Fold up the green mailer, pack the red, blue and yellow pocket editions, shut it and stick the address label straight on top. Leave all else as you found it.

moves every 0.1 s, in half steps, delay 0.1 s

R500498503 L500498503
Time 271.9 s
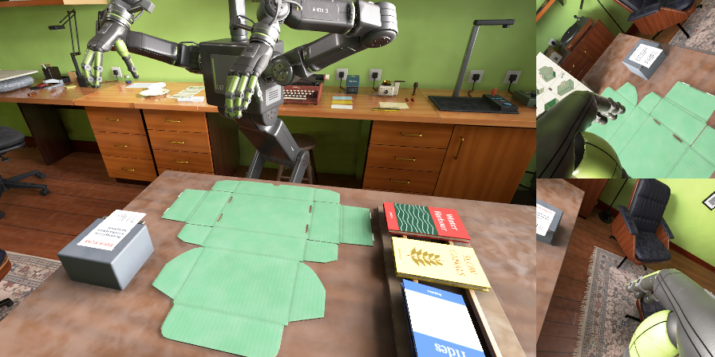C531 R397542453500600500445500416096t515488623i521606624m504606625r487607622l472604602e363520529 L486552422499600500555501583096t515512623i521394624m504394625r487393622l472396602e573515465

E509503
E533510
E566519
E599529
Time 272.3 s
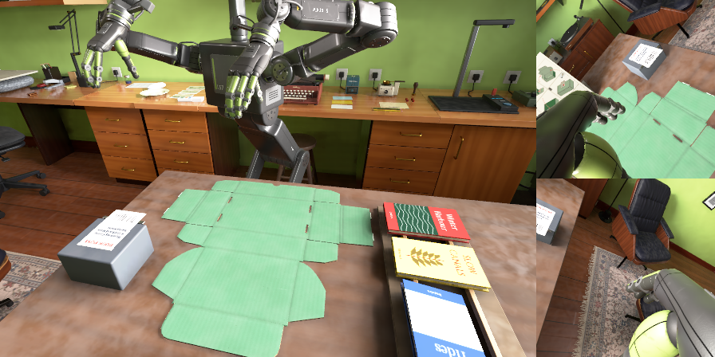C531 R397542452500600500445500416096t515488623i521606624m504606625r487607622l472604602e364520528 L486553421499600500555501583096t515512623i521394624m504394625r487393622l472396602e573515465

E623536
E632539
E626537
E606531
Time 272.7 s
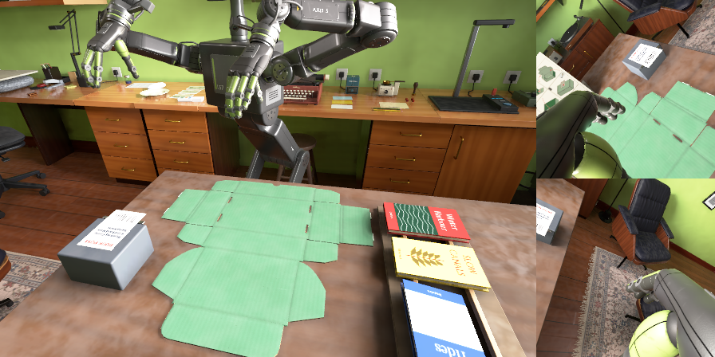C531 R397542452500600500445500416096t515488623i521606624m504606625r487607622l472604602e364520528 L486553421499600500555501583096t515512623i521394624m504394625r487393622l472396602e573516465

E573521
hold
hold
hold
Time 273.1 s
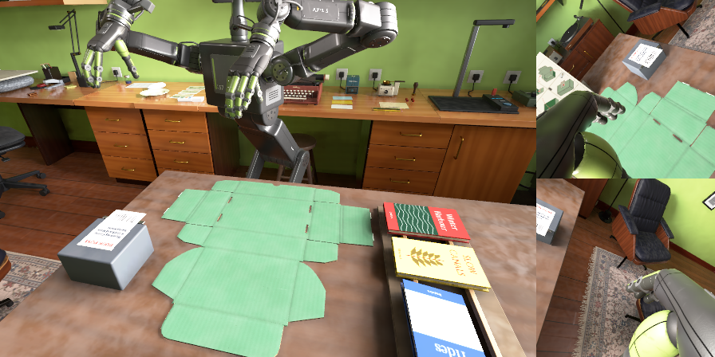C531 R397542453500600500445500416096t515488623i521606624m504606625r487607622l472604602e364520529 L486553422499600500555501583096t515512623i521394624m504394625r487393622l472396602e573515465

R499498504
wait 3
R499502504 L499502504
R499516504e500518500 L499514504e500516500
R500530502e500532498 L499528504e500532500
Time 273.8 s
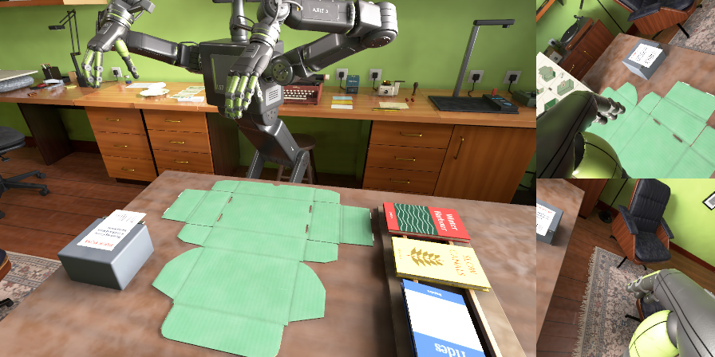C531 R397543453500600500445500416096t515488623i521606624m504606625r487607622l472604602e363520529 L486553422499600500555501583096t515512623i521394624m504394625r487393622l472396602e573516464

R500534502e502538499 L499532504e500538500
R499522504e502526500 L500522502e500528500
hold
R499498504
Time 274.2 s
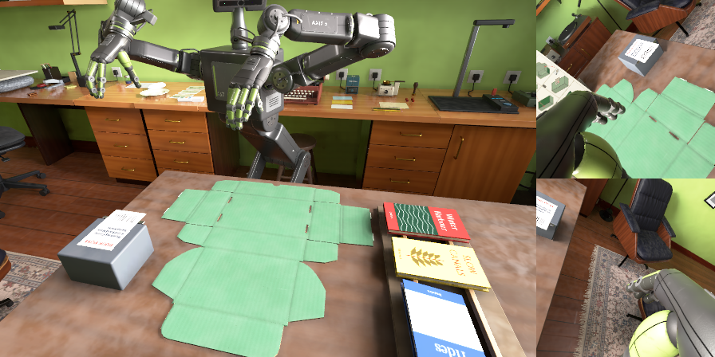C531 R397549453500600501445500416096t515488623i521606624m504606625r487607622l472604602e363527529 L486560422499600500555501583096t515512623i521394624m504394625r487393622l472396602e573523464

L499498504
hold
hold
B500501501
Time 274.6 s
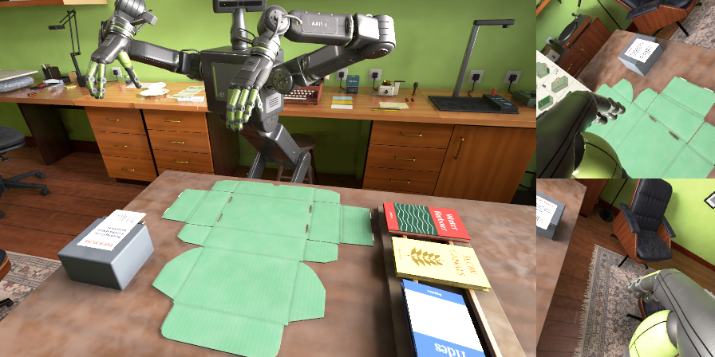C531 R397549453500600500445500416096t515488623i521606624m504606625r487607622l472604602e363527529 L486560422499600500555501583096t515512623i521394624m504394625r487393622l472396602e573523464

B499507508
B498518521
B496530534
B494540544
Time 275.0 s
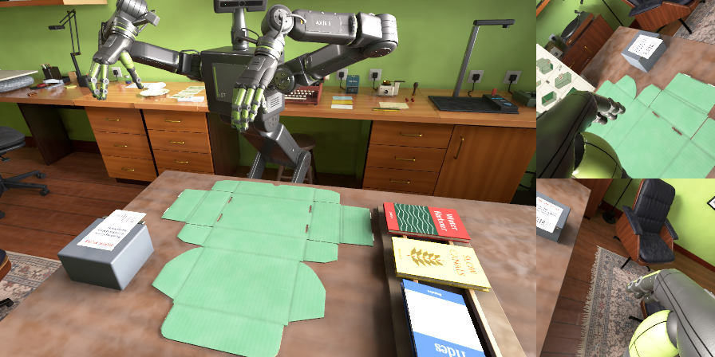C531 R404550448500600500449500414096t515488623i521606624m504606625r487607622l472604602e371527519 L495559421500600499552501586096t515512623i521394624m504394625r487393622l472396602e584523467

B493547552
B492551557
B492551558
B492549555
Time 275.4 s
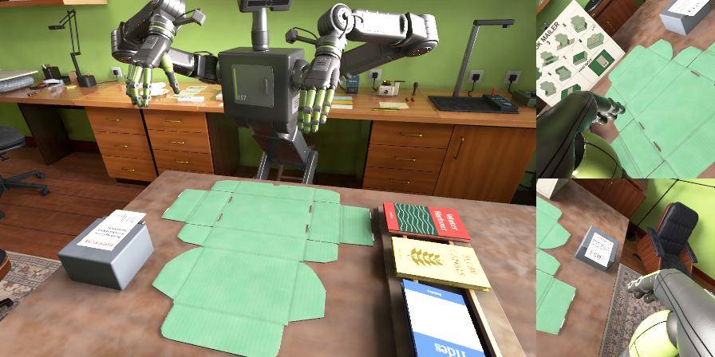C531 R438550430499600500461500408096t515488623i521606624m504606625r487607622l472604602e391527499 L531560416499600500539501592096t515512623i521394624m504394625r487393622l472396602e609523475

B493544550
B494535540
B496525529
B498513515
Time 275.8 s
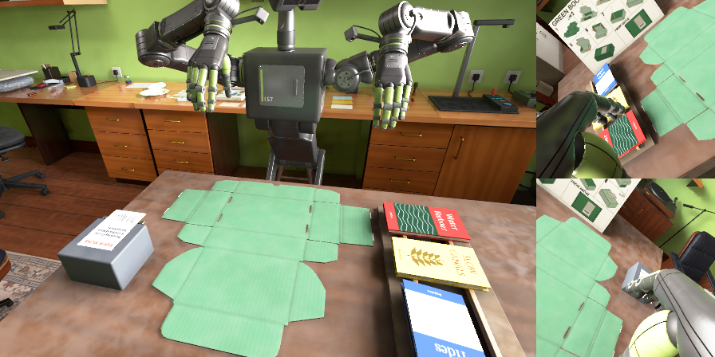C531 R478549418499600500477500403096t515488623i521606624m504606625r487607622l472604602e420527478 L572560419499600499524501597096t515512623i521394624m504394625r487393622l472396602e639522490

hold
hold
hold
hold
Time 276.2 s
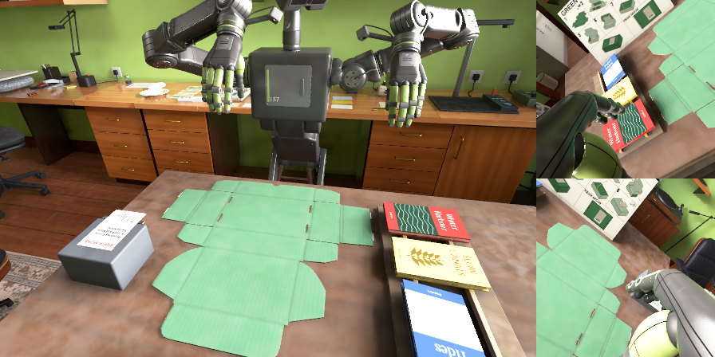C531 R480550417500600500478500402096t515488623i521606624m504606625r487607622l472604602e421528477 L574560420499600499522501598096t515512623i521394624m504394625r487393622l472396602e640522491

hold
hold
hold
hold
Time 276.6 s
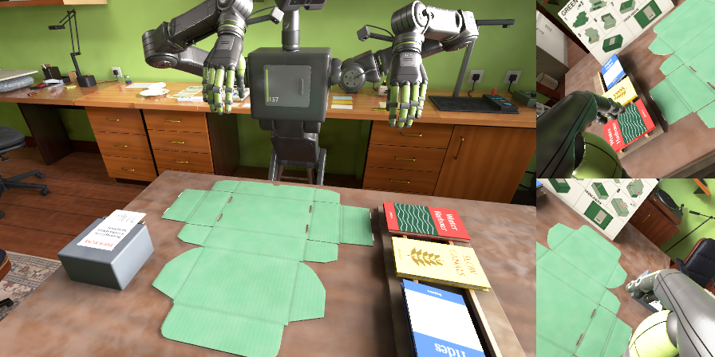C531 R481549417499600500478500402096t515488623i521606624m504606625r487607622l472604602e422527476 L575560420499600499522501598096t515512623i521394624m504394625r487393622l472396602e641523491

R496498502 E498500
E482501
E454502
E420503
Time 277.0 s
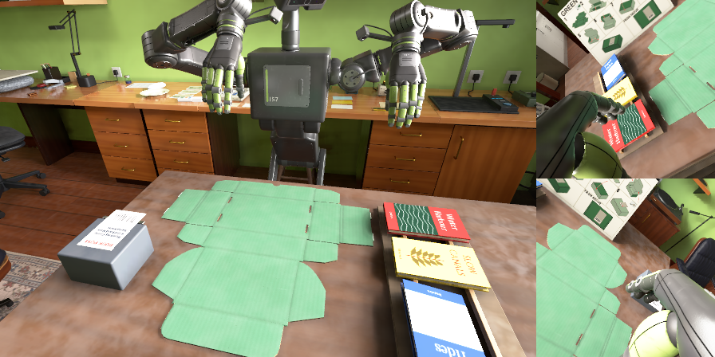C531 R481549417499600500478500402096t515488623i521606624m504606625r487607622l472604602e422527476 L575560420499600499522501598096t515512623i521394624m504394625r487393622l472396602e641523491

R498498503 E391504
E376505
E376505
E393505
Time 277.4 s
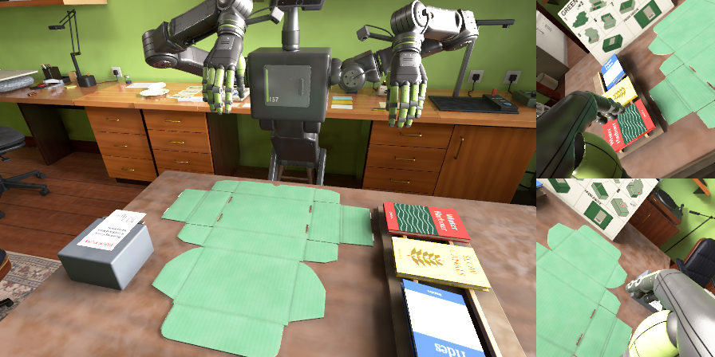C531 R481549417499600500478500402096t515488623i521606624m504606625r487607622l472604602e422527476 L575560420499600499522501598096t515512623i521394624m504394625r487393622l472396602e641523491

L500498502 E424503
hold
hold
hold
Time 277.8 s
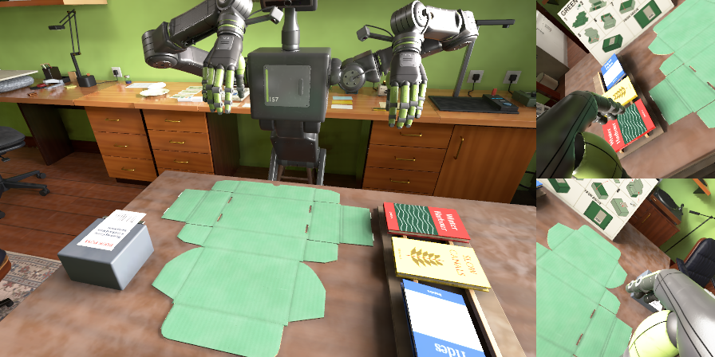C531 R481549417499600500478500402096t515488623i521606624m504606625r487607622l472604602e422527476 L575560420499600499522501598096t515512623i521394624m504394625r487393622l472396602e641523491

hold
hold
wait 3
Li498500500m500512501r500507501l500501500
Li496500500m500543488r500533498l502518507
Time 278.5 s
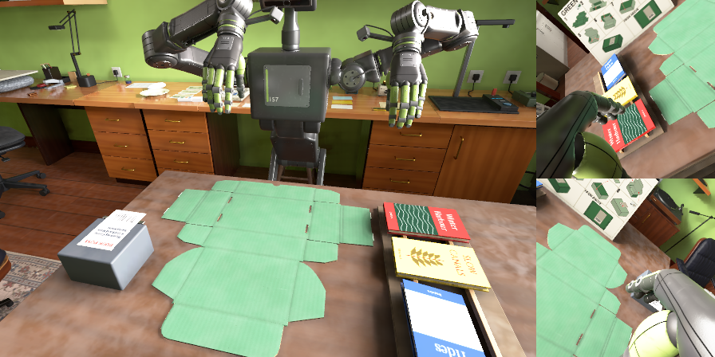C531 R481549417499600500478500402096t515488623i521606624m504606625r487607622l472604602e422527476 L575560420499600499522501598096t515512623i521394624m504394625r487393622l472396602e641523491

Li495500500m501558464r502561474l505549500
Lm502544455r502555453l507562474
Li498500500m502520465r504531452l505544455
Lm501505485r502506472l503515461
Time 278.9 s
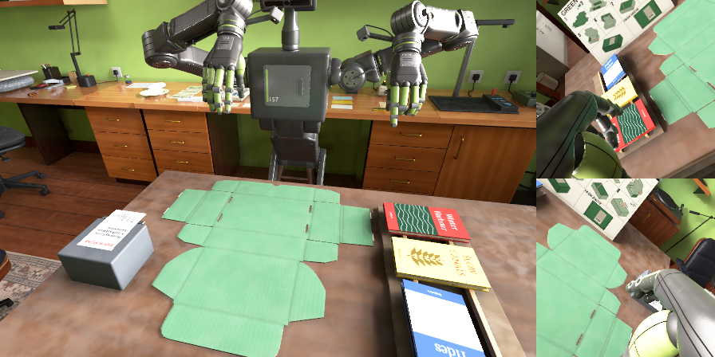C531 R481549417499600500478500402096t515488623i521606624m504606625r487607622l472604602e422527476 L575560420499600499522501598073t515512623i516395624m505451593r489453597l475445602e641523491

Lm500502493r500501491l501500480
Lm500501495r500500494
Rm500499500 Ll501500496
Ri498500500m500488501r500494501l500499500 Lr500500498l500500498
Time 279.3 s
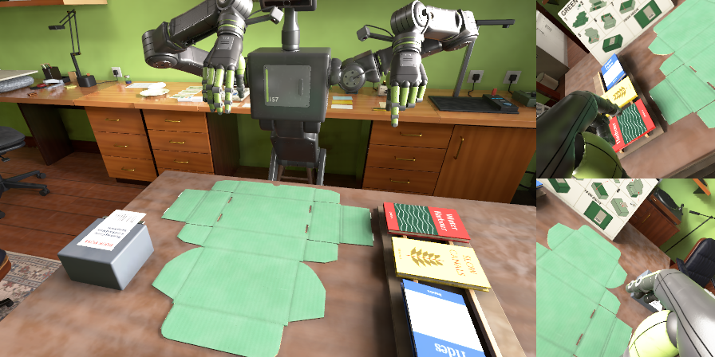C531 R481549417499600500478500402096t515488623i521606624m504606625r487607622l472604602e422527476 L575560420499600499522501598071t515512623i516395624m506457576r490460569l479461562e641523491

Ri496500500m500457488r500467498l502482507 Lr500500499
Ri495500500m501442464r502438474l505451500
Rm502456455r502445453l507438474
Ri498500500m502480465r503469452l505456455
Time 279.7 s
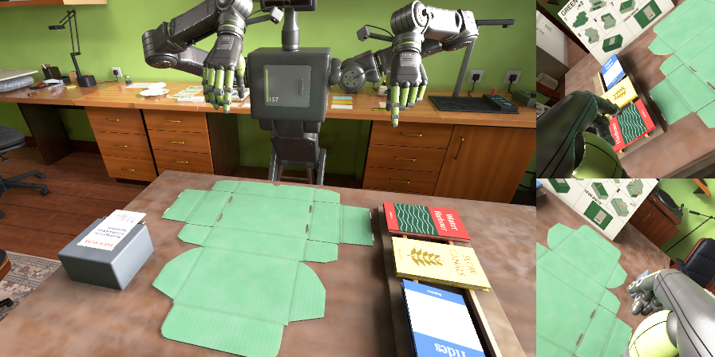C531 R481549417499600500478500402081t515488623i517606624m504563613r487570618l474583609e422527476 L575560420499600499522501598071t515512623i516395624m506457574r490460566l479461560e641523491

Rm501495485l503484459
Rm501498493r500499491
Rm500500495
Rr501500498
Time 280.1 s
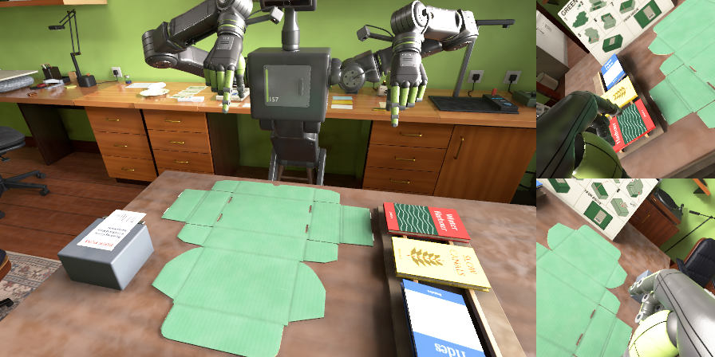C531 R481549417499600500478500402071t515488623i516605624m506543578r490539570l478539562e422527476 L575560420499600499522501598071t515512623i516395624m506457574r490460566l479461560e641523491

Rl500500498 L504496499498500502500
Rr500500498 L515492493497498505500
Rr500501497 L527488486497498505500
L539488481495498507500e517532511
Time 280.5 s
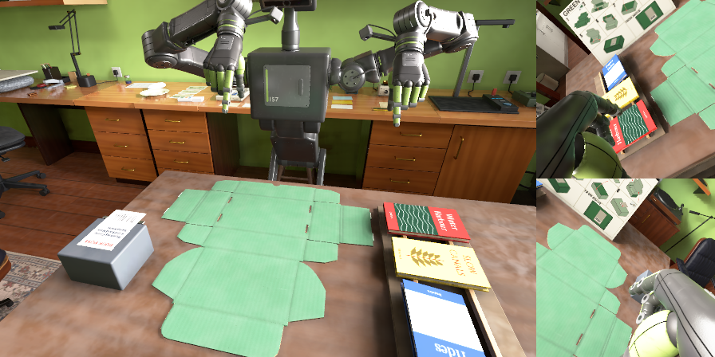C531 R481549417499600500478500402072t515488623i516605624m506544574r490540568l478539560e422527476 L577559418497600498521502598071t515512623i516395624m506457574r490460566l479461560e643527491

L548490475494496512500e519542512
L555492469493496514500e523560509
L560500466493498516500e519568504
L561510461493500516500e516576498
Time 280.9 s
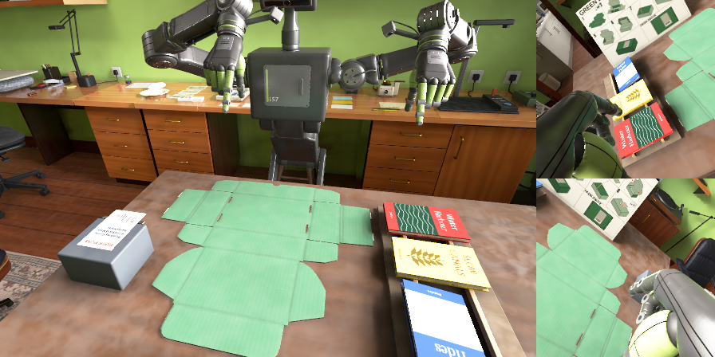C531 R481549417499600500478500402072t515488623i516605624m506544574r490541566l478539559e422527476 L589558412487599494519509598071t515512623i516395624m506457574r490460566l479461560e647539493

L558522458493502516500e512588491
L547534454494506518500
L531544448493510516500e492596465
L512554444495514513500e479594453
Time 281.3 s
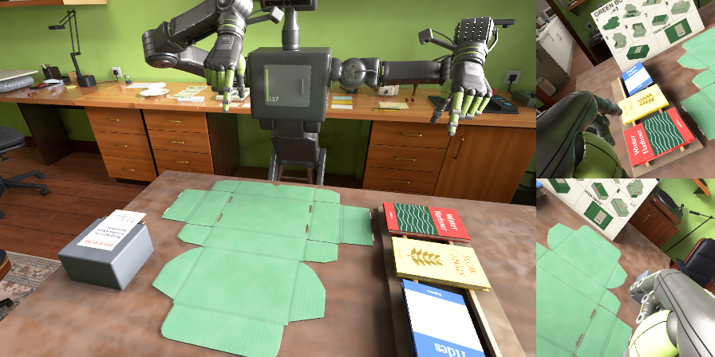C531 R481549417499600500478500402072t515488623i516605624m506544574r490541566l478539559e422527476 L599562403475596490519515597071t515512623i516395624m506457574r490460566l479461560e648554491

L486556440495518513500e469584444
L461558435494524510500e456576434
L438556434491528506500
L414548436490530502500
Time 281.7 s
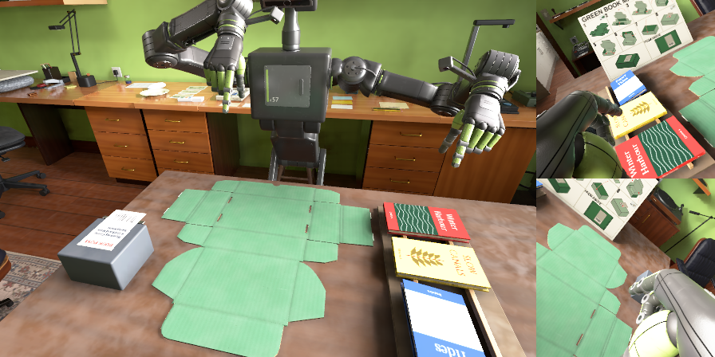C531 R481549417499600500478500402072t515488623i516605624m506544574r490541566l478539559e422527476 L595577387463593491534522591071t515512623i516395624m506457574r490460566l479461560e638577474

L396538440489534498500e426536416
L383524447489536496500e422518419
L377512454486536493500e422506428
L377502464483534489500e423496433
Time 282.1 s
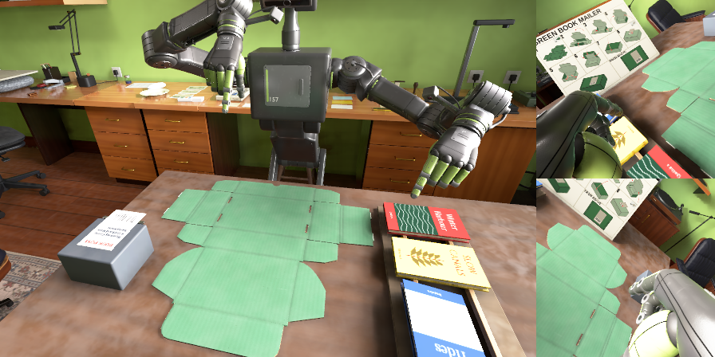C531 R481549417499600500478500402072t515488623i516605624m506544574r490541566l478539559e422527476 L575585375462592495554527580071t515512623i516395624m506457574r490460566l479461560e625582460

L381494472483532489500e425488441
L391488480483530488500e429482450
L405484487485526487500e435478457
L421482493485522489500e445480467
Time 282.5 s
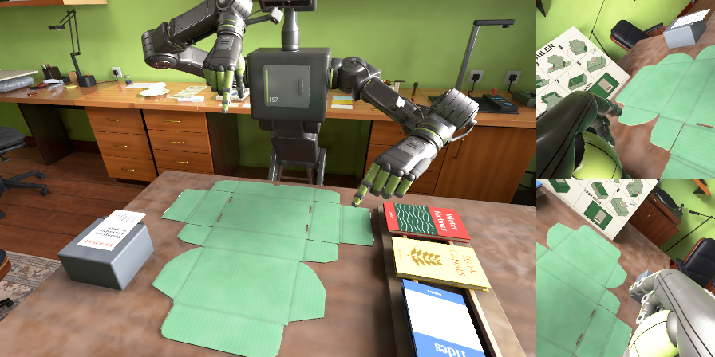C531 R480549417499600500478500402072t515488623i516605624m506544574r490541566l478539559e422527476 L549585367469595492575529559071t515512623i516395624m506457574r490460566l479461560e608579446

L436484498488518491500e458480477
L453486500492512494500
L473492500495506497500
L488496501
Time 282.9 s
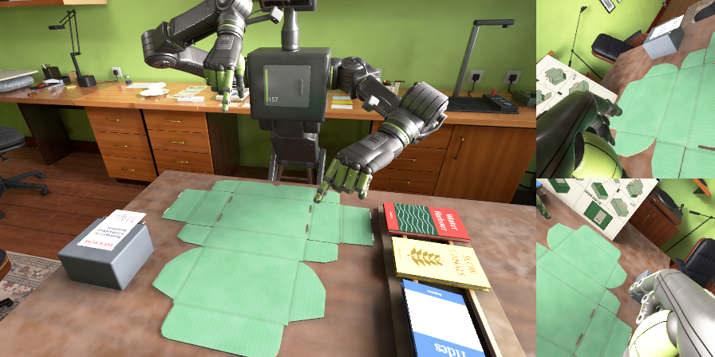C531 R480549417499600500478500402072t515488623i516605624m506544574r490540566l478539559e422527476 L534581365475596488585527545071t515512623i516394624m506457574r490460566l479461560e598574440

hold
L501498504500500500500
hold
hold
L498496502
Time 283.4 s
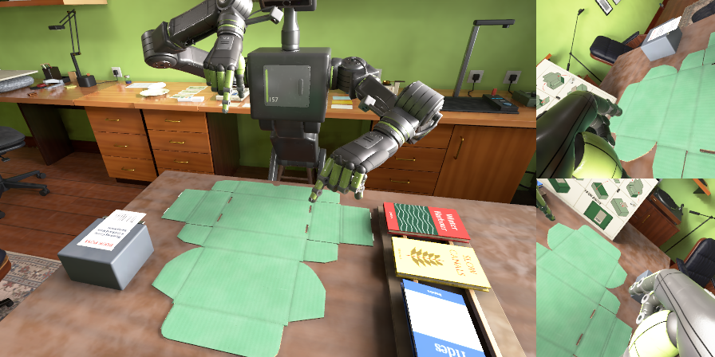C531 R481549417499600500478500402072t515488623i516605624m506544574r490540566l478539559e422527476 L534581365475596488585527544071t515512623i516395624m506457574r490460566l479461560e598574440

hold
R501500504502500498500
R507504505503498495500
R513508505504498491500
R520512506509498484500e498506498
R525514509511496477500e496506501
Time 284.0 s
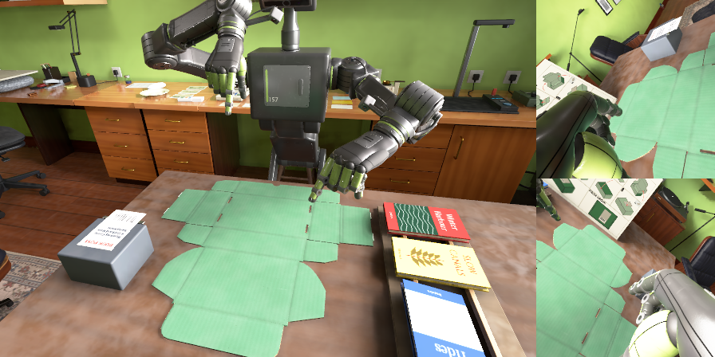C531 R482551418503600503479503402072t515488623i516605624m506544574r490541566l478539559e422528476 L534581365475596488585527545071t515512623i516395624m506457574r490460566l479461560e598574440

R531514511512496473500e496512499
R538516512515496468500e497516495
R544514515520496463500e495518495
R549510516523498458500e495522495
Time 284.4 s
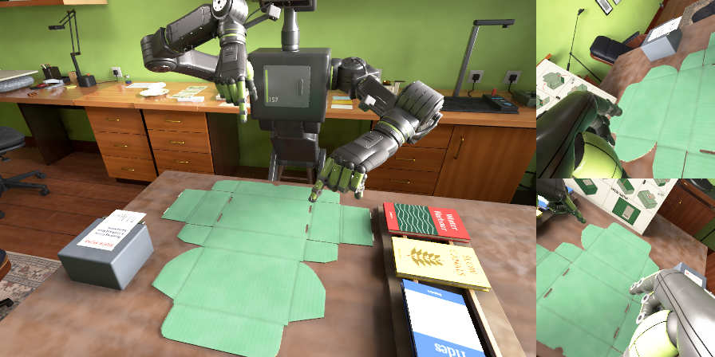C531 R490554420523596513484517403072t515488623i515605624m506544574r490541566l478539559e421530476 L534581365475596488585527545071t515512623i516395624m506457574r490460566l479461560e598574440

R553504519526500451500e493522497
R555494518529504446500e491524498
R555482516532506441500e491526498
R552470513535508439500e491528498
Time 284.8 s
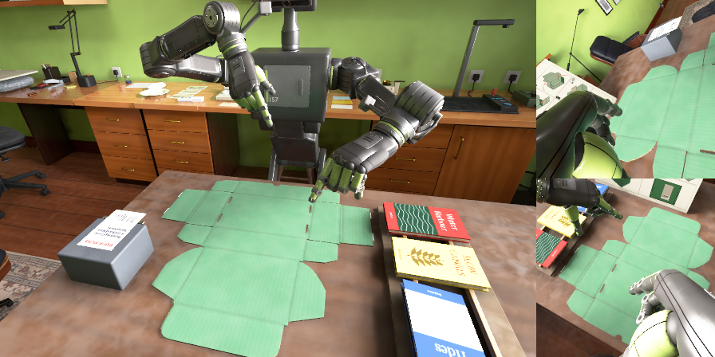C531 R504555424555578531494540409072t515488623i515606624m506544574r490541566l478539559e420535475 L534581365475596488585527545071t515512623i516395624m506457574r490460566l479461560e598574440

R546460506538512434500e491530498
R540446495544518431500e491534498
R527436484547522428500e491536498
R511428469551524425500e490536500
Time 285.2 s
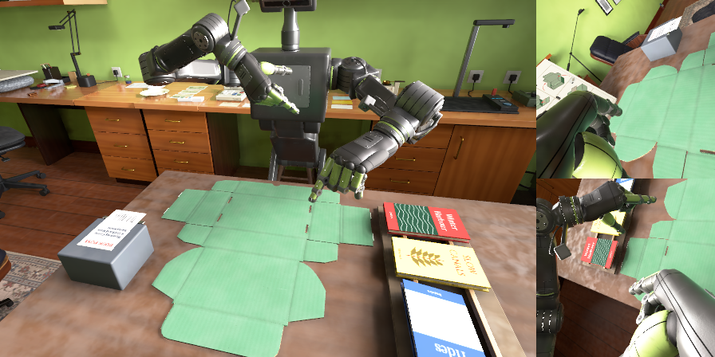C531 R516545425586531541512564425072t515488623i515606624m506544574r490541566l478539559e418541475 L534581365475596488585527545071t515512623i516395624m506457574r490460566l479461560e598574440

R493428452554528424500e492534500
R473430434558530423500e489538505
R451438419563534424500e494540499
R429452403567536423500e491538504
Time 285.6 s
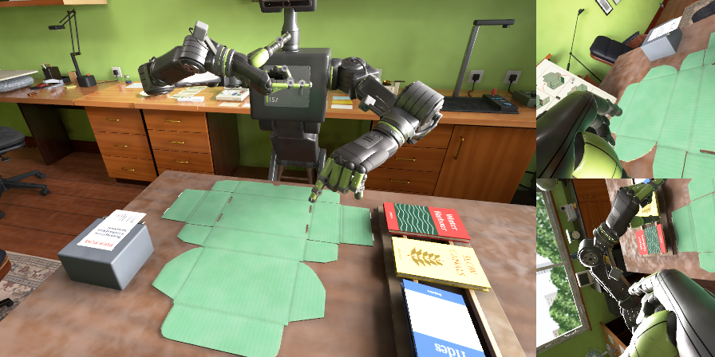C531 R514525411589457515544576453072t515488623i515606624m506544574r490541566l478539559e415550475 L534581365475596488585528545071t515512623i516395624m506457574r490460566l479461560e598574440

R408474394571538422500e491540504 Le498496498
R392500387573538426500e493538504
R382530387576538427500e493538506
R415544405569534433500e507536494
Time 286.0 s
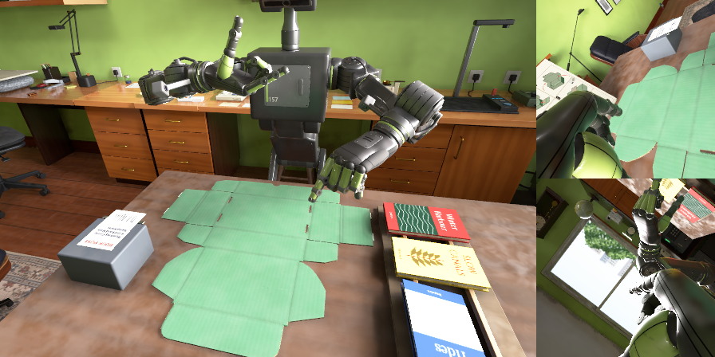C531 R492520384549424458575562475072t515488623i515606624m506544574r490541566l478539559e413558477 L534581365475596488585527545071t515512623i516395624m506457574r490460566l479461560e598574440

R481550433561526445500e523528483
R537556457560520458500
R564576473564514467500
R537576475569516468500e537512475
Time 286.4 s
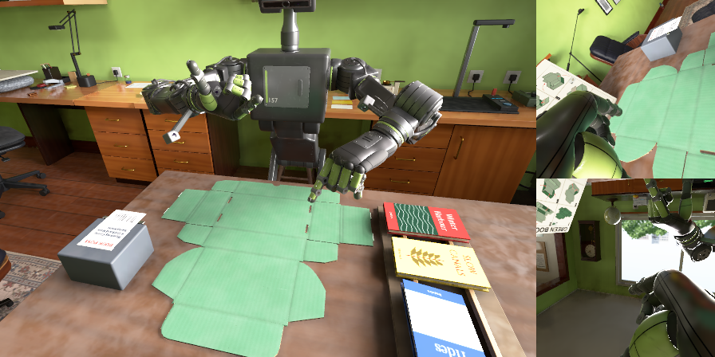C531 R487531369513439422589541483072t515488623i515606624m506544574r490540566l478539559e417562473 L533582365476596488585527545071t515512623i516395624m506457574r490460566l479461560e598574440

R479564470574524465500e520496487
R443558476576526462500e508482492
R440558489576526462500e505480495
R446554504573526461500e505480495
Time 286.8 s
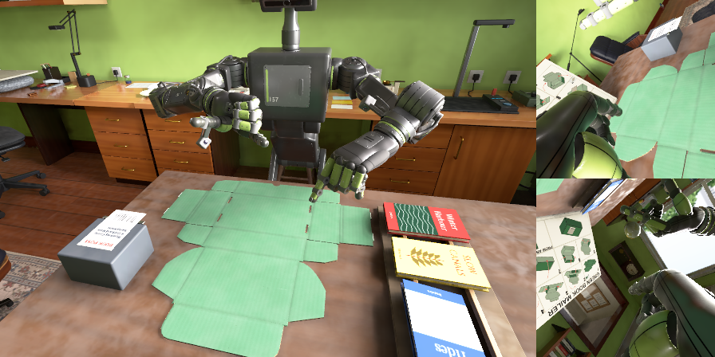C531 R483551361486497401596522486072t515488623i515606624m506544574r490540566l478539559e422561470 L534581365475596488585527545071t515512623i516394624m506457574r490460566l479461560e598574440

R447552518571526453500e496482501
R441554528569530443500
R440554534568532437500
R447544539562532439500
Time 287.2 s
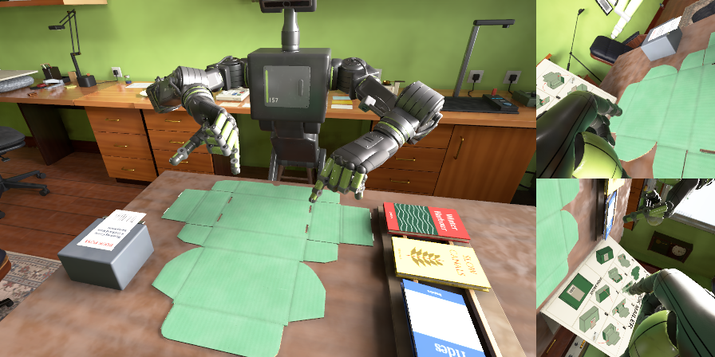C531 R472564364477549416596500473072t515488623i515606624m506544574r490540566l478539559e421559471 L534582365475596488585527545071t515512623i516395624m506457574r490460566l479461560e598574440

R460534542555528444500 L498498502
R470526542550524450500
R476518540546522457500
R482510537541518464500
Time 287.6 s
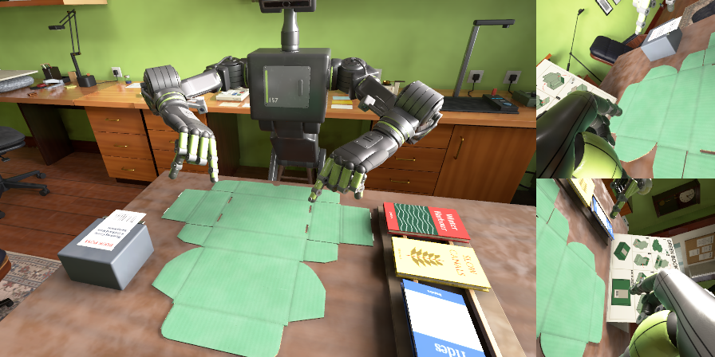C531 R463574374492586450583478448072t515488623i515606624m506544574r490540566l478539559e417562474 L534581365475596488585527544071t515512623i516395624m506457574r490460566l479461560e598574440

R485506532534516468500
R490504527527512473500
R493502522520508481500
R496498517515506486500
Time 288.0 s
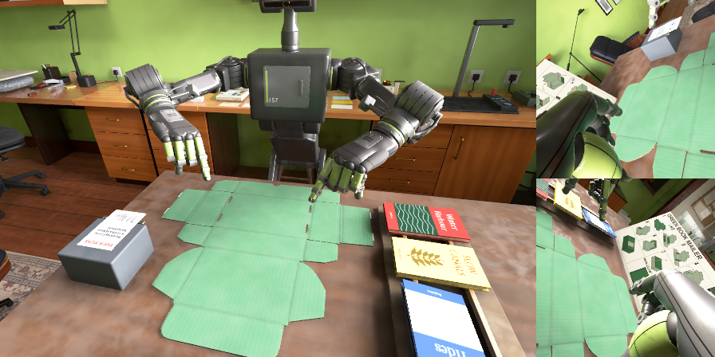C531 R460577382511596475569475432072t515488623i515606624m506544574r490540566l478539559e415563475 L534581365475596488585527545071t515512623i516395624m506457574r490460566l479461560e598574440

R496498511508504492500
hold
hold
hold
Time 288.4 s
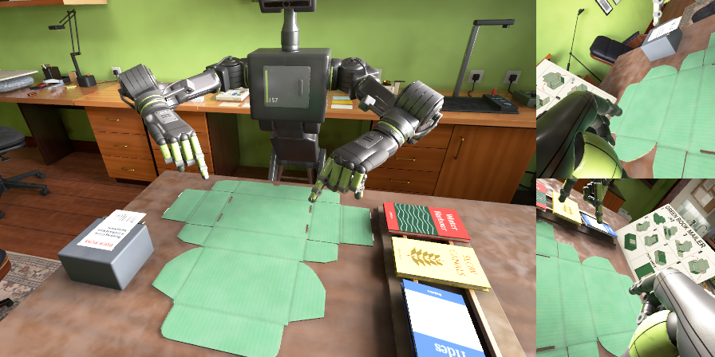C531 R460577384516597482565475428072t515488623i515606624m506544574r490540566l478539559e414563476 L534581365475596488585527545071t515512623i516395624m506457574r490460566l479461560e598574440

hold
R501496504
hold
R501494504
R501496504
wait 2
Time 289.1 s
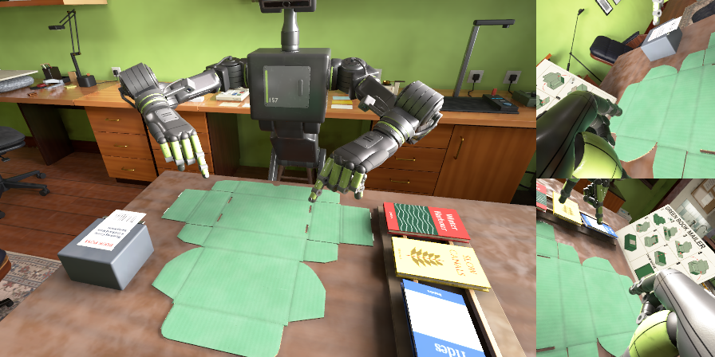C531 R460577384516597482565476428072t515488623i515606624m506544574r490540566l478539559e414563476 L534581365475596488585527545071t515512623i516395624m506457574r490460566l479461560e598574440

R489534488 L494526491
R480568474e514522491 L487554480
R476584468502500500500 L484568475
R476582468 L484566475498500498500
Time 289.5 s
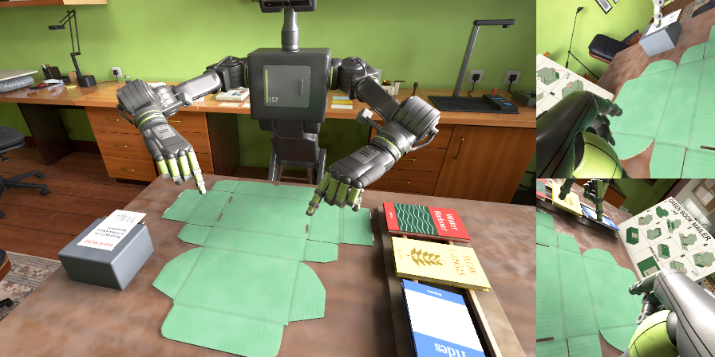C531 R457586380516597482565476428072t515488623i515606624m506544574r490540566l478539559e416566475 L532589362475596488585527544071t515512623i516394624m506457574r490460566l479461560e596576440

R477582470 L486564476
R480574474 L489556480498500500500
R489544486 L493534489
R498512498
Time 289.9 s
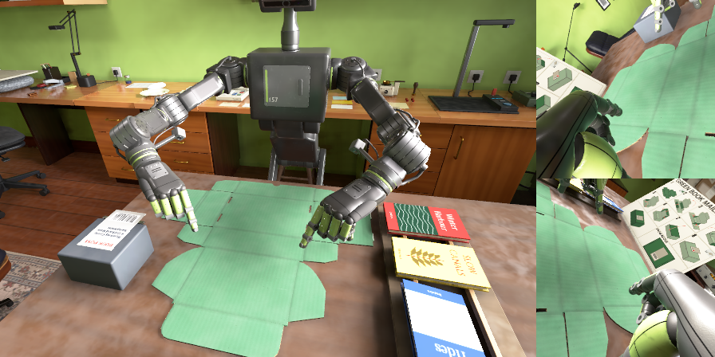C531 R452604373517597483565476428072t515488623i515606624m506544574r490541566l478539559e422572472 L529603356476596487585527544071t515512623i516394624m506457574r490460566l479461560e589580439

hold
L501496504
hold
hold
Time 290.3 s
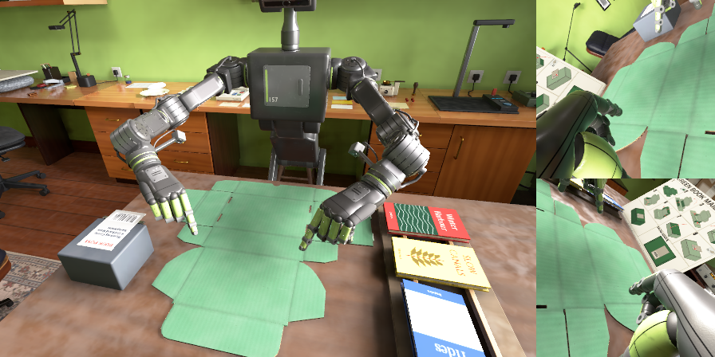C531 R452604373517597483565476428072t515488623i515606624m506544574r490540566l478539559e423573472 L529604356476596487585528544071t515512623i516394624m506457574r490460566l479461560e589581439

R500498502 L498496502
L499494504
hold
hold
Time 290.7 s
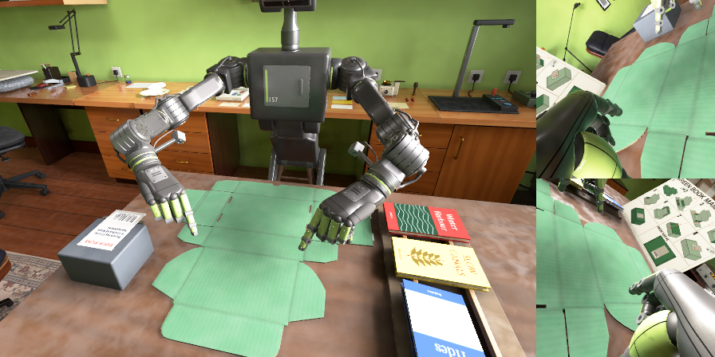C531 R452604373517597483565476428072t515488623i515606624m506544574r490540566l478539559e423573472 L529603356476596487585528544071t515512623i516394624m506457574r490460566l479461560e589581439

hold
R504514501 L503508505
R508528500 L506518509
R507528503 L506520507
R503520503 L503518503
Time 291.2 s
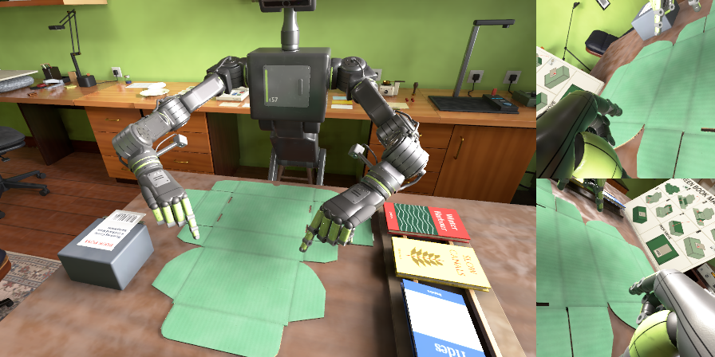C531 R453607373517597483565476428072t515488623i515606624m506544574r490540566l478539559e424574471 L530606357476596487585528544071t515512623i516394624m506457574r490460566l479461560e590582440

R501510504
hold
L498498502
hold
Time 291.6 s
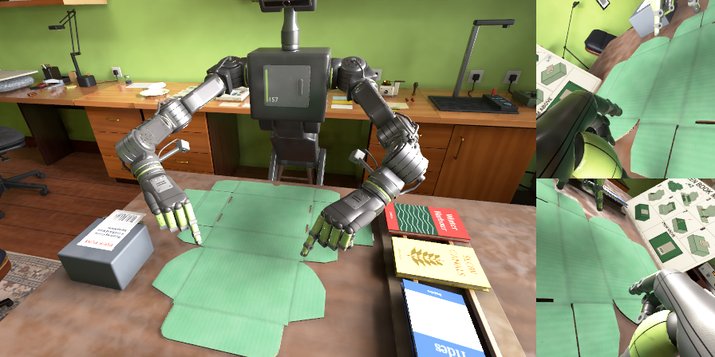C531 R453610373516597483565476428072t515488623i515606624m506544574r490540566l478539559e424575472 L530608357476596487585528544071t515512623i516394624m506457574r490460566l479461560e590583440

hold
L498500502
L498504502
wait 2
R503502505500500500500 L497502507
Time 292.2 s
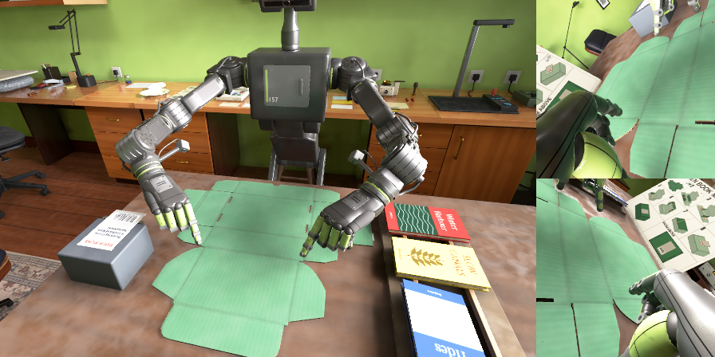C531 R453610373516597483565476428071t515488623i515606624m506544574r490540566l478539559e424575472 L530609357476596487585527544072t515513623i516394624m506457574r490460566l479461560e590584440

R510500510 L492500512
R517500512 L490498519
R517498512t502500500 L488496521
R510498518 L489496523t502499501
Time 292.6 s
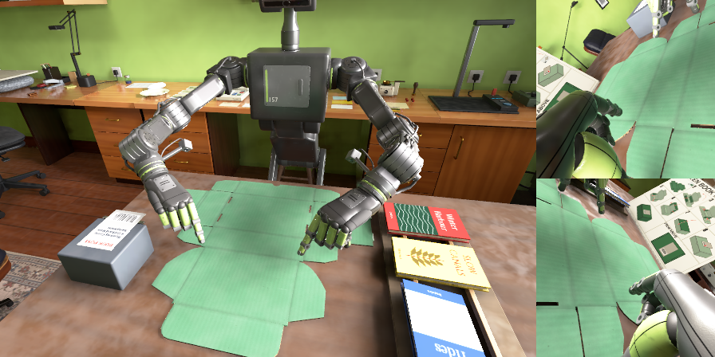C531 R456610374516597483566477428072t514487623i515606624m506544574r490540566l478539559e422577473 L528609360476596487586527544072t514513623i516394624m506457574r490460566l479461560e591585441

R500498529 L488498529
R490500535t502500500 L488498536t502499500
R486500538 L486500538
R486500536 L486500538
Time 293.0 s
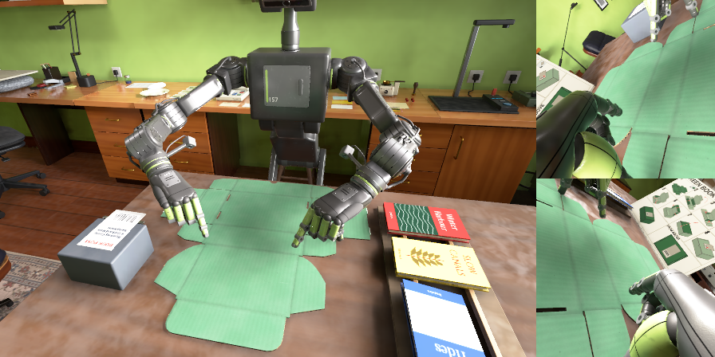C531 R456610379516597483566477428071t515489623i515606624m506544574r490540566l478539559e418578477 L526609365476596487585527544071t514512623i516394624m506457574r490460566l479461560e594588443

R488500536 L486500536
R488500536 L488500536
R488500536 L488500536
R490500529 L490500529t503500500
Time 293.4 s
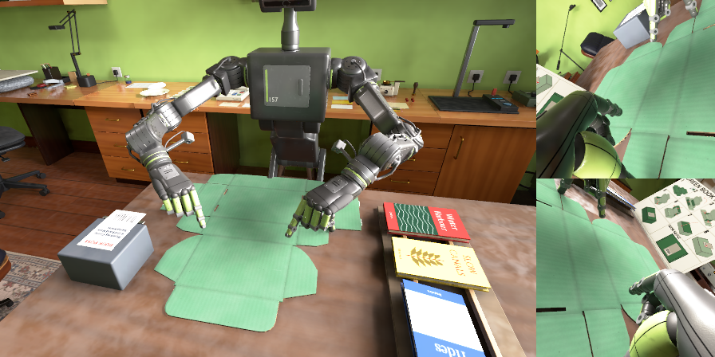C531 R453610387516597483566476428071t515489623i515606624m506544574r490540566l478539559e411580483 L523609372476596487585527544071t514512623i516394624m506457574r490460566l479461560e598591446

R495500515t501498499 L495500515
hold
hold
Rt502498499 Lt502501499
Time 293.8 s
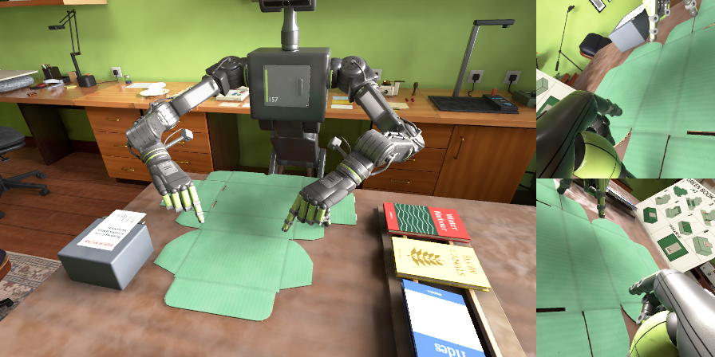C531 R451610390516597483566477428071t515488623i515606624m506544574r490540566l478539559e409581486 L522609376476596487585527544071t516512622i516394624m506457574r490460566l479461560e599592447

Rt503499499 Lt502502499
Lt501504498
Rt502501500
Rt502503501 L500498502
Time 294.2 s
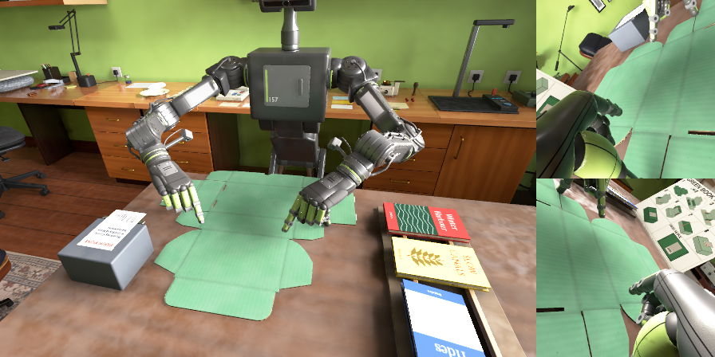C531 R451610390516597483566477428072t517487622i515606624m506544574r490540566l478539559e409581486 L522609376476596487586527544073t516514621i516394624m506457574r490460566l479461560e599592447

Rt499505501 Lt500503499
Rt502504501
Rt500506503i499498501 Lt499496501i500502501
R504488501t499515503i500489502 L503486503t499482503i500511502
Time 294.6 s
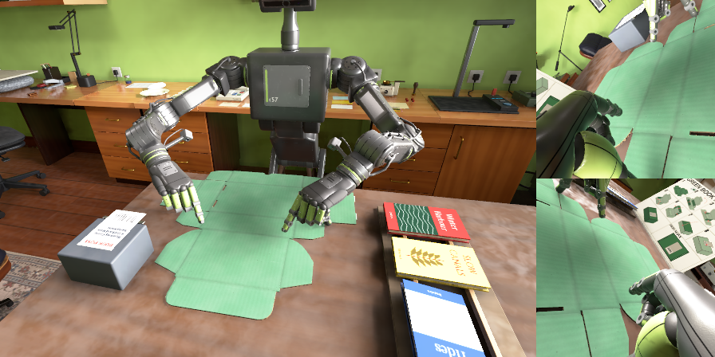C531 R451610390516597483566477428070t517490622i515606624m506544574r490540566l478539559e409581486 L521609376476596487585527544075t516516620i516394624m506457574r490460566l479461560e599592447

R509476504t498511502i500488502 L506472507t499482504i500512502
R513468505t498499500i500490500 L510464508500504500500t500485503i500511500
R513468505500498500500t499491499i500497498 L513466511500508500500
R520476506501494504500 L516474517500512500500
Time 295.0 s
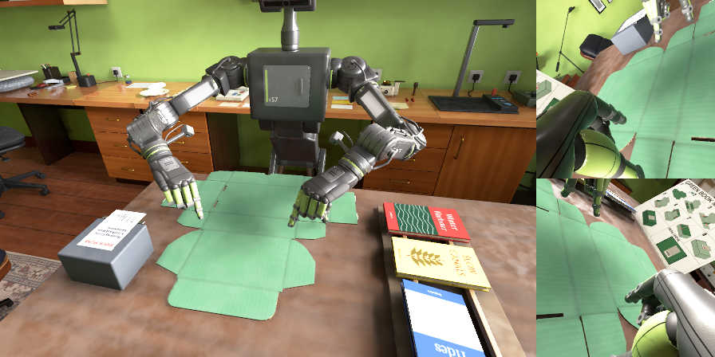C531 R453606391516597483566476428055t515497625i515590627m506544574r490540566l478539559e409579486 L523604377476596487586527543048t515496627i516410627m506457574r490460566l479461560e601590447

R528484508503488505500i500494489 L519482520502518498500t499501497i499506489
R533490511504484507500i501489482 L523488521501522496500t500496493i500511482
R535494510506482507500t500501500i501490487 L526492525501522496500t501490486i501509484
R538496512506482507500t500517502i500494503m500500499r500500499l501500499 L527496529502522498500t501489484i501502493
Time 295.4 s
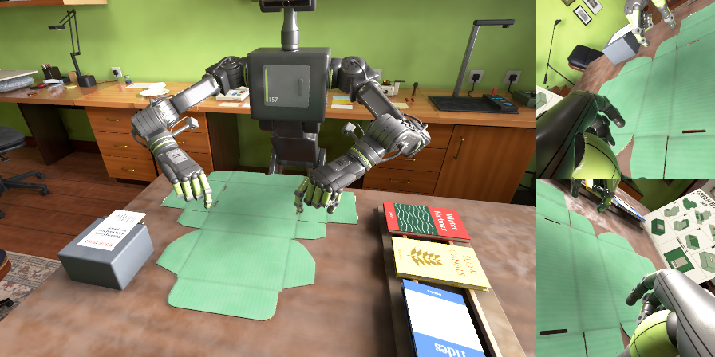C531 R459603393513598487573481435054t515492624i516580612m506544574r490540566l478539559e412577482 L527601381476597491592525530039t516493621i515421612m506457574r490460566l479461560e603588447

R542498513504484507500t500506500i500501500m500499500r499500500l501500500 L529498528502522498500t500491493i500503498
R542502513504484507500t500508498i500500495 L529498528501522496500t499503501i500501499
R542502513506482507500t500505493i500502493m500500501l500500501 L529498528501522496500t499500499i500501500
R542502513506482507500t500509489i500500496 L529498528501522496500t500492495i501507497m500500498r500500498l500500498
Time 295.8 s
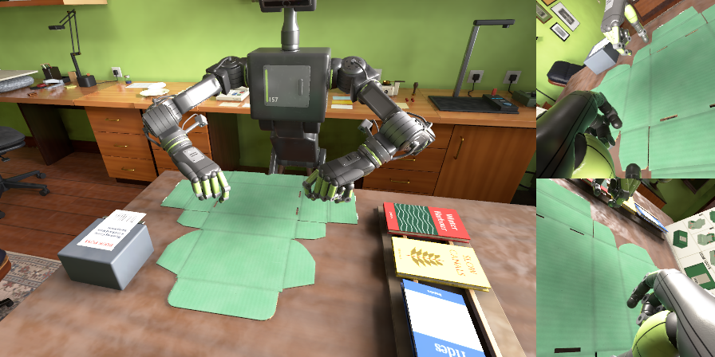C531 R467603395510599491581487443044t515502625i516578611m506543574r490540566l479539559e415576479 L533601387478597495596523517029t516484611i516423608m506457574r490460566l479461560e606587448

R542502513504484507500t501513485i499500500 L529498528501522496500t500498496i500500499m500499500r500499500l501500500
R542504513506484507500t501520494i501489496m500500498r500500498l500501499 L529498528502522498500t500503499i500498500r500500501
R540506513506484507500t499499501i500500499m500500499r501500500l501500500e526488478 L529500528502520498500t500504499r500500501l500500501
R538506512504484507500t500499496i500502500m500500501 L529504526501520496500m500500501
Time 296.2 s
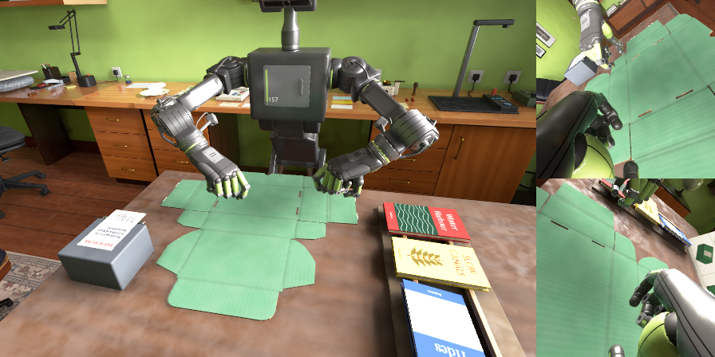C531 R477605398504600497589495455022t516521612i517573607m506544574r490540565l478539559e421574473 L541601393480598499598520498029t516484608i516423607m506456574r490460566l479461559e610586450

R537506510504484507500t500495494m500500501r500500501l500500501 L526510525501522496500
R537512510503486505500 L525518519501518496500
R533518509502492502500 L524524515502512498500
R528522508t500500499 L521530512502508500500
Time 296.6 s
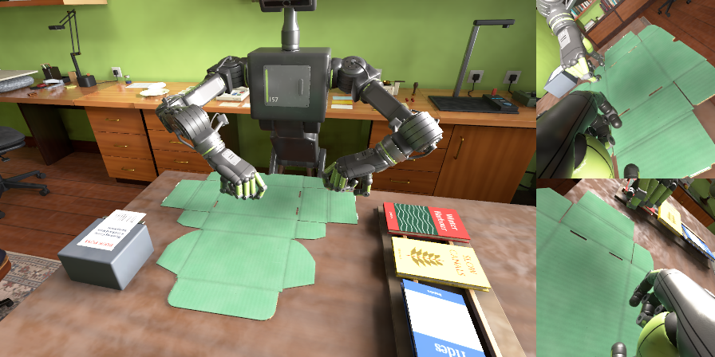C531 R485607400500600500593500464029t516516608i516578608m506544574r490540566l479539560e426574470 L546603398482598502597518485029t516484607i516423608m506456574r490460566l478461560e611586451

R528520506500500500500 L516534509
R520514506 L512524506
L505508503
hold
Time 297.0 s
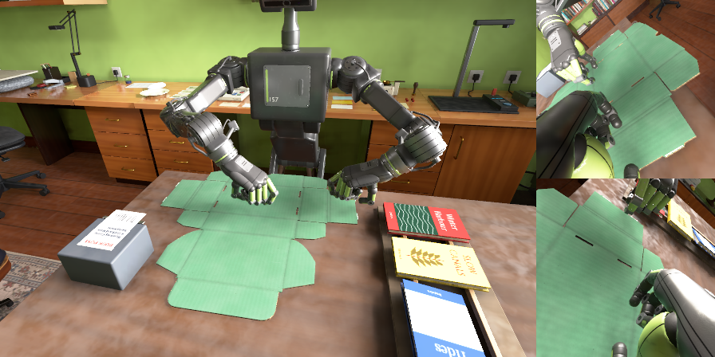C531 R491611401499600501594501465029t516516607i516578608m506544574r490540566l478539560e429576469 L550610399482598504597518482029t516484607i516423608m506456574r490460566l478461560e613589453

hold
hold
R501506504 L502500502
R503512505 L506502499
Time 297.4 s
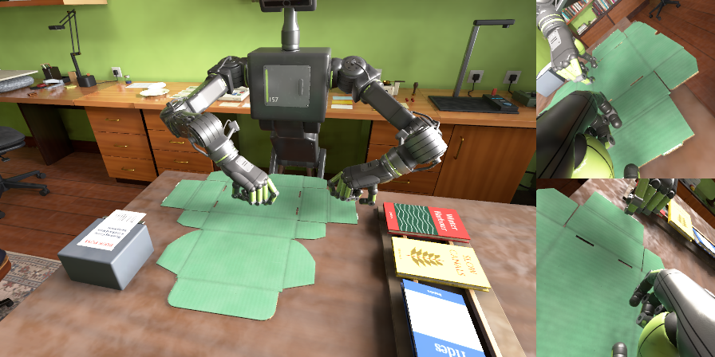C531 R491612401500600500594501465029t516516607i516578608m506544574r490540566l478539560e429576469 L550610399483598503597518482029t516484607i516423608m506456574r490460566l478461560e613589453

R503514505500498500500 L507504496500498498500
R501514506 L507506496
R499518504 L504512499
R499520504 L500516502
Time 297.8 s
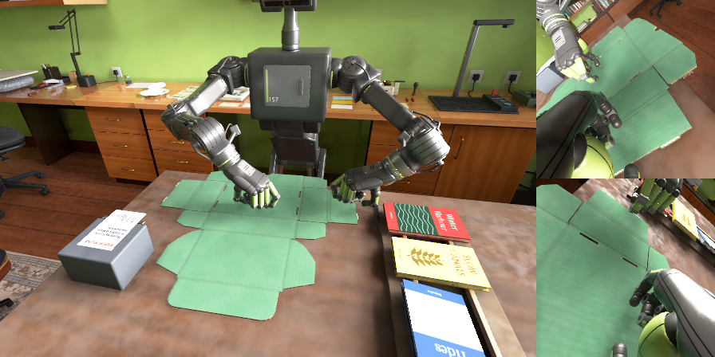C531 R491615401500600501594501466029t516516607i516578608m506544574r490540566l478539560e429578470 L552612398483599503597517483029t516484607i516423608m506456574r490460566l478461560e613589454

R498512502
L498502502
hold
hold
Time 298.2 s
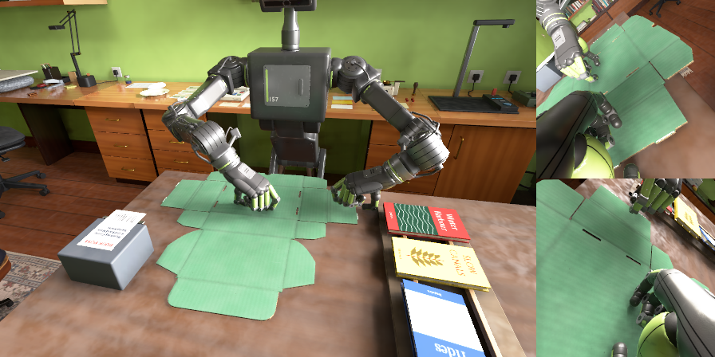C531 R491617401500600500594500466029t516516607i516578607m506544574r490540566l478539560e429579470 L552614398483599503597517483029t516484607i516423608m506456574r490460566l478461560e613590454

L498502502
L498504502
hold
hold
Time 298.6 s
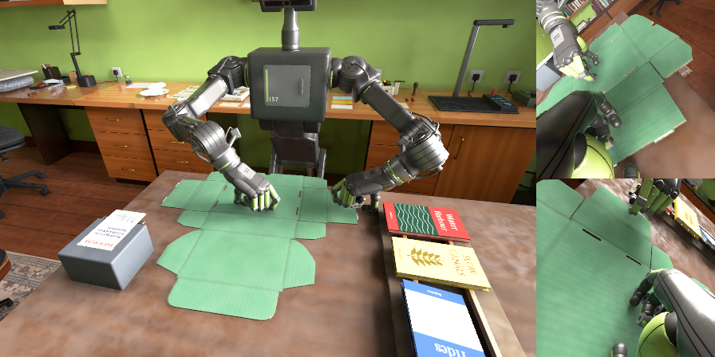C531 R491617401500600500594500466029t516516607i516578607m506544574r490540566l478539560e429579470 L552615398483599503597517483029t516484607i516423608m506456574r490460566l478461560e613590454

Rt500499500 L498504500
L498506500
Ri499501501
L498506502
L498506502500500502500
hold
R498510502 Lt500501501
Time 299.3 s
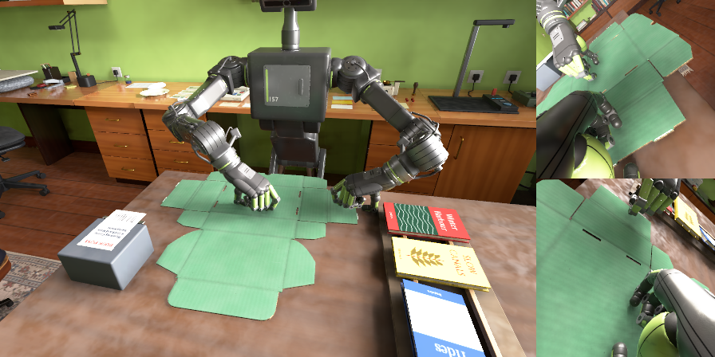C531 R491617401500600500594500466029t516516607i516578607m506544574r490540566l478539560e429579470 L552615398483599503597517483029t516483607i516423608m506456574r490460566l478461560e613590454

R498516502 L492506502
R498522502 L486504503
R498524502 L484504504t500501500
L484504504
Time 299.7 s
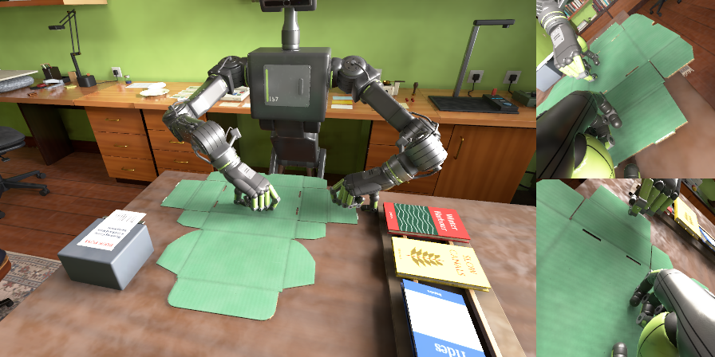C531 R491617401500600500594500466029t516516607i516577607m506544574r490540566l478539560e429579470 L551615398483599502597517483029t516484607i516423608m506456574r490460566l478461560e613590454

Rt500499501 L484502504
L484502504
L488498501
L494492499
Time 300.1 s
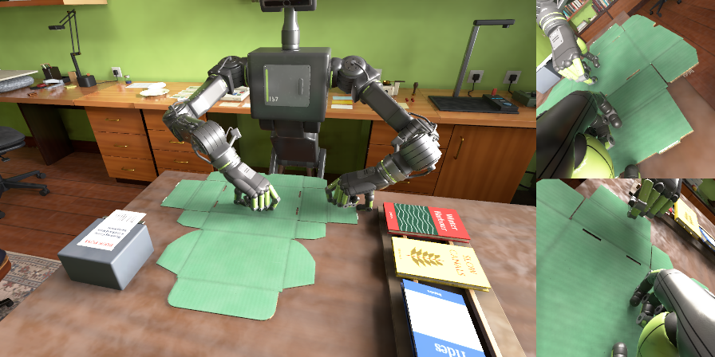C531 R491617401499600500594500466029t516516607i516578607m506544574r490540566l478539560e429579470 L548615399483599503597517483030t516485607i516423608m506456574r490460566l478461560e611591453

L496482501
L494474501
L490468502t500498500
Ri499502502 L486462501
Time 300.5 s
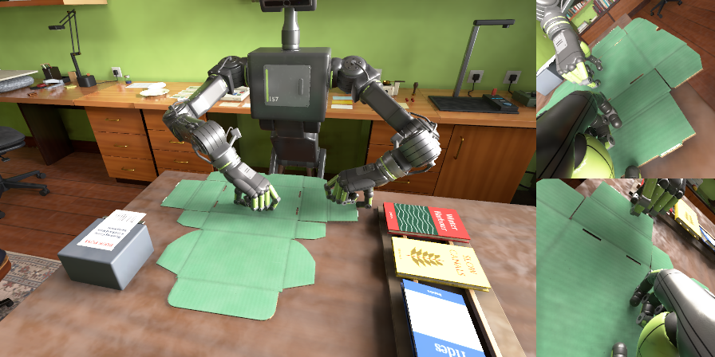C531 R491617401499600500594501466029t516516607i516577607m506544574r490540566l478539560e429579470 L548612399483598503597517483031t516486607i516423608m506456574r490460566l478461560e611590453

L480462502t500497499
L472464504t499497498e493484487
L466468506
L464474506500500500500t499496498
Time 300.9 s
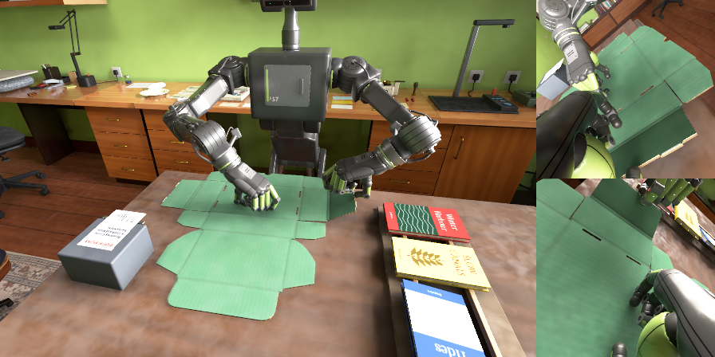C531 R492617401499600500594501466029t516516607i516577607m506544574r490540566l478539560e429579470 L544603399483598503597517483031t517485607i516423608m506456574r490460566l478461560e610586450

L463480506t498497499
Rt499499500 L474486504t499500500
L516500496t500502501
Ri499503501 L557516491
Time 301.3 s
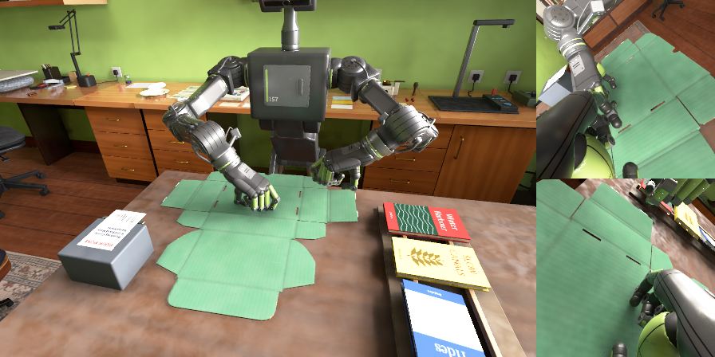C531 R491617401500600500594500466029t516516607i516578607m506544574r490540566l478539560e429579470 L538600401483598503597517483028t515482606i516423608m506456574r490460566l478461560e607586448

Ri499503502 L569534488
L557548491
L530556495
L500554500
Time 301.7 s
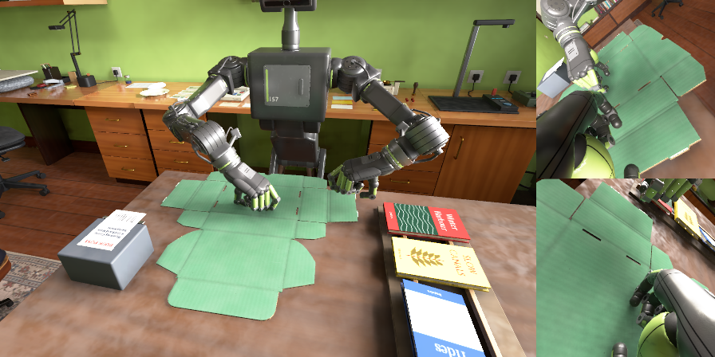C531 R491617401500600500594500466029t516516607i516577607m506544574r490540566l478539560e429579470 L551607398482598503597518483029t516484607i516422608m506456574r490460566l478461560e613587452

L466532506
L448502508
L455476508
Ri499504502 L459458507
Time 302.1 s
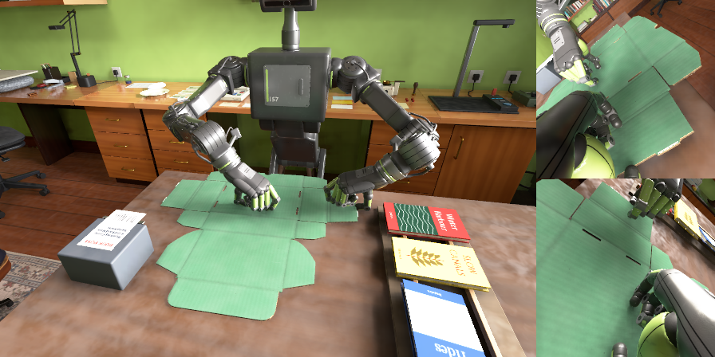C531 R492617401499600499594500466029t515516607i516577607m506544574r490540566l478539560e429579470 L546613399483599503597517484032t517487608i516422608m506456574r490460566l478461560e611590452

L455454508t499496498
Rt501500500i499505502 L445460510t499494498
L437470512t498493498
L433482511
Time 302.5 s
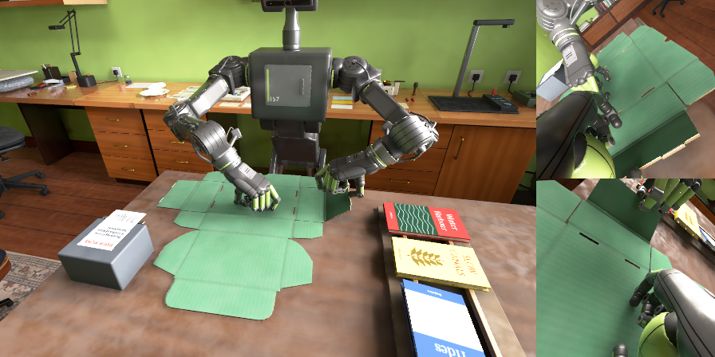C531 R492617401499600499594500466029t514516607i516577607m506544574r490540566l478539560e429579470 L540604400483599502597517484032t517487608i516422608m506456574r490460566l478461560e608588449

L431498512t497494498
Rt503500501i499504502 L437514510e473508492
Rt503499501 L463504507
L486498501
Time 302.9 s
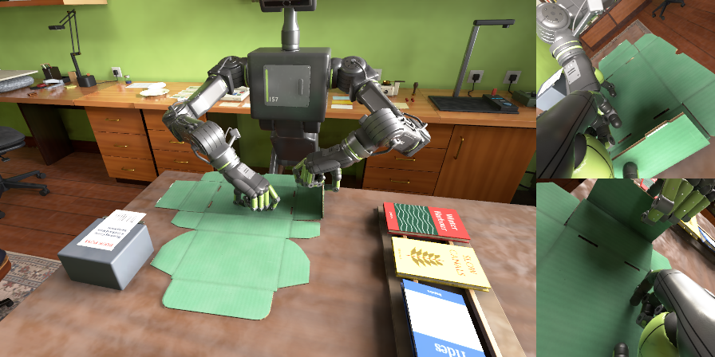C531 R491617401500600500594500466029t515517607i516578607m506544574r490540566l478539560e429579470 L527602402484599503597517483027t516482606i516422608m506456574r490460566l478461560e601588446

L503484479t499500500
L515470458
Rt503498500 L519468447t500501501
L516476443t500501501
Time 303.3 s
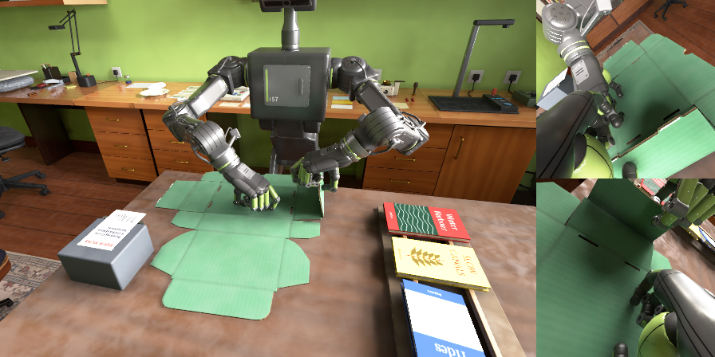C531 R491617401500600499594500466029t515517607i516578607m506544574r490540566l478539560e429579470 L527599398483598503597517483027t515481606i516422608m506456574r490460566l478461560e599585444

Rt504498501 L510488438498490500500t500502501
L506502437498480498500t500502500
L503516440500476498500
Ri499503503 L502528446500478500500t501501500
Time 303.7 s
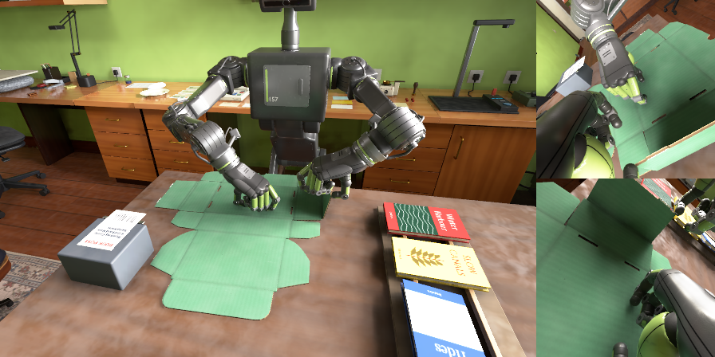C531 R491617401500600499594500466029t515516607i516578607m506544574r490540566l478539560e429579470 L530597383483598501598517493029t515484607i516422608m506456574r490460566l478461560e592579439

L501536461498486500500
L501544477
Rt504498500 L500550492
Ri498503502 L500550498
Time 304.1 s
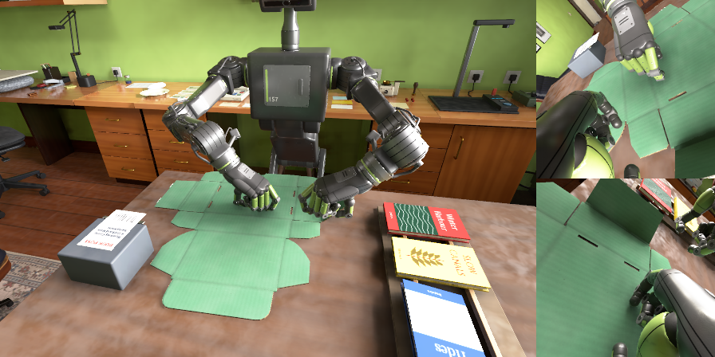C531 R491617401500600499594500467029t515516607i516578608m506544574r490540566l478539560e429579470 L530605375482598500598518501030t516484607i516422608m506456574r490460566l478461560e589580439

L500532500
hold
Rt505498500
hold
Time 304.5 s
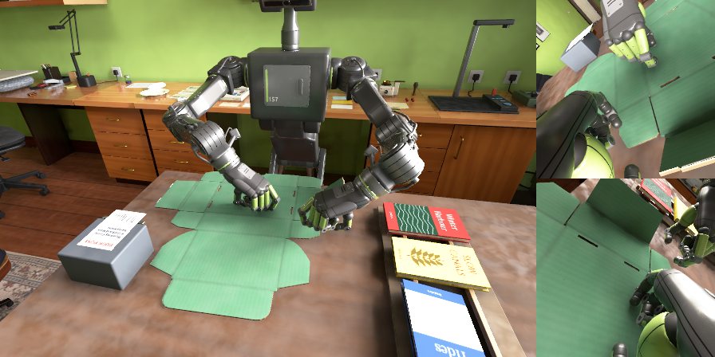C531 R491617401500600499594500467029t516516607i516578608m506544574r490540566l478539560e429579470 L530612375482598499598518501030t516484607i516422608m506456574r490460566l478461560e589583440

L498500502
L495506503
L489512505500498500500
L484516504
Rt505499500 L484514504500498500500
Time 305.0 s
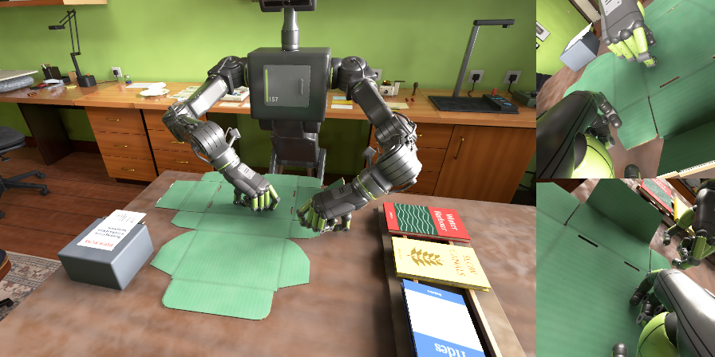C531 R491617401500600499594500467029t516516607i516578608m506544574r490540566l478539560e429579470 L529613375482598499598518502030t516484607i516422608m506456574r490460566l478461560e588584440

L484508504
L482502504
L480502504
L480502504t500499500
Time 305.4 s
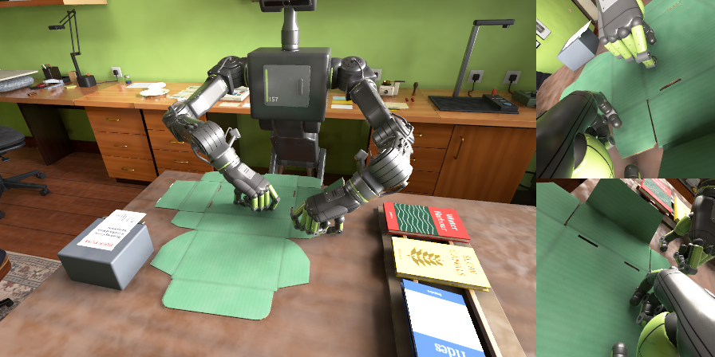C531 R491617401500600499594500467029t516516607i516578608m506544574r490540566l478539560e429579470 L525615376483598499598517503030t516484607i516422608m506456574r490460566l478461560e587585440

Rt504498500 L486498503
L494492501
L498480500
L496472501
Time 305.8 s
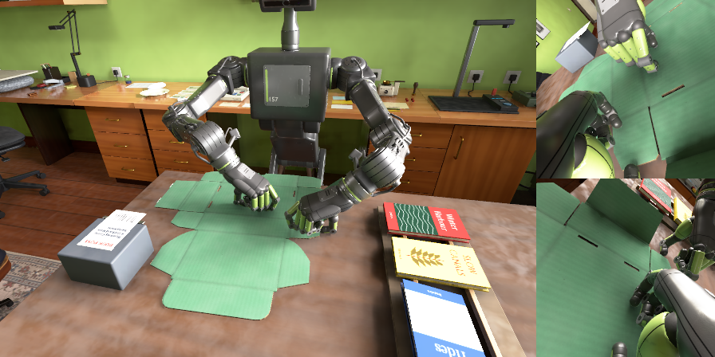C531 R491617401500600499594500467029t516516607i516578608m506544574r490540566l478539560e429579470 L522615376483599499598517503029t516484607i516422608m506456574r490460566l478461560e586585440

L492466502e503480493
Rt503498500 L486462503t500500499
L484462504
L479466505
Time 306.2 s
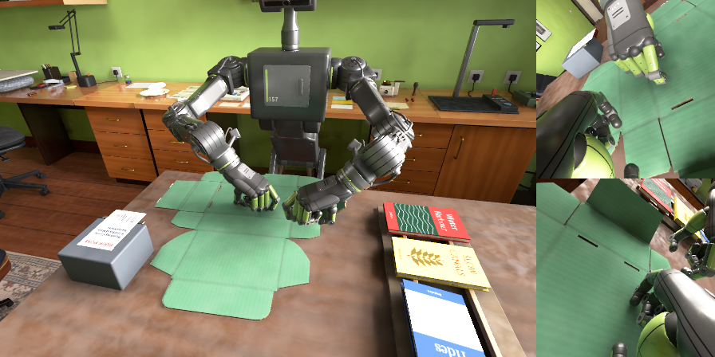C531 R491617401500600499594500467029t516516607i516578608m506544574r490540566l478539560e429579470 L521608376482598499598518502029t516483607i516422608m506456574r490460566l478461560e586581439

Ri499504501 L474470504t500501500
L470474505
L468480505
L477484505
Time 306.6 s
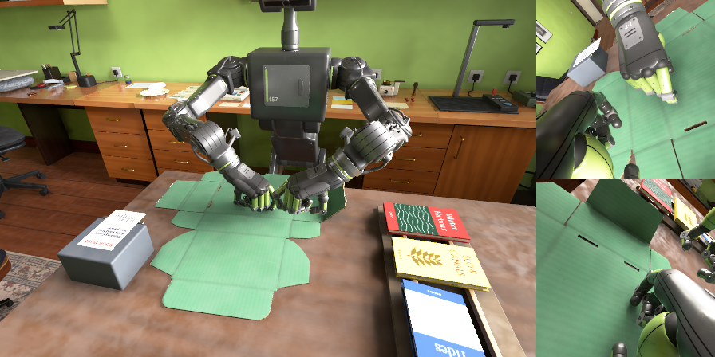C531 R491617401500600499594500466029t516517607i516578607m506544574r490540566l478539560e429579470 L514601378483598499598518502029t516484607i516422608m506456574r490460566l478461560e581578437

Ri499503502 L516498498
Rt502497501 L559514491
R501524506 L573534489
L562548492
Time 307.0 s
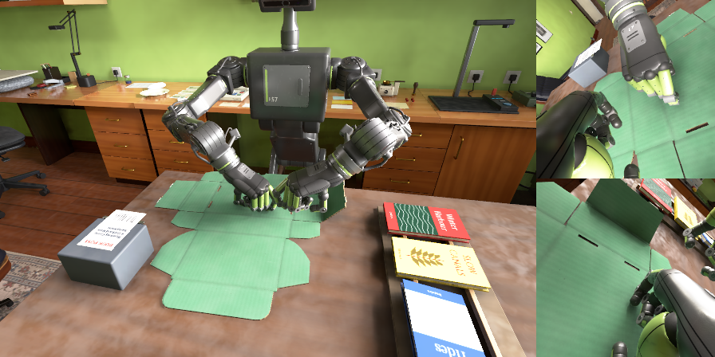C531 R491617401500600499594500467029t516517607i516578607m506544574r490540566l478539560e429579470 L518601377483598499598517502029t516484607i516422608m506456574r490460566l478461560e584578437

Ri499503502 L530560497
L498558500
L462536505
L438506508
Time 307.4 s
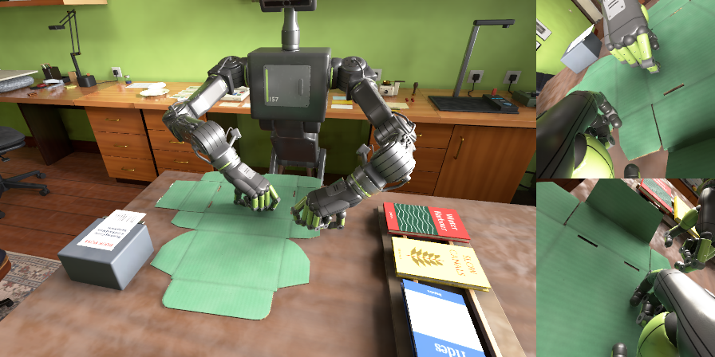C531 R491617401500600499594500466029t516516607i516578607m506544574r490540566l478539560e429579470 L526613376482598499598518502029t516484607i516422608m506456574r490460566l478461560e588584440

L446474506
L459458507t500499500
Rt501499501 L464452506
L455460508
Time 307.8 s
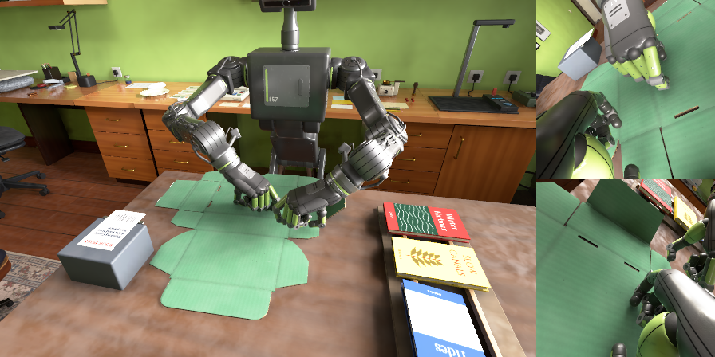C531 R491617401500600499594500466030t516515607i516578608m506544574r490540566l478539560e429579470 L514608377483598499598517502030t516484607i516422608m506456574r490460566l478461560e580581438

L446476508
L441490509e468488495
L443508509
R495520507t500499501 L448522508
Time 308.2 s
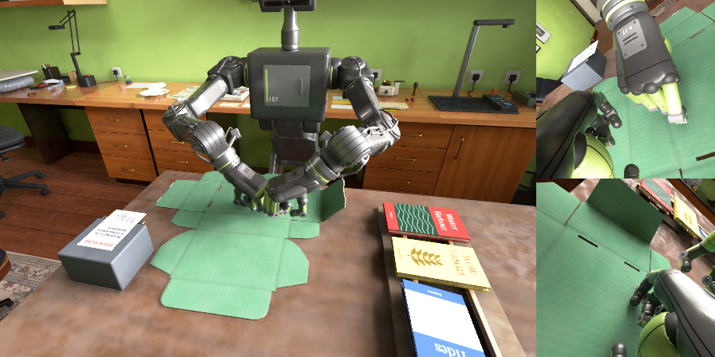C531 R491617401500600499594500466030t516516607i516578608m506544574r490540566l478539560e429579470 L502604379483598499598517502029t516484607i516422608m506456574r490460566l478461560e573579437

R470496513502498500500 L459532507
R439468520502496500500 L471536507
R416456527499492496500e444482531 L483522508
R405460532496490491500t500501499i501497499e439490540 L494502508
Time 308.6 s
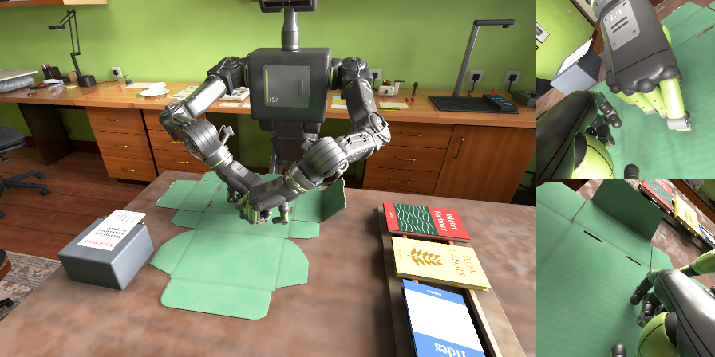C531 R483613403500600500595500468032t516515608i515581609m506544574r490540566l478539560e421577474 L494612380483598500598517502029t516484607i516422608m506456574r490460566l478461560e568582438

R395474534497490488500e441498548 L499468506
R390486537499488488500 L502442508
R387490536498488490500i500499499 L507434521
R389492536498488490500 L514444534500502498500
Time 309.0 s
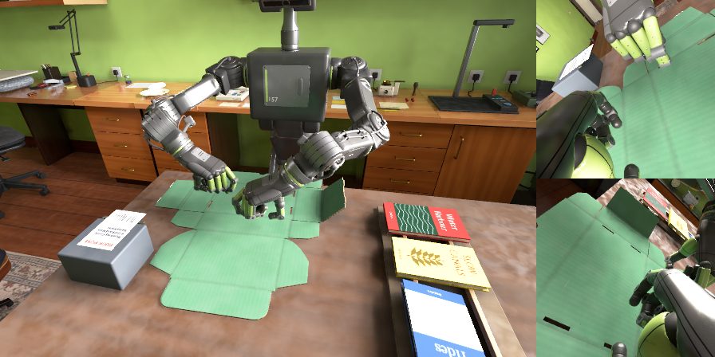C531 R459608411509600498597491477029t516516607i516578608m506544574r490540566l478539560e408577485 L493604381483598499598517502029t516484607i516422608m506456574r490460566l478461560e570579437

R397496534497488488500 L516466542500512490500
R402506529498490490500 L515490546500522482500
R411524524501494494500 L512510542499526480500
R430538518 L511526539498526480500
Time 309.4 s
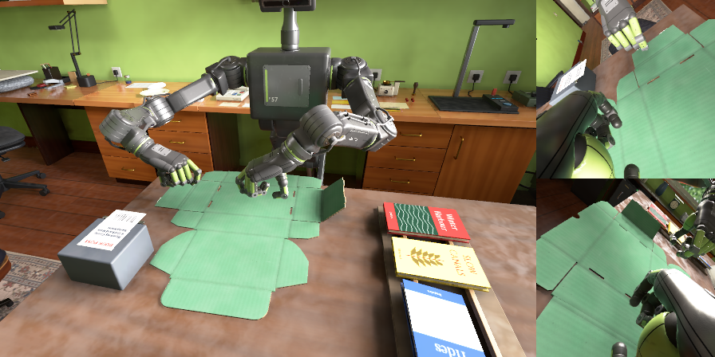C531 R436609417517599497597483484029t516516607i516578607m506544574r490540566l478539560e403578492 L496599390492600500599508491029t516484607i516422608m506456574r490460566l478461560e572577436

R461538511 L511538528499516488500
R491528504e500502500 L510546518
R504514501 L510552508
L509552502500500500500
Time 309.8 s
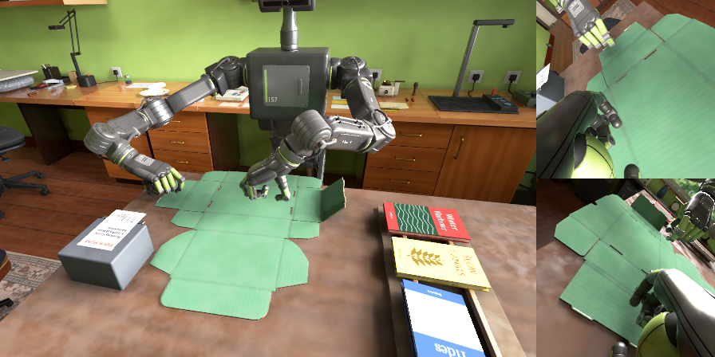C531 R428616419518598498597482485029t516516607i516578607m506544574r490540566l478539560e402579493 L498608395499600500598501482029t516484607i516422608m506456574r490460566l478461560e573582438

L504542501
L500532502
L500526502e500506502
L502528502
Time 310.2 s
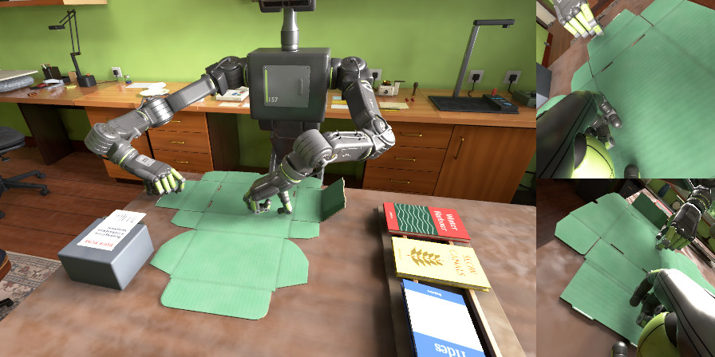C531 R428616419517599498597483485029t516517607i516578607m506544574r490540566l478539560e402579493 L498616395499600499598501482029t516484607i516423607m506456574r490460566l478461560e574585439

R502502500500500500500t500499500 L502530502
hold
hold
R502506498
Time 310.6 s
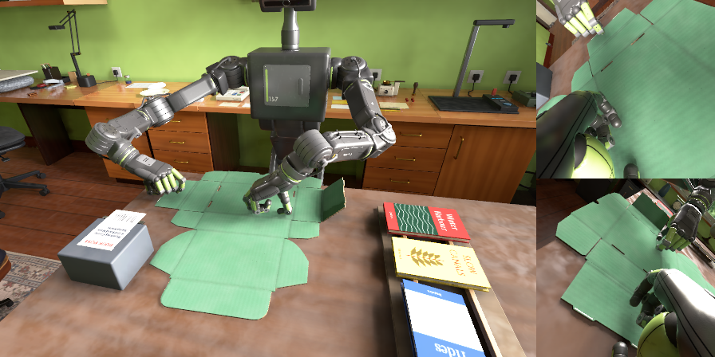C531 R429616419517599497597483485029t516516607i516578607m506544574r490540566l478539560e403579493 L499616395499600498598500482029t516483607i516422607m506456574r490460566l478461560e574584439

R502510498 Li499500501
Lt500501500
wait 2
R510508498 Lt500502501i499500502
R516508496 Lt501502501
R521508495t500499500
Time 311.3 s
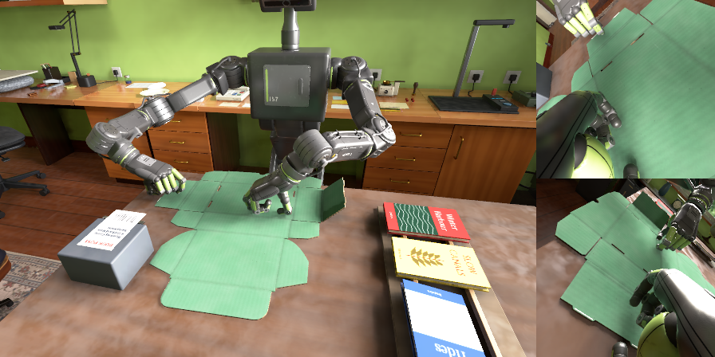C531 R429616419516599497597484485029t516516607i516578607m506544574r490540566l478539560e403579493 L498616395499600498598500482029t516484607i516423607m506456574r490460566l478461560e574584439

R522506497 L502530502
R522506497
R522504497t501500500
R520502498 Li499498502
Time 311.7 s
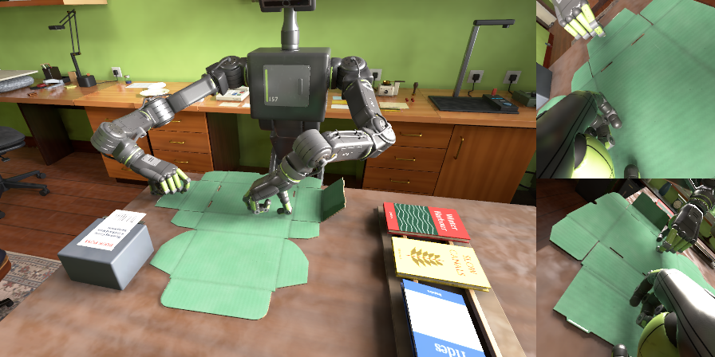C531 R432616419516599497597484484032t515514607i516578607m506544574r490540566l478539560e403580493 L498616395499600498598500482029t516484607i516423607m506456574r490460566l478461560e574584438

R518496496
R518486496t502504499
R518476498 Li499497502
R520466497t500506497
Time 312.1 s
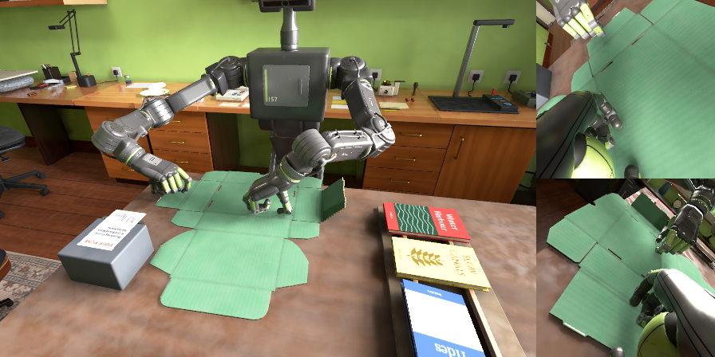C531 R433615418516599498597484484034t517511609i516578607m506544574r490540566l478539560e403579493 L498616395500600498598500482030t516485607i516424607m506456574r490460566l478461560e574584438

R525462494t499507497 Li499496502
R531462493t499508496 Lt501500500
R537464492t498509496
R543472492 Lt500499500
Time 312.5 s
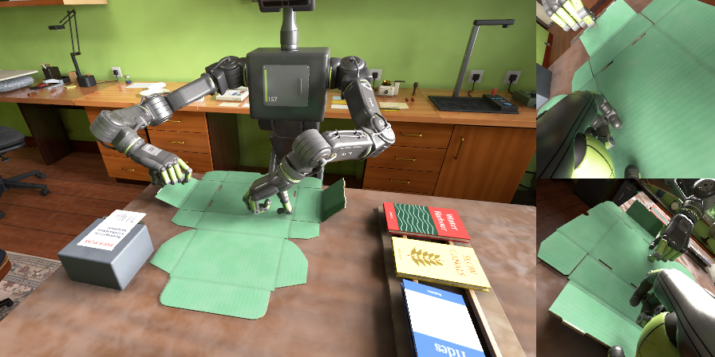C531 R435607418516599497597484484033t518513608i516578607m506544574r490540566l478539560e403577492 L498616395500600498598500482030t516485607i516423607m506456574r490460566l478461560e574584439

R547480491t498507497 Li499495502
R545488490t498504498
R531496491t498501499
R489510498t498498500 Lt501501500
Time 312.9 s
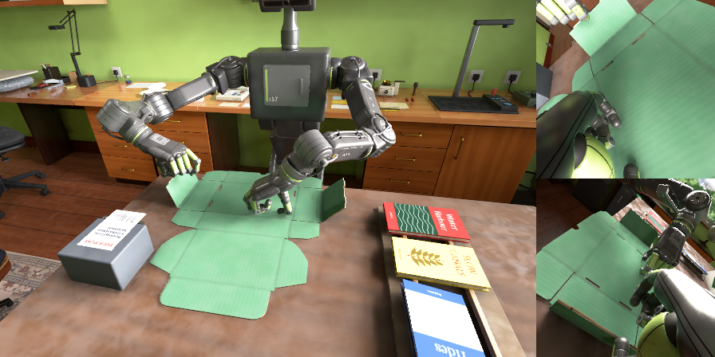C531 R443601417516599497597484485024t517522605i516578607m506544574r490540566l478539560e404575489 L499616395499600498598501482029t516483607i516422607m506456574r490460566l478461560e574585439

R446524508t498497501
R432540509t499496501e486500520 Lt501502500
R442550507t500496501e491506516
R468554505t501497501 Li499497503
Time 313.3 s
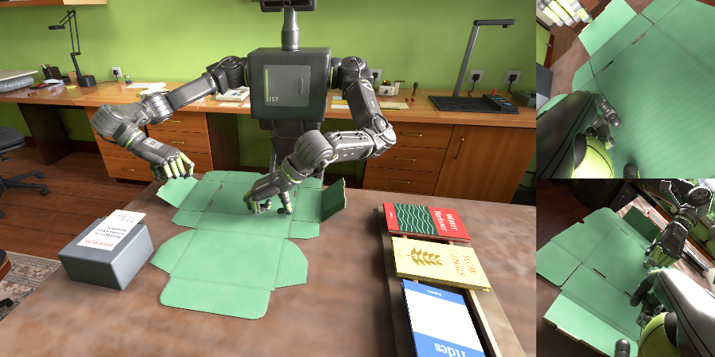C531 R435605418517599498597483485026t515519606i516578607m506544574r490540566l478539560e403576492 L499616395499600499598501482029t516483606i516422607m506456574r490460566l478461560e574585439

R500554500 Lt501502501i499497503
R531532493
R551506488 Lt501502501
R545478492
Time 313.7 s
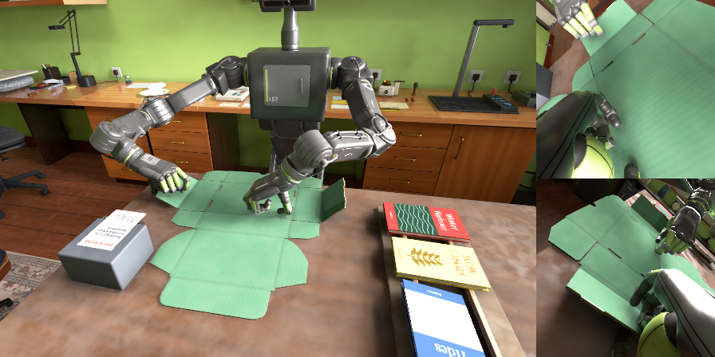C531 R433616419517598498597483485029t515517607i516578607m506544574r490540566l478539560e403580493 L499616395499600499598501482029t516484607i516422607m506456574r490460566l478461560e574585439

R532458495
R531452493 Li498496503
R539460491t501499500
R547468491
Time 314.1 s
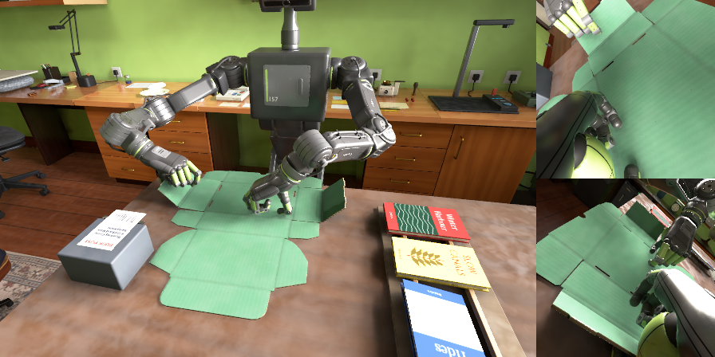C531 R442608417517599497597483485029t515516607i516578607m506544574r490540566l478539560e404578491 L498616395499600498598501482029t516484607i516423607m506456574r490460566l478461560e574584439

R555476490
R557488489e512496483
R553498490e511498485
R539502493t500503499
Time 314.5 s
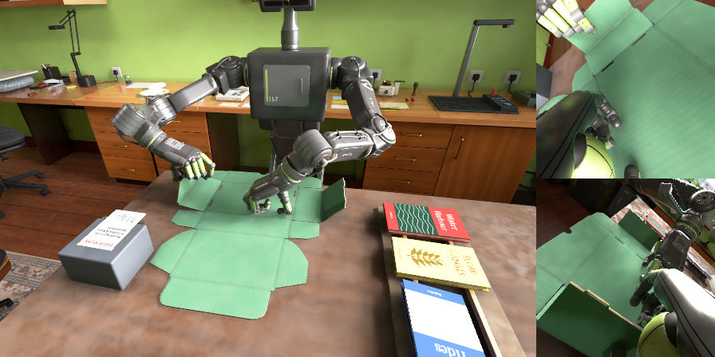C531 R452603415516599497597483485032t516513608i516578607m506544574r490541567l478539560e407577487 L498616395499600499598501482029t516484607i516423608m506456574r490460566l478461560e574584439

R520502497 Li498495503
R507490515t499502499 Li498495502
R506476534 Lt500501500i498494502
R512472542
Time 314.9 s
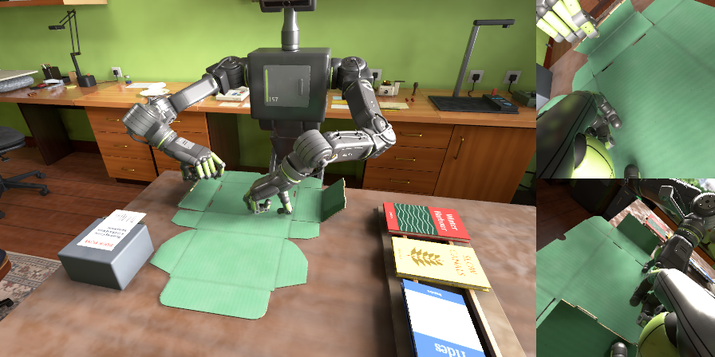C531 R458601417517599497597483485029t516516607i516578607m506544574r490541566l478539560e406577488 L498616395499600499598501482029t516484607i516423608m506456574r490460566l478461560e574585439

R518476543500502498500
R530486542499514494500
R543496546496526491500t500499500
R552506548495530487500
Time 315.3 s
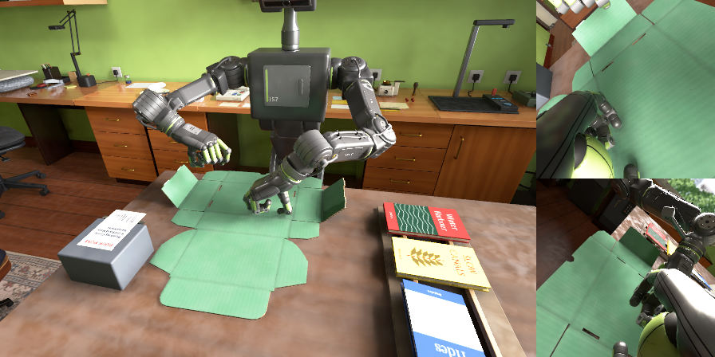C531 R462597426518598496596481480028t516517606i516578607m506544574r490541566l478539560e402578494 L499616395499600499598501482029t516484607i516422607m506456574r490460566l478461560e574585439

R558510548495532487500
R560512548495532487500e479508552
R560514548495532487500e482504547
R557516544495532487500 Lt500502501
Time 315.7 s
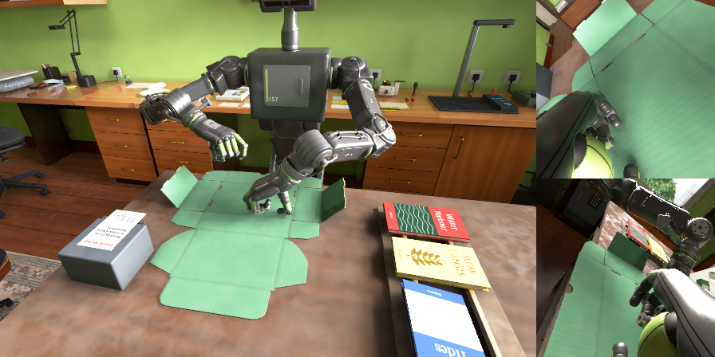C531 R475599437525596486587472459029t516517607i516578607m506544574r490541566l478539560e396581506 L499616395499600499598501482029t516484607i516422607m506456574r490460566l478461560e574585439

R556520539495530487500 Li498494503
R549526528495524487500
R545532516494518491500 Lt501502501
R541538507494516493500
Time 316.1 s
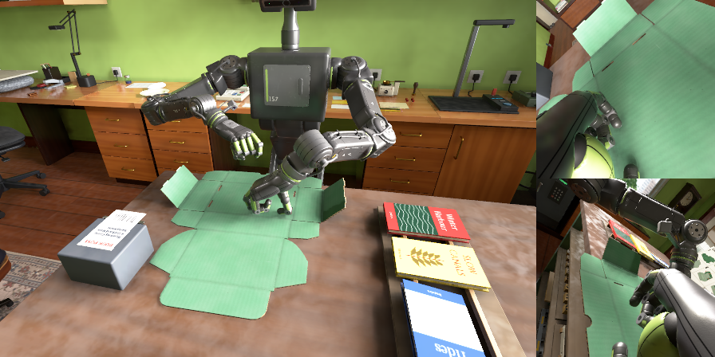C531 R488604446530592475571461442029t516517607i516578607m506544574r490541566l478539560e396588513 L499616395499600498598501482029t516484607i516422607m506456574r490460566l478461560e574585439

R533538501494516493500
R520522498
Lt500503501
R499502496
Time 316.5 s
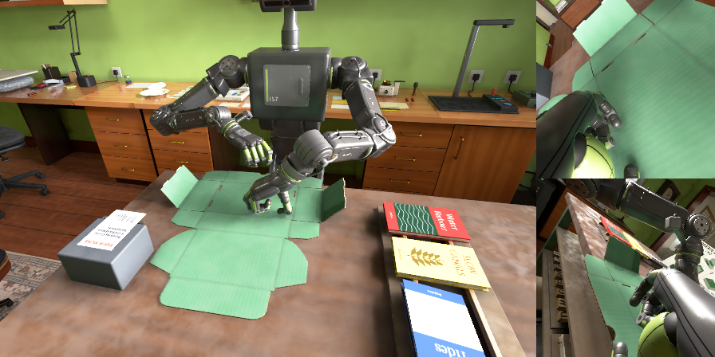C531 R494610447532590470565456437029t516517607i516578607m506544574r490541566l478539560e400595514 L499616395499600498598501482029t516484607i516422607m506456574r490460566l478461560e574585439

hold
R500506498
R501532496
R504554491 Li498493503
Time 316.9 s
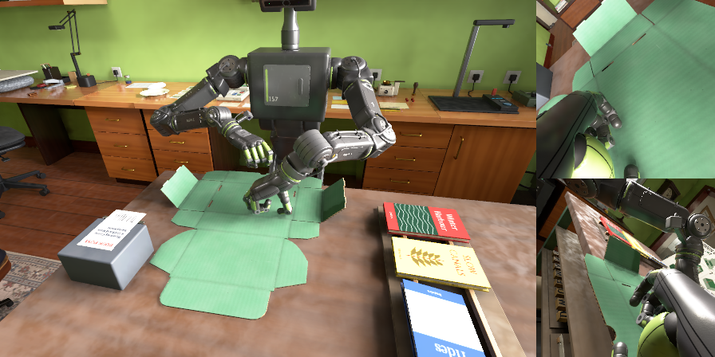C531 R494611446531590469565456438029t516517607i516578607m506544574r490541566l478539560e400596515 L498616395499600498598501482029t516484607i516423607m506456574r490460566l478461560e574584439

R503538477 Lt499502501
R500508465
R500482473500502500500
R499466488500504500500
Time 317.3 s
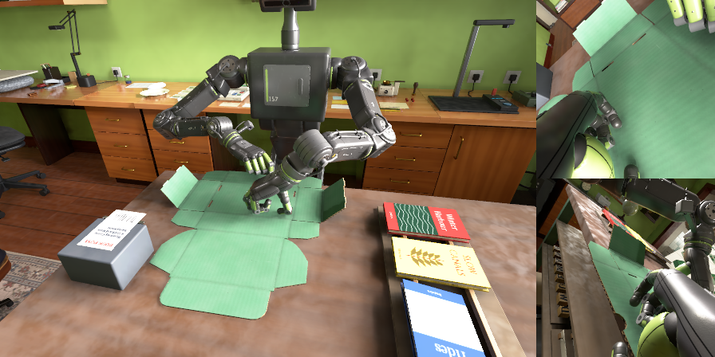C531 R495618442532590470565456438029t516516607i516578607m506544574r490541566l478539560e402598513 L498616395499600498598501482029t516484607i516423608m506456574r490460566l478461560e574585439

R496452484498502498500t499500500
R494448475497500497500
R494452464495496497500
R494460454496490499500t496502499
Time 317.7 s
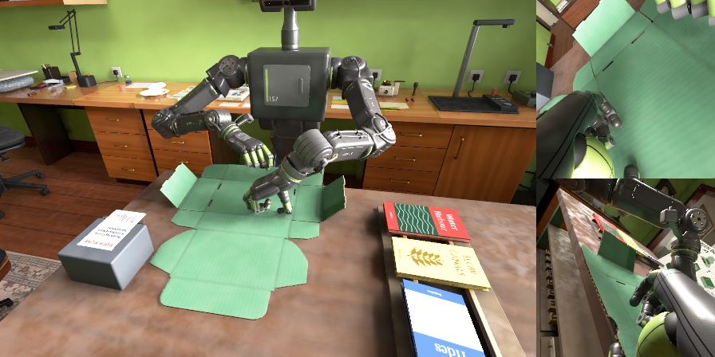C531 R495609440532589468563455437031t519514607i516578607m506544574r490541566l478539560e402596510 L498615395498600498598501482029t515484607i516422607m506456574r490460566l478461560e574585439

R494468446500486500500t495503499 Lt499502500
R496476446502482502500t494504498 Li498493502
R494486446505478505500
R494496446506476509500t496503499
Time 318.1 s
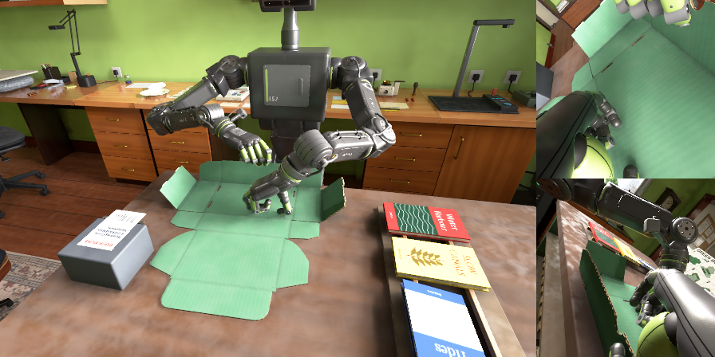C531 R493602430535589472570455444030t517516607i516578607m506544574r490541566l478539560e402587500 L498616395498600498598501482030t515484607i516421608m506456574r490460566l478461560e574585439

R497506451507474511500
R499512459507476511500t496502499 Lt500502501i498495503
R498510474504484507500
Re502492491 Lt501502501i499495503
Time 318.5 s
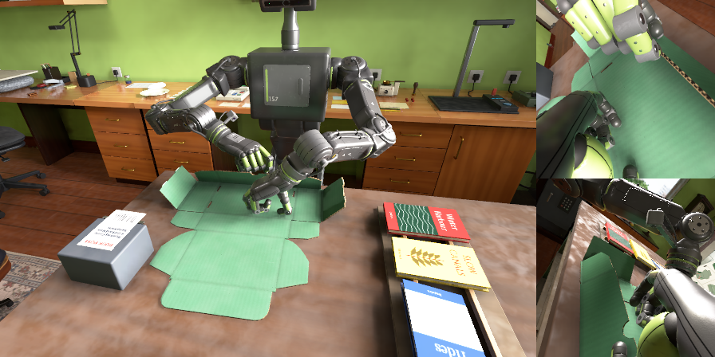C531 R493604422532593482581463454028t516517607i516578607m506544574r490541566l478539560e406585492 L498616395498600498598501482030t515484607i516421607m506456574r490460566l478461560e574585439

R501494512498506498500
R502488534497516497500t498500500
R501500551500518498500t499499500 Li499496503
R502512553500516500500t500498501
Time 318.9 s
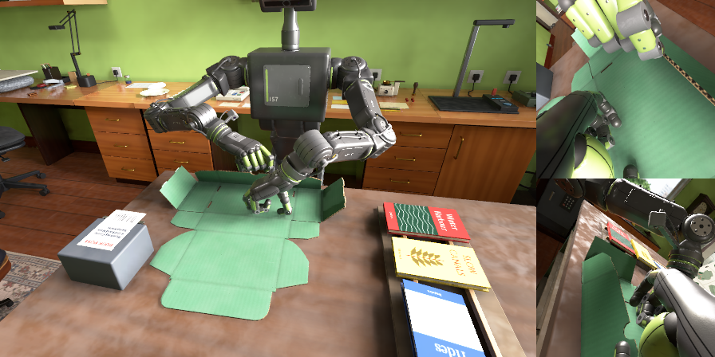C531 R493603424532593480579463452027t513518606i516578607m506544574r490541566l478539560e404584494 L498616395498600498598501482030t515484607i516421608m506456574r490460566l478461560e574585439

R501510533500510500500t501498501
R500504510
Rt501499500
Rt501499500 Li499496502
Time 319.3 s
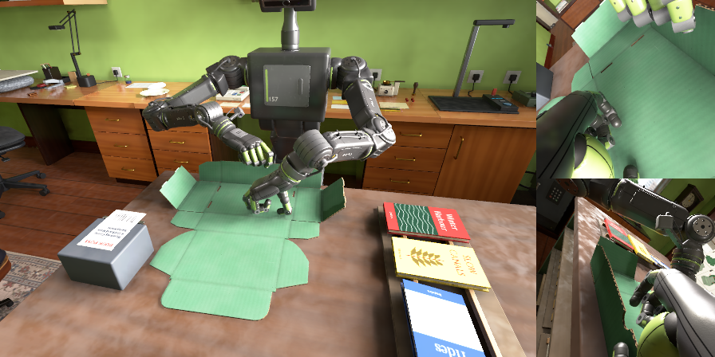C531 R493604432530593478575462446029t515516607i516578607m506544574r490541566l478539560e401585499 L498616395498600498598501482030t515484607i516421608m506456574r490460566l478461560e574585439

hold
Li499497502
R499500496
R499502494
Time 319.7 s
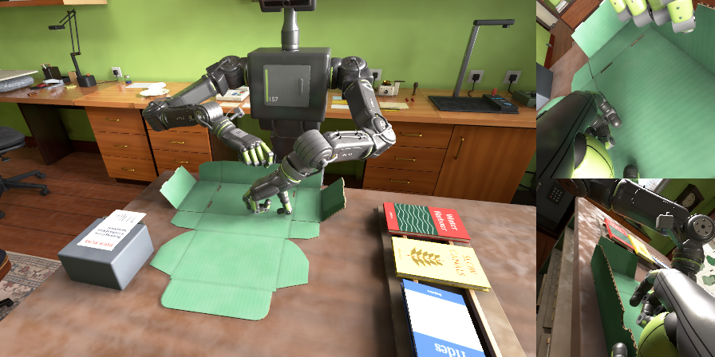C531 R493604432530593478575463446030t516516607i516578607m506544574r490541566l478539560e401585499 L498616395499600498598501482030t515484607i516421608m506456574r490460566l478461560e574585439

hold
R501502496
hold
Rt500501500
Ri500500501 Lt501501501
Rt501499504i499504506 Li499498502
Rt501492512i498513514
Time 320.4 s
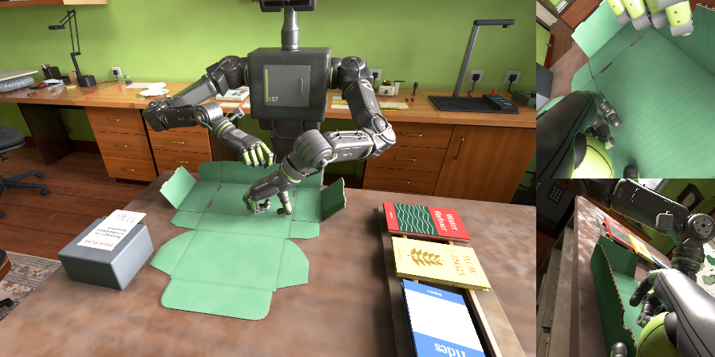C531 R493605432530593478575463446030t516516607i516578608m506544574r490541566l478539560e401585499 L498616395499600498598501482030t515484607i516421608m506456574r490460566l478461560e574585439

Rt499481516i499522515
Rt494476511i501519509
Rt495482504i501510503 Li499499502
R500500498t500490500i501505500
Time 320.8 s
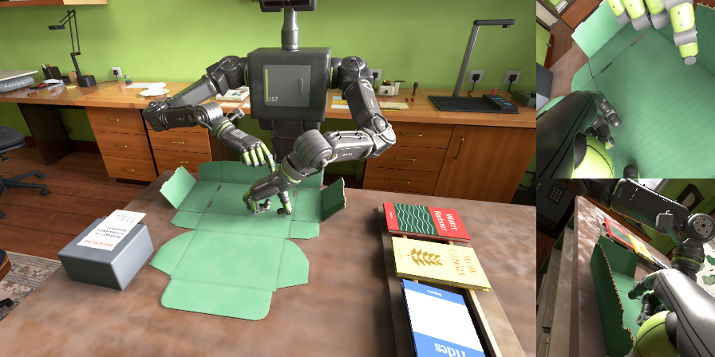C531 R493605431530593478575463446063t514494624i515602624m506544574r490541566l478539560e401585499 L498616395499600498598501482030t515484607i516421608m506456574r490460566l478461560e574585439

Rt503495499
hold
Rt501500500i500501500
Rt500501500
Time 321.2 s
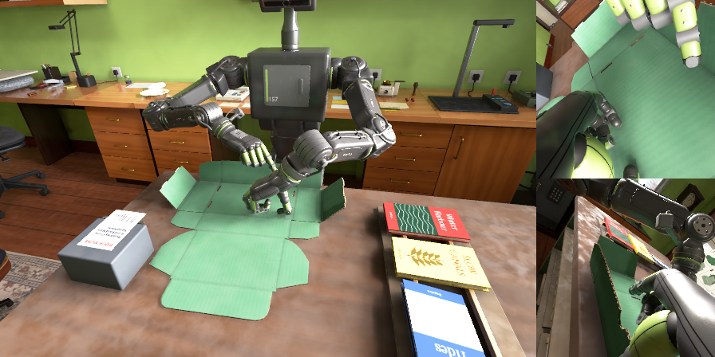C531 R493605431530593478575463446072t516487623i515605624m506544574r490541566l478539560e401585499 L498616395499600498598501482030t515484607i516421608m506456574r490460566l478461560e574585439

Li499500502
R492500500506502507500t499500500
R484498500514504515500
R479496499517506519500
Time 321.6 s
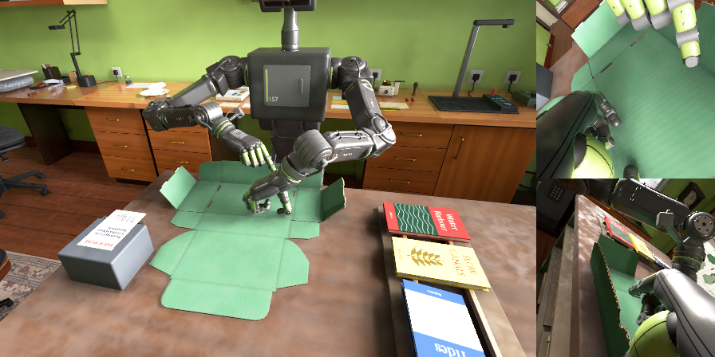C531 R492605432528594479576465445071t516488623i515604624m506544574r490541566l478539560e401584499 L498616395499600498598501482030t515484607i516421608m506456574r490460566l478461560e574585439

R477498497517506521500
R481502496517504523500 Lt500501501
R487508495517502523500
R488510494517500521500
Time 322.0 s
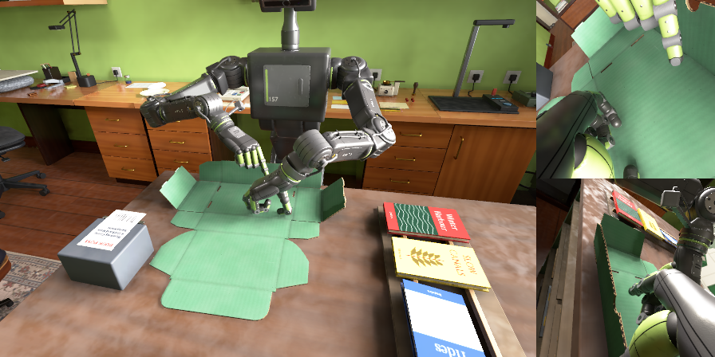C531 R486605432510599492577487438071t516488623i515604624m506544574r490541566l478539560e403578492 L498616395499600498598501482030t515484607i516421608m506456574r490460566l478461560e574585439

R488512494519500520500 Li499501502
R492516494519500522500
R498524492520498524500t498500500 Lt500500501
R502524491514498517500t498501500
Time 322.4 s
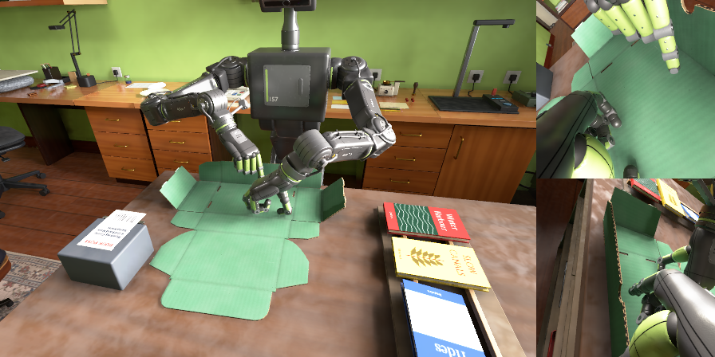C531 R484608432495600504578506437071t516487623i515604624m506544574r490541566l478539560e407575486 L498616395499600498598501482030t515484607i516422608m506456574r490460566l478461560e574585439

R501522496506500507500 Li500501502
R500522498
R498528500
R498528500i500503499
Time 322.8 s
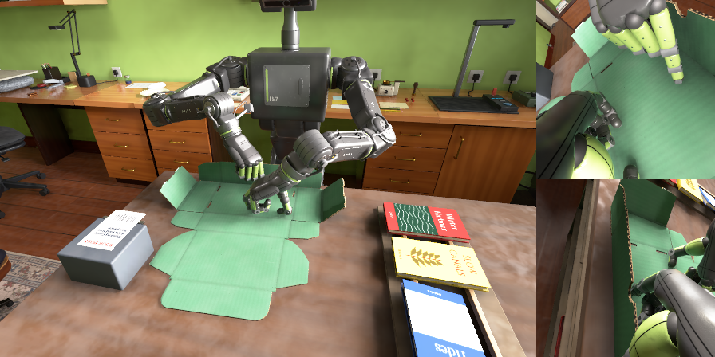C531 R484611431489599509577514438070t514488623i515603624m506544574r490541566l478539560e409575483 L498616395498600498598501482030t515484607i516422608m506456574r490460566l478461560e574585439

R498528498
R498526498508500506500i500504499
Li500501501
hold
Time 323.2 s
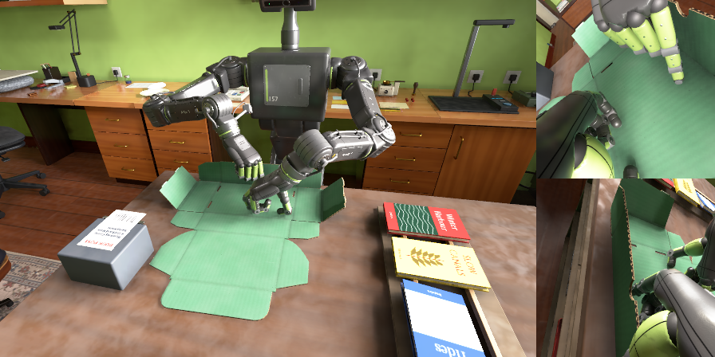C531 R484612431490599507578512438070t515488623i515604624m506544574r490541566l478539560e409575484 L498616395498600498598501482030t515484607i516421608m506456574r490460566l478461560e574585439

Rt500500499i501504499
Li500502501
Ri501505498 L504518499t500500501
Rt500501500 L505478495503498497500
Rt500502501 L510440490502488498500
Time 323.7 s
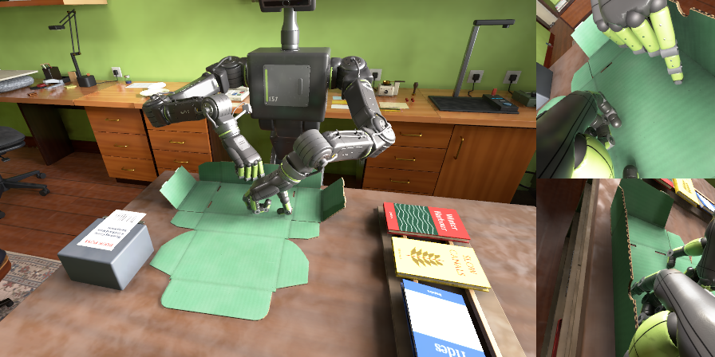C531 R484611431491599507578512438070t515489622i515605624m506544574r490541566l478539560e409575484 L499615396500600499598500482030t514484607i516422608m506456574r490460566l478461560e574585439

Rt500504501 L514432480500470500500t501500500
Ri499505498 L519450477502456500500t501500499i500499499
L523460474502450498500t501500499
L520462473502450498500
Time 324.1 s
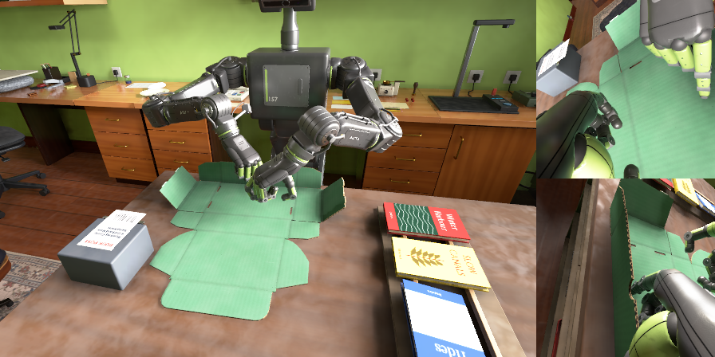C531 R484611431491599507578512438066t516492623i516605624m506544574r490541566l478539560e409575484 L502602391501600500599499513029t516484607i516423608m506456574r490460566l478461560e579579437

Rt499500500 L520462473500450498500
L521462475500450498500
L521462475502450498500
L520462473502450498500e507472494
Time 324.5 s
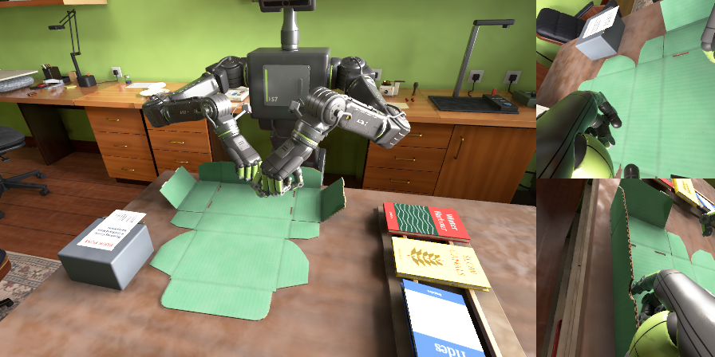C531 R484611431491599507578511438067t516492623i516605624m506544574r490541566l478539560e409575484 L506594387502600501589497545029t516484607i516422608m506456574r490460566l478461560e582577437

Rt499500500i499504498 L520464473501450496500e503468493
Ri499503498 L519468477501458496500e499472494
Ri499502499 L511482487500476498500
Ri499500500 L505496495
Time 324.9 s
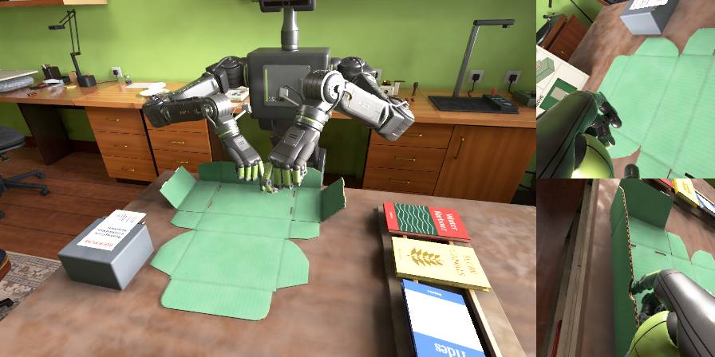C531 R484612431491599507578511438067t516492623i515605623m506544574r490541566l478539560e409576484 L510587382504600503570495572029t516484607i516422608m506456574r490460566l478461560e582570435

Ri499498501
Ri499496501
Ri499495502
Ri500494502
Ri500492502 L501502496
Ri500492502
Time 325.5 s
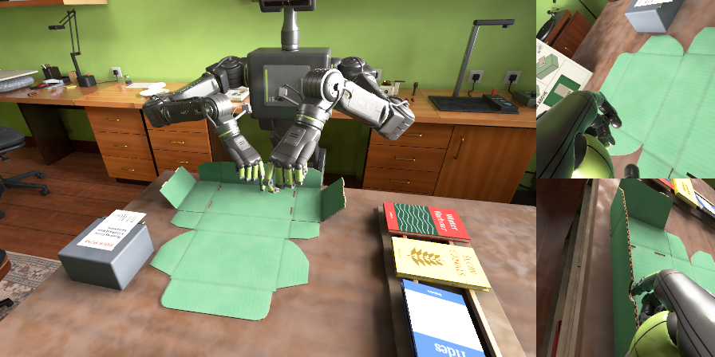C531 R484611431491599507578511438066t516492623i515603624m506544574r490541566l478539560e409576484 L510587382504600503569495572029t516484607i516422608m506456574r490460566l478461560e582570435

Ri499491502
Ri499490502
Ri499490502
Ri500489502
Li500499500
Lt501505505i500492503m500499505r500500502
Lt502518512i500475506m499486526r499497518l501501508
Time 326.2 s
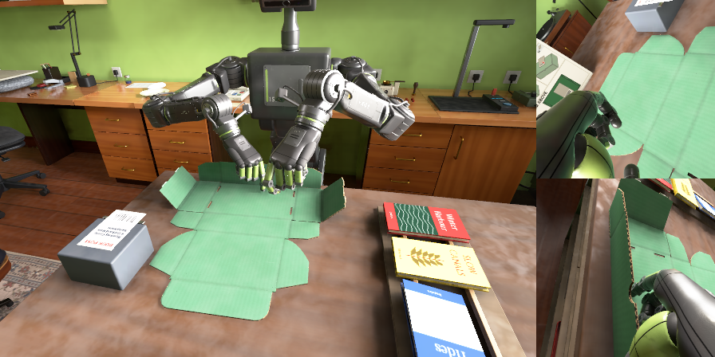C531 R485611430492599507578511438065t516492623i515601625m506544574r490541566l478539560e409576484 L510587381504600503569495572030t516484607i516422608m506456575r490460566l478461560e582570435

Lt501534510i503462503m498450540r496472543l499492532
Lt499543497i505459496m498428530r495429542l494456544
Lt496534489m499432508r498415518l489420520
Li503487495l491424492
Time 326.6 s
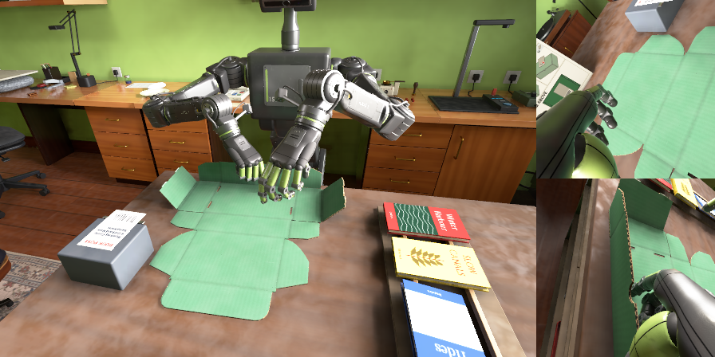C531 R485611430492599507578511438065t516492623i515601625m506544574r490541566l478539560e409576484 L510587381504600503569495572096t517524616i519378610m504399617r486415616l475438602e582570435

Lt499506494m500481493
Lt501502497r501491495l500487488
Ll501496495
L500500500502498502500t500497503i500504504m500504504r500503503l503504505
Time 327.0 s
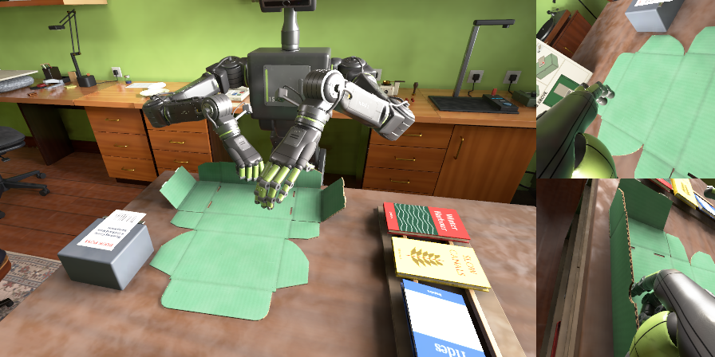C531 R485611430492599507578511438065t516492623i515601625m506544574r490541566l478539560e409576484 L510587381504600503569495572096t515536607i521371607m504370609r487370605l469376585e582570435

L502502500513486511500t500489510i500512510m500512510r500512510l503510511
L506502499523472521500t500489509i500512510m500512510
L508502498529464526500t500490507i500513509m500512509r500511509l501510509
L506502499531464528500t500493504i500507504m500506504r500510507l500504504
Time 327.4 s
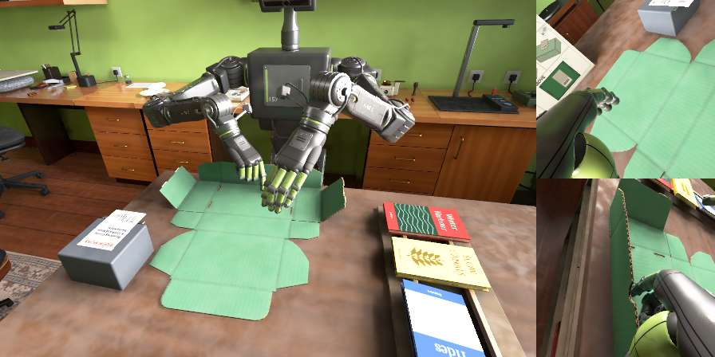C531 R485611430492599507578511438065t516492623i515601625m506544574r490541566l478539560e409576484 L511587382488598517556492583096t515525616i521383618m504383619r487381615l472387596e583572436

L505502497531464528500i500507504m500506504r500505503l500505504
L507502494531464528500t500496502m500504502r500504502
L507498494529462528500t500496503r500502501
L507498494529462528500t500495502i500505502m500504501
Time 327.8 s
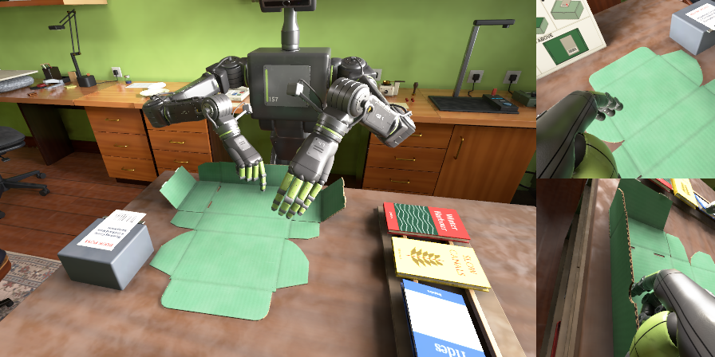C531 R485611430492599507578511438065t516492623i515601625m506544574r490541566l478539560e409576484 L511587381464588531537483591096t515519619i521389621m504388623r487388618l472391599e585576437

L508498492531464528500t500505497i500501500m500501500
L508500490531464526500t500496501
L508506490529464526500t500499500i500498499m500499500
L506512492529466526500
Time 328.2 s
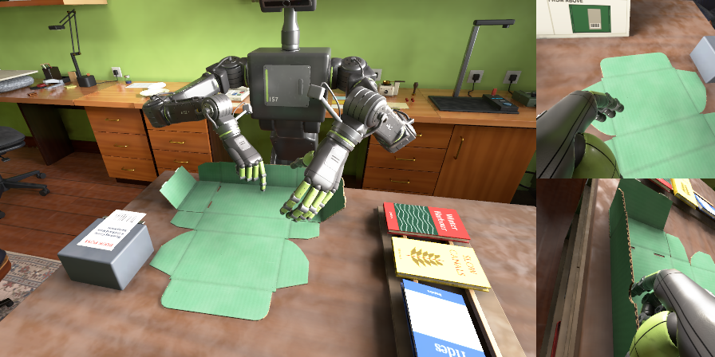C531 R485611430492599507578511438065t515492623i515601625m506544574r490541566l478539560e409576484 L512586380438570535515467593096t515518620i521391622m504390623r487389619l472392600e587581439

L502524498519478518500i500499500
L496536501
L493546504
L489550507e505520511
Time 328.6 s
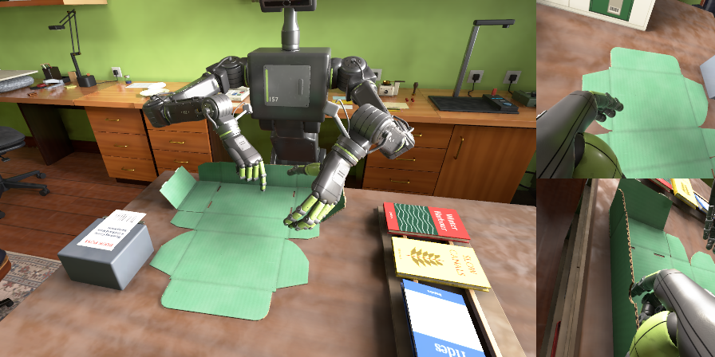C531 R485611430492599507578511438065t515492623i515601625m506544574r490541566l478539560e409576484 L511592379426559533507458590096t515516620i521390622m504389623r487389619l472392600e589588442

L493534504
L498512500
hold
hold
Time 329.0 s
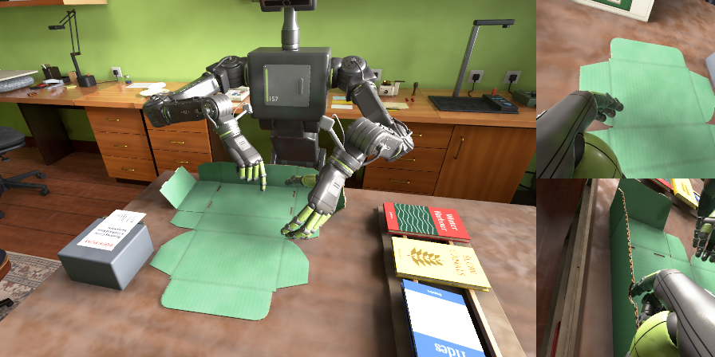C531 R485611430492599507578511438065t516492623i515601625m506544574r490541566l478539560e409575484 L510598380426559533507458591096t515516620i521390622m504389623r487389619l472392600e590591444

hold
hold
Rt501500500
Rt501500500 L498498500
Rt500501500
Rt499500500
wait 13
Rt499500500
hold
hold
hold
hold
hold
hold
hold
hold
L498498509
L496498517
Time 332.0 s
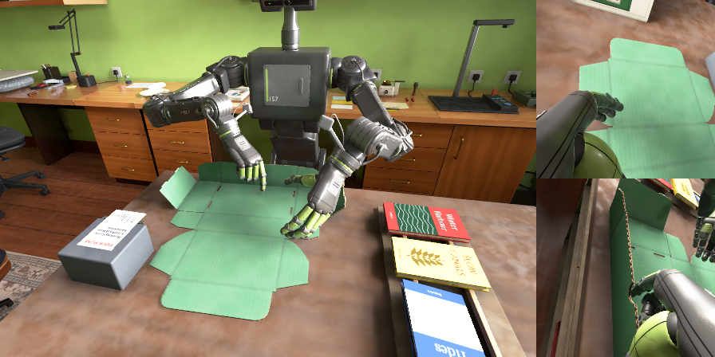C531 R485611430492599507578511438065t516492623i515601625m506544574r490541566l478539560e409575484 L510598380426559533507458591096t515516620i521390622m504389623r487389619l472392600e590590443

L496500519
L496500519
L498496517
L501492514
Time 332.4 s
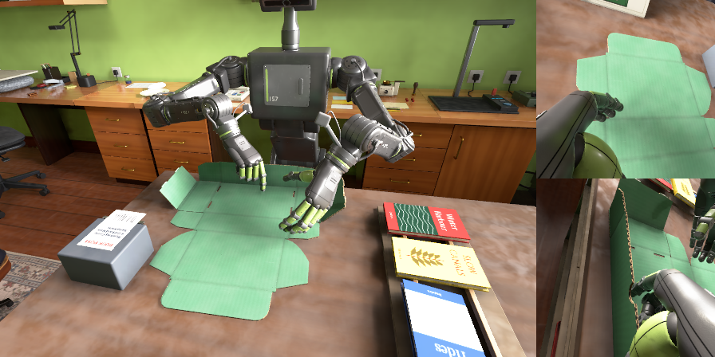C531 R485611430492599507578511438065t516492623i515601625m506544574r490541566l478539560e409575484 L509598385426559533507458591096t515516620i521390622m504389623r487389619l472392600e591592445

L504484516
L503476522
L502474528498500500500
L503476532494500501500
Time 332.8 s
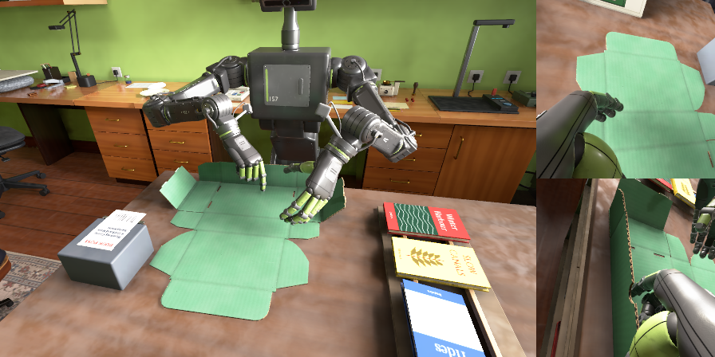C531 R485611430492599507578511438065t516492623i515601625m506544574r490541566l478539560e409575484 L510594389426559533507458591096t515516620i521390622m504389623r487389619l472392600e593592445

L505482538490500500500
L505486542488500501500
L504492546486500501500
R493528504509500510500 L504496546486502503500
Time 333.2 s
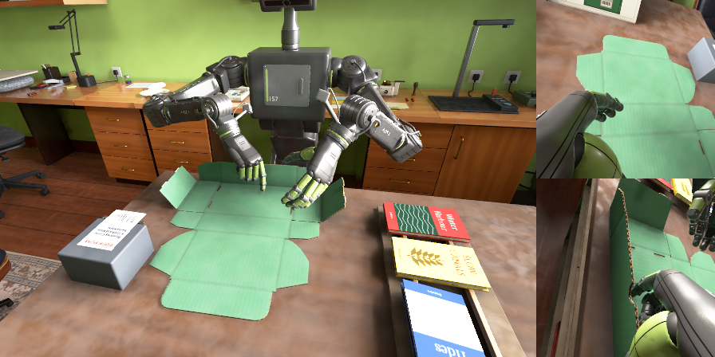C531 R485611430492599507578511438065t515492623i515601625m506544574r490541566l478539560e409575484 L511590399426562526507468594096t515516620i521390622m504389623r487389619l472392600e600595450

R492528500509490510500 L502502547486502501500
R488528494509478510500 L502508547484500502500
R486528493509474510500 L502514543484500502500
R486528493509476510500 L500518535486502501500
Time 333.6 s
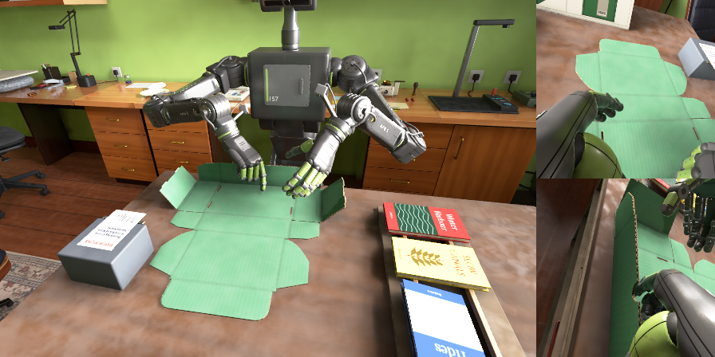C531 R484611429490599505586511449065t516492623i514600625m506544574r490541566l478539560e410575483 L512592409425563519507480598096t515516620i521390622m504389623r487389619l472392600e606599456

R487528497509484510500 L499522523486502501500
L499524515484500502500
Rt497500499 L500526510476500503500
L499526506468500503500
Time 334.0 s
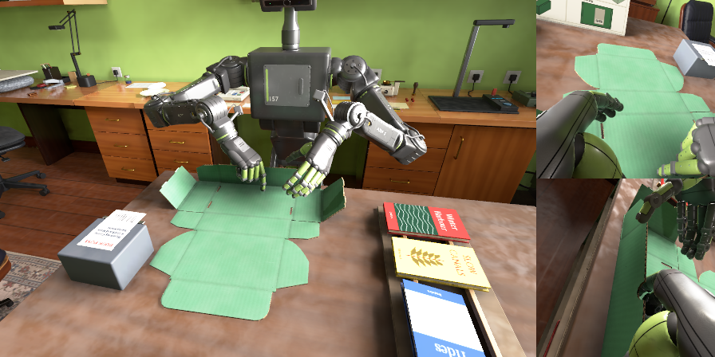C531 R484611428490599504589511455065t518492623i514600624m506544574r490541566l478539560e410575482 L512597413424564511508491599096t515516620i521390622m504389623r487389619l472392600e609602460

Rt496500499i502491502 L497526505466500504500
L497522505470500503500
Ri503491503 L498514502482500502500
hold
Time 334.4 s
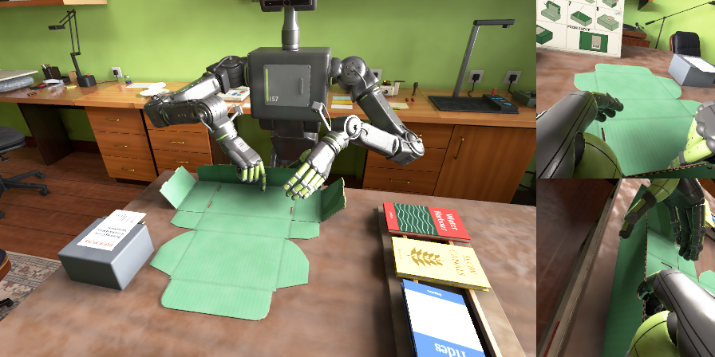C531 R484611428490599505589511455064t517492623i514601624m506544574r490541566l478539560e410575483 L512602414423564496508515599096t515516620i521390622m504389623r487389619l472392600e613608470

L499500496
hold
Rt496500500i503491502
hold
Rt495500500
hold
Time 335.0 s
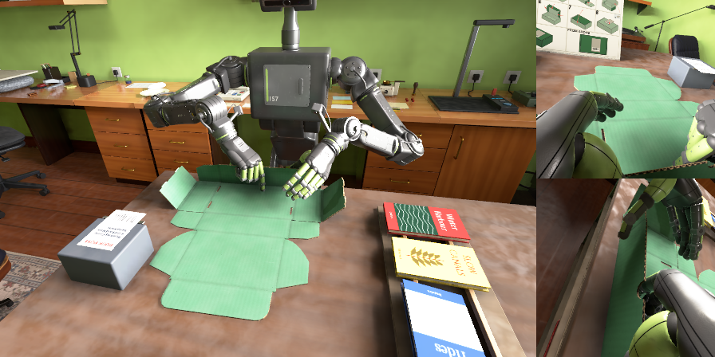C531 R483611428490599505589511455064t518493623i515601625m506544574r490541566l478539560e410575483 L512602413423564496508516598096t515516620i521390622m504389623r487389619l472392600e613609471

Ri503491502
hold
hold
hold
hold
Rt494500499
hold
hold
Rt494500500
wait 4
Rt493500499
Ri503490502
hold
hold
Rt493500500
hold
Rt492501500
hold
Ri504490503
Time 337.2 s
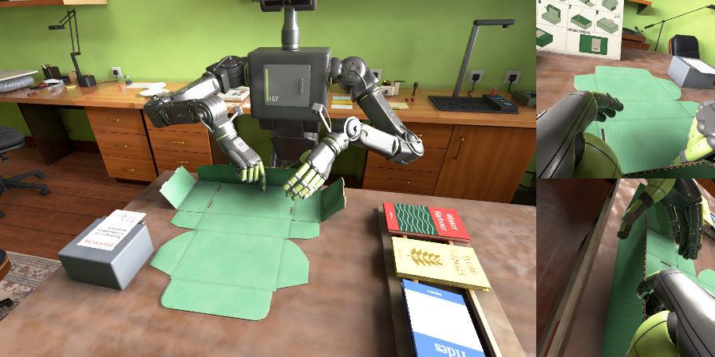C531 R483611428490599505588511454064t517492623i515601625m506544574r490541566l478539560e410575483 L512602413423564496508516598096t515516620i521390622m504389623r487389619l472392600e613609471

hold
hold
hold
Rt492500499
hold
hold
Rt491500499
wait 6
Rt491501499
hold
hold
Ri503490502
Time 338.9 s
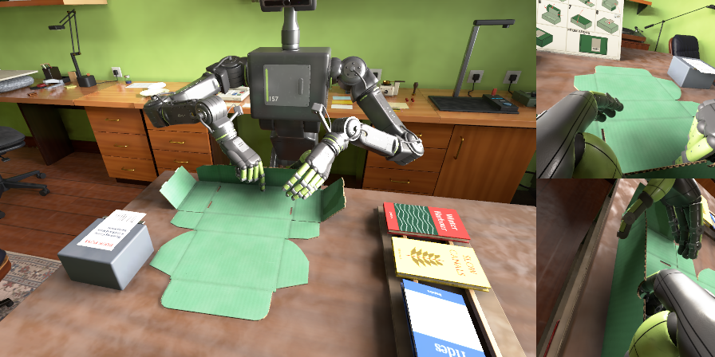C531 R483611428490599505588511454064t516493622i515601625m506544574r490541566l478539560e410575483 L512602413423564496508516598096t515516620i521390622m504389623r487389619l472392600e613609471

hold
Rt490500499
hold
Rt490501500
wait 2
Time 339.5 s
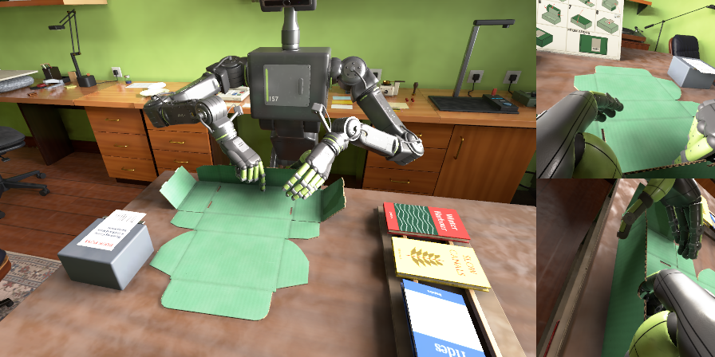C531 R483611428490599505588511454064t516493623i515601625m506544574r490541566l478539560e410575483 L512602413423564496508516598096t515516620i521390622m504389623r487389619l472392600e613609471

hold
hold
Rt491501499
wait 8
Rt491501499
Rt492501499 L497498497
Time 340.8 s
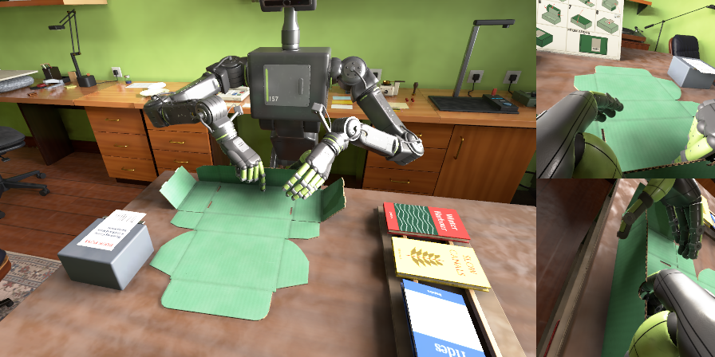C531 R483611428490599505588511454064t515493623i515601625m506544574r490541566l478539560e410575483 L512602413423564496508516598096t515516620i521390622m504389623r487389619l472392600e613609471

L497490497
L497482497
L497476495
L501470494502500500500e501482477
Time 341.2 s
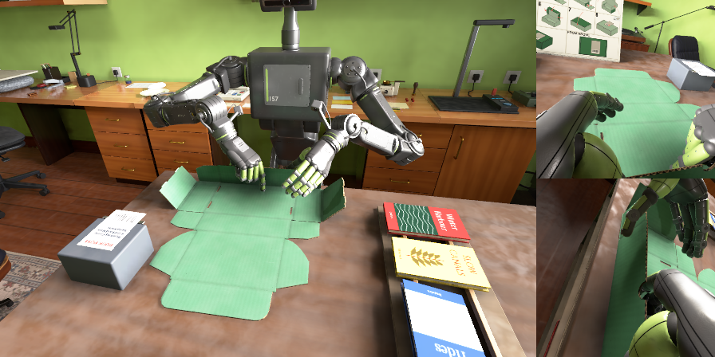C531 R483611428490599505588511454064t516493623i515601625m506544574r490541566l478539560e410575483 L512599413423564496508516598096t515516620i521390622m504389623r487389619l472392600e613608469

L510452500510500498500
L521438501516504496500
L519446494502518491500
L514464482484530485500
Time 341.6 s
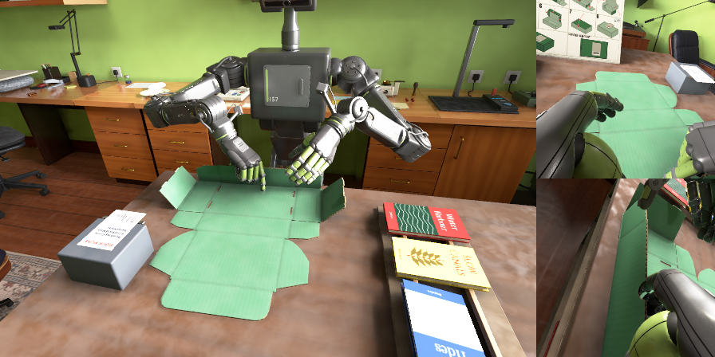C531 R483611428490599505588511454064t516493623i515601625m506544574r490541566l478539560e410576483 L515588413424565502511509599096t515516620i521390622m504389623r487389619l472392600e614602463

L511480475478536484500
L507490470476536485500
L507496468476536485500
L507496470476536485500
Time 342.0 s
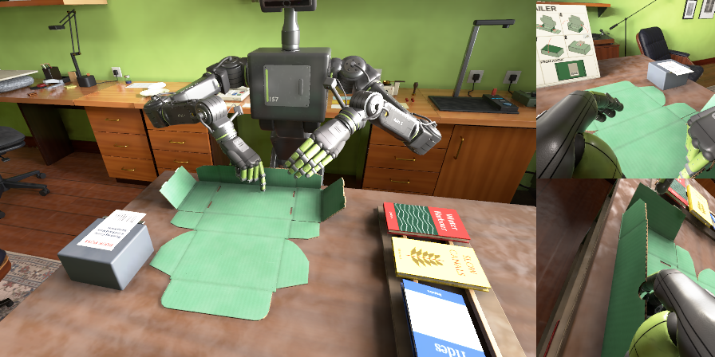C531 R483611428490599505588511454064t516493623i515601625m506544574r490541566l478539560e410576483 L518584408436576510542524588096t515516620i521390622m504389623r487389619l472392600e617592458

L507494470476536485500
L505494470476536485500
L505496470476536483500
L504496474478532484500
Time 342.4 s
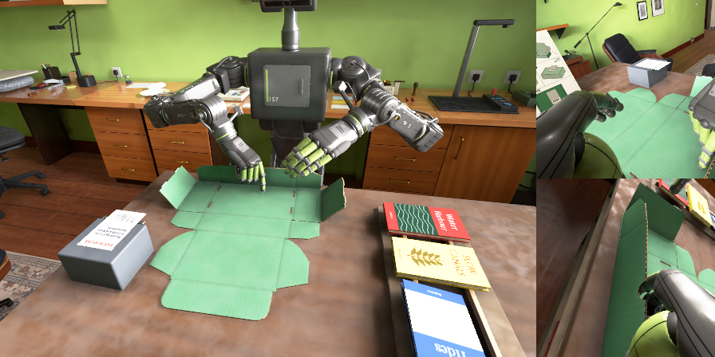C531 R483611428490599505588511454064t516493623i515601625m506544574r490541566l478539560e410576483 L520584402447584511564531570096t515516620i521390622m504389623r487389619l472392600e615588454

Rt492501500 L503498485486518493500
L501500494495506497500
hold
hold
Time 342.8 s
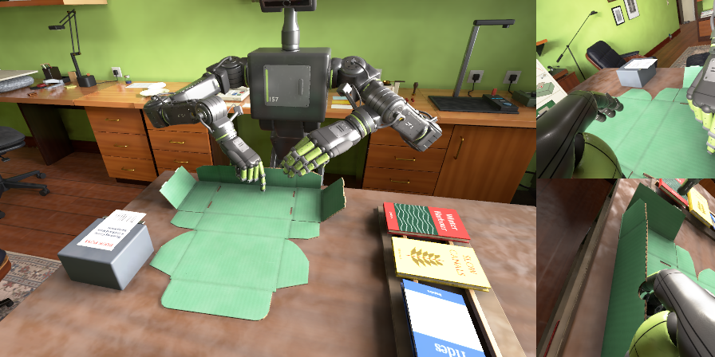C531 R483611428490599505588511454064t516493623i515601625m506544574r490541566l478539560e410576483 L521583399453588510573533559096t515516620i521390622m504389623r487389619l472392600e611586451

Rt491501499
hold
Ll500499499
Lt500500501m500505501r500501500
Lt500499501i497502501m500528498r500518502l500506503
Lt500497502i495503502m501554481r501552491l502535507
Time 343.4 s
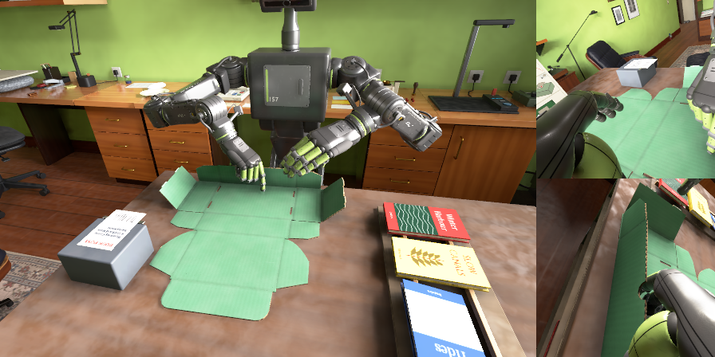C531 R483611428490599505588511454064t516493623i515601625m506544574r490541566l478539560e410575483 L521583399453588510573533560096t515517621i521390622m504393624r487390620l472393601e611586451

Lt500496502i495504502m502557457r502567462l506561489
Lm502536457r502547450l506559461
Lm501513474r501518458l503530455
Lr501502481l501507472
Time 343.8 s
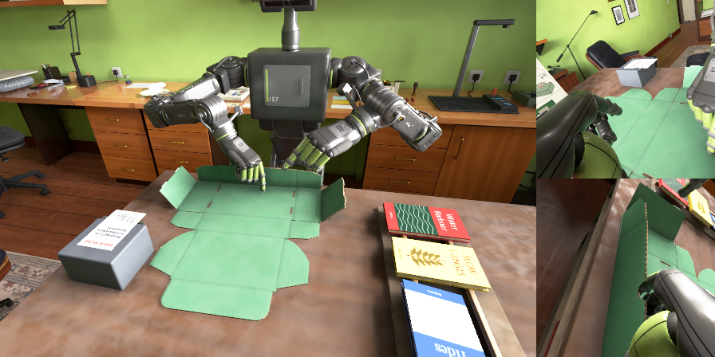C531 R483611428490599505588511454064t516493623i515601625m506544574r490541566l478539560e410576483 L521583399453588510573533560073t515513623i516394624m506455581r489459578l478460580e611586451

Lm500501495
Lr500500498l501500498
Lt500496501i500503501l501500496
L499506488495508497500t500488501i500512501r500500499
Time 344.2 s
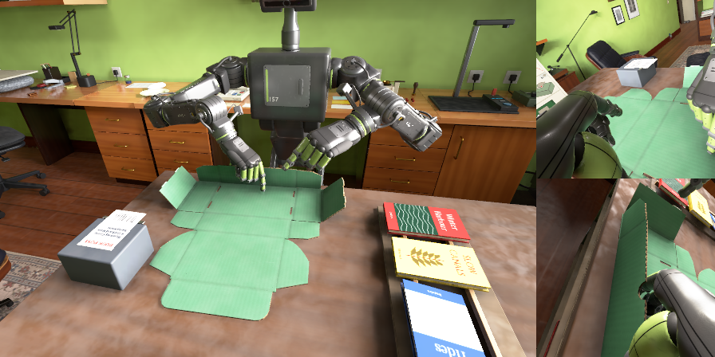C531 R483611428490599505588511454064t516493623i515601625m506544574r490541566l478539560e410576483 L521583399453588510573533560072t515512623i515395624m506456575r490460567l479461563e611586451

L500514473490516492500t500489501
L501518467490520490500t500488499i500512498
L501518467489522488500t500490494i500512488
L501518467487522489500t500487487i500514483
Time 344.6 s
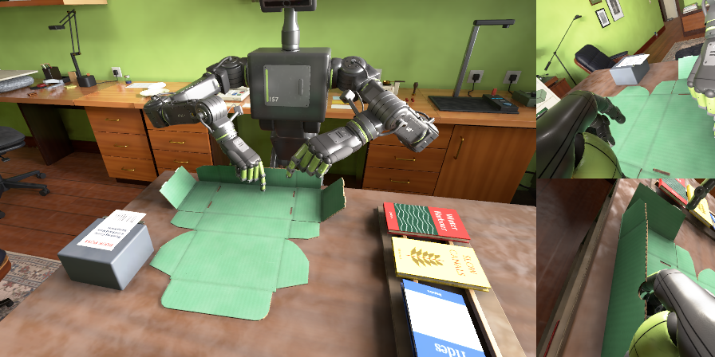C531 R483611428490599505588511454064t516493623i515601625m506544574r490541566l478539560e410576483 L522587393461591510583531546046t515496623i515414622m506456574r490460566l479461559e606585447

L501518467487522489500t501488484
L503520467489522488500t500495491
L503518467488520491500t499499497i500499500
L503520467488520491500t499496499i500504500m500500499r500500498l500500499
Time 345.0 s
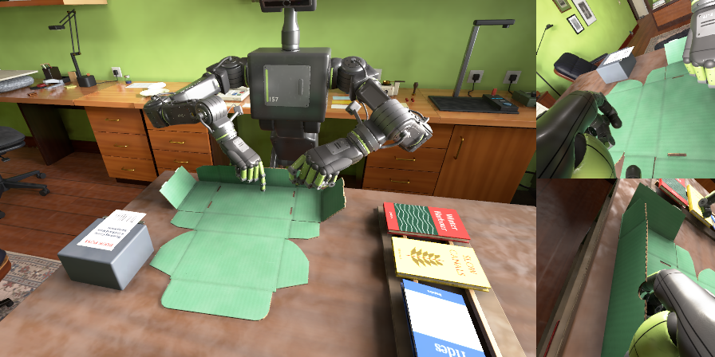C531 R483611428490599505588511454064t516493623i515601625m506544574r490541566l478539560e410575483 L523591386469595507592528528031t516486609i516422608m506456574r490460566l479461559e599582443

L503520469489522488500t500500501i500501500m501500500r500500499l500499500
L502520471487522489500t500495500i501505498m500500498r500500498l500499499
L502522475487520489500t501500498i500498499m500500501r500500501l500500501
L503526477490518490500
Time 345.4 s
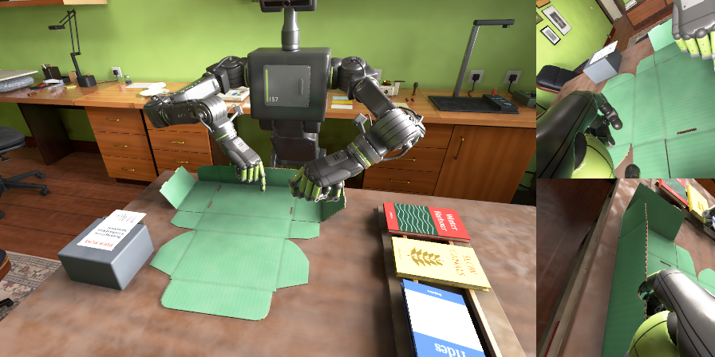C531 R483611428490599505588511454064t516493623i515601625m506544574r490541566l478539560e410575483 L524597379478598502597521511026t515482609i516425607m506456573r490460565l479461559e592579439

Ri502491502 L501526479490516492500
L501528485t500501499
L502530489498502498500
L503534493500500498500
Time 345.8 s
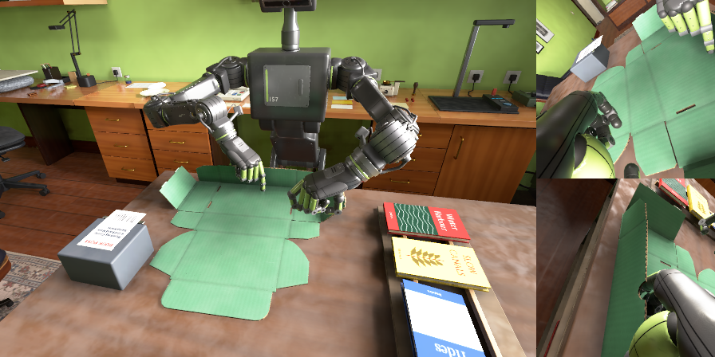C531 R483611428490599505588511454064t516493623i515601625m506544574r490541566l478539560e410575483 L524603376482598499598518502029t516484607i516423607m506456575r490460566l478461560e588578438

L501536496
Rt492501499 L500536498
L498536500
L498522500
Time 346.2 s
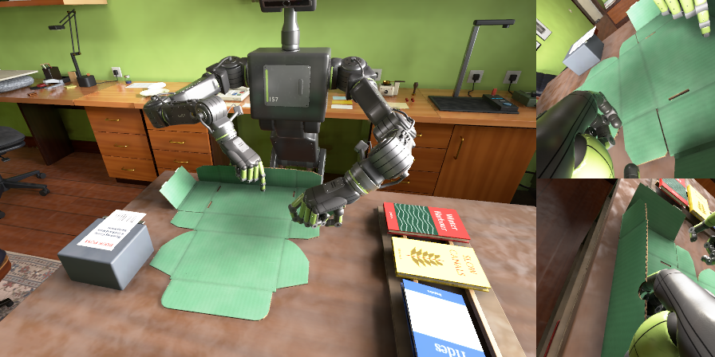C531 R483611428490599505588511454064t516493623i515601625m506544574r490541566l478539560e410575483 L525610375482598499598518503029t516484607i516422607m506456575r490460566l478461560e587581439

Rt493500500 L500508500
hold
hold
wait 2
Rt493501499
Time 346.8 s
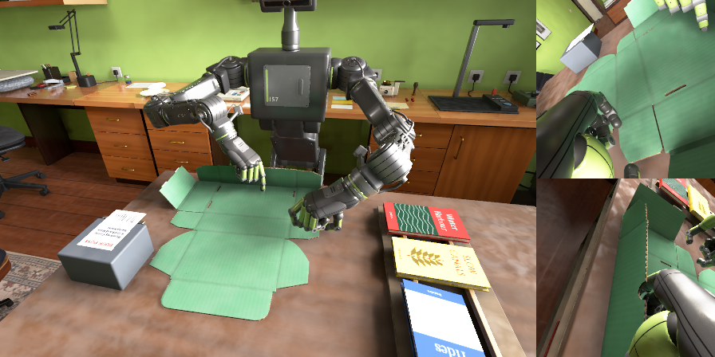C531 R483611428490599505588511454064t516493623i515601625m506544574r490541566l478539560e410575483 L525612375483598499598518503029t516484607i516422607m506456575r490460566l478461560e587582439

L498498500
hold
Rt494501500
Ri503490502
hold
Rt494501500
hold
Rt494500499
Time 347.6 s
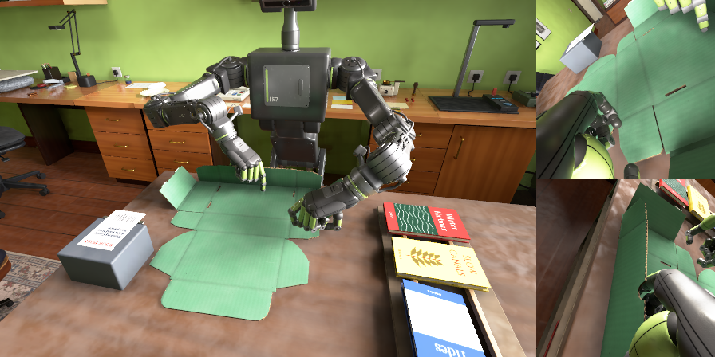C531 R483611428490599505588511455064t517492623i516601625m506544574r490541566l478539560e410575483 L524612375483598499598518503029t516484607i516422607m506456575r490460566l478461560e587582439

hold
hold
Rt494501500
hold
Rt494501500
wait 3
Rt494501500
hold
Ri502491503
hold
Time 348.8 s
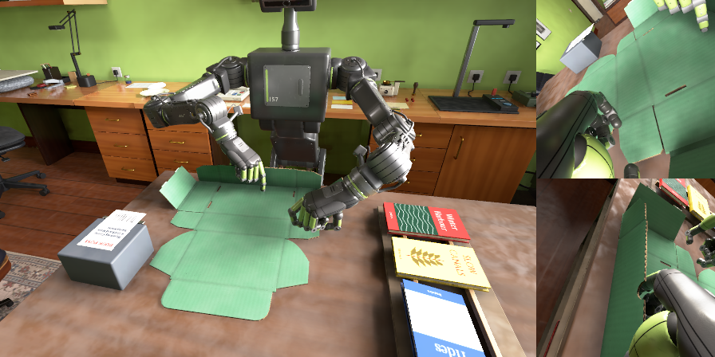C531 R483611428490599505588511455065t517492623i516601625m506544574r490541566l478539560e410575483 L524612375483598499598518503029t516484607i516422607m506456575r490460566l478461560e587582439

Rt494500499
hold
Rt494500500i502491502
Rt494501500i502492501
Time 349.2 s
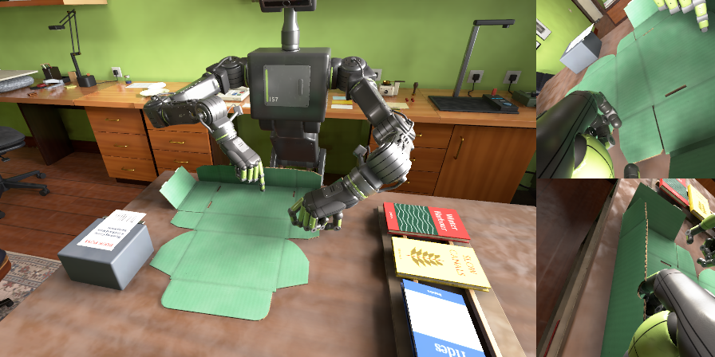C531 R483611428490599505588511455064t517493623i516601625m506544574r490541566l478539560e410575483 L524612375483598499598517503029t516484607i516422607m506456575r490460566l478461560e587582439

Rt494501500i502493501
hold
L500500500
Ri502491502 L500506500
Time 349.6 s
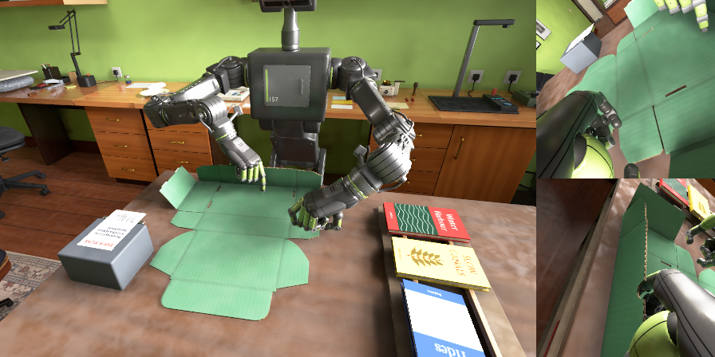C531 R483611428490599505588511455064t517493623i516601625m506544574r490541566l478539560e410575483 L524612375483598499598517503029t516484607i516422607m506456575r490460566l478461560e587582439

Ri502490503 L502512502
L503516503
L503518503
L500514502500502500500
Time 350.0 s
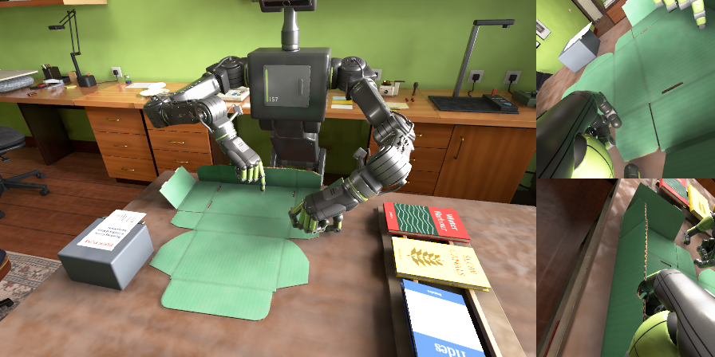C531 R483611428490599505588511455064t517493623i516601625m506544574r490541566l478539560e410575483 L525615376483598499598517503029t516484607i516422607m506456575r490460566l478461560e587584440

hold
Ri502491502 L500506500
hold
Lt500501500
hold
L498506500
L492506500
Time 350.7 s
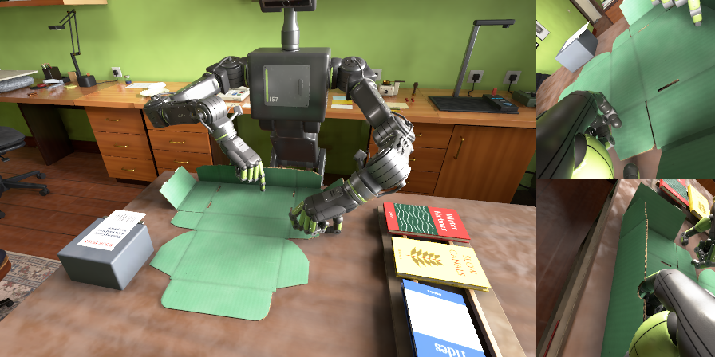C531 R483611428490599505588511455064t517493623i515601625m506544574r490541566l478539560e410575482 L525615376483598499598517502029t516483607i516422607m506456575r490460566l478461560e587584440

L488504501t501501501
Ri502491502 L484504502
L482504502t501501500
Rt494500500 L484502504
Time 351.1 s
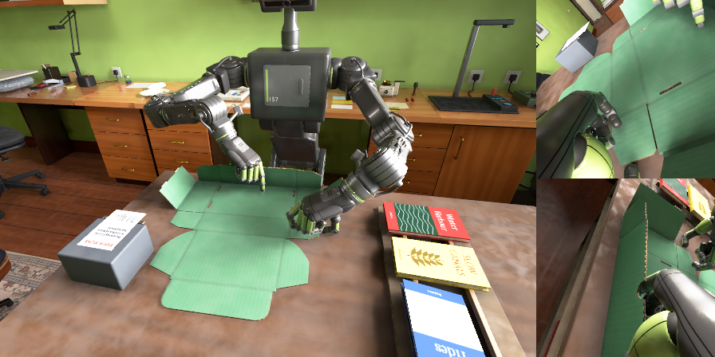C531 R483611428490599505588511455064t517493623i515601625m506544574r490541566l478539560e410575483 L523615376483599499598517502029t516484607i516422607m506456575r490460566l478461560e586584440

L488500503
L490496502
Rt493501499i502491502 L490490502
L490480502t501498499
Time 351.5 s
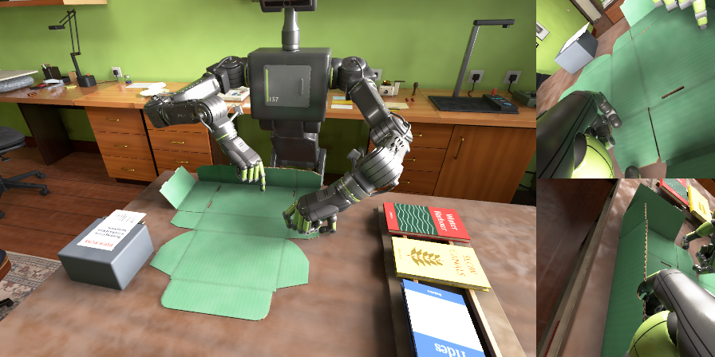C531 R483611428490599505588511455065t517492623i515600625m506544574r490541566l478539560e410575483 L521615376483599499599517502031t516486608i516422607m506456575r490460566l478461560e585583439

L488470503
L484464504t501497499
Rt494501500 L479460505
L473462506t501497499
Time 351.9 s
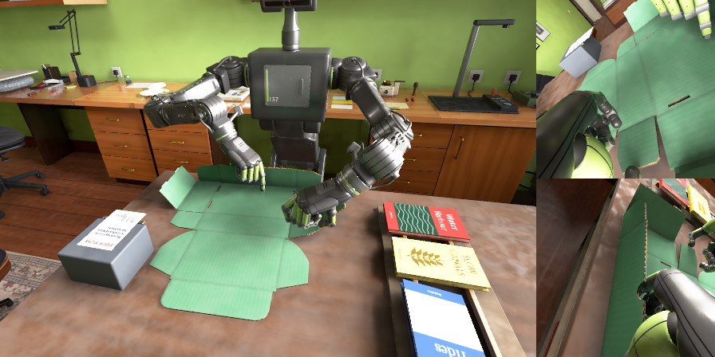C531 R483611428490599505588511455064t517492623i515600625m506544574r490541566l478539560e410576483 L521609376483599499598517502031t516486608i516422607m506456575r490460566l478461560e585581439

L466466506t501497499e488480492
L463472506t501497499
L461478507
L461486507t500498499
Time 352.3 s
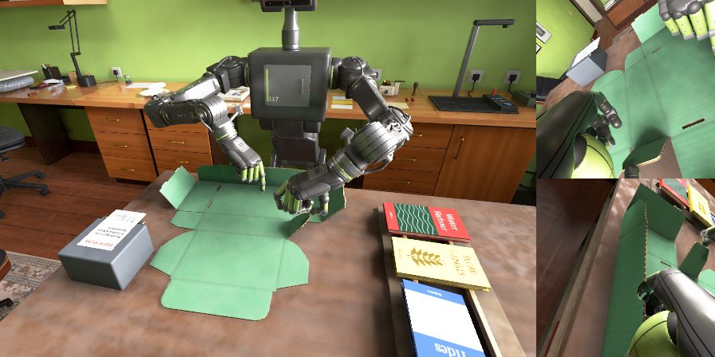C531 R483611428490599505588511455065t517492623i515600625m506544574r490541566l478539560e410575483 L515601377483598499598517502029t516483607i516422607m506456575r490460566l478461560e582577437

L480496502
L526510496
L563526490t500501500
L569540488
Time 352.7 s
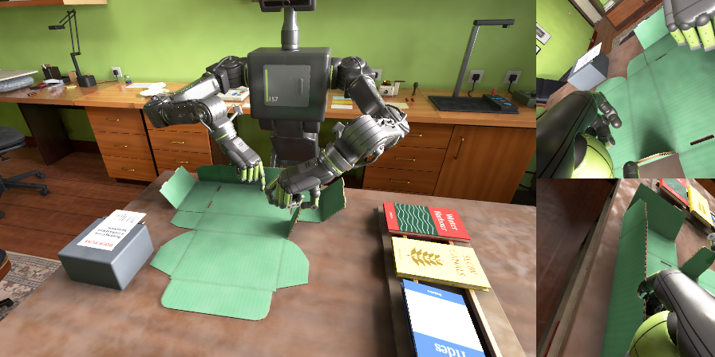C531 R483611428490599505588511455064t517493623i515601625m506544574r490541566l478539560e410575483 L515601377483599499599517502027t516482606i516422607m506456575r490460566l478461560e584578437

L553542490t500502501
L526524496
L506506499
hold
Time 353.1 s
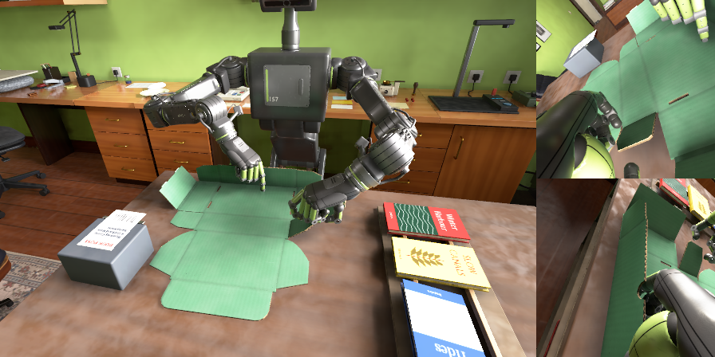C531 R483611428490599505588511455064t517492623i515601625m506544574r490541566l478539560e410575483 L525607376482598499598518502029t516483607i516422607m506456575r490460566l478461560e588580439

Ri503490502
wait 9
Rt493501499
hold
hold
hold
hold
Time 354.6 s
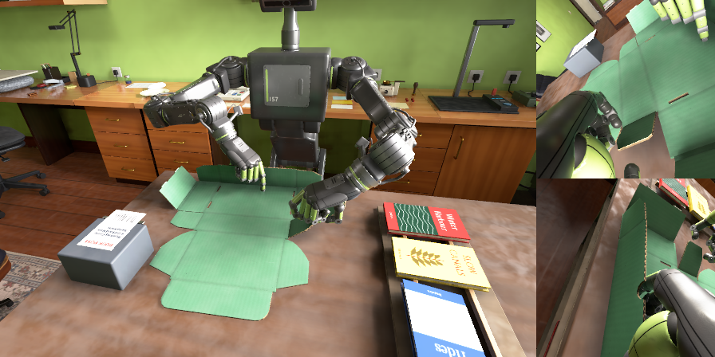C531 R483611428490599505588511455064t517492622i515601625m506544574r490541566l478539560e410575483 L525607376482598499598518502029t516484607i516422607m506456575r490460566l478461560e588580439

hold
hold
Ri502491502
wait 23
L496526501
L488550501
L462540503
L440508506
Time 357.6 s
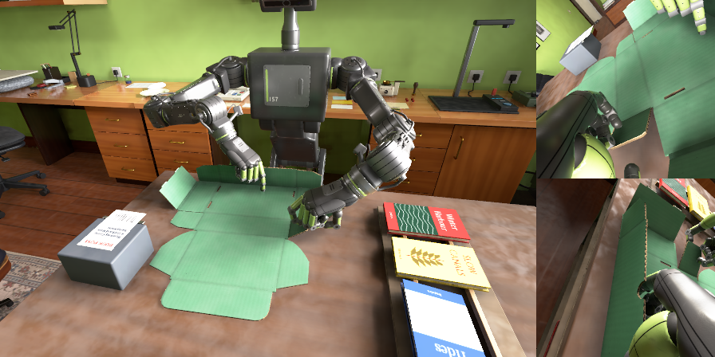C531 R483611428490599505588511455064t517492622i515601625m506544574r490541566l478539560e410575483 L524613376482598499598518502029t516484607i516422607m506456575r490460566l478461560e587583439

L448476506
L464456504
L462452505
L454462506t499500500e480476492
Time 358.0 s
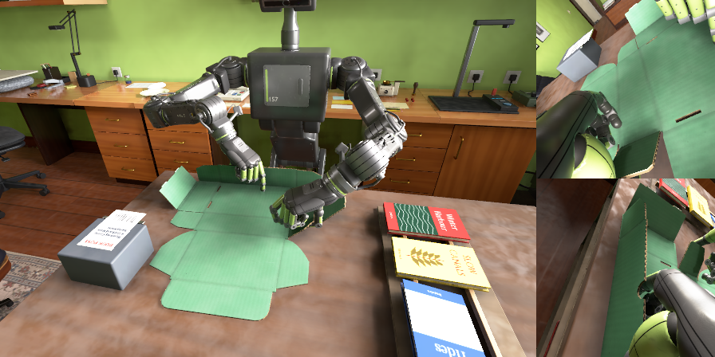C531 R483611428490599505588511455064t517492622i515601625m506544574r490541566l478539560e410575483 L512608377483598499598517502029t516484607i516422607m506456575r490460566l478461560e579580437

L445476509
L441490509
L443508509t500500499
L448522508
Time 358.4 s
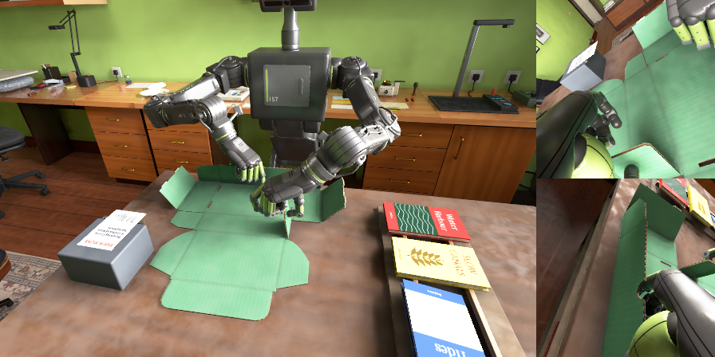C531 R483611428490599505588511455064t517492622i515601625m506544574r490541566l478539560e410575483 L502604379483598500598517502030t515484607i516422607m506456575r490460566l478461560e574577436

L457532508
L469536507
L484526504
L496508499
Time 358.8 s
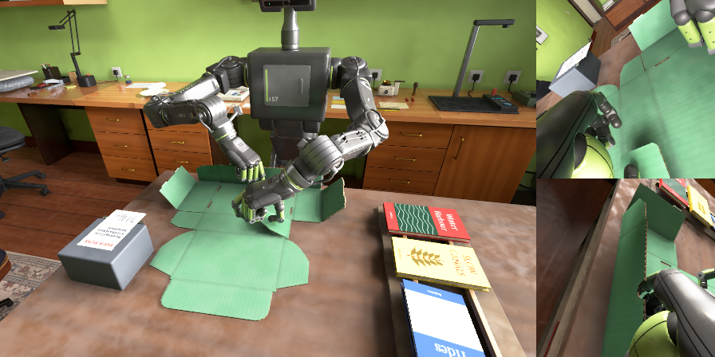C531 R483611428490599505588511455064t517493622i515601625m506544574r490541566l478539560e410575483 L492610380483598500598517502029t516484607i516422607m506456575r490460566l478461560e567580437

Rt493500500 L498472500
L501442504
L511430504
L521432503502496500500
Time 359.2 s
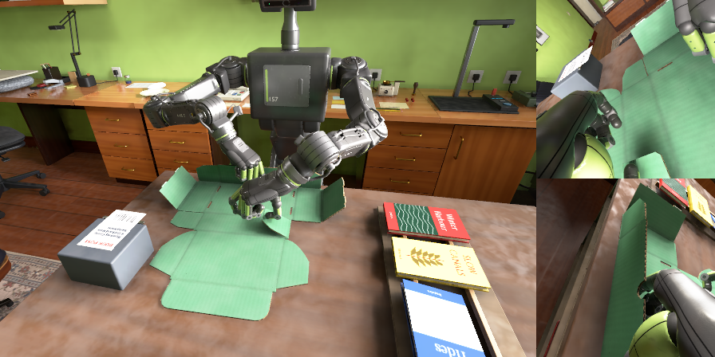C531 R483611428490599505588511455065t517492623i515601625m506544574r490541566l478539560e410575483 L491605381483598499598517502029t516484607i516422607m506456575r490460566l478461560e567578436

L527444502503478495500
L527460502504458489500
L531472501505450487500e546484496
L533478499507450486500
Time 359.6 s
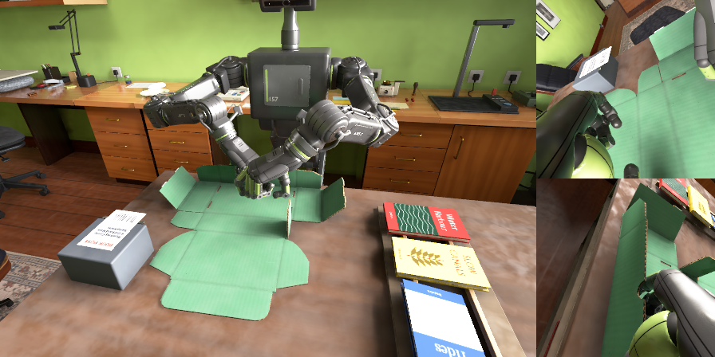C531 R483611428490599505588511455065t517492623i515601625m506544574r490541566l478539560e410575483 L497593382487599499597513518029t516484607i516422607m506456575r490460566l478461560e574574435

L533482499507448486500
L531482499507448486500
L533482499507450486500
L531484499505454487500
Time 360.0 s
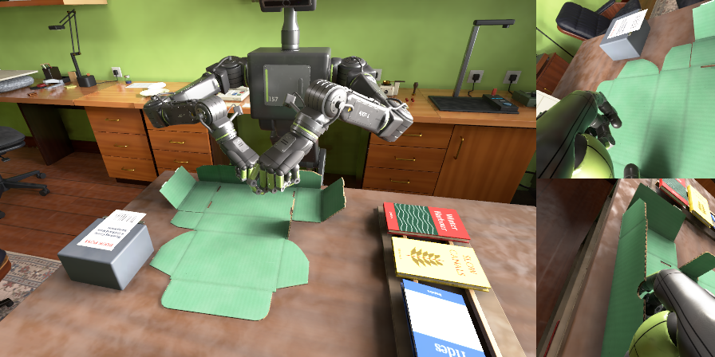C531 R483611428490599505588511455065t517492623i515601625m506544574r490541566l478539560e410575483 L505589382499600501581500559029t516484607i516422607m506456575r490460566l478461560e582569435

L518488500502470491500
hold
hold
hold
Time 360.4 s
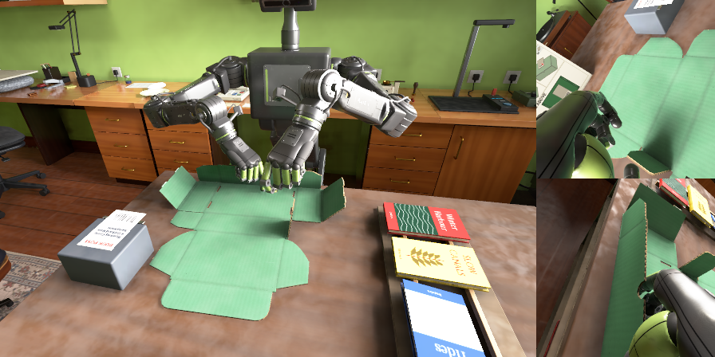C531 R483611428490599505588511455065t517492623i515601625m506544574r490541566l478539560e410575483 L509587382504600503569495572029t516484607i516422607m506456575r490460566l479461560e582568435

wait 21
Lt500501501i500497501
Lt501510508i499486505m499497510r500501505l501500501
Lt502525513i501467506m498473535r498491529l501500515
Lt501539506i504458500m498436538r496456547l497479540
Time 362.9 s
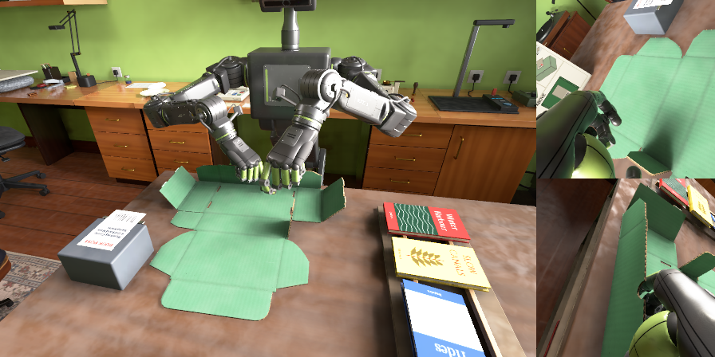C531 R483611428490599505588511455065t517492623i515601625m506544574r490541566l478539560e410575483 L509587382504600503569495572040t516489612i515413611m506455581r490461569l479461561e582567435

Lt498542492i506464494m499421521r494419535l492437538
Li504480493m500443501r498420509l489417508
Li502492496m500474494r502451491l494439488
Lm500490495r503481491l498471481
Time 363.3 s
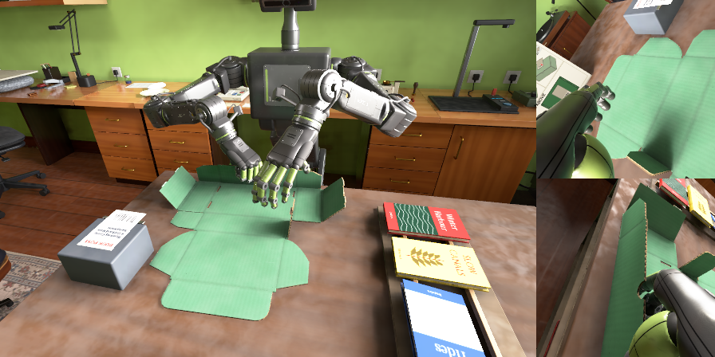C531 R483611428490599505588511455065t517492623i515601625m506544574r490541566l478539560e410575483 L509587382504600503569495572096t514532611i521372608m504377612r485380610l470391598e582567435

Rt492501500 Lt500502497m500494497l500491491
hold
L502500500505496503500t500495505i500508507m500508507r500509507l503507507
L504502499516482515500t500488510i500512510m500512510r500512510l503510511
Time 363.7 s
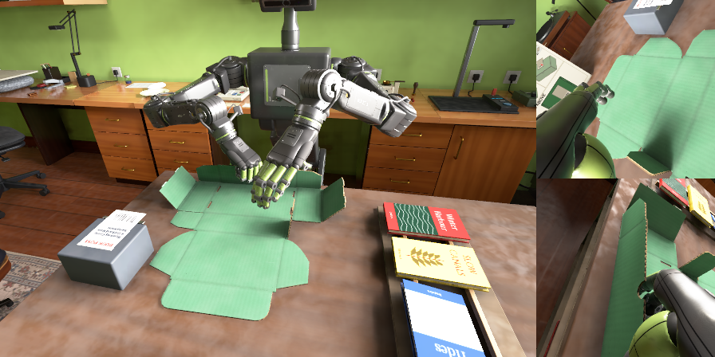C531 R483611428490599505588511454065t517492623i515601625m506544574r490541566l478539560e410575483 L509587382503600504569495572096t515536606i521371607m504370608r488370605l469376584e582567435

L506502499526468525500i500512509m500512509r500512510l502510510
L508502498531464528500t500490506i500512508m500512508r500512508l500510508
L507502496531464528500t500494503i500504503m500505503r500506504l500504504
L507502494531462526500t500496502i500504503m500504503r500506503l500504503
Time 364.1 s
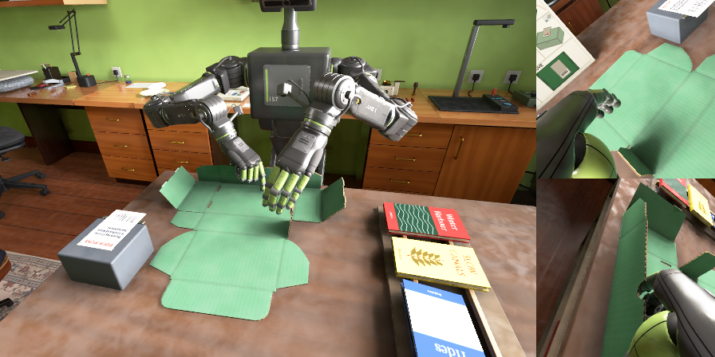C531 R483611428490599505588511454064t516492623i515601625m506544574r490541566l478539560e410575483 L509587382479595524549489586096t515522617i521386619m504386621r488386618l472390598e585572436

L507500494531462528500t500497502i500504502m500503502
L507500494529464528500t500496503r500502501
L509500494529464528500t500498501i500505502m500503501
L508498492531464526500t500505497i500499500m500501501
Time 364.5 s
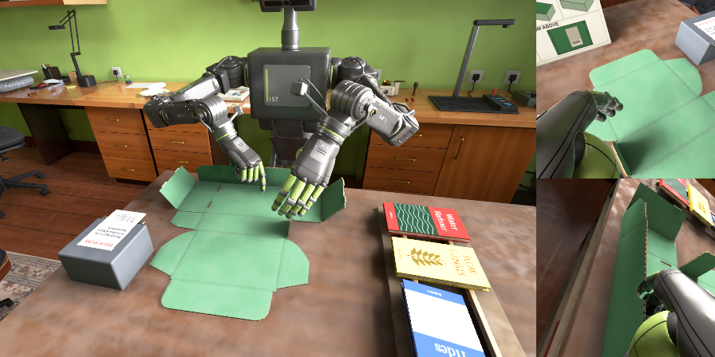C531 R483611428490599505588511454064t516492623i515601625m506544574r490541566l478539560e410575483 L510587382451580534527477593096t515518620i521390621m504389623r488389619l472391599e588577438

L510500490531464526500t500499500i500500501e519518510
L508508492529464528500t500484504i500504501m500503500
L507516494526468525500t500498501i501500500m500500499
L500528498515482513500t500501501i500499500m500499500
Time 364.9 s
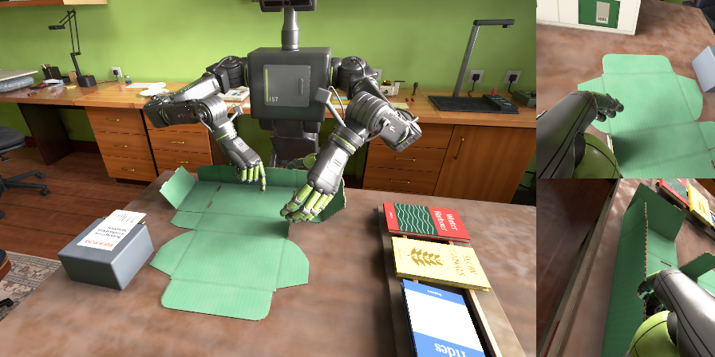C531 R483611428490599505588511454064t516492623i515601625m506544574r490541566l478539560e410575483 L511587380430562534510461592096t515511622i521393623m504391623r488389619l472391599e591580440

L494538501t500506499
Rt493501499 L489548505
L489548505
L494528501
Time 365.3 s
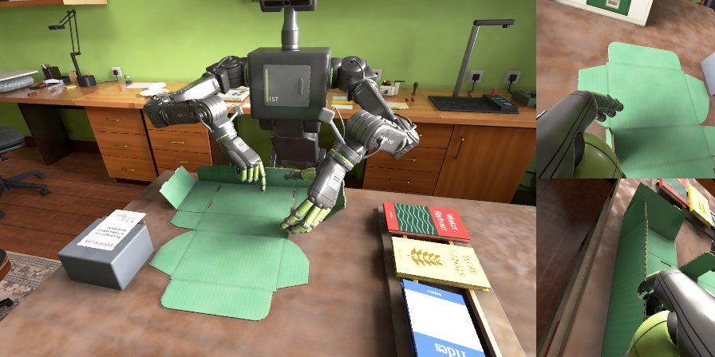C531 R483611428490599505588511454064t516493623i515601625m506544574r490541566l478539560e410575483 L510596380426558533507458590096t515516621i521390622m504389623r488389619l472391599e592586442

hold
Rt494500500
hold
hold
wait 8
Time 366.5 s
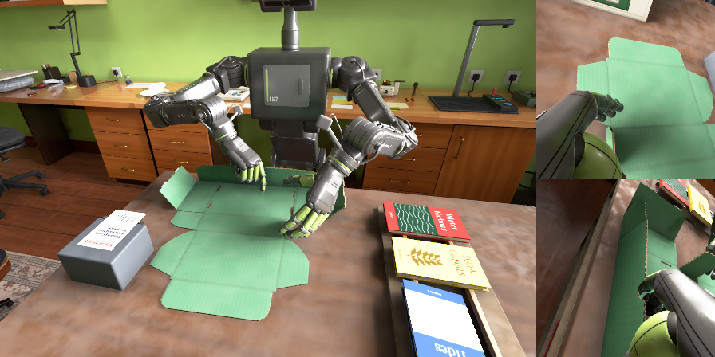C531 R483611428490599505588511455065t517492623i515601625m506544574r490541566l478539560e410575483 L509598380426559533507458590096t515516621i521390622m504389623r488389619l472391599e592588443

hold
Ri503490503
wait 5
Ri503491502
hold
hold
L500500508
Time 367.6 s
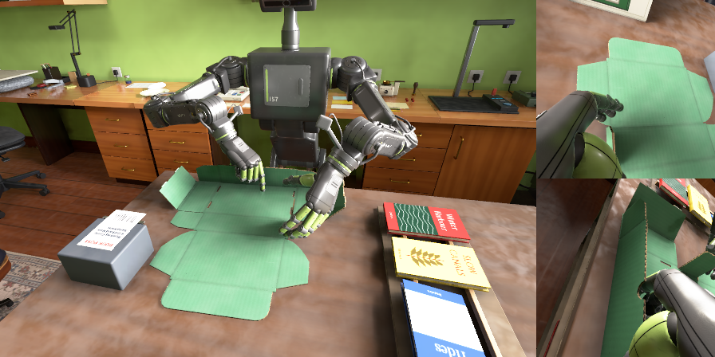C531 R483611428490599505588511454064t517492623i516601625m506544574r490541566l478539560e410575483 L509598380426559533507458590096t515516621i521390622m504389623r488389619l472391599e592588443

Ri502491502 L501500514
L502500516
L499498515
L499496515
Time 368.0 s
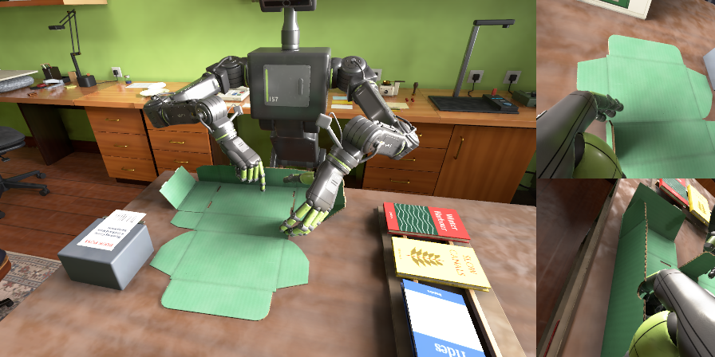C531 R483611428490599505588511454064t517492623i515601625m506544574r490541566l478539560e410575483 L509598383426559533507458590096t515516621i521390622m504389623r488389619l472391599e594589444

L501492514
L502484518
L501476522
L502474528498500500500m499503500
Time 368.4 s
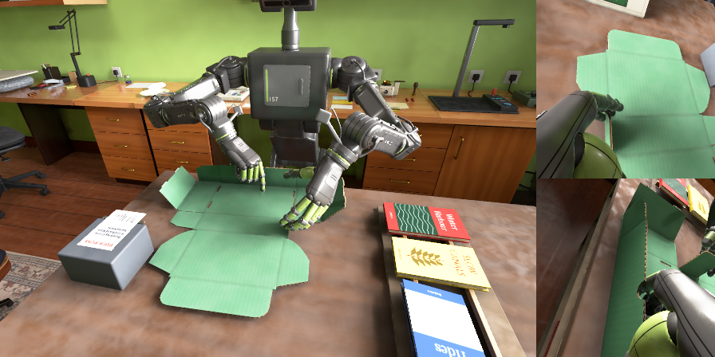C531 R483611428490599505588511455064t517492623i515601625m506544574r490541566l478539560e410575483 L510596386426559533507458591096t515516621i521390622m505387623r488388619l472391599e595589445

Ri502491502 L502474536492500502500
L503480542490502502500m498506501r501503501
L503484549488502503500m498507502r502505502
R493528506 L503490551488500501500m497508502
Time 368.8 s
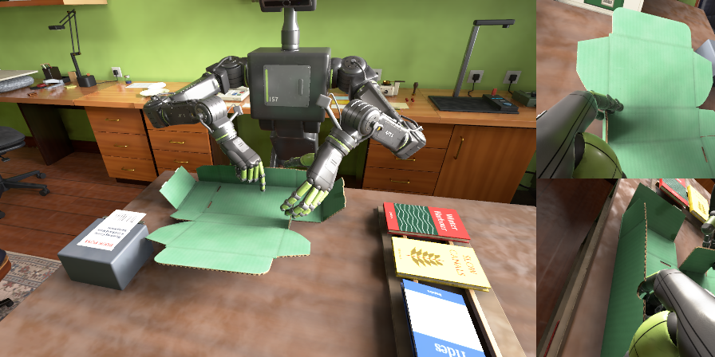C531 R483611428490599505588511455065t517492623i516600625m506544574r490541566l478539560e410575483 L511591394426560529508465593096t515517621i521390622m506385622r486385618l472391599e601591448

L502496553488500501500m497509502r502507503e534508521
L500506553488502501500r502507503e534510523
L500512555486502501500m496507502r502508503
L499518549486500503500m496506501r503509503
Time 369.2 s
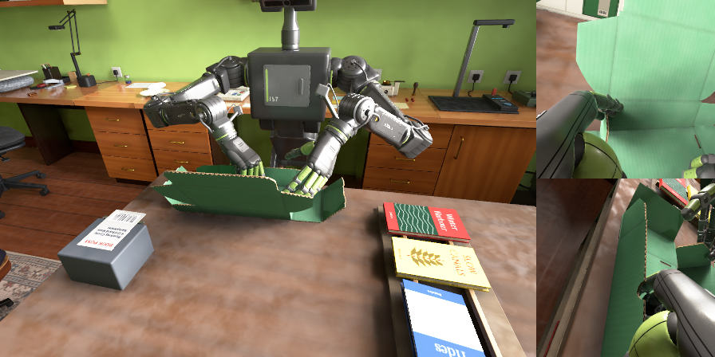C531 R483611428490599505588511455065t517492623i515600625m506544574r490541566l478539560e410575483 L512590403425562522508474596096t515517621i521390622m506389623r486386618l472391599e607592451

Rt494501499 L499522539488500503500
L498526529488502503500m496502500r503509502
L496528519486502501500r503509502
L497532513478502501500m495498500r503509502
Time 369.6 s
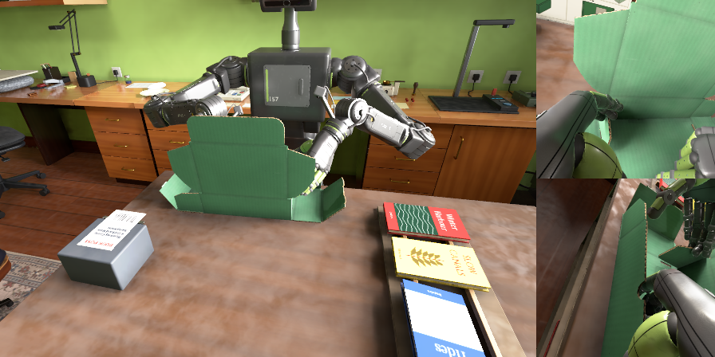C531 R483611428490599505588511455064t516492623i515601625m506544574r490541566l478539560e410575483 L512594411424564514507487599096t515516621i521390622m505395624r487387619l472391599e612596457

Rt495500500 L496536509472502502500m495496499
L497536507472502504500
L497534503476502503500m494494498r503507503
L496526501486502501500m493494498
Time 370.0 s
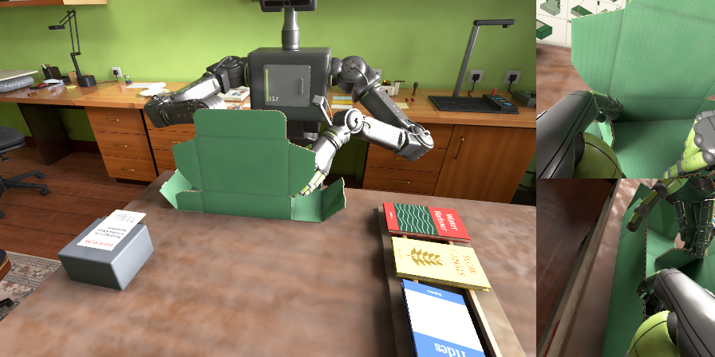C531 R483611428490599504588511454065t516492623i515601625m506544574r490541566l478539560e410575483 L512598413423564500508510599096t515516621i521390622m506394624r487390619l472391599e616602465

Lm492494498r503506503
L495516495
Ri504490502 Lm491496499r504508503
Lm490497499
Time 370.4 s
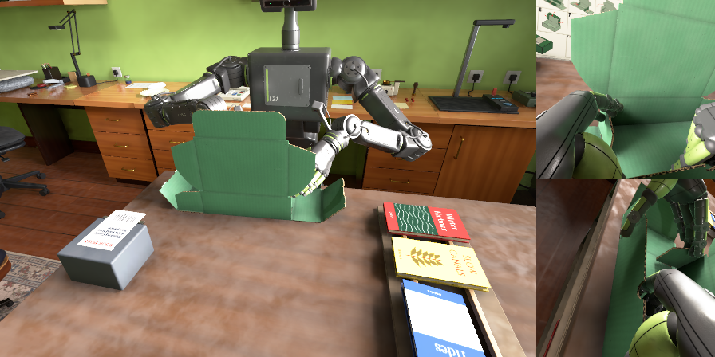C531 R483611428490599504588511454065t516492623i514601625m506544574r490541566l478539560e410575483 L512600413423563494508519598096t515516621i521390622m507389623r486388619l472391599e617604468

hold
Ri504490503 Lm489498499
Lr505510503
Rt495505502i504485504 Lm489499499
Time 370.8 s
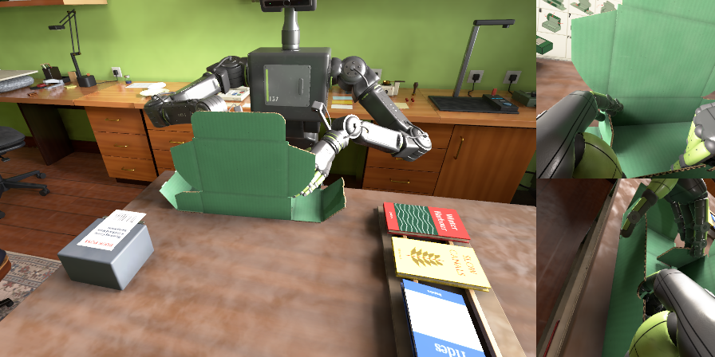C531 R483611428490599504588511454065t516492623i515601625m506544574r490541566l478539560e410575483 L512600413423563494508519598096t515517621i521390622m506388623r486387619l472391599e617604468

R492510508504502501500t495502500i504488503 Lm488499499
R491490512498506492500t495504501i504486503 Lr506511503
R491470512493508485500t497503500e472492529
R491454514489508480500t500502501i499502500 Lm488499499
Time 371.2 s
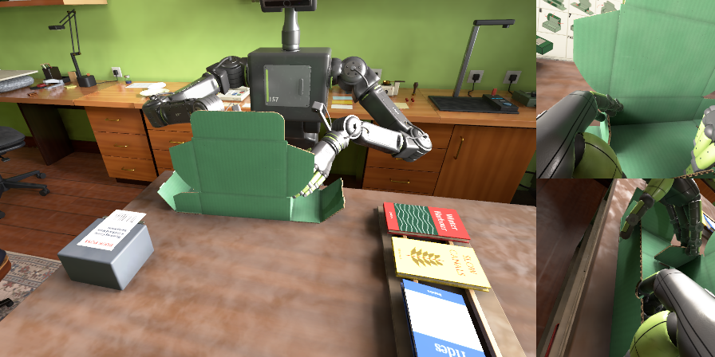C531 R482610430495600503587506451055t512495624i518589628m506544574r490541566l478539560e408576485 L512600413423563494508519598096t515517621i521390622m505390623r486387619l472391599e617604468

R477460517487508478500t502499501i497510498 Lm488498498r506512502
R457474518485508479500t503500500i497508497
R442482515485506479500t503506501i498500500r500500499l501500499 Lr507512503
R438486514486506476500t502500499i499506498l501500500 Lr507513503
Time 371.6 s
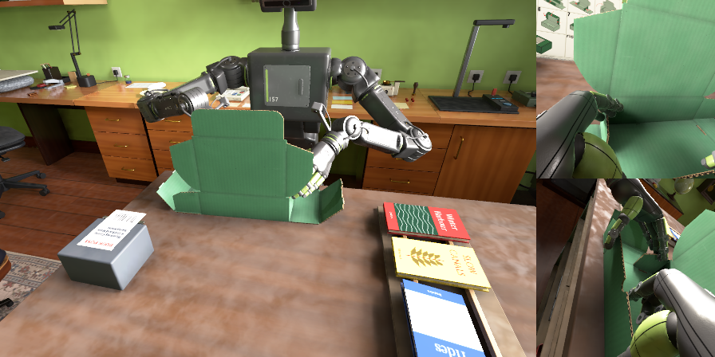C531 R475602433513599491583484446055t515498625i516593627m506544574r490541566l478539560e397576501 L512600413423563494508519598096t515517621i521390622m505390623r486387618l472391599e617604468

R433492513490508482500t500501499i499504498 Lt501499500m488498499
R428496508493508489500t500501499
R445496486497502495500i500497499 Lr508514504
R468498460500494498500t500504501i500497501 Lt500499500
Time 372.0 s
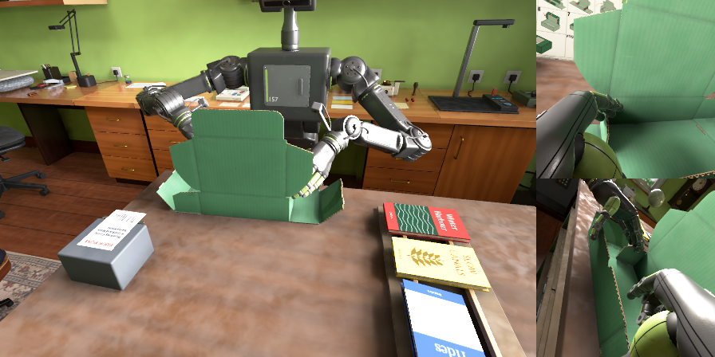C531 R462600434522596484578473443056t515499624i515597625m506544574r490541566l479539560e391576514 L512600413423563494508519598096t515517621i521390622m504390623r486387618l472391599e617604468

R493498444500486500500t501517501i501484502m500500498r500500499l500500498 Lm488498499r508515504
R511498442500478500500t499501500i500495500m501500500r500500501l500499500
R529498448500474502500t499498500i500500499m500500501r500500501l500500501 Lm487498499r509516504
R544498457501472504500t499493499i500504498m500500501r500500501l500500501
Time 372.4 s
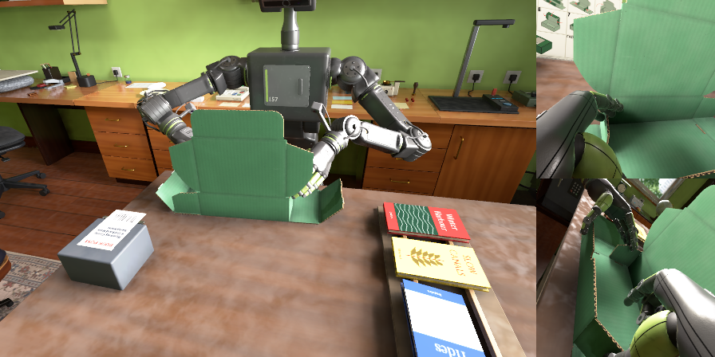C531 R461600423525596487584472454045t516505625i515586626m507544574r490540566l479539559e396578505 L512600413423563494508519598096t516516621i521390622m504390623r486387619l472391599e617604468

R556502475501472506500t499500500i500501500e540496433 Lm487498499r509516504
R564504494502474508500t500516500i501487500m500500498r500500498l500500498
R562502511502474510500t501530499i502475499m500500497r500500497l501500497 Lt500501500r509516504
R556502522502472510500t502538496i503467495m500500497r500500497 Lr510516504
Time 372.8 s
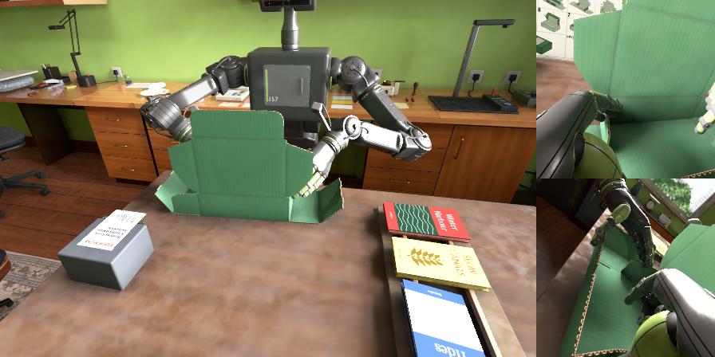C531 R474601419522597494593477472041t515506625i516583626m506544573r490540565l478539559e405578490 L512600412423563494508519598096t516516621i521390622m505390623r486388619l472391599e617604468

R546504531502476508500t500497500i499505500m500500502r500500501l500500501 Lt499500500
R537504535502480508500t499490500i498512501l500500502 Lr510517504
R520502526501488506500t499480501i498517502
R505500513t500492500i499503500r500500501 Lm486497499r510517503
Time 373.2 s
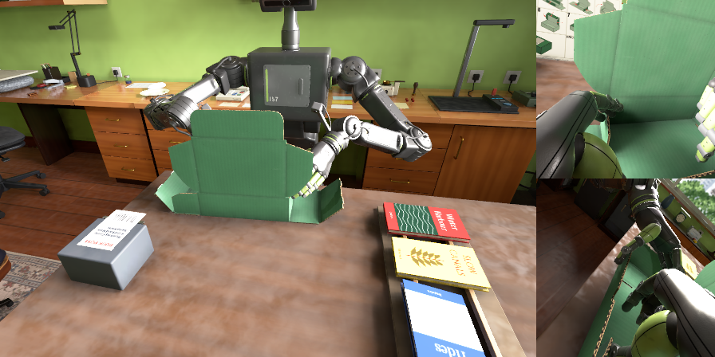C531 R483602425516599498598484489029t515516624i515577626m506544574r490540565l479539559e409578485 L512600412423563494508519598096t515517620i521390622m505390623r486388619l472391599e617604468

R479488490500506498500 Lm486497498
R456474471499514496500t501503500i500497500 Lr511518503
R449454473499516494500t501511499i500494499m500500499
R447438483498512492500t502523497i502483497m500500497r500500497l500500498 Lt500500501
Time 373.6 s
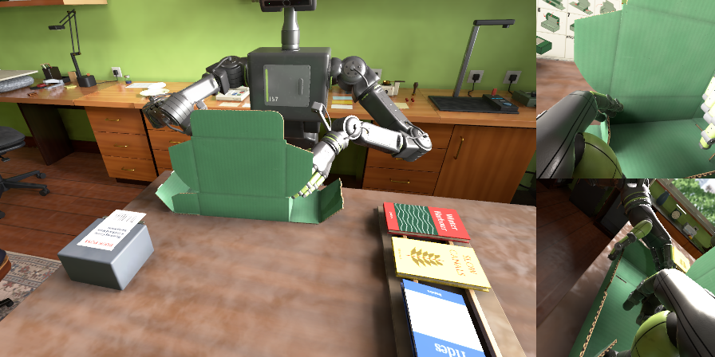C531 R477598422517598497597482483033t514512624i515577626m506544575r490540566l479539559e408577485 L512600412423563494508519598096t515517620i521390622m505390623r487388619l472391599e617604468

R439454485492506492500t502532493i503473493l501500497e478482519 Lm485497498
R430484481484502493500t504541484i505463484m500500497r500500497e477494526 L498514502508500500500
R423500477478500495500t504534484i505469484m500500497r500500497l501501497 Lt500497501r511518503
R420504475478498495500t499484506i497515506m500500503r500500503l500500503 Lt501497501
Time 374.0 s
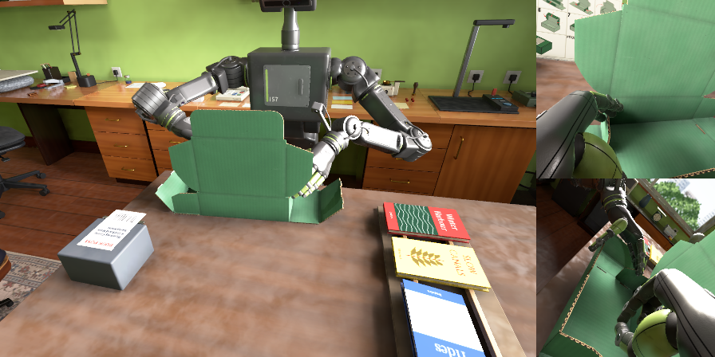C531 R463591417523597488595475481000t516543618i518552619m506544571r490540563l479539557e404573489 L512600412423563494508519598096t514518621i521390622m505390623r487388619l472391599e617604468

R423506477478498495500t499486505i497513505m500500502r500500502l500500502 Lt501497500
R425506476479500497500t499484505i497514505m500499503r500501503l500500504
R428506473479500497500m500500502r500500502 Lm485496498
R438506469478500495500t500497501m500500501l500500501 Lm484496497
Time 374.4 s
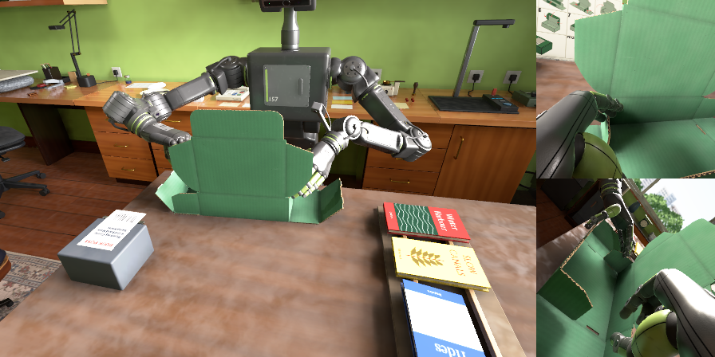C531 R446592411527592472594469486010t515529624i515565625m506543573r490541565l479539559e401576494 L512600412423563494508519598096t515516621i521390622m505390623r487389619l472391599e617604468

R454510459488498492500 Lr512518503
R469512452500496490500
R487516450504496489500
R500526453504496489500
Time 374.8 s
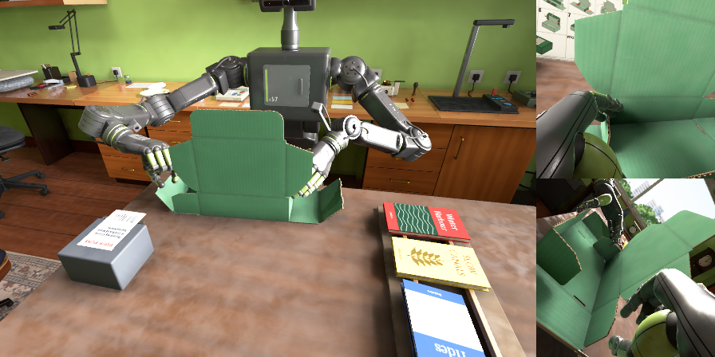C531 R437594401534588467591461490012t515527624i515567625m506543574r490540566l479539560e405576488 L512600412423563494508519598096t515515621i521390622m505390623r487389619l472391599e617604468

R510542465505496493500
R518554480502500500500 Lt500501500r512519503
R513538503498504509500 Lm483496497
R507512529493506514500e455526553
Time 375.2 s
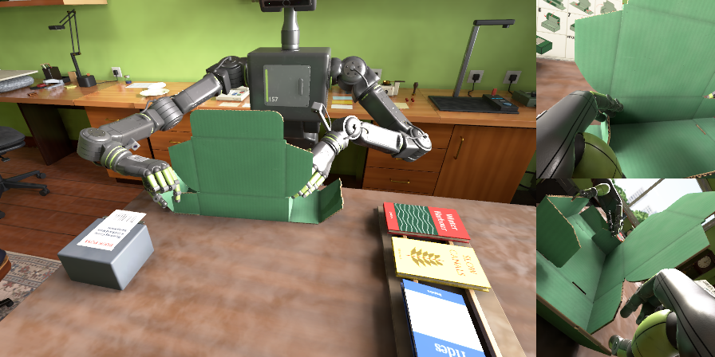C531 R440604394538587469590458491012t515527624i515567625m506543574r490540566l479539560e415576479 L512600412423563494508519598096t515516621i521390622m505390623r487389619l472391599e617604468

R504498544491508516500e442518569
R507496548492508518500
R519496549490510521500 Lr512519503
R535498554486514522500
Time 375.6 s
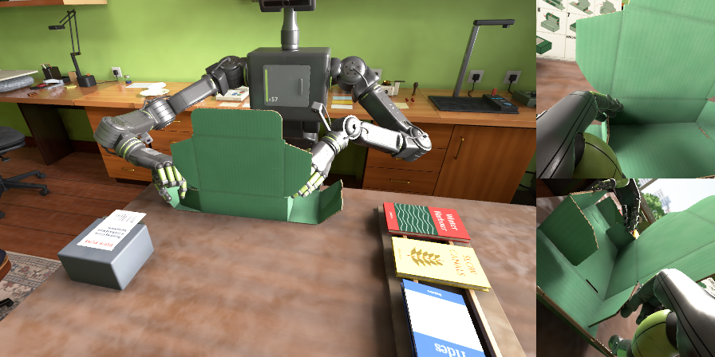C531 R441604404521589461595471487012t515527624i515566625m506543574r490540566l479539560e402581496 L512600413423563494508519598096t515517620i521390622m505390623r487389619l472391599e617604468

R550500550484518522500
R566498538486522520500 Lm482495497r512519503
R575496522487522515500t500501500i500499500
R575498504489520513500
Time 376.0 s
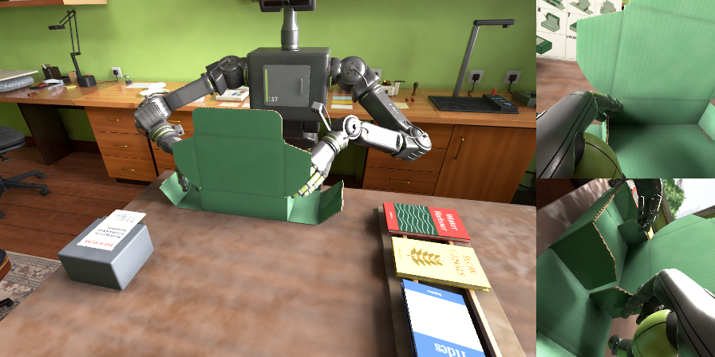C531 R453604412501586449595484473011t515527624i515564625m506543574r490540566l479539560e396580506 L512600413423563494508519598096t515517620i521390622m504390623r487389619l472391599e617604468

R567498489491520512500i500502501 Lt500499501
R552496478490522510500
R539496475490520509500
R529496475489516507500
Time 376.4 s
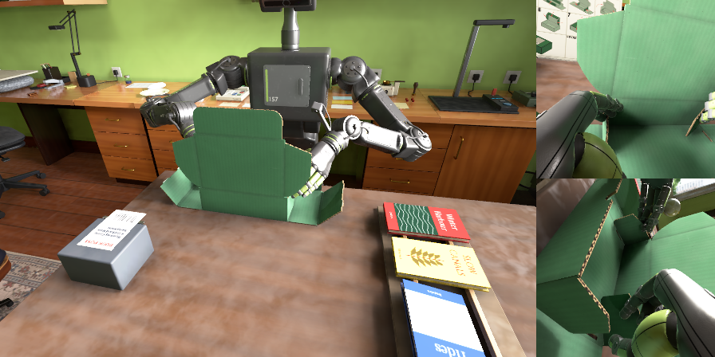C531 R464604408486582444591489460011t515528624i515565626m506543574r490540566l479539560e400582498 L512600413423563494508519598096t515517621i521390622m505390623r487389619l472391599e617604468

R516498482493512504500
R506500492 Lt500498500m481495497
R494494508
R479484525 Lt500498500
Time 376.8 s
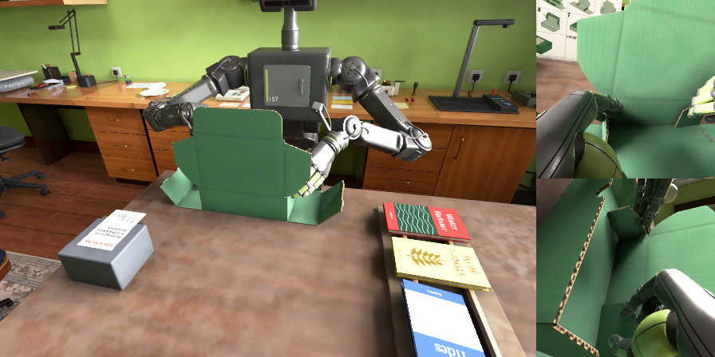C531 R466604406481580442589489456011t515528624i515566626m506543574r490540566l479539560e403584496 L512600412423563494508519598096t515516621i521390622m505390623r487389619l472391599e617604468

R470474531503496497500
R470470523515484486500i499501499
R474468512523476476500
R477466507524474472500
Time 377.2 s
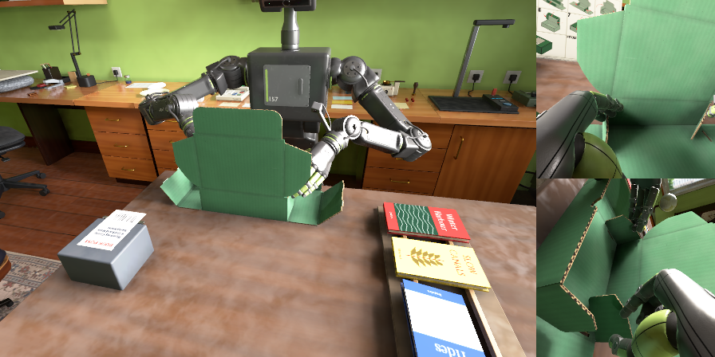C531 R460598412495586449592484464011t515528624i515566625m506544574r490540566l479539560e397578502 L512600413423563494508519598096t515515621i521390622m505390623r487389619l472391599e617604468

R483472506519478477500i500501500
R493484504509488488500 Lt500501500
Lm480495496
R500498500
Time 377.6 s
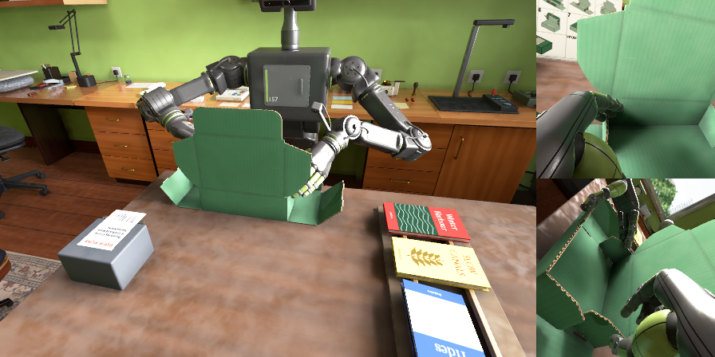C531 R458594413509590457593477472012t515528624i515567625m506544574r490540566l479539560e397577501 L512600413423563494508519598096t515516621i521390622m505390623r487389619l472391599e617604468

Lr512520504
R487500505505498495500t500496500i500505501
R459504518511492485500
R439506528516486478500t500496500
R431506530517486476500i500501500e489500523
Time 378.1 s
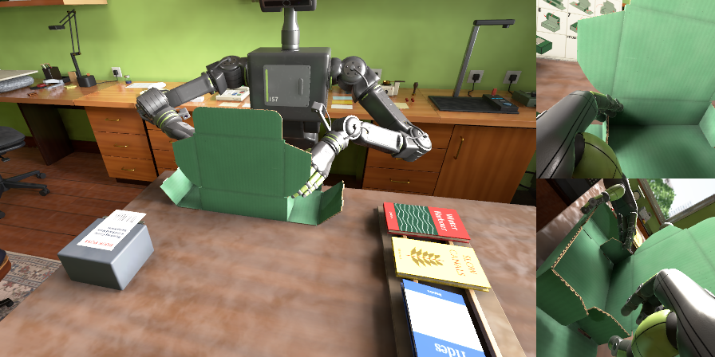C531 R455595415514591461593474473016t515525624i515570626m506544574r490540566l479539560e396578503 L512600413423563494508519598096t515517621i521390622m505390623r488389620l472391599e617604468

R433506530519486475500 Lr512520503
R433504530519486475500
R438506526519486475500
R448510522519486477500
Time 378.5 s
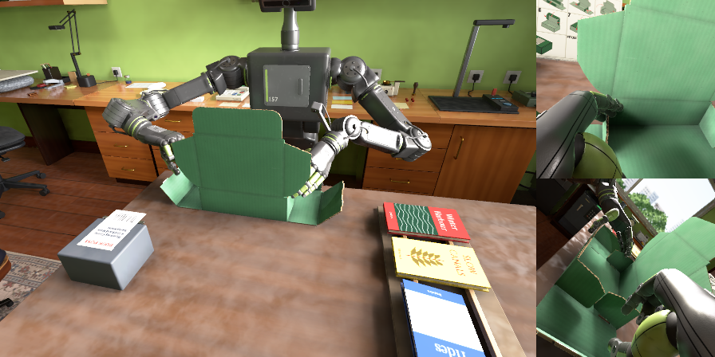C531 R440596422535590476589460478018t515524624i515571626m506544574r490540566l479539560e395578507 L512600413423563494508519598096t515517621i521390622m505389623r488389619l472391599e617604468

R465514516516488482500
R486518509 Lt499499500
R505520505502498500500
R518522498
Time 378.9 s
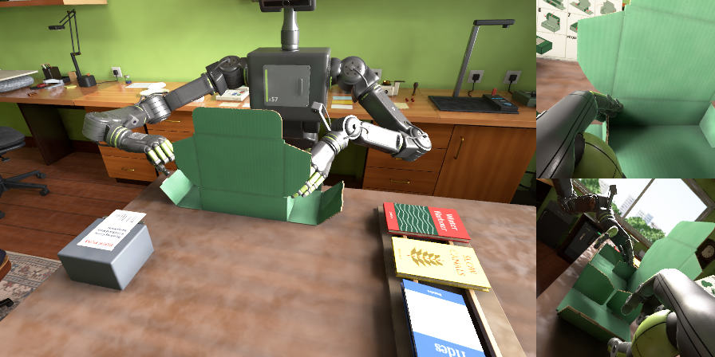C531 R432599426549587489584450480018t515524624i515571626m506544574r490540566l479539560e396580505 L512600412423563494508519598096t515517621i521390622m505390623r488389620l472391599e617604468

R521518495
R514508497
hold
Lm480494496
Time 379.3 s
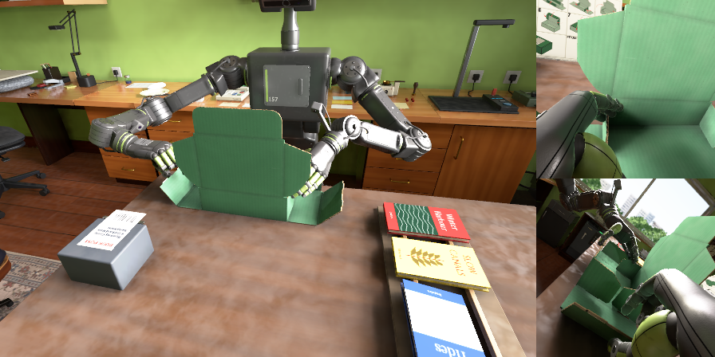C531 R435603426548587489585450481018t515524624i515571626m506544574r490540566l479539560e397582505 L512600412423563494508519598096t515516621i521390622m505390623r488389619l472391599e617604468

Rt500505500i500494500 Lr512520502
Lt500500501
Rt500505500i500494500
Rt500504500i500494500
Rt500504500i500494500
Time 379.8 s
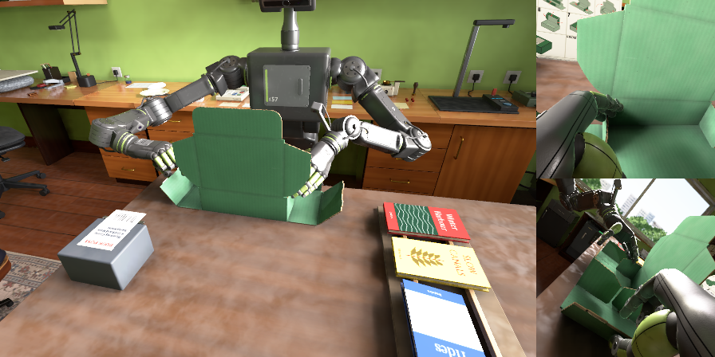C531 R435603426548587489585450481011t515528624i515566626m506543574r490540566l479539560e397582505 L512600412423563494508519598096t515518621i521390622m505389623r488389619l472391599e617604468

Rt500504500i501494500 Lt501497500
Rt500505500i501494500 Lr511520503
Rt500505500i501494500 Lr511520504
Rt500505500i501494500
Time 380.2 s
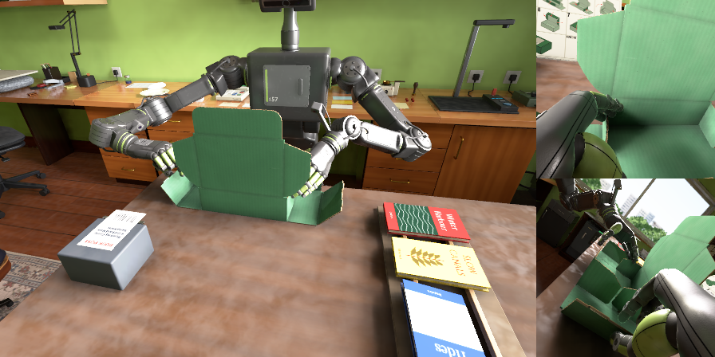C531 R435603426548587489585450481002t515533625i516558626m506543574r490540566l479539560e397582505 L512600412423563494508519598096t515516621i521390622m505389623r488389619l472391599e617604468

Rt500502499i500497499
Rt501505498i501494497m500500499r500500498l500500499
Rt501510496i502489495m500500497r500500497l500500497
R506492499501500504500t501513495i502490494l501500497
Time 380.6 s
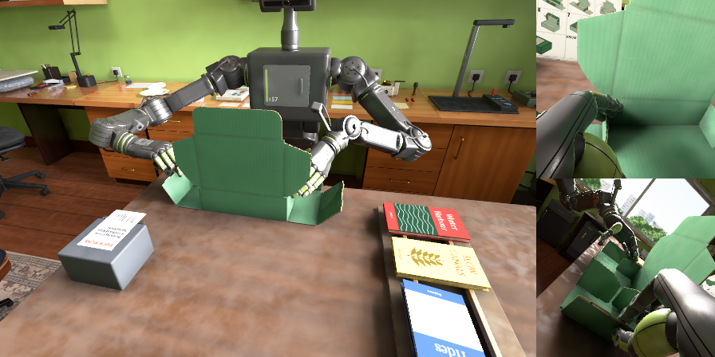C531 R435603426548587489585450481000t515536624i517550625m506544573r490540565l479539559e397582505 L512600413423563494508519598096t515515621i521390622m505389623r488389619l472391599e617604468

R516476496504500516500i501492495m500500497r500500497 Lt500501500
R526462496505500523500t501517495i502487495m500500497r500500497l501501498 Lr511521504
R528458496506500527500t501515496m500500497r500500497l501500498
R531460493506500527500i503484494m500500497r500500497l500500498e501460475 Lm480495496
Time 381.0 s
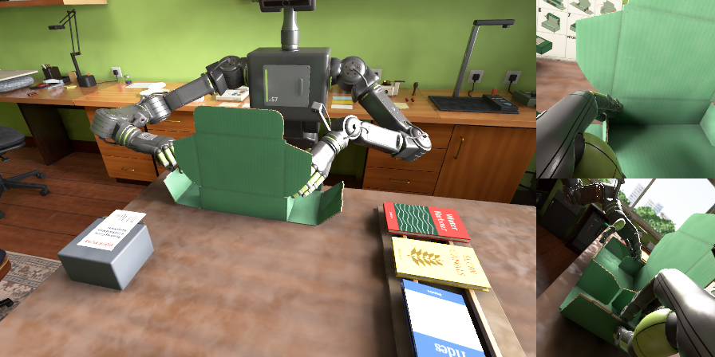C531 R439597425537593491590462479000t515539623i517552626m506544569r490540562l479540556e397577502 L512600412423563494508519598096t515516621i521390622m504389623r488389619l472391599e617604468

R539462491509500529500t501513496i501483493m500500497r500500497l500500498
R543466490509500529500
R545466492507500529500t500515495m500500497r500501498l500501498
R549468491507498531500
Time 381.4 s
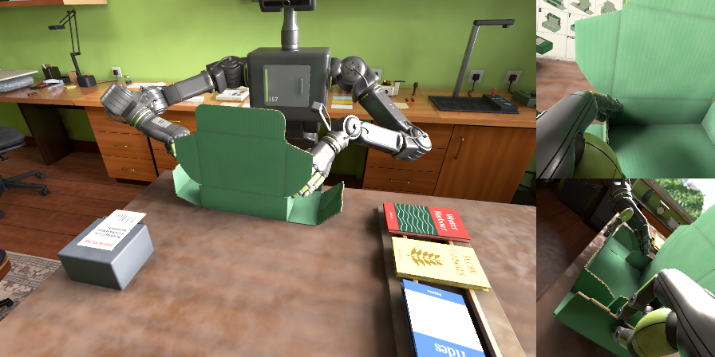C531 R445591423518598497596482478000t518538624i524550626m506544566r491540559l479540554e398571496 L512600412423563493508519598096t515517621i521390622m504389623r488389619l472391599e617604468

R555476490508498533500
R558484487508500535500t499516494i495485493m500501498r499501498l500501499
R560486486508500535500
R560490486508498533500
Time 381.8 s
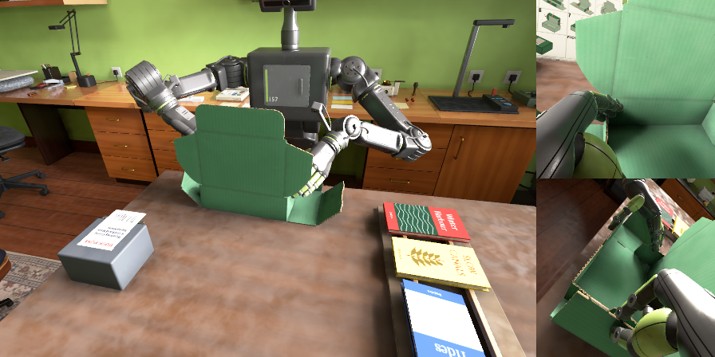C531 R455586421492600502597508477000t518537625i523550626m507544564r490541557l479541552e405563485 L512600412423563494508519598096t515517621i521390622m504390623r488389619l472391599e617604468

R558500487507498529500t502516495r500502499l500501499 Lt499500500
R557508487506500525500
R557510487506500525500e556472458
R545506490504500519500t502509497i500491497e548476467 Lt499500500
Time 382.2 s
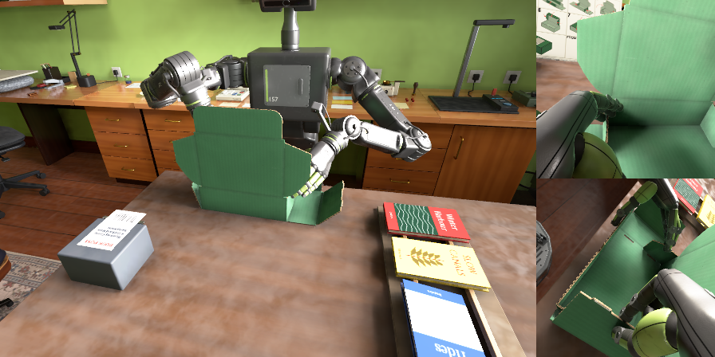C531 R468586418466594508591534479000t516538624i519551626m507545563r490543556l478542551e420555471 L512600413423563494508519598096t515517621i521390622m505389623r488389619l472391599e617604468

R523502495502500510500t500501500i500499500r500499500
R506502501t500498500i500501500
Rt500497500i500503500
Rt500493499i499512500m500499502r500499502l500499502
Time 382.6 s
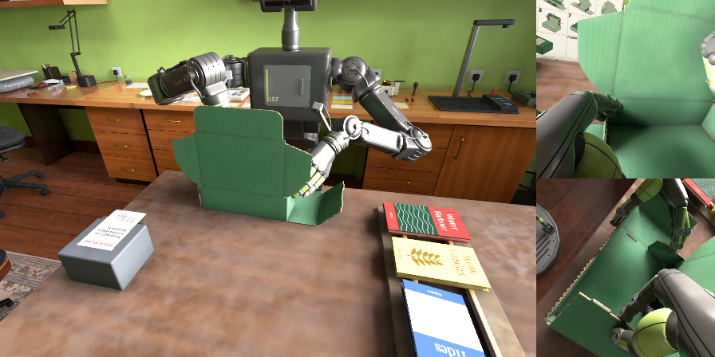C531 R472587417459591510588542479000t516535625i519553626m507545563r490542556l478542551e424553469 L512600412423563493508520598096t515517621i521390622m504389623r488389619l472391599e617604468

Rt500491499i498519500m500499506r500497503l500499503
Rt499493499i497513498m500499508r500499506l501498505
Rt499499500i497504499m500499507l500499503
Rt499503500m500500505r500500503l501498504 Lr510521503
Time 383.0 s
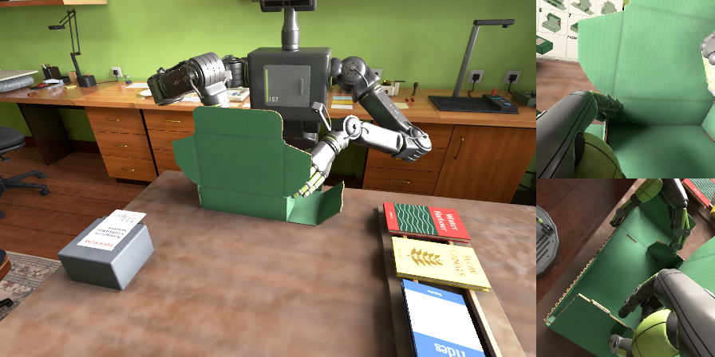C531 R472587417460591509589541479014t516526624i517567626m507543568r490540559l478541554e423553469 L512600412423563493507520598096t515517621i521390622m504389623r488389619l472391599e617604468

Rt500503500r500500502l501499504
Ri500498500m500500502r500500502l501499503
Ri500499500m500500502r500500502
R494494501498500492500t500489500i500511500r500500502l500500501
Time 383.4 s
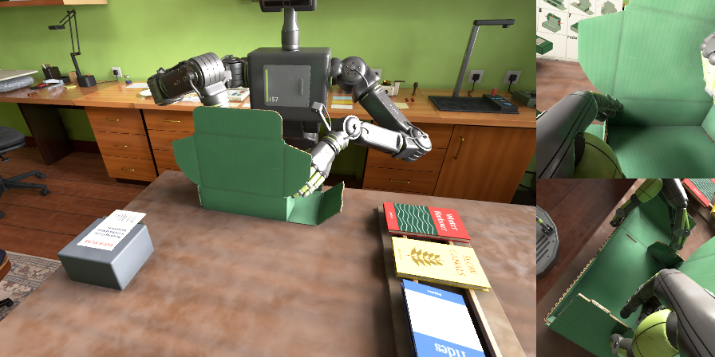C531 R472587417460591509589541479010t515529624i515565626m507543573r490540563l479539559e423554469 L512600412423563493508520598096t515517620i521390622m504389623r488389619l472391599e617604468

R482484504495500479500t500487500i500513500r500500502
R473476508493500471500
R471474509494500473500
R473476508495500477500t500498500
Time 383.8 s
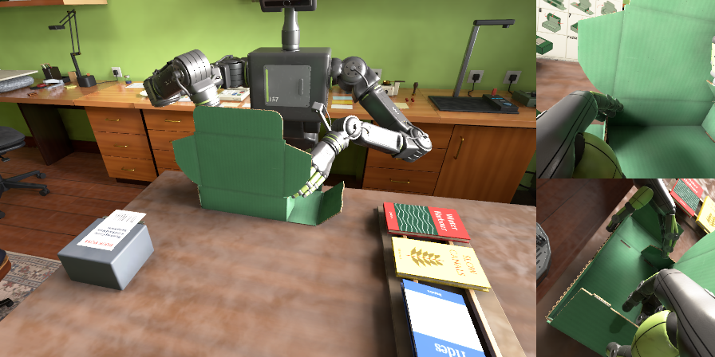C531 R469584418472596507593528478027t515517624i515577626m507543574r490540565l479539559e418556473 L512600412423563493508520598096t515517620i521390622m504389623r488389619l472391599e617604468

R475478508495500479500 L498514502
R463480510495500479500
R442486515495500479500
R426492519495500479500
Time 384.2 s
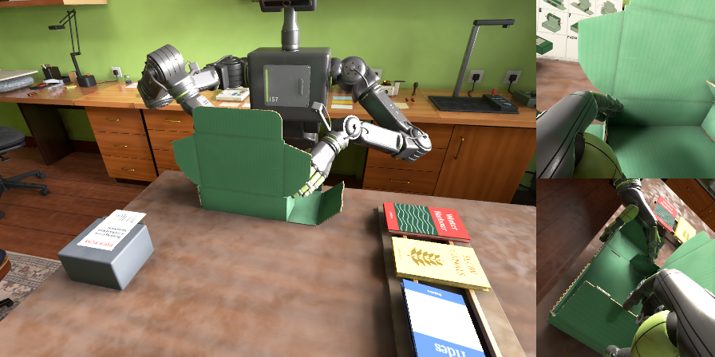C531 R464580419490599503597511478030t515515624i515578626m507543574r490540566l479539559e410559479 L512600412423563493508519598096t515517620i521390622m504389623r488389619l472391599e617604468

R420496520495500479500
R420494520496500480500e462512550
R422494520496500480500e467508546
R428498518495500479500e474512539
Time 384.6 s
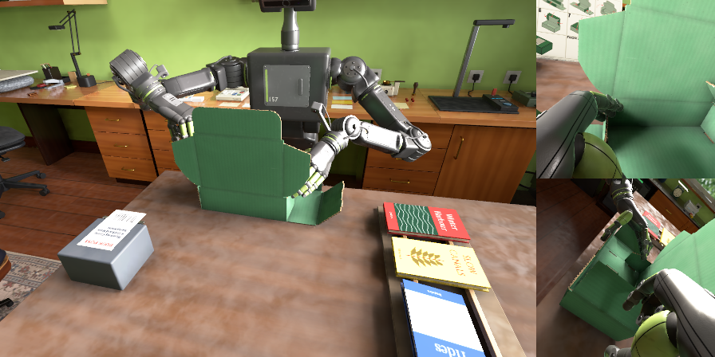C531 R447578423506600499597494478030t515515624i515578626m507543574r490540566l479539559e401563490 L512600412423563493508520598096t515517620i521390622m504389623r488389619l472391599e617604468

R442504515495500479500e479514535
R452508513495500479500 Lr510521504
R455510510495500479500
R465508508496500484500 Lr510522504
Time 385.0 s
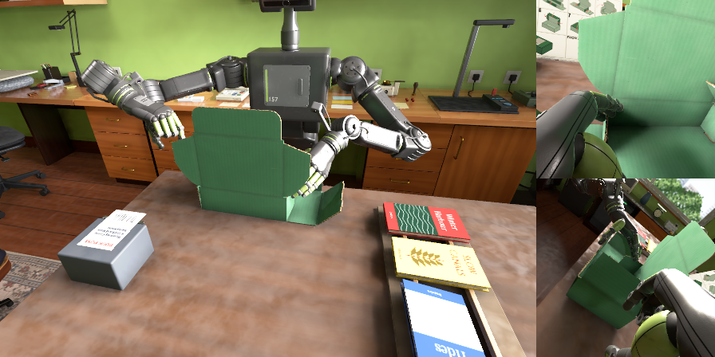C531 R434579426523597495595477478030t515515624i515578626m507543574r490540566l479539559e396566498 L512600412423563493508519598096t515517620i521390622m504389623r488389619l472391599e617604468

R483504506498500492500
hold
hold
hold
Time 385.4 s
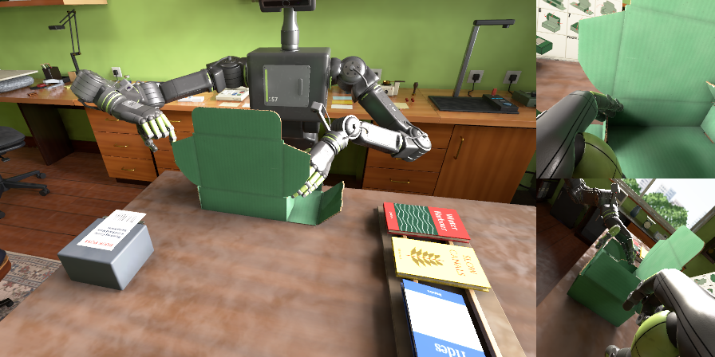C531 R429580427530595493593469479030t515515624i515578626m507543574r490540566l479539559e395568501 L512600412423563493508519598096t515517620i521390622m504389623r488389619l472391599e617604468

hold
Lm480495497
R502496502 Lr509522504
hold
R502496502
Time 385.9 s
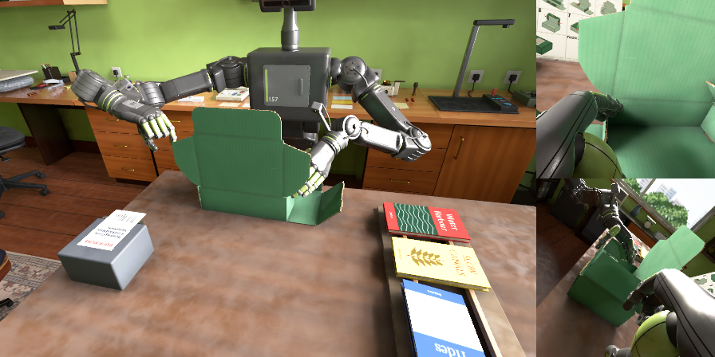C531 R429580427530595493593469479030t515515624i515578626m507543574r490540566l479539559e395568501 L512600412423563493508519598096t515517620i521390622m504389623r488389619l472391599e617604468

R502498502
Lt501500500
R504500501
R532504495499500494500
R565512487497500486500
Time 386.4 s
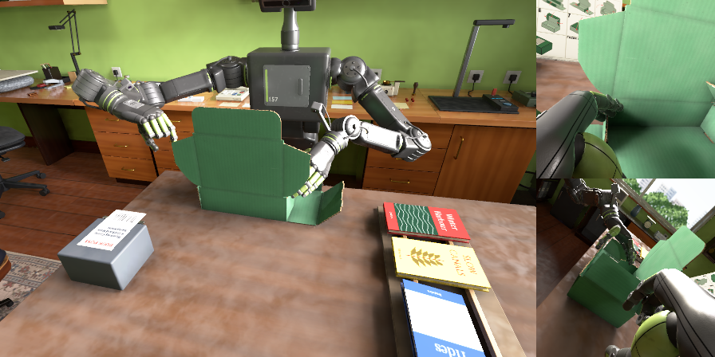C531 R432581427532595493592467479030t515515624i515578626m507543574r490540566l479539559e395569501 L512600412423563493508520598096t515517620i521390622m504389623r488389619l472391599e617604468

R580516484496502482500 Lt499500500m480496496
R581516486496502482500
R575520487496502482500
R567524487494502481500e510532500
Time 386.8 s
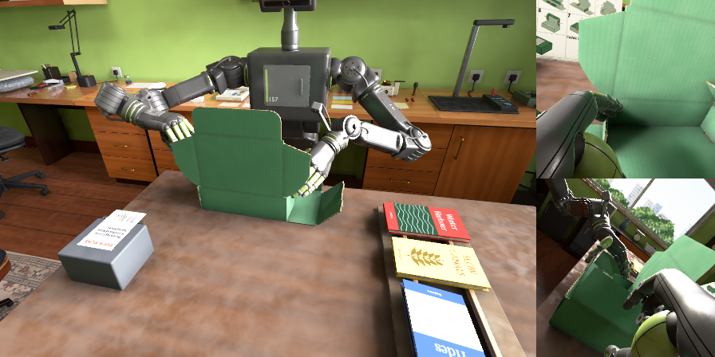C531 R448584424542590491588457479030t515515624i515578626m507543574r490540566l479539559e397574500 L512600412423563493508520598096t515518620i521390622m504390623r488389619l472391599e617604468

R549536491492502475500 Lr509522504
R534546494493500469500 Lm480495496
R524542497493500471500
R520536496493500479500t500501500i500499500
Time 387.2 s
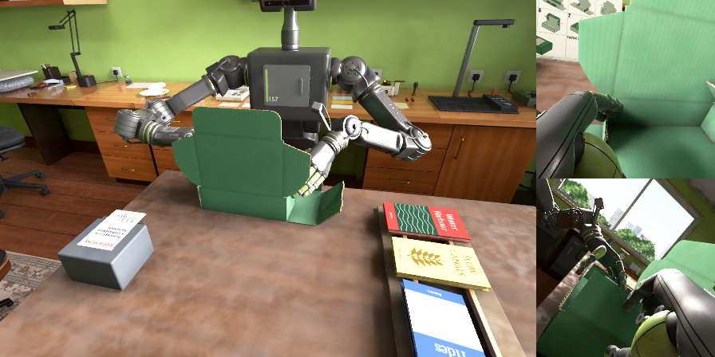C531 R459592422559579486577439481030t515515624i515578626m507543574r490540566l479539559e400584501 L512600412423563493508520598096t515518620i521390622m504390623r488389619l472391599e617604468

R512524497494500485500
R506510499498500490500i500499500
R512506497500500502500t500507499i500493499m500500499
R520506496503500514500t501514498i501486498m500500497r500500497l500500497
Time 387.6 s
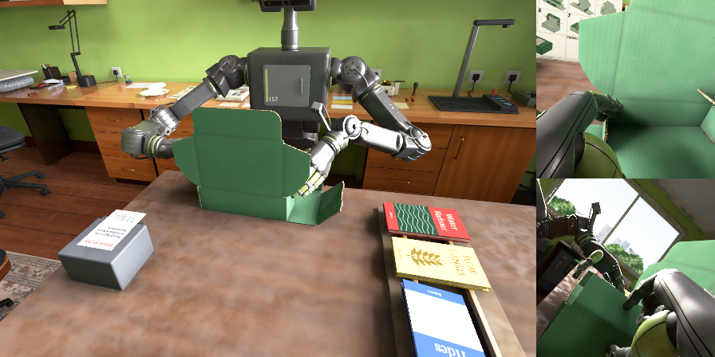C531 R462596421566573484571432483027t515517624i515576625m507543574r490540566l479539559e403591502 L512600412423563493508520598096t515518620i521390622m504389623r488389619l472391599e617604468

R516504496505500523500t501521496i502479496l501500497
R510502500508500527500t501518497i502484497m500500497r500500497
R510504500508500527500t501513498i501494499m500500497r500500497l501501498
R512504499506500527500t500504500i499505501m500500497l500500498e494466483
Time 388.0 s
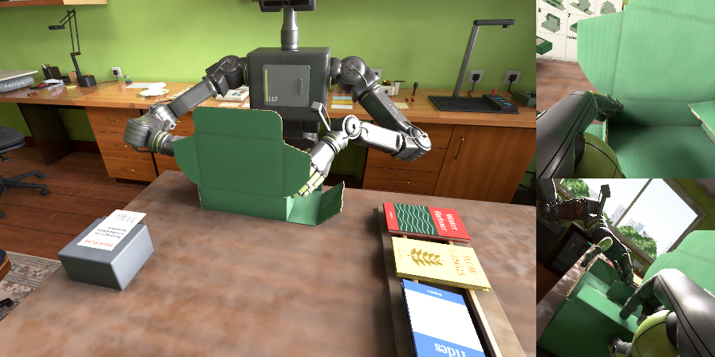C531 R463598421551585488582447479012t516525624i517562623m507543570r490540562l479539556e402586499 L512600412423563493508520598096t514517620i521390622m504389623r488389619l472391599e617604468

R514504499506500527500r500501498l500501498
R514504497506500527500m500501498
R512506497508500527500i500501500r499501499l500501499 Lt501500500
R510510500508500527500i500499500m500501498r499501499
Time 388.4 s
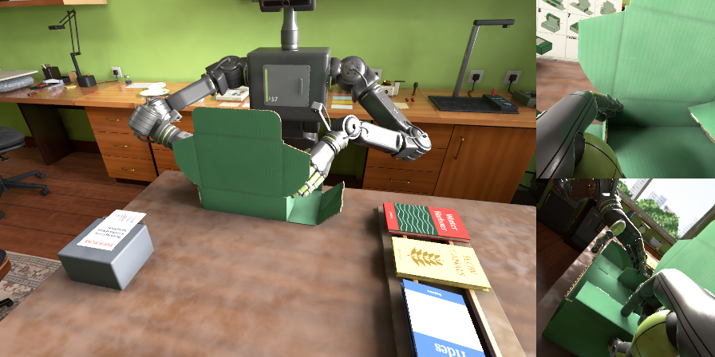C531 R464599420535593491590464477016t516524624i515567624m507544568r490541560l479540554e401580496 L512600412423563493508520598096t514517620i521390622m504389623r488389619l472391599e617604468

R508514500506498527500r500501498l500500499 Lr509523504
R508514498506498525500r500501499
R504512499506500517500m500500501r500500501l500500501
R500510502m500499502
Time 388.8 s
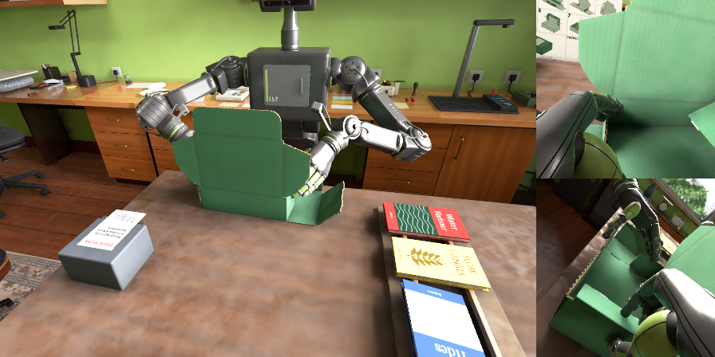C531 R464601420517598496596482477015t516524624i516566624m507544566r490542559l478541554e403576491 L512600412423563493508520598096t515518620i521390622m504389623r488389619l472391599e617604468

R498510502501500504500t499507499i500498500m500499503r500499502l501499502
R498508502501500504500
R497508503t500506499i500497500r500500501
R497508503t500506499i500496500
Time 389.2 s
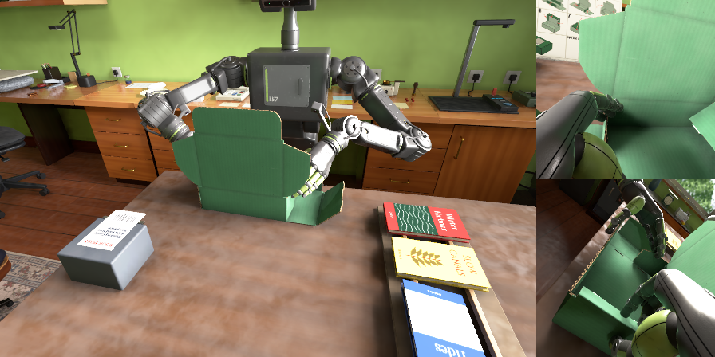C531 R463602421514599496596485476011t515528624i515566624m507543569r490541561l479540556e403575491 L512600412423563493508520598096t515518620i521390622m504389623r488389619l472391599e617604468

R497506503499500494500t501506499i501495499
R495504503497500486500t501507499i501493499m500501500
R492506502496500482500t501508498i501492498m500501499r500500499 Lt499500500
R495506503496500482500t500508498i501491498l500501499
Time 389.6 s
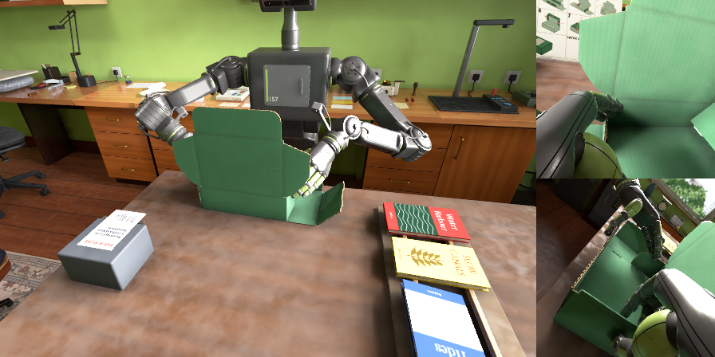C531 R462602421521598495595478476008t515530623i516565625m507544569r490541561l479540556e402577493 L512600412423563493508520598096t515518620i521390622m504389623r488389619l472391599e617604468

R497504503497500488500t500509498i501489497
Ri502488496m500500499r500501499
Rt501509498i502487496r500501499l500500499
Rt501511497i502486496m500500498
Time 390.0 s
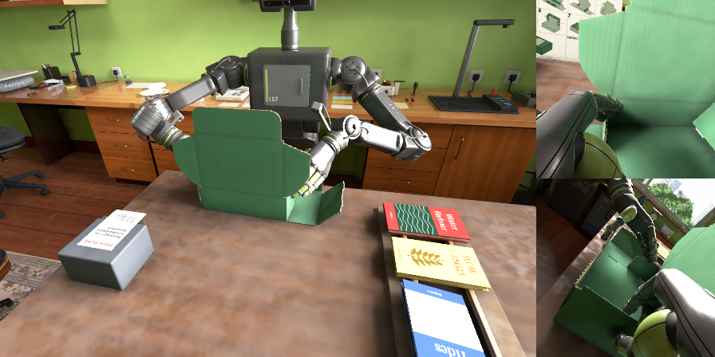C531 R462603421528596493593472477005t515533623i516562624m507544568r490542560l479541555e401579495 L512600412423563493508520598096t515518620i521390622m504389623r488389619l472391599e617604468

Rt502512497r500500499l500500499
Rt501513496i502485495r500500498 L498506498508506500500
Rt502514495i503484494m500500499l500501499 L499494496508512500500
Rt502515495i503483494l500501499 L500486492508514498500
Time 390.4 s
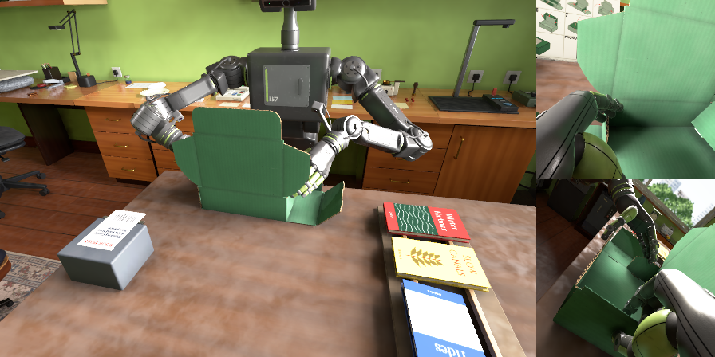C531 R462603421528596493593472477004t515533623i515562625m507544566r490542559l478540554e401579495 L512599412423563496510519598096t515518620i521390622m503390623r486390620l472391599e617603468

L500478492508514500500
Rt502517495i503481493m500501498r499501499l501500499 L508458498512508499500r512519503
L515434505516506498500m484492495r513518503
Rt502520493i504478491r500501498l500500499 L513438503503518495500r513517503
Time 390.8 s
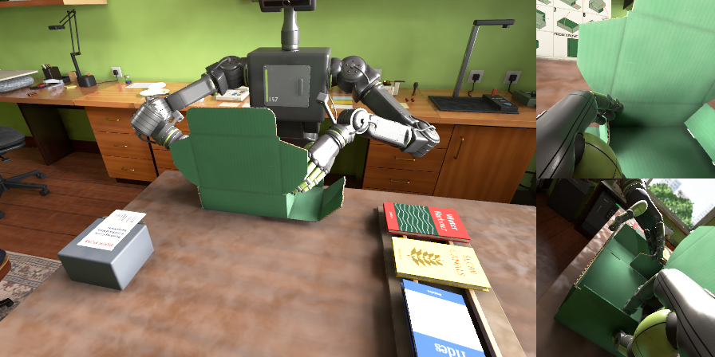C531 R462603421528596493593471477003t516534623i516561624m507545564r490542558l478541552e401579495 L513593411424564506517512598096t515518620i521390622m500392624r484392620l471391599e618597463

L503454495482534492500t500499500m485490494r514517503
L493472489472542492500r514516503
L491490486471542490500m499499499r504499500
Ri498477490m500500499l500501499 L489496488471542490500t500499501m508505503r494484497
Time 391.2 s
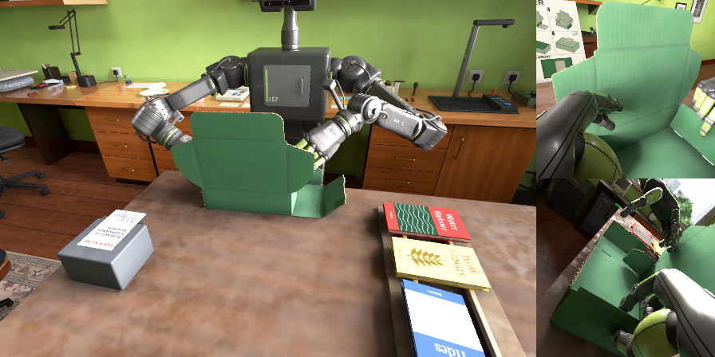C531 R462603421528596493593471477002t517535623i522561625m507545564r490543556l478541552e401579495 L513584410431571516542521588096t515518620i521390622m487382619r496409624l472391599e619588458

L488496491469544491500m510506504r492482496
L488496492469544491500m508506503
L489498496469542491500m505505502r497492497
Rt499520492i493477489 L491500498469542491500m503504501r499495498
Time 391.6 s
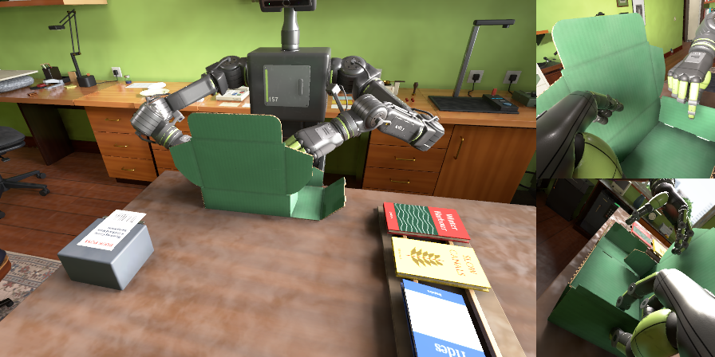C531 R462603420528596493593471476002t519535623i526560625m507545563r490543556l478542551e401579495 L511584408443580519569534563096t515517621i521390622m500387622r488393621l472392600e614586453

L494500499471542490500m503502501
Rt500520493i494477489 L496502501471542490500
L498504500469542489500m502500500
L500506502471542488500
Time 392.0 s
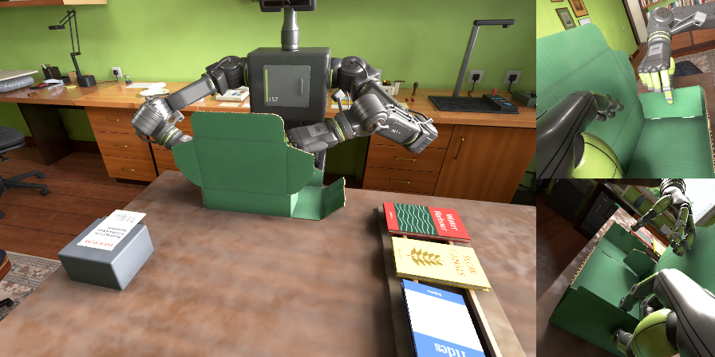C531 R462603421528596493593471476002t516535623i517561625m507545563r490543556l478542551e401579495 L510585407455588517587539529096t515517621i521390622m503390623r488389619l472392599e607586448

Rt508520492i504479491 L502508502471542490500
L505510503471542490500
L507510505471540490500
L505506503482526494500
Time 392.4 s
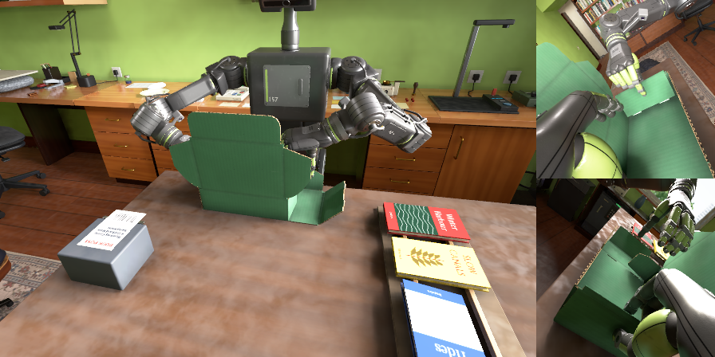C531 R462603421528596493593472477002t515536623i515561625m507545563r490543556l478542551e401579495 L511588407467594509594534492096t515517621i521390622m504389623r488389619l472392599e600583444

L502502502493508497500
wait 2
L500498502
hold
L501498504
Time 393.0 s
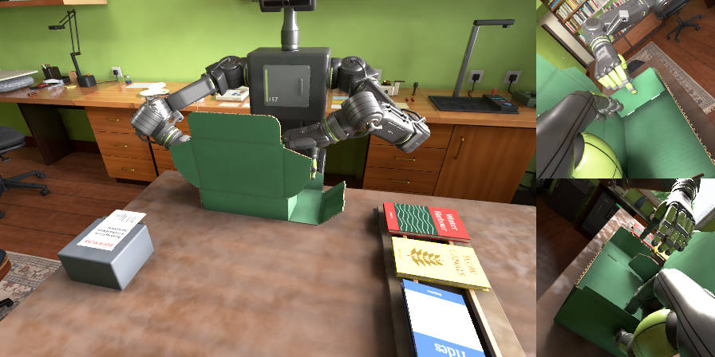C531 R462603421528596493593472477002t515536623i515561625m507545563r490543556l478542551e401579495 L512589407469595505594531483096t515517621i521390622m504389623r488389619l472392599e598582443

hold
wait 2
Lm500501500
Lt500499500i499501500m500512502r500506502l500501501
Rt507519493i504478491 Lt500498501i497503501m500542492r500536500l501517507
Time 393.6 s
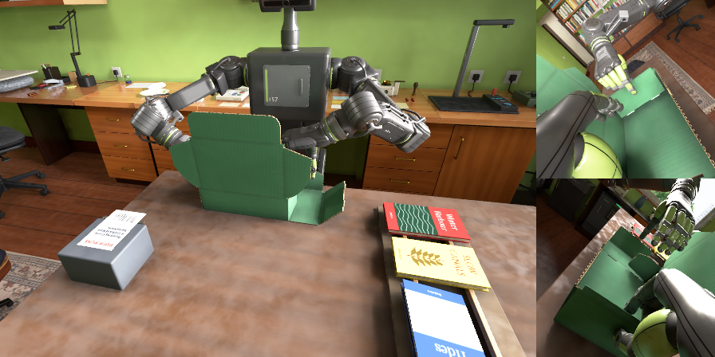C531 R462603421528596493593472477002t515536623i516561625m507545563r490543556l478542551e401579495 L512589408469595505594531483096t515516621i521390622m504392624r488390620l472391599e599583443

Lt500497501i495504501m502559469r501565476l505551502
Lt500496502m502550456r502559454l507566476
Lt500497501m503525465r500533451l505547456
Lm501507483r501508470l502519463
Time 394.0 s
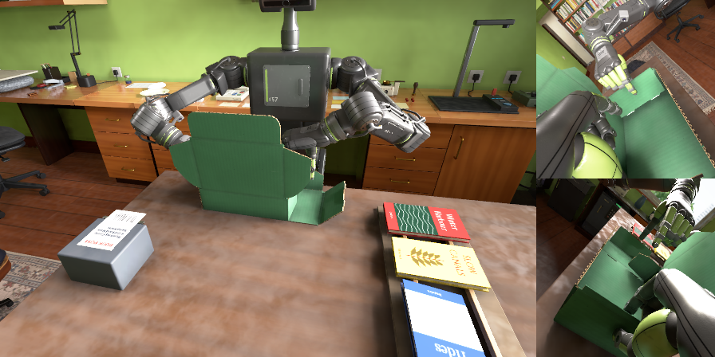C531 R462603421528596493593472477002t515536623i516561625m507545563r490543556l478542551e401579495 L512589408469595505594531483075t515513623i516394623m506453588r489457587l478454591e599583443

Lm500502493l500502480
Lm500501494r501500496l501500494
Lm500500496l501500496
hold
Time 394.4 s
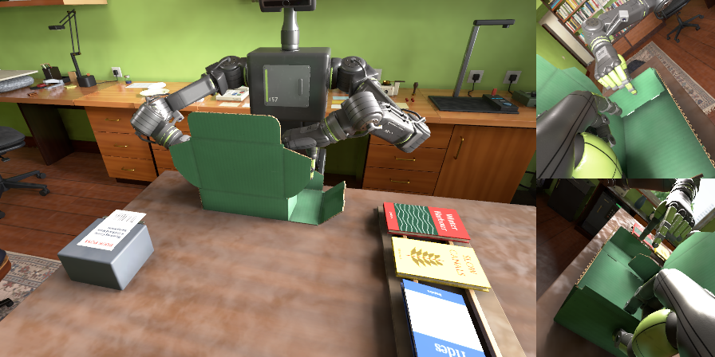C531 R462603421528596493593472477002t515536623i516561625m507545563r490543556l478542551e401579495 L512589408469595505594531483072t515512623i516394623m506457575r490460567l479461561e599583443

L501522504
L503554503
L503572503
L501572504
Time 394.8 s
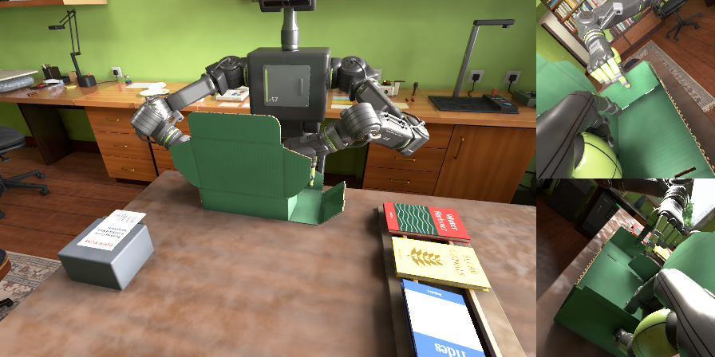C531 R462603421528596493593471477002t515536623i516561625m507545563r490543556l478542551e401579495 L512599408469595506594531483072t515512623i516394623m506456574r490460567l479461560e600588445

L500558502e505520511
L500542502
L502522502
hold
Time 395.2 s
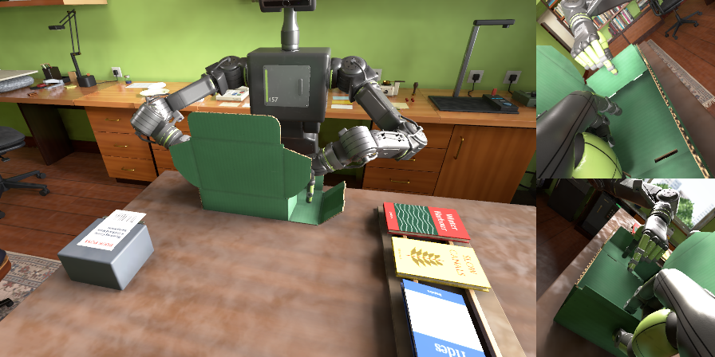C531 R462603421528596493593472477002t515536623i516561625m507545563r490543556l478542551e401579495 L512607408469595505594531483072t515512623i516394623m506456574r490460567l479461560e600591447

L502510502
hold
hold
R500502502
R500512502
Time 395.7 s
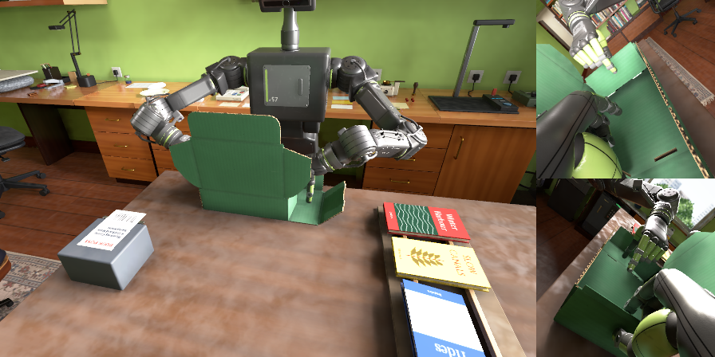C531 R462603421528596493593471477002t515536623i516561625m507545563r490543556l478542551e401579495 L512608408471595505594530483071t515512623i516394623m506456574r490460567l479461560e600590447

R501522504
R503530503t507518493i504477490
R503538503502500500500 Lt501501499
Rt502518493i502477490
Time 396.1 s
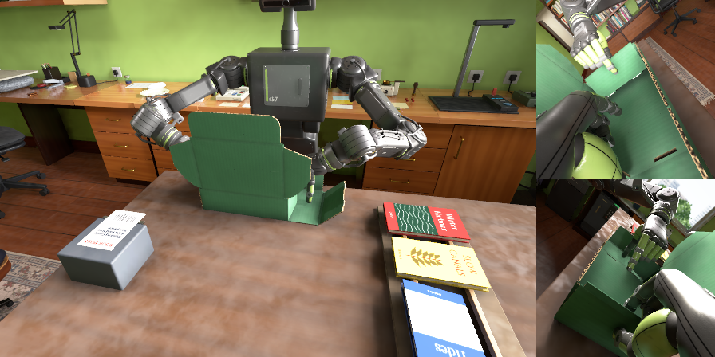C531 R461603420529595491593470477001t517538622i519562625m507545563r490543556l478542551e401580496 L512608408471595505594530483071t515512623i516394623m506456574r490460567l479461560e600590447

hold
R508532506 Lt502498500
Lt502496501
Lt503495501
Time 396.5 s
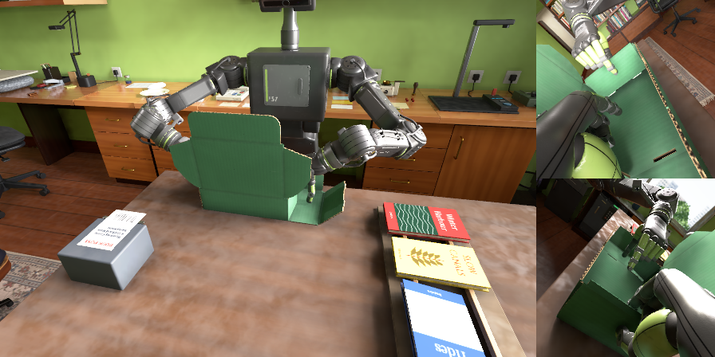C531 R461604421529595491592469477000t514540621i515562625m507545563r490543556l478542551e401581496 L512608408471595504594530483072t514512622i516394623m506456574r490460567l479461560e600590447

hold
hold
R508534500 Lt503497501
R508536500505500505500
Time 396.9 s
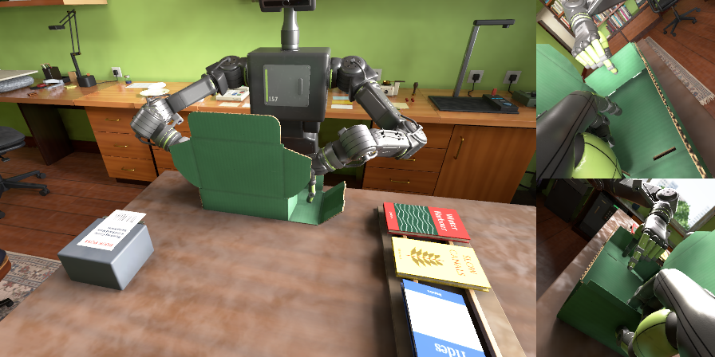C531 R461604421529595491592469477000t514540621i516562625m507545563r490543556l478542551e401581496 L512608408471596504594529483071t514511622i516394623m506456574r490460567l479461560e600590447

R509538502506500507500
R511540502504498509500
R511540502507498513500 Lt504497501
R511540502507498515500
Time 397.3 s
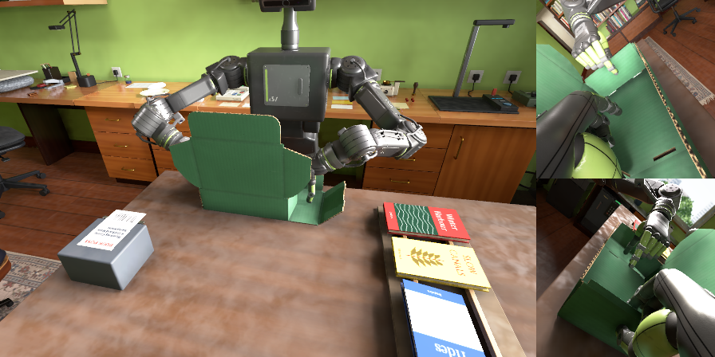C531 R461604421524597492594475476000t514541620i516561624m507545562r490543556l478542551e401579495 L512608408471596504594530483071t514511622i516394623m506456574r490460567l479461560e600590447

R511542502507498515500
R513542501508498517500
R513542501510498516500
R511540502510498516500t503514495i503482492
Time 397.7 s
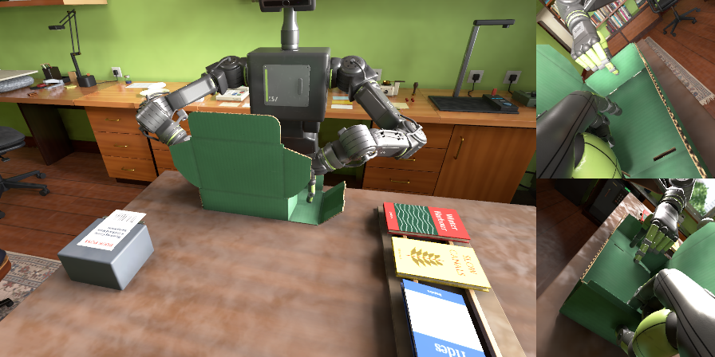C531 R461605421516599494596483476000t515540620i516558623m507545561r490543556l478542551e402578494 L512608408471596504594530483071t514511622i516394623m506456574r490460567l479461560e600590447

R511542502509500514500 Lt505497501
R509542502509500510500
R507540503506498509500
Lt505497501
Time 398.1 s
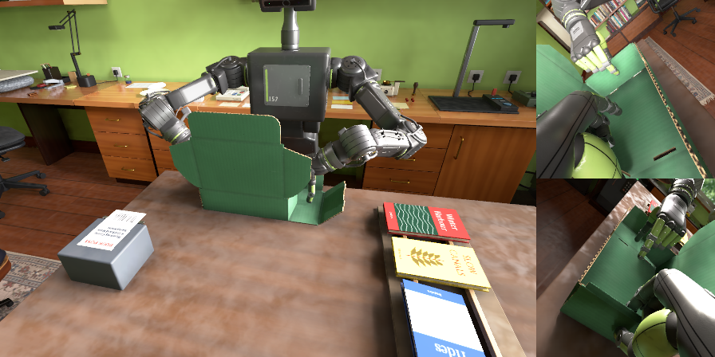C531 R462605421508600496596491475000t515538621i517556622m507545560r490543556l478542551e403576491 L512608408471595504594530483071t515511622i516394623m506456574r490460567l479461560e600590447

hold
hold
hold
R502490500503498497500t502516495i502487496
R503482503503498493500t502512496i502490497
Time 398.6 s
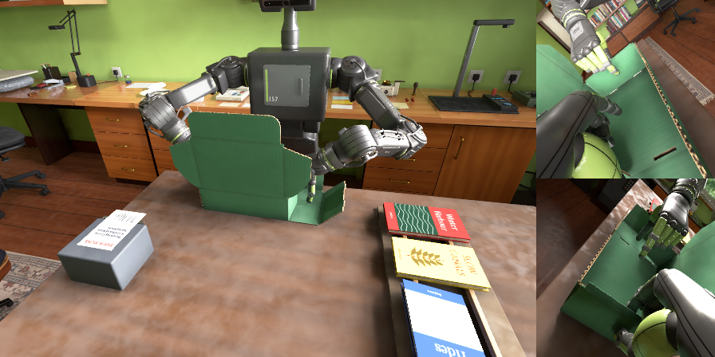C531 R462605421507600496597492475000t515538621i517556622m507545561r490543556l478542551e403576491 L512608408471595504594530483071t515511623i516394623m506456574r490460567l479461560e600590447

R503486503498500484500t502510497i502491497
R499494506495500479500t501509497i501493497
R499496504493500477500t501508498i500494498
R499500504495500477500t501507498 Lt502498500
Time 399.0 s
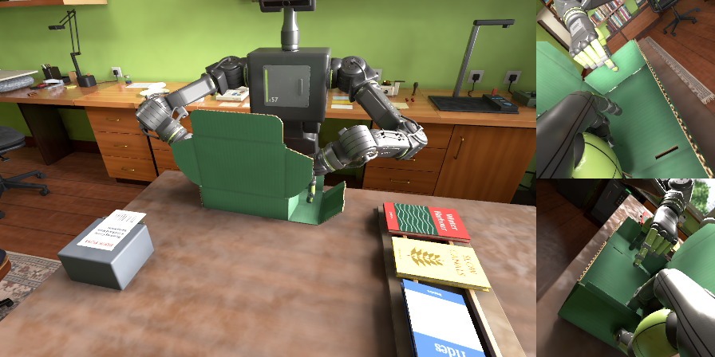C531 R462603421520598495595480476000t515537622i516556623m507545563r490543556l478542551e402577493 L512608407471596505594529483070t517511623i516394623m506456574r490460567l479461560e600590447

R498508502496500484500i501494498
R500518502t501507498 L499508506503500503500t502498500
R502520502t501506498i501494498 Lt502496501
R504522501 L499508504t502496501
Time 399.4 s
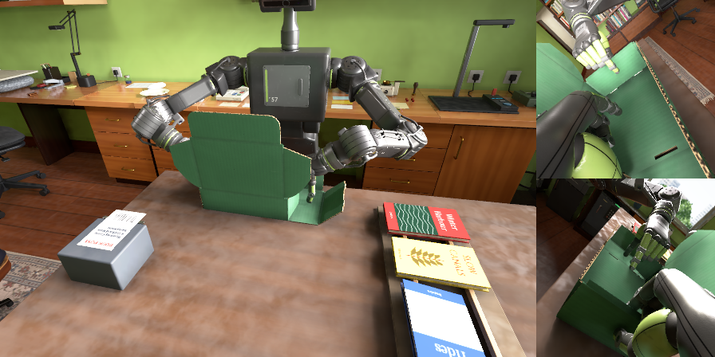C531 R462605421529596493593470477000t515537622i516557624m507545563r490543556l478542551e402581496 L512608408471596505594529483071t516511622i516394623m506456574r490460567l479461560e600590447

R504524501
Rt501505499i501495498
hold
hold
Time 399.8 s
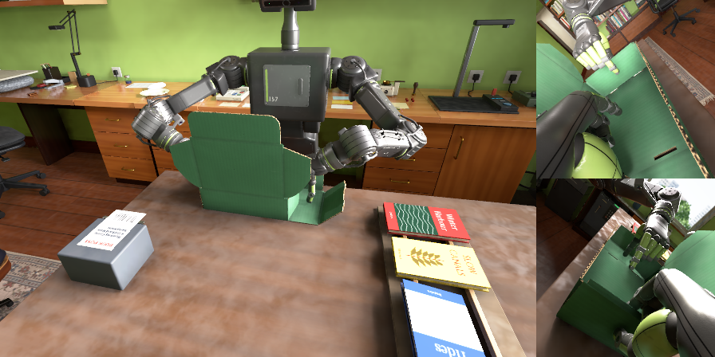C531 R462605421529595492593470477000t515537622i516557623m507546562r490543556l478542551e402582496 L512608408471596505594529483071t515511622i516394623m506456574r490460567l479461560e600590447

hold
R502524502i500496499
R502530502505500503500
R504534501506500507500
R504538501506500509500 Lt502497501
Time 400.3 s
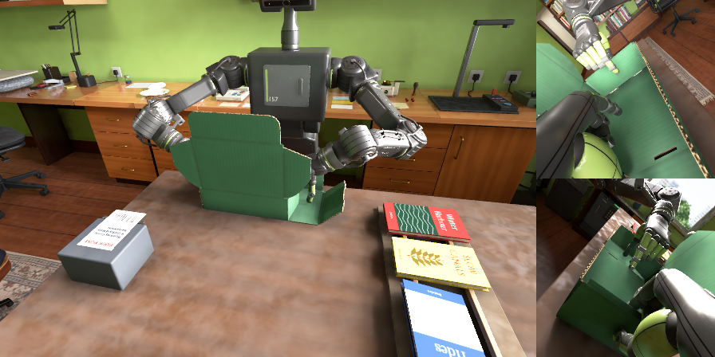C531 R462605421528596492593471477000t515536622i516556623m507546561r490543556l478542551e402581496 L512608408471596505594529483070t515511622i516394623m506456574r490460567l479461560e600590447

R504540501507500511500
R504540501509498512500
R504542501509498514500
R504542501510500516500 Lt503497501
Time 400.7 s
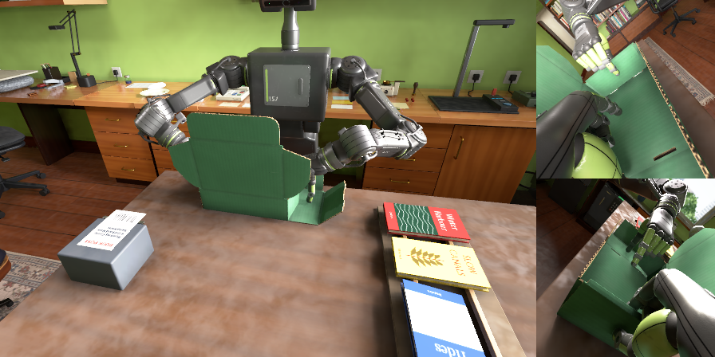C531 R462605421522597493595477476000t515536623i516556623m507546560r490543556l478542551e402580494 L512608408471596505594530483071t515511622i516394623m506456574r490460567l479461560e600590447

R505544503510500516500
R505544503510500516500
R505544503510498516500
R505544503509498512500 Lt504497500
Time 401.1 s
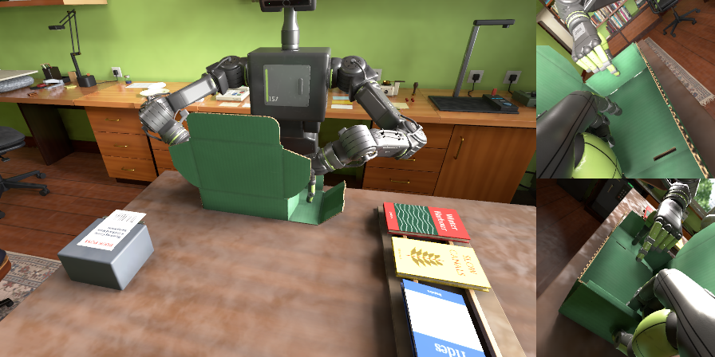C531 R462606421511599495596488475000t515535623i516556623m507545558r490543556l478542551e403578492 L512608408471595505594530483071t515511622i516394623m506456574r490460567l479461560e600590447

R503542503508500508500
hold
Lt504497501
hold
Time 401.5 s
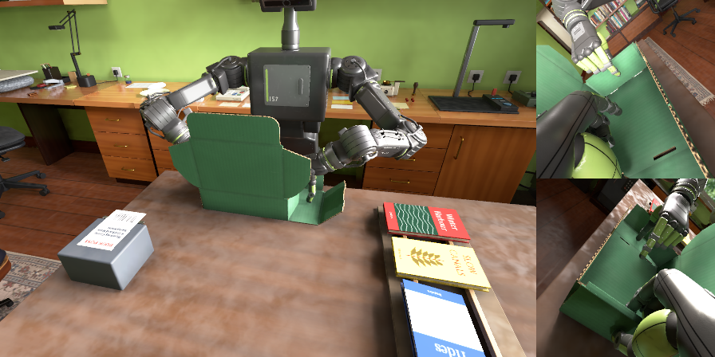C531 R462606421508600495596491475000t515535623i516555623m507545558r490543556l478542551e404577491 L513608408471596505594530483070t515510622i516394623m506456574r490460567l479461560e600590447

hold
hold
R501508504506498499500 Lt503497501
R499482504505498493500
R498478502499500486500t502508498i501495499
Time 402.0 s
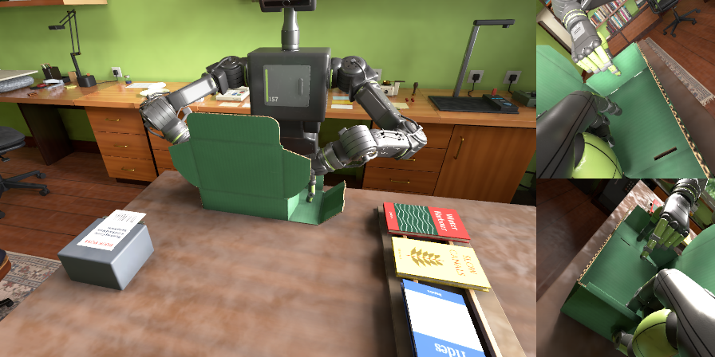C531 R462605421510599497596490476001t515534623i516556623m507545561r490543556l478542551e404577491 L512608407471595505594530483070t518510622i516394623m506456574r490460567l479461560e600590447

R497484503496500480500
R497494505495500477500t501509498i501494498 Lt500497501
R497500503495500477500t501509498i501494498 Lt500498500
R497508503496500484500t501510498i501494498 Lt500497500
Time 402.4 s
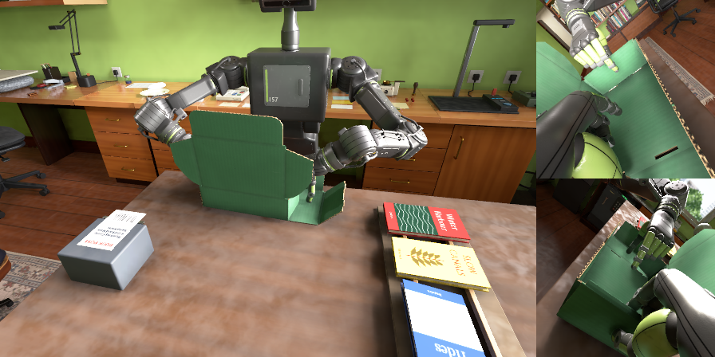C531 R462603421524597494594476476001t515535624i517556624m507545563r490543556l478542551e402579494 L512608407471596505594529483070t517510623i516394623m506456574r490460567l479461560e600590447

R498516502t501510497
R502520502i501493497 Lt500497501
R504520501
R502522502
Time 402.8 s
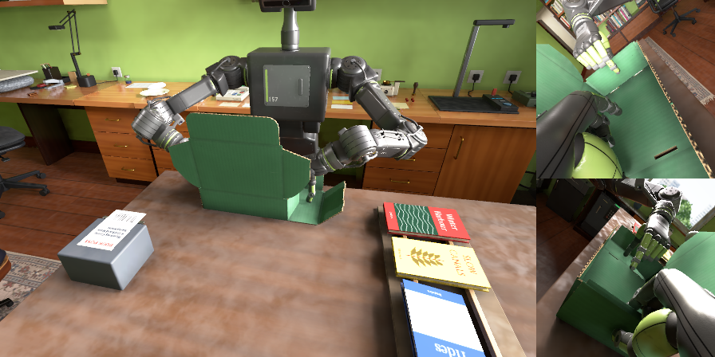C531 R462605421529595492593470477000t515535624i517556624m507546562r490543556l478542551e402582496 L512608408471596505594529483070t516510622i516394623m506456574r490460567l479461560e600590447

R502522502
Ri501494498
hold
hold
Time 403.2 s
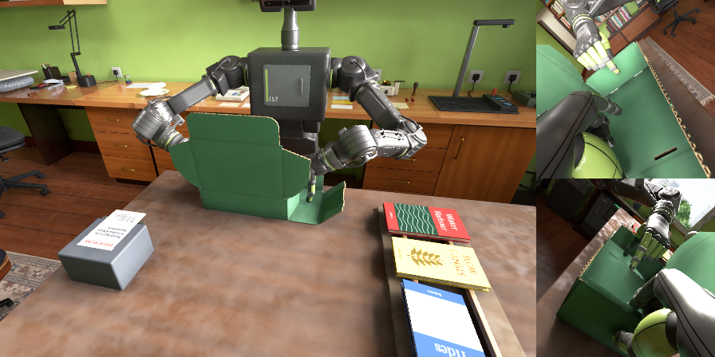C531 R462605421529595492593470477001t515535624i517556624m507546562r490543556l478542551e402583496 L512608408471596505594530483070t516510623i516394623m506456574r490460567l479461560e600590447

hold
R502526502503500503500
R504532501503500505500
R504536501506500507500
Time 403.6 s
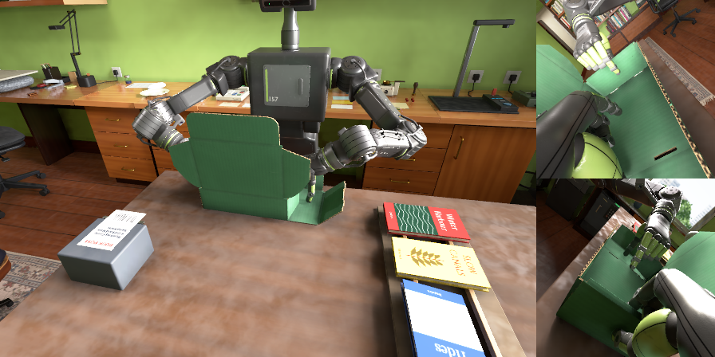C531 R462605421527596491593471477001t516535623i517556624m507546561r490543556l478542551e402583496 L512608408471596505594530483069t516510623i516394623m506456574r490460567l479461560e600590447

R504538501506500509500
R504540501509500512500
R504542501509500514500 Lt501498500
R504542501509498514500
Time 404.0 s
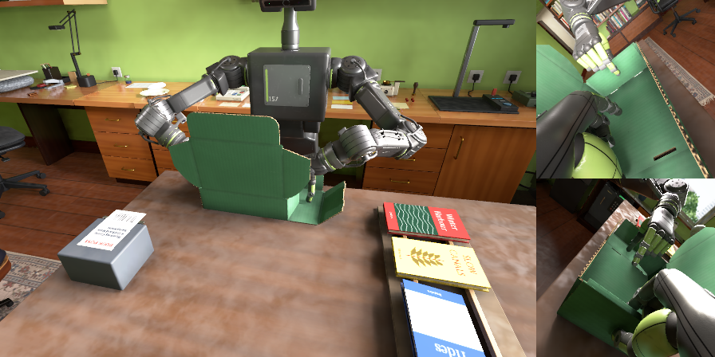C531 R462605421522597493594477476000t516536623i517556624m507546560r490543556l478542551e402581495 L512608408471595505594530483069t515510623i516394623m506456574r490460567l479461560e600590447

R504544501509498514500
R504544501510500516500 Lt502498501
R504544501510500516500
R504544501509500514500
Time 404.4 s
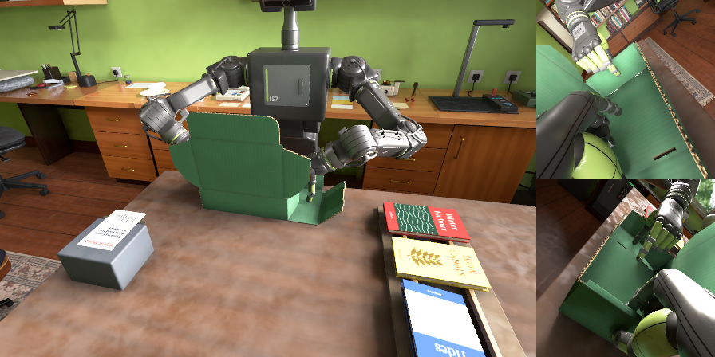C531 R462606421511599495596488475000t516536623i517556624m507545558r490543556l478542551e404579492 L512608408471595505594530483070t515510622i516394623m506456574r490460567l479461560e600590447

R504544501509498510500 Lt503497501
hold
Lt503498500
hold
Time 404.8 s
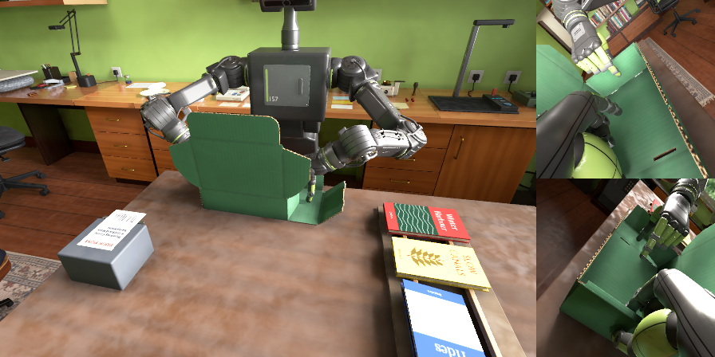C531 R462606421508600496597491476000t516535623i517555624m507545558r490543556l478542551e404578491 L512608408471595505594530483070t515510623i516394623m506456574r490460567l479461560e600590447

hold
Lt503498501
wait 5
Lt504498500
hold
hold
hold
Lt503499500
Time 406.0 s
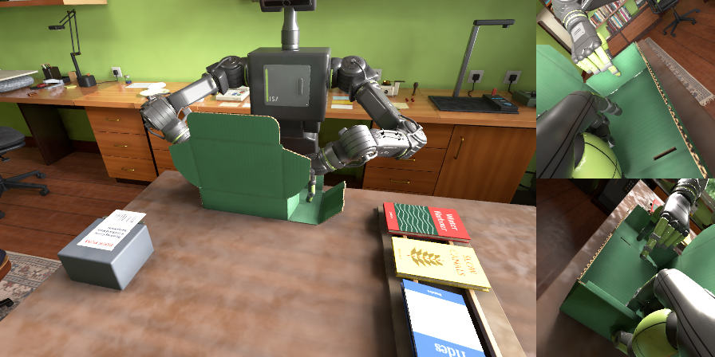C531 R462606421508600496597491476000t516535623i517555624m507545558r490543556l478542551e404578491 L512608408471595505594530483069t516510622i516394623m506456574r490460567l479461560e600590447

hold
hold
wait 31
R503528505506500499500 L501482504
R506514507505498495500t500508498i500496499m500500502 L504452507
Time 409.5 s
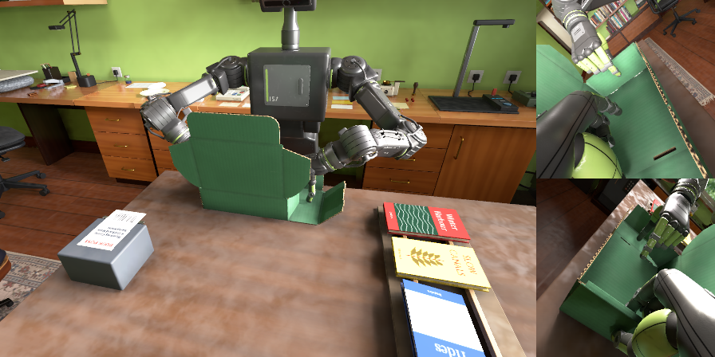C531 R462606421508600496597491475000t516535623i517555624m507545559r490543556l478542551e404578491 L512606409471595505594530483069t517509622i516394623m506456574r490460567l479461560e600590447

R506510507t500503500i500498500m500500501 L503420503500498502500t499502501
R506508507t501499500i500501500m500500499 L505410503t497491503i499510502
R506504507t501497500i500503500 L514438509502498498500t497481502i499519502
R505496505t501496500i500505500 L523476513501498494500t498485501
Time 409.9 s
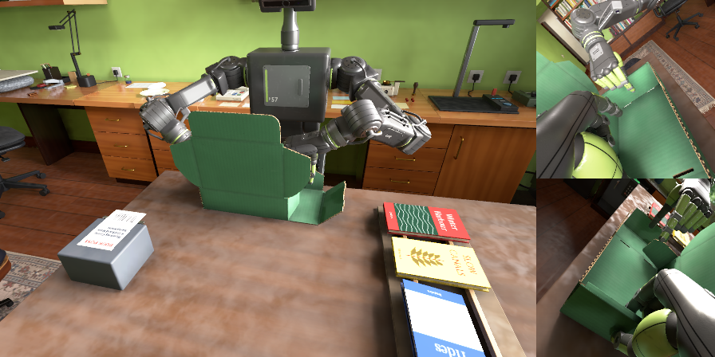C531 R463606421510599498597489476002t515533624i517556624m507546558r490543556l478542551e404578491 L513592409470595505594530484062t516506624i515400625m506456574r490460567l479461560e601585444

R505468503500500502500t500492500i499511501m500499505r500498504l501498502 L526496517501498494500t499491499i500513500
R507440503501500504500t500492500i499510501m499499509r500499504l501497504 L526498517503498493500t500491499i500512500
R510434500501500506500i499508501m499499512r500498507l500498504 L526498517502498491500t500488500i500512500
R516444498501502504500t500498500m499500508l500499503 L526498517502498491500t500488500i500512500
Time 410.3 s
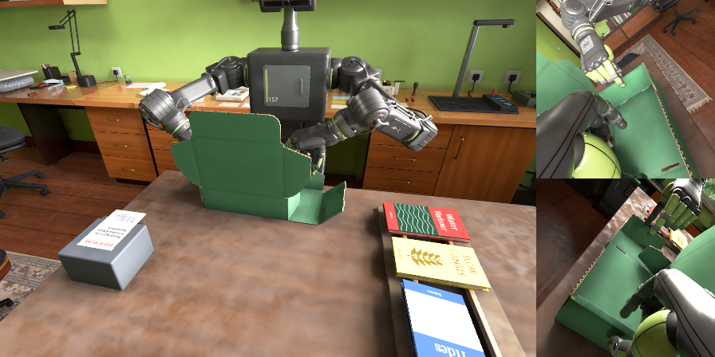C531 R464598422508600498597492476015t515525624i516566625m507544565r490541559l478540554e404575489 L519590412475597506596525486036t515489624i515419625m506456574r490460567l479461560e605583446

R521462495501516504500i500502500r500500504 L526498515501500494500t500490500i500512500
R529478493501530504500m500500502r500500502l501500502 L524500515501498494500t500491500i500507500
R535492492500536502500m500500502r500500502 L524500517502498491500t500492500i500505500
R539502491500536502500m500500502e505492493 L524498517502498491500t501498499i501505499r500500499
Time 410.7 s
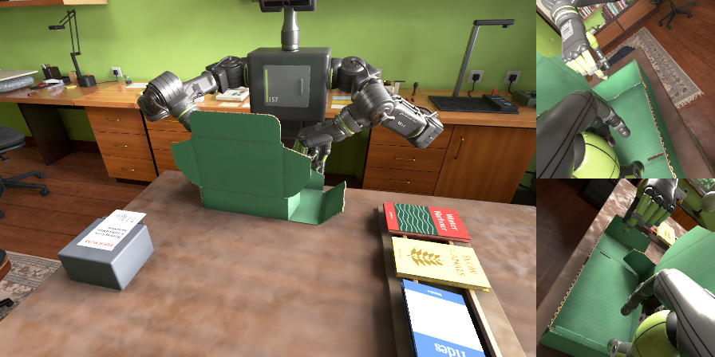C531 R469591420505600498592495462017t515524624i516569625m506544571r490541564l478539556e405571486 L525591415481598507597520487017t515476625i515431625m506456574r490460567l479461560e609581447

R541508489500536502500m500500502r500500502l500500502e506490490 L524498515502498491500t502485496i503520495m500500498r500500498l500499498
R541516489501536504500m500500502e513498485 L526500515502498491500t501494499i501506499m500500499r500499499l500500499
R538532487503532503500l500500502e517510484 L526500515503498493500t501483495i502514495m500500498r500499498l500500498
R536544486503526503500 L524498515501498494500t499506502i498490503m500500501r500500501l500500501
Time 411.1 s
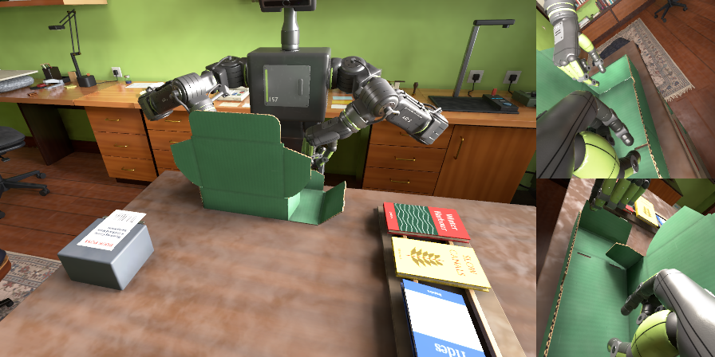C531 R478594417502600499579497438017t515524624i516570625m506544573r490540566l478539558e407570484 L531591418487599508598514489001t516466622i517443623m506456573r490460565l479461559e613580449

R534554486503524503500m500500501 L524500515500498492500
R532558487503524503500 L524500515502498491500
R518552488 L524500515502500491500
R502540489500504500500 L522500516503500493500
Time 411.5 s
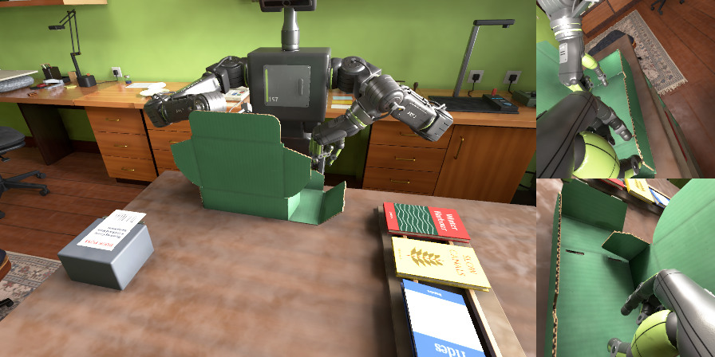C531 R485606414500600501567501425017t515524624i516570625m506543574r490541566l478539559e412574480 L536591421493599509599508491010t515471624i515435626m506456574r490460566l478461559e617578451

R497528495 L522500516503498493500
R496522501 L522498516500498492500
R498516502 L522500516500498492500
R498516502 L522500516502498491500
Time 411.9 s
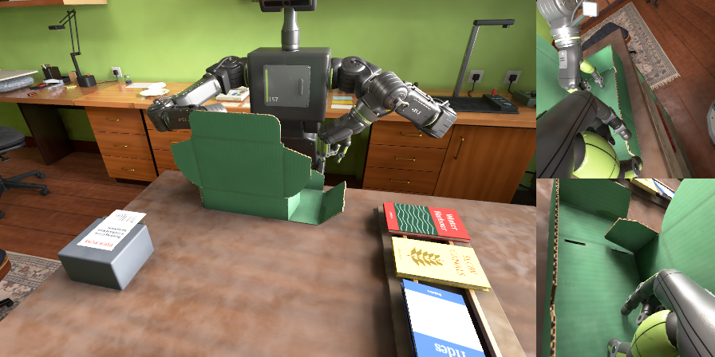C531 R485612412500600501566501425017t515524624i516569625m506543574r490541566l478539559e413577480 L542591424498600510600503492011t515472624i515435626m506456574r490460566l478461559e620577453

R498516502500500502500i500502500 L514500509
Rt500505500i500498500m500500499r500500499
Rt500510498i500493499m500500497r500500497l500500497
Rt501512498i501491499l501500497
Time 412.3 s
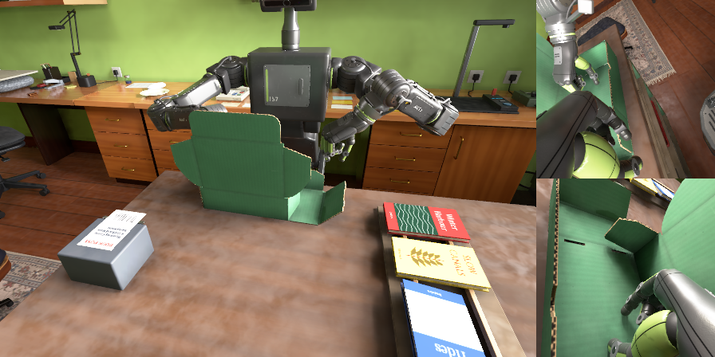C531 R485612412500600500566501425017t515523624i516568625m506544574r490541566l478539559e414578480 L544592426501599511600500493011t515472624i515435626m506456574r490460566l478461559e622576455

Rm500500497r500500497
Rt501504499i501494499m500500497r500500497l501501498
R494514510t499490502i499506501m500500502r500500502l500500502 L497496503
Ri499507502m500499503r500500502 L495496503
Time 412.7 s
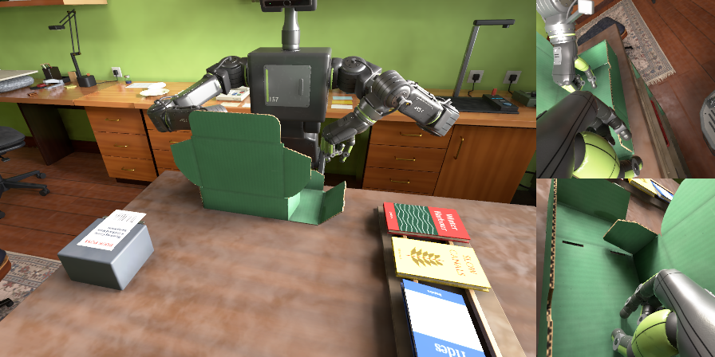C531 R485612411500600500566499425004t516534622i516565624m506544570r490540562l479540556e414578480 L545592425501599511600500493011t515472624i515435626m506456574r490460566l478461559e622576455

Ri499508502l500500503
Rt500492502i499507502m500500502r500500502l500500502
Rt500494501i499507501
Rt500493501i499507501m500501501l500499501
L494514501e505500503
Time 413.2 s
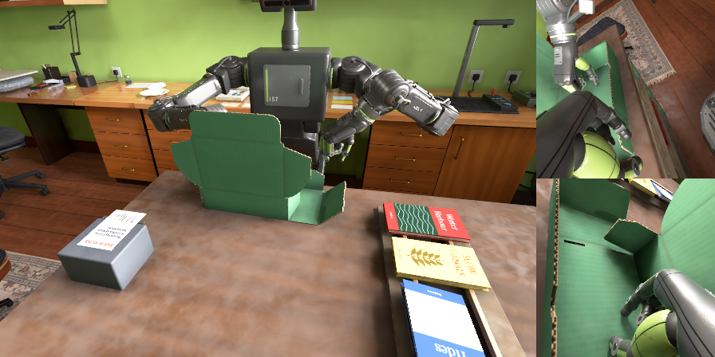C531 R485612412500600500566500425013t515527624i515568625m506543574r491540566l479540559e413578480 L544592426501599511600500493011t515472624i515435626m506456574r490460566l478461559e622576454

Rt499493501i498508501 L486542503
Rt499492501i498509501 L482560504
Ri498509502 L479564505
Rt500492502i499510502 L482548494
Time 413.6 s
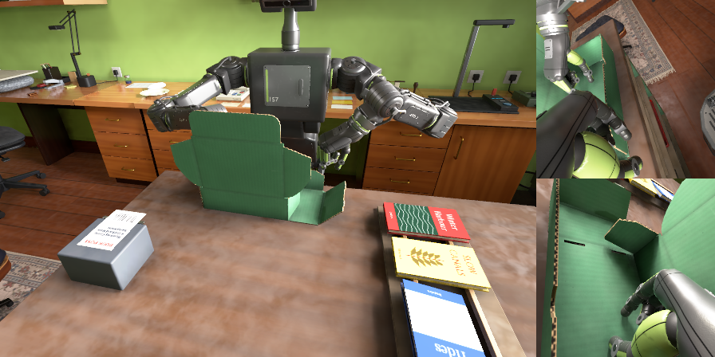C531 R485612412500600500566500425014t515526624i515568625m506543574r491540566l479539560e413578480 L542600426501599511600500493011t515472624i515435626m506456574r490460566l478461559e622579455

L488522476
Rt500494501 L494502463
Ri499510501 L495498458
L483496453
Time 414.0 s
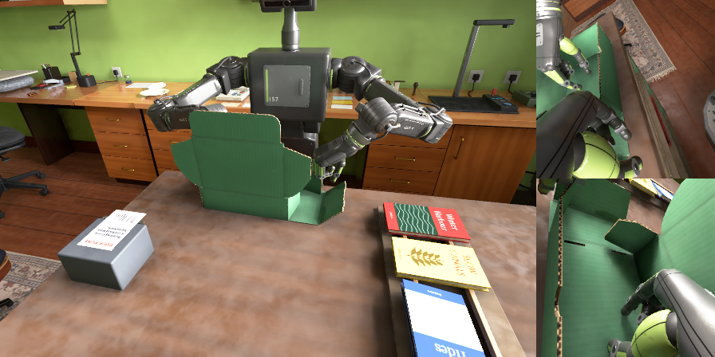C531 R485612412500600500566500425017t515523625i515569626m506543574r491540566l479539560e413578480 L539606422501599511600500493011t515472624i515435626m506456574r490460566l478461559e619582454

L467494446
Rt500495500 L448488452
Rt500496500 L436480470m500500501
L432476489
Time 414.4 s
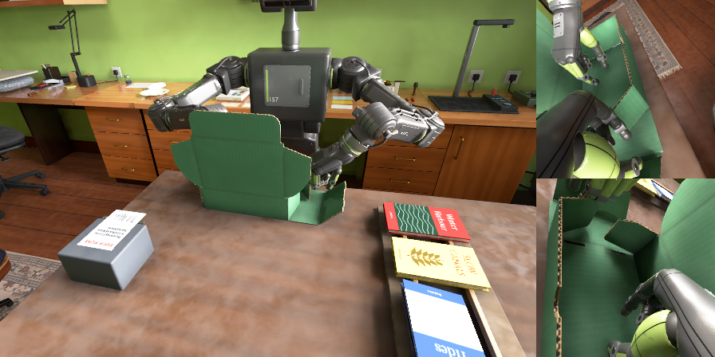C531 R485612412500600500566500425019t515522625i515569626m506543574r491540566l479539560e413578480 L533605411501599511600500493011t515472624i515435626m506456574r490460566l478461559e609581447

L432480509i500498500
Rt499498500i498511500 L440486526
Rt500499500 L453494537
L465500543i499498500
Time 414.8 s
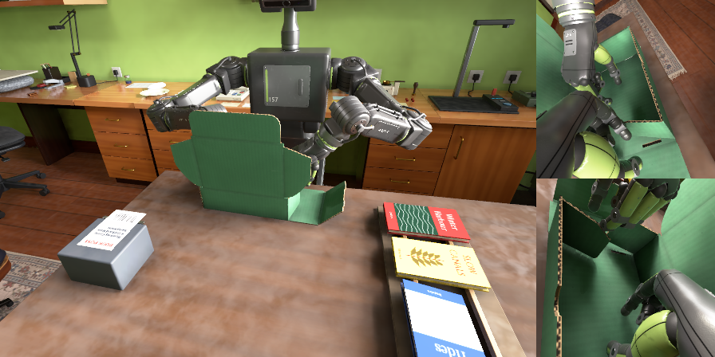C531 R485612412500600500566500425020t515521624i515570625m506543574r491540566l479539560e413578480 L518601411501599511600500493011t515472624i515435625m506456575r490460566l478461559e598580442

Rt499499501 L475500545e502502502
Rt499500501i498506501 L485500534
L494498518m500500499
Ri499503501 L506492490
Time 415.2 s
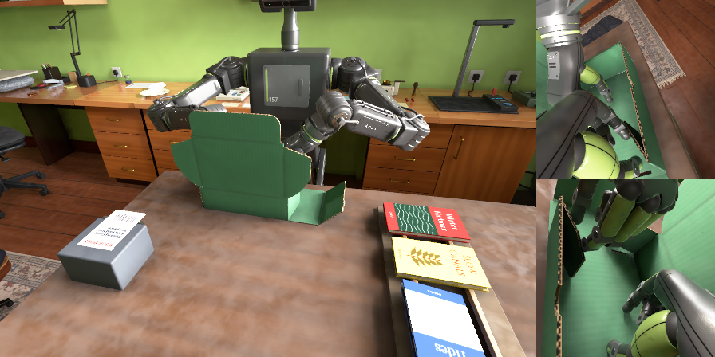C531 R485612412500600500566500425022t515522625i514575625m506543574r491540566l479539560e414578480 L512601420501599511600500493012t515472624i515434625m506456575r490460566l478461559e597581442

Rt500501500i500502501 L520480461
Ri500501501 L528464451
Ri500500501 L530448460
Rt499503499 L523452476i500501500
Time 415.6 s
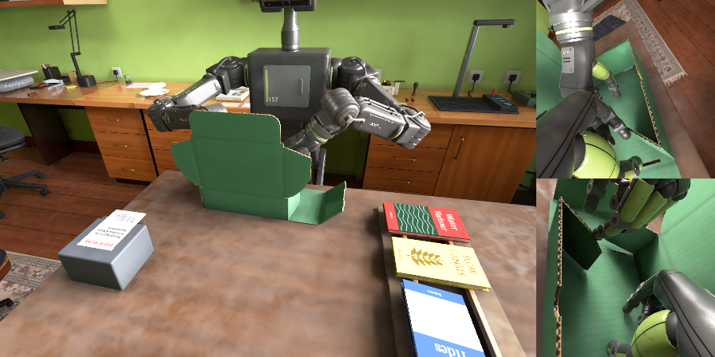C531 R485612412500600500566500425022t515521625i514574626m506543574r491540566l479539560e414578480 L516597414501599511600500493012t515472624i515434625m506456574r490460566l478461559e597578441

Ri501500500 L510476491
Ri500499500 L502494500
Rt500501500
Ri500498500
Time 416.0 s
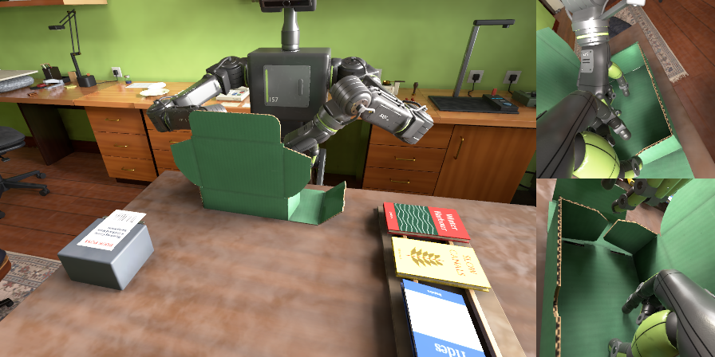C531 R485612412501600499566499425019t514524624i515573626m506543574r491540566l479539560e413578481 L519591411501599511600500493012t515472624i515434625m506456574r490460566l478461559e597575440

Rt501500500
Ri501497499
L504500499498500502500t500504500i500496500
Ri501496499 L529504491499502513500
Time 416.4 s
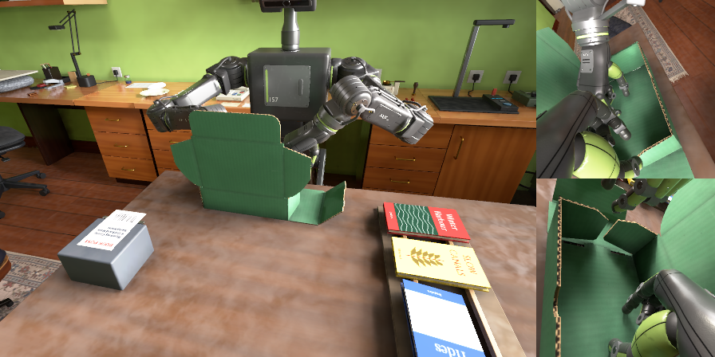C531 R485612412501600499566499425019t514524624i514573626m506543574r491540566l479539560e413578481 L519591411501599511600500493012t515472624i515435625m506456574r490460566l478461559e597575440

Ri501495500 L557510481500506527500i500496500
Ri501494500 L574514475500508535500
Rt501500501 L576516474498510535500
Ri501494500 L574516475499510533500
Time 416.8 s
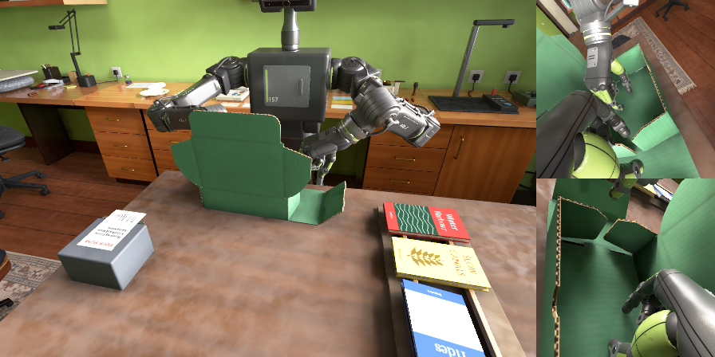C531 R485612412500600499566499425019t515523624i515573626m506543574r491540566l479539560e413578480 L529593407484598510598517489017t515476624i515430625m506456574r490460566l478461559e606580445

Ri501494499 L570516476499510533500
Ri501493499 L561516478500510535500
L549518483499508533500
L526520490500504518500
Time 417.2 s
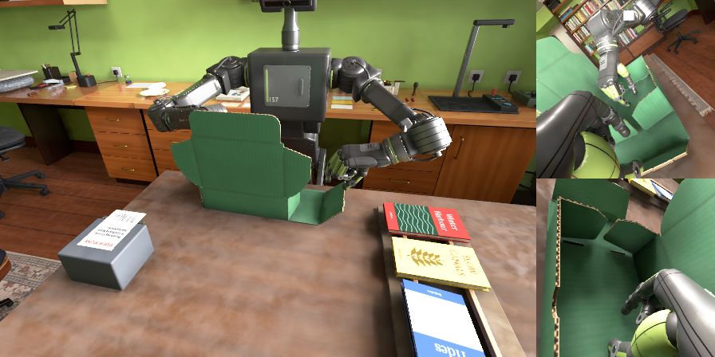C531 R485612412500600500566500425016t515524625i516568625m506543574r491540566l479539560e414578480 L545597400456589511587545481018t515476624i515430625m506456574r490460566l478461559e613588453

L503520497499502506500
Ri500499500 L482518504e496504499
L475518506
Rt502499500i499500500 L481512506
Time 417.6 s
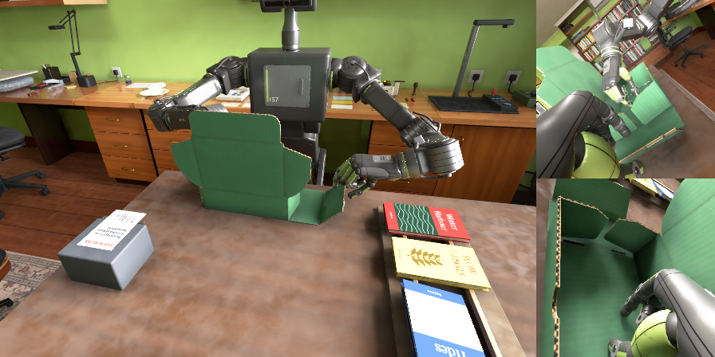C531 R485612412500600500566501425016t515524625i516567625m506543574r491540566l479539560e414578480 L546601400451586512584551479018t515476624i515430625m506456574r490460566l478461559e613589453

hold
Ri499501500
Ri499502500 Lt500495500i500505500
hold
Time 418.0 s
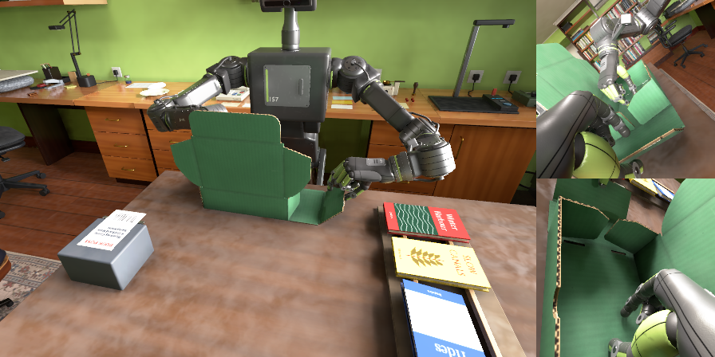C531 R485612412500600500566500425016t514524624i515567625m506543574r491540566l479539560e414578480 L544603400451586512584550479018t515476624i515430625m506456574r490460566l478461559e612590453

Ri499503501 Lt500495500i500505500
Lt500496500i500505500
Ri500504501 Lt500496500i500505500
Rt503498500 Lt500496500i501505500
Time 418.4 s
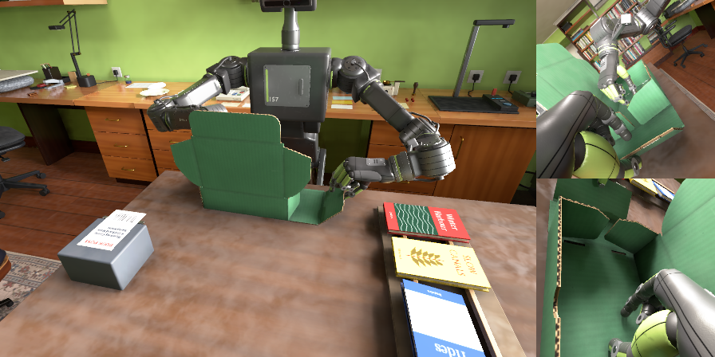C531 R485612412500600500566500425016t514524624i515567625m506543574r491540566l479539560e414578480 L544603400451586512584550479009t515470624i515437626m506456574r490460566l478461559e612590453

Ri499505501 Lt500495500i501506500
Ri499505501 Lt500495500i501505500
Ri499506501 Lt500495500i500505500
Rt502499501 Lt499501500i500506500
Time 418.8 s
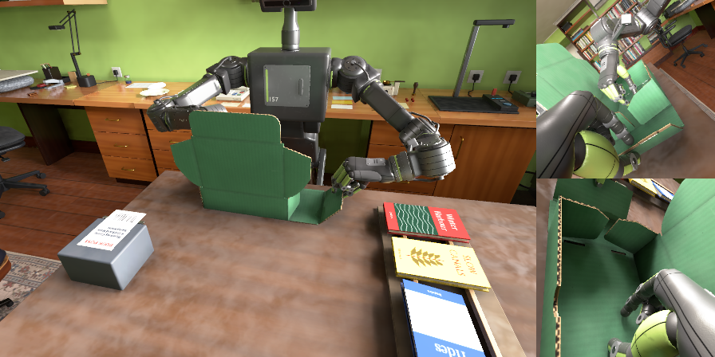C531 R485612412500600500566500425016t515524624i515567625m506543574r491540566l479539560e413578480 L544603400451586512584550479001t515466625i516443626m506456574r490460566l478461559e612590453

Ri499507501 Lt500502500
Lt500495499i501504499
Rt502498501i499507501 L498496500500500498500t501488497i502508496m500500498r500499498l501500498
L488482503497500488500t501483495i502512495m500500497r500500497
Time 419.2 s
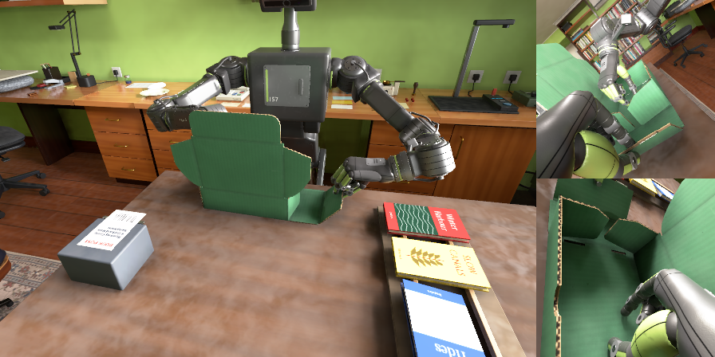C531 R485612412500600500566500425016t516525624i515568625m506543574r491540566l479539560e413578480 L544603400452587512584550479000t515463624i517448625m506456574r490460566l479461559e612590453

Ri498508501 L475464508495500479500t501485495i502513494m500500497r500500497l501500497
Rt501497501 L469454509494500475500m500500497r500500497
L467454508492500473500m500500497r500500497l500500498
L463458508492500473500m500500497r500500497l500500498
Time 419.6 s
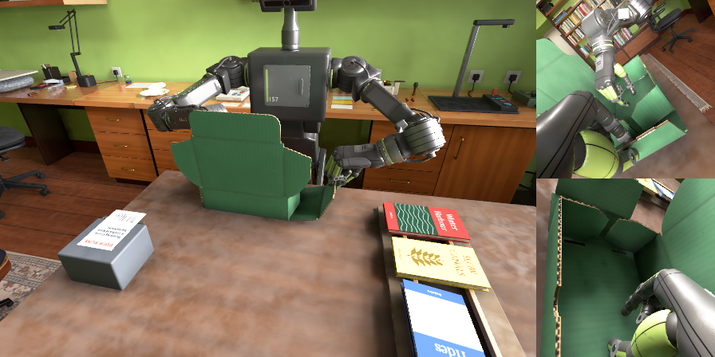C531 R485612412500600500566500425016t516525625i515569625m506543574r491540566l479539560e414578480 L539596401466594509591535478000t515462624i517449625m506456570r490460562l479461556e611585450

Ri499507501 L459462509491500471500m500500497r500500497l500500498
Rt501496500 L456464512491500469500
L454466513491500469500m500500497r500499497l500499498
L450472513493500469500
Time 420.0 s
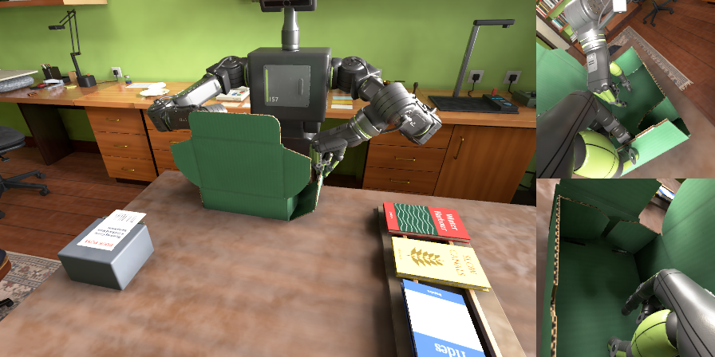C531 R485612412500600500566500425017t516525624i515570625m506543574r491540566l479539560e414578480 L531589403488599503596512476000t515461624i517449625m506456567r490460559l479460554e605577444

L444480515492500467500t501488496m500500497l500499498
Rt500496501 L442484515490500465500m500499498r499499499l500499498
L444486515490500465500
L446494514491500469500e432460481
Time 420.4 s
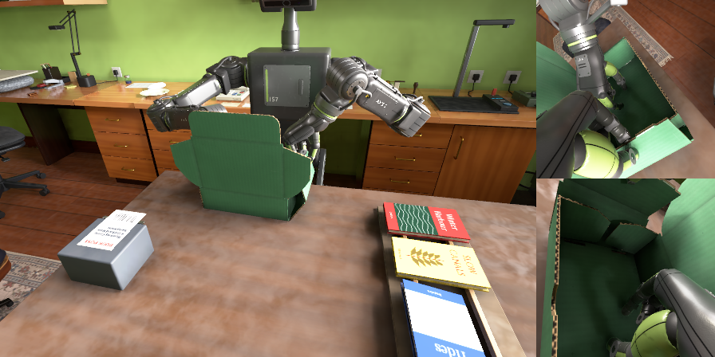C531 R485612412500600500566500425017t516524624i515570625m506543574r491540566l479539560e413578480 L520585406514599497596485476000t515461624i517449625m506455564r490459557l478459551e592568437

Ri500507502 L445502512492500473500m500500499r500499499e433468486
L445506512492500475500e428472490
Rt499496500 L448508514492500475500t501490497i502511496e433472495
Rt499498500i500506501 L465506508494500485500t500496499i501504499e454486498
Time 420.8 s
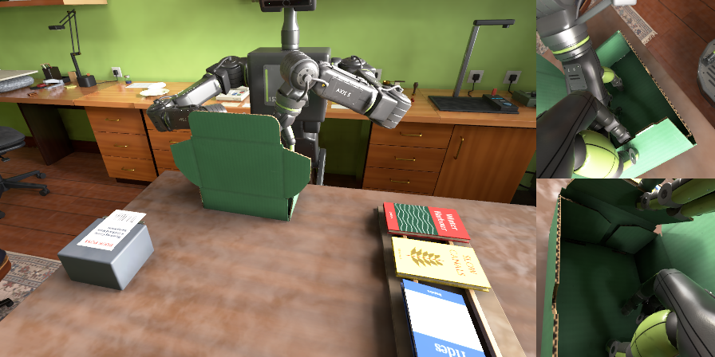C531 R485612412500600500566500425020t516521625i515571626m506543574r491540566l479539560e413578480 L509585409535593491591464478000t515461624i517448625m506455563r490458556l478459551e577561434

Ri500506500 L488502503t500501500i500499500m500500501r500501501e484498500
Rt499500500 Lt500503500i500497500
Rt499500500i500505500 Lt500505499i499496499
Rt499501500 Lt499509500i498488500m500500503r500501502l501502502
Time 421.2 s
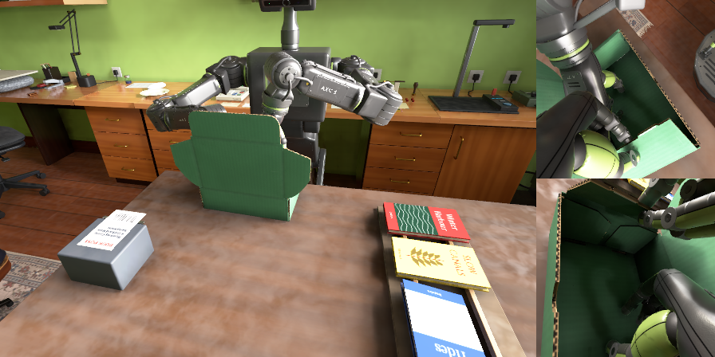C531 R484612412500600500566499425021t516521625i515571626m506543574r491540566l479539560e413578481 L506586410540591490589459479000t516464624i517446625m506455563r490459557l478459551e571559433

Rt499502500i500504501 Lt499509500i498490500m500501507r500501506l501502505
Lt499508500m500500505l500502505
Rt499503500 Lm500502505
Ri500503500 Lm500501504r500500502l500500502
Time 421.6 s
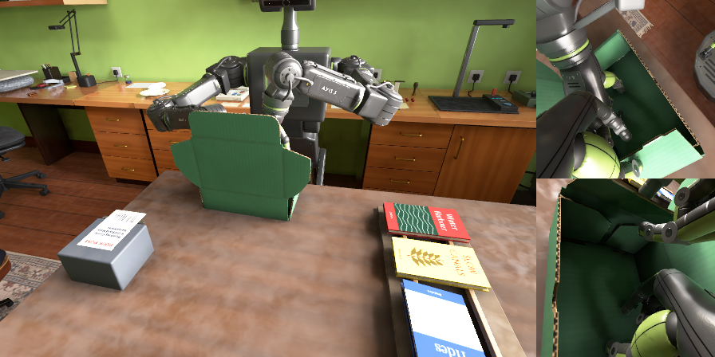C531 R484612412500600500566500425021t516521625i515571626m506543574r491540566l479539560e413578480 L506586410539591490589459479014t515475624i515436625m506456569r490460562l479461556e571559433

L502498500t500506499i500494500r500500502l501500502
Rt498504499i500502500 L512490497505500513500t501515499i500486500m500500502r500500502
L523480495508500527500t501515499m500499502r500500502l500500502
Rt498504499i500501500 L529476493507500529500t501512499
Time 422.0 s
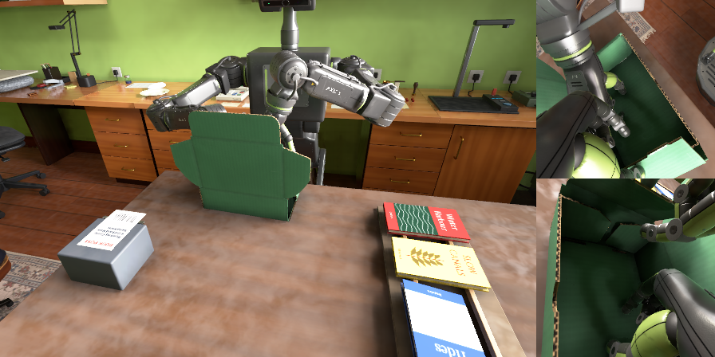C531 R484612412500600500566500425021t515522625i515572625m506543574r491540566l479539560e413577480 L507584409533594492591466478029t515486624i515427625m507457573r490460565l479461558e573559433

Ri500501500 L527476494506500525500t500501500r500500501
Ri500501501 L525476494507500523500t500494501
Rt499504500i500500501 L529478493507500521500t500492501
L547484489505500521500t500494501
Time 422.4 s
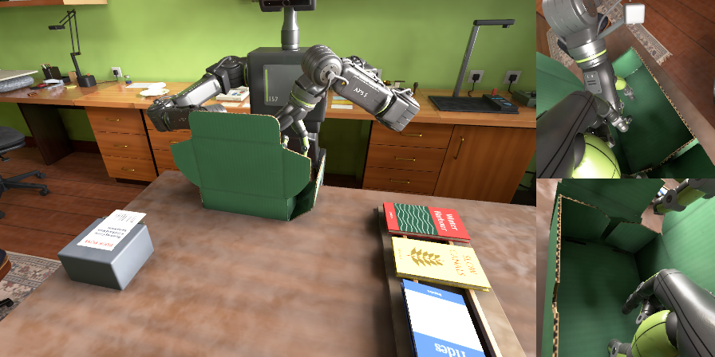C531 R484612412500600500566500425019t514523624i515571625m506543574r491540566l479539560e413578480 L512580408514599496596485477035t515489624i515422625m507456574r490460566l478461559e583563434

Rt500503500 L568492484505500521500
L580494482506500519500
Ri500500501 L580494480506500519500
Rt501502499i501500500 L578496480506500519500
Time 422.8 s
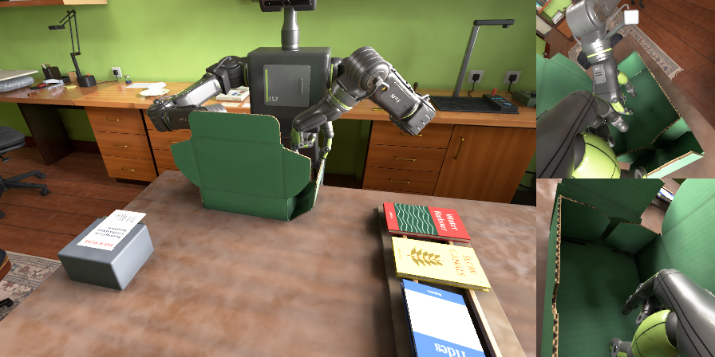C531 R485612412500600500566500425017t514525624i515571626m506543574r491540566l479539560e413578481 L527578404498600500597502476030t515485624i515422625m507456574r490460566l478461559e596567438

L576496483507500521500
Rt501499500i500501500 L564500485507500521500
Rt501498501 L551506488504500520500
Rt501497501 L545510490504500520500e531514520
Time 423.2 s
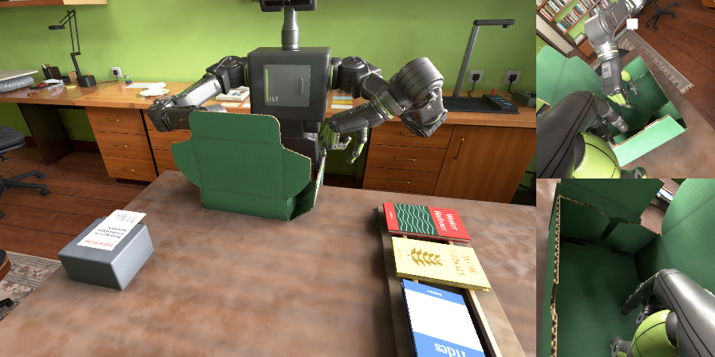C531 R485612412500600499566499425015t514526624i515570625m506543574r491540566l479539560e413578481 L542578401482598504595519477030t515485624i515422625m507456574r490460566l478461559e606571443

R497516507 L543510490507500521500
Rt501496501 L527506494505500513500
Rt501495501
hold
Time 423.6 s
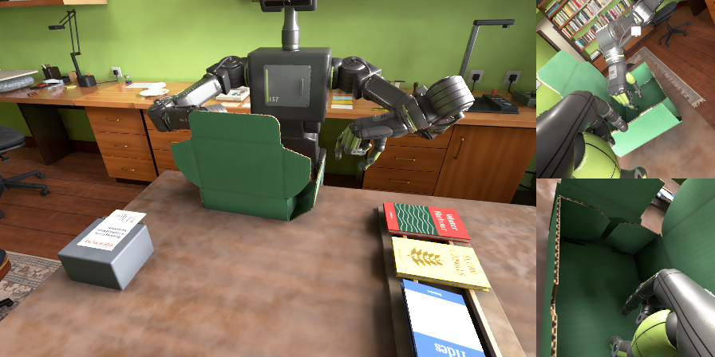C531 R485612412500600499566499425015t514526624i515569625m506543574r491540566l479539560e413578481 L549579399470595508592531478030t515485624i515422625m507456574r490460566l478461559e612574447

Rt502495501
Rt502494501 L497502503500500500500
L490532502503502514500
Rt502494501 L480568502506504527500
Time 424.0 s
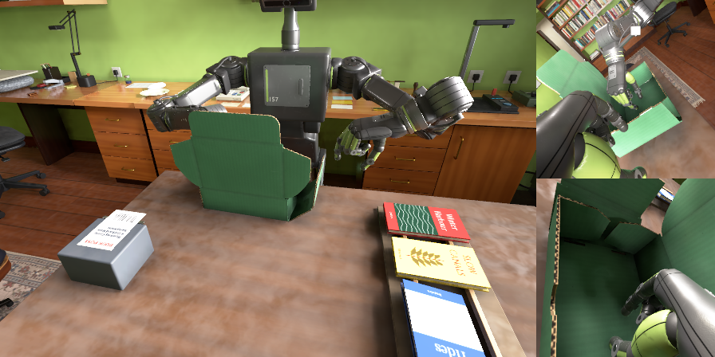C531 R485612412500600499566499425016t515525624i515570625m506543574r491540566l479539560e413578480 L548582399466594509591535477030t515485624i515422625m507456574r490460566l478461559e612577447

Rt502494501 L474582504506504527500
Rt502493501 L471576507505502521500
Ri501502501 L465542510504500516500
L462506513503500514500
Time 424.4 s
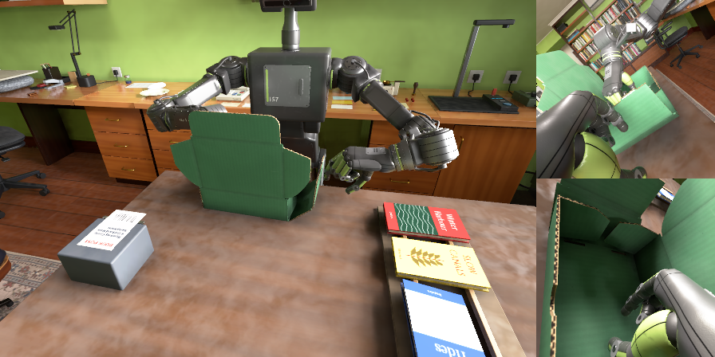C531 R485612412500600500566500425016t515524624i515569625m506543574r491540566l479539560e413578480 L542597400452587513584550477030t515485624i515422625m507456574r490460566l478461559e610587450

Rt501494501 L460488513503500514500
L462486513505500513500
L458490512505500513500e487512499
Ri500503500 L450494514503500512500
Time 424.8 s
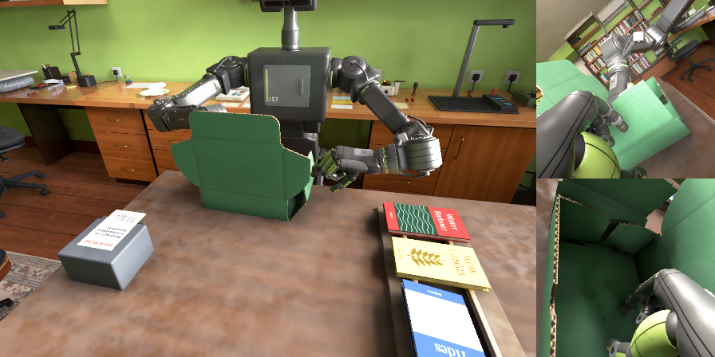C531 R485612412500600499566499425019t516522625i515569626m506543574r491540566l479539560e413578480 L533595402443581515578559479030t515485624i515422625m507456574r490460566l478461559e607591451

Rt499496500 L448496516503500512500
L450496515503500514500t500501500
Rt499497501 L458500514502500510500t500496500i500504500m500500499
L468502511501498506500t500491499i501509499m500500497r500500497l501499498
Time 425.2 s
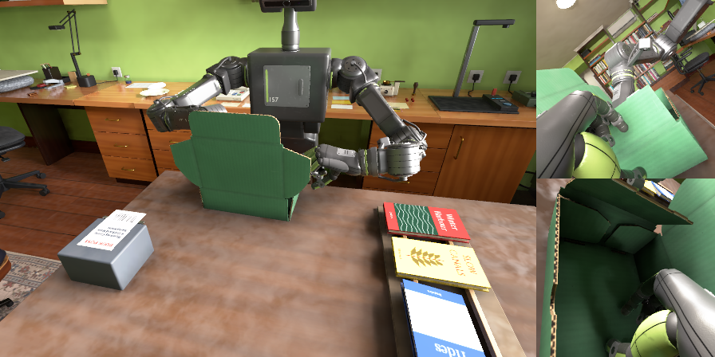C531 R485612412500600500566500425019t516523624i515570625m506543574r491540566l479539560e413578480 L521594405435574517572567480029t515484624i515423625m507456574r490460566l478461559e602596451

Rt498497501i499502501 L473504508501498506500t500499500i500499500m500501500r500500501l501500501
L473506508t500501500i500499500m500500501r500500501
L475506508499500494500i500496501
Rt499497500 L477506507496500484500t500498500i500502501
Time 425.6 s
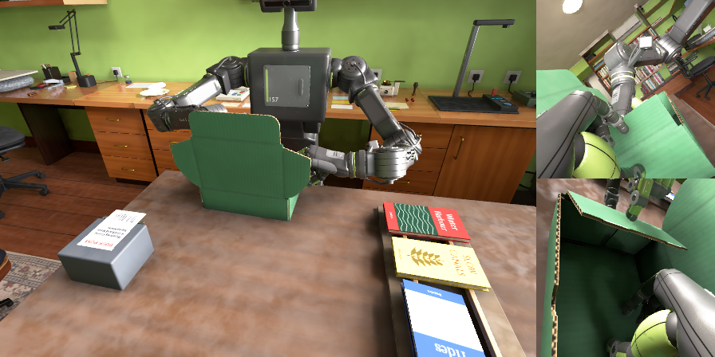C531 R485612412500600500566500425018t515523625i515570625m506543574r491540566l479539560e414578480 L516595407434573517570569482026t515482624i515425625m507456574r490460566l479461560e600598452

L483504506493500479500t500494500i500505500r500500499l500500499
L491504504492500475500t501487498i501512498m500500497r500500497l500500498
Rt499498500 L493504504492500473500t500492499i500506499l500500497
Ri501502500 L492504502491500471500m500500497r500500497
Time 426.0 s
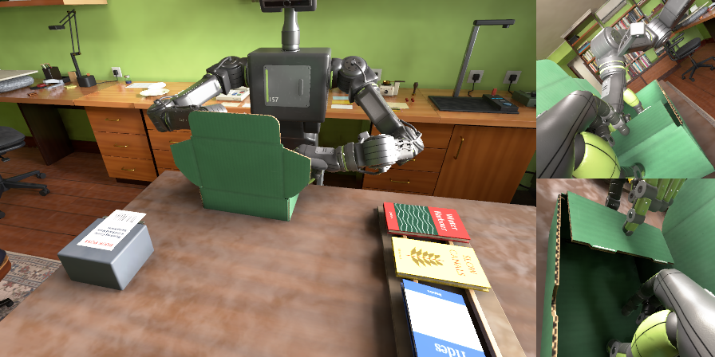C531 R485612412500600500566500425019t515522624i514570625m506543574r491540566l479539560e413578480 L514597407447584514581555479021t515479624i515429625m507456573r490460564l479461558e600595449

Rt499499500i501503500 L493504504491500471500t500495499i500502500m500500498r500499498l500499498e498464480
L493506504494500473500t500492499i500504500m500500498
L494508501494500473500
L494510501492500473500i500504499
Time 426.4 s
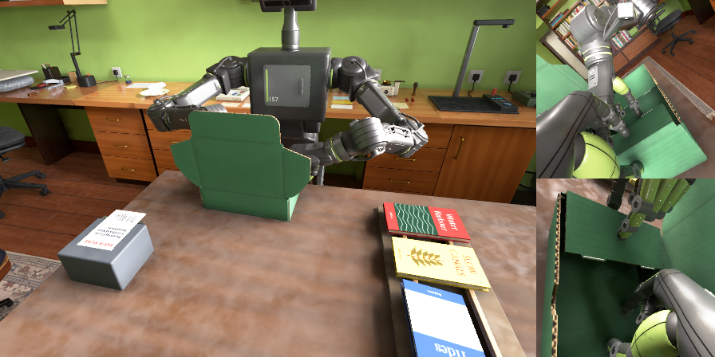C531 R485612412500600500566500425019t516523624i515571625m506543574r491540566l479539560e413578480 L514598407465593509590536476018t515477624i515431625m507456570r490459562l479460556e599588445

Rt498499501 L495512503492500475500
Ri500501501 L495512503494500475500
L498512502496500482500
L500510500498500492500t501494499i501503500
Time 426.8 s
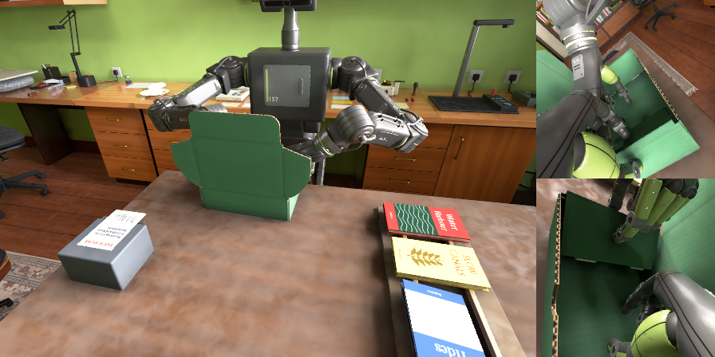C531 R485612412500600500566500425018t515523625i515571625m506543574r491540566l479539560e414578480 L514600407484599504595517475014t515474624i515434624m507456569r490459562l479460556e596582442

L502508502
Rt498499500 L502508502500502498500
Ri500501501 L504508501499502496500t500495500i500503500
L504508501t500495499i500504499
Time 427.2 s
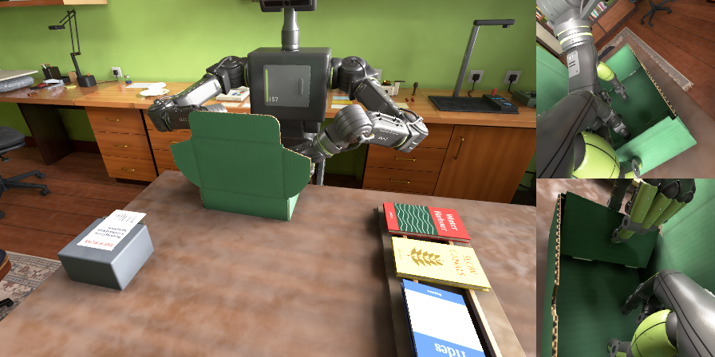C531 R485612412500600500566500425018t515523625i515570626m506543574r491540566l479539560e414578480 L514601407486599503596514474010t516471623i516435624m507456569r490459562l479460556e596582442

L504506501503500505500t500494499i500506499r500500499l500500499
Ri500501500 L506506501506500515500t501493499i501508499m500500499
L506506501506500519500t501492498i501508498
L506504501506500519500t501491498i502509498m500500499r500499499l500500499
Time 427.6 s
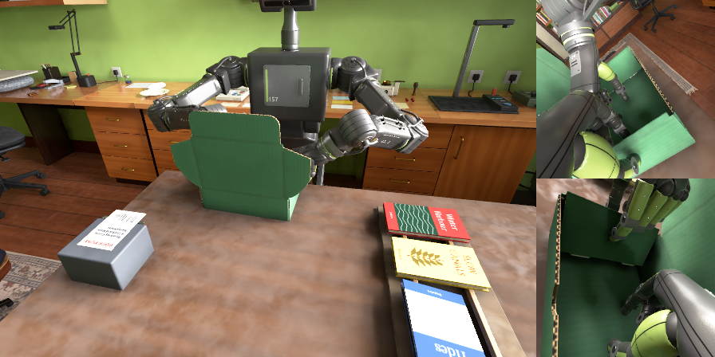C531 R485612412500600500566499425018t515523625i515570626m506543574r491540566l479539560e413578480 L515601407479598505594521475007t515468623i516437624m507456569r490459561l479460555e597584443

L504502501503500514500t501490498i502511497m500500499
L500502502t501490498i502511497m500500499r499499498
Rt498500499 Lt501490498i501513496m500500498l500499499
Lt501489496i501515495
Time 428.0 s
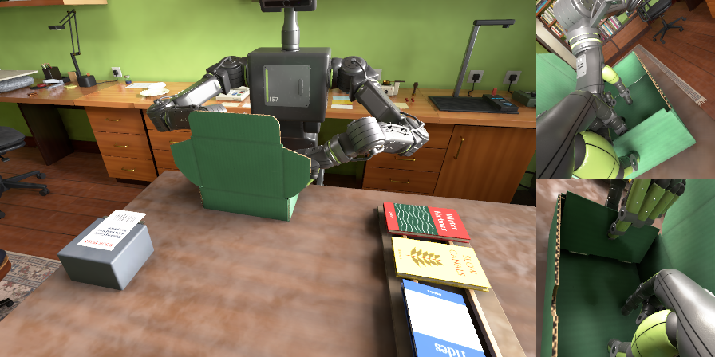C531 R485612412500600500566500425018t515523625i515570626m506543574r491540566l479539560e413578480 L516602407472596507592529475003t516466623i516438624m507456567r490458560l478460554e599587445

L498502502t501487496i502516495r500500499l501499499
Rt499501500 L498510502t502486495i503516494m500499499r500500499l501500499
Rt500501500 L498520502t502485495i503517493
L498530502t502484495i503518493m500499499r500499498l500500499
Rt501501500 L498536502t502484495i503519493m500500499
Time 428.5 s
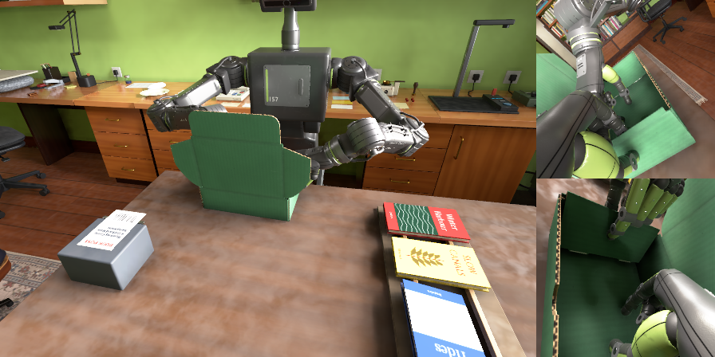C531 R485612412500600499566499425018t513523624i515570625m506543574r491540566l479539560e413578481 L516602407471596506592529475002t515464622i516439624m507455565r490458558l479459553e600587445

Ri501500500 L497536503t502483494i503520492m500500498l500499499
Rt502500501 Lt502483494i504521492r500500499
hold
hold
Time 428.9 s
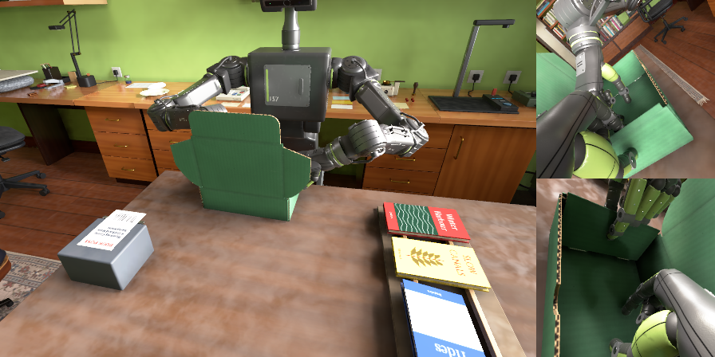C531 R485612412500600499566499425018t514524624i515571625m506543574r491540566l479539560e413578481 L516603406471595506592530475000t515461621i516439624m507455564r490457557l478458552e600588445

hold
Rt502500500
L494534508503502495500
Rt503500500 L494538508503502493500
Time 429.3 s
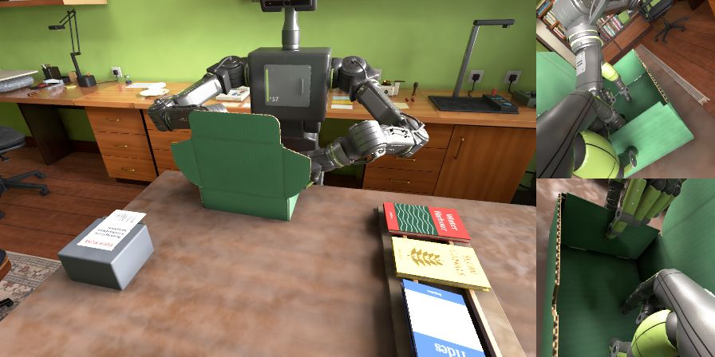C531 R485612412500600500566500425018t514524624i515570625m506543574r491540566l479539560e414578480 L516603406470595506592530475000t517461621i519439625m507455563r490457557l478458552e600588445

Ri500499500 L492540508500502490500
L492540508499502488500
L492540508501502485500
Rt504500501 L492540508500502484500
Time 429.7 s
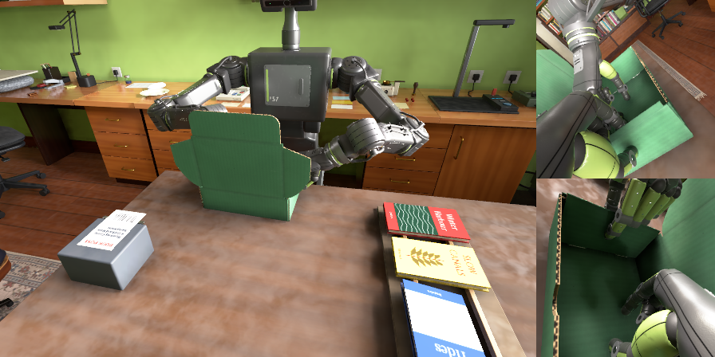C531 R485612412500600500566500425018t514524624i515570625m506543574r491540566l479539560e414578480 L517603406474597504593526475000t517460621i519440624m507455563r490457557l478458552e599587445

L490542509500502484500
L492542508500502482500
Rt504499500 L492540508500502482500
Ri500498500 L492540508500502484500
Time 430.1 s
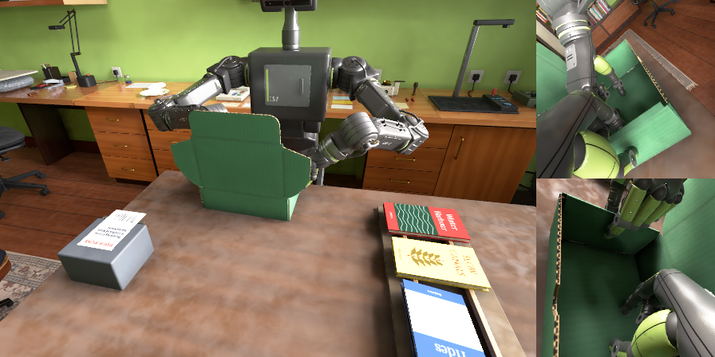C531 R485612412499600500566500425017t514524625i515571625m506543574r491540566l479539560e414578480 L516604406484599502595516475000t517461621i519443624m507455561r490457557l478458552e597584443

Rt505499500 L494540508501500485500
L494542508502502489500
L495540505502502491500
hold
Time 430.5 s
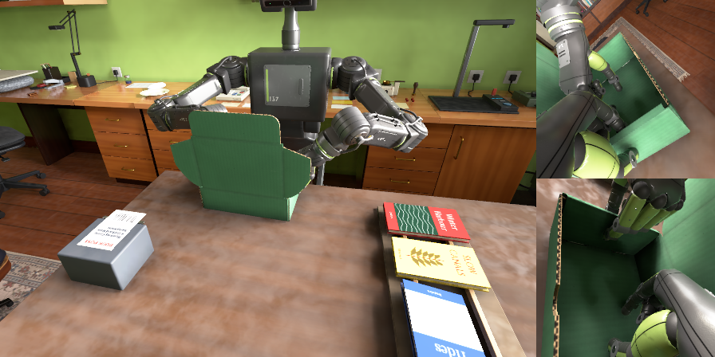C531 R485612412500600500566500425018t515524624i515570625m506543574r491540566l479539560e414578480 L516604406491600500596509475000t516462622i519444623m507455560r490457557l478458552e596582442

hold
Rt503499500i501497500
L498500498500500500500
L498506500502500502500
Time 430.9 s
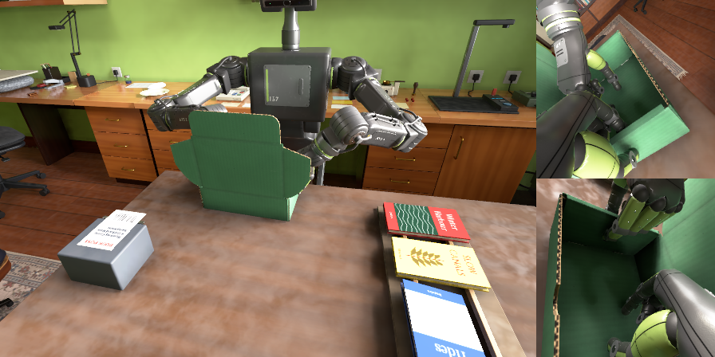C531 R485612412500600499566500425018t516524624i515570625m506543574r491540566l479539560e414578480 L516605406492600500596507475000t516462622i519444623m507455560r490457557l478458552e596582442

L497514507505500505500t501485495i500514494l500500499
Ri500498501 Lt500493498i500505498m500500499
Rt501500501 L497510507504502501500t500500499i500499500l500500501
L497508505t501502500i501497501l500500501
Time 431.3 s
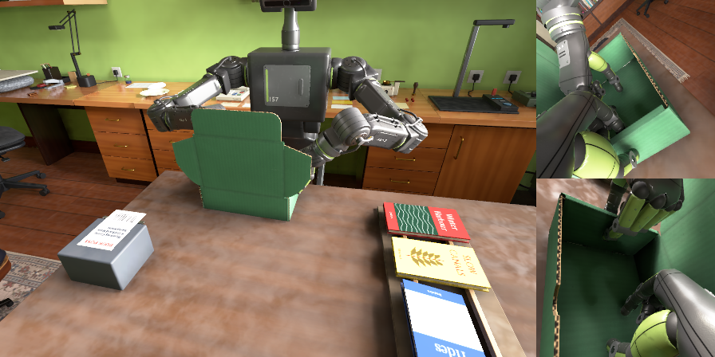C531 R485612412500600499566499425018t518523624i515569626m506543574r491540566l479539560e413578480 L516604406490599501596510475000t516463622i518444623m507455562r490457557l478458551e596583442

Rt498501500i500499500 L497502505t501504500i501495501
Rt497501500 L497478505500500498500t500508501i499490501m500500502r500501502l501502502
Ri500500499 L497448505499500496500t500510501i498491501m500501509r500503504l500501503
Rt496501499 L498432500499500496500t499509502i497493501m499500508r500502506l501502505
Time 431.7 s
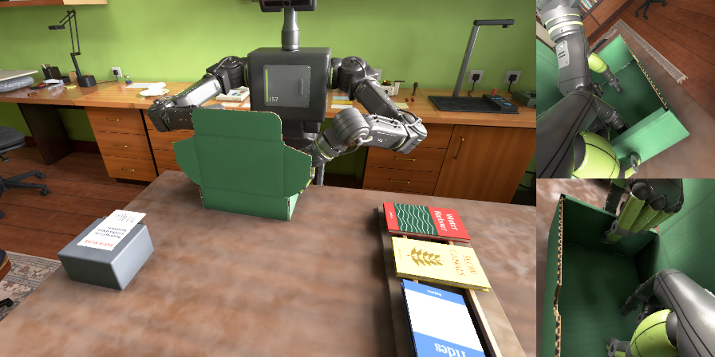C531 R485612412501600499566499425018t518523625i515569626m506543574r491540566l479539560e413578480 L515603407491600502596510474007t516469623i519438624m507455562r490458557l478459552e596582442

L501436496499500496500t499498501i497499501m499501510r500501507l501501506
L512450491500494508500t500488501i499509501
L524464486501488522500t500488500i500511500r500500503
Rt497500500 L534476480505484530500t500495499i500505499
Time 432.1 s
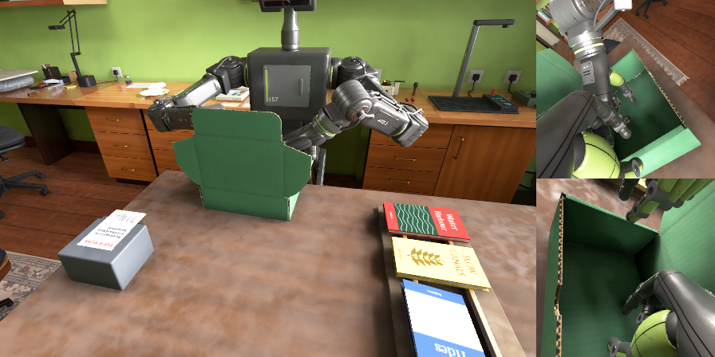C531 R485612412501600500566499425017t516524624i515570625m506543574r491540566l479539560e413578480 L516590406490600502597510476011t515471624i515434626m506457573r490460565l479461559e595576439

L537482475505484532500t500498500i500504500
L537488475503484530500t500494498i501507498m500500499
L536488477503484530500t501484495i503517494m500500497r500500497l500500497
Rt497500501 L534486478503484530500t500499499i500503499m501500500r500500501l501500500
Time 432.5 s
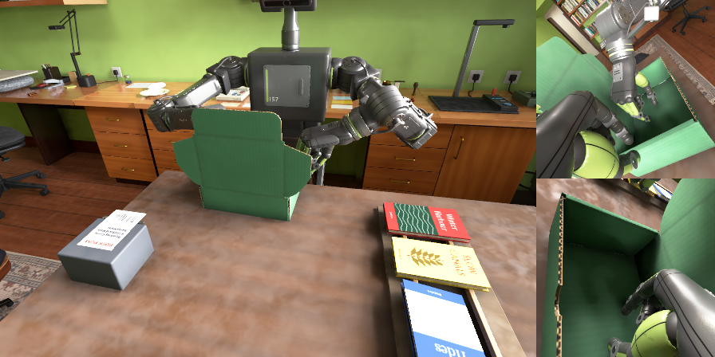C531 R485612412500600500566500425017t515524624i515570625m506543574r491540566l479539560e413578480 L524585400465594501593535490000t515462623i517446625m506457574r490460566l479461559e606583446

L533488476503484530500t500498499i500502499m500500498r500499498l500500498e533520527
L531490473503484532500t500504501i499495501m500500502r500500502l500500502
Rt497499500 L525490466503486530500t500496499i500502499m499500500r500500499l499500500
L512494454502494526500t501489496i501510496m500500498r500500498l500500498
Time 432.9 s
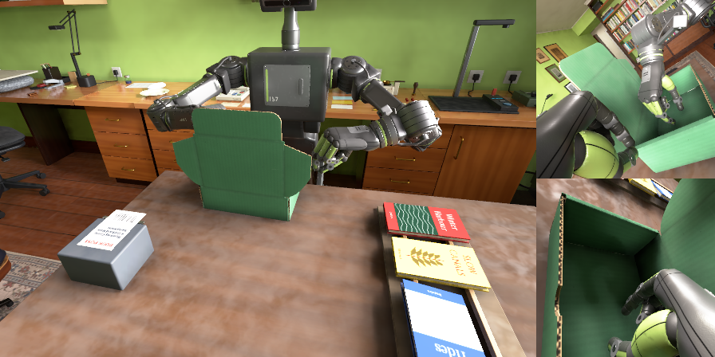C531 R485612412500600500566500425017t515525625i515570625m506543574r491540566l479539560e414578480 L530582395446584498584554500000t515461623i517447624m506457572r490460564l479461558e611586451

Rt497498500 L497498443501502524500t502481493i503518492l501499497
Ri501499501 L483500442501508522500t502485494i503514494m500500497r500500497
L470502449499510521500t501494498i501505498m500500497r500500497l501499498
L452502470499510521500t499507502i497493502m500500503r500500502l500501502
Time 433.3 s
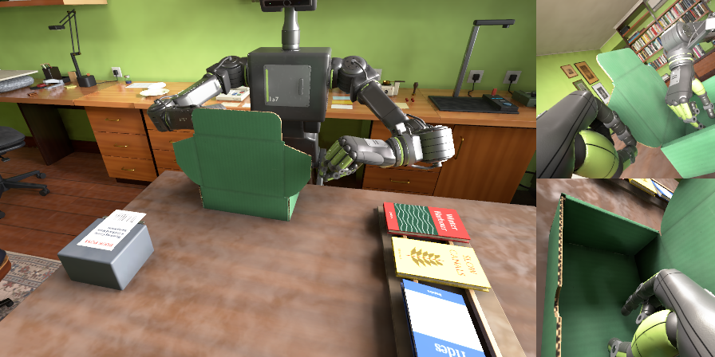C531 R485612412500600500566500425017t515524625i515569625m506543574r491540566l479539560e414578480 L530581382429570500570571500000t516457622i521449624m506457570r490460562l479460556e598588445

L443502494500508518500m500500505r500500502
Ri500501500 L463500519500504510500
L492500537i499498501r500500502l500500502
Rt498499500 L508500545r500500502
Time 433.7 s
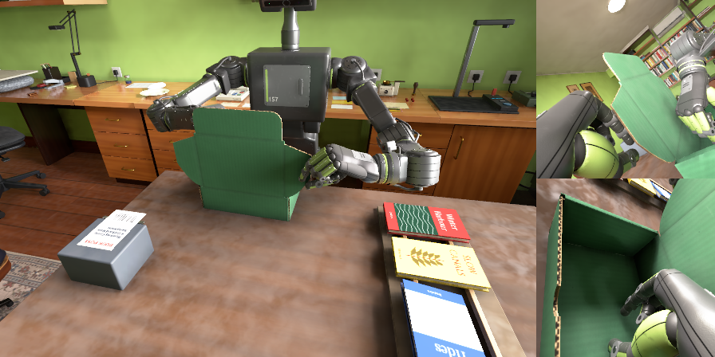C531 R485612412500600500566499425017t514524625i516569626m506543574r491540566l479539560e413578480 L521582381422562504562578497000t515464624i517443625m506457574r490460564l479461558e592590444

Ri500501500 L509500549i499500500r500500502e539526528
Ri500501500 L497500552500498502500t501499500i499502499e540526532
Rt499498500 L486500555500494502500
L471500552500490500500
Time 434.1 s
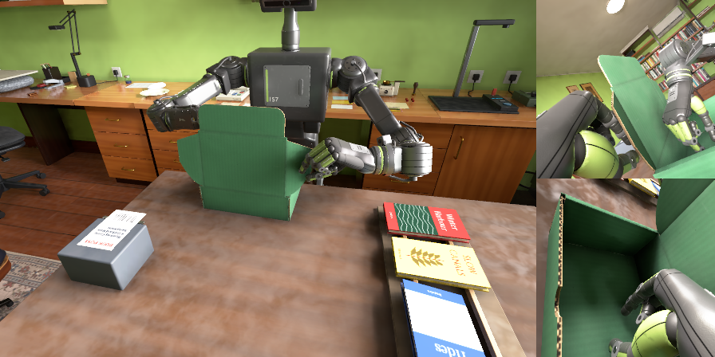C531 R485612412500600500566500425017t513524624i515569625m506543574r491540566l479539560e413578480 L522582392421562502562579498000t515464624i516443625m506457574r490460566l478461559e602598452

Rt501499500 L459500546500486500500
L450500534500480500500i499499501
L443500521500474500500
Ri499502501 L444498507500474500500i499496501
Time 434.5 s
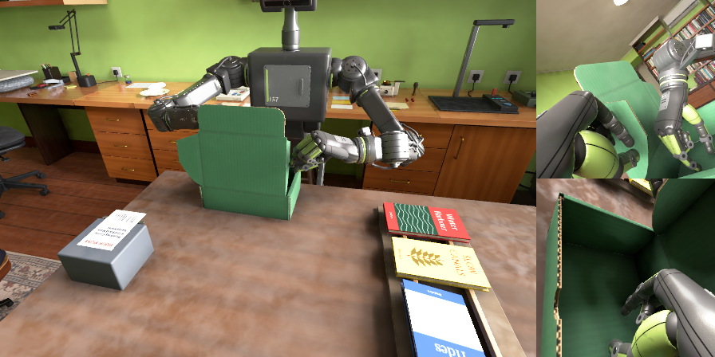C531 R485612412500600500566500425018t514523624i515569625m506543574r491540566l479539560e413578480 L513582399422562491562578507000t515463624i516446625m506457574r490460566l478461559e606602458

L452498495500474500500t500504500i498492501
Rt501500501i499503501 L498494498498482502500t500508500i497486501
Rt502500501 L550492511498492500500i497485501
L552494531501498487500i498487500e560470519
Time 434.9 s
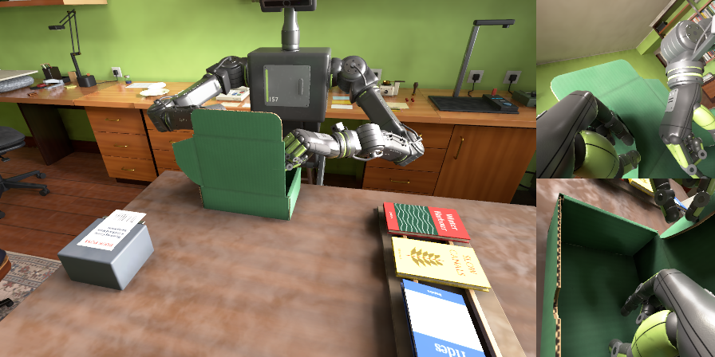C531 R485612412501600500566499425017t514524624i515569625m506543574r491540566l479539560e413578480 L509582399424562479560579516006t515468624i515438625m506456575r490460566l478461559e610602460

L520494551506502474500i498492500e555444500
Ri499504500 L498492562511502467500
L494494563510500465500i499499500
Rt503499500 L497496542507500476500i501505500
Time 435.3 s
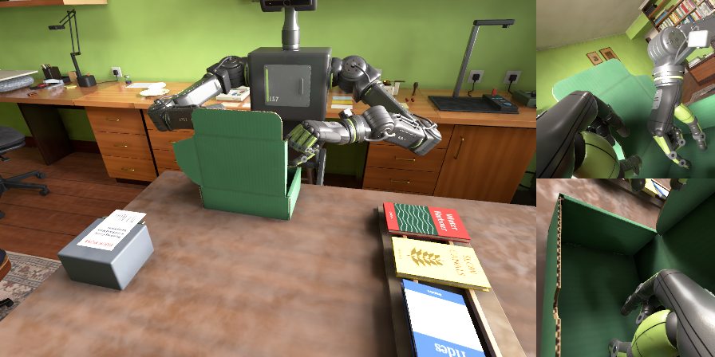C531 R485612412500600500566500425017t514524625i515569625m506543574r491540566l479539560e414578480 L514581409435574483572567519013t515471624i514429626m506456575r490460566l479461559e618592460

L500496516502500491500i501506500
L498498502i501506500
hold
Ri499503501
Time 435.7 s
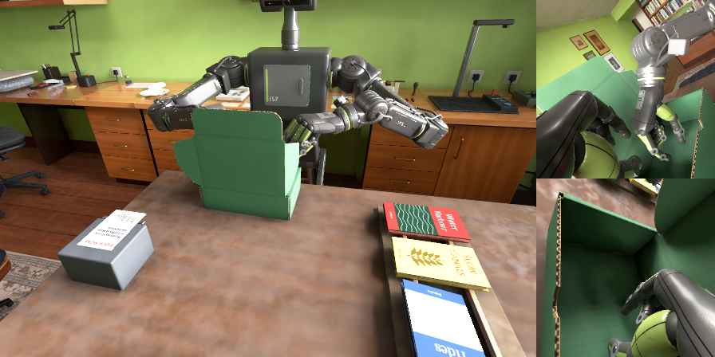C531 R485612412500600500566500425018t515524624i515570625m506543574r491540566l479539560e414578480 L514581414443581484578559521011t515471624i515434626m506457574r490460566l479461559e620588458

hold
R498500509t503494500i499507501
R501460520t503493500i499509501
R500424529500500498500t500504500i500495500 L493500504503498493500t500505500i500495500
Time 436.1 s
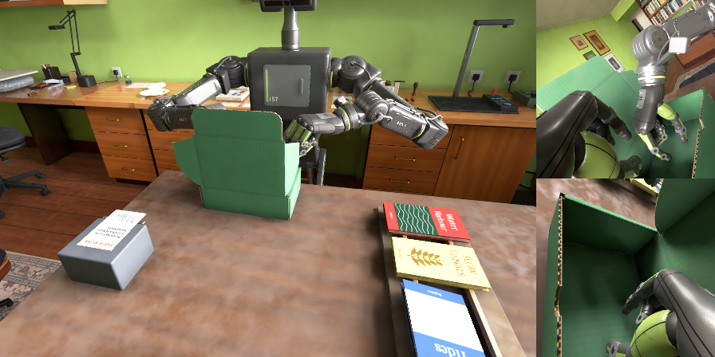C531 R485609414499600501566501425025t517519624i514576626m506543574r491540566l479539560e413576480 L514581414443581485578559521010t515471624i515435626m506457574r490460566l479461559e620588458

R494414536492496494500t498506500i501492499 L480502511506496480500
R485426540487492489500i501491499 L466504514507494470500
R472434539485490487500t498505500i500495500 L459506511510492465500
R457442536484488485500t499500500i500499500 L461508507510490465500
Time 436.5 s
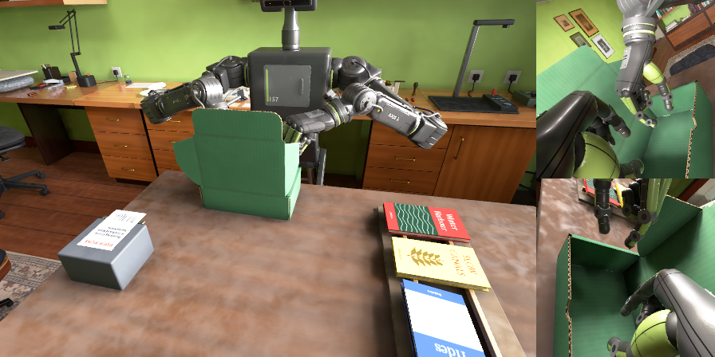C531 R482593421507600493569490428014t515526624i515567625m506543574r491540566l479539560e406572486 L508583416461591488587541528017t515476624i515431626m506456575r490460566l479461559e612583450

R439450537483484479500t500505499i500495499m500500499r500500499l500500499 L460512505510492465500
R422458534483482477500t500501500i500497500m499500500r499500500 L462516503509494467500
R410468527480482476500t501505499i501494499m500500499r500500499 L460522497508496473500
R402478512480484474500t500506500i500496500m500500501r500500501 L461528492507498478500
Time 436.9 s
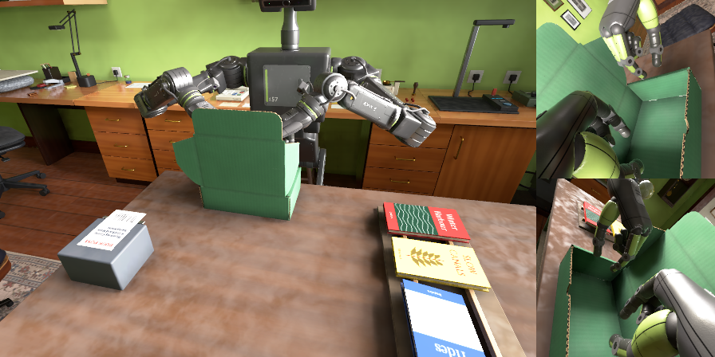C531 R469584427522596482574472439010t515528624i515564625m506543574r490540566l479539559e397573500 L502587416483598494592519534018t515476624i515430626m506456575r490460566l479461559e601578442

R404490491479486472500t500504500i500496500l500500501 L466536487507500478500
R408498474479490472500i500497501 L472540484506500482500
R409506461479492472500t500503500i501496500e507534511 L480544482504500489500
R426508464482492475500e512530491 L488544482501500494500
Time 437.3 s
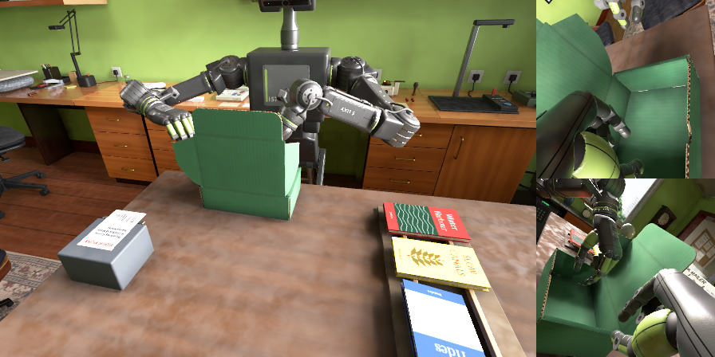C531 R445582422546583469569444454003t515533624i516558626m506543574r490540567l478539560e392580515 L494597412498600500594502535018t515476624i515430626m506456575r490460566l479461559e586577437

R465504481t500502500i500499500r500500499 L492546483501500496500
R495498497497498497500t500503499i500495499m500500499l500500499 L494546485501500496500
Rt500501500i499500500m500501500 L497542488
Rt500502499i500498499m500500499 L500532492
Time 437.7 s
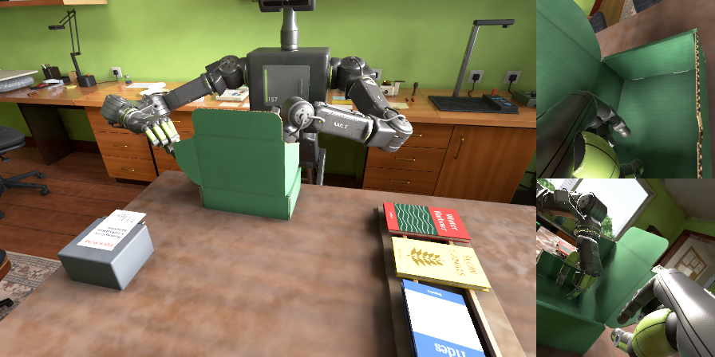C531 R441582419552578467566438458000t515536624i516555625m506544574r490540566l478539559e394582514 L492607409502600501594498535018t515476624i515430626m506456575r490460566l479461559e584580438

Rt500500501i500502501m500500501l501500500 L502526498
Rt500501500i500498500m500499500 L502520500
Rt500505499i501494498m500500498r500500498l500500499 L502516502
Rt499500500i500501500m499500500r499500500l500500501 L502518502
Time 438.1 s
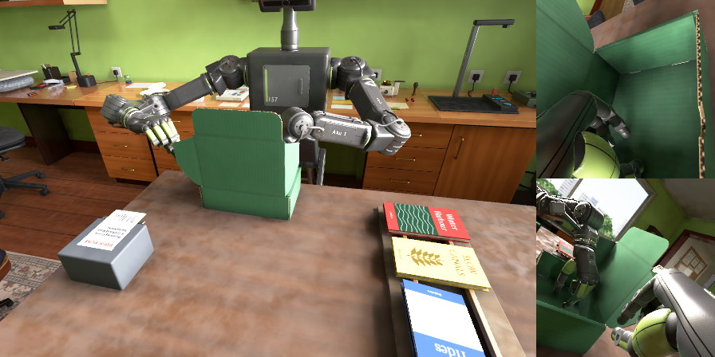C531 R441582419552579467566438458000t515537624i516555625m506543574r490540566l479539559e394582514 L492611408501600500594499535017t515476624i516432625m506456575r490460566l479461559e584582439

Rm500500501r500500501l500500501 Li499498500
Rt500498501 L505518503
Li499496501
hold
R499498486498498498500 Lt500500501
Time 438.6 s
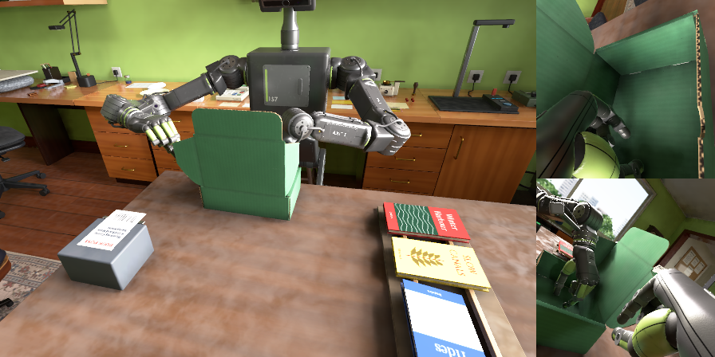C531 R441582419552579467566438458000t515537624i516556625m506543575r490540566l479539560e394582513 L492611408500600500594500535017t515476624i515432625m506456575r490460566l479461559e584583439

R490500455494496491500 Li499495501
R487502433490492484500
R496504429490490482500 Li499494501
R513504440488492482500
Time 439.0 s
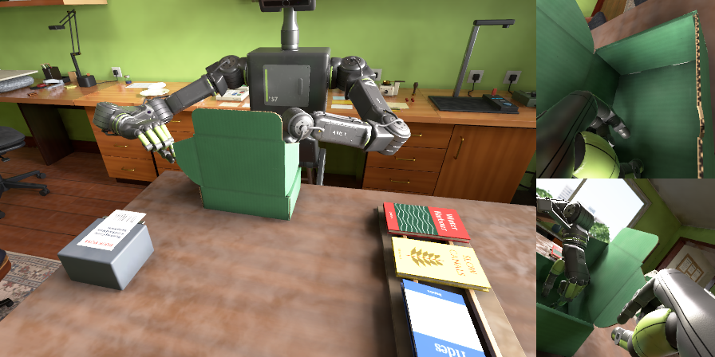C531 R439583409560572466562431464000t515537624i516557625m506543575r490540566l479539560e401585500 L492611408500600500594500535016t515476625i515432625m506456575r490460566l479461559e583583439

R537504457490492484500
R547502479493492487500 Lt500501500i499493501
R535500510
R519500537498500498500e480516539 Li499493502
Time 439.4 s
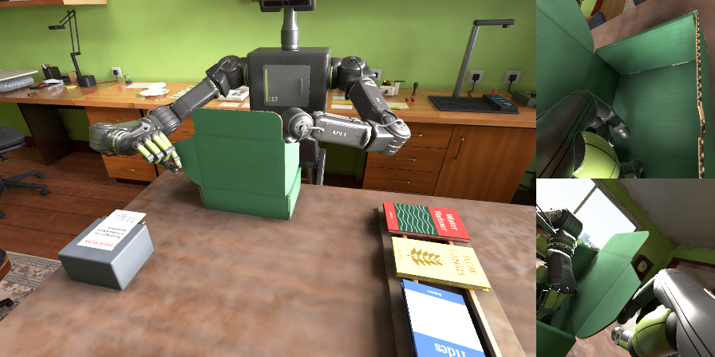C531 R446583401570562466556422472000t515537624i516557625m506543575r490540566l479539560e407589494 L492611408500600500594500535016t515476624i515432625m506456575r490460566l478461559e583583439

R515500546e474512549 Li499492502
R520500545500502500500
R530500540500506500500 Lt501502500
R543500535500508500500 L504518499503500497500i500492501l501500501
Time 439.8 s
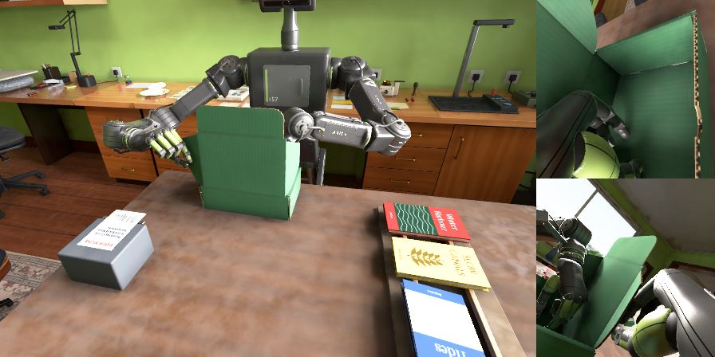C531 R449584409570562464556422472000t515537624i516557626m506543575r490540566l479539560e403591502 L492611408500600499594501535016t515476624i515432625m506457574r490460566l479461559e584583439

R555500526500512500500 Li500491501
R560502513500518500500
R559502497500522500500i500502501 Li499490501
R553500482500526500500i499503501
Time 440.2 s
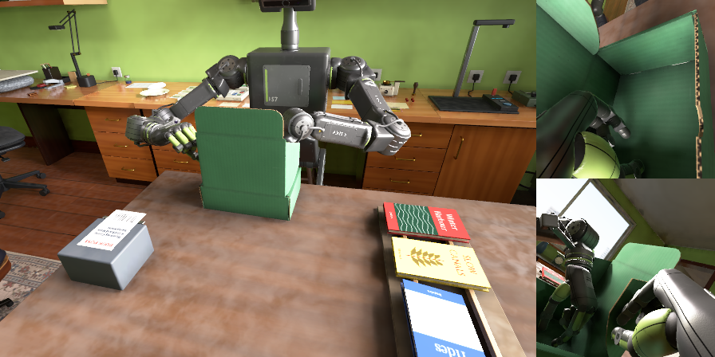C531 R459584415566562457552422467000t515537624i516555625m506543575r490540566l479539560e400594511 L492611408500600499594501535017t515476624i515432625m506457574r490460566l479461560e584583439

R545498471500528500500e490480494 Li499489502
R521494483500522500500t500492500i498512500
R477492517498512498500i498514500
R461492544503504503500i498514500
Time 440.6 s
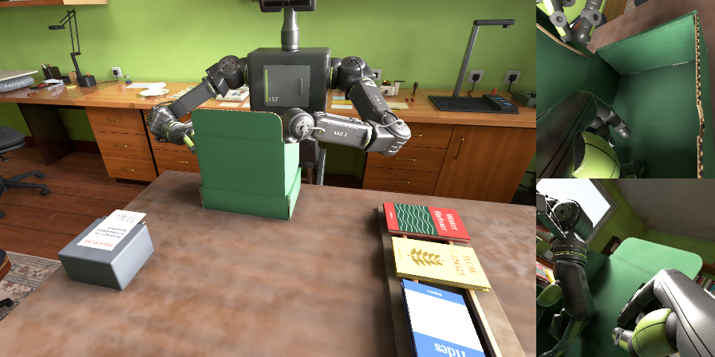C531 R468584410557563446545422457000t515535624i516557625m506543575r490540566l479539560e398591511 L492611408499600499594501535017t516477624i516432625m506457574r490460566l479461560e584583439

R490494554514500515500i499510500 Lt499500500i498489501
R523492554522498524500 Lt499499500i498488501
R536492551526500525500i500502500
R530494542523502521500i500496500 L504518501t500499500
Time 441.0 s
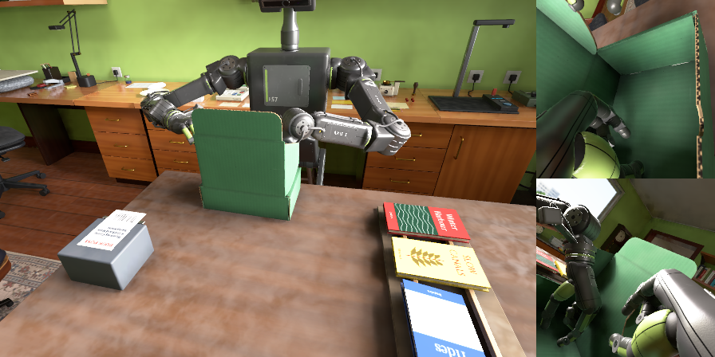C531 R465583422549572451552431450013t515529624i515571625m506543575r490540566l479539560e391580519 L492611408499600499594501535018t515477624i515432625m506457574r490460566l479461560e584583439

R515496521i501494500
R503498505i500494500 Li499488501
hold
Li498488501
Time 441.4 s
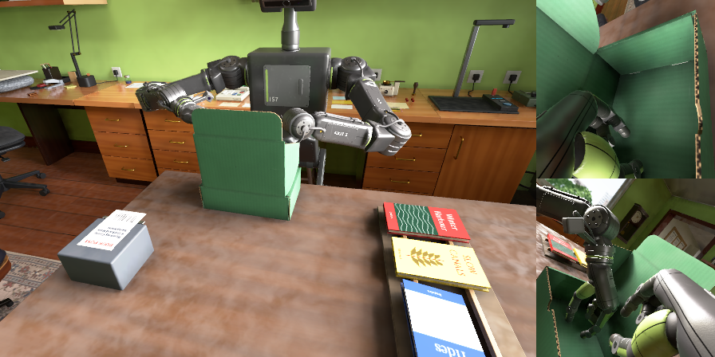C531 R469582428541581458558441443011t515529624i515566625m506543575r490540566l479539560e389573519 L492611408499600500594501535017t515476624i515431625m506456575r490460566l479461560e584583439

hold
Lt499500500
R500500498
Li498487501
R500500498
hold
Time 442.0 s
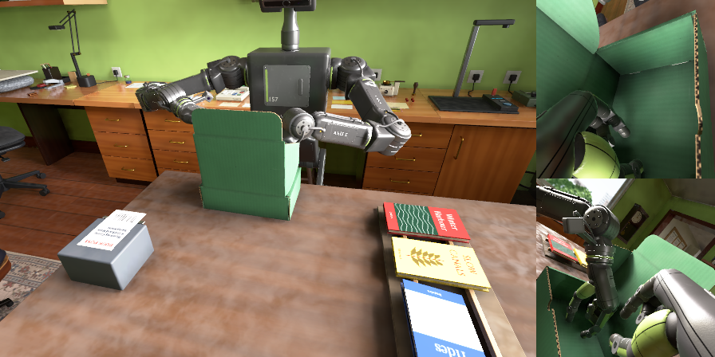C531 R468582428542581459558441443010t515529624i515565625m506543575r490540566l479539560e389573519 L492611408499600500594501535017t515476624i515431625m506456575r490460566l479461560e584583439

hold
R473490525505504505500 L507476515t500505500i499482500
R444478552512508509500 L514434527502500498500t500496500i499498501e512464491
R435470564512510509500 L522414532497504507500i501509499
R437472568510512510500 L532420532495508513500t500495500i501510499
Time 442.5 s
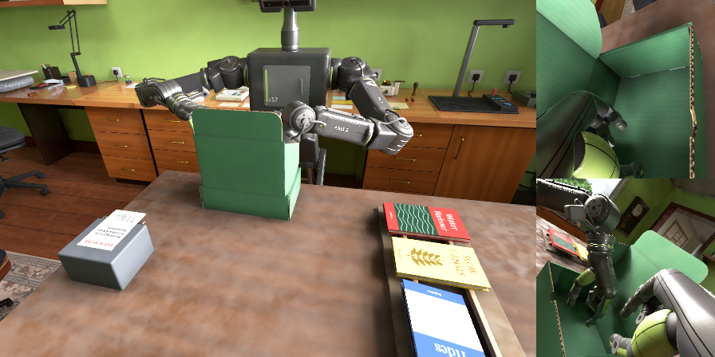C531 R462581432537584461558446439010t515529624i515565625m506543575r490540566l479539560e387569526 L493605410500600500594500535025t515478624i514418626m506456575r490460566l479461560e585580438

R439474565513512511500 L542432523494510518500t500497500i501509499
R440474561513510511500 L553438515494512520500t500498500i500505500
R438474559513510511500 L568450503495514524500
R441476557512510509500 L583458493496516528500t500501500i500501500
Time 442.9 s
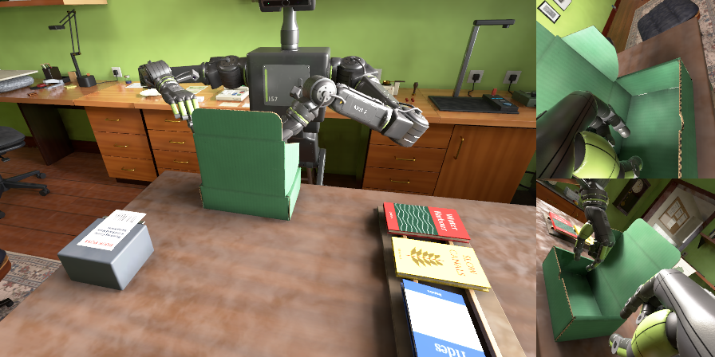C531 R447575447527590465556456430010t515529624i515565625m506543575r490540566l479539560e386557545 L501589416488599496595513528013t515472624i515432625m506457574r490460566l479461560e597577440

R465484537508506506500 L593466485496518530500t500491498i501510498m500500499r500500499l500500498
L598474478496514528500t501486496i502514496m500500498r500500498
L593484468501492514500t500500501i500500501
L586492464508468498500t500529504i499472504m500499500r499500500l500500501
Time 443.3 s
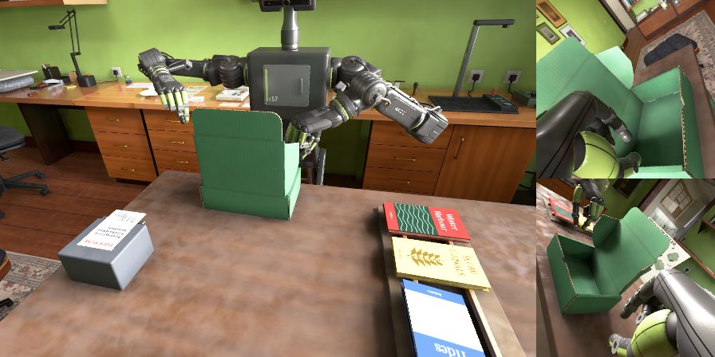C531 R438572455521593469554463425010t515529624i515565625m506543575r490540566l479539560e388551556 L520581413466594494593534516001t515465623i516440624m506457573r490460565l479461559e615580451

L579496461510456490500t500544503i498454501m500500502r500500502
L575498460511454487500t500540498i500462497
L577500458509456488500t500524496
L579502457509456488500
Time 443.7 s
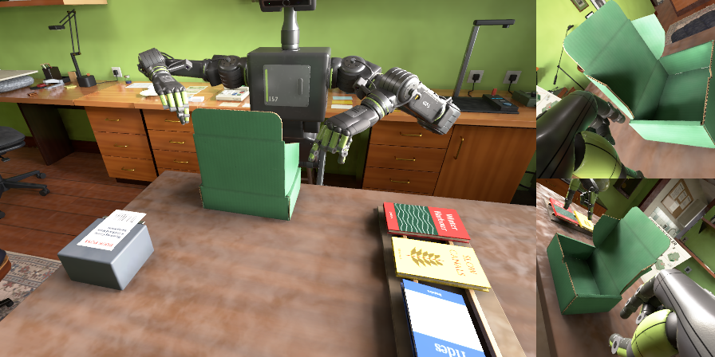C531 R438573454521593470554463425010t515529624i515565625m506543575r490540566l479539560e388551555 L538581404472596492585528544058t515502626i515400626m506457574r490460566l479461560e626576458

L579502457509456488500
L578500456509454488500
L576500456509454488500
L578500456509456488500
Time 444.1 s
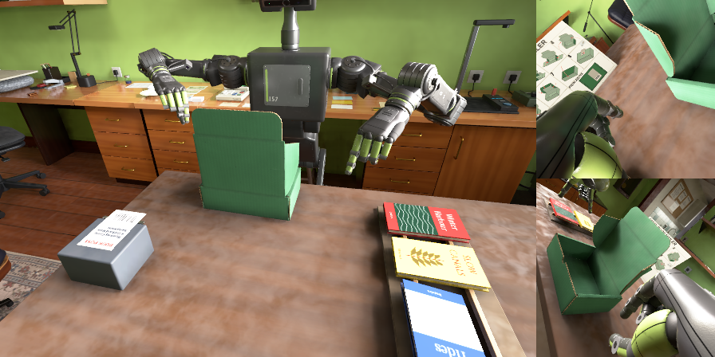C531 R438573454521593470554463425010t515529624i515565625m506543575r490540566l479539560e388551555 L556581394484598492567517572070t515512623i515397625m506457575r490460566l479461560e630571461

L578500456509456488500
L578502454509456488500e499484494
L578502454509456488500e493480487
L573500459508458488500
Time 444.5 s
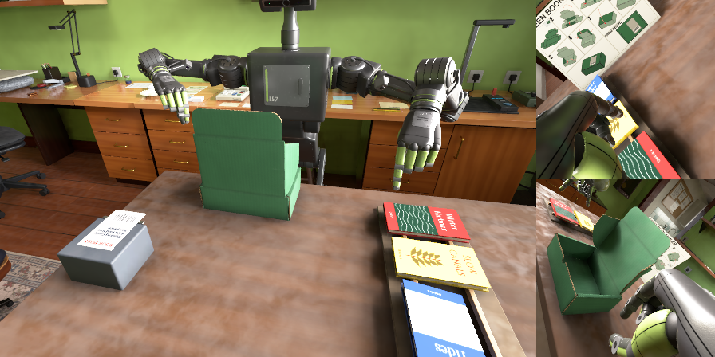C531 R438573454521593470554463425010t515529624i515565625m506543575r490540566l479539560e388551555 L574582384494600496540506591070t515513623i515397625m506457575r490460566l479461560e631568461

L544498476505474493500
L513498493
L500498502500500498500
L498498502
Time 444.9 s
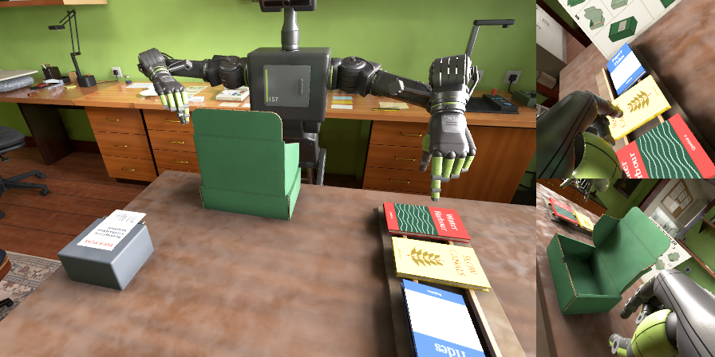C531 R438573454521593470554463425010t515529624i515565625m506543575r490540566l479539560e388551555 L584582378499600501521500598070t515513623i515397625m506457575r490460566l479461560e629566459

hold
hold
R501498504
hold
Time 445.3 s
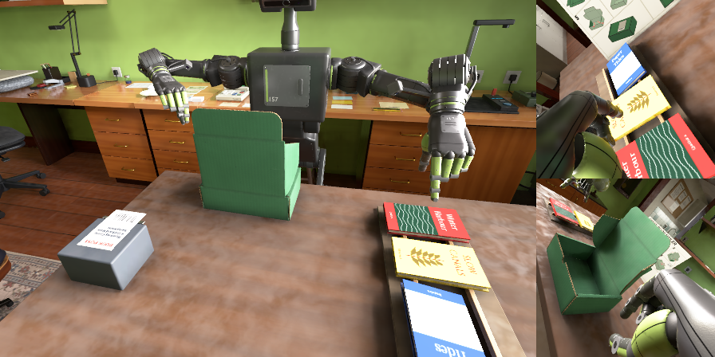C531 R438573454521593470554463425010t515529624i515565625m506543575r490540566l479539560e388551555 L584582378500600500521500598070t515513623i515397625m506457575r490460566l479461560e629566458

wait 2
R498498502
Lt500502499i500494498m500499502
R500498502 Lt500509496i502486494m499494516r499500508l500501504
Lt500517491i504480489m498464538r497483537l500497523
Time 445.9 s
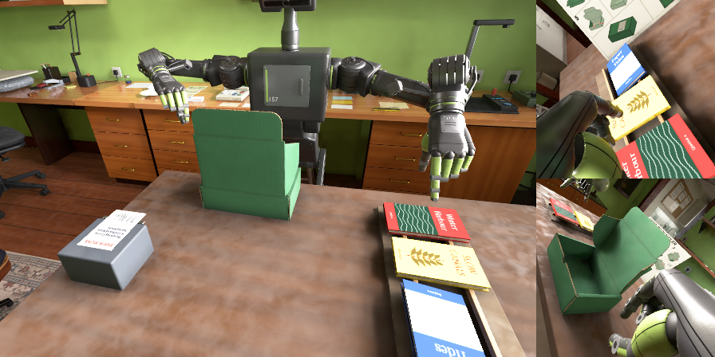C531 R438573455521593470554463425010t515529624i515565625m506543575r490540566l479539560e388551556 L584582378500600500521500598071t515513623i515396624m506456575r490460566l479461560e629566458

Lt498519487i505478485m498431535r495444547l495469544
Lt499515487m499421514r497417529l490429531
Lr499432505l490421502
Lt501503496i501497496m500476492r502466493l494446482
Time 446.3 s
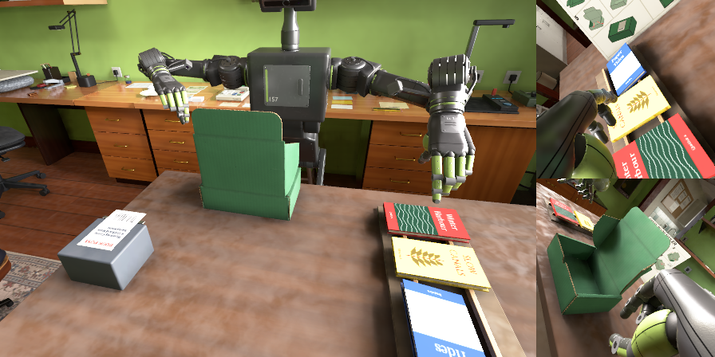C531 R438573455521593470554463425010t515529624i515565625m506543575r490540566l479539560e388551556 L584582378500600500521500598096t514533610i520373611m504394616r486411616l473432605e629566458

Lt501501499r501485492l501480485
Lt501497503i500506505m500502503r501498501l503499499
L500506502t500490509i500513510m500512510r500506507l503504505
L500518502t500488510i500510508r500509508l502506507
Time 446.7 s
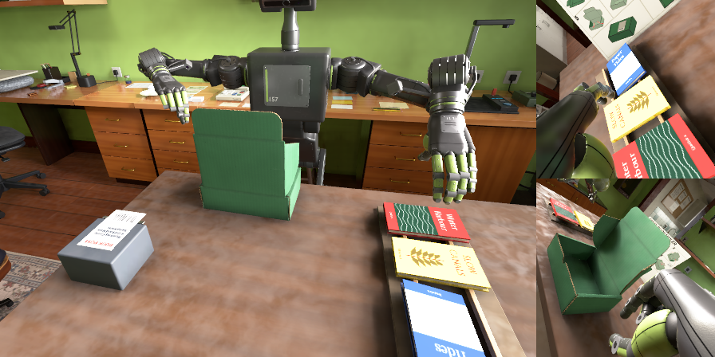C531 R438573455521593470554463425010t515529624i515565625m506543575r490540566l479539560e388551556 L584583378500600500521500598096t515534608i521373610m504372610r487374608l471380589e629566459

L500524502t500491506i500507505m500506504r500505504l501503503
L500524502t500500499m500503502r500503502l501503502
L500522502t500502498i500502501r500501501l500501501
L501524504
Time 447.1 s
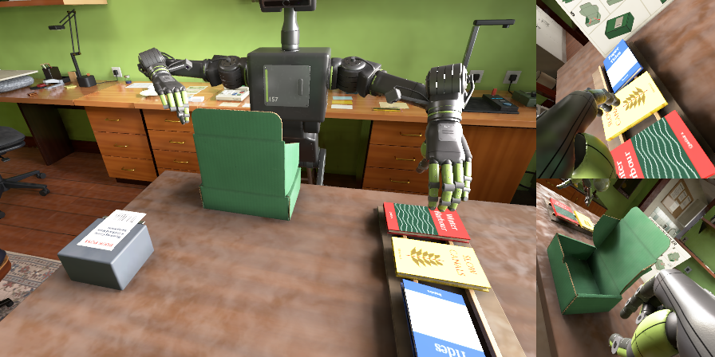C531 R438573455521593470554463425010t515529624i515565625m506543575r490540566l479539560e388551556 L584588378500600500521500598096t515526615i521382617m504381618r487382615l472385594e630568460

L501524504t500499501
L500522502t500497502
L500514502i500502501m500502501
Lt500501500i501500500m500501500
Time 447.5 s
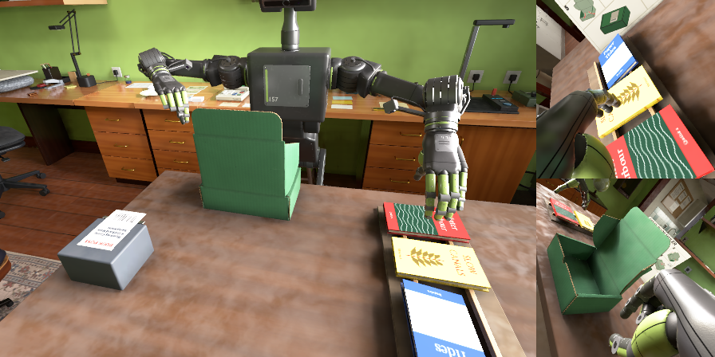C531 R438573455521593470554463425010t515529624i515565625m506543575r490540566l479539560e388551556 L584593378500600500521500598096t515525615i521383618m504382618r487382615l472385595e631569461

Lt500500501
Lt500499501m500499500
Li500499500
Lt500499500
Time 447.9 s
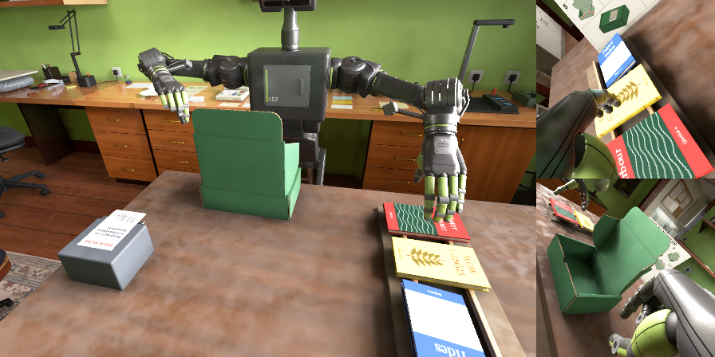C531 R438573455521593470554463425010t515529624i515565625m506543575r490540566l479539560e388551556 L584594379500600500521500598096t515524617i522384618m504383619r487382615l472385595e631569461

L502498500
hold
hold
L502516500t500499501i500505503m500504503r500505503l500503503
L505534497t500497501i499504501m500501500l500505504
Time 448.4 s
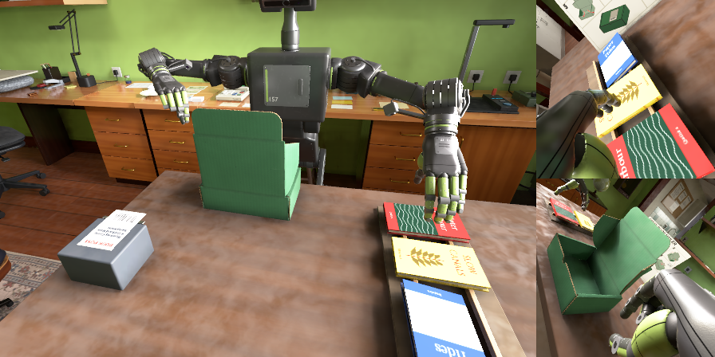C531 R438573455521593470554463425010t515529624i515565625m506543575r490540566l479539560e388551556 L584594378500600500521500598096t515523617i522383618m504382619r487382615l472385595e631569461

L505540495t500491504i499507503m500503501l500504503
L505538495500502500500t500496502i500502501
L502532498t500494502i500505502m500504501
L500524502t500488503i500508503m500505502
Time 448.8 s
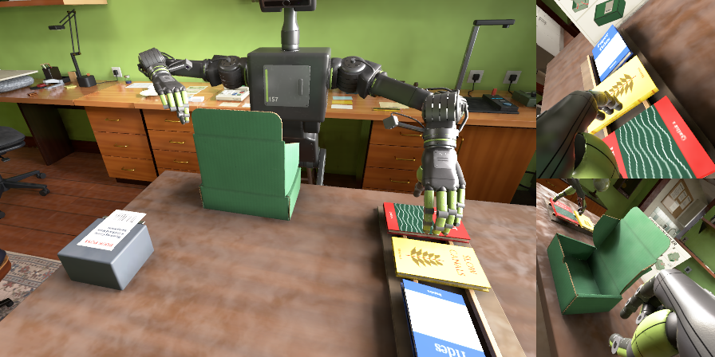C531 R438573455521593470554463425010t515529624i515565625m506543575r490540566l479539560e388551556 L585602377500600500522500598096t515517620i521389621m504385620r487387618l472390598e631572462

L500520502t500503499i500499500m500501502
L500520502t500501500i500498499m500498500
L500516502t500506498i500495498m500499500
Lt500503499
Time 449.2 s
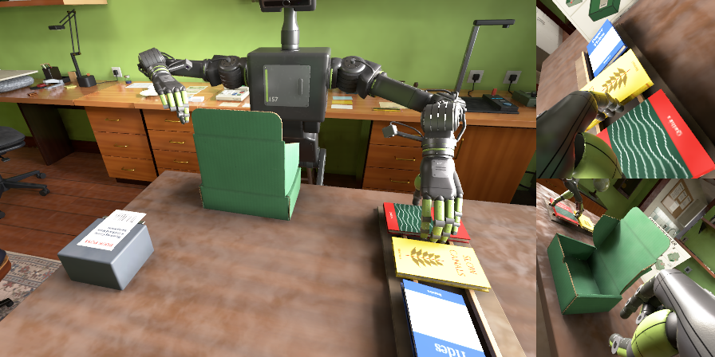C531 R438573455521593470554463425010t515529624i515565625m506543575r490540566l479539560e388551556 L585607377500600501522499598096t515516620i521391622m504388622r487387618l472390598e631574463

hold
Lt500497502i500503502m500505503r500506503l500506504
Lt500489505i500510504m500511503r500512503l500510506
Lt500488505i500510504m500511503r500512503l500510506
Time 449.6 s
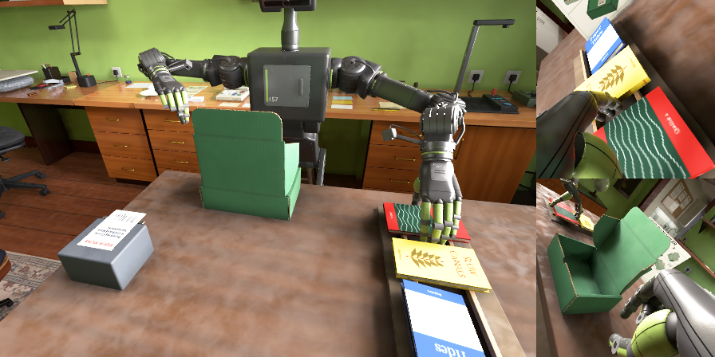C531 R438573455521593470554463425010t515529624i515565625m506543575r490540566l479539560e388551556 L585608377500600500522500598096t515516621i521392623m504393624r487393620l472395602e631574463

Lt500501499i500509503m500510501r500511501l500507504
Lt500497501i500497499m500502501r500502501l500501501
Lt500486504i500499500m500503501r500501500
Lt500475506i500504501m500502501r500498500
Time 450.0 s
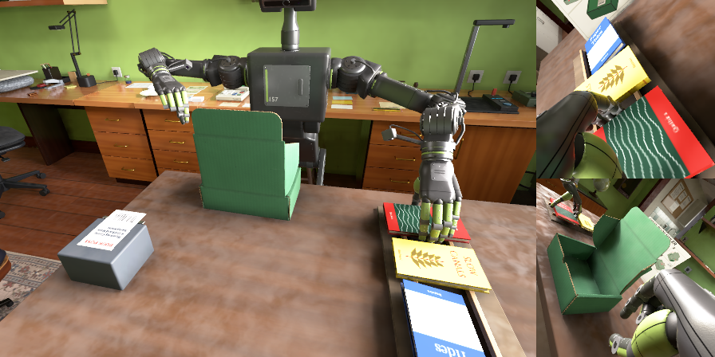C531 R438573455521593470554463425010t515529624i515565625m506543575r490540566l479539560e388551556 L585608377500600500522500598096t515516621i521396624m504398625r487399621l472400605e631574463

Lt500475505i500508502m500506501r500502500
Lm500508500r501505501
Lt499479503i500509502m500509500
hold
Li500508502
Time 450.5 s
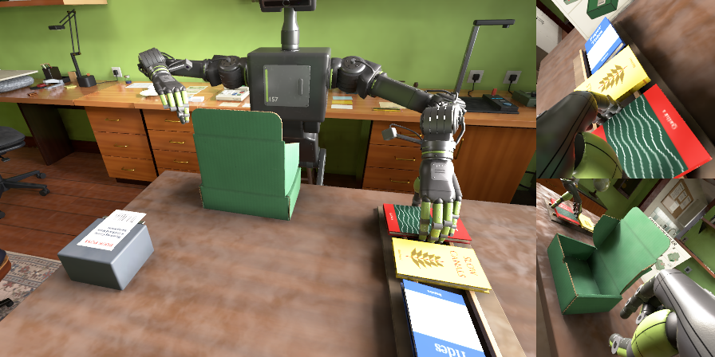C531 R438573455521593470554463425010t515529624i515565625m506543575r490540566l479539560e388551556 L585608377500600501522499598096t515512623i521396624m504397625r487397621l472400605e631574463

hold
L498494502
L497470503
L490444502
L474438510
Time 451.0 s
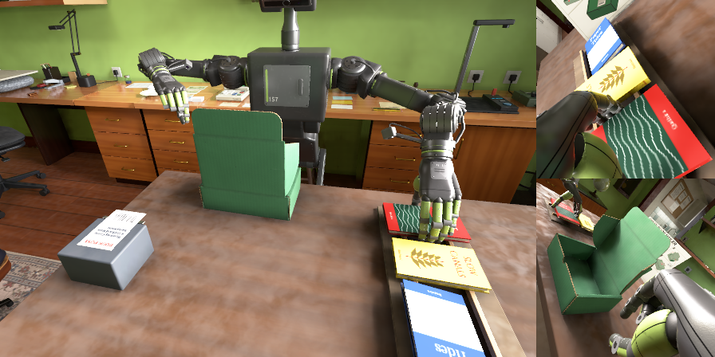C531 R438573455521593470554463425010t515529624i515565625m506543575r490540566l479539560e388551556 L585604377500600500522499598096t515512623i521396624m504397625r488397621l472400605e631572462

L457448520
L451456528
L444460533
L438468545
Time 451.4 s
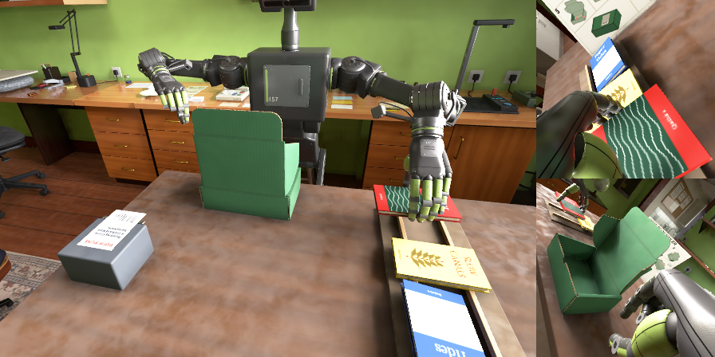C531 R438573455521593470554463425010t515529624i515565625m506543575r490540566l479539560e388551556 L575594381500600500522500598096t515512623i521396624m504397625r488397621l472400605e628571458

L431478559e489496488
L427484568500502500500e487498487
L425486575e481500482
L421488577e474500475
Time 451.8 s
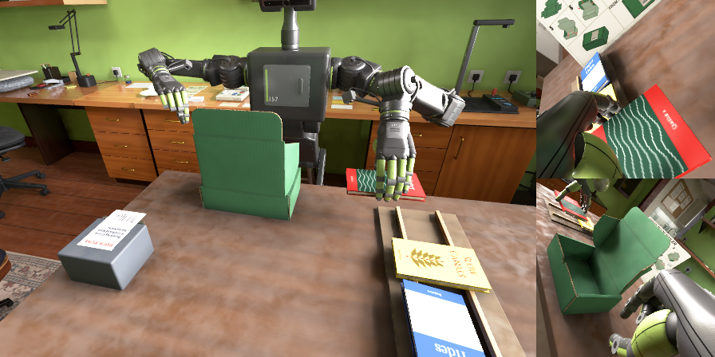C531 R438573455521593470554463425010t515529624i515565625m506543575r490540566l479539560e388551556 L562590392500600500522500597096t515512623i521396624m504397625r488397621l472400605e626570456

L423486575500502500500t498479504m501508501r500505501e460502468
L418488570e448504461
L412490563
L403492553e419494449
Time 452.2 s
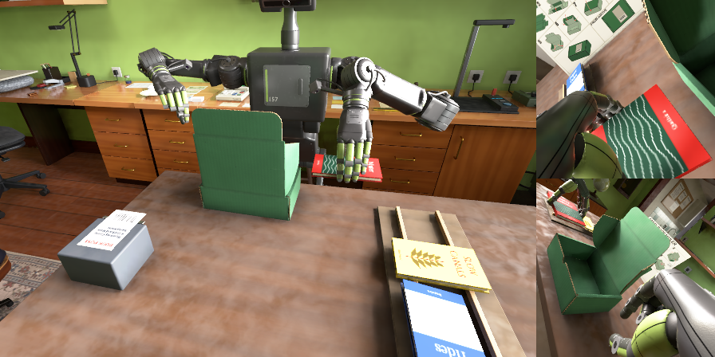C531 R438573455521593470554463425010t515529624i515565625m506543575r490540566l479539560e388551556 L543588409500600500523500597096t515512623i521396624m504397625r487397621l472400605e617571449

L393494545500502502500e413464450
L387496536e412446454
Re500504498 L384498531e401442461
L388500523e399444470
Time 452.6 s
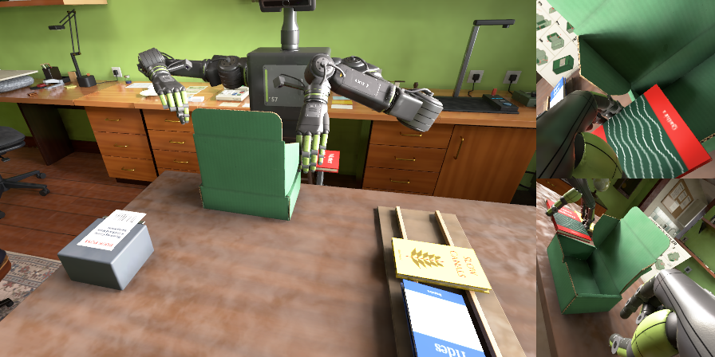C531 R438573455521593470554463425010t515529624i515565625m506543575r490540566l479539560e388551556 L520587418500600500524500597096t515512623i521396624m504397625r487397621l472400605e598565438

L398500513e405462481
L417498496
L430502483
L442506470
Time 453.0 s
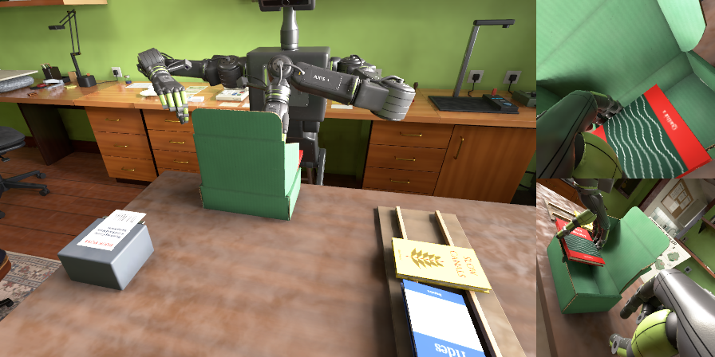C531 R438573455521593470554463425010t515529624i515565625m506543575r490540566l479539560e388551556 L497587421500600500524500597096t515512623i521396624m504397625r487397621l472400605e577556433

L453506464
L474502477
L494498493
hold
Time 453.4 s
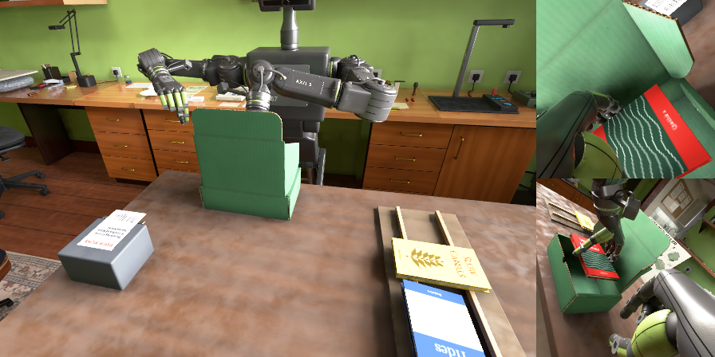C531 R438573455521593470554463425010t515529624i515565625m506543575r490540566l479539560e388551556 L486589414500600501524499597096t515512623i521396624m504397625r487397621l472400605e568557433

hold
hold
hold
hold
L504498501
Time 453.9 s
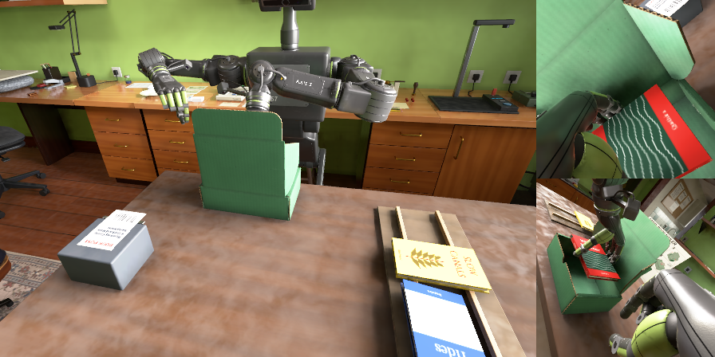C531 R438573455521593470554463425010t515529624i515565625m506543575r490540566l479539560e388551556 L486589414500600500524500597096t515512623i521396624m504397625r487397621l472400605e568557433

hold
hold
hold
L502522498
L501546496
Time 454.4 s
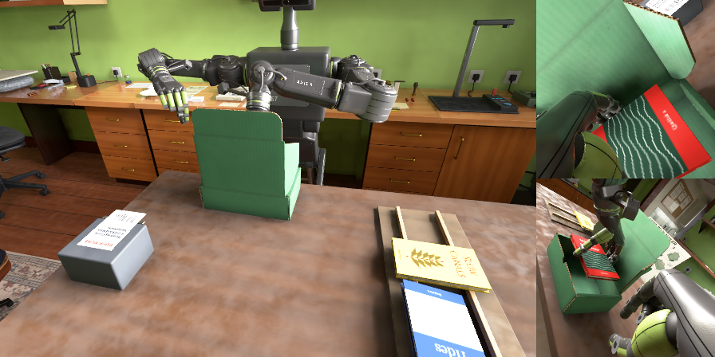C531 R438573455521593470554463425010t515529624i515565625m506543575r490540566l479539560e388551556 L486589414500600500524500597096t515512623i521396624m504397625r487397621l472400605e568558433

L503556497
L502554500500500500500
L502554502e500524502
L502552502e500520502
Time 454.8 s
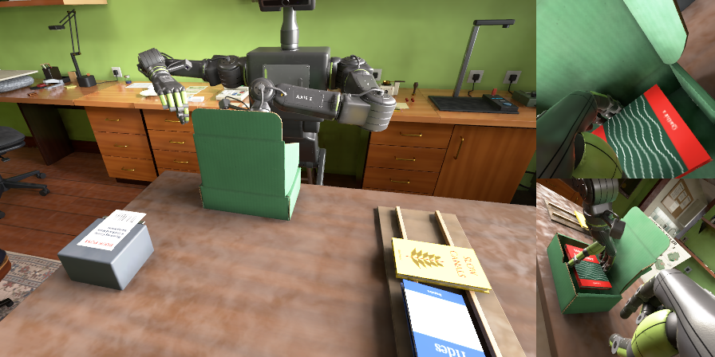C531 R438573455521593470554463425010t515529624i515565625m506543575r490540566l479539560e388551556 L486601413500600500524500597096t515512623i521396624m504397625r487397621l472400605e569564434

L502542502
L502530502t499485503i500506502m500506500r501504501
L502516502t500495501i500502500m500502500r500501500
Lt500501500i500499500m500499500r500499500l500499500
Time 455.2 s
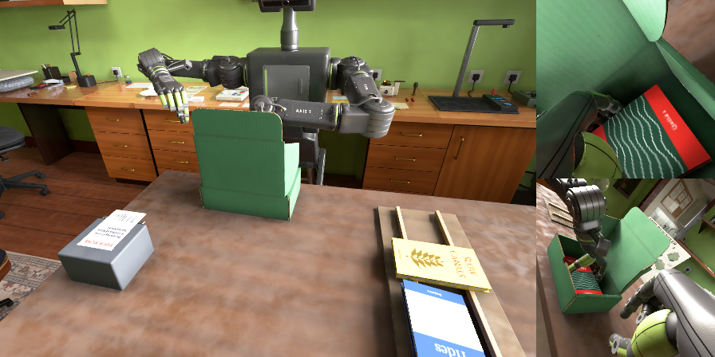C531 R438573455521593470554463425010t515529624i515565625m506543575r490540566l479539560e388552555 L486611413500600500524500597096t515512623i521396624m504397625r488397621l472400605e570569434

Lt500503499i500497499m500497500r500497500l500497499
Lt500504499i500495499m500494499r500496500l500496498
Lt500504498i500494498m500491497r500494499l500495497
Lt500501499i500497499m500491496l500495497
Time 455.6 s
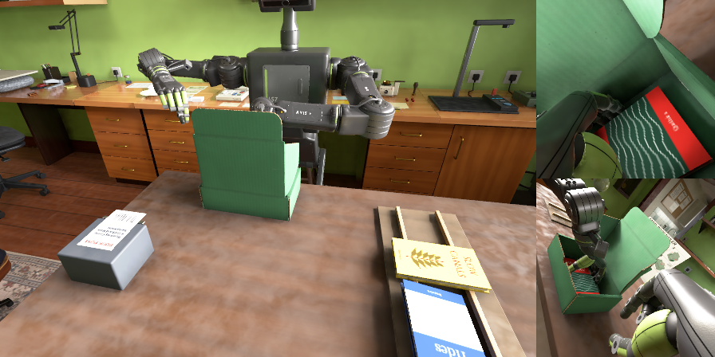C531 R438573455521593470554463425010t515529624i515565625m506543575r490540566l479539560e388552555 L486611413500600500524500597096t515515622i521392623m504395625r487394621l472398603e570569434

Li500500499m500492496l500496497
Li500502500m500492497l500497498
Lt501503498m499492497l500498498
Lt501503497l500497498
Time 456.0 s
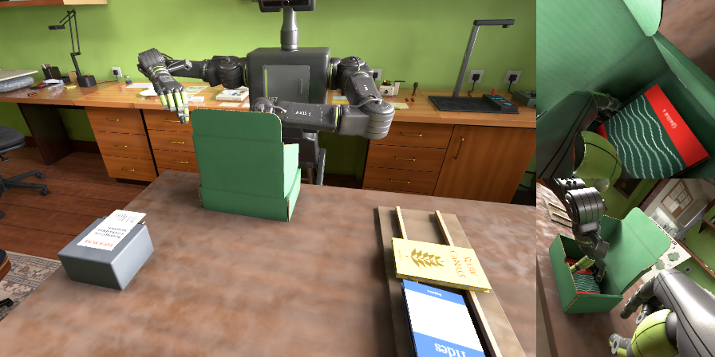C531 R438573455521593470554463425010t515529624i515565625m506543575r490540566l479539560e388552555 L486611413500600501524499597096t514513622i521391622m504390623r487390620l472394601e570569434

Lt501505496m499493498
Lt497508495l499497498
Lt500513495m500498499r500504501l500503502
Lt501509496i500505501m500502500
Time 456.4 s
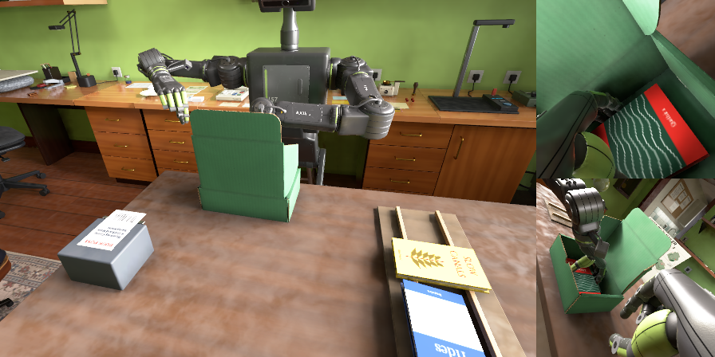C531 R438573455521593470554463425010t515529624i515565625m506543575r490540566l479539560e388552555 L486612413500600500524500597096t514512621i521391622m504388622r487390620l472392600e570569434

Lt502500500i500509503m500504501r500500499l500500499
Lt502495501i500510503m500504501r500498499
Lt501492502i500509503m500504501r500503501l500502501
Lt501489503i499511504m500507503r500508502l500505503
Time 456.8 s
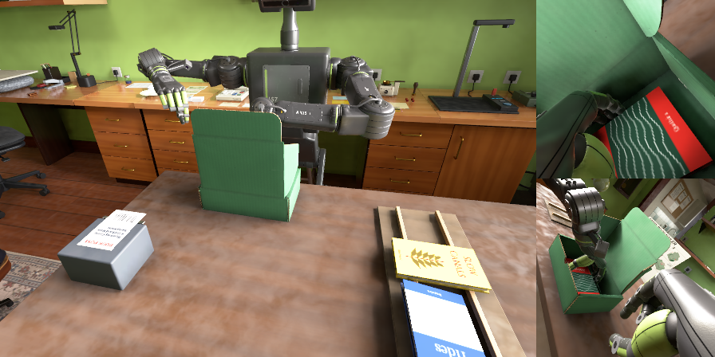C531 R438573455521593470554463425010t515529624i515565625m506543575r490540566l479539560e388552555 L486611413500600500524500597096t515514620i521397624m504393623r487391620l472395602e570569434

Lm500506503
L502500502t500494502i500510503m500505502r500507500l500503502
Lt502496501i500507502m500503500r500501500l500501501
Lt499498500i500502500m500500499r500499500l500499500
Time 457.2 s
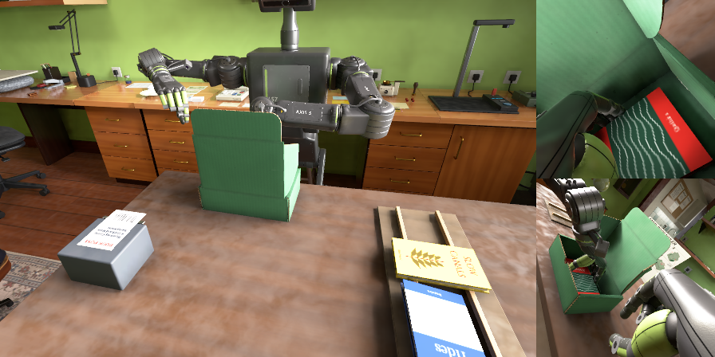C531 R438573455521593470554463425010t515529624i515565625m506543575r490540566l479539560e388552555 L486611413500600500524500597096t516512622i521397625m504397626r487398621l472401605e570568434

Lt502501499i500498499m500498499r500497500l500498499
Lt500501500
Lt503501500
Lt500499500
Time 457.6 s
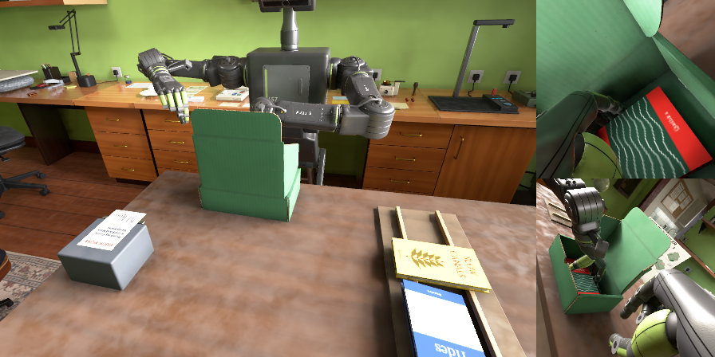C531 R438573455521593470554463425010t515529624i515565625m506543575r490540566l479539560e388552555 L486611413500600500524500597096t516514621i521395624m504396624r487396621l472400605e570569434

Lt499500500i500499500m500497501r500498500l500498499
Lt500501500i500498500
Lt497501499m500497500
Lt498501499
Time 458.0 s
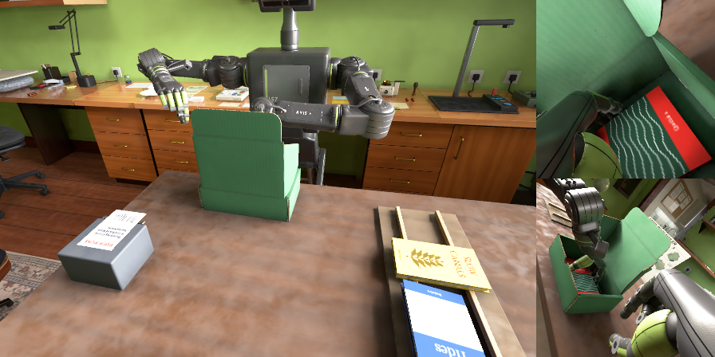C531 R438573455521593470554463425010t515529624i515565625m506543575r490540566l479539560e388552555 L486611413500600500524500597096t516514621i521394624m504393625r487393621l472398604e570569434

hold
Lt501501500
Lt499500499
Lt498500499m500501500
Lt497499499
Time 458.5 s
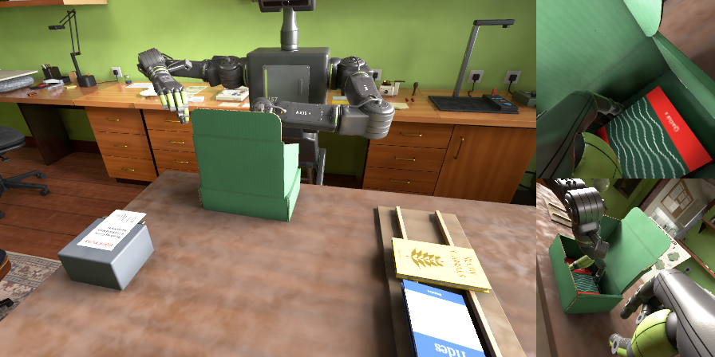C531 R438573455521593470554463425010t515529624i515565625m506543575r490540566l479539560e388552555 L486611413500600500524500597096t515514621i521394624m504392625r487393621l472398603e570569434

Lt498497499
Lt501497500
Lt500496500
Lt501496501
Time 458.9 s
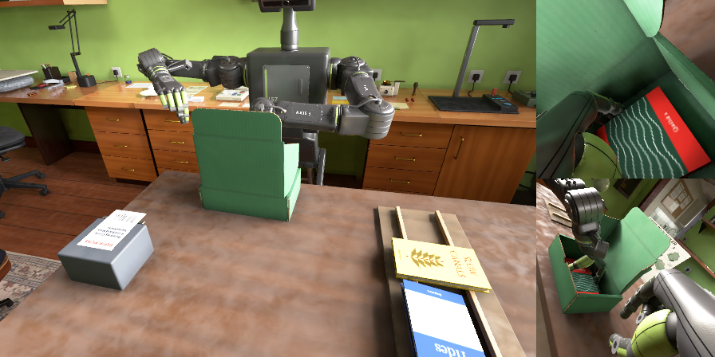C531 R438573455521593470554463425010t515529624i515565625m506543575r490540566l479539560e388552555 L486611413500600500524500597096t513512619i521394624m504393625r487393621l472398603e570569434

L502488502t504497501
L502474498t500497501
L502456498t499506500i500503501r500505500l500501501
L502446500t499503501i500505502m500501501r500501500l500498499
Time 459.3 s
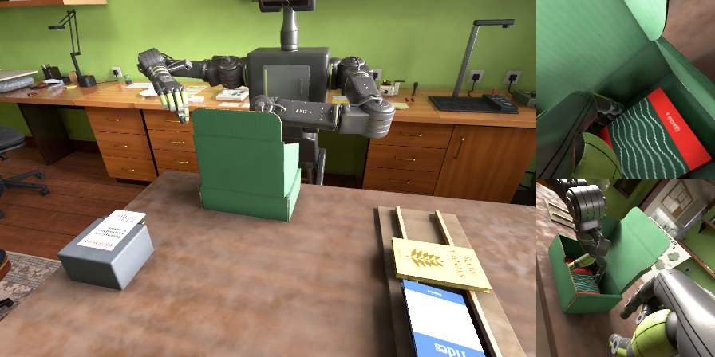C531 R438573455521593470554463425010t515529624i515565625m506543575r490540566l479539560e388552555 L486609413500600500524500597096t516509620i521394624m504394625r487393621l472398603e570567434

L505436505t500500502i500505502m500502501
L511428512t501494502i500504501m500504501
L523432521t501494502m500504500e512460497
L538448530t501504500i500494498m500499500
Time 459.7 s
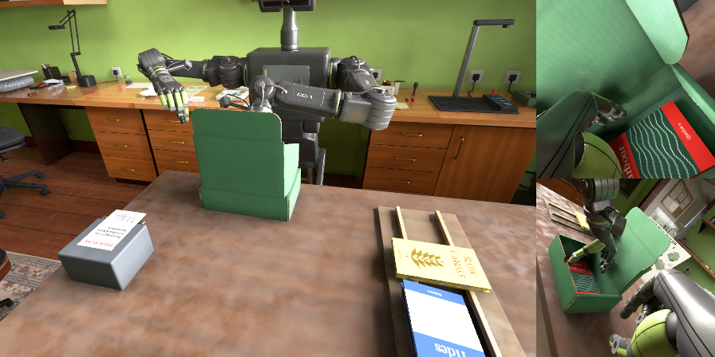C531 R438573455521593470554463425010t515529624i515565625m506543575r490540566l479539560e388552555 L487596414500600500524500597096t514511622i521401626m504396626r487395621l472396603e570561433

L552464531t500503501
L566478528i500493498
L580488519t500493501i500501500m500502500
L593494503t500499500i500497499m500500499
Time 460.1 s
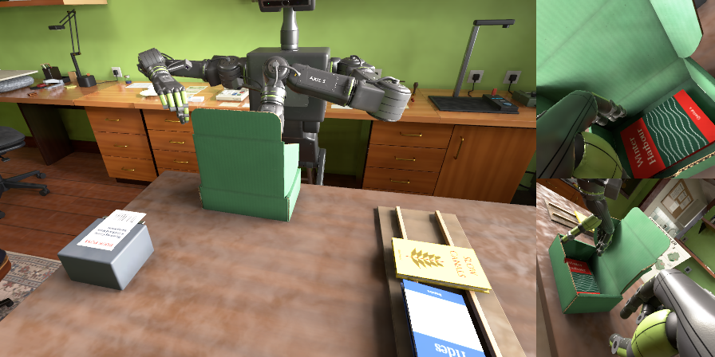C531 R438573455521593470554463425010t515529624i515565625m506543575r490540566l479539560e388551555 L500587420500600500524500597096t515512623i521398625m504395626r487394621l472396602e583557434

L604494489t500501500
L614496476m500498500e610500534
L619498471
L618496469
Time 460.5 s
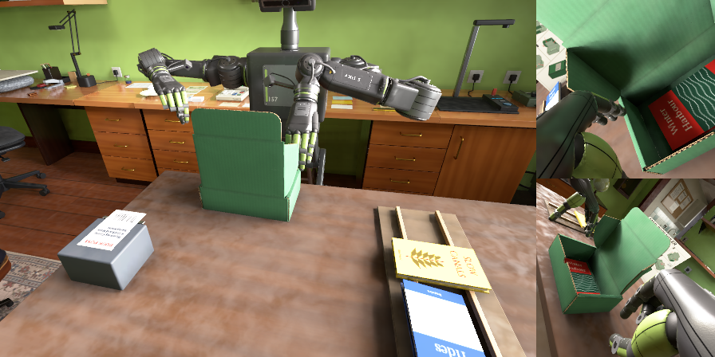C531 R438573455521593470554463425010t515529624i515565625m506543575r490540566l479539560e388552555 L520586418500600500524500597096t515511623i521397625m504395625r487394621l472396602e601558439

L618498467500508500500t500507497i500489494m500491495r500490496l500493495
L619500463498524502500t500511495i500488494m500490495r500490495
L622502458495536505500t500510495l500493495
L623500456493538506500t500505497i500494496l500496497
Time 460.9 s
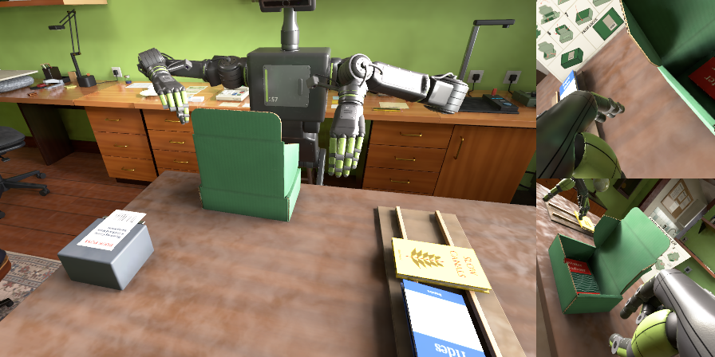C531 R438573455521593470554463425010t515529624i515565625m506543575r490540566l479539560e388552555 L546586410499600500532501595096t515517621i521391623m504388622r487387618l473392600e626560454

L623500456493538506500t502502499i500496497l499496497
L621502454495538505500i500496497
L620502452493540504500t502500500i501496497
L620502452493540504500t499499500i501496497
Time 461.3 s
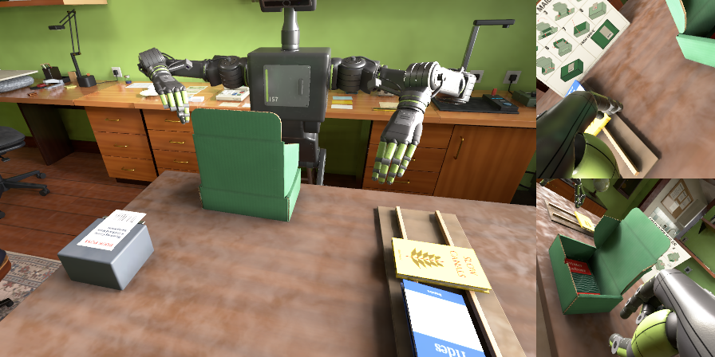C531 R438572455521593470554463425010t515529624i515565625m506543575r490540566l479539560e388552555 L573587400494600496558507581096t517522618i520389622m504385621r487385616l472388597e641559474

L621500454493538506500i501496497
L617502455495538505500t498500499i500496497e492498481
L605502458495536503500i500496497e479500462
L590498463494530501500i500496497e471508453
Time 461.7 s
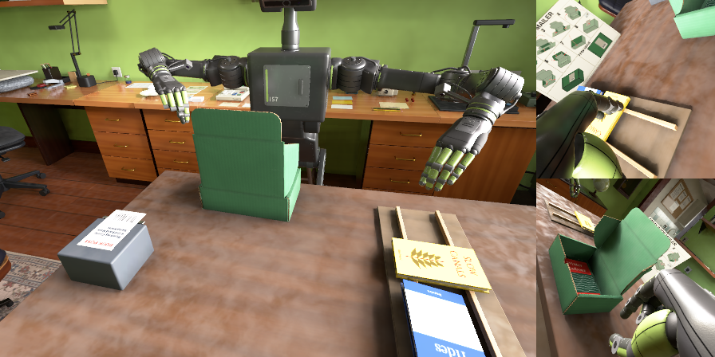C531 R438572455521593470554463425010t515529624i515565625m506543575r490540566l479539560e388552555 L600587390488599494578514561096t516521618i521389622m504385621r487385616l472388597e642559476

L577500470496524501500i500496497e465504446
L564500475496520501500i500496497
L536498488498512500500i500496497
Li500496497
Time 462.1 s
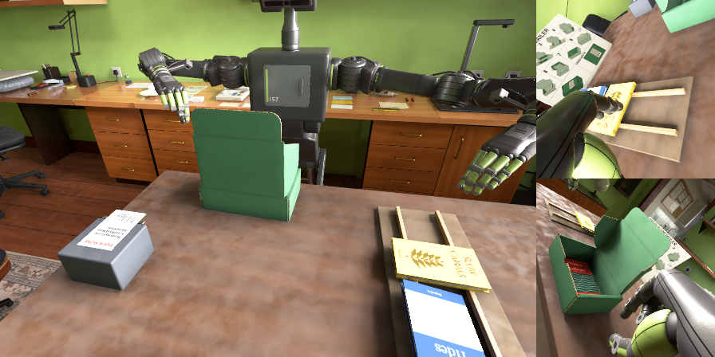C531 R438572455521593470554463425010t515529624i515565625m506543575r490540566l479539560e388552555 L617587382484598492588518543096t515521618i521389622m504385621r487385616l472388597e635560464

L500498502i500496497
L498498502500500498500i500496497
Li501496497
Li501496497
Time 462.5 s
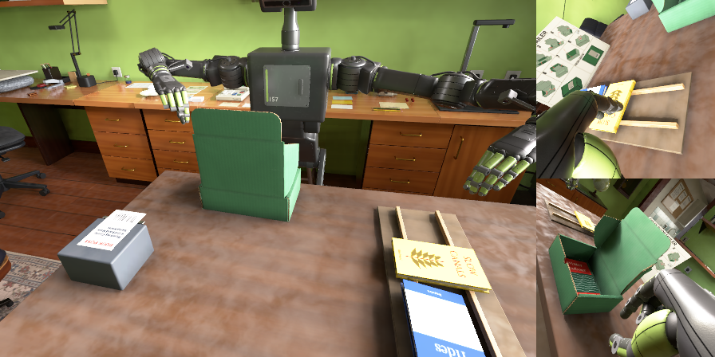C531 R438573455521593470554463425010t515529624i515565625m506543575r490540566l479539560e388552555 L619587382484598493589518542096t515521618i520389622m504385621r487385616l472388597e634559463

Li501496497
L498498502i500497497
L497498503i500497497
Li500496497
Li500496497
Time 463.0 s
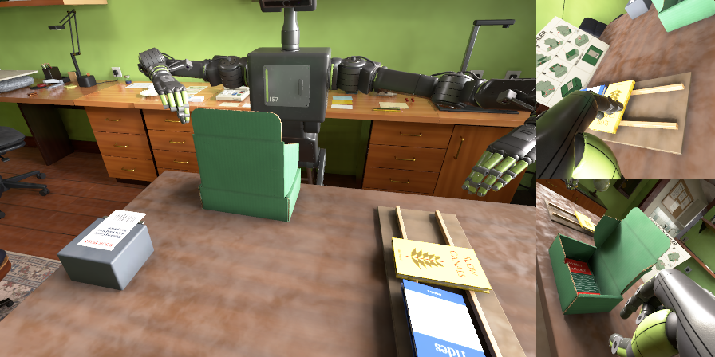C531 R438573455521593470554463425010t515529624i515565625m506543575r490540566l479539560e388552555 L618588382484598493589518542096t515521618i521389622m504385621r487385616l472388597e634560463

Li500496497
Li500496497
Li500496497 B500503496
Li500496497 B500510487
Li500496497 B501520475
Li501496497 B502530462
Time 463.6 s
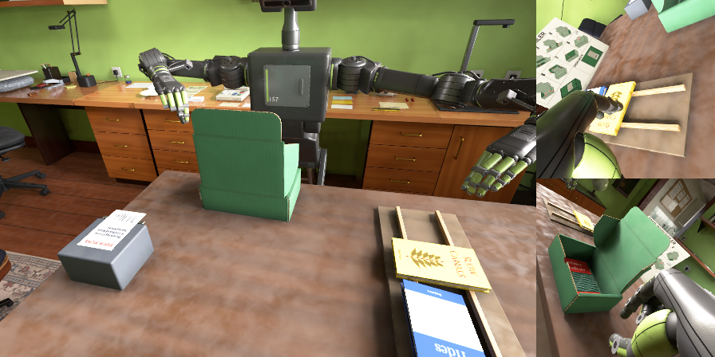C531 R438573457521593469552463423010t515529624i515565625m506543575r490540566l479539560e393552560 L616587379484598493590517539096t515521618i521389622m504385621r487385616l472388597e635560458

Li501496497 B503539451
Li501496497 B503547442
Li500496497 B504552435
Li500496497 B505556429
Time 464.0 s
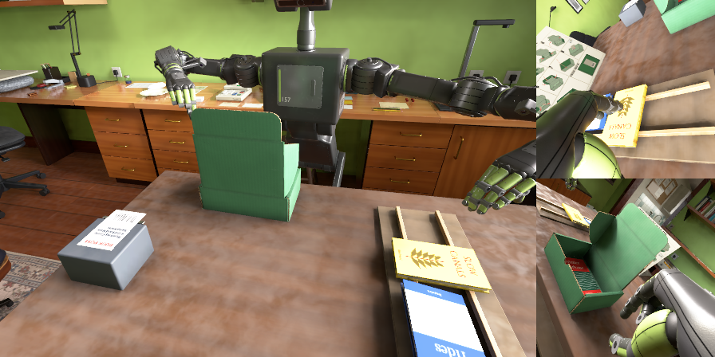C531 R444573463516593467542463417010t515529624i515565625m506543575r490540566l479539560e410552570 L610587363483598495595518527096t515521618i521389622m504385621r487385616l472388597e638560440

Li500496497 B506558426
Li500496497 B506559426
Li500497497 B506558426
Li500497497 B505554431
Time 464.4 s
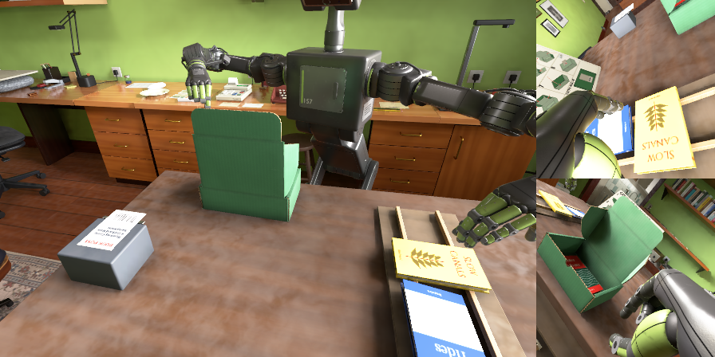C531 R454572473508593464522463410010t515529624i515565625m506543575r490540566l479539560e445552585 L593587338482598499598518505096t515521618i521389622m504385621r487385616l472388597e638560407

Li500496497 B504550436
Li500496497 B503544444
Li500496497 B503537453
Li501496497 B502528465
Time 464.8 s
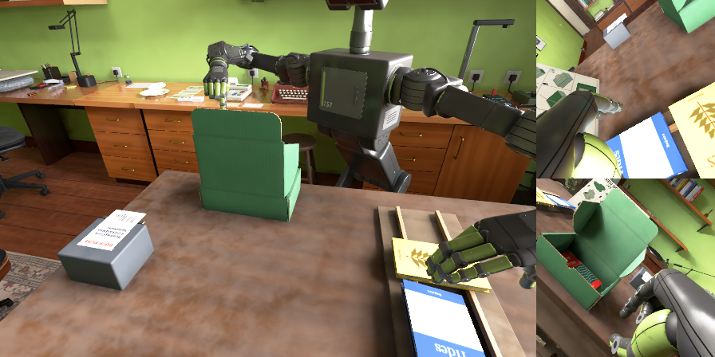C531 R465572480501593463504463407010t515529624i515565625m506543575r490540566l479539560e478552592 L575588320483598503597518486096t515521618i521389622m504385621r487385616l472388597e632560379

Li501496497 B501518477
Li501496497 B500508490
Li500496497
Li500496497
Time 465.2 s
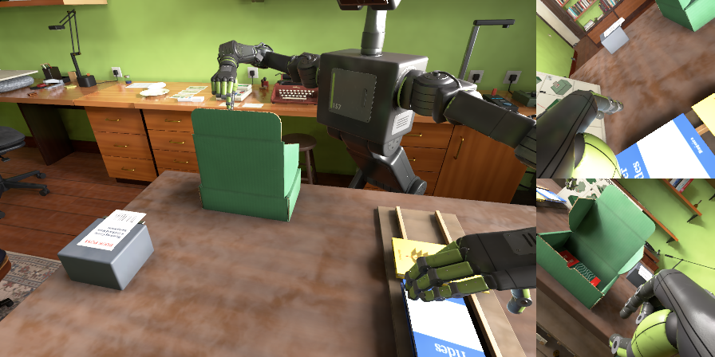C531 R469572481498593463497463407010t515529624i515565625m506543575r490540566l479539560e491551592 L566588313483598504596518478096t515521618i521389622m504385621r487385616l472388597e628560368

Li500496497
Li500496497
Li500496497
Li500496497
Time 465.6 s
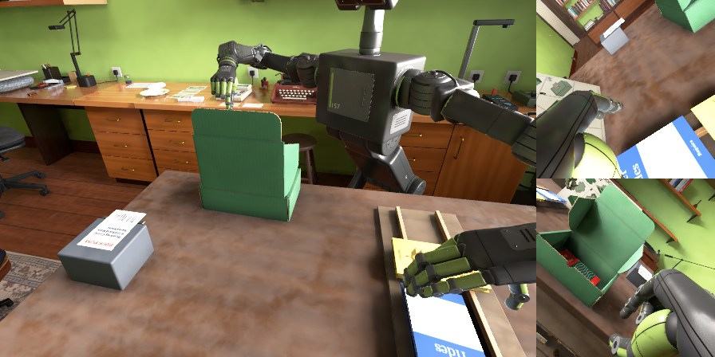C531 R468573482498593463497463407010t515529624i515565625m506543575r490540566l479539560e490552592 L566587314483598504596517478096t515521618i521389622m504385621r487385616l472388597e628560369

Li500496497
Li500497497
Li500497497
Lt500497502i501501500m500504502r500503502l500505504
L500512503t500495503i501502501m500506503r500504503
L498530506500500503500r500504503
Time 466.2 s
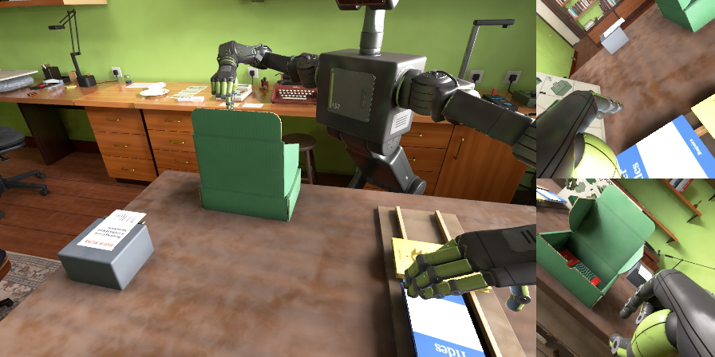C531 R469573482498593463497463407010t515529624i515565625m506543575r490540566l479539560e490552592 L566588314483598504596518478096t515520619i521391623m504387622r487386617l472390599e628560369

L496538505501500506500t500496502i500499499m500501500r500504502
L496538505t500496501i500502500m500501500
L498538506500500503500t501500500i500499499m500501500
L498536506502500504500t500501500m500501501
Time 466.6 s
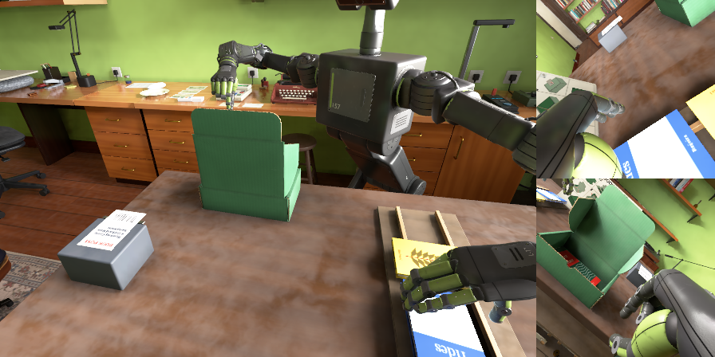C531 R469573482498593463497463407010t515529624i515565625m506543575r490540566l479539560e490552592 L565597315480598504596520478096t515514621i521396625m504390623r487390620l472393600e630564369

L496522505t500501501i500495498
L497508503
hold
hold
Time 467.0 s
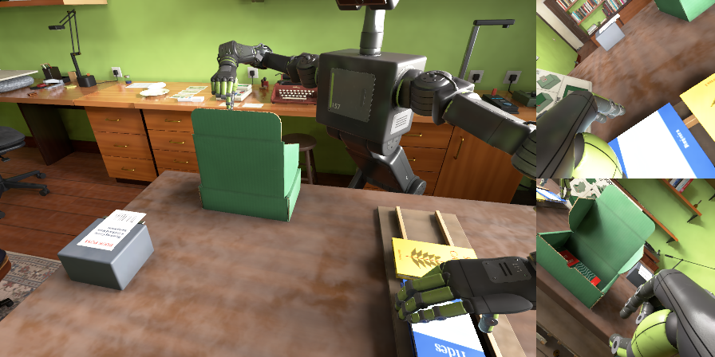C531 R469573482498593463497463407010t515529624i515565625m506543575r490540566l479539560e490552592 L564601315479598505595522479096t515516622i521395624m504391624r487391620l472393600e631565370

L500510503
L500524503
L502524501
L500516500
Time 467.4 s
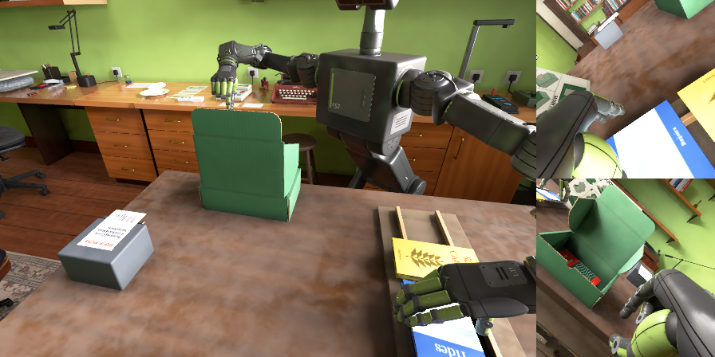C531 R469573482498593463497463407010t515529624i515565625m506543575r490540566l479539560e490552592 L564604315479598505595522479096t515515622i521395624m504391624r487391620l472393600e631566370

L496510502
L495512503
L496512502t500498500
L500514500t501496500
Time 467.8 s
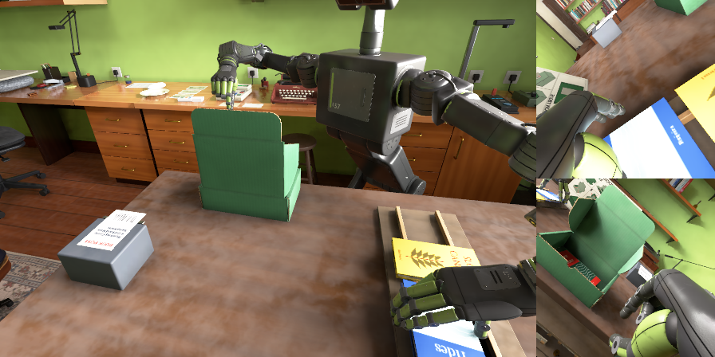C531 R469572482498593463497463407010t515529624i515565625m506543575r490540566l479539560e490552592 L564605316479598504595521479096t514518621i521395624m504391624r487391620l472393600e630567370

L500516500t501495501
L500516500t502494501
L497516500t502494502
L497516500
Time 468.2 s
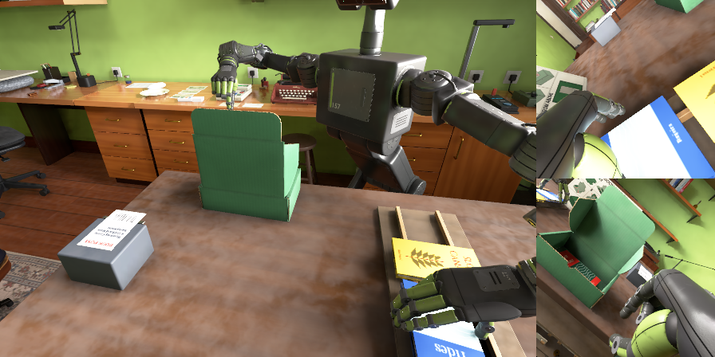C531 R469572482498593463497463407010t515529624i515565625m506543575r490540566l479539560e490552592 L564606316480598504596520479096t514517620i521395624m504391624r487391620l472393600e630567370

Lt502494502
hold
L496514502t502498500i500492496m500497498r500497499l500497498
L494506501
L494498501t503500500
L497498500m500499500r500499499
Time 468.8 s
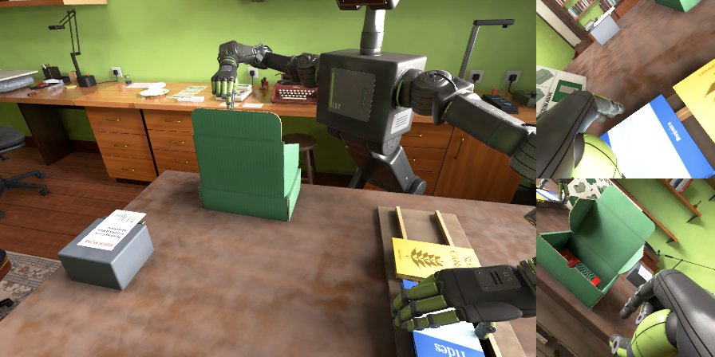C531 R469572482498593463497463407010t515529624i515565625m506543575r490540566l479539560e490552592 L564606315481598504596519479096t515516620i521392623m504389622r487388619l472391599e630567370

hold
L502502501t501500500
hold
Lt500501500
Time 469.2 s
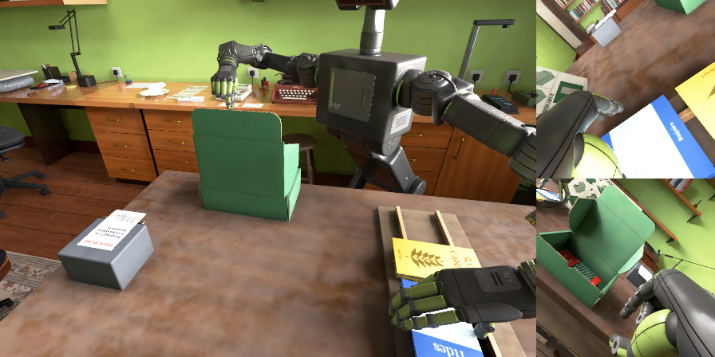C531 R469572482498593463497463407010t515529624i515565625m506543575r490540566l479539560e490552592 L564606315480598504595521478096t516517620i521391623m504388622r487388618l472390598e630567370

hold
L502502501
Lt500499500
Lt499499500
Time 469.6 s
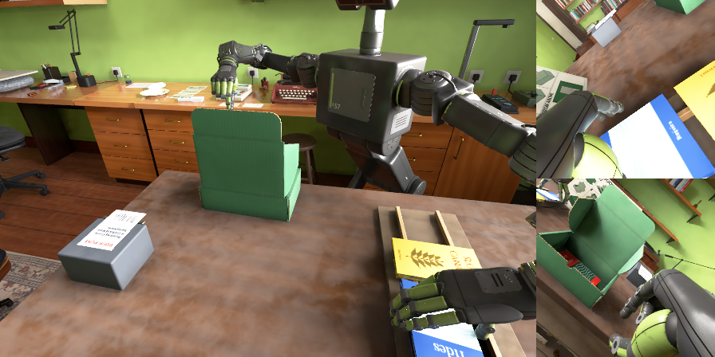C531 R469572482498593463497463407010t515529624i515565625m506543575r490540566l479539560e490552592 L564606315479598505595521479096t516518620i521391623m504388622r487387618l472390598e630567370

L497498503
L495498503
L492498504
L492498504
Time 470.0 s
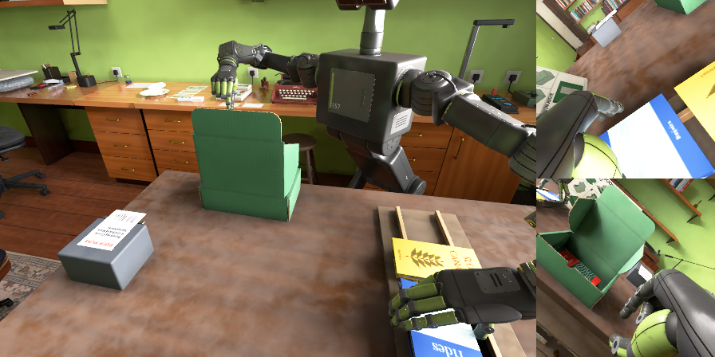C531 R469572482498593463497463407010t515529624i515565625m506543575r490540566l479539560e490552592 L563606316479598505595521479096t515518620i521391623m504388622r487387618l472390598e630567370

hold
hold
L499498502
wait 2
Lt499499501
hold
L503500500
L504502501t499498500
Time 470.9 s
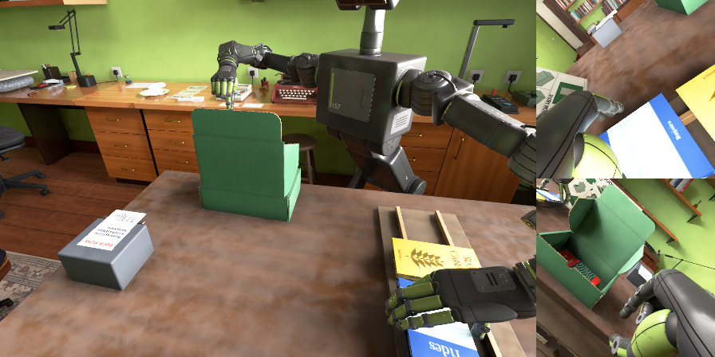C531 R469572482498593463497463407010t515529624i515565625m506543575r490540566l479539560e490552592 L563606316479598505595522479096t515519620i521391623m504388622r487387618l472390598e630567370

L503504503
L502504501
L500506500t500499500
hold
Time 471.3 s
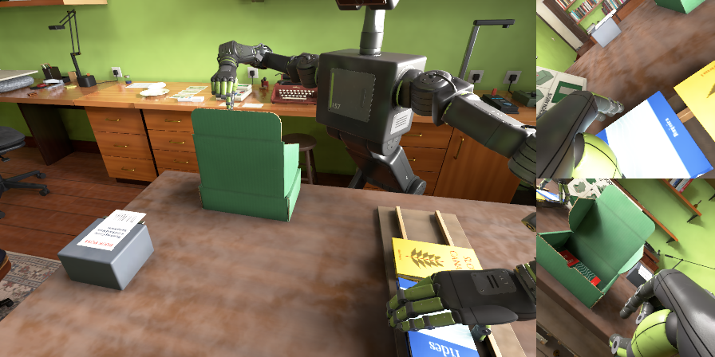C531 R469572482498593463497463407010t515529624i515565625m506543575r490540566l479539560e490552592 L563607316479598505595522479096t514517620i521391623m504388622r487387618l472390598e630568370

L500500503
Lt501500500
hold
hold
L502500501t501490505i500515503m500512503r500511503l501513508
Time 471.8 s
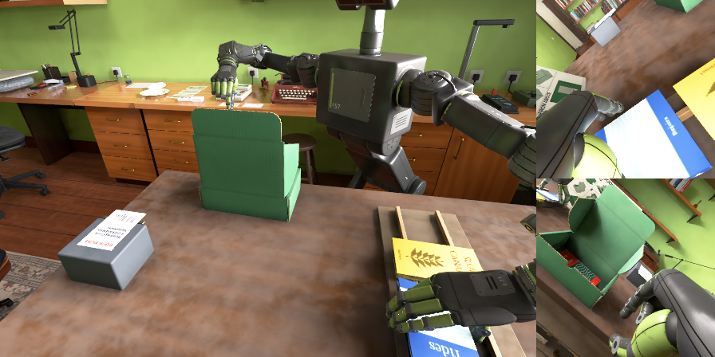C531 R469573482498593463497463407010t515529624i515565625m506543575r490540566l479539560e490552592 L563608316479598505595521479096t514517620i521391623m504388622r487387618l472390598e630568370

hold
L503498500t501500500m500511502r500509503l500512506
Lt501503498i500499500m500507501r500508501l500504502
Lm500506500l500502501
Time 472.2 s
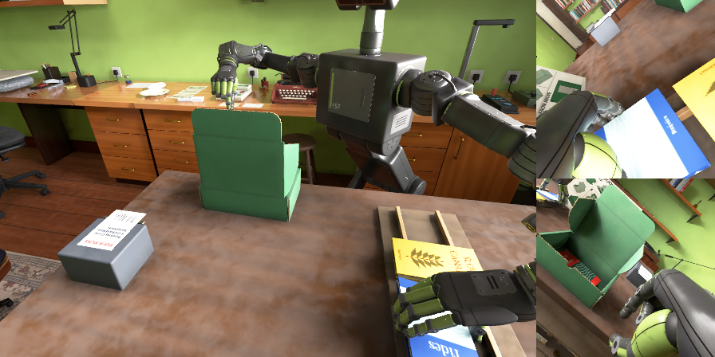C531 R469573482498593463497463407010t515529624i515565625m506543575r490540566l479539560e490552592 L563608316479598505595521479096t514516621i521401625m504400625r487398621l472404606e630568370

L502498501m500505500r500505500l500502501
Lt500495502i500503501m499500500r500504500
Lt500486504i500508501m500501500
Lt500477505i500512501m500503500
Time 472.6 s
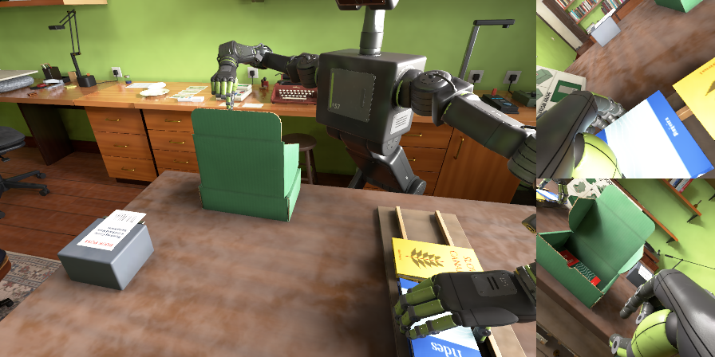C531 R468573482498593463497463407010t515529624i515565625m506543575r490540566l479539560e490552592 L564608316479598505595521479096t515517620i521401626m504403625r487404621l472406607e630568370

Lt500478504i500511501m501506500r500504501
Lt499482503i500513502m500508500r501506501
L499494502
L502488501
L502484501
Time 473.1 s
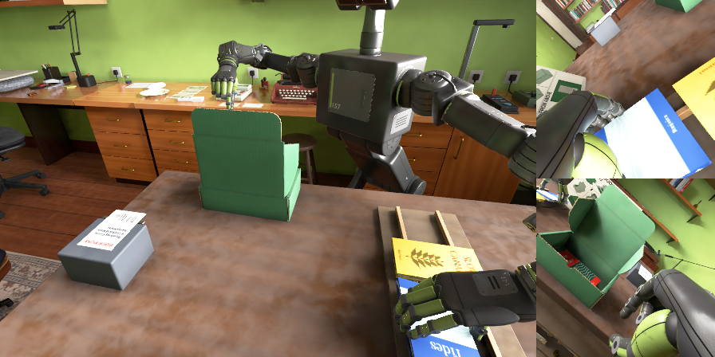C531 R469573482498593463497463407010t515529624i515565625m506543575r490540566l479539560e490552592 L564607315480598505595521479096t516513622i521402625m504402625r487402621l472406607e630568370

L502480501
L500470503
L501462506t497484503
L500458510
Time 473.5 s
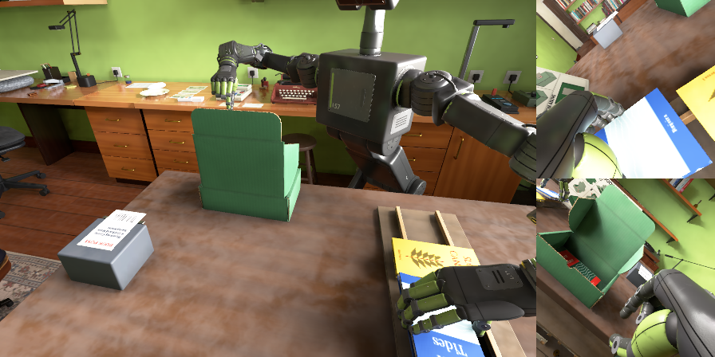C531 R469573482498593463497463407010t515529624i515565625m506543575r490540566l479539560e490552592 L564604315479598505595522479096t516513622i521402625m504402625r487402621l472406607e630567370

L494460516498498499500e516484503
L487460525500484497500e538480510
L484462536501470493500e553476515
L479466548502466491500
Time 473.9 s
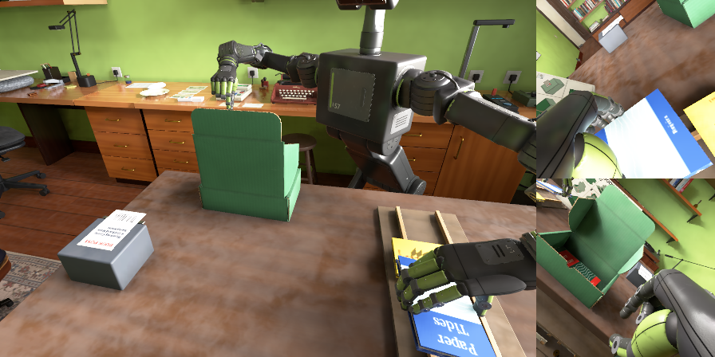C531 R468572482498593463497463407010t515529624i515565625m506543575r490540566l479539560e490551592 L562595319480598504597520484096t515514622i521402626m504402625r487403622l472406607e635563371

L473470555501466493500
L466476563502466494500
L464482569502466494500
L463490573502468491500
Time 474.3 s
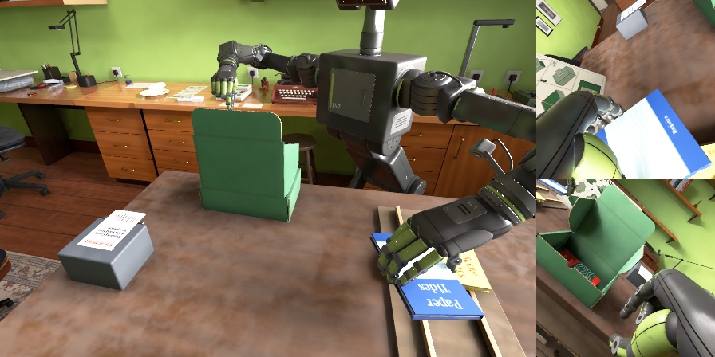C531 R469572482498593463497463407010t515529624i515565625m506543575r490540566l479539560e490552592 L557590330486599501599514510096t515514622i521402626m504402625r487403622l472406607e645559375

L462492575502468491500t497483503m501507501r500505501
L461492576502468494500
L461492576502468494500
L461494576504466493500
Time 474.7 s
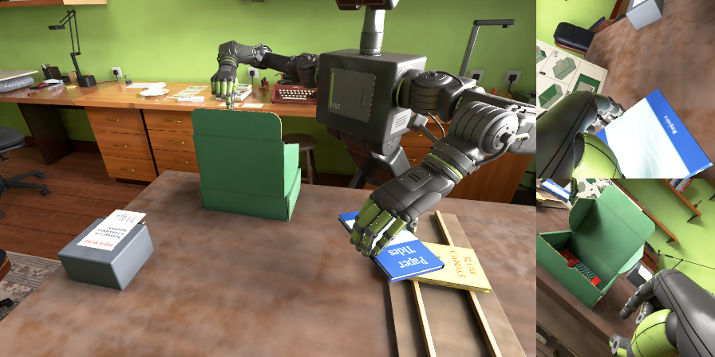C531 R469573482498593463497463407010t515529624i515565625m506543575r490540566l479539560e490552592 L548588346492600499594508534096t515514622i521402626m504402626r487403622l472406607e646558375

L460492574502466491500
L460492574501466493500
L464494569502470494500
L477494543501482496500
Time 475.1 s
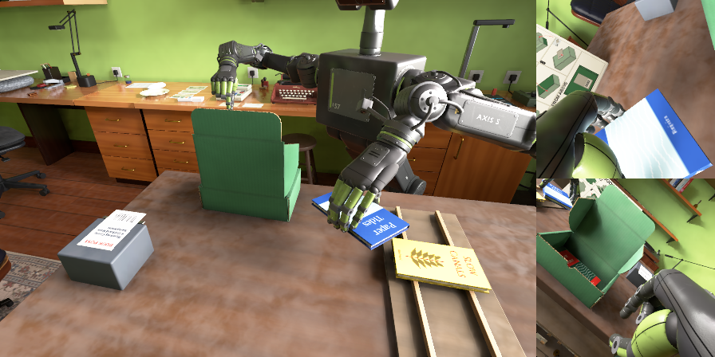C531 R468573482498593463497463407010t515529624i515565625m506543575r490540566l479539560e490552592 L540587363498600499583502556096t515514622i521402626m504402626r487403622l472406607e635560371

hold
Lt498484503m500508500r501504500
hold
hold
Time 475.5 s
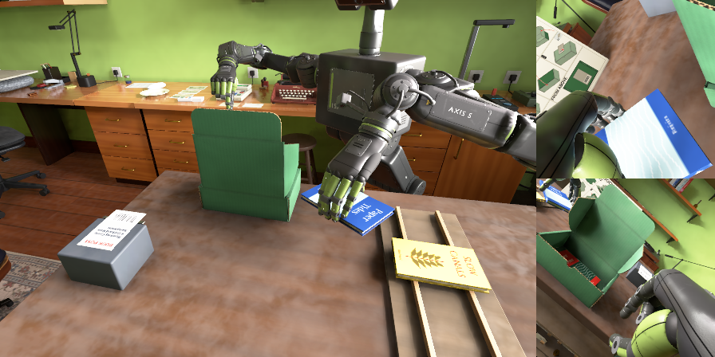C531 R468573482498593463497463407010t515529624i515565625m506543575r490540566l479539560e490552592 L537587368500600499578500563096t515514622i521402626m504402626r488402622l472406607e628560369

L502498501
L502498501500498500500t498485503r500505501 B500498503
B501491512
B503481525
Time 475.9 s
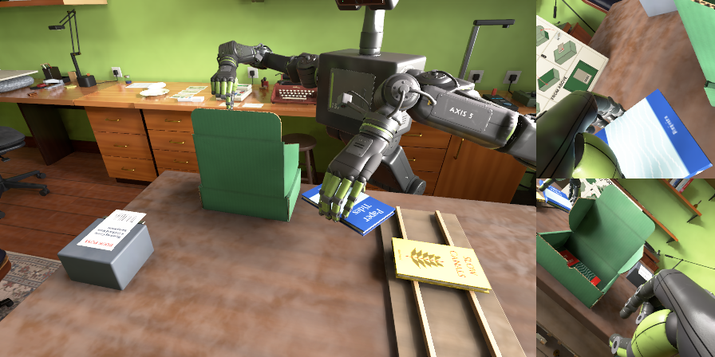C531 R468572481498593463497463407010t515529624i515565625m506543575r490540566l479539560e488552592 L538587368500600500577500564096t515514622i521403626m504402626r488403622l472406607e629560370

B505472538
B506464549
B507457558
B509452566
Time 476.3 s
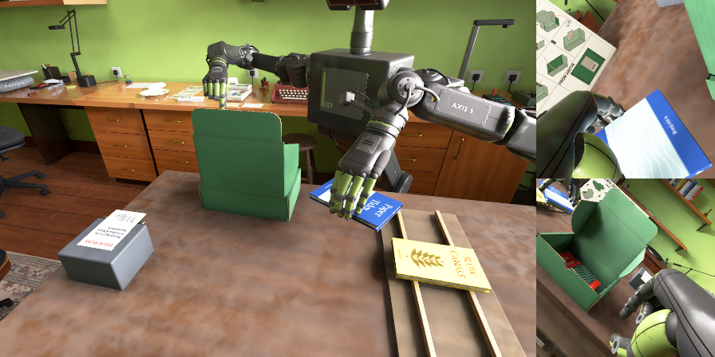C531 R460572476503593463509463408010t515529624i515565625m506543575r490540566l479539560e463552587 L543587372500600500568500573096t515514622i521403626m504403626r488403622l472406607e634560388

B510448571
B510446573
B511446574
Lt499485503i499513502 B511448571
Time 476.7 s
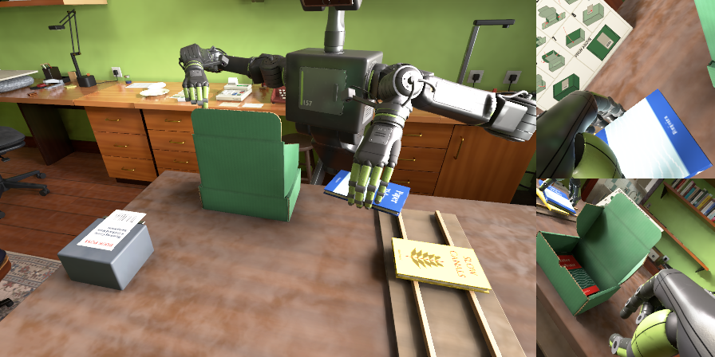C531 R450572466510593464527463411010t515529624i515565625m506543575r490540566l479539560e435552577 L551587380500600500553500585096t515514622i521403626m504403626r488403622l472406607e637560410

B509451567
B508457560
B507464551
B505471540
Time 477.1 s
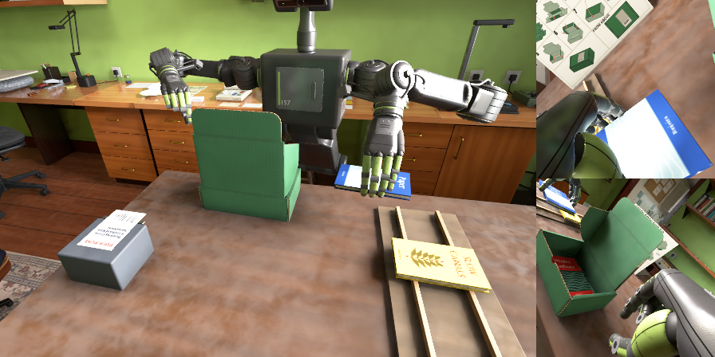C531 R440573452517593467544463418010t515529624i515565625m506543575r490540566l479539560e404552558 L557587389500600500534500594096t515514622i521403626m504403626r487403622l472406607e636560436

B503479528
B501489514
hold
hold
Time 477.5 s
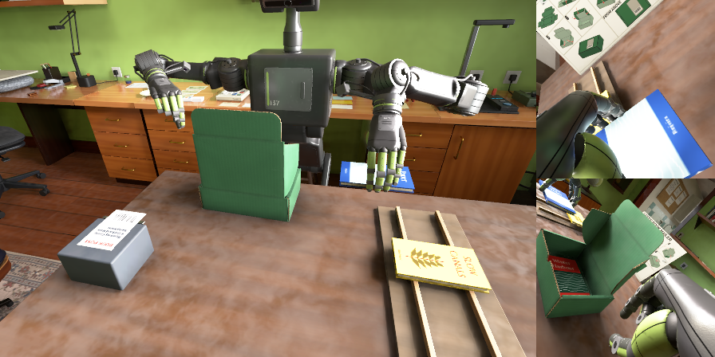C531 R437573446520593469552463423010t515529624i515565625m506543575r490540566l479539560e391552548 L559587394500600500525500597096t515514622i521403626m504403626r487403622l472406607e634560448

hold
hold
hold
hold
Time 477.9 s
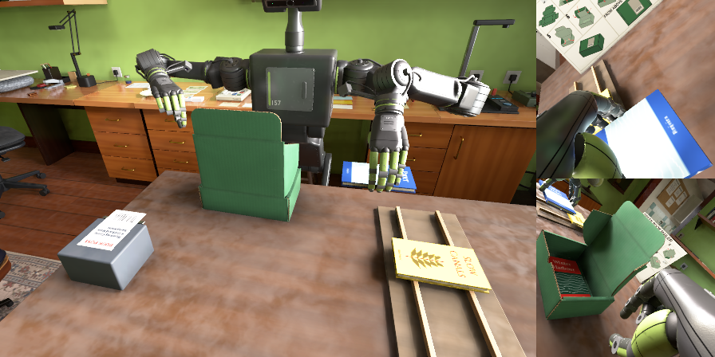C531 R438572446520593469552463423010t515529624i515565625m506543575r490540566l479539560e391552548 L560587394500600500526500597096t515514622i521403626m504403626r487403622l472406607e634560448

hold
hold
L474498526
L443498550
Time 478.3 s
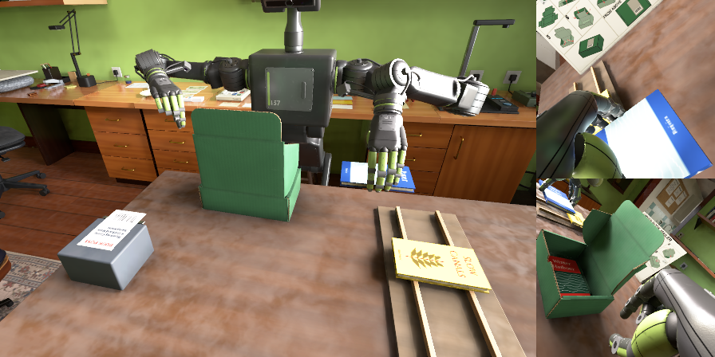C531 R438573446520593469552463423010t515529624i515565625m506543575r490540566l479539560e391552548 L560587394500600500526500597096t515514622i521403626m504403626r487403622l472406607e634560447

L430498558
L430498558
L431498553
L428498550
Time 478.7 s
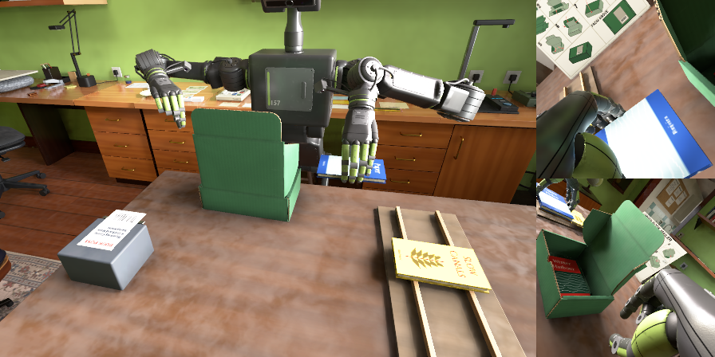C531 R438573446520593469552463423010t515529624i515565625m506543575r490540566l479539560e391552548 L546587405500600499526500597096t515514622i521403626m504403626r487403622l472406607e626561439

L424498541501498502500e422494448
L418498534e414486450
L415496529e410468456
L412496526e410450464
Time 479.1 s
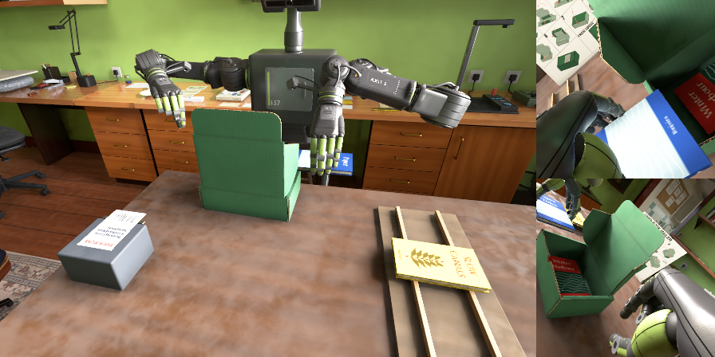C531 R438573446520593469552463423010t515529624i515565625m506543575r490540566l479539560e391552548 L529587414500600500525500597096t515514622i521403626m504403626r487403622l472406607e609560428

Re500500500 L413498523500502500500e412444474
L415498523e408456481
L420498517e410478487
L422498508e417490491
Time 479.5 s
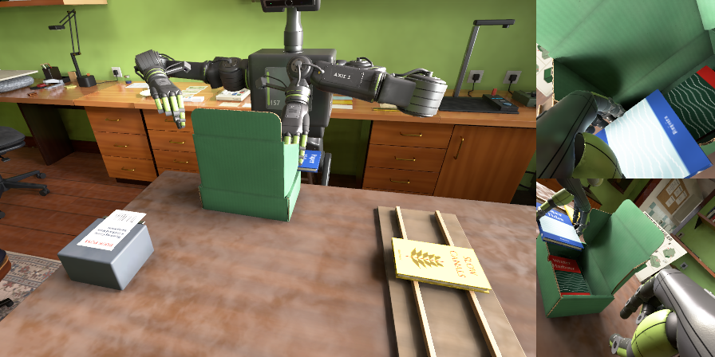C531 R438573446520593469552463423010t515529624i515565625m506543575r490540566l479539560e391552548 L506587420500600500525500597096t515514622i521403626m504403626r487403622l472406607e583549420

L432502493i500514501m499507500e431494498
L439504479
L446504467
L453504463
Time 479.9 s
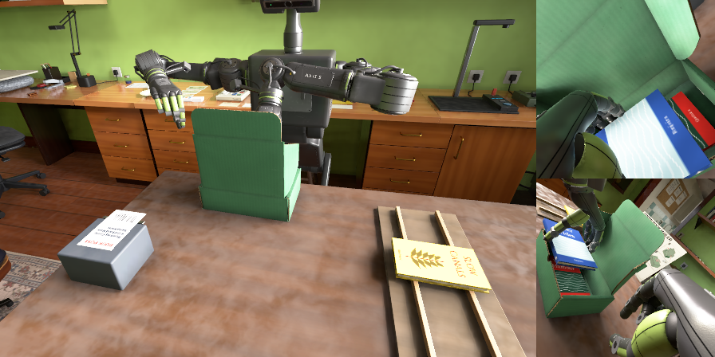C531 R438573446520593469552463423010t515529624i515565625m506543575r490540566l479539560e391553548 L491588417500600500525500597096t515514622i521403626m503403626r487403622l472406607e570549420

L475504476
L494500493
hold
hold
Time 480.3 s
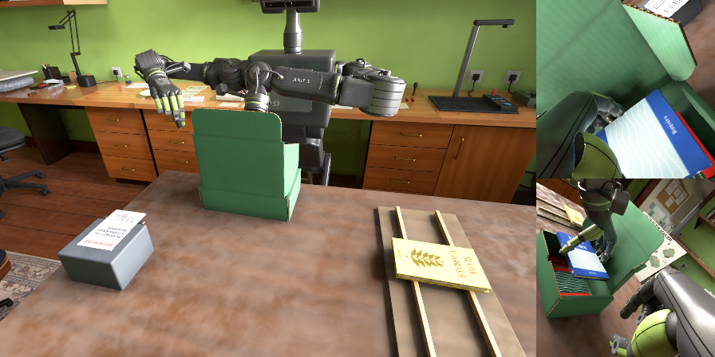C531 R438573446520593469552463423010t515529624i515565625m506543575r490540566l479539560e391552548 L486589412500600500525500597096t515514622i521403626m503403626r487403622l472406607e567549420

hold
hold
L504496499
hold
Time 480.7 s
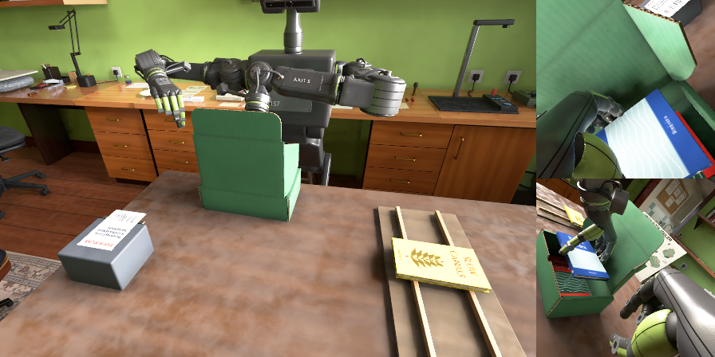C531 R438573446520593469552463423010t515529624i515565625m506543575r490540566l479539560e391552548 L486589412500600500525500597096t515514622i521403626m503403626r487403622l472406607e567549420

L504496501
hold
hold
L505522503
L505546503
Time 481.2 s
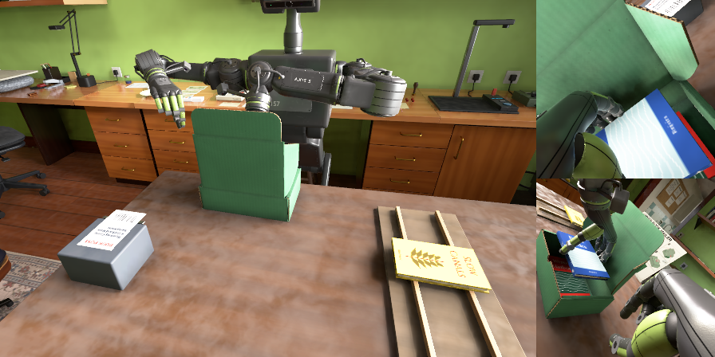C531 R438573446520593469552463423010t515529624i515565625m506543575r490540566l479539560e391552548 L486589412500600500525500597096t515514622i521403626m503403626r487403622l472406607e568549420

L505550503
L502544501
L502540501
L503540503e496516501
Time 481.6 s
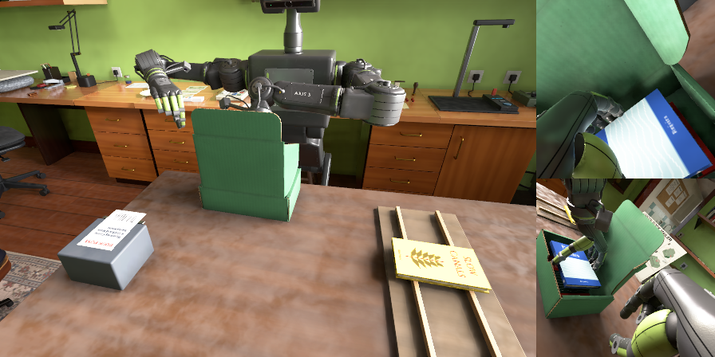C531 R438573446520593469552463423010t515529624i515565625m506543575r490540566l479539560e391552548 L486601412500600500525500597096t515514622i521403626m503403626r487403622l472406607e568557420

L501536504
L502530501t499489502i500510501m500505500r501503500
L502516501t500496501i500503501m500502500r500501500
Lt500501500i500499500m500499500r500499500l500499500
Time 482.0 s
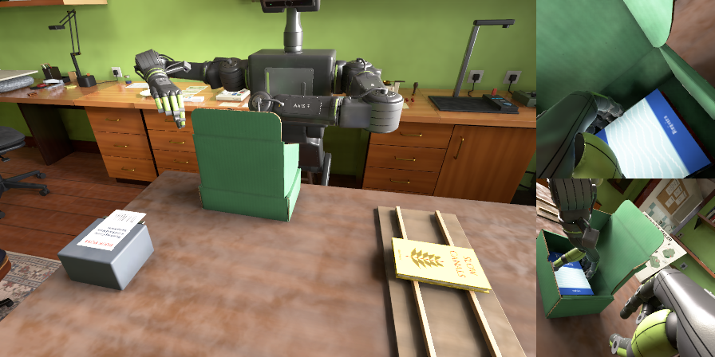C531 R438573446520593469552463423010t515529624i515565625m506543575r490540566l479539560e391552548 L486608412500600500525500597096t515514622i521403626m503403626r487403622l472406607e568559420

L502498501t499503499i500497500m500497500r500497500l500497499
Lt499504498m500495500r500495500l500495498
Lt500504498i500490497m500488498r500489499l500488493
Lt500501499i500492497m500491498r500491498l500491495
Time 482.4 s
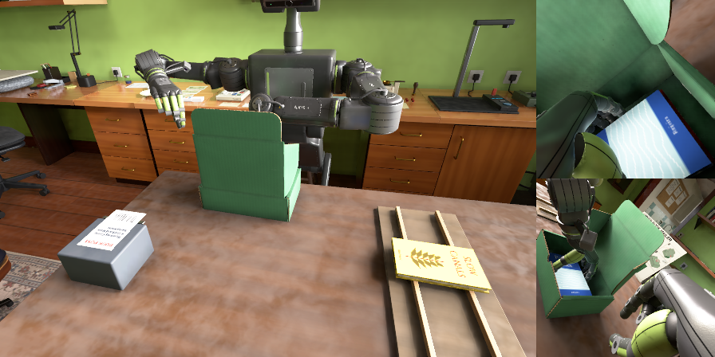C531 R438573446520593469552463423010t515529624i515565625m506543575r490540566l479539560e391552548 L486609412500600500525500597096t515518621i521400625m503400625r487400622l472403606e568560420

Lt500498501
Lt501497501m501495499
Lt501497501m501495499l499496498
Lm501495499
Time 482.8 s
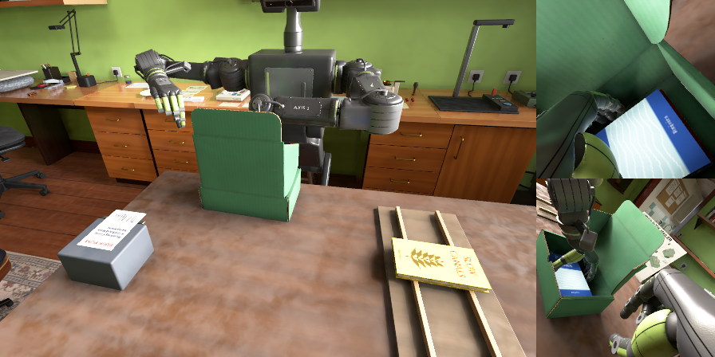C531 R438573446520593469552463423010t515529624i515565625m506543575r490540566l479539560e391552548 L486609412500600500525500597096t515516621i521392623m503393624r487391620l472395602e568560420

Lt502500500l500498499
Lt500501500
Lt499501500
L502490501
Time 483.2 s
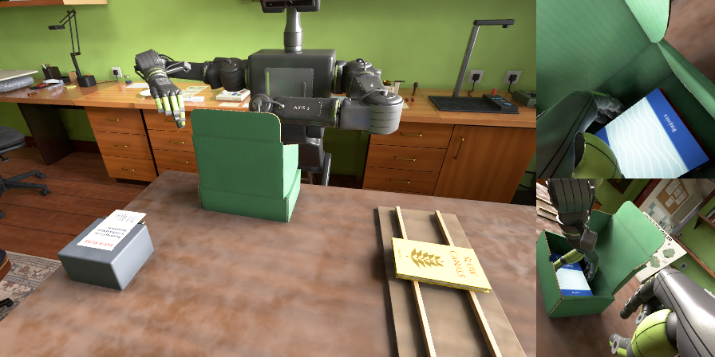C531 R438573446520593469552463423010t515529624i515565625m506543575r490540566l479539560e391552548 L486609412500600500525500597096t516515622i521392622m504391624r487391620l472393600e568560420

L502474501
L502458501t500497501i500501501m500501500r500503502l500503502
L501448502t500489503i500504502m500504501
L503442505t500480504i500509502m500506501
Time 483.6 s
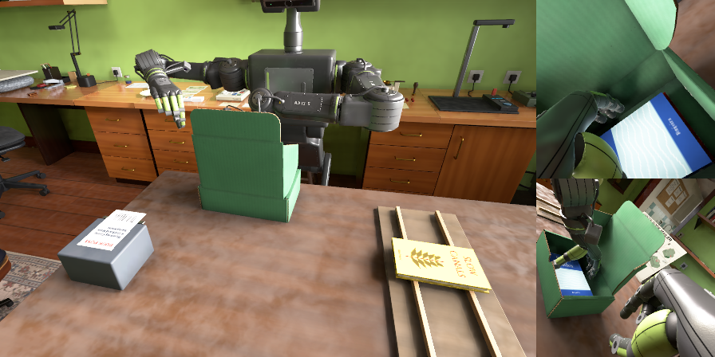C531 R438573446520593469552463423010t515529624i515565625m506543575r490540566l479539560e391552548 L486604412500600500525500597096t515515622i521392623m504390624r487391620l472394601e568557420

L509440512t500478504i500510502m500507501e504460501
L522446519t500484503i500508502m500507502e511462501
L534456528t500514497i500498500m500499500e523476500
L550470532i500496500e533490500
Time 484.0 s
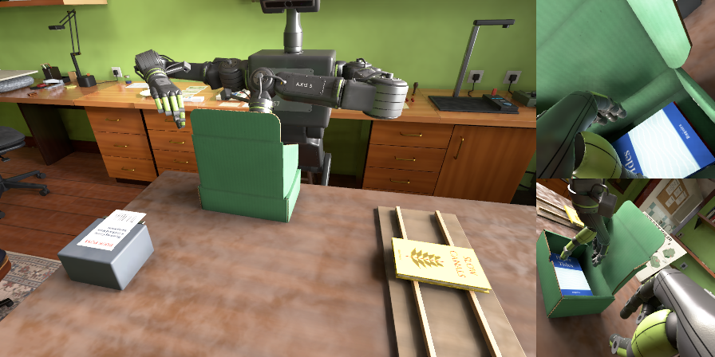C531 R438573446520593469552463423010t515529624i515565625m506543575r490540566l479539560e391552548 L488592415500600500525500597077t515492627i521402625m504398625r487394622l472396602e570550420

L564480531e548496500
L579486518i500496499e567498503
L594492504t500502500e589500509
L605496489e607504519
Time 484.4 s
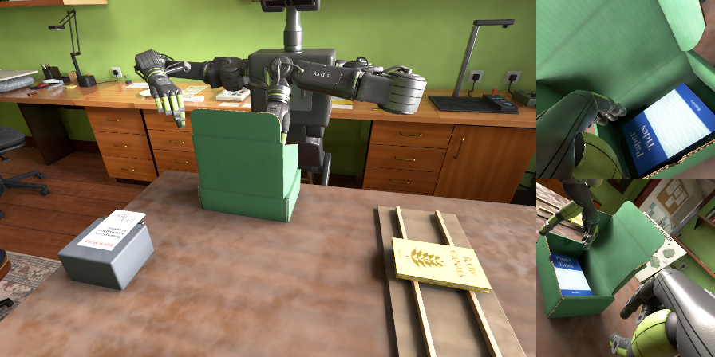C531 R438573446520593469552463423010t515529624i515565625m506543575r490540566l479539560e391551548 L502587420500600500525501597096t515511623i521397625m504395625r487394622l472396602e581548420

L612498479e620508532
L612498470
L608500461
L598502449t500509495i500491495m500490496r500491495l501495497
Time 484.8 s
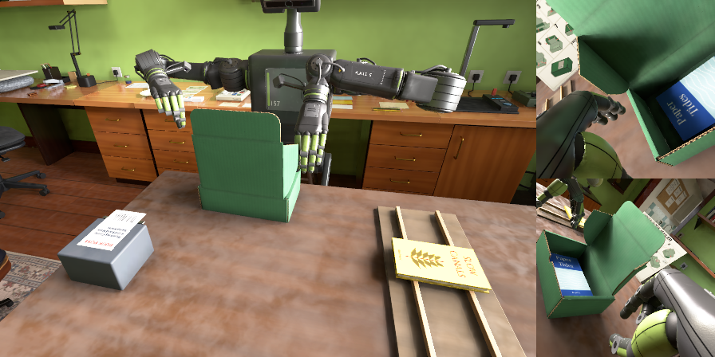C531 R438573446520593469552463423010t515529624i515565625m506543575r490540566l479539560e391552548 L525586416499600500525501597096t515511623i521395624m504395625r487394622l472396602e607550427

L585506432
L574508418r500493496
L565510408l499496497
L561510403500498500500l499496497e525506522
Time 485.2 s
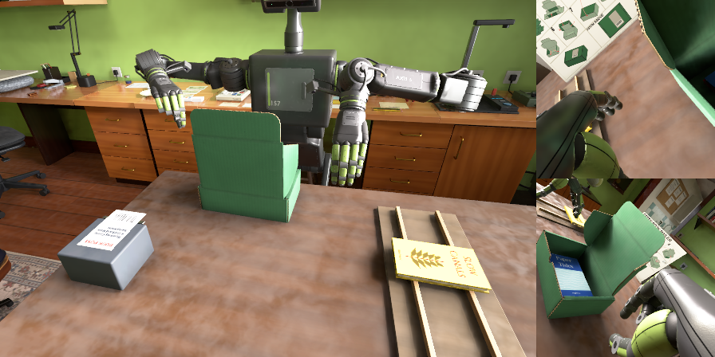C531 R438572446520593469552463423010t515529624i515565625m506543575r490540566l479539560e391552548 L545588402500600500526500597096t515520619i521387620m504386621r487385617l473393600e626555439

L559510404e512502513
L559510402l499496497e505504503
L559510402e499506498
L559510402498498499500e491504490
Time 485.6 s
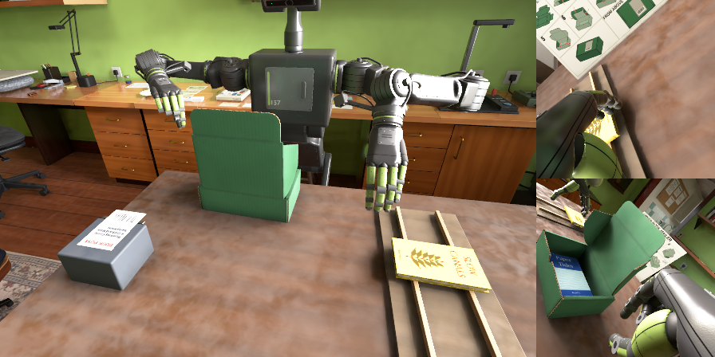C531 R438573446520593469552463423010t515529624i515565625m506543575r490540566l479539560e391552548 L558590380500600501525499597096t515520618i521386619m504385621r487385617l473391599e629556442

L557510404
L557510402
L555508403
L544506422
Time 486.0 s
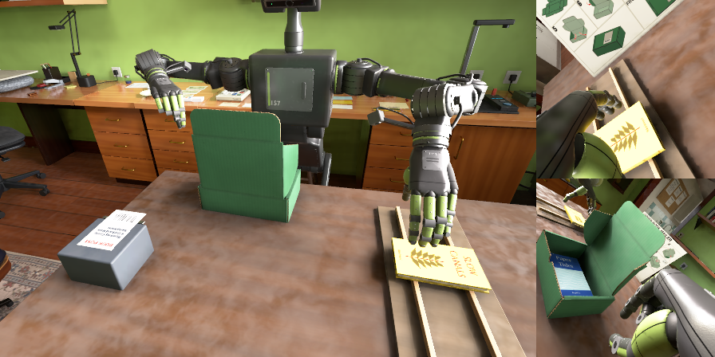C531 R438573446520593469552463423010t515529624i515565625m506543575r490540566l479539560e391552548 L571593358500600500524500597096t515520618i521386619m504385621r487385617l472389598e626557439

L521502461
hold
hold
L499498502
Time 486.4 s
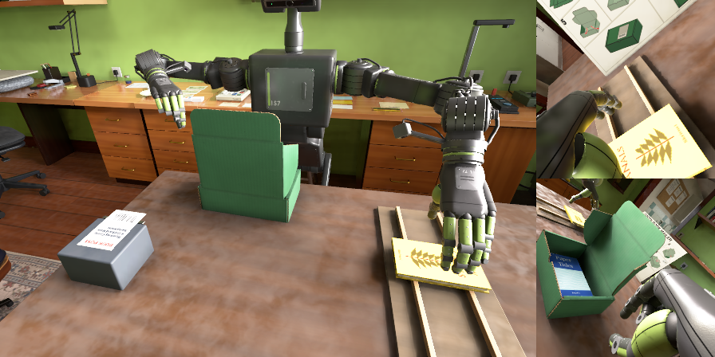C531 R438573446520593469552463423010t515529624i515565625m506543575r490540566l479539560e391552548 L578594347500600500524500597096t515520618i521386619m504385621r487385617l472389598e622558436

L498514501t500498500i500501500m500501500r500503502l500502501
L498542499502500499500t500492503i500504502m500503501
L498554501t500498501i500501500m500501500
L500542500t500492503i500504502m500503501
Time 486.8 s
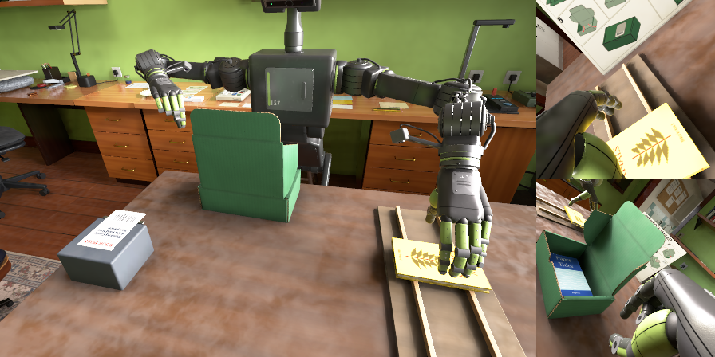C531 R438573446520593469552463423010t515529624i515565625m506543575r490540566l479539560e391552548 L577598347500600500524500597096t515518619i521388620m504386621r487387619l473393600e622559436

L502526501t500486503i500507502m500505501l499497498
L501520504t500482504i500509503m500506501
L501516504t500505499i500497499m500499500
Lt500505499i500496499m500498500r500504502l499501501
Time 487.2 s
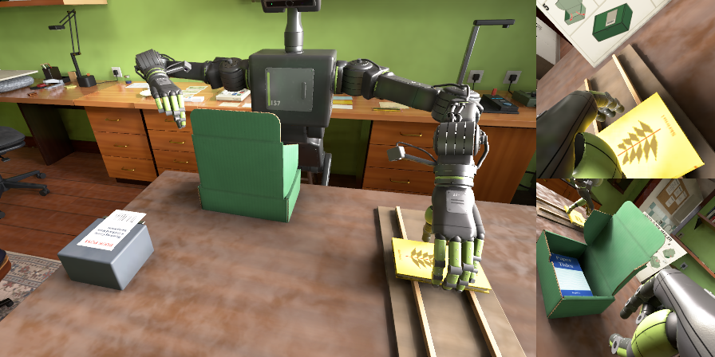C531 R438573446520593469552463423010t515529624i515565625m506543575r490540566l479539560e391552548 L577606347500600500524500597096t515506623i521395622m504391622r487388619l473393601e622562436

Lt500504499
L500498500t500498501i500501501m500501501r500499499l500498498
Lt500505500i500500501m500502502r500504501l500504502
Lt500496502i500508504m500510503r500512501l500510506
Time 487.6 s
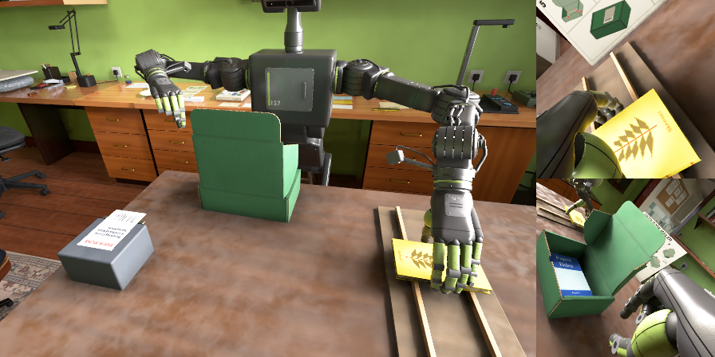C531 R438573446520593469552463423010t515529624i515565625m506543575r490540566l479539560e391552548 L577607347500600501524499597096t515510622i521391622m504390622r487391620l472394601e622563436

Lt500494502i500510503m500511502r500511502l500510505
Lt500490501i500511502m500510501r500512501l500505502
Lt500505499m500506501r500498500l500502501
Lt500497501i500504502m500501501r500501500l500499500
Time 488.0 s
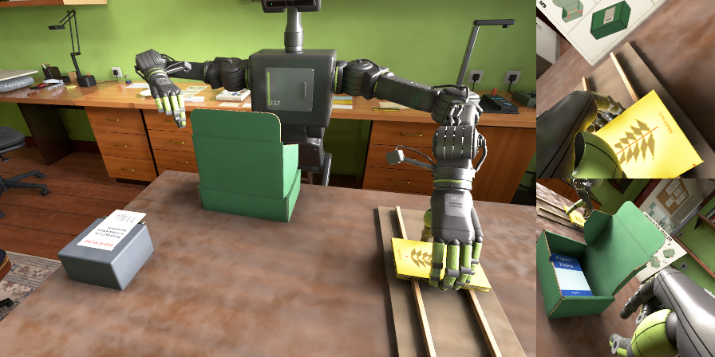C531 R438573446520593469552463423010t515529624i515565625m506543575r490540566l479539560e391552548 L577607347500600500524499597095t515510623i521399625m504399625r487400621l472405607e622563436

Lt500486503i500506502m500501500r500501500
Lt500475504i500509502m500502500r500503501
Lt500478503m500504500r500503501
Lt500475504i500515501m500510500l500504502
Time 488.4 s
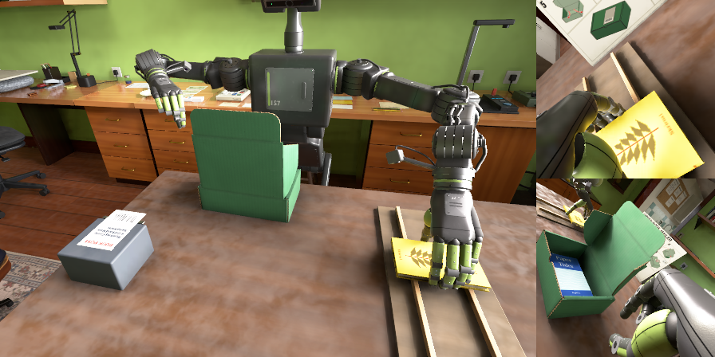C531 R438573446520593469552463423010t515529624i515565625m506543575r490540566l479539560e391552548 L577607347500600500524500597094t515509624i521400625m504400625r487400621l472404607e622563436

hold
hold
Lt500476504m500508500
L499486502
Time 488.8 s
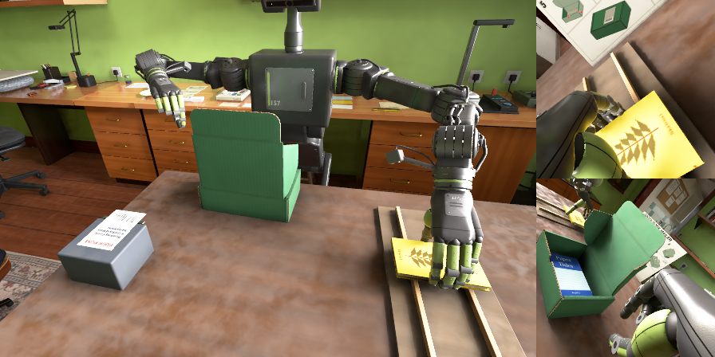C531 R438573446520593469552463423010t515529624i515565625m506543575r490540566l479539560e391552548 L577607347500600501524499597093t515510624i521401625m504401625r487401622l472408608e621563436

L497460503e502478501
L486440510
L472440526498500501500
L459450540
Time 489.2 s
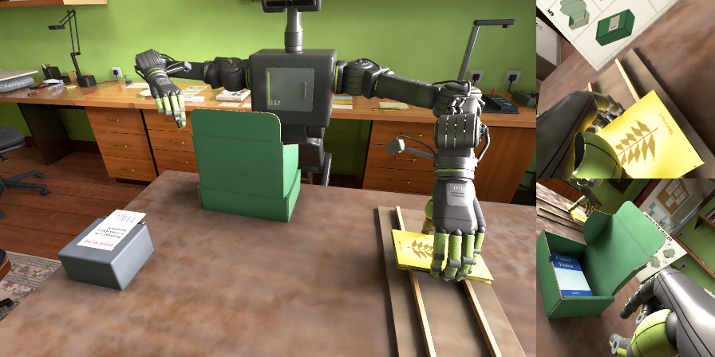C531 R438573446520593469552463423010t515529624i515565625m506543575r490540566l479539560e391552548 L576600348500600500524500597093t515510624i521402625m504401625r487401622l472408608e622559436

L457458549
L454466560
L451474573
L450482586
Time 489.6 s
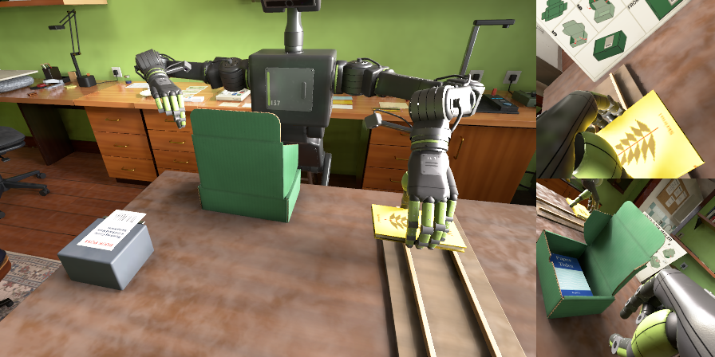C531 R438573446520593469552463423010t515529624i515565625m506543575r490540566l479539560e391552548 L566591358500600500524500597093t515510624i521402625m504401625r487401622l472408608e623556437

L450488594
L450492600
L449492603e503488503
L447492603502502499500
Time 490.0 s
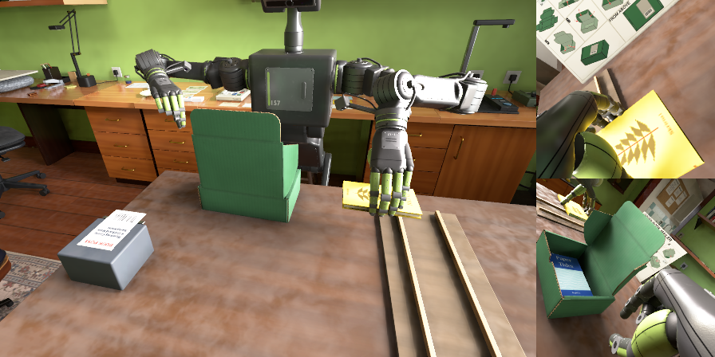C531 R438573446520593469552463423010t515529624i515565625m506543575r490540566l479539560e391552548 L555589378500600499524501597093t515510624i521402625m504401625r487401622l472408608e626556439

L448492601
L445492597
L439492591
L426494580501502502500
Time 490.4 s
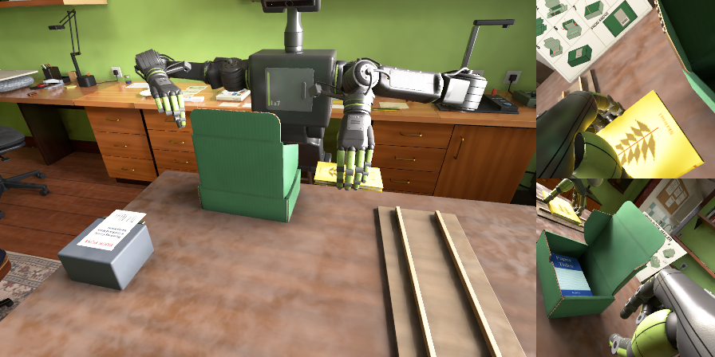C531 R438573446520593469552463423010t515529624i515565625m506543575r490540566l479539560e391552548 L543588400501600499524500597093t515510624i521402625m504401625r487401622l472408608e623554437

L409496563e411482447
L395496549
L386496537
L385500528
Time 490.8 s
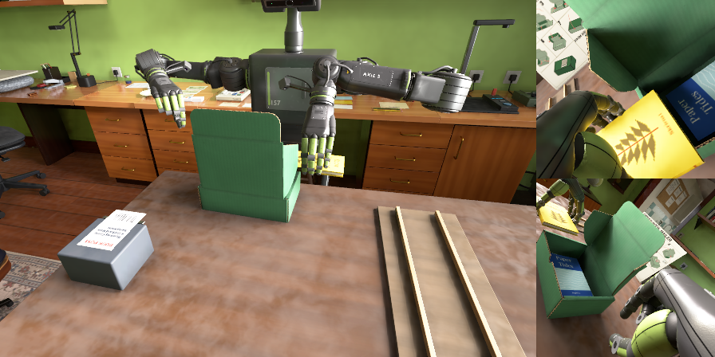C531 R438572446520593469552463423010t515529624i515565625m506543575r490540566l479539560e391552548 L523587414500600499525501597093t515510624i521402625m504401625r487401622l472408608e605550426

L392500520
L405500509e396492488
L421502492e422494496
L436504478e444496500
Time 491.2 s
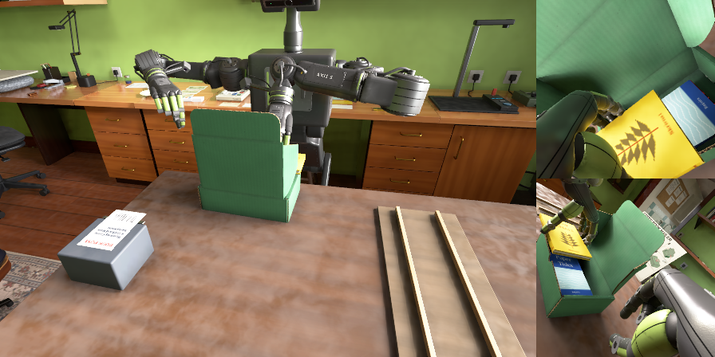C531 R438573446520593469552463423010t515529624i515565625m506543575r490540566l479539560e391551548 L496587418501600500525500597093t515510624i521402625m504401625r487401622l472408608e574548420

L446506467
L461504469
L483500484
hold
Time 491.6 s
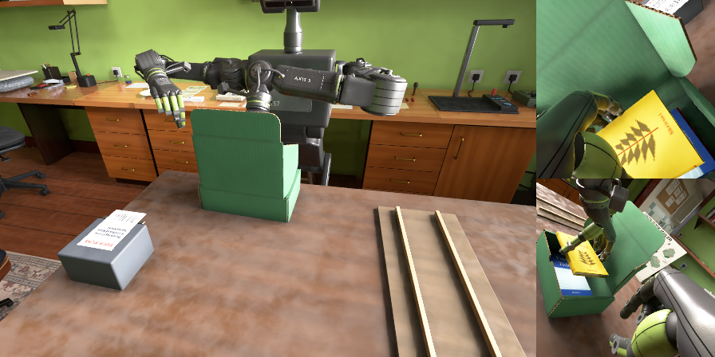C531 R438573446520593469552463423010t515529624i515565625m506543575r490540566l479539560e391552548 L486589412500600500525499597093t515510624i521402625m504401625r487401622l472408608e567549420

hold
hold
Lt499475504r501502500
L502502501
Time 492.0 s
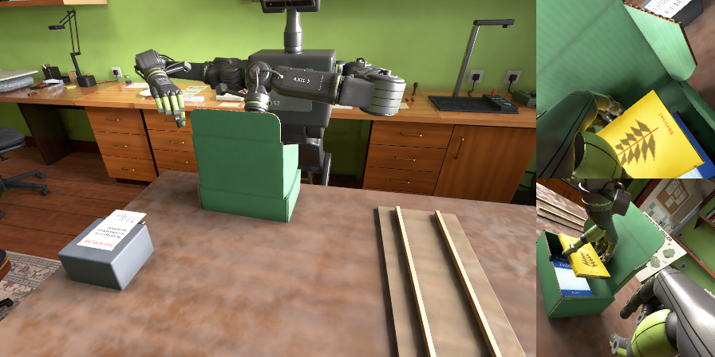C531 R438573446520593469552463423010t515529624i515565625m506543575r490540566l479539560e391552548 L485589412500600500525500597093t515510624i521402625m504401625r487401622l472408608e567549420

L504520501
L507542502
L505554505
L503554503
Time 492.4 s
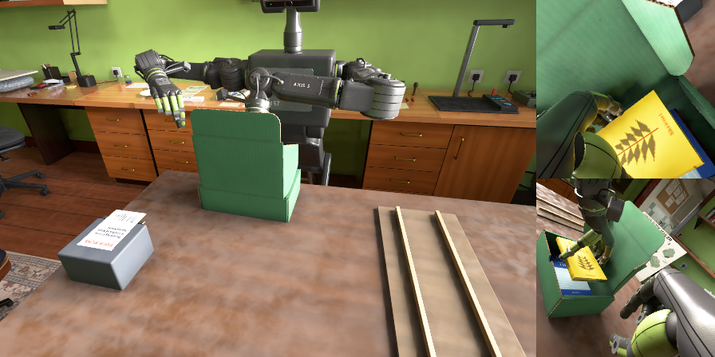C531 R438573446520593469552463423010t515529624i515565625m506543575r490540566l479539560e391552548 L486594412500600500525500597093t515510624i521402625m505401625r488401622l472408608e568552420

L502544501
L503534503t501480503i499511501m500507500r500502500
L503518503t500493502i500504501m500502500r500501500
Lt500501500i500499500m500499500r500499500l500499500
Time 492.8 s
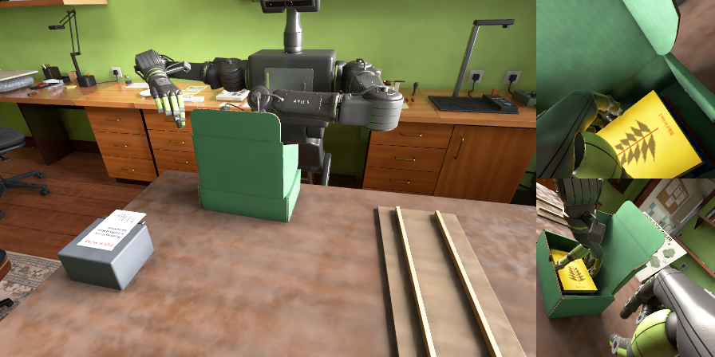C531 R438573446520593469552463423010t515529624i515565625m506543575r490540566l479539560e391552548 L486605412500600500525500597093t515510624i521401625m505401625r488401622l472408608e568558420

Lt500502499i500497500m500497500r500497500l500497499
Lt500504498i500496500m500495500r500497500l500495498
Lt500505497i500492498m500492499r500493500l500489495
Lt500503499i500494499m500494500l501492496
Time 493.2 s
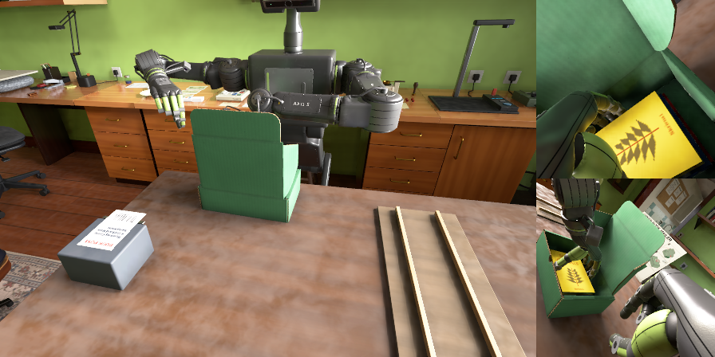C531 R438573446520593469552463423010t515529624i515565625m506543575r490540566l479539560e391552548 L486606412500600500525500597096t515512623i521398625m505398625r488398622l472406607e568559420

Lt500499501i500497499l500493496
Ll499495497
Lm500501500
hold
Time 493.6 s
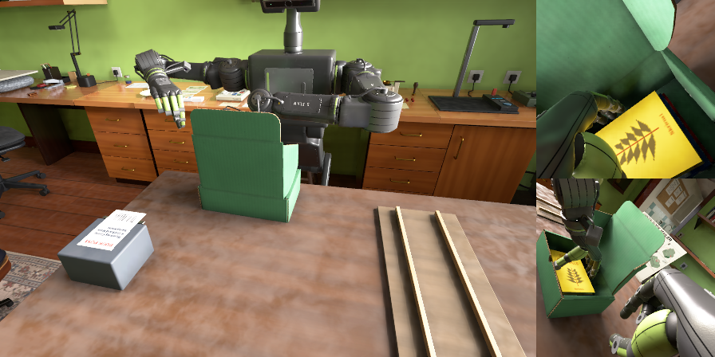C531 R438573446520593469552463423010t515529624i515565625m506543575r490540566l479539560e391552548 L486606412500600500525500597096t515515622i521393623m504392625r488392622l473398603e568559420

hold
Rt500499500i500501501
Rt500492502i500511503m499501506r500499503
Rt499478502i502524502m498510530r499500521l502496510
Rt500466500i502530499m497538547r497523548l499507535
Rt500468497i505529497m498553542r496555551l495538547
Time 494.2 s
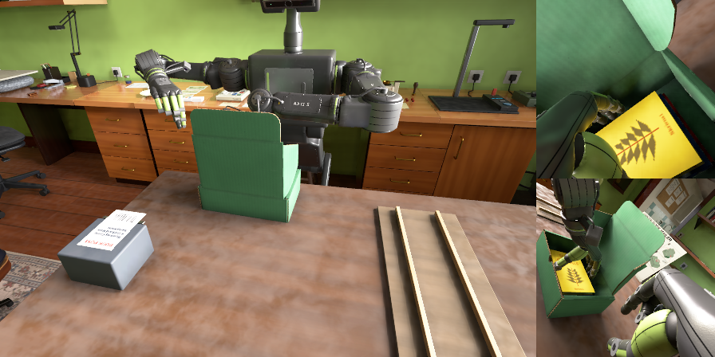C531 R438573446520593469552463423025t515520626i515577628m506544585r490538572l479538562e391552548 L486606412500600500525500597096t515514623i521393623m504393625r488392622l472396602e568559420

Ri505518496m499550520r498566531l491566530
Ri504509498m501530503r500544508l494554509
Rm501514499r501519498l499529495
Rr500506499l500510495
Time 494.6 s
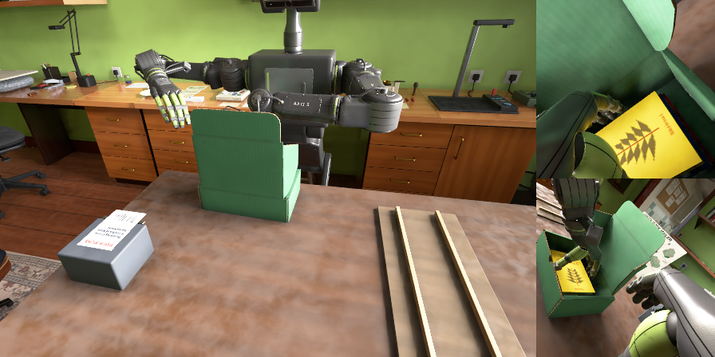C531 R438573446520593469552463423096t515489623i521605624m504601626r487601623l472594607e391552548 L486606412500600500525500597096t515514623i521393623m504393625r488392622l472396602e568559420

R503498497501502498500t500510501i500484501m500488500r500491499l500493503 L502490499t500497501i500501500r500502500l499500500
R502498485508504490500t500512501m500488500r500489500l500490505 L501474498t500492502i500503501m500502500l499500500
R500496477510506485500t500514501i500487501m500488500r500489500l500488504e495512481 L501460498t500497501i499500500m500501500l500499500e498472501
R501496473510508483500t500511500i500488500m500488500r500488500l500488501 L502448499t500494502i500502501m500501501l500499499
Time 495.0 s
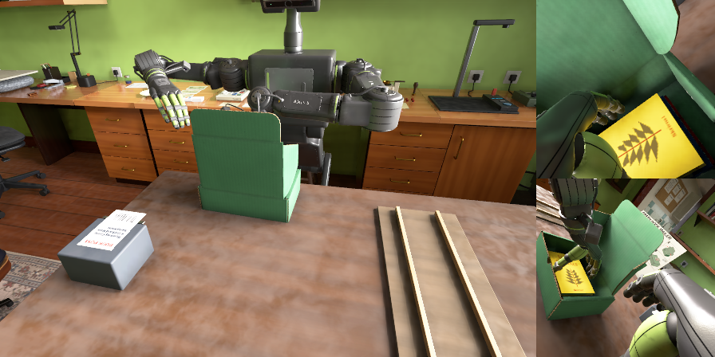C531 R438573444524593472548463420079t515499624i521591625m504595625r488596622l472592608e390554544 L486602412500600500525500597096t515509624i521394624m504394625r488394622l472398603e568556420

R502498475512508482500t500512500i500487500m500488500r500489500l500487500 L505444505t500489503i500507503m500505501r500507500l501504502
R502498475512506482500t500512500m500488500r500489500l500496500 L514452513t500485503i500509503m500506501
R502496475510508483500t500511500i500495500m500490500r500489500l500497500 L527460522500506500500t500487502i500508502m500506500r500506500
R502496477510508483500t500503500i500496500m500495500r500495500 L543468530500514500500t500505498i500500499m500502499r500503500l500497499
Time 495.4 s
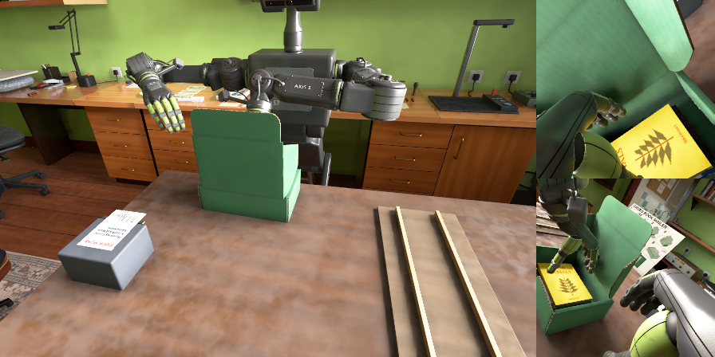C531 R438573439534591478540465415054t515511625i521579625m504582625r488584622l472579609e389557538 L487592413500600500525500597085t515499626i521400626m504399626r488400622l472400605e569551420

R502496477510508483500t500503500m500496500r500495500 L559472534500520500500t500501497i500508498m499510499r500512500l500505502
R504496474510508483500t500500499i500499500m500499500 L571476533502522499500t500500498i500508499m499511500r500512500l500508504
R502498475512506482500t500506499i500497499m500498499 L582476522504520507500t500493499i500511500m500512500r500512500l500511504e601500513
R502498475512506482500t500502500i500499500m500499500 L594476504506512523500t500490500i500513500m500512500r500512500l500512502e642516529
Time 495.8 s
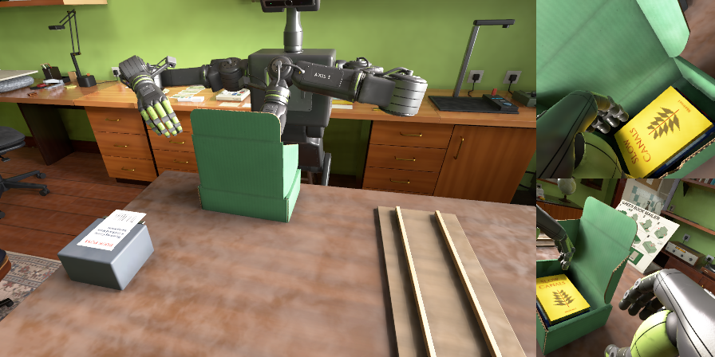C531 R438572433545587483530467410044t515516624i521575625m504576625r488577622l473578609e388560532 L498586420500600500538500592073t515497625i521409625m504408625r488411622l473406607e581549420

R502498475510508483500t500506500i500497500m500498500 L603476489512506536500t500490500i500512500m500512500r500511500l500513501
R504496476510508483500t500499501i500502501m500500501 L608476478513506540500t500490500i500509500m500506500r500505500l500505500
R502496477512508482500t500499500 L603476467513506542500t500497500m500505500r500503500l500503500
R500498477512508482500i500502500 L590474457515506542500t500497500i500502500m500503500l500502500
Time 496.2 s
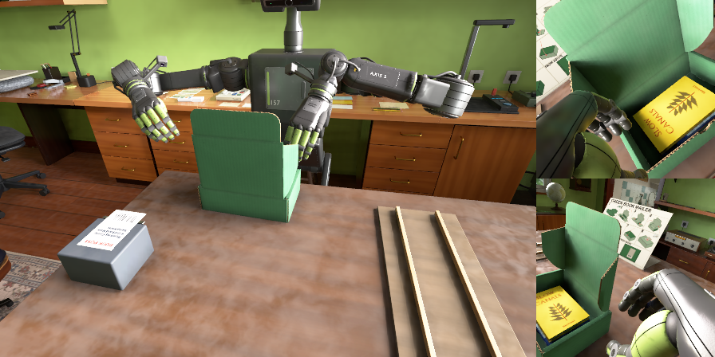C531 R439572427556582488521472406037t515521624i521573625m504574625r488576622l473578609e388563526 L519581418477597507544504590048t515486625i521423625m504422625r488423622l473420610e616555432

R500498475510506483500 L571474446515508540500t500501500i500501500m500501500
R497498474510506483500 L546474432513512540500t500495499i500504499m500501499
R497498474512508482500 L525474417513516542500t500498500i500501500m500501500
R500498475512508482500 L510474404513518542500t500493499i500503500m500503500
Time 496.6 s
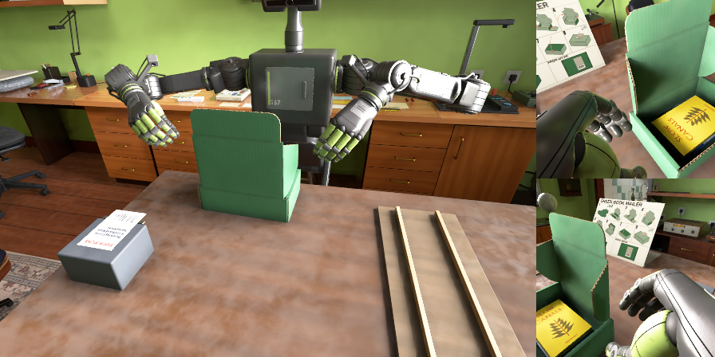C531 R439571421568573492511479403041t515519624i521575625m504575626r488576622l473578609e389566518 L534574404446582521549511586042t515482624i521427625m504424625r488424622l473422610e636561451

R504498468509506487500 L491480411509514533500t499500500i500498500m500500501
R512498451e509504450 L467490432503506518500t500501500e454516450
R520498443 L453496455501502504500m500499500
R525496446 L450496468
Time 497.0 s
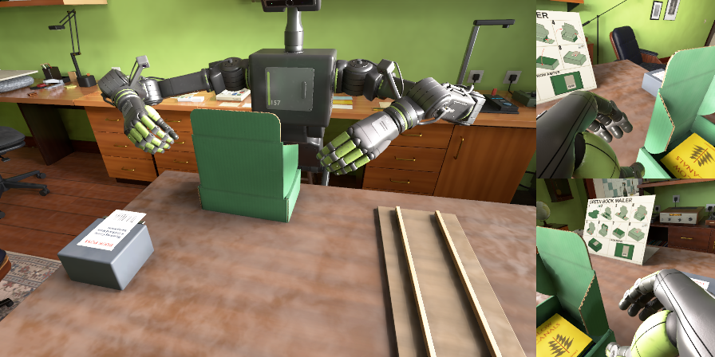C531 R440571413573568494507484401041t515519624i521575625m504575626r488576622l473578609e390567511 L532571388433568530554516583040t515480624i521426625m504425626r488424622l473422610e630565443

R530498457 L452498482
R540496473 L451498496
R548496485 L453498510
R550496495 L454496521
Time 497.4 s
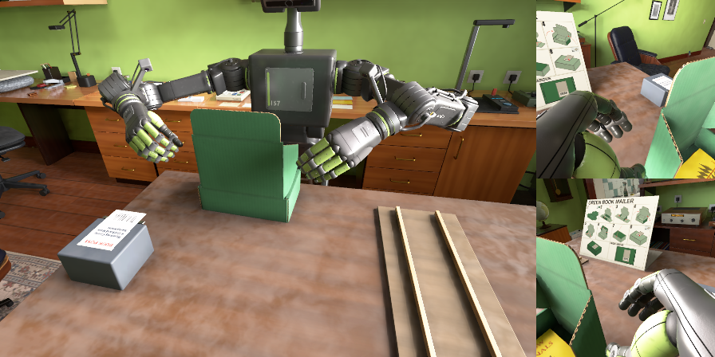C531 R447571403573569494507484402041t515519624i521575625m504575626r488576622l473578609e394568500 L521570382434568531554516583041t515481624i521425625m504425625r488424622l473422610e621566436

R548498502 L460496527498500501500
R537498509496500499500 L472498528496500501500
R531500515 L482498527494498502500
R529500517496502501500 L485498529
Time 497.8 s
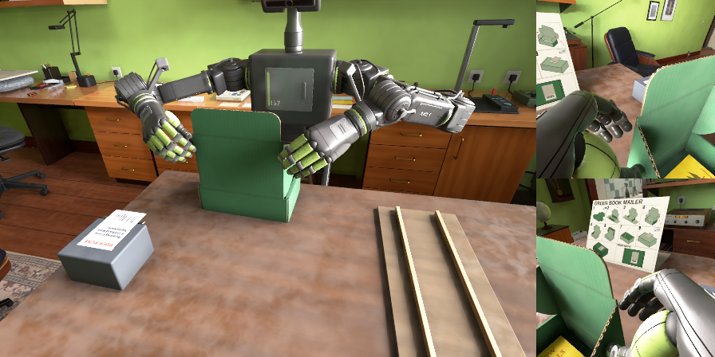C531 R457571403573568493507482402041t515519624i521575625m504575626r488576622l473578609e395568498 L512570387434569530554517582042t515482624i521425625m504425625r488424622l473422610e618565434

R527504530488502503500 L492504539491500504500e518496512
R524516558477500506500 L508518562477500508500
R523530571471500508500e479502578 L518530574469500508500
R518538561473500507500t502500501 L517538564473502507500
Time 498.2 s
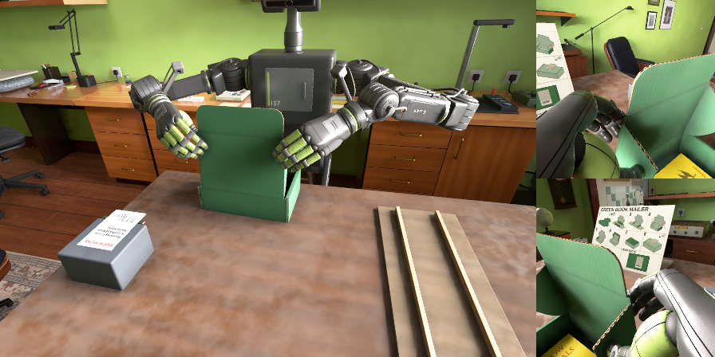C531 R462573410571569485506473404041t514519624i521575625m504575626r488576622l473578609e392569505 L510572395431569522553527581042t515482624i521424625m504425625r488424622l473422610e623565438

R513544542477498506500 L512544544479502506500
R509546527481498507500 L506546530483500505500i500503500
R505542519483500505500t501500500i500499500 L504544522483500505500
R505540517485500504500 L505542517483500505500
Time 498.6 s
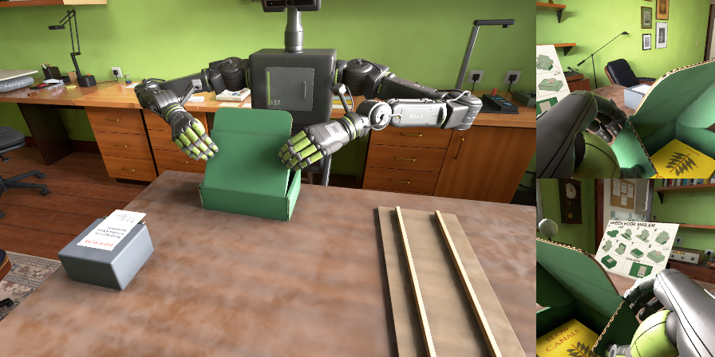C531 R465583420567569472509455411042t516518625i521576625m504575626r488576622l473578609e390570520 L513582406428568508551545573043t515482624i521424625m504424625r488424622l473422610e632570447

R506530513486500504500 L504534514488500503500i500503500
R502514508t500501499 L502518506494500502500t501498500m500502500
Rm499499499 Lt501498500
Rt500502499
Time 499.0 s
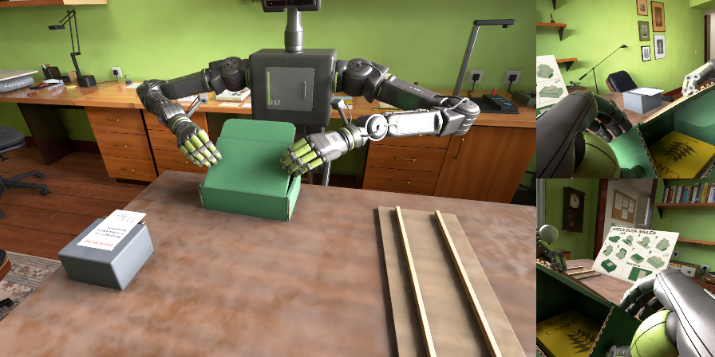C531 R466588422566567466509448415043t516517625i521575625m504576626r488576622l473578609e390571522 L514587409426567503550552569043t515483624i521425625m504424625r488424622l473422610e633574449

Rt500502500 Lm500502500
L508498492t501510500i500489500m500490500r500488500l500490500
Rt500502500 L524486481t501526500i500474500m500481501r499473499l500481497
Rt500502500 L533472475t502536495i500469498m500466498r500474500l500478494
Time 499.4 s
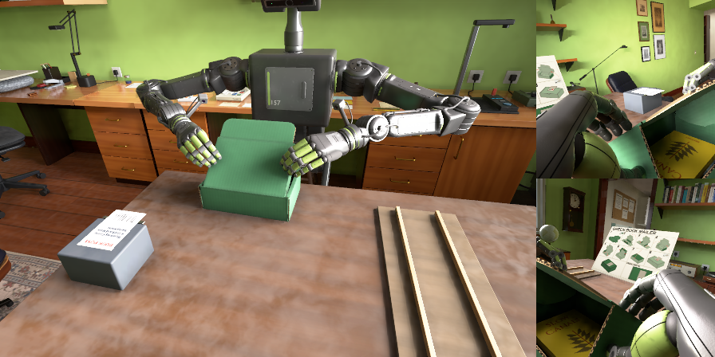C531 R466588422566567466509448415042t515518624i521575625m504576625r488576622l473578609e390571522 L515587408426567503550552569052t515487625i521420626m504419626r488418622l472416610e633573449

R502500501 L534462479t500523497i500482499m500477499r500483499l500484493
L524454489500496494500t499507498i500493498m500489499r500492500
Rm500498500 L510442499501488479500
L500432508502482470500r500498500e486464477
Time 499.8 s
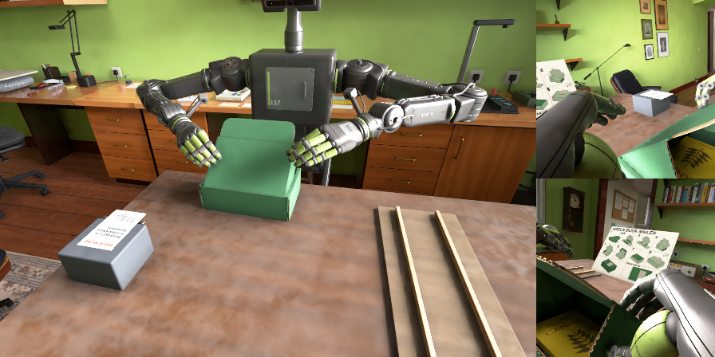C531 R466588422566567466509448415042t515519624i521575625m504576625r488576622l473578609e390571522 L521578404429570502551550571096t515514622i521397625m504393625r487394622l472396603e636565451

Rm501498500 L493426514502478468500m500501500
L488428518501478467500
Rm501497500 L480434518501478467500
Rm500497500 L467448517501478467500
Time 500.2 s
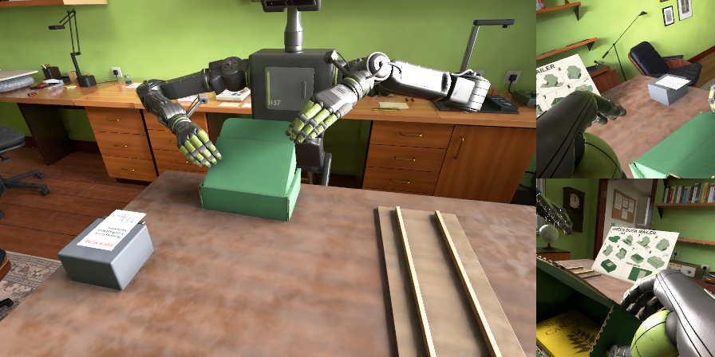C531 R466588422566567466509448415042t515519624i521575625m504576625r488576622l473578609e390571522 L520563407448585493549536580096t515513623i521398625m504394625r487393622l472396602e631556444

Ri500499500r500499499 L452466515501478467500
L438482514501478467500e383426440
L429494515501478467500
L426502516500478467500
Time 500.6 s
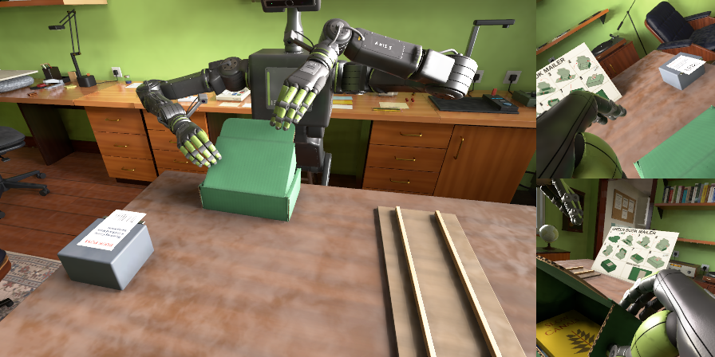C531 R466588422566567466509448415041t515519624i521575625m504576625r488575621l473578609e390571522 L507558410476596488541521589096t515513623i521398625m504394625r487393622l472396602e602538427

Ri499499500r500500501 L424508516500480467500t500499500
L427514521499484473500
L433524528499492488500
R491492496m499497499 L451530527499498498500
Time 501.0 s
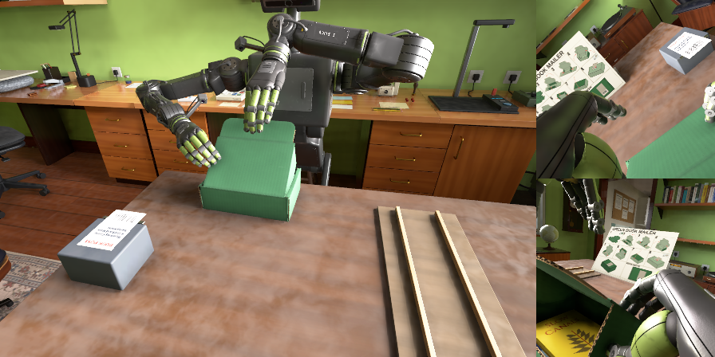C531 R465588422566567466509448415041t515519624i520575626m504576626r488576622l473578609e390571522 L492561413495599487533514593096t515512623i521398625m504394625r487393622l472396602e580530424

R465478486e499496504 L483530523
R453470471502492508500e503508487 L504528522
R465474453504472524500t500499500i501500500m500501500 L508528523
R482480439507458533500t500499500 L508530521t501501500e499506498
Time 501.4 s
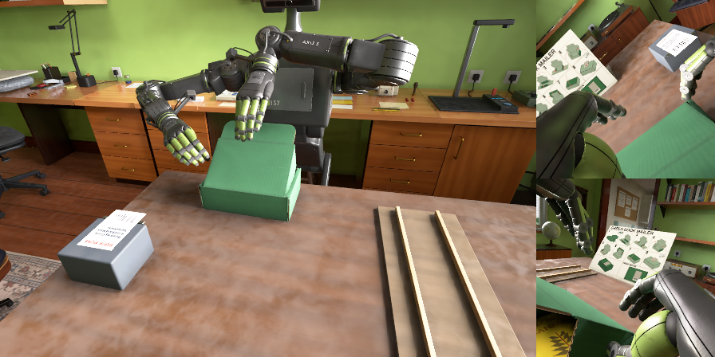C531 R458585417564571471516450415039t515519624i520574625m503573625r488576622l473578609e390572521 L488567418495599487533514593096t514511623i521398625m504394625r487393622l472396602e572532423

R493488427508452537500m501502501 L507530519498500501500t501502500
R503496427506452538500 L507526519496500501500
R515504432506454538500 L507526519497500503500
R530512440506458538500 L507526519497500503500t501501499
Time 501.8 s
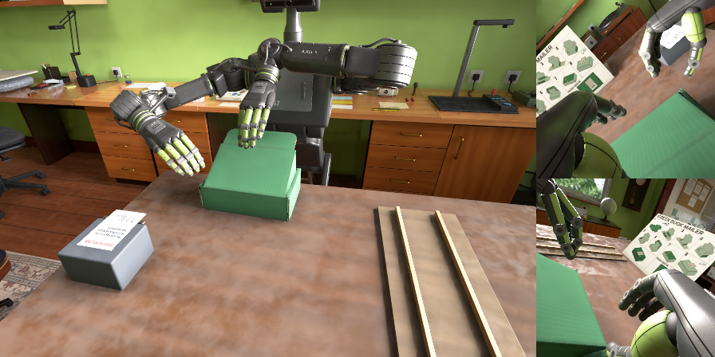C531 R456584402549587495558464427041t515519624i521575626m504575626r488576622l473578609e398574493 L489574422495599485533516593096t515512623i521398625m504394625r487393622l472396602e571534423

R547518450507464533500 L507528517494500502500
R560528459506468530500 L506530515494500502500t501502499
R571536465505470526500e577474424 L506530513496500501500t503502499
R575542470503470526500 L506530513494500502500
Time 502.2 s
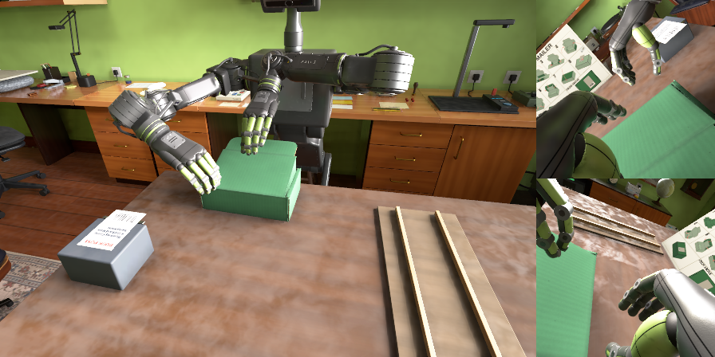C531 R466590392526596510583484446041t515519624i521575626m504575626r488576622l473578609e414568470 L490581425494598482533519593096t515512623i521398625m504394625r487393622l472396602e570537422

R571542477503470526500 L506530513491500504500t502501499
R559542488503476520500 L504532514491500504500t501499500
R539544500501488510500 L503534512489500505500t501498500
R521536511 L503530510486500504500t500497501
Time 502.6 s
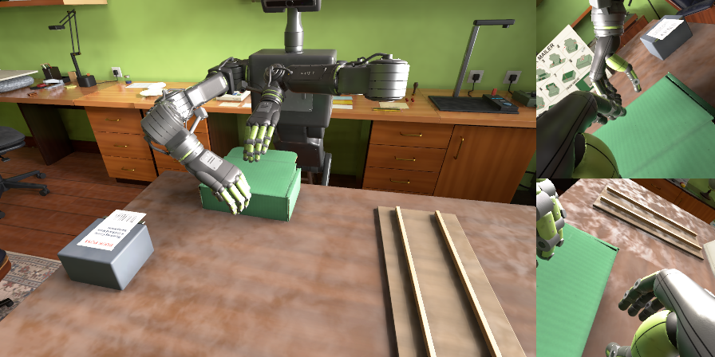C531 R479600387507598516593500463041t515519624i521575626m504575626r488576622l473578609e431564457 L491588427491597476532526591096t517512622i521398625m504394625r487393622l472396602e568541421

R512516522 L500522506485500504500t501496501e485508500
R506502521 L500518500483500507500e488504501
R504498514 L501518498483500507500
L501516496483500507500t501497501
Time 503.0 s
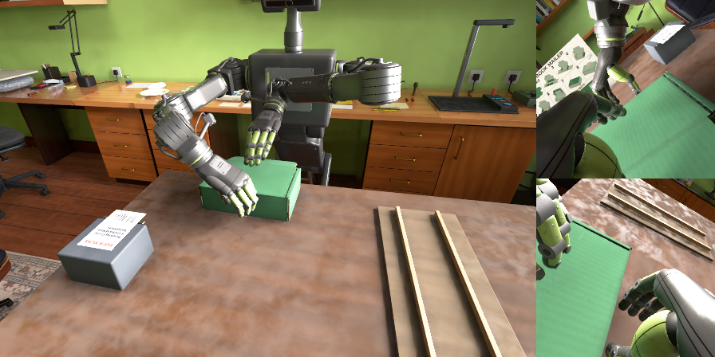C531 R481603391507599516593500463041t515519624i521575626m504575626r488576622l473578609e430568458 L491593427488593465531537587096t517511622i521398625m504394625r487393622l472396602e565543421

L501514496481500507500
L501514496481500507500
L501514496481500507500
L500510494483500505500t500497500
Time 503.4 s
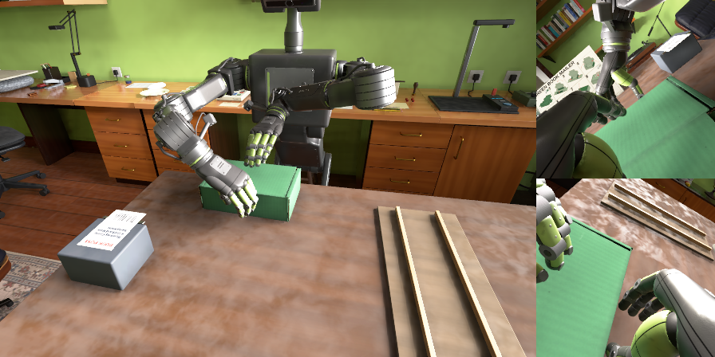C531 R482604391507599516593500463041t515519624i521575626m504575626r488576622l473578609e429568458 L491595426483587454529549582096t517511622i521398625m504394625r487393622l472396602e562545421

L499506488486500504500
L500502492494498502500t499498500
L506490515506498498500
L508482531513500494500e497488503
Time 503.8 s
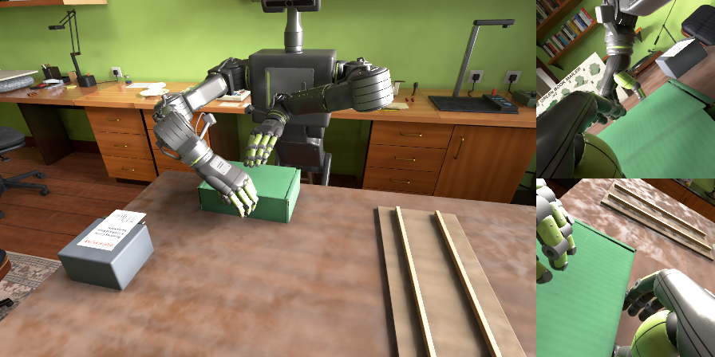C531 R481604391507599516593500463041t515519624i521575626m504575626r488576622l473578609e429568458 L491595426482585450528553580096t516510622i521398625m504394625r487393622l472396602e560546421

L507482527517500493500t499499500
L505484517519500493500
L506486513521500492500e518486499
L504486509523500492500e518472504
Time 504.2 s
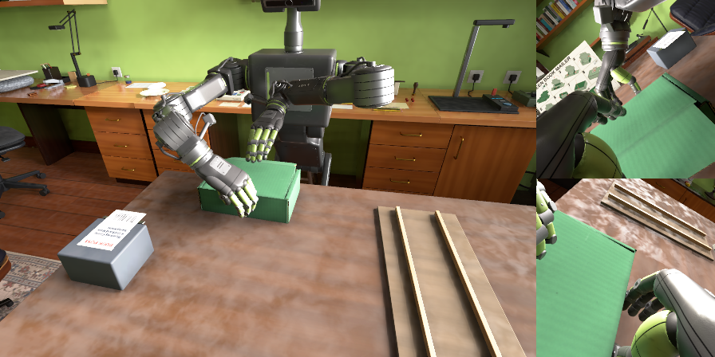C531 R481604391507599516593500463041t515519624i521575626m504575626r488576622l473578609e429568458 L492593431486592462531540586096t515508622i521398625m504394625r487393622l472396602e561544421

L501486504522500490500e519468503
L499484498522500490500t500502501e523482500
R501498502 L499484496525500491500t500504501i500496499e523490500
L499488498521498492500e516498498
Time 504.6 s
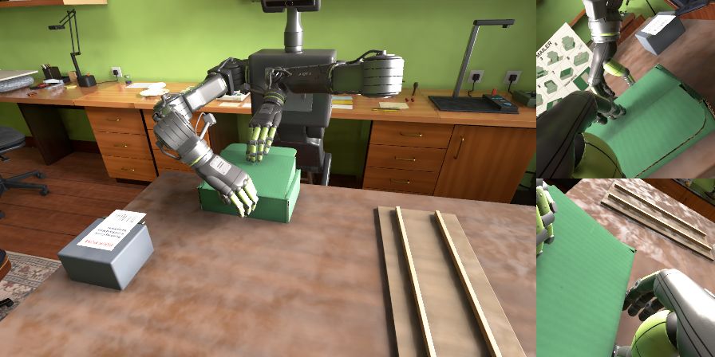C531 R481604391507599516593500463041t515519624i521575626m504575626r488576622l473578609e429568458 L492590432494598482533519592096t515510623i521397625m504394625r487393622l472396602e567538422

L500492500510500497500t500502500e506500500
Le506504498
hold
hold
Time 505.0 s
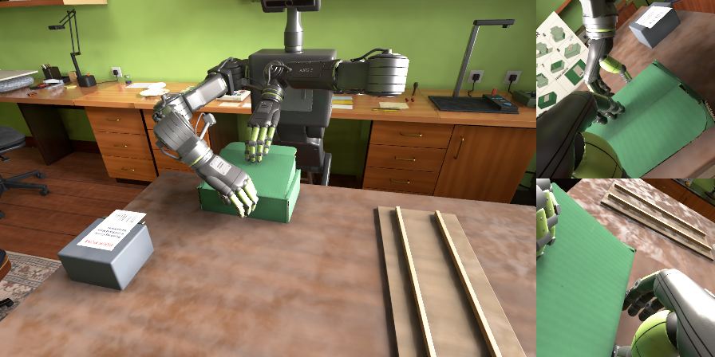C531 R481604391507599516593500463041t515519624i521575626m504575626r488576622l473578609e429568458 L492589432495599486533515593096t515512623i521394624m504393625r487393622l472396602e568538422

R496496499500502500500 L500498494505500497500t500498501i500501500r500502500l500501501
R491496498 L498496484513500494500t500493502i500503501m500502500
L497494482515500494500t500489503i500505502m500503501
R500496500 L496494485514502496500t500488503i500507503m500505501
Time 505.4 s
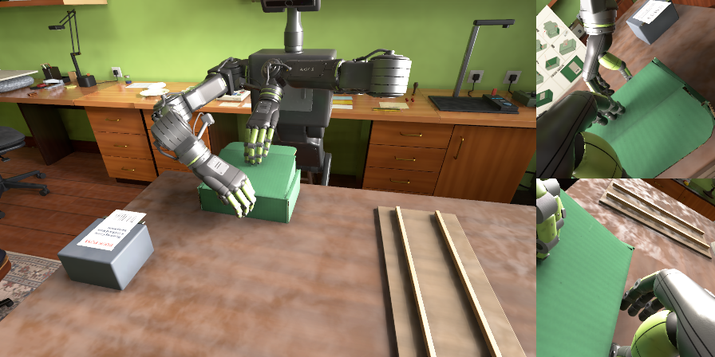C531 R480603390507598516593500462041t515519624i521575626m504575626r488576622l473578609e429568459 L492588430498600492534508594096t515510624i521395624m504394625r487395622l472397603e569539422

L497496490508502498500t500502499i500501500m500502500
L501500496504500499500t499502499
Ri500501500 Lm500501500
hold
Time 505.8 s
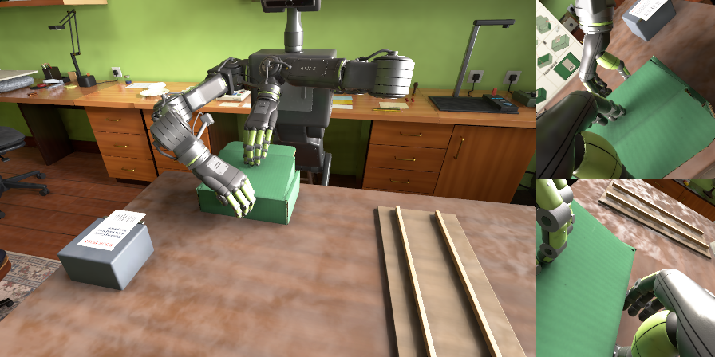C531 R480603390507598516593500463041t514518624i521575625m504575626r488576622l473578609e429568458 L491588428499600497535503594096t516514622i521398625m504396625r487395622l472397603e570539421

Rt502500501 L502500501500500500500t499494502m500501500r500504500l500502501
L503502503492500502500t499495502r500502500l500501501
Rt503500500 L503502503485500506500t499494502m500501500
Rt503501500 L503502503483500507500t499494502r500499500
L503502503481500507500t499496501r500501500
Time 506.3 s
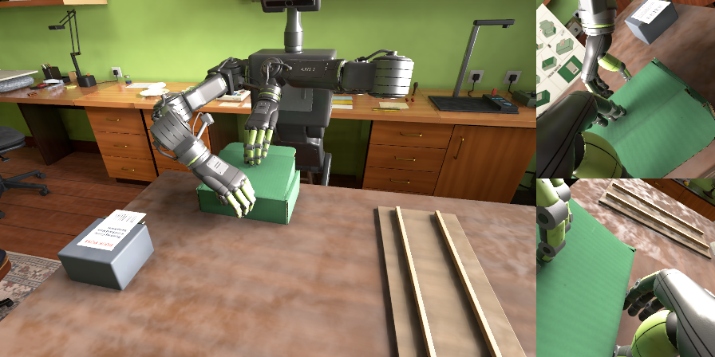C531 R480603390507598516593499463041t514518625i521575625m504575626r488576622l473578609e429568458 L491588428496599490534511593096t515512623i521399626m504397625r487397622l472399604e570539421

L503502503481500507500t500493502i500499500m500502501r500505500l500503501
Rt503500500 L503502503481500507500t500488503i500502501m500504501e490494503
Rt504500500 L502502499483500507500t500484503i500504501m500505500
L501500496485500506500m500503500
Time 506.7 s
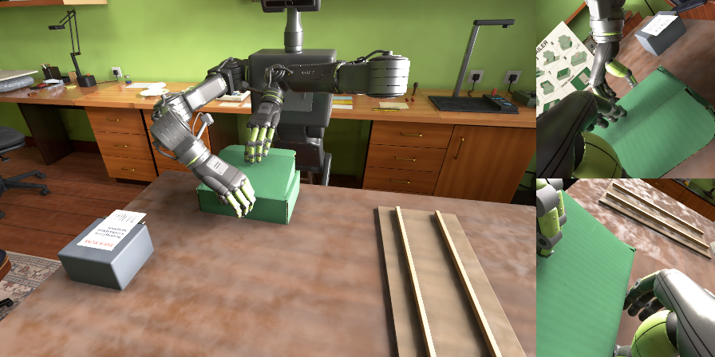C531 R480603390507599516593499463041t514518625i521575625m504575626r488576622l473578609e429568458 L491589428491597476533525591093t516508624i521401626m504400626r488402622l473405607e568538422

L500500492485500506500t500485503i500504501m500504500r500502500l499499500
L499500490485500506500t499487502i500506501r500503500
L499496488483500507500m500503500
Rt505500500 L495496483481500507500
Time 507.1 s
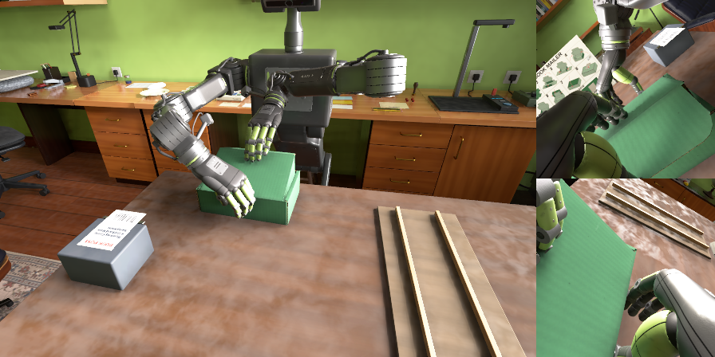C531 R480603390507599516593499463041t514518625i521575625m504575626r488576622l473578609e429568458 L491589427488594467533535588085t516504625i521404627m504404626r488404622l473405607e567539422

L495498474483498505500i500503500
L494500469490498503500
Rt506500500i500499500 L492502461506500498500t500489501i500504500m500501500r500502500l500501500e522500498
L491506457519500493500t501490501e527496499
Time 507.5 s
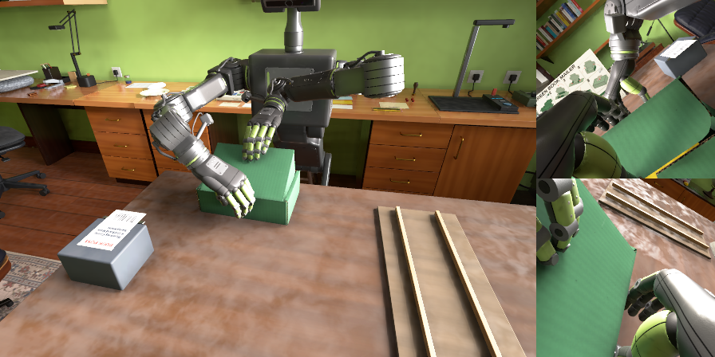C531 R480603390507599516593499463041t514519624i521575625m504575626r488576622l473578609e429568458 L490588422484589457531546583080t515501626i521405627m504405626r488405622l472404607e566539422

L494506470523500492500i500506501m500502500
Rt507500500 L496508486523500492500i500507501m500503500r500501500l500501501
L498510494521500492500i500508501
Ri501500500 L499512496522500490500t500492500
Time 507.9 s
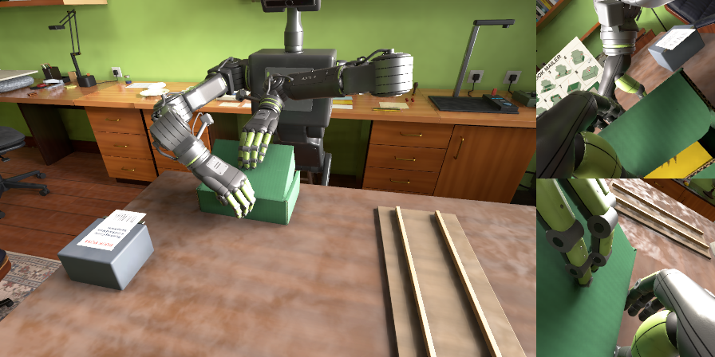C531 R480603390507599516593499463041t514518624i521575625m504575626r488576622l473578609e429568458 L488588416488594469533533589079t516499626i521404626m504405625r488407622l472405607e571538422

Rt507501500 L499518496524500489500i500508501r500502500
L498522494526500489500t500489501i500507501
Rt508501500 L501524496530500488500
L501528498532500487500
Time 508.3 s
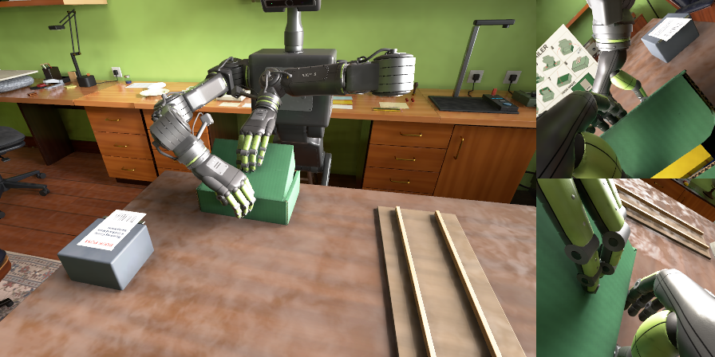C531 R480603390507599515593499463041t514518624i521575625m504575626r488576622l473578609e429568458 L488588415493598479534522592085t516502625i521401625m504403624r488406621l472406608e571538422

L502522499525500491500t499494501i500505501m500503501
Lt499497500
L502510501t499495500
Lt499492500i500502500m500502500r500501500
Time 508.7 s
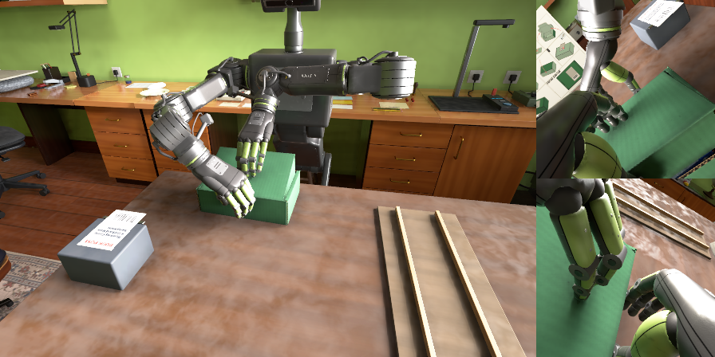C531 R480603390507599516593499463041t515518624i521575625m504575626r488576622l473578609e429568458 L488591415497600492534509593081t516502625i521406626m504405625r488409622l472406608e572540421

Lt499490501
L502508501t499488501i500503500m500503500r500502500l500501500
Ri500501500 L503506505502500499500t500486501i500504501m500504501
L506506513t500487501
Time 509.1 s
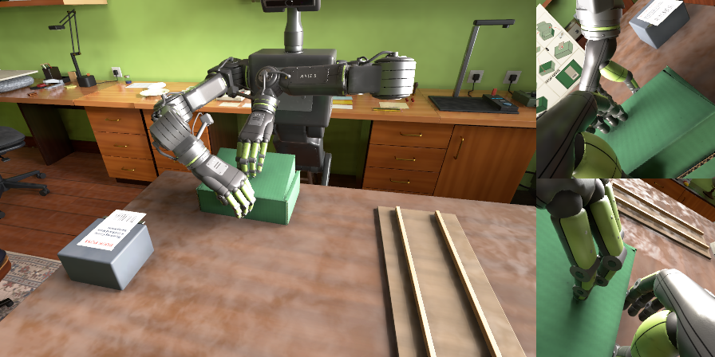C531 R480603390507599516593499463041t515518624i521575625m504575626r488576622l473578609e429568458 L488591415496600491534509593080t516500625i521406626m504404625r488410622l473408608e572540421

L508502523t499493500i500502500m501503500r500498500l500498500
L511498532505500497500t499502500i500499500m501500500r500493500l500495498e497490503
Rt503501500i500499500 L510496539507500496500t500506499i500497499m500499500r500491500l500494498
Rt497500500 L510498537511500495500t500506499
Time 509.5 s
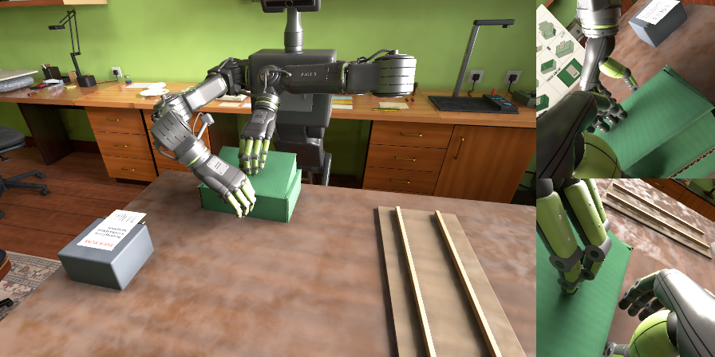C531 R480603390507598516593499463041t521519624i521576625m504575626r488576622l473578609e429568458 L489591420497600492534508594082t515499625i521403625m504402625r488406622l472404607e572539422

R501498502t494500500 L508504529519500493500
L505510519525500491500i501501501
L503518512527500491500
L502518506523502492500m501505501
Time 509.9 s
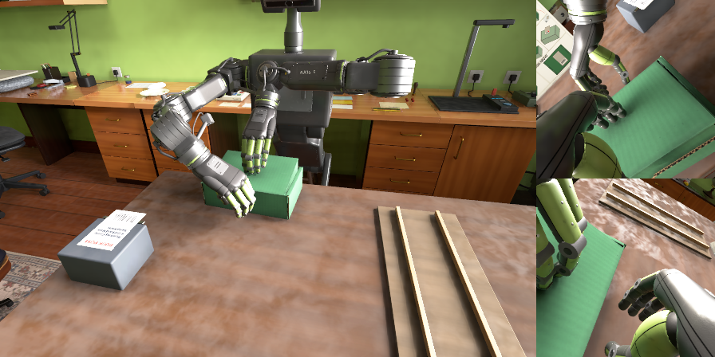C531 R480603390507598516593500462040t516519624i521575625m504575626r488576622l473578609e429568458 L490592425502600506534494594090t515505624i521401625m504398625r488401622l472401605e571539422

L501510504513502494500i500501500m501505501
Lm501505501
hold
hold
R500468508500504500500 L515488510502504499500m500505501
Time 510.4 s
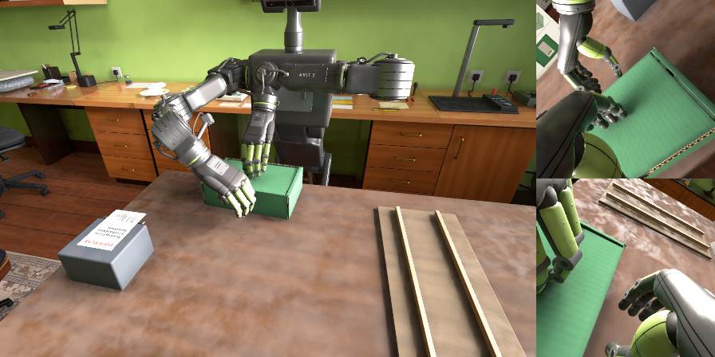C531 R480603390507598516593500463040t516519624i521575625m504575626r488576622l473578609e429568458 L491593426505599513534486593088t515505624i521402626m504400625r488401622l472401605e571541421

R500438515498510501500t499504500i500495500m500495500r500495500l500495500e478472510 L533472514500510500500t500493500i500505500m500509501r500506500l500503501
R502424522487520497500i500498500m500498500e451474527 L550462503493518506500t500487500i500512500m500512500r500512500l500508503
R506426530478530494500i500496500m500496500 L564462491489528511500t500487500m500511500r500512500l500507503
R505432526473534491500t500503500l500498500 L575466478487534512500t500488500i500511500m500512500r500512500l500506502
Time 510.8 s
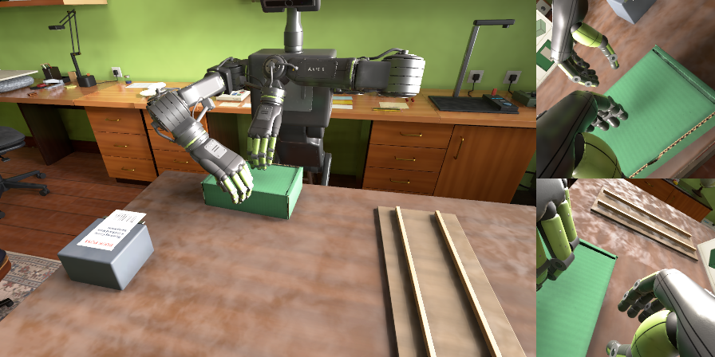C531 R480591393510599508588496452034t515522624i521572626m504572626r488571622l472574609e419564465 L499588427504600509544490589069t515496624i521411626m504412626r488410622l472406607e585539422

R501440512470536489500t500499500i500499500m500499500 L581466468487534512500t500488500i500511500m500512500r500512500l500515501e632514531
R495458489465540486500t500504499i500497499m500498499 L584468465489534511500t500489500i500512500m500511500r500512500l500514501e634518545
R487472468460546484500t500501500i499500500m500499500 L584466465489534511500t500492500i500505500m500506500r500505500l500511500
R480484449459548484500t500500501 L583468468487532512500t500498500i500505500m500503500r500504500
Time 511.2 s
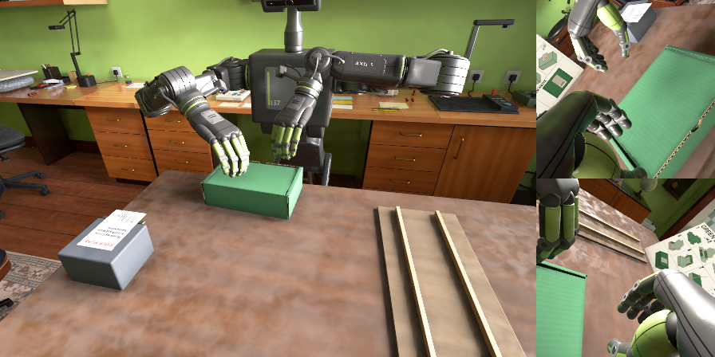C531 R480580393516597484572477435031t515523624i521570625m504570625r488571622l472572609e410563472 L514581420496600500564503577045t515483624i521423626m504425626r488423622l472420609e607542429

R478492440456548483500t500499500i500501500 L583466468487532512500t500498500
R479494437456546483500t500499500 L581468468487532512500i500504499m500502499l500501500
R481496437459544484500 L574470468489532511500i500501500m500500499
R483496436459546486500e556606483 L548480479491520506500
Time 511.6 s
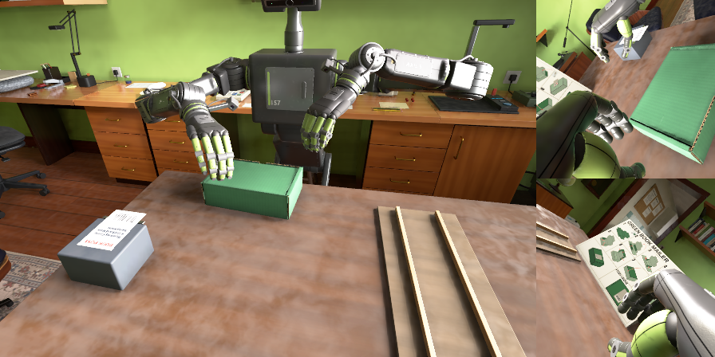C531 R476577379516584448541446426030t515524624i521570625m504570626r488571622l472572609e408571476 L532574413486599491580516558037t515480624i521428625m504428626r488427622l472424609e631548445

R480498433457548485500e577618480 L519492493497508503500m500499500
R476502434459548484500
R477500436460546484500
R483502451468538488500
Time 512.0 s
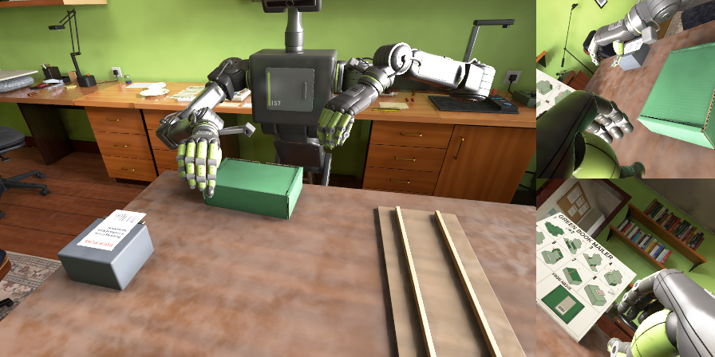C531 R472575364503562421510422439031t515524624i521570625m504570626r488571622l472572609e423593472 L538572409481598489584521549037t515479624i521428626m504427625r488427622l472425609e636551451

R492504477
hold
hold
R497502503500502500500
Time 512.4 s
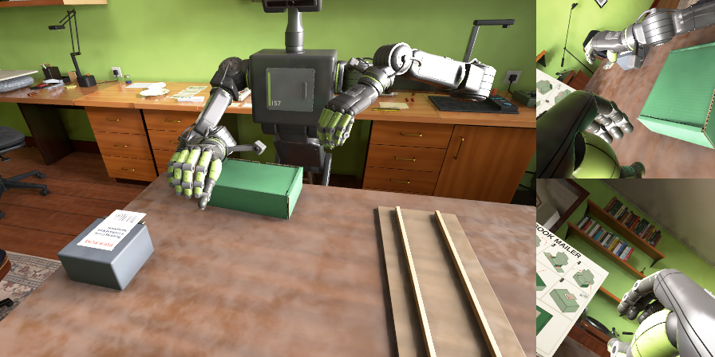C531 R470575357493550414496413450031t515524624i521570625m504570626r488571622l472572609e435602470 L538572410481598490584521549037t515479624i521428626m504427625r488427622l472425609e636551451

hold
hold
R501498502
hold
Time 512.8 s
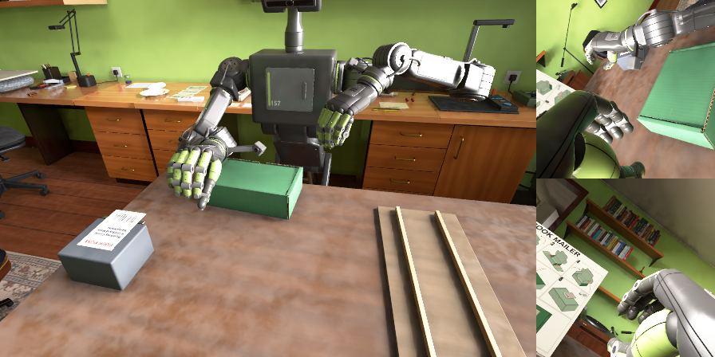C531 R470575357492550414496413450031t515524624i521570625m504570626r488571622l472572609e436602470 L538572410482598490584521549037t515479624i521428626m504427625r488427622l472425609e636551450

L495498503
hold
hold
hold
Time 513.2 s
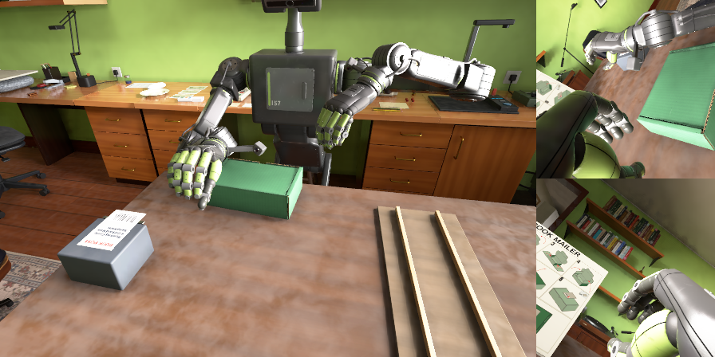C531 R470575357492550414496413450031t515524624i521570625m504570626r488571622l472572609e436602470 L538572410482598490584521549037t515479624i521428626m504427625r488427622l472425609e636551450

B499497498
B493487490
B486473480
B480462472
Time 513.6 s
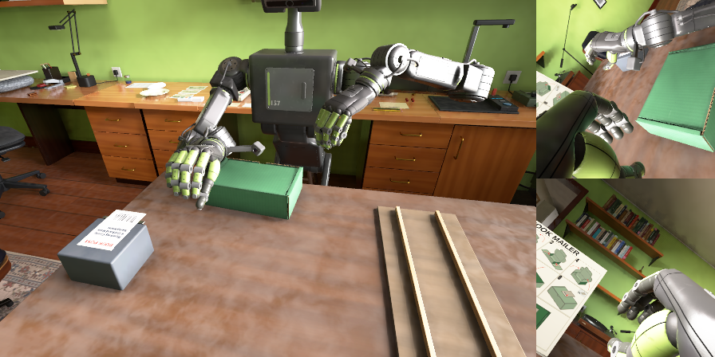C531 R467576358491550414496414450031t515524624i521570625m504570626r488571622l472572609e433602473 L536572410481598490585521549037t515479624i521428626m504427625r488427622l472425609e633551450

B477457468
B478458469
B482465474
B489478483
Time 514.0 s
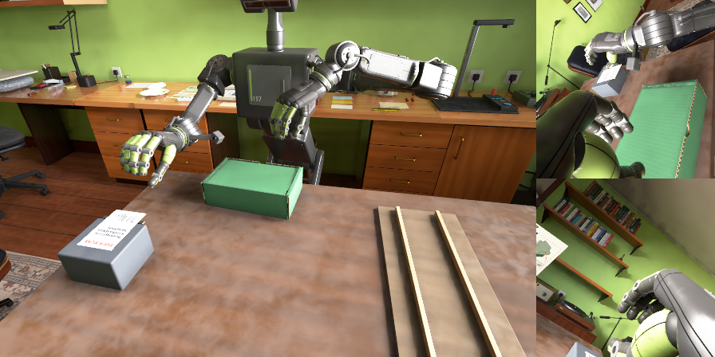C531 R435575380483550415490413451031t515524624i521570625m504570626r488571622l472572609e414602496 L508571426481598491589521540037t515479624i521428626m504427625r488427622l472425609e611550454

hold
hold
L507502495
hold
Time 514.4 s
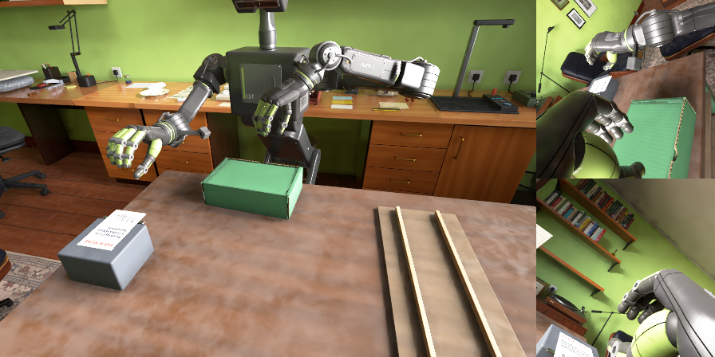C531 R429575385481550416489414451031t515524624i521570625m504570626r488571622l472572609e410602502 L503572428480598492590521538037t515479624i521428626m504427625r488427622l472425609e605551456

hold
hold
hold
R502498499
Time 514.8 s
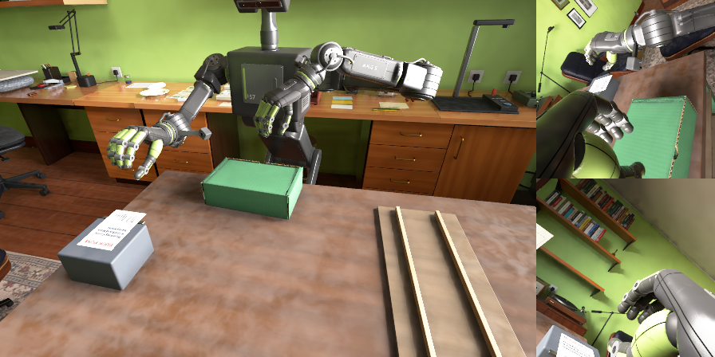C531 R427575386481550416489413451031t515524624i521570625m504570626r488571622l472572609e409602503 L502572429481598492590521538037t515479624i521428626m504427625r488427622l472425609e605551456

hold
hold
R498524505
R496550506
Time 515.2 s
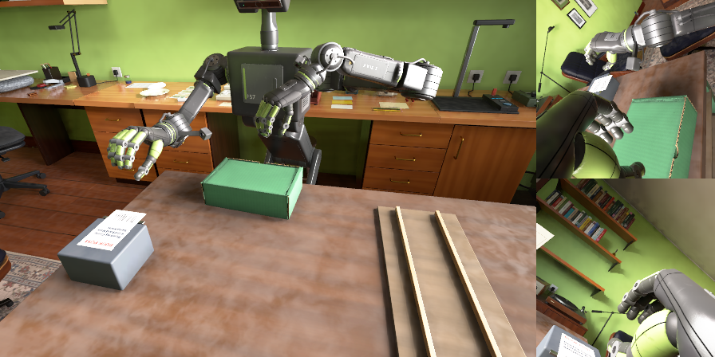C531 R428575385481550416489414451031t515524624i521570625m504570626r488571622l472572609e410602502 L502572429480598492590521538037t515479624i521428626m504427625r488427622l472425609e605551456

R497562503
R497560499500498500500
R497560493
R496554491e522520506
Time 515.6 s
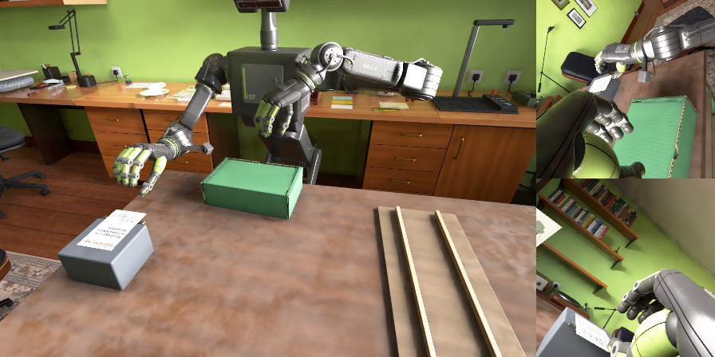C531 R428588385481550416489414451031t515524624i521570625m504570626r488571622l472572609e413609506 L502572429480598492590521538037t515479624i521428626m504427625r488427622l472425609e605551456

R498532494e514510503
Re504502500
hold
hold
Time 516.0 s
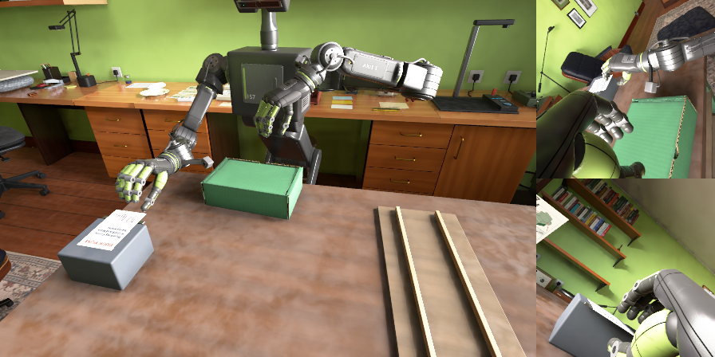C531 R427595383481550416489414451031t515524624i521570625m504570626r488571622l472572609e416611507 L502572429480598492590521538037t515479624i521428626m504427625r488427622l472425609e605550456

hold
hold
R497494503
hold
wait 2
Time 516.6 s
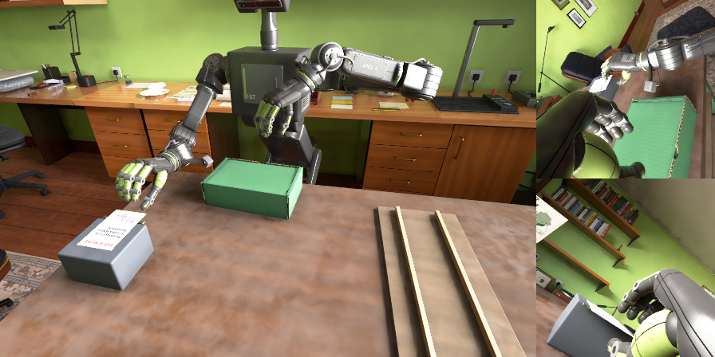C531 R427595383481550416490414451031t515524624i521570625m504570626r488571622l472572609e416611507 L502572429480598492590521538037t515479624i521428626m504427625r488427622l472425609e605551456

R494498485t500502500m500499500r500497500l500497500
R491500469t501506499i500498500m500498499
R493498468t500501500i500501500m500499500
R495498476t500505499i500498500m500498499
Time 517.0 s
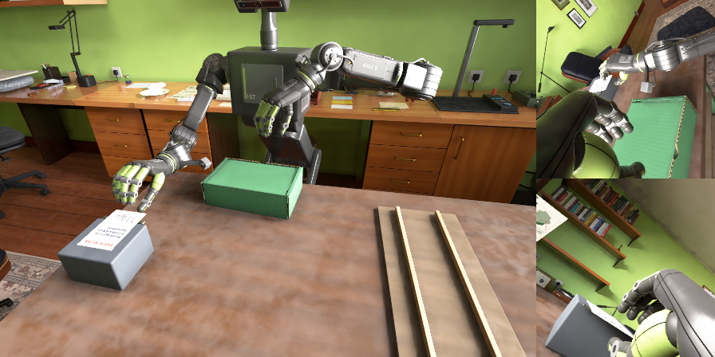C531 R426595380481550416490414451028t515526624i521570625m504569625r488568622l472570609e417610504 L502572429480598492590521538037t515479624i521428626m504427625r488427622l472425609e605551456

R495498483t500499500i500501500m499500500
R494498485t500504500i500498500m500499500
R496496491t500499501i500498501
Rt500502500i500499500
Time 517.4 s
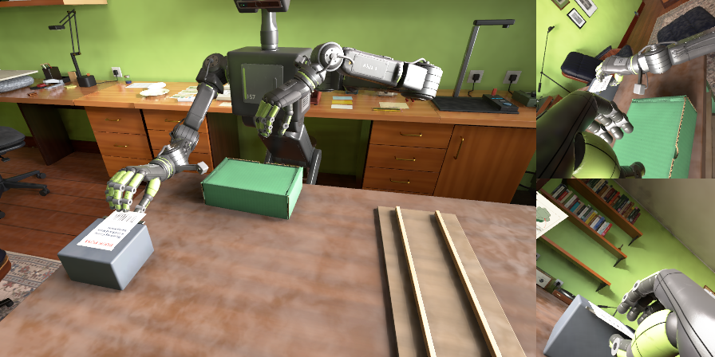C531 R425595374481550416490414451025t515528624i521569625m504568625r488568622l472570609e420607501 L502572429480598492590521538037t515479624i521428626m504427625r488427622l472425609e605551456

Rt500498500i500499500
Rt500504500i500494500m500495500r500494500l500495500
R497498503i500496500
Ri500495500m500495500r500494500l500495500
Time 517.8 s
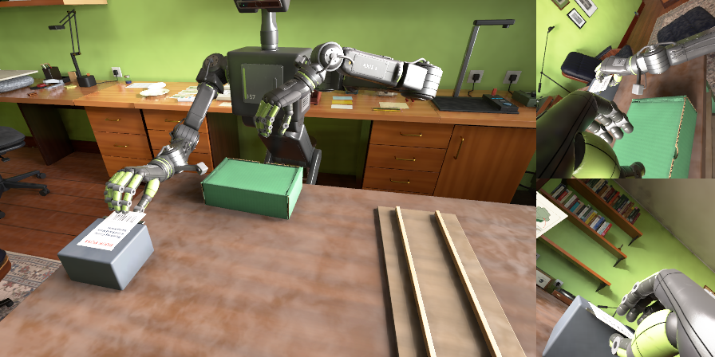C531 R425595374481550416490414451020t515530624i521565626m504565625r488565622l472567609e420607500 L502572429480598492590521538037t515479624i521428626m504427625r488427622l472425609e605551456

Rt500503500i500494500m500495500r500494500l500495500
Rt500503500i500495500m500495500r500494500l500495500
Rt500504500i500494500m500495500r500494499l500495500
Rt500504500i500494500m500495500r500494499l500495500
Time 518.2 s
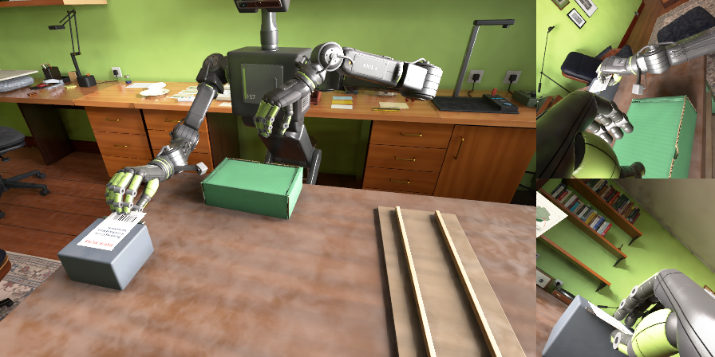C531 R425595374481550416490414451009t515534624i521558626m504559625r488557622l472561609e420607500 L502572429480598492590521538037t515479624i521428626m504427625r488427622l472425609e605551456

Rt500504500i500494500m500495500r500495500l500495500
Rt500504500i500494500m500495500l501495500
Rt500504500m500496500r500498500l501496500
Rt500502499m500500499r500496500l500494500
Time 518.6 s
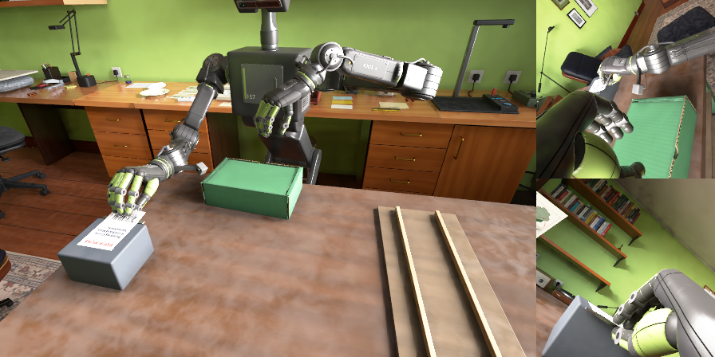C531 R425595374481550416490414451000t515537625i521553626m504553626r488551622l473554609e420607500 L502572429480598492590521538037t515479624i521428626m504427625r488427622l472425609e605551456

Rt500507498i499496498m500499499
Rt501509497i499495498
Rm500499499r500498499
Rt501509497i500494498m500497499r500497499
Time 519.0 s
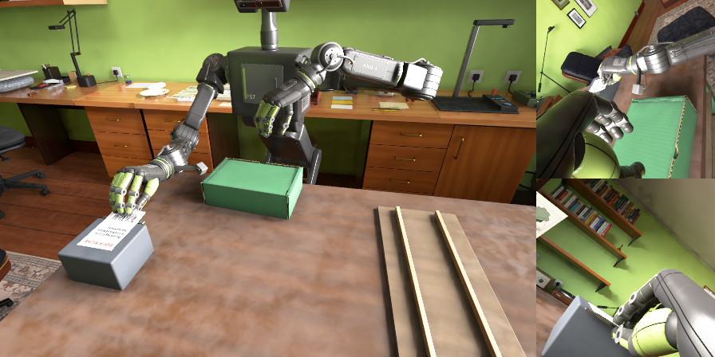C531 R425595374481550416490413451000t515538624i521552626m504553625r487550623l472550609e420607500 L502572429480598492590521538037t515479624i521428626m504427625r488427622l472425609e605551456

hold
R499498503499500498500
Rm500498499r501496498
hold
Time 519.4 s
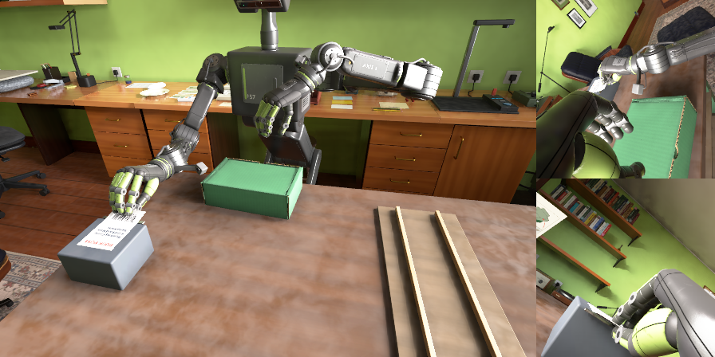C531 R425595374481550415489413451000t515538624i521552626m504552625r487550623l472549609e420607500 L502572429480598492590521538037t515479624i521428626m504427625r488427622l472425609e605551456

hold
R499492503
R499484503
R499480503
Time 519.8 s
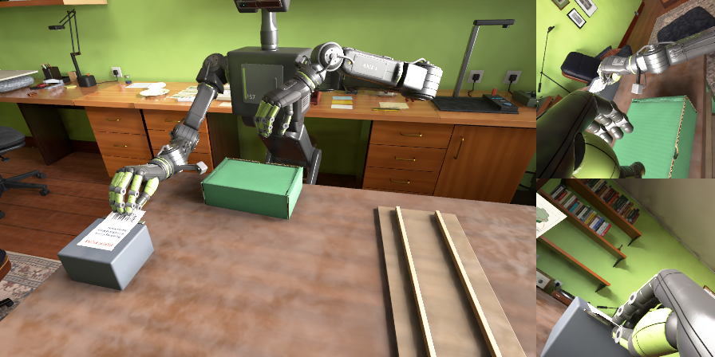C531 R425594374481550415489413451000t515539624i521551626m504552625r487549622l472549609e420607500 L502572429480598492590521538037t515479624i521428626m504427625r488427622l472425609e605551456

R500478504
R499476503
R498474501
R499474498e489482489
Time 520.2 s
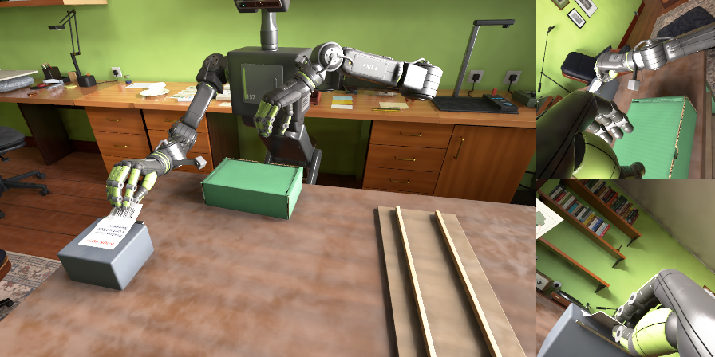C531 R425590374481550415489413451000t515540624i521551626m504552625r487546621l472549609e419605499 L502572429480598492590521538037t515479624i521428626m504427625r488427622l472425609e605551456

R498474496
R496470495
R496470495
R498468494
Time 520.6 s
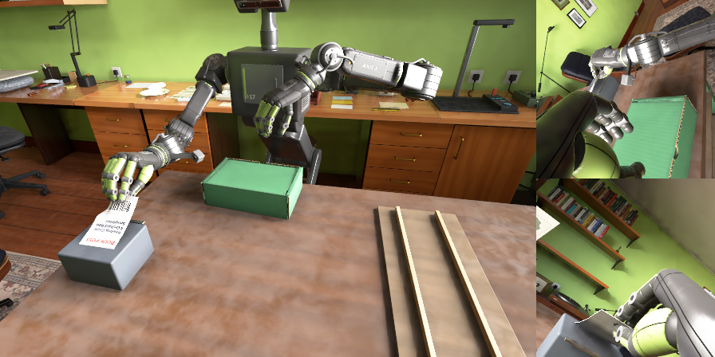C531 R424584372482550415489413451000t515540624i521551626m504552625r488546621l472549609e417602497 L502572429480598492590521538037t515479624i521428626m504427625r488427622l472425609e605551456

R498468494
R498458494
R497446497
R497436503
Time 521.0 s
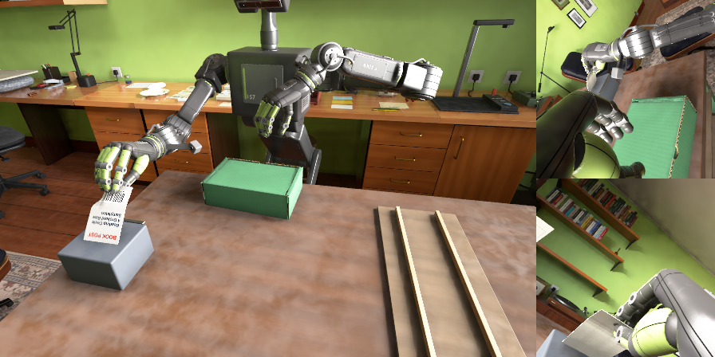C531 R424575370482550415489413451000t515540624i521551626m504552625r488546621l472549609e415595494 L502572429480598492590521538037t515479624i521428626m504427625r488427622l472425609e605551456

R499436507e480462489
R500458506
R500484504
hold
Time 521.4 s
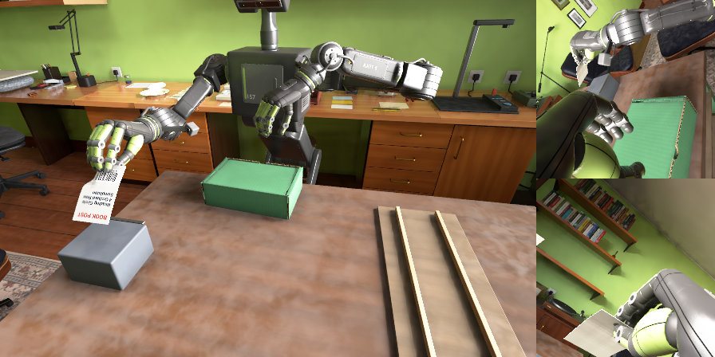C531 R424566371481550416489414451000t515540624i521551626m504552625r488546621l472549609e412590492 L502572429480598492590521538037t515479624i521428626m504427625r488427622l472425609e605551456

hold
R537500537500502500500 L510506472500516494500
R573502572500504500500 L520514444502532488500
R588504583500504500500 L525518435503538486500
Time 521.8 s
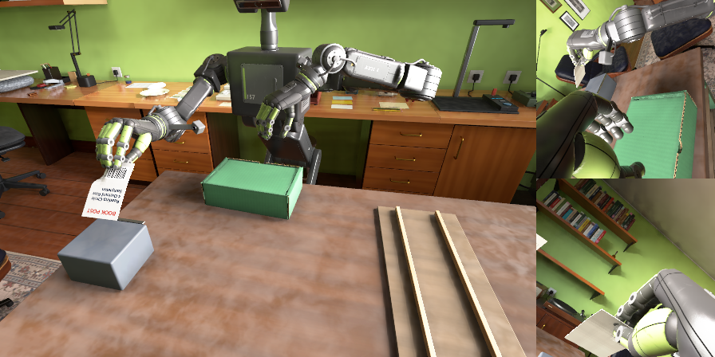C531 R432567378480550416489414451000t515540624i521551626m504552625r488546621l472549609e413595495 L505574423484599495595517527037t515479624i521428626m504427625r488427622l472425609e604552454

R587504581500504500500e522542517 L524516434501540487500
R587506581501504502500e527538513 L524516432500540485500
R588506583501504502500e537536511 L523518434500538485500
R586504583500506500500e544534508 L523516434500538485500
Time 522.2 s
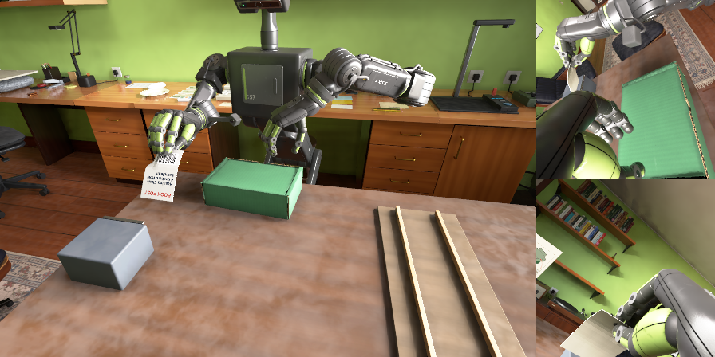C531 R449568394478550416488413451000t515540624i521551626m504552625r488546621l472549609e417602497 L510577409493600499600507501037t515479624i521428626m504427625r488427622l472425609e597553449

R586504583e550532505 L522514439499536487500
R588506583500504500500e555530503 L513508464499522492500
R587504581501506502500e558522500
R583504574e540498486
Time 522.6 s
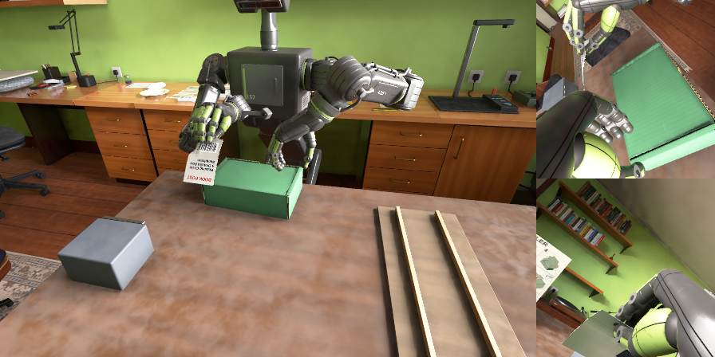C531 R470570413474550417486413452000t515540624i521551626m504552625r488546621l472549609e431610499 L514580399500600501598500481037t515479624i521428626m504427625r488427622l472425609e587552442

R576506564500504500500e521478472
R560512540e514472470
R550516521e516474476
R539522505e513476479
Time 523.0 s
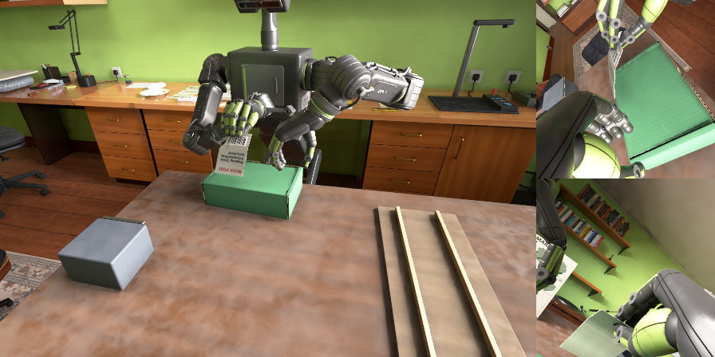C531 R482572422473550418485413452000t515540624i521551626m504552625r488546621l472549609e433607495 L514580399500600500598500481037t515479624i521428626m504427625r488427622l472425609e587552442

R532520498e509478481
R516512498e506486489
R505502502e505496496
Re502500499 L499498503
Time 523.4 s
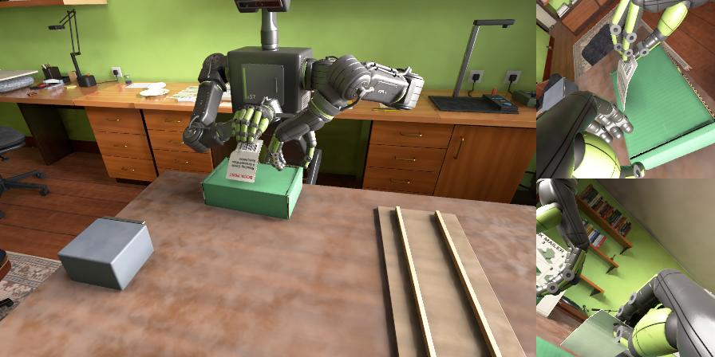C531 R488576422473550418485413452000t515540624i521551626m504552625r488546621l472549609e435603491 L514580399500600500598500481037t515479624i521428626m504427625r488427622l472425609e587552442

hold
R496496502
R492500497499502498500e494494496
R487502495e489488494
R490508498e487490495
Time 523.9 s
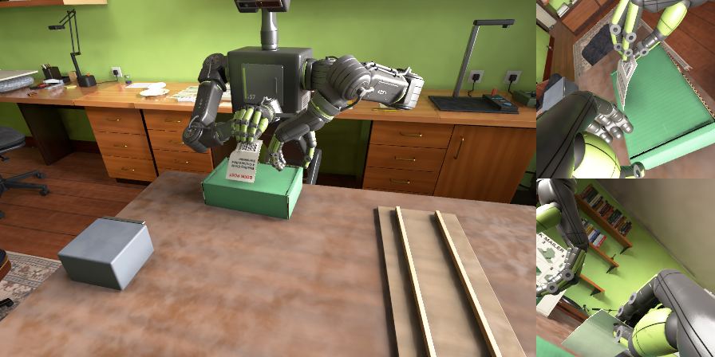C531 R487577421473550418484414452000t515540624i521551626m504552625r488546621l472549609e434601491 L514580399500600500598500481037t515479624i521428626m504427625r488427622l472425609e587552442

R497514503t501506499i499494498m500497499r500501501e490492498
R502516510e495494498
R502514516e495494498 L496498506
R504520520e494492496 L478502514
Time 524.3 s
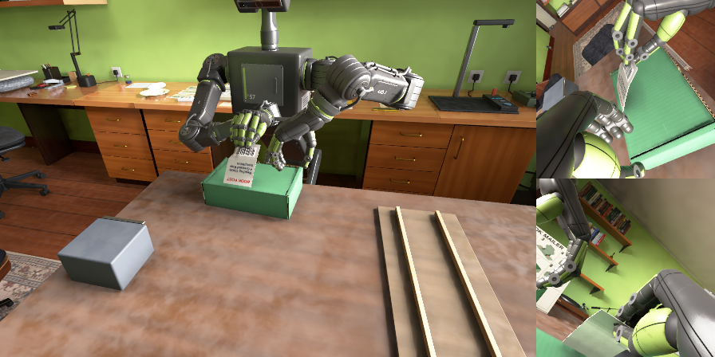C531 R487579421473550418484413452000t515540624i521551626m504552625r488547621l472549609e432600490 L514580399500600500598500481037t515479624i521428626m504427625r488427622l472425609e587552442

R504526520e498500501 L459502521
R503528518e500510506 L449504523
R502530516 L447504524500502500500
R502528514 L450504525
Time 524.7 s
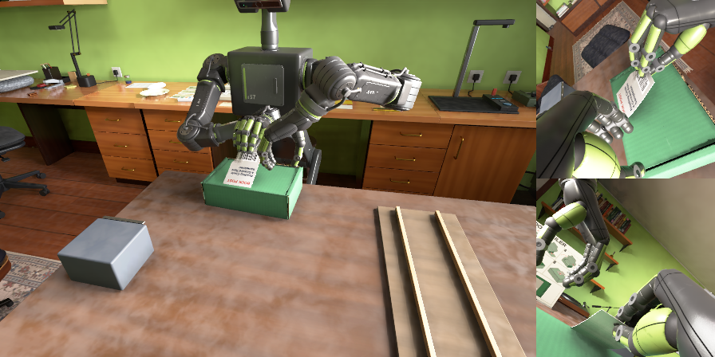C531 R488585425473550418484413452000t515540624i521551626m504552625r488547622l472549609e431601491 L507581402500600500598500481037t515479624i521428626m504427625r488427622l472425609e584552441

R503524512e507522517 L453504524
R503514507e507518512 L472502516
L490500508
hold
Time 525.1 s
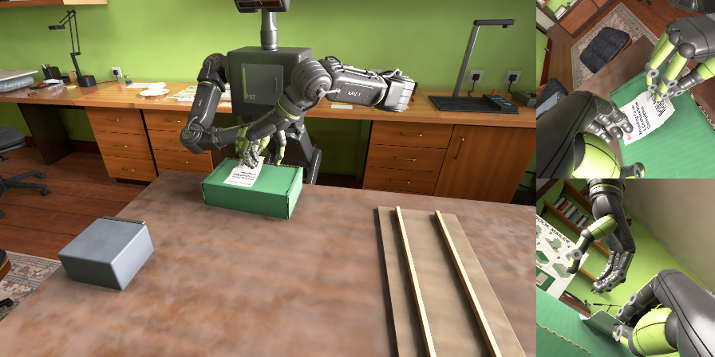C531 R488591427473550418484414452000t515540624i521551626m504552625r488547622l472549609e432605494 L498583406500600500598500480037t515479624i521428626m504427625r488427622l472425609e580553439

hold
L476500510
L454504519
L447510524
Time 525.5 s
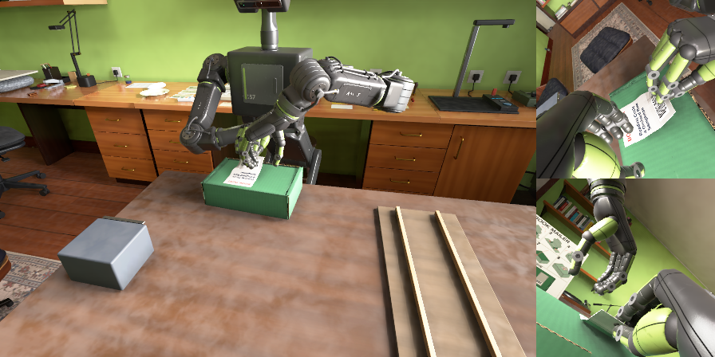C531 R489591427473550418484414452000t515540624i521551626m504552625r488547622l472549609e432605494 L496583407500600500598500480037t515479624i521428626m504427625r488427622l472425609e579553439

L450516525e472500490
R499498503 L453522528e475502491
L459528528e482510494
L475532519e491514499
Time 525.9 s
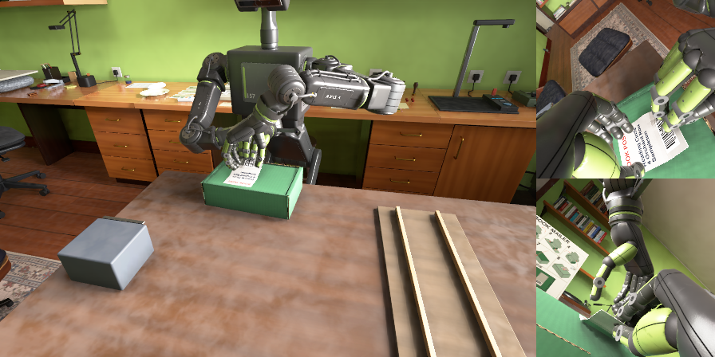C531 R488591427473550418484414452000t515540624i521551626m504552625r488547622l472549609e431604494 L483588412500600500598500480037t515479624i521428626m504427625r488427622l472425609e572554436

L492530508
L500528504
L499526503
Rt501508497r500499499 L501520502
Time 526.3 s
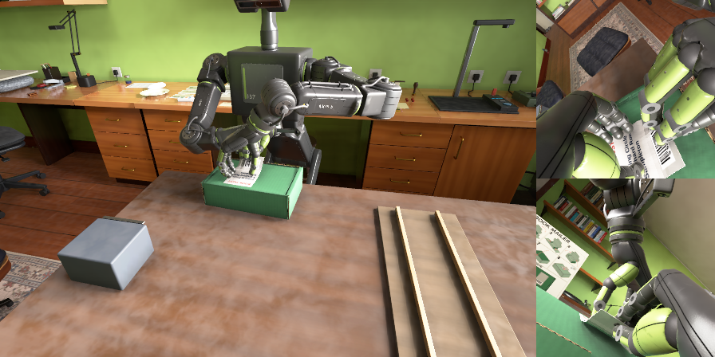C531 R488591427473550418484414452000t515539625i521551626m504552625r488547622l472549609e432605494 L482593414500600500598500480037t515479624i521428626m504427625r488427622l472425609e572556436

Ri500496498m500499499
Rt500512496i500496499m500498499 L501516502t499498500i499499500m500500501
hold
Rt500509497i499497499r500499500 Lt498498500
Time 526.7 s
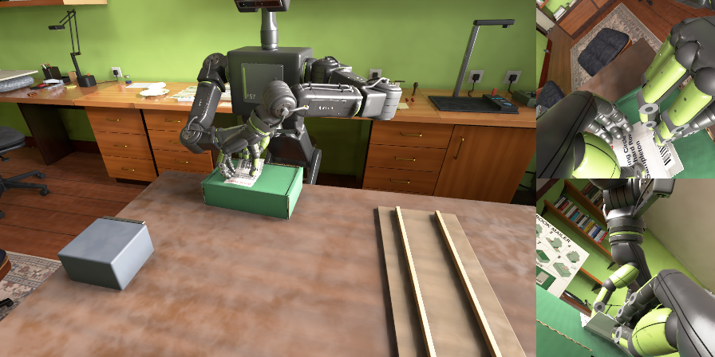C531 R488591427473551418484414452000t516537625i521549625m504551625r487548622l472549609e431605494 L481594414499600500598501480037t516480624i521428625m504428625r488427622l472425609e572557436

R500492504t500503499i500499499m500499499 Lt498497500
Rt500499500i500501500m500501500r500501500l500501500 Li500498500m500499501
R500492504t500497500i500504500m500504500r500504500l500504500
R500492504t500495500i500506500m500506500r500506500l500505500 Lt498496500
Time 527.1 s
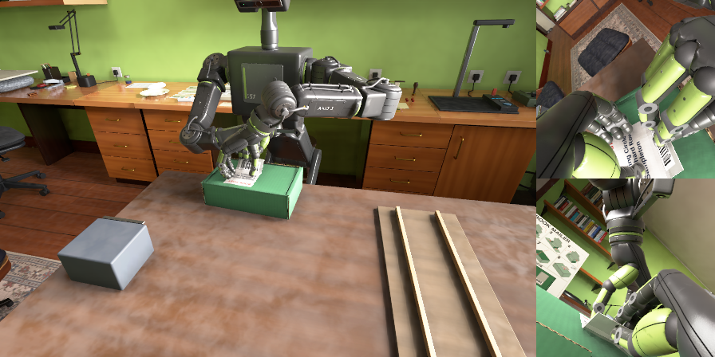C531 R488591427473550418484414452000t516536625i521549625m504551624r487548622l472550609e431605494 L481594414499600500598501480037t516480625i521428625m504428625r488427622l472425609e572557436

R501492502t500491498i500514500m500512500r500513500l500515500
Rm500510501r501510499 Li500501500m500498501
R502494504t500496498r501509500l500509500 Lt497496499
Rr500506500l501505500 Lt497495499
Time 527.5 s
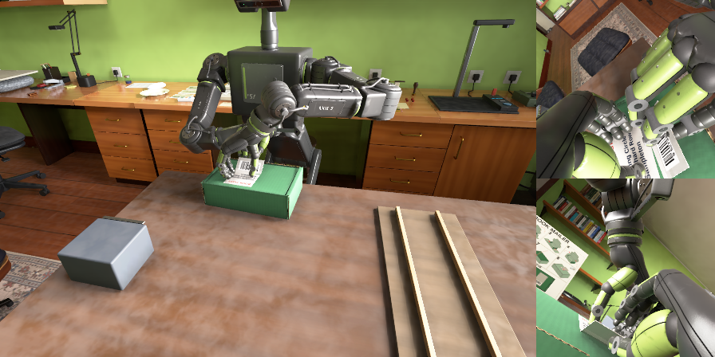C531 R488590427472550418484414452022t515525625i521561625m504562625r487559621l472562609e431604494 L481594414499600500598501480037t516480625i521427625m504428625r488427622l472425609e572557436

R503494512t500502499m500501500
R505496517t500504499
R507496523t500506499 Lm499498502
R509494527t500507499
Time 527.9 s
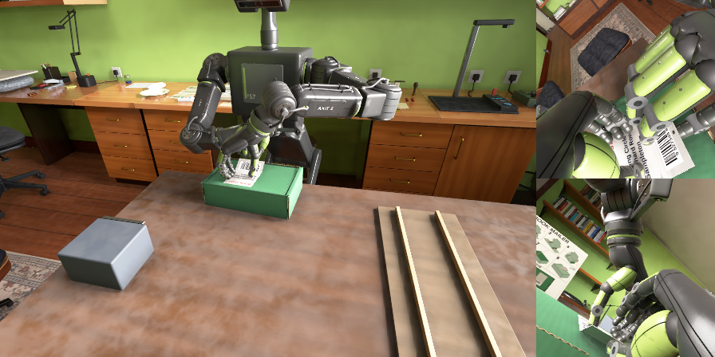C531 R488590427472550418484414452027t515522624i521564625m504564625r487565621l473567609e432605494 L481594414499600500598501480036t515479624i521428625m504428625r488427622l472425609e572557436

R508494529t500506499 Lm499497502
R505492533t500506499 Lt498500500
R479484537500498500500t500506499e482518518 Lm499495502
R445474540500496500500t500507499e452520531 Lt498502500
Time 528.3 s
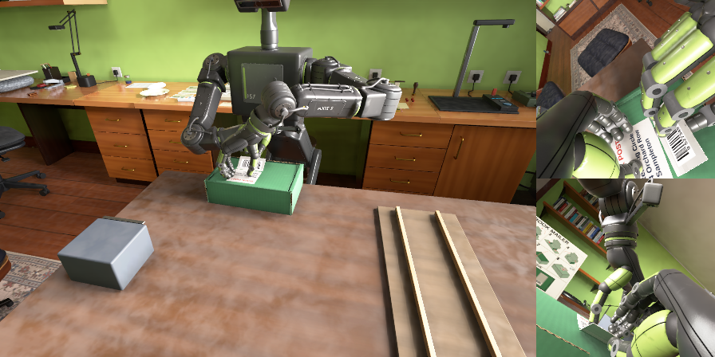C531 R489590433473550418485413452024t516525624i521564625m504564625r487565621l473567609e431607496 L481594414499600500598501480031t515475624i521428625m504429625r488427622l472425609e572557436

R426468535t498507499e434506529 Lt498503501
R421466528t496506499e433492526 Lt498504501m500496502
R425472522t498501500e432486524 L504516498t498505501
R433476515t500498501 Lt498506501
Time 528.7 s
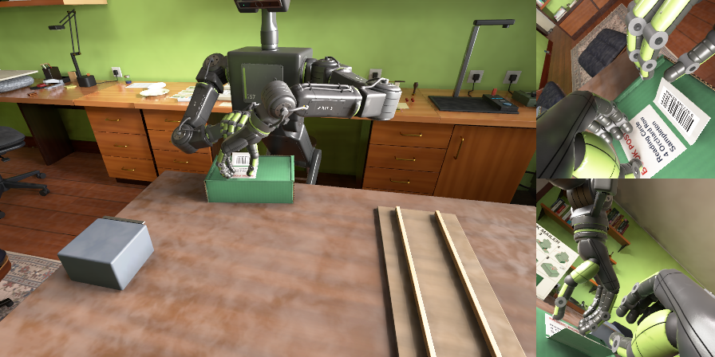C531 R476584439474550417485413452018t515531624i521564625m504564625r487565621l473567609e420607501 L481594414499600500598501480032t515475624i521428625m504428625r488427622l472425609e572557436

R458484509
Lt498507501
Lt498508501
hold
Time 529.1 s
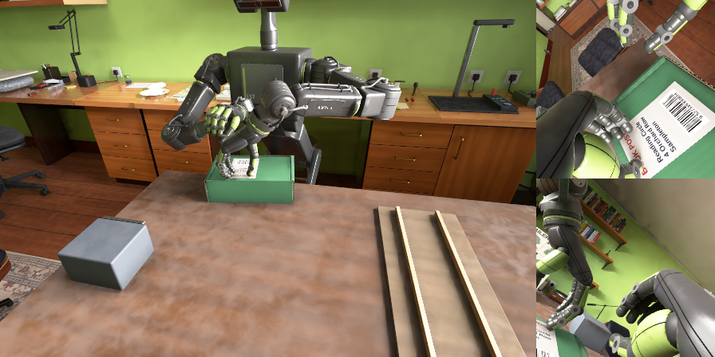C531 R466581441474550417485413452020t515529625i521564625m504564625r487565621l473567609e411606504 L481594414499600500598501480032t515475624i521428625m504428625r488427622l472425609e572557436

Lt498509501m500495502
Lt498510501
R500500500 Lt498511501m500494503
R501502497
Lt499511501
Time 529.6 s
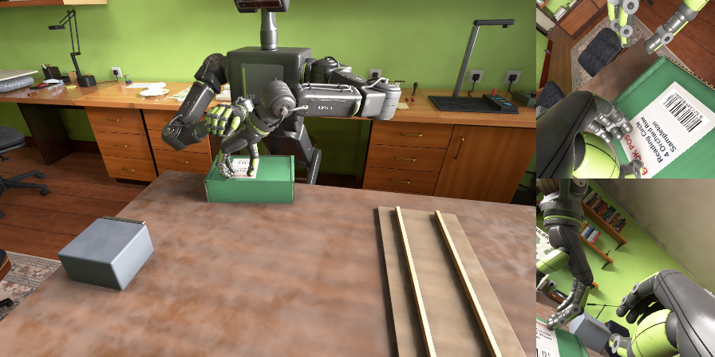C531 R466581441474550417485413452020t515529625i521564625m504564625r487565621l473567609e411606504 L481594414499600500598501480033t515476624i521428625m504428625r488427622l472425609e572557436

R500500500
hold
hold
R525504513504492498500 L503502501t500505500m500493502
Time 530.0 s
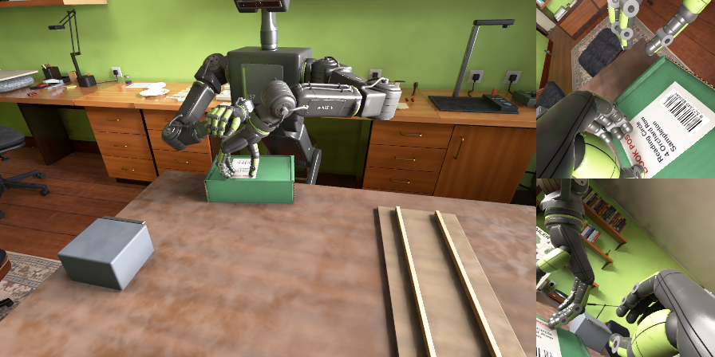C531 R467581441474550417485413452020t515529625i521564625m504564625r487565621l473567609e411606504 L481594414499600500598501480038t514481625i521428625m504428625r488427622l472425609e572557436

R552510526507486497500 L503488501
R561512531508484499500e532510489 L499476503t501497500
R561514533508482499500e530508490 L498466505t501494500m500501500
R559520534508482499500e531514496 L500466511m500505498
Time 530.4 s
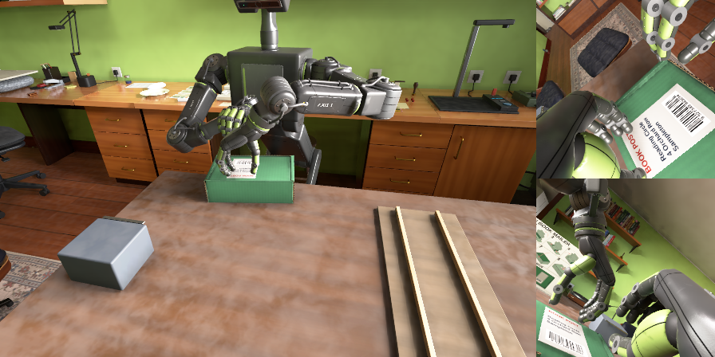C531 R477584446483554418490416447020t515529625i521564625m504564625r487565621l473567609e416608503 L481591414500600500598500480044t514484625i521428625m504422627r488427622l472425609e571556436

R557526533510484498500e530518500 L504472516t500496500
R551530529510484498500e522516506 L507474517
R544538523508484499500e512516512 L506476515m500501500
R530546514504490498500e502516516 L504486509m500501500
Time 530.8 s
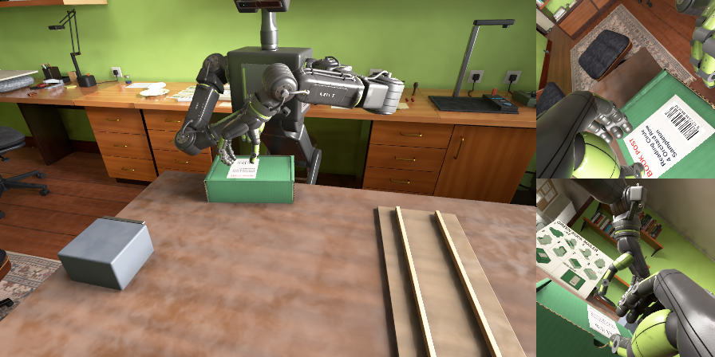C531 R491592453495561421497421439020t515529625i521564625m504564625r487565621l473567609e423612504 L483584417500600500598500480037t515479625i521428625m504427625r488427622l472425609e573553437

R518552508e498518520
R507556501e492516523
R501556497e486512523
R497538488
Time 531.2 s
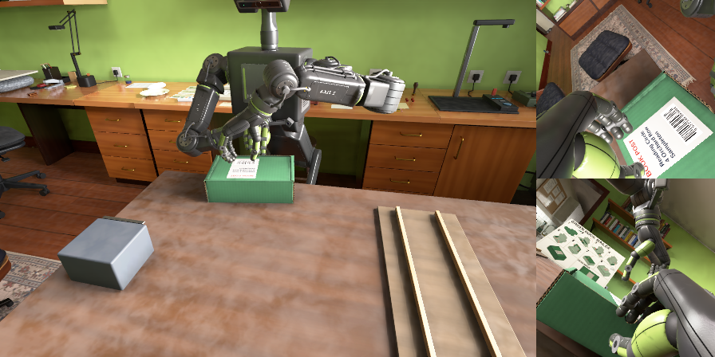C531 R494603453496561421497421439020t515529625i521564625m504564625r487565621l473567609e423615507 L483584417500600500598500480036t515479625i521428625m504427626r488427622l472425609e573553437

R496516480
R496504474500502500500 L499498503
R494500470502506499500
R494498466502508499500m500501500
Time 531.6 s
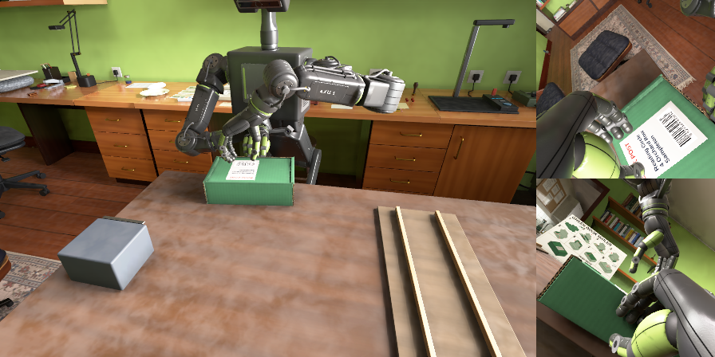C531 R493607448495561421496421439020t515529625i521564625m504564625r487565621l473567609e421615509 L483584417500600500598500480036t515479625i521428625m504427626r488427622l472425609e573553437

R493498466500508500500e508492484
R493498466500508500500
R493498466500508500500m500501501
R493498466500508500500
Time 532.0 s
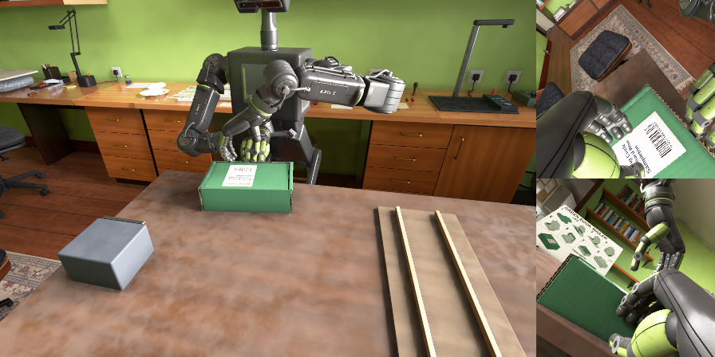C531 R492607440490562422492421439020t515529625i521564625m504564625r487565621l473567609e424614506 L483584417500600500598500480036t515479625i521428625m504427626r488427622l472425609e573553437

R493498473500508500500m500501501
R498498494
R502498516
R503498518
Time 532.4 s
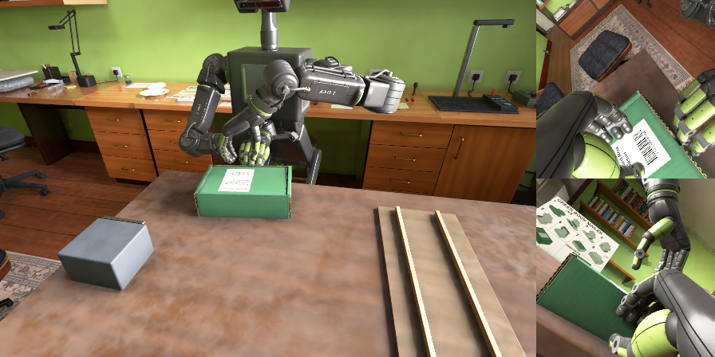C531 R491607437487562423490422439020t515529625i521564625m504565626r487565621l473567609e426614505 L483584417500600500598500480036t515479625i521428625m504427626r488427622l472425609e573553437

hold
hold
Rm500500499
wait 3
R498496505
hold
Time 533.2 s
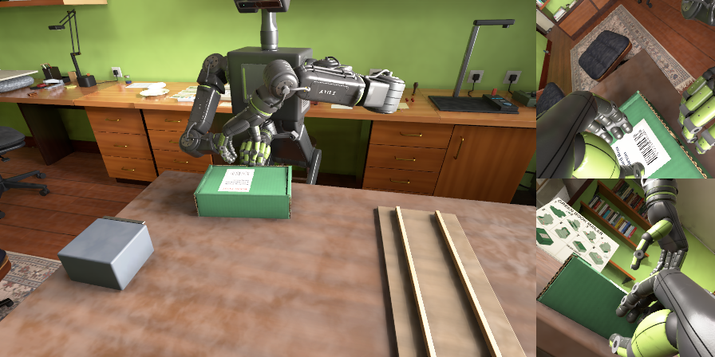C531 R492607438487562423490421439020t515529625i521564625m504565625r487565621l473567609e426614505 L483584417500600500598500480036t515479625i521428625m504427626r488427622l472425609e573553437

hold
hold
R475478513e476488499
R449456523e452482505
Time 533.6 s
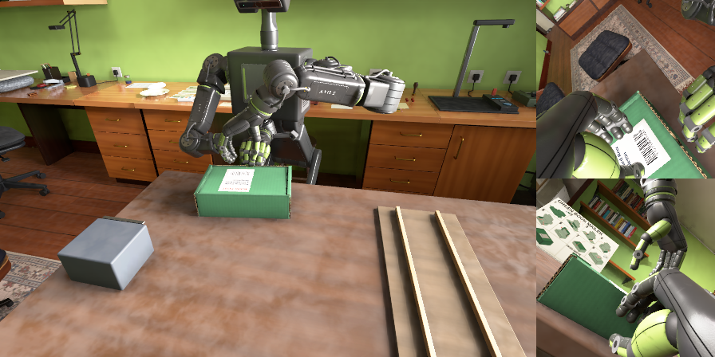C531 R491606438487562423490422439020t515529625i521564625m504565625r487565621l473567609e426614505 L483584417500600500598500480036t515479625i521428625m504427626r488427622l472425609e573553437

R436446524e445480508
R435446520e445478508 L495500504500498500500
R431440511506502500500e450470504 L492504506500486500500
R428434504512504497500e455464497 L486512508498474501500
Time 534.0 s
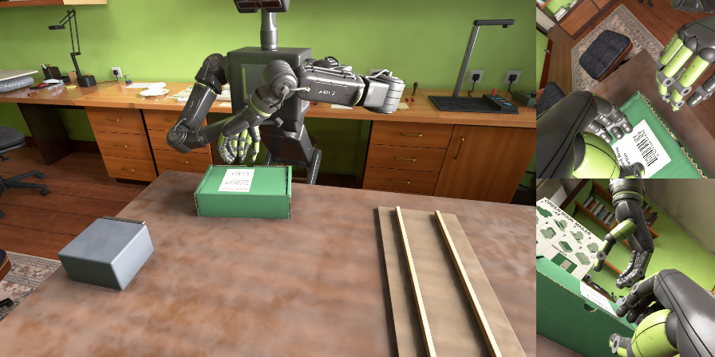C531 R477595442487563423490422438020t515529625i521564625m504565625r487565621l473567609e415610506 L482584417500600500598500482036t515479625i521428625m504427626r488427622l472425609e573553437

R426434498514506496500e456460494 L485516511498470501500
R425438492514506498500e456458494 L486520512500472500500
R427444487512504497500e457458501 L489524511500482500500
R431452485509504496500 L496530510
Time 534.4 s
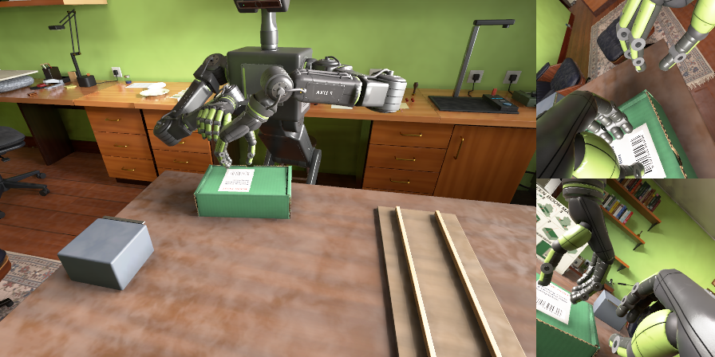C531 R459580440486571431486430430020t515529625i521564625m504565625r487565621l473567609e402599506 L479590419500600500600500504036t515479625i521428625m504427626r488427622l472425609e575553437

R435458484507504497500 L499526507e503504501
R438460480506504500500 L500518504
R440462480506502500500 L499512503
R442466481506502498500 L502514504
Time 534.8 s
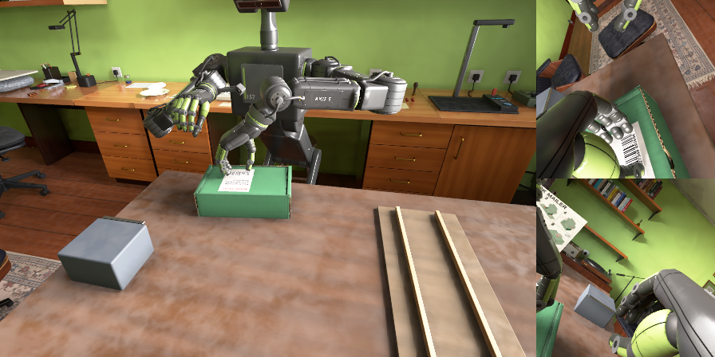C531 R445572436485576436483435426020t515529625i521564625m504565625r487565621l473567609e395592508 L479595420500600500600500504036t515479625i521428625m504428625r488427622l472425609e575554437

R465478489504502498500
L501508502
R501498502
Lt501499499
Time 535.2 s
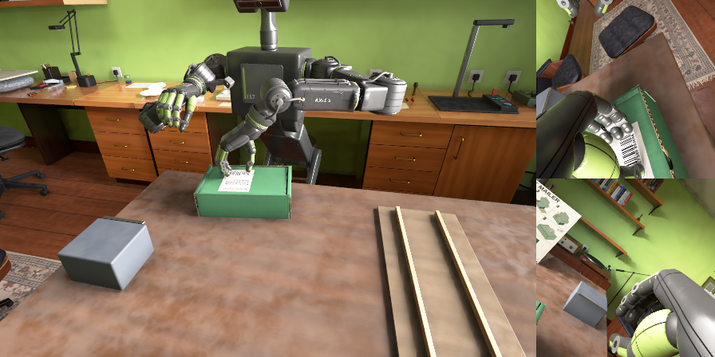C531 R440569434485577438482436425020t515529625i521564625m504565625r487565621l473567609e392590509 L478595420499600500600501504037t515480625i521428625m504428625r488427622l472425609e575554437

Lt501498499
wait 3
Lm500498501
R502500499 Li500499501
hold
Lt500499501m499498502
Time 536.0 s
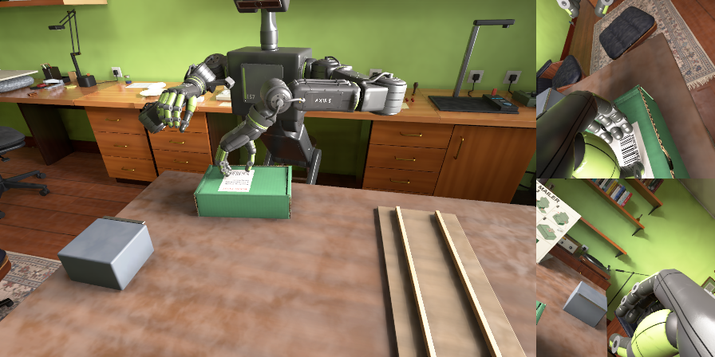C531 R440570434485577438482436425020t515529625i521564625m504565625r487565621l473567609e393590509 L478595420499600500600501504035t515479624i521428625m504428625r488427622l472425609e575554437

Lt500500501
hold
Rt500488499i500512500m500512500r500512500l500512500 L507494501t500501500
Rt500476500i500524501m500522501r500519501l499523500 L517472499i500499500m500497501
Rt500466500i500534500m500528501r500530501l499526497 L533452497499496503500t500511500i500489500m500487500r500490500l500490500
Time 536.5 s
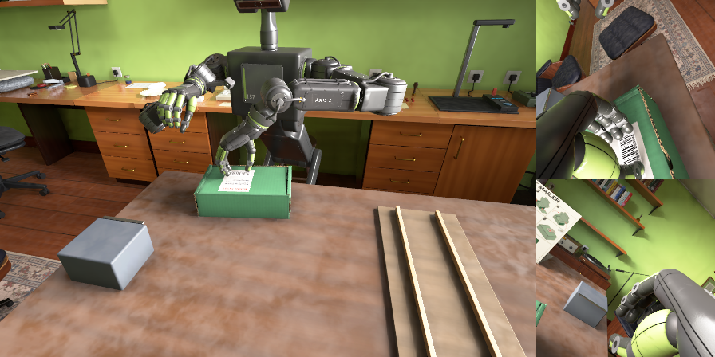C531 R440570434485577438482436425032t515523624i521570625m504571625r487571622l473574610e393590509 L480594420500600500600500504036t515478625i521427626m503426626r488427622l472425609e576553438

Rt500469499i500527500m500530500r501525501l500521494 L555448497499488507500t500523500i500478500m501480500r500482501l501483499
Rm500521499r501519499l500514494 L574452495498484512500t500530499i500469498m501471499r500475501l500477495
R502496504i500508498r500512498l500510495 L586458495496484512500t500524498m500478499r500479500l501484494
Rl500506497 L592462492496482512500r500487499l500490495
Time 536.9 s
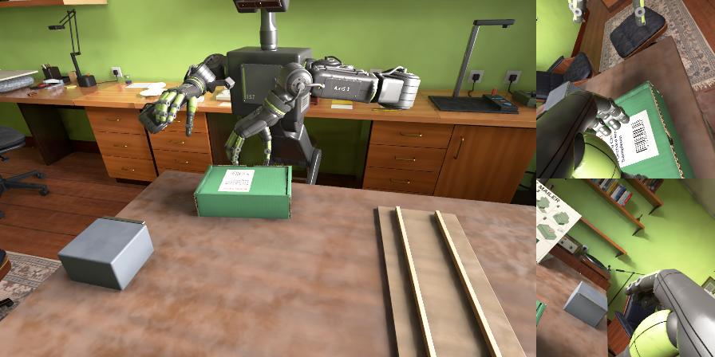C531 R441570434485577438482436425096t515489623i521602625m504605626r488601622l472600605e393590509 L493583418493600498599507513088t515504625i521400626m504401626r488405623l472404607e592552446

Rl500503498 L592464492499482513500m500496499r500492499l499493496
L590464493499484513500
L592462492496484512500
L593462494496484512500
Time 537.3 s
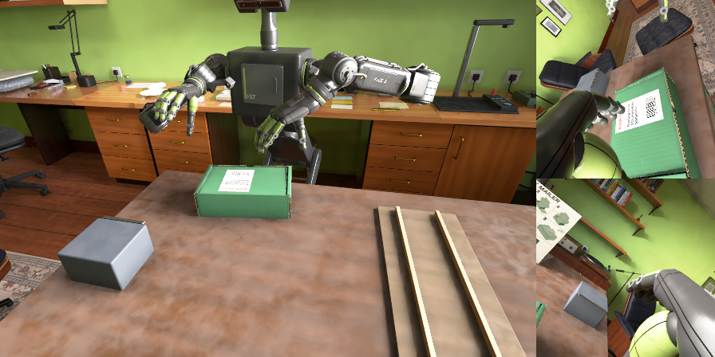C531 R441570434485577438482436425096t515488623i521606624m504606625r487606621l473602603e393590509 L513575416483598494595518526096t515512623i521394624m504394625r488394622l473399604e609554460

L593462494498482512500
L569472495499486509500
L530486499
hold
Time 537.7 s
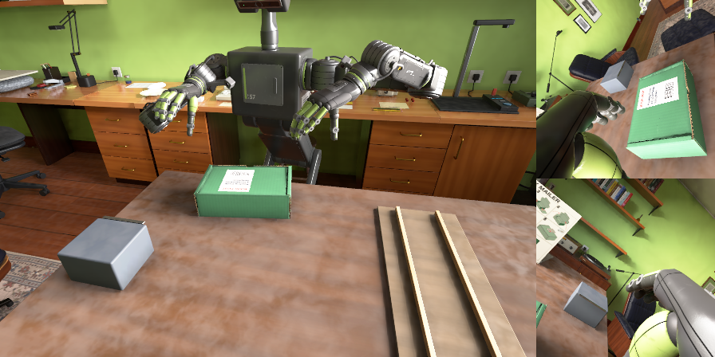C531 R441569434485577438482436425096t515488623i521606624m504606625r487606621l473602604e393590509 L529569415476597490590526535096t515512623i521394624m504394625r488394622l473399604e617554471

L496498502
hold
hold
hold
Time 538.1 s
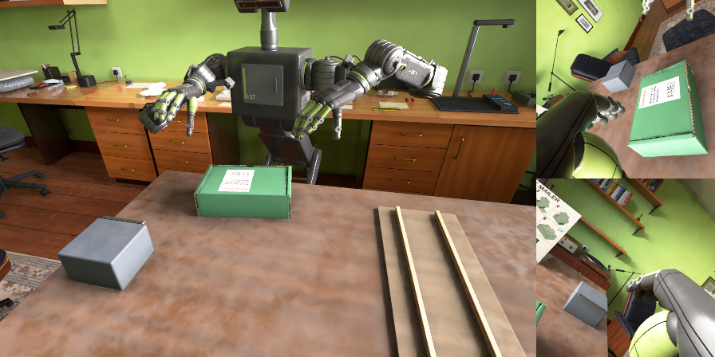C531 R440570434485577438482436425096t515488623i521606624m504606625r487606621l473602604e393590509 L530569414476597491590526535096t515512623i521394624m504394625r488394622l473399604e617554471

R500496504
hold
hold
hold
R500498504
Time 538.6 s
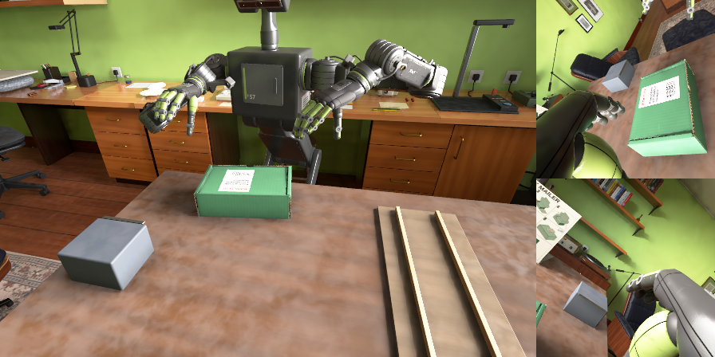C531 R441569434485577438482436425096t515488623i521606624m504606625r487606621l473602603e393590509 L530569414476597491590526535096t515512623i521394624m504394625r488394622l473399604e617554471

hold
hold
hold
hold
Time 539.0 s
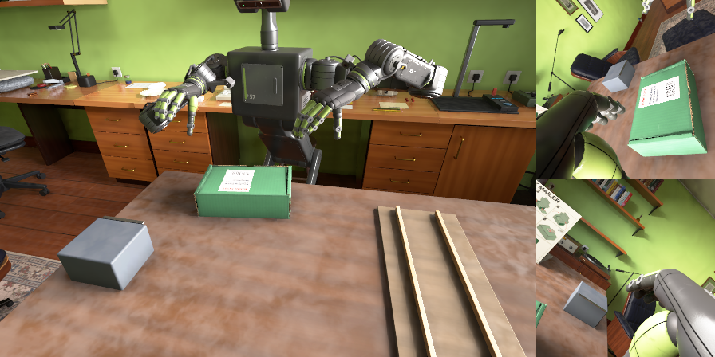C531 R441569434485577438482436425096t515488623i521606624m504606625r487606621l473602603e393590509 L530569414476597491590526535096t515512623i521394624m504394625r488394622l473399604e617554471

hold
hold
hold
hold
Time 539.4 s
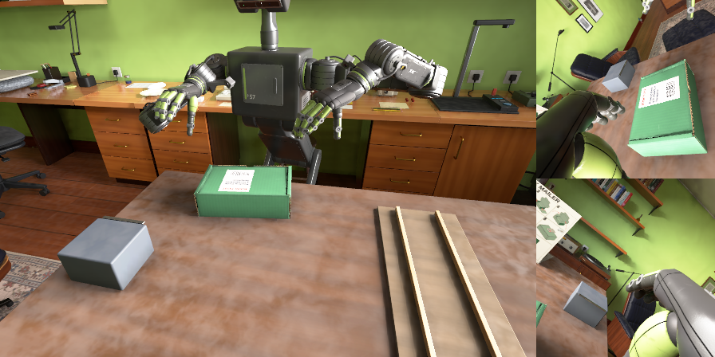C531 R441569434485577438482436425096t515488623i521606624m504606625r487606621l472603603e393590509 L530569414476597491590526535096t515512623i521394624m504394625r488394622l473399604e617554471

hold
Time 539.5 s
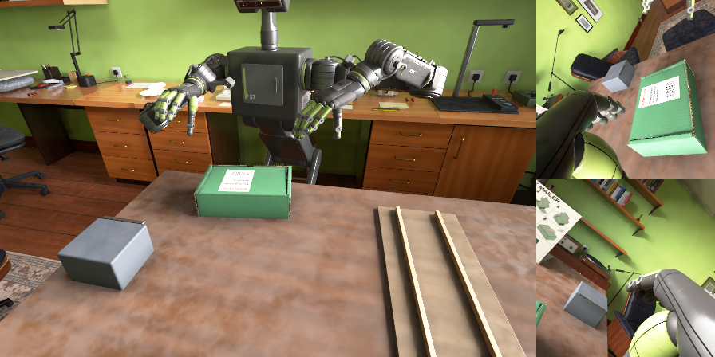C531 R441569434485577438482436425096t515488623i521606624m504606625r487606621l472603603e393590509 L530569414476597491590526535096t515512623i521394624m504394625r488394622l473399604e617554471

hold
hold
hold
hold
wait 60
done
